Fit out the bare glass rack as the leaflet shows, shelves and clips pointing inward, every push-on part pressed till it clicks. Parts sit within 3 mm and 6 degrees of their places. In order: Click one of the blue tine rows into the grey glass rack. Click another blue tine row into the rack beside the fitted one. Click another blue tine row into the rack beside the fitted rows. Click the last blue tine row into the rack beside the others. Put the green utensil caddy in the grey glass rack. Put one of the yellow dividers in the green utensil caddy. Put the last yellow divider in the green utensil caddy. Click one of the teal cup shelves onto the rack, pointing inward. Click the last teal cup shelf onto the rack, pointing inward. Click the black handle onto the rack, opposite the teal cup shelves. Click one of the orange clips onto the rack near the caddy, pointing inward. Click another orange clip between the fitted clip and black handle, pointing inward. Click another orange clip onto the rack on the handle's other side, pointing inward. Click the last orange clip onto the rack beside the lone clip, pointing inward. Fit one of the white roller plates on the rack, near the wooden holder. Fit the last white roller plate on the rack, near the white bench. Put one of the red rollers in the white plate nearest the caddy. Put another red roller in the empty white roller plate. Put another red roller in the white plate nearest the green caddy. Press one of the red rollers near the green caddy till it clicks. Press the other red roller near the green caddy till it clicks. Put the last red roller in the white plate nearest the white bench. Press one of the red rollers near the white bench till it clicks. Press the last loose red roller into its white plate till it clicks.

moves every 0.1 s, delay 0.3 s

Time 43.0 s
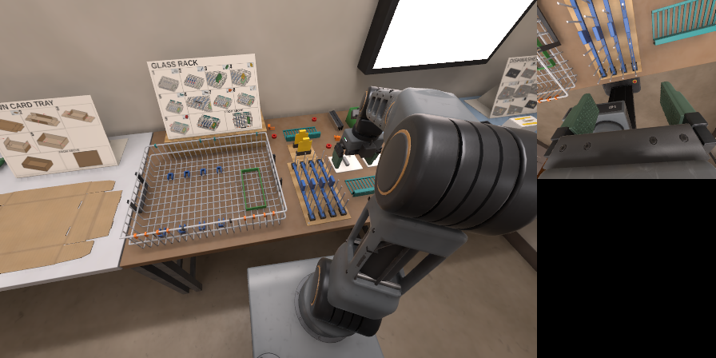C552 R567616357500600499599500515094e545537281 E492552

hold
R500497500
R500491500e500491500
R500483500e500482500
R500476500e500477500
R500473500e500477499
R500474500e500478499
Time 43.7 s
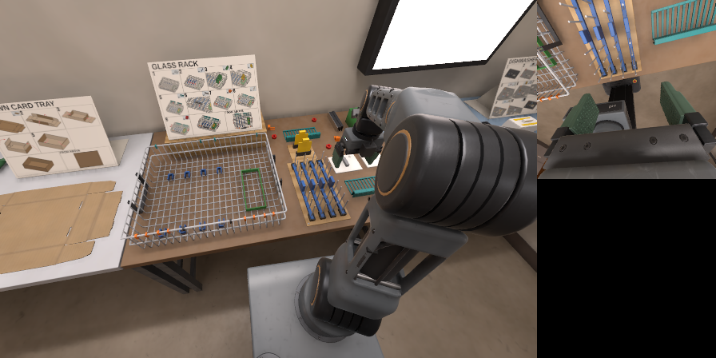C552 R567616357500600499599500515094e545537280 E492552

R500477500e500479500
R500480500e500479500
R500481500e500479501
R500487500e501480502
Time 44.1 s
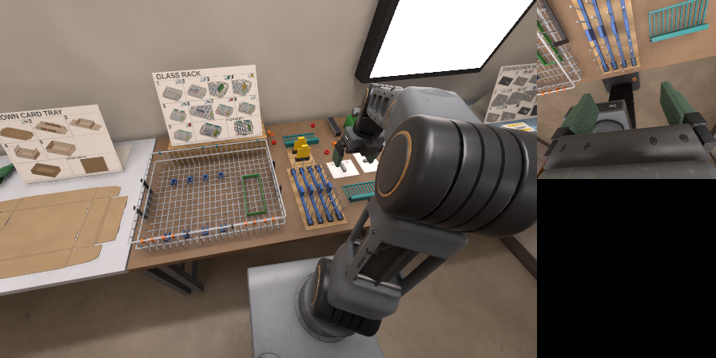C552 R567614357500600499599500515094e544537280 E492552

hold
R500499500
hold
hold
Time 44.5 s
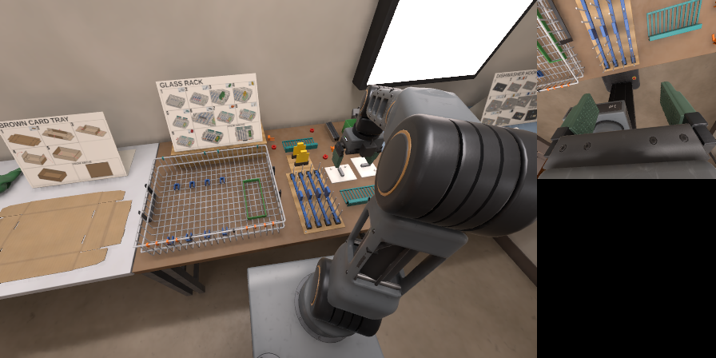C552 R567617357500600499599500515094e545537281 E492552

hold
R500510504500500500460
R501523509500500500460
R501537514500499500460
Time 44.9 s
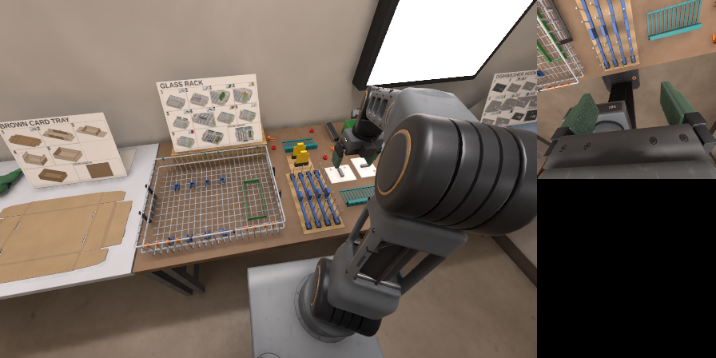C552 R567616357500600499599500515094e545537281 E492552

R501546518500499500460
R501551519500499500460
R501553520501499500460
R501552520501499500467
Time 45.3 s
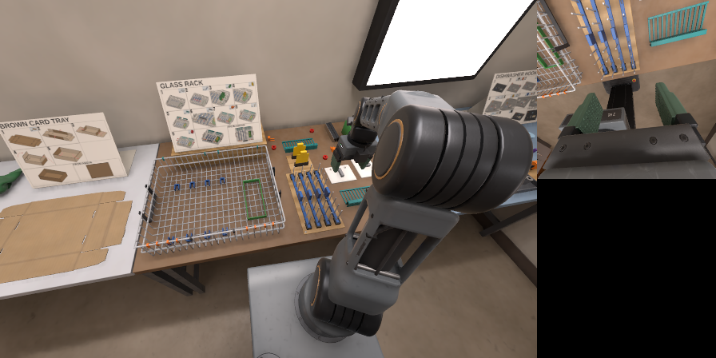C552 R568630362500600499599500516072e547539291 E492552

R501552520501499500500
R501551520501499500500
R501548518501499500500
R501537514501499500500
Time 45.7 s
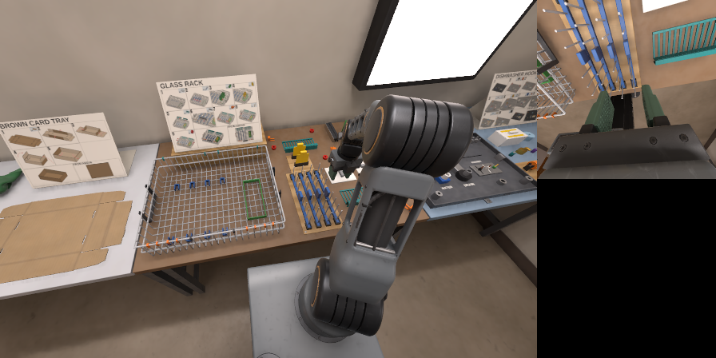C552 R568652370500600499598500518036e551548308 E492552

R501526510
R500514506
hold
R500500500
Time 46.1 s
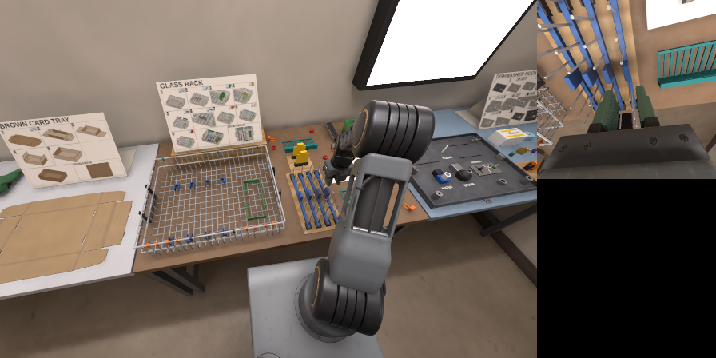C552 R568669376500600500598500519030e554557319 E492552

hold
R501502500
R500511500500499499500
R500522500
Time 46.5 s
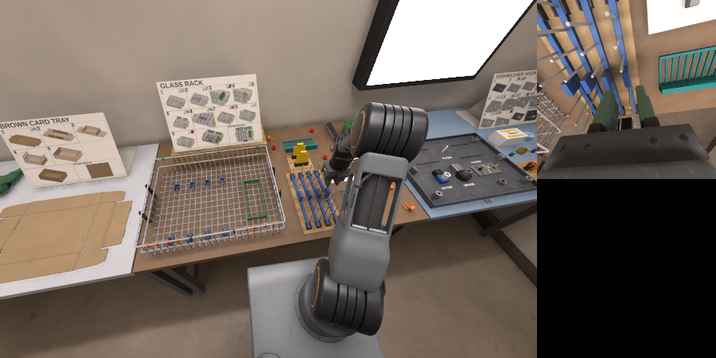C552 R568670377500600500598500519030e554558320 E492552

R500529501
R500530501
R500528500500499500500
R500523500
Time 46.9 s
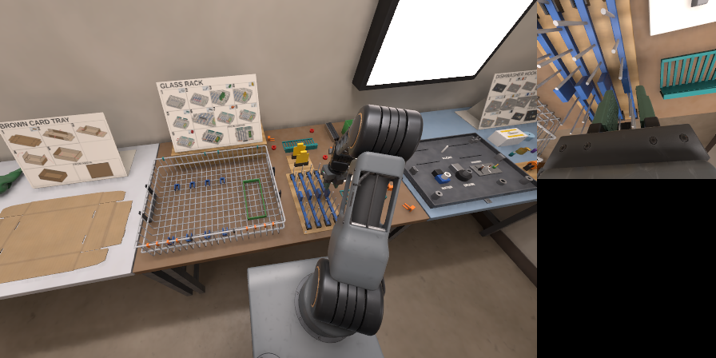C552 R568678377501600500598499520030e555562324 E492552

R500514500500500500500
hold
hold
R500500500500500500470
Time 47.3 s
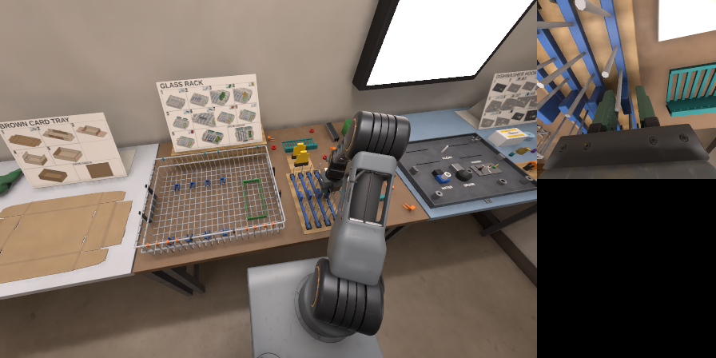C552 R568687377500600500598500520030e556568329 E492552

hold
hold
hold
hold
hold
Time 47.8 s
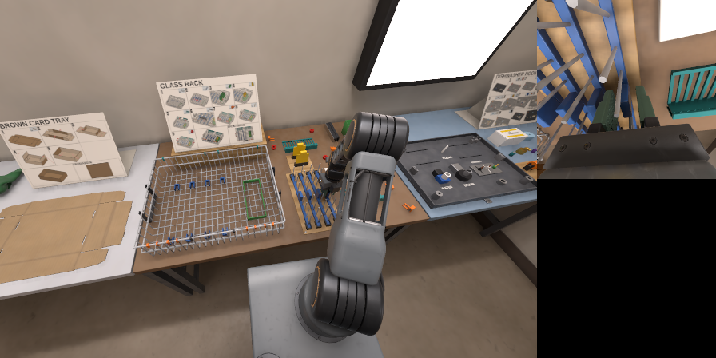C552 R568687377500600500598500520021e556568329 E492552

hold
hold
R500487500
R500474500
R500462500
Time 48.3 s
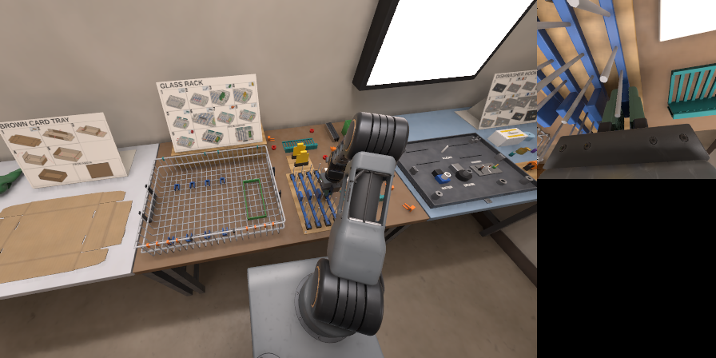C552 R568687377500600500598500520012e556568329 E492552

R500458499
R500452500
R500451500
R500458500
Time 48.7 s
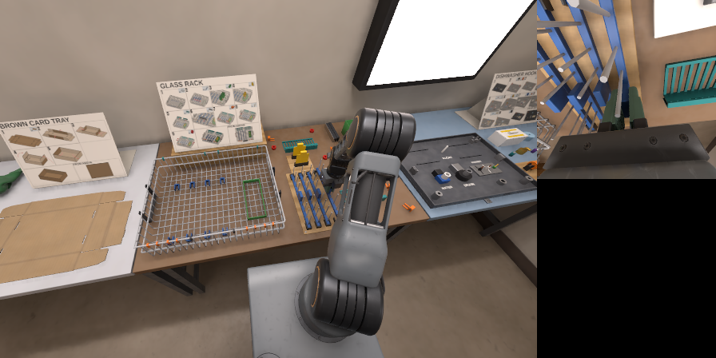C552 R568676377501600500598499520011e554560322 E492552

R500469500
R500483500
hold
hold
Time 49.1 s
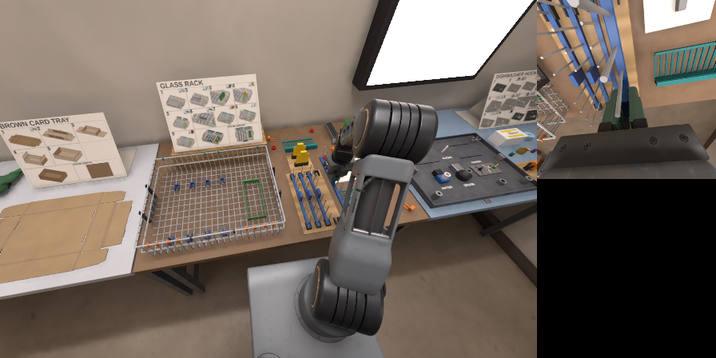C552 R568656377501600500598499520011e552552314 E492552

hold
B504500500
B516500500
B530500500
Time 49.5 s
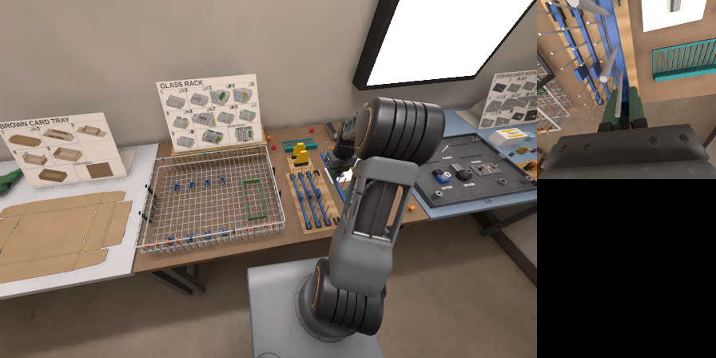C552 R568655377501600500598500520011e552551313 E492552

R499501503 B537500500
B532500500
B518500500
hold
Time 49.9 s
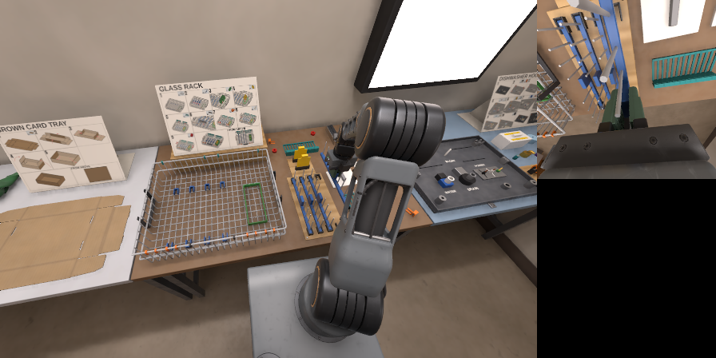C552 R568655377501600499598500520011e552551311 E492552

hold
hold
hold
hold
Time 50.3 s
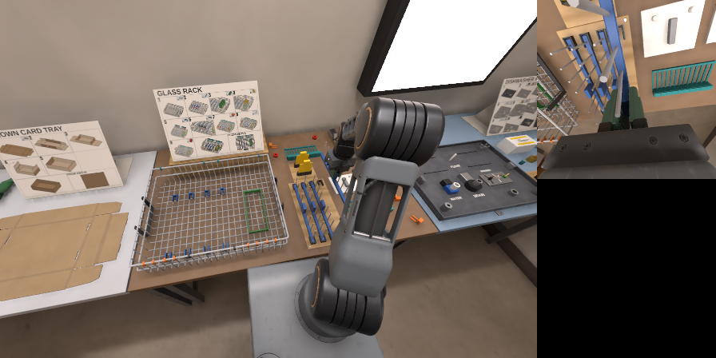C552 R568655377501600500598499520011e552551313 E492552

hold
R487499497
R472499494
R455499490
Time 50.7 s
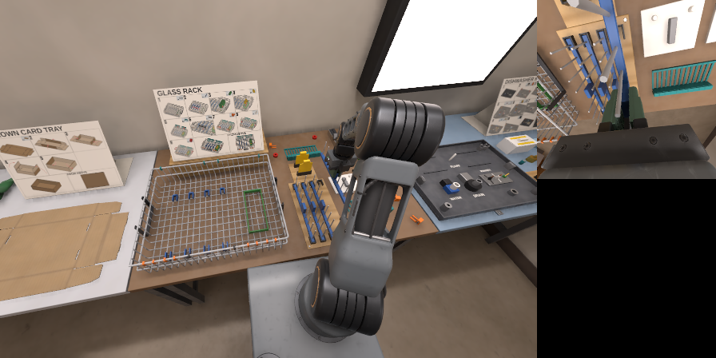C552 R568655377501600500598500520011e552551313 E492552

R446499488
R440499486
R438498486
R437498485
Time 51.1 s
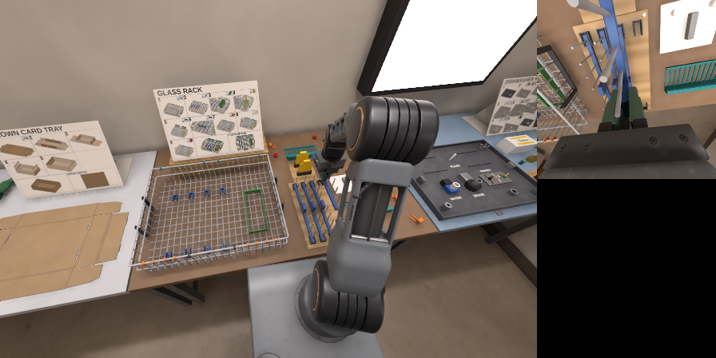C552 R552655373501600500598499520011e545548310 E492552

R437498486
R438499486
R440500486
R443503487
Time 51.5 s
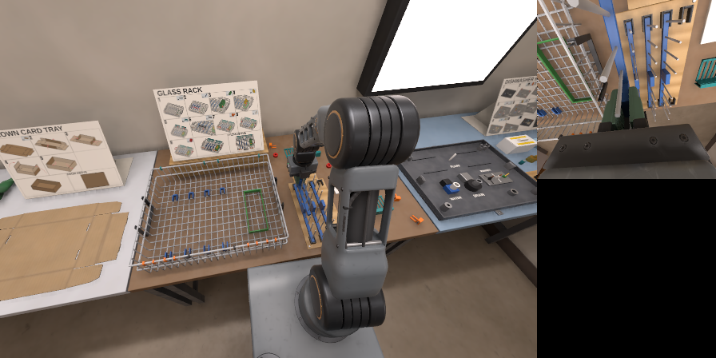C552 R526654367501600500598499520011e535546306 E492552

R448506489
R452508490
R455509490
R456510490
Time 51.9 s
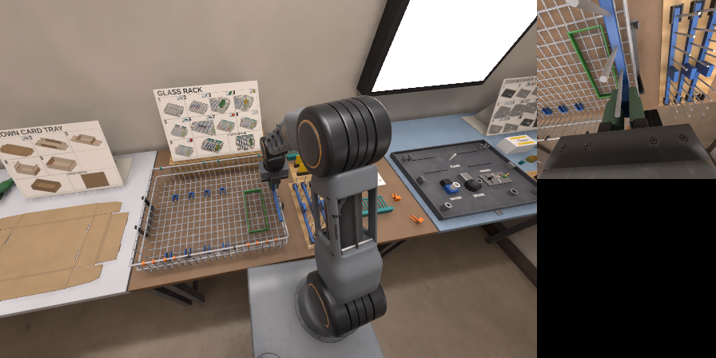C552 R503655362502600500598498520011e525547304 E492552

R457511491500501501500
R456510491
R457510491500500501500
R458510490
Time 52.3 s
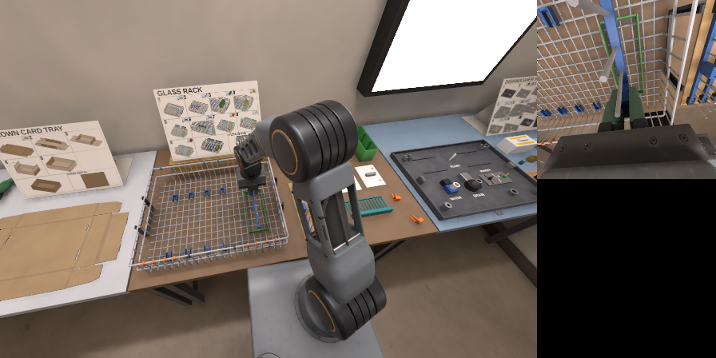C552 R482660357501600500598499519011e516550306 E492552

R457510490
R456510490
R458510491
R458510491
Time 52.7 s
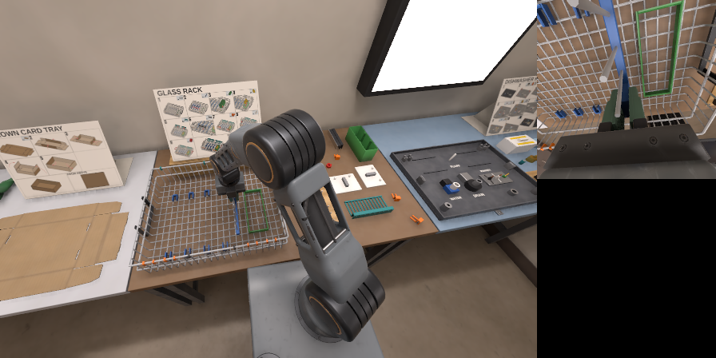C552 R466664353501600500598499519011e506555306 E492552

R457510491
R457511490
R457511490
R457510490
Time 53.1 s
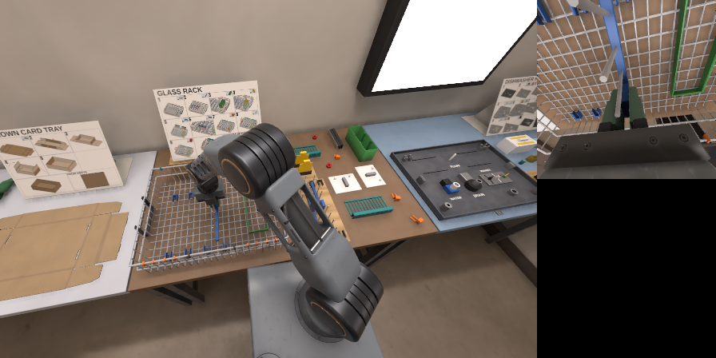C552 R448668349501600500598499519011e496563306 E492552

R457510491
R457510491
R458510490
R457510490
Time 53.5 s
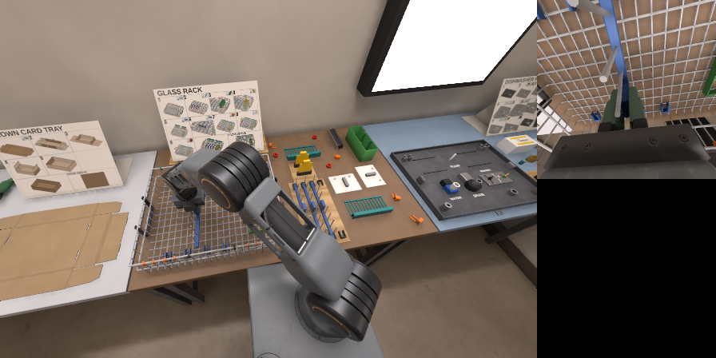C552 R430673345501600500598499519011e486573305 E492552

R458510491
R464508492
R472506494
R484504497500500501500
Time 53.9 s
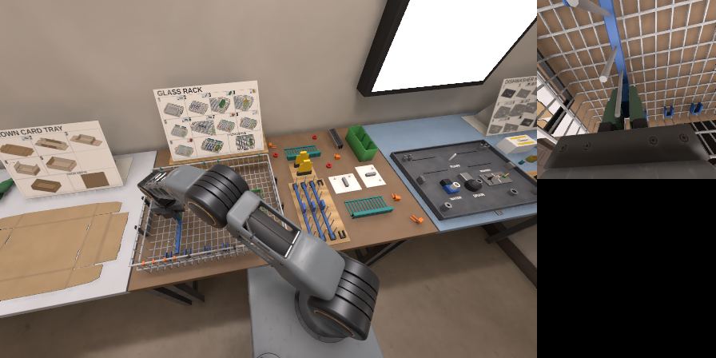C552 R412677341501600500598499519011e477587303 E492552

R495502499
hold
hold
R501504502
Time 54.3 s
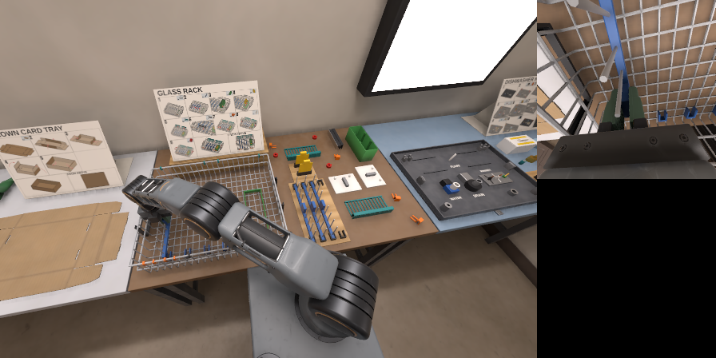C552 R405679339500600500598499519011e473595302 E492552

R502508504500500499500
R502510504
R500508502
R500509501
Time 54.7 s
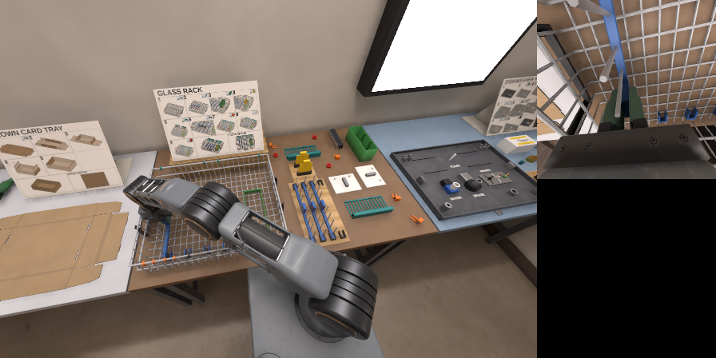C552 R405681339501600500598499519011e473597303 E492552

R500509500
R500510500
R500510500
R500511500
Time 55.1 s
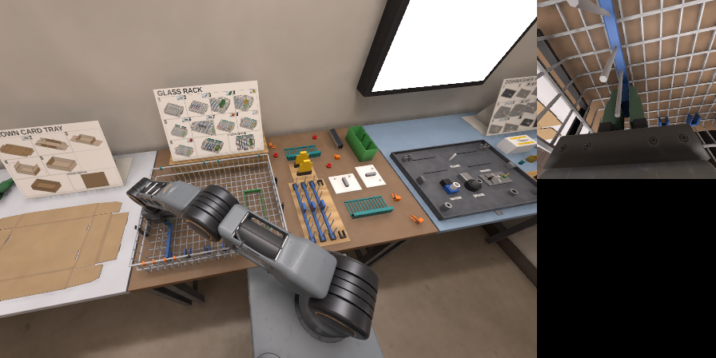C552 R405685340501600500598499519011e473600303 E492552

R501511500
R501511500
hold
hold
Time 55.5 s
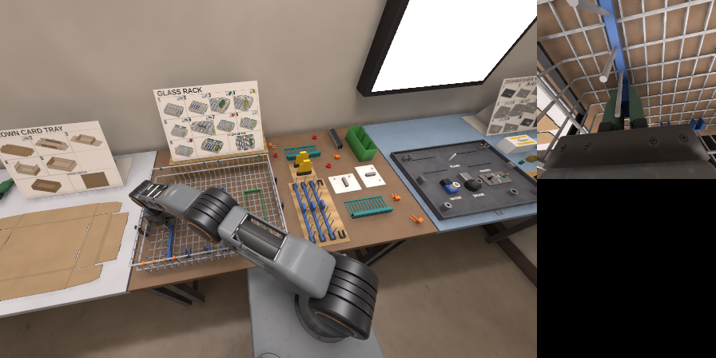C552 R404688340501600500598499519011e472602304 E492552

R501505500
R501499500
R501497500
hold
R501496500
hold
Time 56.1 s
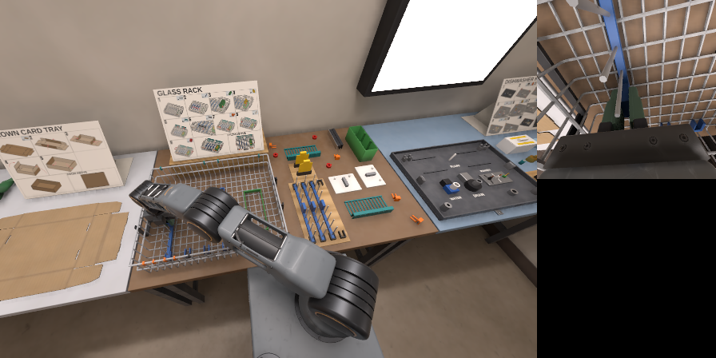C552 R405687340501600500598499519011e473601303 E492552

hold
R501498500500500500519
R501499500
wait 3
R500501500
hold
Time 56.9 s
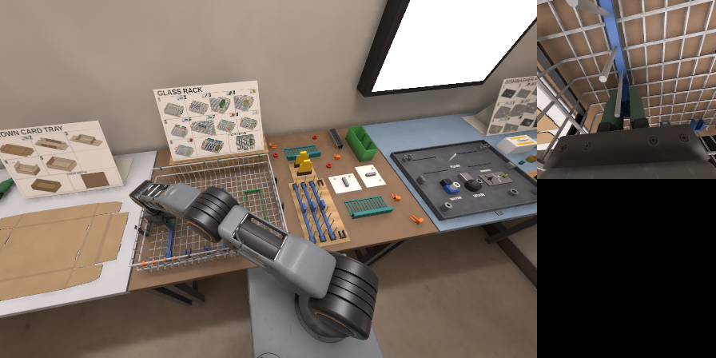C552 R405687340501600500598499519027e472601303 E492552

hold
hold
hold
R500488500
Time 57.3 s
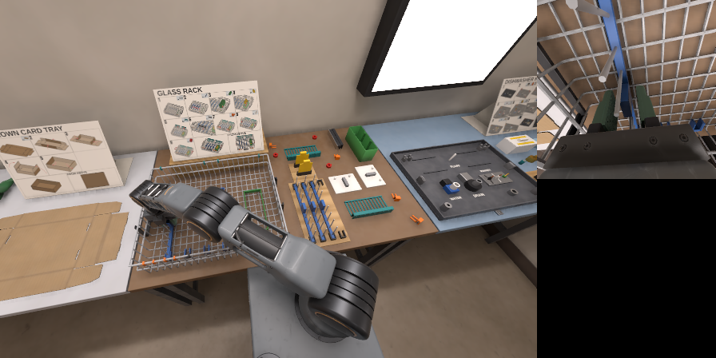C552 R405687340501600500598499519030e472601303 E492552

R500475500
R501465500
R503463500
R515464501
R528467503
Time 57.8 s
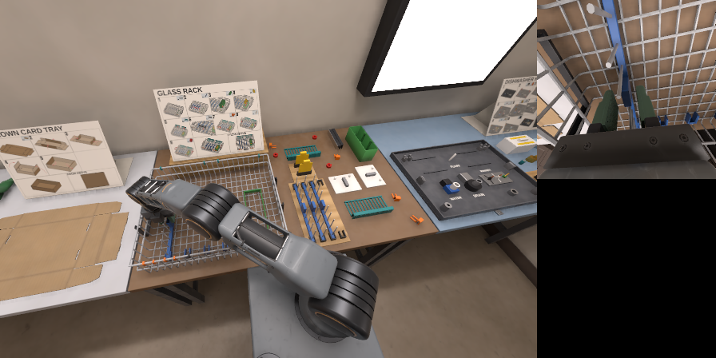C552 R405677340501600500598499519030e473595303 E492552

R541478505
R549489506
R557495507
R561496507
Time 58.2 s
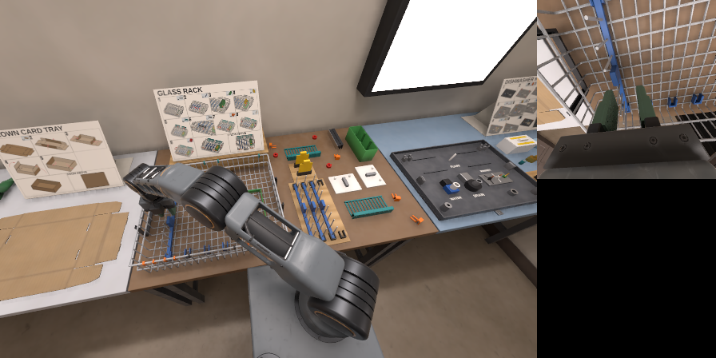C552 R415666341500600501598499519030e480578302 E492552

R563497507
R563498507
R563498507
R563497507
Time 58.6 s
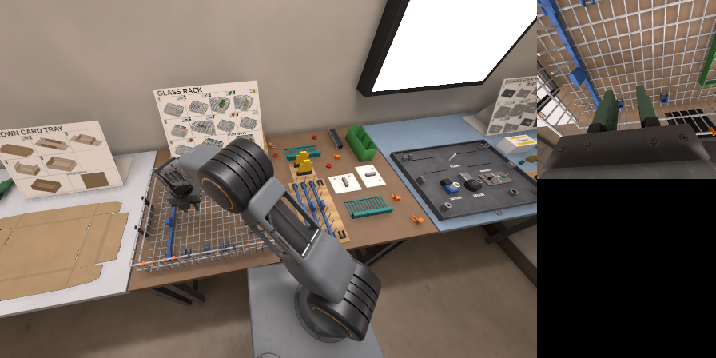C552 R443664345500600500598500519030e494562303 E492552

R563497508
R563497508
R564498508
R563498507
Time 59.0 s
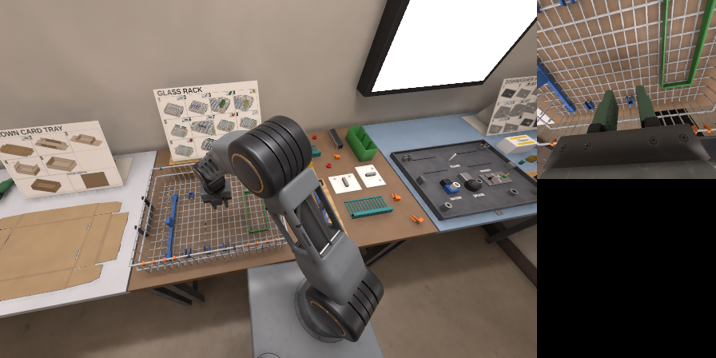C552 R466663347500600500598500519030e507553303 E492552

R564498508
R563497508
R563498508
R562500508
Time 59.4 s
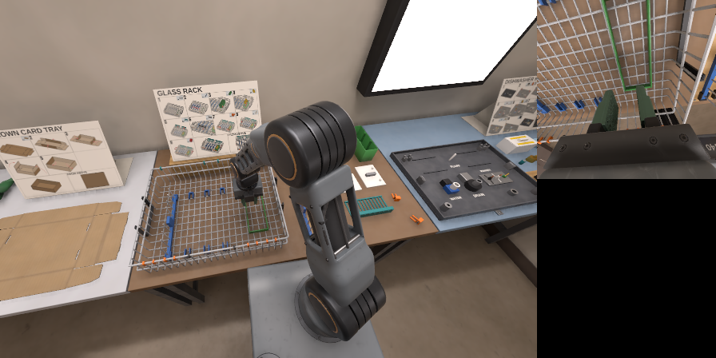C552 R492662350500600500598500519030e520547302 E492552

R559504508
R556508508
R552514506
R545517506
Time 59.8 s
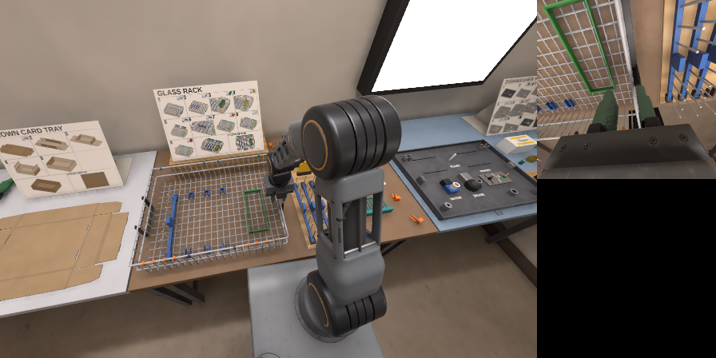C552 R518661353500600500598500519030e531545303 E492552

R536516505
R528513505
R516508503
hold
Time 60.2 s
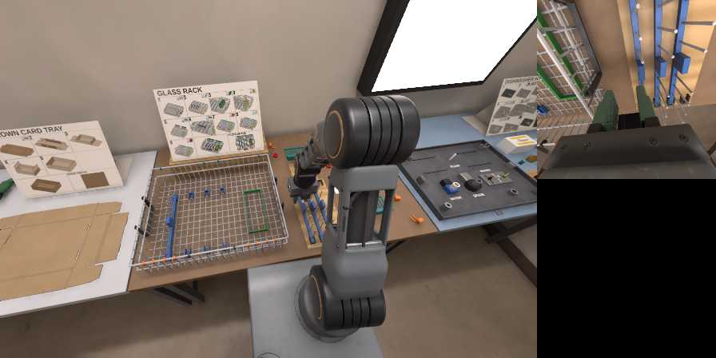C552 R536668355500600499598500519030e539547308 E492552

hold
hold
R500512502
R500524503
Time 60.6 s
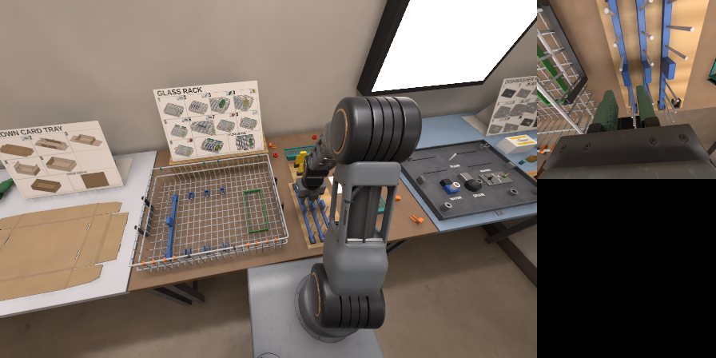C552 R540670356500600500598500520030e540548310 E492552

R500531503
R500530502
R500528500
R500524500
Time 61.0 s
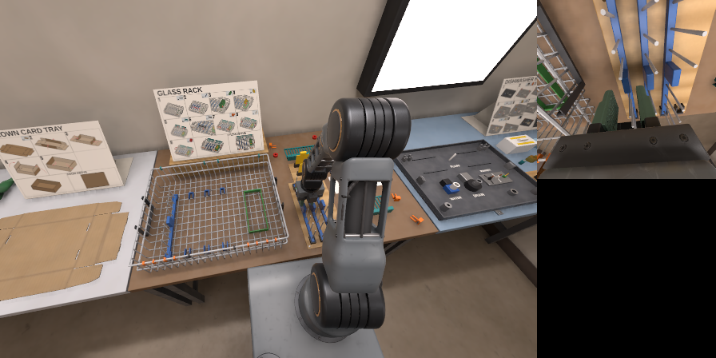C552 R540678357500600499598500520030e540553316 E492552

R500514500
R500505500
hold
R500500500501500500470
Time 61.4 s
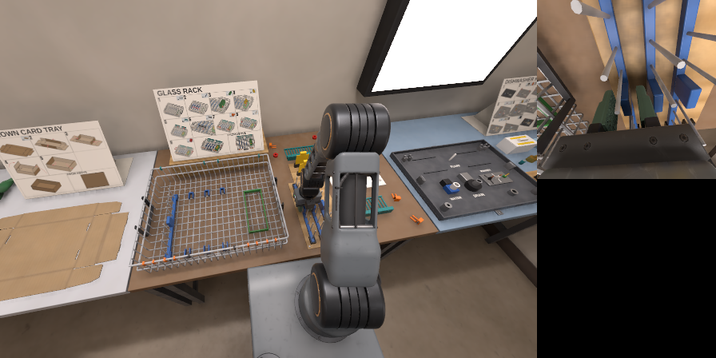C552 R540688357500600499598500520030e540559323 E492552

hold
hold
hold
hold
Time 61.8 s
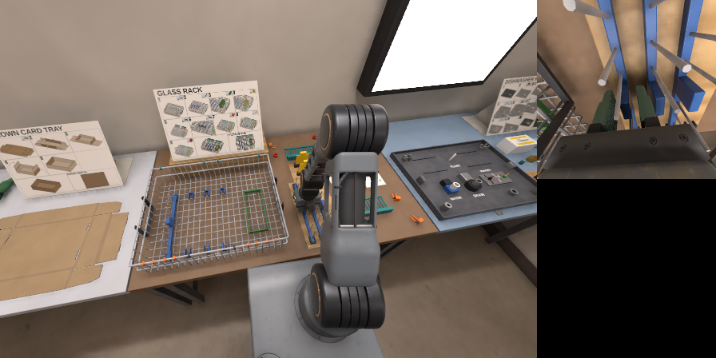C552 R540688357500600500598500520028e540559323 E492552

hold
hold
hold
R500487500
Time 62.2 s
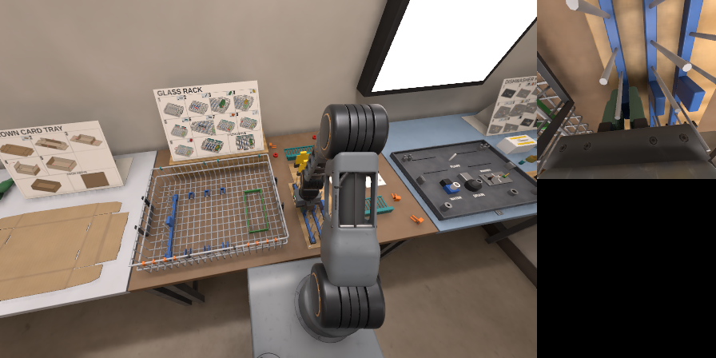C552 R540688357500600500598500520012e540559323 E492552

R500473500
R499462499
R496458499
R484457499
R469458496
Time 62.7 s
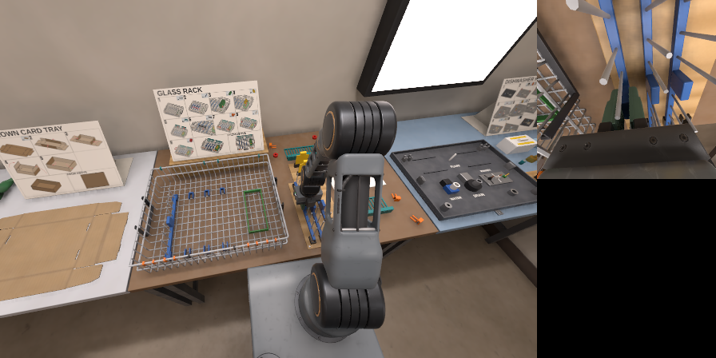C552 R540678357500600501598500520011e540553317 E492552

R457461495
R450466495
R443476495
R439486494
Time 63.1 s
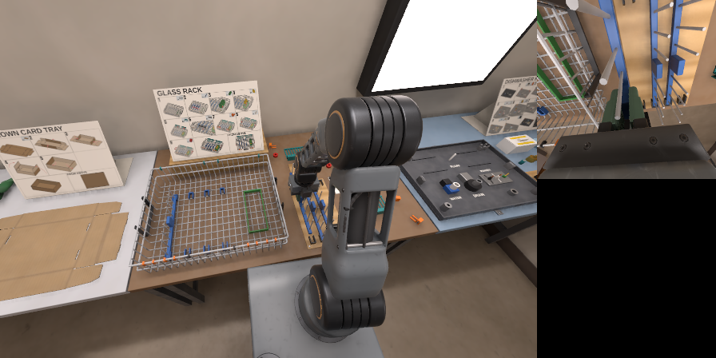C552 R529661355501600501598499519011e536544303 E492552

R437494493
R436498493
R436500494
R436501494
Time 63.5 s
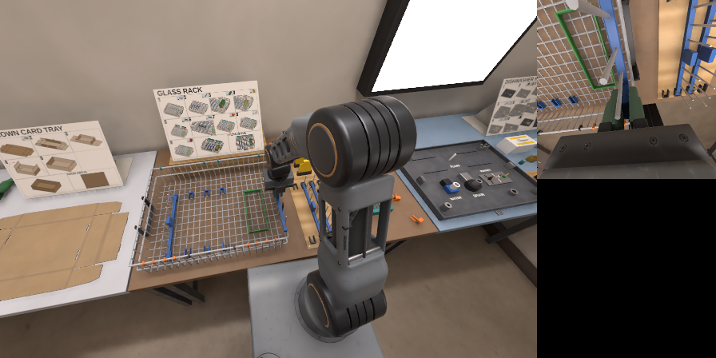C552 R505654353501600501598499519011e528543298 E492552

R438504494
R442508494
R448513495
R453518496
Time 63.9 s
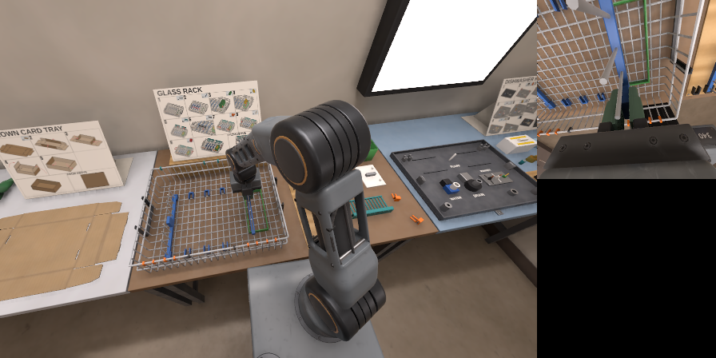C552 R479654350501600501598498519011e516547299 E492552

R457521496499501501500
R458522496
R458522496500500501500
R459522496
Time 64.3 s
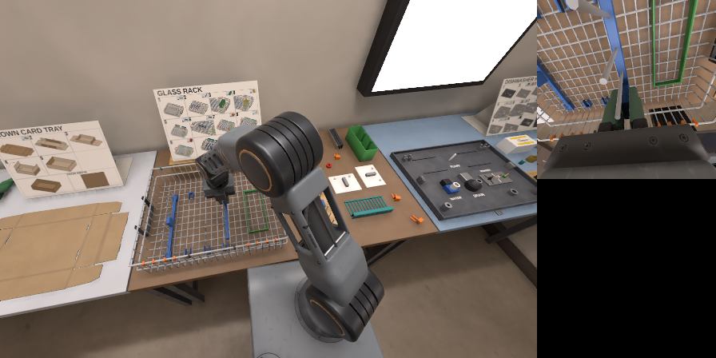C552 R457661347501600500598499519011e504554303 E492552

R459521496
R459522496
R459522496
R460522496
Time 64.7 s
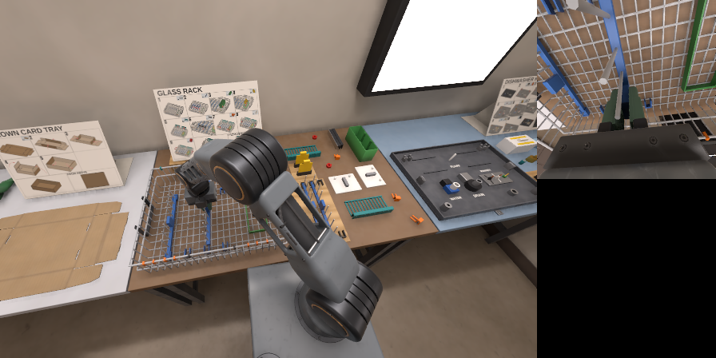C552 R440670346501600500598499519011e493565305 E492552

R466518497
R473515497
R485508499
hold
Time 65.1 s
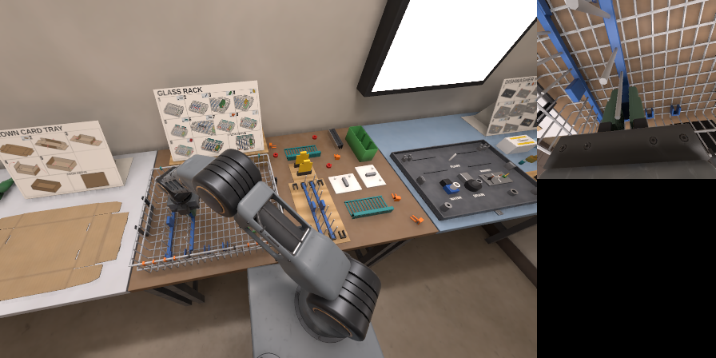C552 R424678344501600500598499519011e483577305 E492552

hold
hold
hold
hold
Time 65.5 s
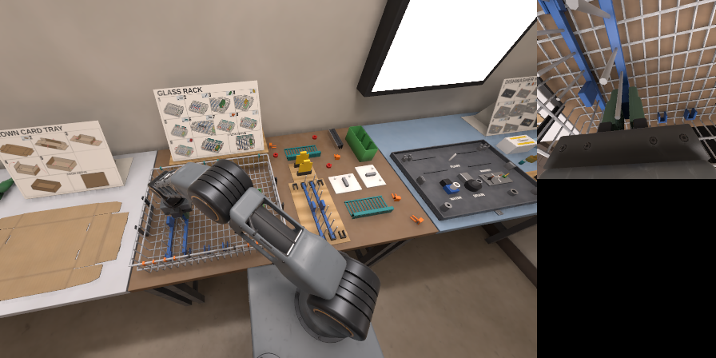C552 R422679344500600500598500519011e480581305 E492552

R500505500
R500510500
R500512500501500500500
R500509500
R501509500
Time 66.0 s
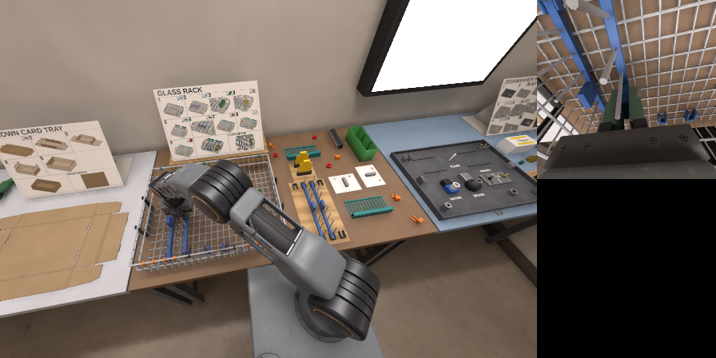C552 R422682344500600500598499519011e480582306 E492552

R501509501
R500510501
R500511500
R500511500
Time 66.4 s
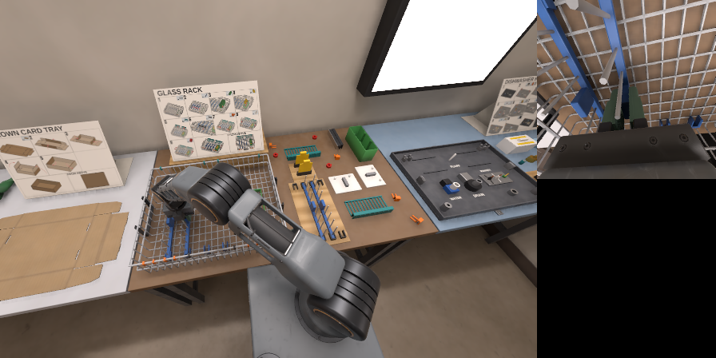C552 R422686344501600501598499519011e479585306 E492552

R500512500
R500512500500500500500
hold
hold
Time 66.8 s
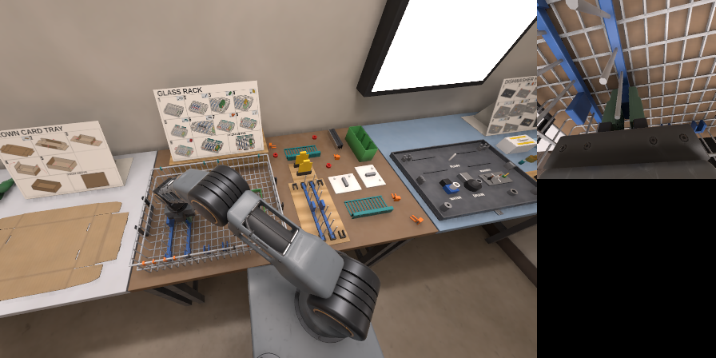C552 R421688344500600501598499519011e478587307 E492552

R500506500
R500501500
R500499500
R500498500
hold
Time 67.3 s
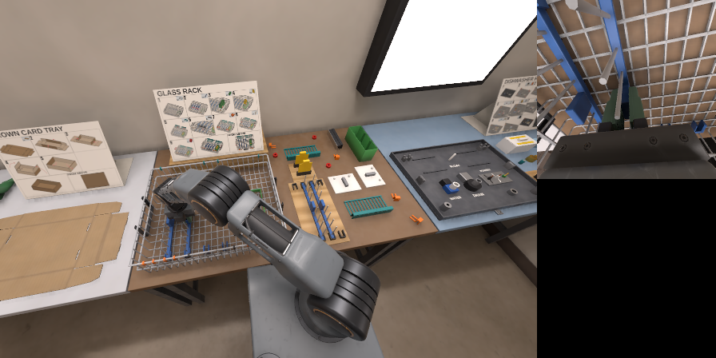C552 R422688344500600501598499519011e478586306 E492552

hold
hold
R500499500500500500519
R500500500
R500501500
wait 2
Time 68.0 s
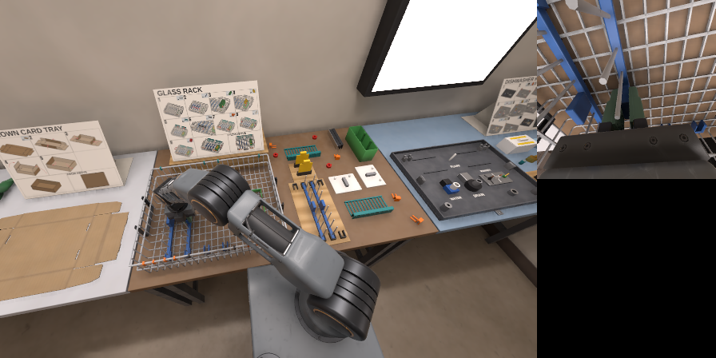C552 R422688344500600501598499519017e479586306 E492552

hold
R500487500
R501473500
R501462500
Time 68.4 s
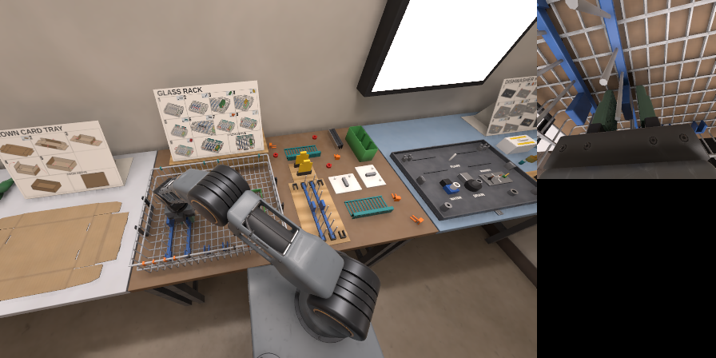C552 R422688344500600501598499519030e479586306 E492552

R505460501
R522462503
R542468505
R558479506
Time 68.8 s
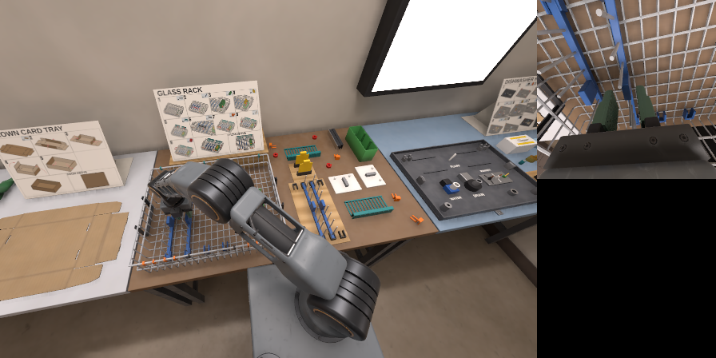C552 R424672344500600501598500519030e482577304 E492552

R564490507
R566496508499500499500
R566497508
R567497508
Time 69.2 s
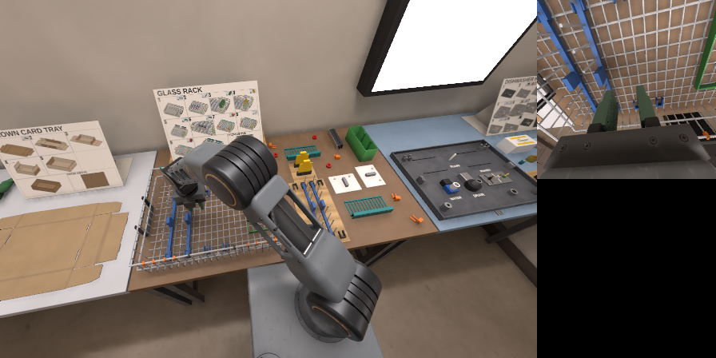C552 R447664347500600501598500519030e495561304 E492552

R568497507
R567497507
R566498508
R567498508
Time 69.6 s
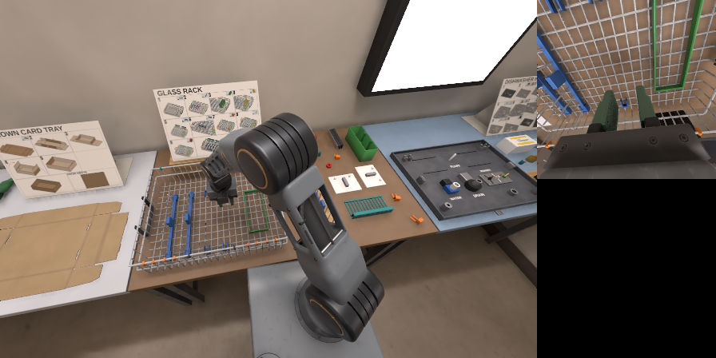C552 R471663350500600500598500519030e509552304 E492552

R567498508
R567498508
R567500508
R567503508
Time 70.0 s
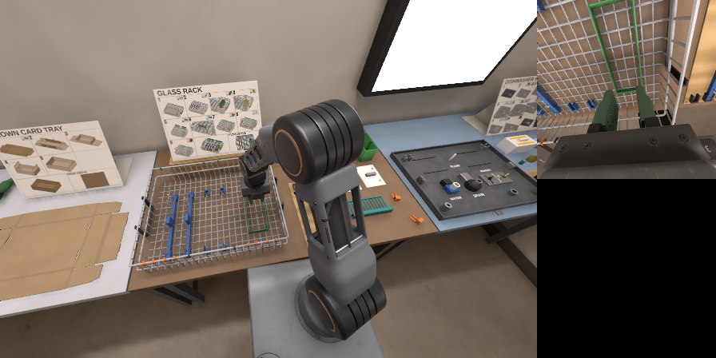C552 R499662353500600500598500519030e523547303 E492552

R568505508
R566508508
R564511508
R562514508
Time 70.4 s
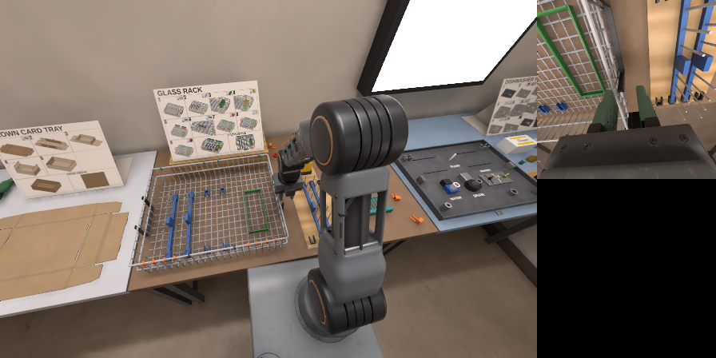C552 R526662356500600500598500519030e535545305 E492552

R557514507
R545513505
R534511504
R519507503
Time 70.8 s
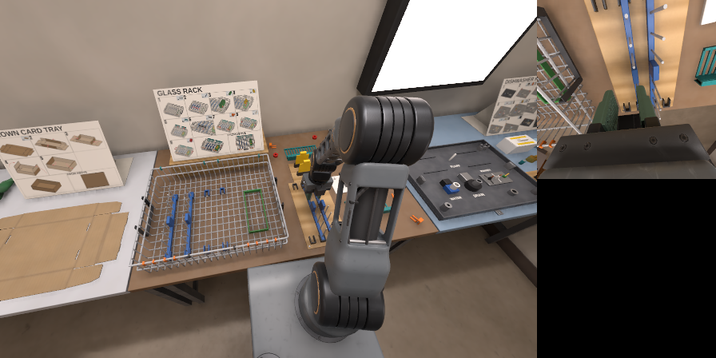C552 R554668359499600500598501519030e546548310 E492552

hold
hold
hold
R500512500
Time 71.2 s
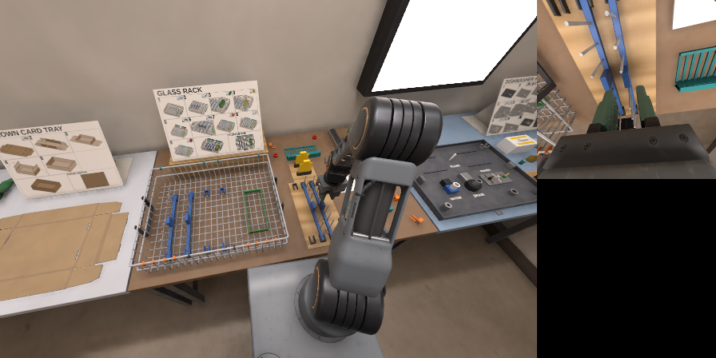C552 R561670360500600500598500519030e550551312 E492552

R500524500
R500530501
R500528501
R500527500
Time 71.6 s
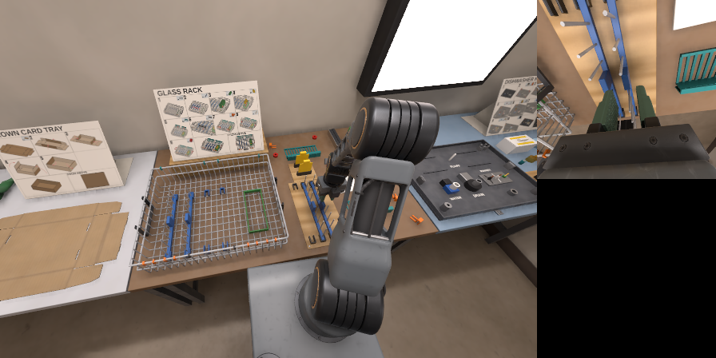C552 R560677360500600500598500519030e551553316 E492552

R500523500
R500514500
R500505500
hold
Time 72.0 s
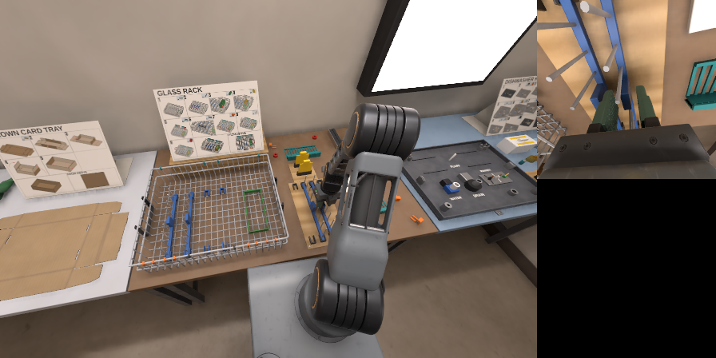C552 R560687360500600500598500519030e552560323 E492552

R500500500500500500470
hold
hold
hold
hold
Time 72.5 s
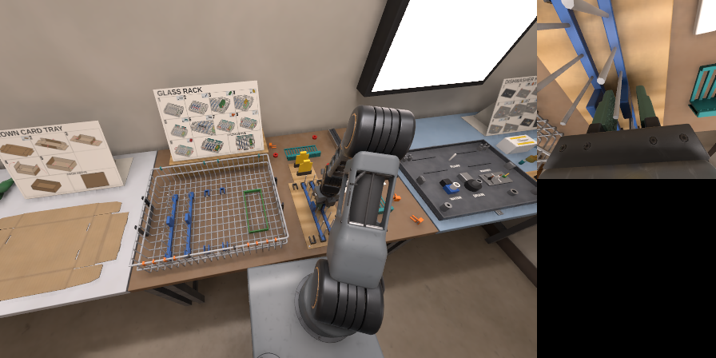C552 R560688360500600500598500519030e552561324 E492552

hold
hold
hold
R500486500
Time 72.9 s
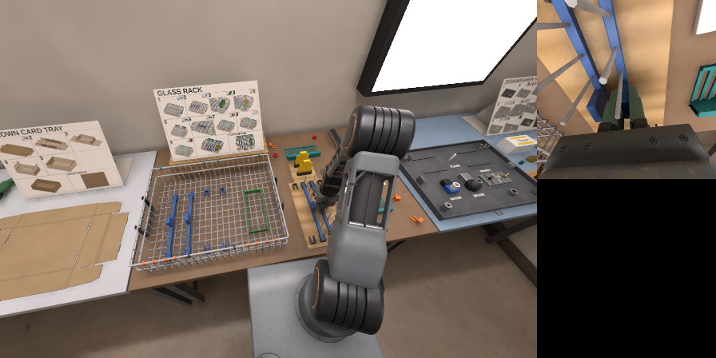C552 R560688360500600500598500519012e552561324 E492552

R500472500
R499461500
R497457499
R486452499
R473453497
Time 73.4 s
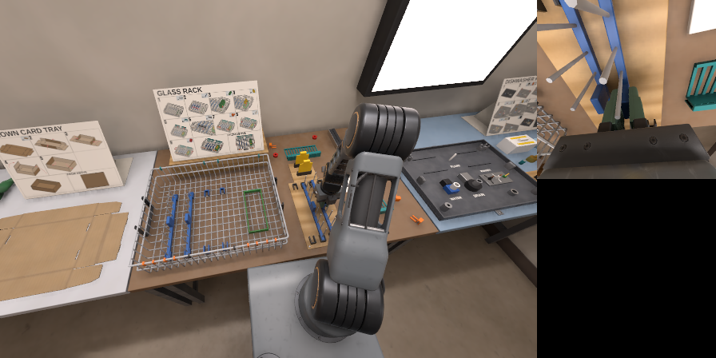C552 R560678360500600500598500519011e551555318 E492552

R457464495
R444476494
R437485494
R435489493
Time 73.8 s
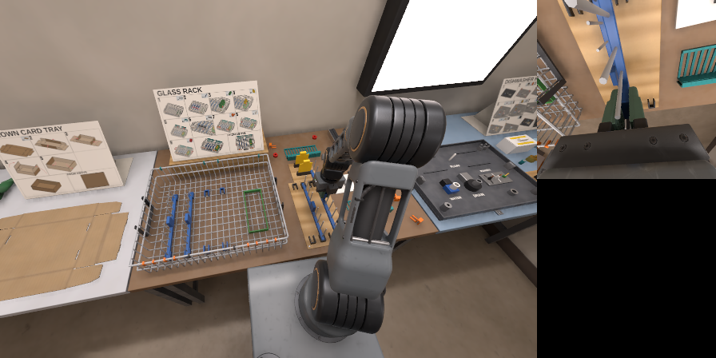C552 R550660359501600500598499519011e544545304 E492552

R435492493
R435494493
R435497493
R435500493
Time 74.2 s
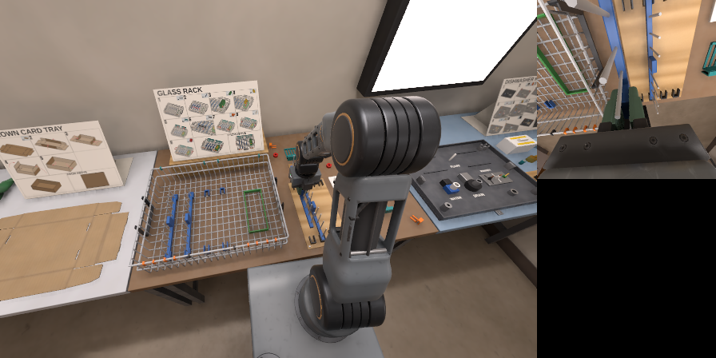C552 R524654356501600500598499519011e534543299 E492552

R437505494
R442511494
R450515495
R454518496
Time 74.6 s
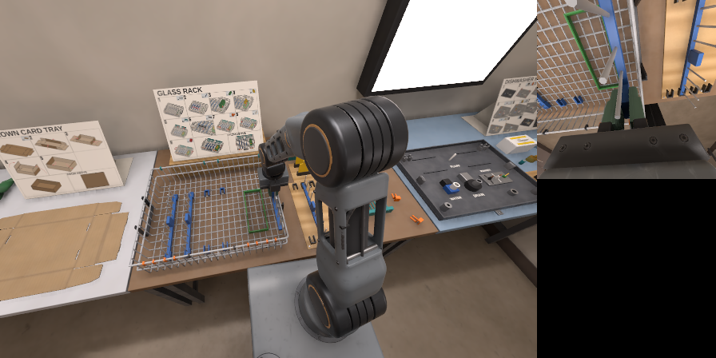C552 R500654354501600500598499519011e524544299 E492552

R456520496500500501500
R457521496
R457521496
R457520496
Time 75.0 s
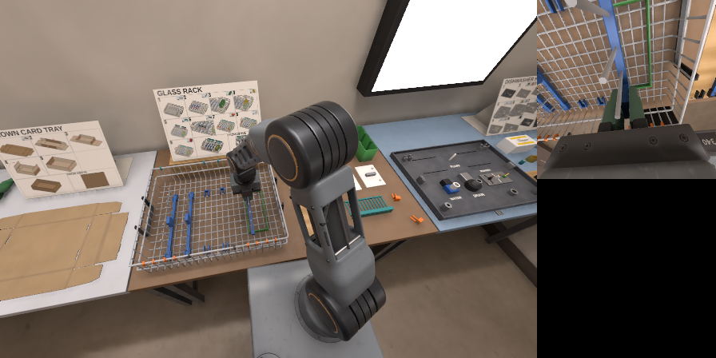C552 R480660351501600500598499519011e513550303 E492552

R458520495
R458520495
R457521496500500501500
R459520496
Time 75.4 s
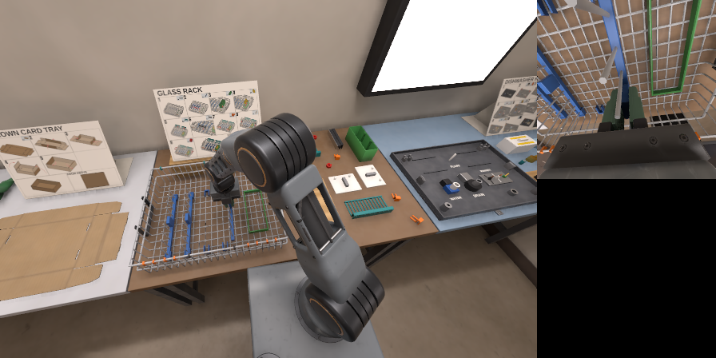C552 R462668349501600500598499519011e501559306 E492552

R464517496
R472513497
R484508498
R494504499
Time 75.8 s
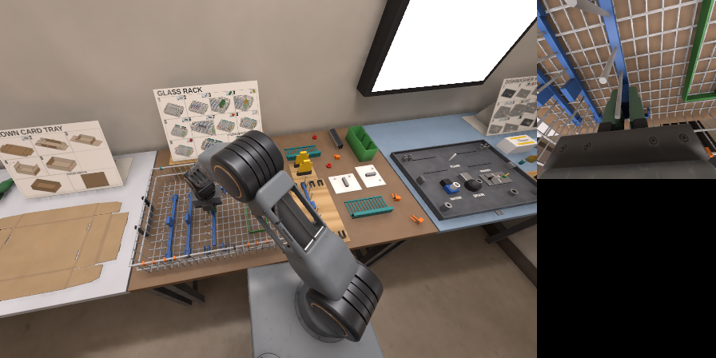C552 R445677347501600500598499519011e491569308 E492552

hold
hold
R500504500
R500509500
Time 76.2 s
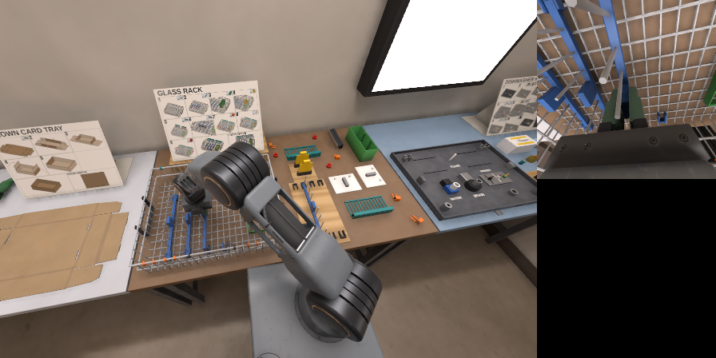C552 R439679347500600500598500519011e488572308 E492552

R500511500
R500509501
R500509500
R500510500
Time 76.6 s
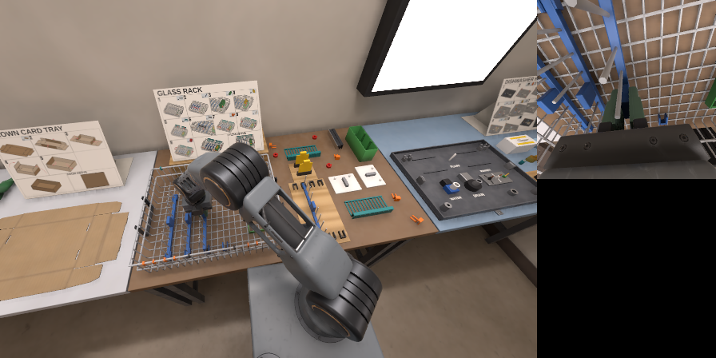C552 R439682347500600500598500519011e487574308 E492552

R500510500
R500513500499500499500
R500514501
R500516501
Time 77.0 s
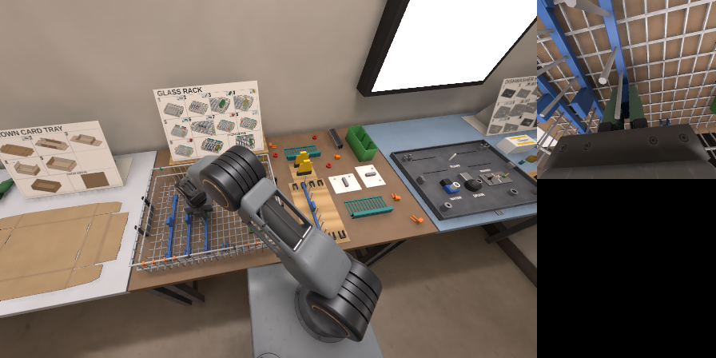C552 R439685347500600502598500519012e486576309 E492552

R500517501
hold
hold
R499509502
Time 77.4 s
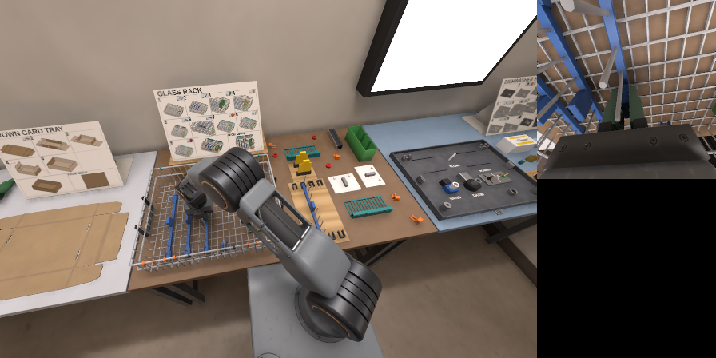C552 R438686347500600502598499519012e485577310 E492552

R500495501501500500500
R500487501
R499480501
R500477500
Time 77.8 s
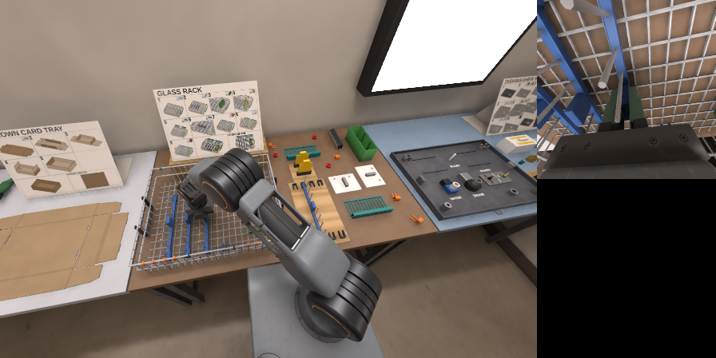C552 R439688347501600500598499519012e486577310 E492552

R500484500
R500490500
hold
hold
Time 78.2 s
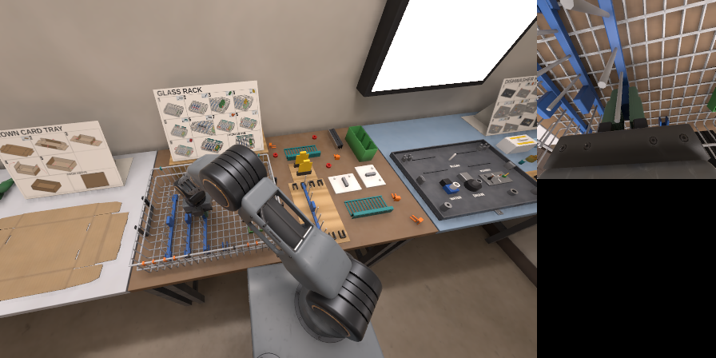C552 R439681347501600501598499519011e488573308 E492552

hold
R501506500
R502511500499500500500
R501512500
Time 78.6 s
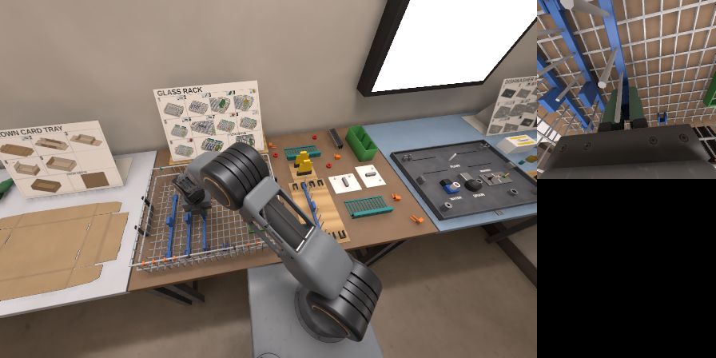C552 R439680347501600501598499519011e488572308 E492552

R500510500
R500510499
R500510500
R500511500
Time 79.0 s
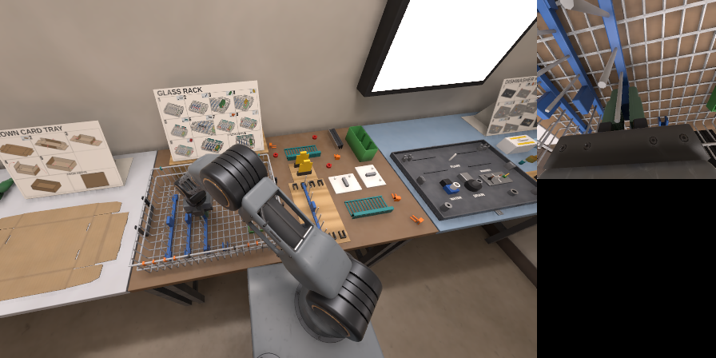C552 R439685347501600500598499519011e487575309 E492552

R501512500
R501512500
R501514500
hold
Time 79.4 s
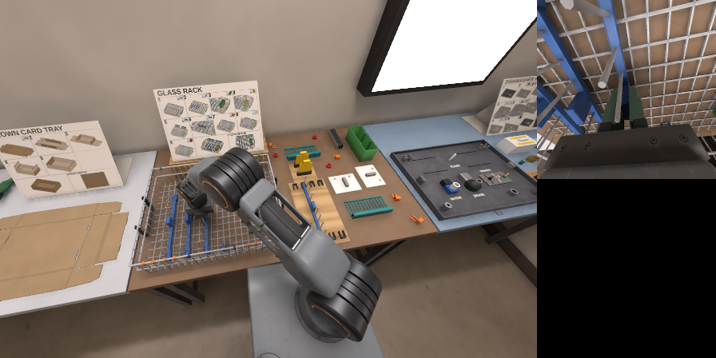C552 R439688347501600500598499519011e485578310 E492552

R501515500
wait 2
R501508500
R501501500
R501499500
R501498500
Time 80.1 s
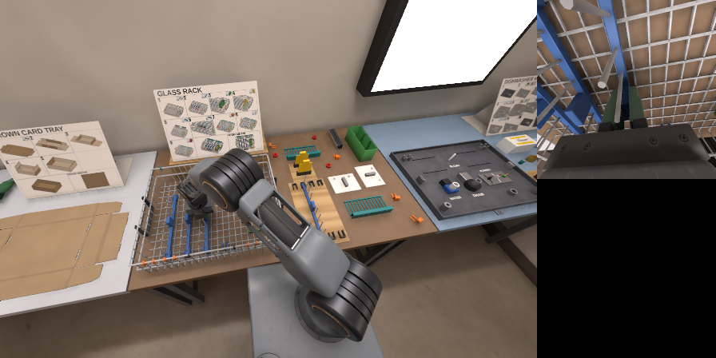C552 R439688347501600500598500520011e485578310 E492552

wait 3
R501500500500500500519
R501501500
hold
hold
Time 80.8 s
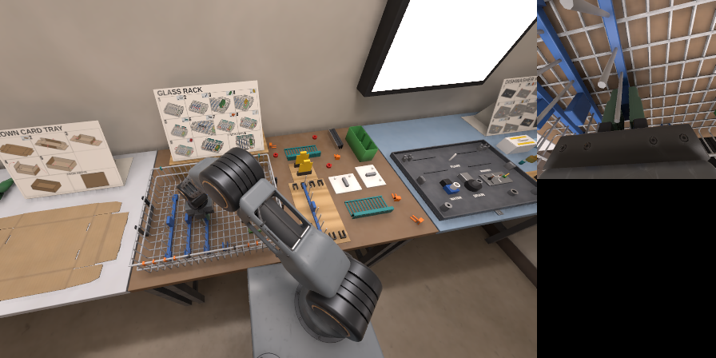C552 R439688347501600500598500519011e486577310 E492552

hold
hold
hold
hold
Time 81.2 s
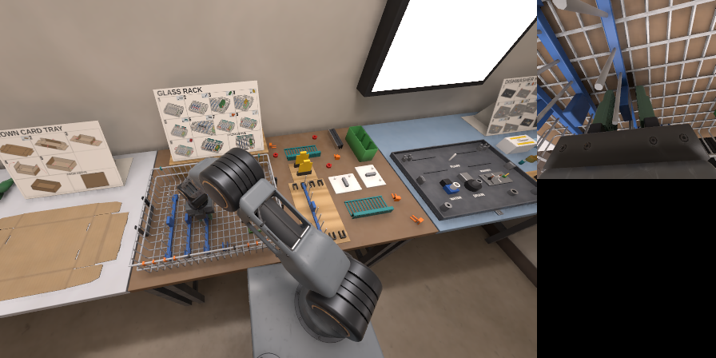C552 R439688347501600500598499519030e486578310 E492552

hold
R500488500
R500475500
R500465500
R504462500
R517461502
R534463504
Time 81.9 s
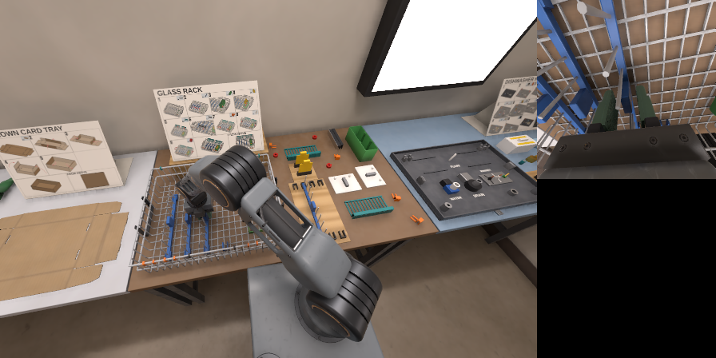C552 R439680347500600500598500519030e488572308 E492552

R550476505
R560487506
R564495506
R564496506
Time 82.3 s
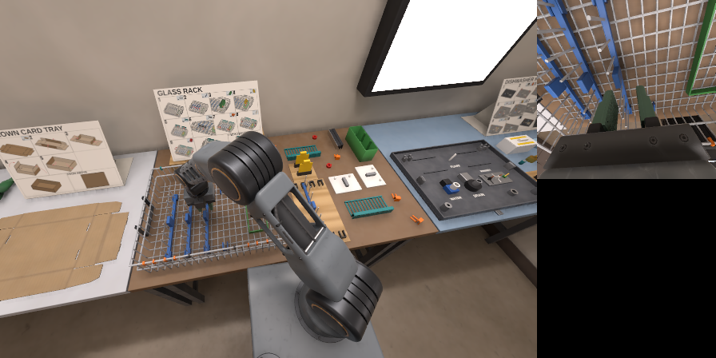C552 R452665348500600500598500520030e499559305 E492552

R564496506
R564496507
R563496507
R565497507
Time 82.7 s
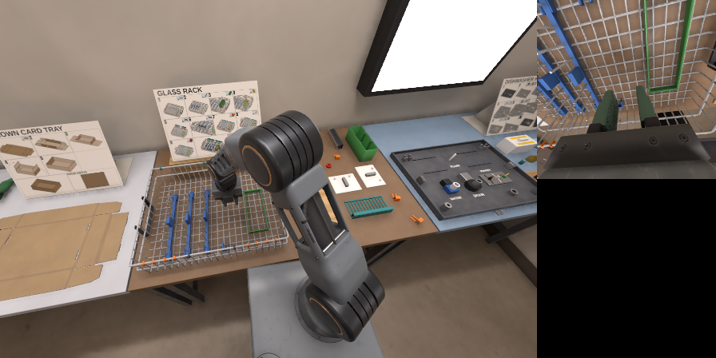C552 R479663351500600499598500519030e513551304 E492552

R564497507
R563499507
R561503507
R558506506
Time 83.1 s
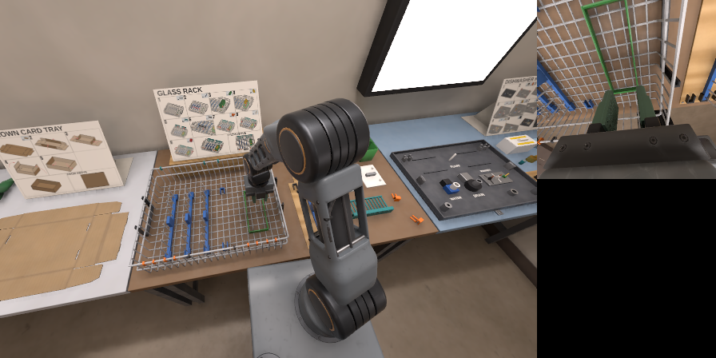C552 R501662353500600499598501519030e525546303 E492552

R553510505501500499500
R548512505
R546514505
R544513506
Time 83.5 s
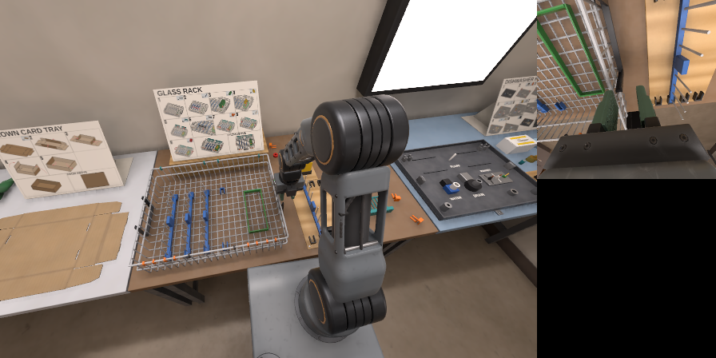C552 R526663356499600499598501519030e535546305 E492552

R538512505
R530510504
R517506502
R506502501
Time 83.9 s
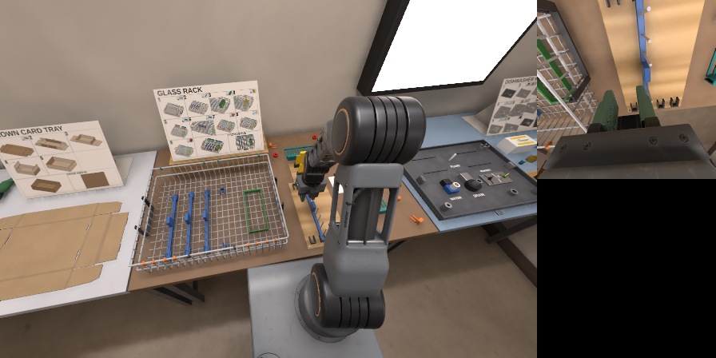C552 R544668358499600500598501519030e543548310 E492552

hold
hold
hold
R500512500
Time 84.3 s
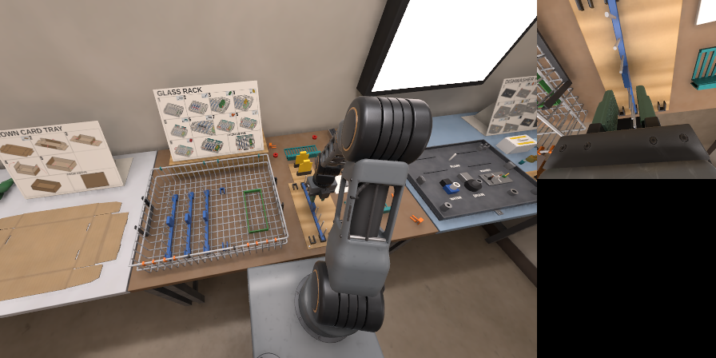C552 R550670358500600500598500519030e545549311 E492552

R499524500
R499530501
R500529501
R500527500
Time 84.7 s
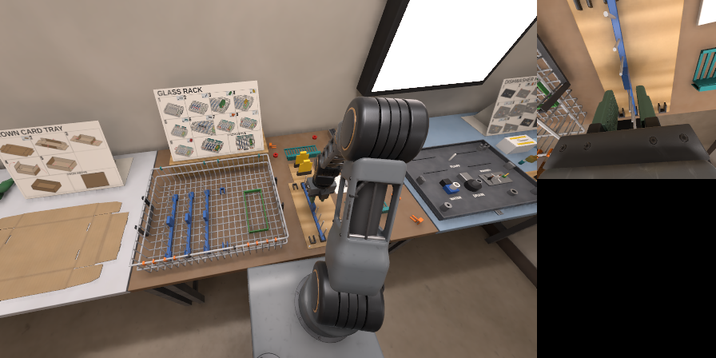C552 R550675358500600500598500519030e546552315 E492552

R500523500
R500514500
hold
hold
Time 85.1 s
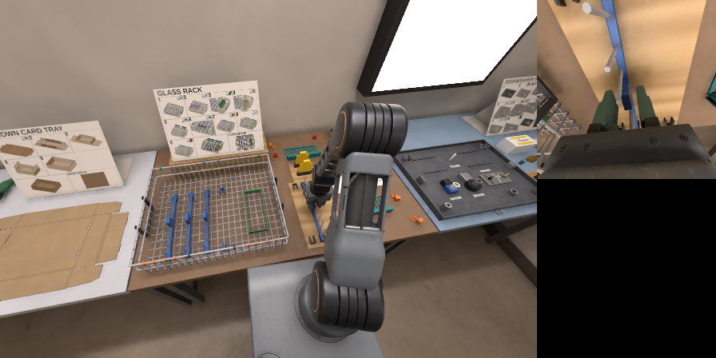C552 R550687358500600500598500519030e546559323 E492552

R500500500499500500470
R500500500
hold
hold
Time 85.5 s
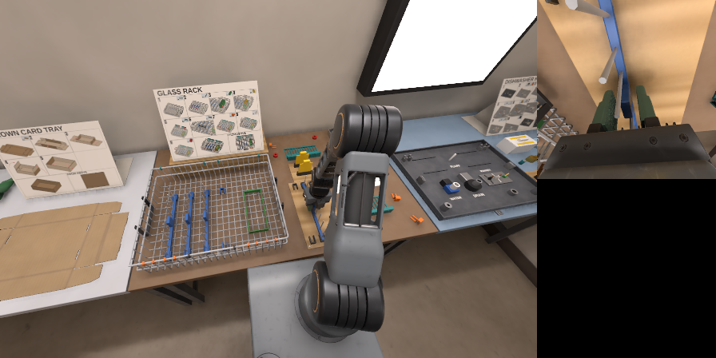C552 R550688359500600499598500519030e546560324 E492552

hold
hold
hold
hold
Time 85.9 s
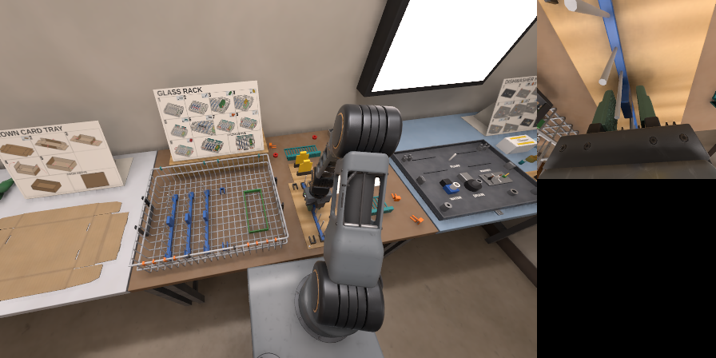C552 R550688359500600499598500519025e546560324 E492552

hold
hold
hold
hold
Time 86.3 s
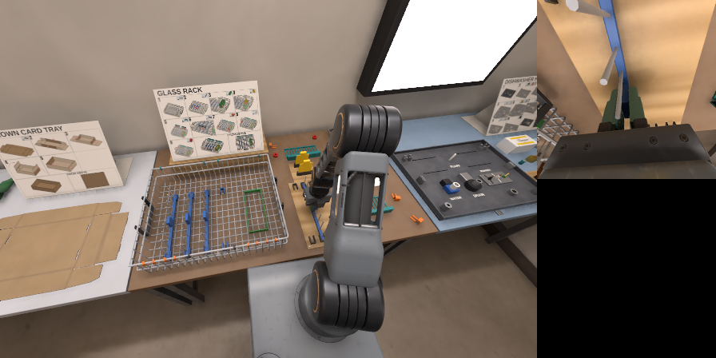C552 R550688359500600499598500519011e546560324 E492552

R500487500
R500474500
R499463500
R496460499
R482460498500500500500
R467463497
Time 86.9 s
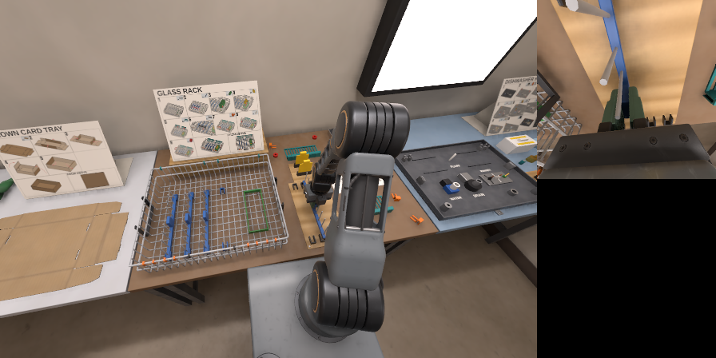C552 R550678359500600499598500519011e546554318 E492552

R453467496
R446471496
R443475496
R441478496
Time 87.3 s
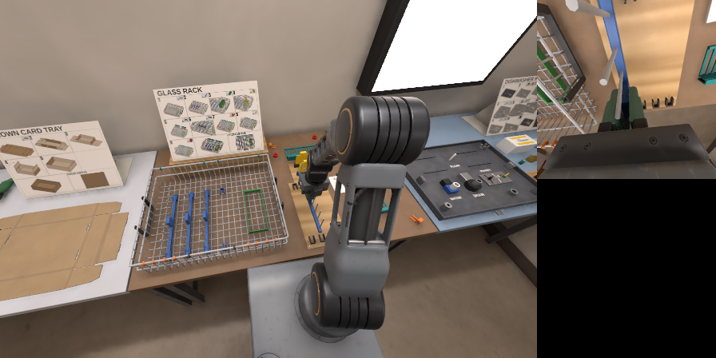C552 R538663357501600499598499519011e539545305 E492552

R439486495
R438495495
R440504496
R443511496500500501500
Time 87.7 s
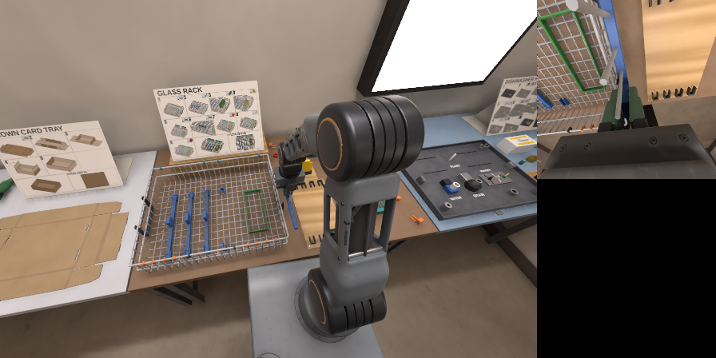C552 R511653355501600500598499519011e531543299 E492552

R451517496
R457521496
R460524497
R461525497
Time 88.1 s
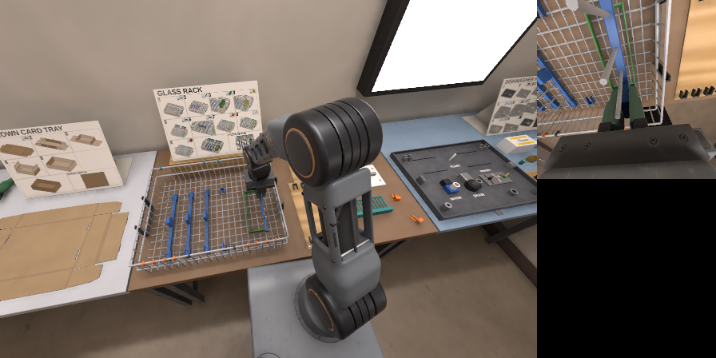C552 R491657353501600500598499519011e520547302 E492552

R461525497
R462524497
R463525497
R464524497
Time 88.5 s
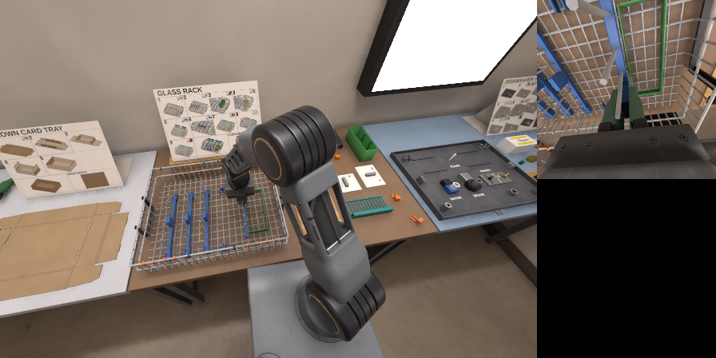C552 R475667352501600500598499519011e509554307 E492552

R468521498
R475516498
R486509499
hold
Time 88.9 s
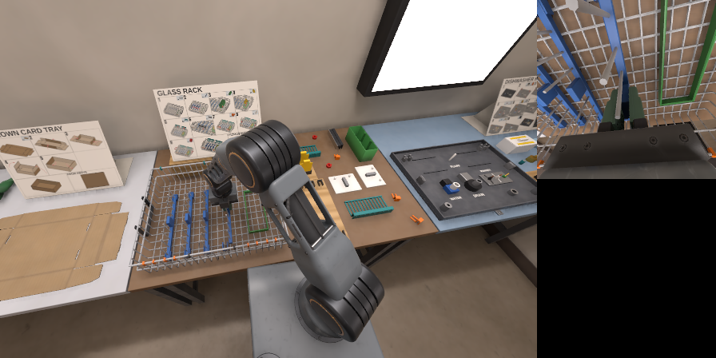C552 R459678351501600500598499519011e499563310 E492552

hold
hold
hold
R501504499
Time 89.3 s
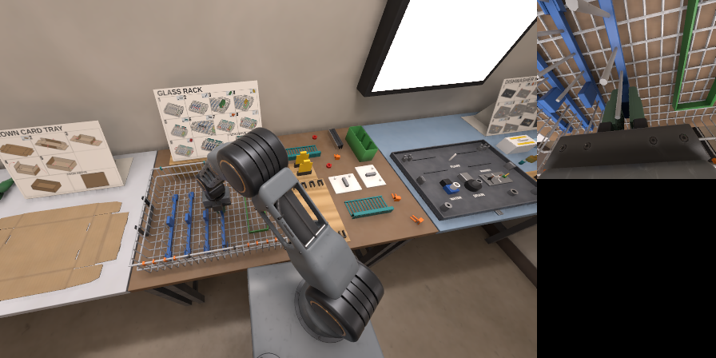C552 R456679350500600500598500519011e496566310 E492552

R501509499
R501511499
R500509500
R500508500
R500509500
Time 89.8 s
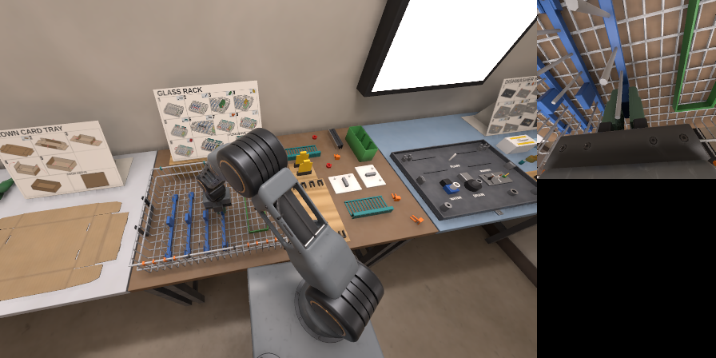C552 R457682350501600500598499519011e495567311 E492552

R500510500
R500511500499500500500
R500511500
R501511500
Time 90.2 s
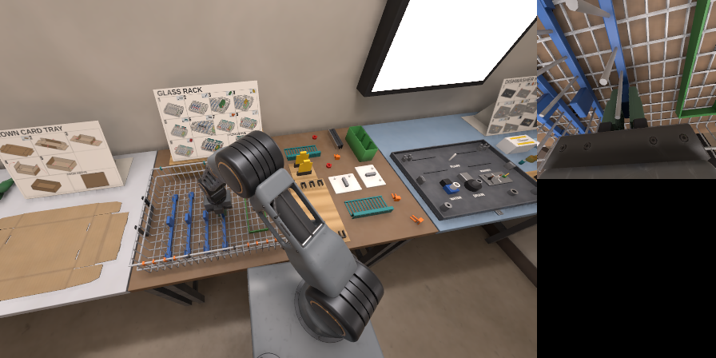C552 R457686350500600500598500519011e494570312 E492552

R501511500
hold
hold
R501505500
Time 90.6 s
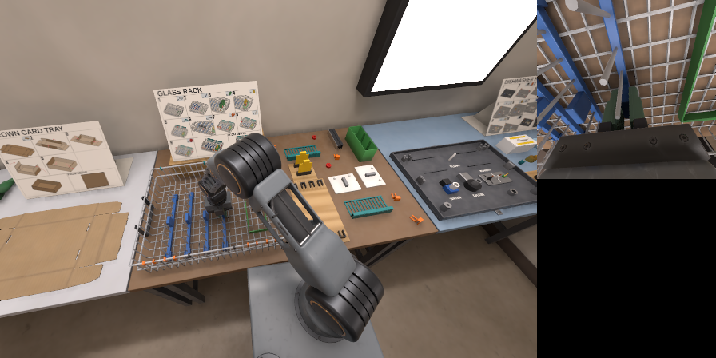C552 R456688350500600499598500519011e493571314 E492552

R501500500
R501498500
R501497500
hold
hold
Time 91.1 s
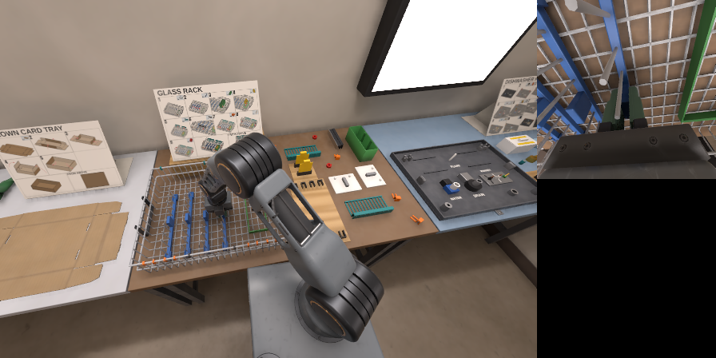C552 R457687350500600499598500519011e494571313 E492552

hold
R501499500500500500519
R501500500
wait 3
R500500500
hold
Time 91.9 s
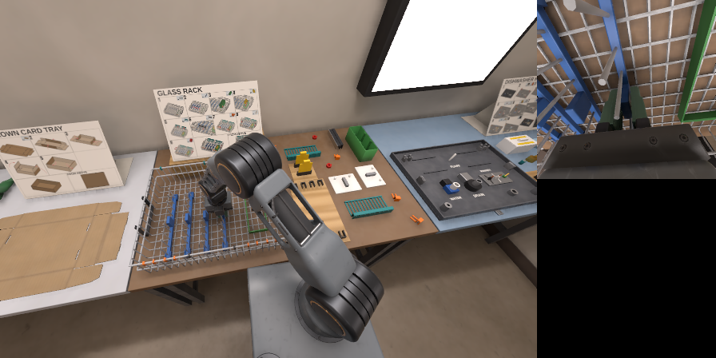C552 R457687350500600499598500519025e494571313 E492552

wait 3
R500490500
R500479500
R500470500
R500467500
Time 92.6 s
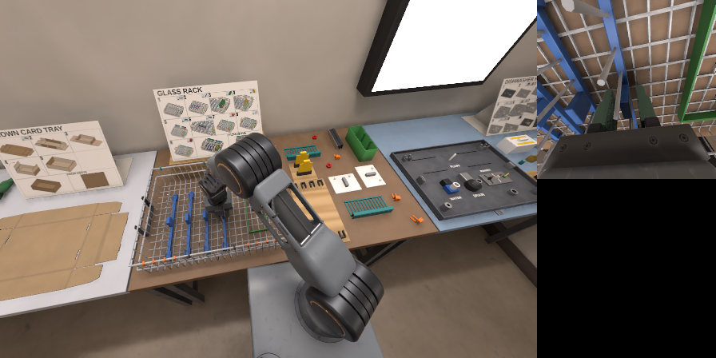C552 R457686350501600499598500519030e494570312 E492552

R500462500
R501461500
R501466500
R500474500
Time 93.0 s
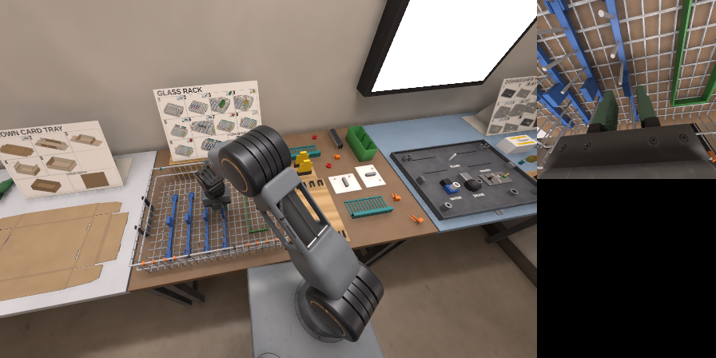C552 R457672350500600499598500519030e499562308 E492552

R500486500
hold
hold
hold
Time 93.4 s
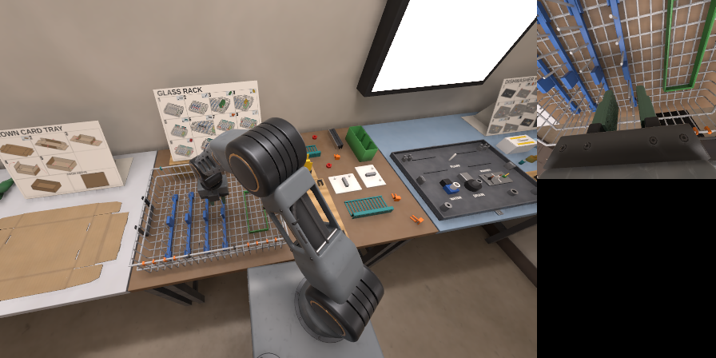C552 R457661350500600499598500519030e503556304 E492552

B499500499
B494500492
B483500478
B471501461
R501499499 B459502446
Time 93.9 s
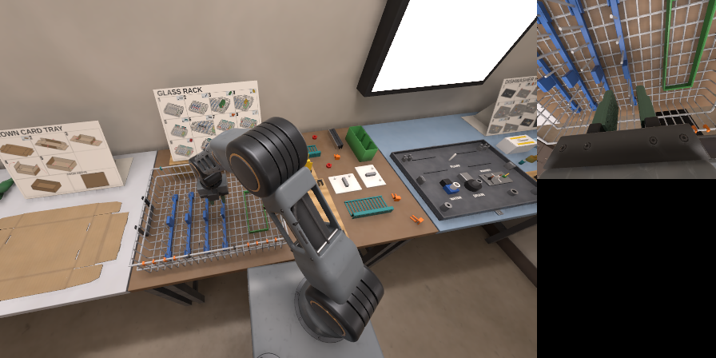C552 R457661350501600499598500519030e503556304 E492552

B451503436
R501500500 B445504430
B443504427
B444504429
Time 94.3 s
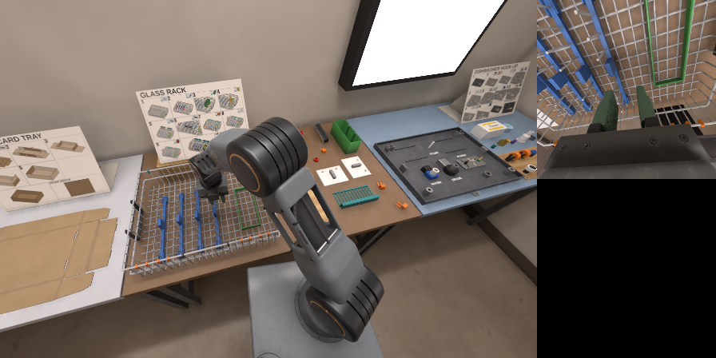C552 R457661350501600499598500519030e504556302 E492552

B448503434
B454503443
B463502454
B474501467
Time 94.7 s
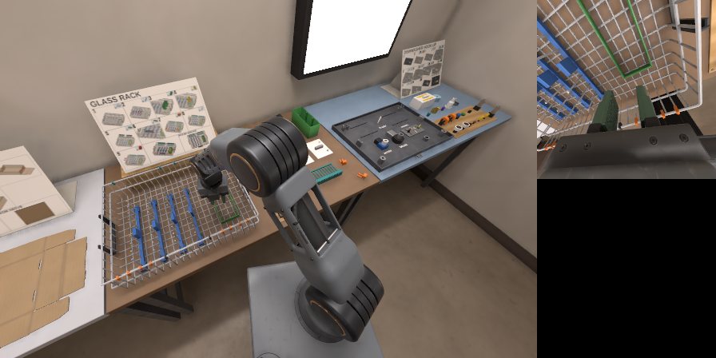C552 R457661350500600499598500519030e503556305 E492552

R499500501 B487501485
B501500492
R499500500 B517500485
B532500470
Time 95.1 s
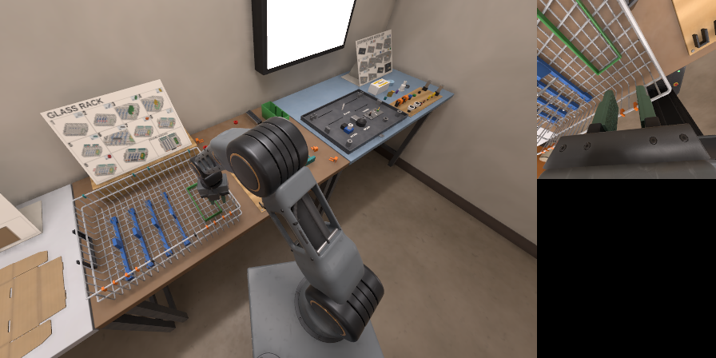C552 R457661350500600499598500519030e503556305 E492552

R500501503 B545498454
R501501502 B554497443
B559497440
B561497443
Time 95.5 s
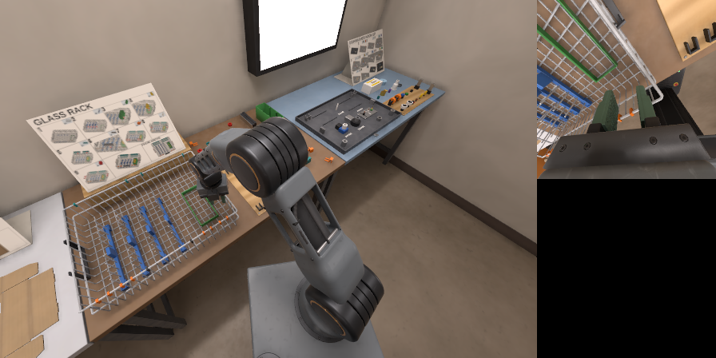C552 R457661350501600500598500519030e503556308 E492552

B559497444
B551498451
B540498462
B525499476
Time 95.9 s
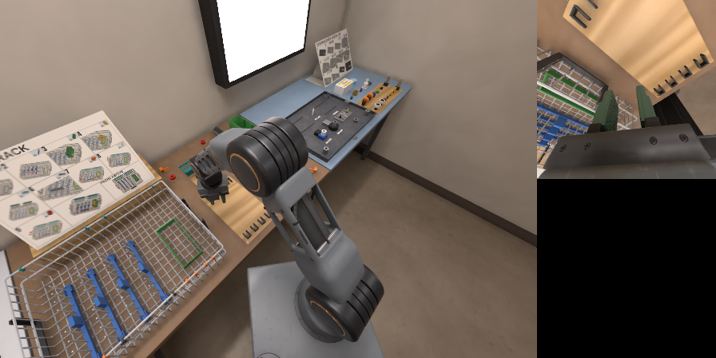C552 R457661350501600499598500519030e503556304 E492552

B512499492
R499499498 B509500510
B517500526
B530501541
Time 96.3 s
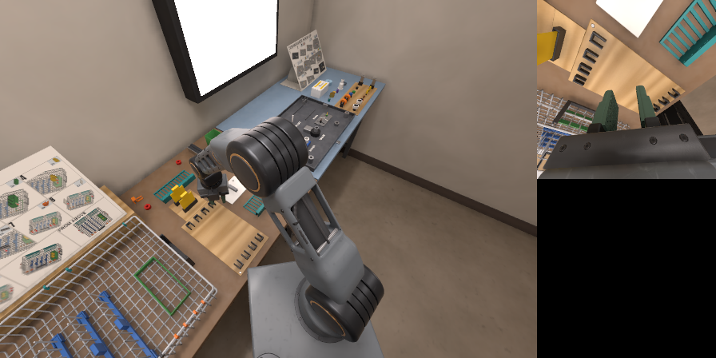C552 R457661350500600499598500519030e503556304 E492552

R499501501 B541502553
B549503564
B555503571
B557504573
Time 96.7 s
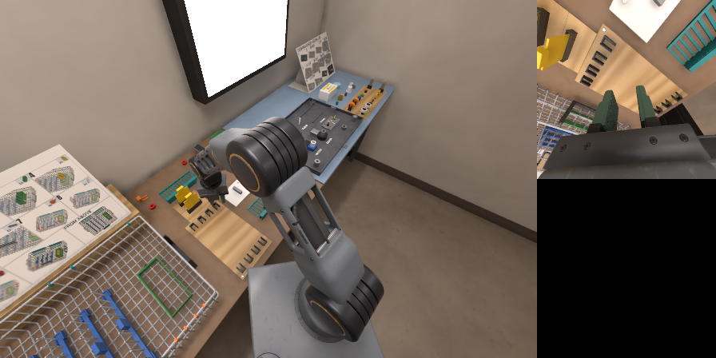C552 R456661350500600499598500519030e502556304 E492552

B558504574
B554503569
B548503559
B540502551
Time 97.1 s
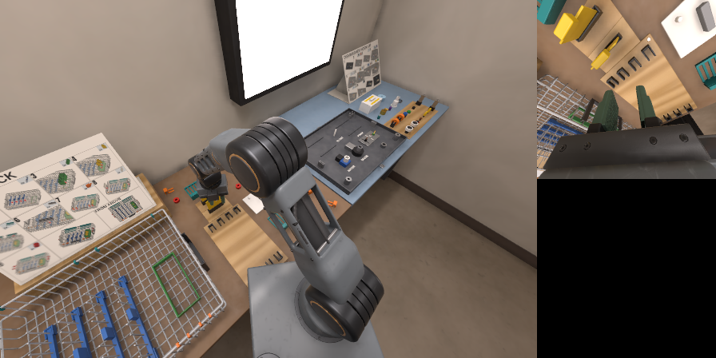C552 R456661350500600499598500519030e500556306 E492552

B529501536
B517500519
R501500500
R502499500
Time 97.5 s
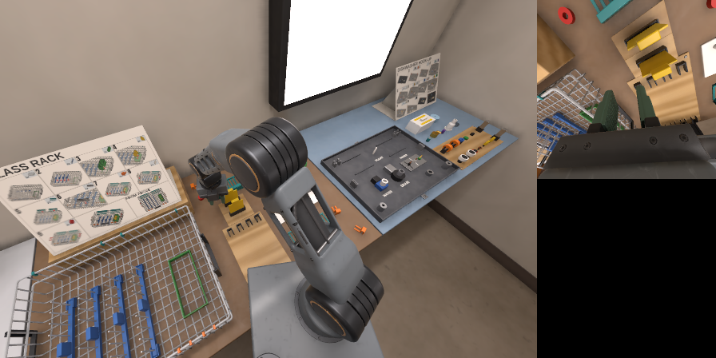C552 R456661350501600499598500519030e502556305 E492552

R501500500
hold
hold
hold
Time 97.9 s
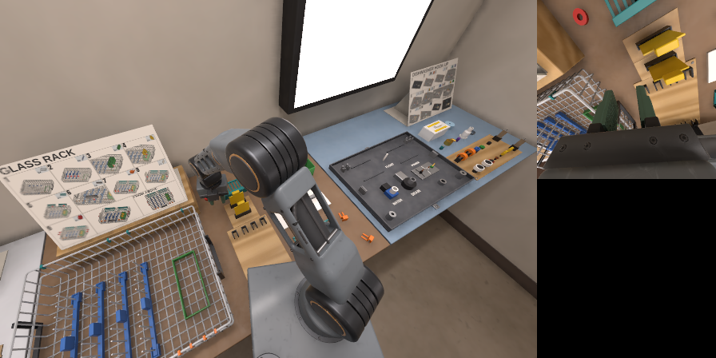C552 R457661350501600499598500519030e503556305 E492552

R511500509500499500540
R523501520500498500540
R537501532500496500540
R545501539500495500540
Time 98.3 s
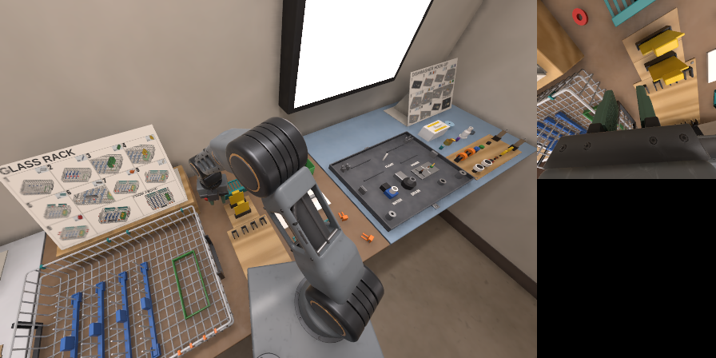C552 R457661350501600499598500520030e503556305 E492552

R549501543500495500540
R551502543500495500540
R551502543501495500540
R550503543501495500539
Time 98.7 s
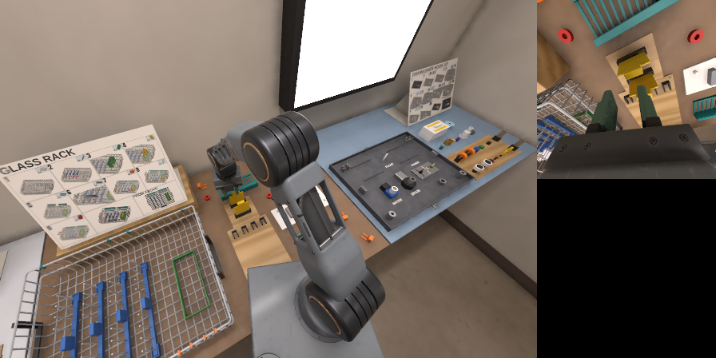C552 R472662364500600499597500525042e511557312 E492552

R551504544501495500500
R550506543500495499500
R550506543500495499500
R550507543501495500500
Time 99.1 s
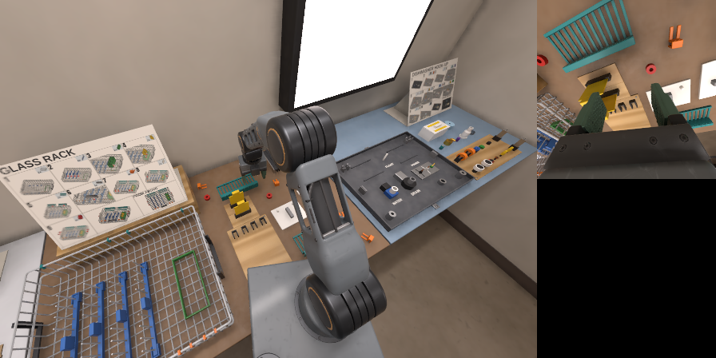C552 R493663382499600499595501532078e520561322 E492552

R549507543501495500500
R549507542501495499500
R547509540501495499500
R543510537501495500500
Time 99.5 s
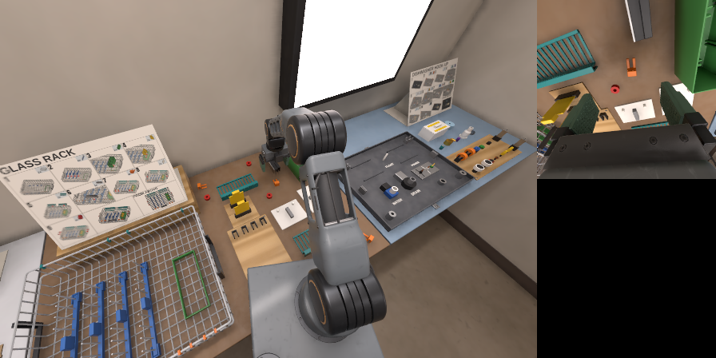C552 R517666402499600499592501540094e529571332 E492552

R534510530500496500500
R524508522
R512505512
hold
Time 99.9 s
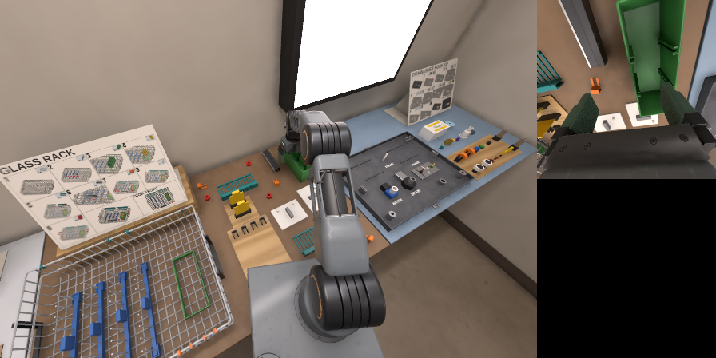C552 R533669416499600500589501546094e537585340 E492552

R500500500
hold
R500502500501499500500
R500511500
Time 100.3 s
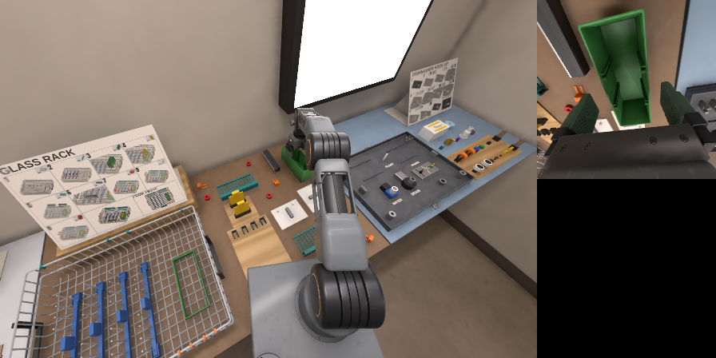C552 R538671421500600499589501546094e539590342 E492552

R501522500500499499500
R501527501
R500524501
R500514500
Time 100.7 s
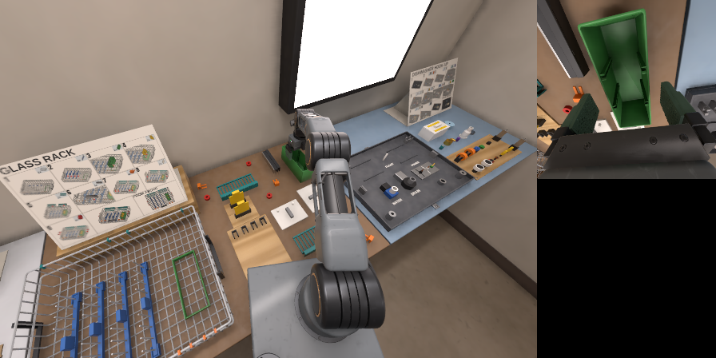C552 R538675421500600500588500548094e539592343 E492552

hold
R500500500
R500500500500500500460
R500500500500500500460
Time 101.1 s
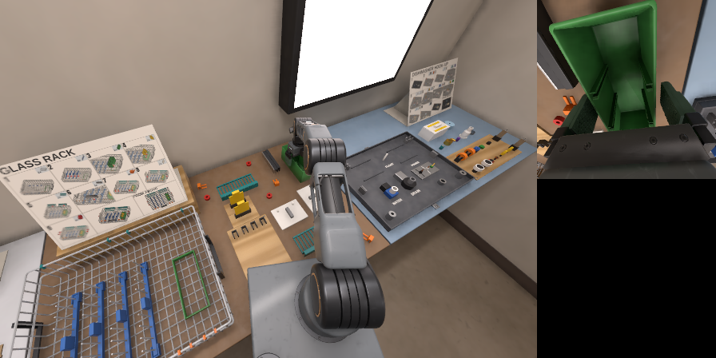C552 R538682421501600500588500548094e539596344 E492552

R500500500500500500460
hold
R500500500500500500460
R500500500500500500460
R500500500500500500490
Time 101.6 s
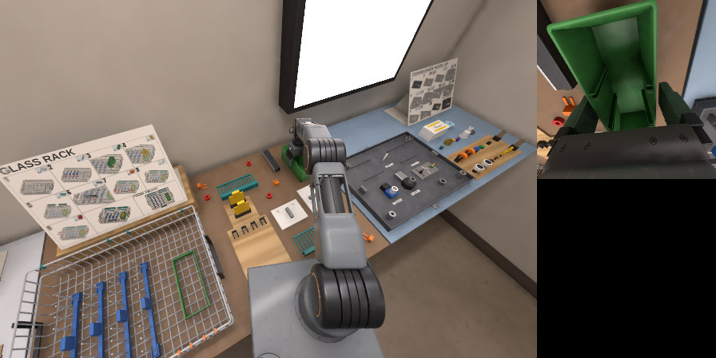C552 R538682421501600500588500548080e539596344 E492552

R500500500500500500490
R500500500500500500490
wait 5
R500486500
R499472498
R493461491
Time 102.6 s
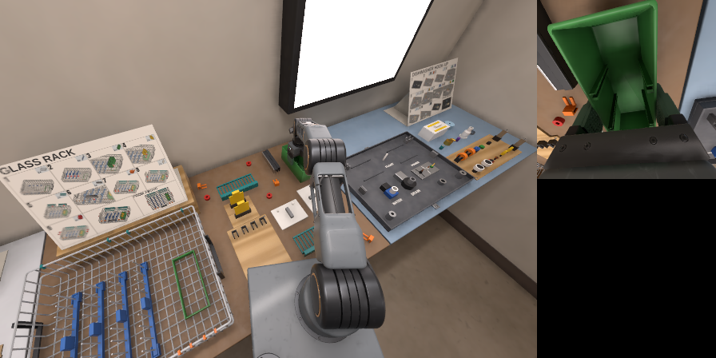C552 R538682421501600500588500548070e539596344 E492552

R486462481
R476469470
R470479460
R464483453
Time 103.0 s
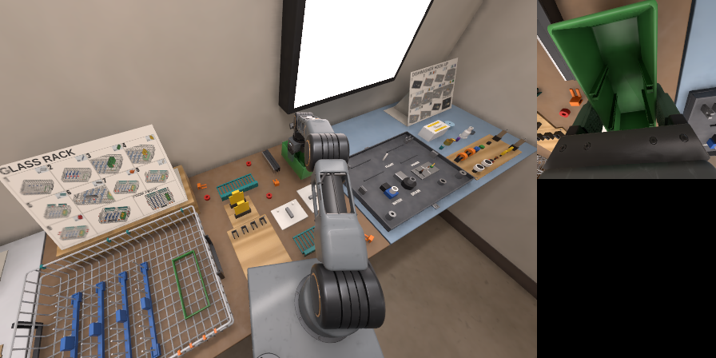C552 R536671418501600500588499548070e537584339 E492552

R461483449
R461482448
R461482448
R461482448
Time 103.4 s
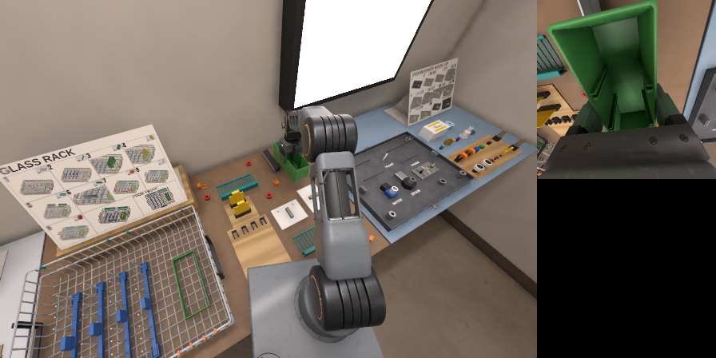C552 R523662401501600501588499548070e531565327 E492552

R461483448
R460483448
R461484449
R460487448
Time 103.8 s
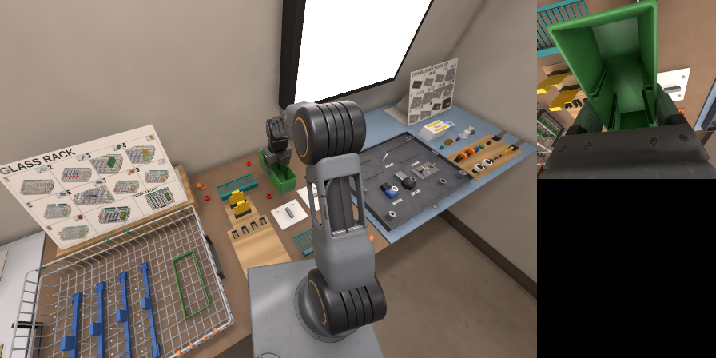C552 R507654379501600501588499548070e526552312 E492552

R459491447
R459495447
R459498447
R460499447
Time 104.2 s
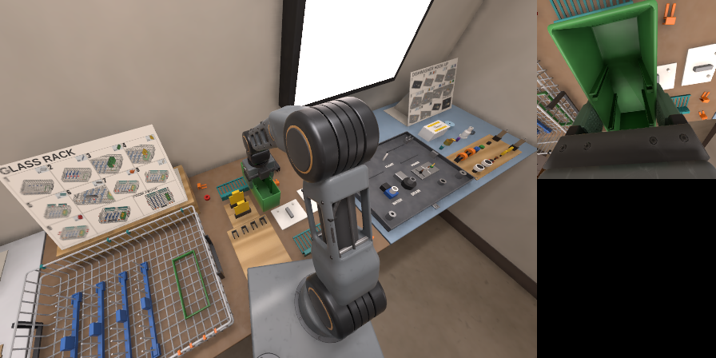C552 R491649358501600501588499548070e522544298 E492552

R459499446
R459499446
R459499447
R458499447
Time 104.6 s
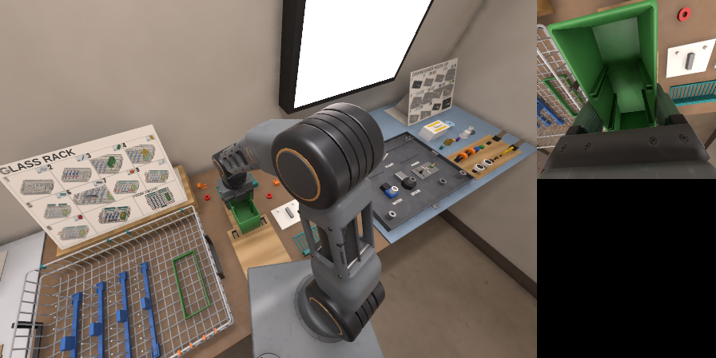C552 R474648336501600501588498548070e518542288 E492552

R459500447499499501500
R460505448
R462511452
R469523460
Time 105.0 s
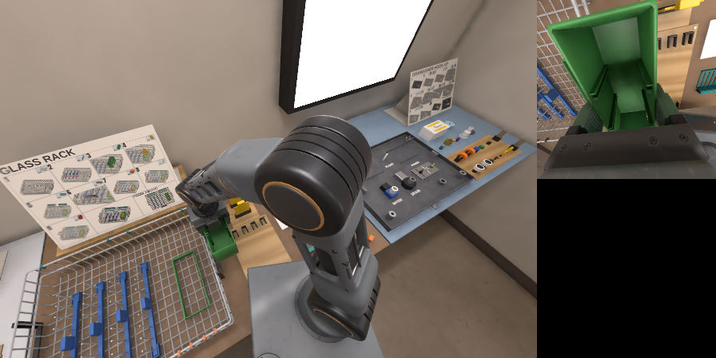C552 R458647313501600501588498548070e513542281 E492552

R476533470
R482540477
R485540482
R488536486
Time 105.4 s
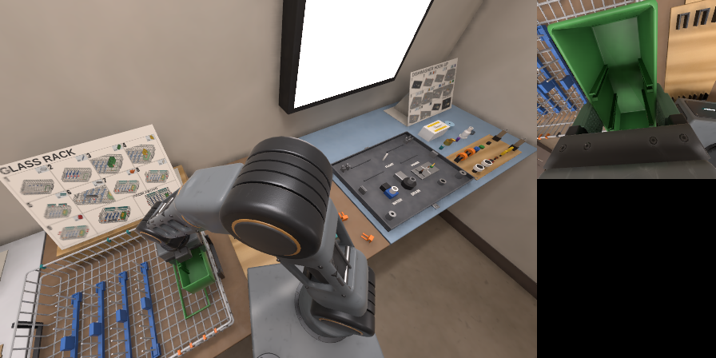C552 R444654295501600501587499549070e501547278 E492552

R490529489
R495517493
R498506498
hold
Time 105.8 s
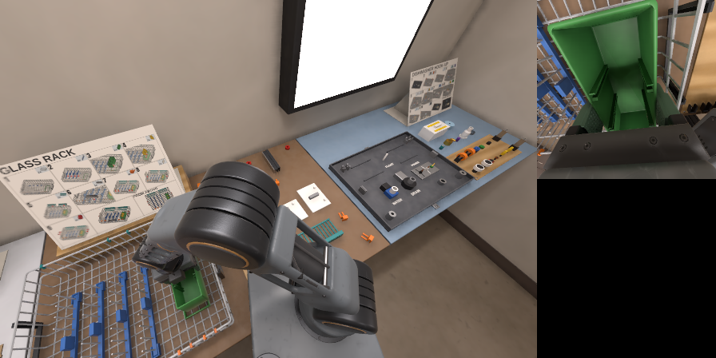C552 R438671287501600500587499549070e490555277 E492552

hold
hold
hold
R499503500500501500500
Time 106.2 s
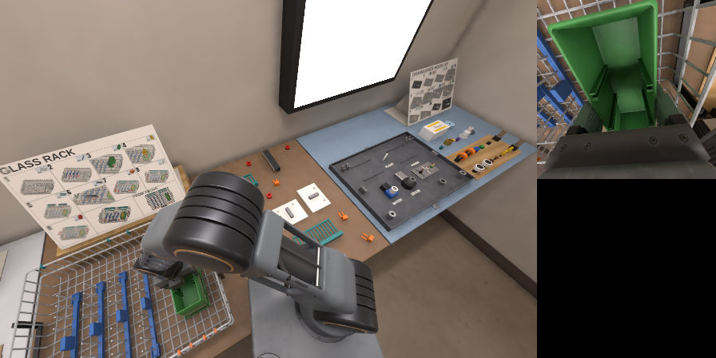C552 R437673287500600500587499549070e489556277 E492552

R498507501
R498510501
R500509501
R500508500
R500508500
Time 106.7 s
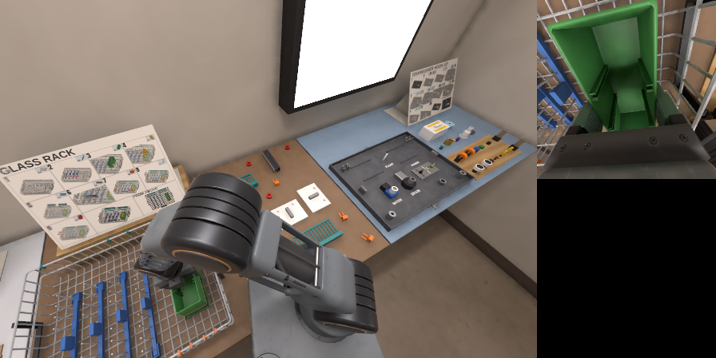C552 R437675287501600500588499548070e487558277 E492552

R500509500
R500508500
hold
hold
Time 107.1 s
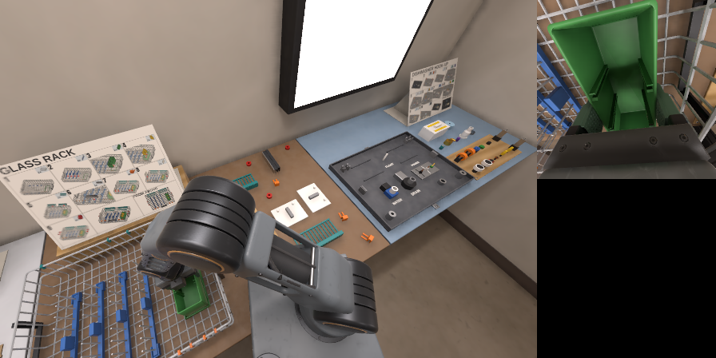C552 R437679287501600500588499548070e485560277 E492552

R501501500500500500518
hold
R500500500
hold
hold
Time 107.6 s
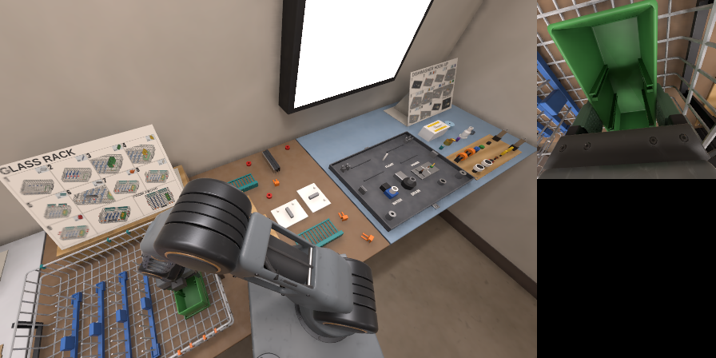C552 R437680287501600501588499548070e484560277 E492552

R501500500
hold
hold
hold
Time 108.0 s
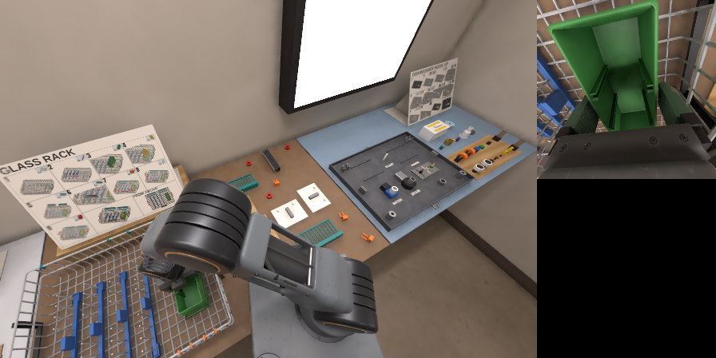C552 R437680287501600501588499548088e484560277 E492552

hold
R500488500
R501475501500501501460
R503465507500504501460
R507463516500509500460
R514469531500518499460
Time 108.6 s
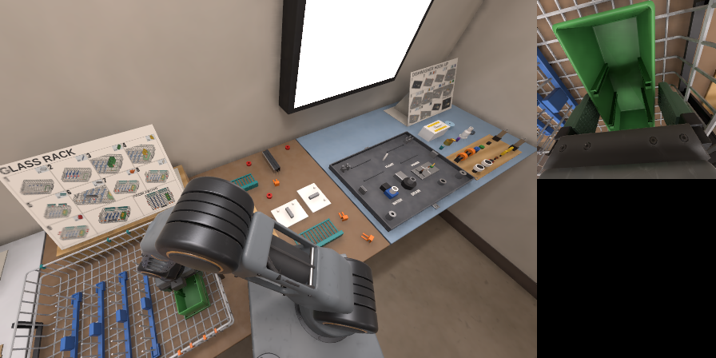C552 R437675287500600501588499547088e487557277 E492552

R520476545500526500460
R524487553500531500468
R525495556500533500500
R526500558500534500500
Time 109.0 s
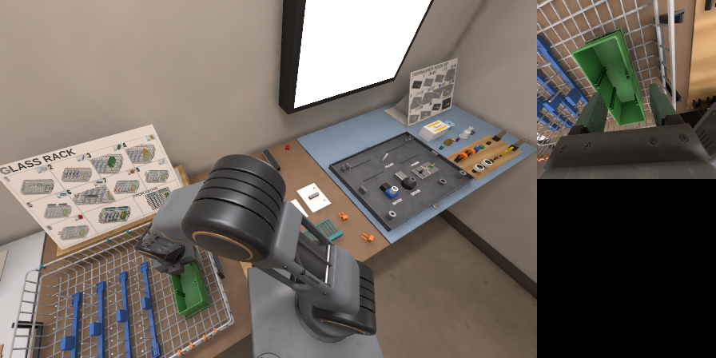C552 R442662299500600501597500525055e497550281 E492552

R526501557500534500500
R526501557500534500500
R525501558500534500500
R525502558500534500500
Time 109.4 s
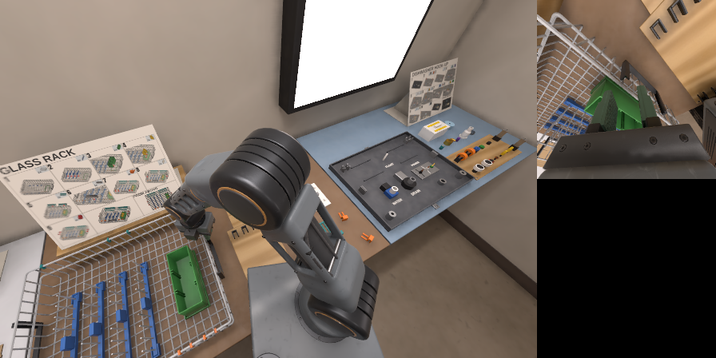C552 R454661325500600500596500471032e502550291 E492552

R525503557500533500500
R524504554501531500500
R522505549501528500500
R517506539500523499500
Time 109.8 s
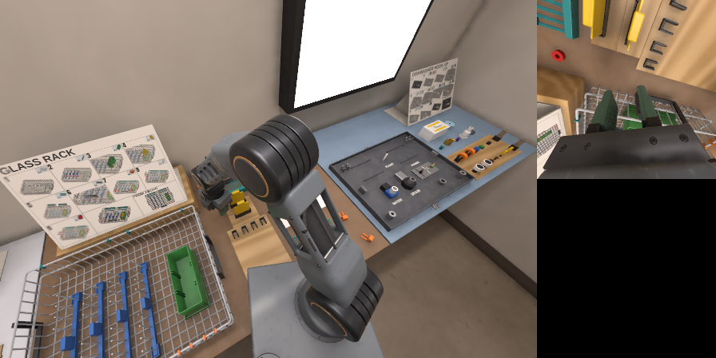C552 R463661346500600499575500434032e506553302 E492552

R512505528500517500500
R506503515501509500500
hold
hold
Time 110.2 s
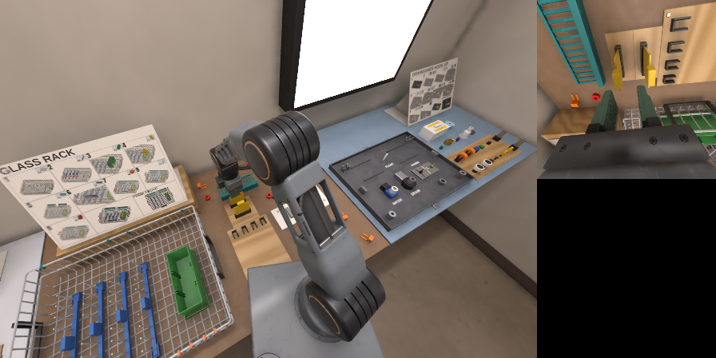C552 R470663363500600499549499413032e508558311 E492552

hold
R500511502500499500500
R500521503
R500525503
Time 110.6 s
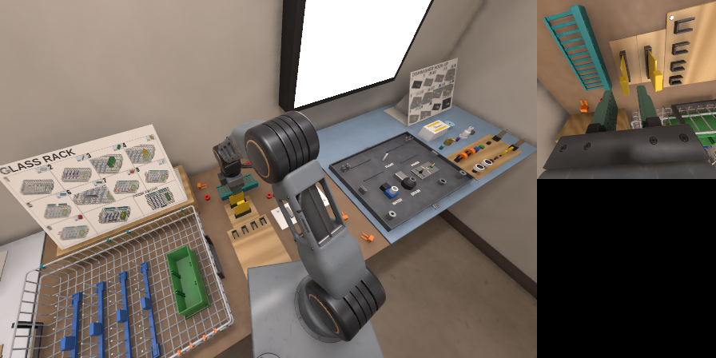C552 R470664364500600500547500412032e508558312 E492552

R500521501
R500513500
R500505500
hold
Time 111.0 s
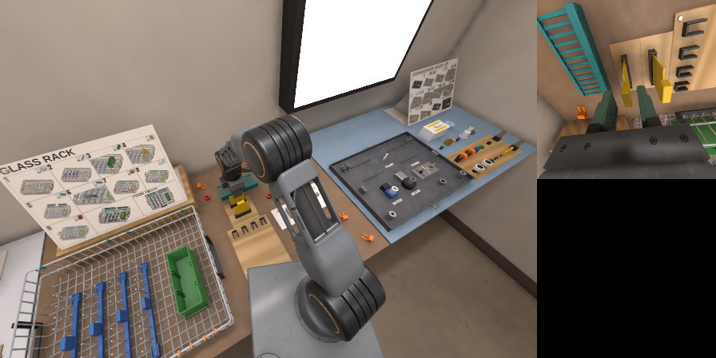C552 R470672365500600500547500412032e506563315 E492552

R500500500500500500468
R500500500
hold
hold
hold
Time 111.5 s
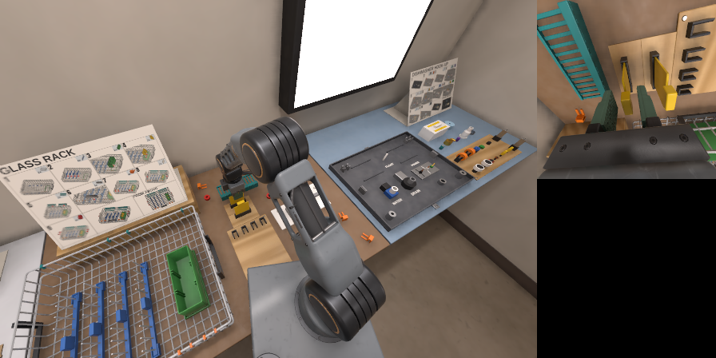C552 R470674365500600500547500412024e505564316 E492552

hold
hold
hold
R500487500
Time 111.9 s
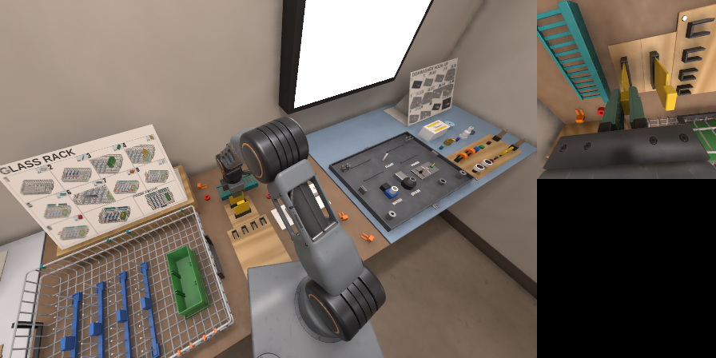C552 R470674365500600500547500412011e505564316 E492552

R500474500
R500463499
R499459497
R495455489499499499500
R489454479
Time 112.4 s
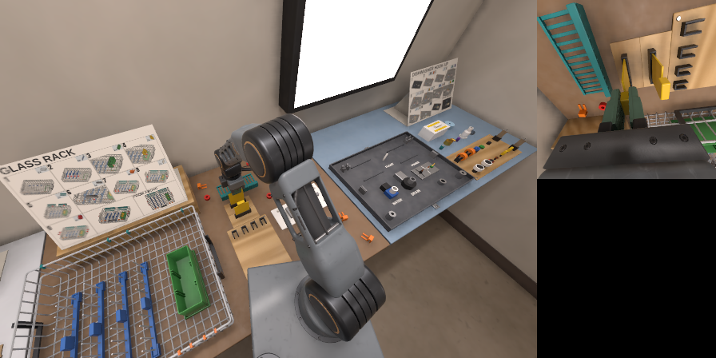C552 R470665365500600500547500412011e508559313 E492552

R482459468500500498500
R477466458500500498500
R474478450499500498500
R472488447499500498500
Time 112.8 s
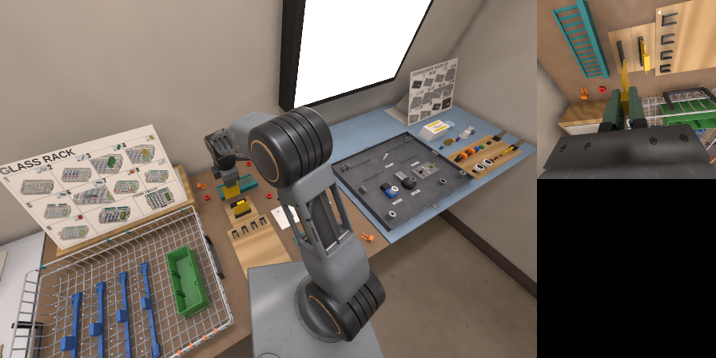C552 R466646357501600500548500412011e511550302 E492552

R471495446500500498500
R470498445501500498500
R470499445501500498500
R471501446500500498500
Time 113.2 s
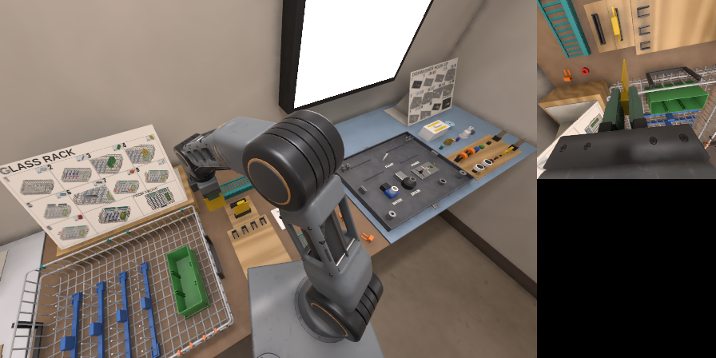C552 R455640336504600501548498412011e510546291 E492552

R471504448501500498500
R473508450
R475514454501500499500
R478517461501500499500
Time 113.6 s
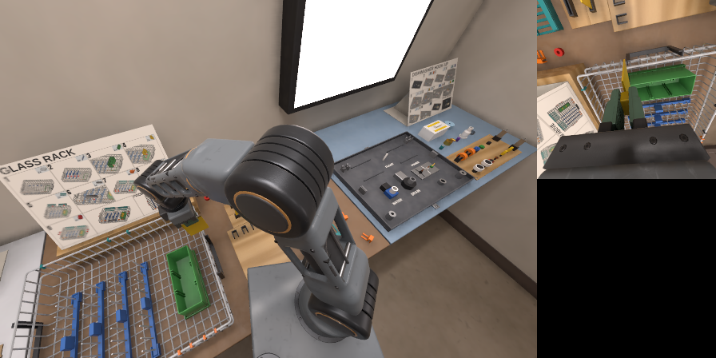C552 R443640313508600503548499412011e505546282 E492552

R483517469
R488515477501500500500
R494509488
hold
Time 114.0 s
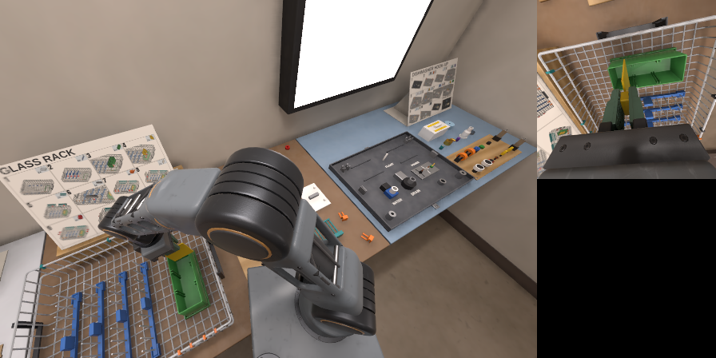C552 R434646297510599505548500412011e498549277 E492552

hold
hold
hold
hold
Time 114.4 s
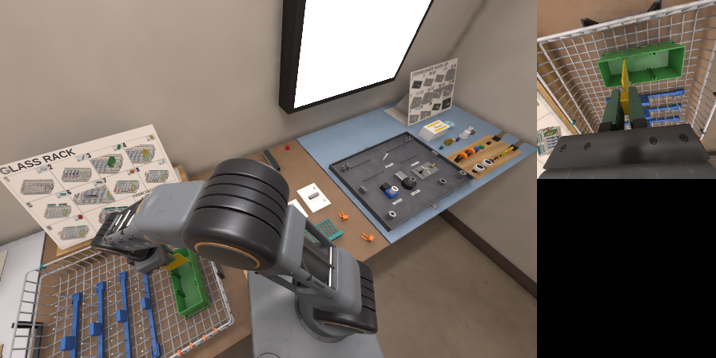C552 R432648293509599505548500412011e496550276 E492552

hold
R499499501
hold
R500500500
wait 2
R500504500
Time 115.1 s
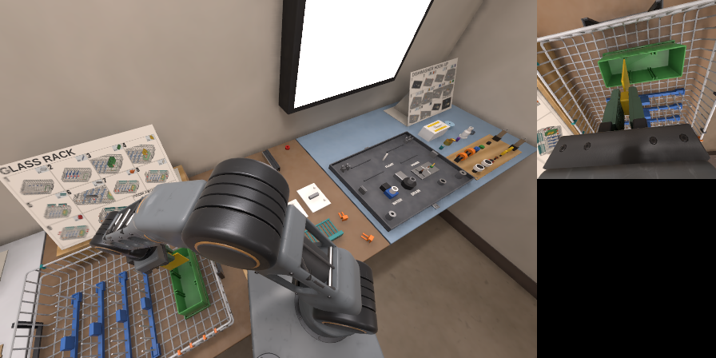C552 R432648294509599505548500412011e496550276 E492552

R500508500
R500509500
R499507499
R498506499
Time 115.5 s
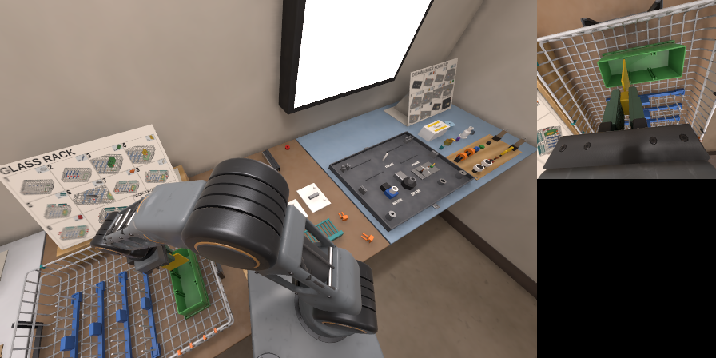C552 R432649293509599505548500412011e495551276 E492552

R498505499
R500505500499501503500
R503506501498501505500
R505505503497500506500
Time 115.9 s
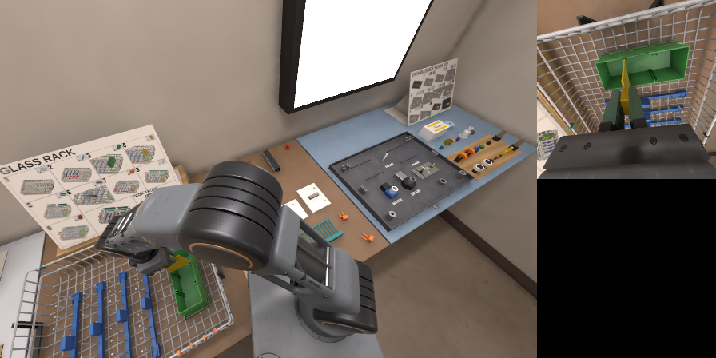C552 R432652293509599505548500412011e494552277 E492552

R505505503496500506500
R504503502497500504500
R502501501
hold
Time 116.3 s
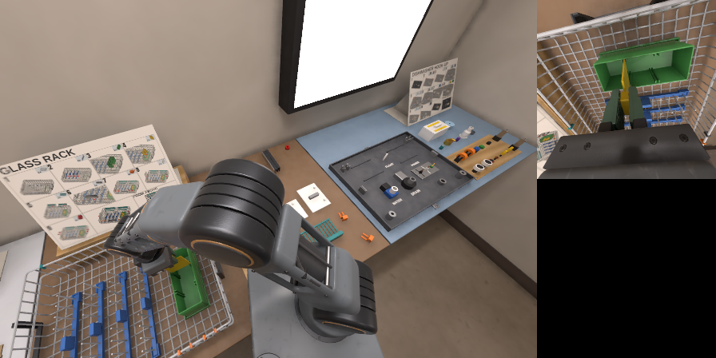C552 R433655294503600502548501412011e496550278 E492552

hold
R500510500
R500520500
R500527500
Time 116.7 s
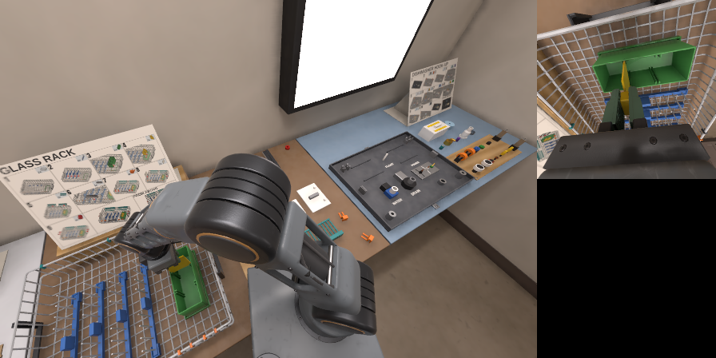C552 R433655294500600500548500412011e496550278 E492552

R500527500
R501525500
R500521500
R500516500
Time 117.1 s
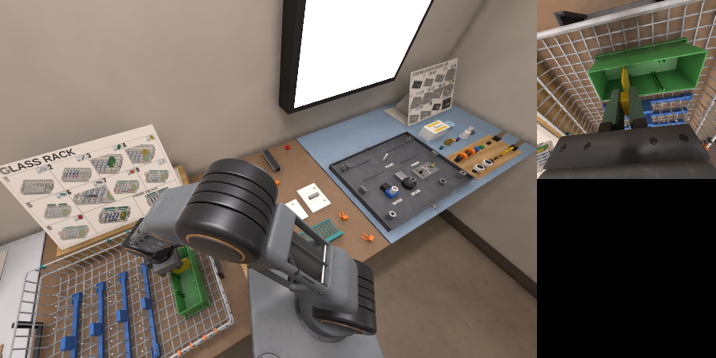C552 R433665294500600500548500412011e491554279 E492552

R500511500
R501506500
hold
hold
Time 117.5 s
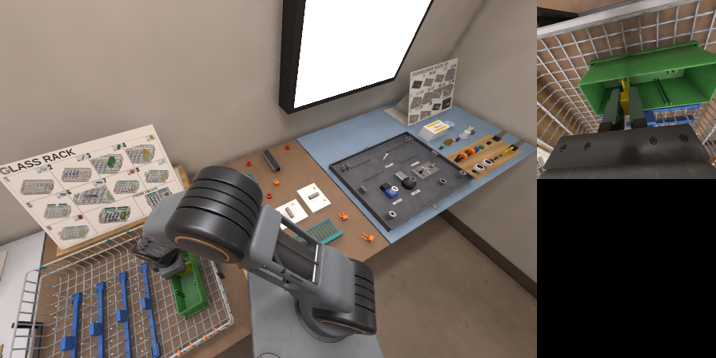C552 R433673294500600500548500412011e487558280 E492552

R500502500500500500519
R500501500
hold
hold
hold
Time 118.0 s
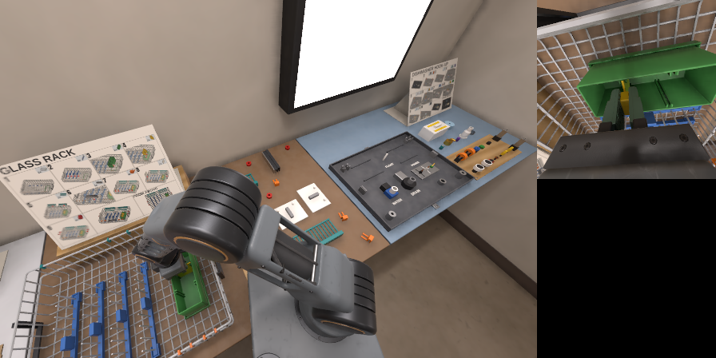C552 R433673294500600500548500412014e487558280 E492552

hold
hold
hold
R500488500
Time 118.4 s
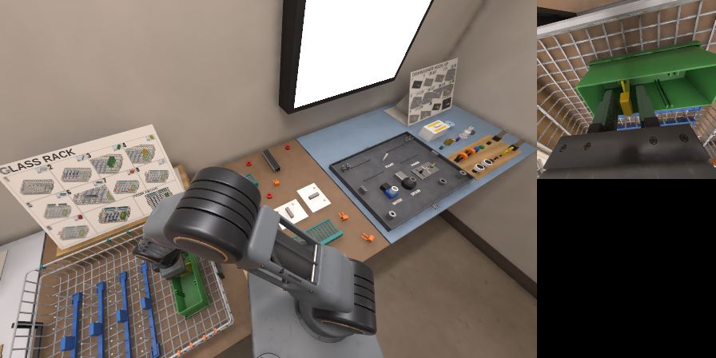C552 R434673294500600500548500412030e487558280 E492552

R502477502500500500503
R510473512
R519478525
R527486537
R533492544
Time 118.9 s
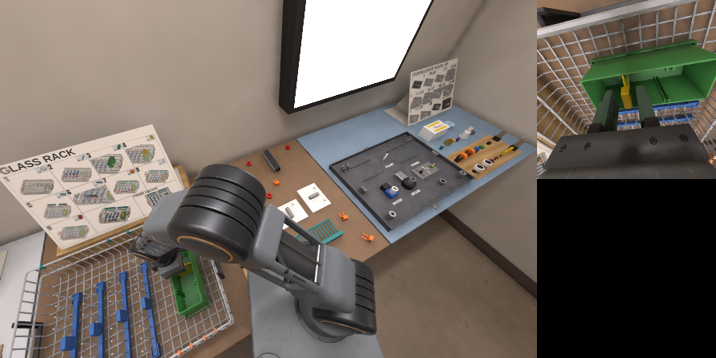C552 R434667295500600500548500412030e492554280 E492552

R536497547
R536499548
R536501548
R536502548
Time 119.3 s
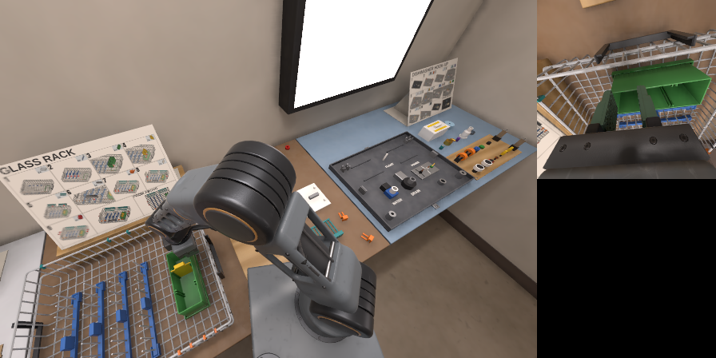C552 R446661311500600500547500412033e500550287 E492552

R536503548
R535503547
R533504544
R530505540
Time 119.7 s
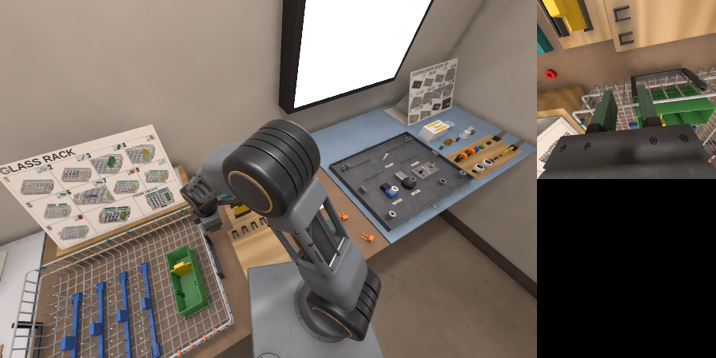C552 R461662331500600500547500412033e507549296 E492552

R524505533
R518504524
R509502513
hold
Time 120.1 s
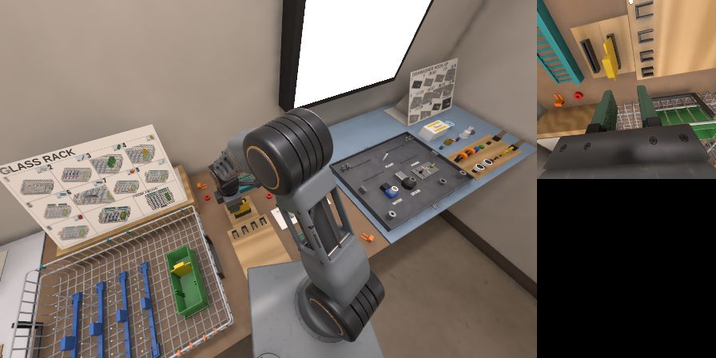C552 R474663348500600499547500412033e511551304 E492552

R500501500
hold
R500502500
R500510500
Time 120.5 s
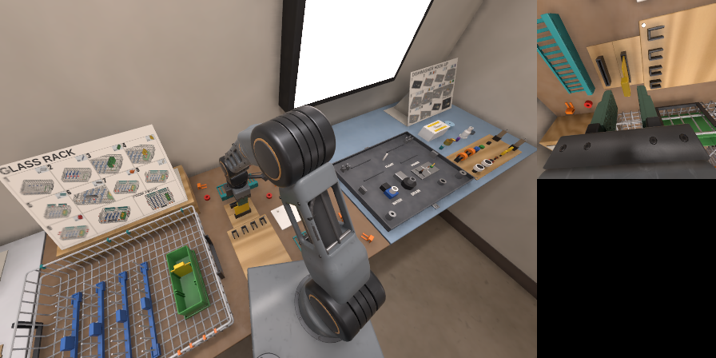C552 R477664353500600500548500412033e512552306 E492552

R500519501
R500523501
R500521501
R500512500
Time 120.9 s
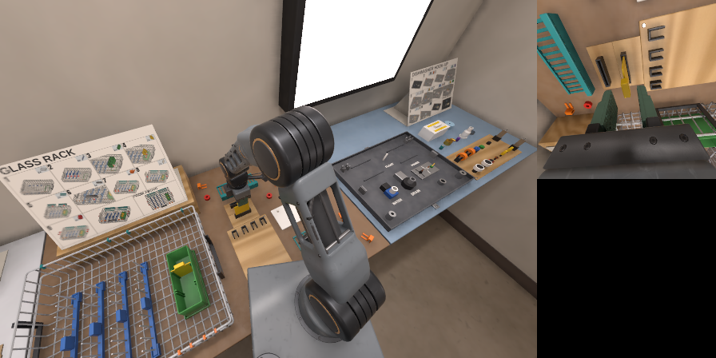C552 R477667353500600500548500412033e510554308 E492552

R500504500
hold
R500500499500500499467
hold
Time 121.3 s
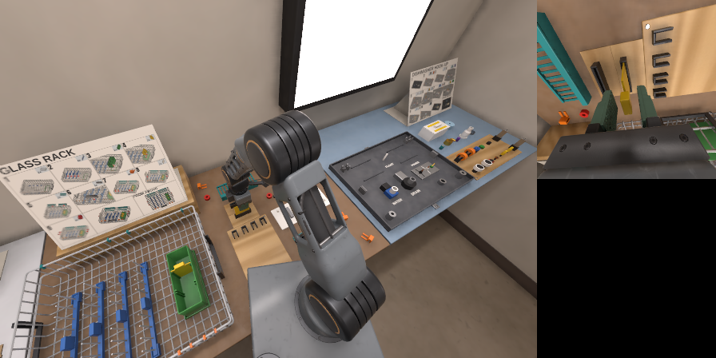C552 R477674353500600500548500412033e508557310 E492552

R500500500500500500500
hold
hold
hold
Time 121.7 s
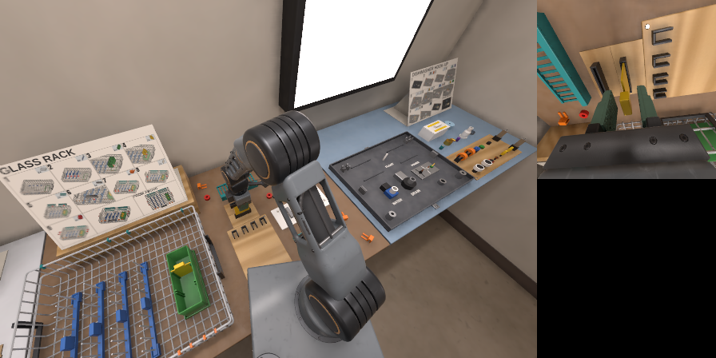C552 R477674353501600500548500412025e508557310 E492552

hold
hold
hold
hold
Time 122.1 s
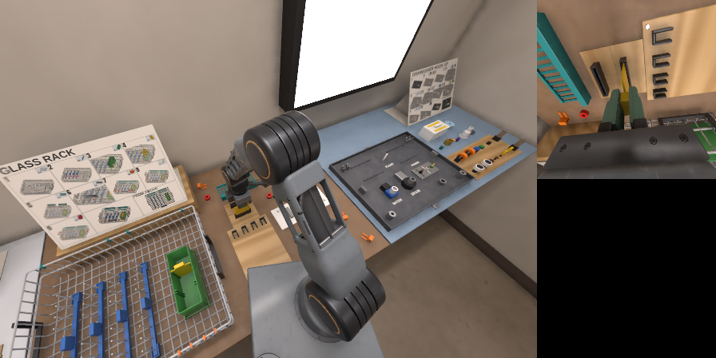C552 R477674353500600500548500412011e508557310 E492552

R500487500
R500474500
R500464499
R498460496
R491461483
R484465469499500499500
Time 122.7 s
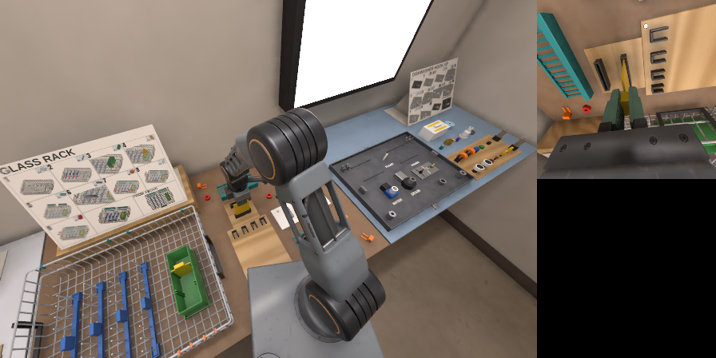C552 R477663353500600500548500412011e511553306 E492552

R478471457499500498500
R475475452499500498500
R474477449500500498500
R474479448500500498500
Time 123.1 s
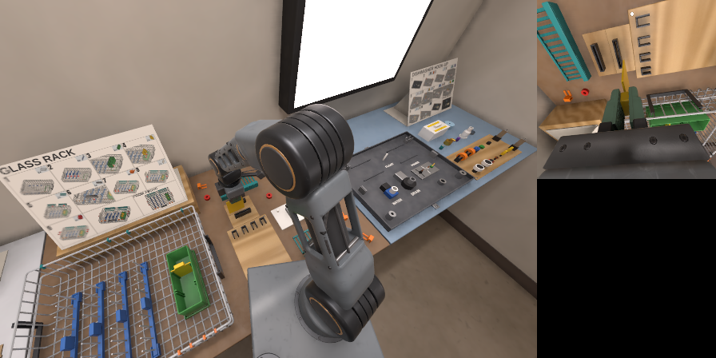C552 R471650341502600500547499412011e515545294 E492552

R473484447500500498500
R472489445500500498500
R473495447500500498500
R473501448500500498500
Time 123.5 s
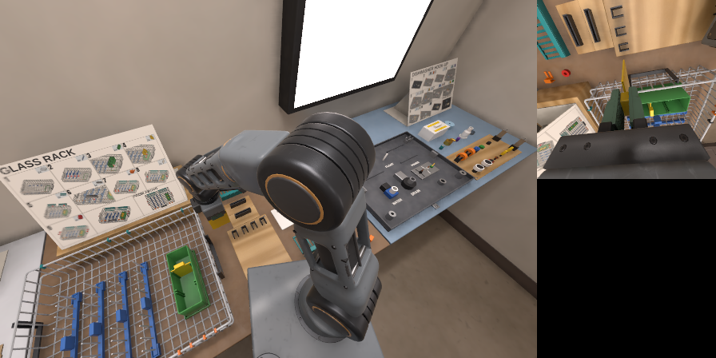C552 R460641320505600501547499412011e516541283 E492552

R475507453501500498500
R477512456
R479515459501500499500
R481516463501500499500
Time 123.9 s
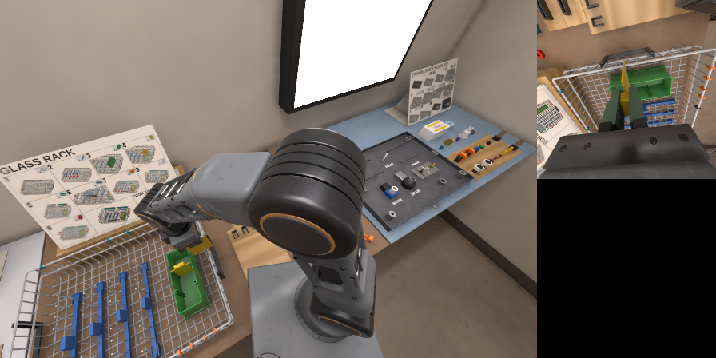C552 R449641299508600503548499412011e512542276 E492552

R483515469501500499500
R487511476501500500500
R493507486
hold
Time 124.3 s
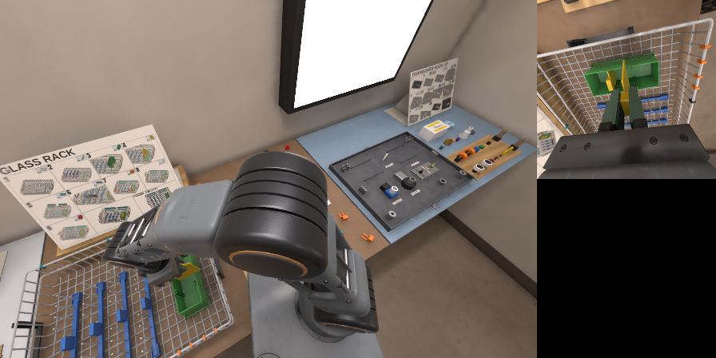C552 R442647283510599505548500412011e504545272 E492552

hold
hold
R499503501
R498507501
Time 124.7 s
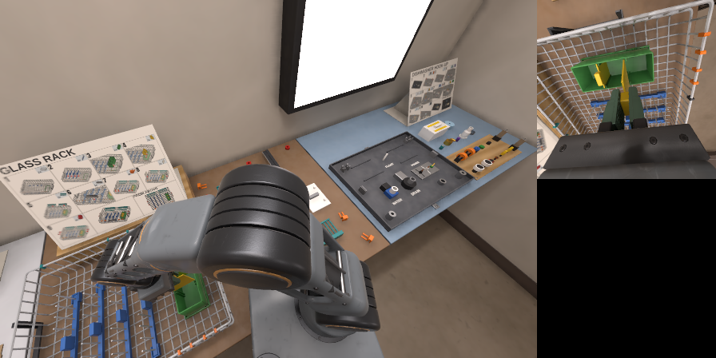C552 R440649279510599505548500412011e502546270 E492552

R498508500
R498507499
R498506499
R498506499499500500500
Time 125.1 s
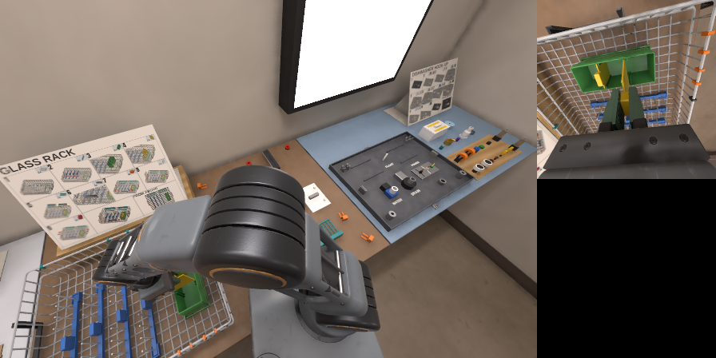C552 R439651280510599505548500412011e500547271 E492552

R501506501498500502500
R503505502498500505500
R505505503497500507500
R505505503497500507500
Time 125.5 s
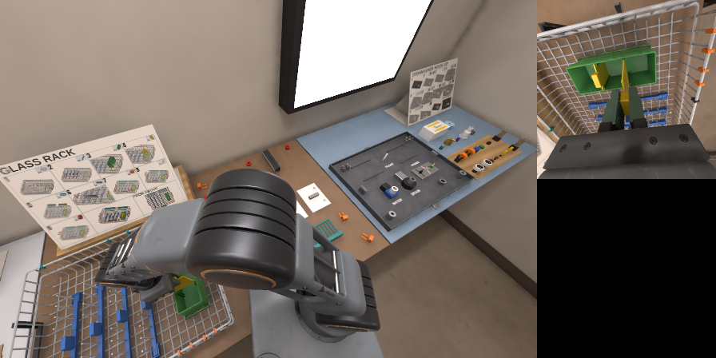C552 R439654280508600503548499412011e499548271 E492552

hold
hold
R500500500500500500500
hold
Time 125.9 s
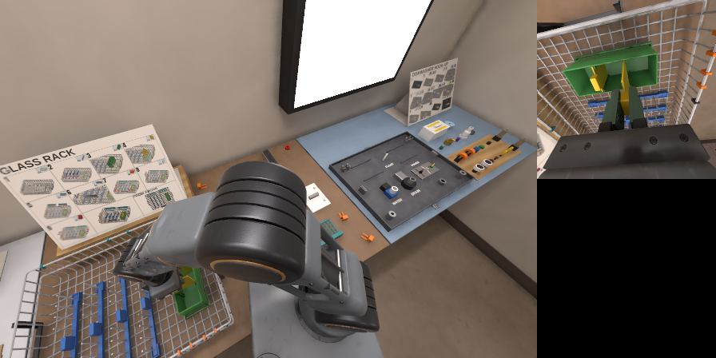C552 R441655280501600500548499412011e501546272 E492552

hold
R500510501
R500520500
R500527500
R500528500
R500526501
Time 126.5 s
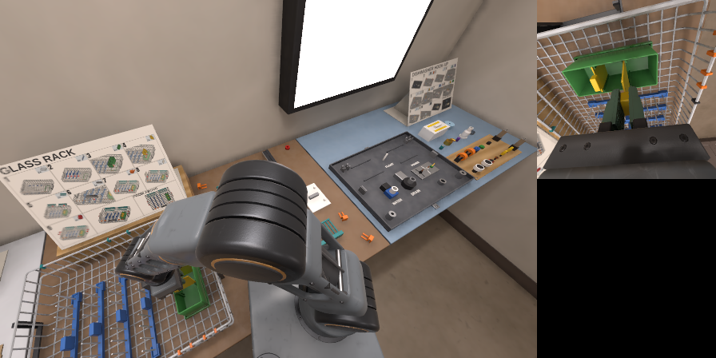C552 R440658280501600500548499412011e498548273 E492552

R500522501
R500515500
R500511501
hold
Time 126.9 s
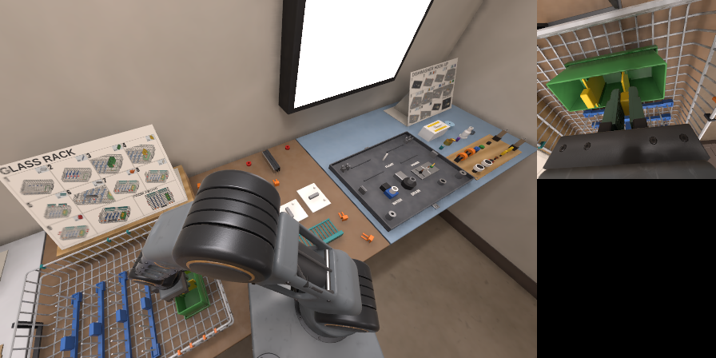C552 R441670280501600499548499412011e492553274 E492552

R500502500
hold
hold
R500501501500500500519
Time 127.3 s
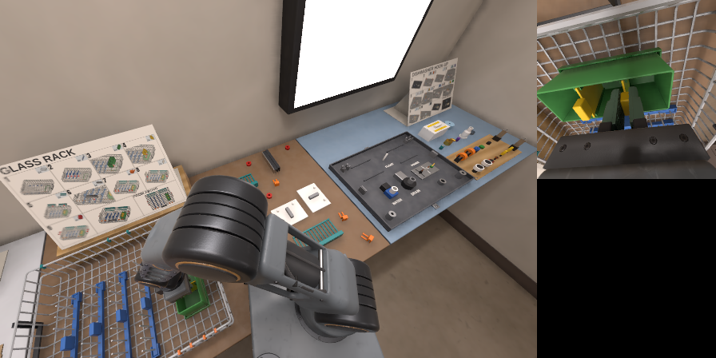C552 R441673280501600500548499412011e490554274 E492552

R500500501
hold
hold
hold
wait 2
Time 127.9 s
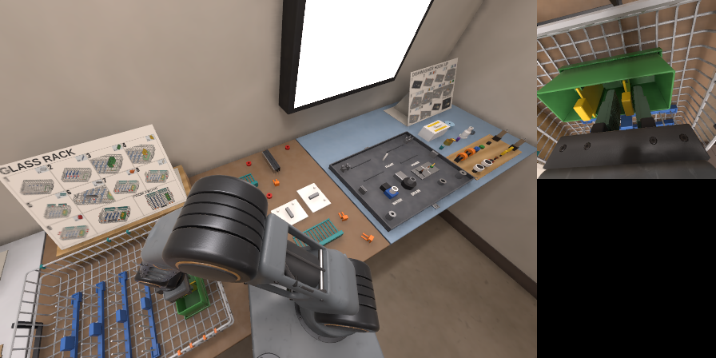C552 R441673280501600500548499412030e490554274 E492552

hold
R500488500
R501477502500500500506
R505473516
R510479533
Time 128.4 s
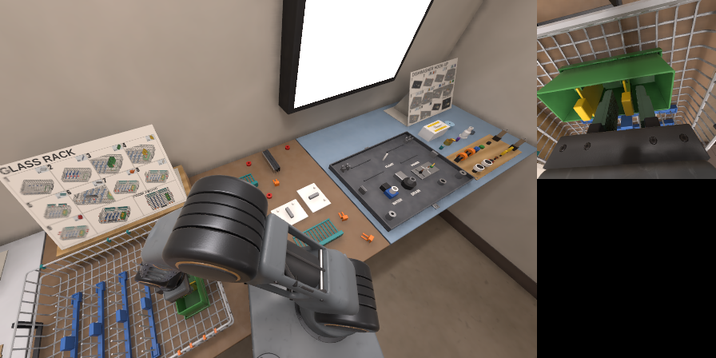C552 R441672280501600500548499412030e491553274 E492552

R514486548500500500500
R517492556
R518496559
R518498560
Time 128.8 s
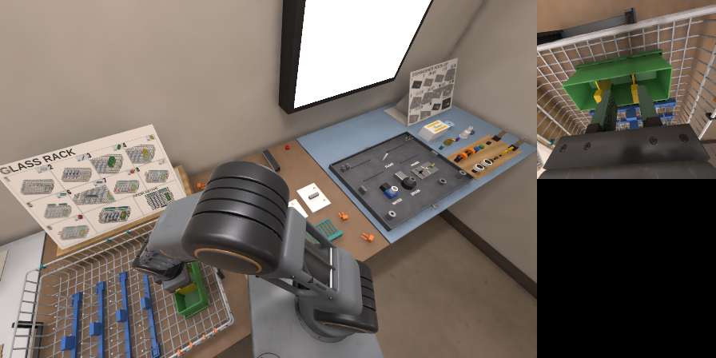C552 R444662292500600499548499412036e499549278 E492552

R518501559
R517504557501500500500
R516508552
R514511548
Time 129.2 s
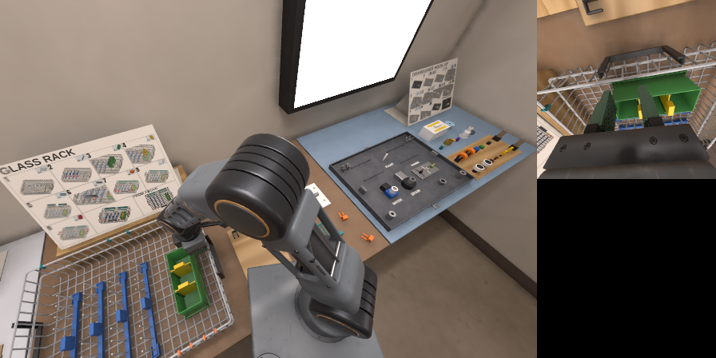C552 R450661314500600499548499412036e502549289 E492552

R513513544
R512514541
R512514541
R512514540
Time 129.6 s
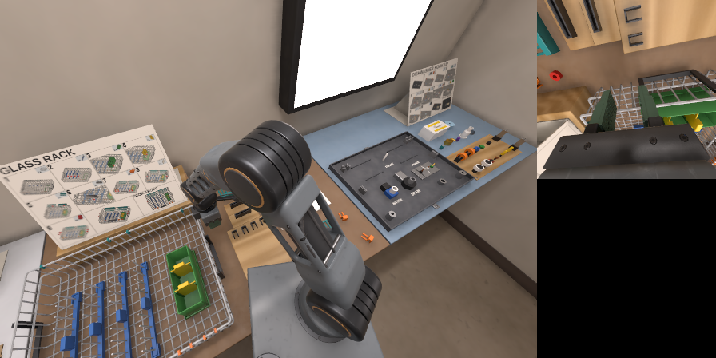C552 R457664335500600499548499412036e502554299 E492552

R512515541
R512515540
R512515540
R512514540
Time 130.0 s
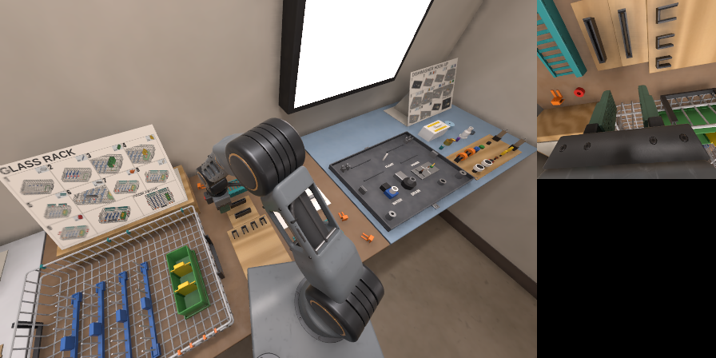C552 R462670352500600499548499412036e502561310 E492552

R512514541501500501500
R512514539
R511513534501500500500
R508509526
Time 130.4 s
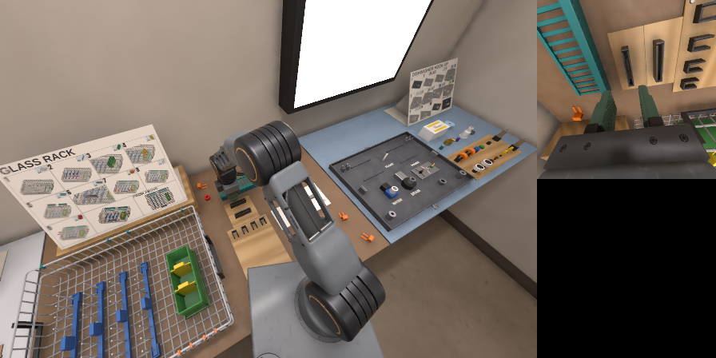C552 R467676369500600499548499412036e503570320 E492552

R504505514
hold
hold
hold
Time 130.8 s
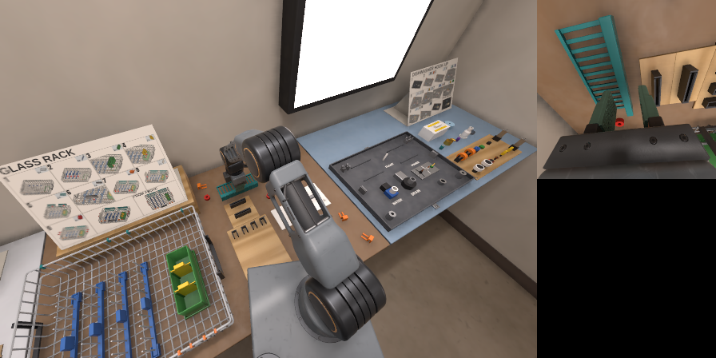C552 R471681382500600500548500412036e504577326 E492552

hold
R500508500
R500516500
R500521501
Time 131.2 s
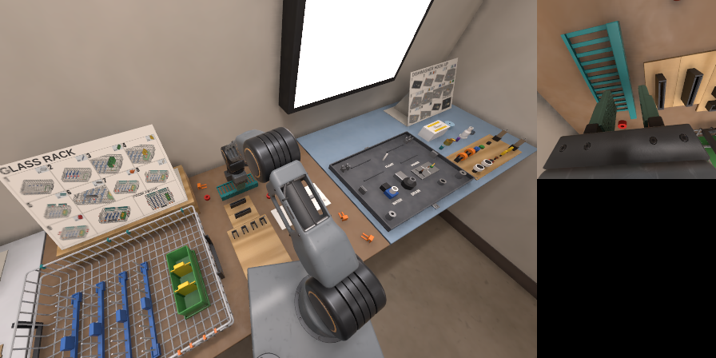C552 R471681382500600500548500412036e504577326 E492552

R500521501
R500520500
R500517500
R500510500
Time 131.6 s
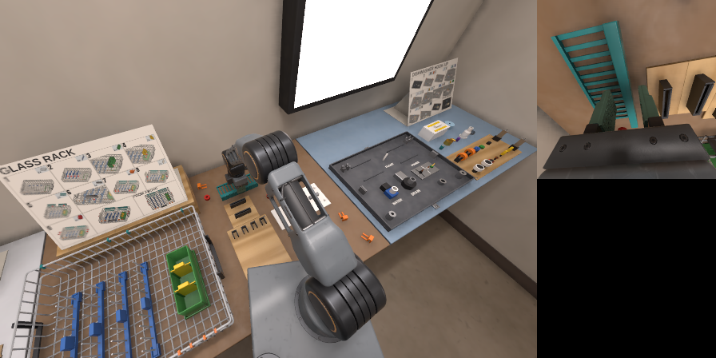C552 R471689382500600500548500412036e503582328 E492552

R500504500
hold
R500500499500500499464
hold
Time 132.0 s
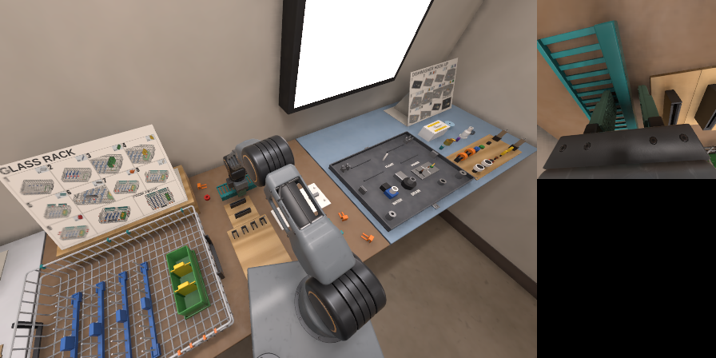C552 R471694382500600500548500412036e502585329 E492552

hold
hold
hold
hold
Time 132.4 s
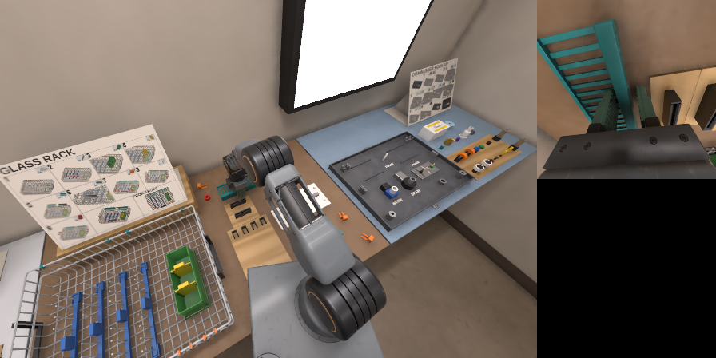C552 R471694382501600500548500412022e502585329 E492552

hold
hold
R500486500
R500471499500499501500
R497458494500494501500
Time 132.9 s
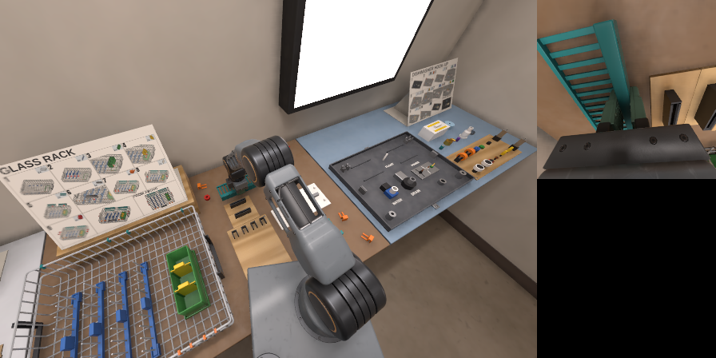C552 R471694382501600500548500412014e502585329 E492552

R494453486500487500500
R488451473500476499500
R485452462500467499500
R482455456500461500500
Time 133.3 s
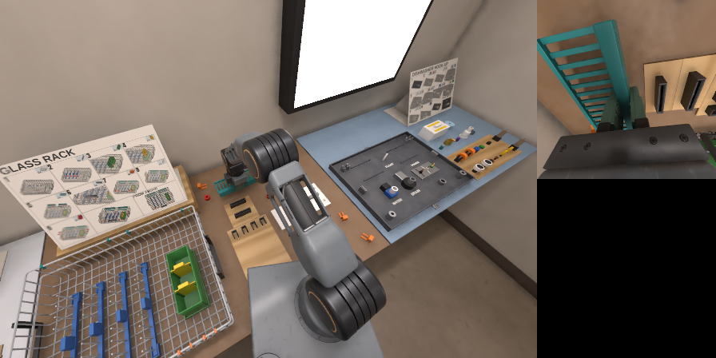C552 R469679379500600500556500417014e504574324 E492552

R480458453499457500500
R478466449499455500500
R477475448499453500500
R476481450500452500500
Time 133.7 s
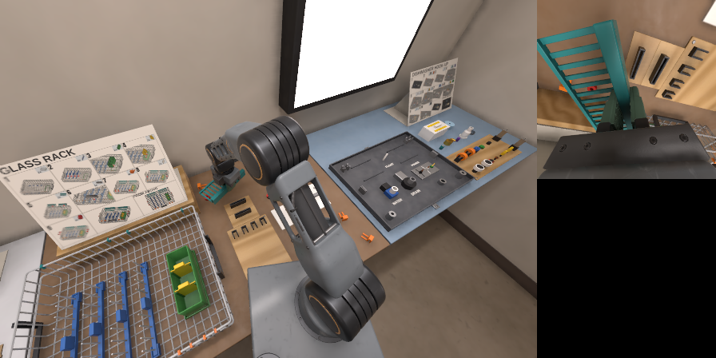C552 R462660362500600501590500457014e505558309 E492552

R473484454500452500500
R465490467500452500500
R457497482500451500500
R453501490500451499500
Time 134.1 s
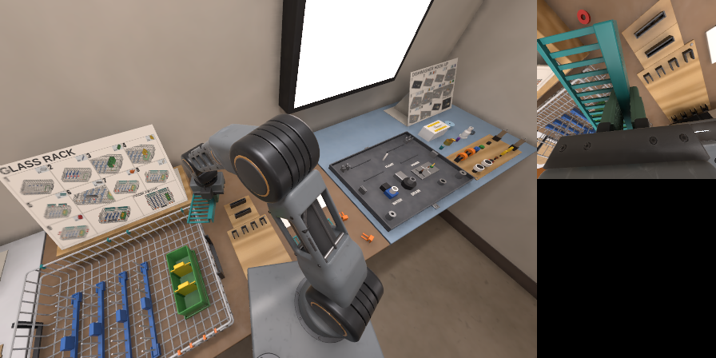C552 R452651342500600501597500523014e505551297 E492552

R452500492500451500500
R452499493500452501500
R452500495500452501500
R451501496500453500500
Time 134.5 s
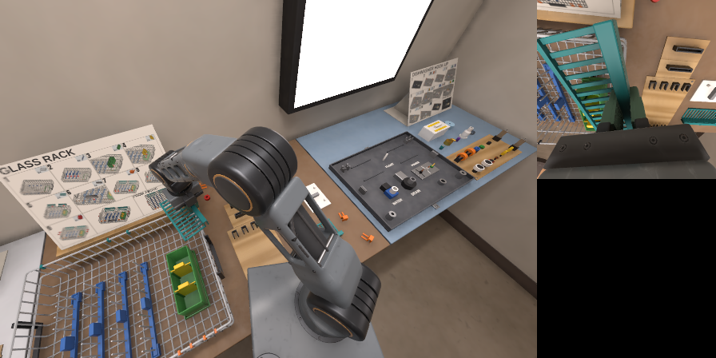C552 R434650336501600500559499581014e495557296 E492552

R451502497500453500500
R456512498500458501500
R464523498500464501500
R474528499501473501500
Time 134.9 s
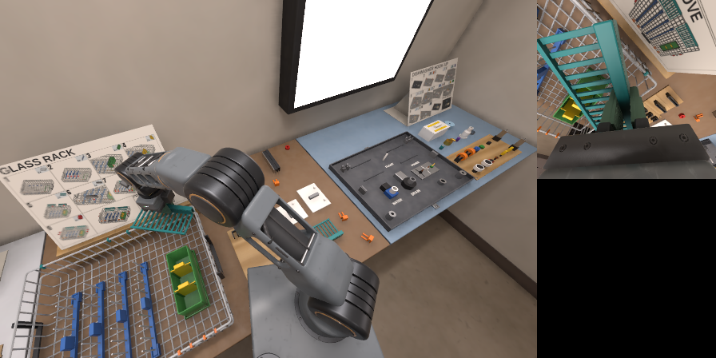C552 R414650334501600500495500600014e483569297 E492552

R481526499501482501500
R490516500500491501500
hold
hold
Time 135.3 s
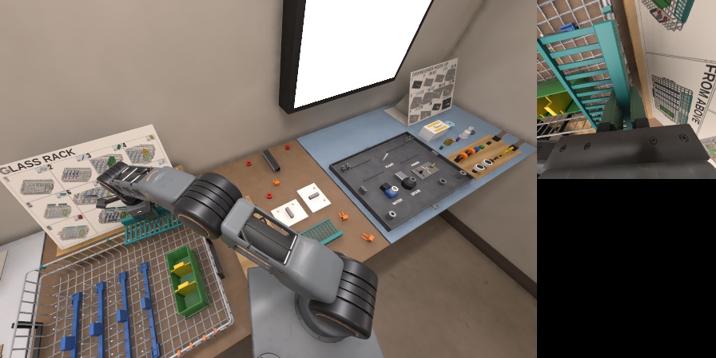C552 R402660333500600500455500589014e475585298 E492552

R501499500500500500500
R501500500
R502505500
R503509501
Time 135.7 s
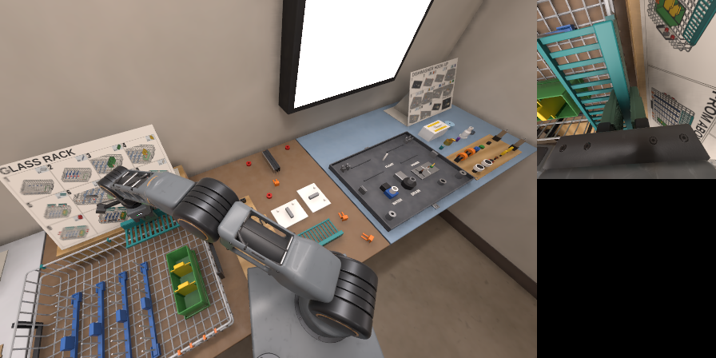C552 R401662333500600500452500588014e474586298 E492552

R502511501
R501511500
R500511500
R500512500
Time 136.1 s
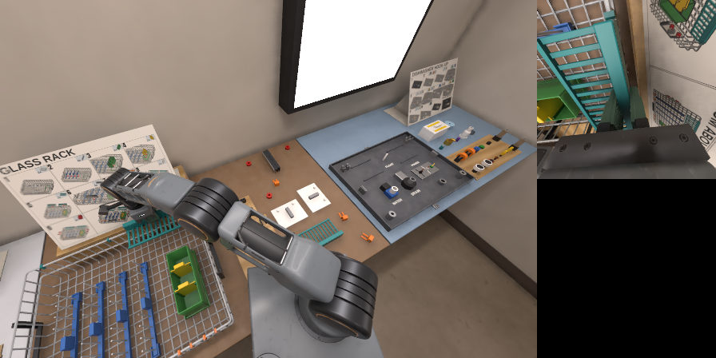C552 R401665333500600500452500588014e474587298 E492552

R501515500
R501519500
R501515500
R501513500
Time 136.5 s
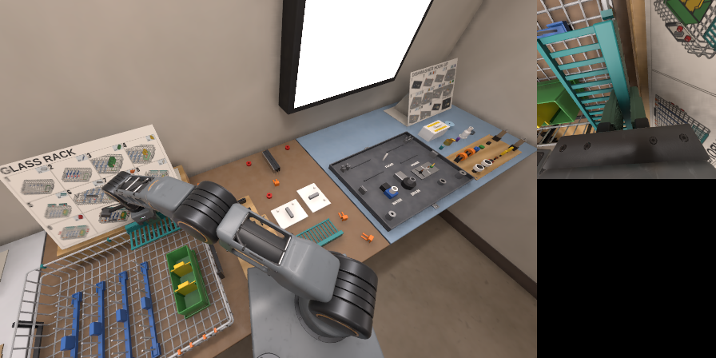C552 R401669333501600501452500588014e473590299 E492552

R502513501
R502516501
R502517501
hold
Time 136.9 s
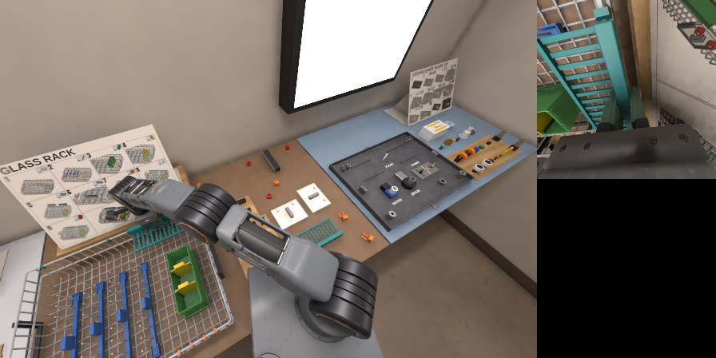C552 R401673333500600500452500588014e472592299 E492552

hold
R502508500
R502500500
R502498500
R502497501
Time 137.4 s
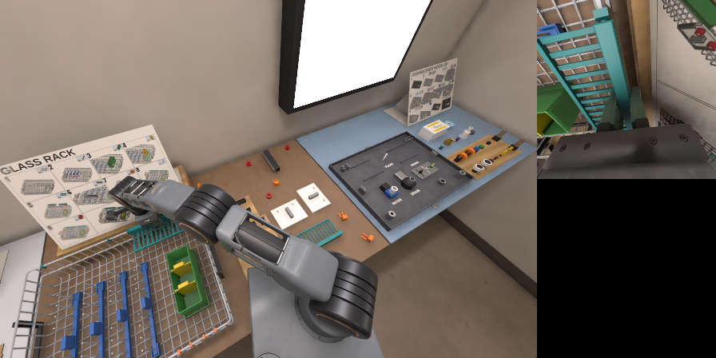C552 R400673333500600500452500588014e472592299 E492552

hold
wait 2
R501498501500500500514
R501500501
hold
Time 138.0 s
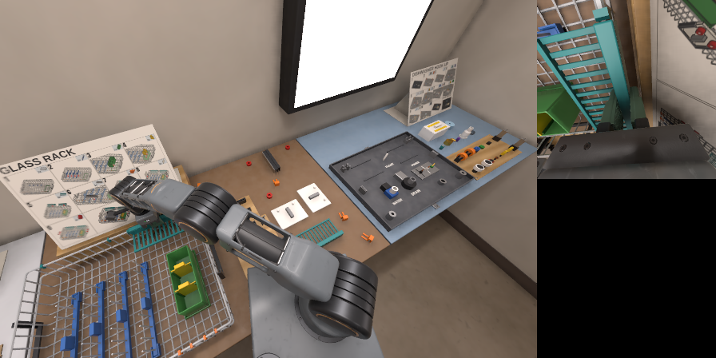C552 R401673333500600500452500588014e473591299 E492552

hold
hold
hold
hold
hold
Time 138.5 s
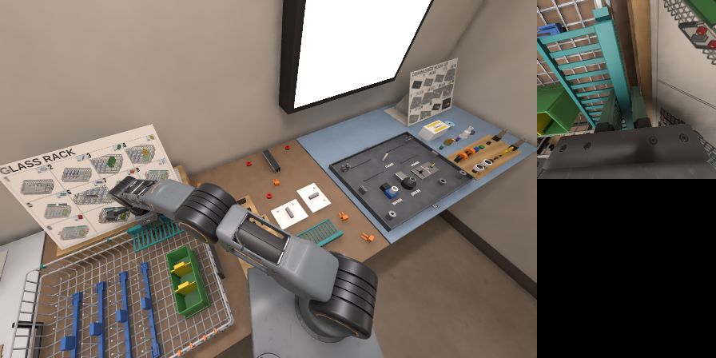C552 R401673333500600500452500588027e472592299 E492552

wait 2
R500488502
R501477502
R508470498
R517474492
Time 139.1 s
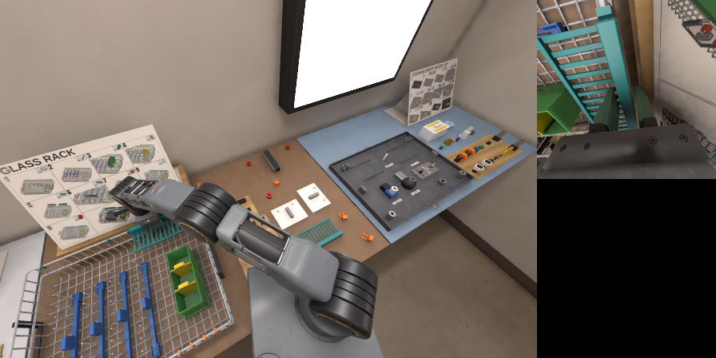C552 R402672332501600499452501588027e473591299 E492552

R521482489
R521488490
R514495494
hold
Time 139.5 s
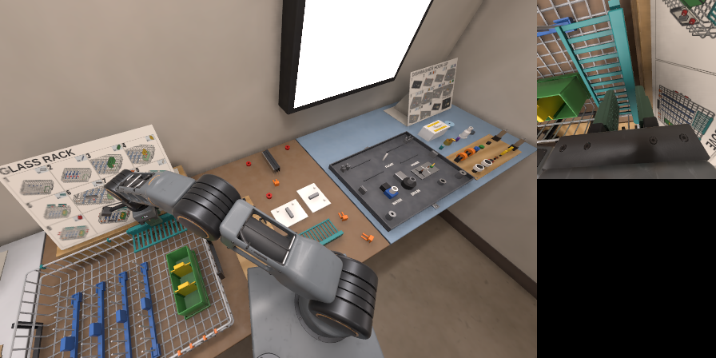C552 R406662331500600500452500588028e478578297 E492552

hold
hold
hold
B495500504
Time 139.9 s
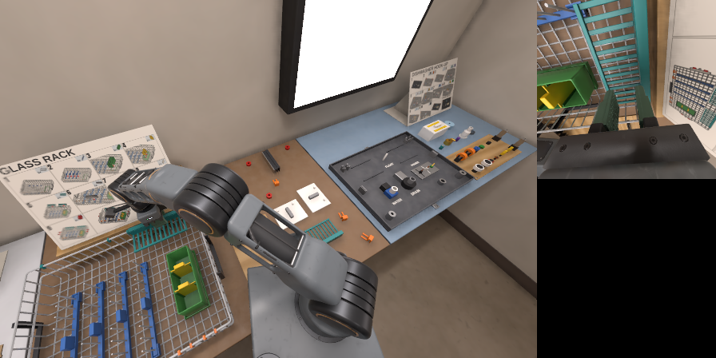C552 R411660329500600500452500588028e480574296 E492552

B486500511
B475500518
B465499524
R500499498 B455499530
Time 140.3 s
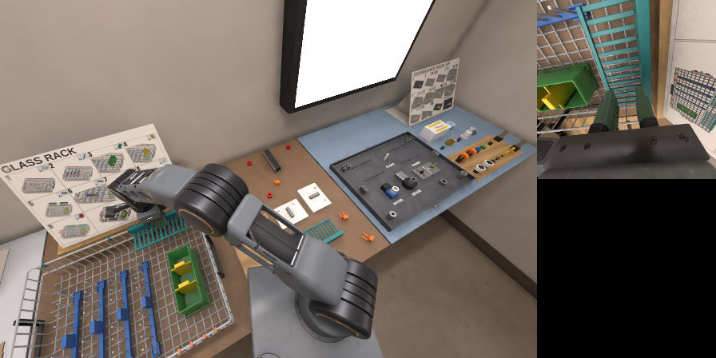C552 R411660328500600500452500588028e480574295 E492552

B448499536
B441498543
B435498550
B432497552
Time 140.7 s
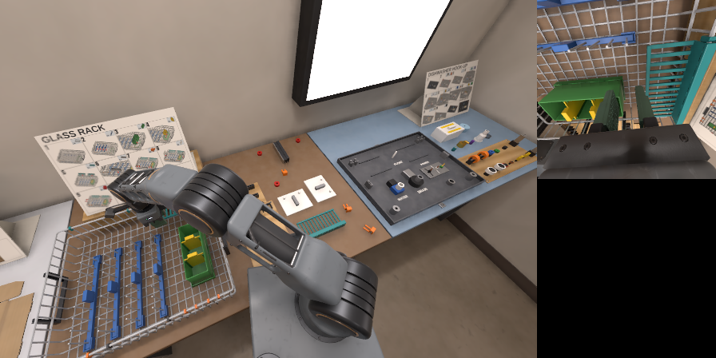C552 R410660328500600500452500588028e480574295 E492552

B430497554
B430497556
B432497553
B434497551
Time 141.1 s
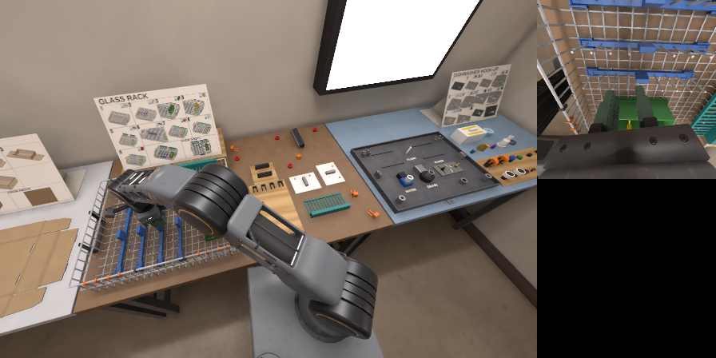C552 R410660328500600500452500588028e480574295 E492552

B439497548
B446498542
B453498536
B461499529
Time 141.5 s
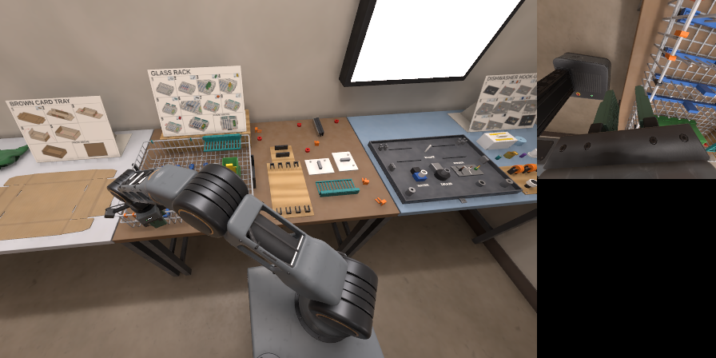C552 R410660329500600500452500588028e480574296 E492552

B471499522
B482500513
R501500502 B492500506
hold
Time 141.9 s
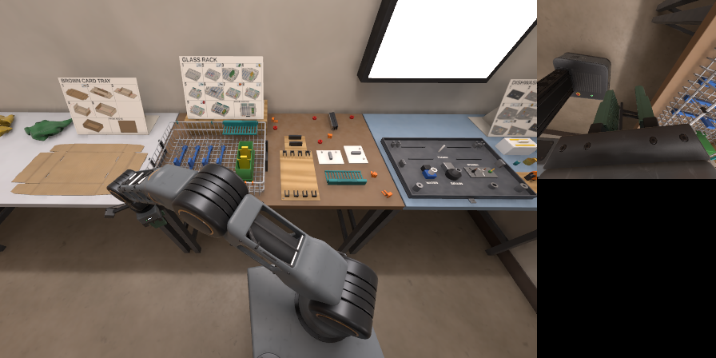C552 R410660328500600500452500588028e480574296 E492552

hold
R500500500
hold
hold
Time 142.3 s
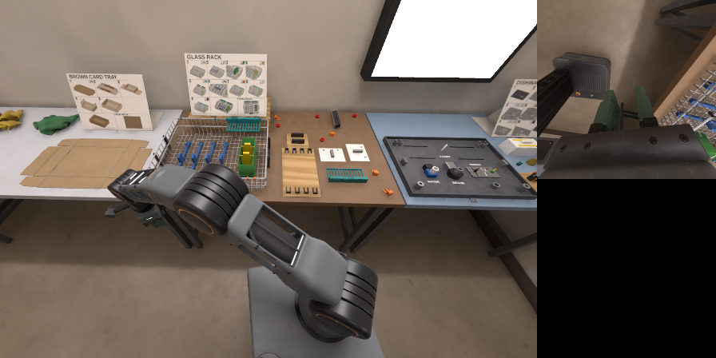C552 R411660328500600500452500588028e480573295 E492552

hold
hold
hold
hold
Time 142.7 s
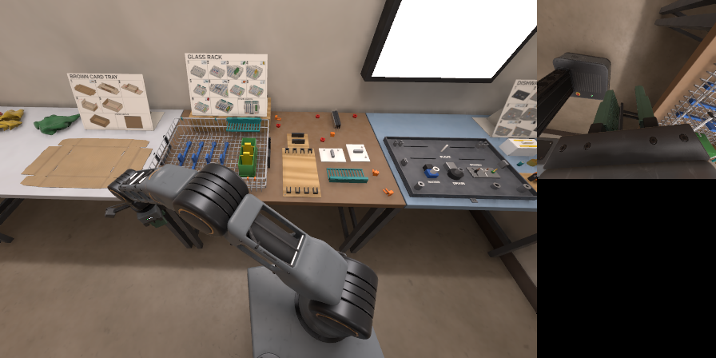C552 R411660329500600500452500588028e480573296 E492552

R513501505500507500508
R527503510500515500500
R544504516500524500500
R553505520500529500500
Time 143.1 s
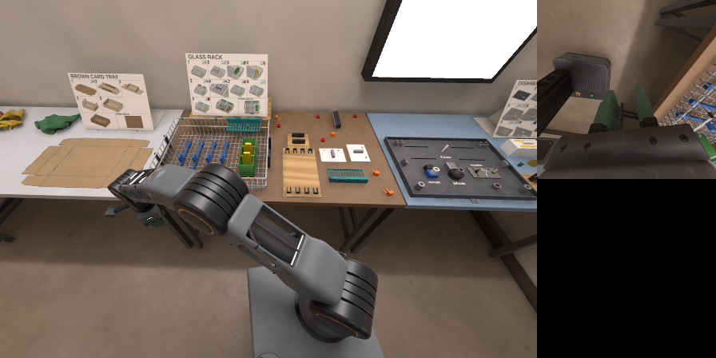C552 R412660329500600500455500589028e481572296 E492552

R559506522500532500500
R561506522500533500500
R561506522500534500500
R561506523500534500500
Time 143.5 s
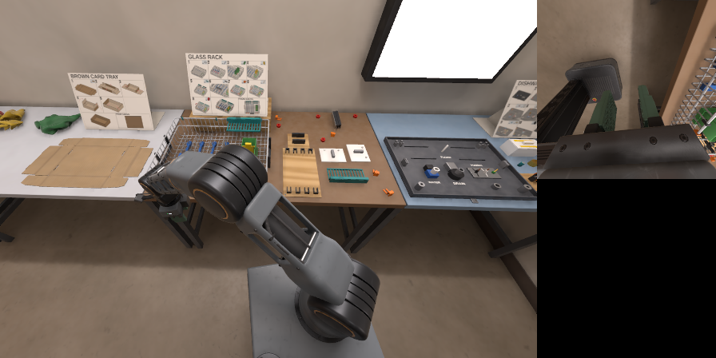C552 R433663337500600500493500600036e491563299 E492552

R561506523500534499500
R561506523500534499500
R561506522500534500500
R561507523500533500500
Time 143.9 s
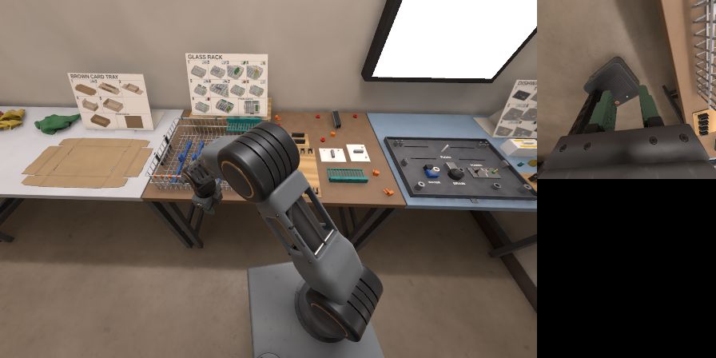C552 R458665347500600500541500591036e502556304 E492552

R562507523500533499500
R560506523500533499500
R561506523500534500500
R561506523500534500500
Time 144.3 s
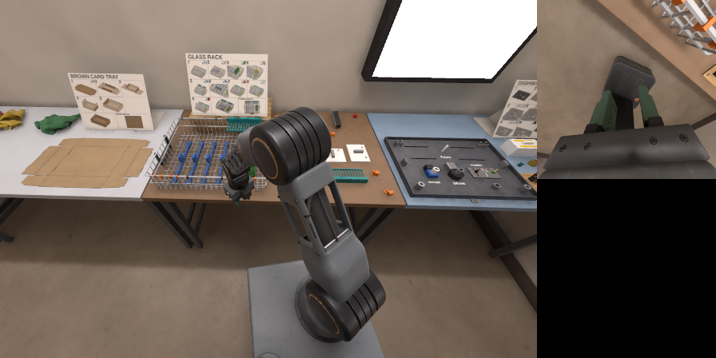C552 R484668356500600500579500561036e513553309 E492552

R561507523500533499500
R561506523500533499500
R561506523500533500500
R561506523500534500500
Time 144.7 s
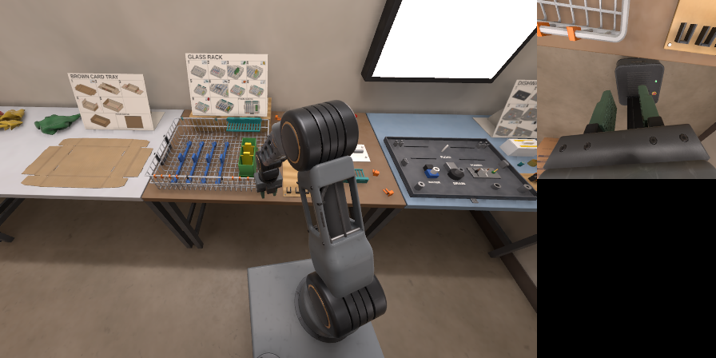C552 R509670365500600500599500516036e525554315 E492552

R561507524500534499500
R562507524500534499500
R561506524501533500500
R561506523501533500500
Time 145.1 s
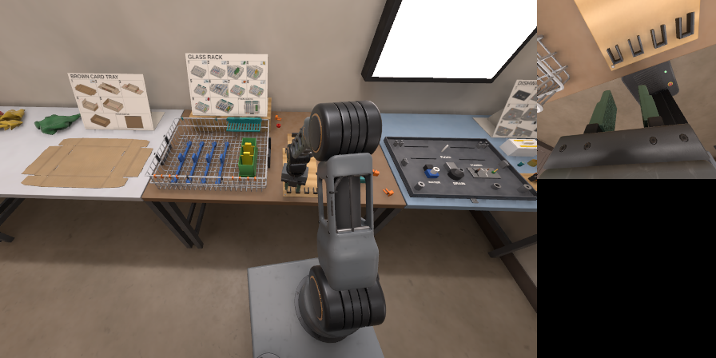C552 R534673375500600500595500467036e537557321 E492552

R561506523500533499500
R561506524500533499500
R561506524500533500500
R562506524500534500500
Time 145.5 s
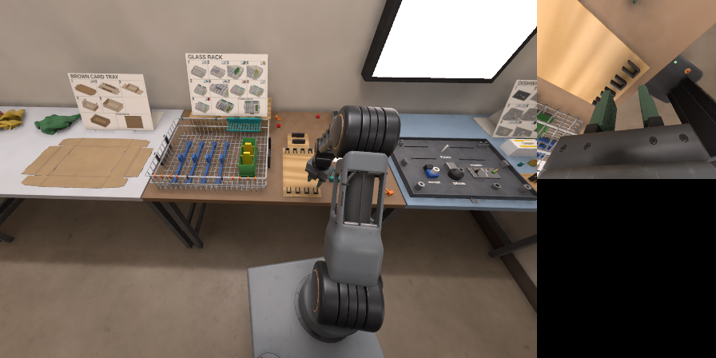C552 R560676384500600500568500427036e550564327 E492552

R559506523501532500500
R556506522501530499500
R545505518500525499500
R532504513500518500500
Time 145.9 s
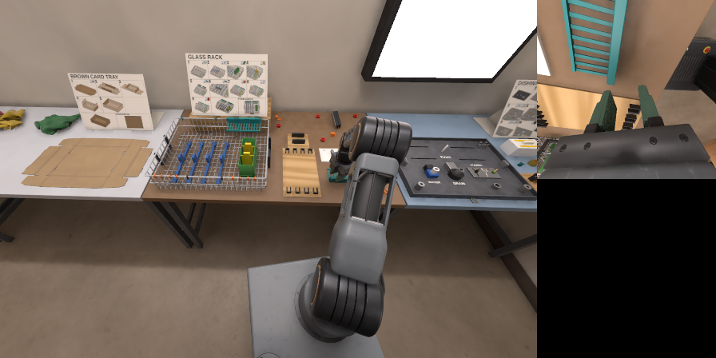C552 R588679395500600501521501402036e563575331 E492552

R517502507501509500500
hold
R500499501500500499500
hold
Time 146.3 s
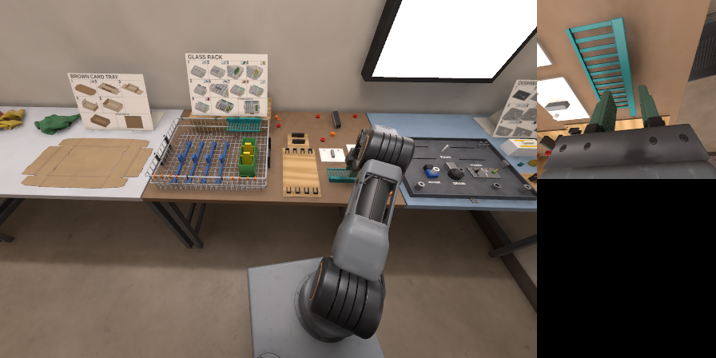C552 R599680399500600500499500400036e570584334 E492552

hold
R499509499
R498519497499500501500
R497525497
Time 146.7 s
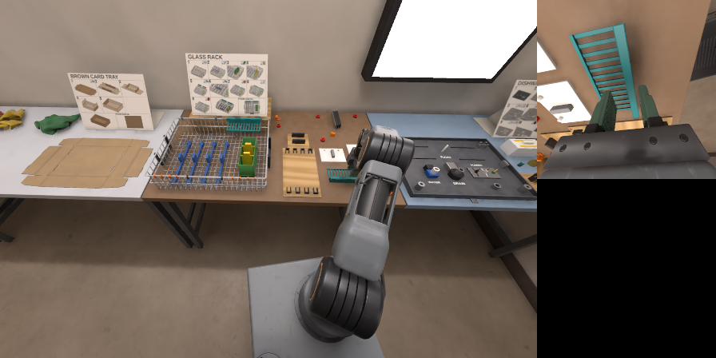C552 R600680400501600500499500400036e570584334 E492552

R498525498
R499522499
R500518500
R500511500
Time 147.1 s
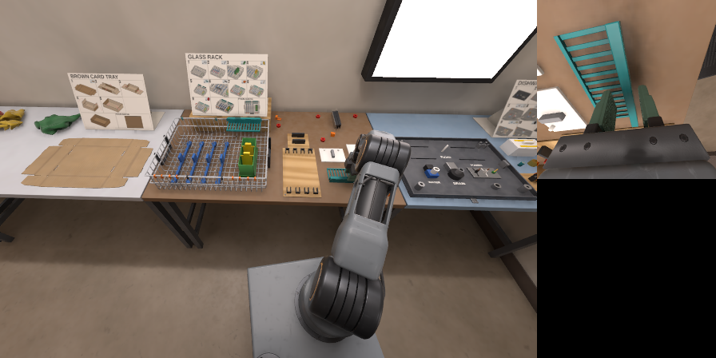C552 R599689398500600499499499400036e570590336 E492552

hold
R500500500
R500500500500500500464
hold
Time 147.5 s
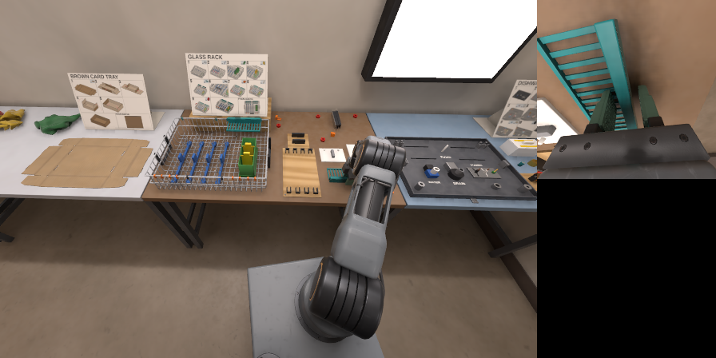C552 R599694398500600499499499400036e571593337 E492552

hold
hold
hold
hold
hold
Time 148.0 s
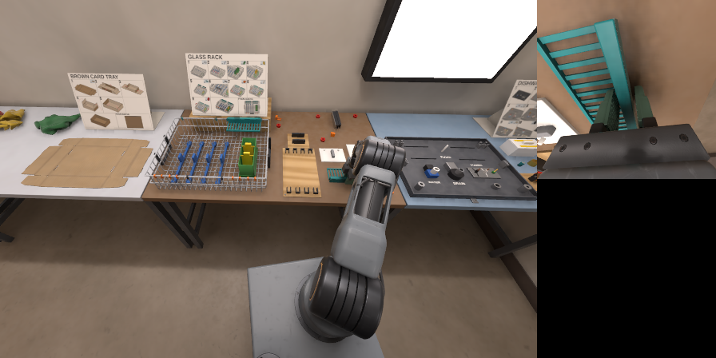C552 R599694398500600499499499400017e571593337 E492552

hold
hold
hold
R501500499
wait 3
R499486500
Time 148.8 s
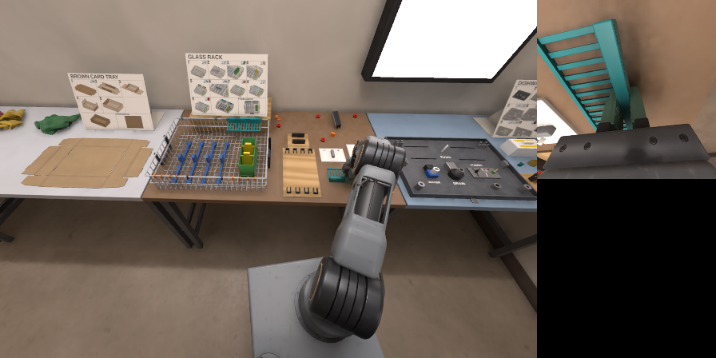C552 R599694398500600499499499400014e571593336 E492552

R499471499
R498457496
R497451492
R494445486
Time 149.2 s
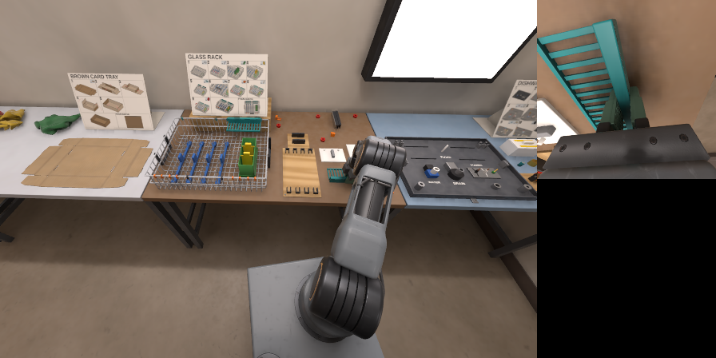C552 R599691398500600499499499400014e570589335 E492552

R491444480
R491453480
R494466486
R497483493499500500500
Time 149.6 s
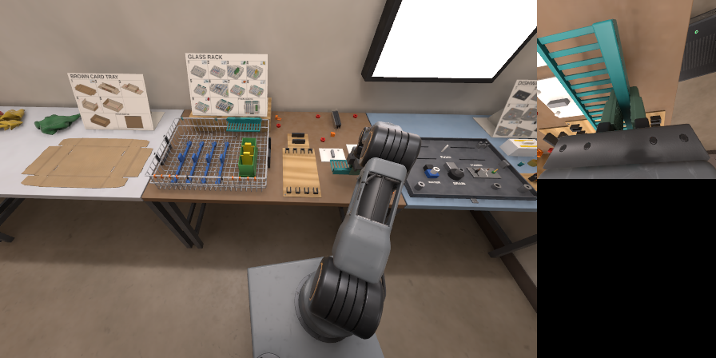C552 R597670394500600500499500400014e567571327 E492552

hold
hold
hold
hold
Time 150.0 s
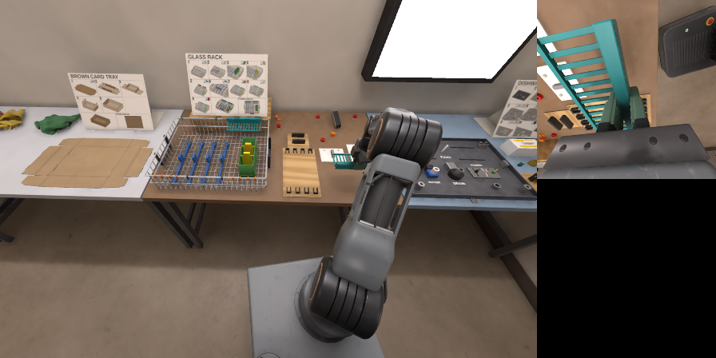C552 R595658389500600499499499400014e565564323 E492552

B503500504
B508500511
B514500521
R499500501 B520501530
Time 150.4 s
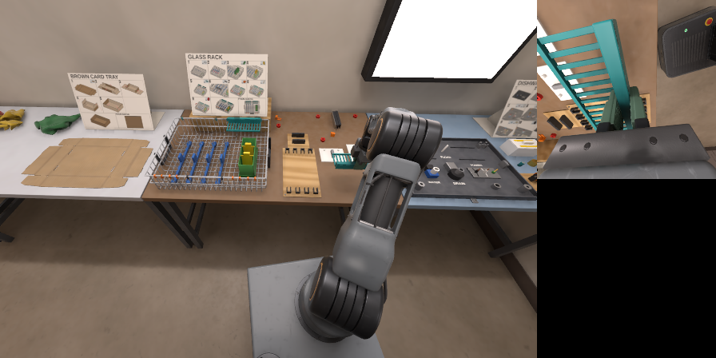C552 R595658389500600499499499400014e565564323 E492552

B526501539
B531501546
R499500501 B535502551
R499500500 B540502560
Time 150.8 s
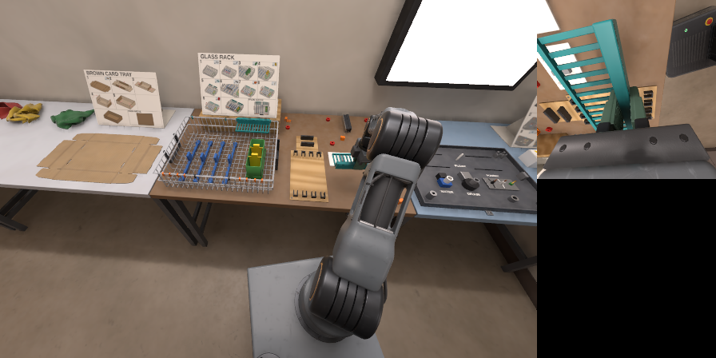C552 R595658389500600499499499400014e565564323 E492552

B545503565
B550503571
B552504575
B554504579
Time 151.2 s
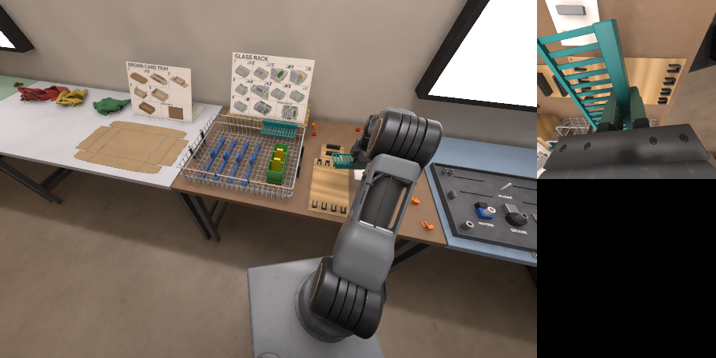C552 R594658389500600499499499400014e565564323 E492552

R499499500 B556504582
B558505584
B559505585
B559505584
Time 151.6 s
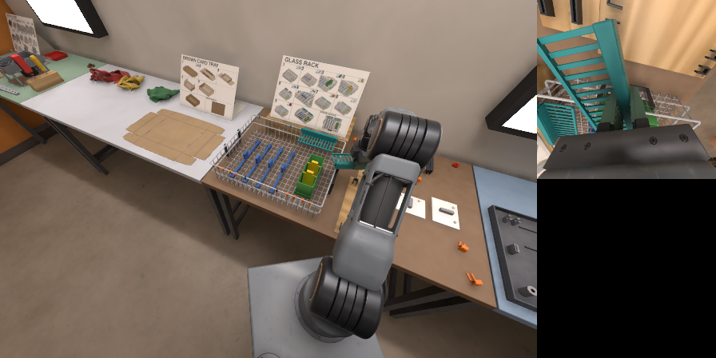C552 R594658389500600499499499400014e565564323 E492552

B558505582
B558505584
B556504579
B554504577
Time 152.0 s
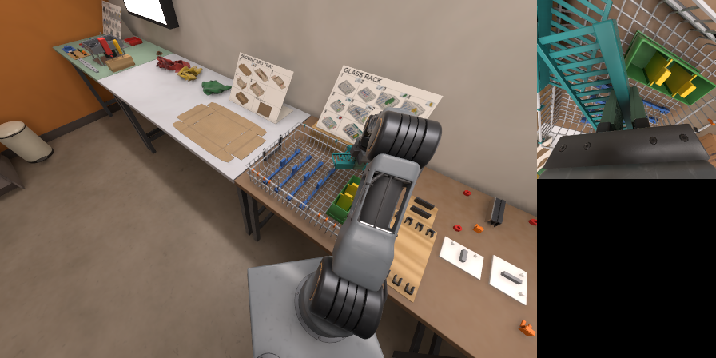C552 R594658389500600499499499400014e564564323 E492552

B551504574
B547504570
B544503563
B539503555
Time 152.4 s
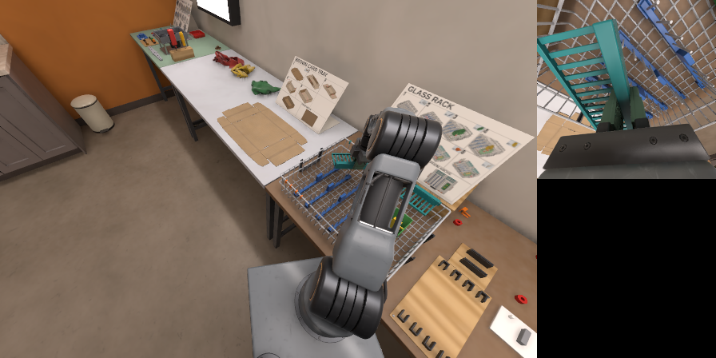C552 R594658389500600499499499400014e565564322 E492552

R501499498 B535502548
B530502542
B524502534
B518501526
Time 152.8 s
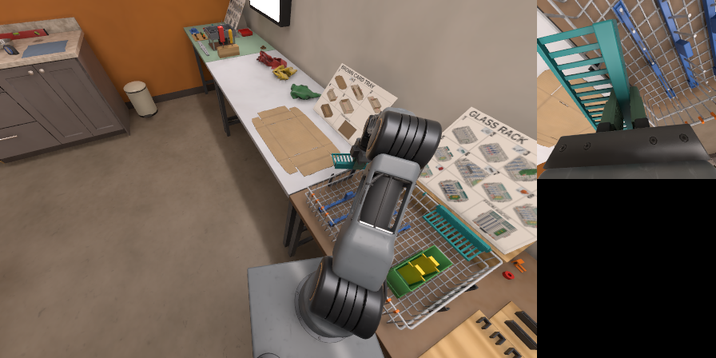C552 R594658389500600499499499400014e565564323 E492552

R501499499 B513501518
R502500499 B507501510
hold
hold
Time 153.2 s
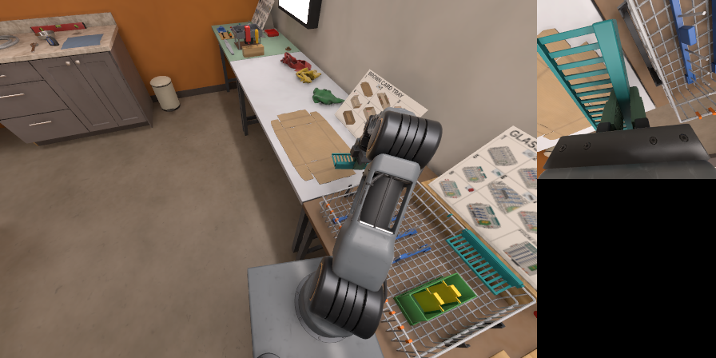C552 R595658389500600499499499400014e565564323 E492552

hold
hold
hold
hold
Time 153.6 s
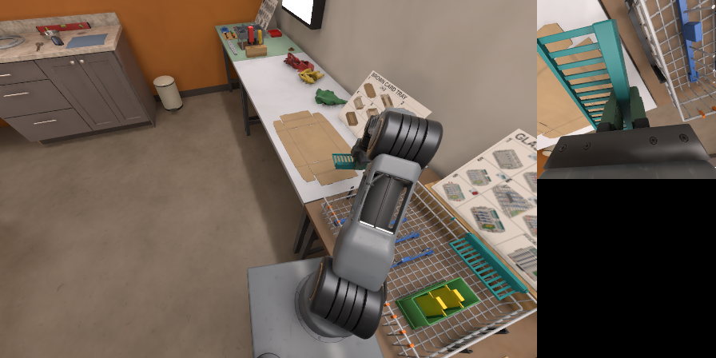C552 R595658389500600499499499400014e565564323 E492552

hold
hold
hold
R509499496500493500500 B500500500
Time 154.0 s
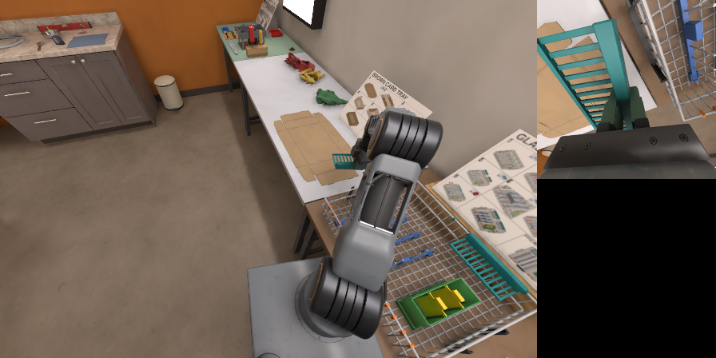C552 R595658389500600499499499400014e565564323 E492552

R519499492500485500500
R532499486500477500500
R541499482500470500500
R548499479500464500500
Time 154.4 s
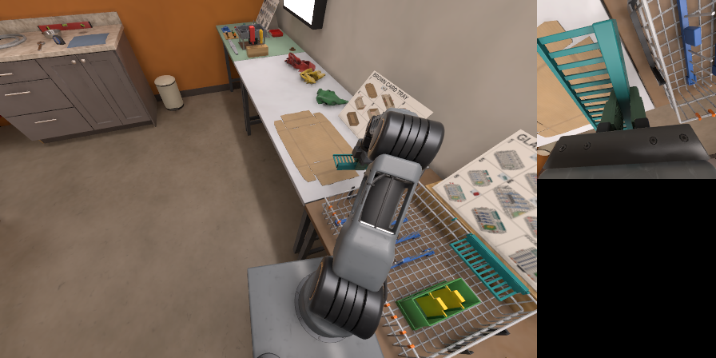C552 R599658387500600499509499400014e567564322 E492552

R550499478500461500500
R553499477500459500500
R553498477500459499500
R553499476500459499500
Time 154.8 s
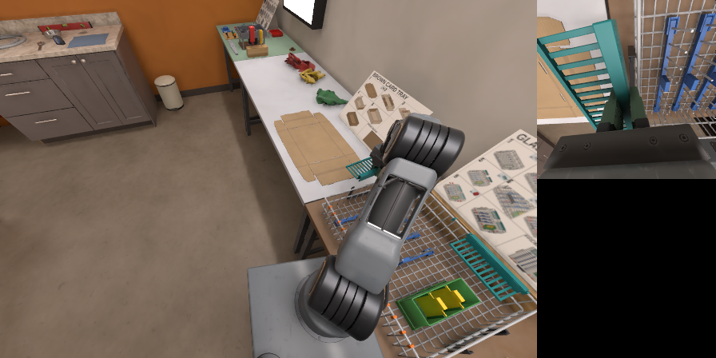C552 R617658379500600499555500416014e575566318 E492552

R553498477500459499500
R554499476500458500500
R553499477500459500500
R549503479500462499500
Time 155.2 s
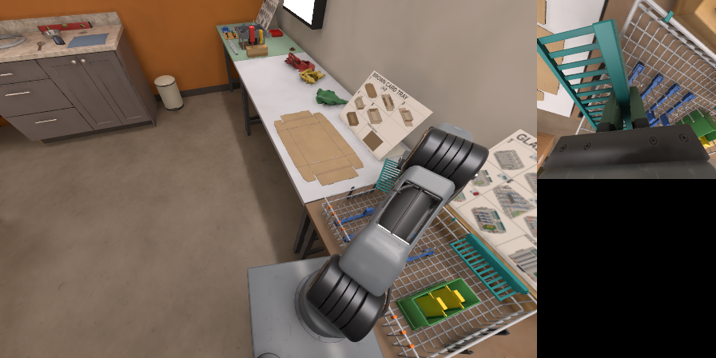C552 R640657369500600499592500462014e586571315 E492552

R544508481500466499500
R533512485500474499500
R522513490501482500500
R511508495500491500500
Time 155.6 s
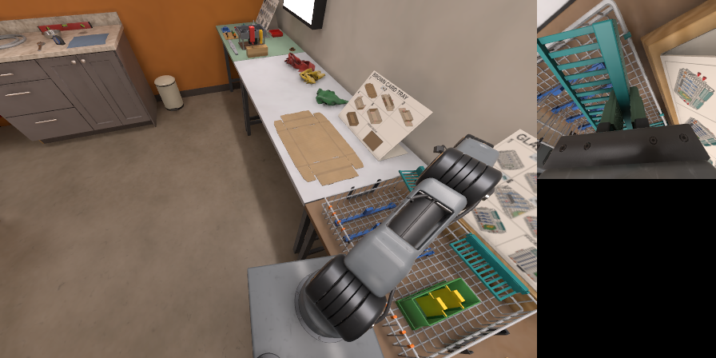C552 R660659361500600499599500516014e597582311 E492552

R503503499500497499500
hold
R499500500500500500500
hold
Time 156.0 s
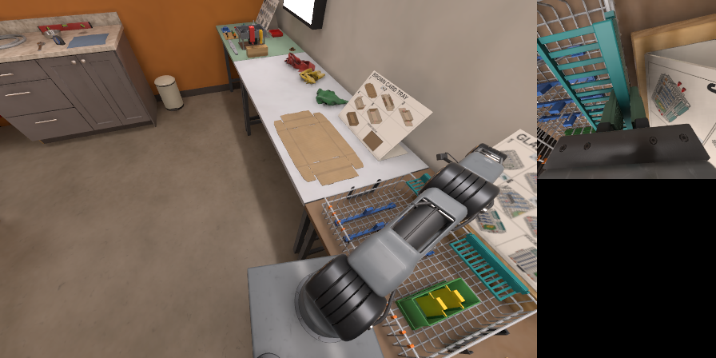C552 R666662358500600500595500532014e600587311 E492552

hold
R500504501
R500510501500500501500
R500512501
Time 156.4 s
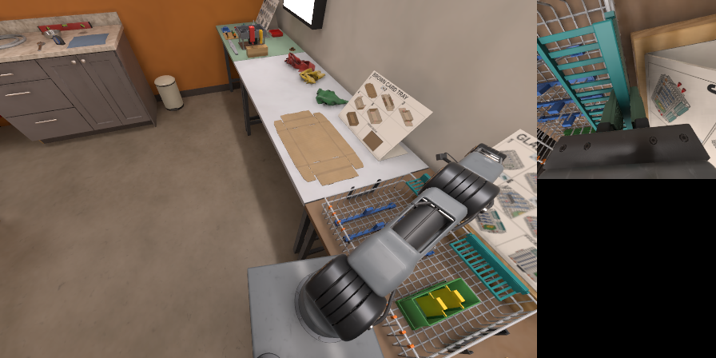C552 R666662358500600500595500532014e600587311 E492552

R500511500
R500510500
R499511499
R500511500
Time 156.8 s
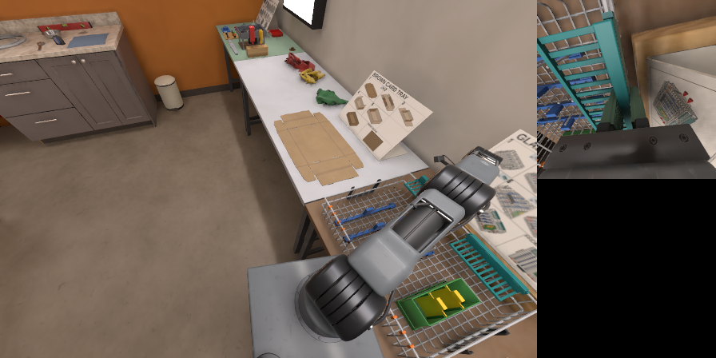C552 R666667358499600500595501532014e601590311 E492552

R500512500
R500512500
R499513500
R500513500
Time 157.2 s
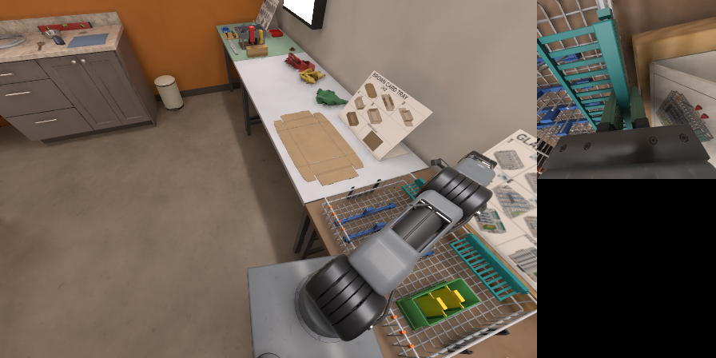C552 R666671358499600500595501532014e602593312 E492552

R499517500
R500517500
R500517499500500501500
hold
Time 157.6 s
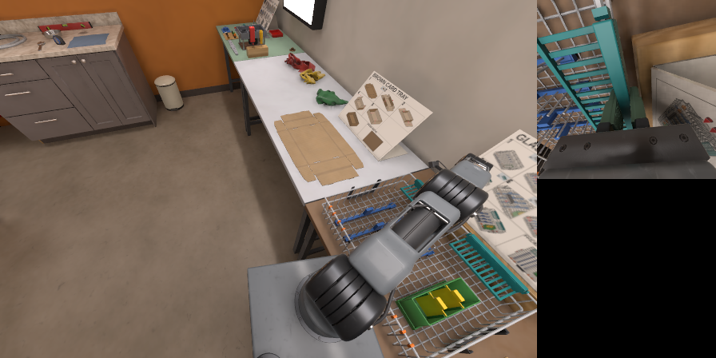C552 R667673359500600499595500532014e603594313 E492552

hold
R500508500
R500500500
R500498500
R500497500
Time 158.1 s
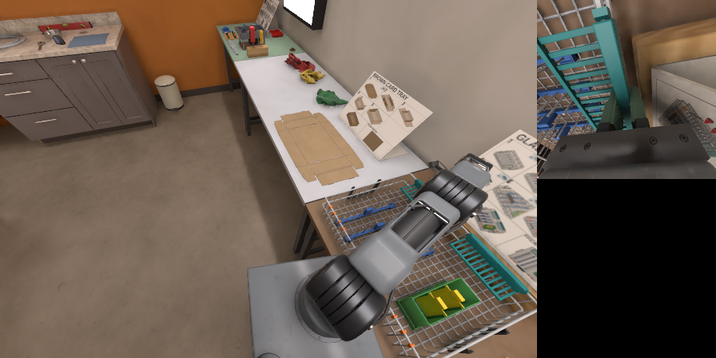C552 R667673358500600499595500532014e603594312 E492552

hold
hold
hold
R500498499500500501514
R500500499
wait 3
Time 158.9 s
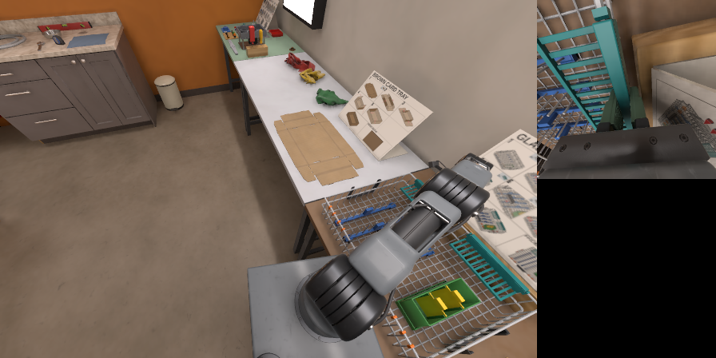C552 R666673358500600499595501532017e602594312 E492552

hold
R502501501
hold
hold
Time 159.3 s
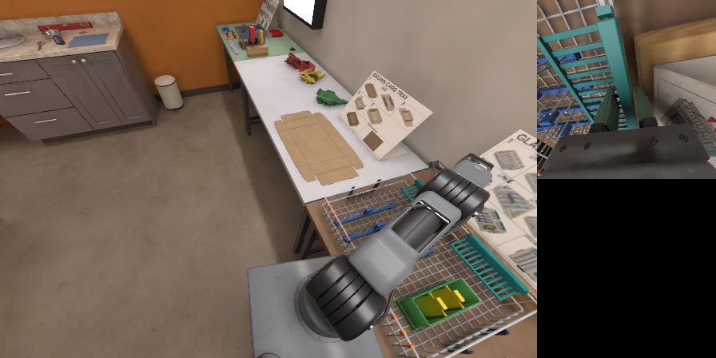C552 R666673358498600499595502532027e602594312 E492552

hold
R502488501
R501475500
R495468496
R486473490
R481484487
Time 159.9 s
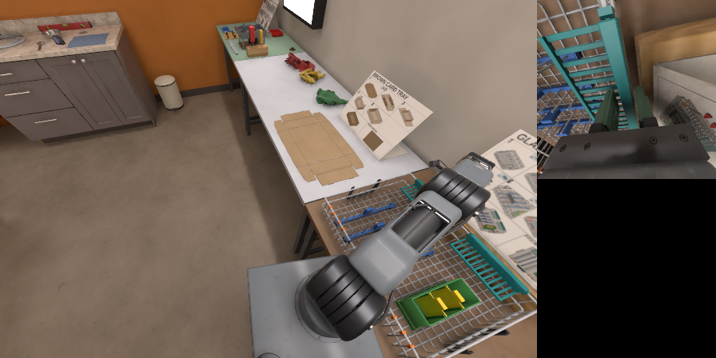C552 R666668358498600499595502532028e601591311 E492552

R480491486
R487497490
hold
hold
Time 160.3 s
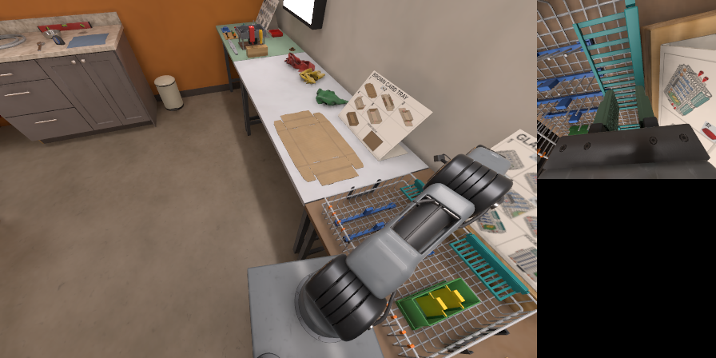C552 R659660353499600500595501532028e596577308 E492552

hold
B499500500
B491500500
B477500500
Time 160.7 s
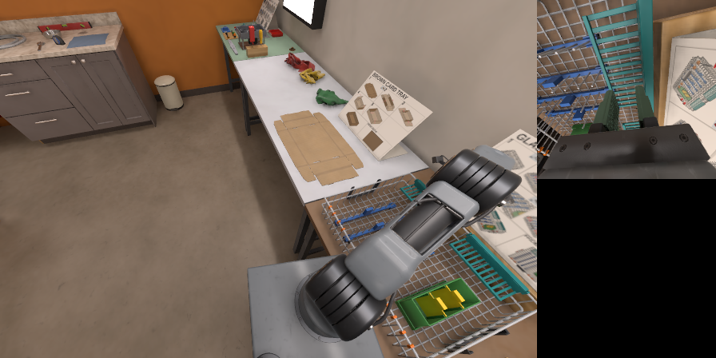C552 R658660352499600499595501532028e596575307 E492552

R500499498 B461500501
B449500502
B444500502
B445500502
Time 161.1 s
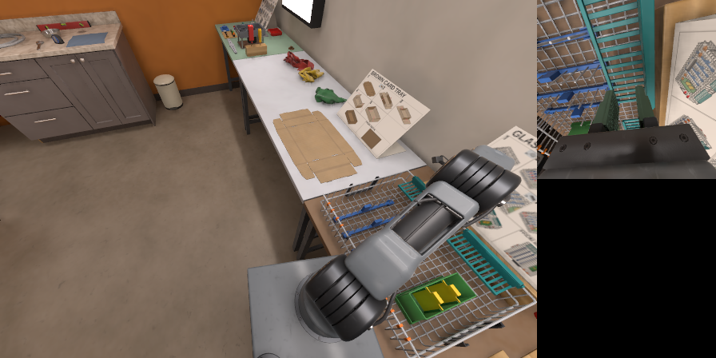C552 R658660352499600499595501532028e595575310 E492552

B451500502
B464500502
B481500501
B491500497
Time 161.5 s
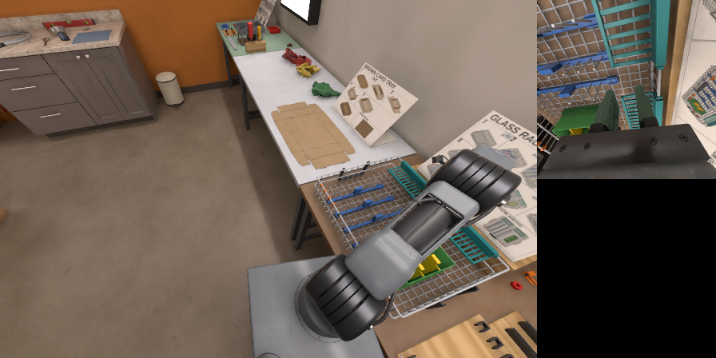C552 R658660352499600499595501532028e596575308 E492552

B490500488
B482500475
R501499497 B472501464
R501500498 B463501454
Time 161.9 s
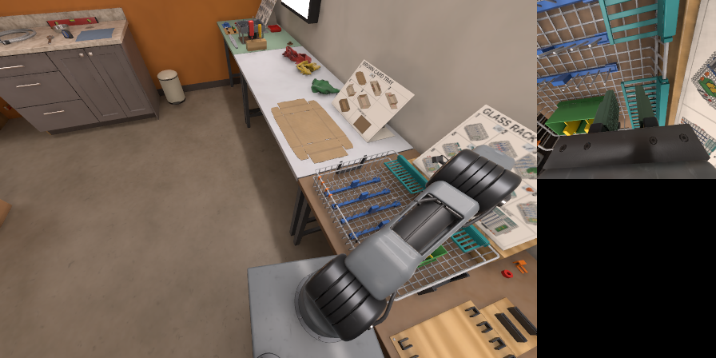C552 R658660352499600499595501532028e595575308 E492552

R501500498 B454502446
B447503438
B441503431
B436504426
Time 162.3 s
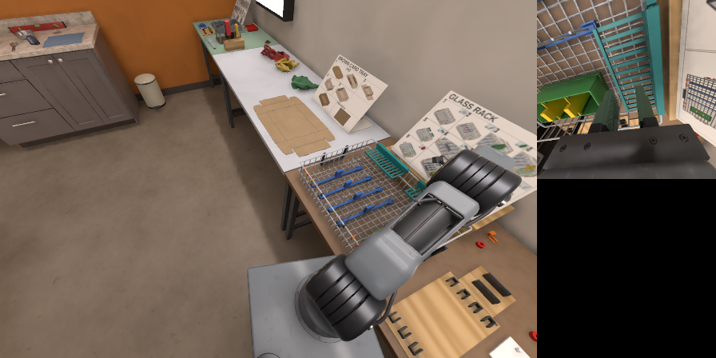C552 R658660352499600499595501532028e594575311 E492552

R500499499 B432505422
R501499498500501499500 B431505419
B430505420
B431505420
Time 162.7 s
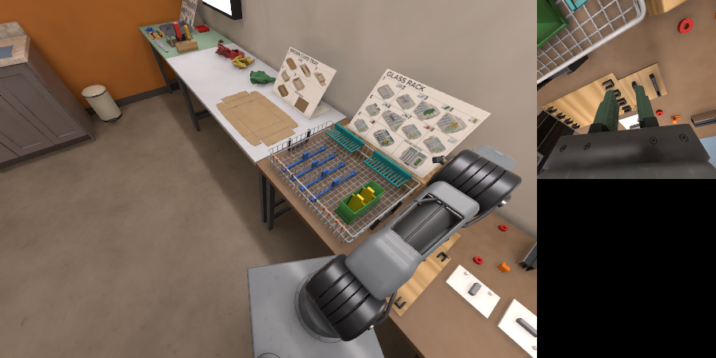C552 R659660352499600499595502532028e596575307 E492552

B432505421
B436505426
B439504431
R499500500 B447503439
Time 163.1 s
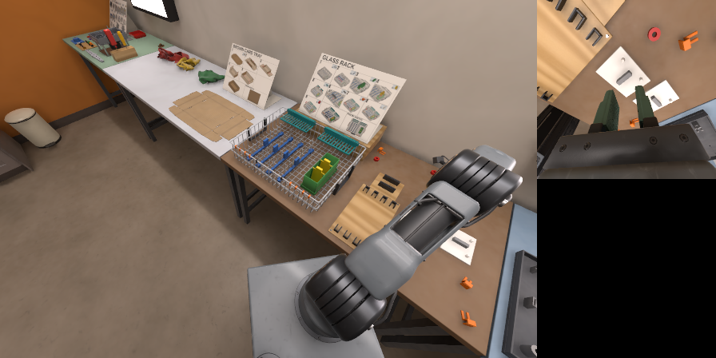C552 R659660352499600499595501531028e595575308 E492552

B454503448
B461502454
R500500500 B470501467
R498500502 B479501478
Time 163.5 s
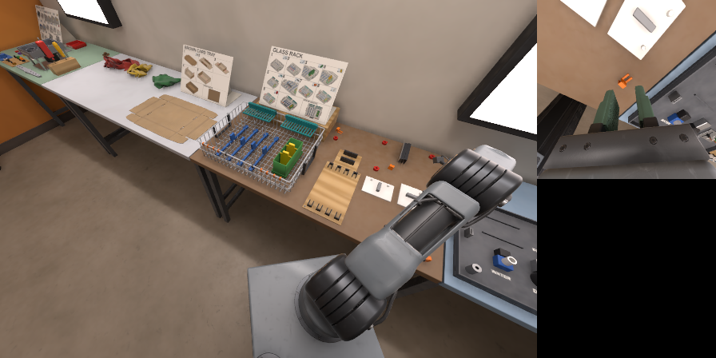C552 R659660352499600499595501531028e596575307 E492552

B490501488
R499500502500499500500 B500501492
B511501487
B523500473
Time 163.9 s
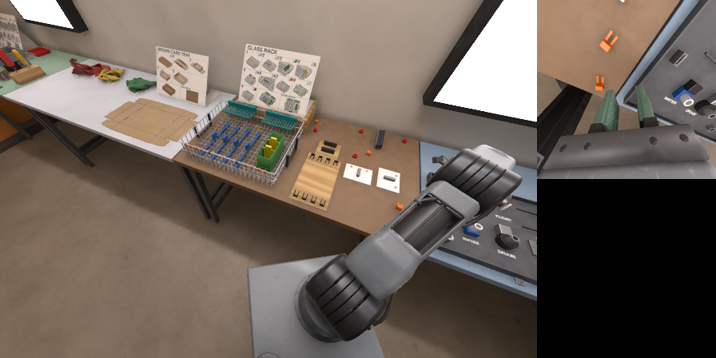C552 R658660352499600499595501531028e596575308 E492552

B534499457
R501501500 B544498445
B553497438
B560496432
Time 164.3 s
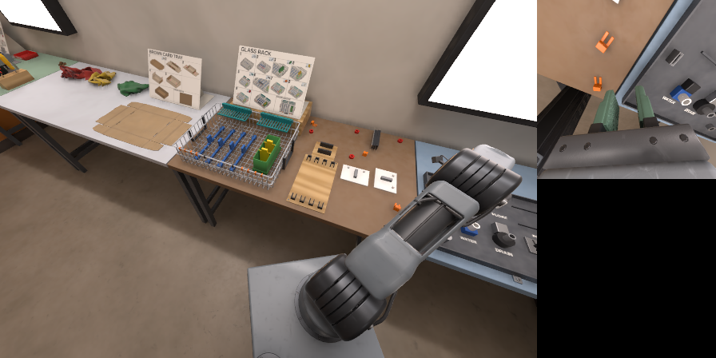C552 R658660352499600499595501532028e596575307 E492552

B565496426
R501500499500501500500 B569495422
B569494421
B568494423
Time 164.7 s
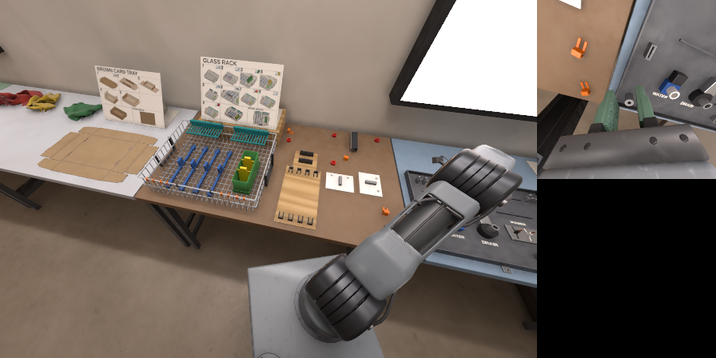C552 R658660352499600500595501532028e596575308 E492552

B565495429
R500500501 B560496437
B555496442
B546497451
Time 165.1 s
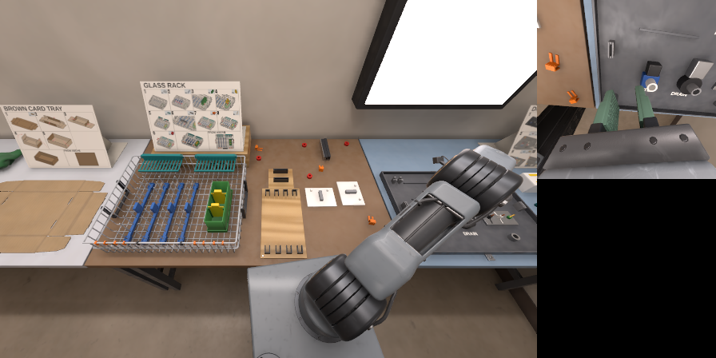C552 R659660352499600499595501531028e595575305 E492552

R500500500 B535498464
B524498477
R499499500 B513499488
R499499501500499500500
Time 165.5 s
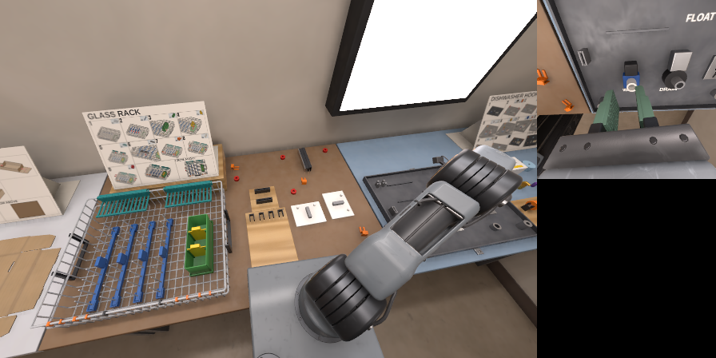C552 R658660352499600499595501531028e596575307 E492552

R499499500
hold
hold
hold
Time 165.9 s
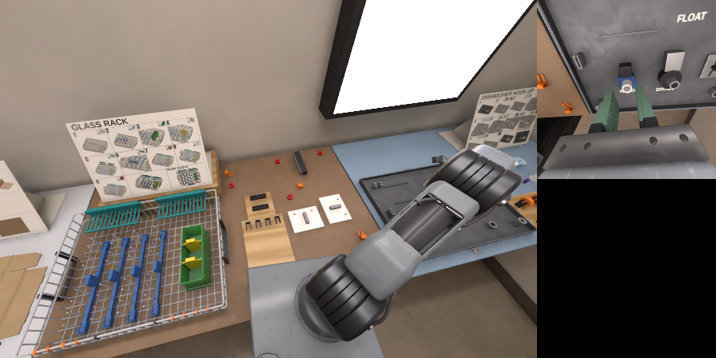C552 R658660352499600499595501532028e596575307 E492552

R498500501500500500528 B500500500
R488502507
R475505515500501500500
R461507524
R451508531500501500500
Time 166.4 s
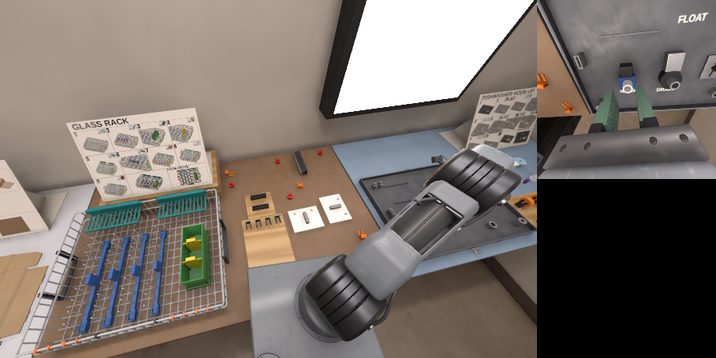C552 R656660353499600499595501532031e595574308 E492552

R446509533500501500500
R445510534500502500500
R445510534500502500500
R445510534
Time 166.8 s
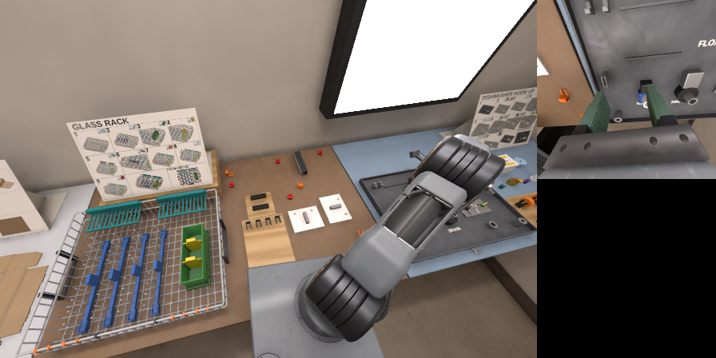C552 R634664366500600499595500530056e586570313 E492552

R445509534501501500500
R445510533500502501500
R445510534500502501500
R445510534
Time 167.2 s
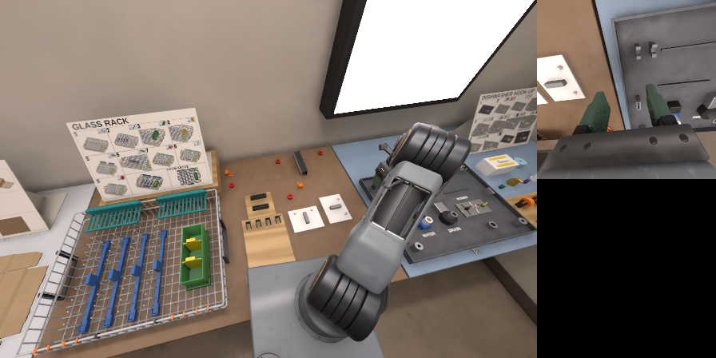C552 R614668379500600499596500528056e576569321 E492552

R445510533501501500500
R444510534501502500500
R444510535
R445510534500501500500
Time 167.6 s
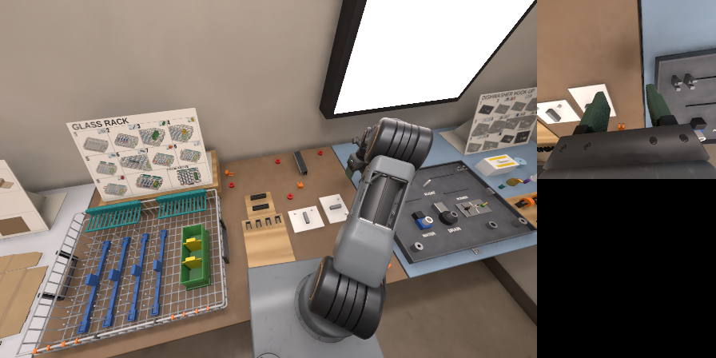C552 R588673395500600500597500526056e565572329 E492552

R445510534500502501500
R445510534
R446510533501501500500
R449509531501501500500
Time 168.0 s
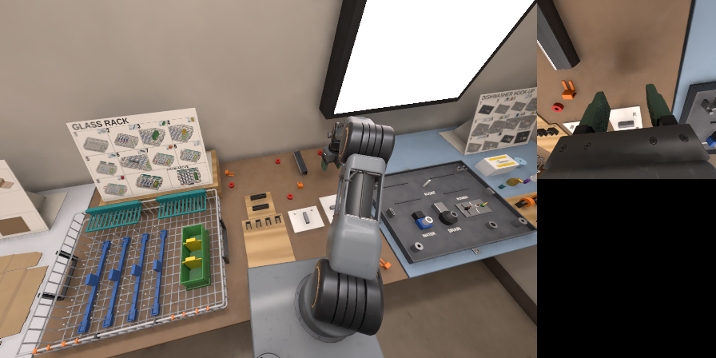C552 R565677409500600499597500523056e554581337 E492552

R458507526
R470505519500501501500
R485503510
hold
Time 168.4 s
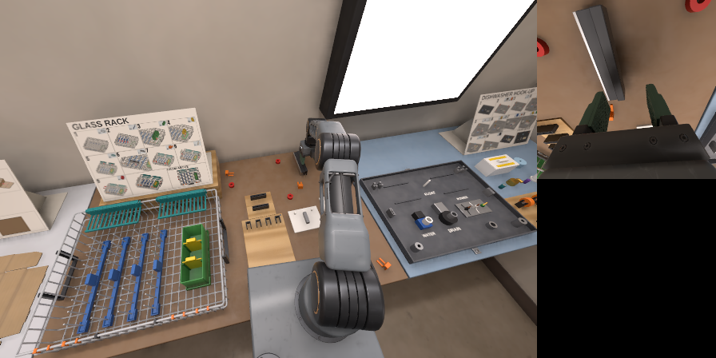C552 R547680419501600499598500522056e543594343 E492552

R500500500501500500500
hold
hold
R501508501
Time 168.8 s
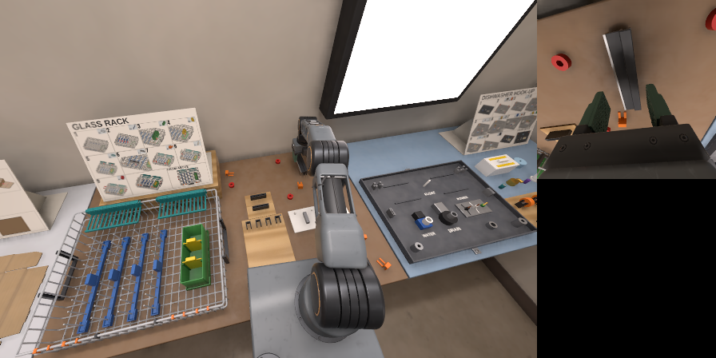C552 R543681422500600500598500521056e541598344 E492552

R502516502
R502522502
R501522502500500499500
R501521501
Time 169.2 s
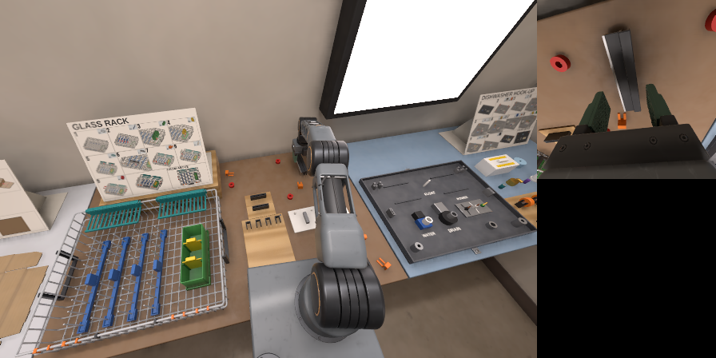C552 R543684422500600500598500521056e542600344 E492552

R500517500
R500510500
hold
hold
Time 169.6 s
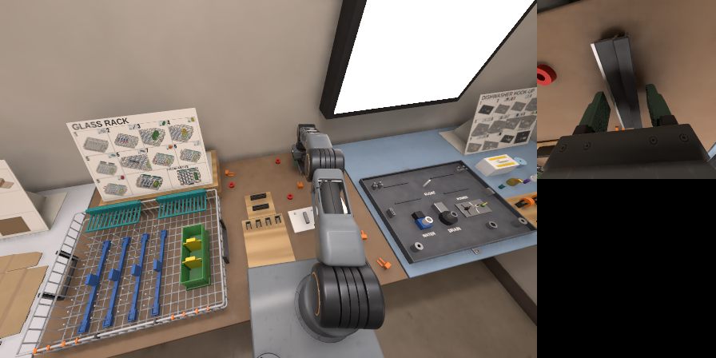C552 R544692423501600500598499521056e542608345 E492552

R500499500500500500460
R500499500500500500460
R500500500500500500460
hold
R500500500500500500460
R500500500500500500463
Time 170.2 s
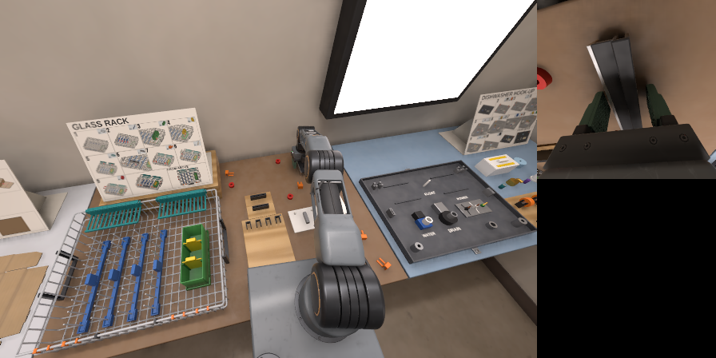C552 R543693423501600500598499521051e541608345 E492552

hold
hold
hold
hold
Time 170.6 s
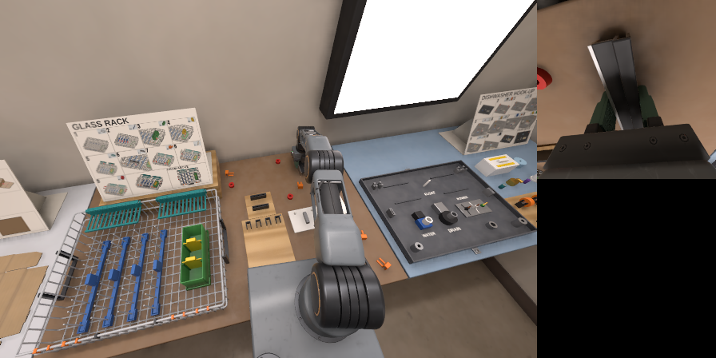C552 R543693423501600500598499521035e541609345 E492552

R500487500
R499473499
R495463494500498500500
R490466486499496500500
R482474477500494500500
R475483468500492500500
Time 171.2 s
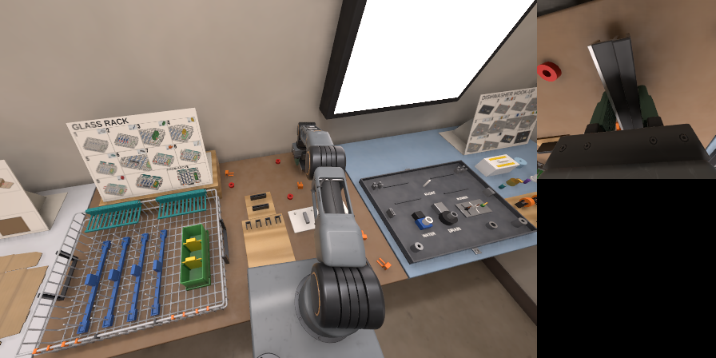C552 R543685422501600500598499522035e541600344 E492552

R469488460499490500500
R466489455499488500500
R464488452499487500500
R462487451500487501500
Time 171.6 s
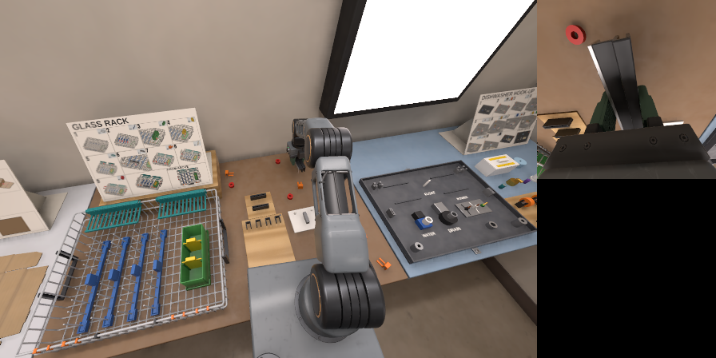C552 R533676409501600500594499533035e536580338 E492552

R461487450500487501500
R461488450499487500500
R462488450499487500500
R461488450499486500500
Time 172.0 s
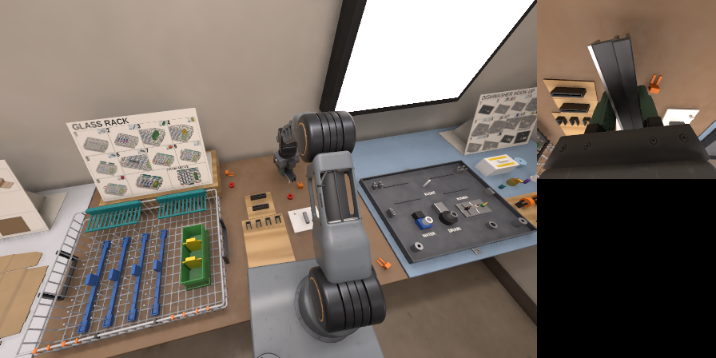C552 R518671389500600501587499550035e529564326 E492552

R462487450499486500500
R462487451499487500500
R461487450500487501500
R461488451499487501500
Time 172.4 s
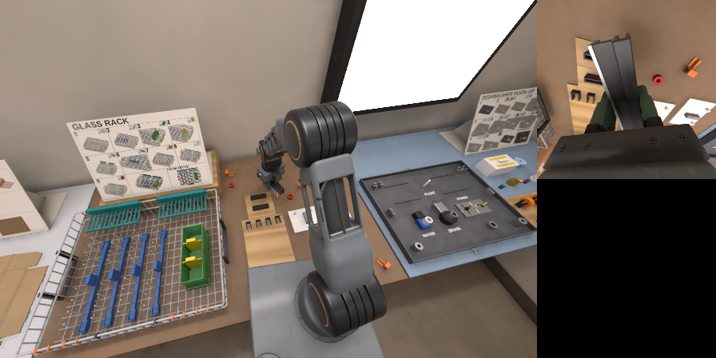C552 R502666368501600500575499566035e522554314 E492552

R460488450499486500500
R460489450499486500500
R460491449499487501500
R460494450499487501500
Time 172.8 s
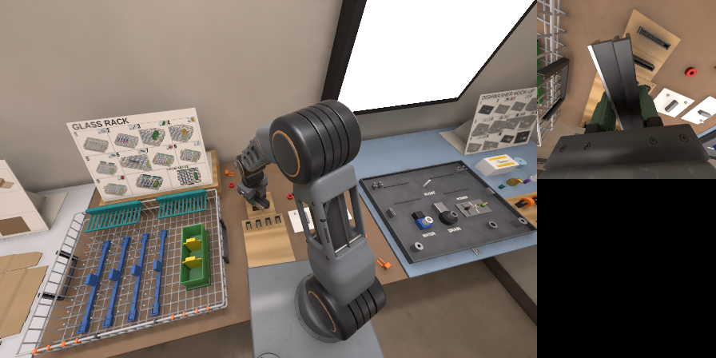C552 R486661347501600500561499579035e517547301 E492552

R460497450500486500500
R459498449500486500500
R460499449499487501500
R459499449499486501500
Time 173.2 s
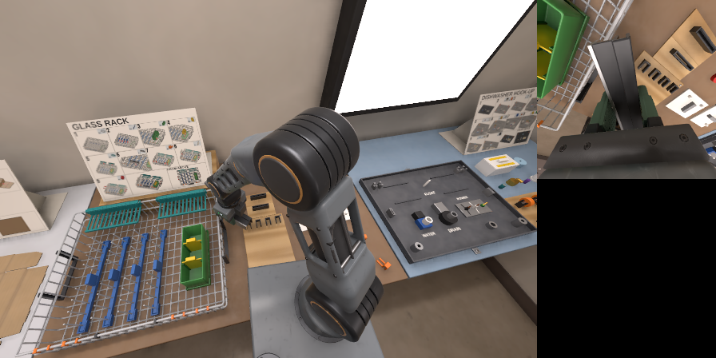C552 R470658326501600501544499590035e513544290 E492552

R460500449499486500500
R460499449499487500500
R460499449499487501500
R459500448499486501500
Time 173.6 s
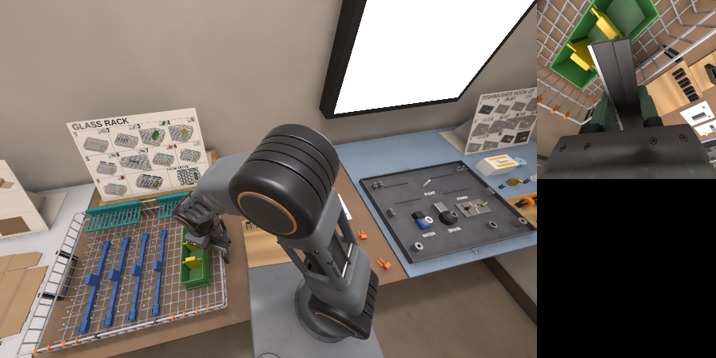C552 R452658302501600501524499597035e506545282 E492552

R459500449499486500500
R458499449499486500500
R460499449499487500500
R461500449500487501500
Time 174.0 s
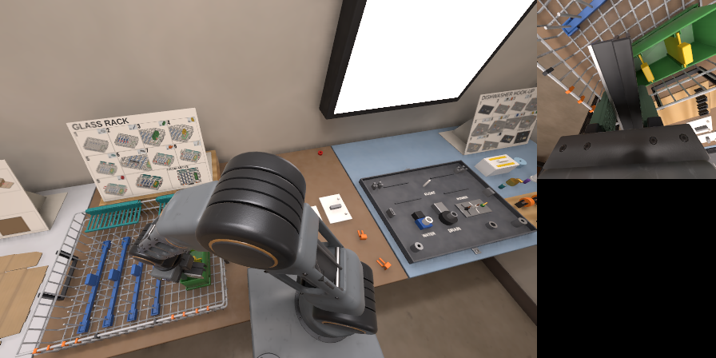C552 R437658283500600500506500600035e498549274 E492552

R462504451500487501500
R464507455499488500500
R472509465499491500500
R480508475500494501500
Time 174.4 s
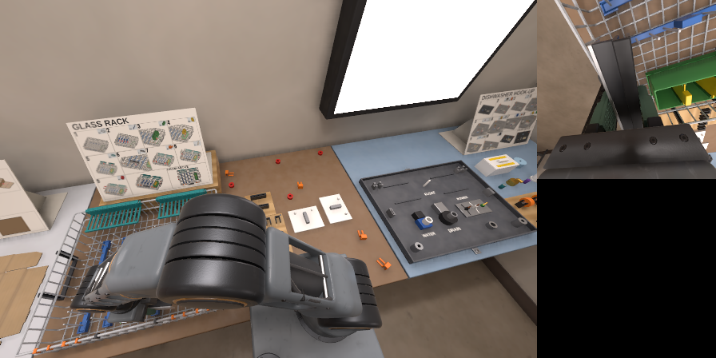C552 R422658263500600501487499599035e488555265 E492552

R489505486500496501500
hold
hold
hold
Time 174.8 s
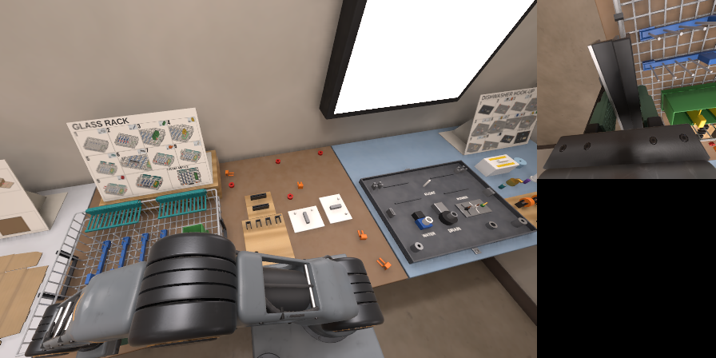C552 R413661251500600500477500597035e482562260 E492552

hold
R497504502500501500500
R495509503
R495511502
R498510501
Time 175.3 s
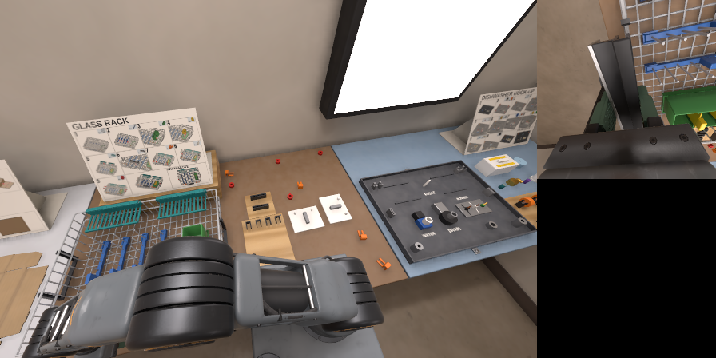C552 R413661251500600500477500597035e482563260 E492552

R500511500
R501512500
R500512500
R501513500
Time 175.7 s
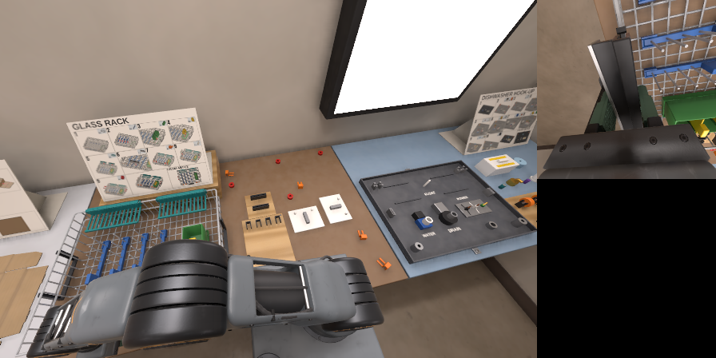C552 R411666252500600500478500597035e479566260 E492552

R500512500
R500513500
R500513500
R501513500
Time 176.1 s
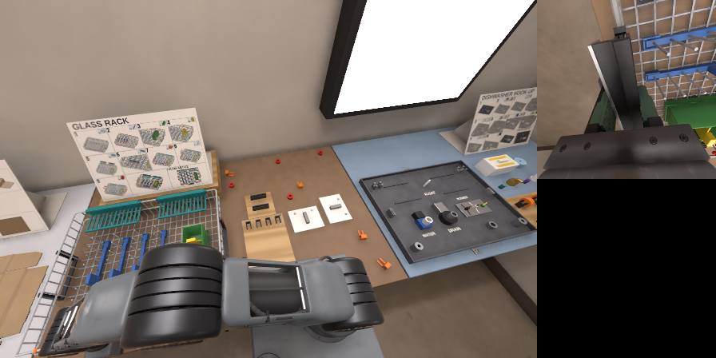C552 R411671252500600500478500597035e477569259 E492552

R501514500500500499500
hold
hold
R500507501
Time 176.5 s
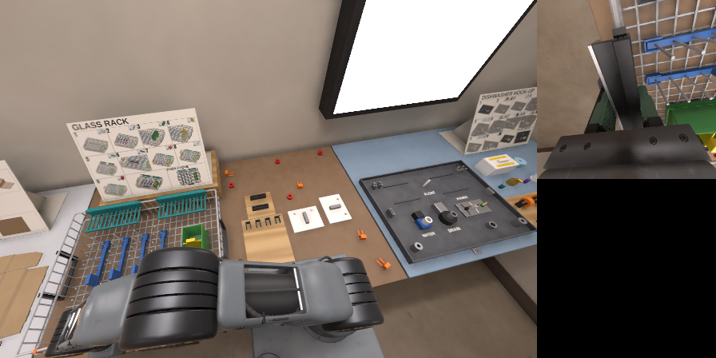C552 R411674252500600500478500597035e476570259 E492552

R500500501
R500498501
R500497501
hold
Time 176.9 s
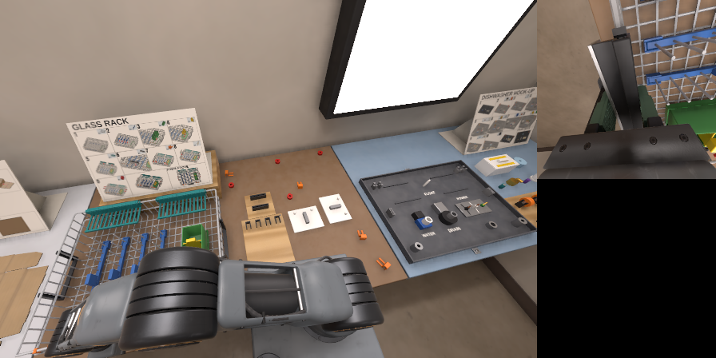C552 R411673252500600500478500597035e477569259 E492552

hold
hold
R500499501500500500515
R500500501
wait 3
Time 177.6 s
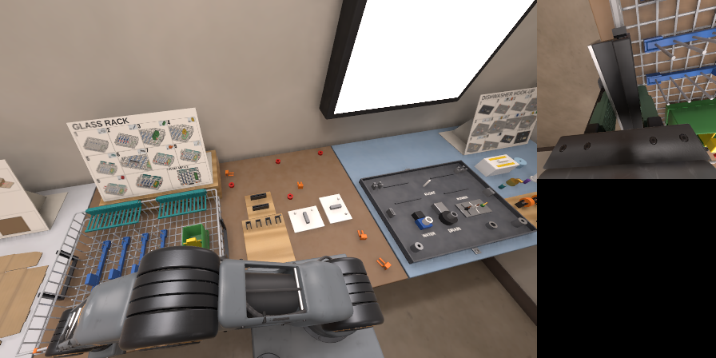C552 R411673252500600500478500597036e477569259 E492552

hold
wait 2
R501488499
R502476502500500500486
R511472514500501500500
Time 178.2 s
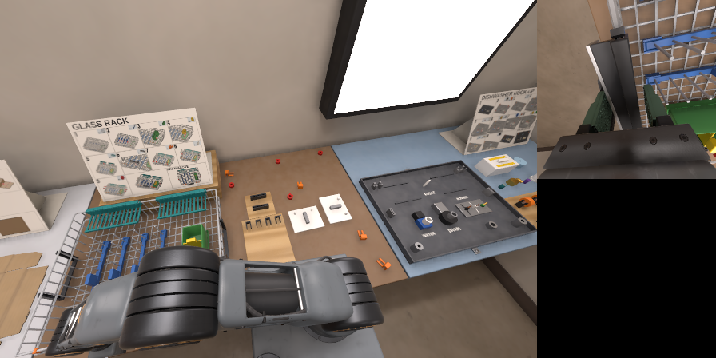C552 R411673252500600500478500597050e477569259 E492552

R523476528
R532483539500502499500
R538488545500502499500
R541494548500502499500
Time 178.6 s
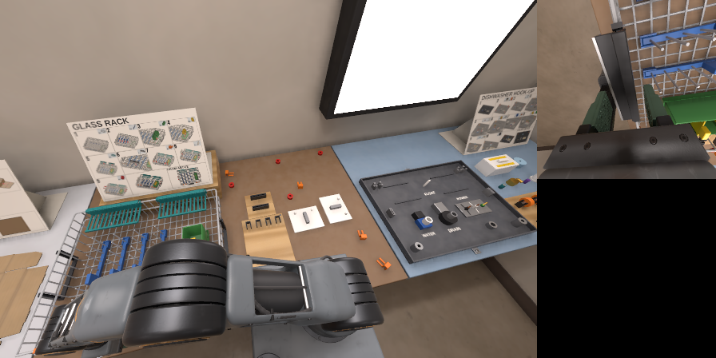C552 R416663258500600500478500598045e483561262 E492552

R542497549500502500500
R543500549501503500500
R543501549501503500500
R543502549501502499500
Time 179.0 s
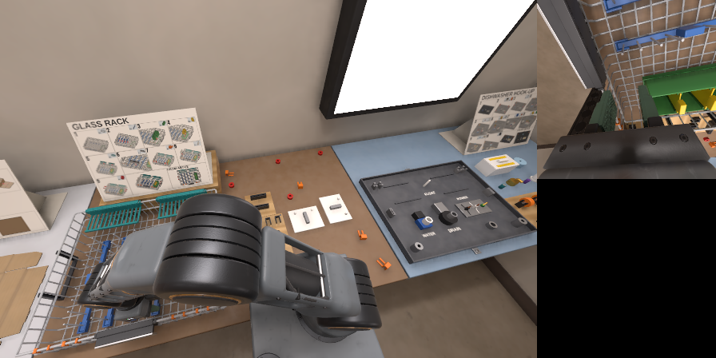C552 R430660274500600500481500598036e494551271 E492552

R544502549500502499500
R543502548500502499500
R543501548501502500500
R542502548501502500500
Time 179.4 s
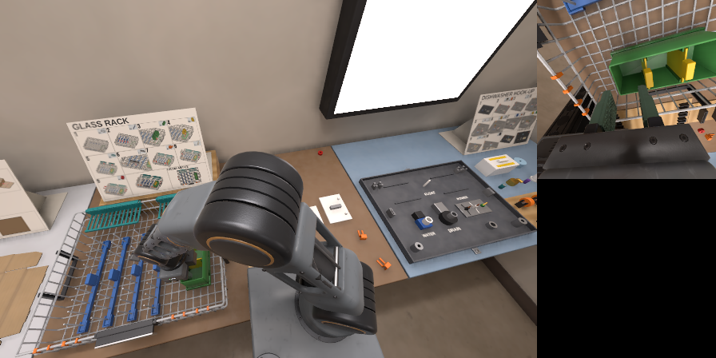C552 R447660295500600500484500599036e503546279 E492552

R542503546501503499500
R539505542
R536506537501502499500
R534508534
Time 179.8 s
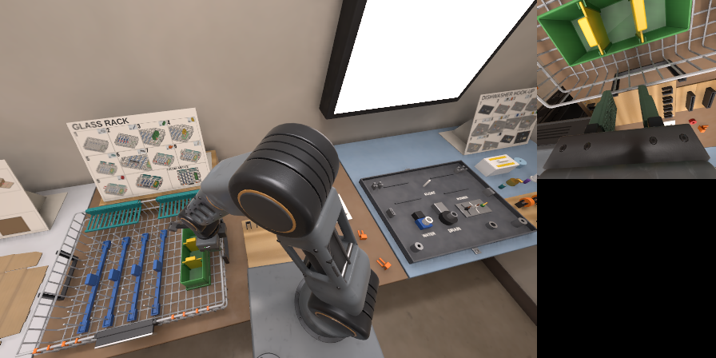C552 R467661316500600500488500599036e511544287 E492552

R534509533500502500500
R533509532
R532509532501502500500
R533509532
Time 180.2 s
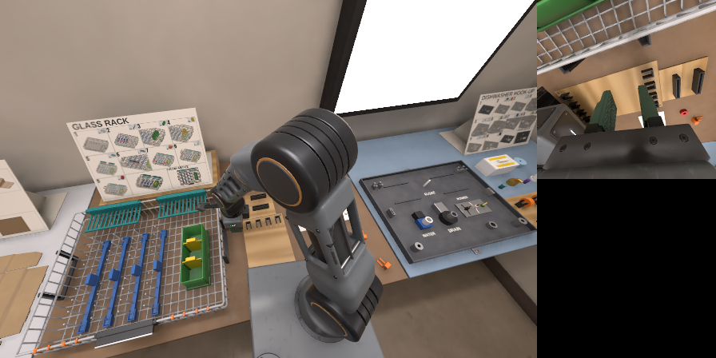C552 R480664329501600500490500600036e515545295 E492552

R533509532501501499500
R533509532500502499500
R532509532
R532509532501502500500
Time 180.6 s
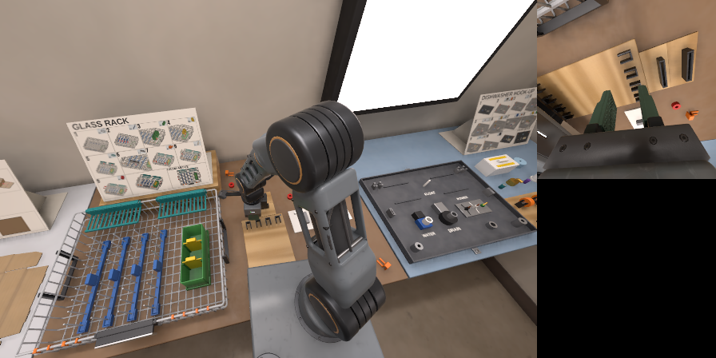C552 R494667342500600500493500600036e519547303 E492552

R533509532
R533509532500501499500
R533509532500502499500
R533509532
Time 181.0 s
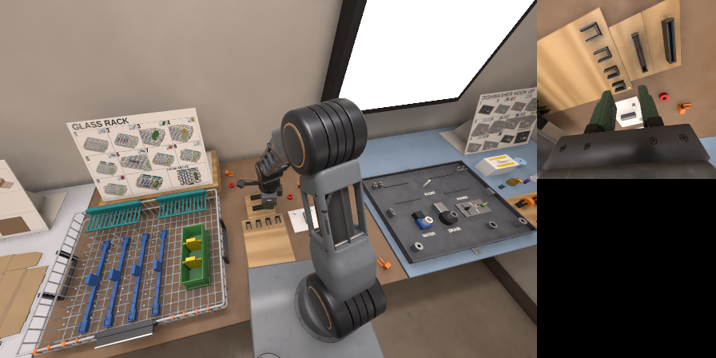C552 R507671355500600500496500600036e525551311 E492552

R533508532501502500500
R533508532
R533509532500502500500
R533509531
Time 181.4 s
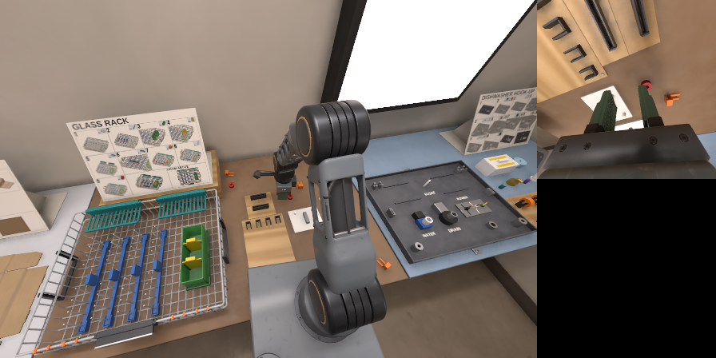C552 R520674368500600499498501600036e531557320 E492552

R532509531501502499500
R527507527
R521505520
R512503511
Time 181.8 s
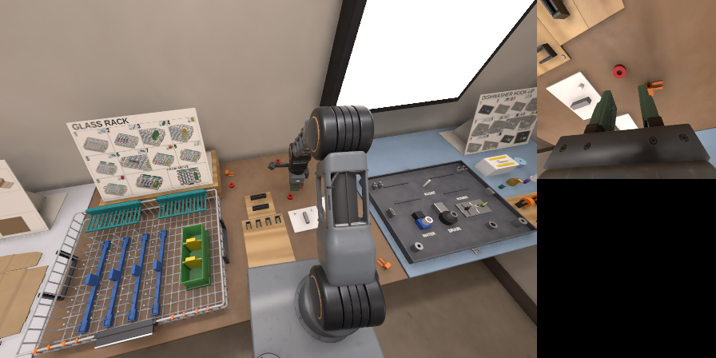C552 R536679383500600499500501600036e538564328 E492552

R504501504
hold
R500500500
R500502500
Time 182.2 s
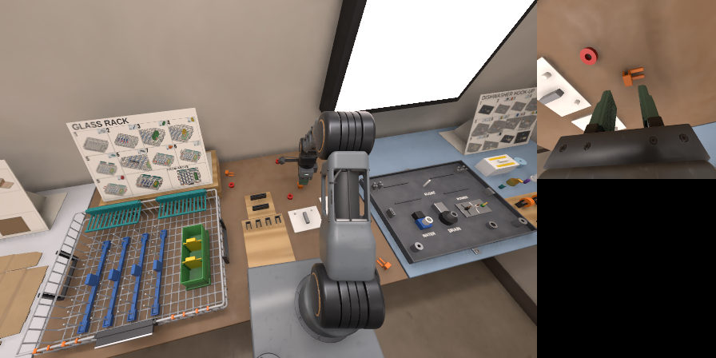C552 R541680389500600500501500600036e540568331 E492552

R498509500499498500500
R497518501499496500500
R497524501499496500500
R498524501500497500500
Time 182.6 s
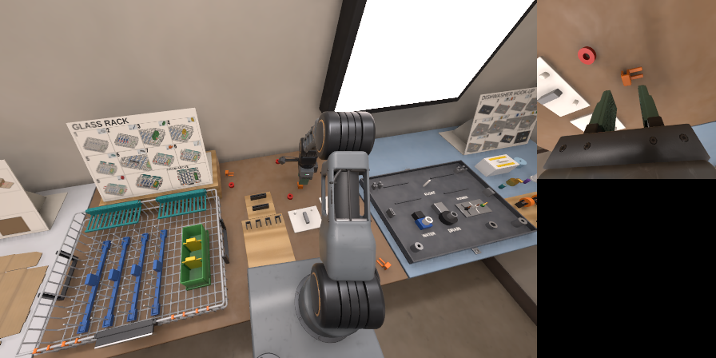C552 R541681389501600500501500600036e540569331 E492552

R499523500
R500519500
R500511500
R500504500
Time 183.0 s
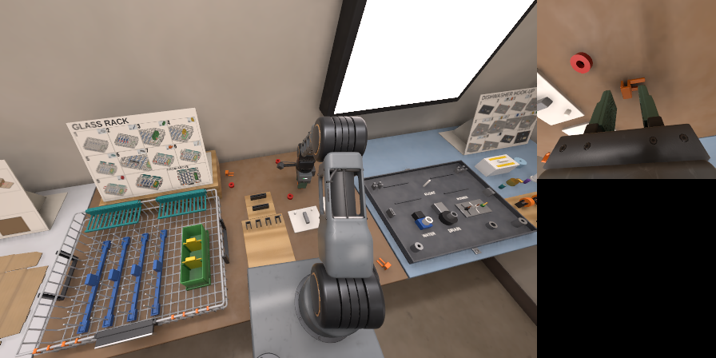C552 R540690389501600499496501600036e540576336 E492552

hold
R500500500500500500464
hold
hold
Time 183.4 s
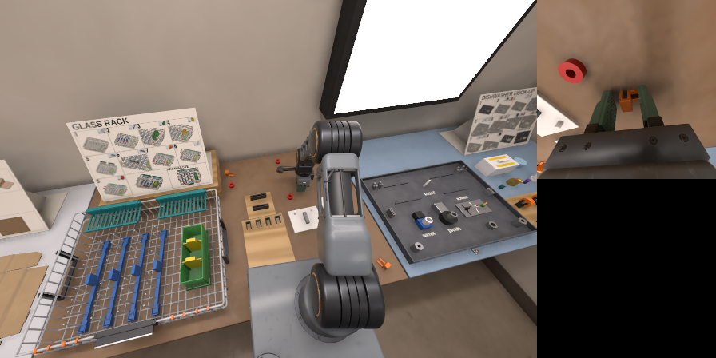C552 R540694389501600499496501600036e540578337 E492552

hold
hold
hold
hold
hold
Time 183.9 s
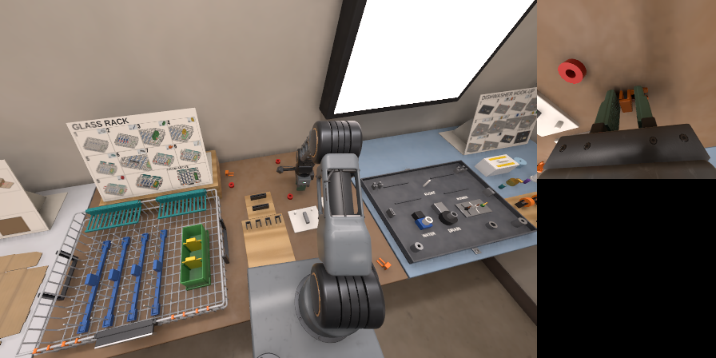C552 R540694389501600499496501600016e540578337 E492552

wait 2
R500486500
R499473498
R492464491
R483465482
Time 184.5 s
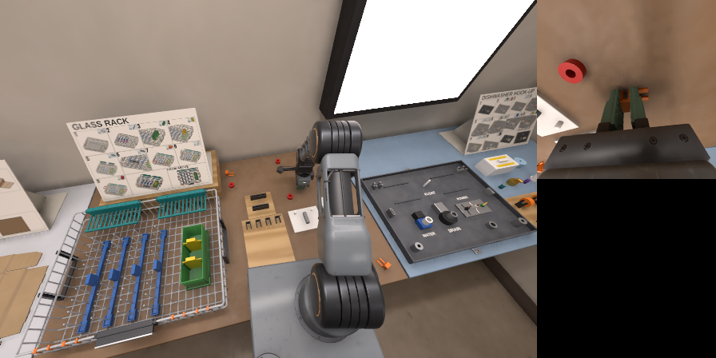C552 R540694389501600499496501600014e540576336 E492552

R471472471500499500500
R461482460500498501500
R456487455499497501500
R455488454499498500500
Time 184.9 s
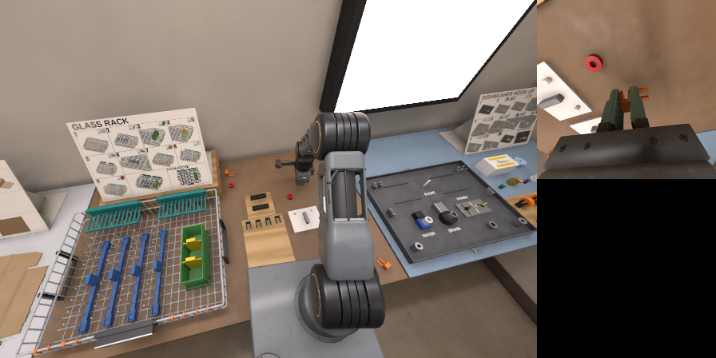C552 R535680384501600500495500600014e536564327 E492552

R455487454500498500500
R456487454500498500500
R456488454499498501500
R455488454499498501500
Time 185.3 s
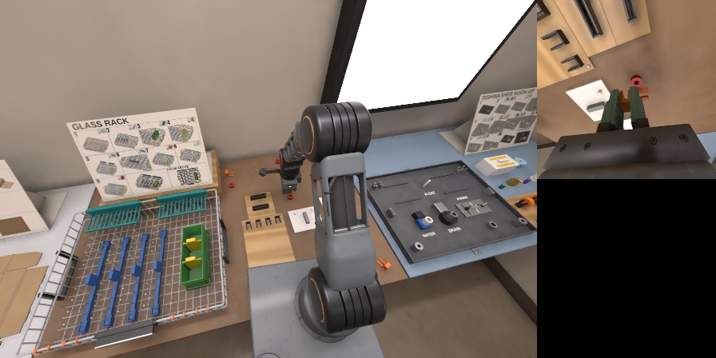C552 R518674365501600500492500600014e527554315 E492552

R455488455499498501500
R455487454499498500500
R456487454499498500500
R455487454500498501500
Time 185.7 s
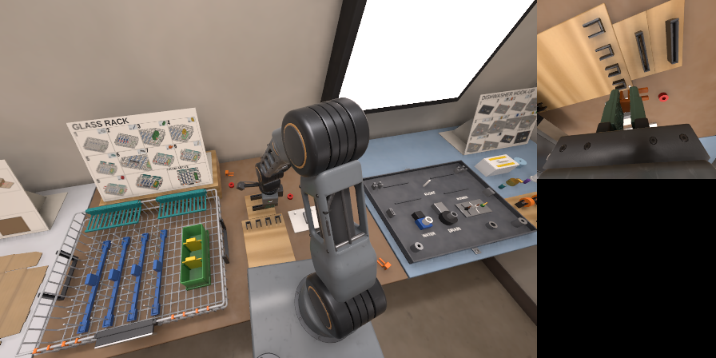C552 R499668346501600500489500599014e520547302 E492552

R456488454500498501500
R456488453499497501500
R460490450
R465493446499498500500
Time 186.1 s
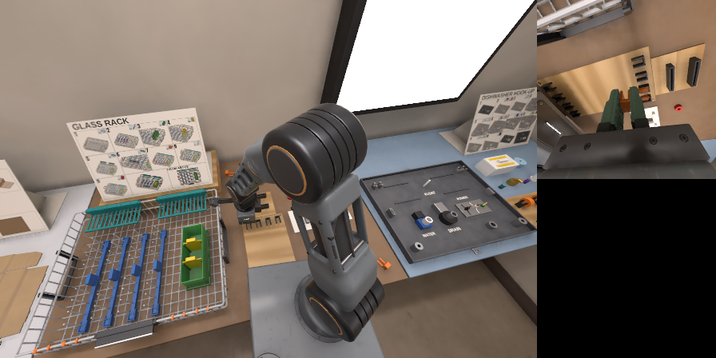C552 R481663327501600501486499599014e515543290 E492552

R472497441499498500500
R477499439499497501500
R483502440
R488504443499498500500
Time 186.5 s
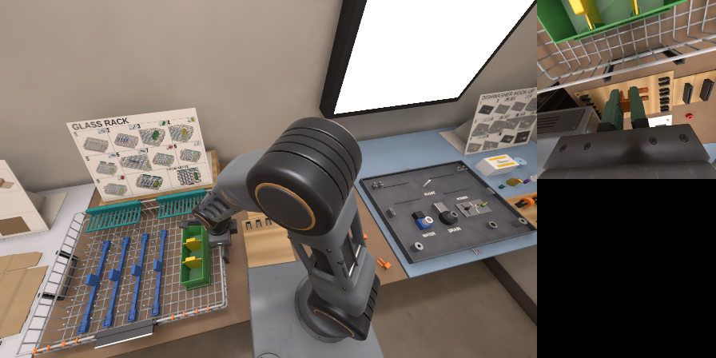C552 R465659303501600501483499599014e512542280 E492552

R491505447499498500500
R492506451499498500500
R495506460499498500500
R496505469
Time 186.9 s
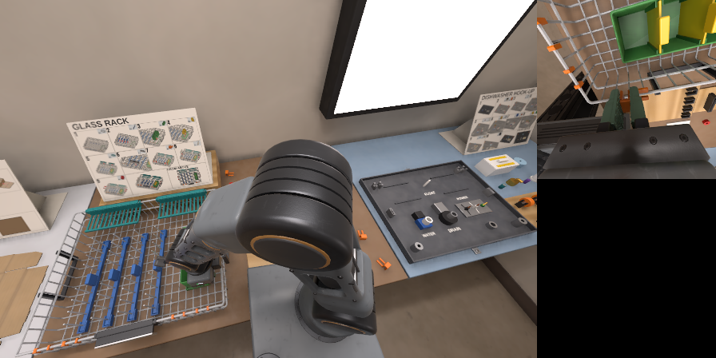C552 R459660279500600501480499598014e510542271 E492552

R497503482
hold
hold
hold
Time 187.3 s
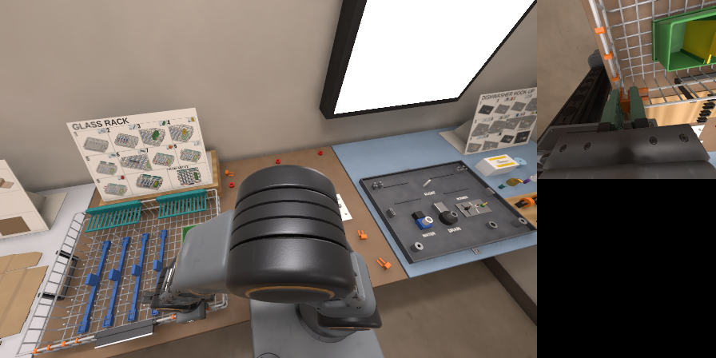C552 R458662266500600501478500597014e507543266 E492552

hold
R500505499500499500500
R501509498
R501511498
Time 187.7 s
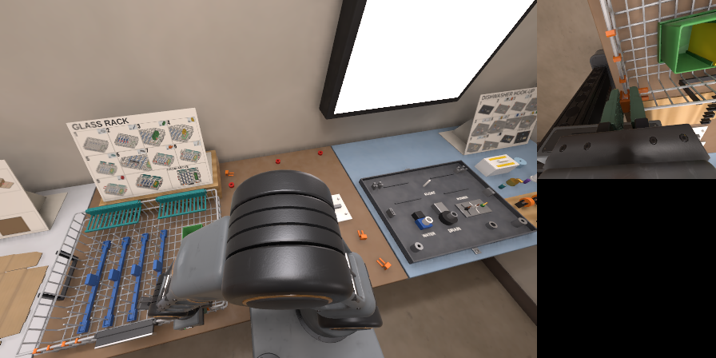C552 R457662265500600500478500598014e507543266 E492552

R500510499
R500510500
R500510500
R500511500
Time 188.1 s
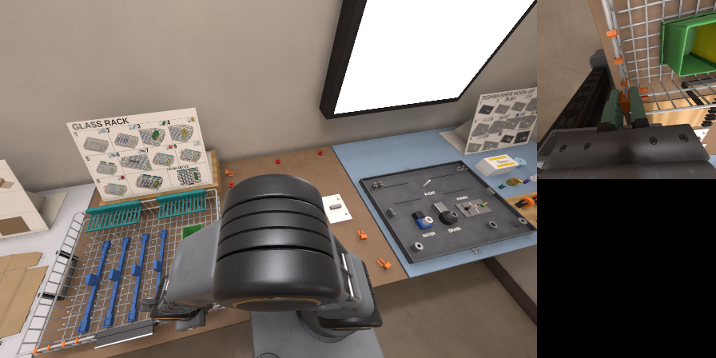C552 R458666265500600500477500597014e504545266 E492552

R500511500
R500511500
R500510500
R500510500500500501500
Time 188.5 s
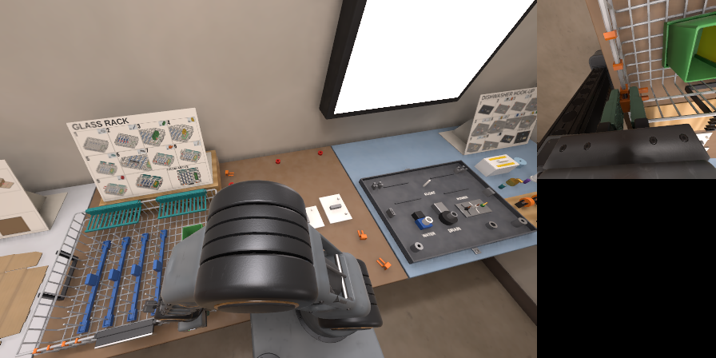C552 R458670265500600500477500597014e500547266 E492552

hold
hold
R500505500
R501501500
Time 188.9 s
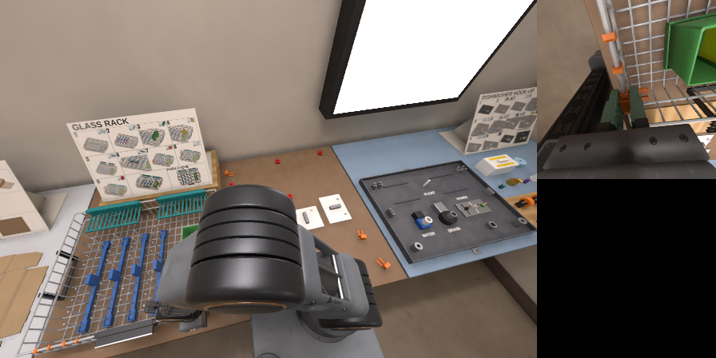C552 R457671265500600500477500597014e499547266 E492552

R500499500
R500498500
hold
hold
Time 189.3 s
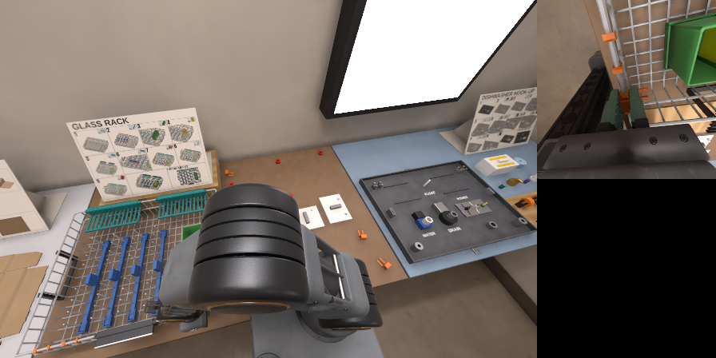C552 R458671265500600500477500597014e500547266 E492552

hold
R500499500500500500515
R500501500
hold
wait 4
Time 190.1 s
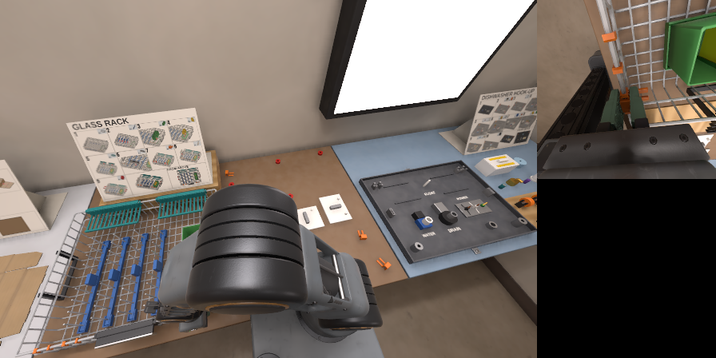C552 R457671265500600500477500597014e499547266 E492552

hold
hold
hold
R501489500
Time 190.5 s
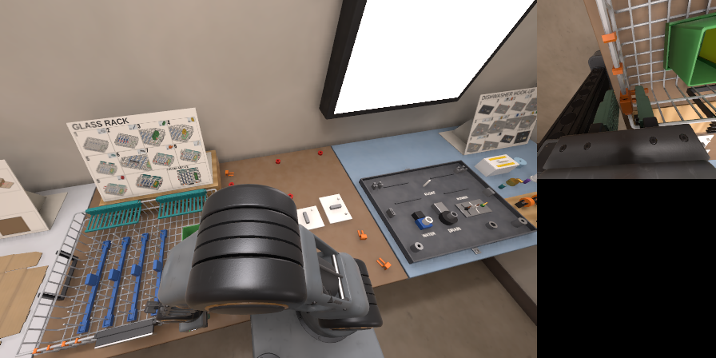C552 R457671265500600500477500597029e499547266 E492552

R501478500
R501473500
R500476500
R500486500
R500495500
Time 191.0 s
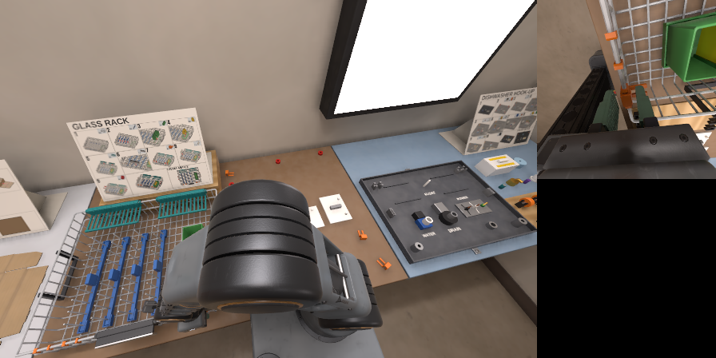C552 R458666265500600500477500597029e505544266 E492552

hold
hold
B499500501
B493500511
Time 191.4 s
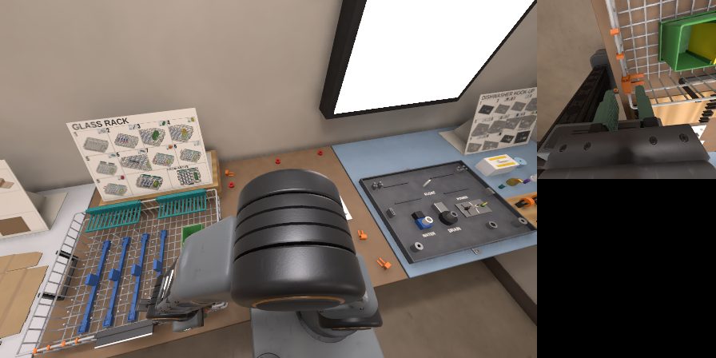C552 R458660265500600500477500597029e509542266 E492552

B483500528
B474499543
B472499546
B479499534
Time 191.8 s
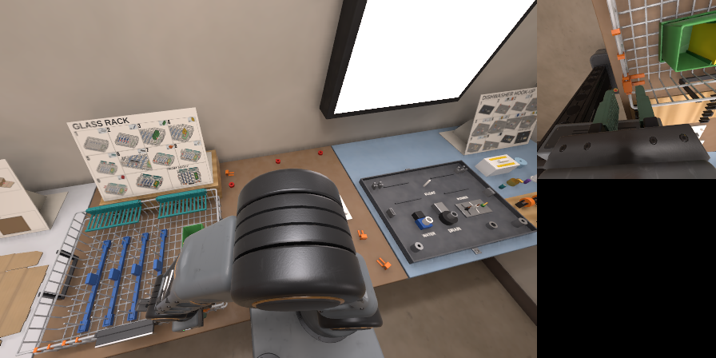C552 R458660264500600500477500597029e509542263 E492552

B490500515
hold
hold
hold
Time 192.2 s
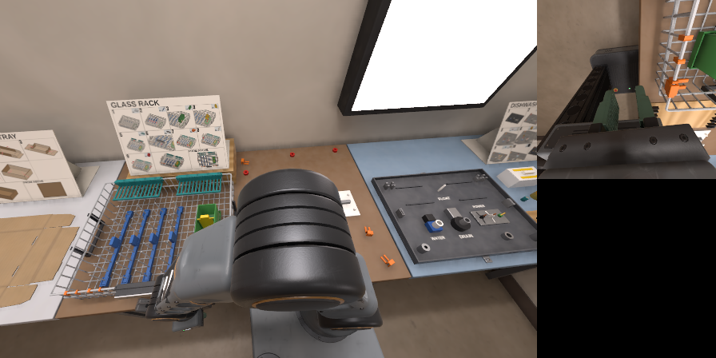C552 R458660265500600501477499597029e508542267 E492552

hold
hold
R500500503500500500508
R502500514500501500500
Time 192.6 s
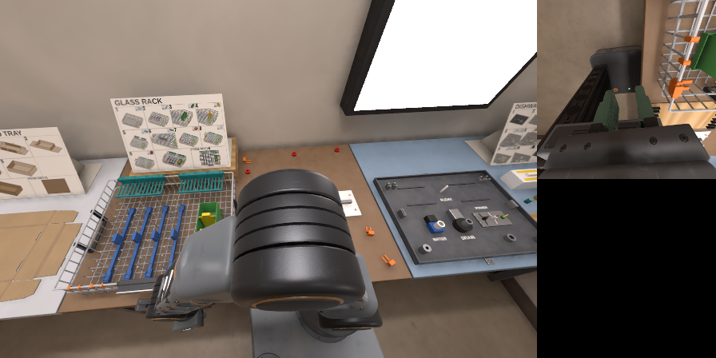C552 R458660265500600500477500597029e509542266 E492552

R503499529
R505499546500502500500
R508499558500503500500
R512499564501503500500
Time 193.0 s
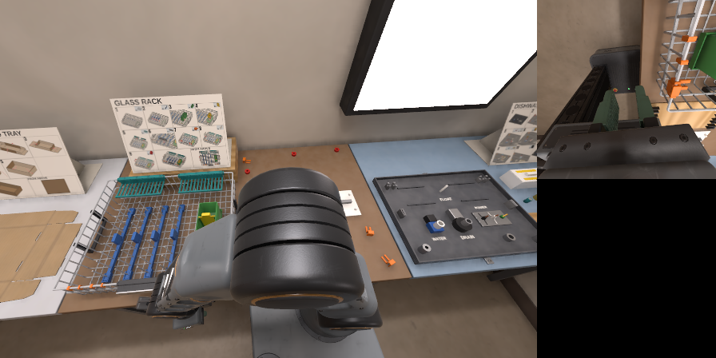C552 R458660269500600500478500597029e509542268 E492552

R515499564501503500500
R520500563501503500500
R526502561501503500500
R530502558501503500500
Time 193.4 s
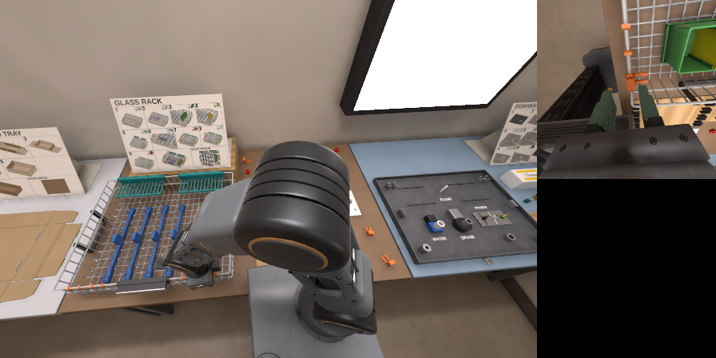C552 R462660295500600500482500598037e511542278 E492552

R533503555501503500500
R534504549501503499500
R535505544501503499500
R536505537501503499500
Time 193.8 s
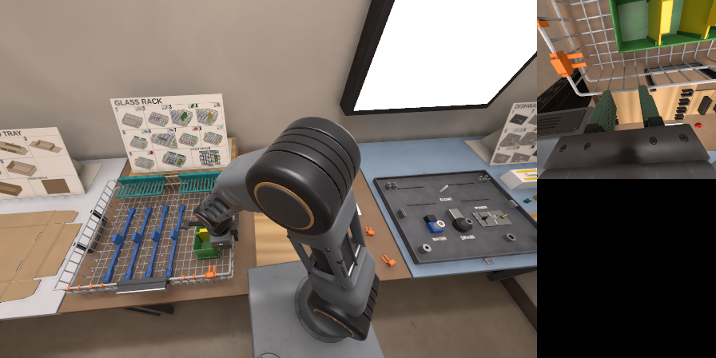C552 R472661317500600499486501599037e514543288 E492552

R537506532
R538506528501502500500
R540507526501502500500
R541506523501502499500
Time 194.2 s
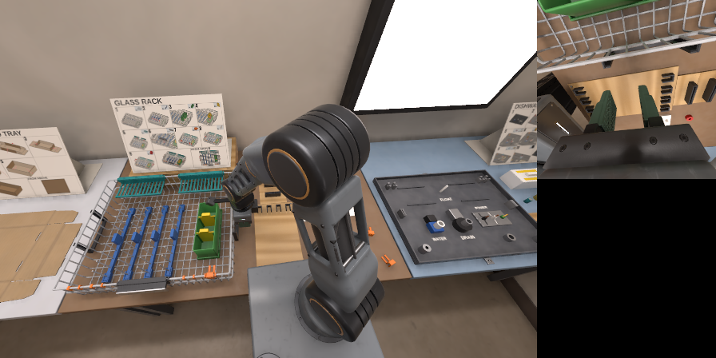C552 R487663334500600500490500600037e519544296 E492552

R542506521501502499500
R543506519501503499500
R544507517
R545507514500502499500
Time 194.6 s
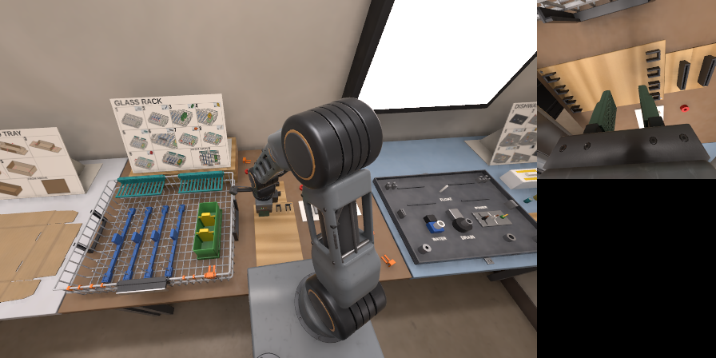C552 R503665344500600500493500600037e525545301 E492552

R545506512500502500500
R546506509500502500500
R546506507500502499500
R547506505501502499500
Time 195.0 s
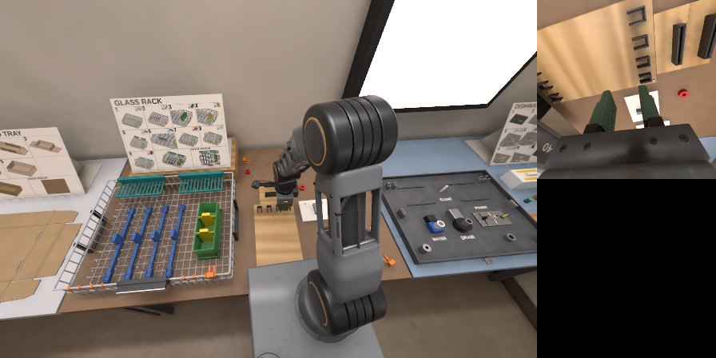C552 R522668351500600500496500600037e533547306 E492552

R547506503501502499500
R547506500500503499500
R547506498
R547506496500502499500
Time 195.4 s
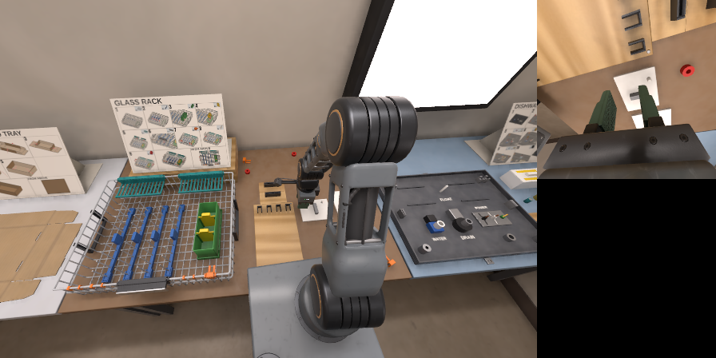C552 R541670354500600500499500600037e542548309 E492552

R547506493500502499500
R546506490500502500500
R546506488500502500500
R546506486500502499500
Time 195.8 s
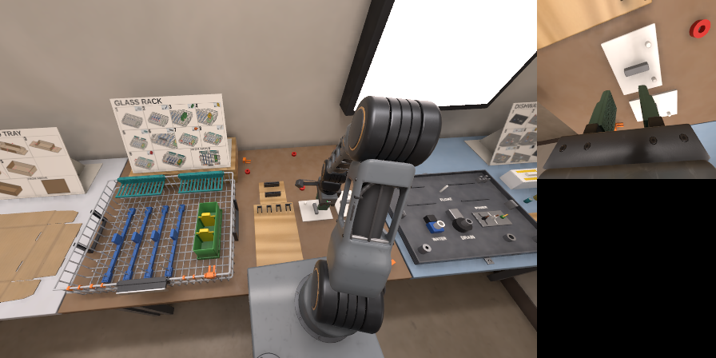C552 R560673353500600500503500600037e552550311 E492552

R544507484500502499500
R543507481500502499500
R543506479500502499500
R541506477500503499500
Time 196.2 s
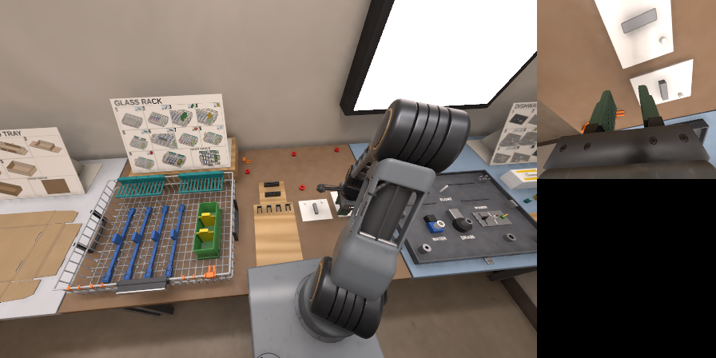C552 R581676346500600500506500600037e562552310 E492552

R539506476
R533505478500502499500
R525504481
R514503489
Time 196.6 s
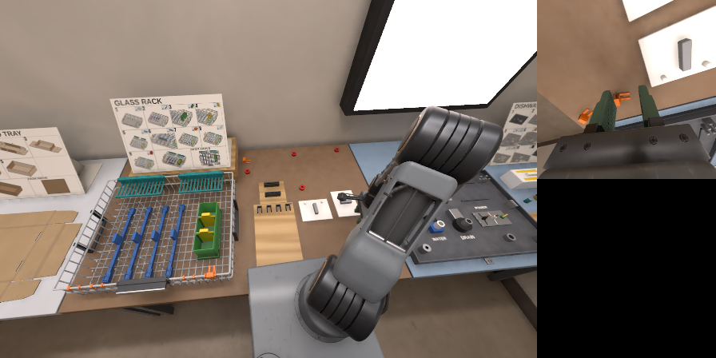C552 R596678338500600500510500600037e572554306 E492552

R506501496
hold
hold
R499509500499501500500
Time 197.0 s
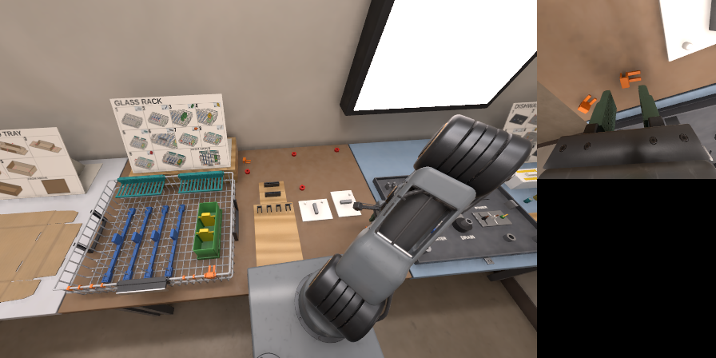C552 R605680332500600501511499599037e577555304 E492552

R498519499
R498525499499500501500
R499524499
R499523499
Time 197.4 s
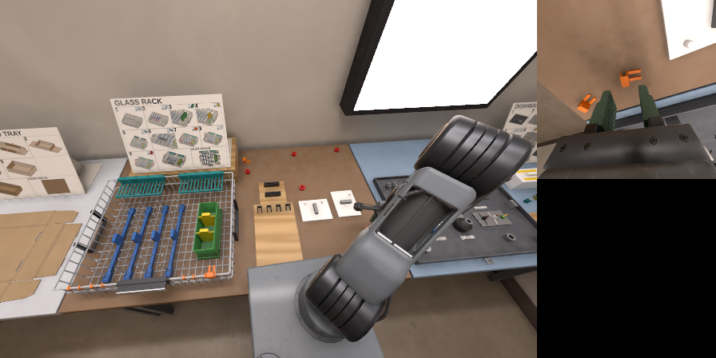C552 R605682332500600500511500599037e578557306 E492552

R500519500
R500511501
R500504500
hold
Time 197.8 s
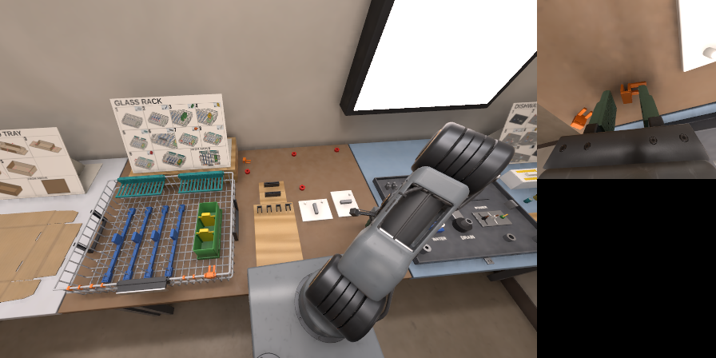C552 R604692332500600499511501599037e583564310 E492552

R500500500500501500464
R500500500
hold
hold
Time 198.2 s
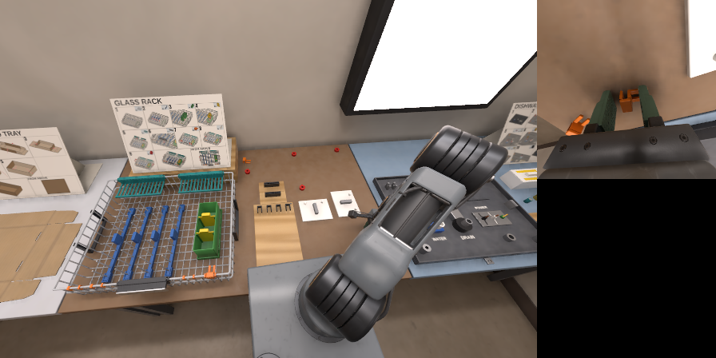C552 R604694332500600499511501599037e583565311 E492552

hold
hold
hold
hold
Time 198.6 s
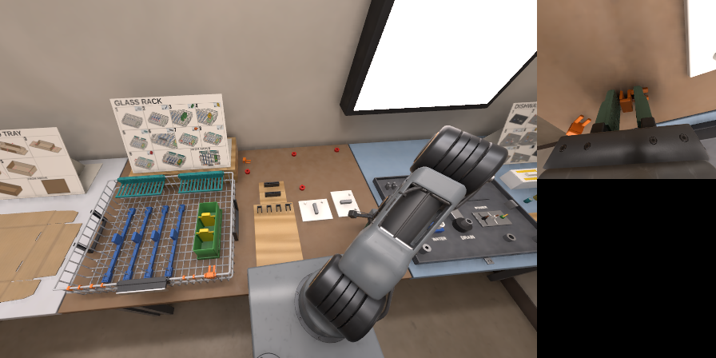C552 R604694332500600499512501599015e583564311 E492552

hold
hold
R500487500
R498474501
R491464506500499500500
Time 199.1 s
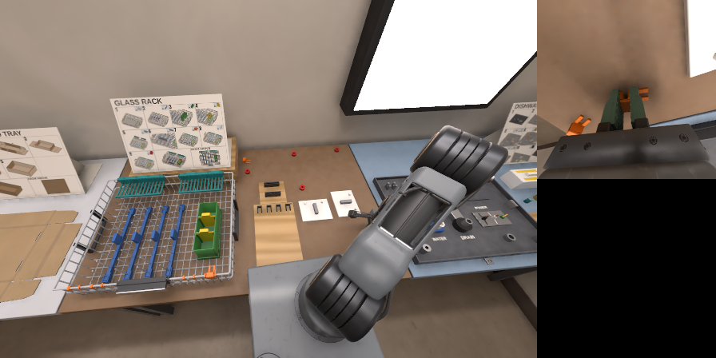C552 R604694332500600499512501599014e583565311 E492552

R481465513
R466474523500498500500
R453485529
R445490529500498500500
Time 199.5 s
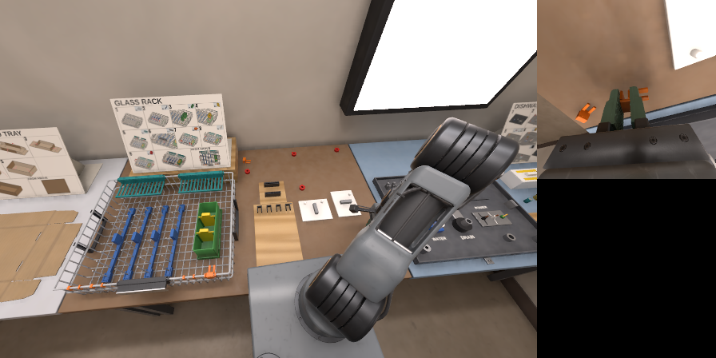C552 R599680335500600499511501599014e575555306 E492552

R443491526500498500500
R441491522500498501500
R439491520500498501500
R437491515500498501500
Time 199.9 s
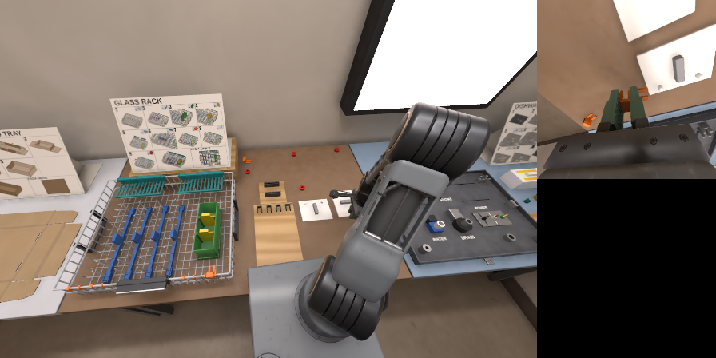C552 R580676345501600499508501600014e561551309 E492552

R438491511501498501500
R437491507501498501500
R437491504500498501500
R436491500500498501500
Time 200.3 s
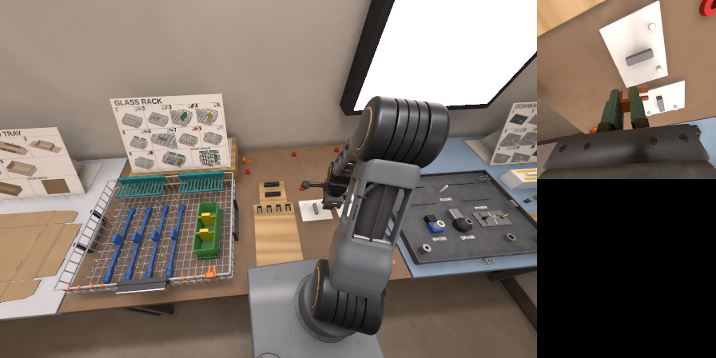C552 R554672352501600499505501600014e547548310 E492552

R437491496500498501500
R438491492500498501500
R438491488500498501500
R439491484500498501500
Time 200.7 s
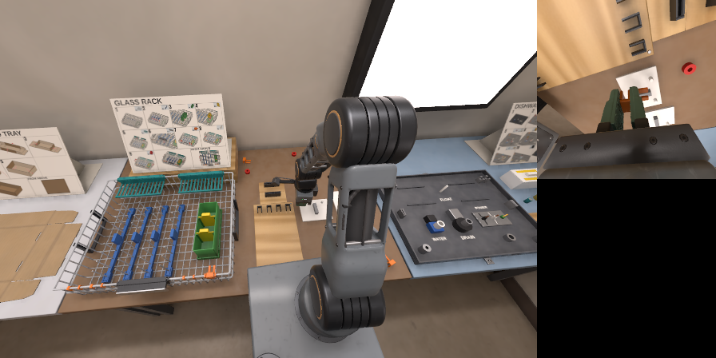C552 R528668352501600500502500600014e534546307 E492552

R440491481500498501500
R441491477
R442491473500498501500
R445491469499498501500
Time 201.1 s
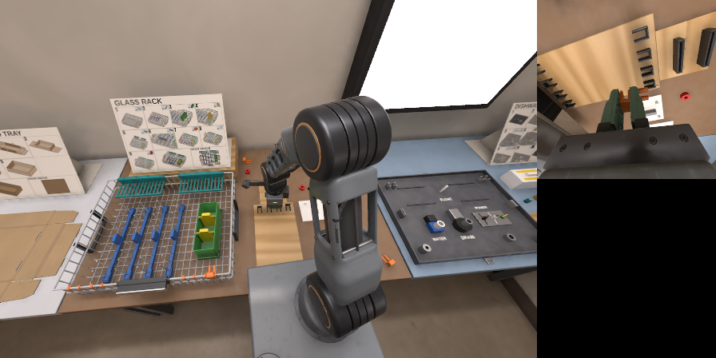C552 R503664345502600500500500600014e524545301 E492552

R447492466499498501500
R449493461499498501500
R451495458500498501500
R454498456500498501500
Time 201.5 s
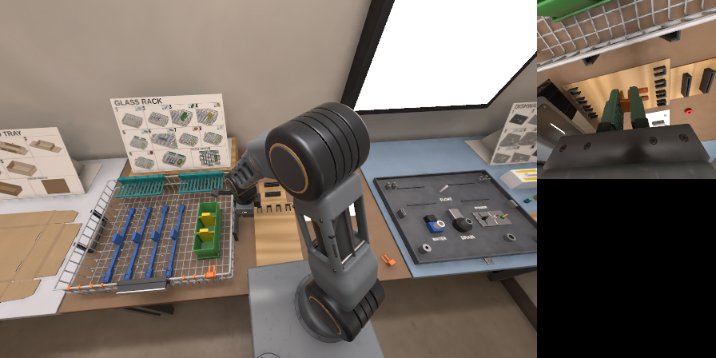C552 R480660333501600500497500600014e516544293 E492552

R456500455499498501500
R458502452499498501500
R461502450499498501500
R466505450499498501500
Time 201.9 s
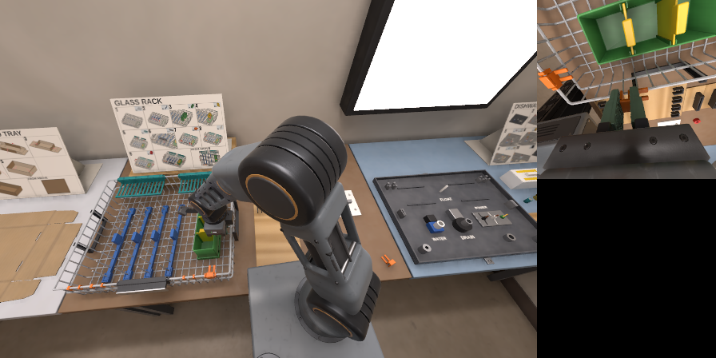C552 R461659315501600501494499600014e508545286 E492552

R471506453499498501500
R478507461
R485506471499499500500
R492504485
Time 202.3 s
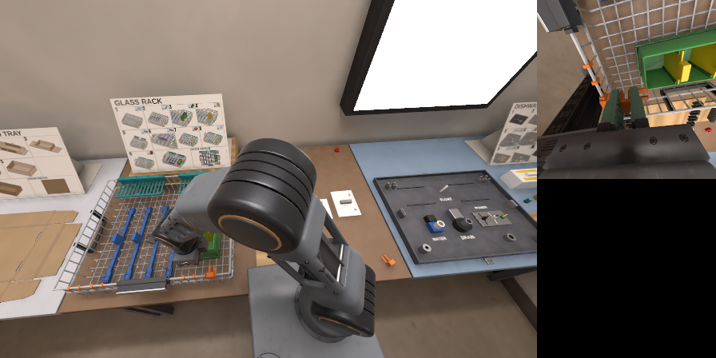C552 R447661294500600500491500600014e501547278 E492552

R497502495
hold
hold
R501505499501499500500
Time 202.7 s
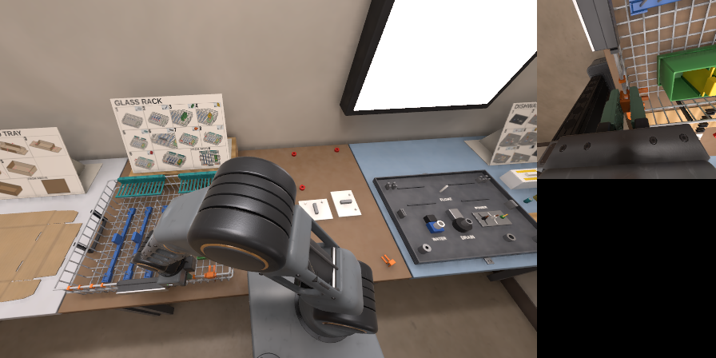C552 R443662286500600500490500600014e498549275 E492552

R501509497
R500511497
R500510499
R500510501
R500510501500500501500
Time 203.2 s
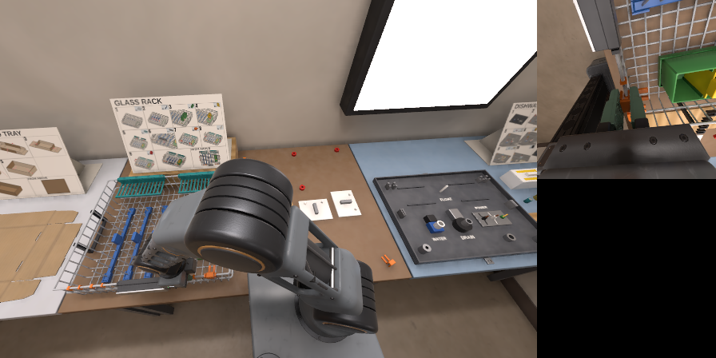C552 R443665286500600501490499599014e496550275 E492552

R500511500
R500511500
R500511500
R500511500
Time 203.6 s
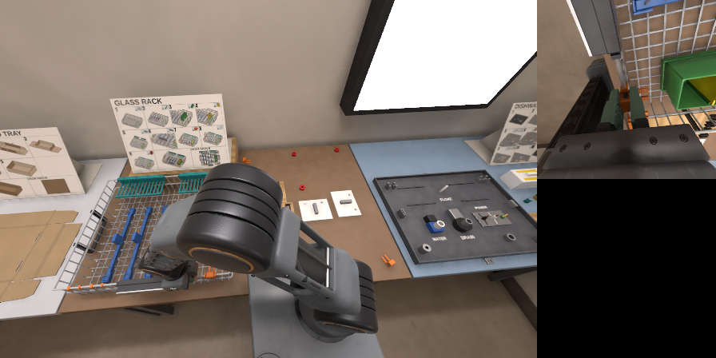C552 R443669286500600500490499599014e493552276 E492552

R500511500
hold
hold
R500505500
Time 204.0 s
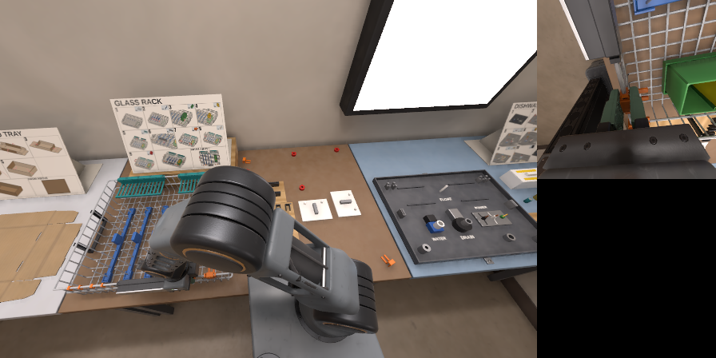C552 R442671286500600501490499599014e491553276 E492552

R500500500
R500498500
hold
R500497500
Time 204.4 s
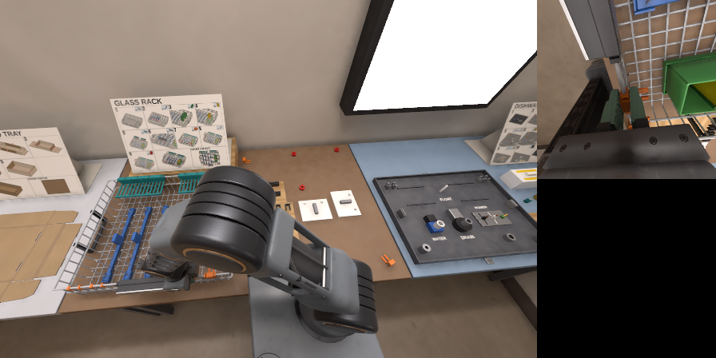C552 R443671286500600500490500599014e493553276 E492552

hold
hold
R500499500500499500515
R500500500
R500500500500500501500
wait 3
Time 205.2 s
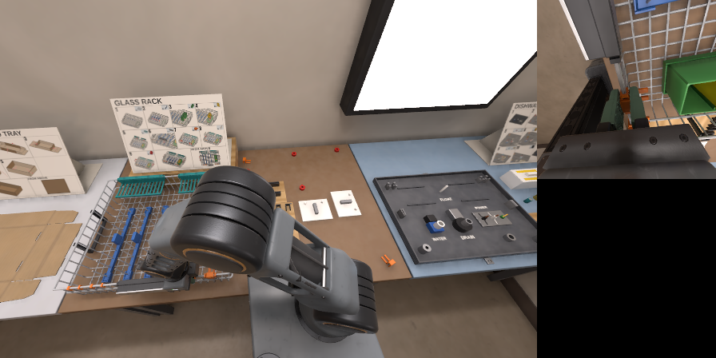C552 R443671286500600500489500599019e492553276 E492552

hold
hold
R501489500
R501478500
R501473500
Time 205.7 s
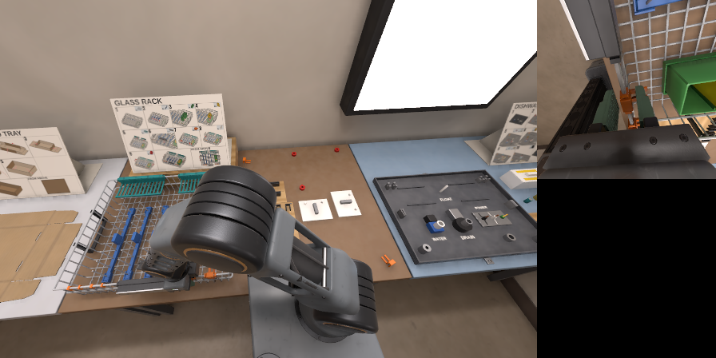C552 R443671286500600500489500599029e493553276 E492552

R500477500
R499486500
hold
hold
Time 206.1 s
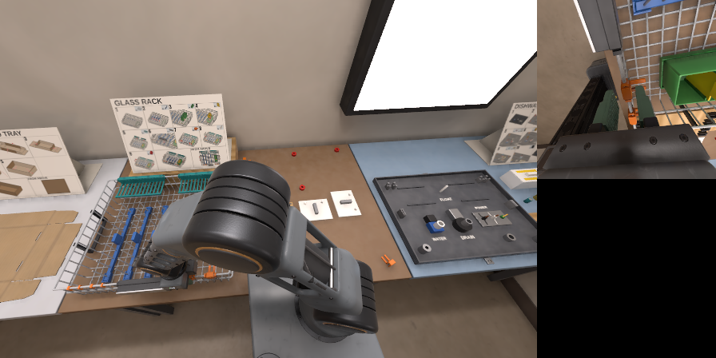C552 R443663286499600501489499599029e499548275 E492552

hold
hold
B499500501
B491500509
B476500522
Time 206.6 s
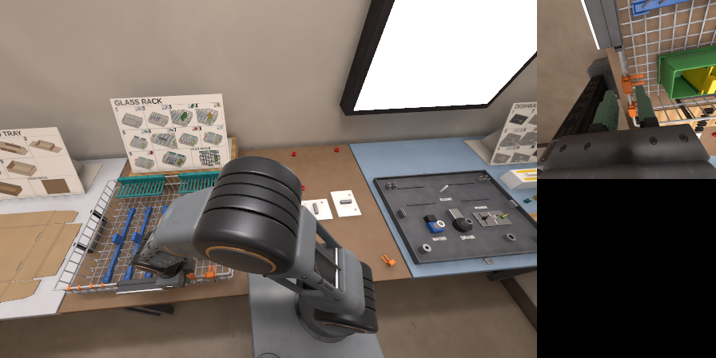C552 R443660286500600500489499599029e499548275 E492552

B461499539
B450497552
R500500498 B447497555
B450497548
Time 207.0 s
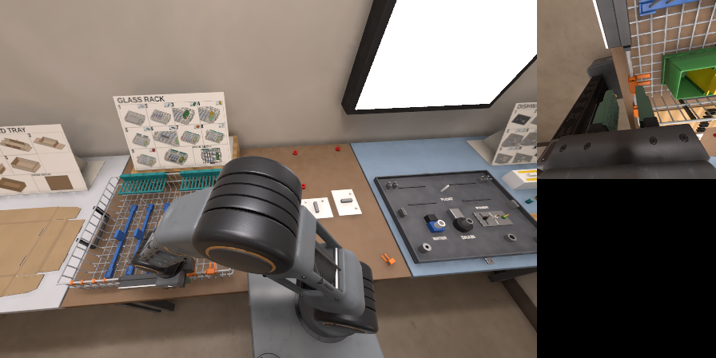C552 R443661285500600500489500599029e500548270 E492552

B459498538
B474499525
B492499511
R501500504 B511499511
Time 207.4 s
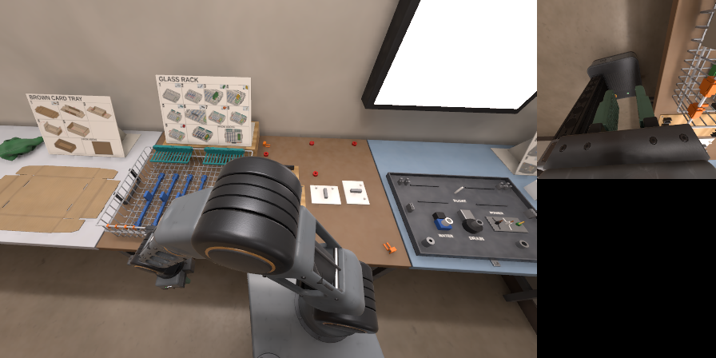C552 R443660286500600501489499599029e499548273 E492552

B528500522
R500500501 B542501539
B552502550
R499500500 B558502555
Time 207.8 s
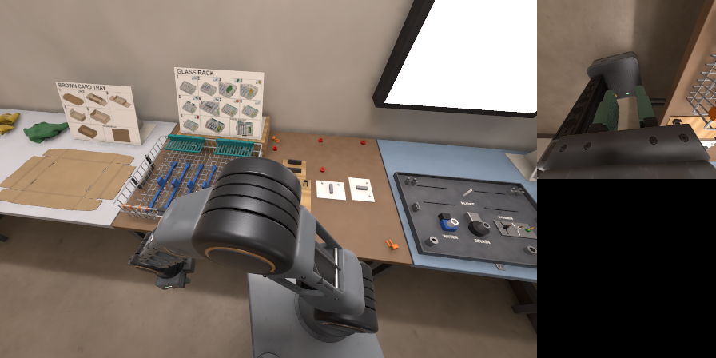C552 R443660286500600501489499599029e499548275 E492552

B557502553
B552502549
B541501540
B528500526
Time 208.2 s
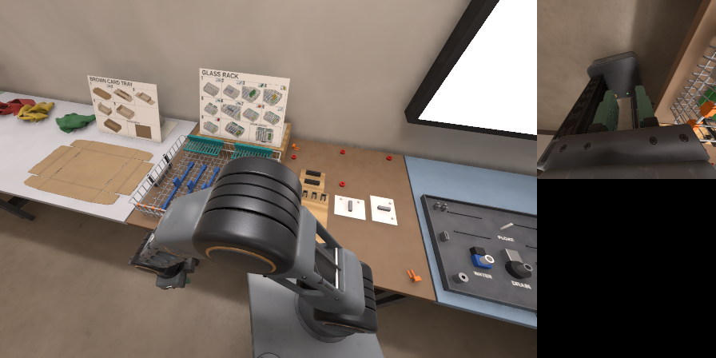C552 R443660285500600500489499599029e499548276 E492552

hold
R501500499
hold
hold
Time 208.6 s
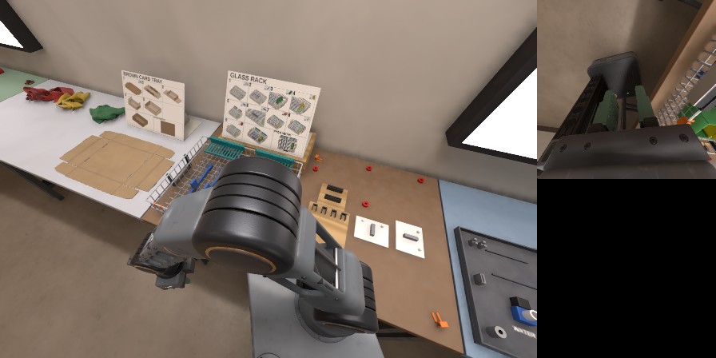C552 R443660285500600500489500599029e499548274 E492552

hold
hold
hold
hold
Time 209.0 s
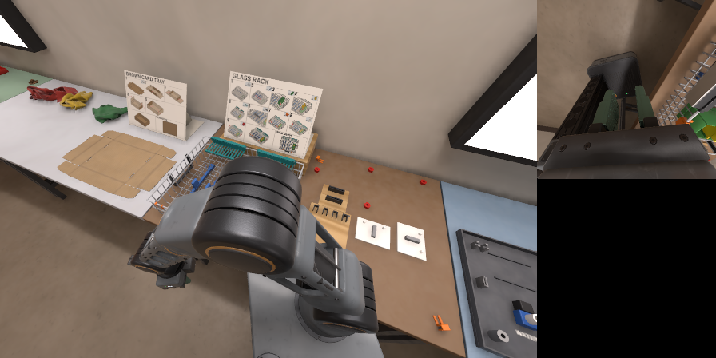C552 R443661285500600500489500599029e499548274 E492552

E489502
E464505
E433510
E409513
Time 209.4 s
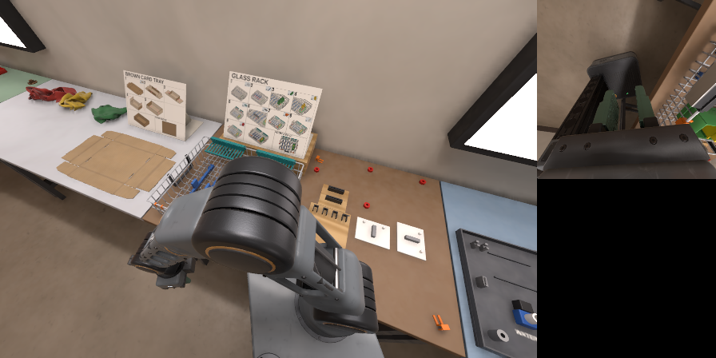C552 R442660285500600500489499599029e499548275 E492552

E406514
E426511
hold
hold
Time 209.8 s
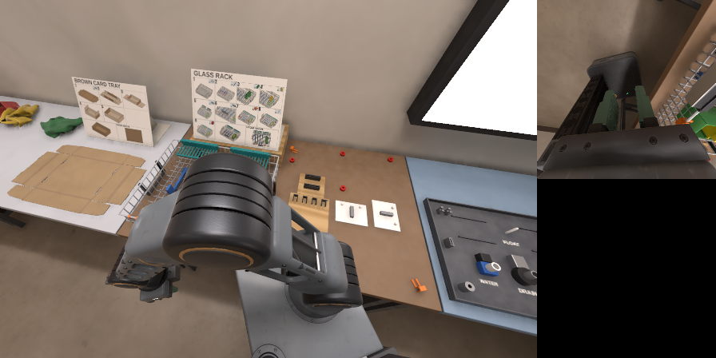C555 R429660264499600500459499591029e486547272 E474555

hold
hold
hold
hold
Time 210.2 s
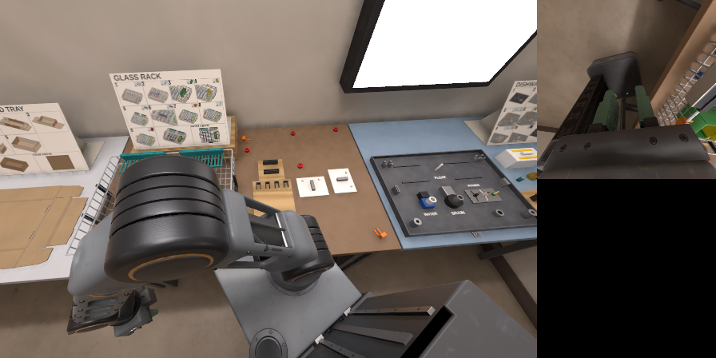C556 R425659253499600500446499584029e480546269 E465556

hold
R501500514500505500508
R503500530500510500500
R505499548500515500500
R506499558500519500500
R506499564500521500500
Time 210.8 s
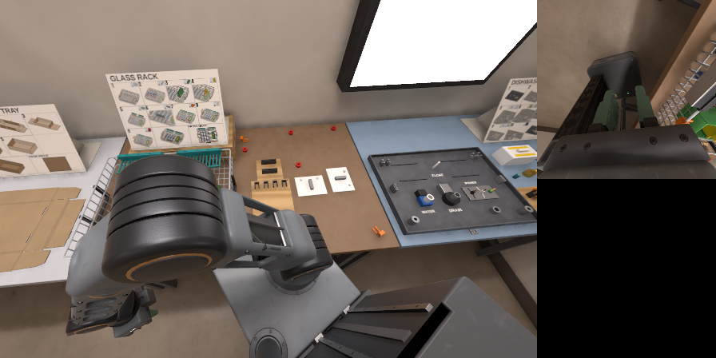C556 R425659257499600500449499586029e481546272 E465556

R506499566500522500500
R507500567500522500500
R508500566501522500500
R513500563501522500500
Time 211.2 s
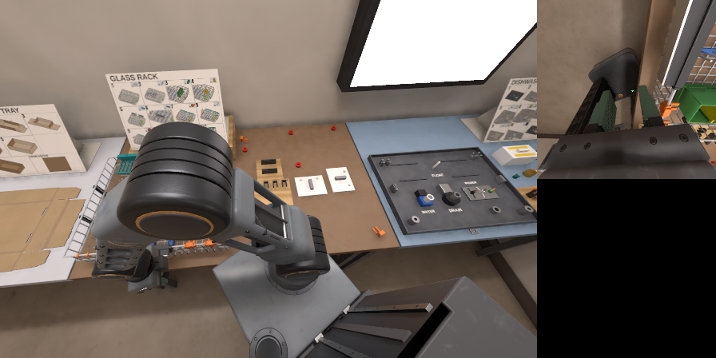C556 R427659280499600500474500597037e483544282 E465556

R520500562501522500500
R529500559501522500500
R536501556501522500500
R539501553501521500500
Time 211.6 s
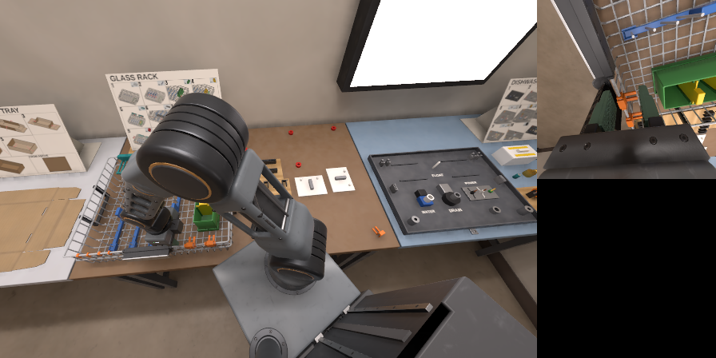C556 R432659307499600499506501600037e485544293 E465556

R540502553500521499500
R541502553500521499500
R541502551501521499500
R546501548501521499500
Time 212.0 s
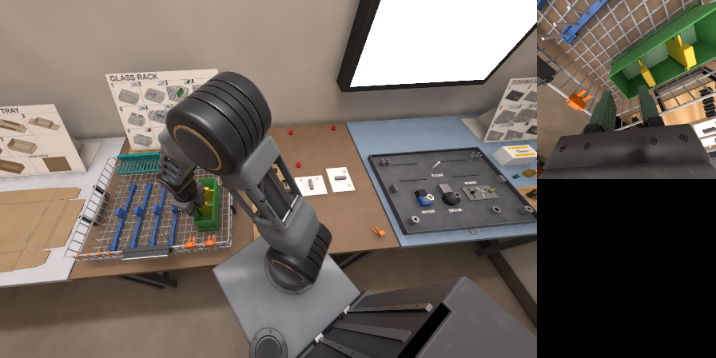C556 R446659331499600500537500593037e491543302 E465556

R549502542500521500500
R549503534500520500500
R548505527501519499500
R546505522501517499500
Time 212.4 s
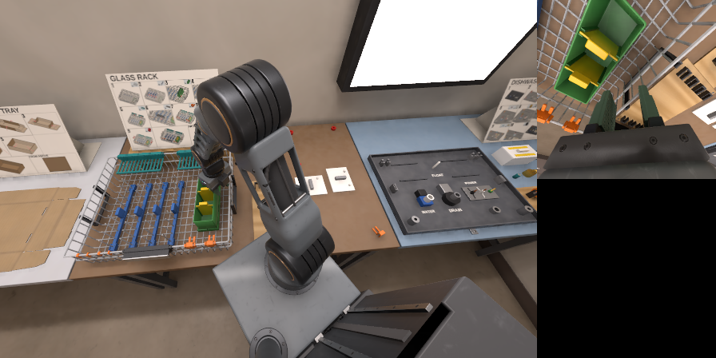C556 R464660351499600500563501578037e498543310 E465556

R545506517500516499500
R546506514500516499500
R545506512500516499500
R545506510501516500500
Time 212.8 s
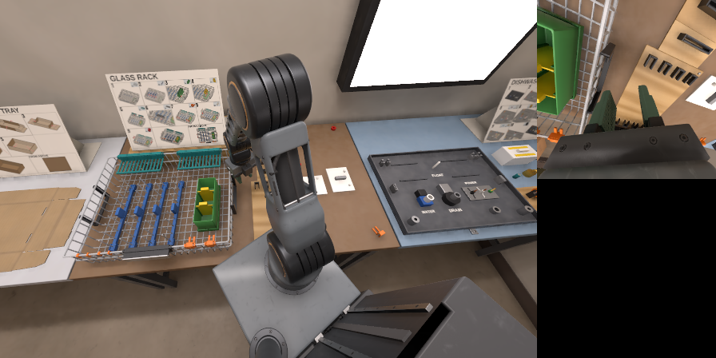C556 R484662362499600500581501559037e506544316 E465556

R543506508501515500500
R528504504500509499500
hold
R501500500
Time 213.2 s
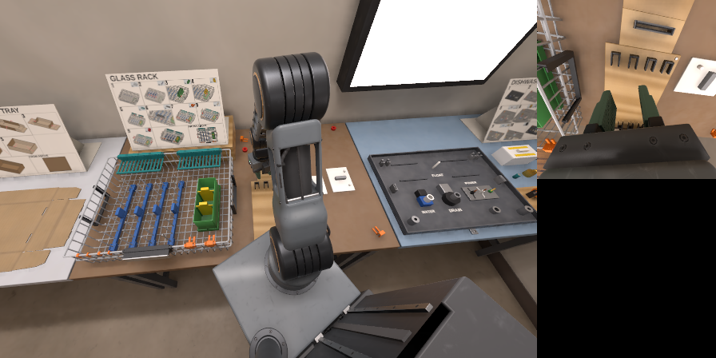C556 R503664367499600500592501538037e513545319 E465556

R500500500500500500500
hold
hold
hold
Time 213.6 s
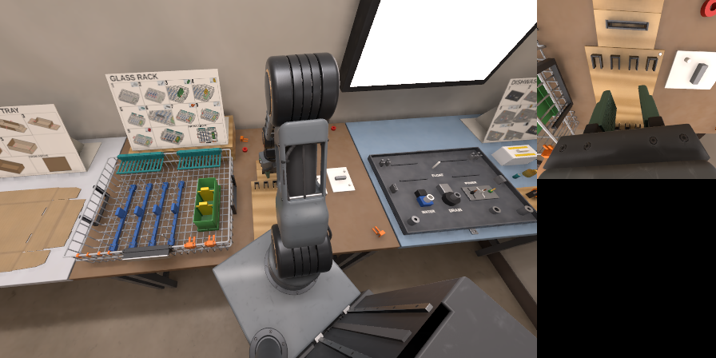C556 R507665367500600500594500533037e515545320 E465556

hold
R519502501500506500500
R537504502500513500500
R547506501500516500500
R547506499500516500500
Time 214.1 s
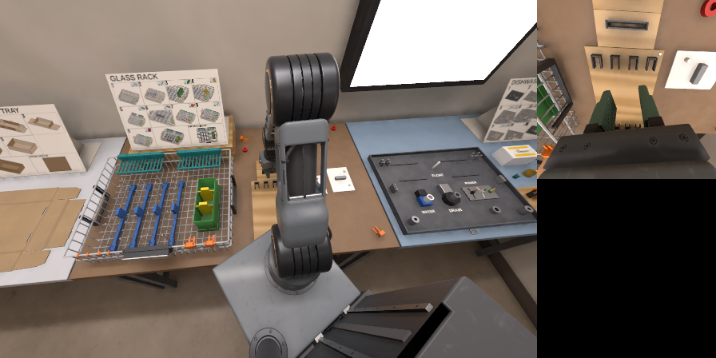C556 R508665367499600500594500533037e516545320 E465556

R546506496500515499500
R547506495500515499500
R547505493500515500500
R547505491500515500500
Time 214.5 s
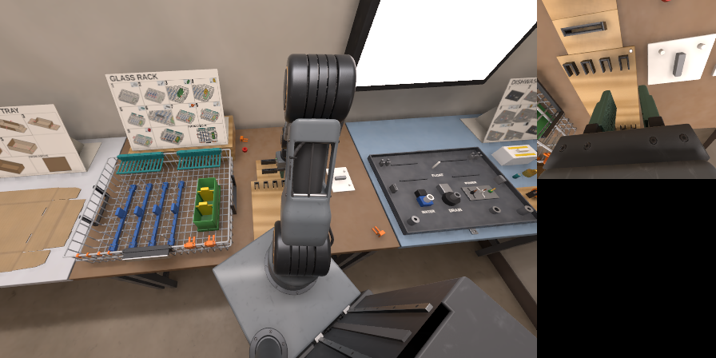C556 R527667368499600500599501511037e525546322 E465556

R546506488500515499500
R544506487500515499500
R544506485500516499500
R544505483500516500500
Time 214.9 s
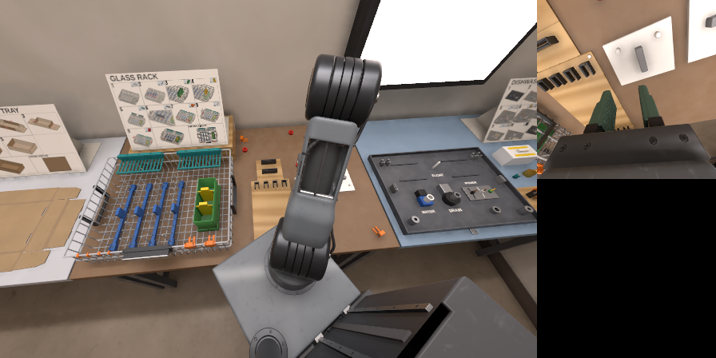C556 R546670365499600500599501490037e534547322 E465556

R543505481499515500500
R542505479499515499500
R541506477500515499500
R541506475500515499500
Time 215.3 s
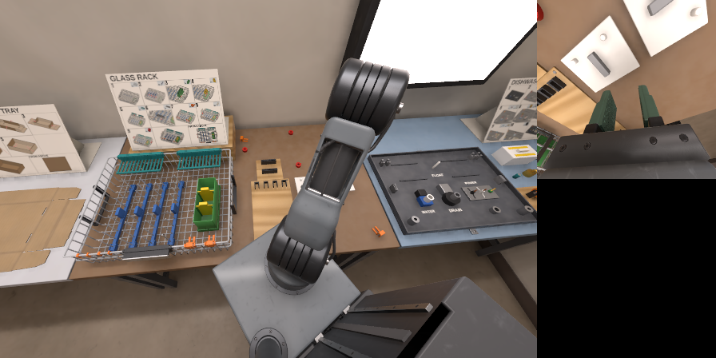C556 R567672357499600500594501465037e544549320 E465556

R539505474500515500500
R538505472500515500500
R536506470500515500500
R535506468499515499500
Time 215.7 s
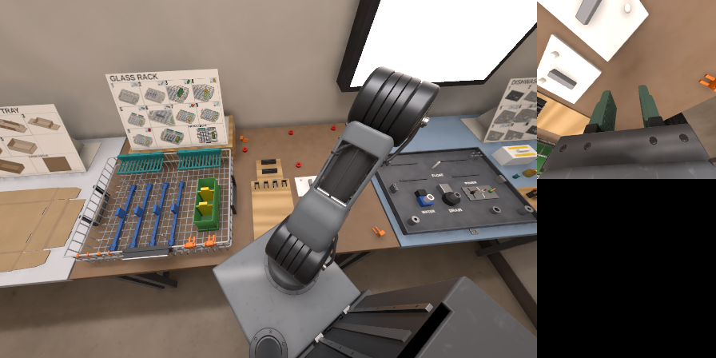C556 R581674348500600500585501448037e554551316 E465556

R533506466499515499500
R532505466500515499500
R530505465500515500500
R528506463499515500500
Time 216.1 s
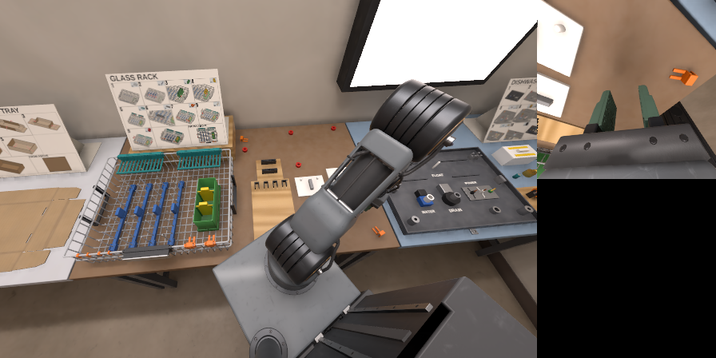C556 R598677334499600500570501429037e563554310 E465556

R524505467499514500500
R518503474500511499500
R509502485500506499500
hold
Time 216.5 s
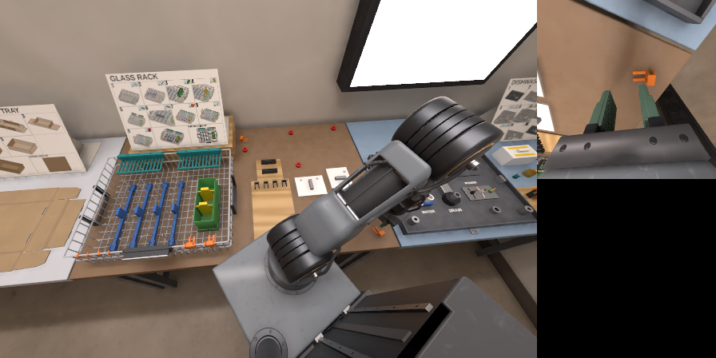C556 R608679321499600500556501417037e570556303 E465556

R500500500
hold
R500501500
R500508500
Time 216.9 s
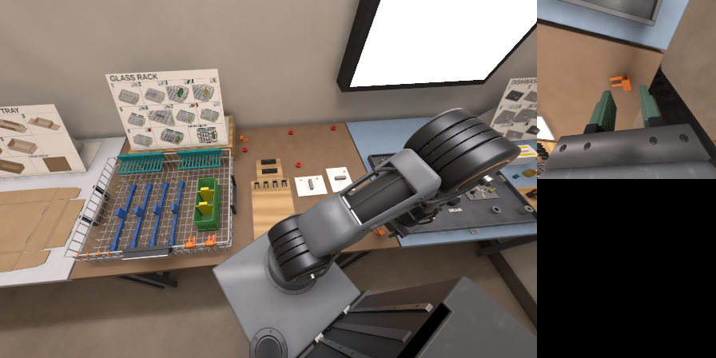C556 R612680316500600500549500413037e572557301 E465556

R499516500499500500500
R499521500
R499523500
R500521500
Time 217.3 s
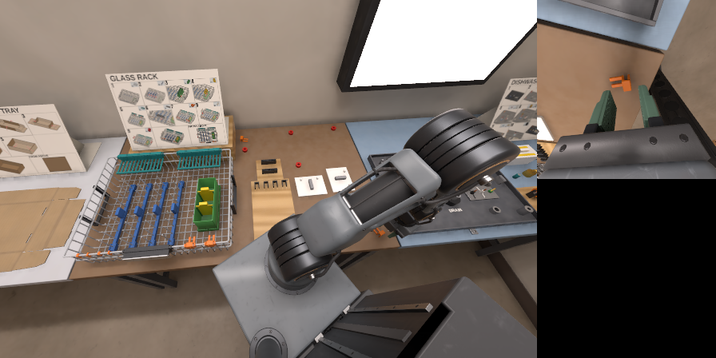C556 R612682316500600500549500413037e574559301 E465556

R500517500
R500510500
hold
hold
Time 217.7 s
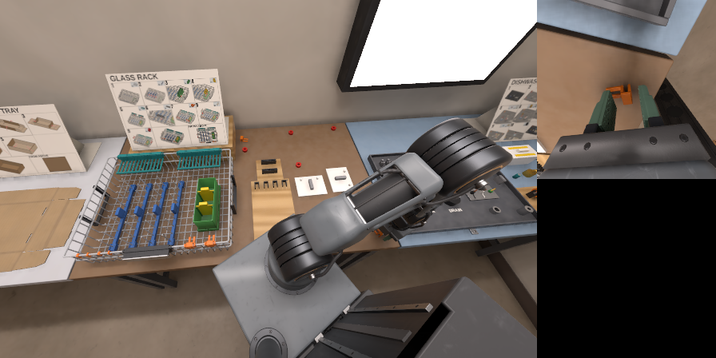C556 R612691316500600499549500413037e578565303 E465556

R500500500500500500464
hold
hold
hold
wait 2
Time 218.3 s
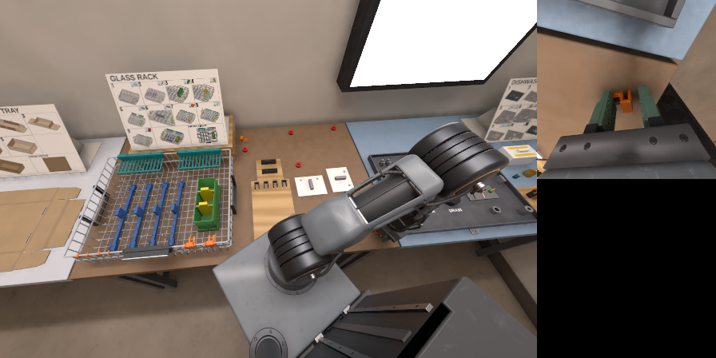C556 R612693316500600499549500413032e579565304 E465556

hold
hold
hold
hold
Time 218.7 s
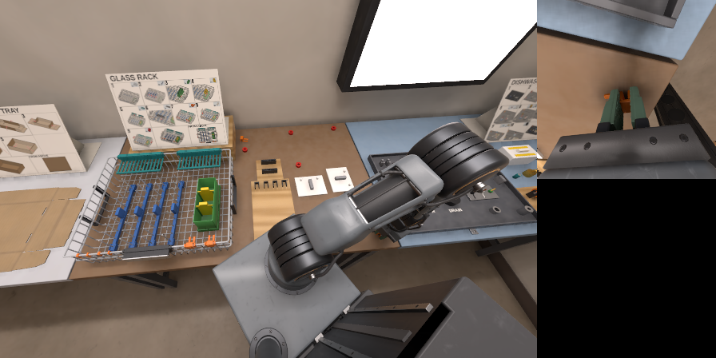C556 R612693316500600499549500413014e579565304 E465556

R499489500
R499478500
R500468500
R500465500
R500467500
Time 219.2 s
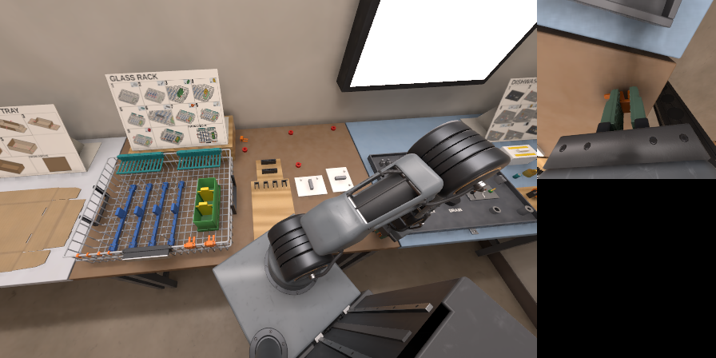C556 R612689316500600499549499413014e576562303 E465556

R499476500
R500487500
R500496500
hold
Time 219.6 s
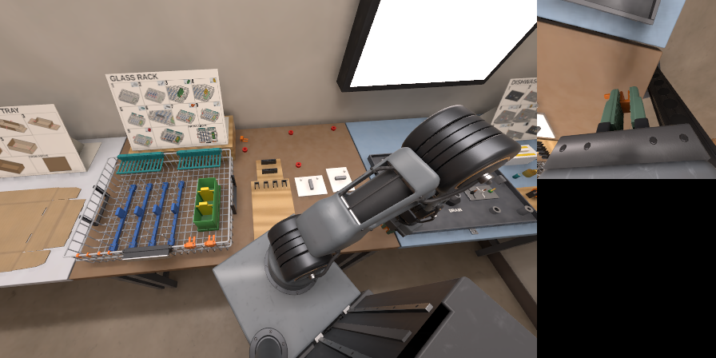C556 R612676316500600499549499413014e569554300 E465556

hold
B497500504
B488500513
B474499526
B461499534
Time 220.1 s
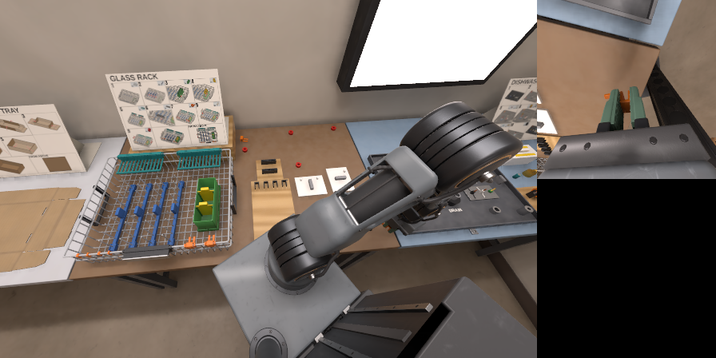C556 R612675316500600499549499413014e568553299 E465556

B450499541
B443498550
R500500500 B439498559
R500500501 B436498563
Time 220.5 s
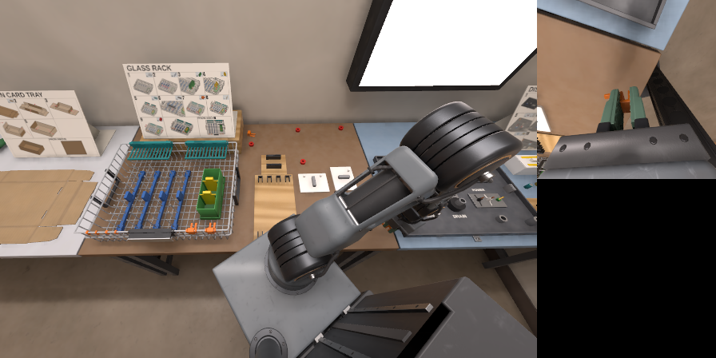C556 R612675316500600499549499413014e569553298 E465556

B437498562
B443498558
B450499551
B461500540
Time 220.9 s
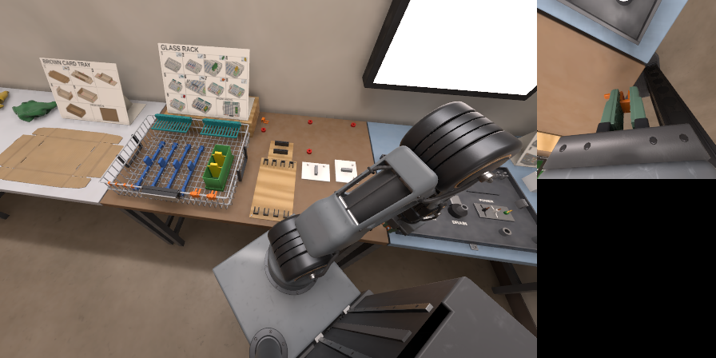C556 R612675316500600499549499413014e569553298 E465556

B474500527
B488501515
R500499500 B502501509
B516501517
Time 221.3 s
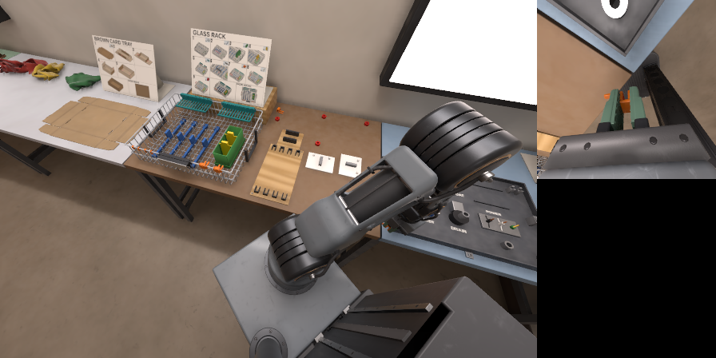C556 R611675316500600499549500413014e568553300 E465556

R499500501 B529502531
B541503545
B551503553
B560504558
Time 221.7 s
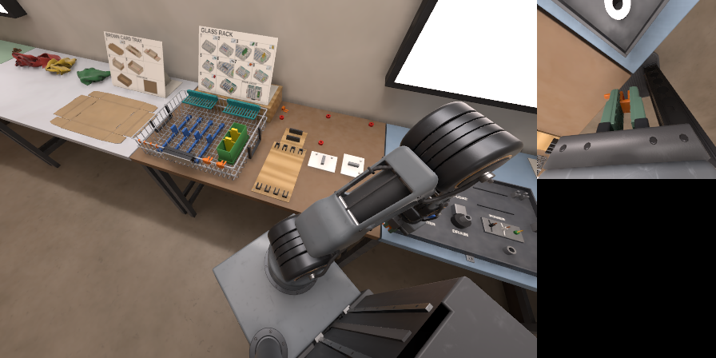C556 R612674316500600500549500413014e568553300 E465556

B564504562
B566505564
B566505563
B563504560
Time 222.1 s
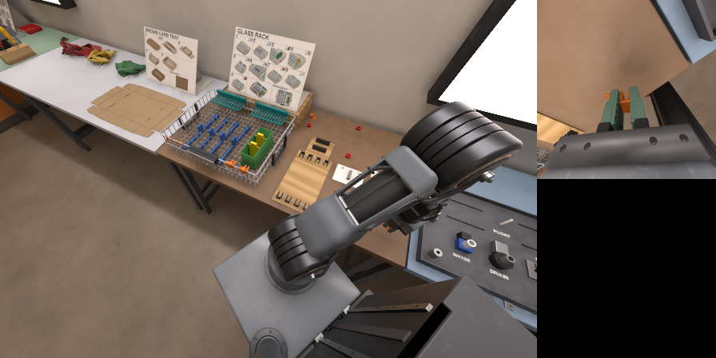C556 R611675316500600499549499413014e565553303 E465556

B555503550
B547503542
B537502535
B524501521
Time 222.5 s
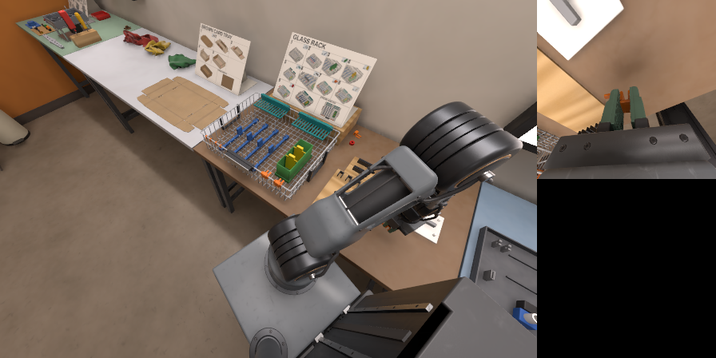C556 R612675316500600499549499413014e568553299 E465556

B511501508
hold
R501500499
hold
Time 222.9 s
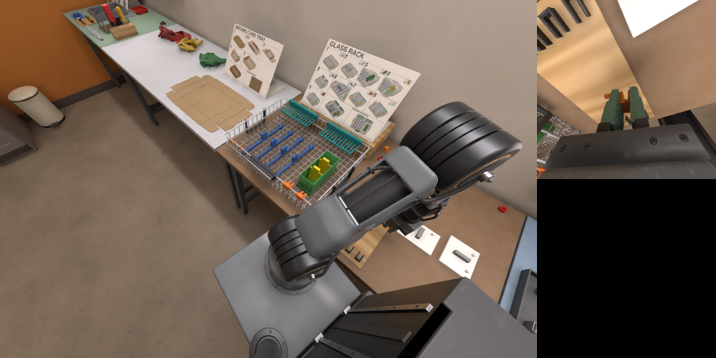C556 R612675316500600499549499413014e568553299 E465556

hold
R490496508500503500500 B500500500
R479490517500506500500
R467485527500510500500
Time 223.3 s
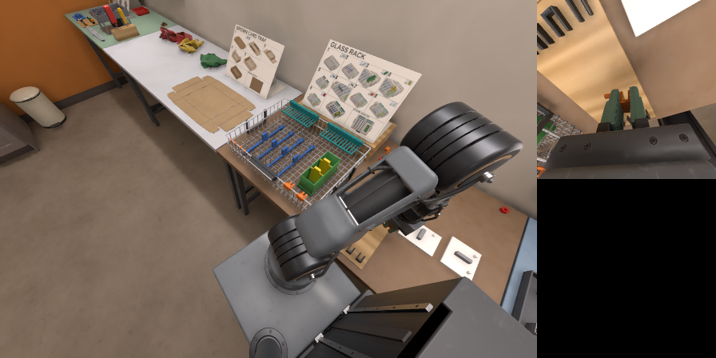C556 R612675316500600499549499413014e568553299 E465556

R460482533500512500500
R455480536500513500500
R453479537501514501500
R453480537501514501500
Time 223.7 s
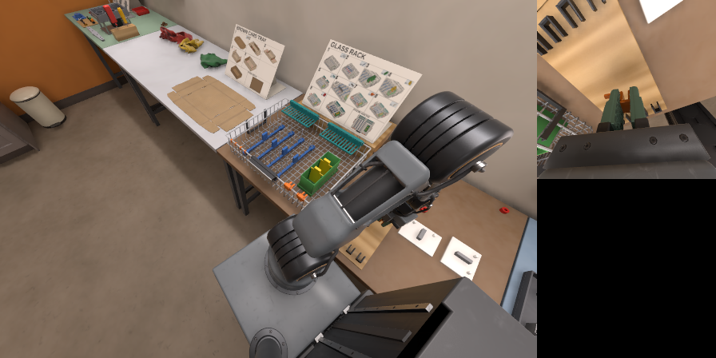C556 R602670324500600499540499408014e559548303 E465556

R453481538501515501500
R452485538501514501500
R451489537501514501500
R449494537500514501500
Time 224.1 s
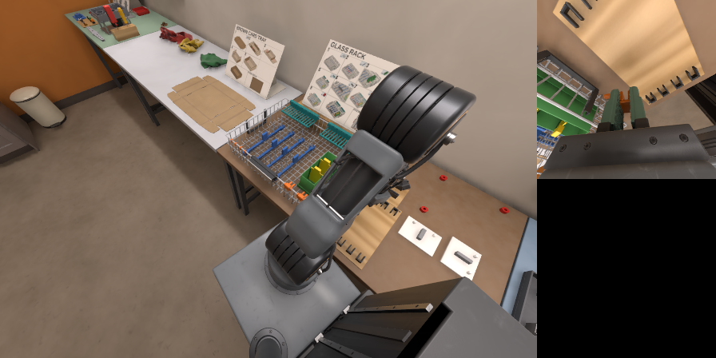C556 R583661339501600499521499402014e544542305 E465556

R448497536500515501500
R446499535501515501500
R445500533501514501500
R445500531500514501500
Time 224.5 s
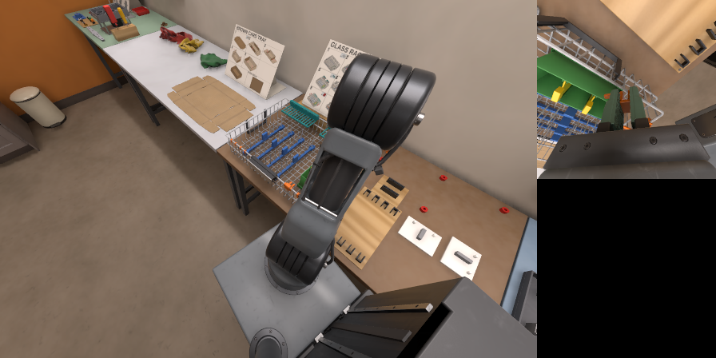C556 R562657354501600499500499400014e535541309 E465556

R445499532500514501500
R445499531501514501500
R444499531501514501500
R444500532500515501500
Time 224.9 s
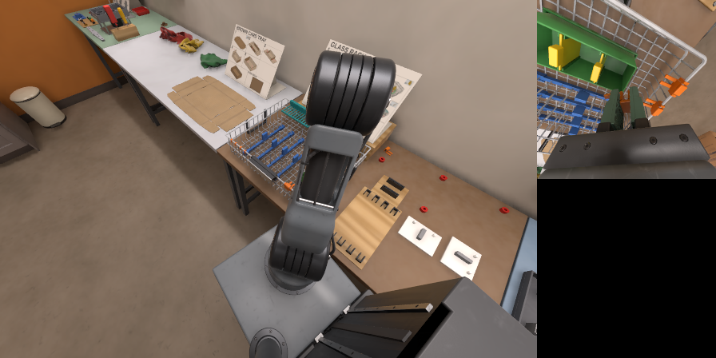C556 R539657367501600499479499402014e526542315 E465556

R444500532500515501500
R444499532500514501500
R444499531501514501500
R446501530500514501500
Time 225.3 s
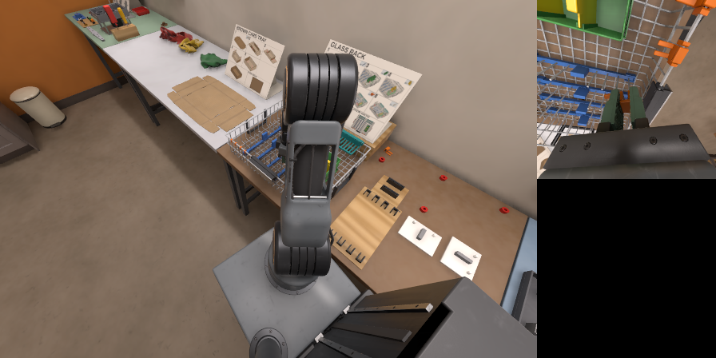C556 R516657380501600499460499409014e517546322 E465556

R449503527500513501500
R452506525500512500500
R456509521500511500500
R464509516501509501500
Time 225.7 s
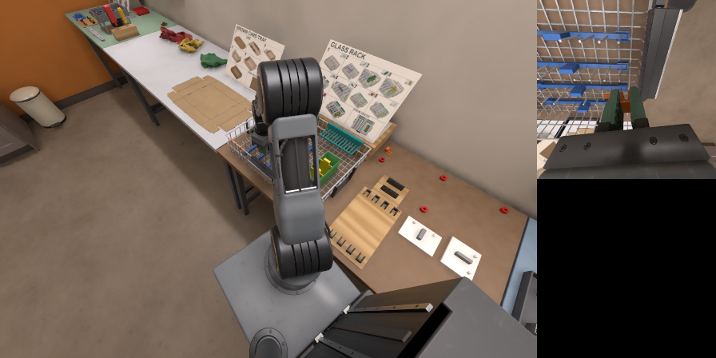C556 R494657392500600499442499418014e507553330 E465556

R472508512501507501500
R485504507
R495502503
R500500500
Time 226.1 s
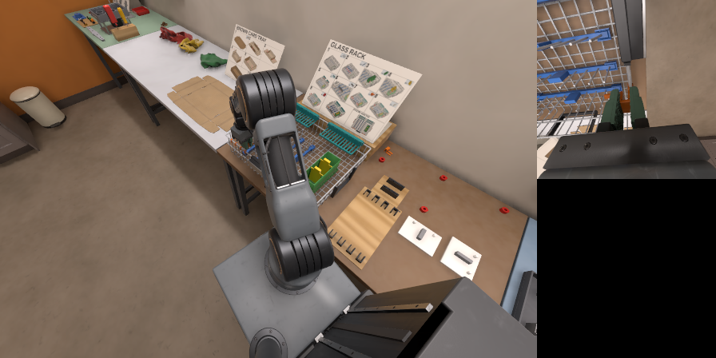C556 R477660400500600500431500428014e500561336 E465556

hold
R500500500
R502505500
R503510500499501499500
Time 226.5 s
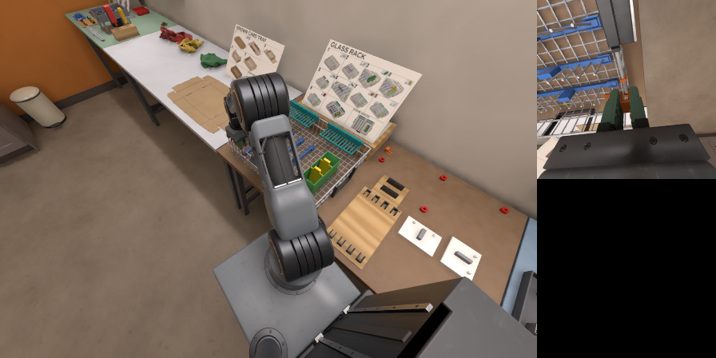C556 R474661401500600500430500429014e499562336 E465556

R502512500
R501510500
R500510500
R500510500
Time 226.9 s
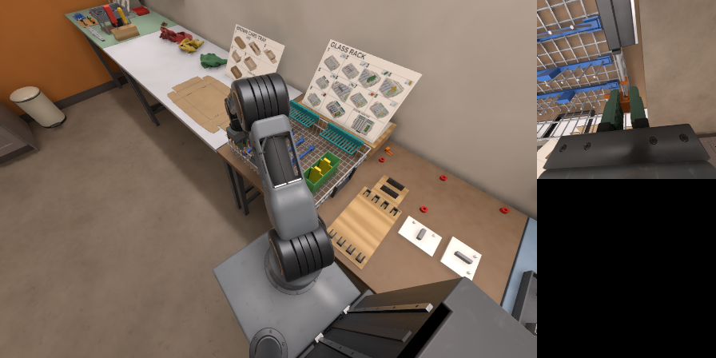C556 R475664401501600499429500430014e498563338 E465556

R500511500
R500512499
R500512500
R500511500
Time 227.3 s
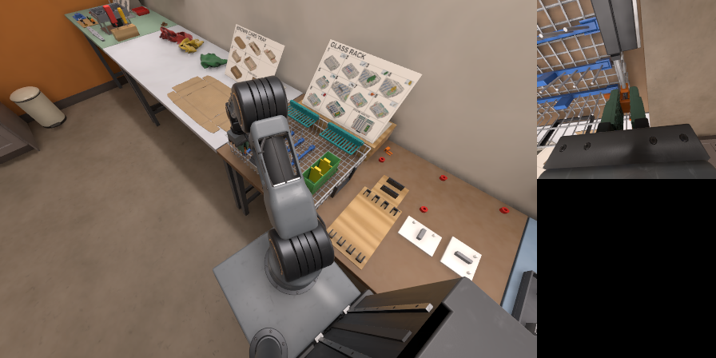C556 R475668401501600499429500430014e498565339 E465556

hold
hold
R501505499
R501500499
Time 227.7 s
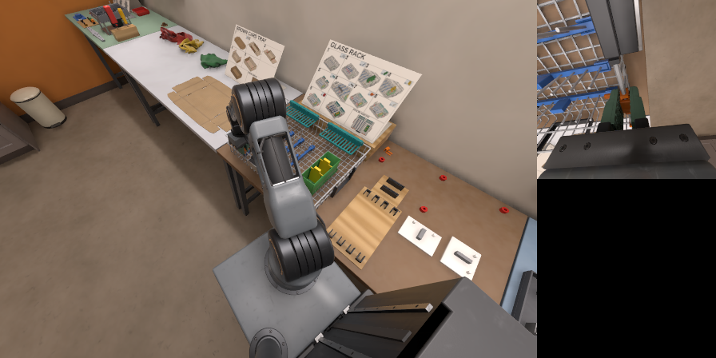C556 R475670402501600499429500430014e497567341 E465556

R500498499
R500497500
hold
hold
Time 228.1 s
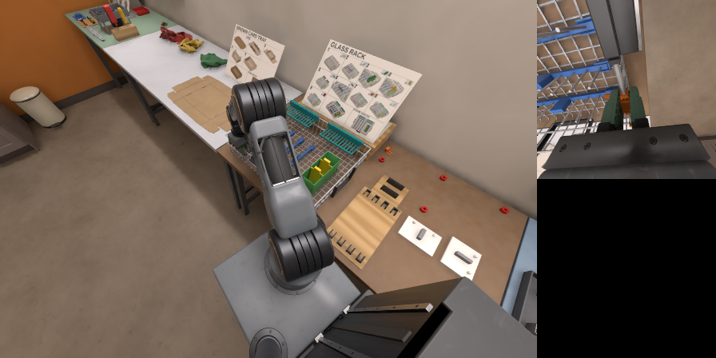C556 R475670401501600499429500430014e498566340 E465556

hold
R500498500500500500515
R500500500
hold
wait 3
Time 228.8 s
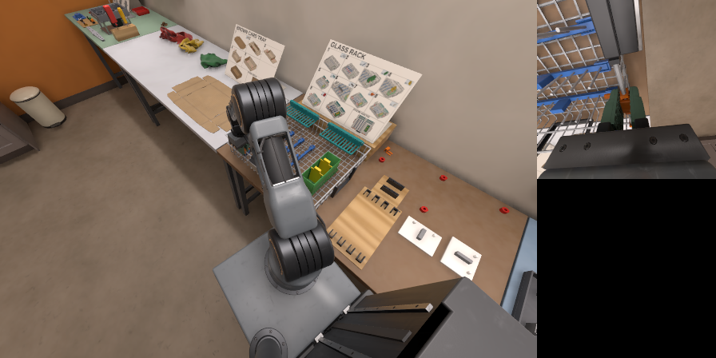C556 R475670401501600499429500430018e498566340 E465556

hold
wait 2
R501489499
R500477499
R500471500
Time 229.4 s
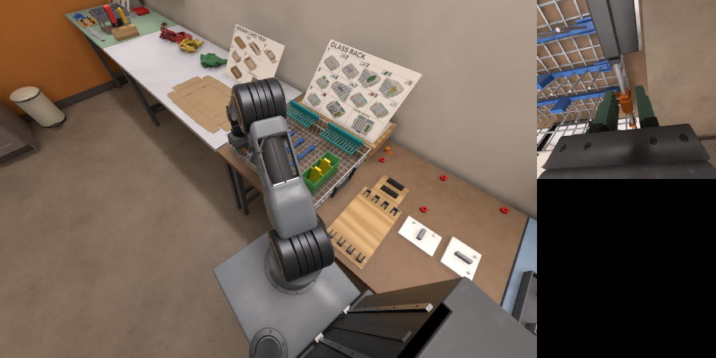C556 R475670401501600499429500430029e498566340 E465556

R500476500
R500486500
hold
hold
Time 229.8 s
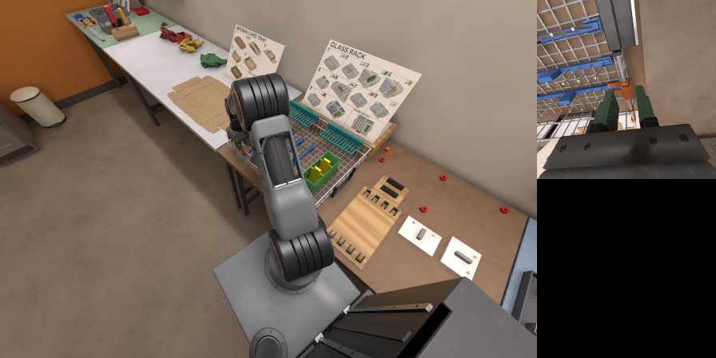C556 R475660401501600499429500430029e499561336 E465556

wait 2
B500500499
B496500494
B489500483
B481500470
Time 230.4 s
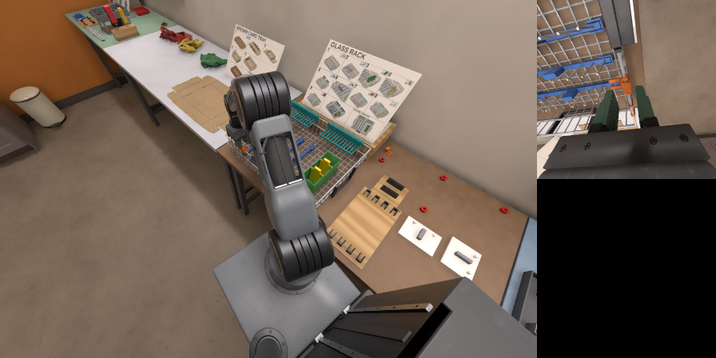C556 R475659401501600499429500430029e499561336 E465556

R502499500 B474501458
B468502448
R502500500 B461502438
B456503432
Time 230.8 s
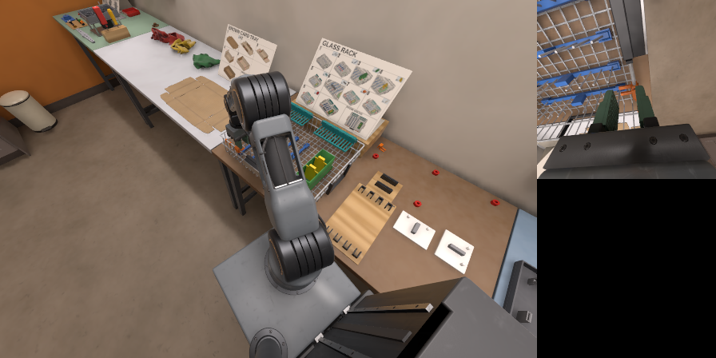C556 R475659401501600499429500430029e501561335 E465556

R501499499 B453503426
B452503423
B450504422
B449504420
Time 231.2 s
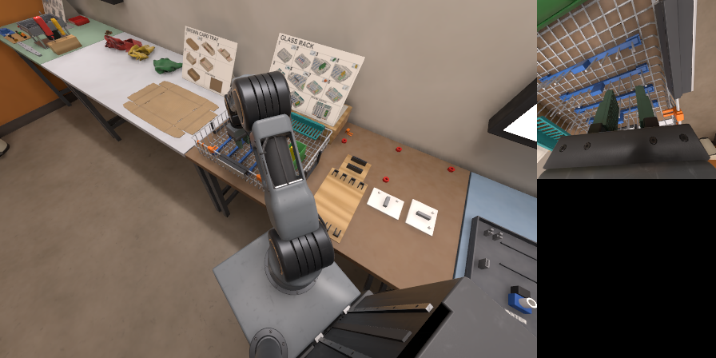C556 R476659401501600499429500430029e503561335 E465556

B451504422
B454503429
B458503435
B463502443
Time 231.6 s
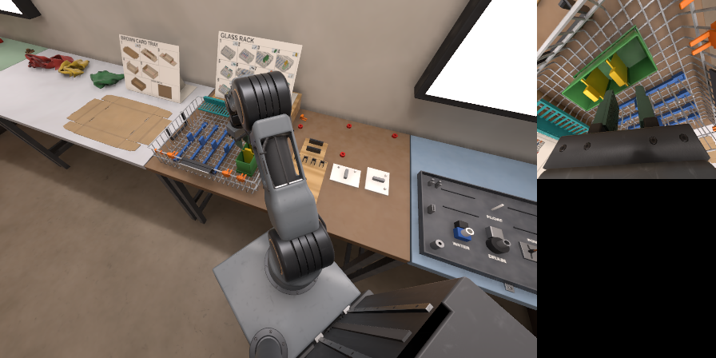C556 R476659401501600499429500430029e499561336 E465556

B469502451
B476501463
R498500500 B483501475
B492501487
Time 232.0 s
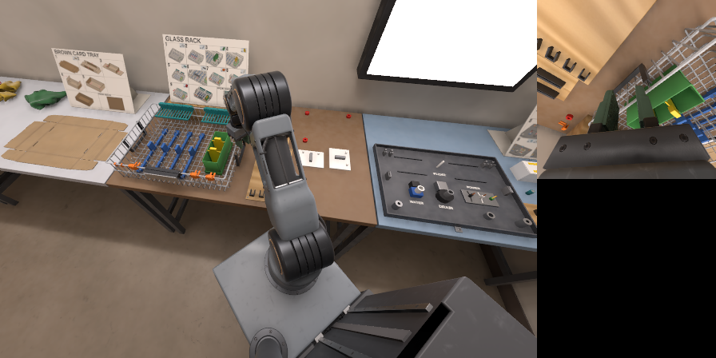C556 R476659401501600499429500430029e499561336 E465556

R498501500 B500501492
R498501501 B510500486
B521500472
R501500502 B531499457
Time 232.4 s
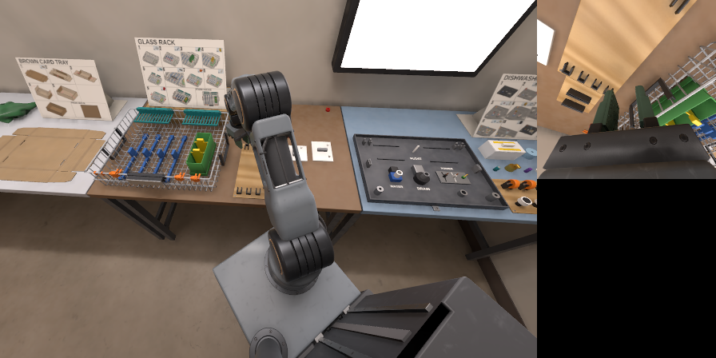C556 R475659401501600499429500430029e499561336 E465556

B539498445
B547497434
B554497428
R500501501 B558496424
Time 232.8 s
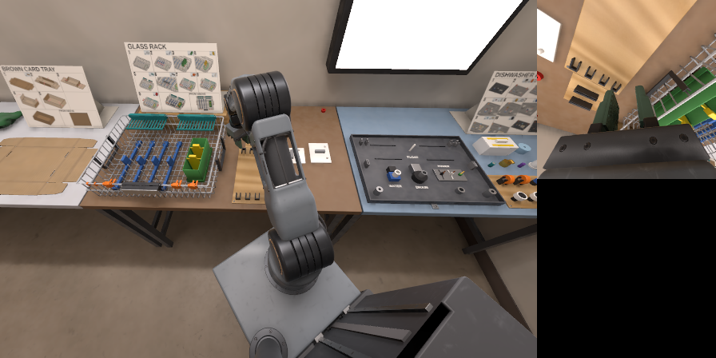C556 R475659401501600499429500430029e500561339 E465556

B561495419
B563495416
R501500501 B563495420
B560495424
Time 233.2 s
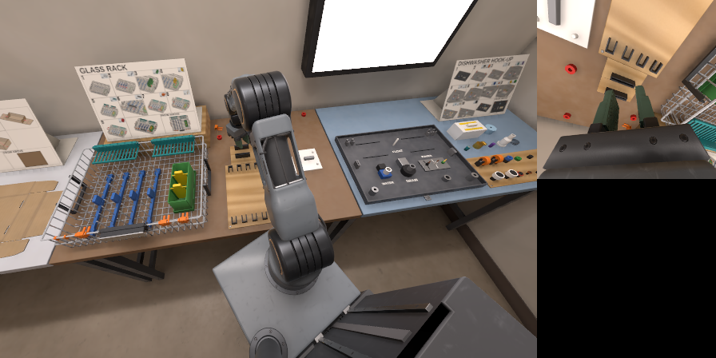C556 R476659401501600499429500430029e500561336 E465556

B555496430
B548496439
R500500499 B541497449
R499500499 B532498460
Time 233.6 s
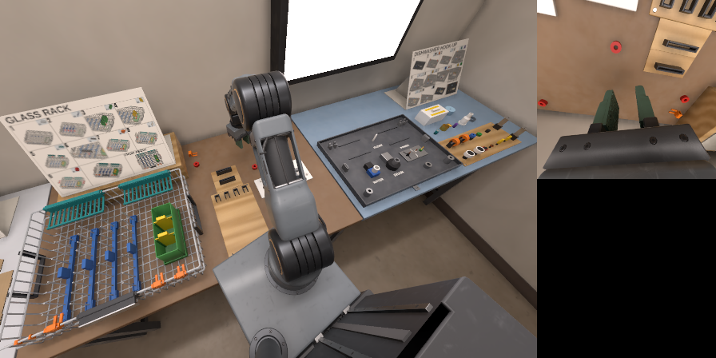C556 R476659401501600499429500430029e500561338 E465556

B523498474
B513499485
R499500499
R500499498
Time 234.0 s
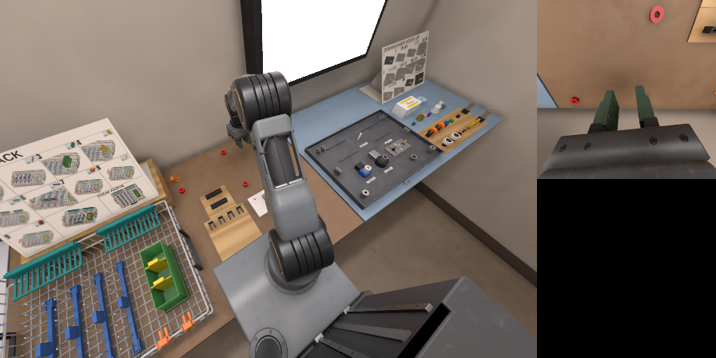C556 R476659401501600499429500430029e500561337 E465556

hold
hold
hold
hold
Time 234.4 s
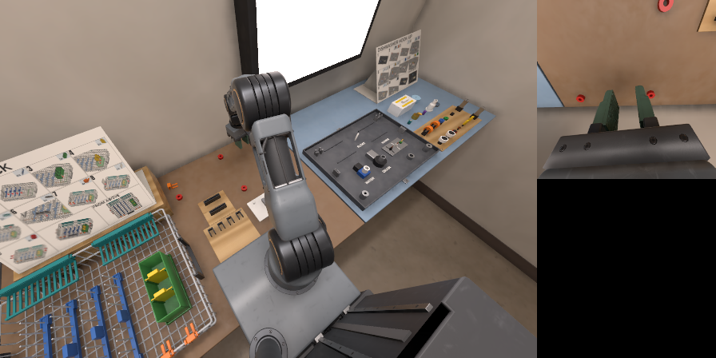C556 R475659401501600499429500430029e499561336 E465556

R495501500500493501510 B500500500
R490502499500485502500
R484504498500476502500
R479505497500469503500
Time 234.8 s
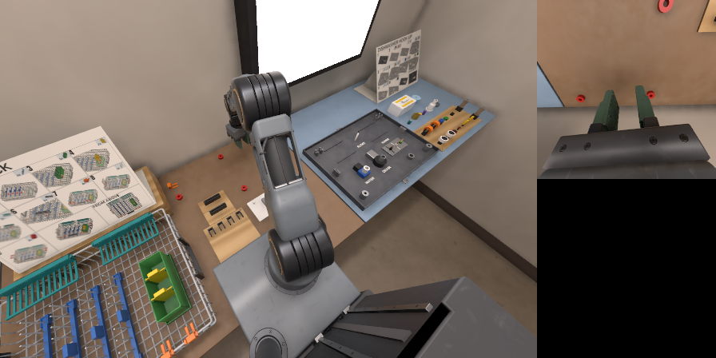C556 R475659401500600499431500427029e499561336 E465556

R474506497501462504500
R471507496501457505500
R470507495502455505500
R470507494503454505500
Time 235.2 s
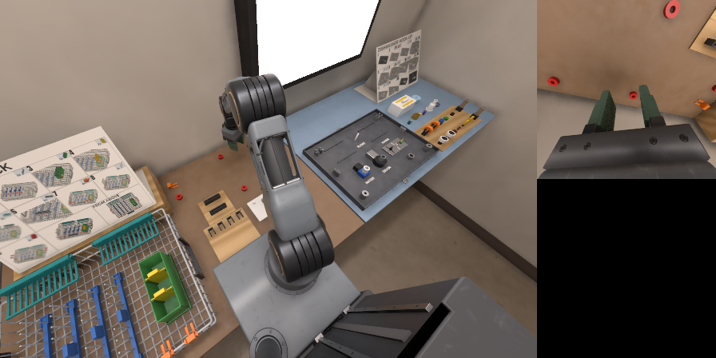C556 R466661400497600498468497405039e496563336 E465556

R470507493503454505500
R470508492503454505500
R470507493504455506500
R471507492505455506500
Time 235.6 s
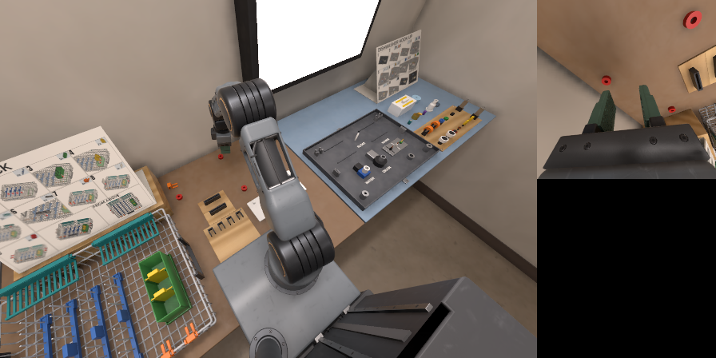C556 R454664397491600497533500406039e491566337 E465556

R471506491506456506500
R471507490506456506500
R471507489506455506500
R471507489507455506500
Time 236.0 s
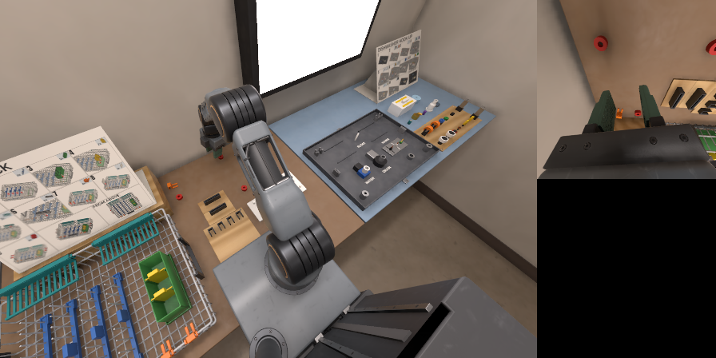C556 R441667394485599495583510445039e486569336 E465556

R471507487508455507500
R472507487508456507500
R473507487508456507500
R473507486509456507500
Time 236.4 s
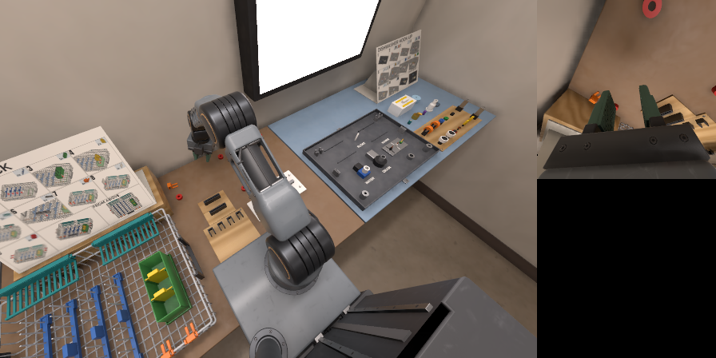C556 R429670389480598493597521508039e480573335 E465556

R473506486510457508500
R473507485510457508500
R473507485510457508500
R474507483511456508500
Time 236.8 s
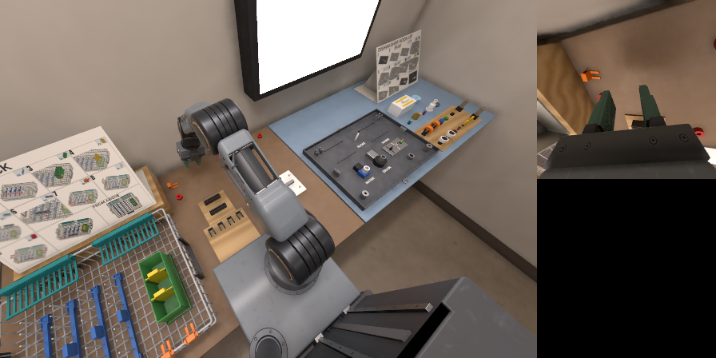C556 R416673382474596490565525572039e475576334 E465556

R474506483512457509500
R475507482512458509500
R478507483511462508500
R481505486510467508500
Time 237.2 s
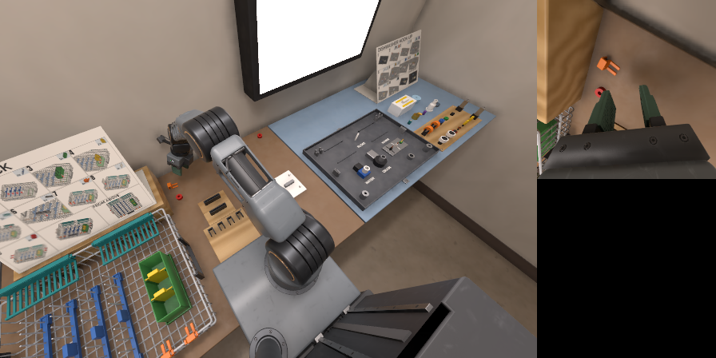C556 R407676376470594488514517597039e470580332 E465556

R486504489507475506500
R491502493505483504500
R495501497503492502500
hold
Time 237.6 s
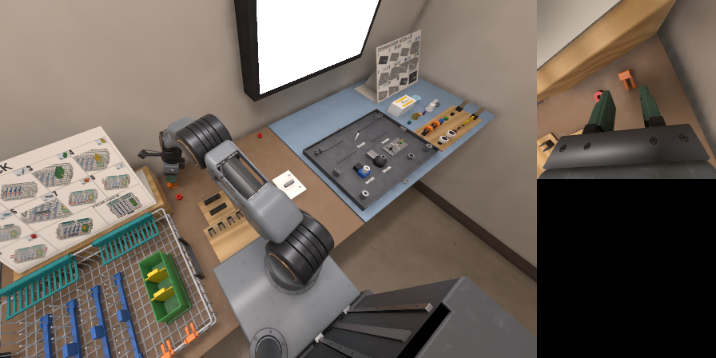C556 R399678370466593485466503594039e467583330 E465556

R500500500
hold
R500501500500500500500
R498507500500499500500
R495514499500497500500
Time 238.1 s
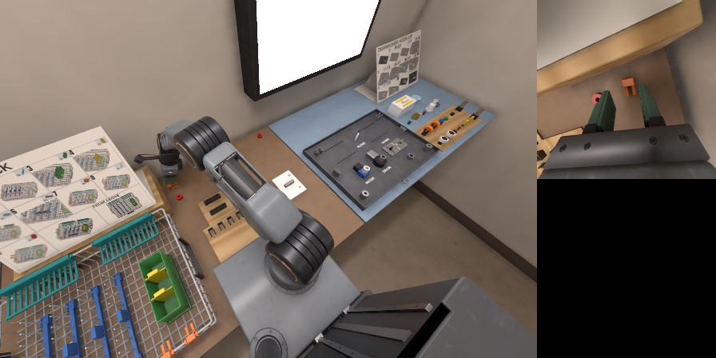C556 R397679369466593485459500591039e466584330 E465556

R493518498
R493518498
R494517498
R495516498
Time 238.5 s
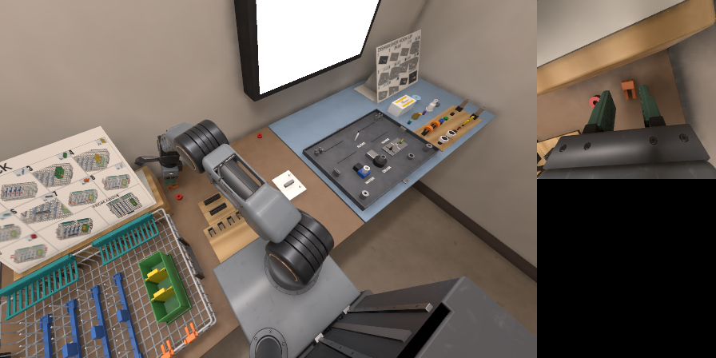C556 R396684368466593484457500590039e464588330 E465556

R495514498
R495513498
R497509498499499500500
hold
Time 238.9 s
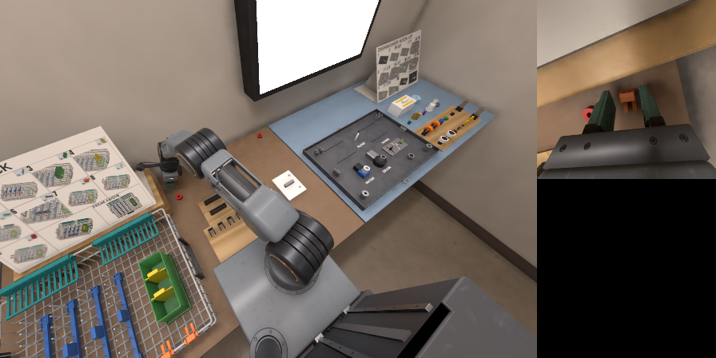C556 R393690368466593484457500590039e462594330 E465556

hold
R500499500501500500462
hold
hold
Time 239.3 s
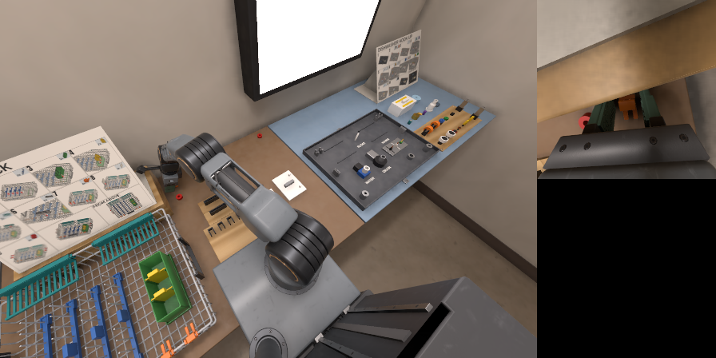C556 R392693367466593483456501590039e462597331 E465556

hold
hold
hold
hold
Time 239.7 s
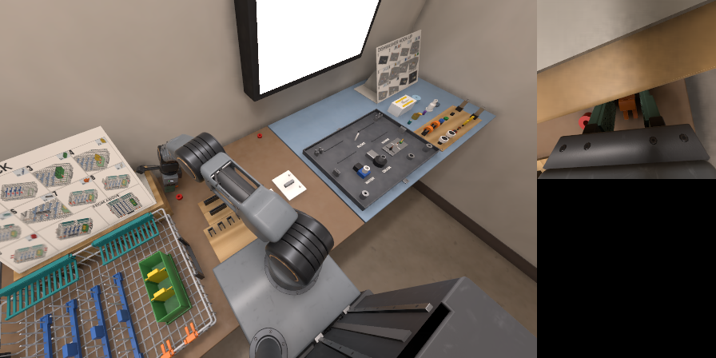C556 R392692367466593483456500590029e462597330 E465556

hold
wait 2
R500486500
R500472500
R500465500
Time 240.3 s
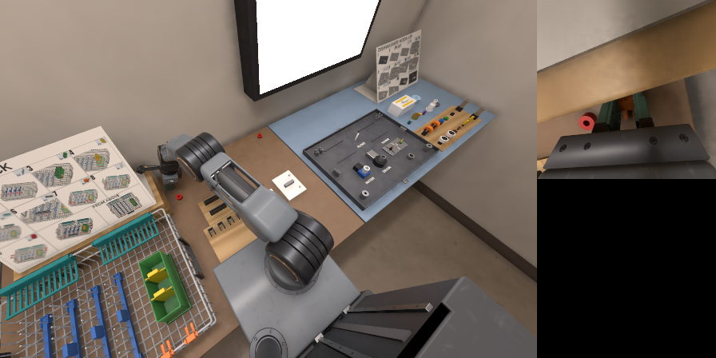C556 R392692367466593483456500590021e462597330 E465556

R501470500499500500500
R500482500
R500494500
hold
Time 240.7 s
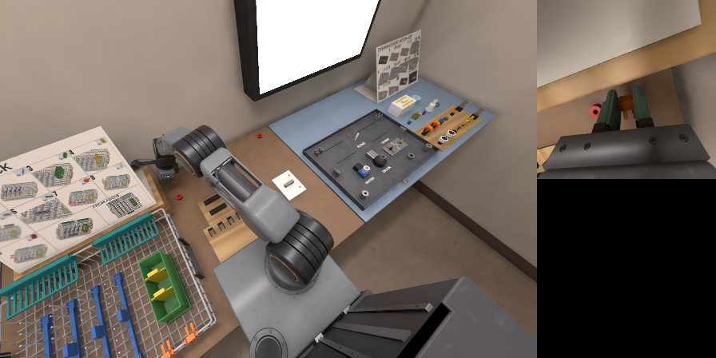C556 R392680367466593483456500590021e463588329 E465556

hold
R508507506
R515515512501500501500
R520520515
R519518513
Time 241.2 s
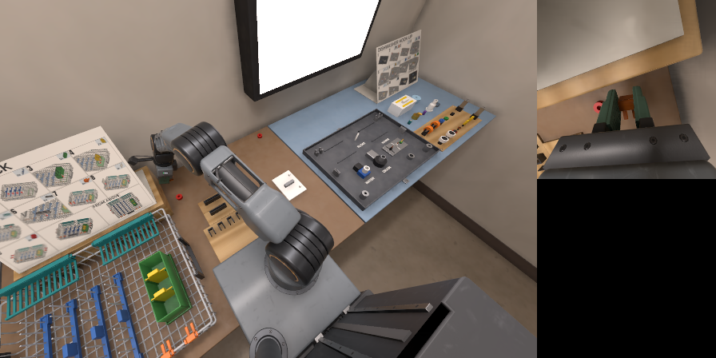C556 R393680368466593483456501590021e464587330 E465556

R512515507
R505512503
R500510501
R500509500
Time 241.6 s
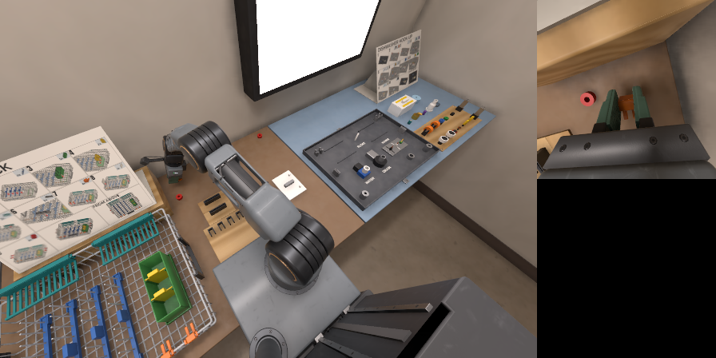C556 R400686373465592483456500590021e466590333 E465556

R500509500
R500508500
R500506500
hold
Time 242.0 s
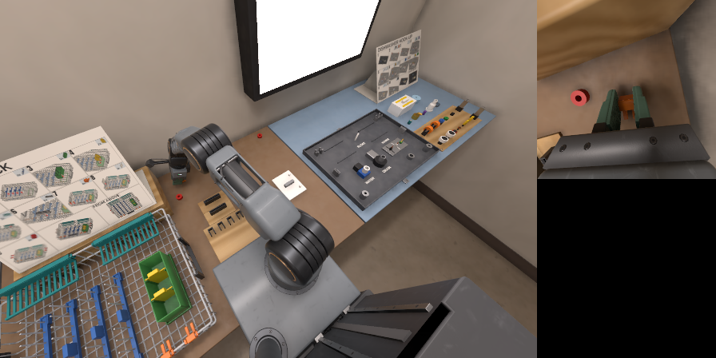C556 R401691373465592483456500590021e466593334 E465556

hold
R500501500500500500510
R500500500500500500508
hold
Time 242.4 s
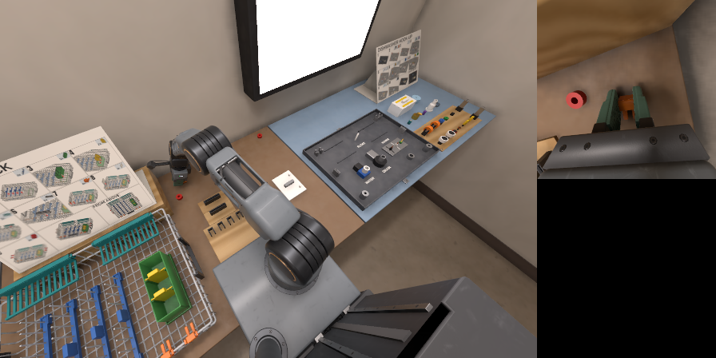C556 R400692373466592484456500590021e465594334 E465556

R501498500
R504491502
R506483503
R508478504
R510476504
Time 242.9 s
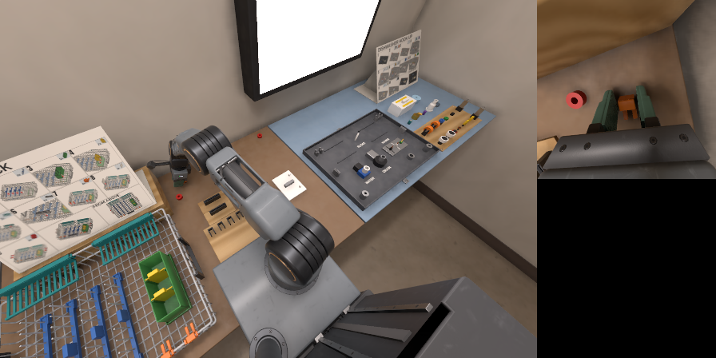C556 R401692373466592484456500590029e466593334 E465556

R509477504
R507480504
R504488502500500500500
hold
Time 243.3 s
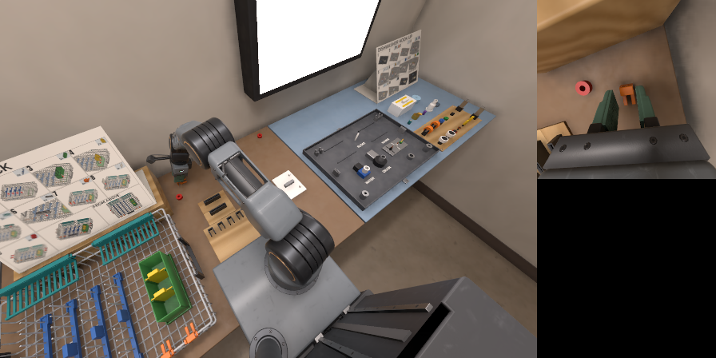C556 R404683375465592484456499590029e469585334 E465556

hold
R500500500
R500500500500501500507
R499500499498506498500
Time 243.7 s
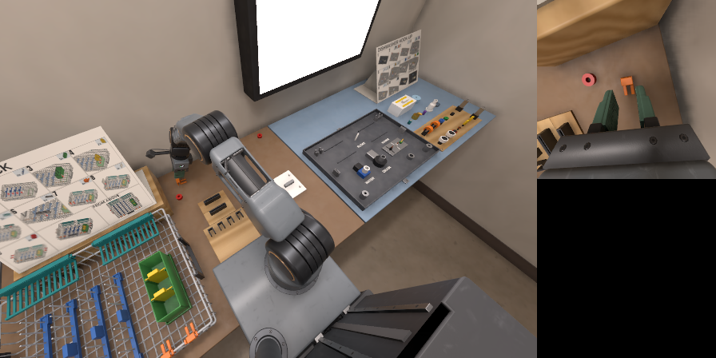C556 R406679375465592484456499590029e470583333 E465556

R498500498495512495500
R497500497493521491500
R496501496492528488500
R496501495492533486500
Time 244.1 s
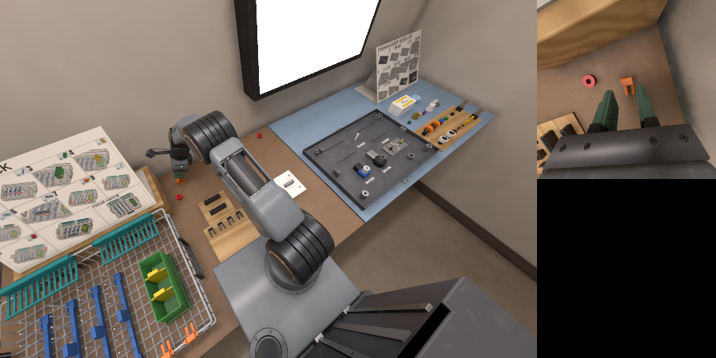C556 R405679375467593484464504593036e470583333 E465556

R496501496493536486500
R496501498495538486500
R496501498497539486500
R497501499499539487500
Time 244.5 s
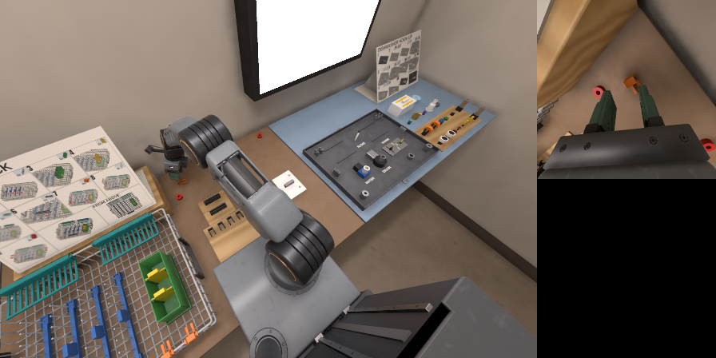C556 R404679373478597486510516598036e467585331 E465556

R497500500500539488500
R497500501502538489500
R497500501503534491500
R498501501504526494500
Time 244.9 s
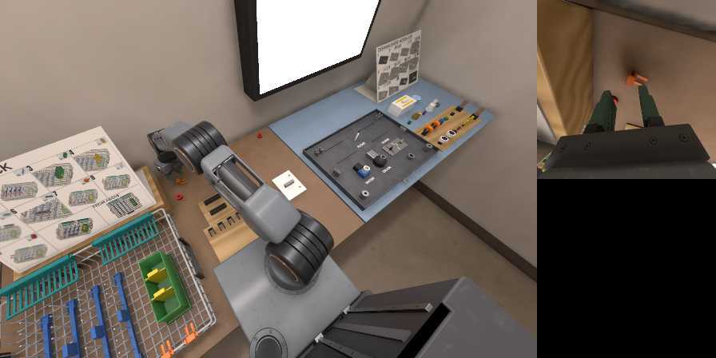C556 R403679373491599493563511577036e463588329 E465556

R499501501503518497500
R499500500502509499500
R499499500
R500499500500500500500
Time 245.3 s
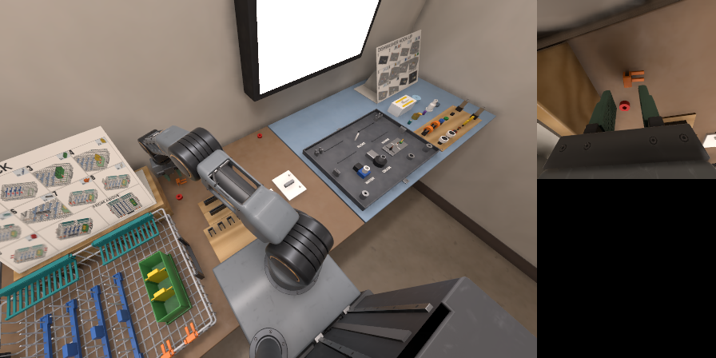C556 R402679374500600500588500547036e461590327 E465556

hold
R500502501
R500509501499500500500
R501517502499500499500
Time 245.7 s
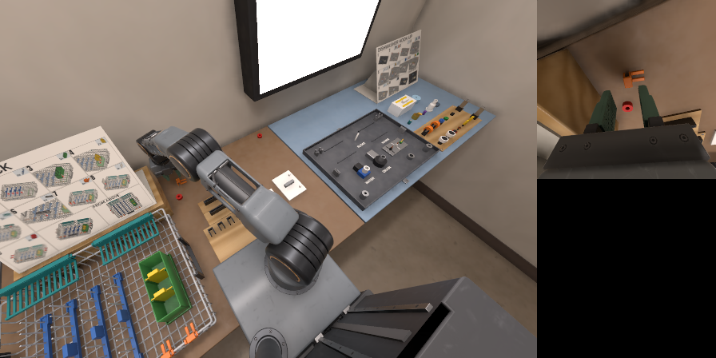C556 R401679374500600500590500545036e461590327 E465556

R502523502
R501524501
R500522500
R500518500
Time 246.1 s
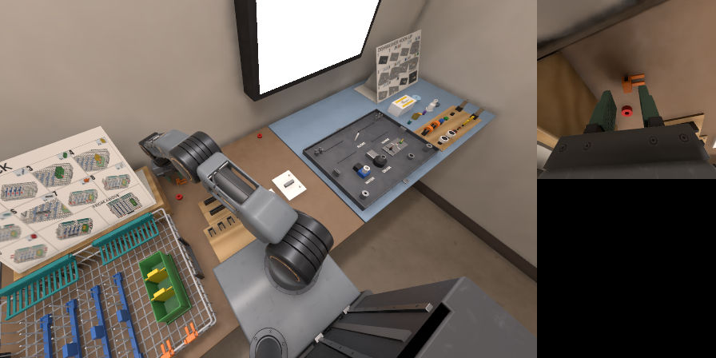C556 R402685374501600500590499544036e460595328 E465556

R500511500
hold
hold
R500500499499500500464
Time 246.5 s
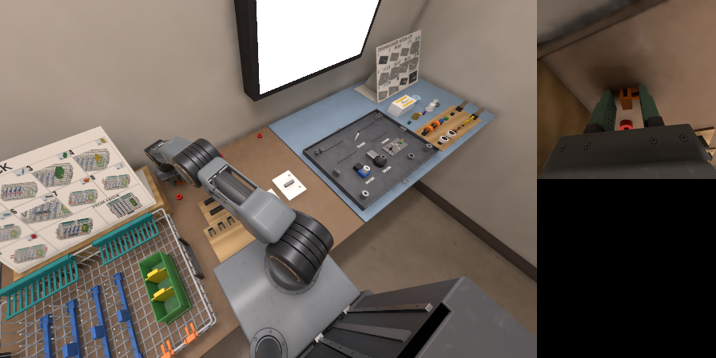C556 R402693374501600500590499545036e459601329 E465556

R500500500
R501500500500500500500
hold
hold
hold
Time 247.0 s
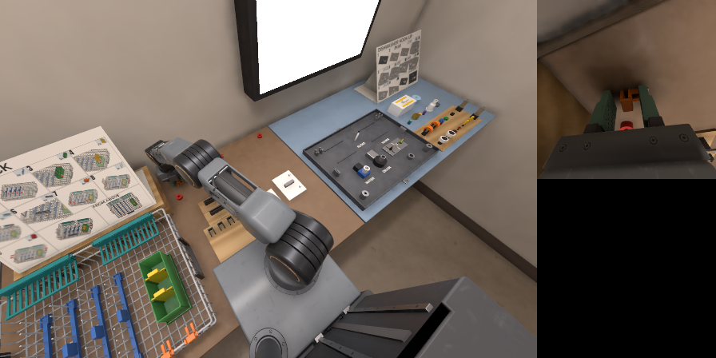C556 R402693374501600499590500544029e459601329 E465556

hold
hold
hold
hold
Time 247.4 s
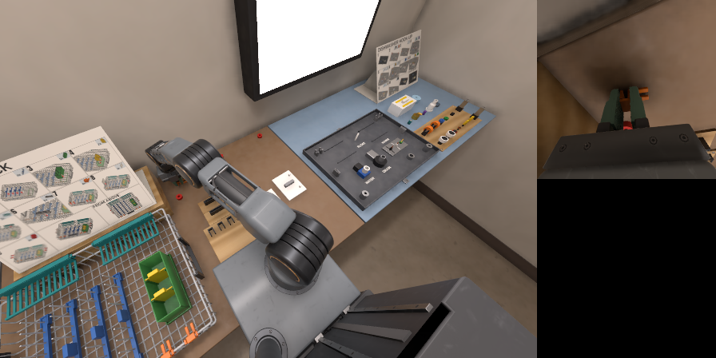C556 R402693374501600499590500545014e459601329 E465556

R500489500
R500477500
R502466498
R507463494
R515464488
R523468482
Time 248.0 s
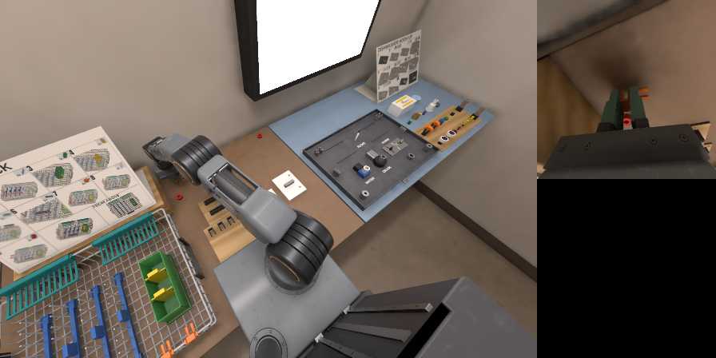C556 R402685374500600499590500545014e460594328 E465556

R528470478
R531470476
R533470474
R532470475
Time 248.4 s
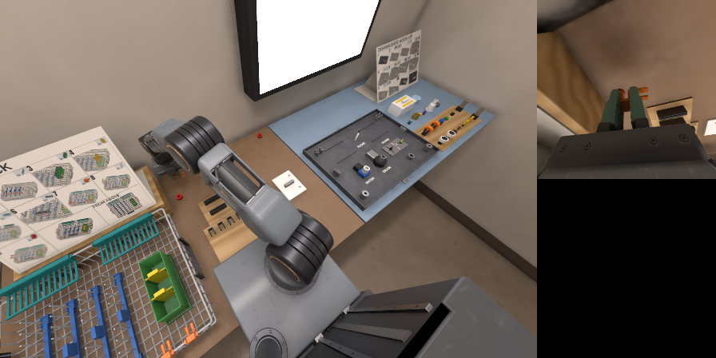C556 R410671367500600500590500545014e466575323 E465556

R526476479
R518484486
R509492493
hold
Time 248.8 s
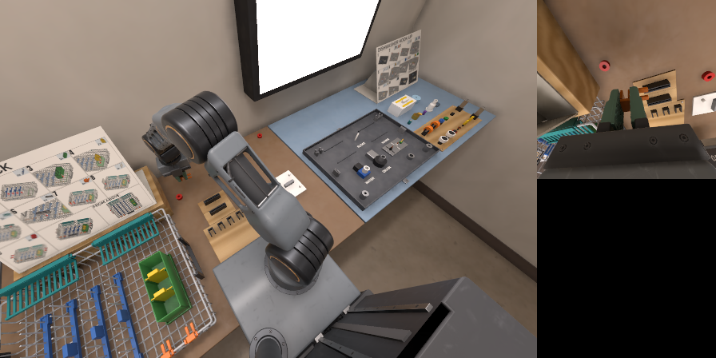C556 R423659358500600500590500545014e476558316 E465556

hold
hold
R500500500
B499500501
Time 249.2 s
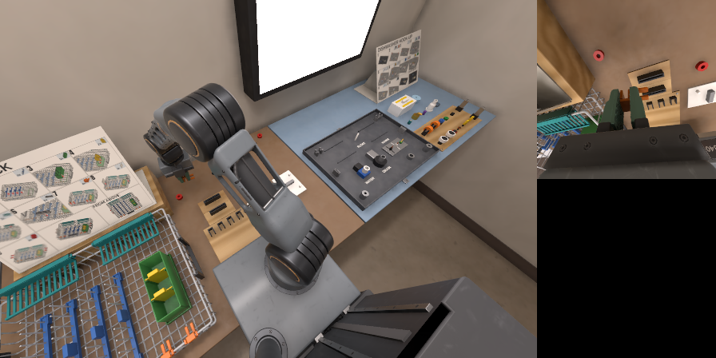C556 R425657356501600499590500545014e478556314 E465556

B495500506
B485500517
B474499530
B463499543
R500499498 B454498552
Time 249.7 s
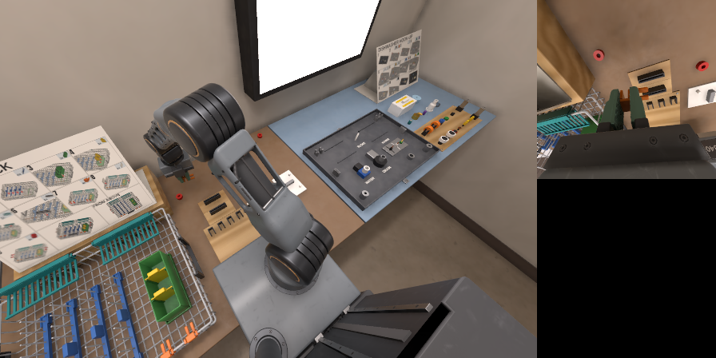C556 R425657356501600499590500545014e479556312 E465556

B447497560
B439496569
R500499498 B435496573
B431495577
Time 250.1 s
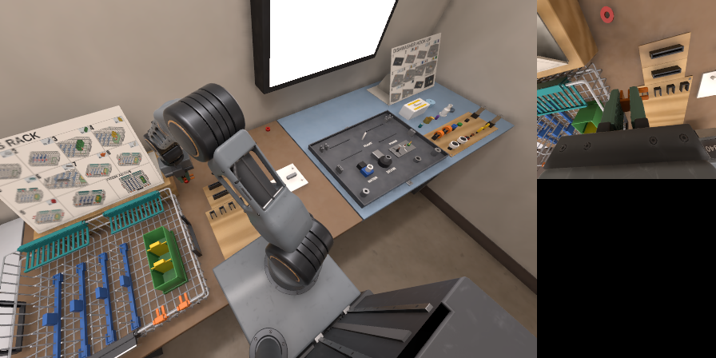C556 R425657355501600499590500545014e479556310 E465556

B431495578
B431495577
B432495573
B438496569
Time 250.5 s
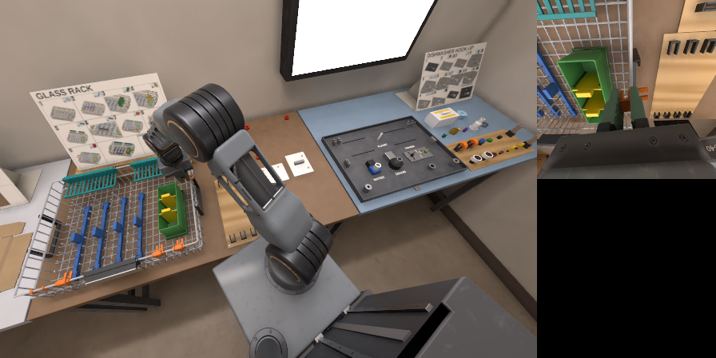C556 R425657355501600499590500545014e478556314 E465556

B445497561
B451497553
B460498544
R500500501 B470499532
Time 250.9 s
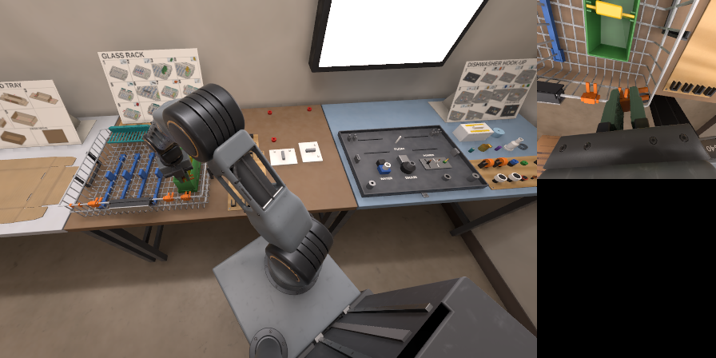C556 R425657355501600499590500545014e478555314 E465556

B482499518
R500501503 B494499508
R501501502 B506499509
B518500521
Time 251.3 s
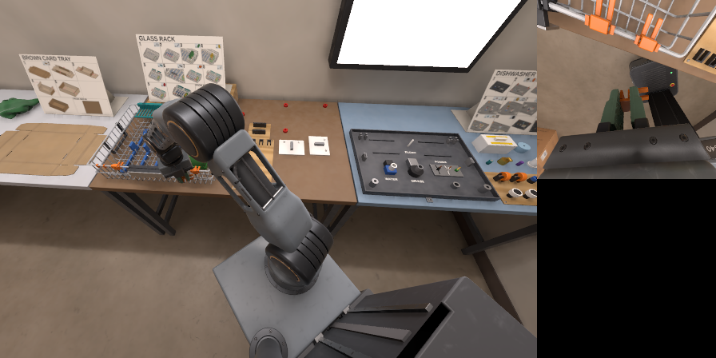C556 R425657356501600500589500545014e478555314 E465556

R499501501 B528500538
R498500500 B538501552
B548502563
B555503571
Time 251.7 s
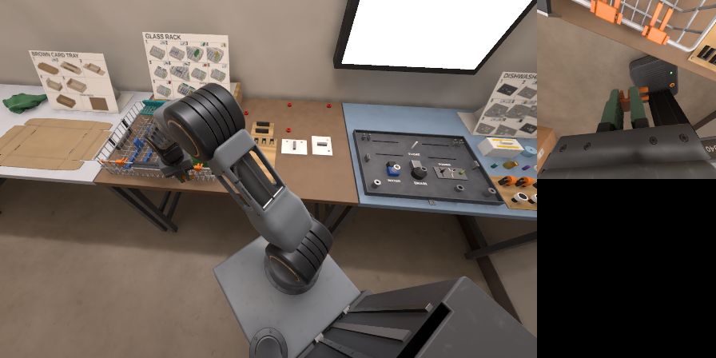C556 R425657356500600499590500545014e476556315 E465556

R499501500 B560504577
R499500499 B564505582
R499500499 B565505583
B563505578
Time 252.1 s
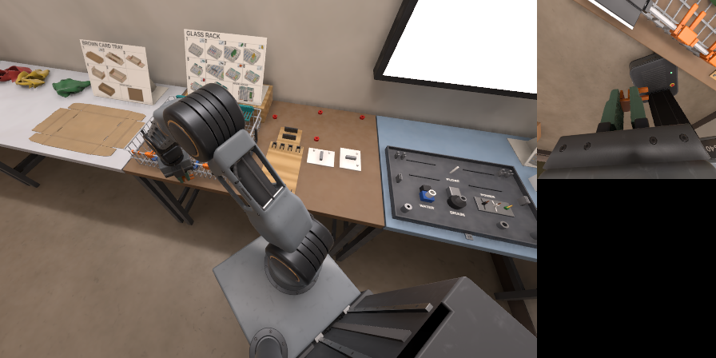C556 R425657356501600499590500545014e475556315 E465556

B559505574
B554504568
B548504557
B540503546
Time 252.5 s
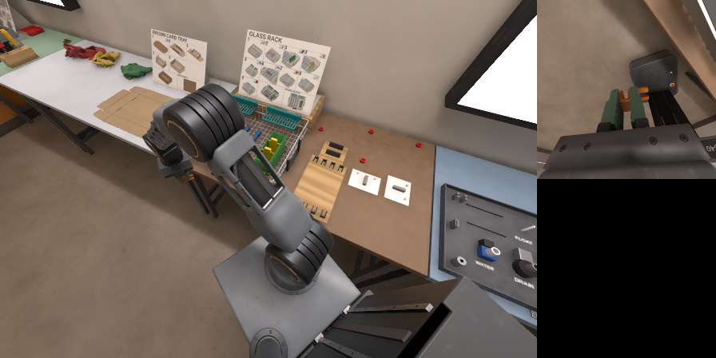C556 R425657355501600499590500545014e475556315 E465556

R501500501 B529502533
B517501517
B507501506
R501499500
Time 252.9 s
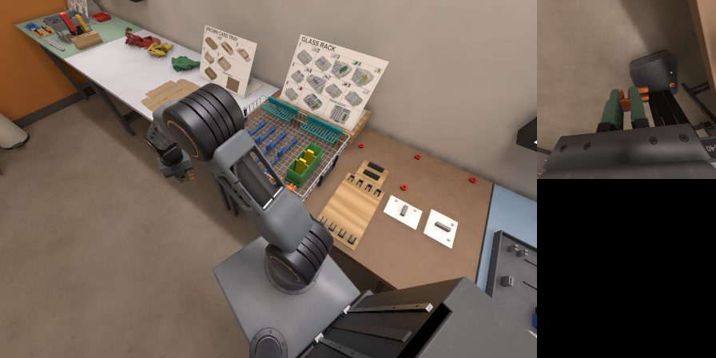C556 R425657355501600499590500545014e477556314 E465556

hold
hold
R506500512500497500500 B500500500
R513500524500495500500
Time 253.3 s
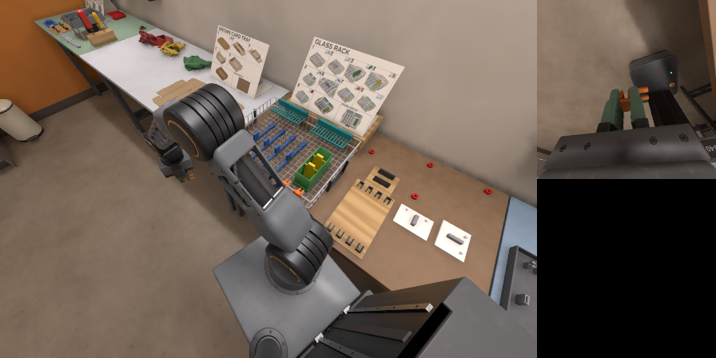C556 R425657356501600499590500545014e478555314 E465556

R521500539500492500500
R526500548500490500500
R529499554501488501500
R530500555501488501500
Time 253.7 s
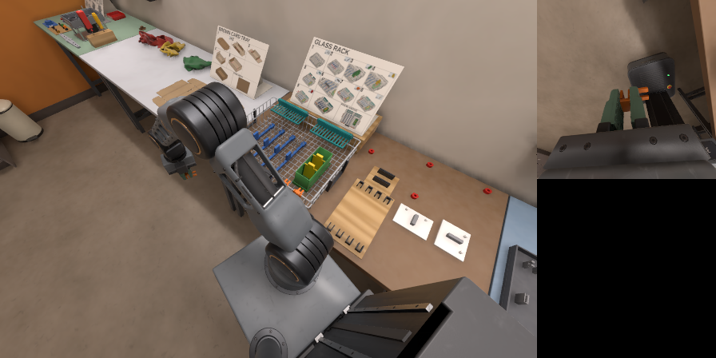C556 R430657365501600499586500551014e480557318 E465556

R530500554501488500500
R530501554501488500500
R527504551501489500500
R525507546501490500500
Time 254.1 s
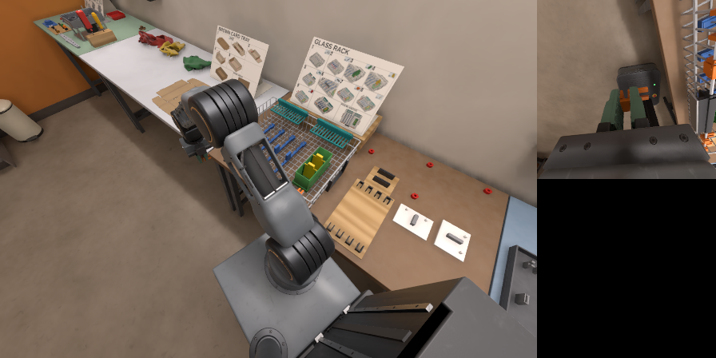C556 R440657385500600499578501563014e485562329 E465556

R520509537501492500500
R515508527501494500500
R507505514
hold
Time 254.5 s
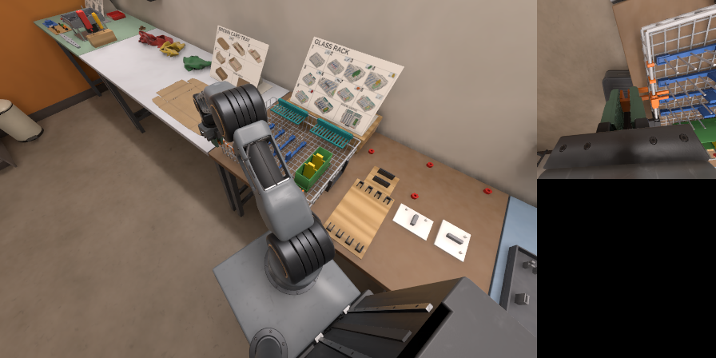C556 R452659405499600499567501574014e489571340 E465556

hold
hold
hold
R501505501500499499500
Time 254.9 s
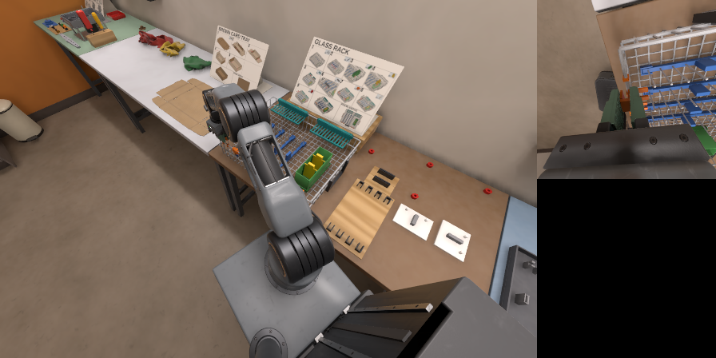C556 R454661410499600500564500577014e489574342 E465556

R501510502
R501512501
R500510500
R500509500
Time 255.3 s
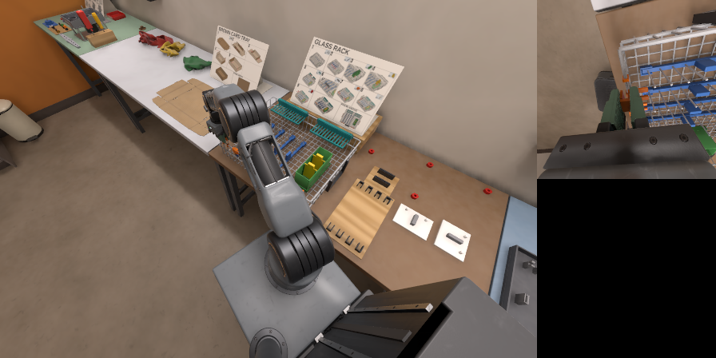C556 R454663411500600500563500577014e489575342 E465556

R500510500
R500511500
R500512500
R500512500
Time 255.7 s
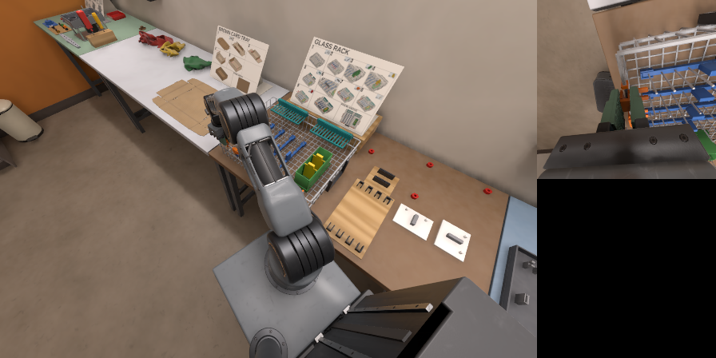C556 R454667411500600500563500577014e488578343 E465556

R500511500
hold
R501510499
hold
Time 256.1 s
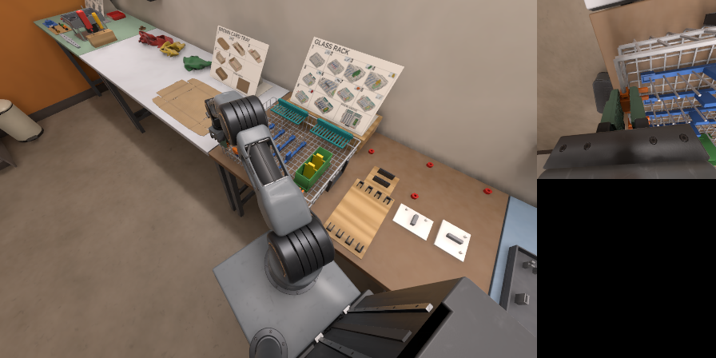C556 R454670411500600500563500577014e488580345 E465556

hold
R501505499
R500500499
R500498499
hold
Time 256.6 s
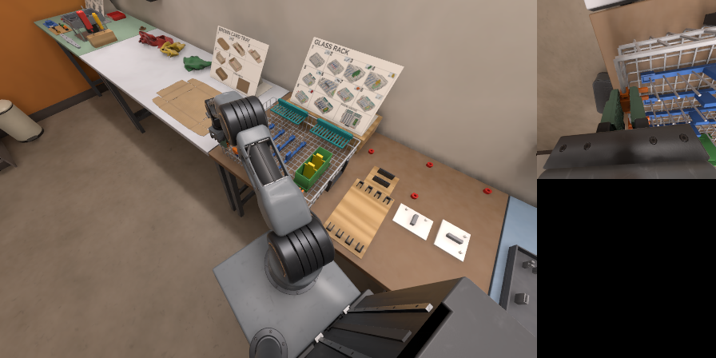C556 R454670411500600500563500577014e488579344 E465556

R500497500500500500500
hold
hold
R500499500500500500515
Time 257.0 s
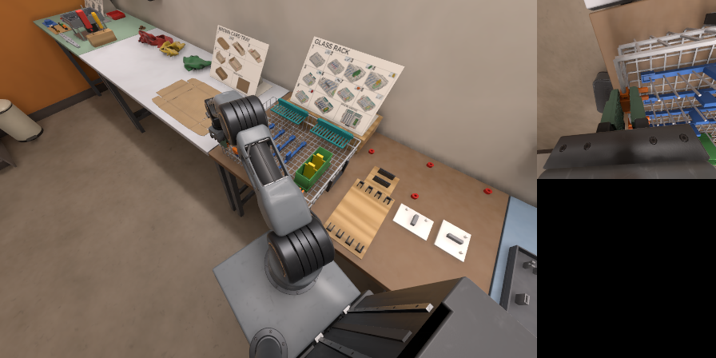C556 R454670410501600500563500577014e488579344 E465556

R500500500
hold
hold
hold
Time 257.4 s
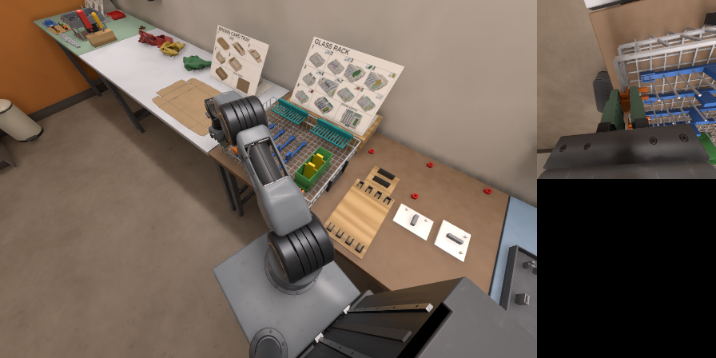C556 R454670411501600499563500577014e488580344 E465556

R501488499
R503476501500502500508
R517472507500510500500
R534478514500520499500
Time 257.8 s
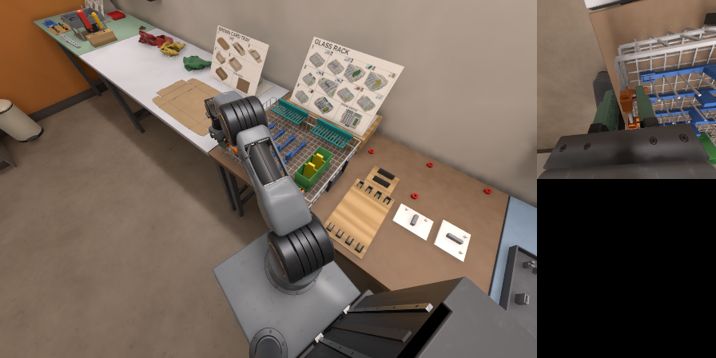C556 R454670411501600499563500577029e488579344 E465556

R549487519499529499500
R557494520499534498500
R562497519499536498500
R562499515499535498500
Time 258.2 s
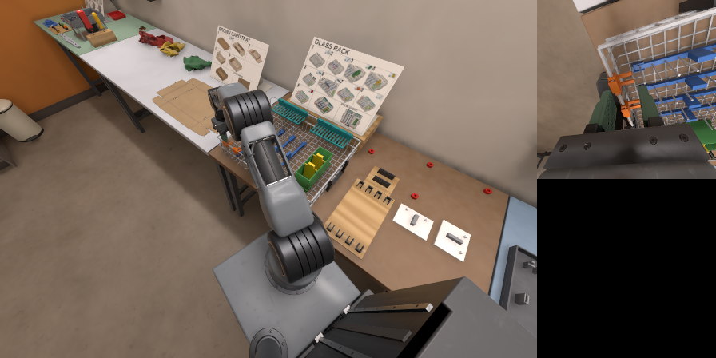C556 R464659414501600499577499564037e494574344 E465556

R562500512499535498500
R564500510499536498500
R564500506499536498500
R565500503499536497500
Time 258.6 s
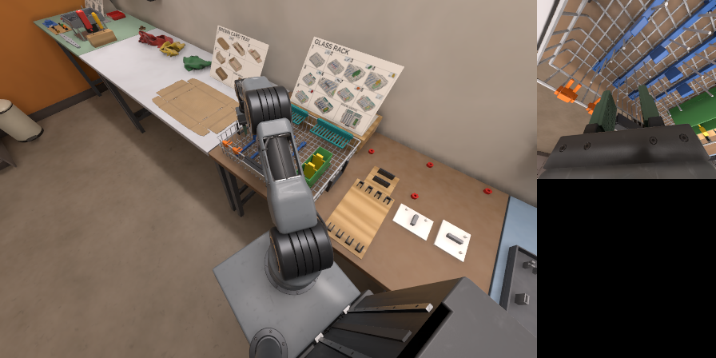C556 R489658422503600497599498517037e506574348 E465556

R564500500499536497500
R564500498499536497500
R564499495499536497500
R564499492499536497500
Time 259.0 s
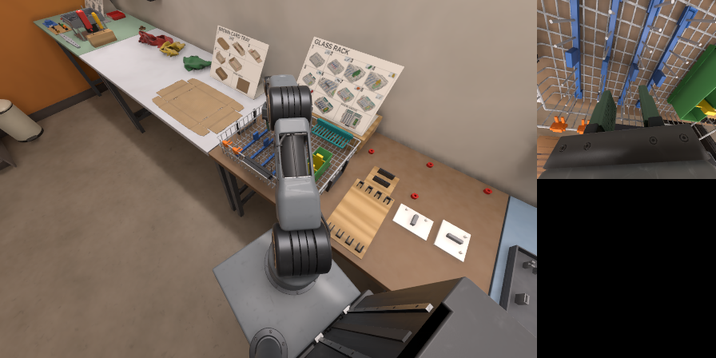C556 R519658424504600493591494459037e519575350 E465556

R563500488499536497500
R562500485499536497500
R562500482499536497500
R561500480499536497500
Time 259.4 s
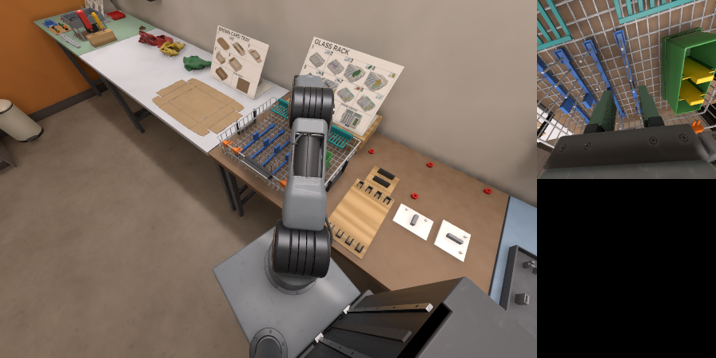C556 R543658422503599490563490423037e531575349 E465556

R559500477498536496500
R558499474498536496500
R556499471498536496500
R556500469498536496500
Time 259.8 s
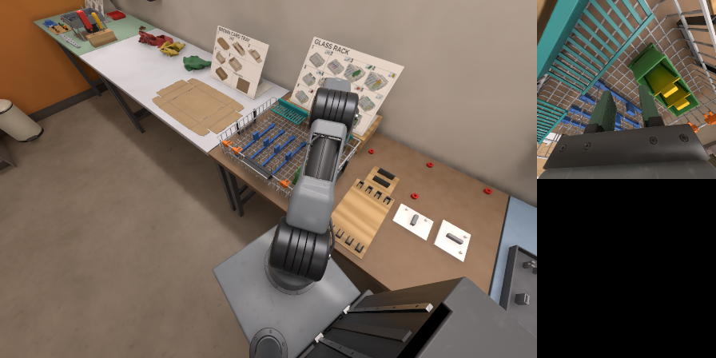C556 R569658414502599487514487402037e544576346 E465556

R552501468498535496500
R549503467498533497500
R543505468498530497500
R539508469498528497500
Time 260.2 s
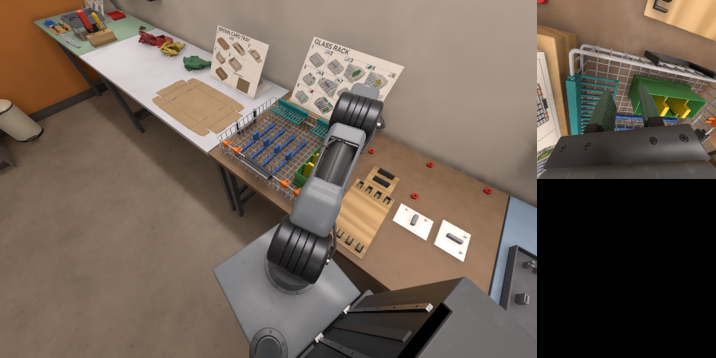C556 R593658402500599484463485408037e555576341 E465556

R535510470498526497500
R533511469498526497500
R531510469497525497500
R530510468497525497500
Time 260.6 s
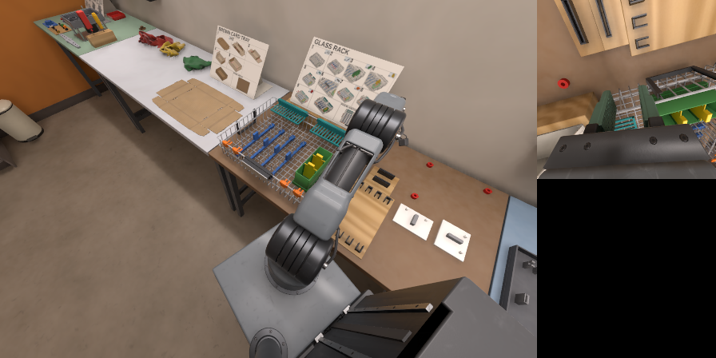C556 R610661389496598482427485434037e565578336 E465556

R529511467498525497500
R528511466498525497500
R527510464497525497500
R526511463497525497500
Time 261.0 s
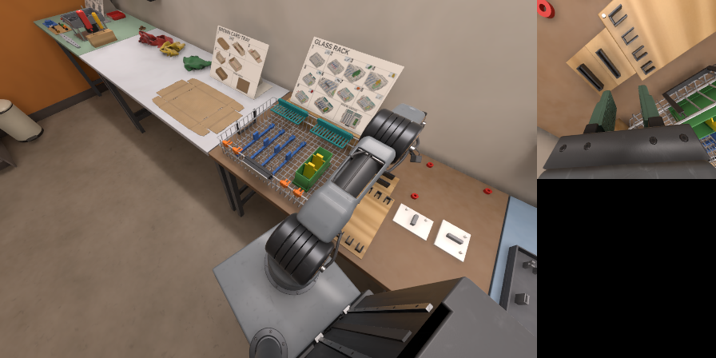C556 R624665376494598481407487465037e572581331 E465556

R524511463497525497500
R523511462497525497500
R521510461497525497500
R519510461497525497500
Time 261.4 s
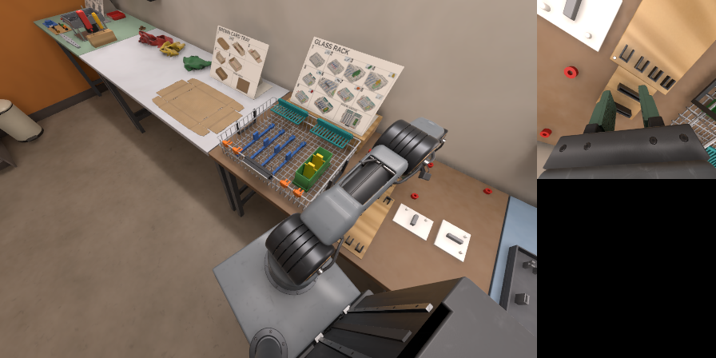C556 R635670361490597480400490502037e579584324 E465556

R518511459496525497500
R517511460496524497500
R513509466497521498500
R509506475498516498500
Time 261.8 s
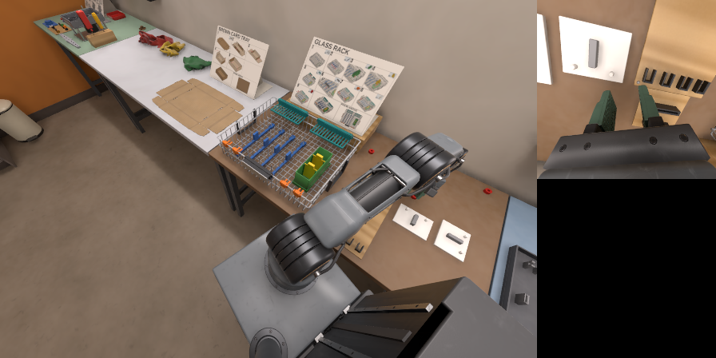C556 R645675342487597480409496542037e585586317 E465556

R505503486499509499500
R502501495
hold
hold
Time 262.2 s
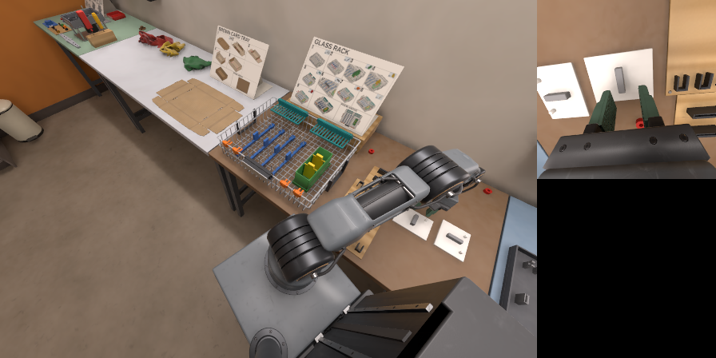C556 R649678331484597480422500562037e588588311 E465556

R500509498
R500517496499500501500
R500523496
R500523498
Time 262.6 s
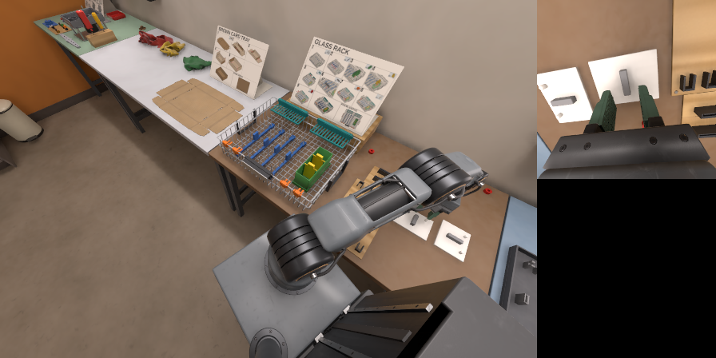C556 R649679331484597480422500563037e589589311 E465556

R499523499
R500518499
R501510500
R500504500
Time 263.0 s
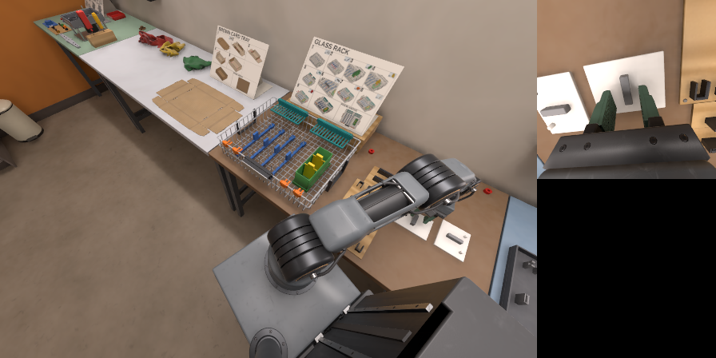C556 R649688329483596479422500563037e591596312 E465556

hold
R500500500500500500464
hold
hold
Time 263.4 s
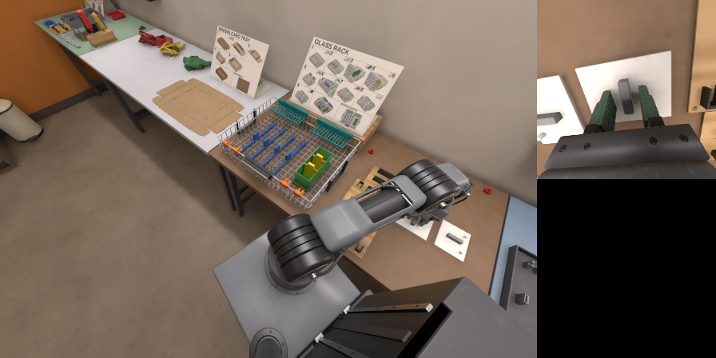C556 R649691329483596479422500563037e591598312 E465556

hold
hold
hold
hold
hold
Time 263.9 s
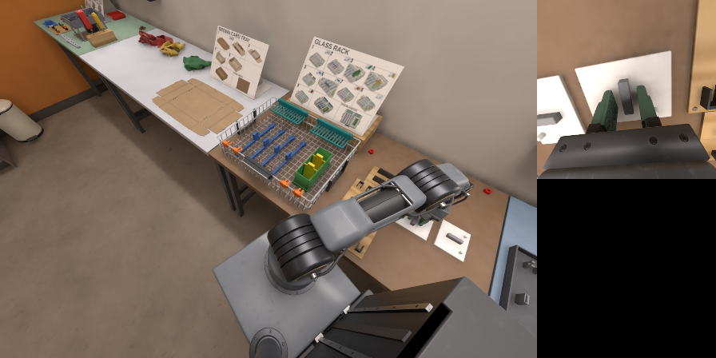C556 R649691329483596479422500563023e591598312 E465556

hold
hold
R499486500
R499472500
R500464500
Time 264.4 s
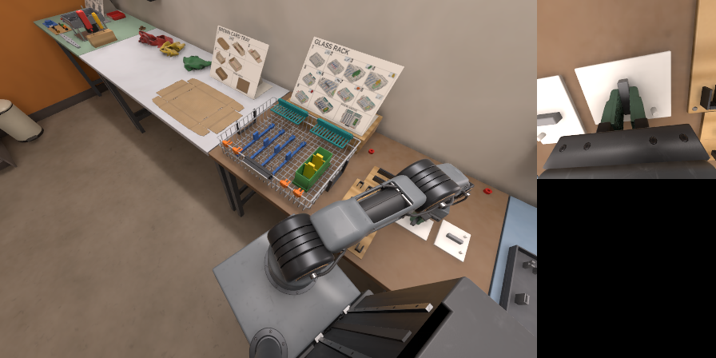C556 R649691329483596479422500563013e591598312 E465556

R500469500
R500481500
R499493500
hold
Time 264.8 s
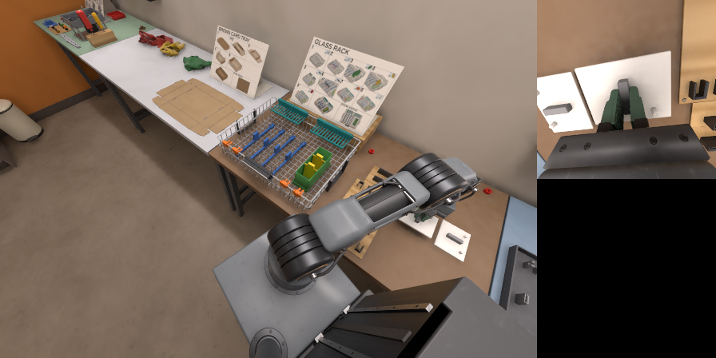C556 R649680329484596479422500563013e589589311 E465556

hold
B496500500
B485500500
B470500500
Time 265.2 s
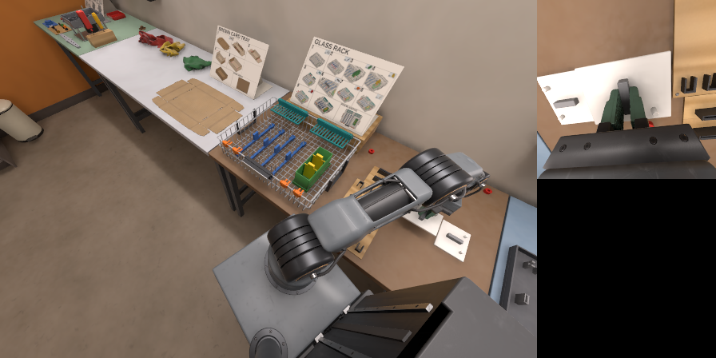C556 R649677329483596479422500563013e589588311 E465556

B455500500
B446500500
B443500500
B445500500
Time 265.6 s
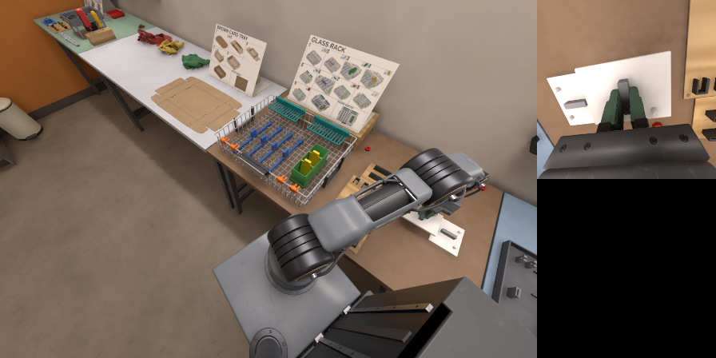C556 R649677329483596479422500563013e587588313 E465556

B451500500
B462500500
B477500500
hold
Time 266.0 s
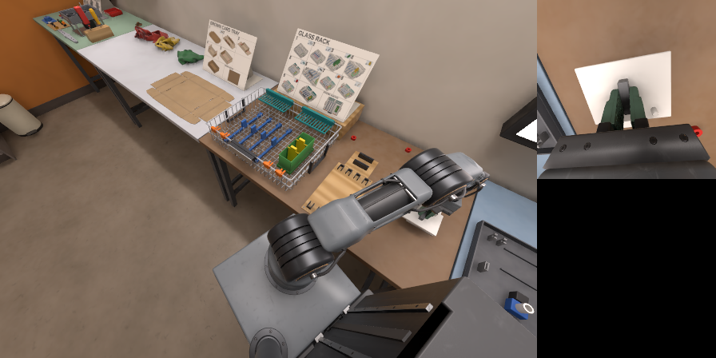C556 R649677329483596479422500563013e588588311 E465556

hold
hold
hold
hold
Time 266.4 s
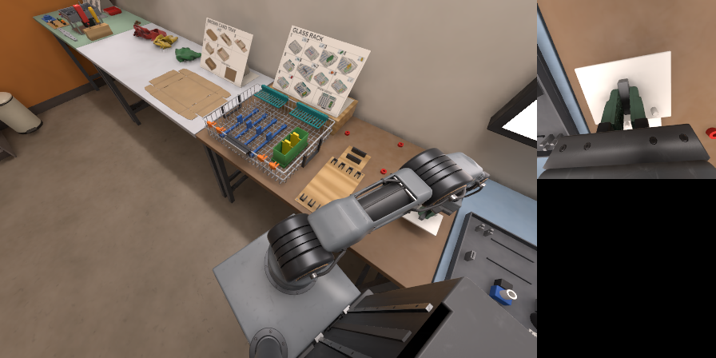C556 R649677329483596479422500563013e589588311 E465556

hold
R490497511504496504500
R479493523508490508500
R467489535513485511500
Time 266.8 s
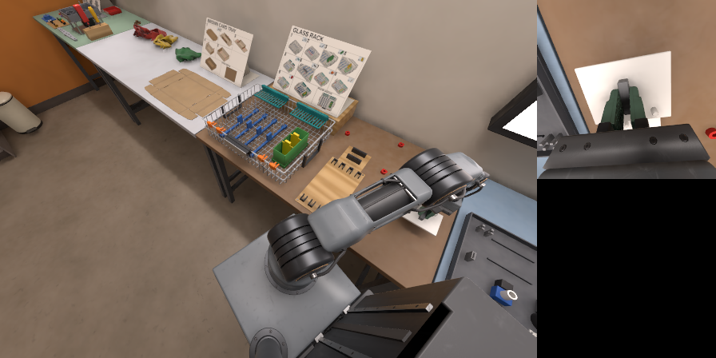C556 R649677329483596479422500563013e589588311 E465556

R458488542517482514500
R453486546520480515500
R451486547521479515500
R450487547523480514500
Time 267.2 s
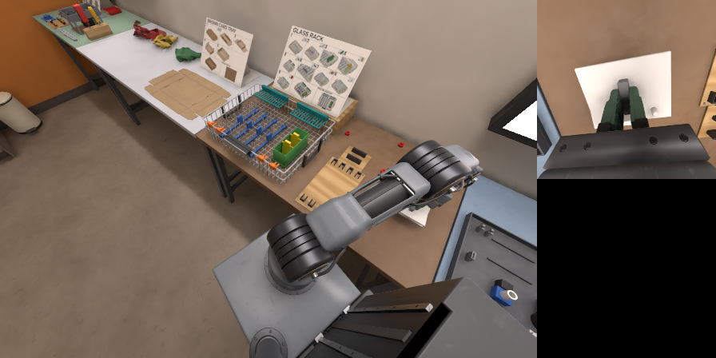C556 R636674342472595491413478545013e585583314 E465556

R449487546524480514500
R449486544525481512500
R448486543527482511500
R448486543529483510500
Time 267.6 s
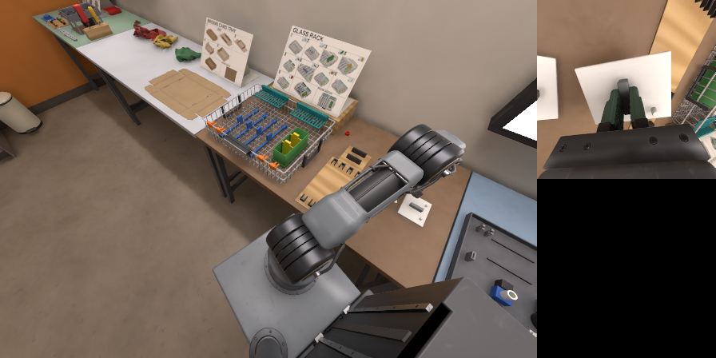C556 R615668362453588509413452507013e579578319 E465556

R447485543530484510500
R447484541531486508500
R446483540533488506500
R447482539536490504500
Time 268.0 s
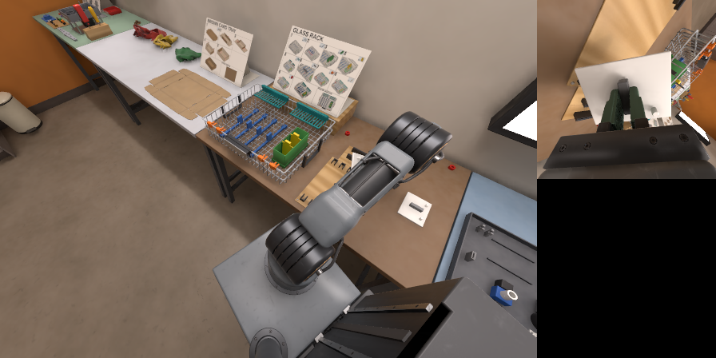C556 R594663380436572528424445465013e573574324 E465556

R447481539537491503500
R450481536537494501500
R456484531534497499500
R467490522527499499500
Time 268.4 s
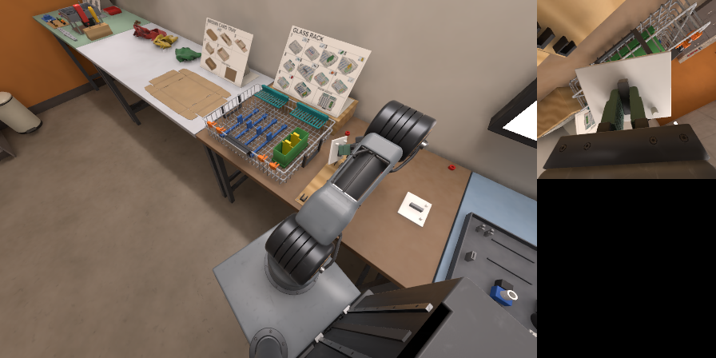C556 R571655396426548547435467431013e566571329 E465556

R478495515519501499500
R489498507510501499500
hold
R500500500501500500500
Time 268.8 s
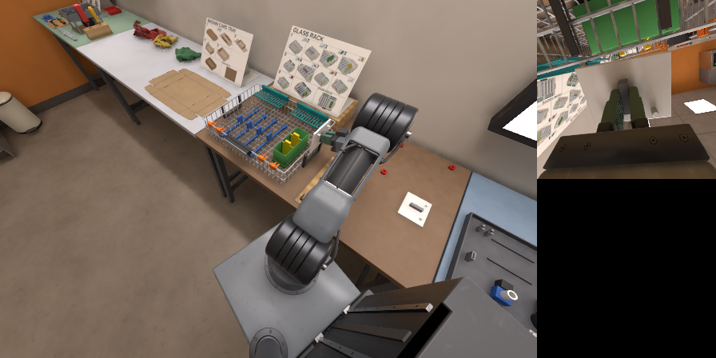C556 R557651406425528561436497423013e561571333 E465556

hold
R500500500
R500500499
R499505498
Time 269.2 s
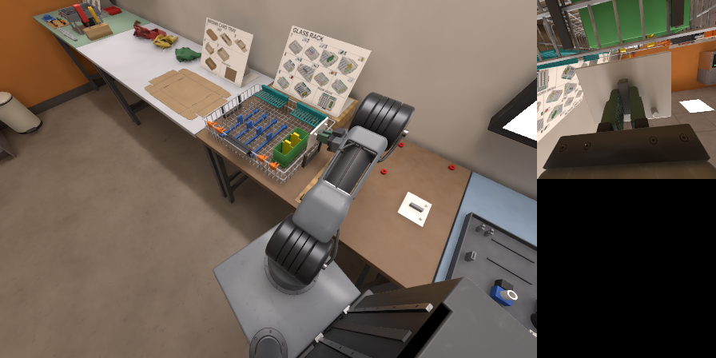C556 R556651407426526562436500423013e560571334 E465556

R498510496
R498512497
R499511499
R500511500
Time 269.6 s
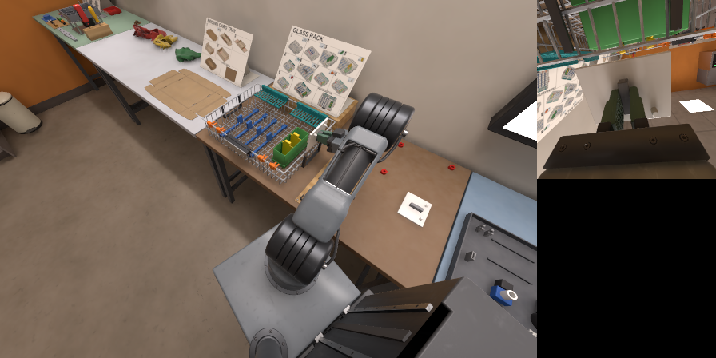C556 R555653406426526562436500423013e561572334 E465556

R500511500
R500507500
hold
hold
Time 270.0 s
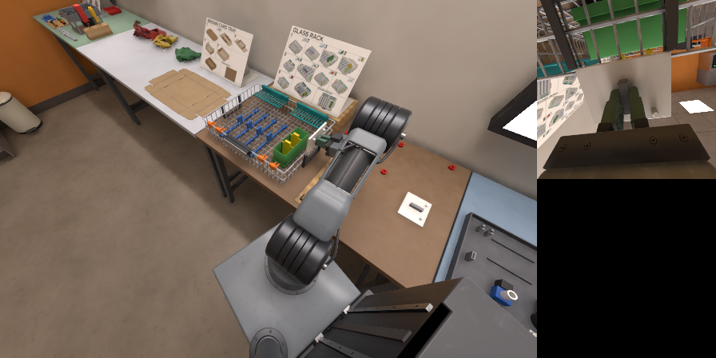C556 R555658405426526562436500423013e562575336 E465556

hold
R500509500
R500519500
R500525500
R500526500
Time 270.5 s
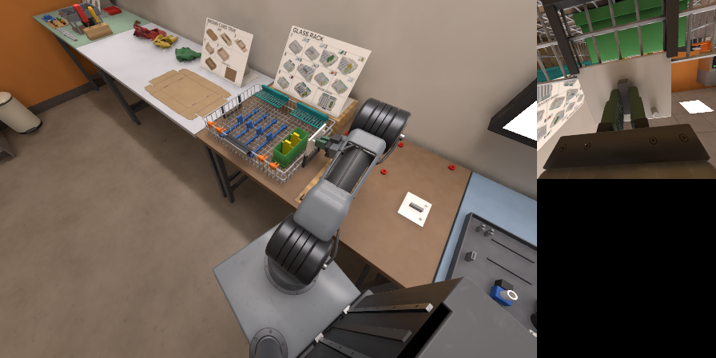C556 R555659406426526562436500423013e562577336 E465556

R500525500
R500523500
R500517500
R500511500
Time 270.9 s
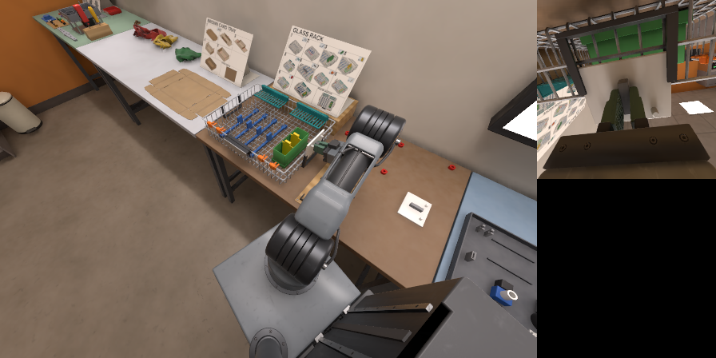C556 R555669406426526562436500423013e565585339 E465556

R500505500
R500502500
R500502500500500500500
hold
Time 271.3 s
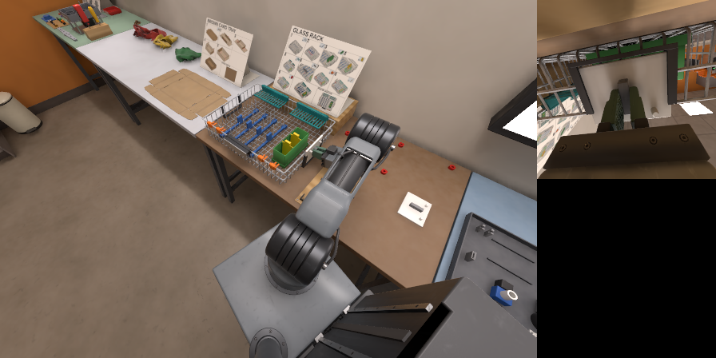C556 R555675406426526562436500423013e566589341 E465556

R500502501500500500515
R500501501
R500500501
hold
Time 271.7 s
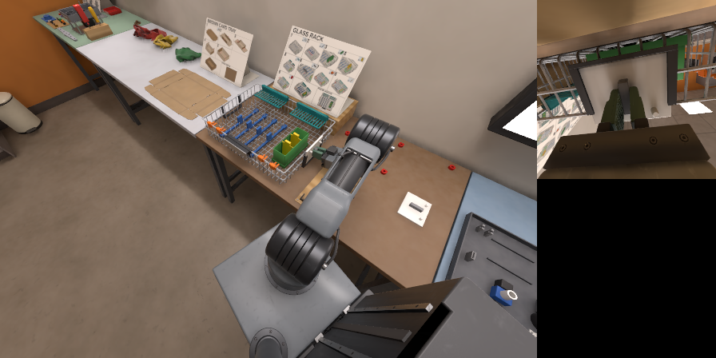C556 R555675406425525562436500423013e566590341 E465556

hold
hold
hold
R508498492
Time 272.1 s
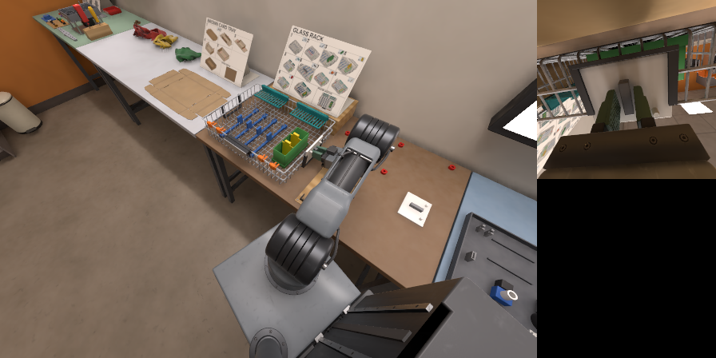C556 R555675406426525562436500423028e566590341 E465556

R517496485501499498508
R524496483505496493500
R526498486511493486500
R529500488518489478500
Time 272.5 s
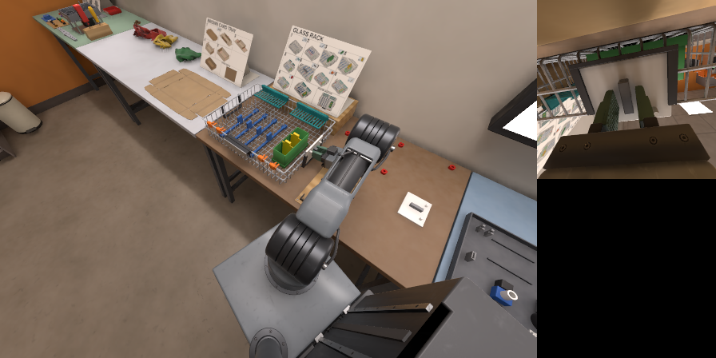C556 R558675403426525562436500423028e568589338 E465556

R533501487523485471500
R537502486525481467500
R539503485525480466500
R541503483525478465500
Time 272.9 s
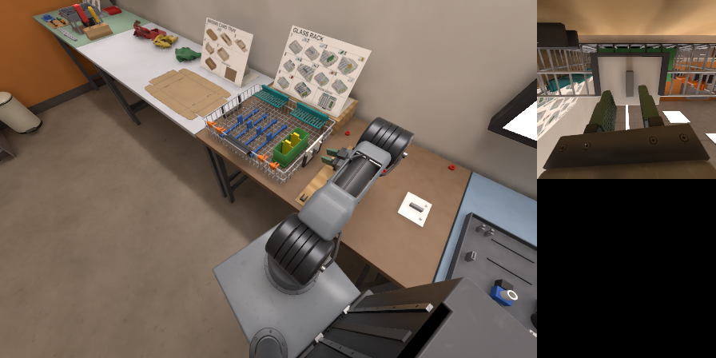C556 R571674397425533557454537419036e573588334 E465556

R541503481524477466500
R543502479523475467500
R545503477522474467500
R548503474521473467500
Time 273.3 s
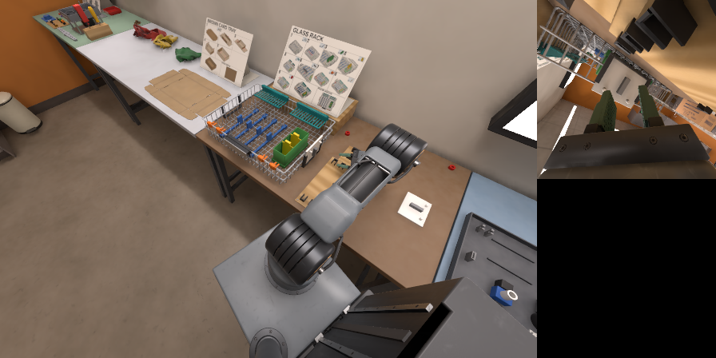C556 R586675391428548551500572431036e578589328 E465556

R548502473519472468500
R550502470518469468500
R551503468516468468500
R552503465514467469500
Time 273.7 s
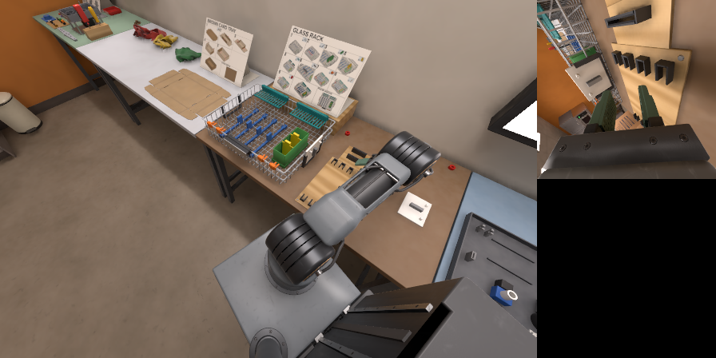C556 R605676381437565543556576467036e583590322 E465556

R553502462512465469500
R553502459509464471500
R552502458507464472500
R549502459504465475500
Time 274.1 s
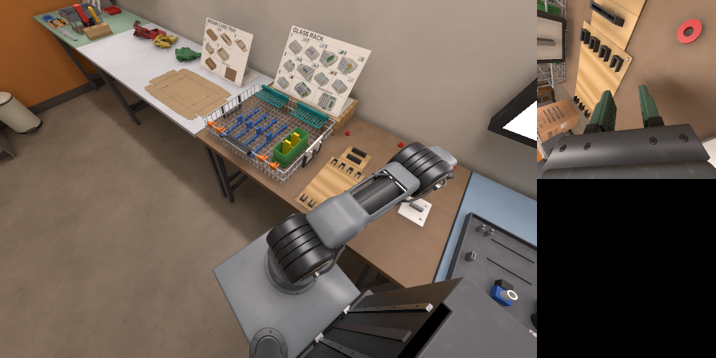C556 R627677367452581533588545518036e588593316 E465556

R543502462502469478500
R532501470500476484500
R522501479499483489500
R511501490499492494500
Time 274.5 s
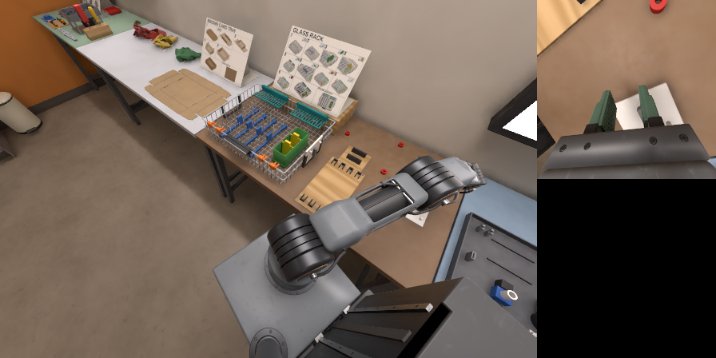C556 R648678350471593522576509564036e591596310 E465556

hold
R499500500500500500500
hold
R500501501
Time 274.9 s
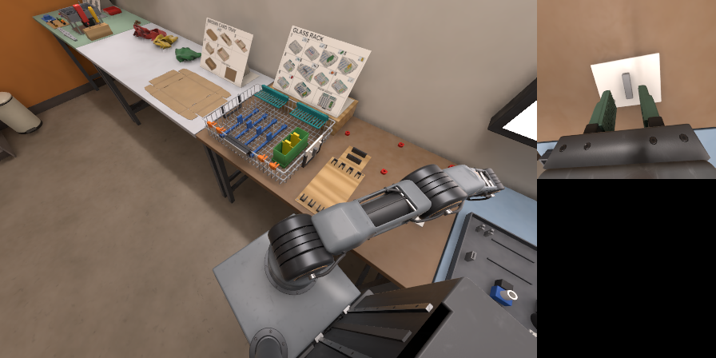C556 R656679342480597516562500579036e593598308 E465556

R500508501
R500516501499501501500
R500521500
R500522500
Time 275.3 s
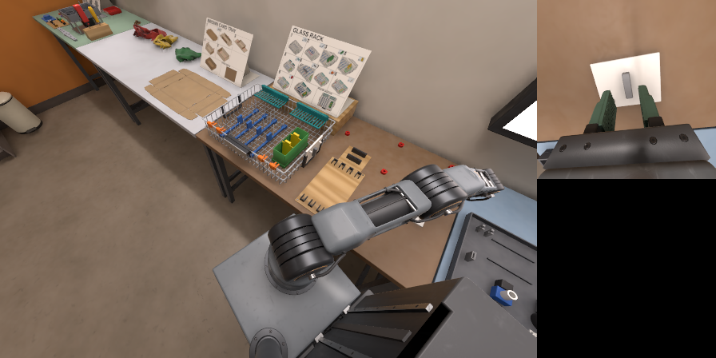C556 R656681343480597516562500579036e593599308 E465556

R500520500
R500518500
R500510500
R500503500
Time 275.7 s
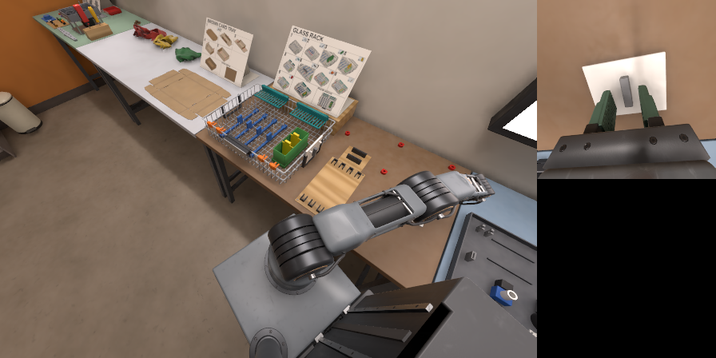C556 R656688343479596516562501578036e594606308 E465556

hold
R500500500500500500464
hold
hold
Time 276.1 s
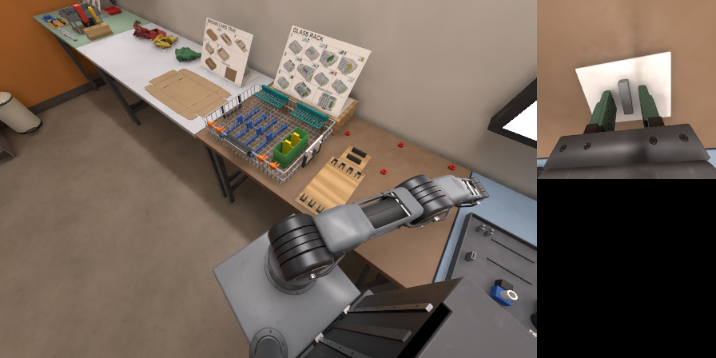C556 R656691343479596516562501578036e594608308 E465556

hold
hold
hold
hold
hold
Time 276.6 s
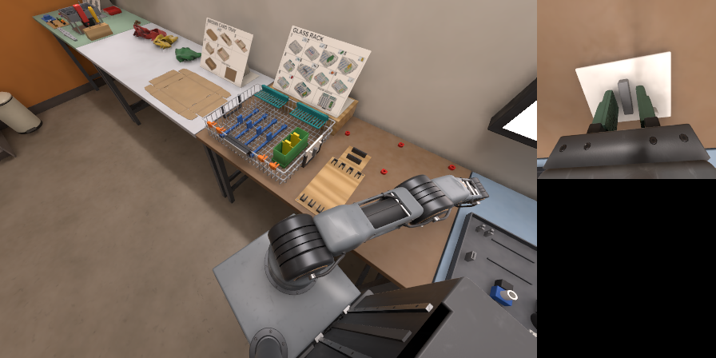C556 R656691343479596516562501578021e594608308 E465556

hold
hold
R500489500
R500478500
R499466500
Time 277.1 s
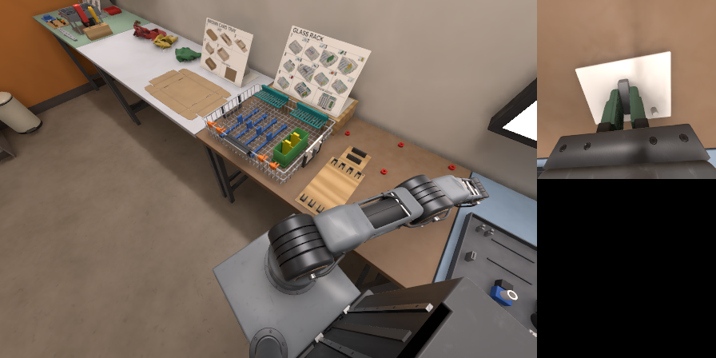C556 R656691343479596516562501578013e594608308 E465556

R497461499
R493454498
R488450496500500500500
R484450494
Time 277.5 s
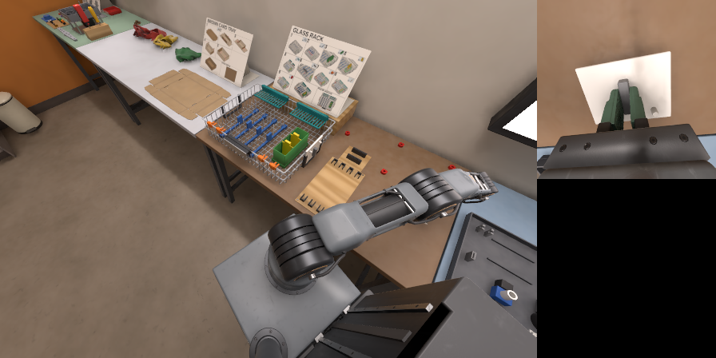C556 R656679343479597516563501578013e592598308 E465556

R482455493
R484465494
R488476496
R493487498
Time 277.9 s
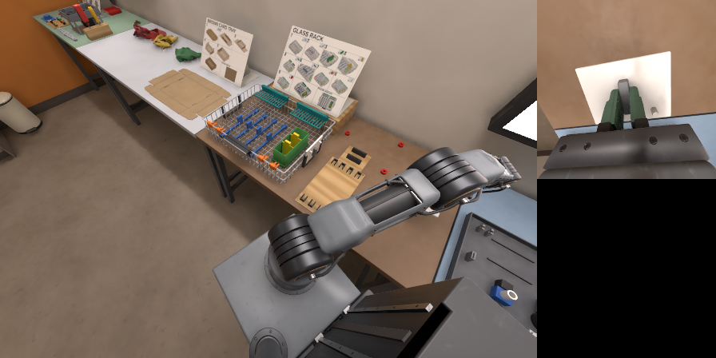C556 R650659340480597516563500578013e586578306 E465556

hold
hold
hold
B502500502
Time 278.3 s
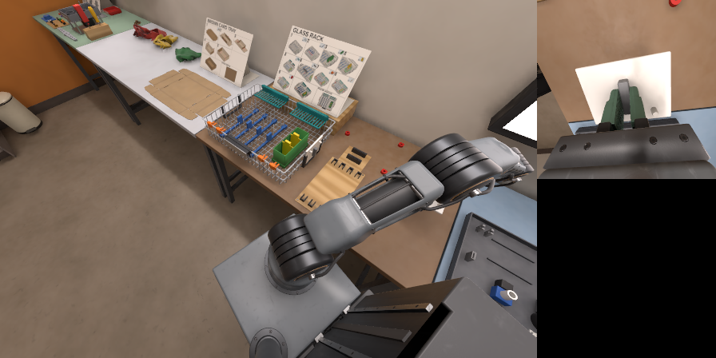C556 R647653339479597516563501578013e583572304 E465556

B509500506
B519500513
B530501520
B539501527
B547501532
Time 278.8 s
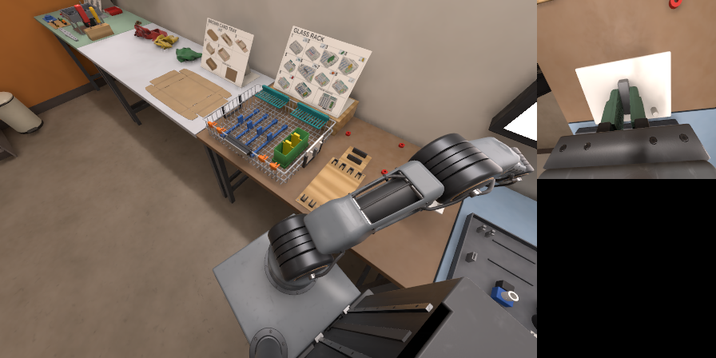C556 R647653340479596516563501578013e582572306 E465556

B555502536
R499499501 B562502541
B566503543
B569503545
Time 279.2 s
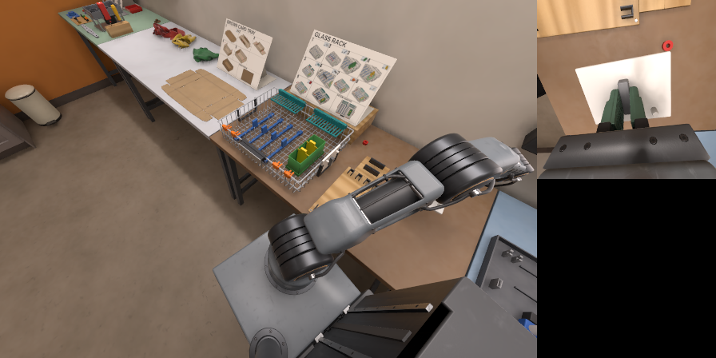C556 R647653339479596516563501578013e580572308 E465556

B570503547
B570503545
B570503545
R499500501 B565503542
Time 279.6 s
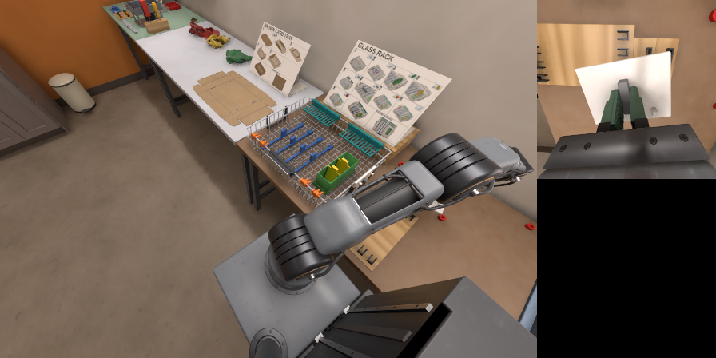C556 R647653339479597516563501578013e580572308 E465556

B562502539
B555502536
B548502531
B539501526
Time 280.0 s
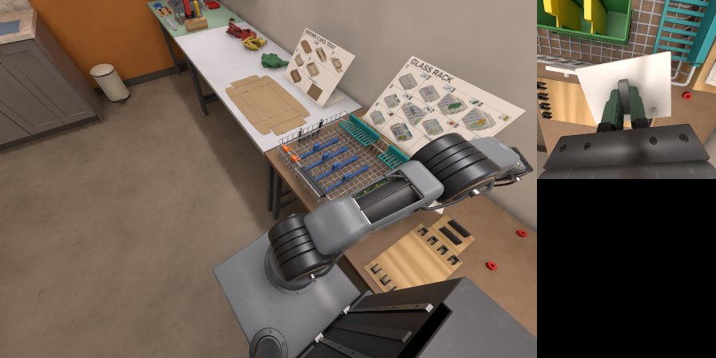C556 R647653339479597516563501578013e581572308 E465556

B529501517
R501499498 B519501511
B509500506
B507500500
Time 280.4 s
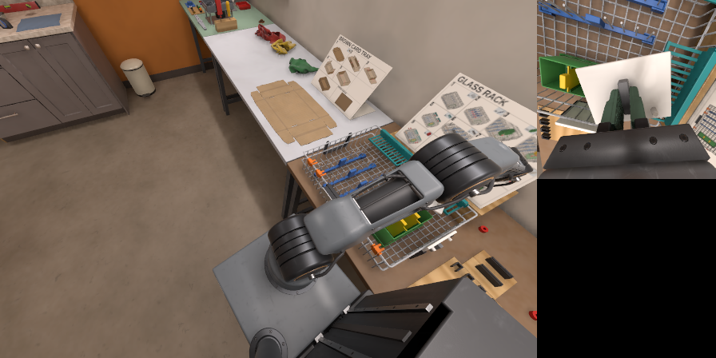C556 R647653339479597515563501578013e584572304 E465556

B514500497
B526500496
B537500493
B547500490
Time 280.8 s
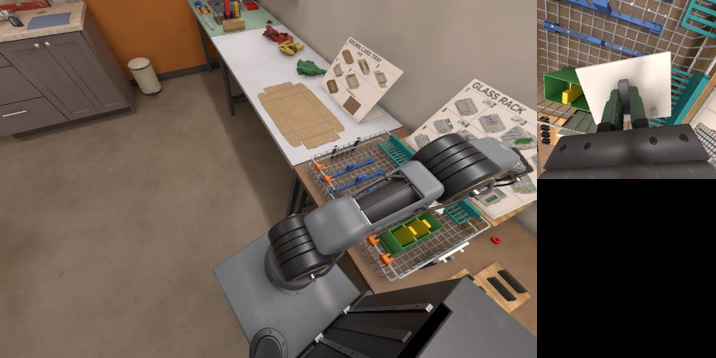C556 R647653340479596516563501578013e582572306 E465556

B556500488
B561499487
B567499486
B569499487
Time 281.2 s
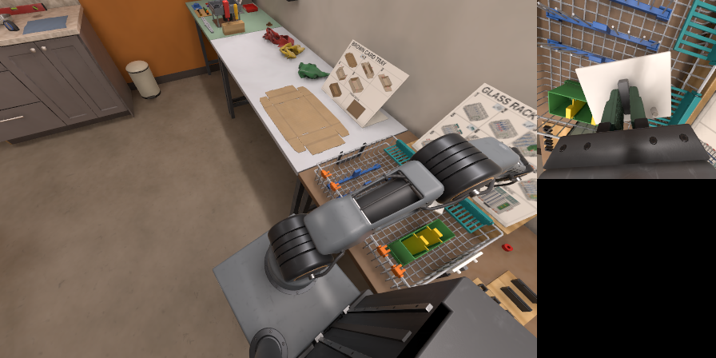C556 R647653339479597516563501578013e581572307 E465556

B568500489
B567499488
B563499487
B557499488
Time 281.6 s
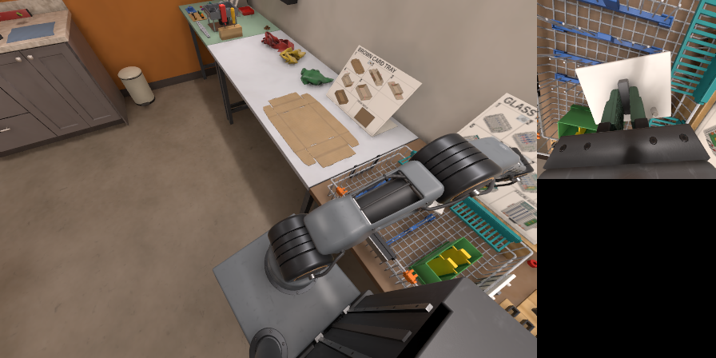C556 R647653339479597516563501578013e581572307 E465556

B547500493
B538500494
B528500495
B516500496
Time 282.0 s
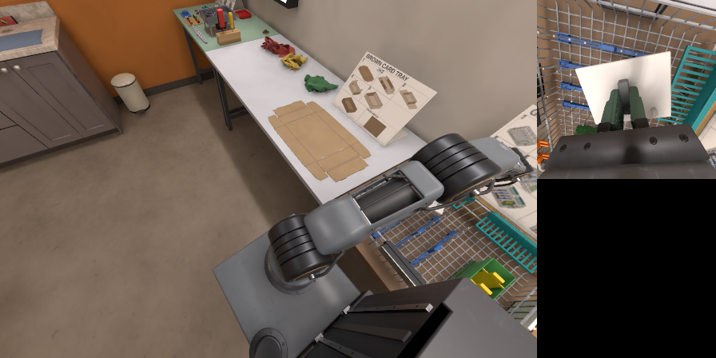C556 R647653339479597516563501578013e583572304 E465556

hold
hold
hold
hold
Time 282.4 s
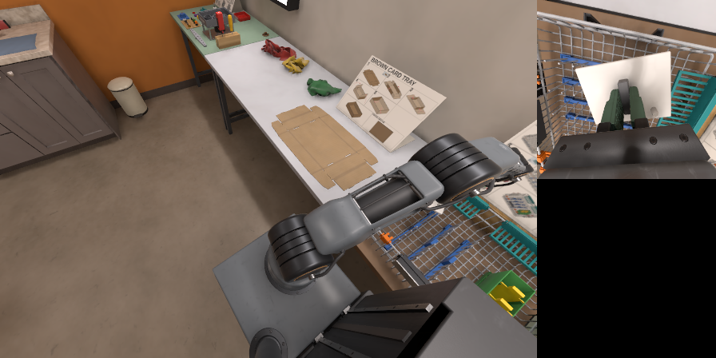C556 R647653339479597516563501578013e584572304 E465556

R500500500
hold
hold
hold
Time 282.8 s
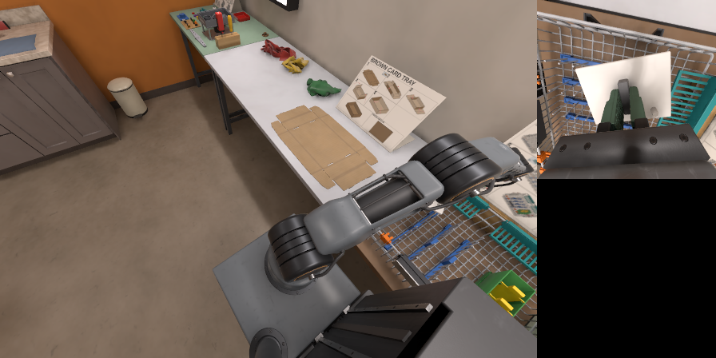C556 R647653339479597516563501578013e583572304 E465556

R492496501493500501500
R484492503484500503500
R476486505474500502500
R473483505465501500500
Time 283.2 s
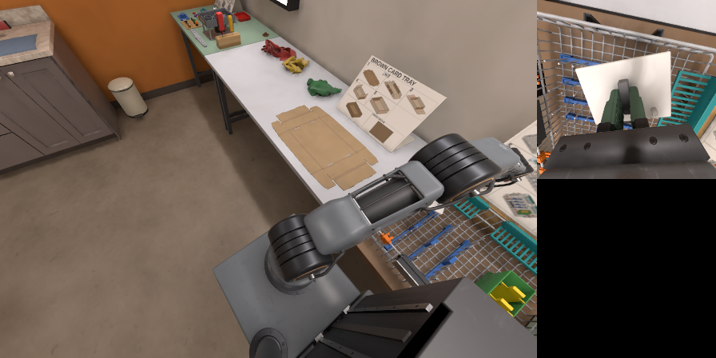C556 R647653339479597515563501578013e583572305 E465556

R474480504459503494500
R478481506456504486500
R484487509458503478500
R489495514462501471500
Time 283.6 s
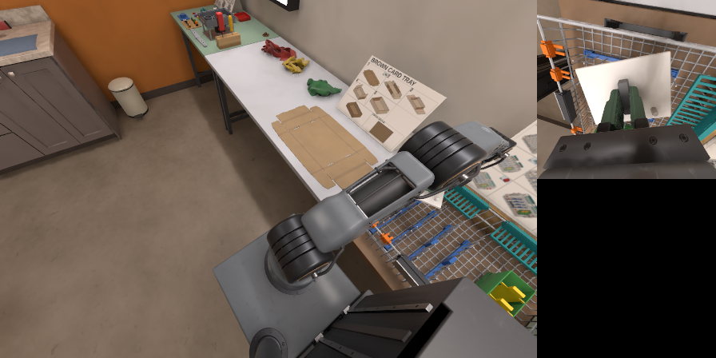C556 R637647341478595476563532570013e577571315 E465556

R492500520467498465500
R493502527472495462500
R493507530478493463500
R493514531485492466500
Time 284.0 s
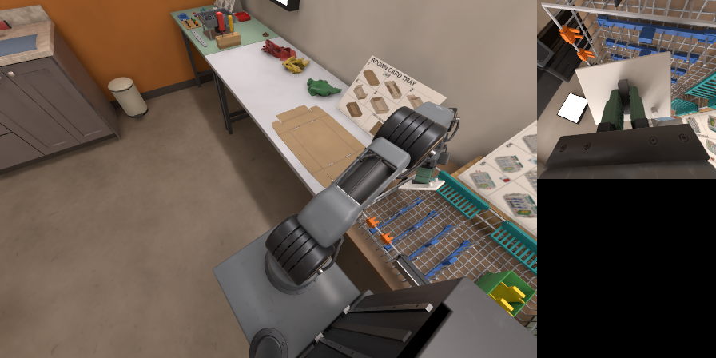C556 R631642345506569428580540545013e569576330 E465556

R494520525491492474500
R495520517495493482500
R497513508497496491500
R499505502499499497500
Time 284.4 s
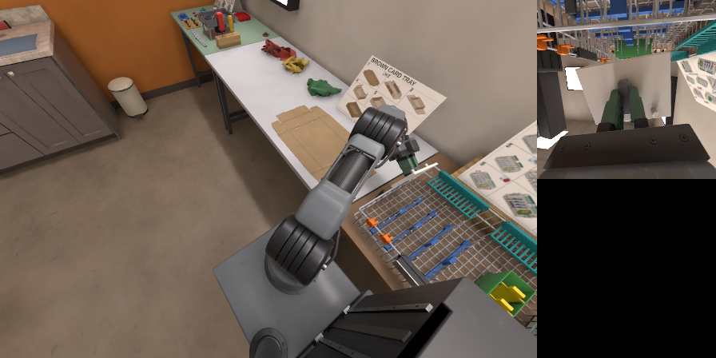C556 R628646357541534416588508547013e563588341 E465556

hold
hold
hold
hold
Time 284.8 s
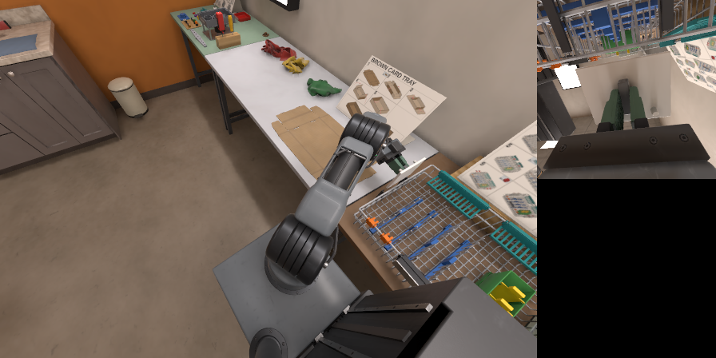C556 R627651361549526417586500551013e563591343 E465556

R500505499499500500500
R500509498498501500500
R500512498
R500511499
R500511499
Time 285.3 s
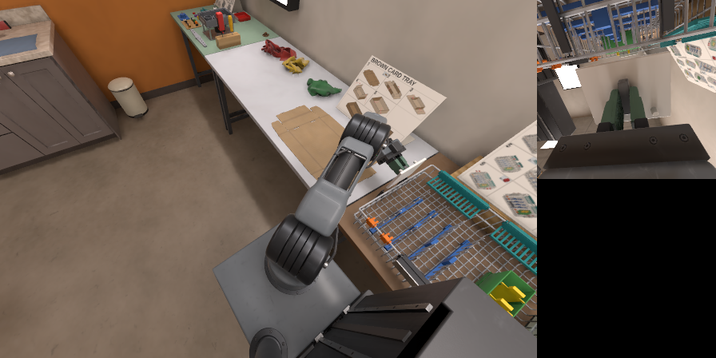C556 R627652360549526416586500550013e563593344 E465556

R500509500
R500506500
hold
hold
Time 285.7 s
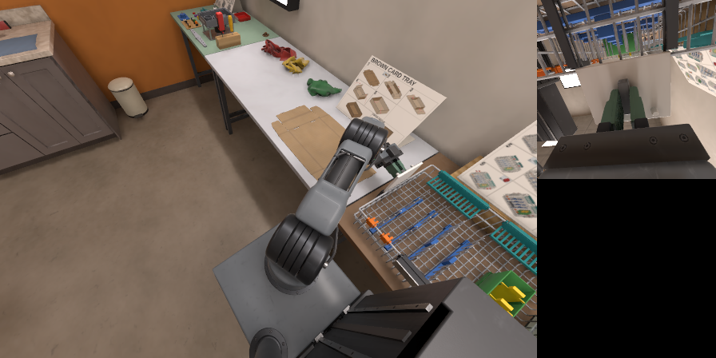C556 R627657360548525416587501550013e563596344 E465556

hold
R500509500
R500519500
R500526499
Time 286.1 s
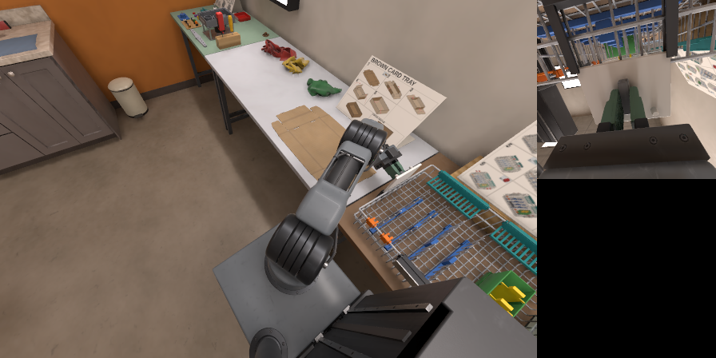C556 R627658360548525416587501550013e564597344 E465556

R500527499
R499525499
R500522499
R500517499
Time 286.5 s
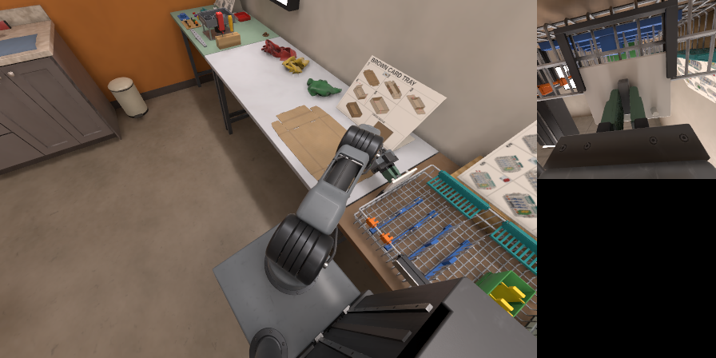C556 R627668360548525416587501550013e564605345 E465556

R500512499
hold
hold
R500501499
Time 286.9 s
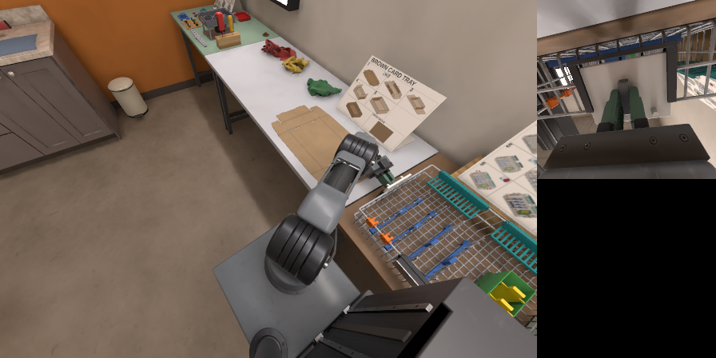C556 R627675360548525416587501550013e564611346 E465556

hold
R500501499500500500515
hold
R500500499
R500499500
hold
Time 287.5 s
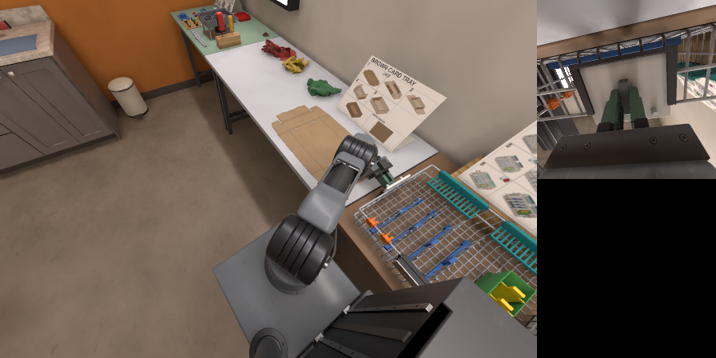C556 R627675359548525416587501550019e564612346 E465556

hold
hold
R495498509
R490494517
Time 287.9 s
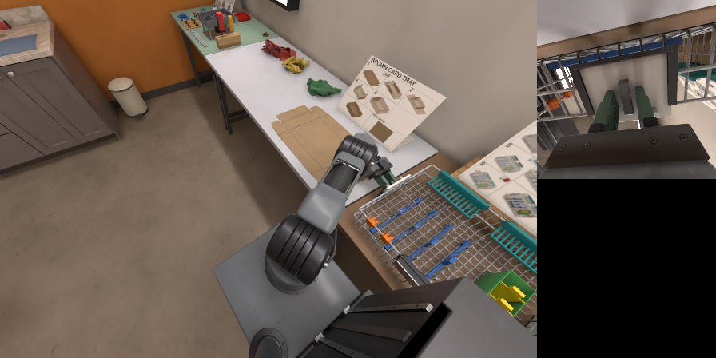C556 R627675359548525416587501550028e564612346 E465556

R490483519
R492471516
R496457510
R498451503
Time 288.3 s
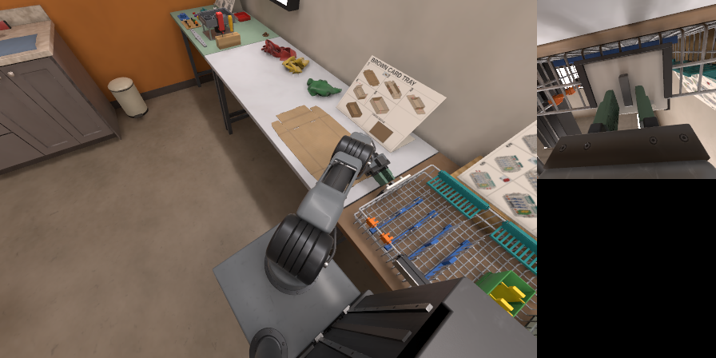C556 R624671365548525416587501550028e562613347 E465556

R499456499
R499469498
R499484499
hold
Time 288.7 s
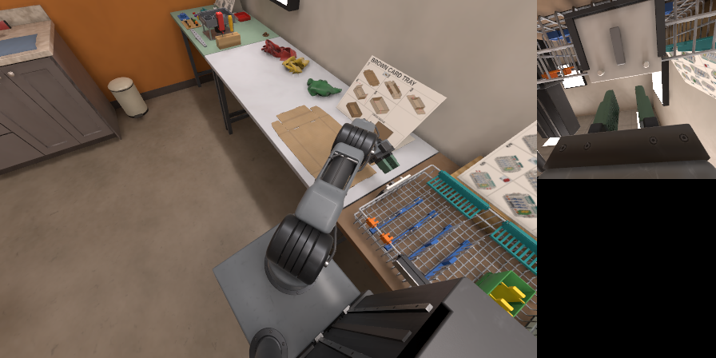C556 R623654367549525416586500550028e560598347 E465556

R500499500
hold
R500500500
hold
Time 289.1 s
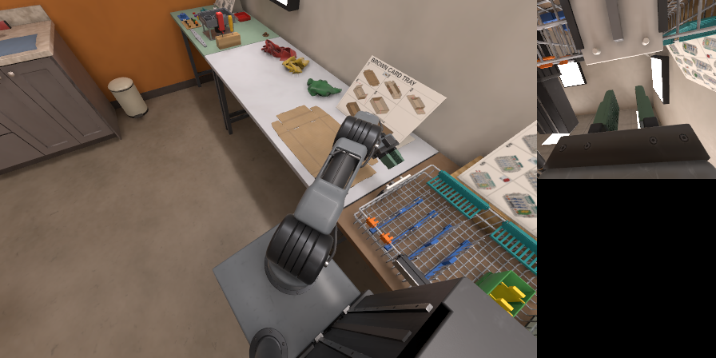C556 R623650367548525416587501550028e560595346 E465556

B498500500
B490500501
B478500503
B466500506
B457500509
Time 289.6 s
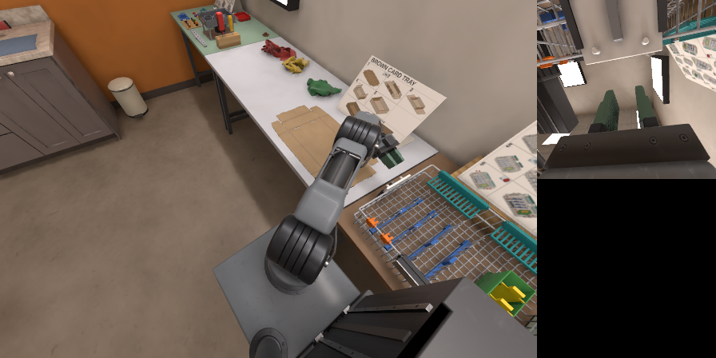C556 R623650367548525416587501550028e561595345 E465556

B448499511
B440499512
B435499511
B433499510
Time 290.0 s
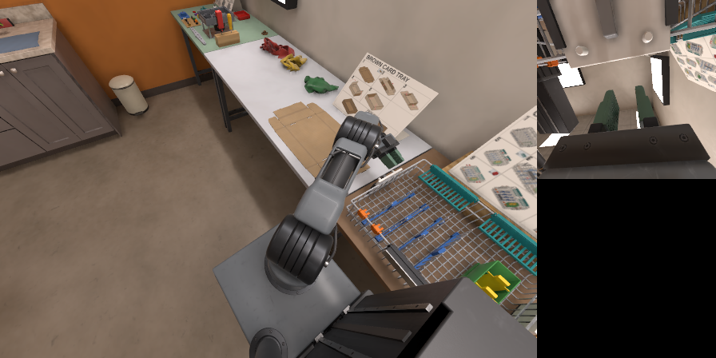C556 R623650367548525416587501550028e562595344 E465556

B430499511
B432499511
B436499510
B440499510
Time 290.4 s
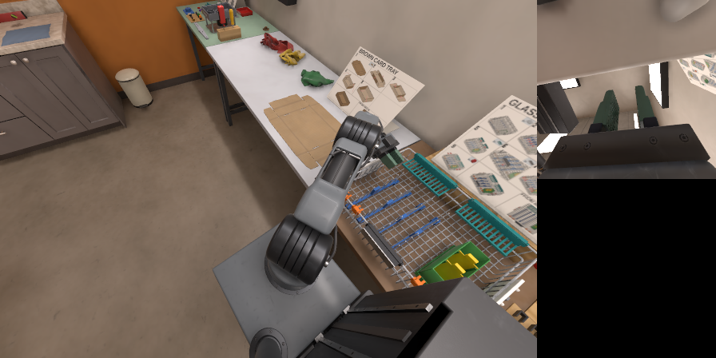C556 R623650367548525416587501550028e562595343 E465556

B448500507
B457500505
B468500505
B478500505
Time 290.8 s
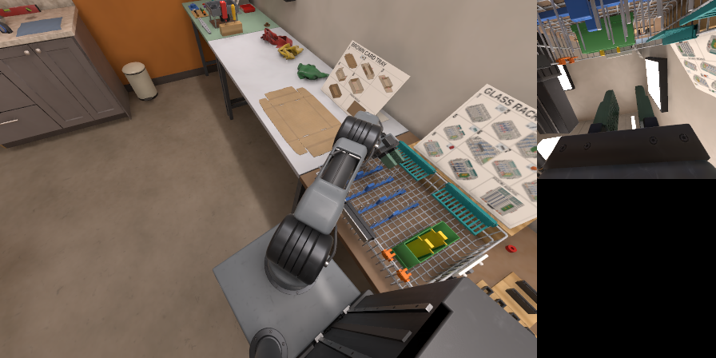C556 R623650367548525416587501550028e560595347 E465556

B489500502
B494500496
B491500488
B482500478
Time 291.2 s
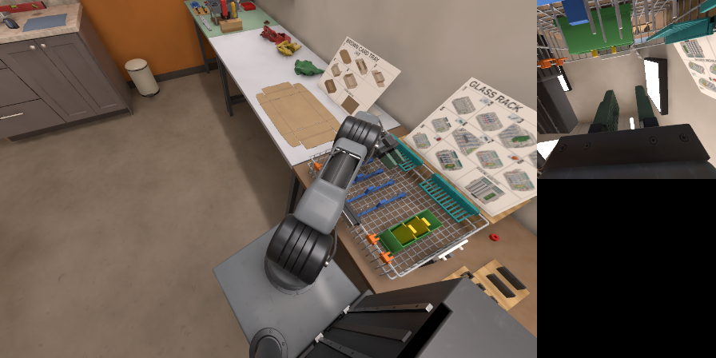C556 R623650367548525416587501550028e560595347 E465556

B473501469
B465501459
R502500498 B459502453
B451502446
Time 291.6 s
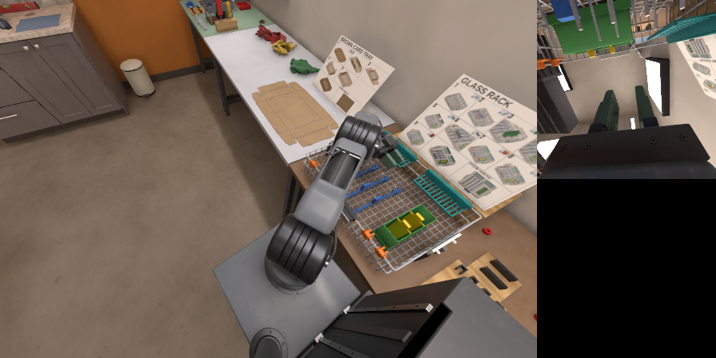C556 R623650367548525416587501550028e562595344 E465556

B445503438
B440504433
B436504428
B432505426
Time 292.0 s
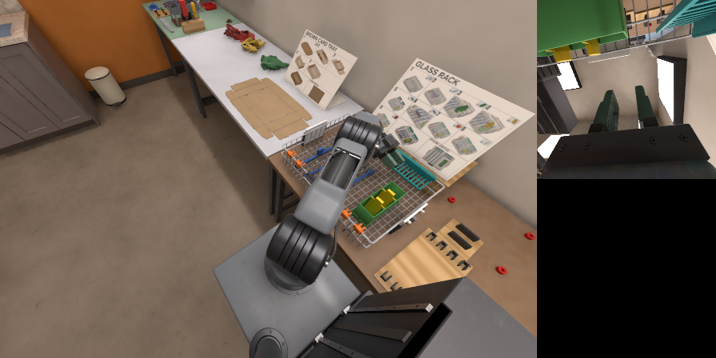C556 R623650367548525416587501550028e564595343 E465556

B428505421
B426506418
B425506419
R500499499 B426506418
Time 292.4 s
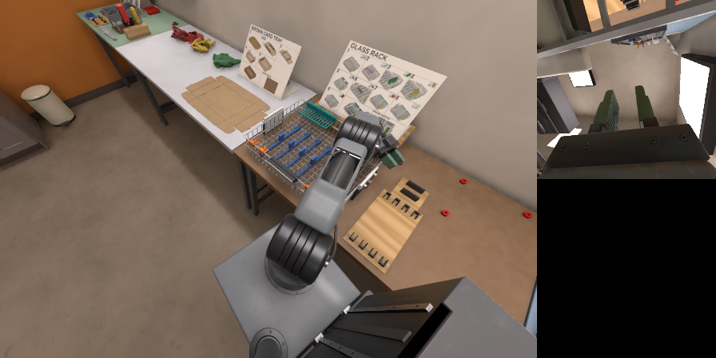C556 R623650367548525416587501550028e560595346 E465556

B428505422
B429505423
B433505426
B436505429
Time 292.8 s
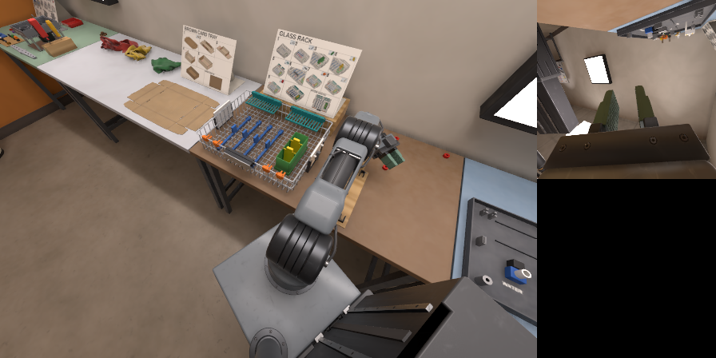C556 R623650366548525416587501550028e565595342 E465556

B441504436
B447503443
B453503449
B461502456
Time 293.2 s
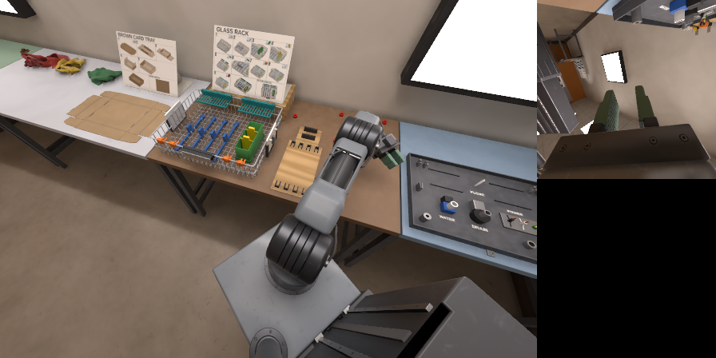C556 R623650367548525416587501550028e563595343 E465556

R498500501 B467502465
B476501475
R498500502 B484501483
B492501491
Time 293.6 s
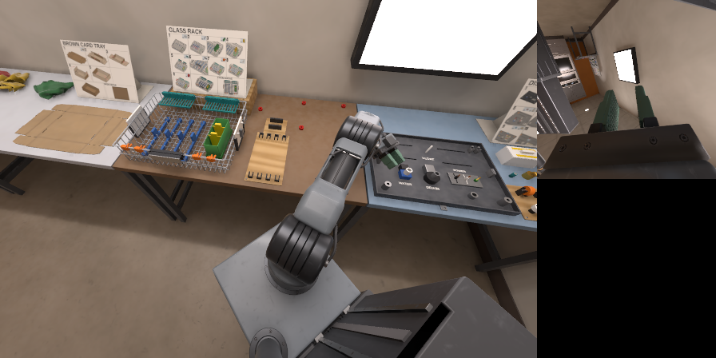C556 R623650367548525416587501550028e562595345 E465556

B501501492
R499500501 B512501485
B523500470
R500500501 B533499454
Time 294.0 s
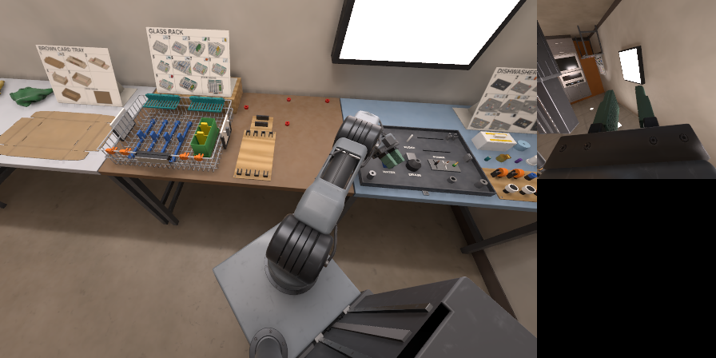C556 R623650367548525416587501550028e560595347 E465556

B542498441
B551497434
R500500500 B558496426
B562495421
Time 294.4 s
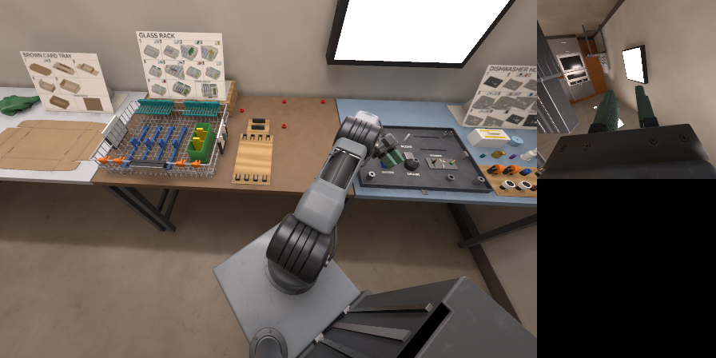C556 R623650367548525416587501550028e560595348 E465556

B566495417
B569494415
B569494416
B567494419
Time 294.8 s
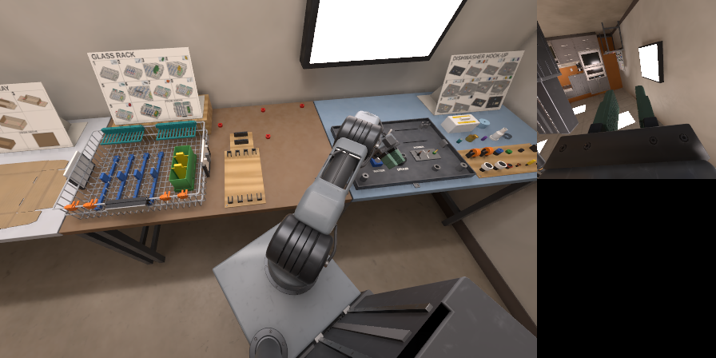C556 R623650367548525416587501550028e560595348 E465556

B561495428
B557495434
B548496444
B541497454
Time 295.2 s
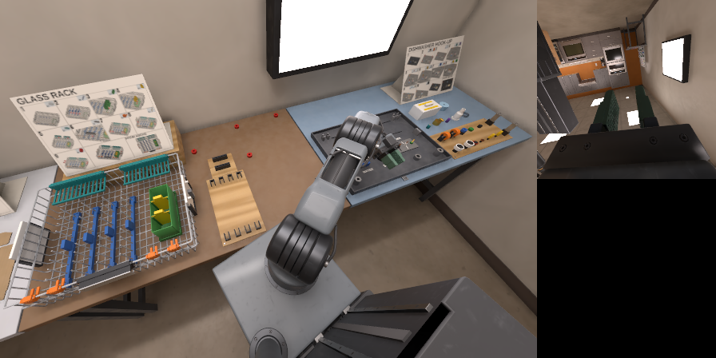C556 R623650367548525416587501550028e560595348 E465556

R500500500 B530498467
B520498479
R499500500 B509499492
hold
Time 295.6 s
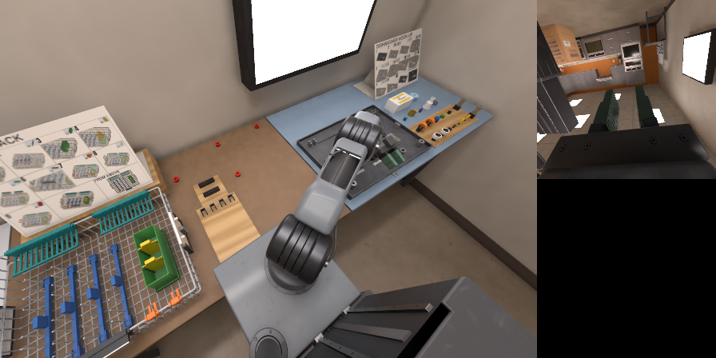C556 R623650366548525416587501550028e560595347 E465556

hold
hold
hold
R491502511504498501518 B500500500
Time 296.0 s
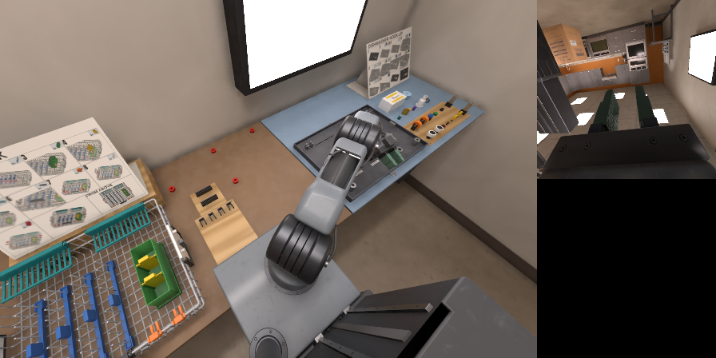C556 R623650367548525416587501550028e560595346 E465556

R482504523508495501500
R470507535512493502500
R462509541515492503500
R456511544517492504500
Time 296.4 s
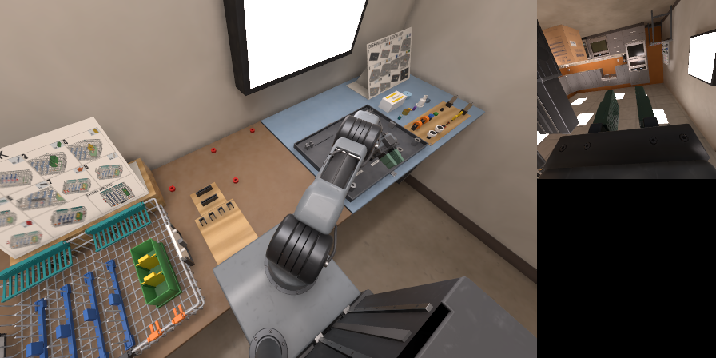C556 R621651370550528418586499552028e557594348 E465556

R453511544517492505500
R452512542516492505500
R450511540516493506500
R447511538515494507500
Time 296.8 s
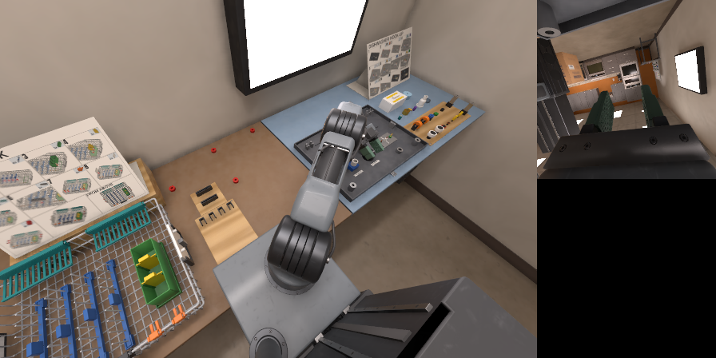C556 R602655389557549435579490561046e547591351 E465556

R445511535515495507500
R445511532515495507500
R443511530514495507500
R442510528513496508500
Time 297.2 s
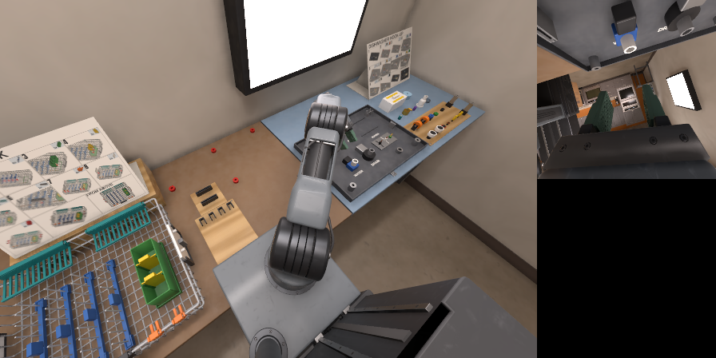C556 R583659403558565450574484565046e535589354 E465556

R440510526513497509500
R439509524513497509500
R438509521512497509500
R438509518512498509500
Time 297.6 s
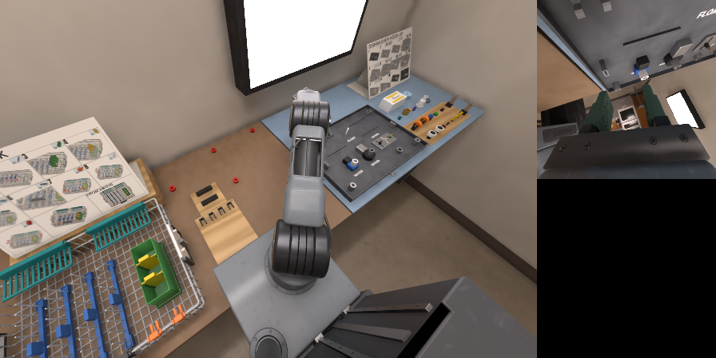C556 R559664415553579468572478566046e525587355 E465556

R438509516511498510500
R436509513511498510500
R436509511510499510500
R436508508509499511500
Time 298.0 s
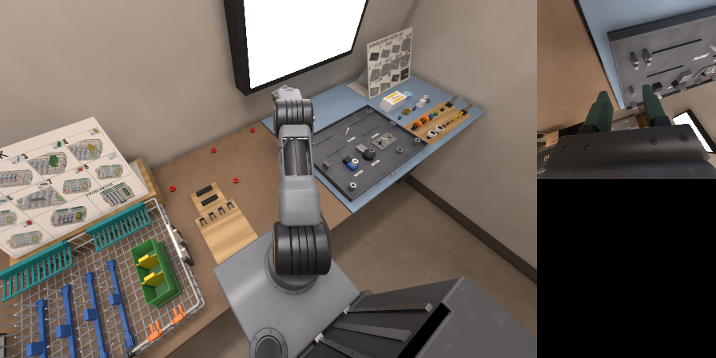C556 R533668423543589485573476564046e514587355 E465556

R435508507509499511500
R435508505509500511500
R435509503508500512500
R435508502507500512500
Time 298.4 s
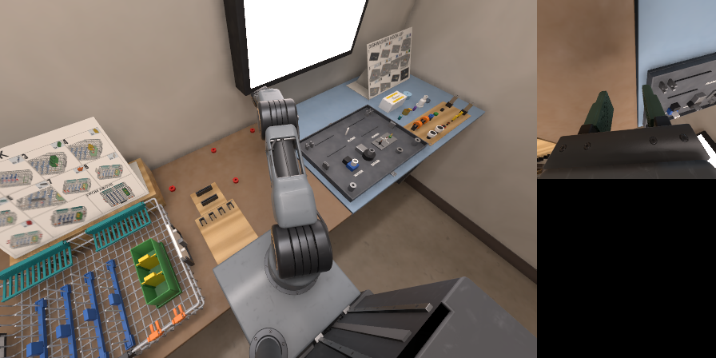C556 R506671428530596498575478563046e504587353 E465556

R435507501506500512500
R437507498506500511500
R437508497506500511500
R442507495505500511500
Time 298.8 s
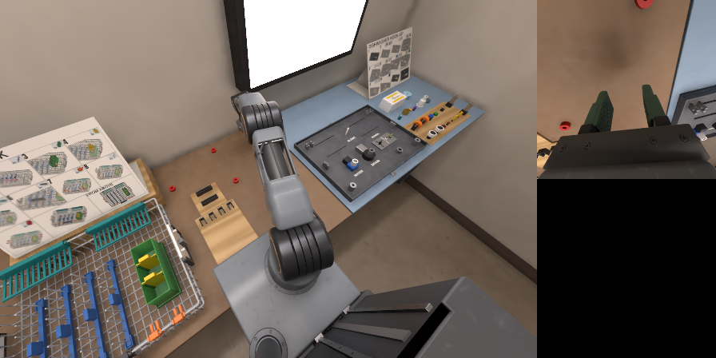C556 R475675429512599510578484560046e495589351 E465556

R445508494504501511500
R450507494503501510500
R454507493503501509500
R462506493502500507500
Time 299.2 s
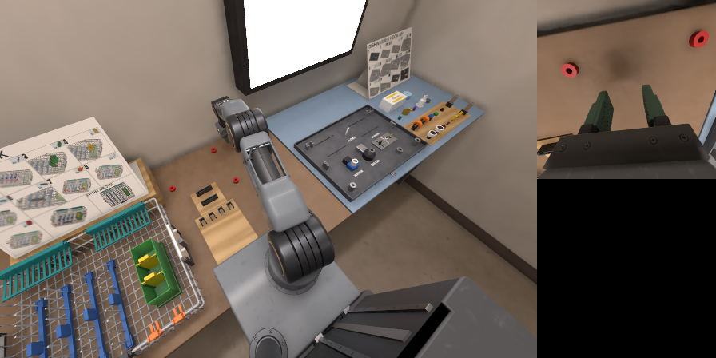C556 R453678427499599516580491559046e486594349 E465556

R471505493501500506500
R483502497501500504500
R494501499
hold
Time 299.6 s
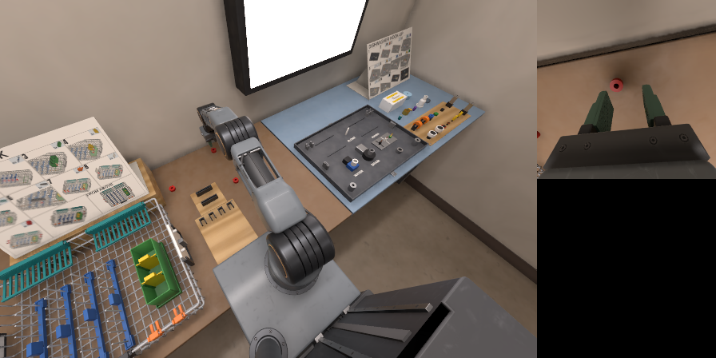C556 R435680424488597520581498558046e480598347 E465556

hold
R500508502
R500517504
R501523504
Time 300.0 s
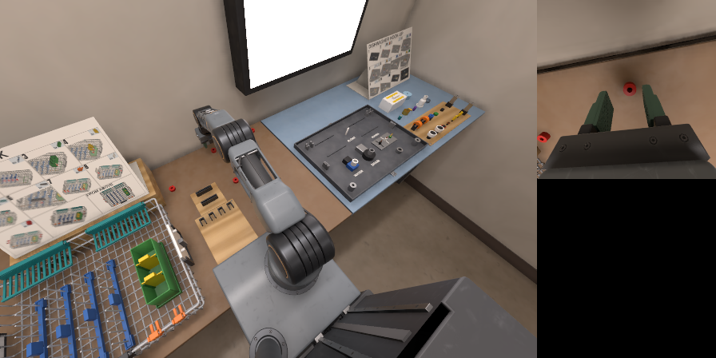C556 R432681423485597520581500558046e480598346 E465556

R501522502
R500520500
R500518500501500500500
R500511500
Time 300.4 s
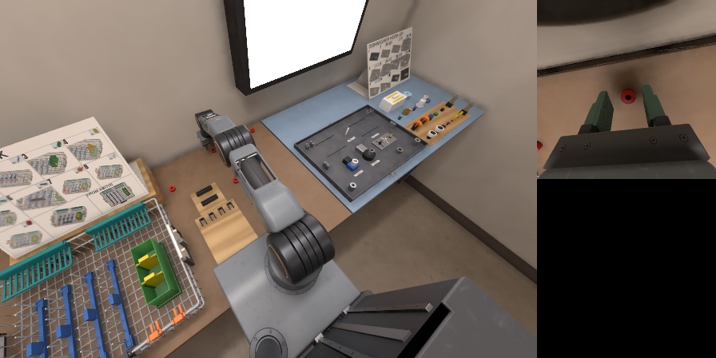C556 R432689424486597520581500558046e479606348 E465556

R500503501
hold
R500500500500500500460
R500500499500500500460
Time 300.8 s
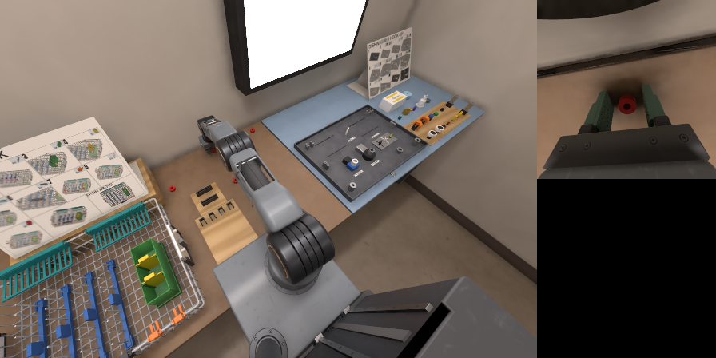C556 R432693425485597521581500558046e479610348 E465556

R500500500500500500460
R500500500
hold
R500500500500500500464
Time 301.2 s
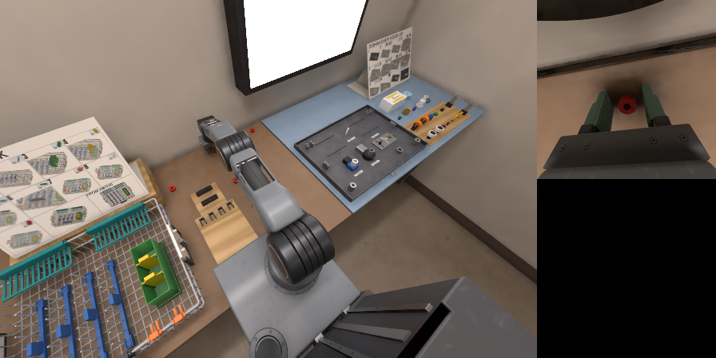C556 R432693425485597521581500558046e479610348 E465556

R500500500
hold
hold
hold
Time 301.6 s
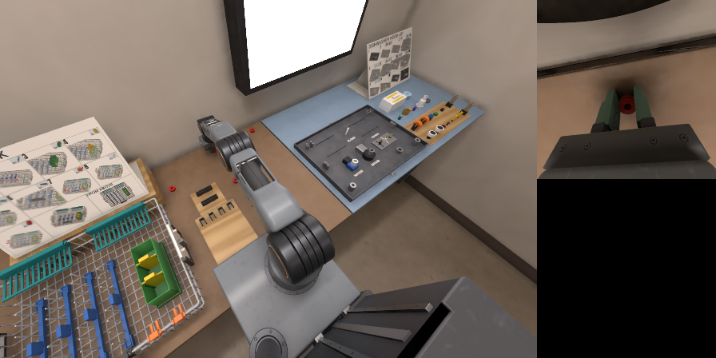C556 R432694425486597521581500558023e479610348 E465556

R500486500
R500472498499501500500
R498463486494503502500
R496465470487505503500
R494474451480508505500
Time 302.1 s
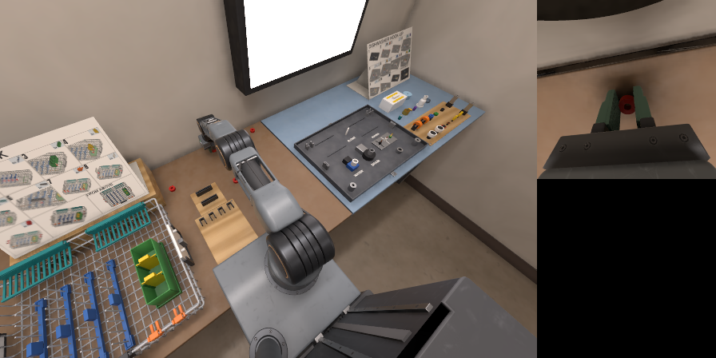C556 R432688424486597521582500558023e479605347 E465556

R493483437475511506500
R493488430472513506500
R493488428470513505500
R494488428470514505500
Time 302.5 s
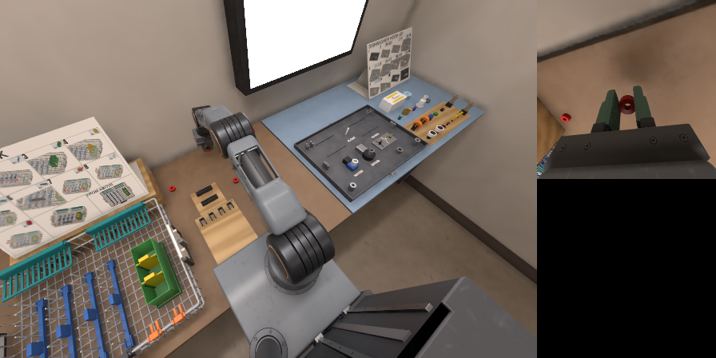C556 R430677406480598499587518546023e480588343 E465556

R494487428471514504500
R495486429471515504500
R496486430470516503500
R497485431469517503500
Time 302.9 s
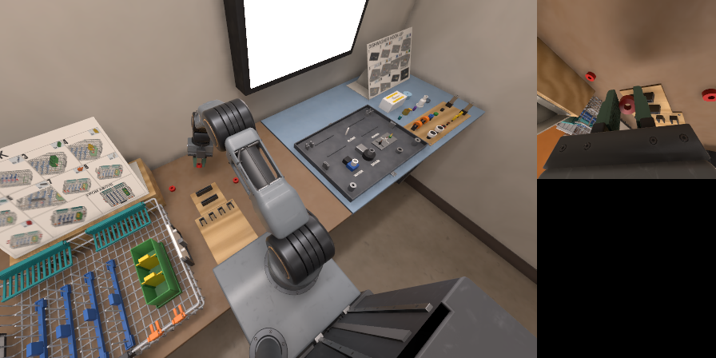C556 R428672376470589465592537516023e481576338 E465556

R498484430468519502500
R499483433468520502500
R501482434467522501500
R503482437466525501500
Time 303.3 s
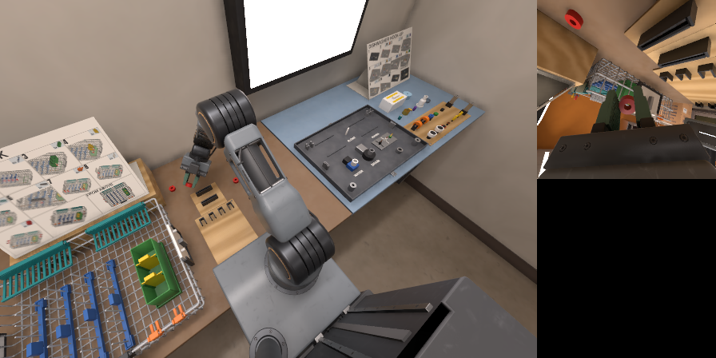C556 R426665348455567441589538476023e482568332 E465556

R506485443467526500500
R506504457473523499500
R506524471480519499500
R505533484487512499500
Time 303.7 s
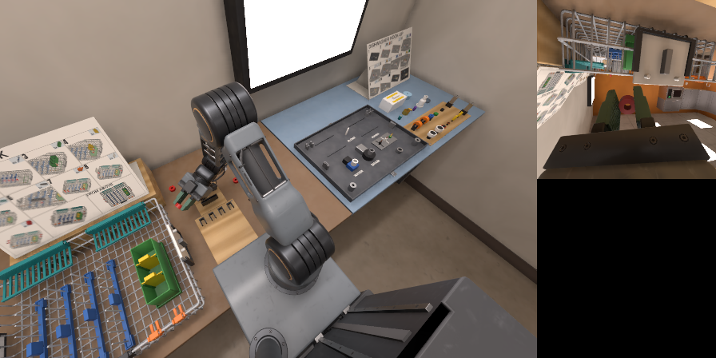C556 R427658321433537436573517434023e482562327 E465556

R504530491494507499500
R502519496498503499500
hold
hold
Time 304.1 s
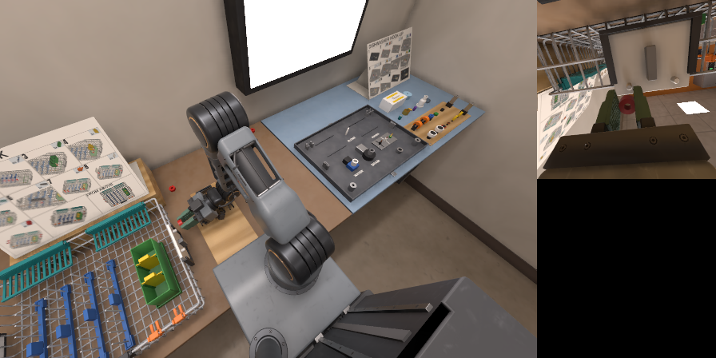C556 R430669313421526444558501419023e477572331 E465556

hold
R496499496
R491499493500499499500
R489499492
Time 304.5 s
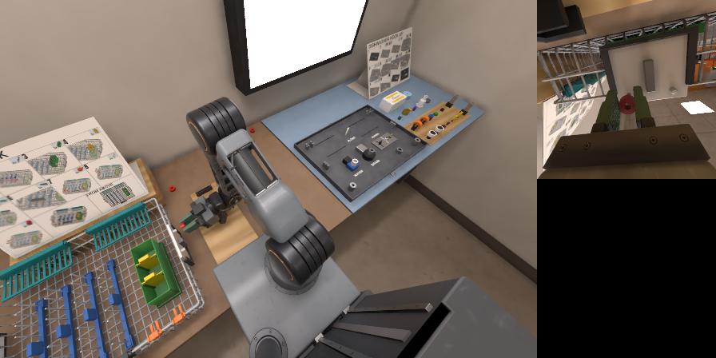C556 R430671312421526445557500418023e476573332 E465556

R490500494
R492500494
R493500494
R495500496
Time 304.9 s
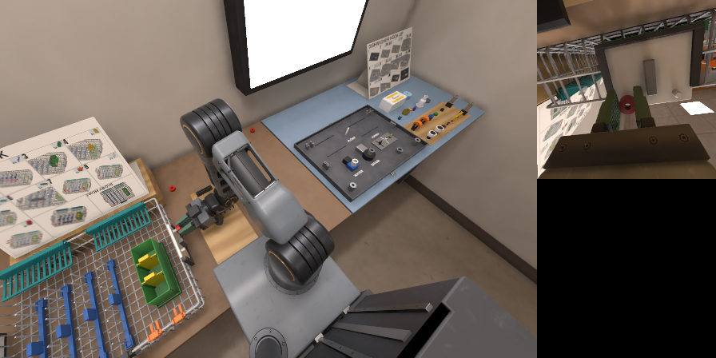C556 R426670310422527444558500419023e473573329 E465556

hold
hold
R499500500500500500514
R500500500
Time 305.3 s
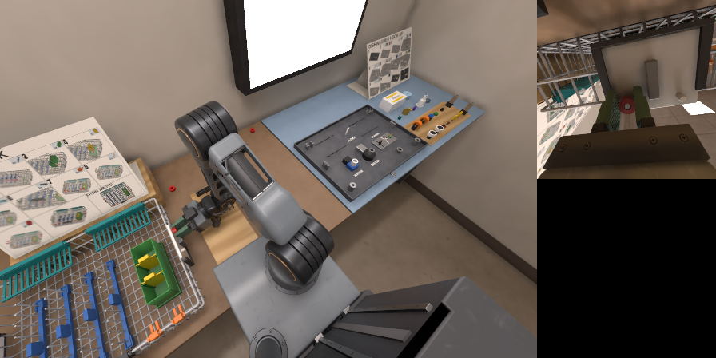C556 R424670308422526444558500419023e471573328 E465556

hold
hold
hold
hold
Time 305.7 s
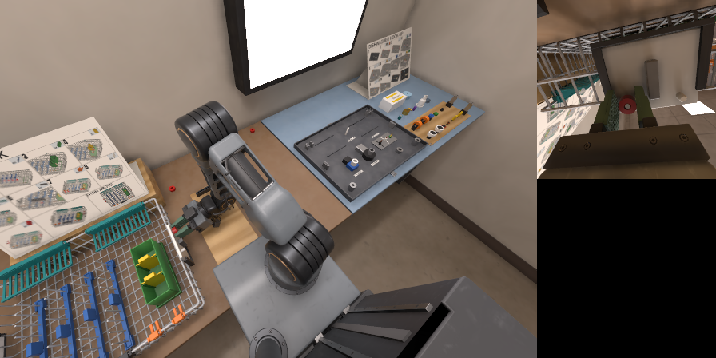C556 R424670308422526444558500419037e472573328 E465556

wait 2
R509498507
R517497515502499500509
R517498529509496500500
R511500541516492500500
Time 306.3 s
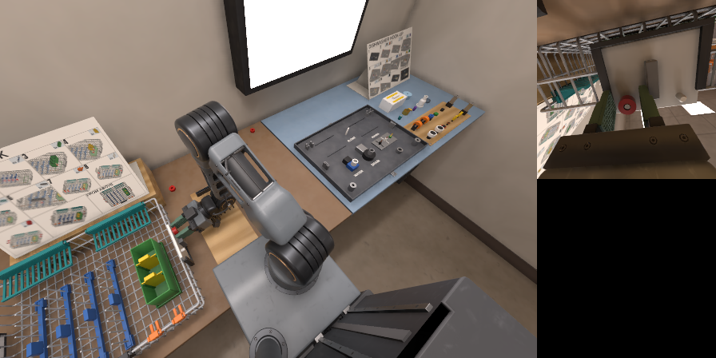C556 R425670309422527444558500419037e473573329 E465556

R506503553524488500500
R504506562529487499500
R505506568531487498500
R507506567529489498500
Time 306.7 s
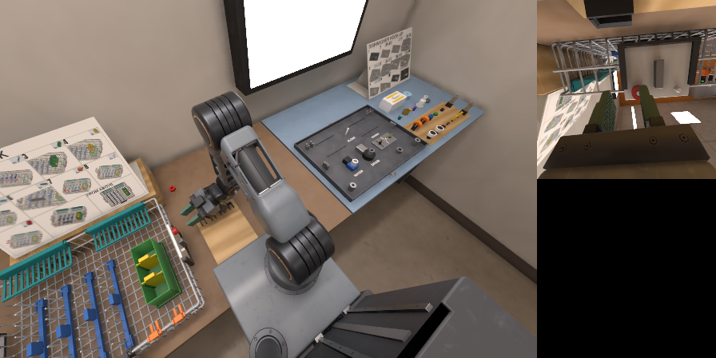C556 R431670325427538443566516427046e481570334 E465556

R510505567528490497500
R512505567528491496500
R514505568527492496500
R516505568526492495500
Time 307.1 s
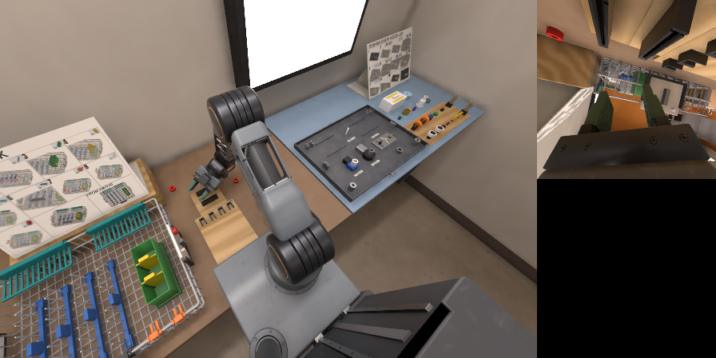C556 R433673353438562453578541452046e487570337 E465556

R518504568526493495500
R520504567526494495500
R522504567525494494500
R523504567525494493500
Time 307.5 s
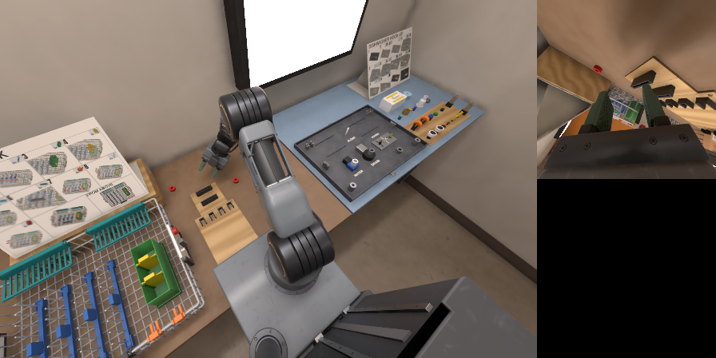C556 R440675382447580473585549479046e491573342 E465556

R524503565525495493500
R526502565525496492500
R528502564524496492500
R530503564525496491500
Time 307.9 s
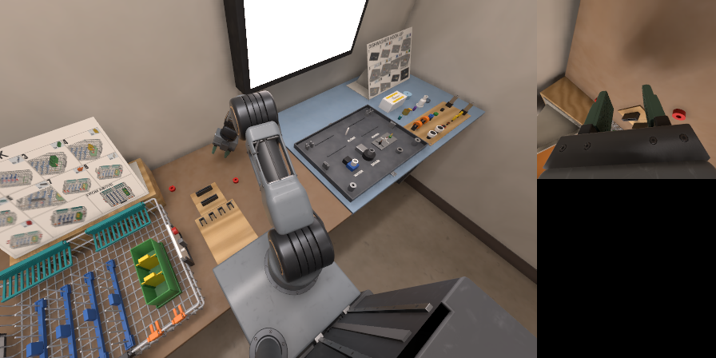C556 R450676410455589499589545504046e495579347 E465556

R532503563525496491500
R533501561525496490500
R535501560525496489500
R534501556524497489500
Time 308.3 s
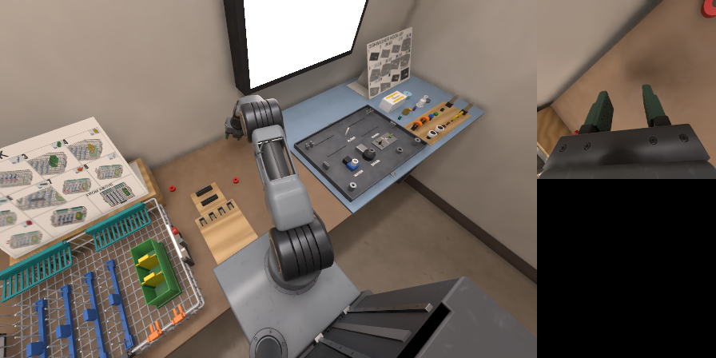C556 R462677436465589528593529523046e499588352 E465556

R529501544520498491500
R522501531515498493500
R512501516508499496500
hold
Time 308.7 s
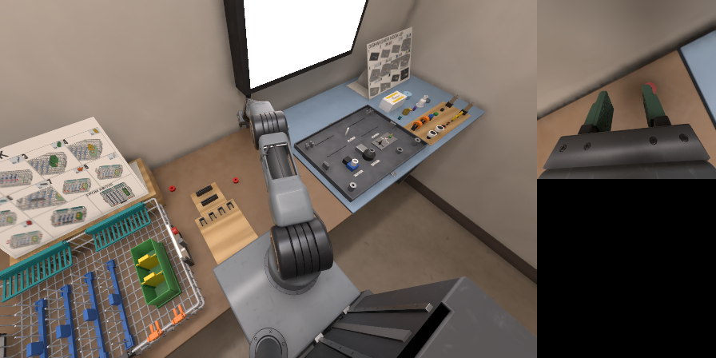C556 R475677459475580555594506534046e504601356 E465556

hold
hold
hold
hold
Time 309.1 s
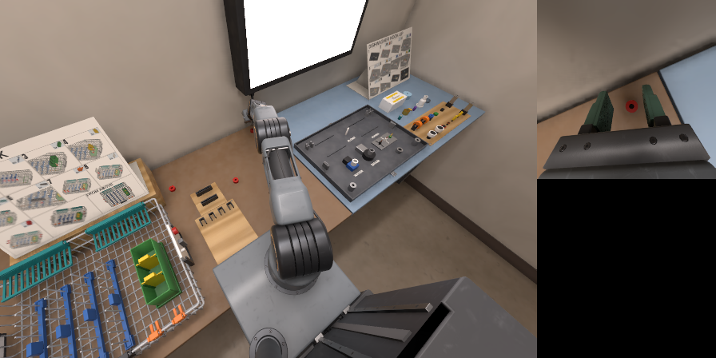C556 R479677463477577560594500535046e505604357 E465556

hold
R499501500
hold
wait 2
R501509500
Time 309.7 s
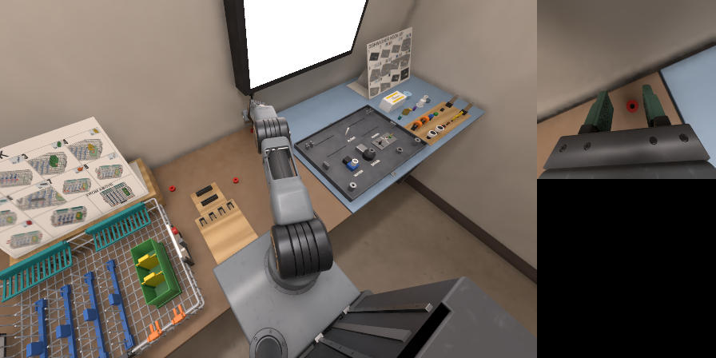C556 R478678463478577560594500535046e505604357 E465556

R502518501
R502525501500500499500
R501524501
R500523500
R500519500
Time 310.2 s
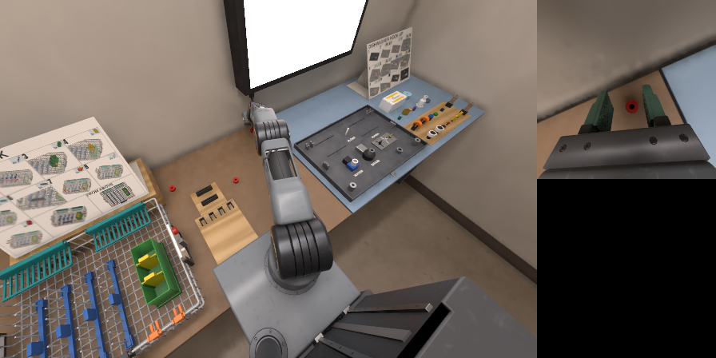C556 R479682463478577560594500535046e505610358 E465556

R500512500
hold
hold
R501500500500500500460
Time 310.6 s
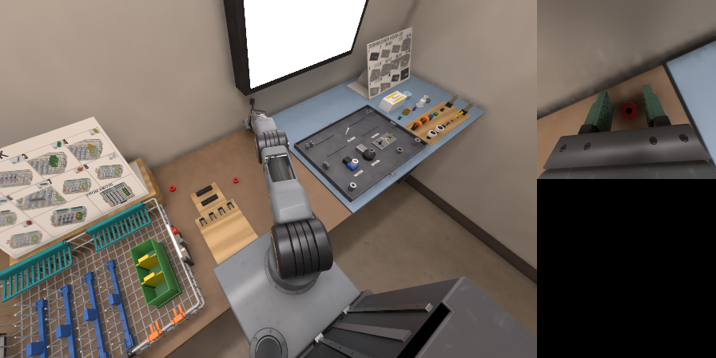C556 R479691463478577560594499535046e505618358 E465556

R500500500500500500460
R500500500500500500460
hold
hold
R500500500500500500461
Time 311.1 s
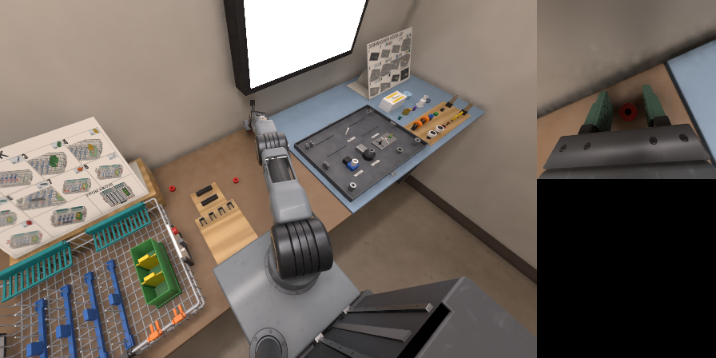C556 R479691464478577560594499535046e505618358 E465556

hold
hold
hold
hold
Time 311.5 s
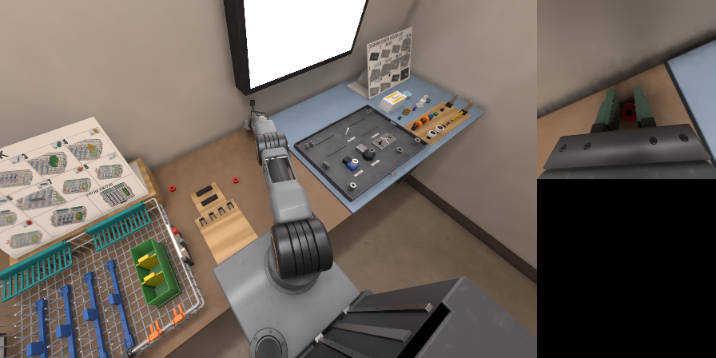C556 R479691464478577560594499535023e505618358 E465556

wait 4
R501500500
hold
hold
hold
R500486500
R500472499
R500458497
R501454492
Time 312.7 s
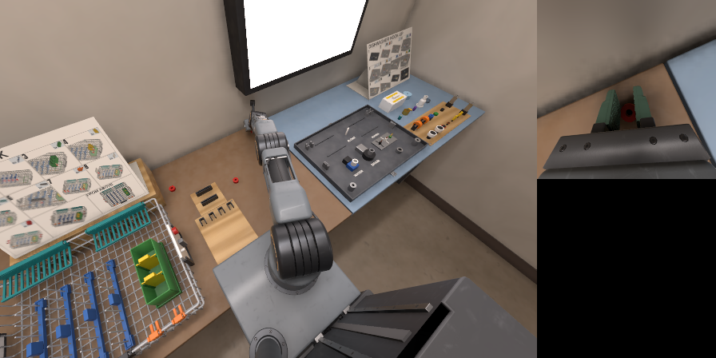C556 R479691463478577560594499535023e505616358 E465556

R502452484
R504455476
R505459469
R507462465
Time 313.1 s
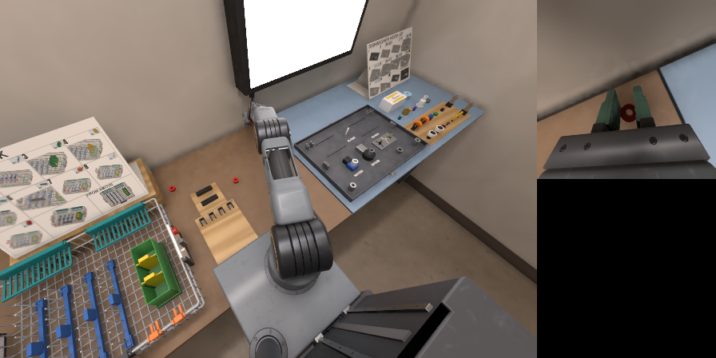C556 R479674461478577560594499535023e505595356 E465556

R507468468
R506477475
R503489487
hold
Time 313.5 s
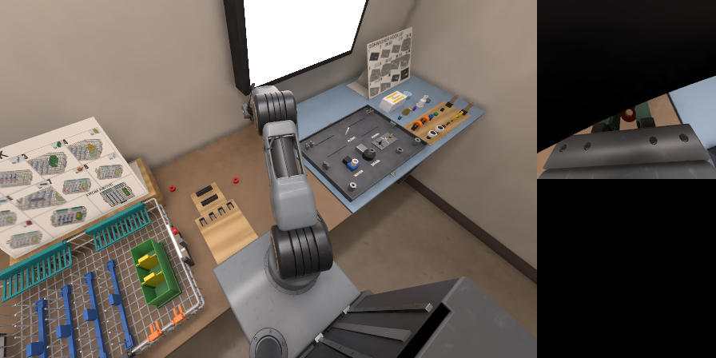C556 R482657449478576561594499535023e507572347 E465556

hold
hold
R500500500
B495500506
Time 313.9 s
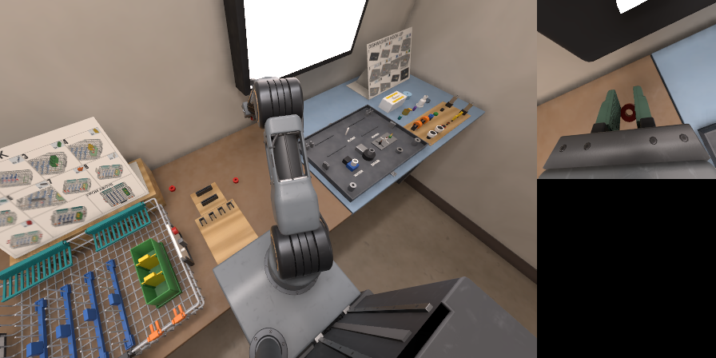C556 R483653444478577560594499535023e508568344 E465556

B487500517
B478499531
R500498498 B469499543
R499499499 B461498552
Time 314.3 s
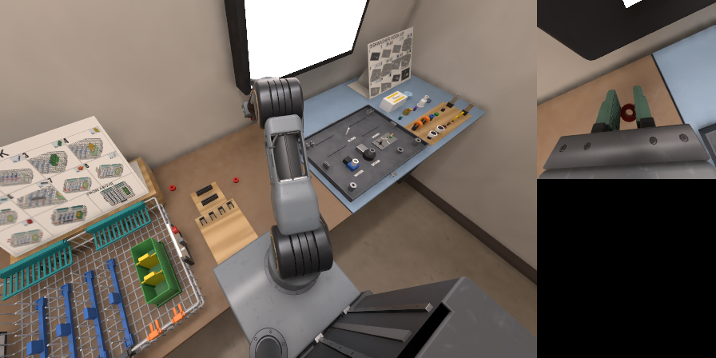C556 R483653444478577560594499535023e508568345 E465556

R499500499 B454497561
B448497570
R499500499 B444496573
B441496578
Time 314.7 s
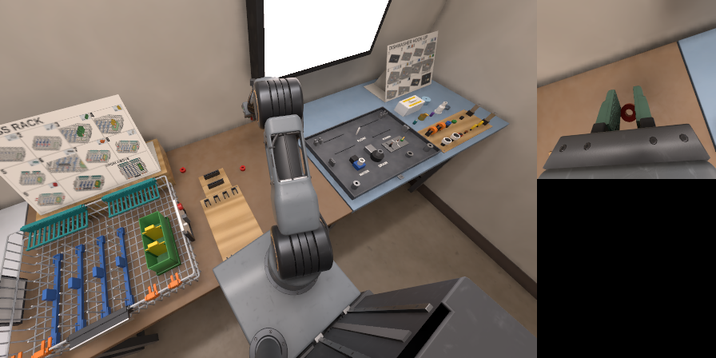C556 R483653444478577560594499535023e507568344 E465556

B440496579
B439496579
B441495579
B445496574
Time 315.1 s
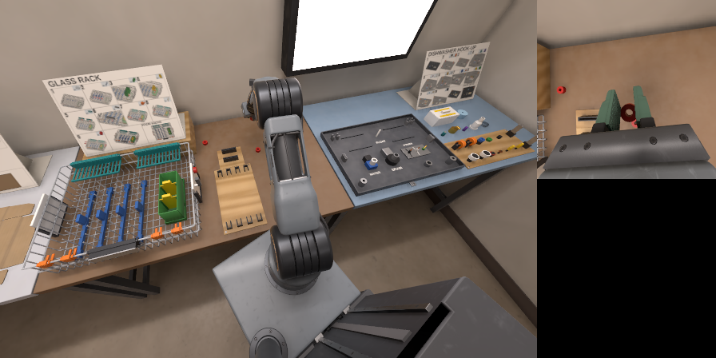C556 R483653443478577560594499535023e508568347 E465556

B449496566
B455497557
B462498550
R500500501 B470498537
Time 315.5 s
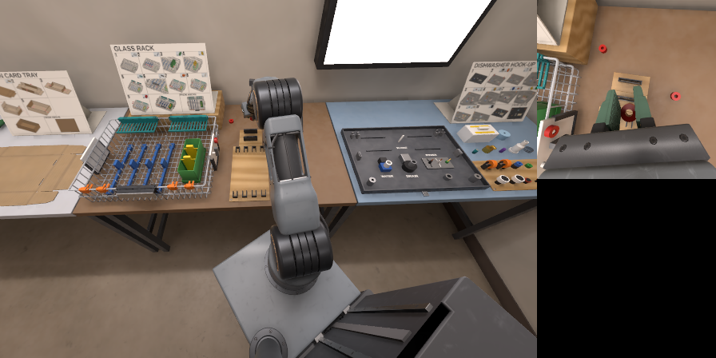C556 R482653444478577560594499535023e507568344 E465556

B479499526
R501500501 B489499513
R502501502 B499499506
B510499511
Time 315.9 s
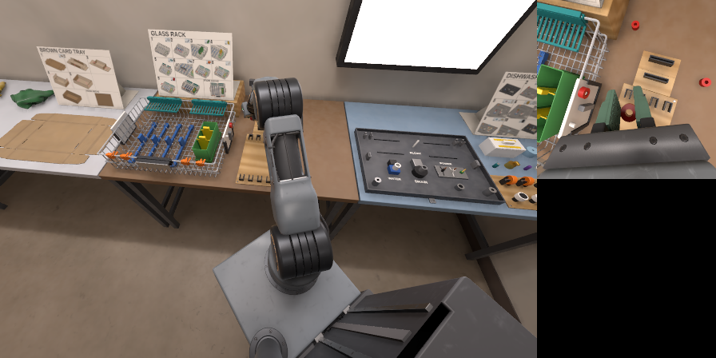C556 R482653444478577560594499535023e507568344 E465556

B521500523
R498500500 B531501536
R497501500 B540501547
B549502555
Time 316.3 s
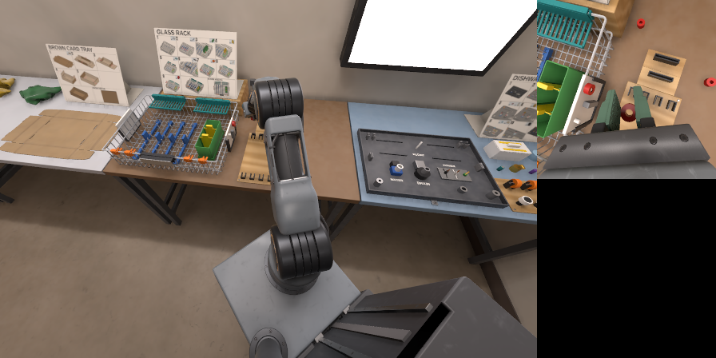C556 R483653444478577560594500535023e507568344 E465556

B557503561
R498500500 B563504568
B567505570
B570505574
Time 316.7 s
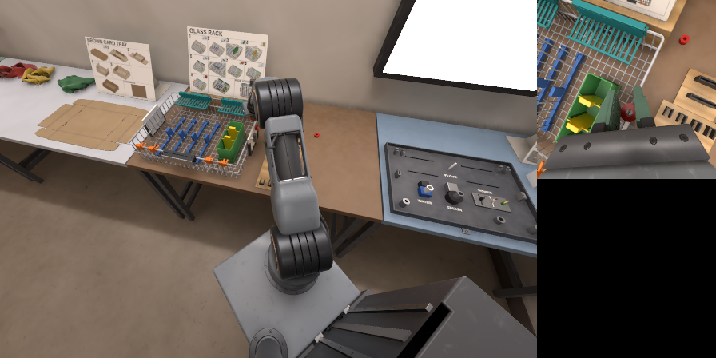C556 R482653444478577560594499535023e507568344 E465556

B571505573
B571506572
B567505569
B562505562
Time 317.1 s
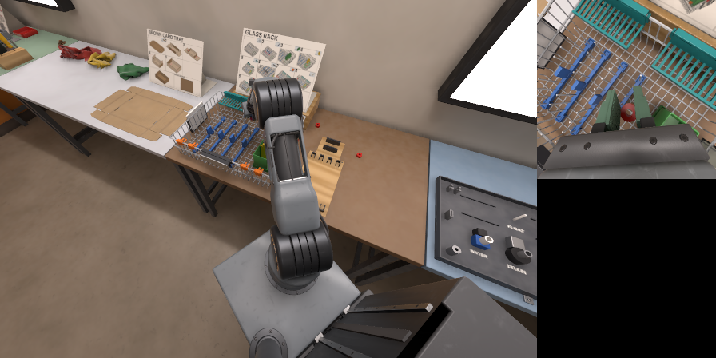C556 R482653444478577560594499535023e507568344 E465556

B556504555
B549503548
R501499499 B542503538
B532502530
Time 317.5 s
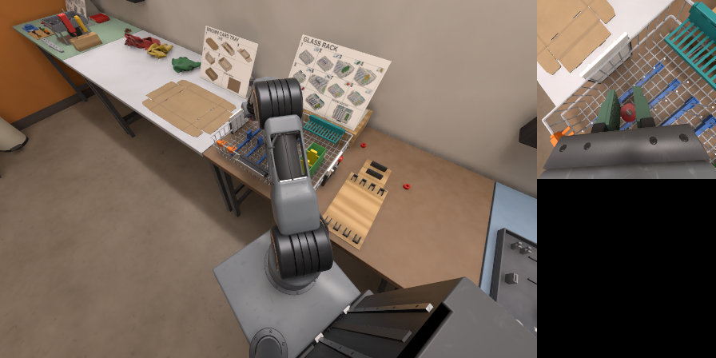C556 R482653443478577560594499535023e507568343 E465556

B521502519
R502499499 B510501507
R503499500 B507501501
B514501500
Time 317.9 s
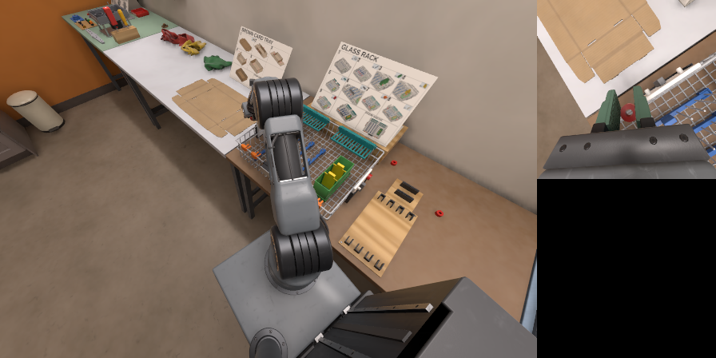C556 R483653443478577560594499535023e508568343 E465556

B526501501
B538501498
B549501496
B557501495
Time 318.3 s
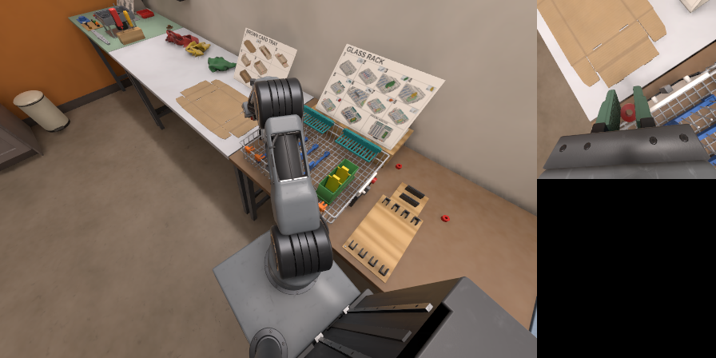C556 R483653444478577560594499535023e509568342 E465556

B563500495
B566500494
B568500495
B567500496
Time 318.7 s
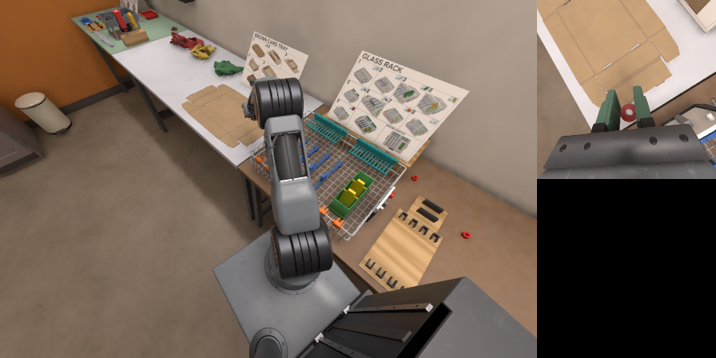C556 R483653444478577560594499535023e508568344 E465556

B563500496
B557499496
B549499496
B539499497
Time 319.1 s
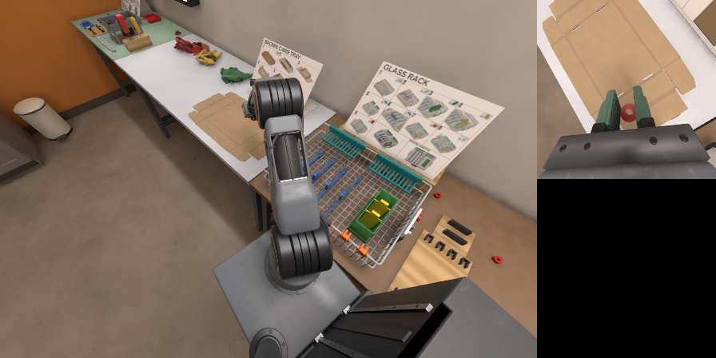C556 R483653444478577560594499535023e508568344 E465556

B528499499
B516499499
hold
hold
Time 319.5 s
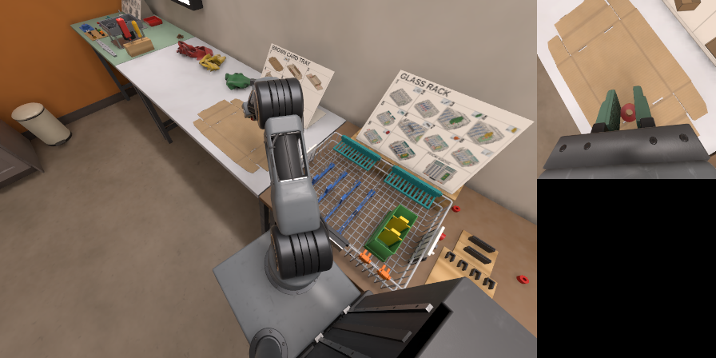C556 R483653444478577560594499535023e508568344 E465556

hold
hold
hold
hold
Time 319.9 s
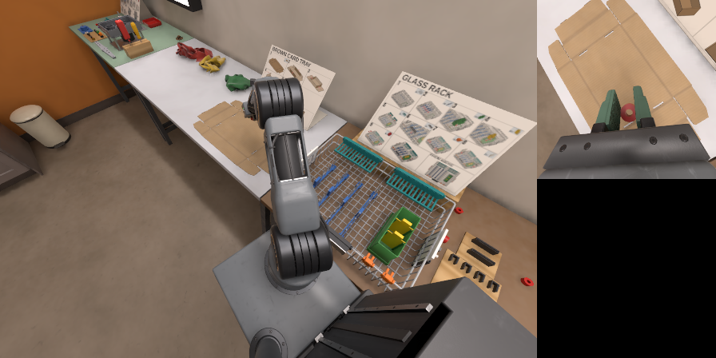C556 R483653444478577560594499535023e508568344 E465556

hold
hold
hold
R502504496495496497500 B500500500
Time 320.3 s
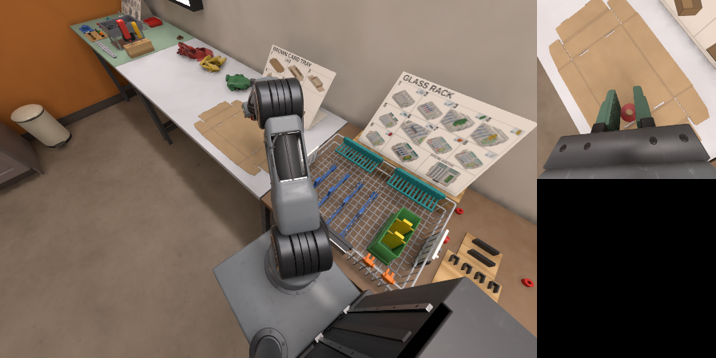C556 R483653444478577560594499535023e508568344 E465556

R507509490489491494500
R517514482481486489500
R527519474475482484500
R540522467470482480500
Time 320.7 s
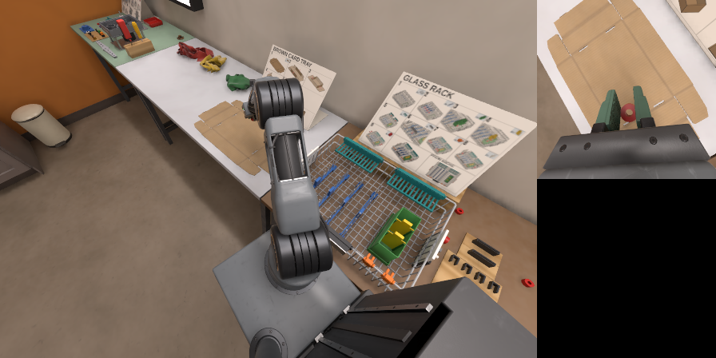C556 R485655441478584550590498543023e508568344 E465556

R551522463467484477500
R559520462467487476500
R562518463469490475500
R563516465470493474500
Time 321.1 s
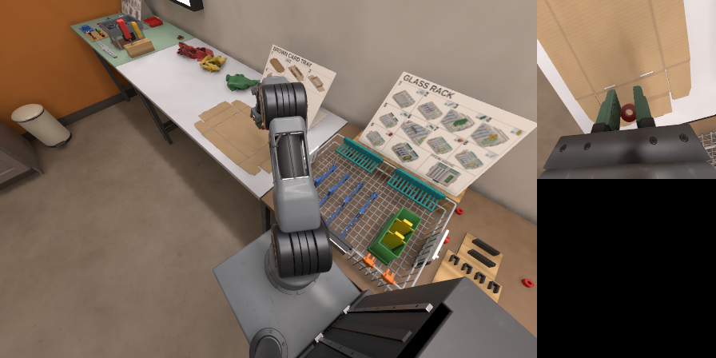C556 R503664427498600506576497565023e512574348 E465556

R562515468471496474500
R559514470472498474500
R553512473475500475500
R540509479481501479500
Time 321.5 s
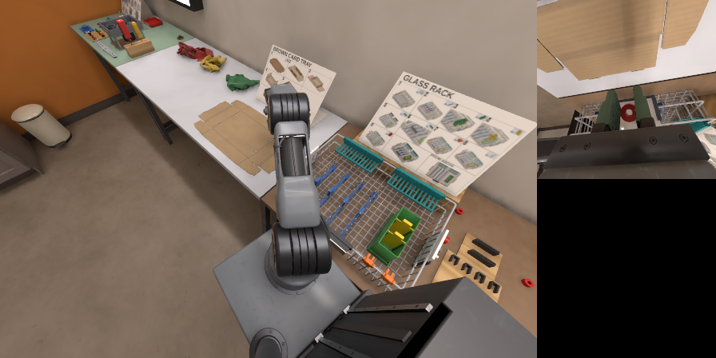C556 R526669415530591471569500572023e515585354 E465556

R526506487487501485500
R513503493493500492500
R505501497497500497500
R500500500
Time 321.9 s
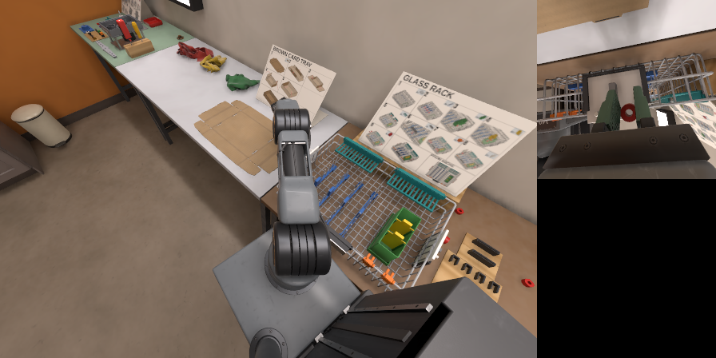C556 R543673406553567448570500571023e518598358 E465556

hold
hold
R505500497
R509501494
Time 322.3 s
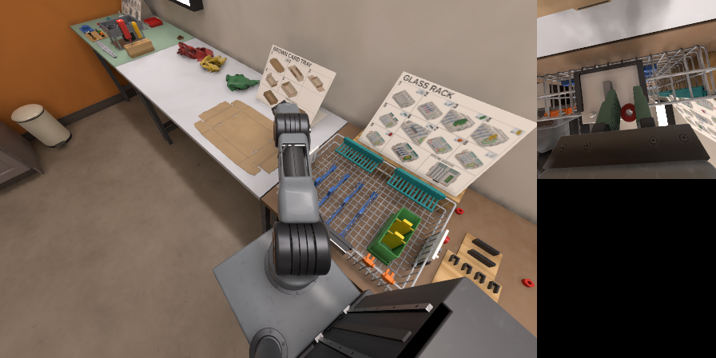C556 R544673406555564446570500571023e518600358 E465556

R510501493
R508500492499501499500
R507499493
R508500492
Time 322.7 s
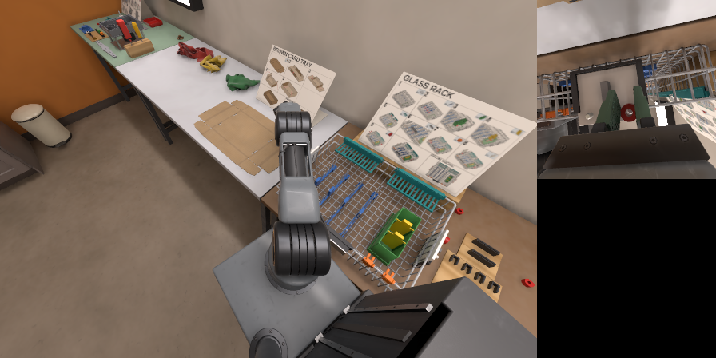C556 R547674404555564446570500571023e520597358 E465556

hold
hold
hold
R501501499500500501514
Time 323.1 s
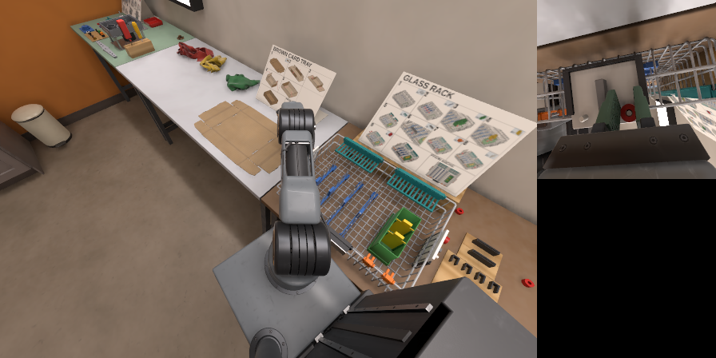C556 R550673402555563446570500571023e521595357 E465556

hold
R500501500
R500501500500500500500
hold
hold
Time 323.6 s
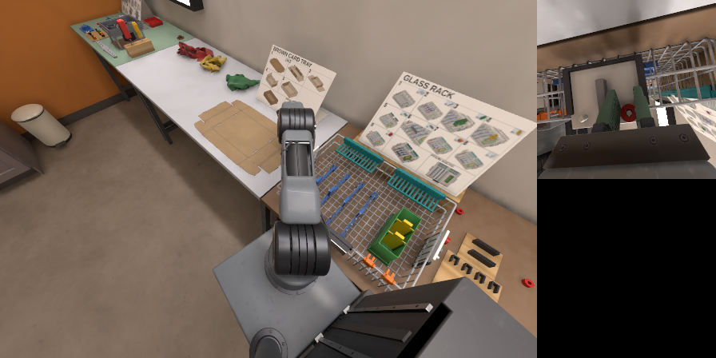C556 R550673402555564446570500571023e521595357 E465556

hold
hold
hold
hold
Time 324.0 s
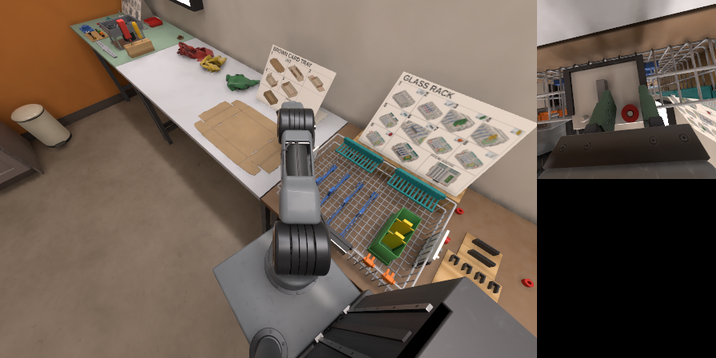C556 R549674401555564446570500571037e521595357 E465556

R494498508
R487494514
R485482511
R488469502
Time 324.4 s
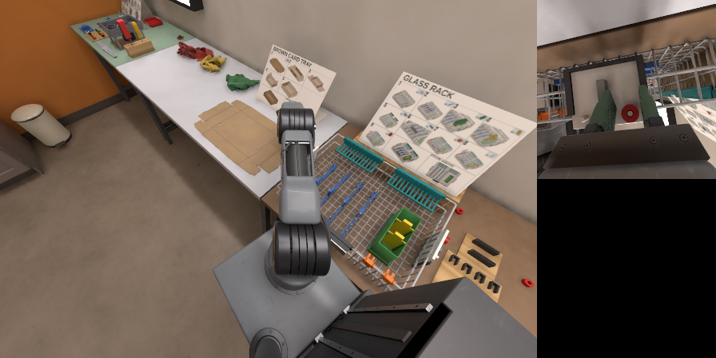C556 R548673403555564446570500571037e520596358 E465556

R494457490
R498453482
R500460481
R500472484
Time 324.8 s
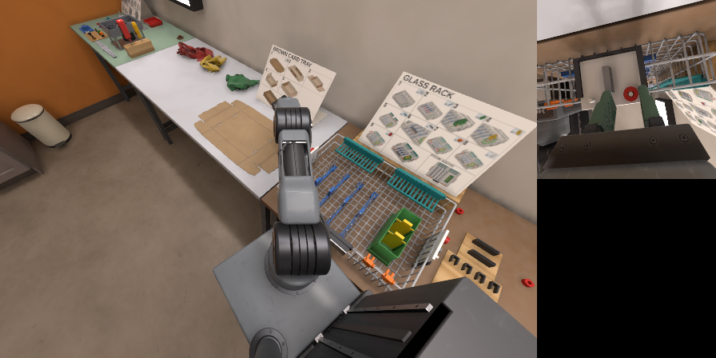C556 R544662404555564446570500571037e518589356 E465556

R500485491
hold
hold
hold
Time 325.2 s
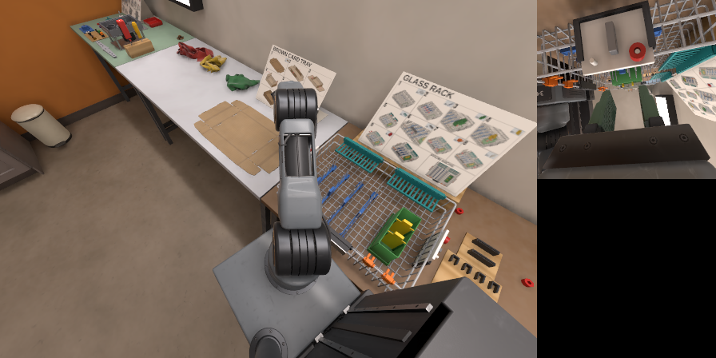C556 R544649397555564446570500571037e518576350 E465556

B497500501
B489500503
B478500507
B466500511
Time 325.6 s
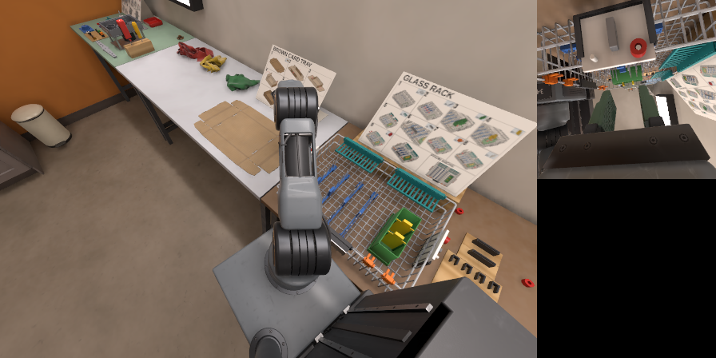C556 R544649397555564446570500571037e518576350 E465556

B454499514
B445499517
B440499518
B434499519
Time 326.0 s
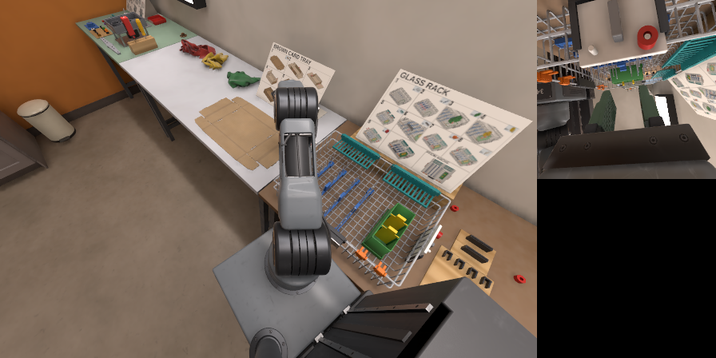C556 R544649397555564446570500571037e518576350 E465556

B432499521
B433499521
B436499520
R499500501 B441499519
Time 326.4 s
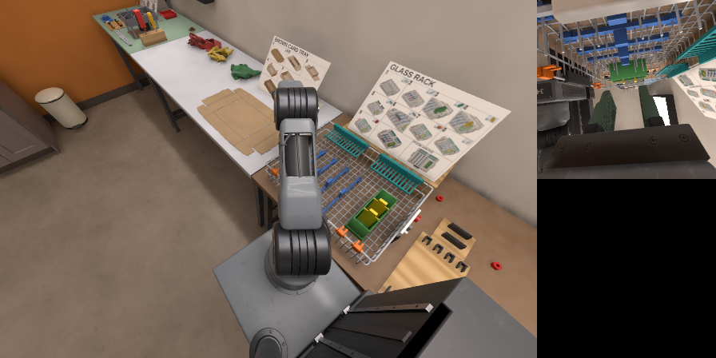C556 R544649397555564446570500571037e517576353 E465556

B447499517
R500500500 B456499514
B467500509
B479500505
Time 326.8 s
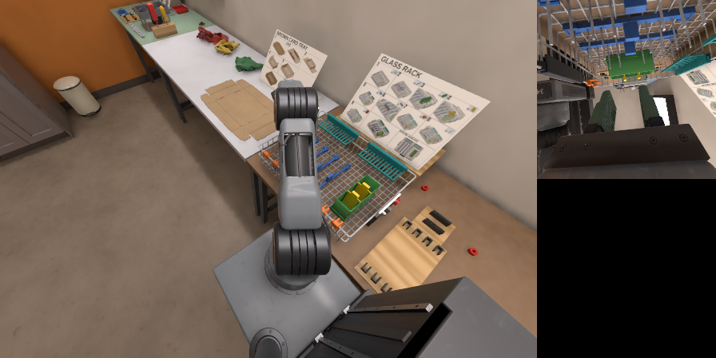C556 R543649398555564446570500571037e517576352 E465556

B490500501
B493500494
B486500480
B475501464
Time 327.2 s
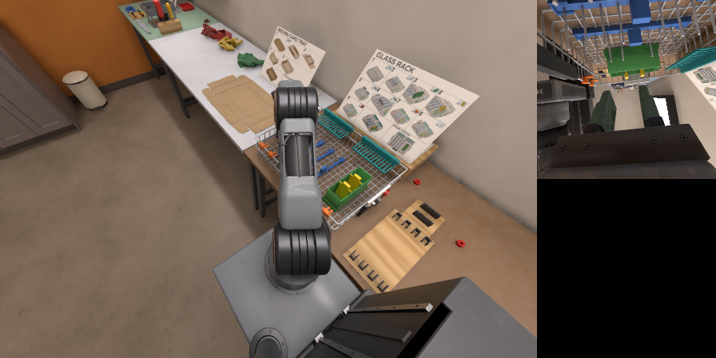C556 R544649397555564446570500571037e518576350 E465556

R503499498 B465502449
B457502438
R501500500 B451503431
B447504426
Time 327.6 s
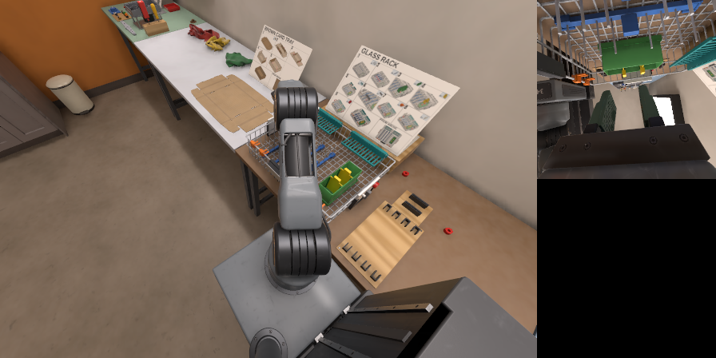C556 R544649397555564446570500571037e518576350 E465556

B445504423
B447504427
B451503433
B456503439
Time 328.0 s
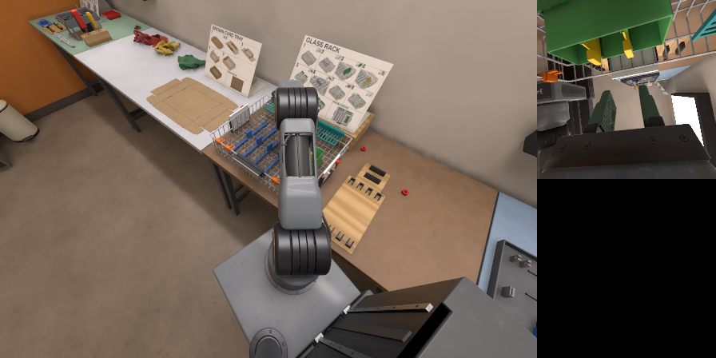C556 R544649397555564446570500571037e518576350 E465556

B464502451
B472501463
B483501479
R498500501 B495500490
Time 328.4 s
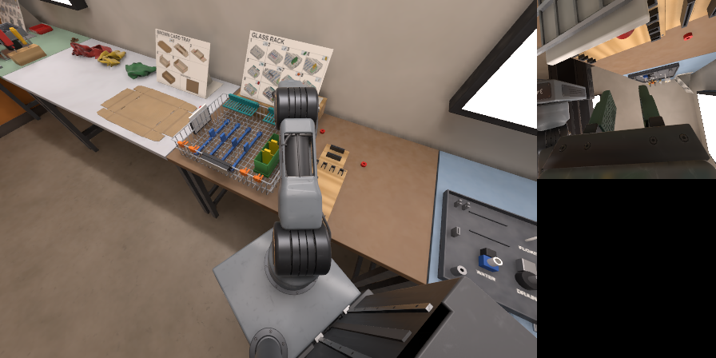C556 R544649397555564446570500571037e518576350 E465556

B510500487
B525500472
B540499452
R501501501 B551497436
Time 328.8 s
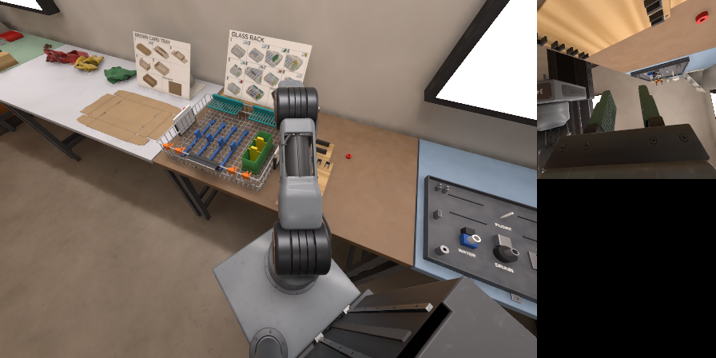C556 R544649398555564446570500571037e518576351 E465556

B558496428
B557496431
B555497436
B546498447
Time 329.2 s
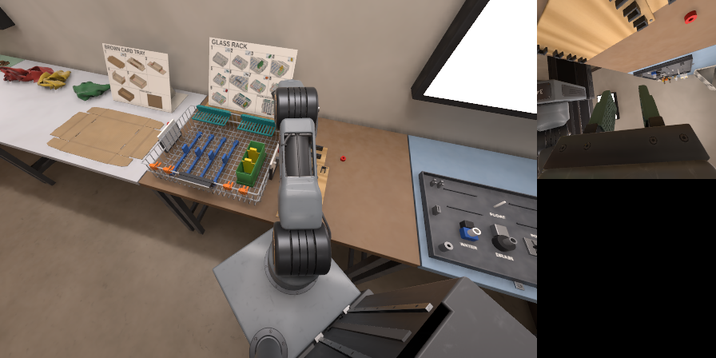C556 R544649397555564446570500571037e519576350 E465556

B534499461
R500499499 B518499478
hold
R499499499
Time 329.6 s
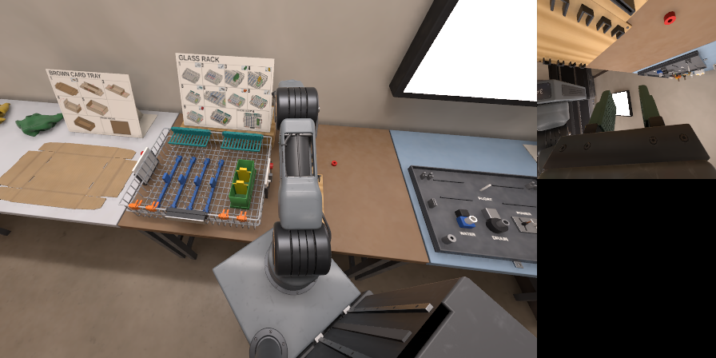C556 R544649397555564446570500571037e519576349 E465556

hold
hold
hold
hold
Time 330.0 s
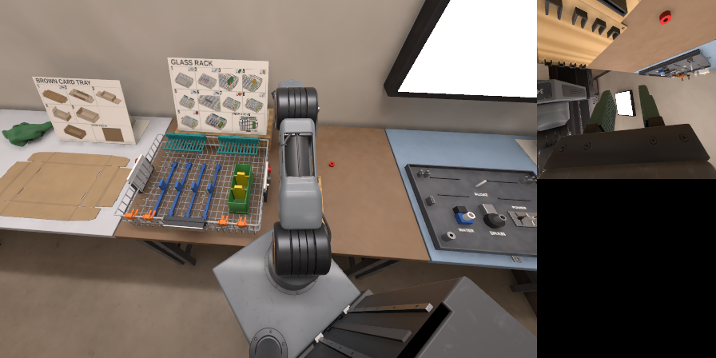C556 R544649397555564446570500571037e518576350 E465556

R496505504500498506509
R491511509500496514500
R484518515502493523500
R478524521504490530500
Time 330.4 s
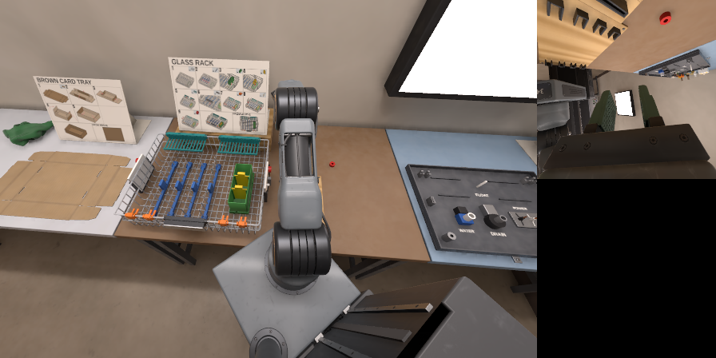C556 R543650398553565446569502572037e518576350 E465556

R472529529508486535500
R468533537512483539500
R466534544517482538500
R467534548521482535500
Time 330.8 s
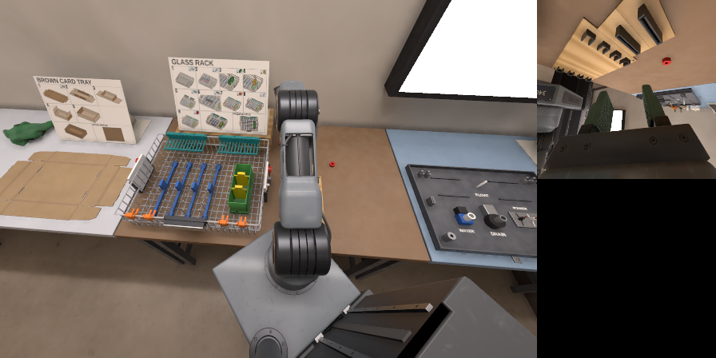C556 R534659406530585456553524581046e520579352 E465556

R472531547523484530500
R478526543523486524500
R485520535519490517500
R490514525515494510500
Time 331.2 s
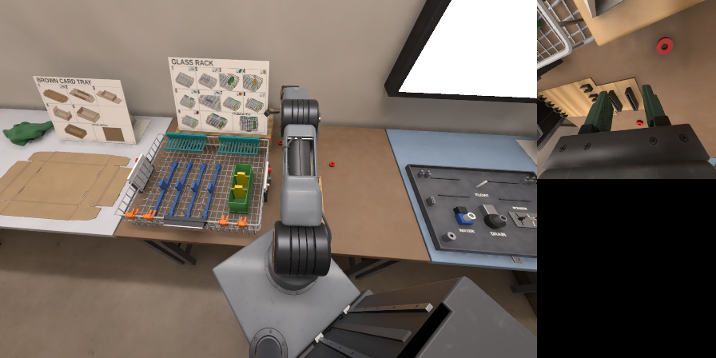C556 R521673425491598483519519596046e523589356 E465556

R495507513508497505500
hold
hold
hold
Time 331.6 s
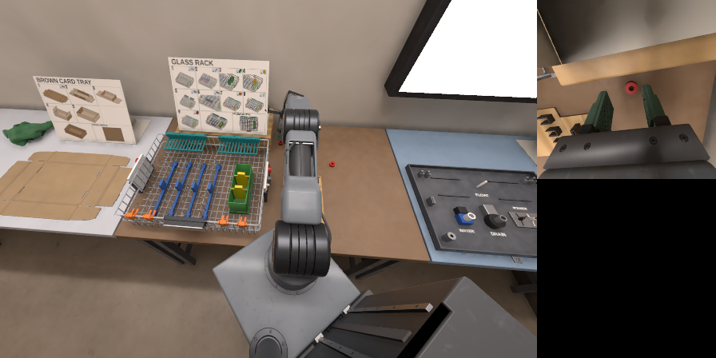C556 R516679435475597501507501600046e524596357 E465556

R500509500501501500500
R499519501
R499525501
R499524501
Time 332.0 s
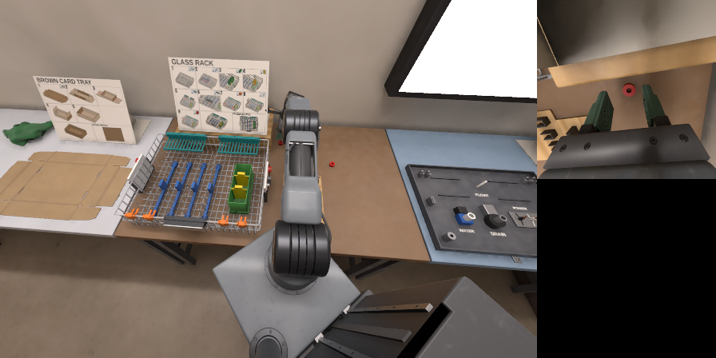C556 R516680436474597502507500600046e524597358 E465556

R500522500
R500519500
R500512500
hold
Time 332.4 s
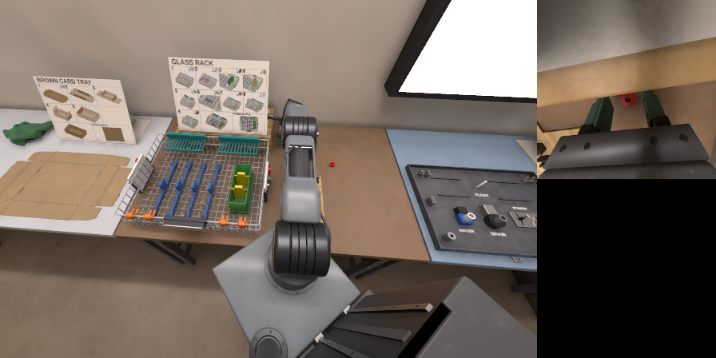C556 R516690436474597502507500600046e524604359 E465556

hold
R500499500500500500460
R500499500500500500460
R500500500500500500460
R500500500500500500460
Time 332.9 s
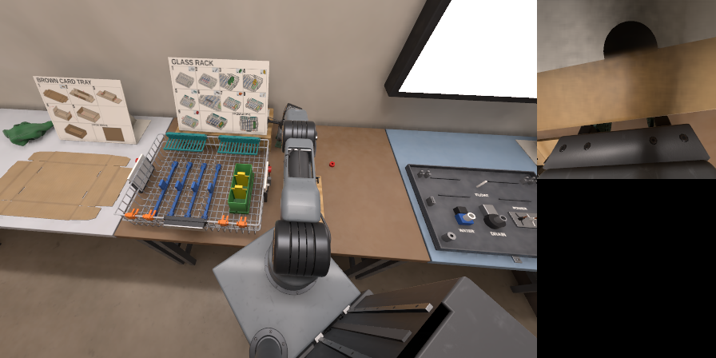C556 R516694436474597502507500600046e524607359 E465556

hold
hold
hold
hold
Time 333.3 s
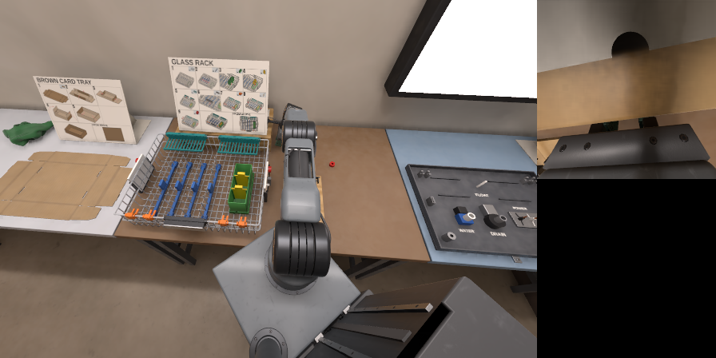C556 R516693436474597502507500600024e524607359 E465556

R500488500
R500474499499501500500
R501464494497505502500
R503465486493511504500
R506473475486520507500
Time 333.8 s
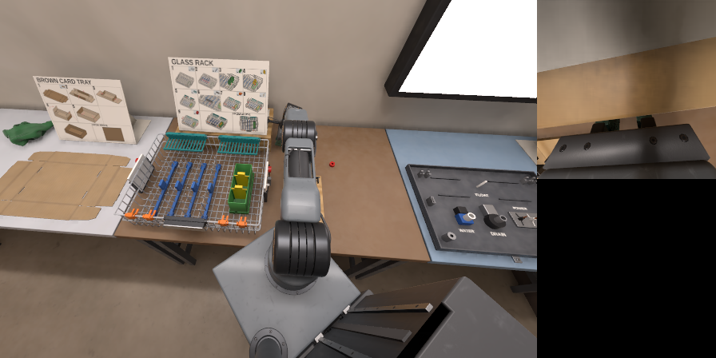C556 R516690436474597502507500600024e524603358 E465556

R507483464480528509500
R506488458476533510500
R506488455474536510500
R504488454473536510500
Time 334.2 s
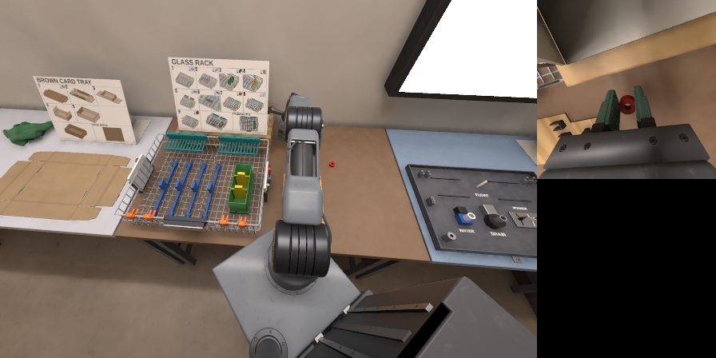C556 R518678428467594495528514595024e527589355 E465556

R502487454472535509500
R500487454471534509500
R498487456470533509500
R497487456469533509500
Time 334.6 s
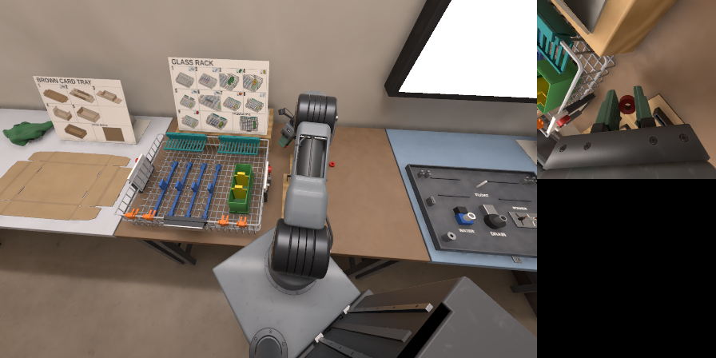C556 R520672410450585484564549559024e533578350 E465556

R496487457468533508500
R494487458468532508500
R493487460467530509500
R492487461467529510500
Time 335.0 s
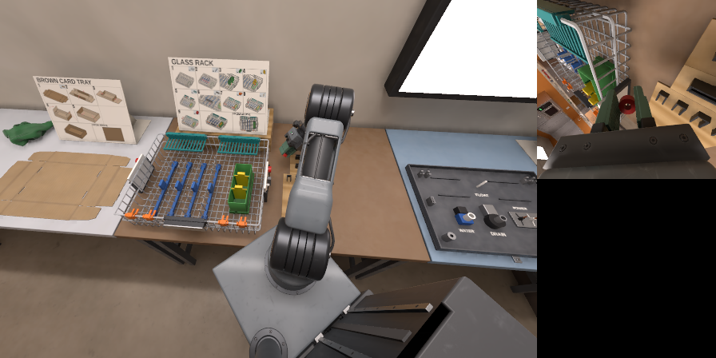C556 R519667392431570480572570499024e538570344 E465556

R491487462466529510500
R490486463465528510500
R490487465465526511500
R490492469467525511500
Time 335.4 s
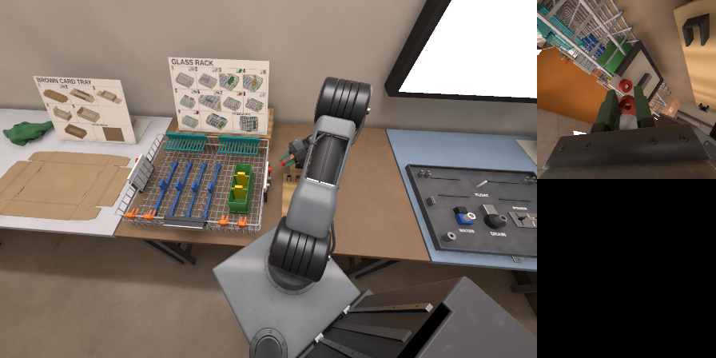C556 R515660373414550486545559433024e542563338 E465556

R490500473469522511500
R492517480475517509500
R495532486481513507500
R497535491488508504500
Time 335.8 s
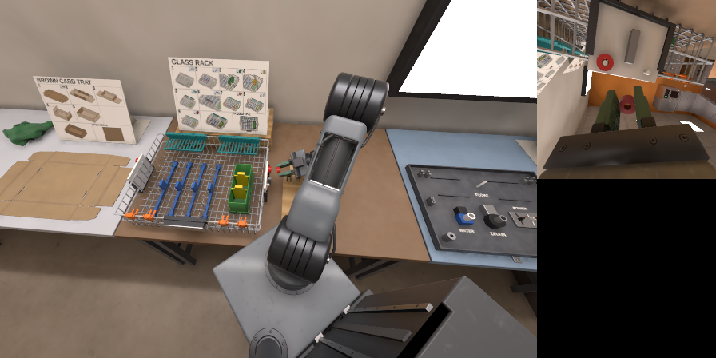C556 R512657361406534498512527404024e545561334 E465556

R497528493493505502500
R498516496
R500506498499501500500
hold
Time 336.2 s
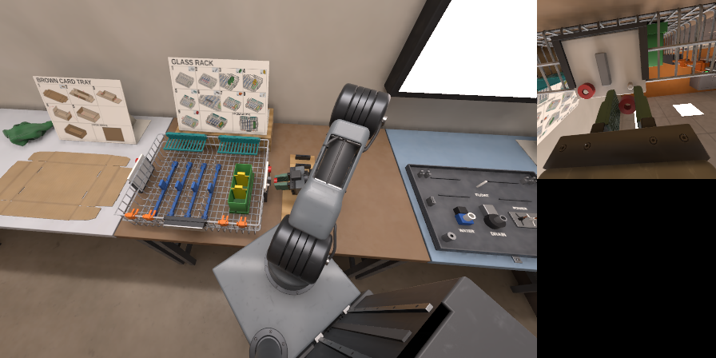C556 R509668356404526506494503400024e551573341 E465556

hold
R494498500
R489497500500499500500
R487497500
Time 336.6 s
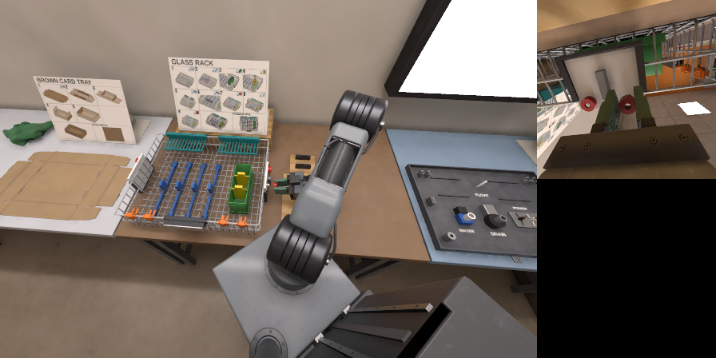C556 R509671355404526507493501400024e552574341 E465556

R489498501
R490499501
R491500500
hold
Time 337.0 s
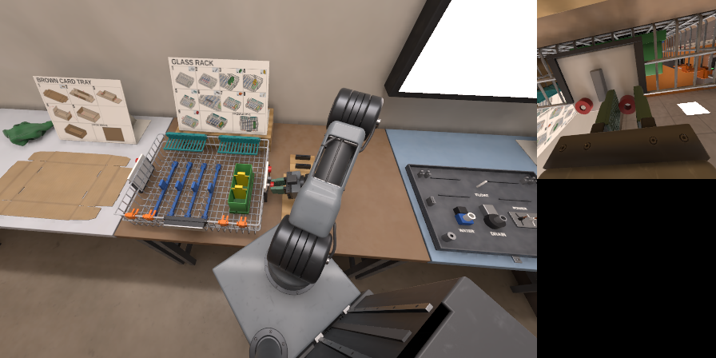C556 R505670355404526506494501400024e548573342 E465556

R498500500
hold
hold
hold
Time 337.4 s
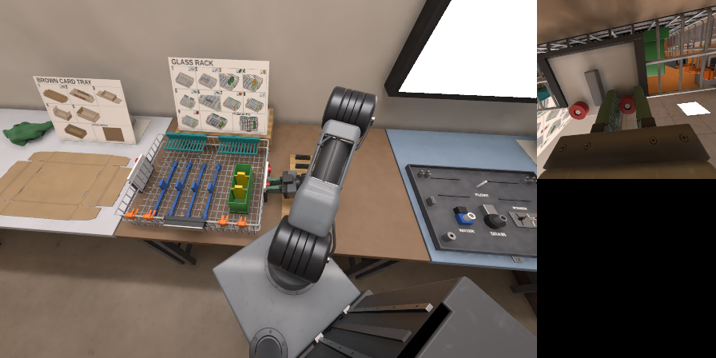C556 R502670355404526507493501400024e546573343 E465556

R499500500500500500513
hold
hold
hold
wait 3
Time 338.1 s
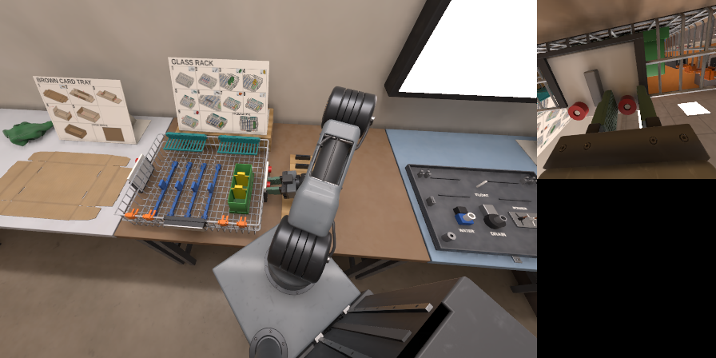C556 R502670355404526506494501400037e546573343 E465556

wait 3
R511498499
R520494498500499499508
R520481496500495497500
R510467493500490495500
R498459486501485490500
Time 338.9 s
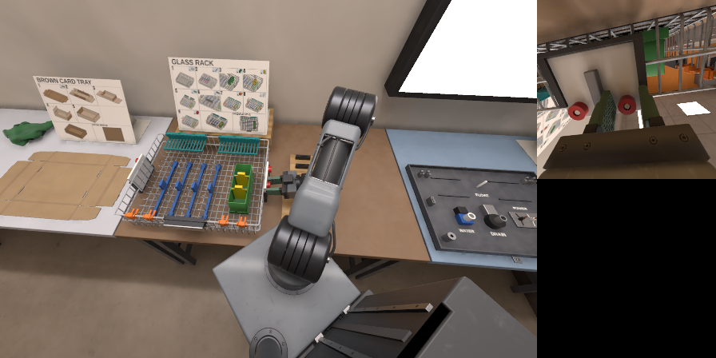C556 R505670355404526506494501400037e549572341 E465556

R491460481503479486500
R489475477505472481500
R492492477508467477500
R497502481512465474500
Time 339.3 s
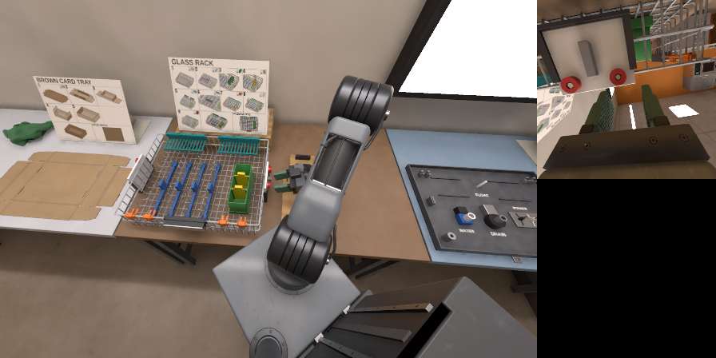C556 R508656350407536491510502401045e541555329 E465556

R501504488516465474500
R503504497520465475500
R503503506523465477500
R500503515525466480500
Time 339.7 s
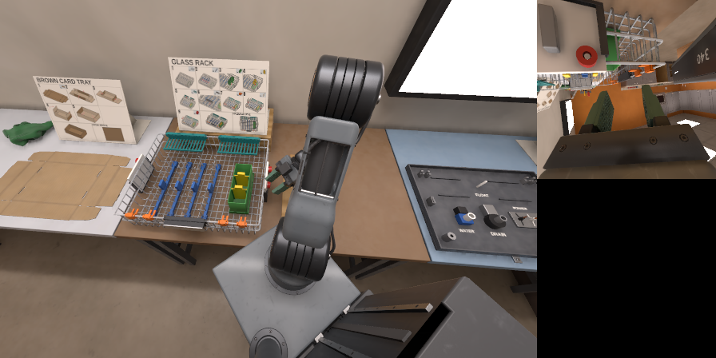C556 R506653342437567461555504417045e527544319 E465556

R496503522526467483500
R492506524526470487500
R488510524524473490500
R487511519519480494500
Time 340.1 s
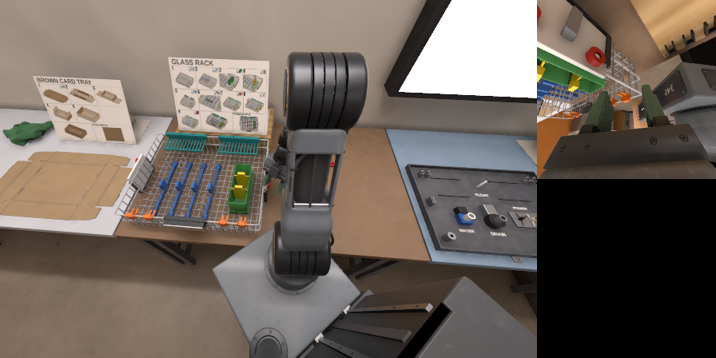C556 R506654347486595472592502461045e518539309 E465556

R489509512513487497500
R494505505506493499500
hold
R500500501
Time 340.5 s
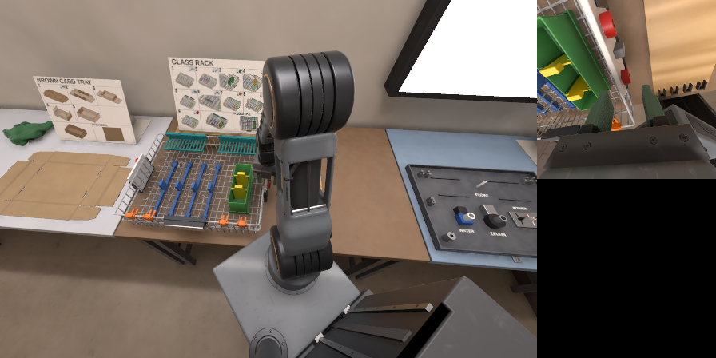C556 R502658355500600496599500490045e513539308 E465556

hold
hold
hold
R501509499500501499500
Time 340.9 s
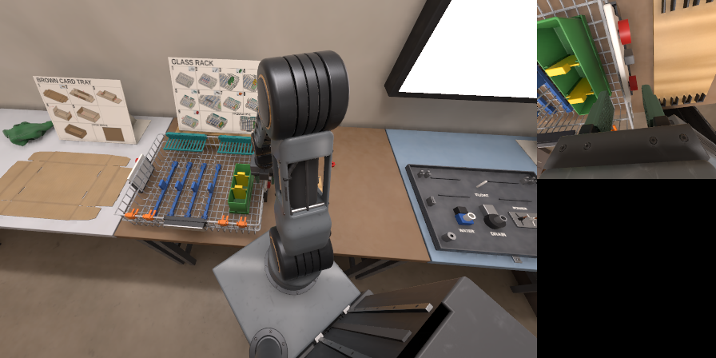C556 R501659355500600500600500494045e513539308 E465556

R501518498500501498500
R500522498
R499519499500500500460
R500514499500500500460
R500509500500500500460
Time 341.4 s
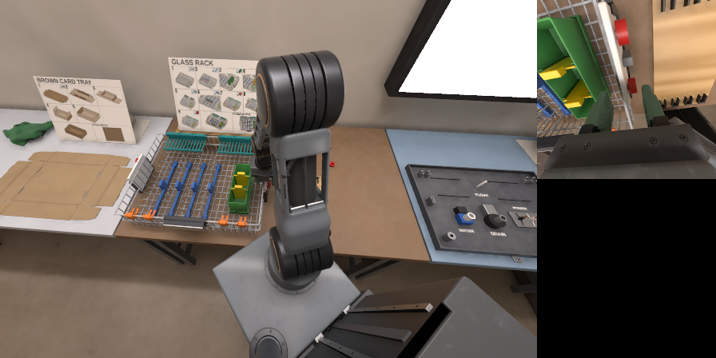C556 R501664355502600500600498493045e511542313 E465556

hold
R500501500500500500461
hold
hold
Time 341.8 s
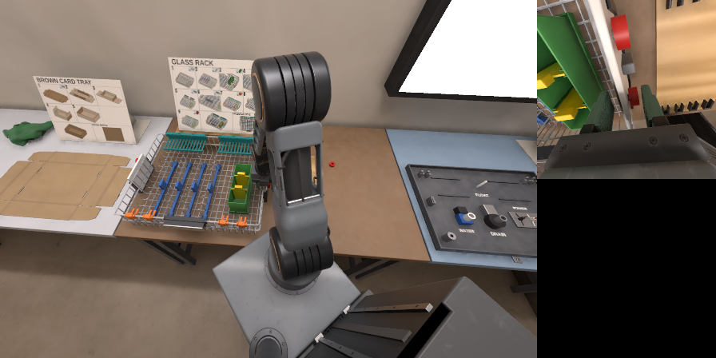C556 R501669355502600499600498493034e510544317 E465556

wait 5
R500500500500500500519
hold
hold
hold
hold
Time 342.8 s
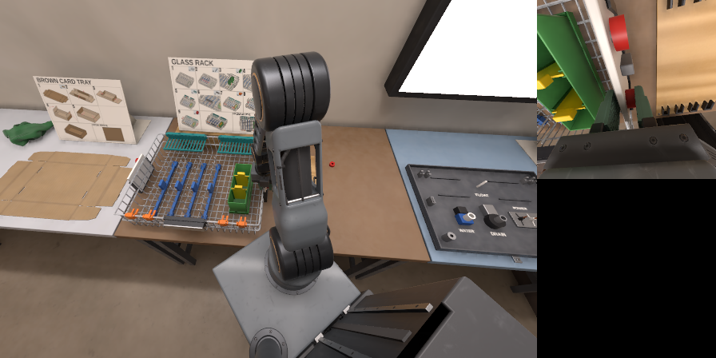C556 R501669355502600499600498493026e510544317 E465556

hold
R501500505
R502500515
R503500525
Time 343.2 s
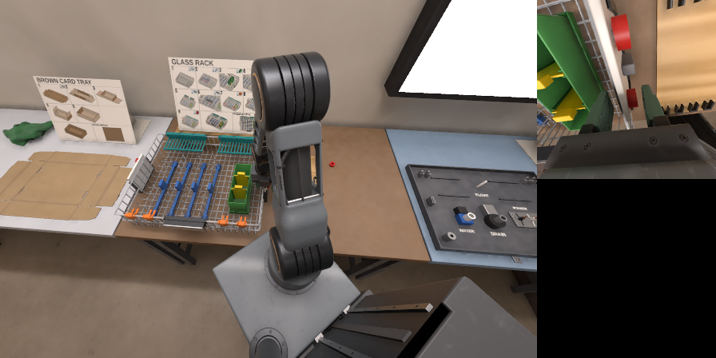C556 R501669355502600499600498493045e510544317 E465556

R503500532
R502500532
R501500528
R501500521500500500460
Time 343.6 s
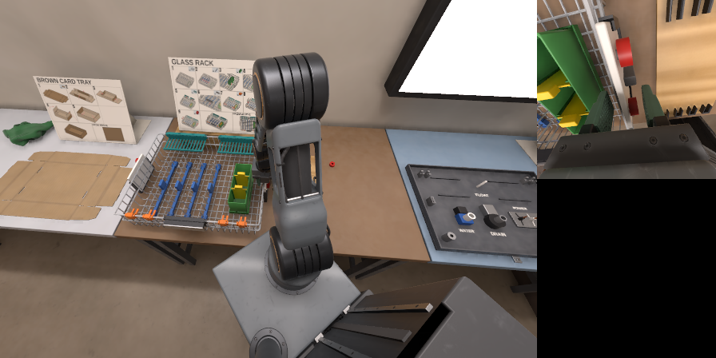C556 R502669362502600499600498493045e511546321 E465556

R501500514501500500460
R500500507501500500460
R500499502500500500460
R500500500500500500466
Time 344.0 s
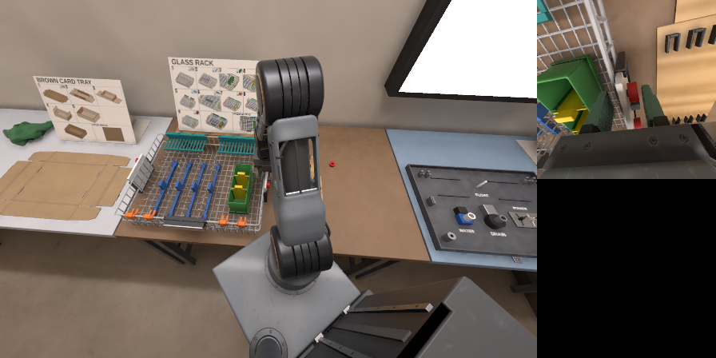C556 R502669373502600499600498493045e511549326 E465556

R499500500
hold
hold
hold
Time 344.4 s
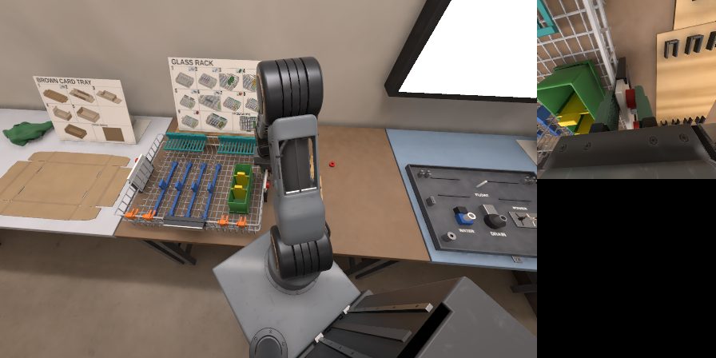C556 R502669374502600500600498493026e511549326 E465556

hold
hold
R499500500500500500516
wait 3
R500500500
hold
hold
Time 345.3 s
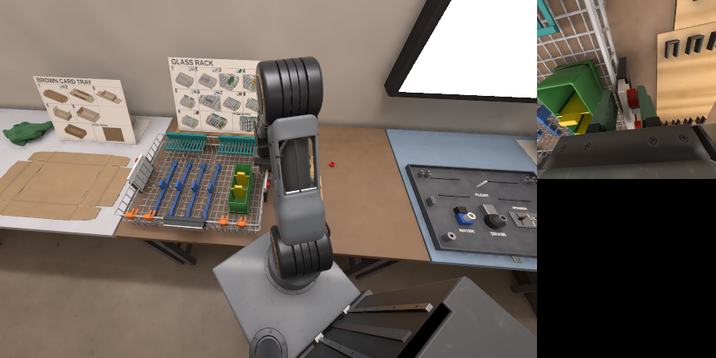C556 R502669374502600500600498493042e511549326 E465556

hold
R500488500
R502475501500501500504
R509469508501503500500
R518474517502505500500
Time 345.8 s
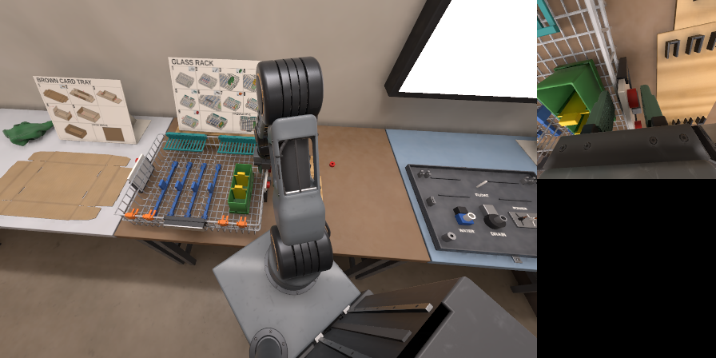C556 R502668373502600499600498493042e511549325 E465556

R529487526504507500500
R536500530505508500500
R538509529504509499500
R538512527504509499500
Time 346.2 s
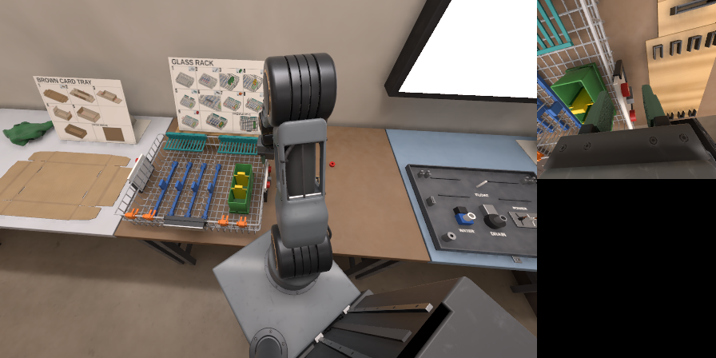C556 R509657380502600503599499487046e515545321 E465556

R538514523504508499500
R539514521504507499500
R540514519504507499500
R541514517504508499500
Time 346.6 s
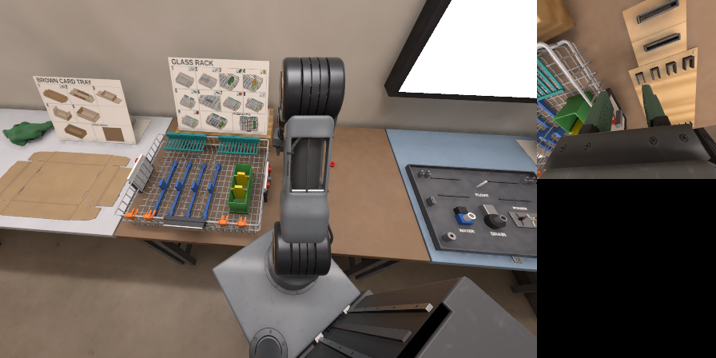C556 R527662392503600508596499473046e521550329 E465556

R542514514504508499500
R542514512504507498500
R542514510504507498500
R544513508504508498500
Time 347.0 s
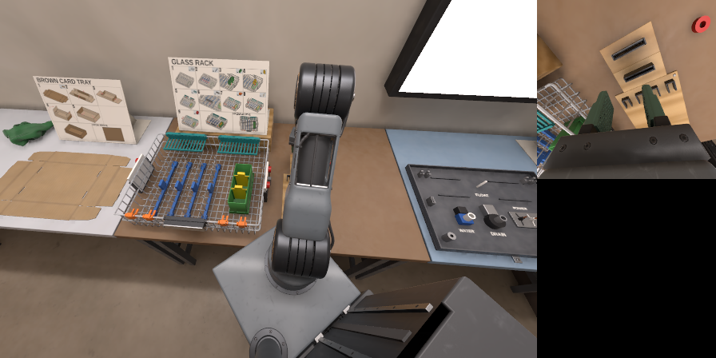C556 R542667399505599513593500464046e529556335 E465556

R544513506504508498500
R544513504504507498500
R543513502504507498500
R543512500503507498500
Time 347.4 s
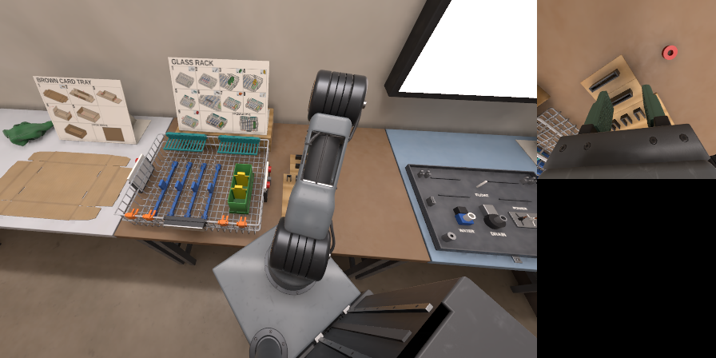C556 R560673402509598517589500454046e538562338 E465556

R538511499503506498500
R529508499502504498500
R516505498
R506501499
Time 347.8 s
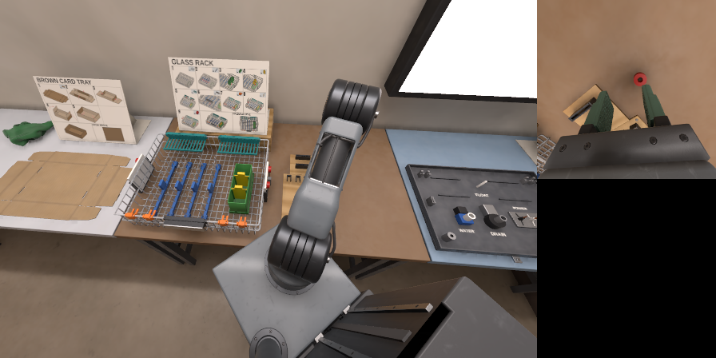C556 R577678403513597521584501446046e546568339 E465556

hold
R500500500500501500500
R500500500
hold
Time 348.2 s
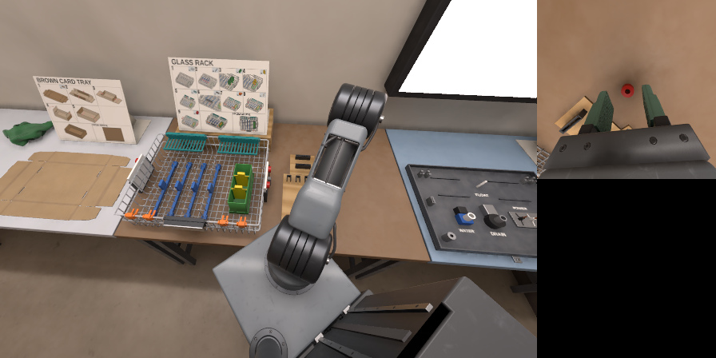C556 R581680402514597521583500444046e549569340 E465556

R499501501
R499509501
R499517501500499499500
R499523501
R499524501
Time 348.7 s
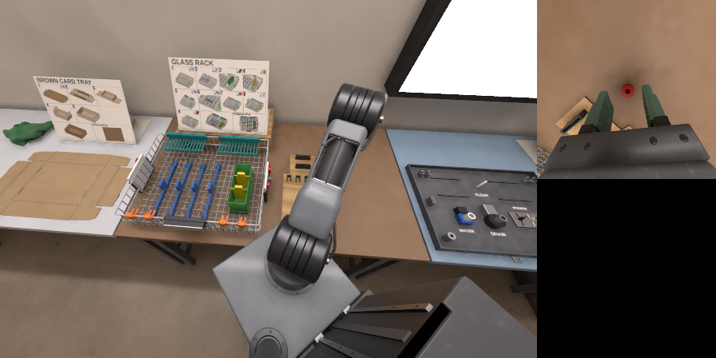C556 R581680403514597521583500444046e549570340 E465556

R500522500
R500518500
R500511500
hold
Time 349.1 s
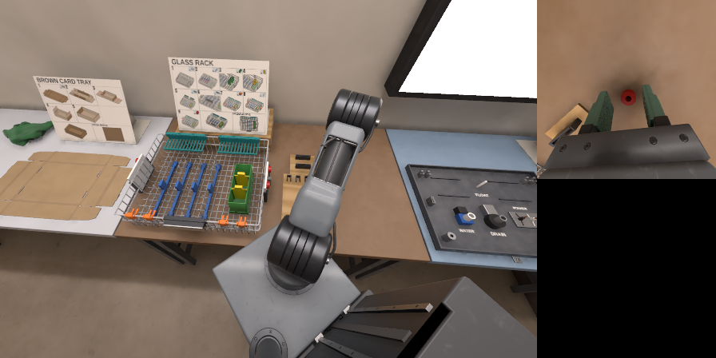C556 R581689403515597521583499444046e550576344 E465556

hold
R500499500500500500460
R500500500500500500460
R500500500500500500460
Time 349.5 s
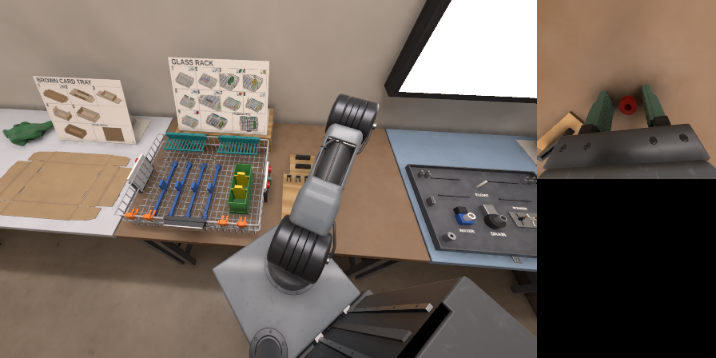C556 R581693403515597521583500444046e550578345 E465556

hold
R500500500500500500460
R500500500500500500465
hold
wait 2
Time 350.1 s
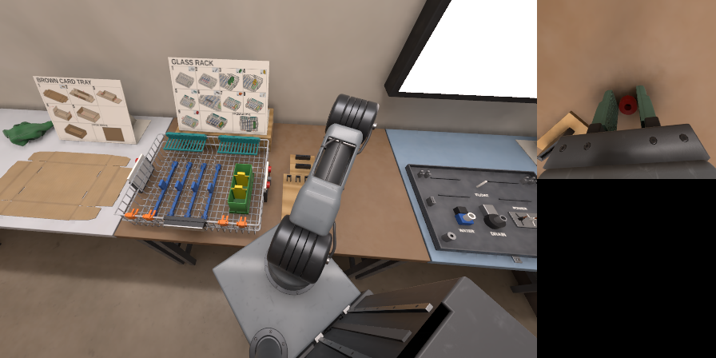C556 R581693403515597521583500444025e550578345 E465556

hold
R500486500
R500470500
R500456500
R500450500
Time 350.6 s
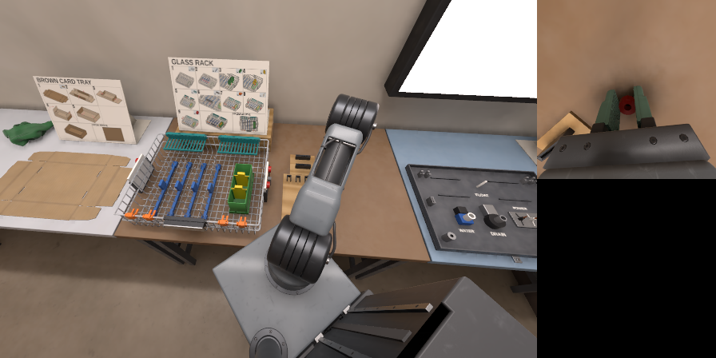C556 R581692403515597521583500444024e550577344 E465556

R500443501
R500439500
R499450499
R499465499
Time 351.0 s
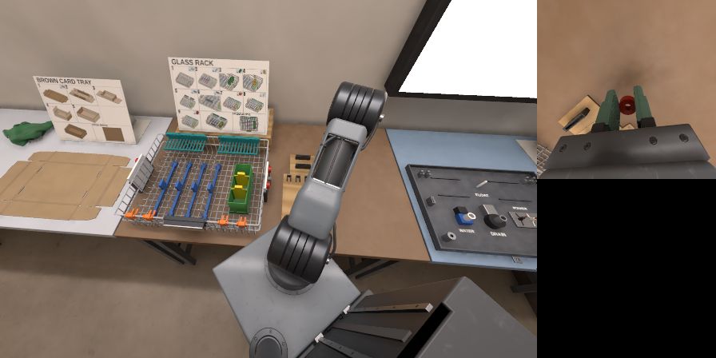C556 R581668403515596522583500444024e547564337 E465556

R500482499
R500493500
hold
hold
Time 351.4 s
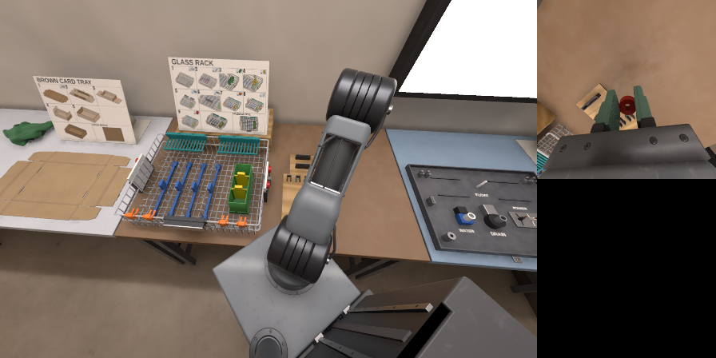C556 R581655403515597521583500444024e544556330 E465556

B499500501
B493500509
B480500523
R500500499 B465499537
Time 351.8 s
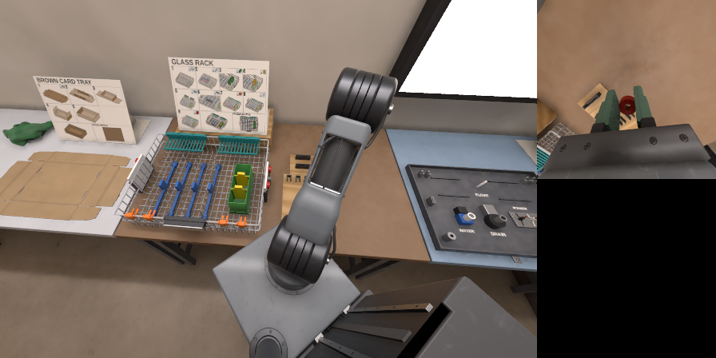C556 R581655403515597521583499444024e544556330 E465556

B452499544
R500500499 B444498554
B439498562
B440498564
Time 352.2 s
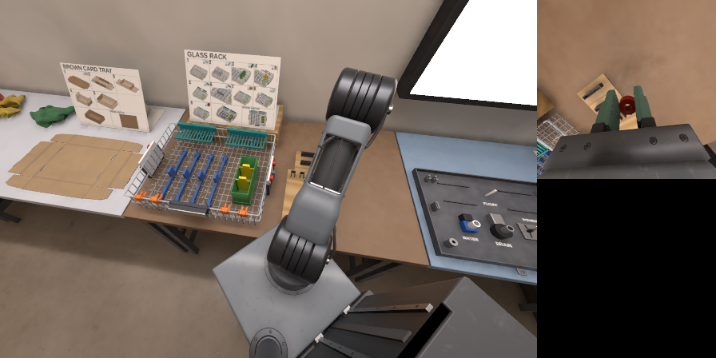C556 R581655403515597521583499444024e544556330 E465556

B443498561
B451499555
B462500541
B476501525
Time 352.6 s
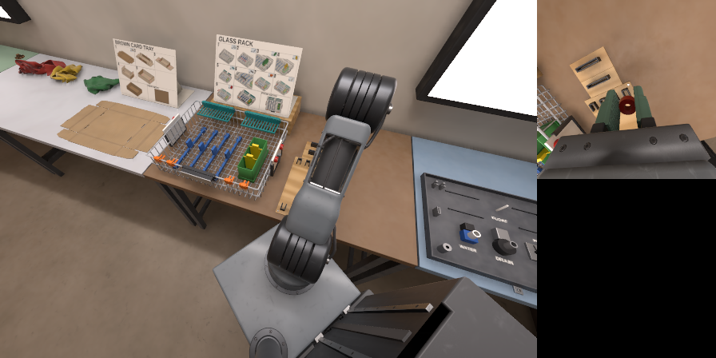C556 R580655403515597522583500444024e543556333 E465556

R500500501 B491501512
R501500501 B505501510
B517502523
R499500501 B528502541
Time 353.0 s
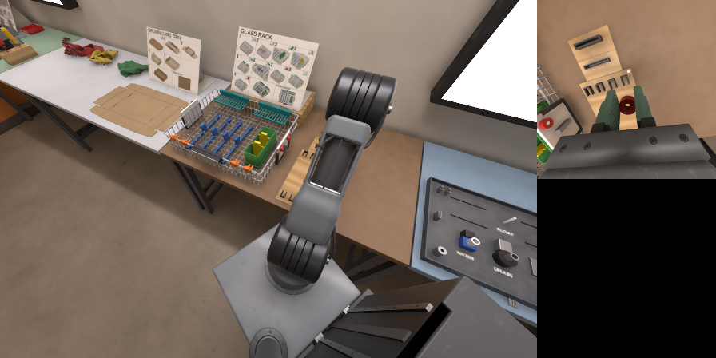C556 R580655403515597522583500444024e543556331 E465556

R497500501 B538503555
B547504563
B553505570
R499500501 B557505573
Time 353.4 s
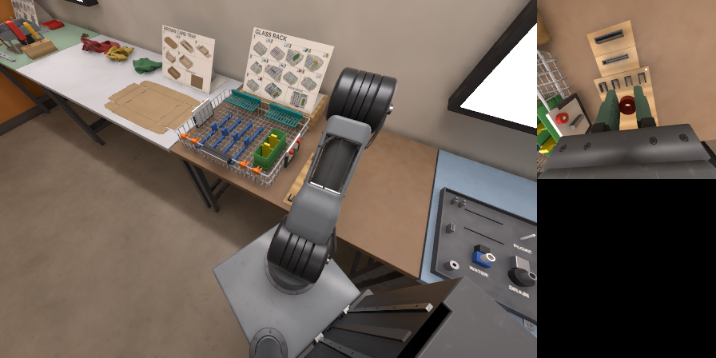C556 R581655403515597521583500444024e543556330 E465556

R499500500500499500500 B559505574
B558505572
B555505568
B551504562
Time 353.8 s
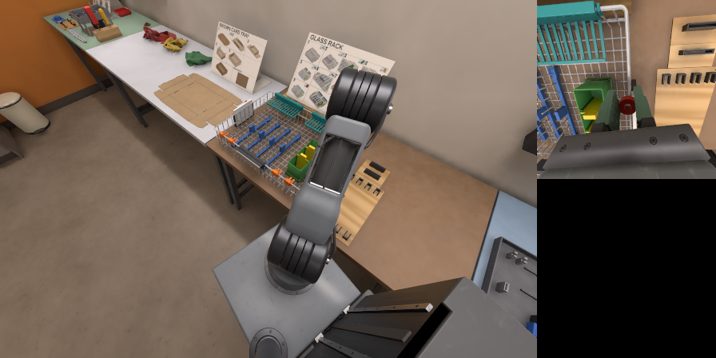C556 R580655403515597521583500445024e543556330 E465556

B544503553
B534502541
R502499498 B524502529
B513501515
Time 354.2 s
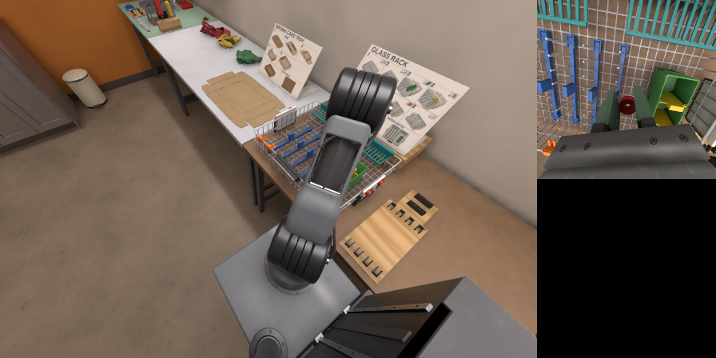C556 R581655403515597521584499445024e544556329 E465556

R502500499 B506501504
B509501501
B518501503
R498501502500501500500 B528501504
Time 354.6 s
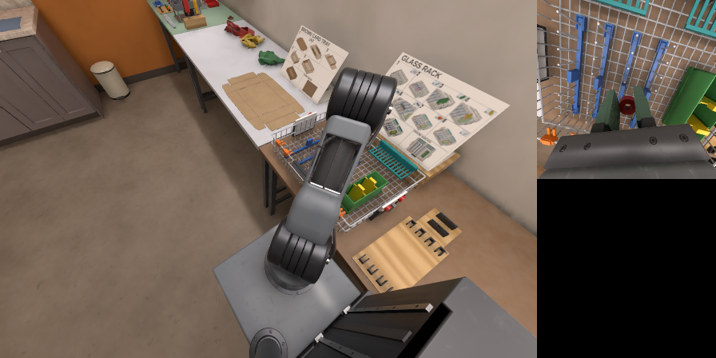C556 R581655403515597521584499445024e544556330 E465556

B537501502
B544501500
B552501501
B558500501
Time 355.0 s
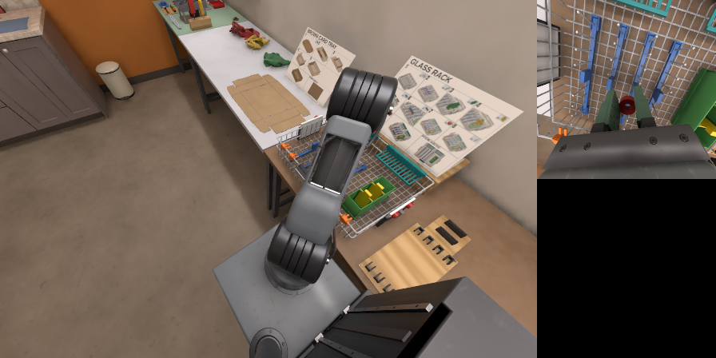C556 R581655403514597522583500444024e545556329 E465556

R499500501 B564500502
B569500503
B572500506
B573500506
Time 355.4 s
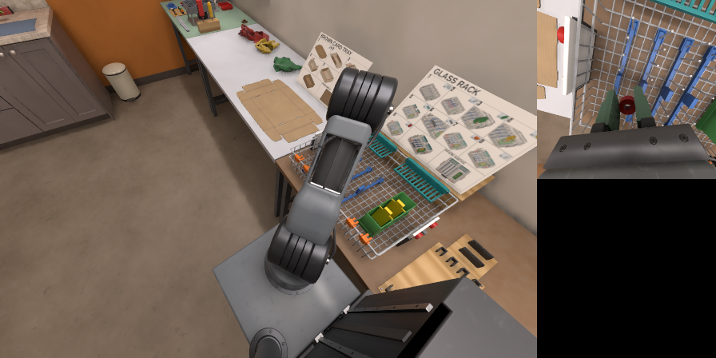C556 R581655403514597522583500444024e543556330 E465556

B572500506
B570500506
B568500506
B565500507
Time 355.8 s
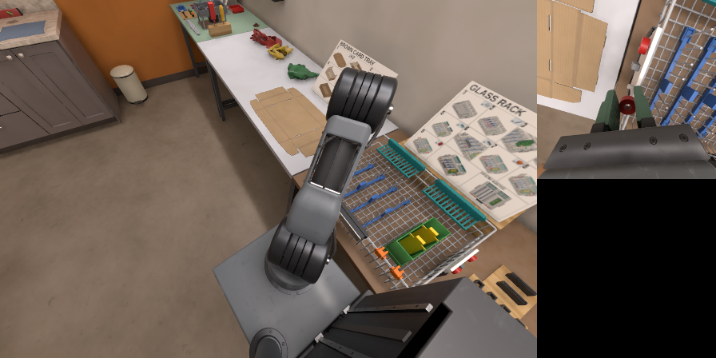C556 R581655403515597522583500444024e546556327 E465556

B560500507
B553500506
B545499505
B538499504
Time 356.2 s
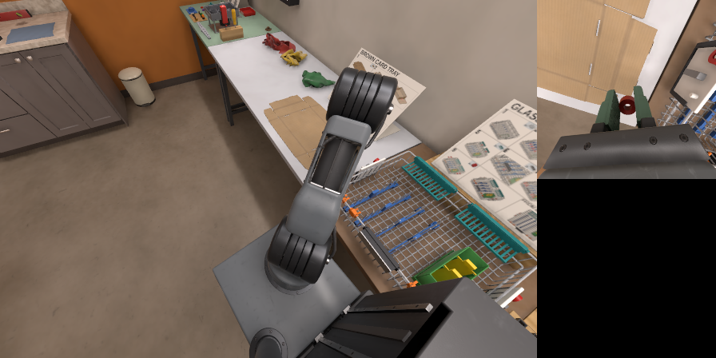C556 R581655403515597522583500444024e544556330 E465556

B530499504
B520499505
B510499503
hold
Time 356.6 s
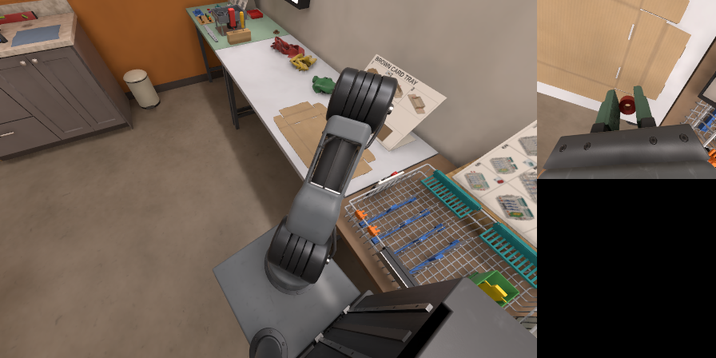C556 R581655403515597521583500444024e544556330 E465556

hold
R501500499499499500500 B500500500
R503503495494496499500
R507506489488491498500
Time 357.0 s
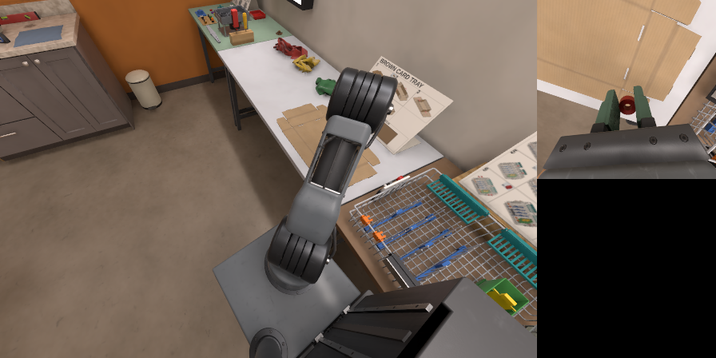C556 R581655403515597522583500444024e544556330 E465556

R513510480480484497500
R519512472472479496500
R525514464465476496500
R530515459461475497500
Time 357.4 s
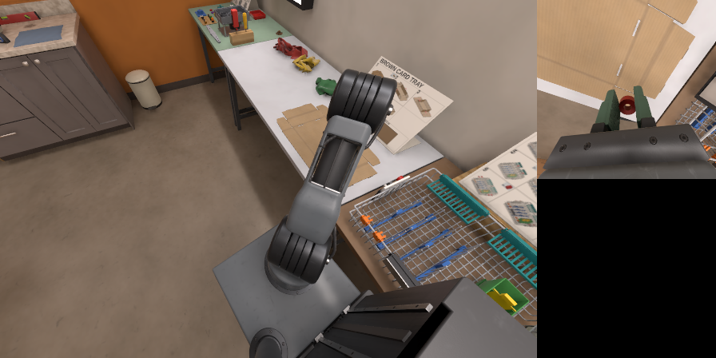C556 R585658397516599503591487461024e545559332 E465556

R533515457459476498500
R534515457457478499500
R534514458455480500500
R532513462455484500500
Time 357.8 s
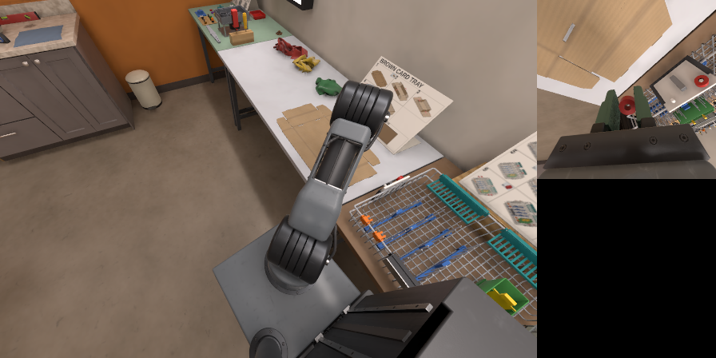C556 R596663382524590463597474500024e551569339 E465556

R528511468458488500500
R523510473462491500500
R515507481470494500500
R508504489480496500500
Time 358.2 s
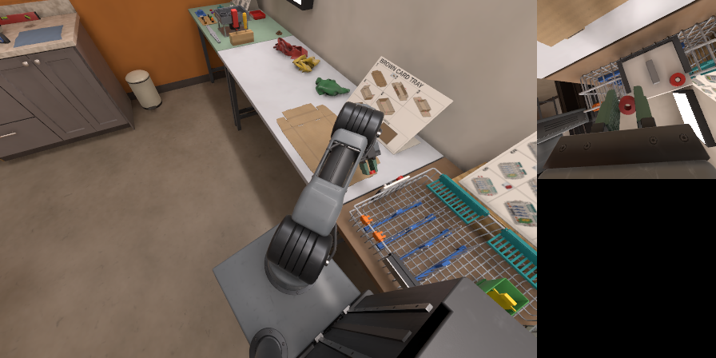C556 R610668365538548421592490538024e557589346 E465556

R503502495490498499500
R501501498
hold
hold
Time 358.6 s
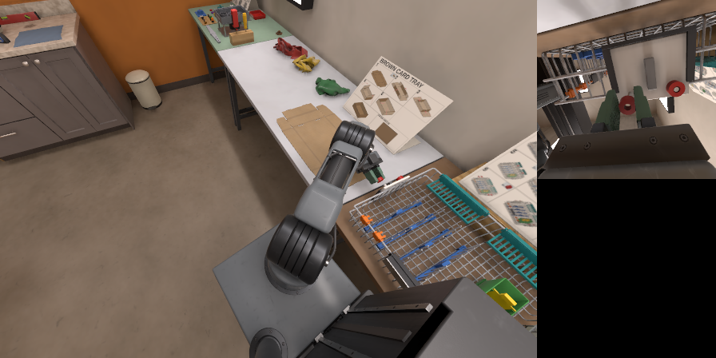C556 R613670361542528414590500544024e559601348 E465556

R504501495499500500500
R508502491498500500500
R509502489
R506500490
R504499490
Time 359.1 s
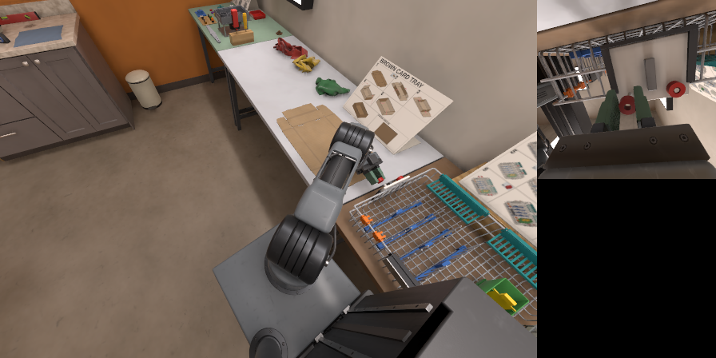C556 R615670360542526413590500544024e560602348 E465556

R504500490
hold
R501500498
hold
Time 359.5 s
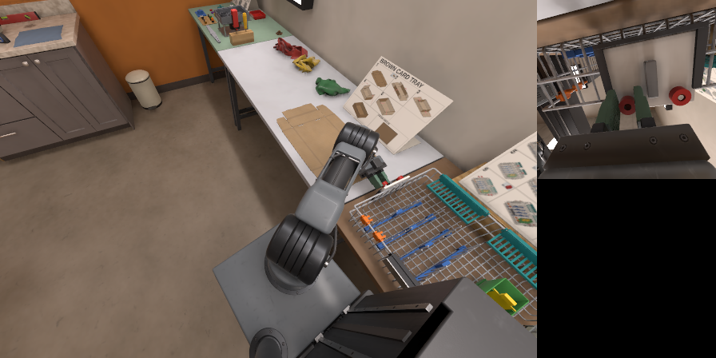C556 R617671355542526413590500544024e562600346 E465556

hold
R501500499500500500514
R500500500
hold
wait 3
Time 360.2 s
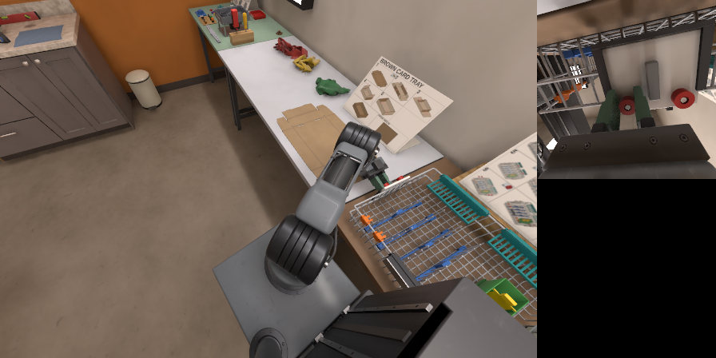C556 R617671355542526413590500544024e562600346 E465556

hold
hold
R495498509
R492494517501501500508
R493481517504503500500
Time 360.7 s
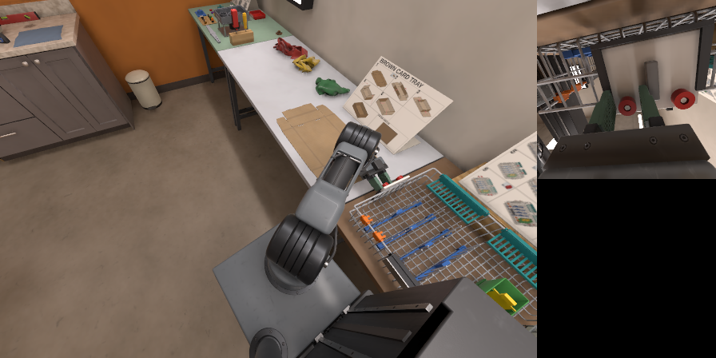C556 R617671355542526413590501544037e562600346 E465556

R497467510509505500500
R500455498516509499500
R501455488522513499500
R501471484528519497500
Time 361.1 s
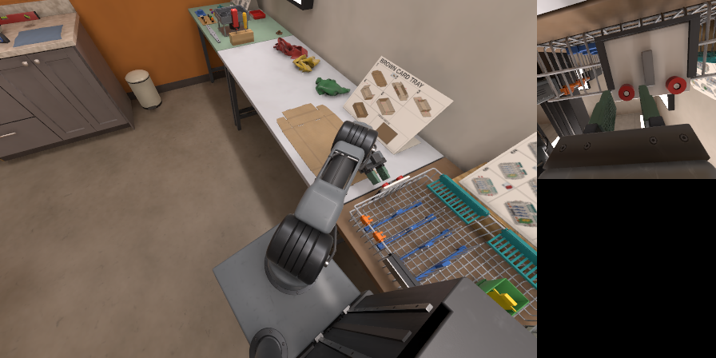C556 R615661361538534414592496539042e560596346 E465556

R501489485533525496500
R499501489534529494500
R499503493534531493500
R498504496532532492500
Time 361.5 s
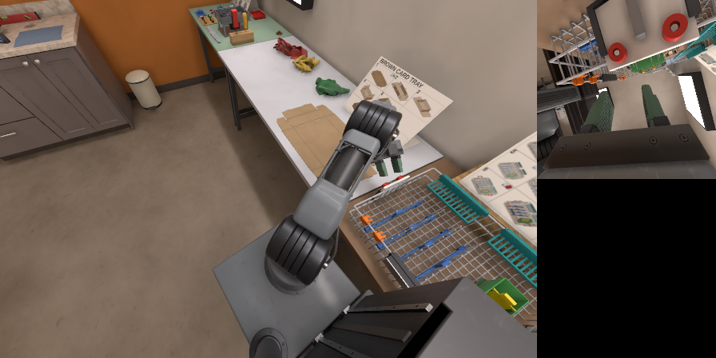C556 R615651355520562424598484512045e562575336 E465556

R500504498531534492500
R502504500528535492500
R504504501527536492500
R506507501524534493500
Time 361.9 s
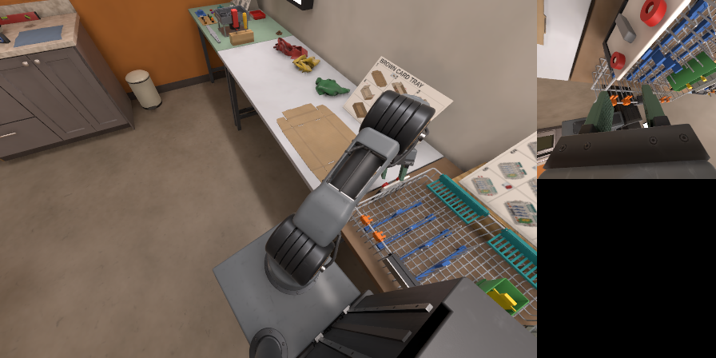C556 R615653353500590457588480458045e563563324 E465556

R507510500520529494500
R506511499514522495500
R504509499509515497500
R502505499505508498500
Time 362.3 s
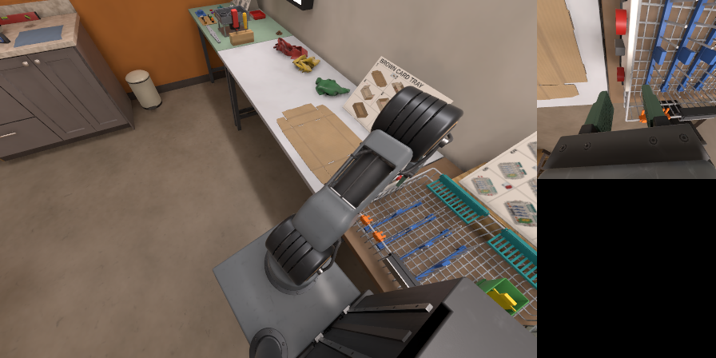C556 R617657353498600494552496415045e564557315 E465556

hold
hold
hold
R500511501499499501500
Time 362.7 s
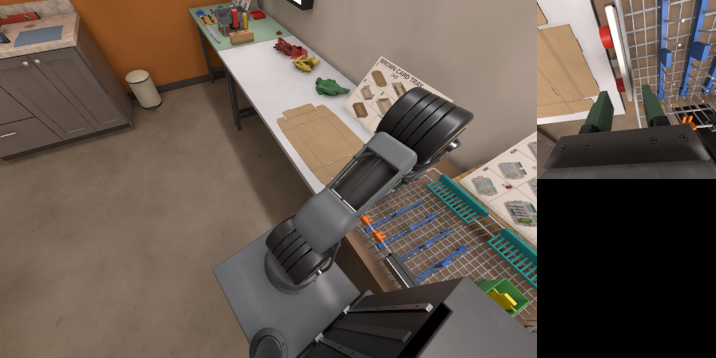C556 R618659353500600500543500410045e564556313 E465556

R500522501499498501500
R500527501
R500524500500499500460
R500517499500500500460
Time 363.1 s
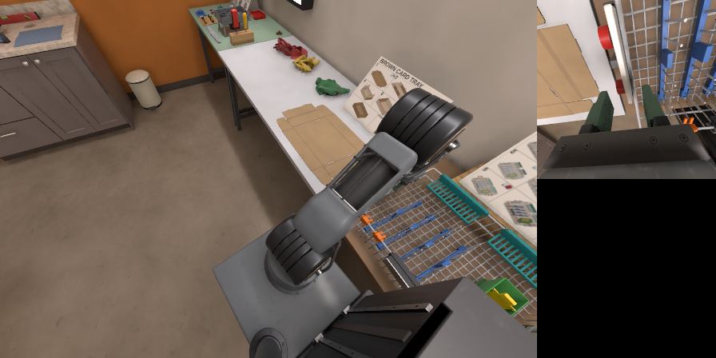C556 R618663353499600499544500410045e566559315 E465556

R500510499500500500460
hold
R499501500500500500460
hold
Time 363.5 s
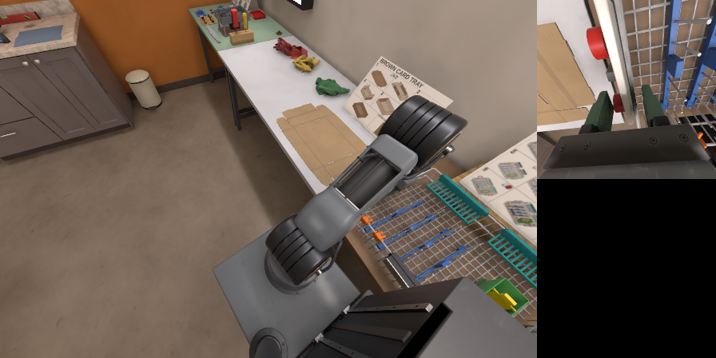C556 R618671353499600499545500411041e568562317 E465556

R500500500
hold
hold
hold
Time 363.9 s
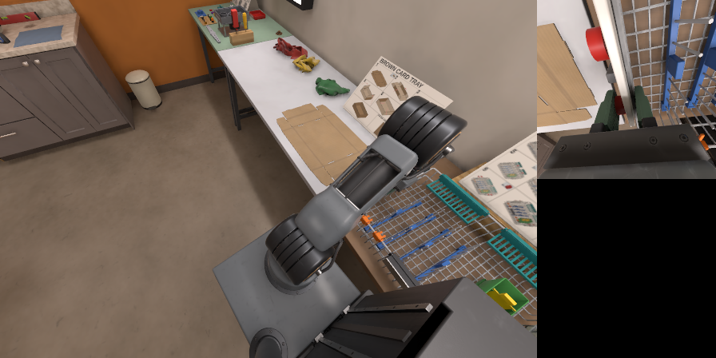C556 R618671353499600499544500410026e569562317 E465556

hold
hold
hold
hold
R500500500500499500519
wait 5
R503500502
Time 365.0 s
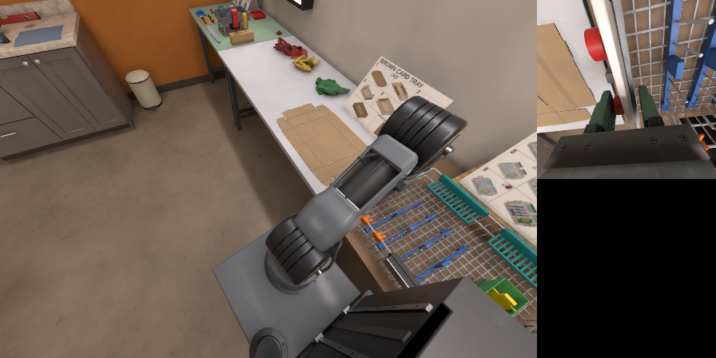C556 R618671353499600499545500411045e569562317 E465556

R512500507
R521500512
R527501514
R529500513
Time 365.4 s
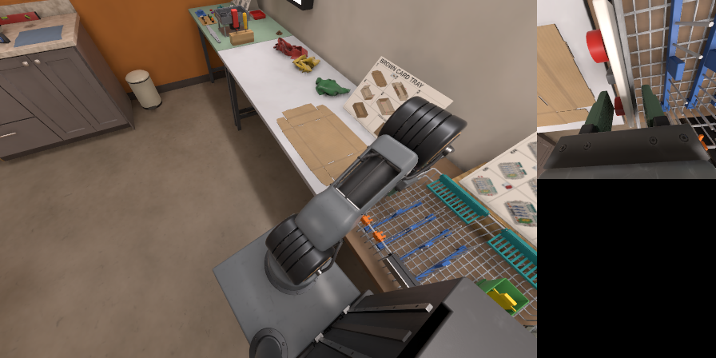C556 R620671354499600499545500411045e570564318 E465556

R527500512
R521500509500500499460
R512500506500500499460
R506500503501500500460
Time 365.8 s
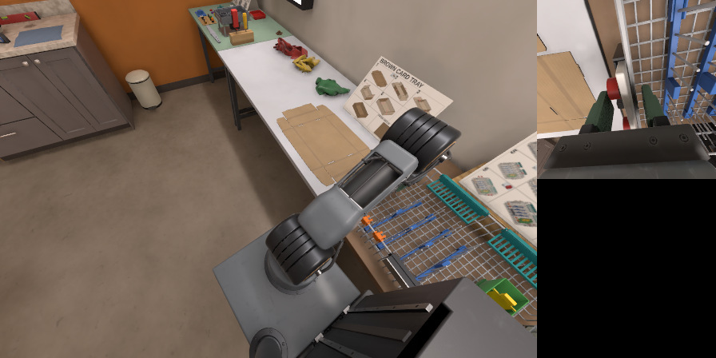C556 R632671360499600499545500411045e575572320 E465556

hold
R501500500500500500465
hold
hold
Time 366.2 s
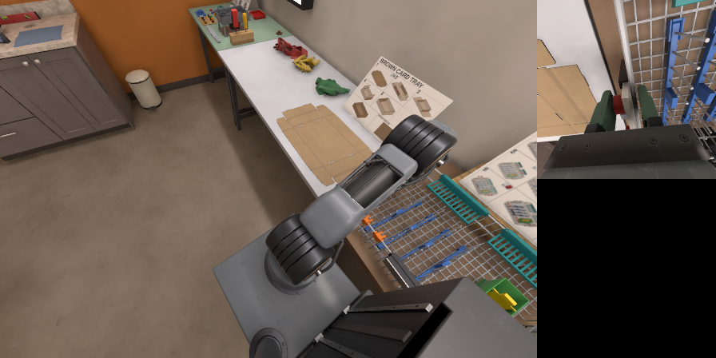C556 R635671361499600500545500411027e577575321 E465556

hold
hold
hold
hold
R500500501500499499516
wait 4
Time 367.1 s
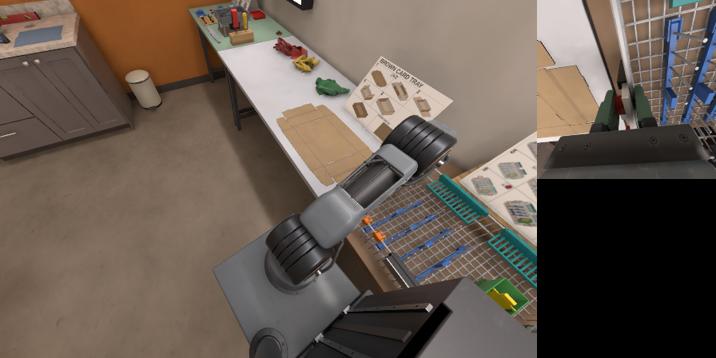C556 R635671361499600499544499410026e577575321 E465556

hold
R500497500
R500487500
R499475500500500500540
R499465500500500500540
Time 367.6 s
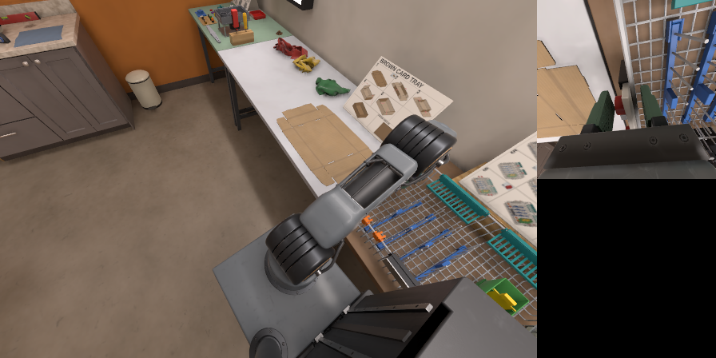C556 R635671362500600499545499411042e576575321 E465556

R500459500500500501540
R500454500500500501540
R500452500500500500540
R500457500500500500534
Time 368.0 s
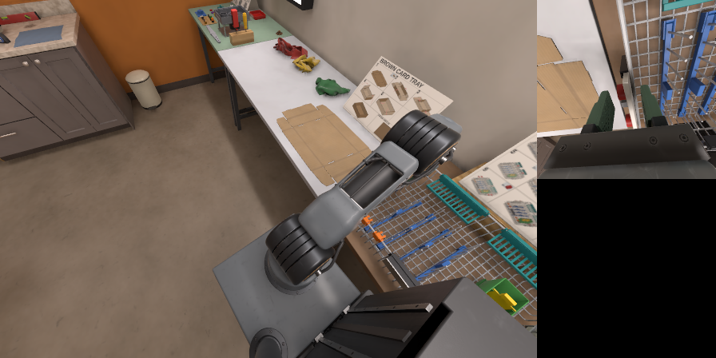C556 R635659362500600499545499411047e573569319 E465556

R500468500
R500483500
hold
R500500501
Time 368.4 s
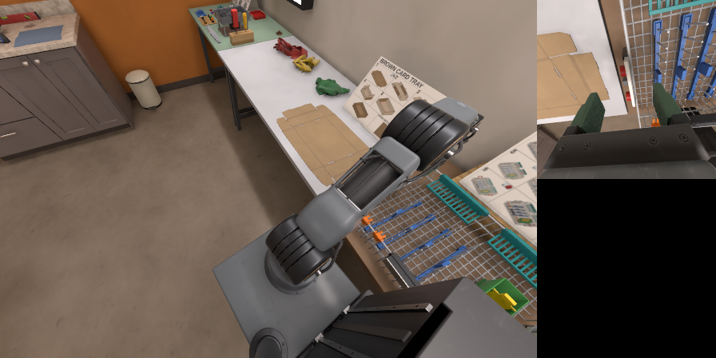C556 R635641362500600499545500411083e570562316 E465556

hold
hold
hold
hold
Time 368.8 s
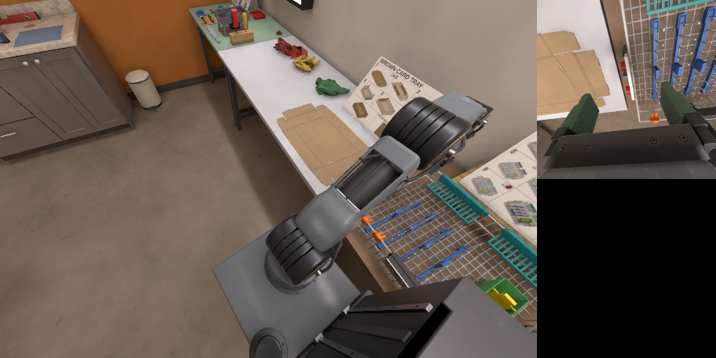C556 R635638362499600499545500411094e569562316 E465556

hold
hold
hold
hold
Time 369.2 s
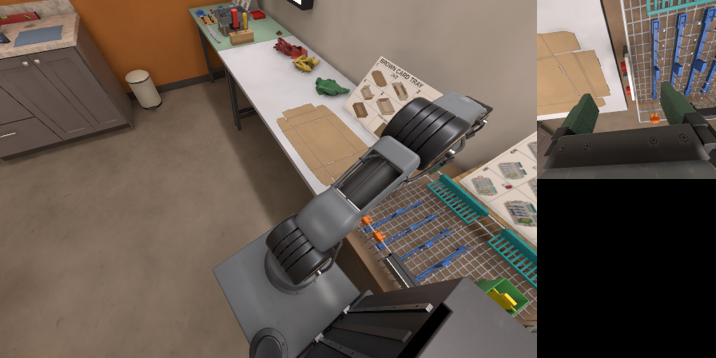C556 R635638362499600499545500411094e569562316 E465556

hold
hold
hold
hold
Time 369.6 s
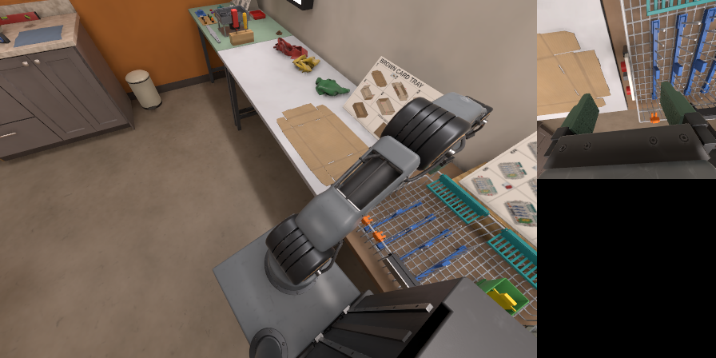C556 R635638362499600499545500411094e569562316 E465556

done
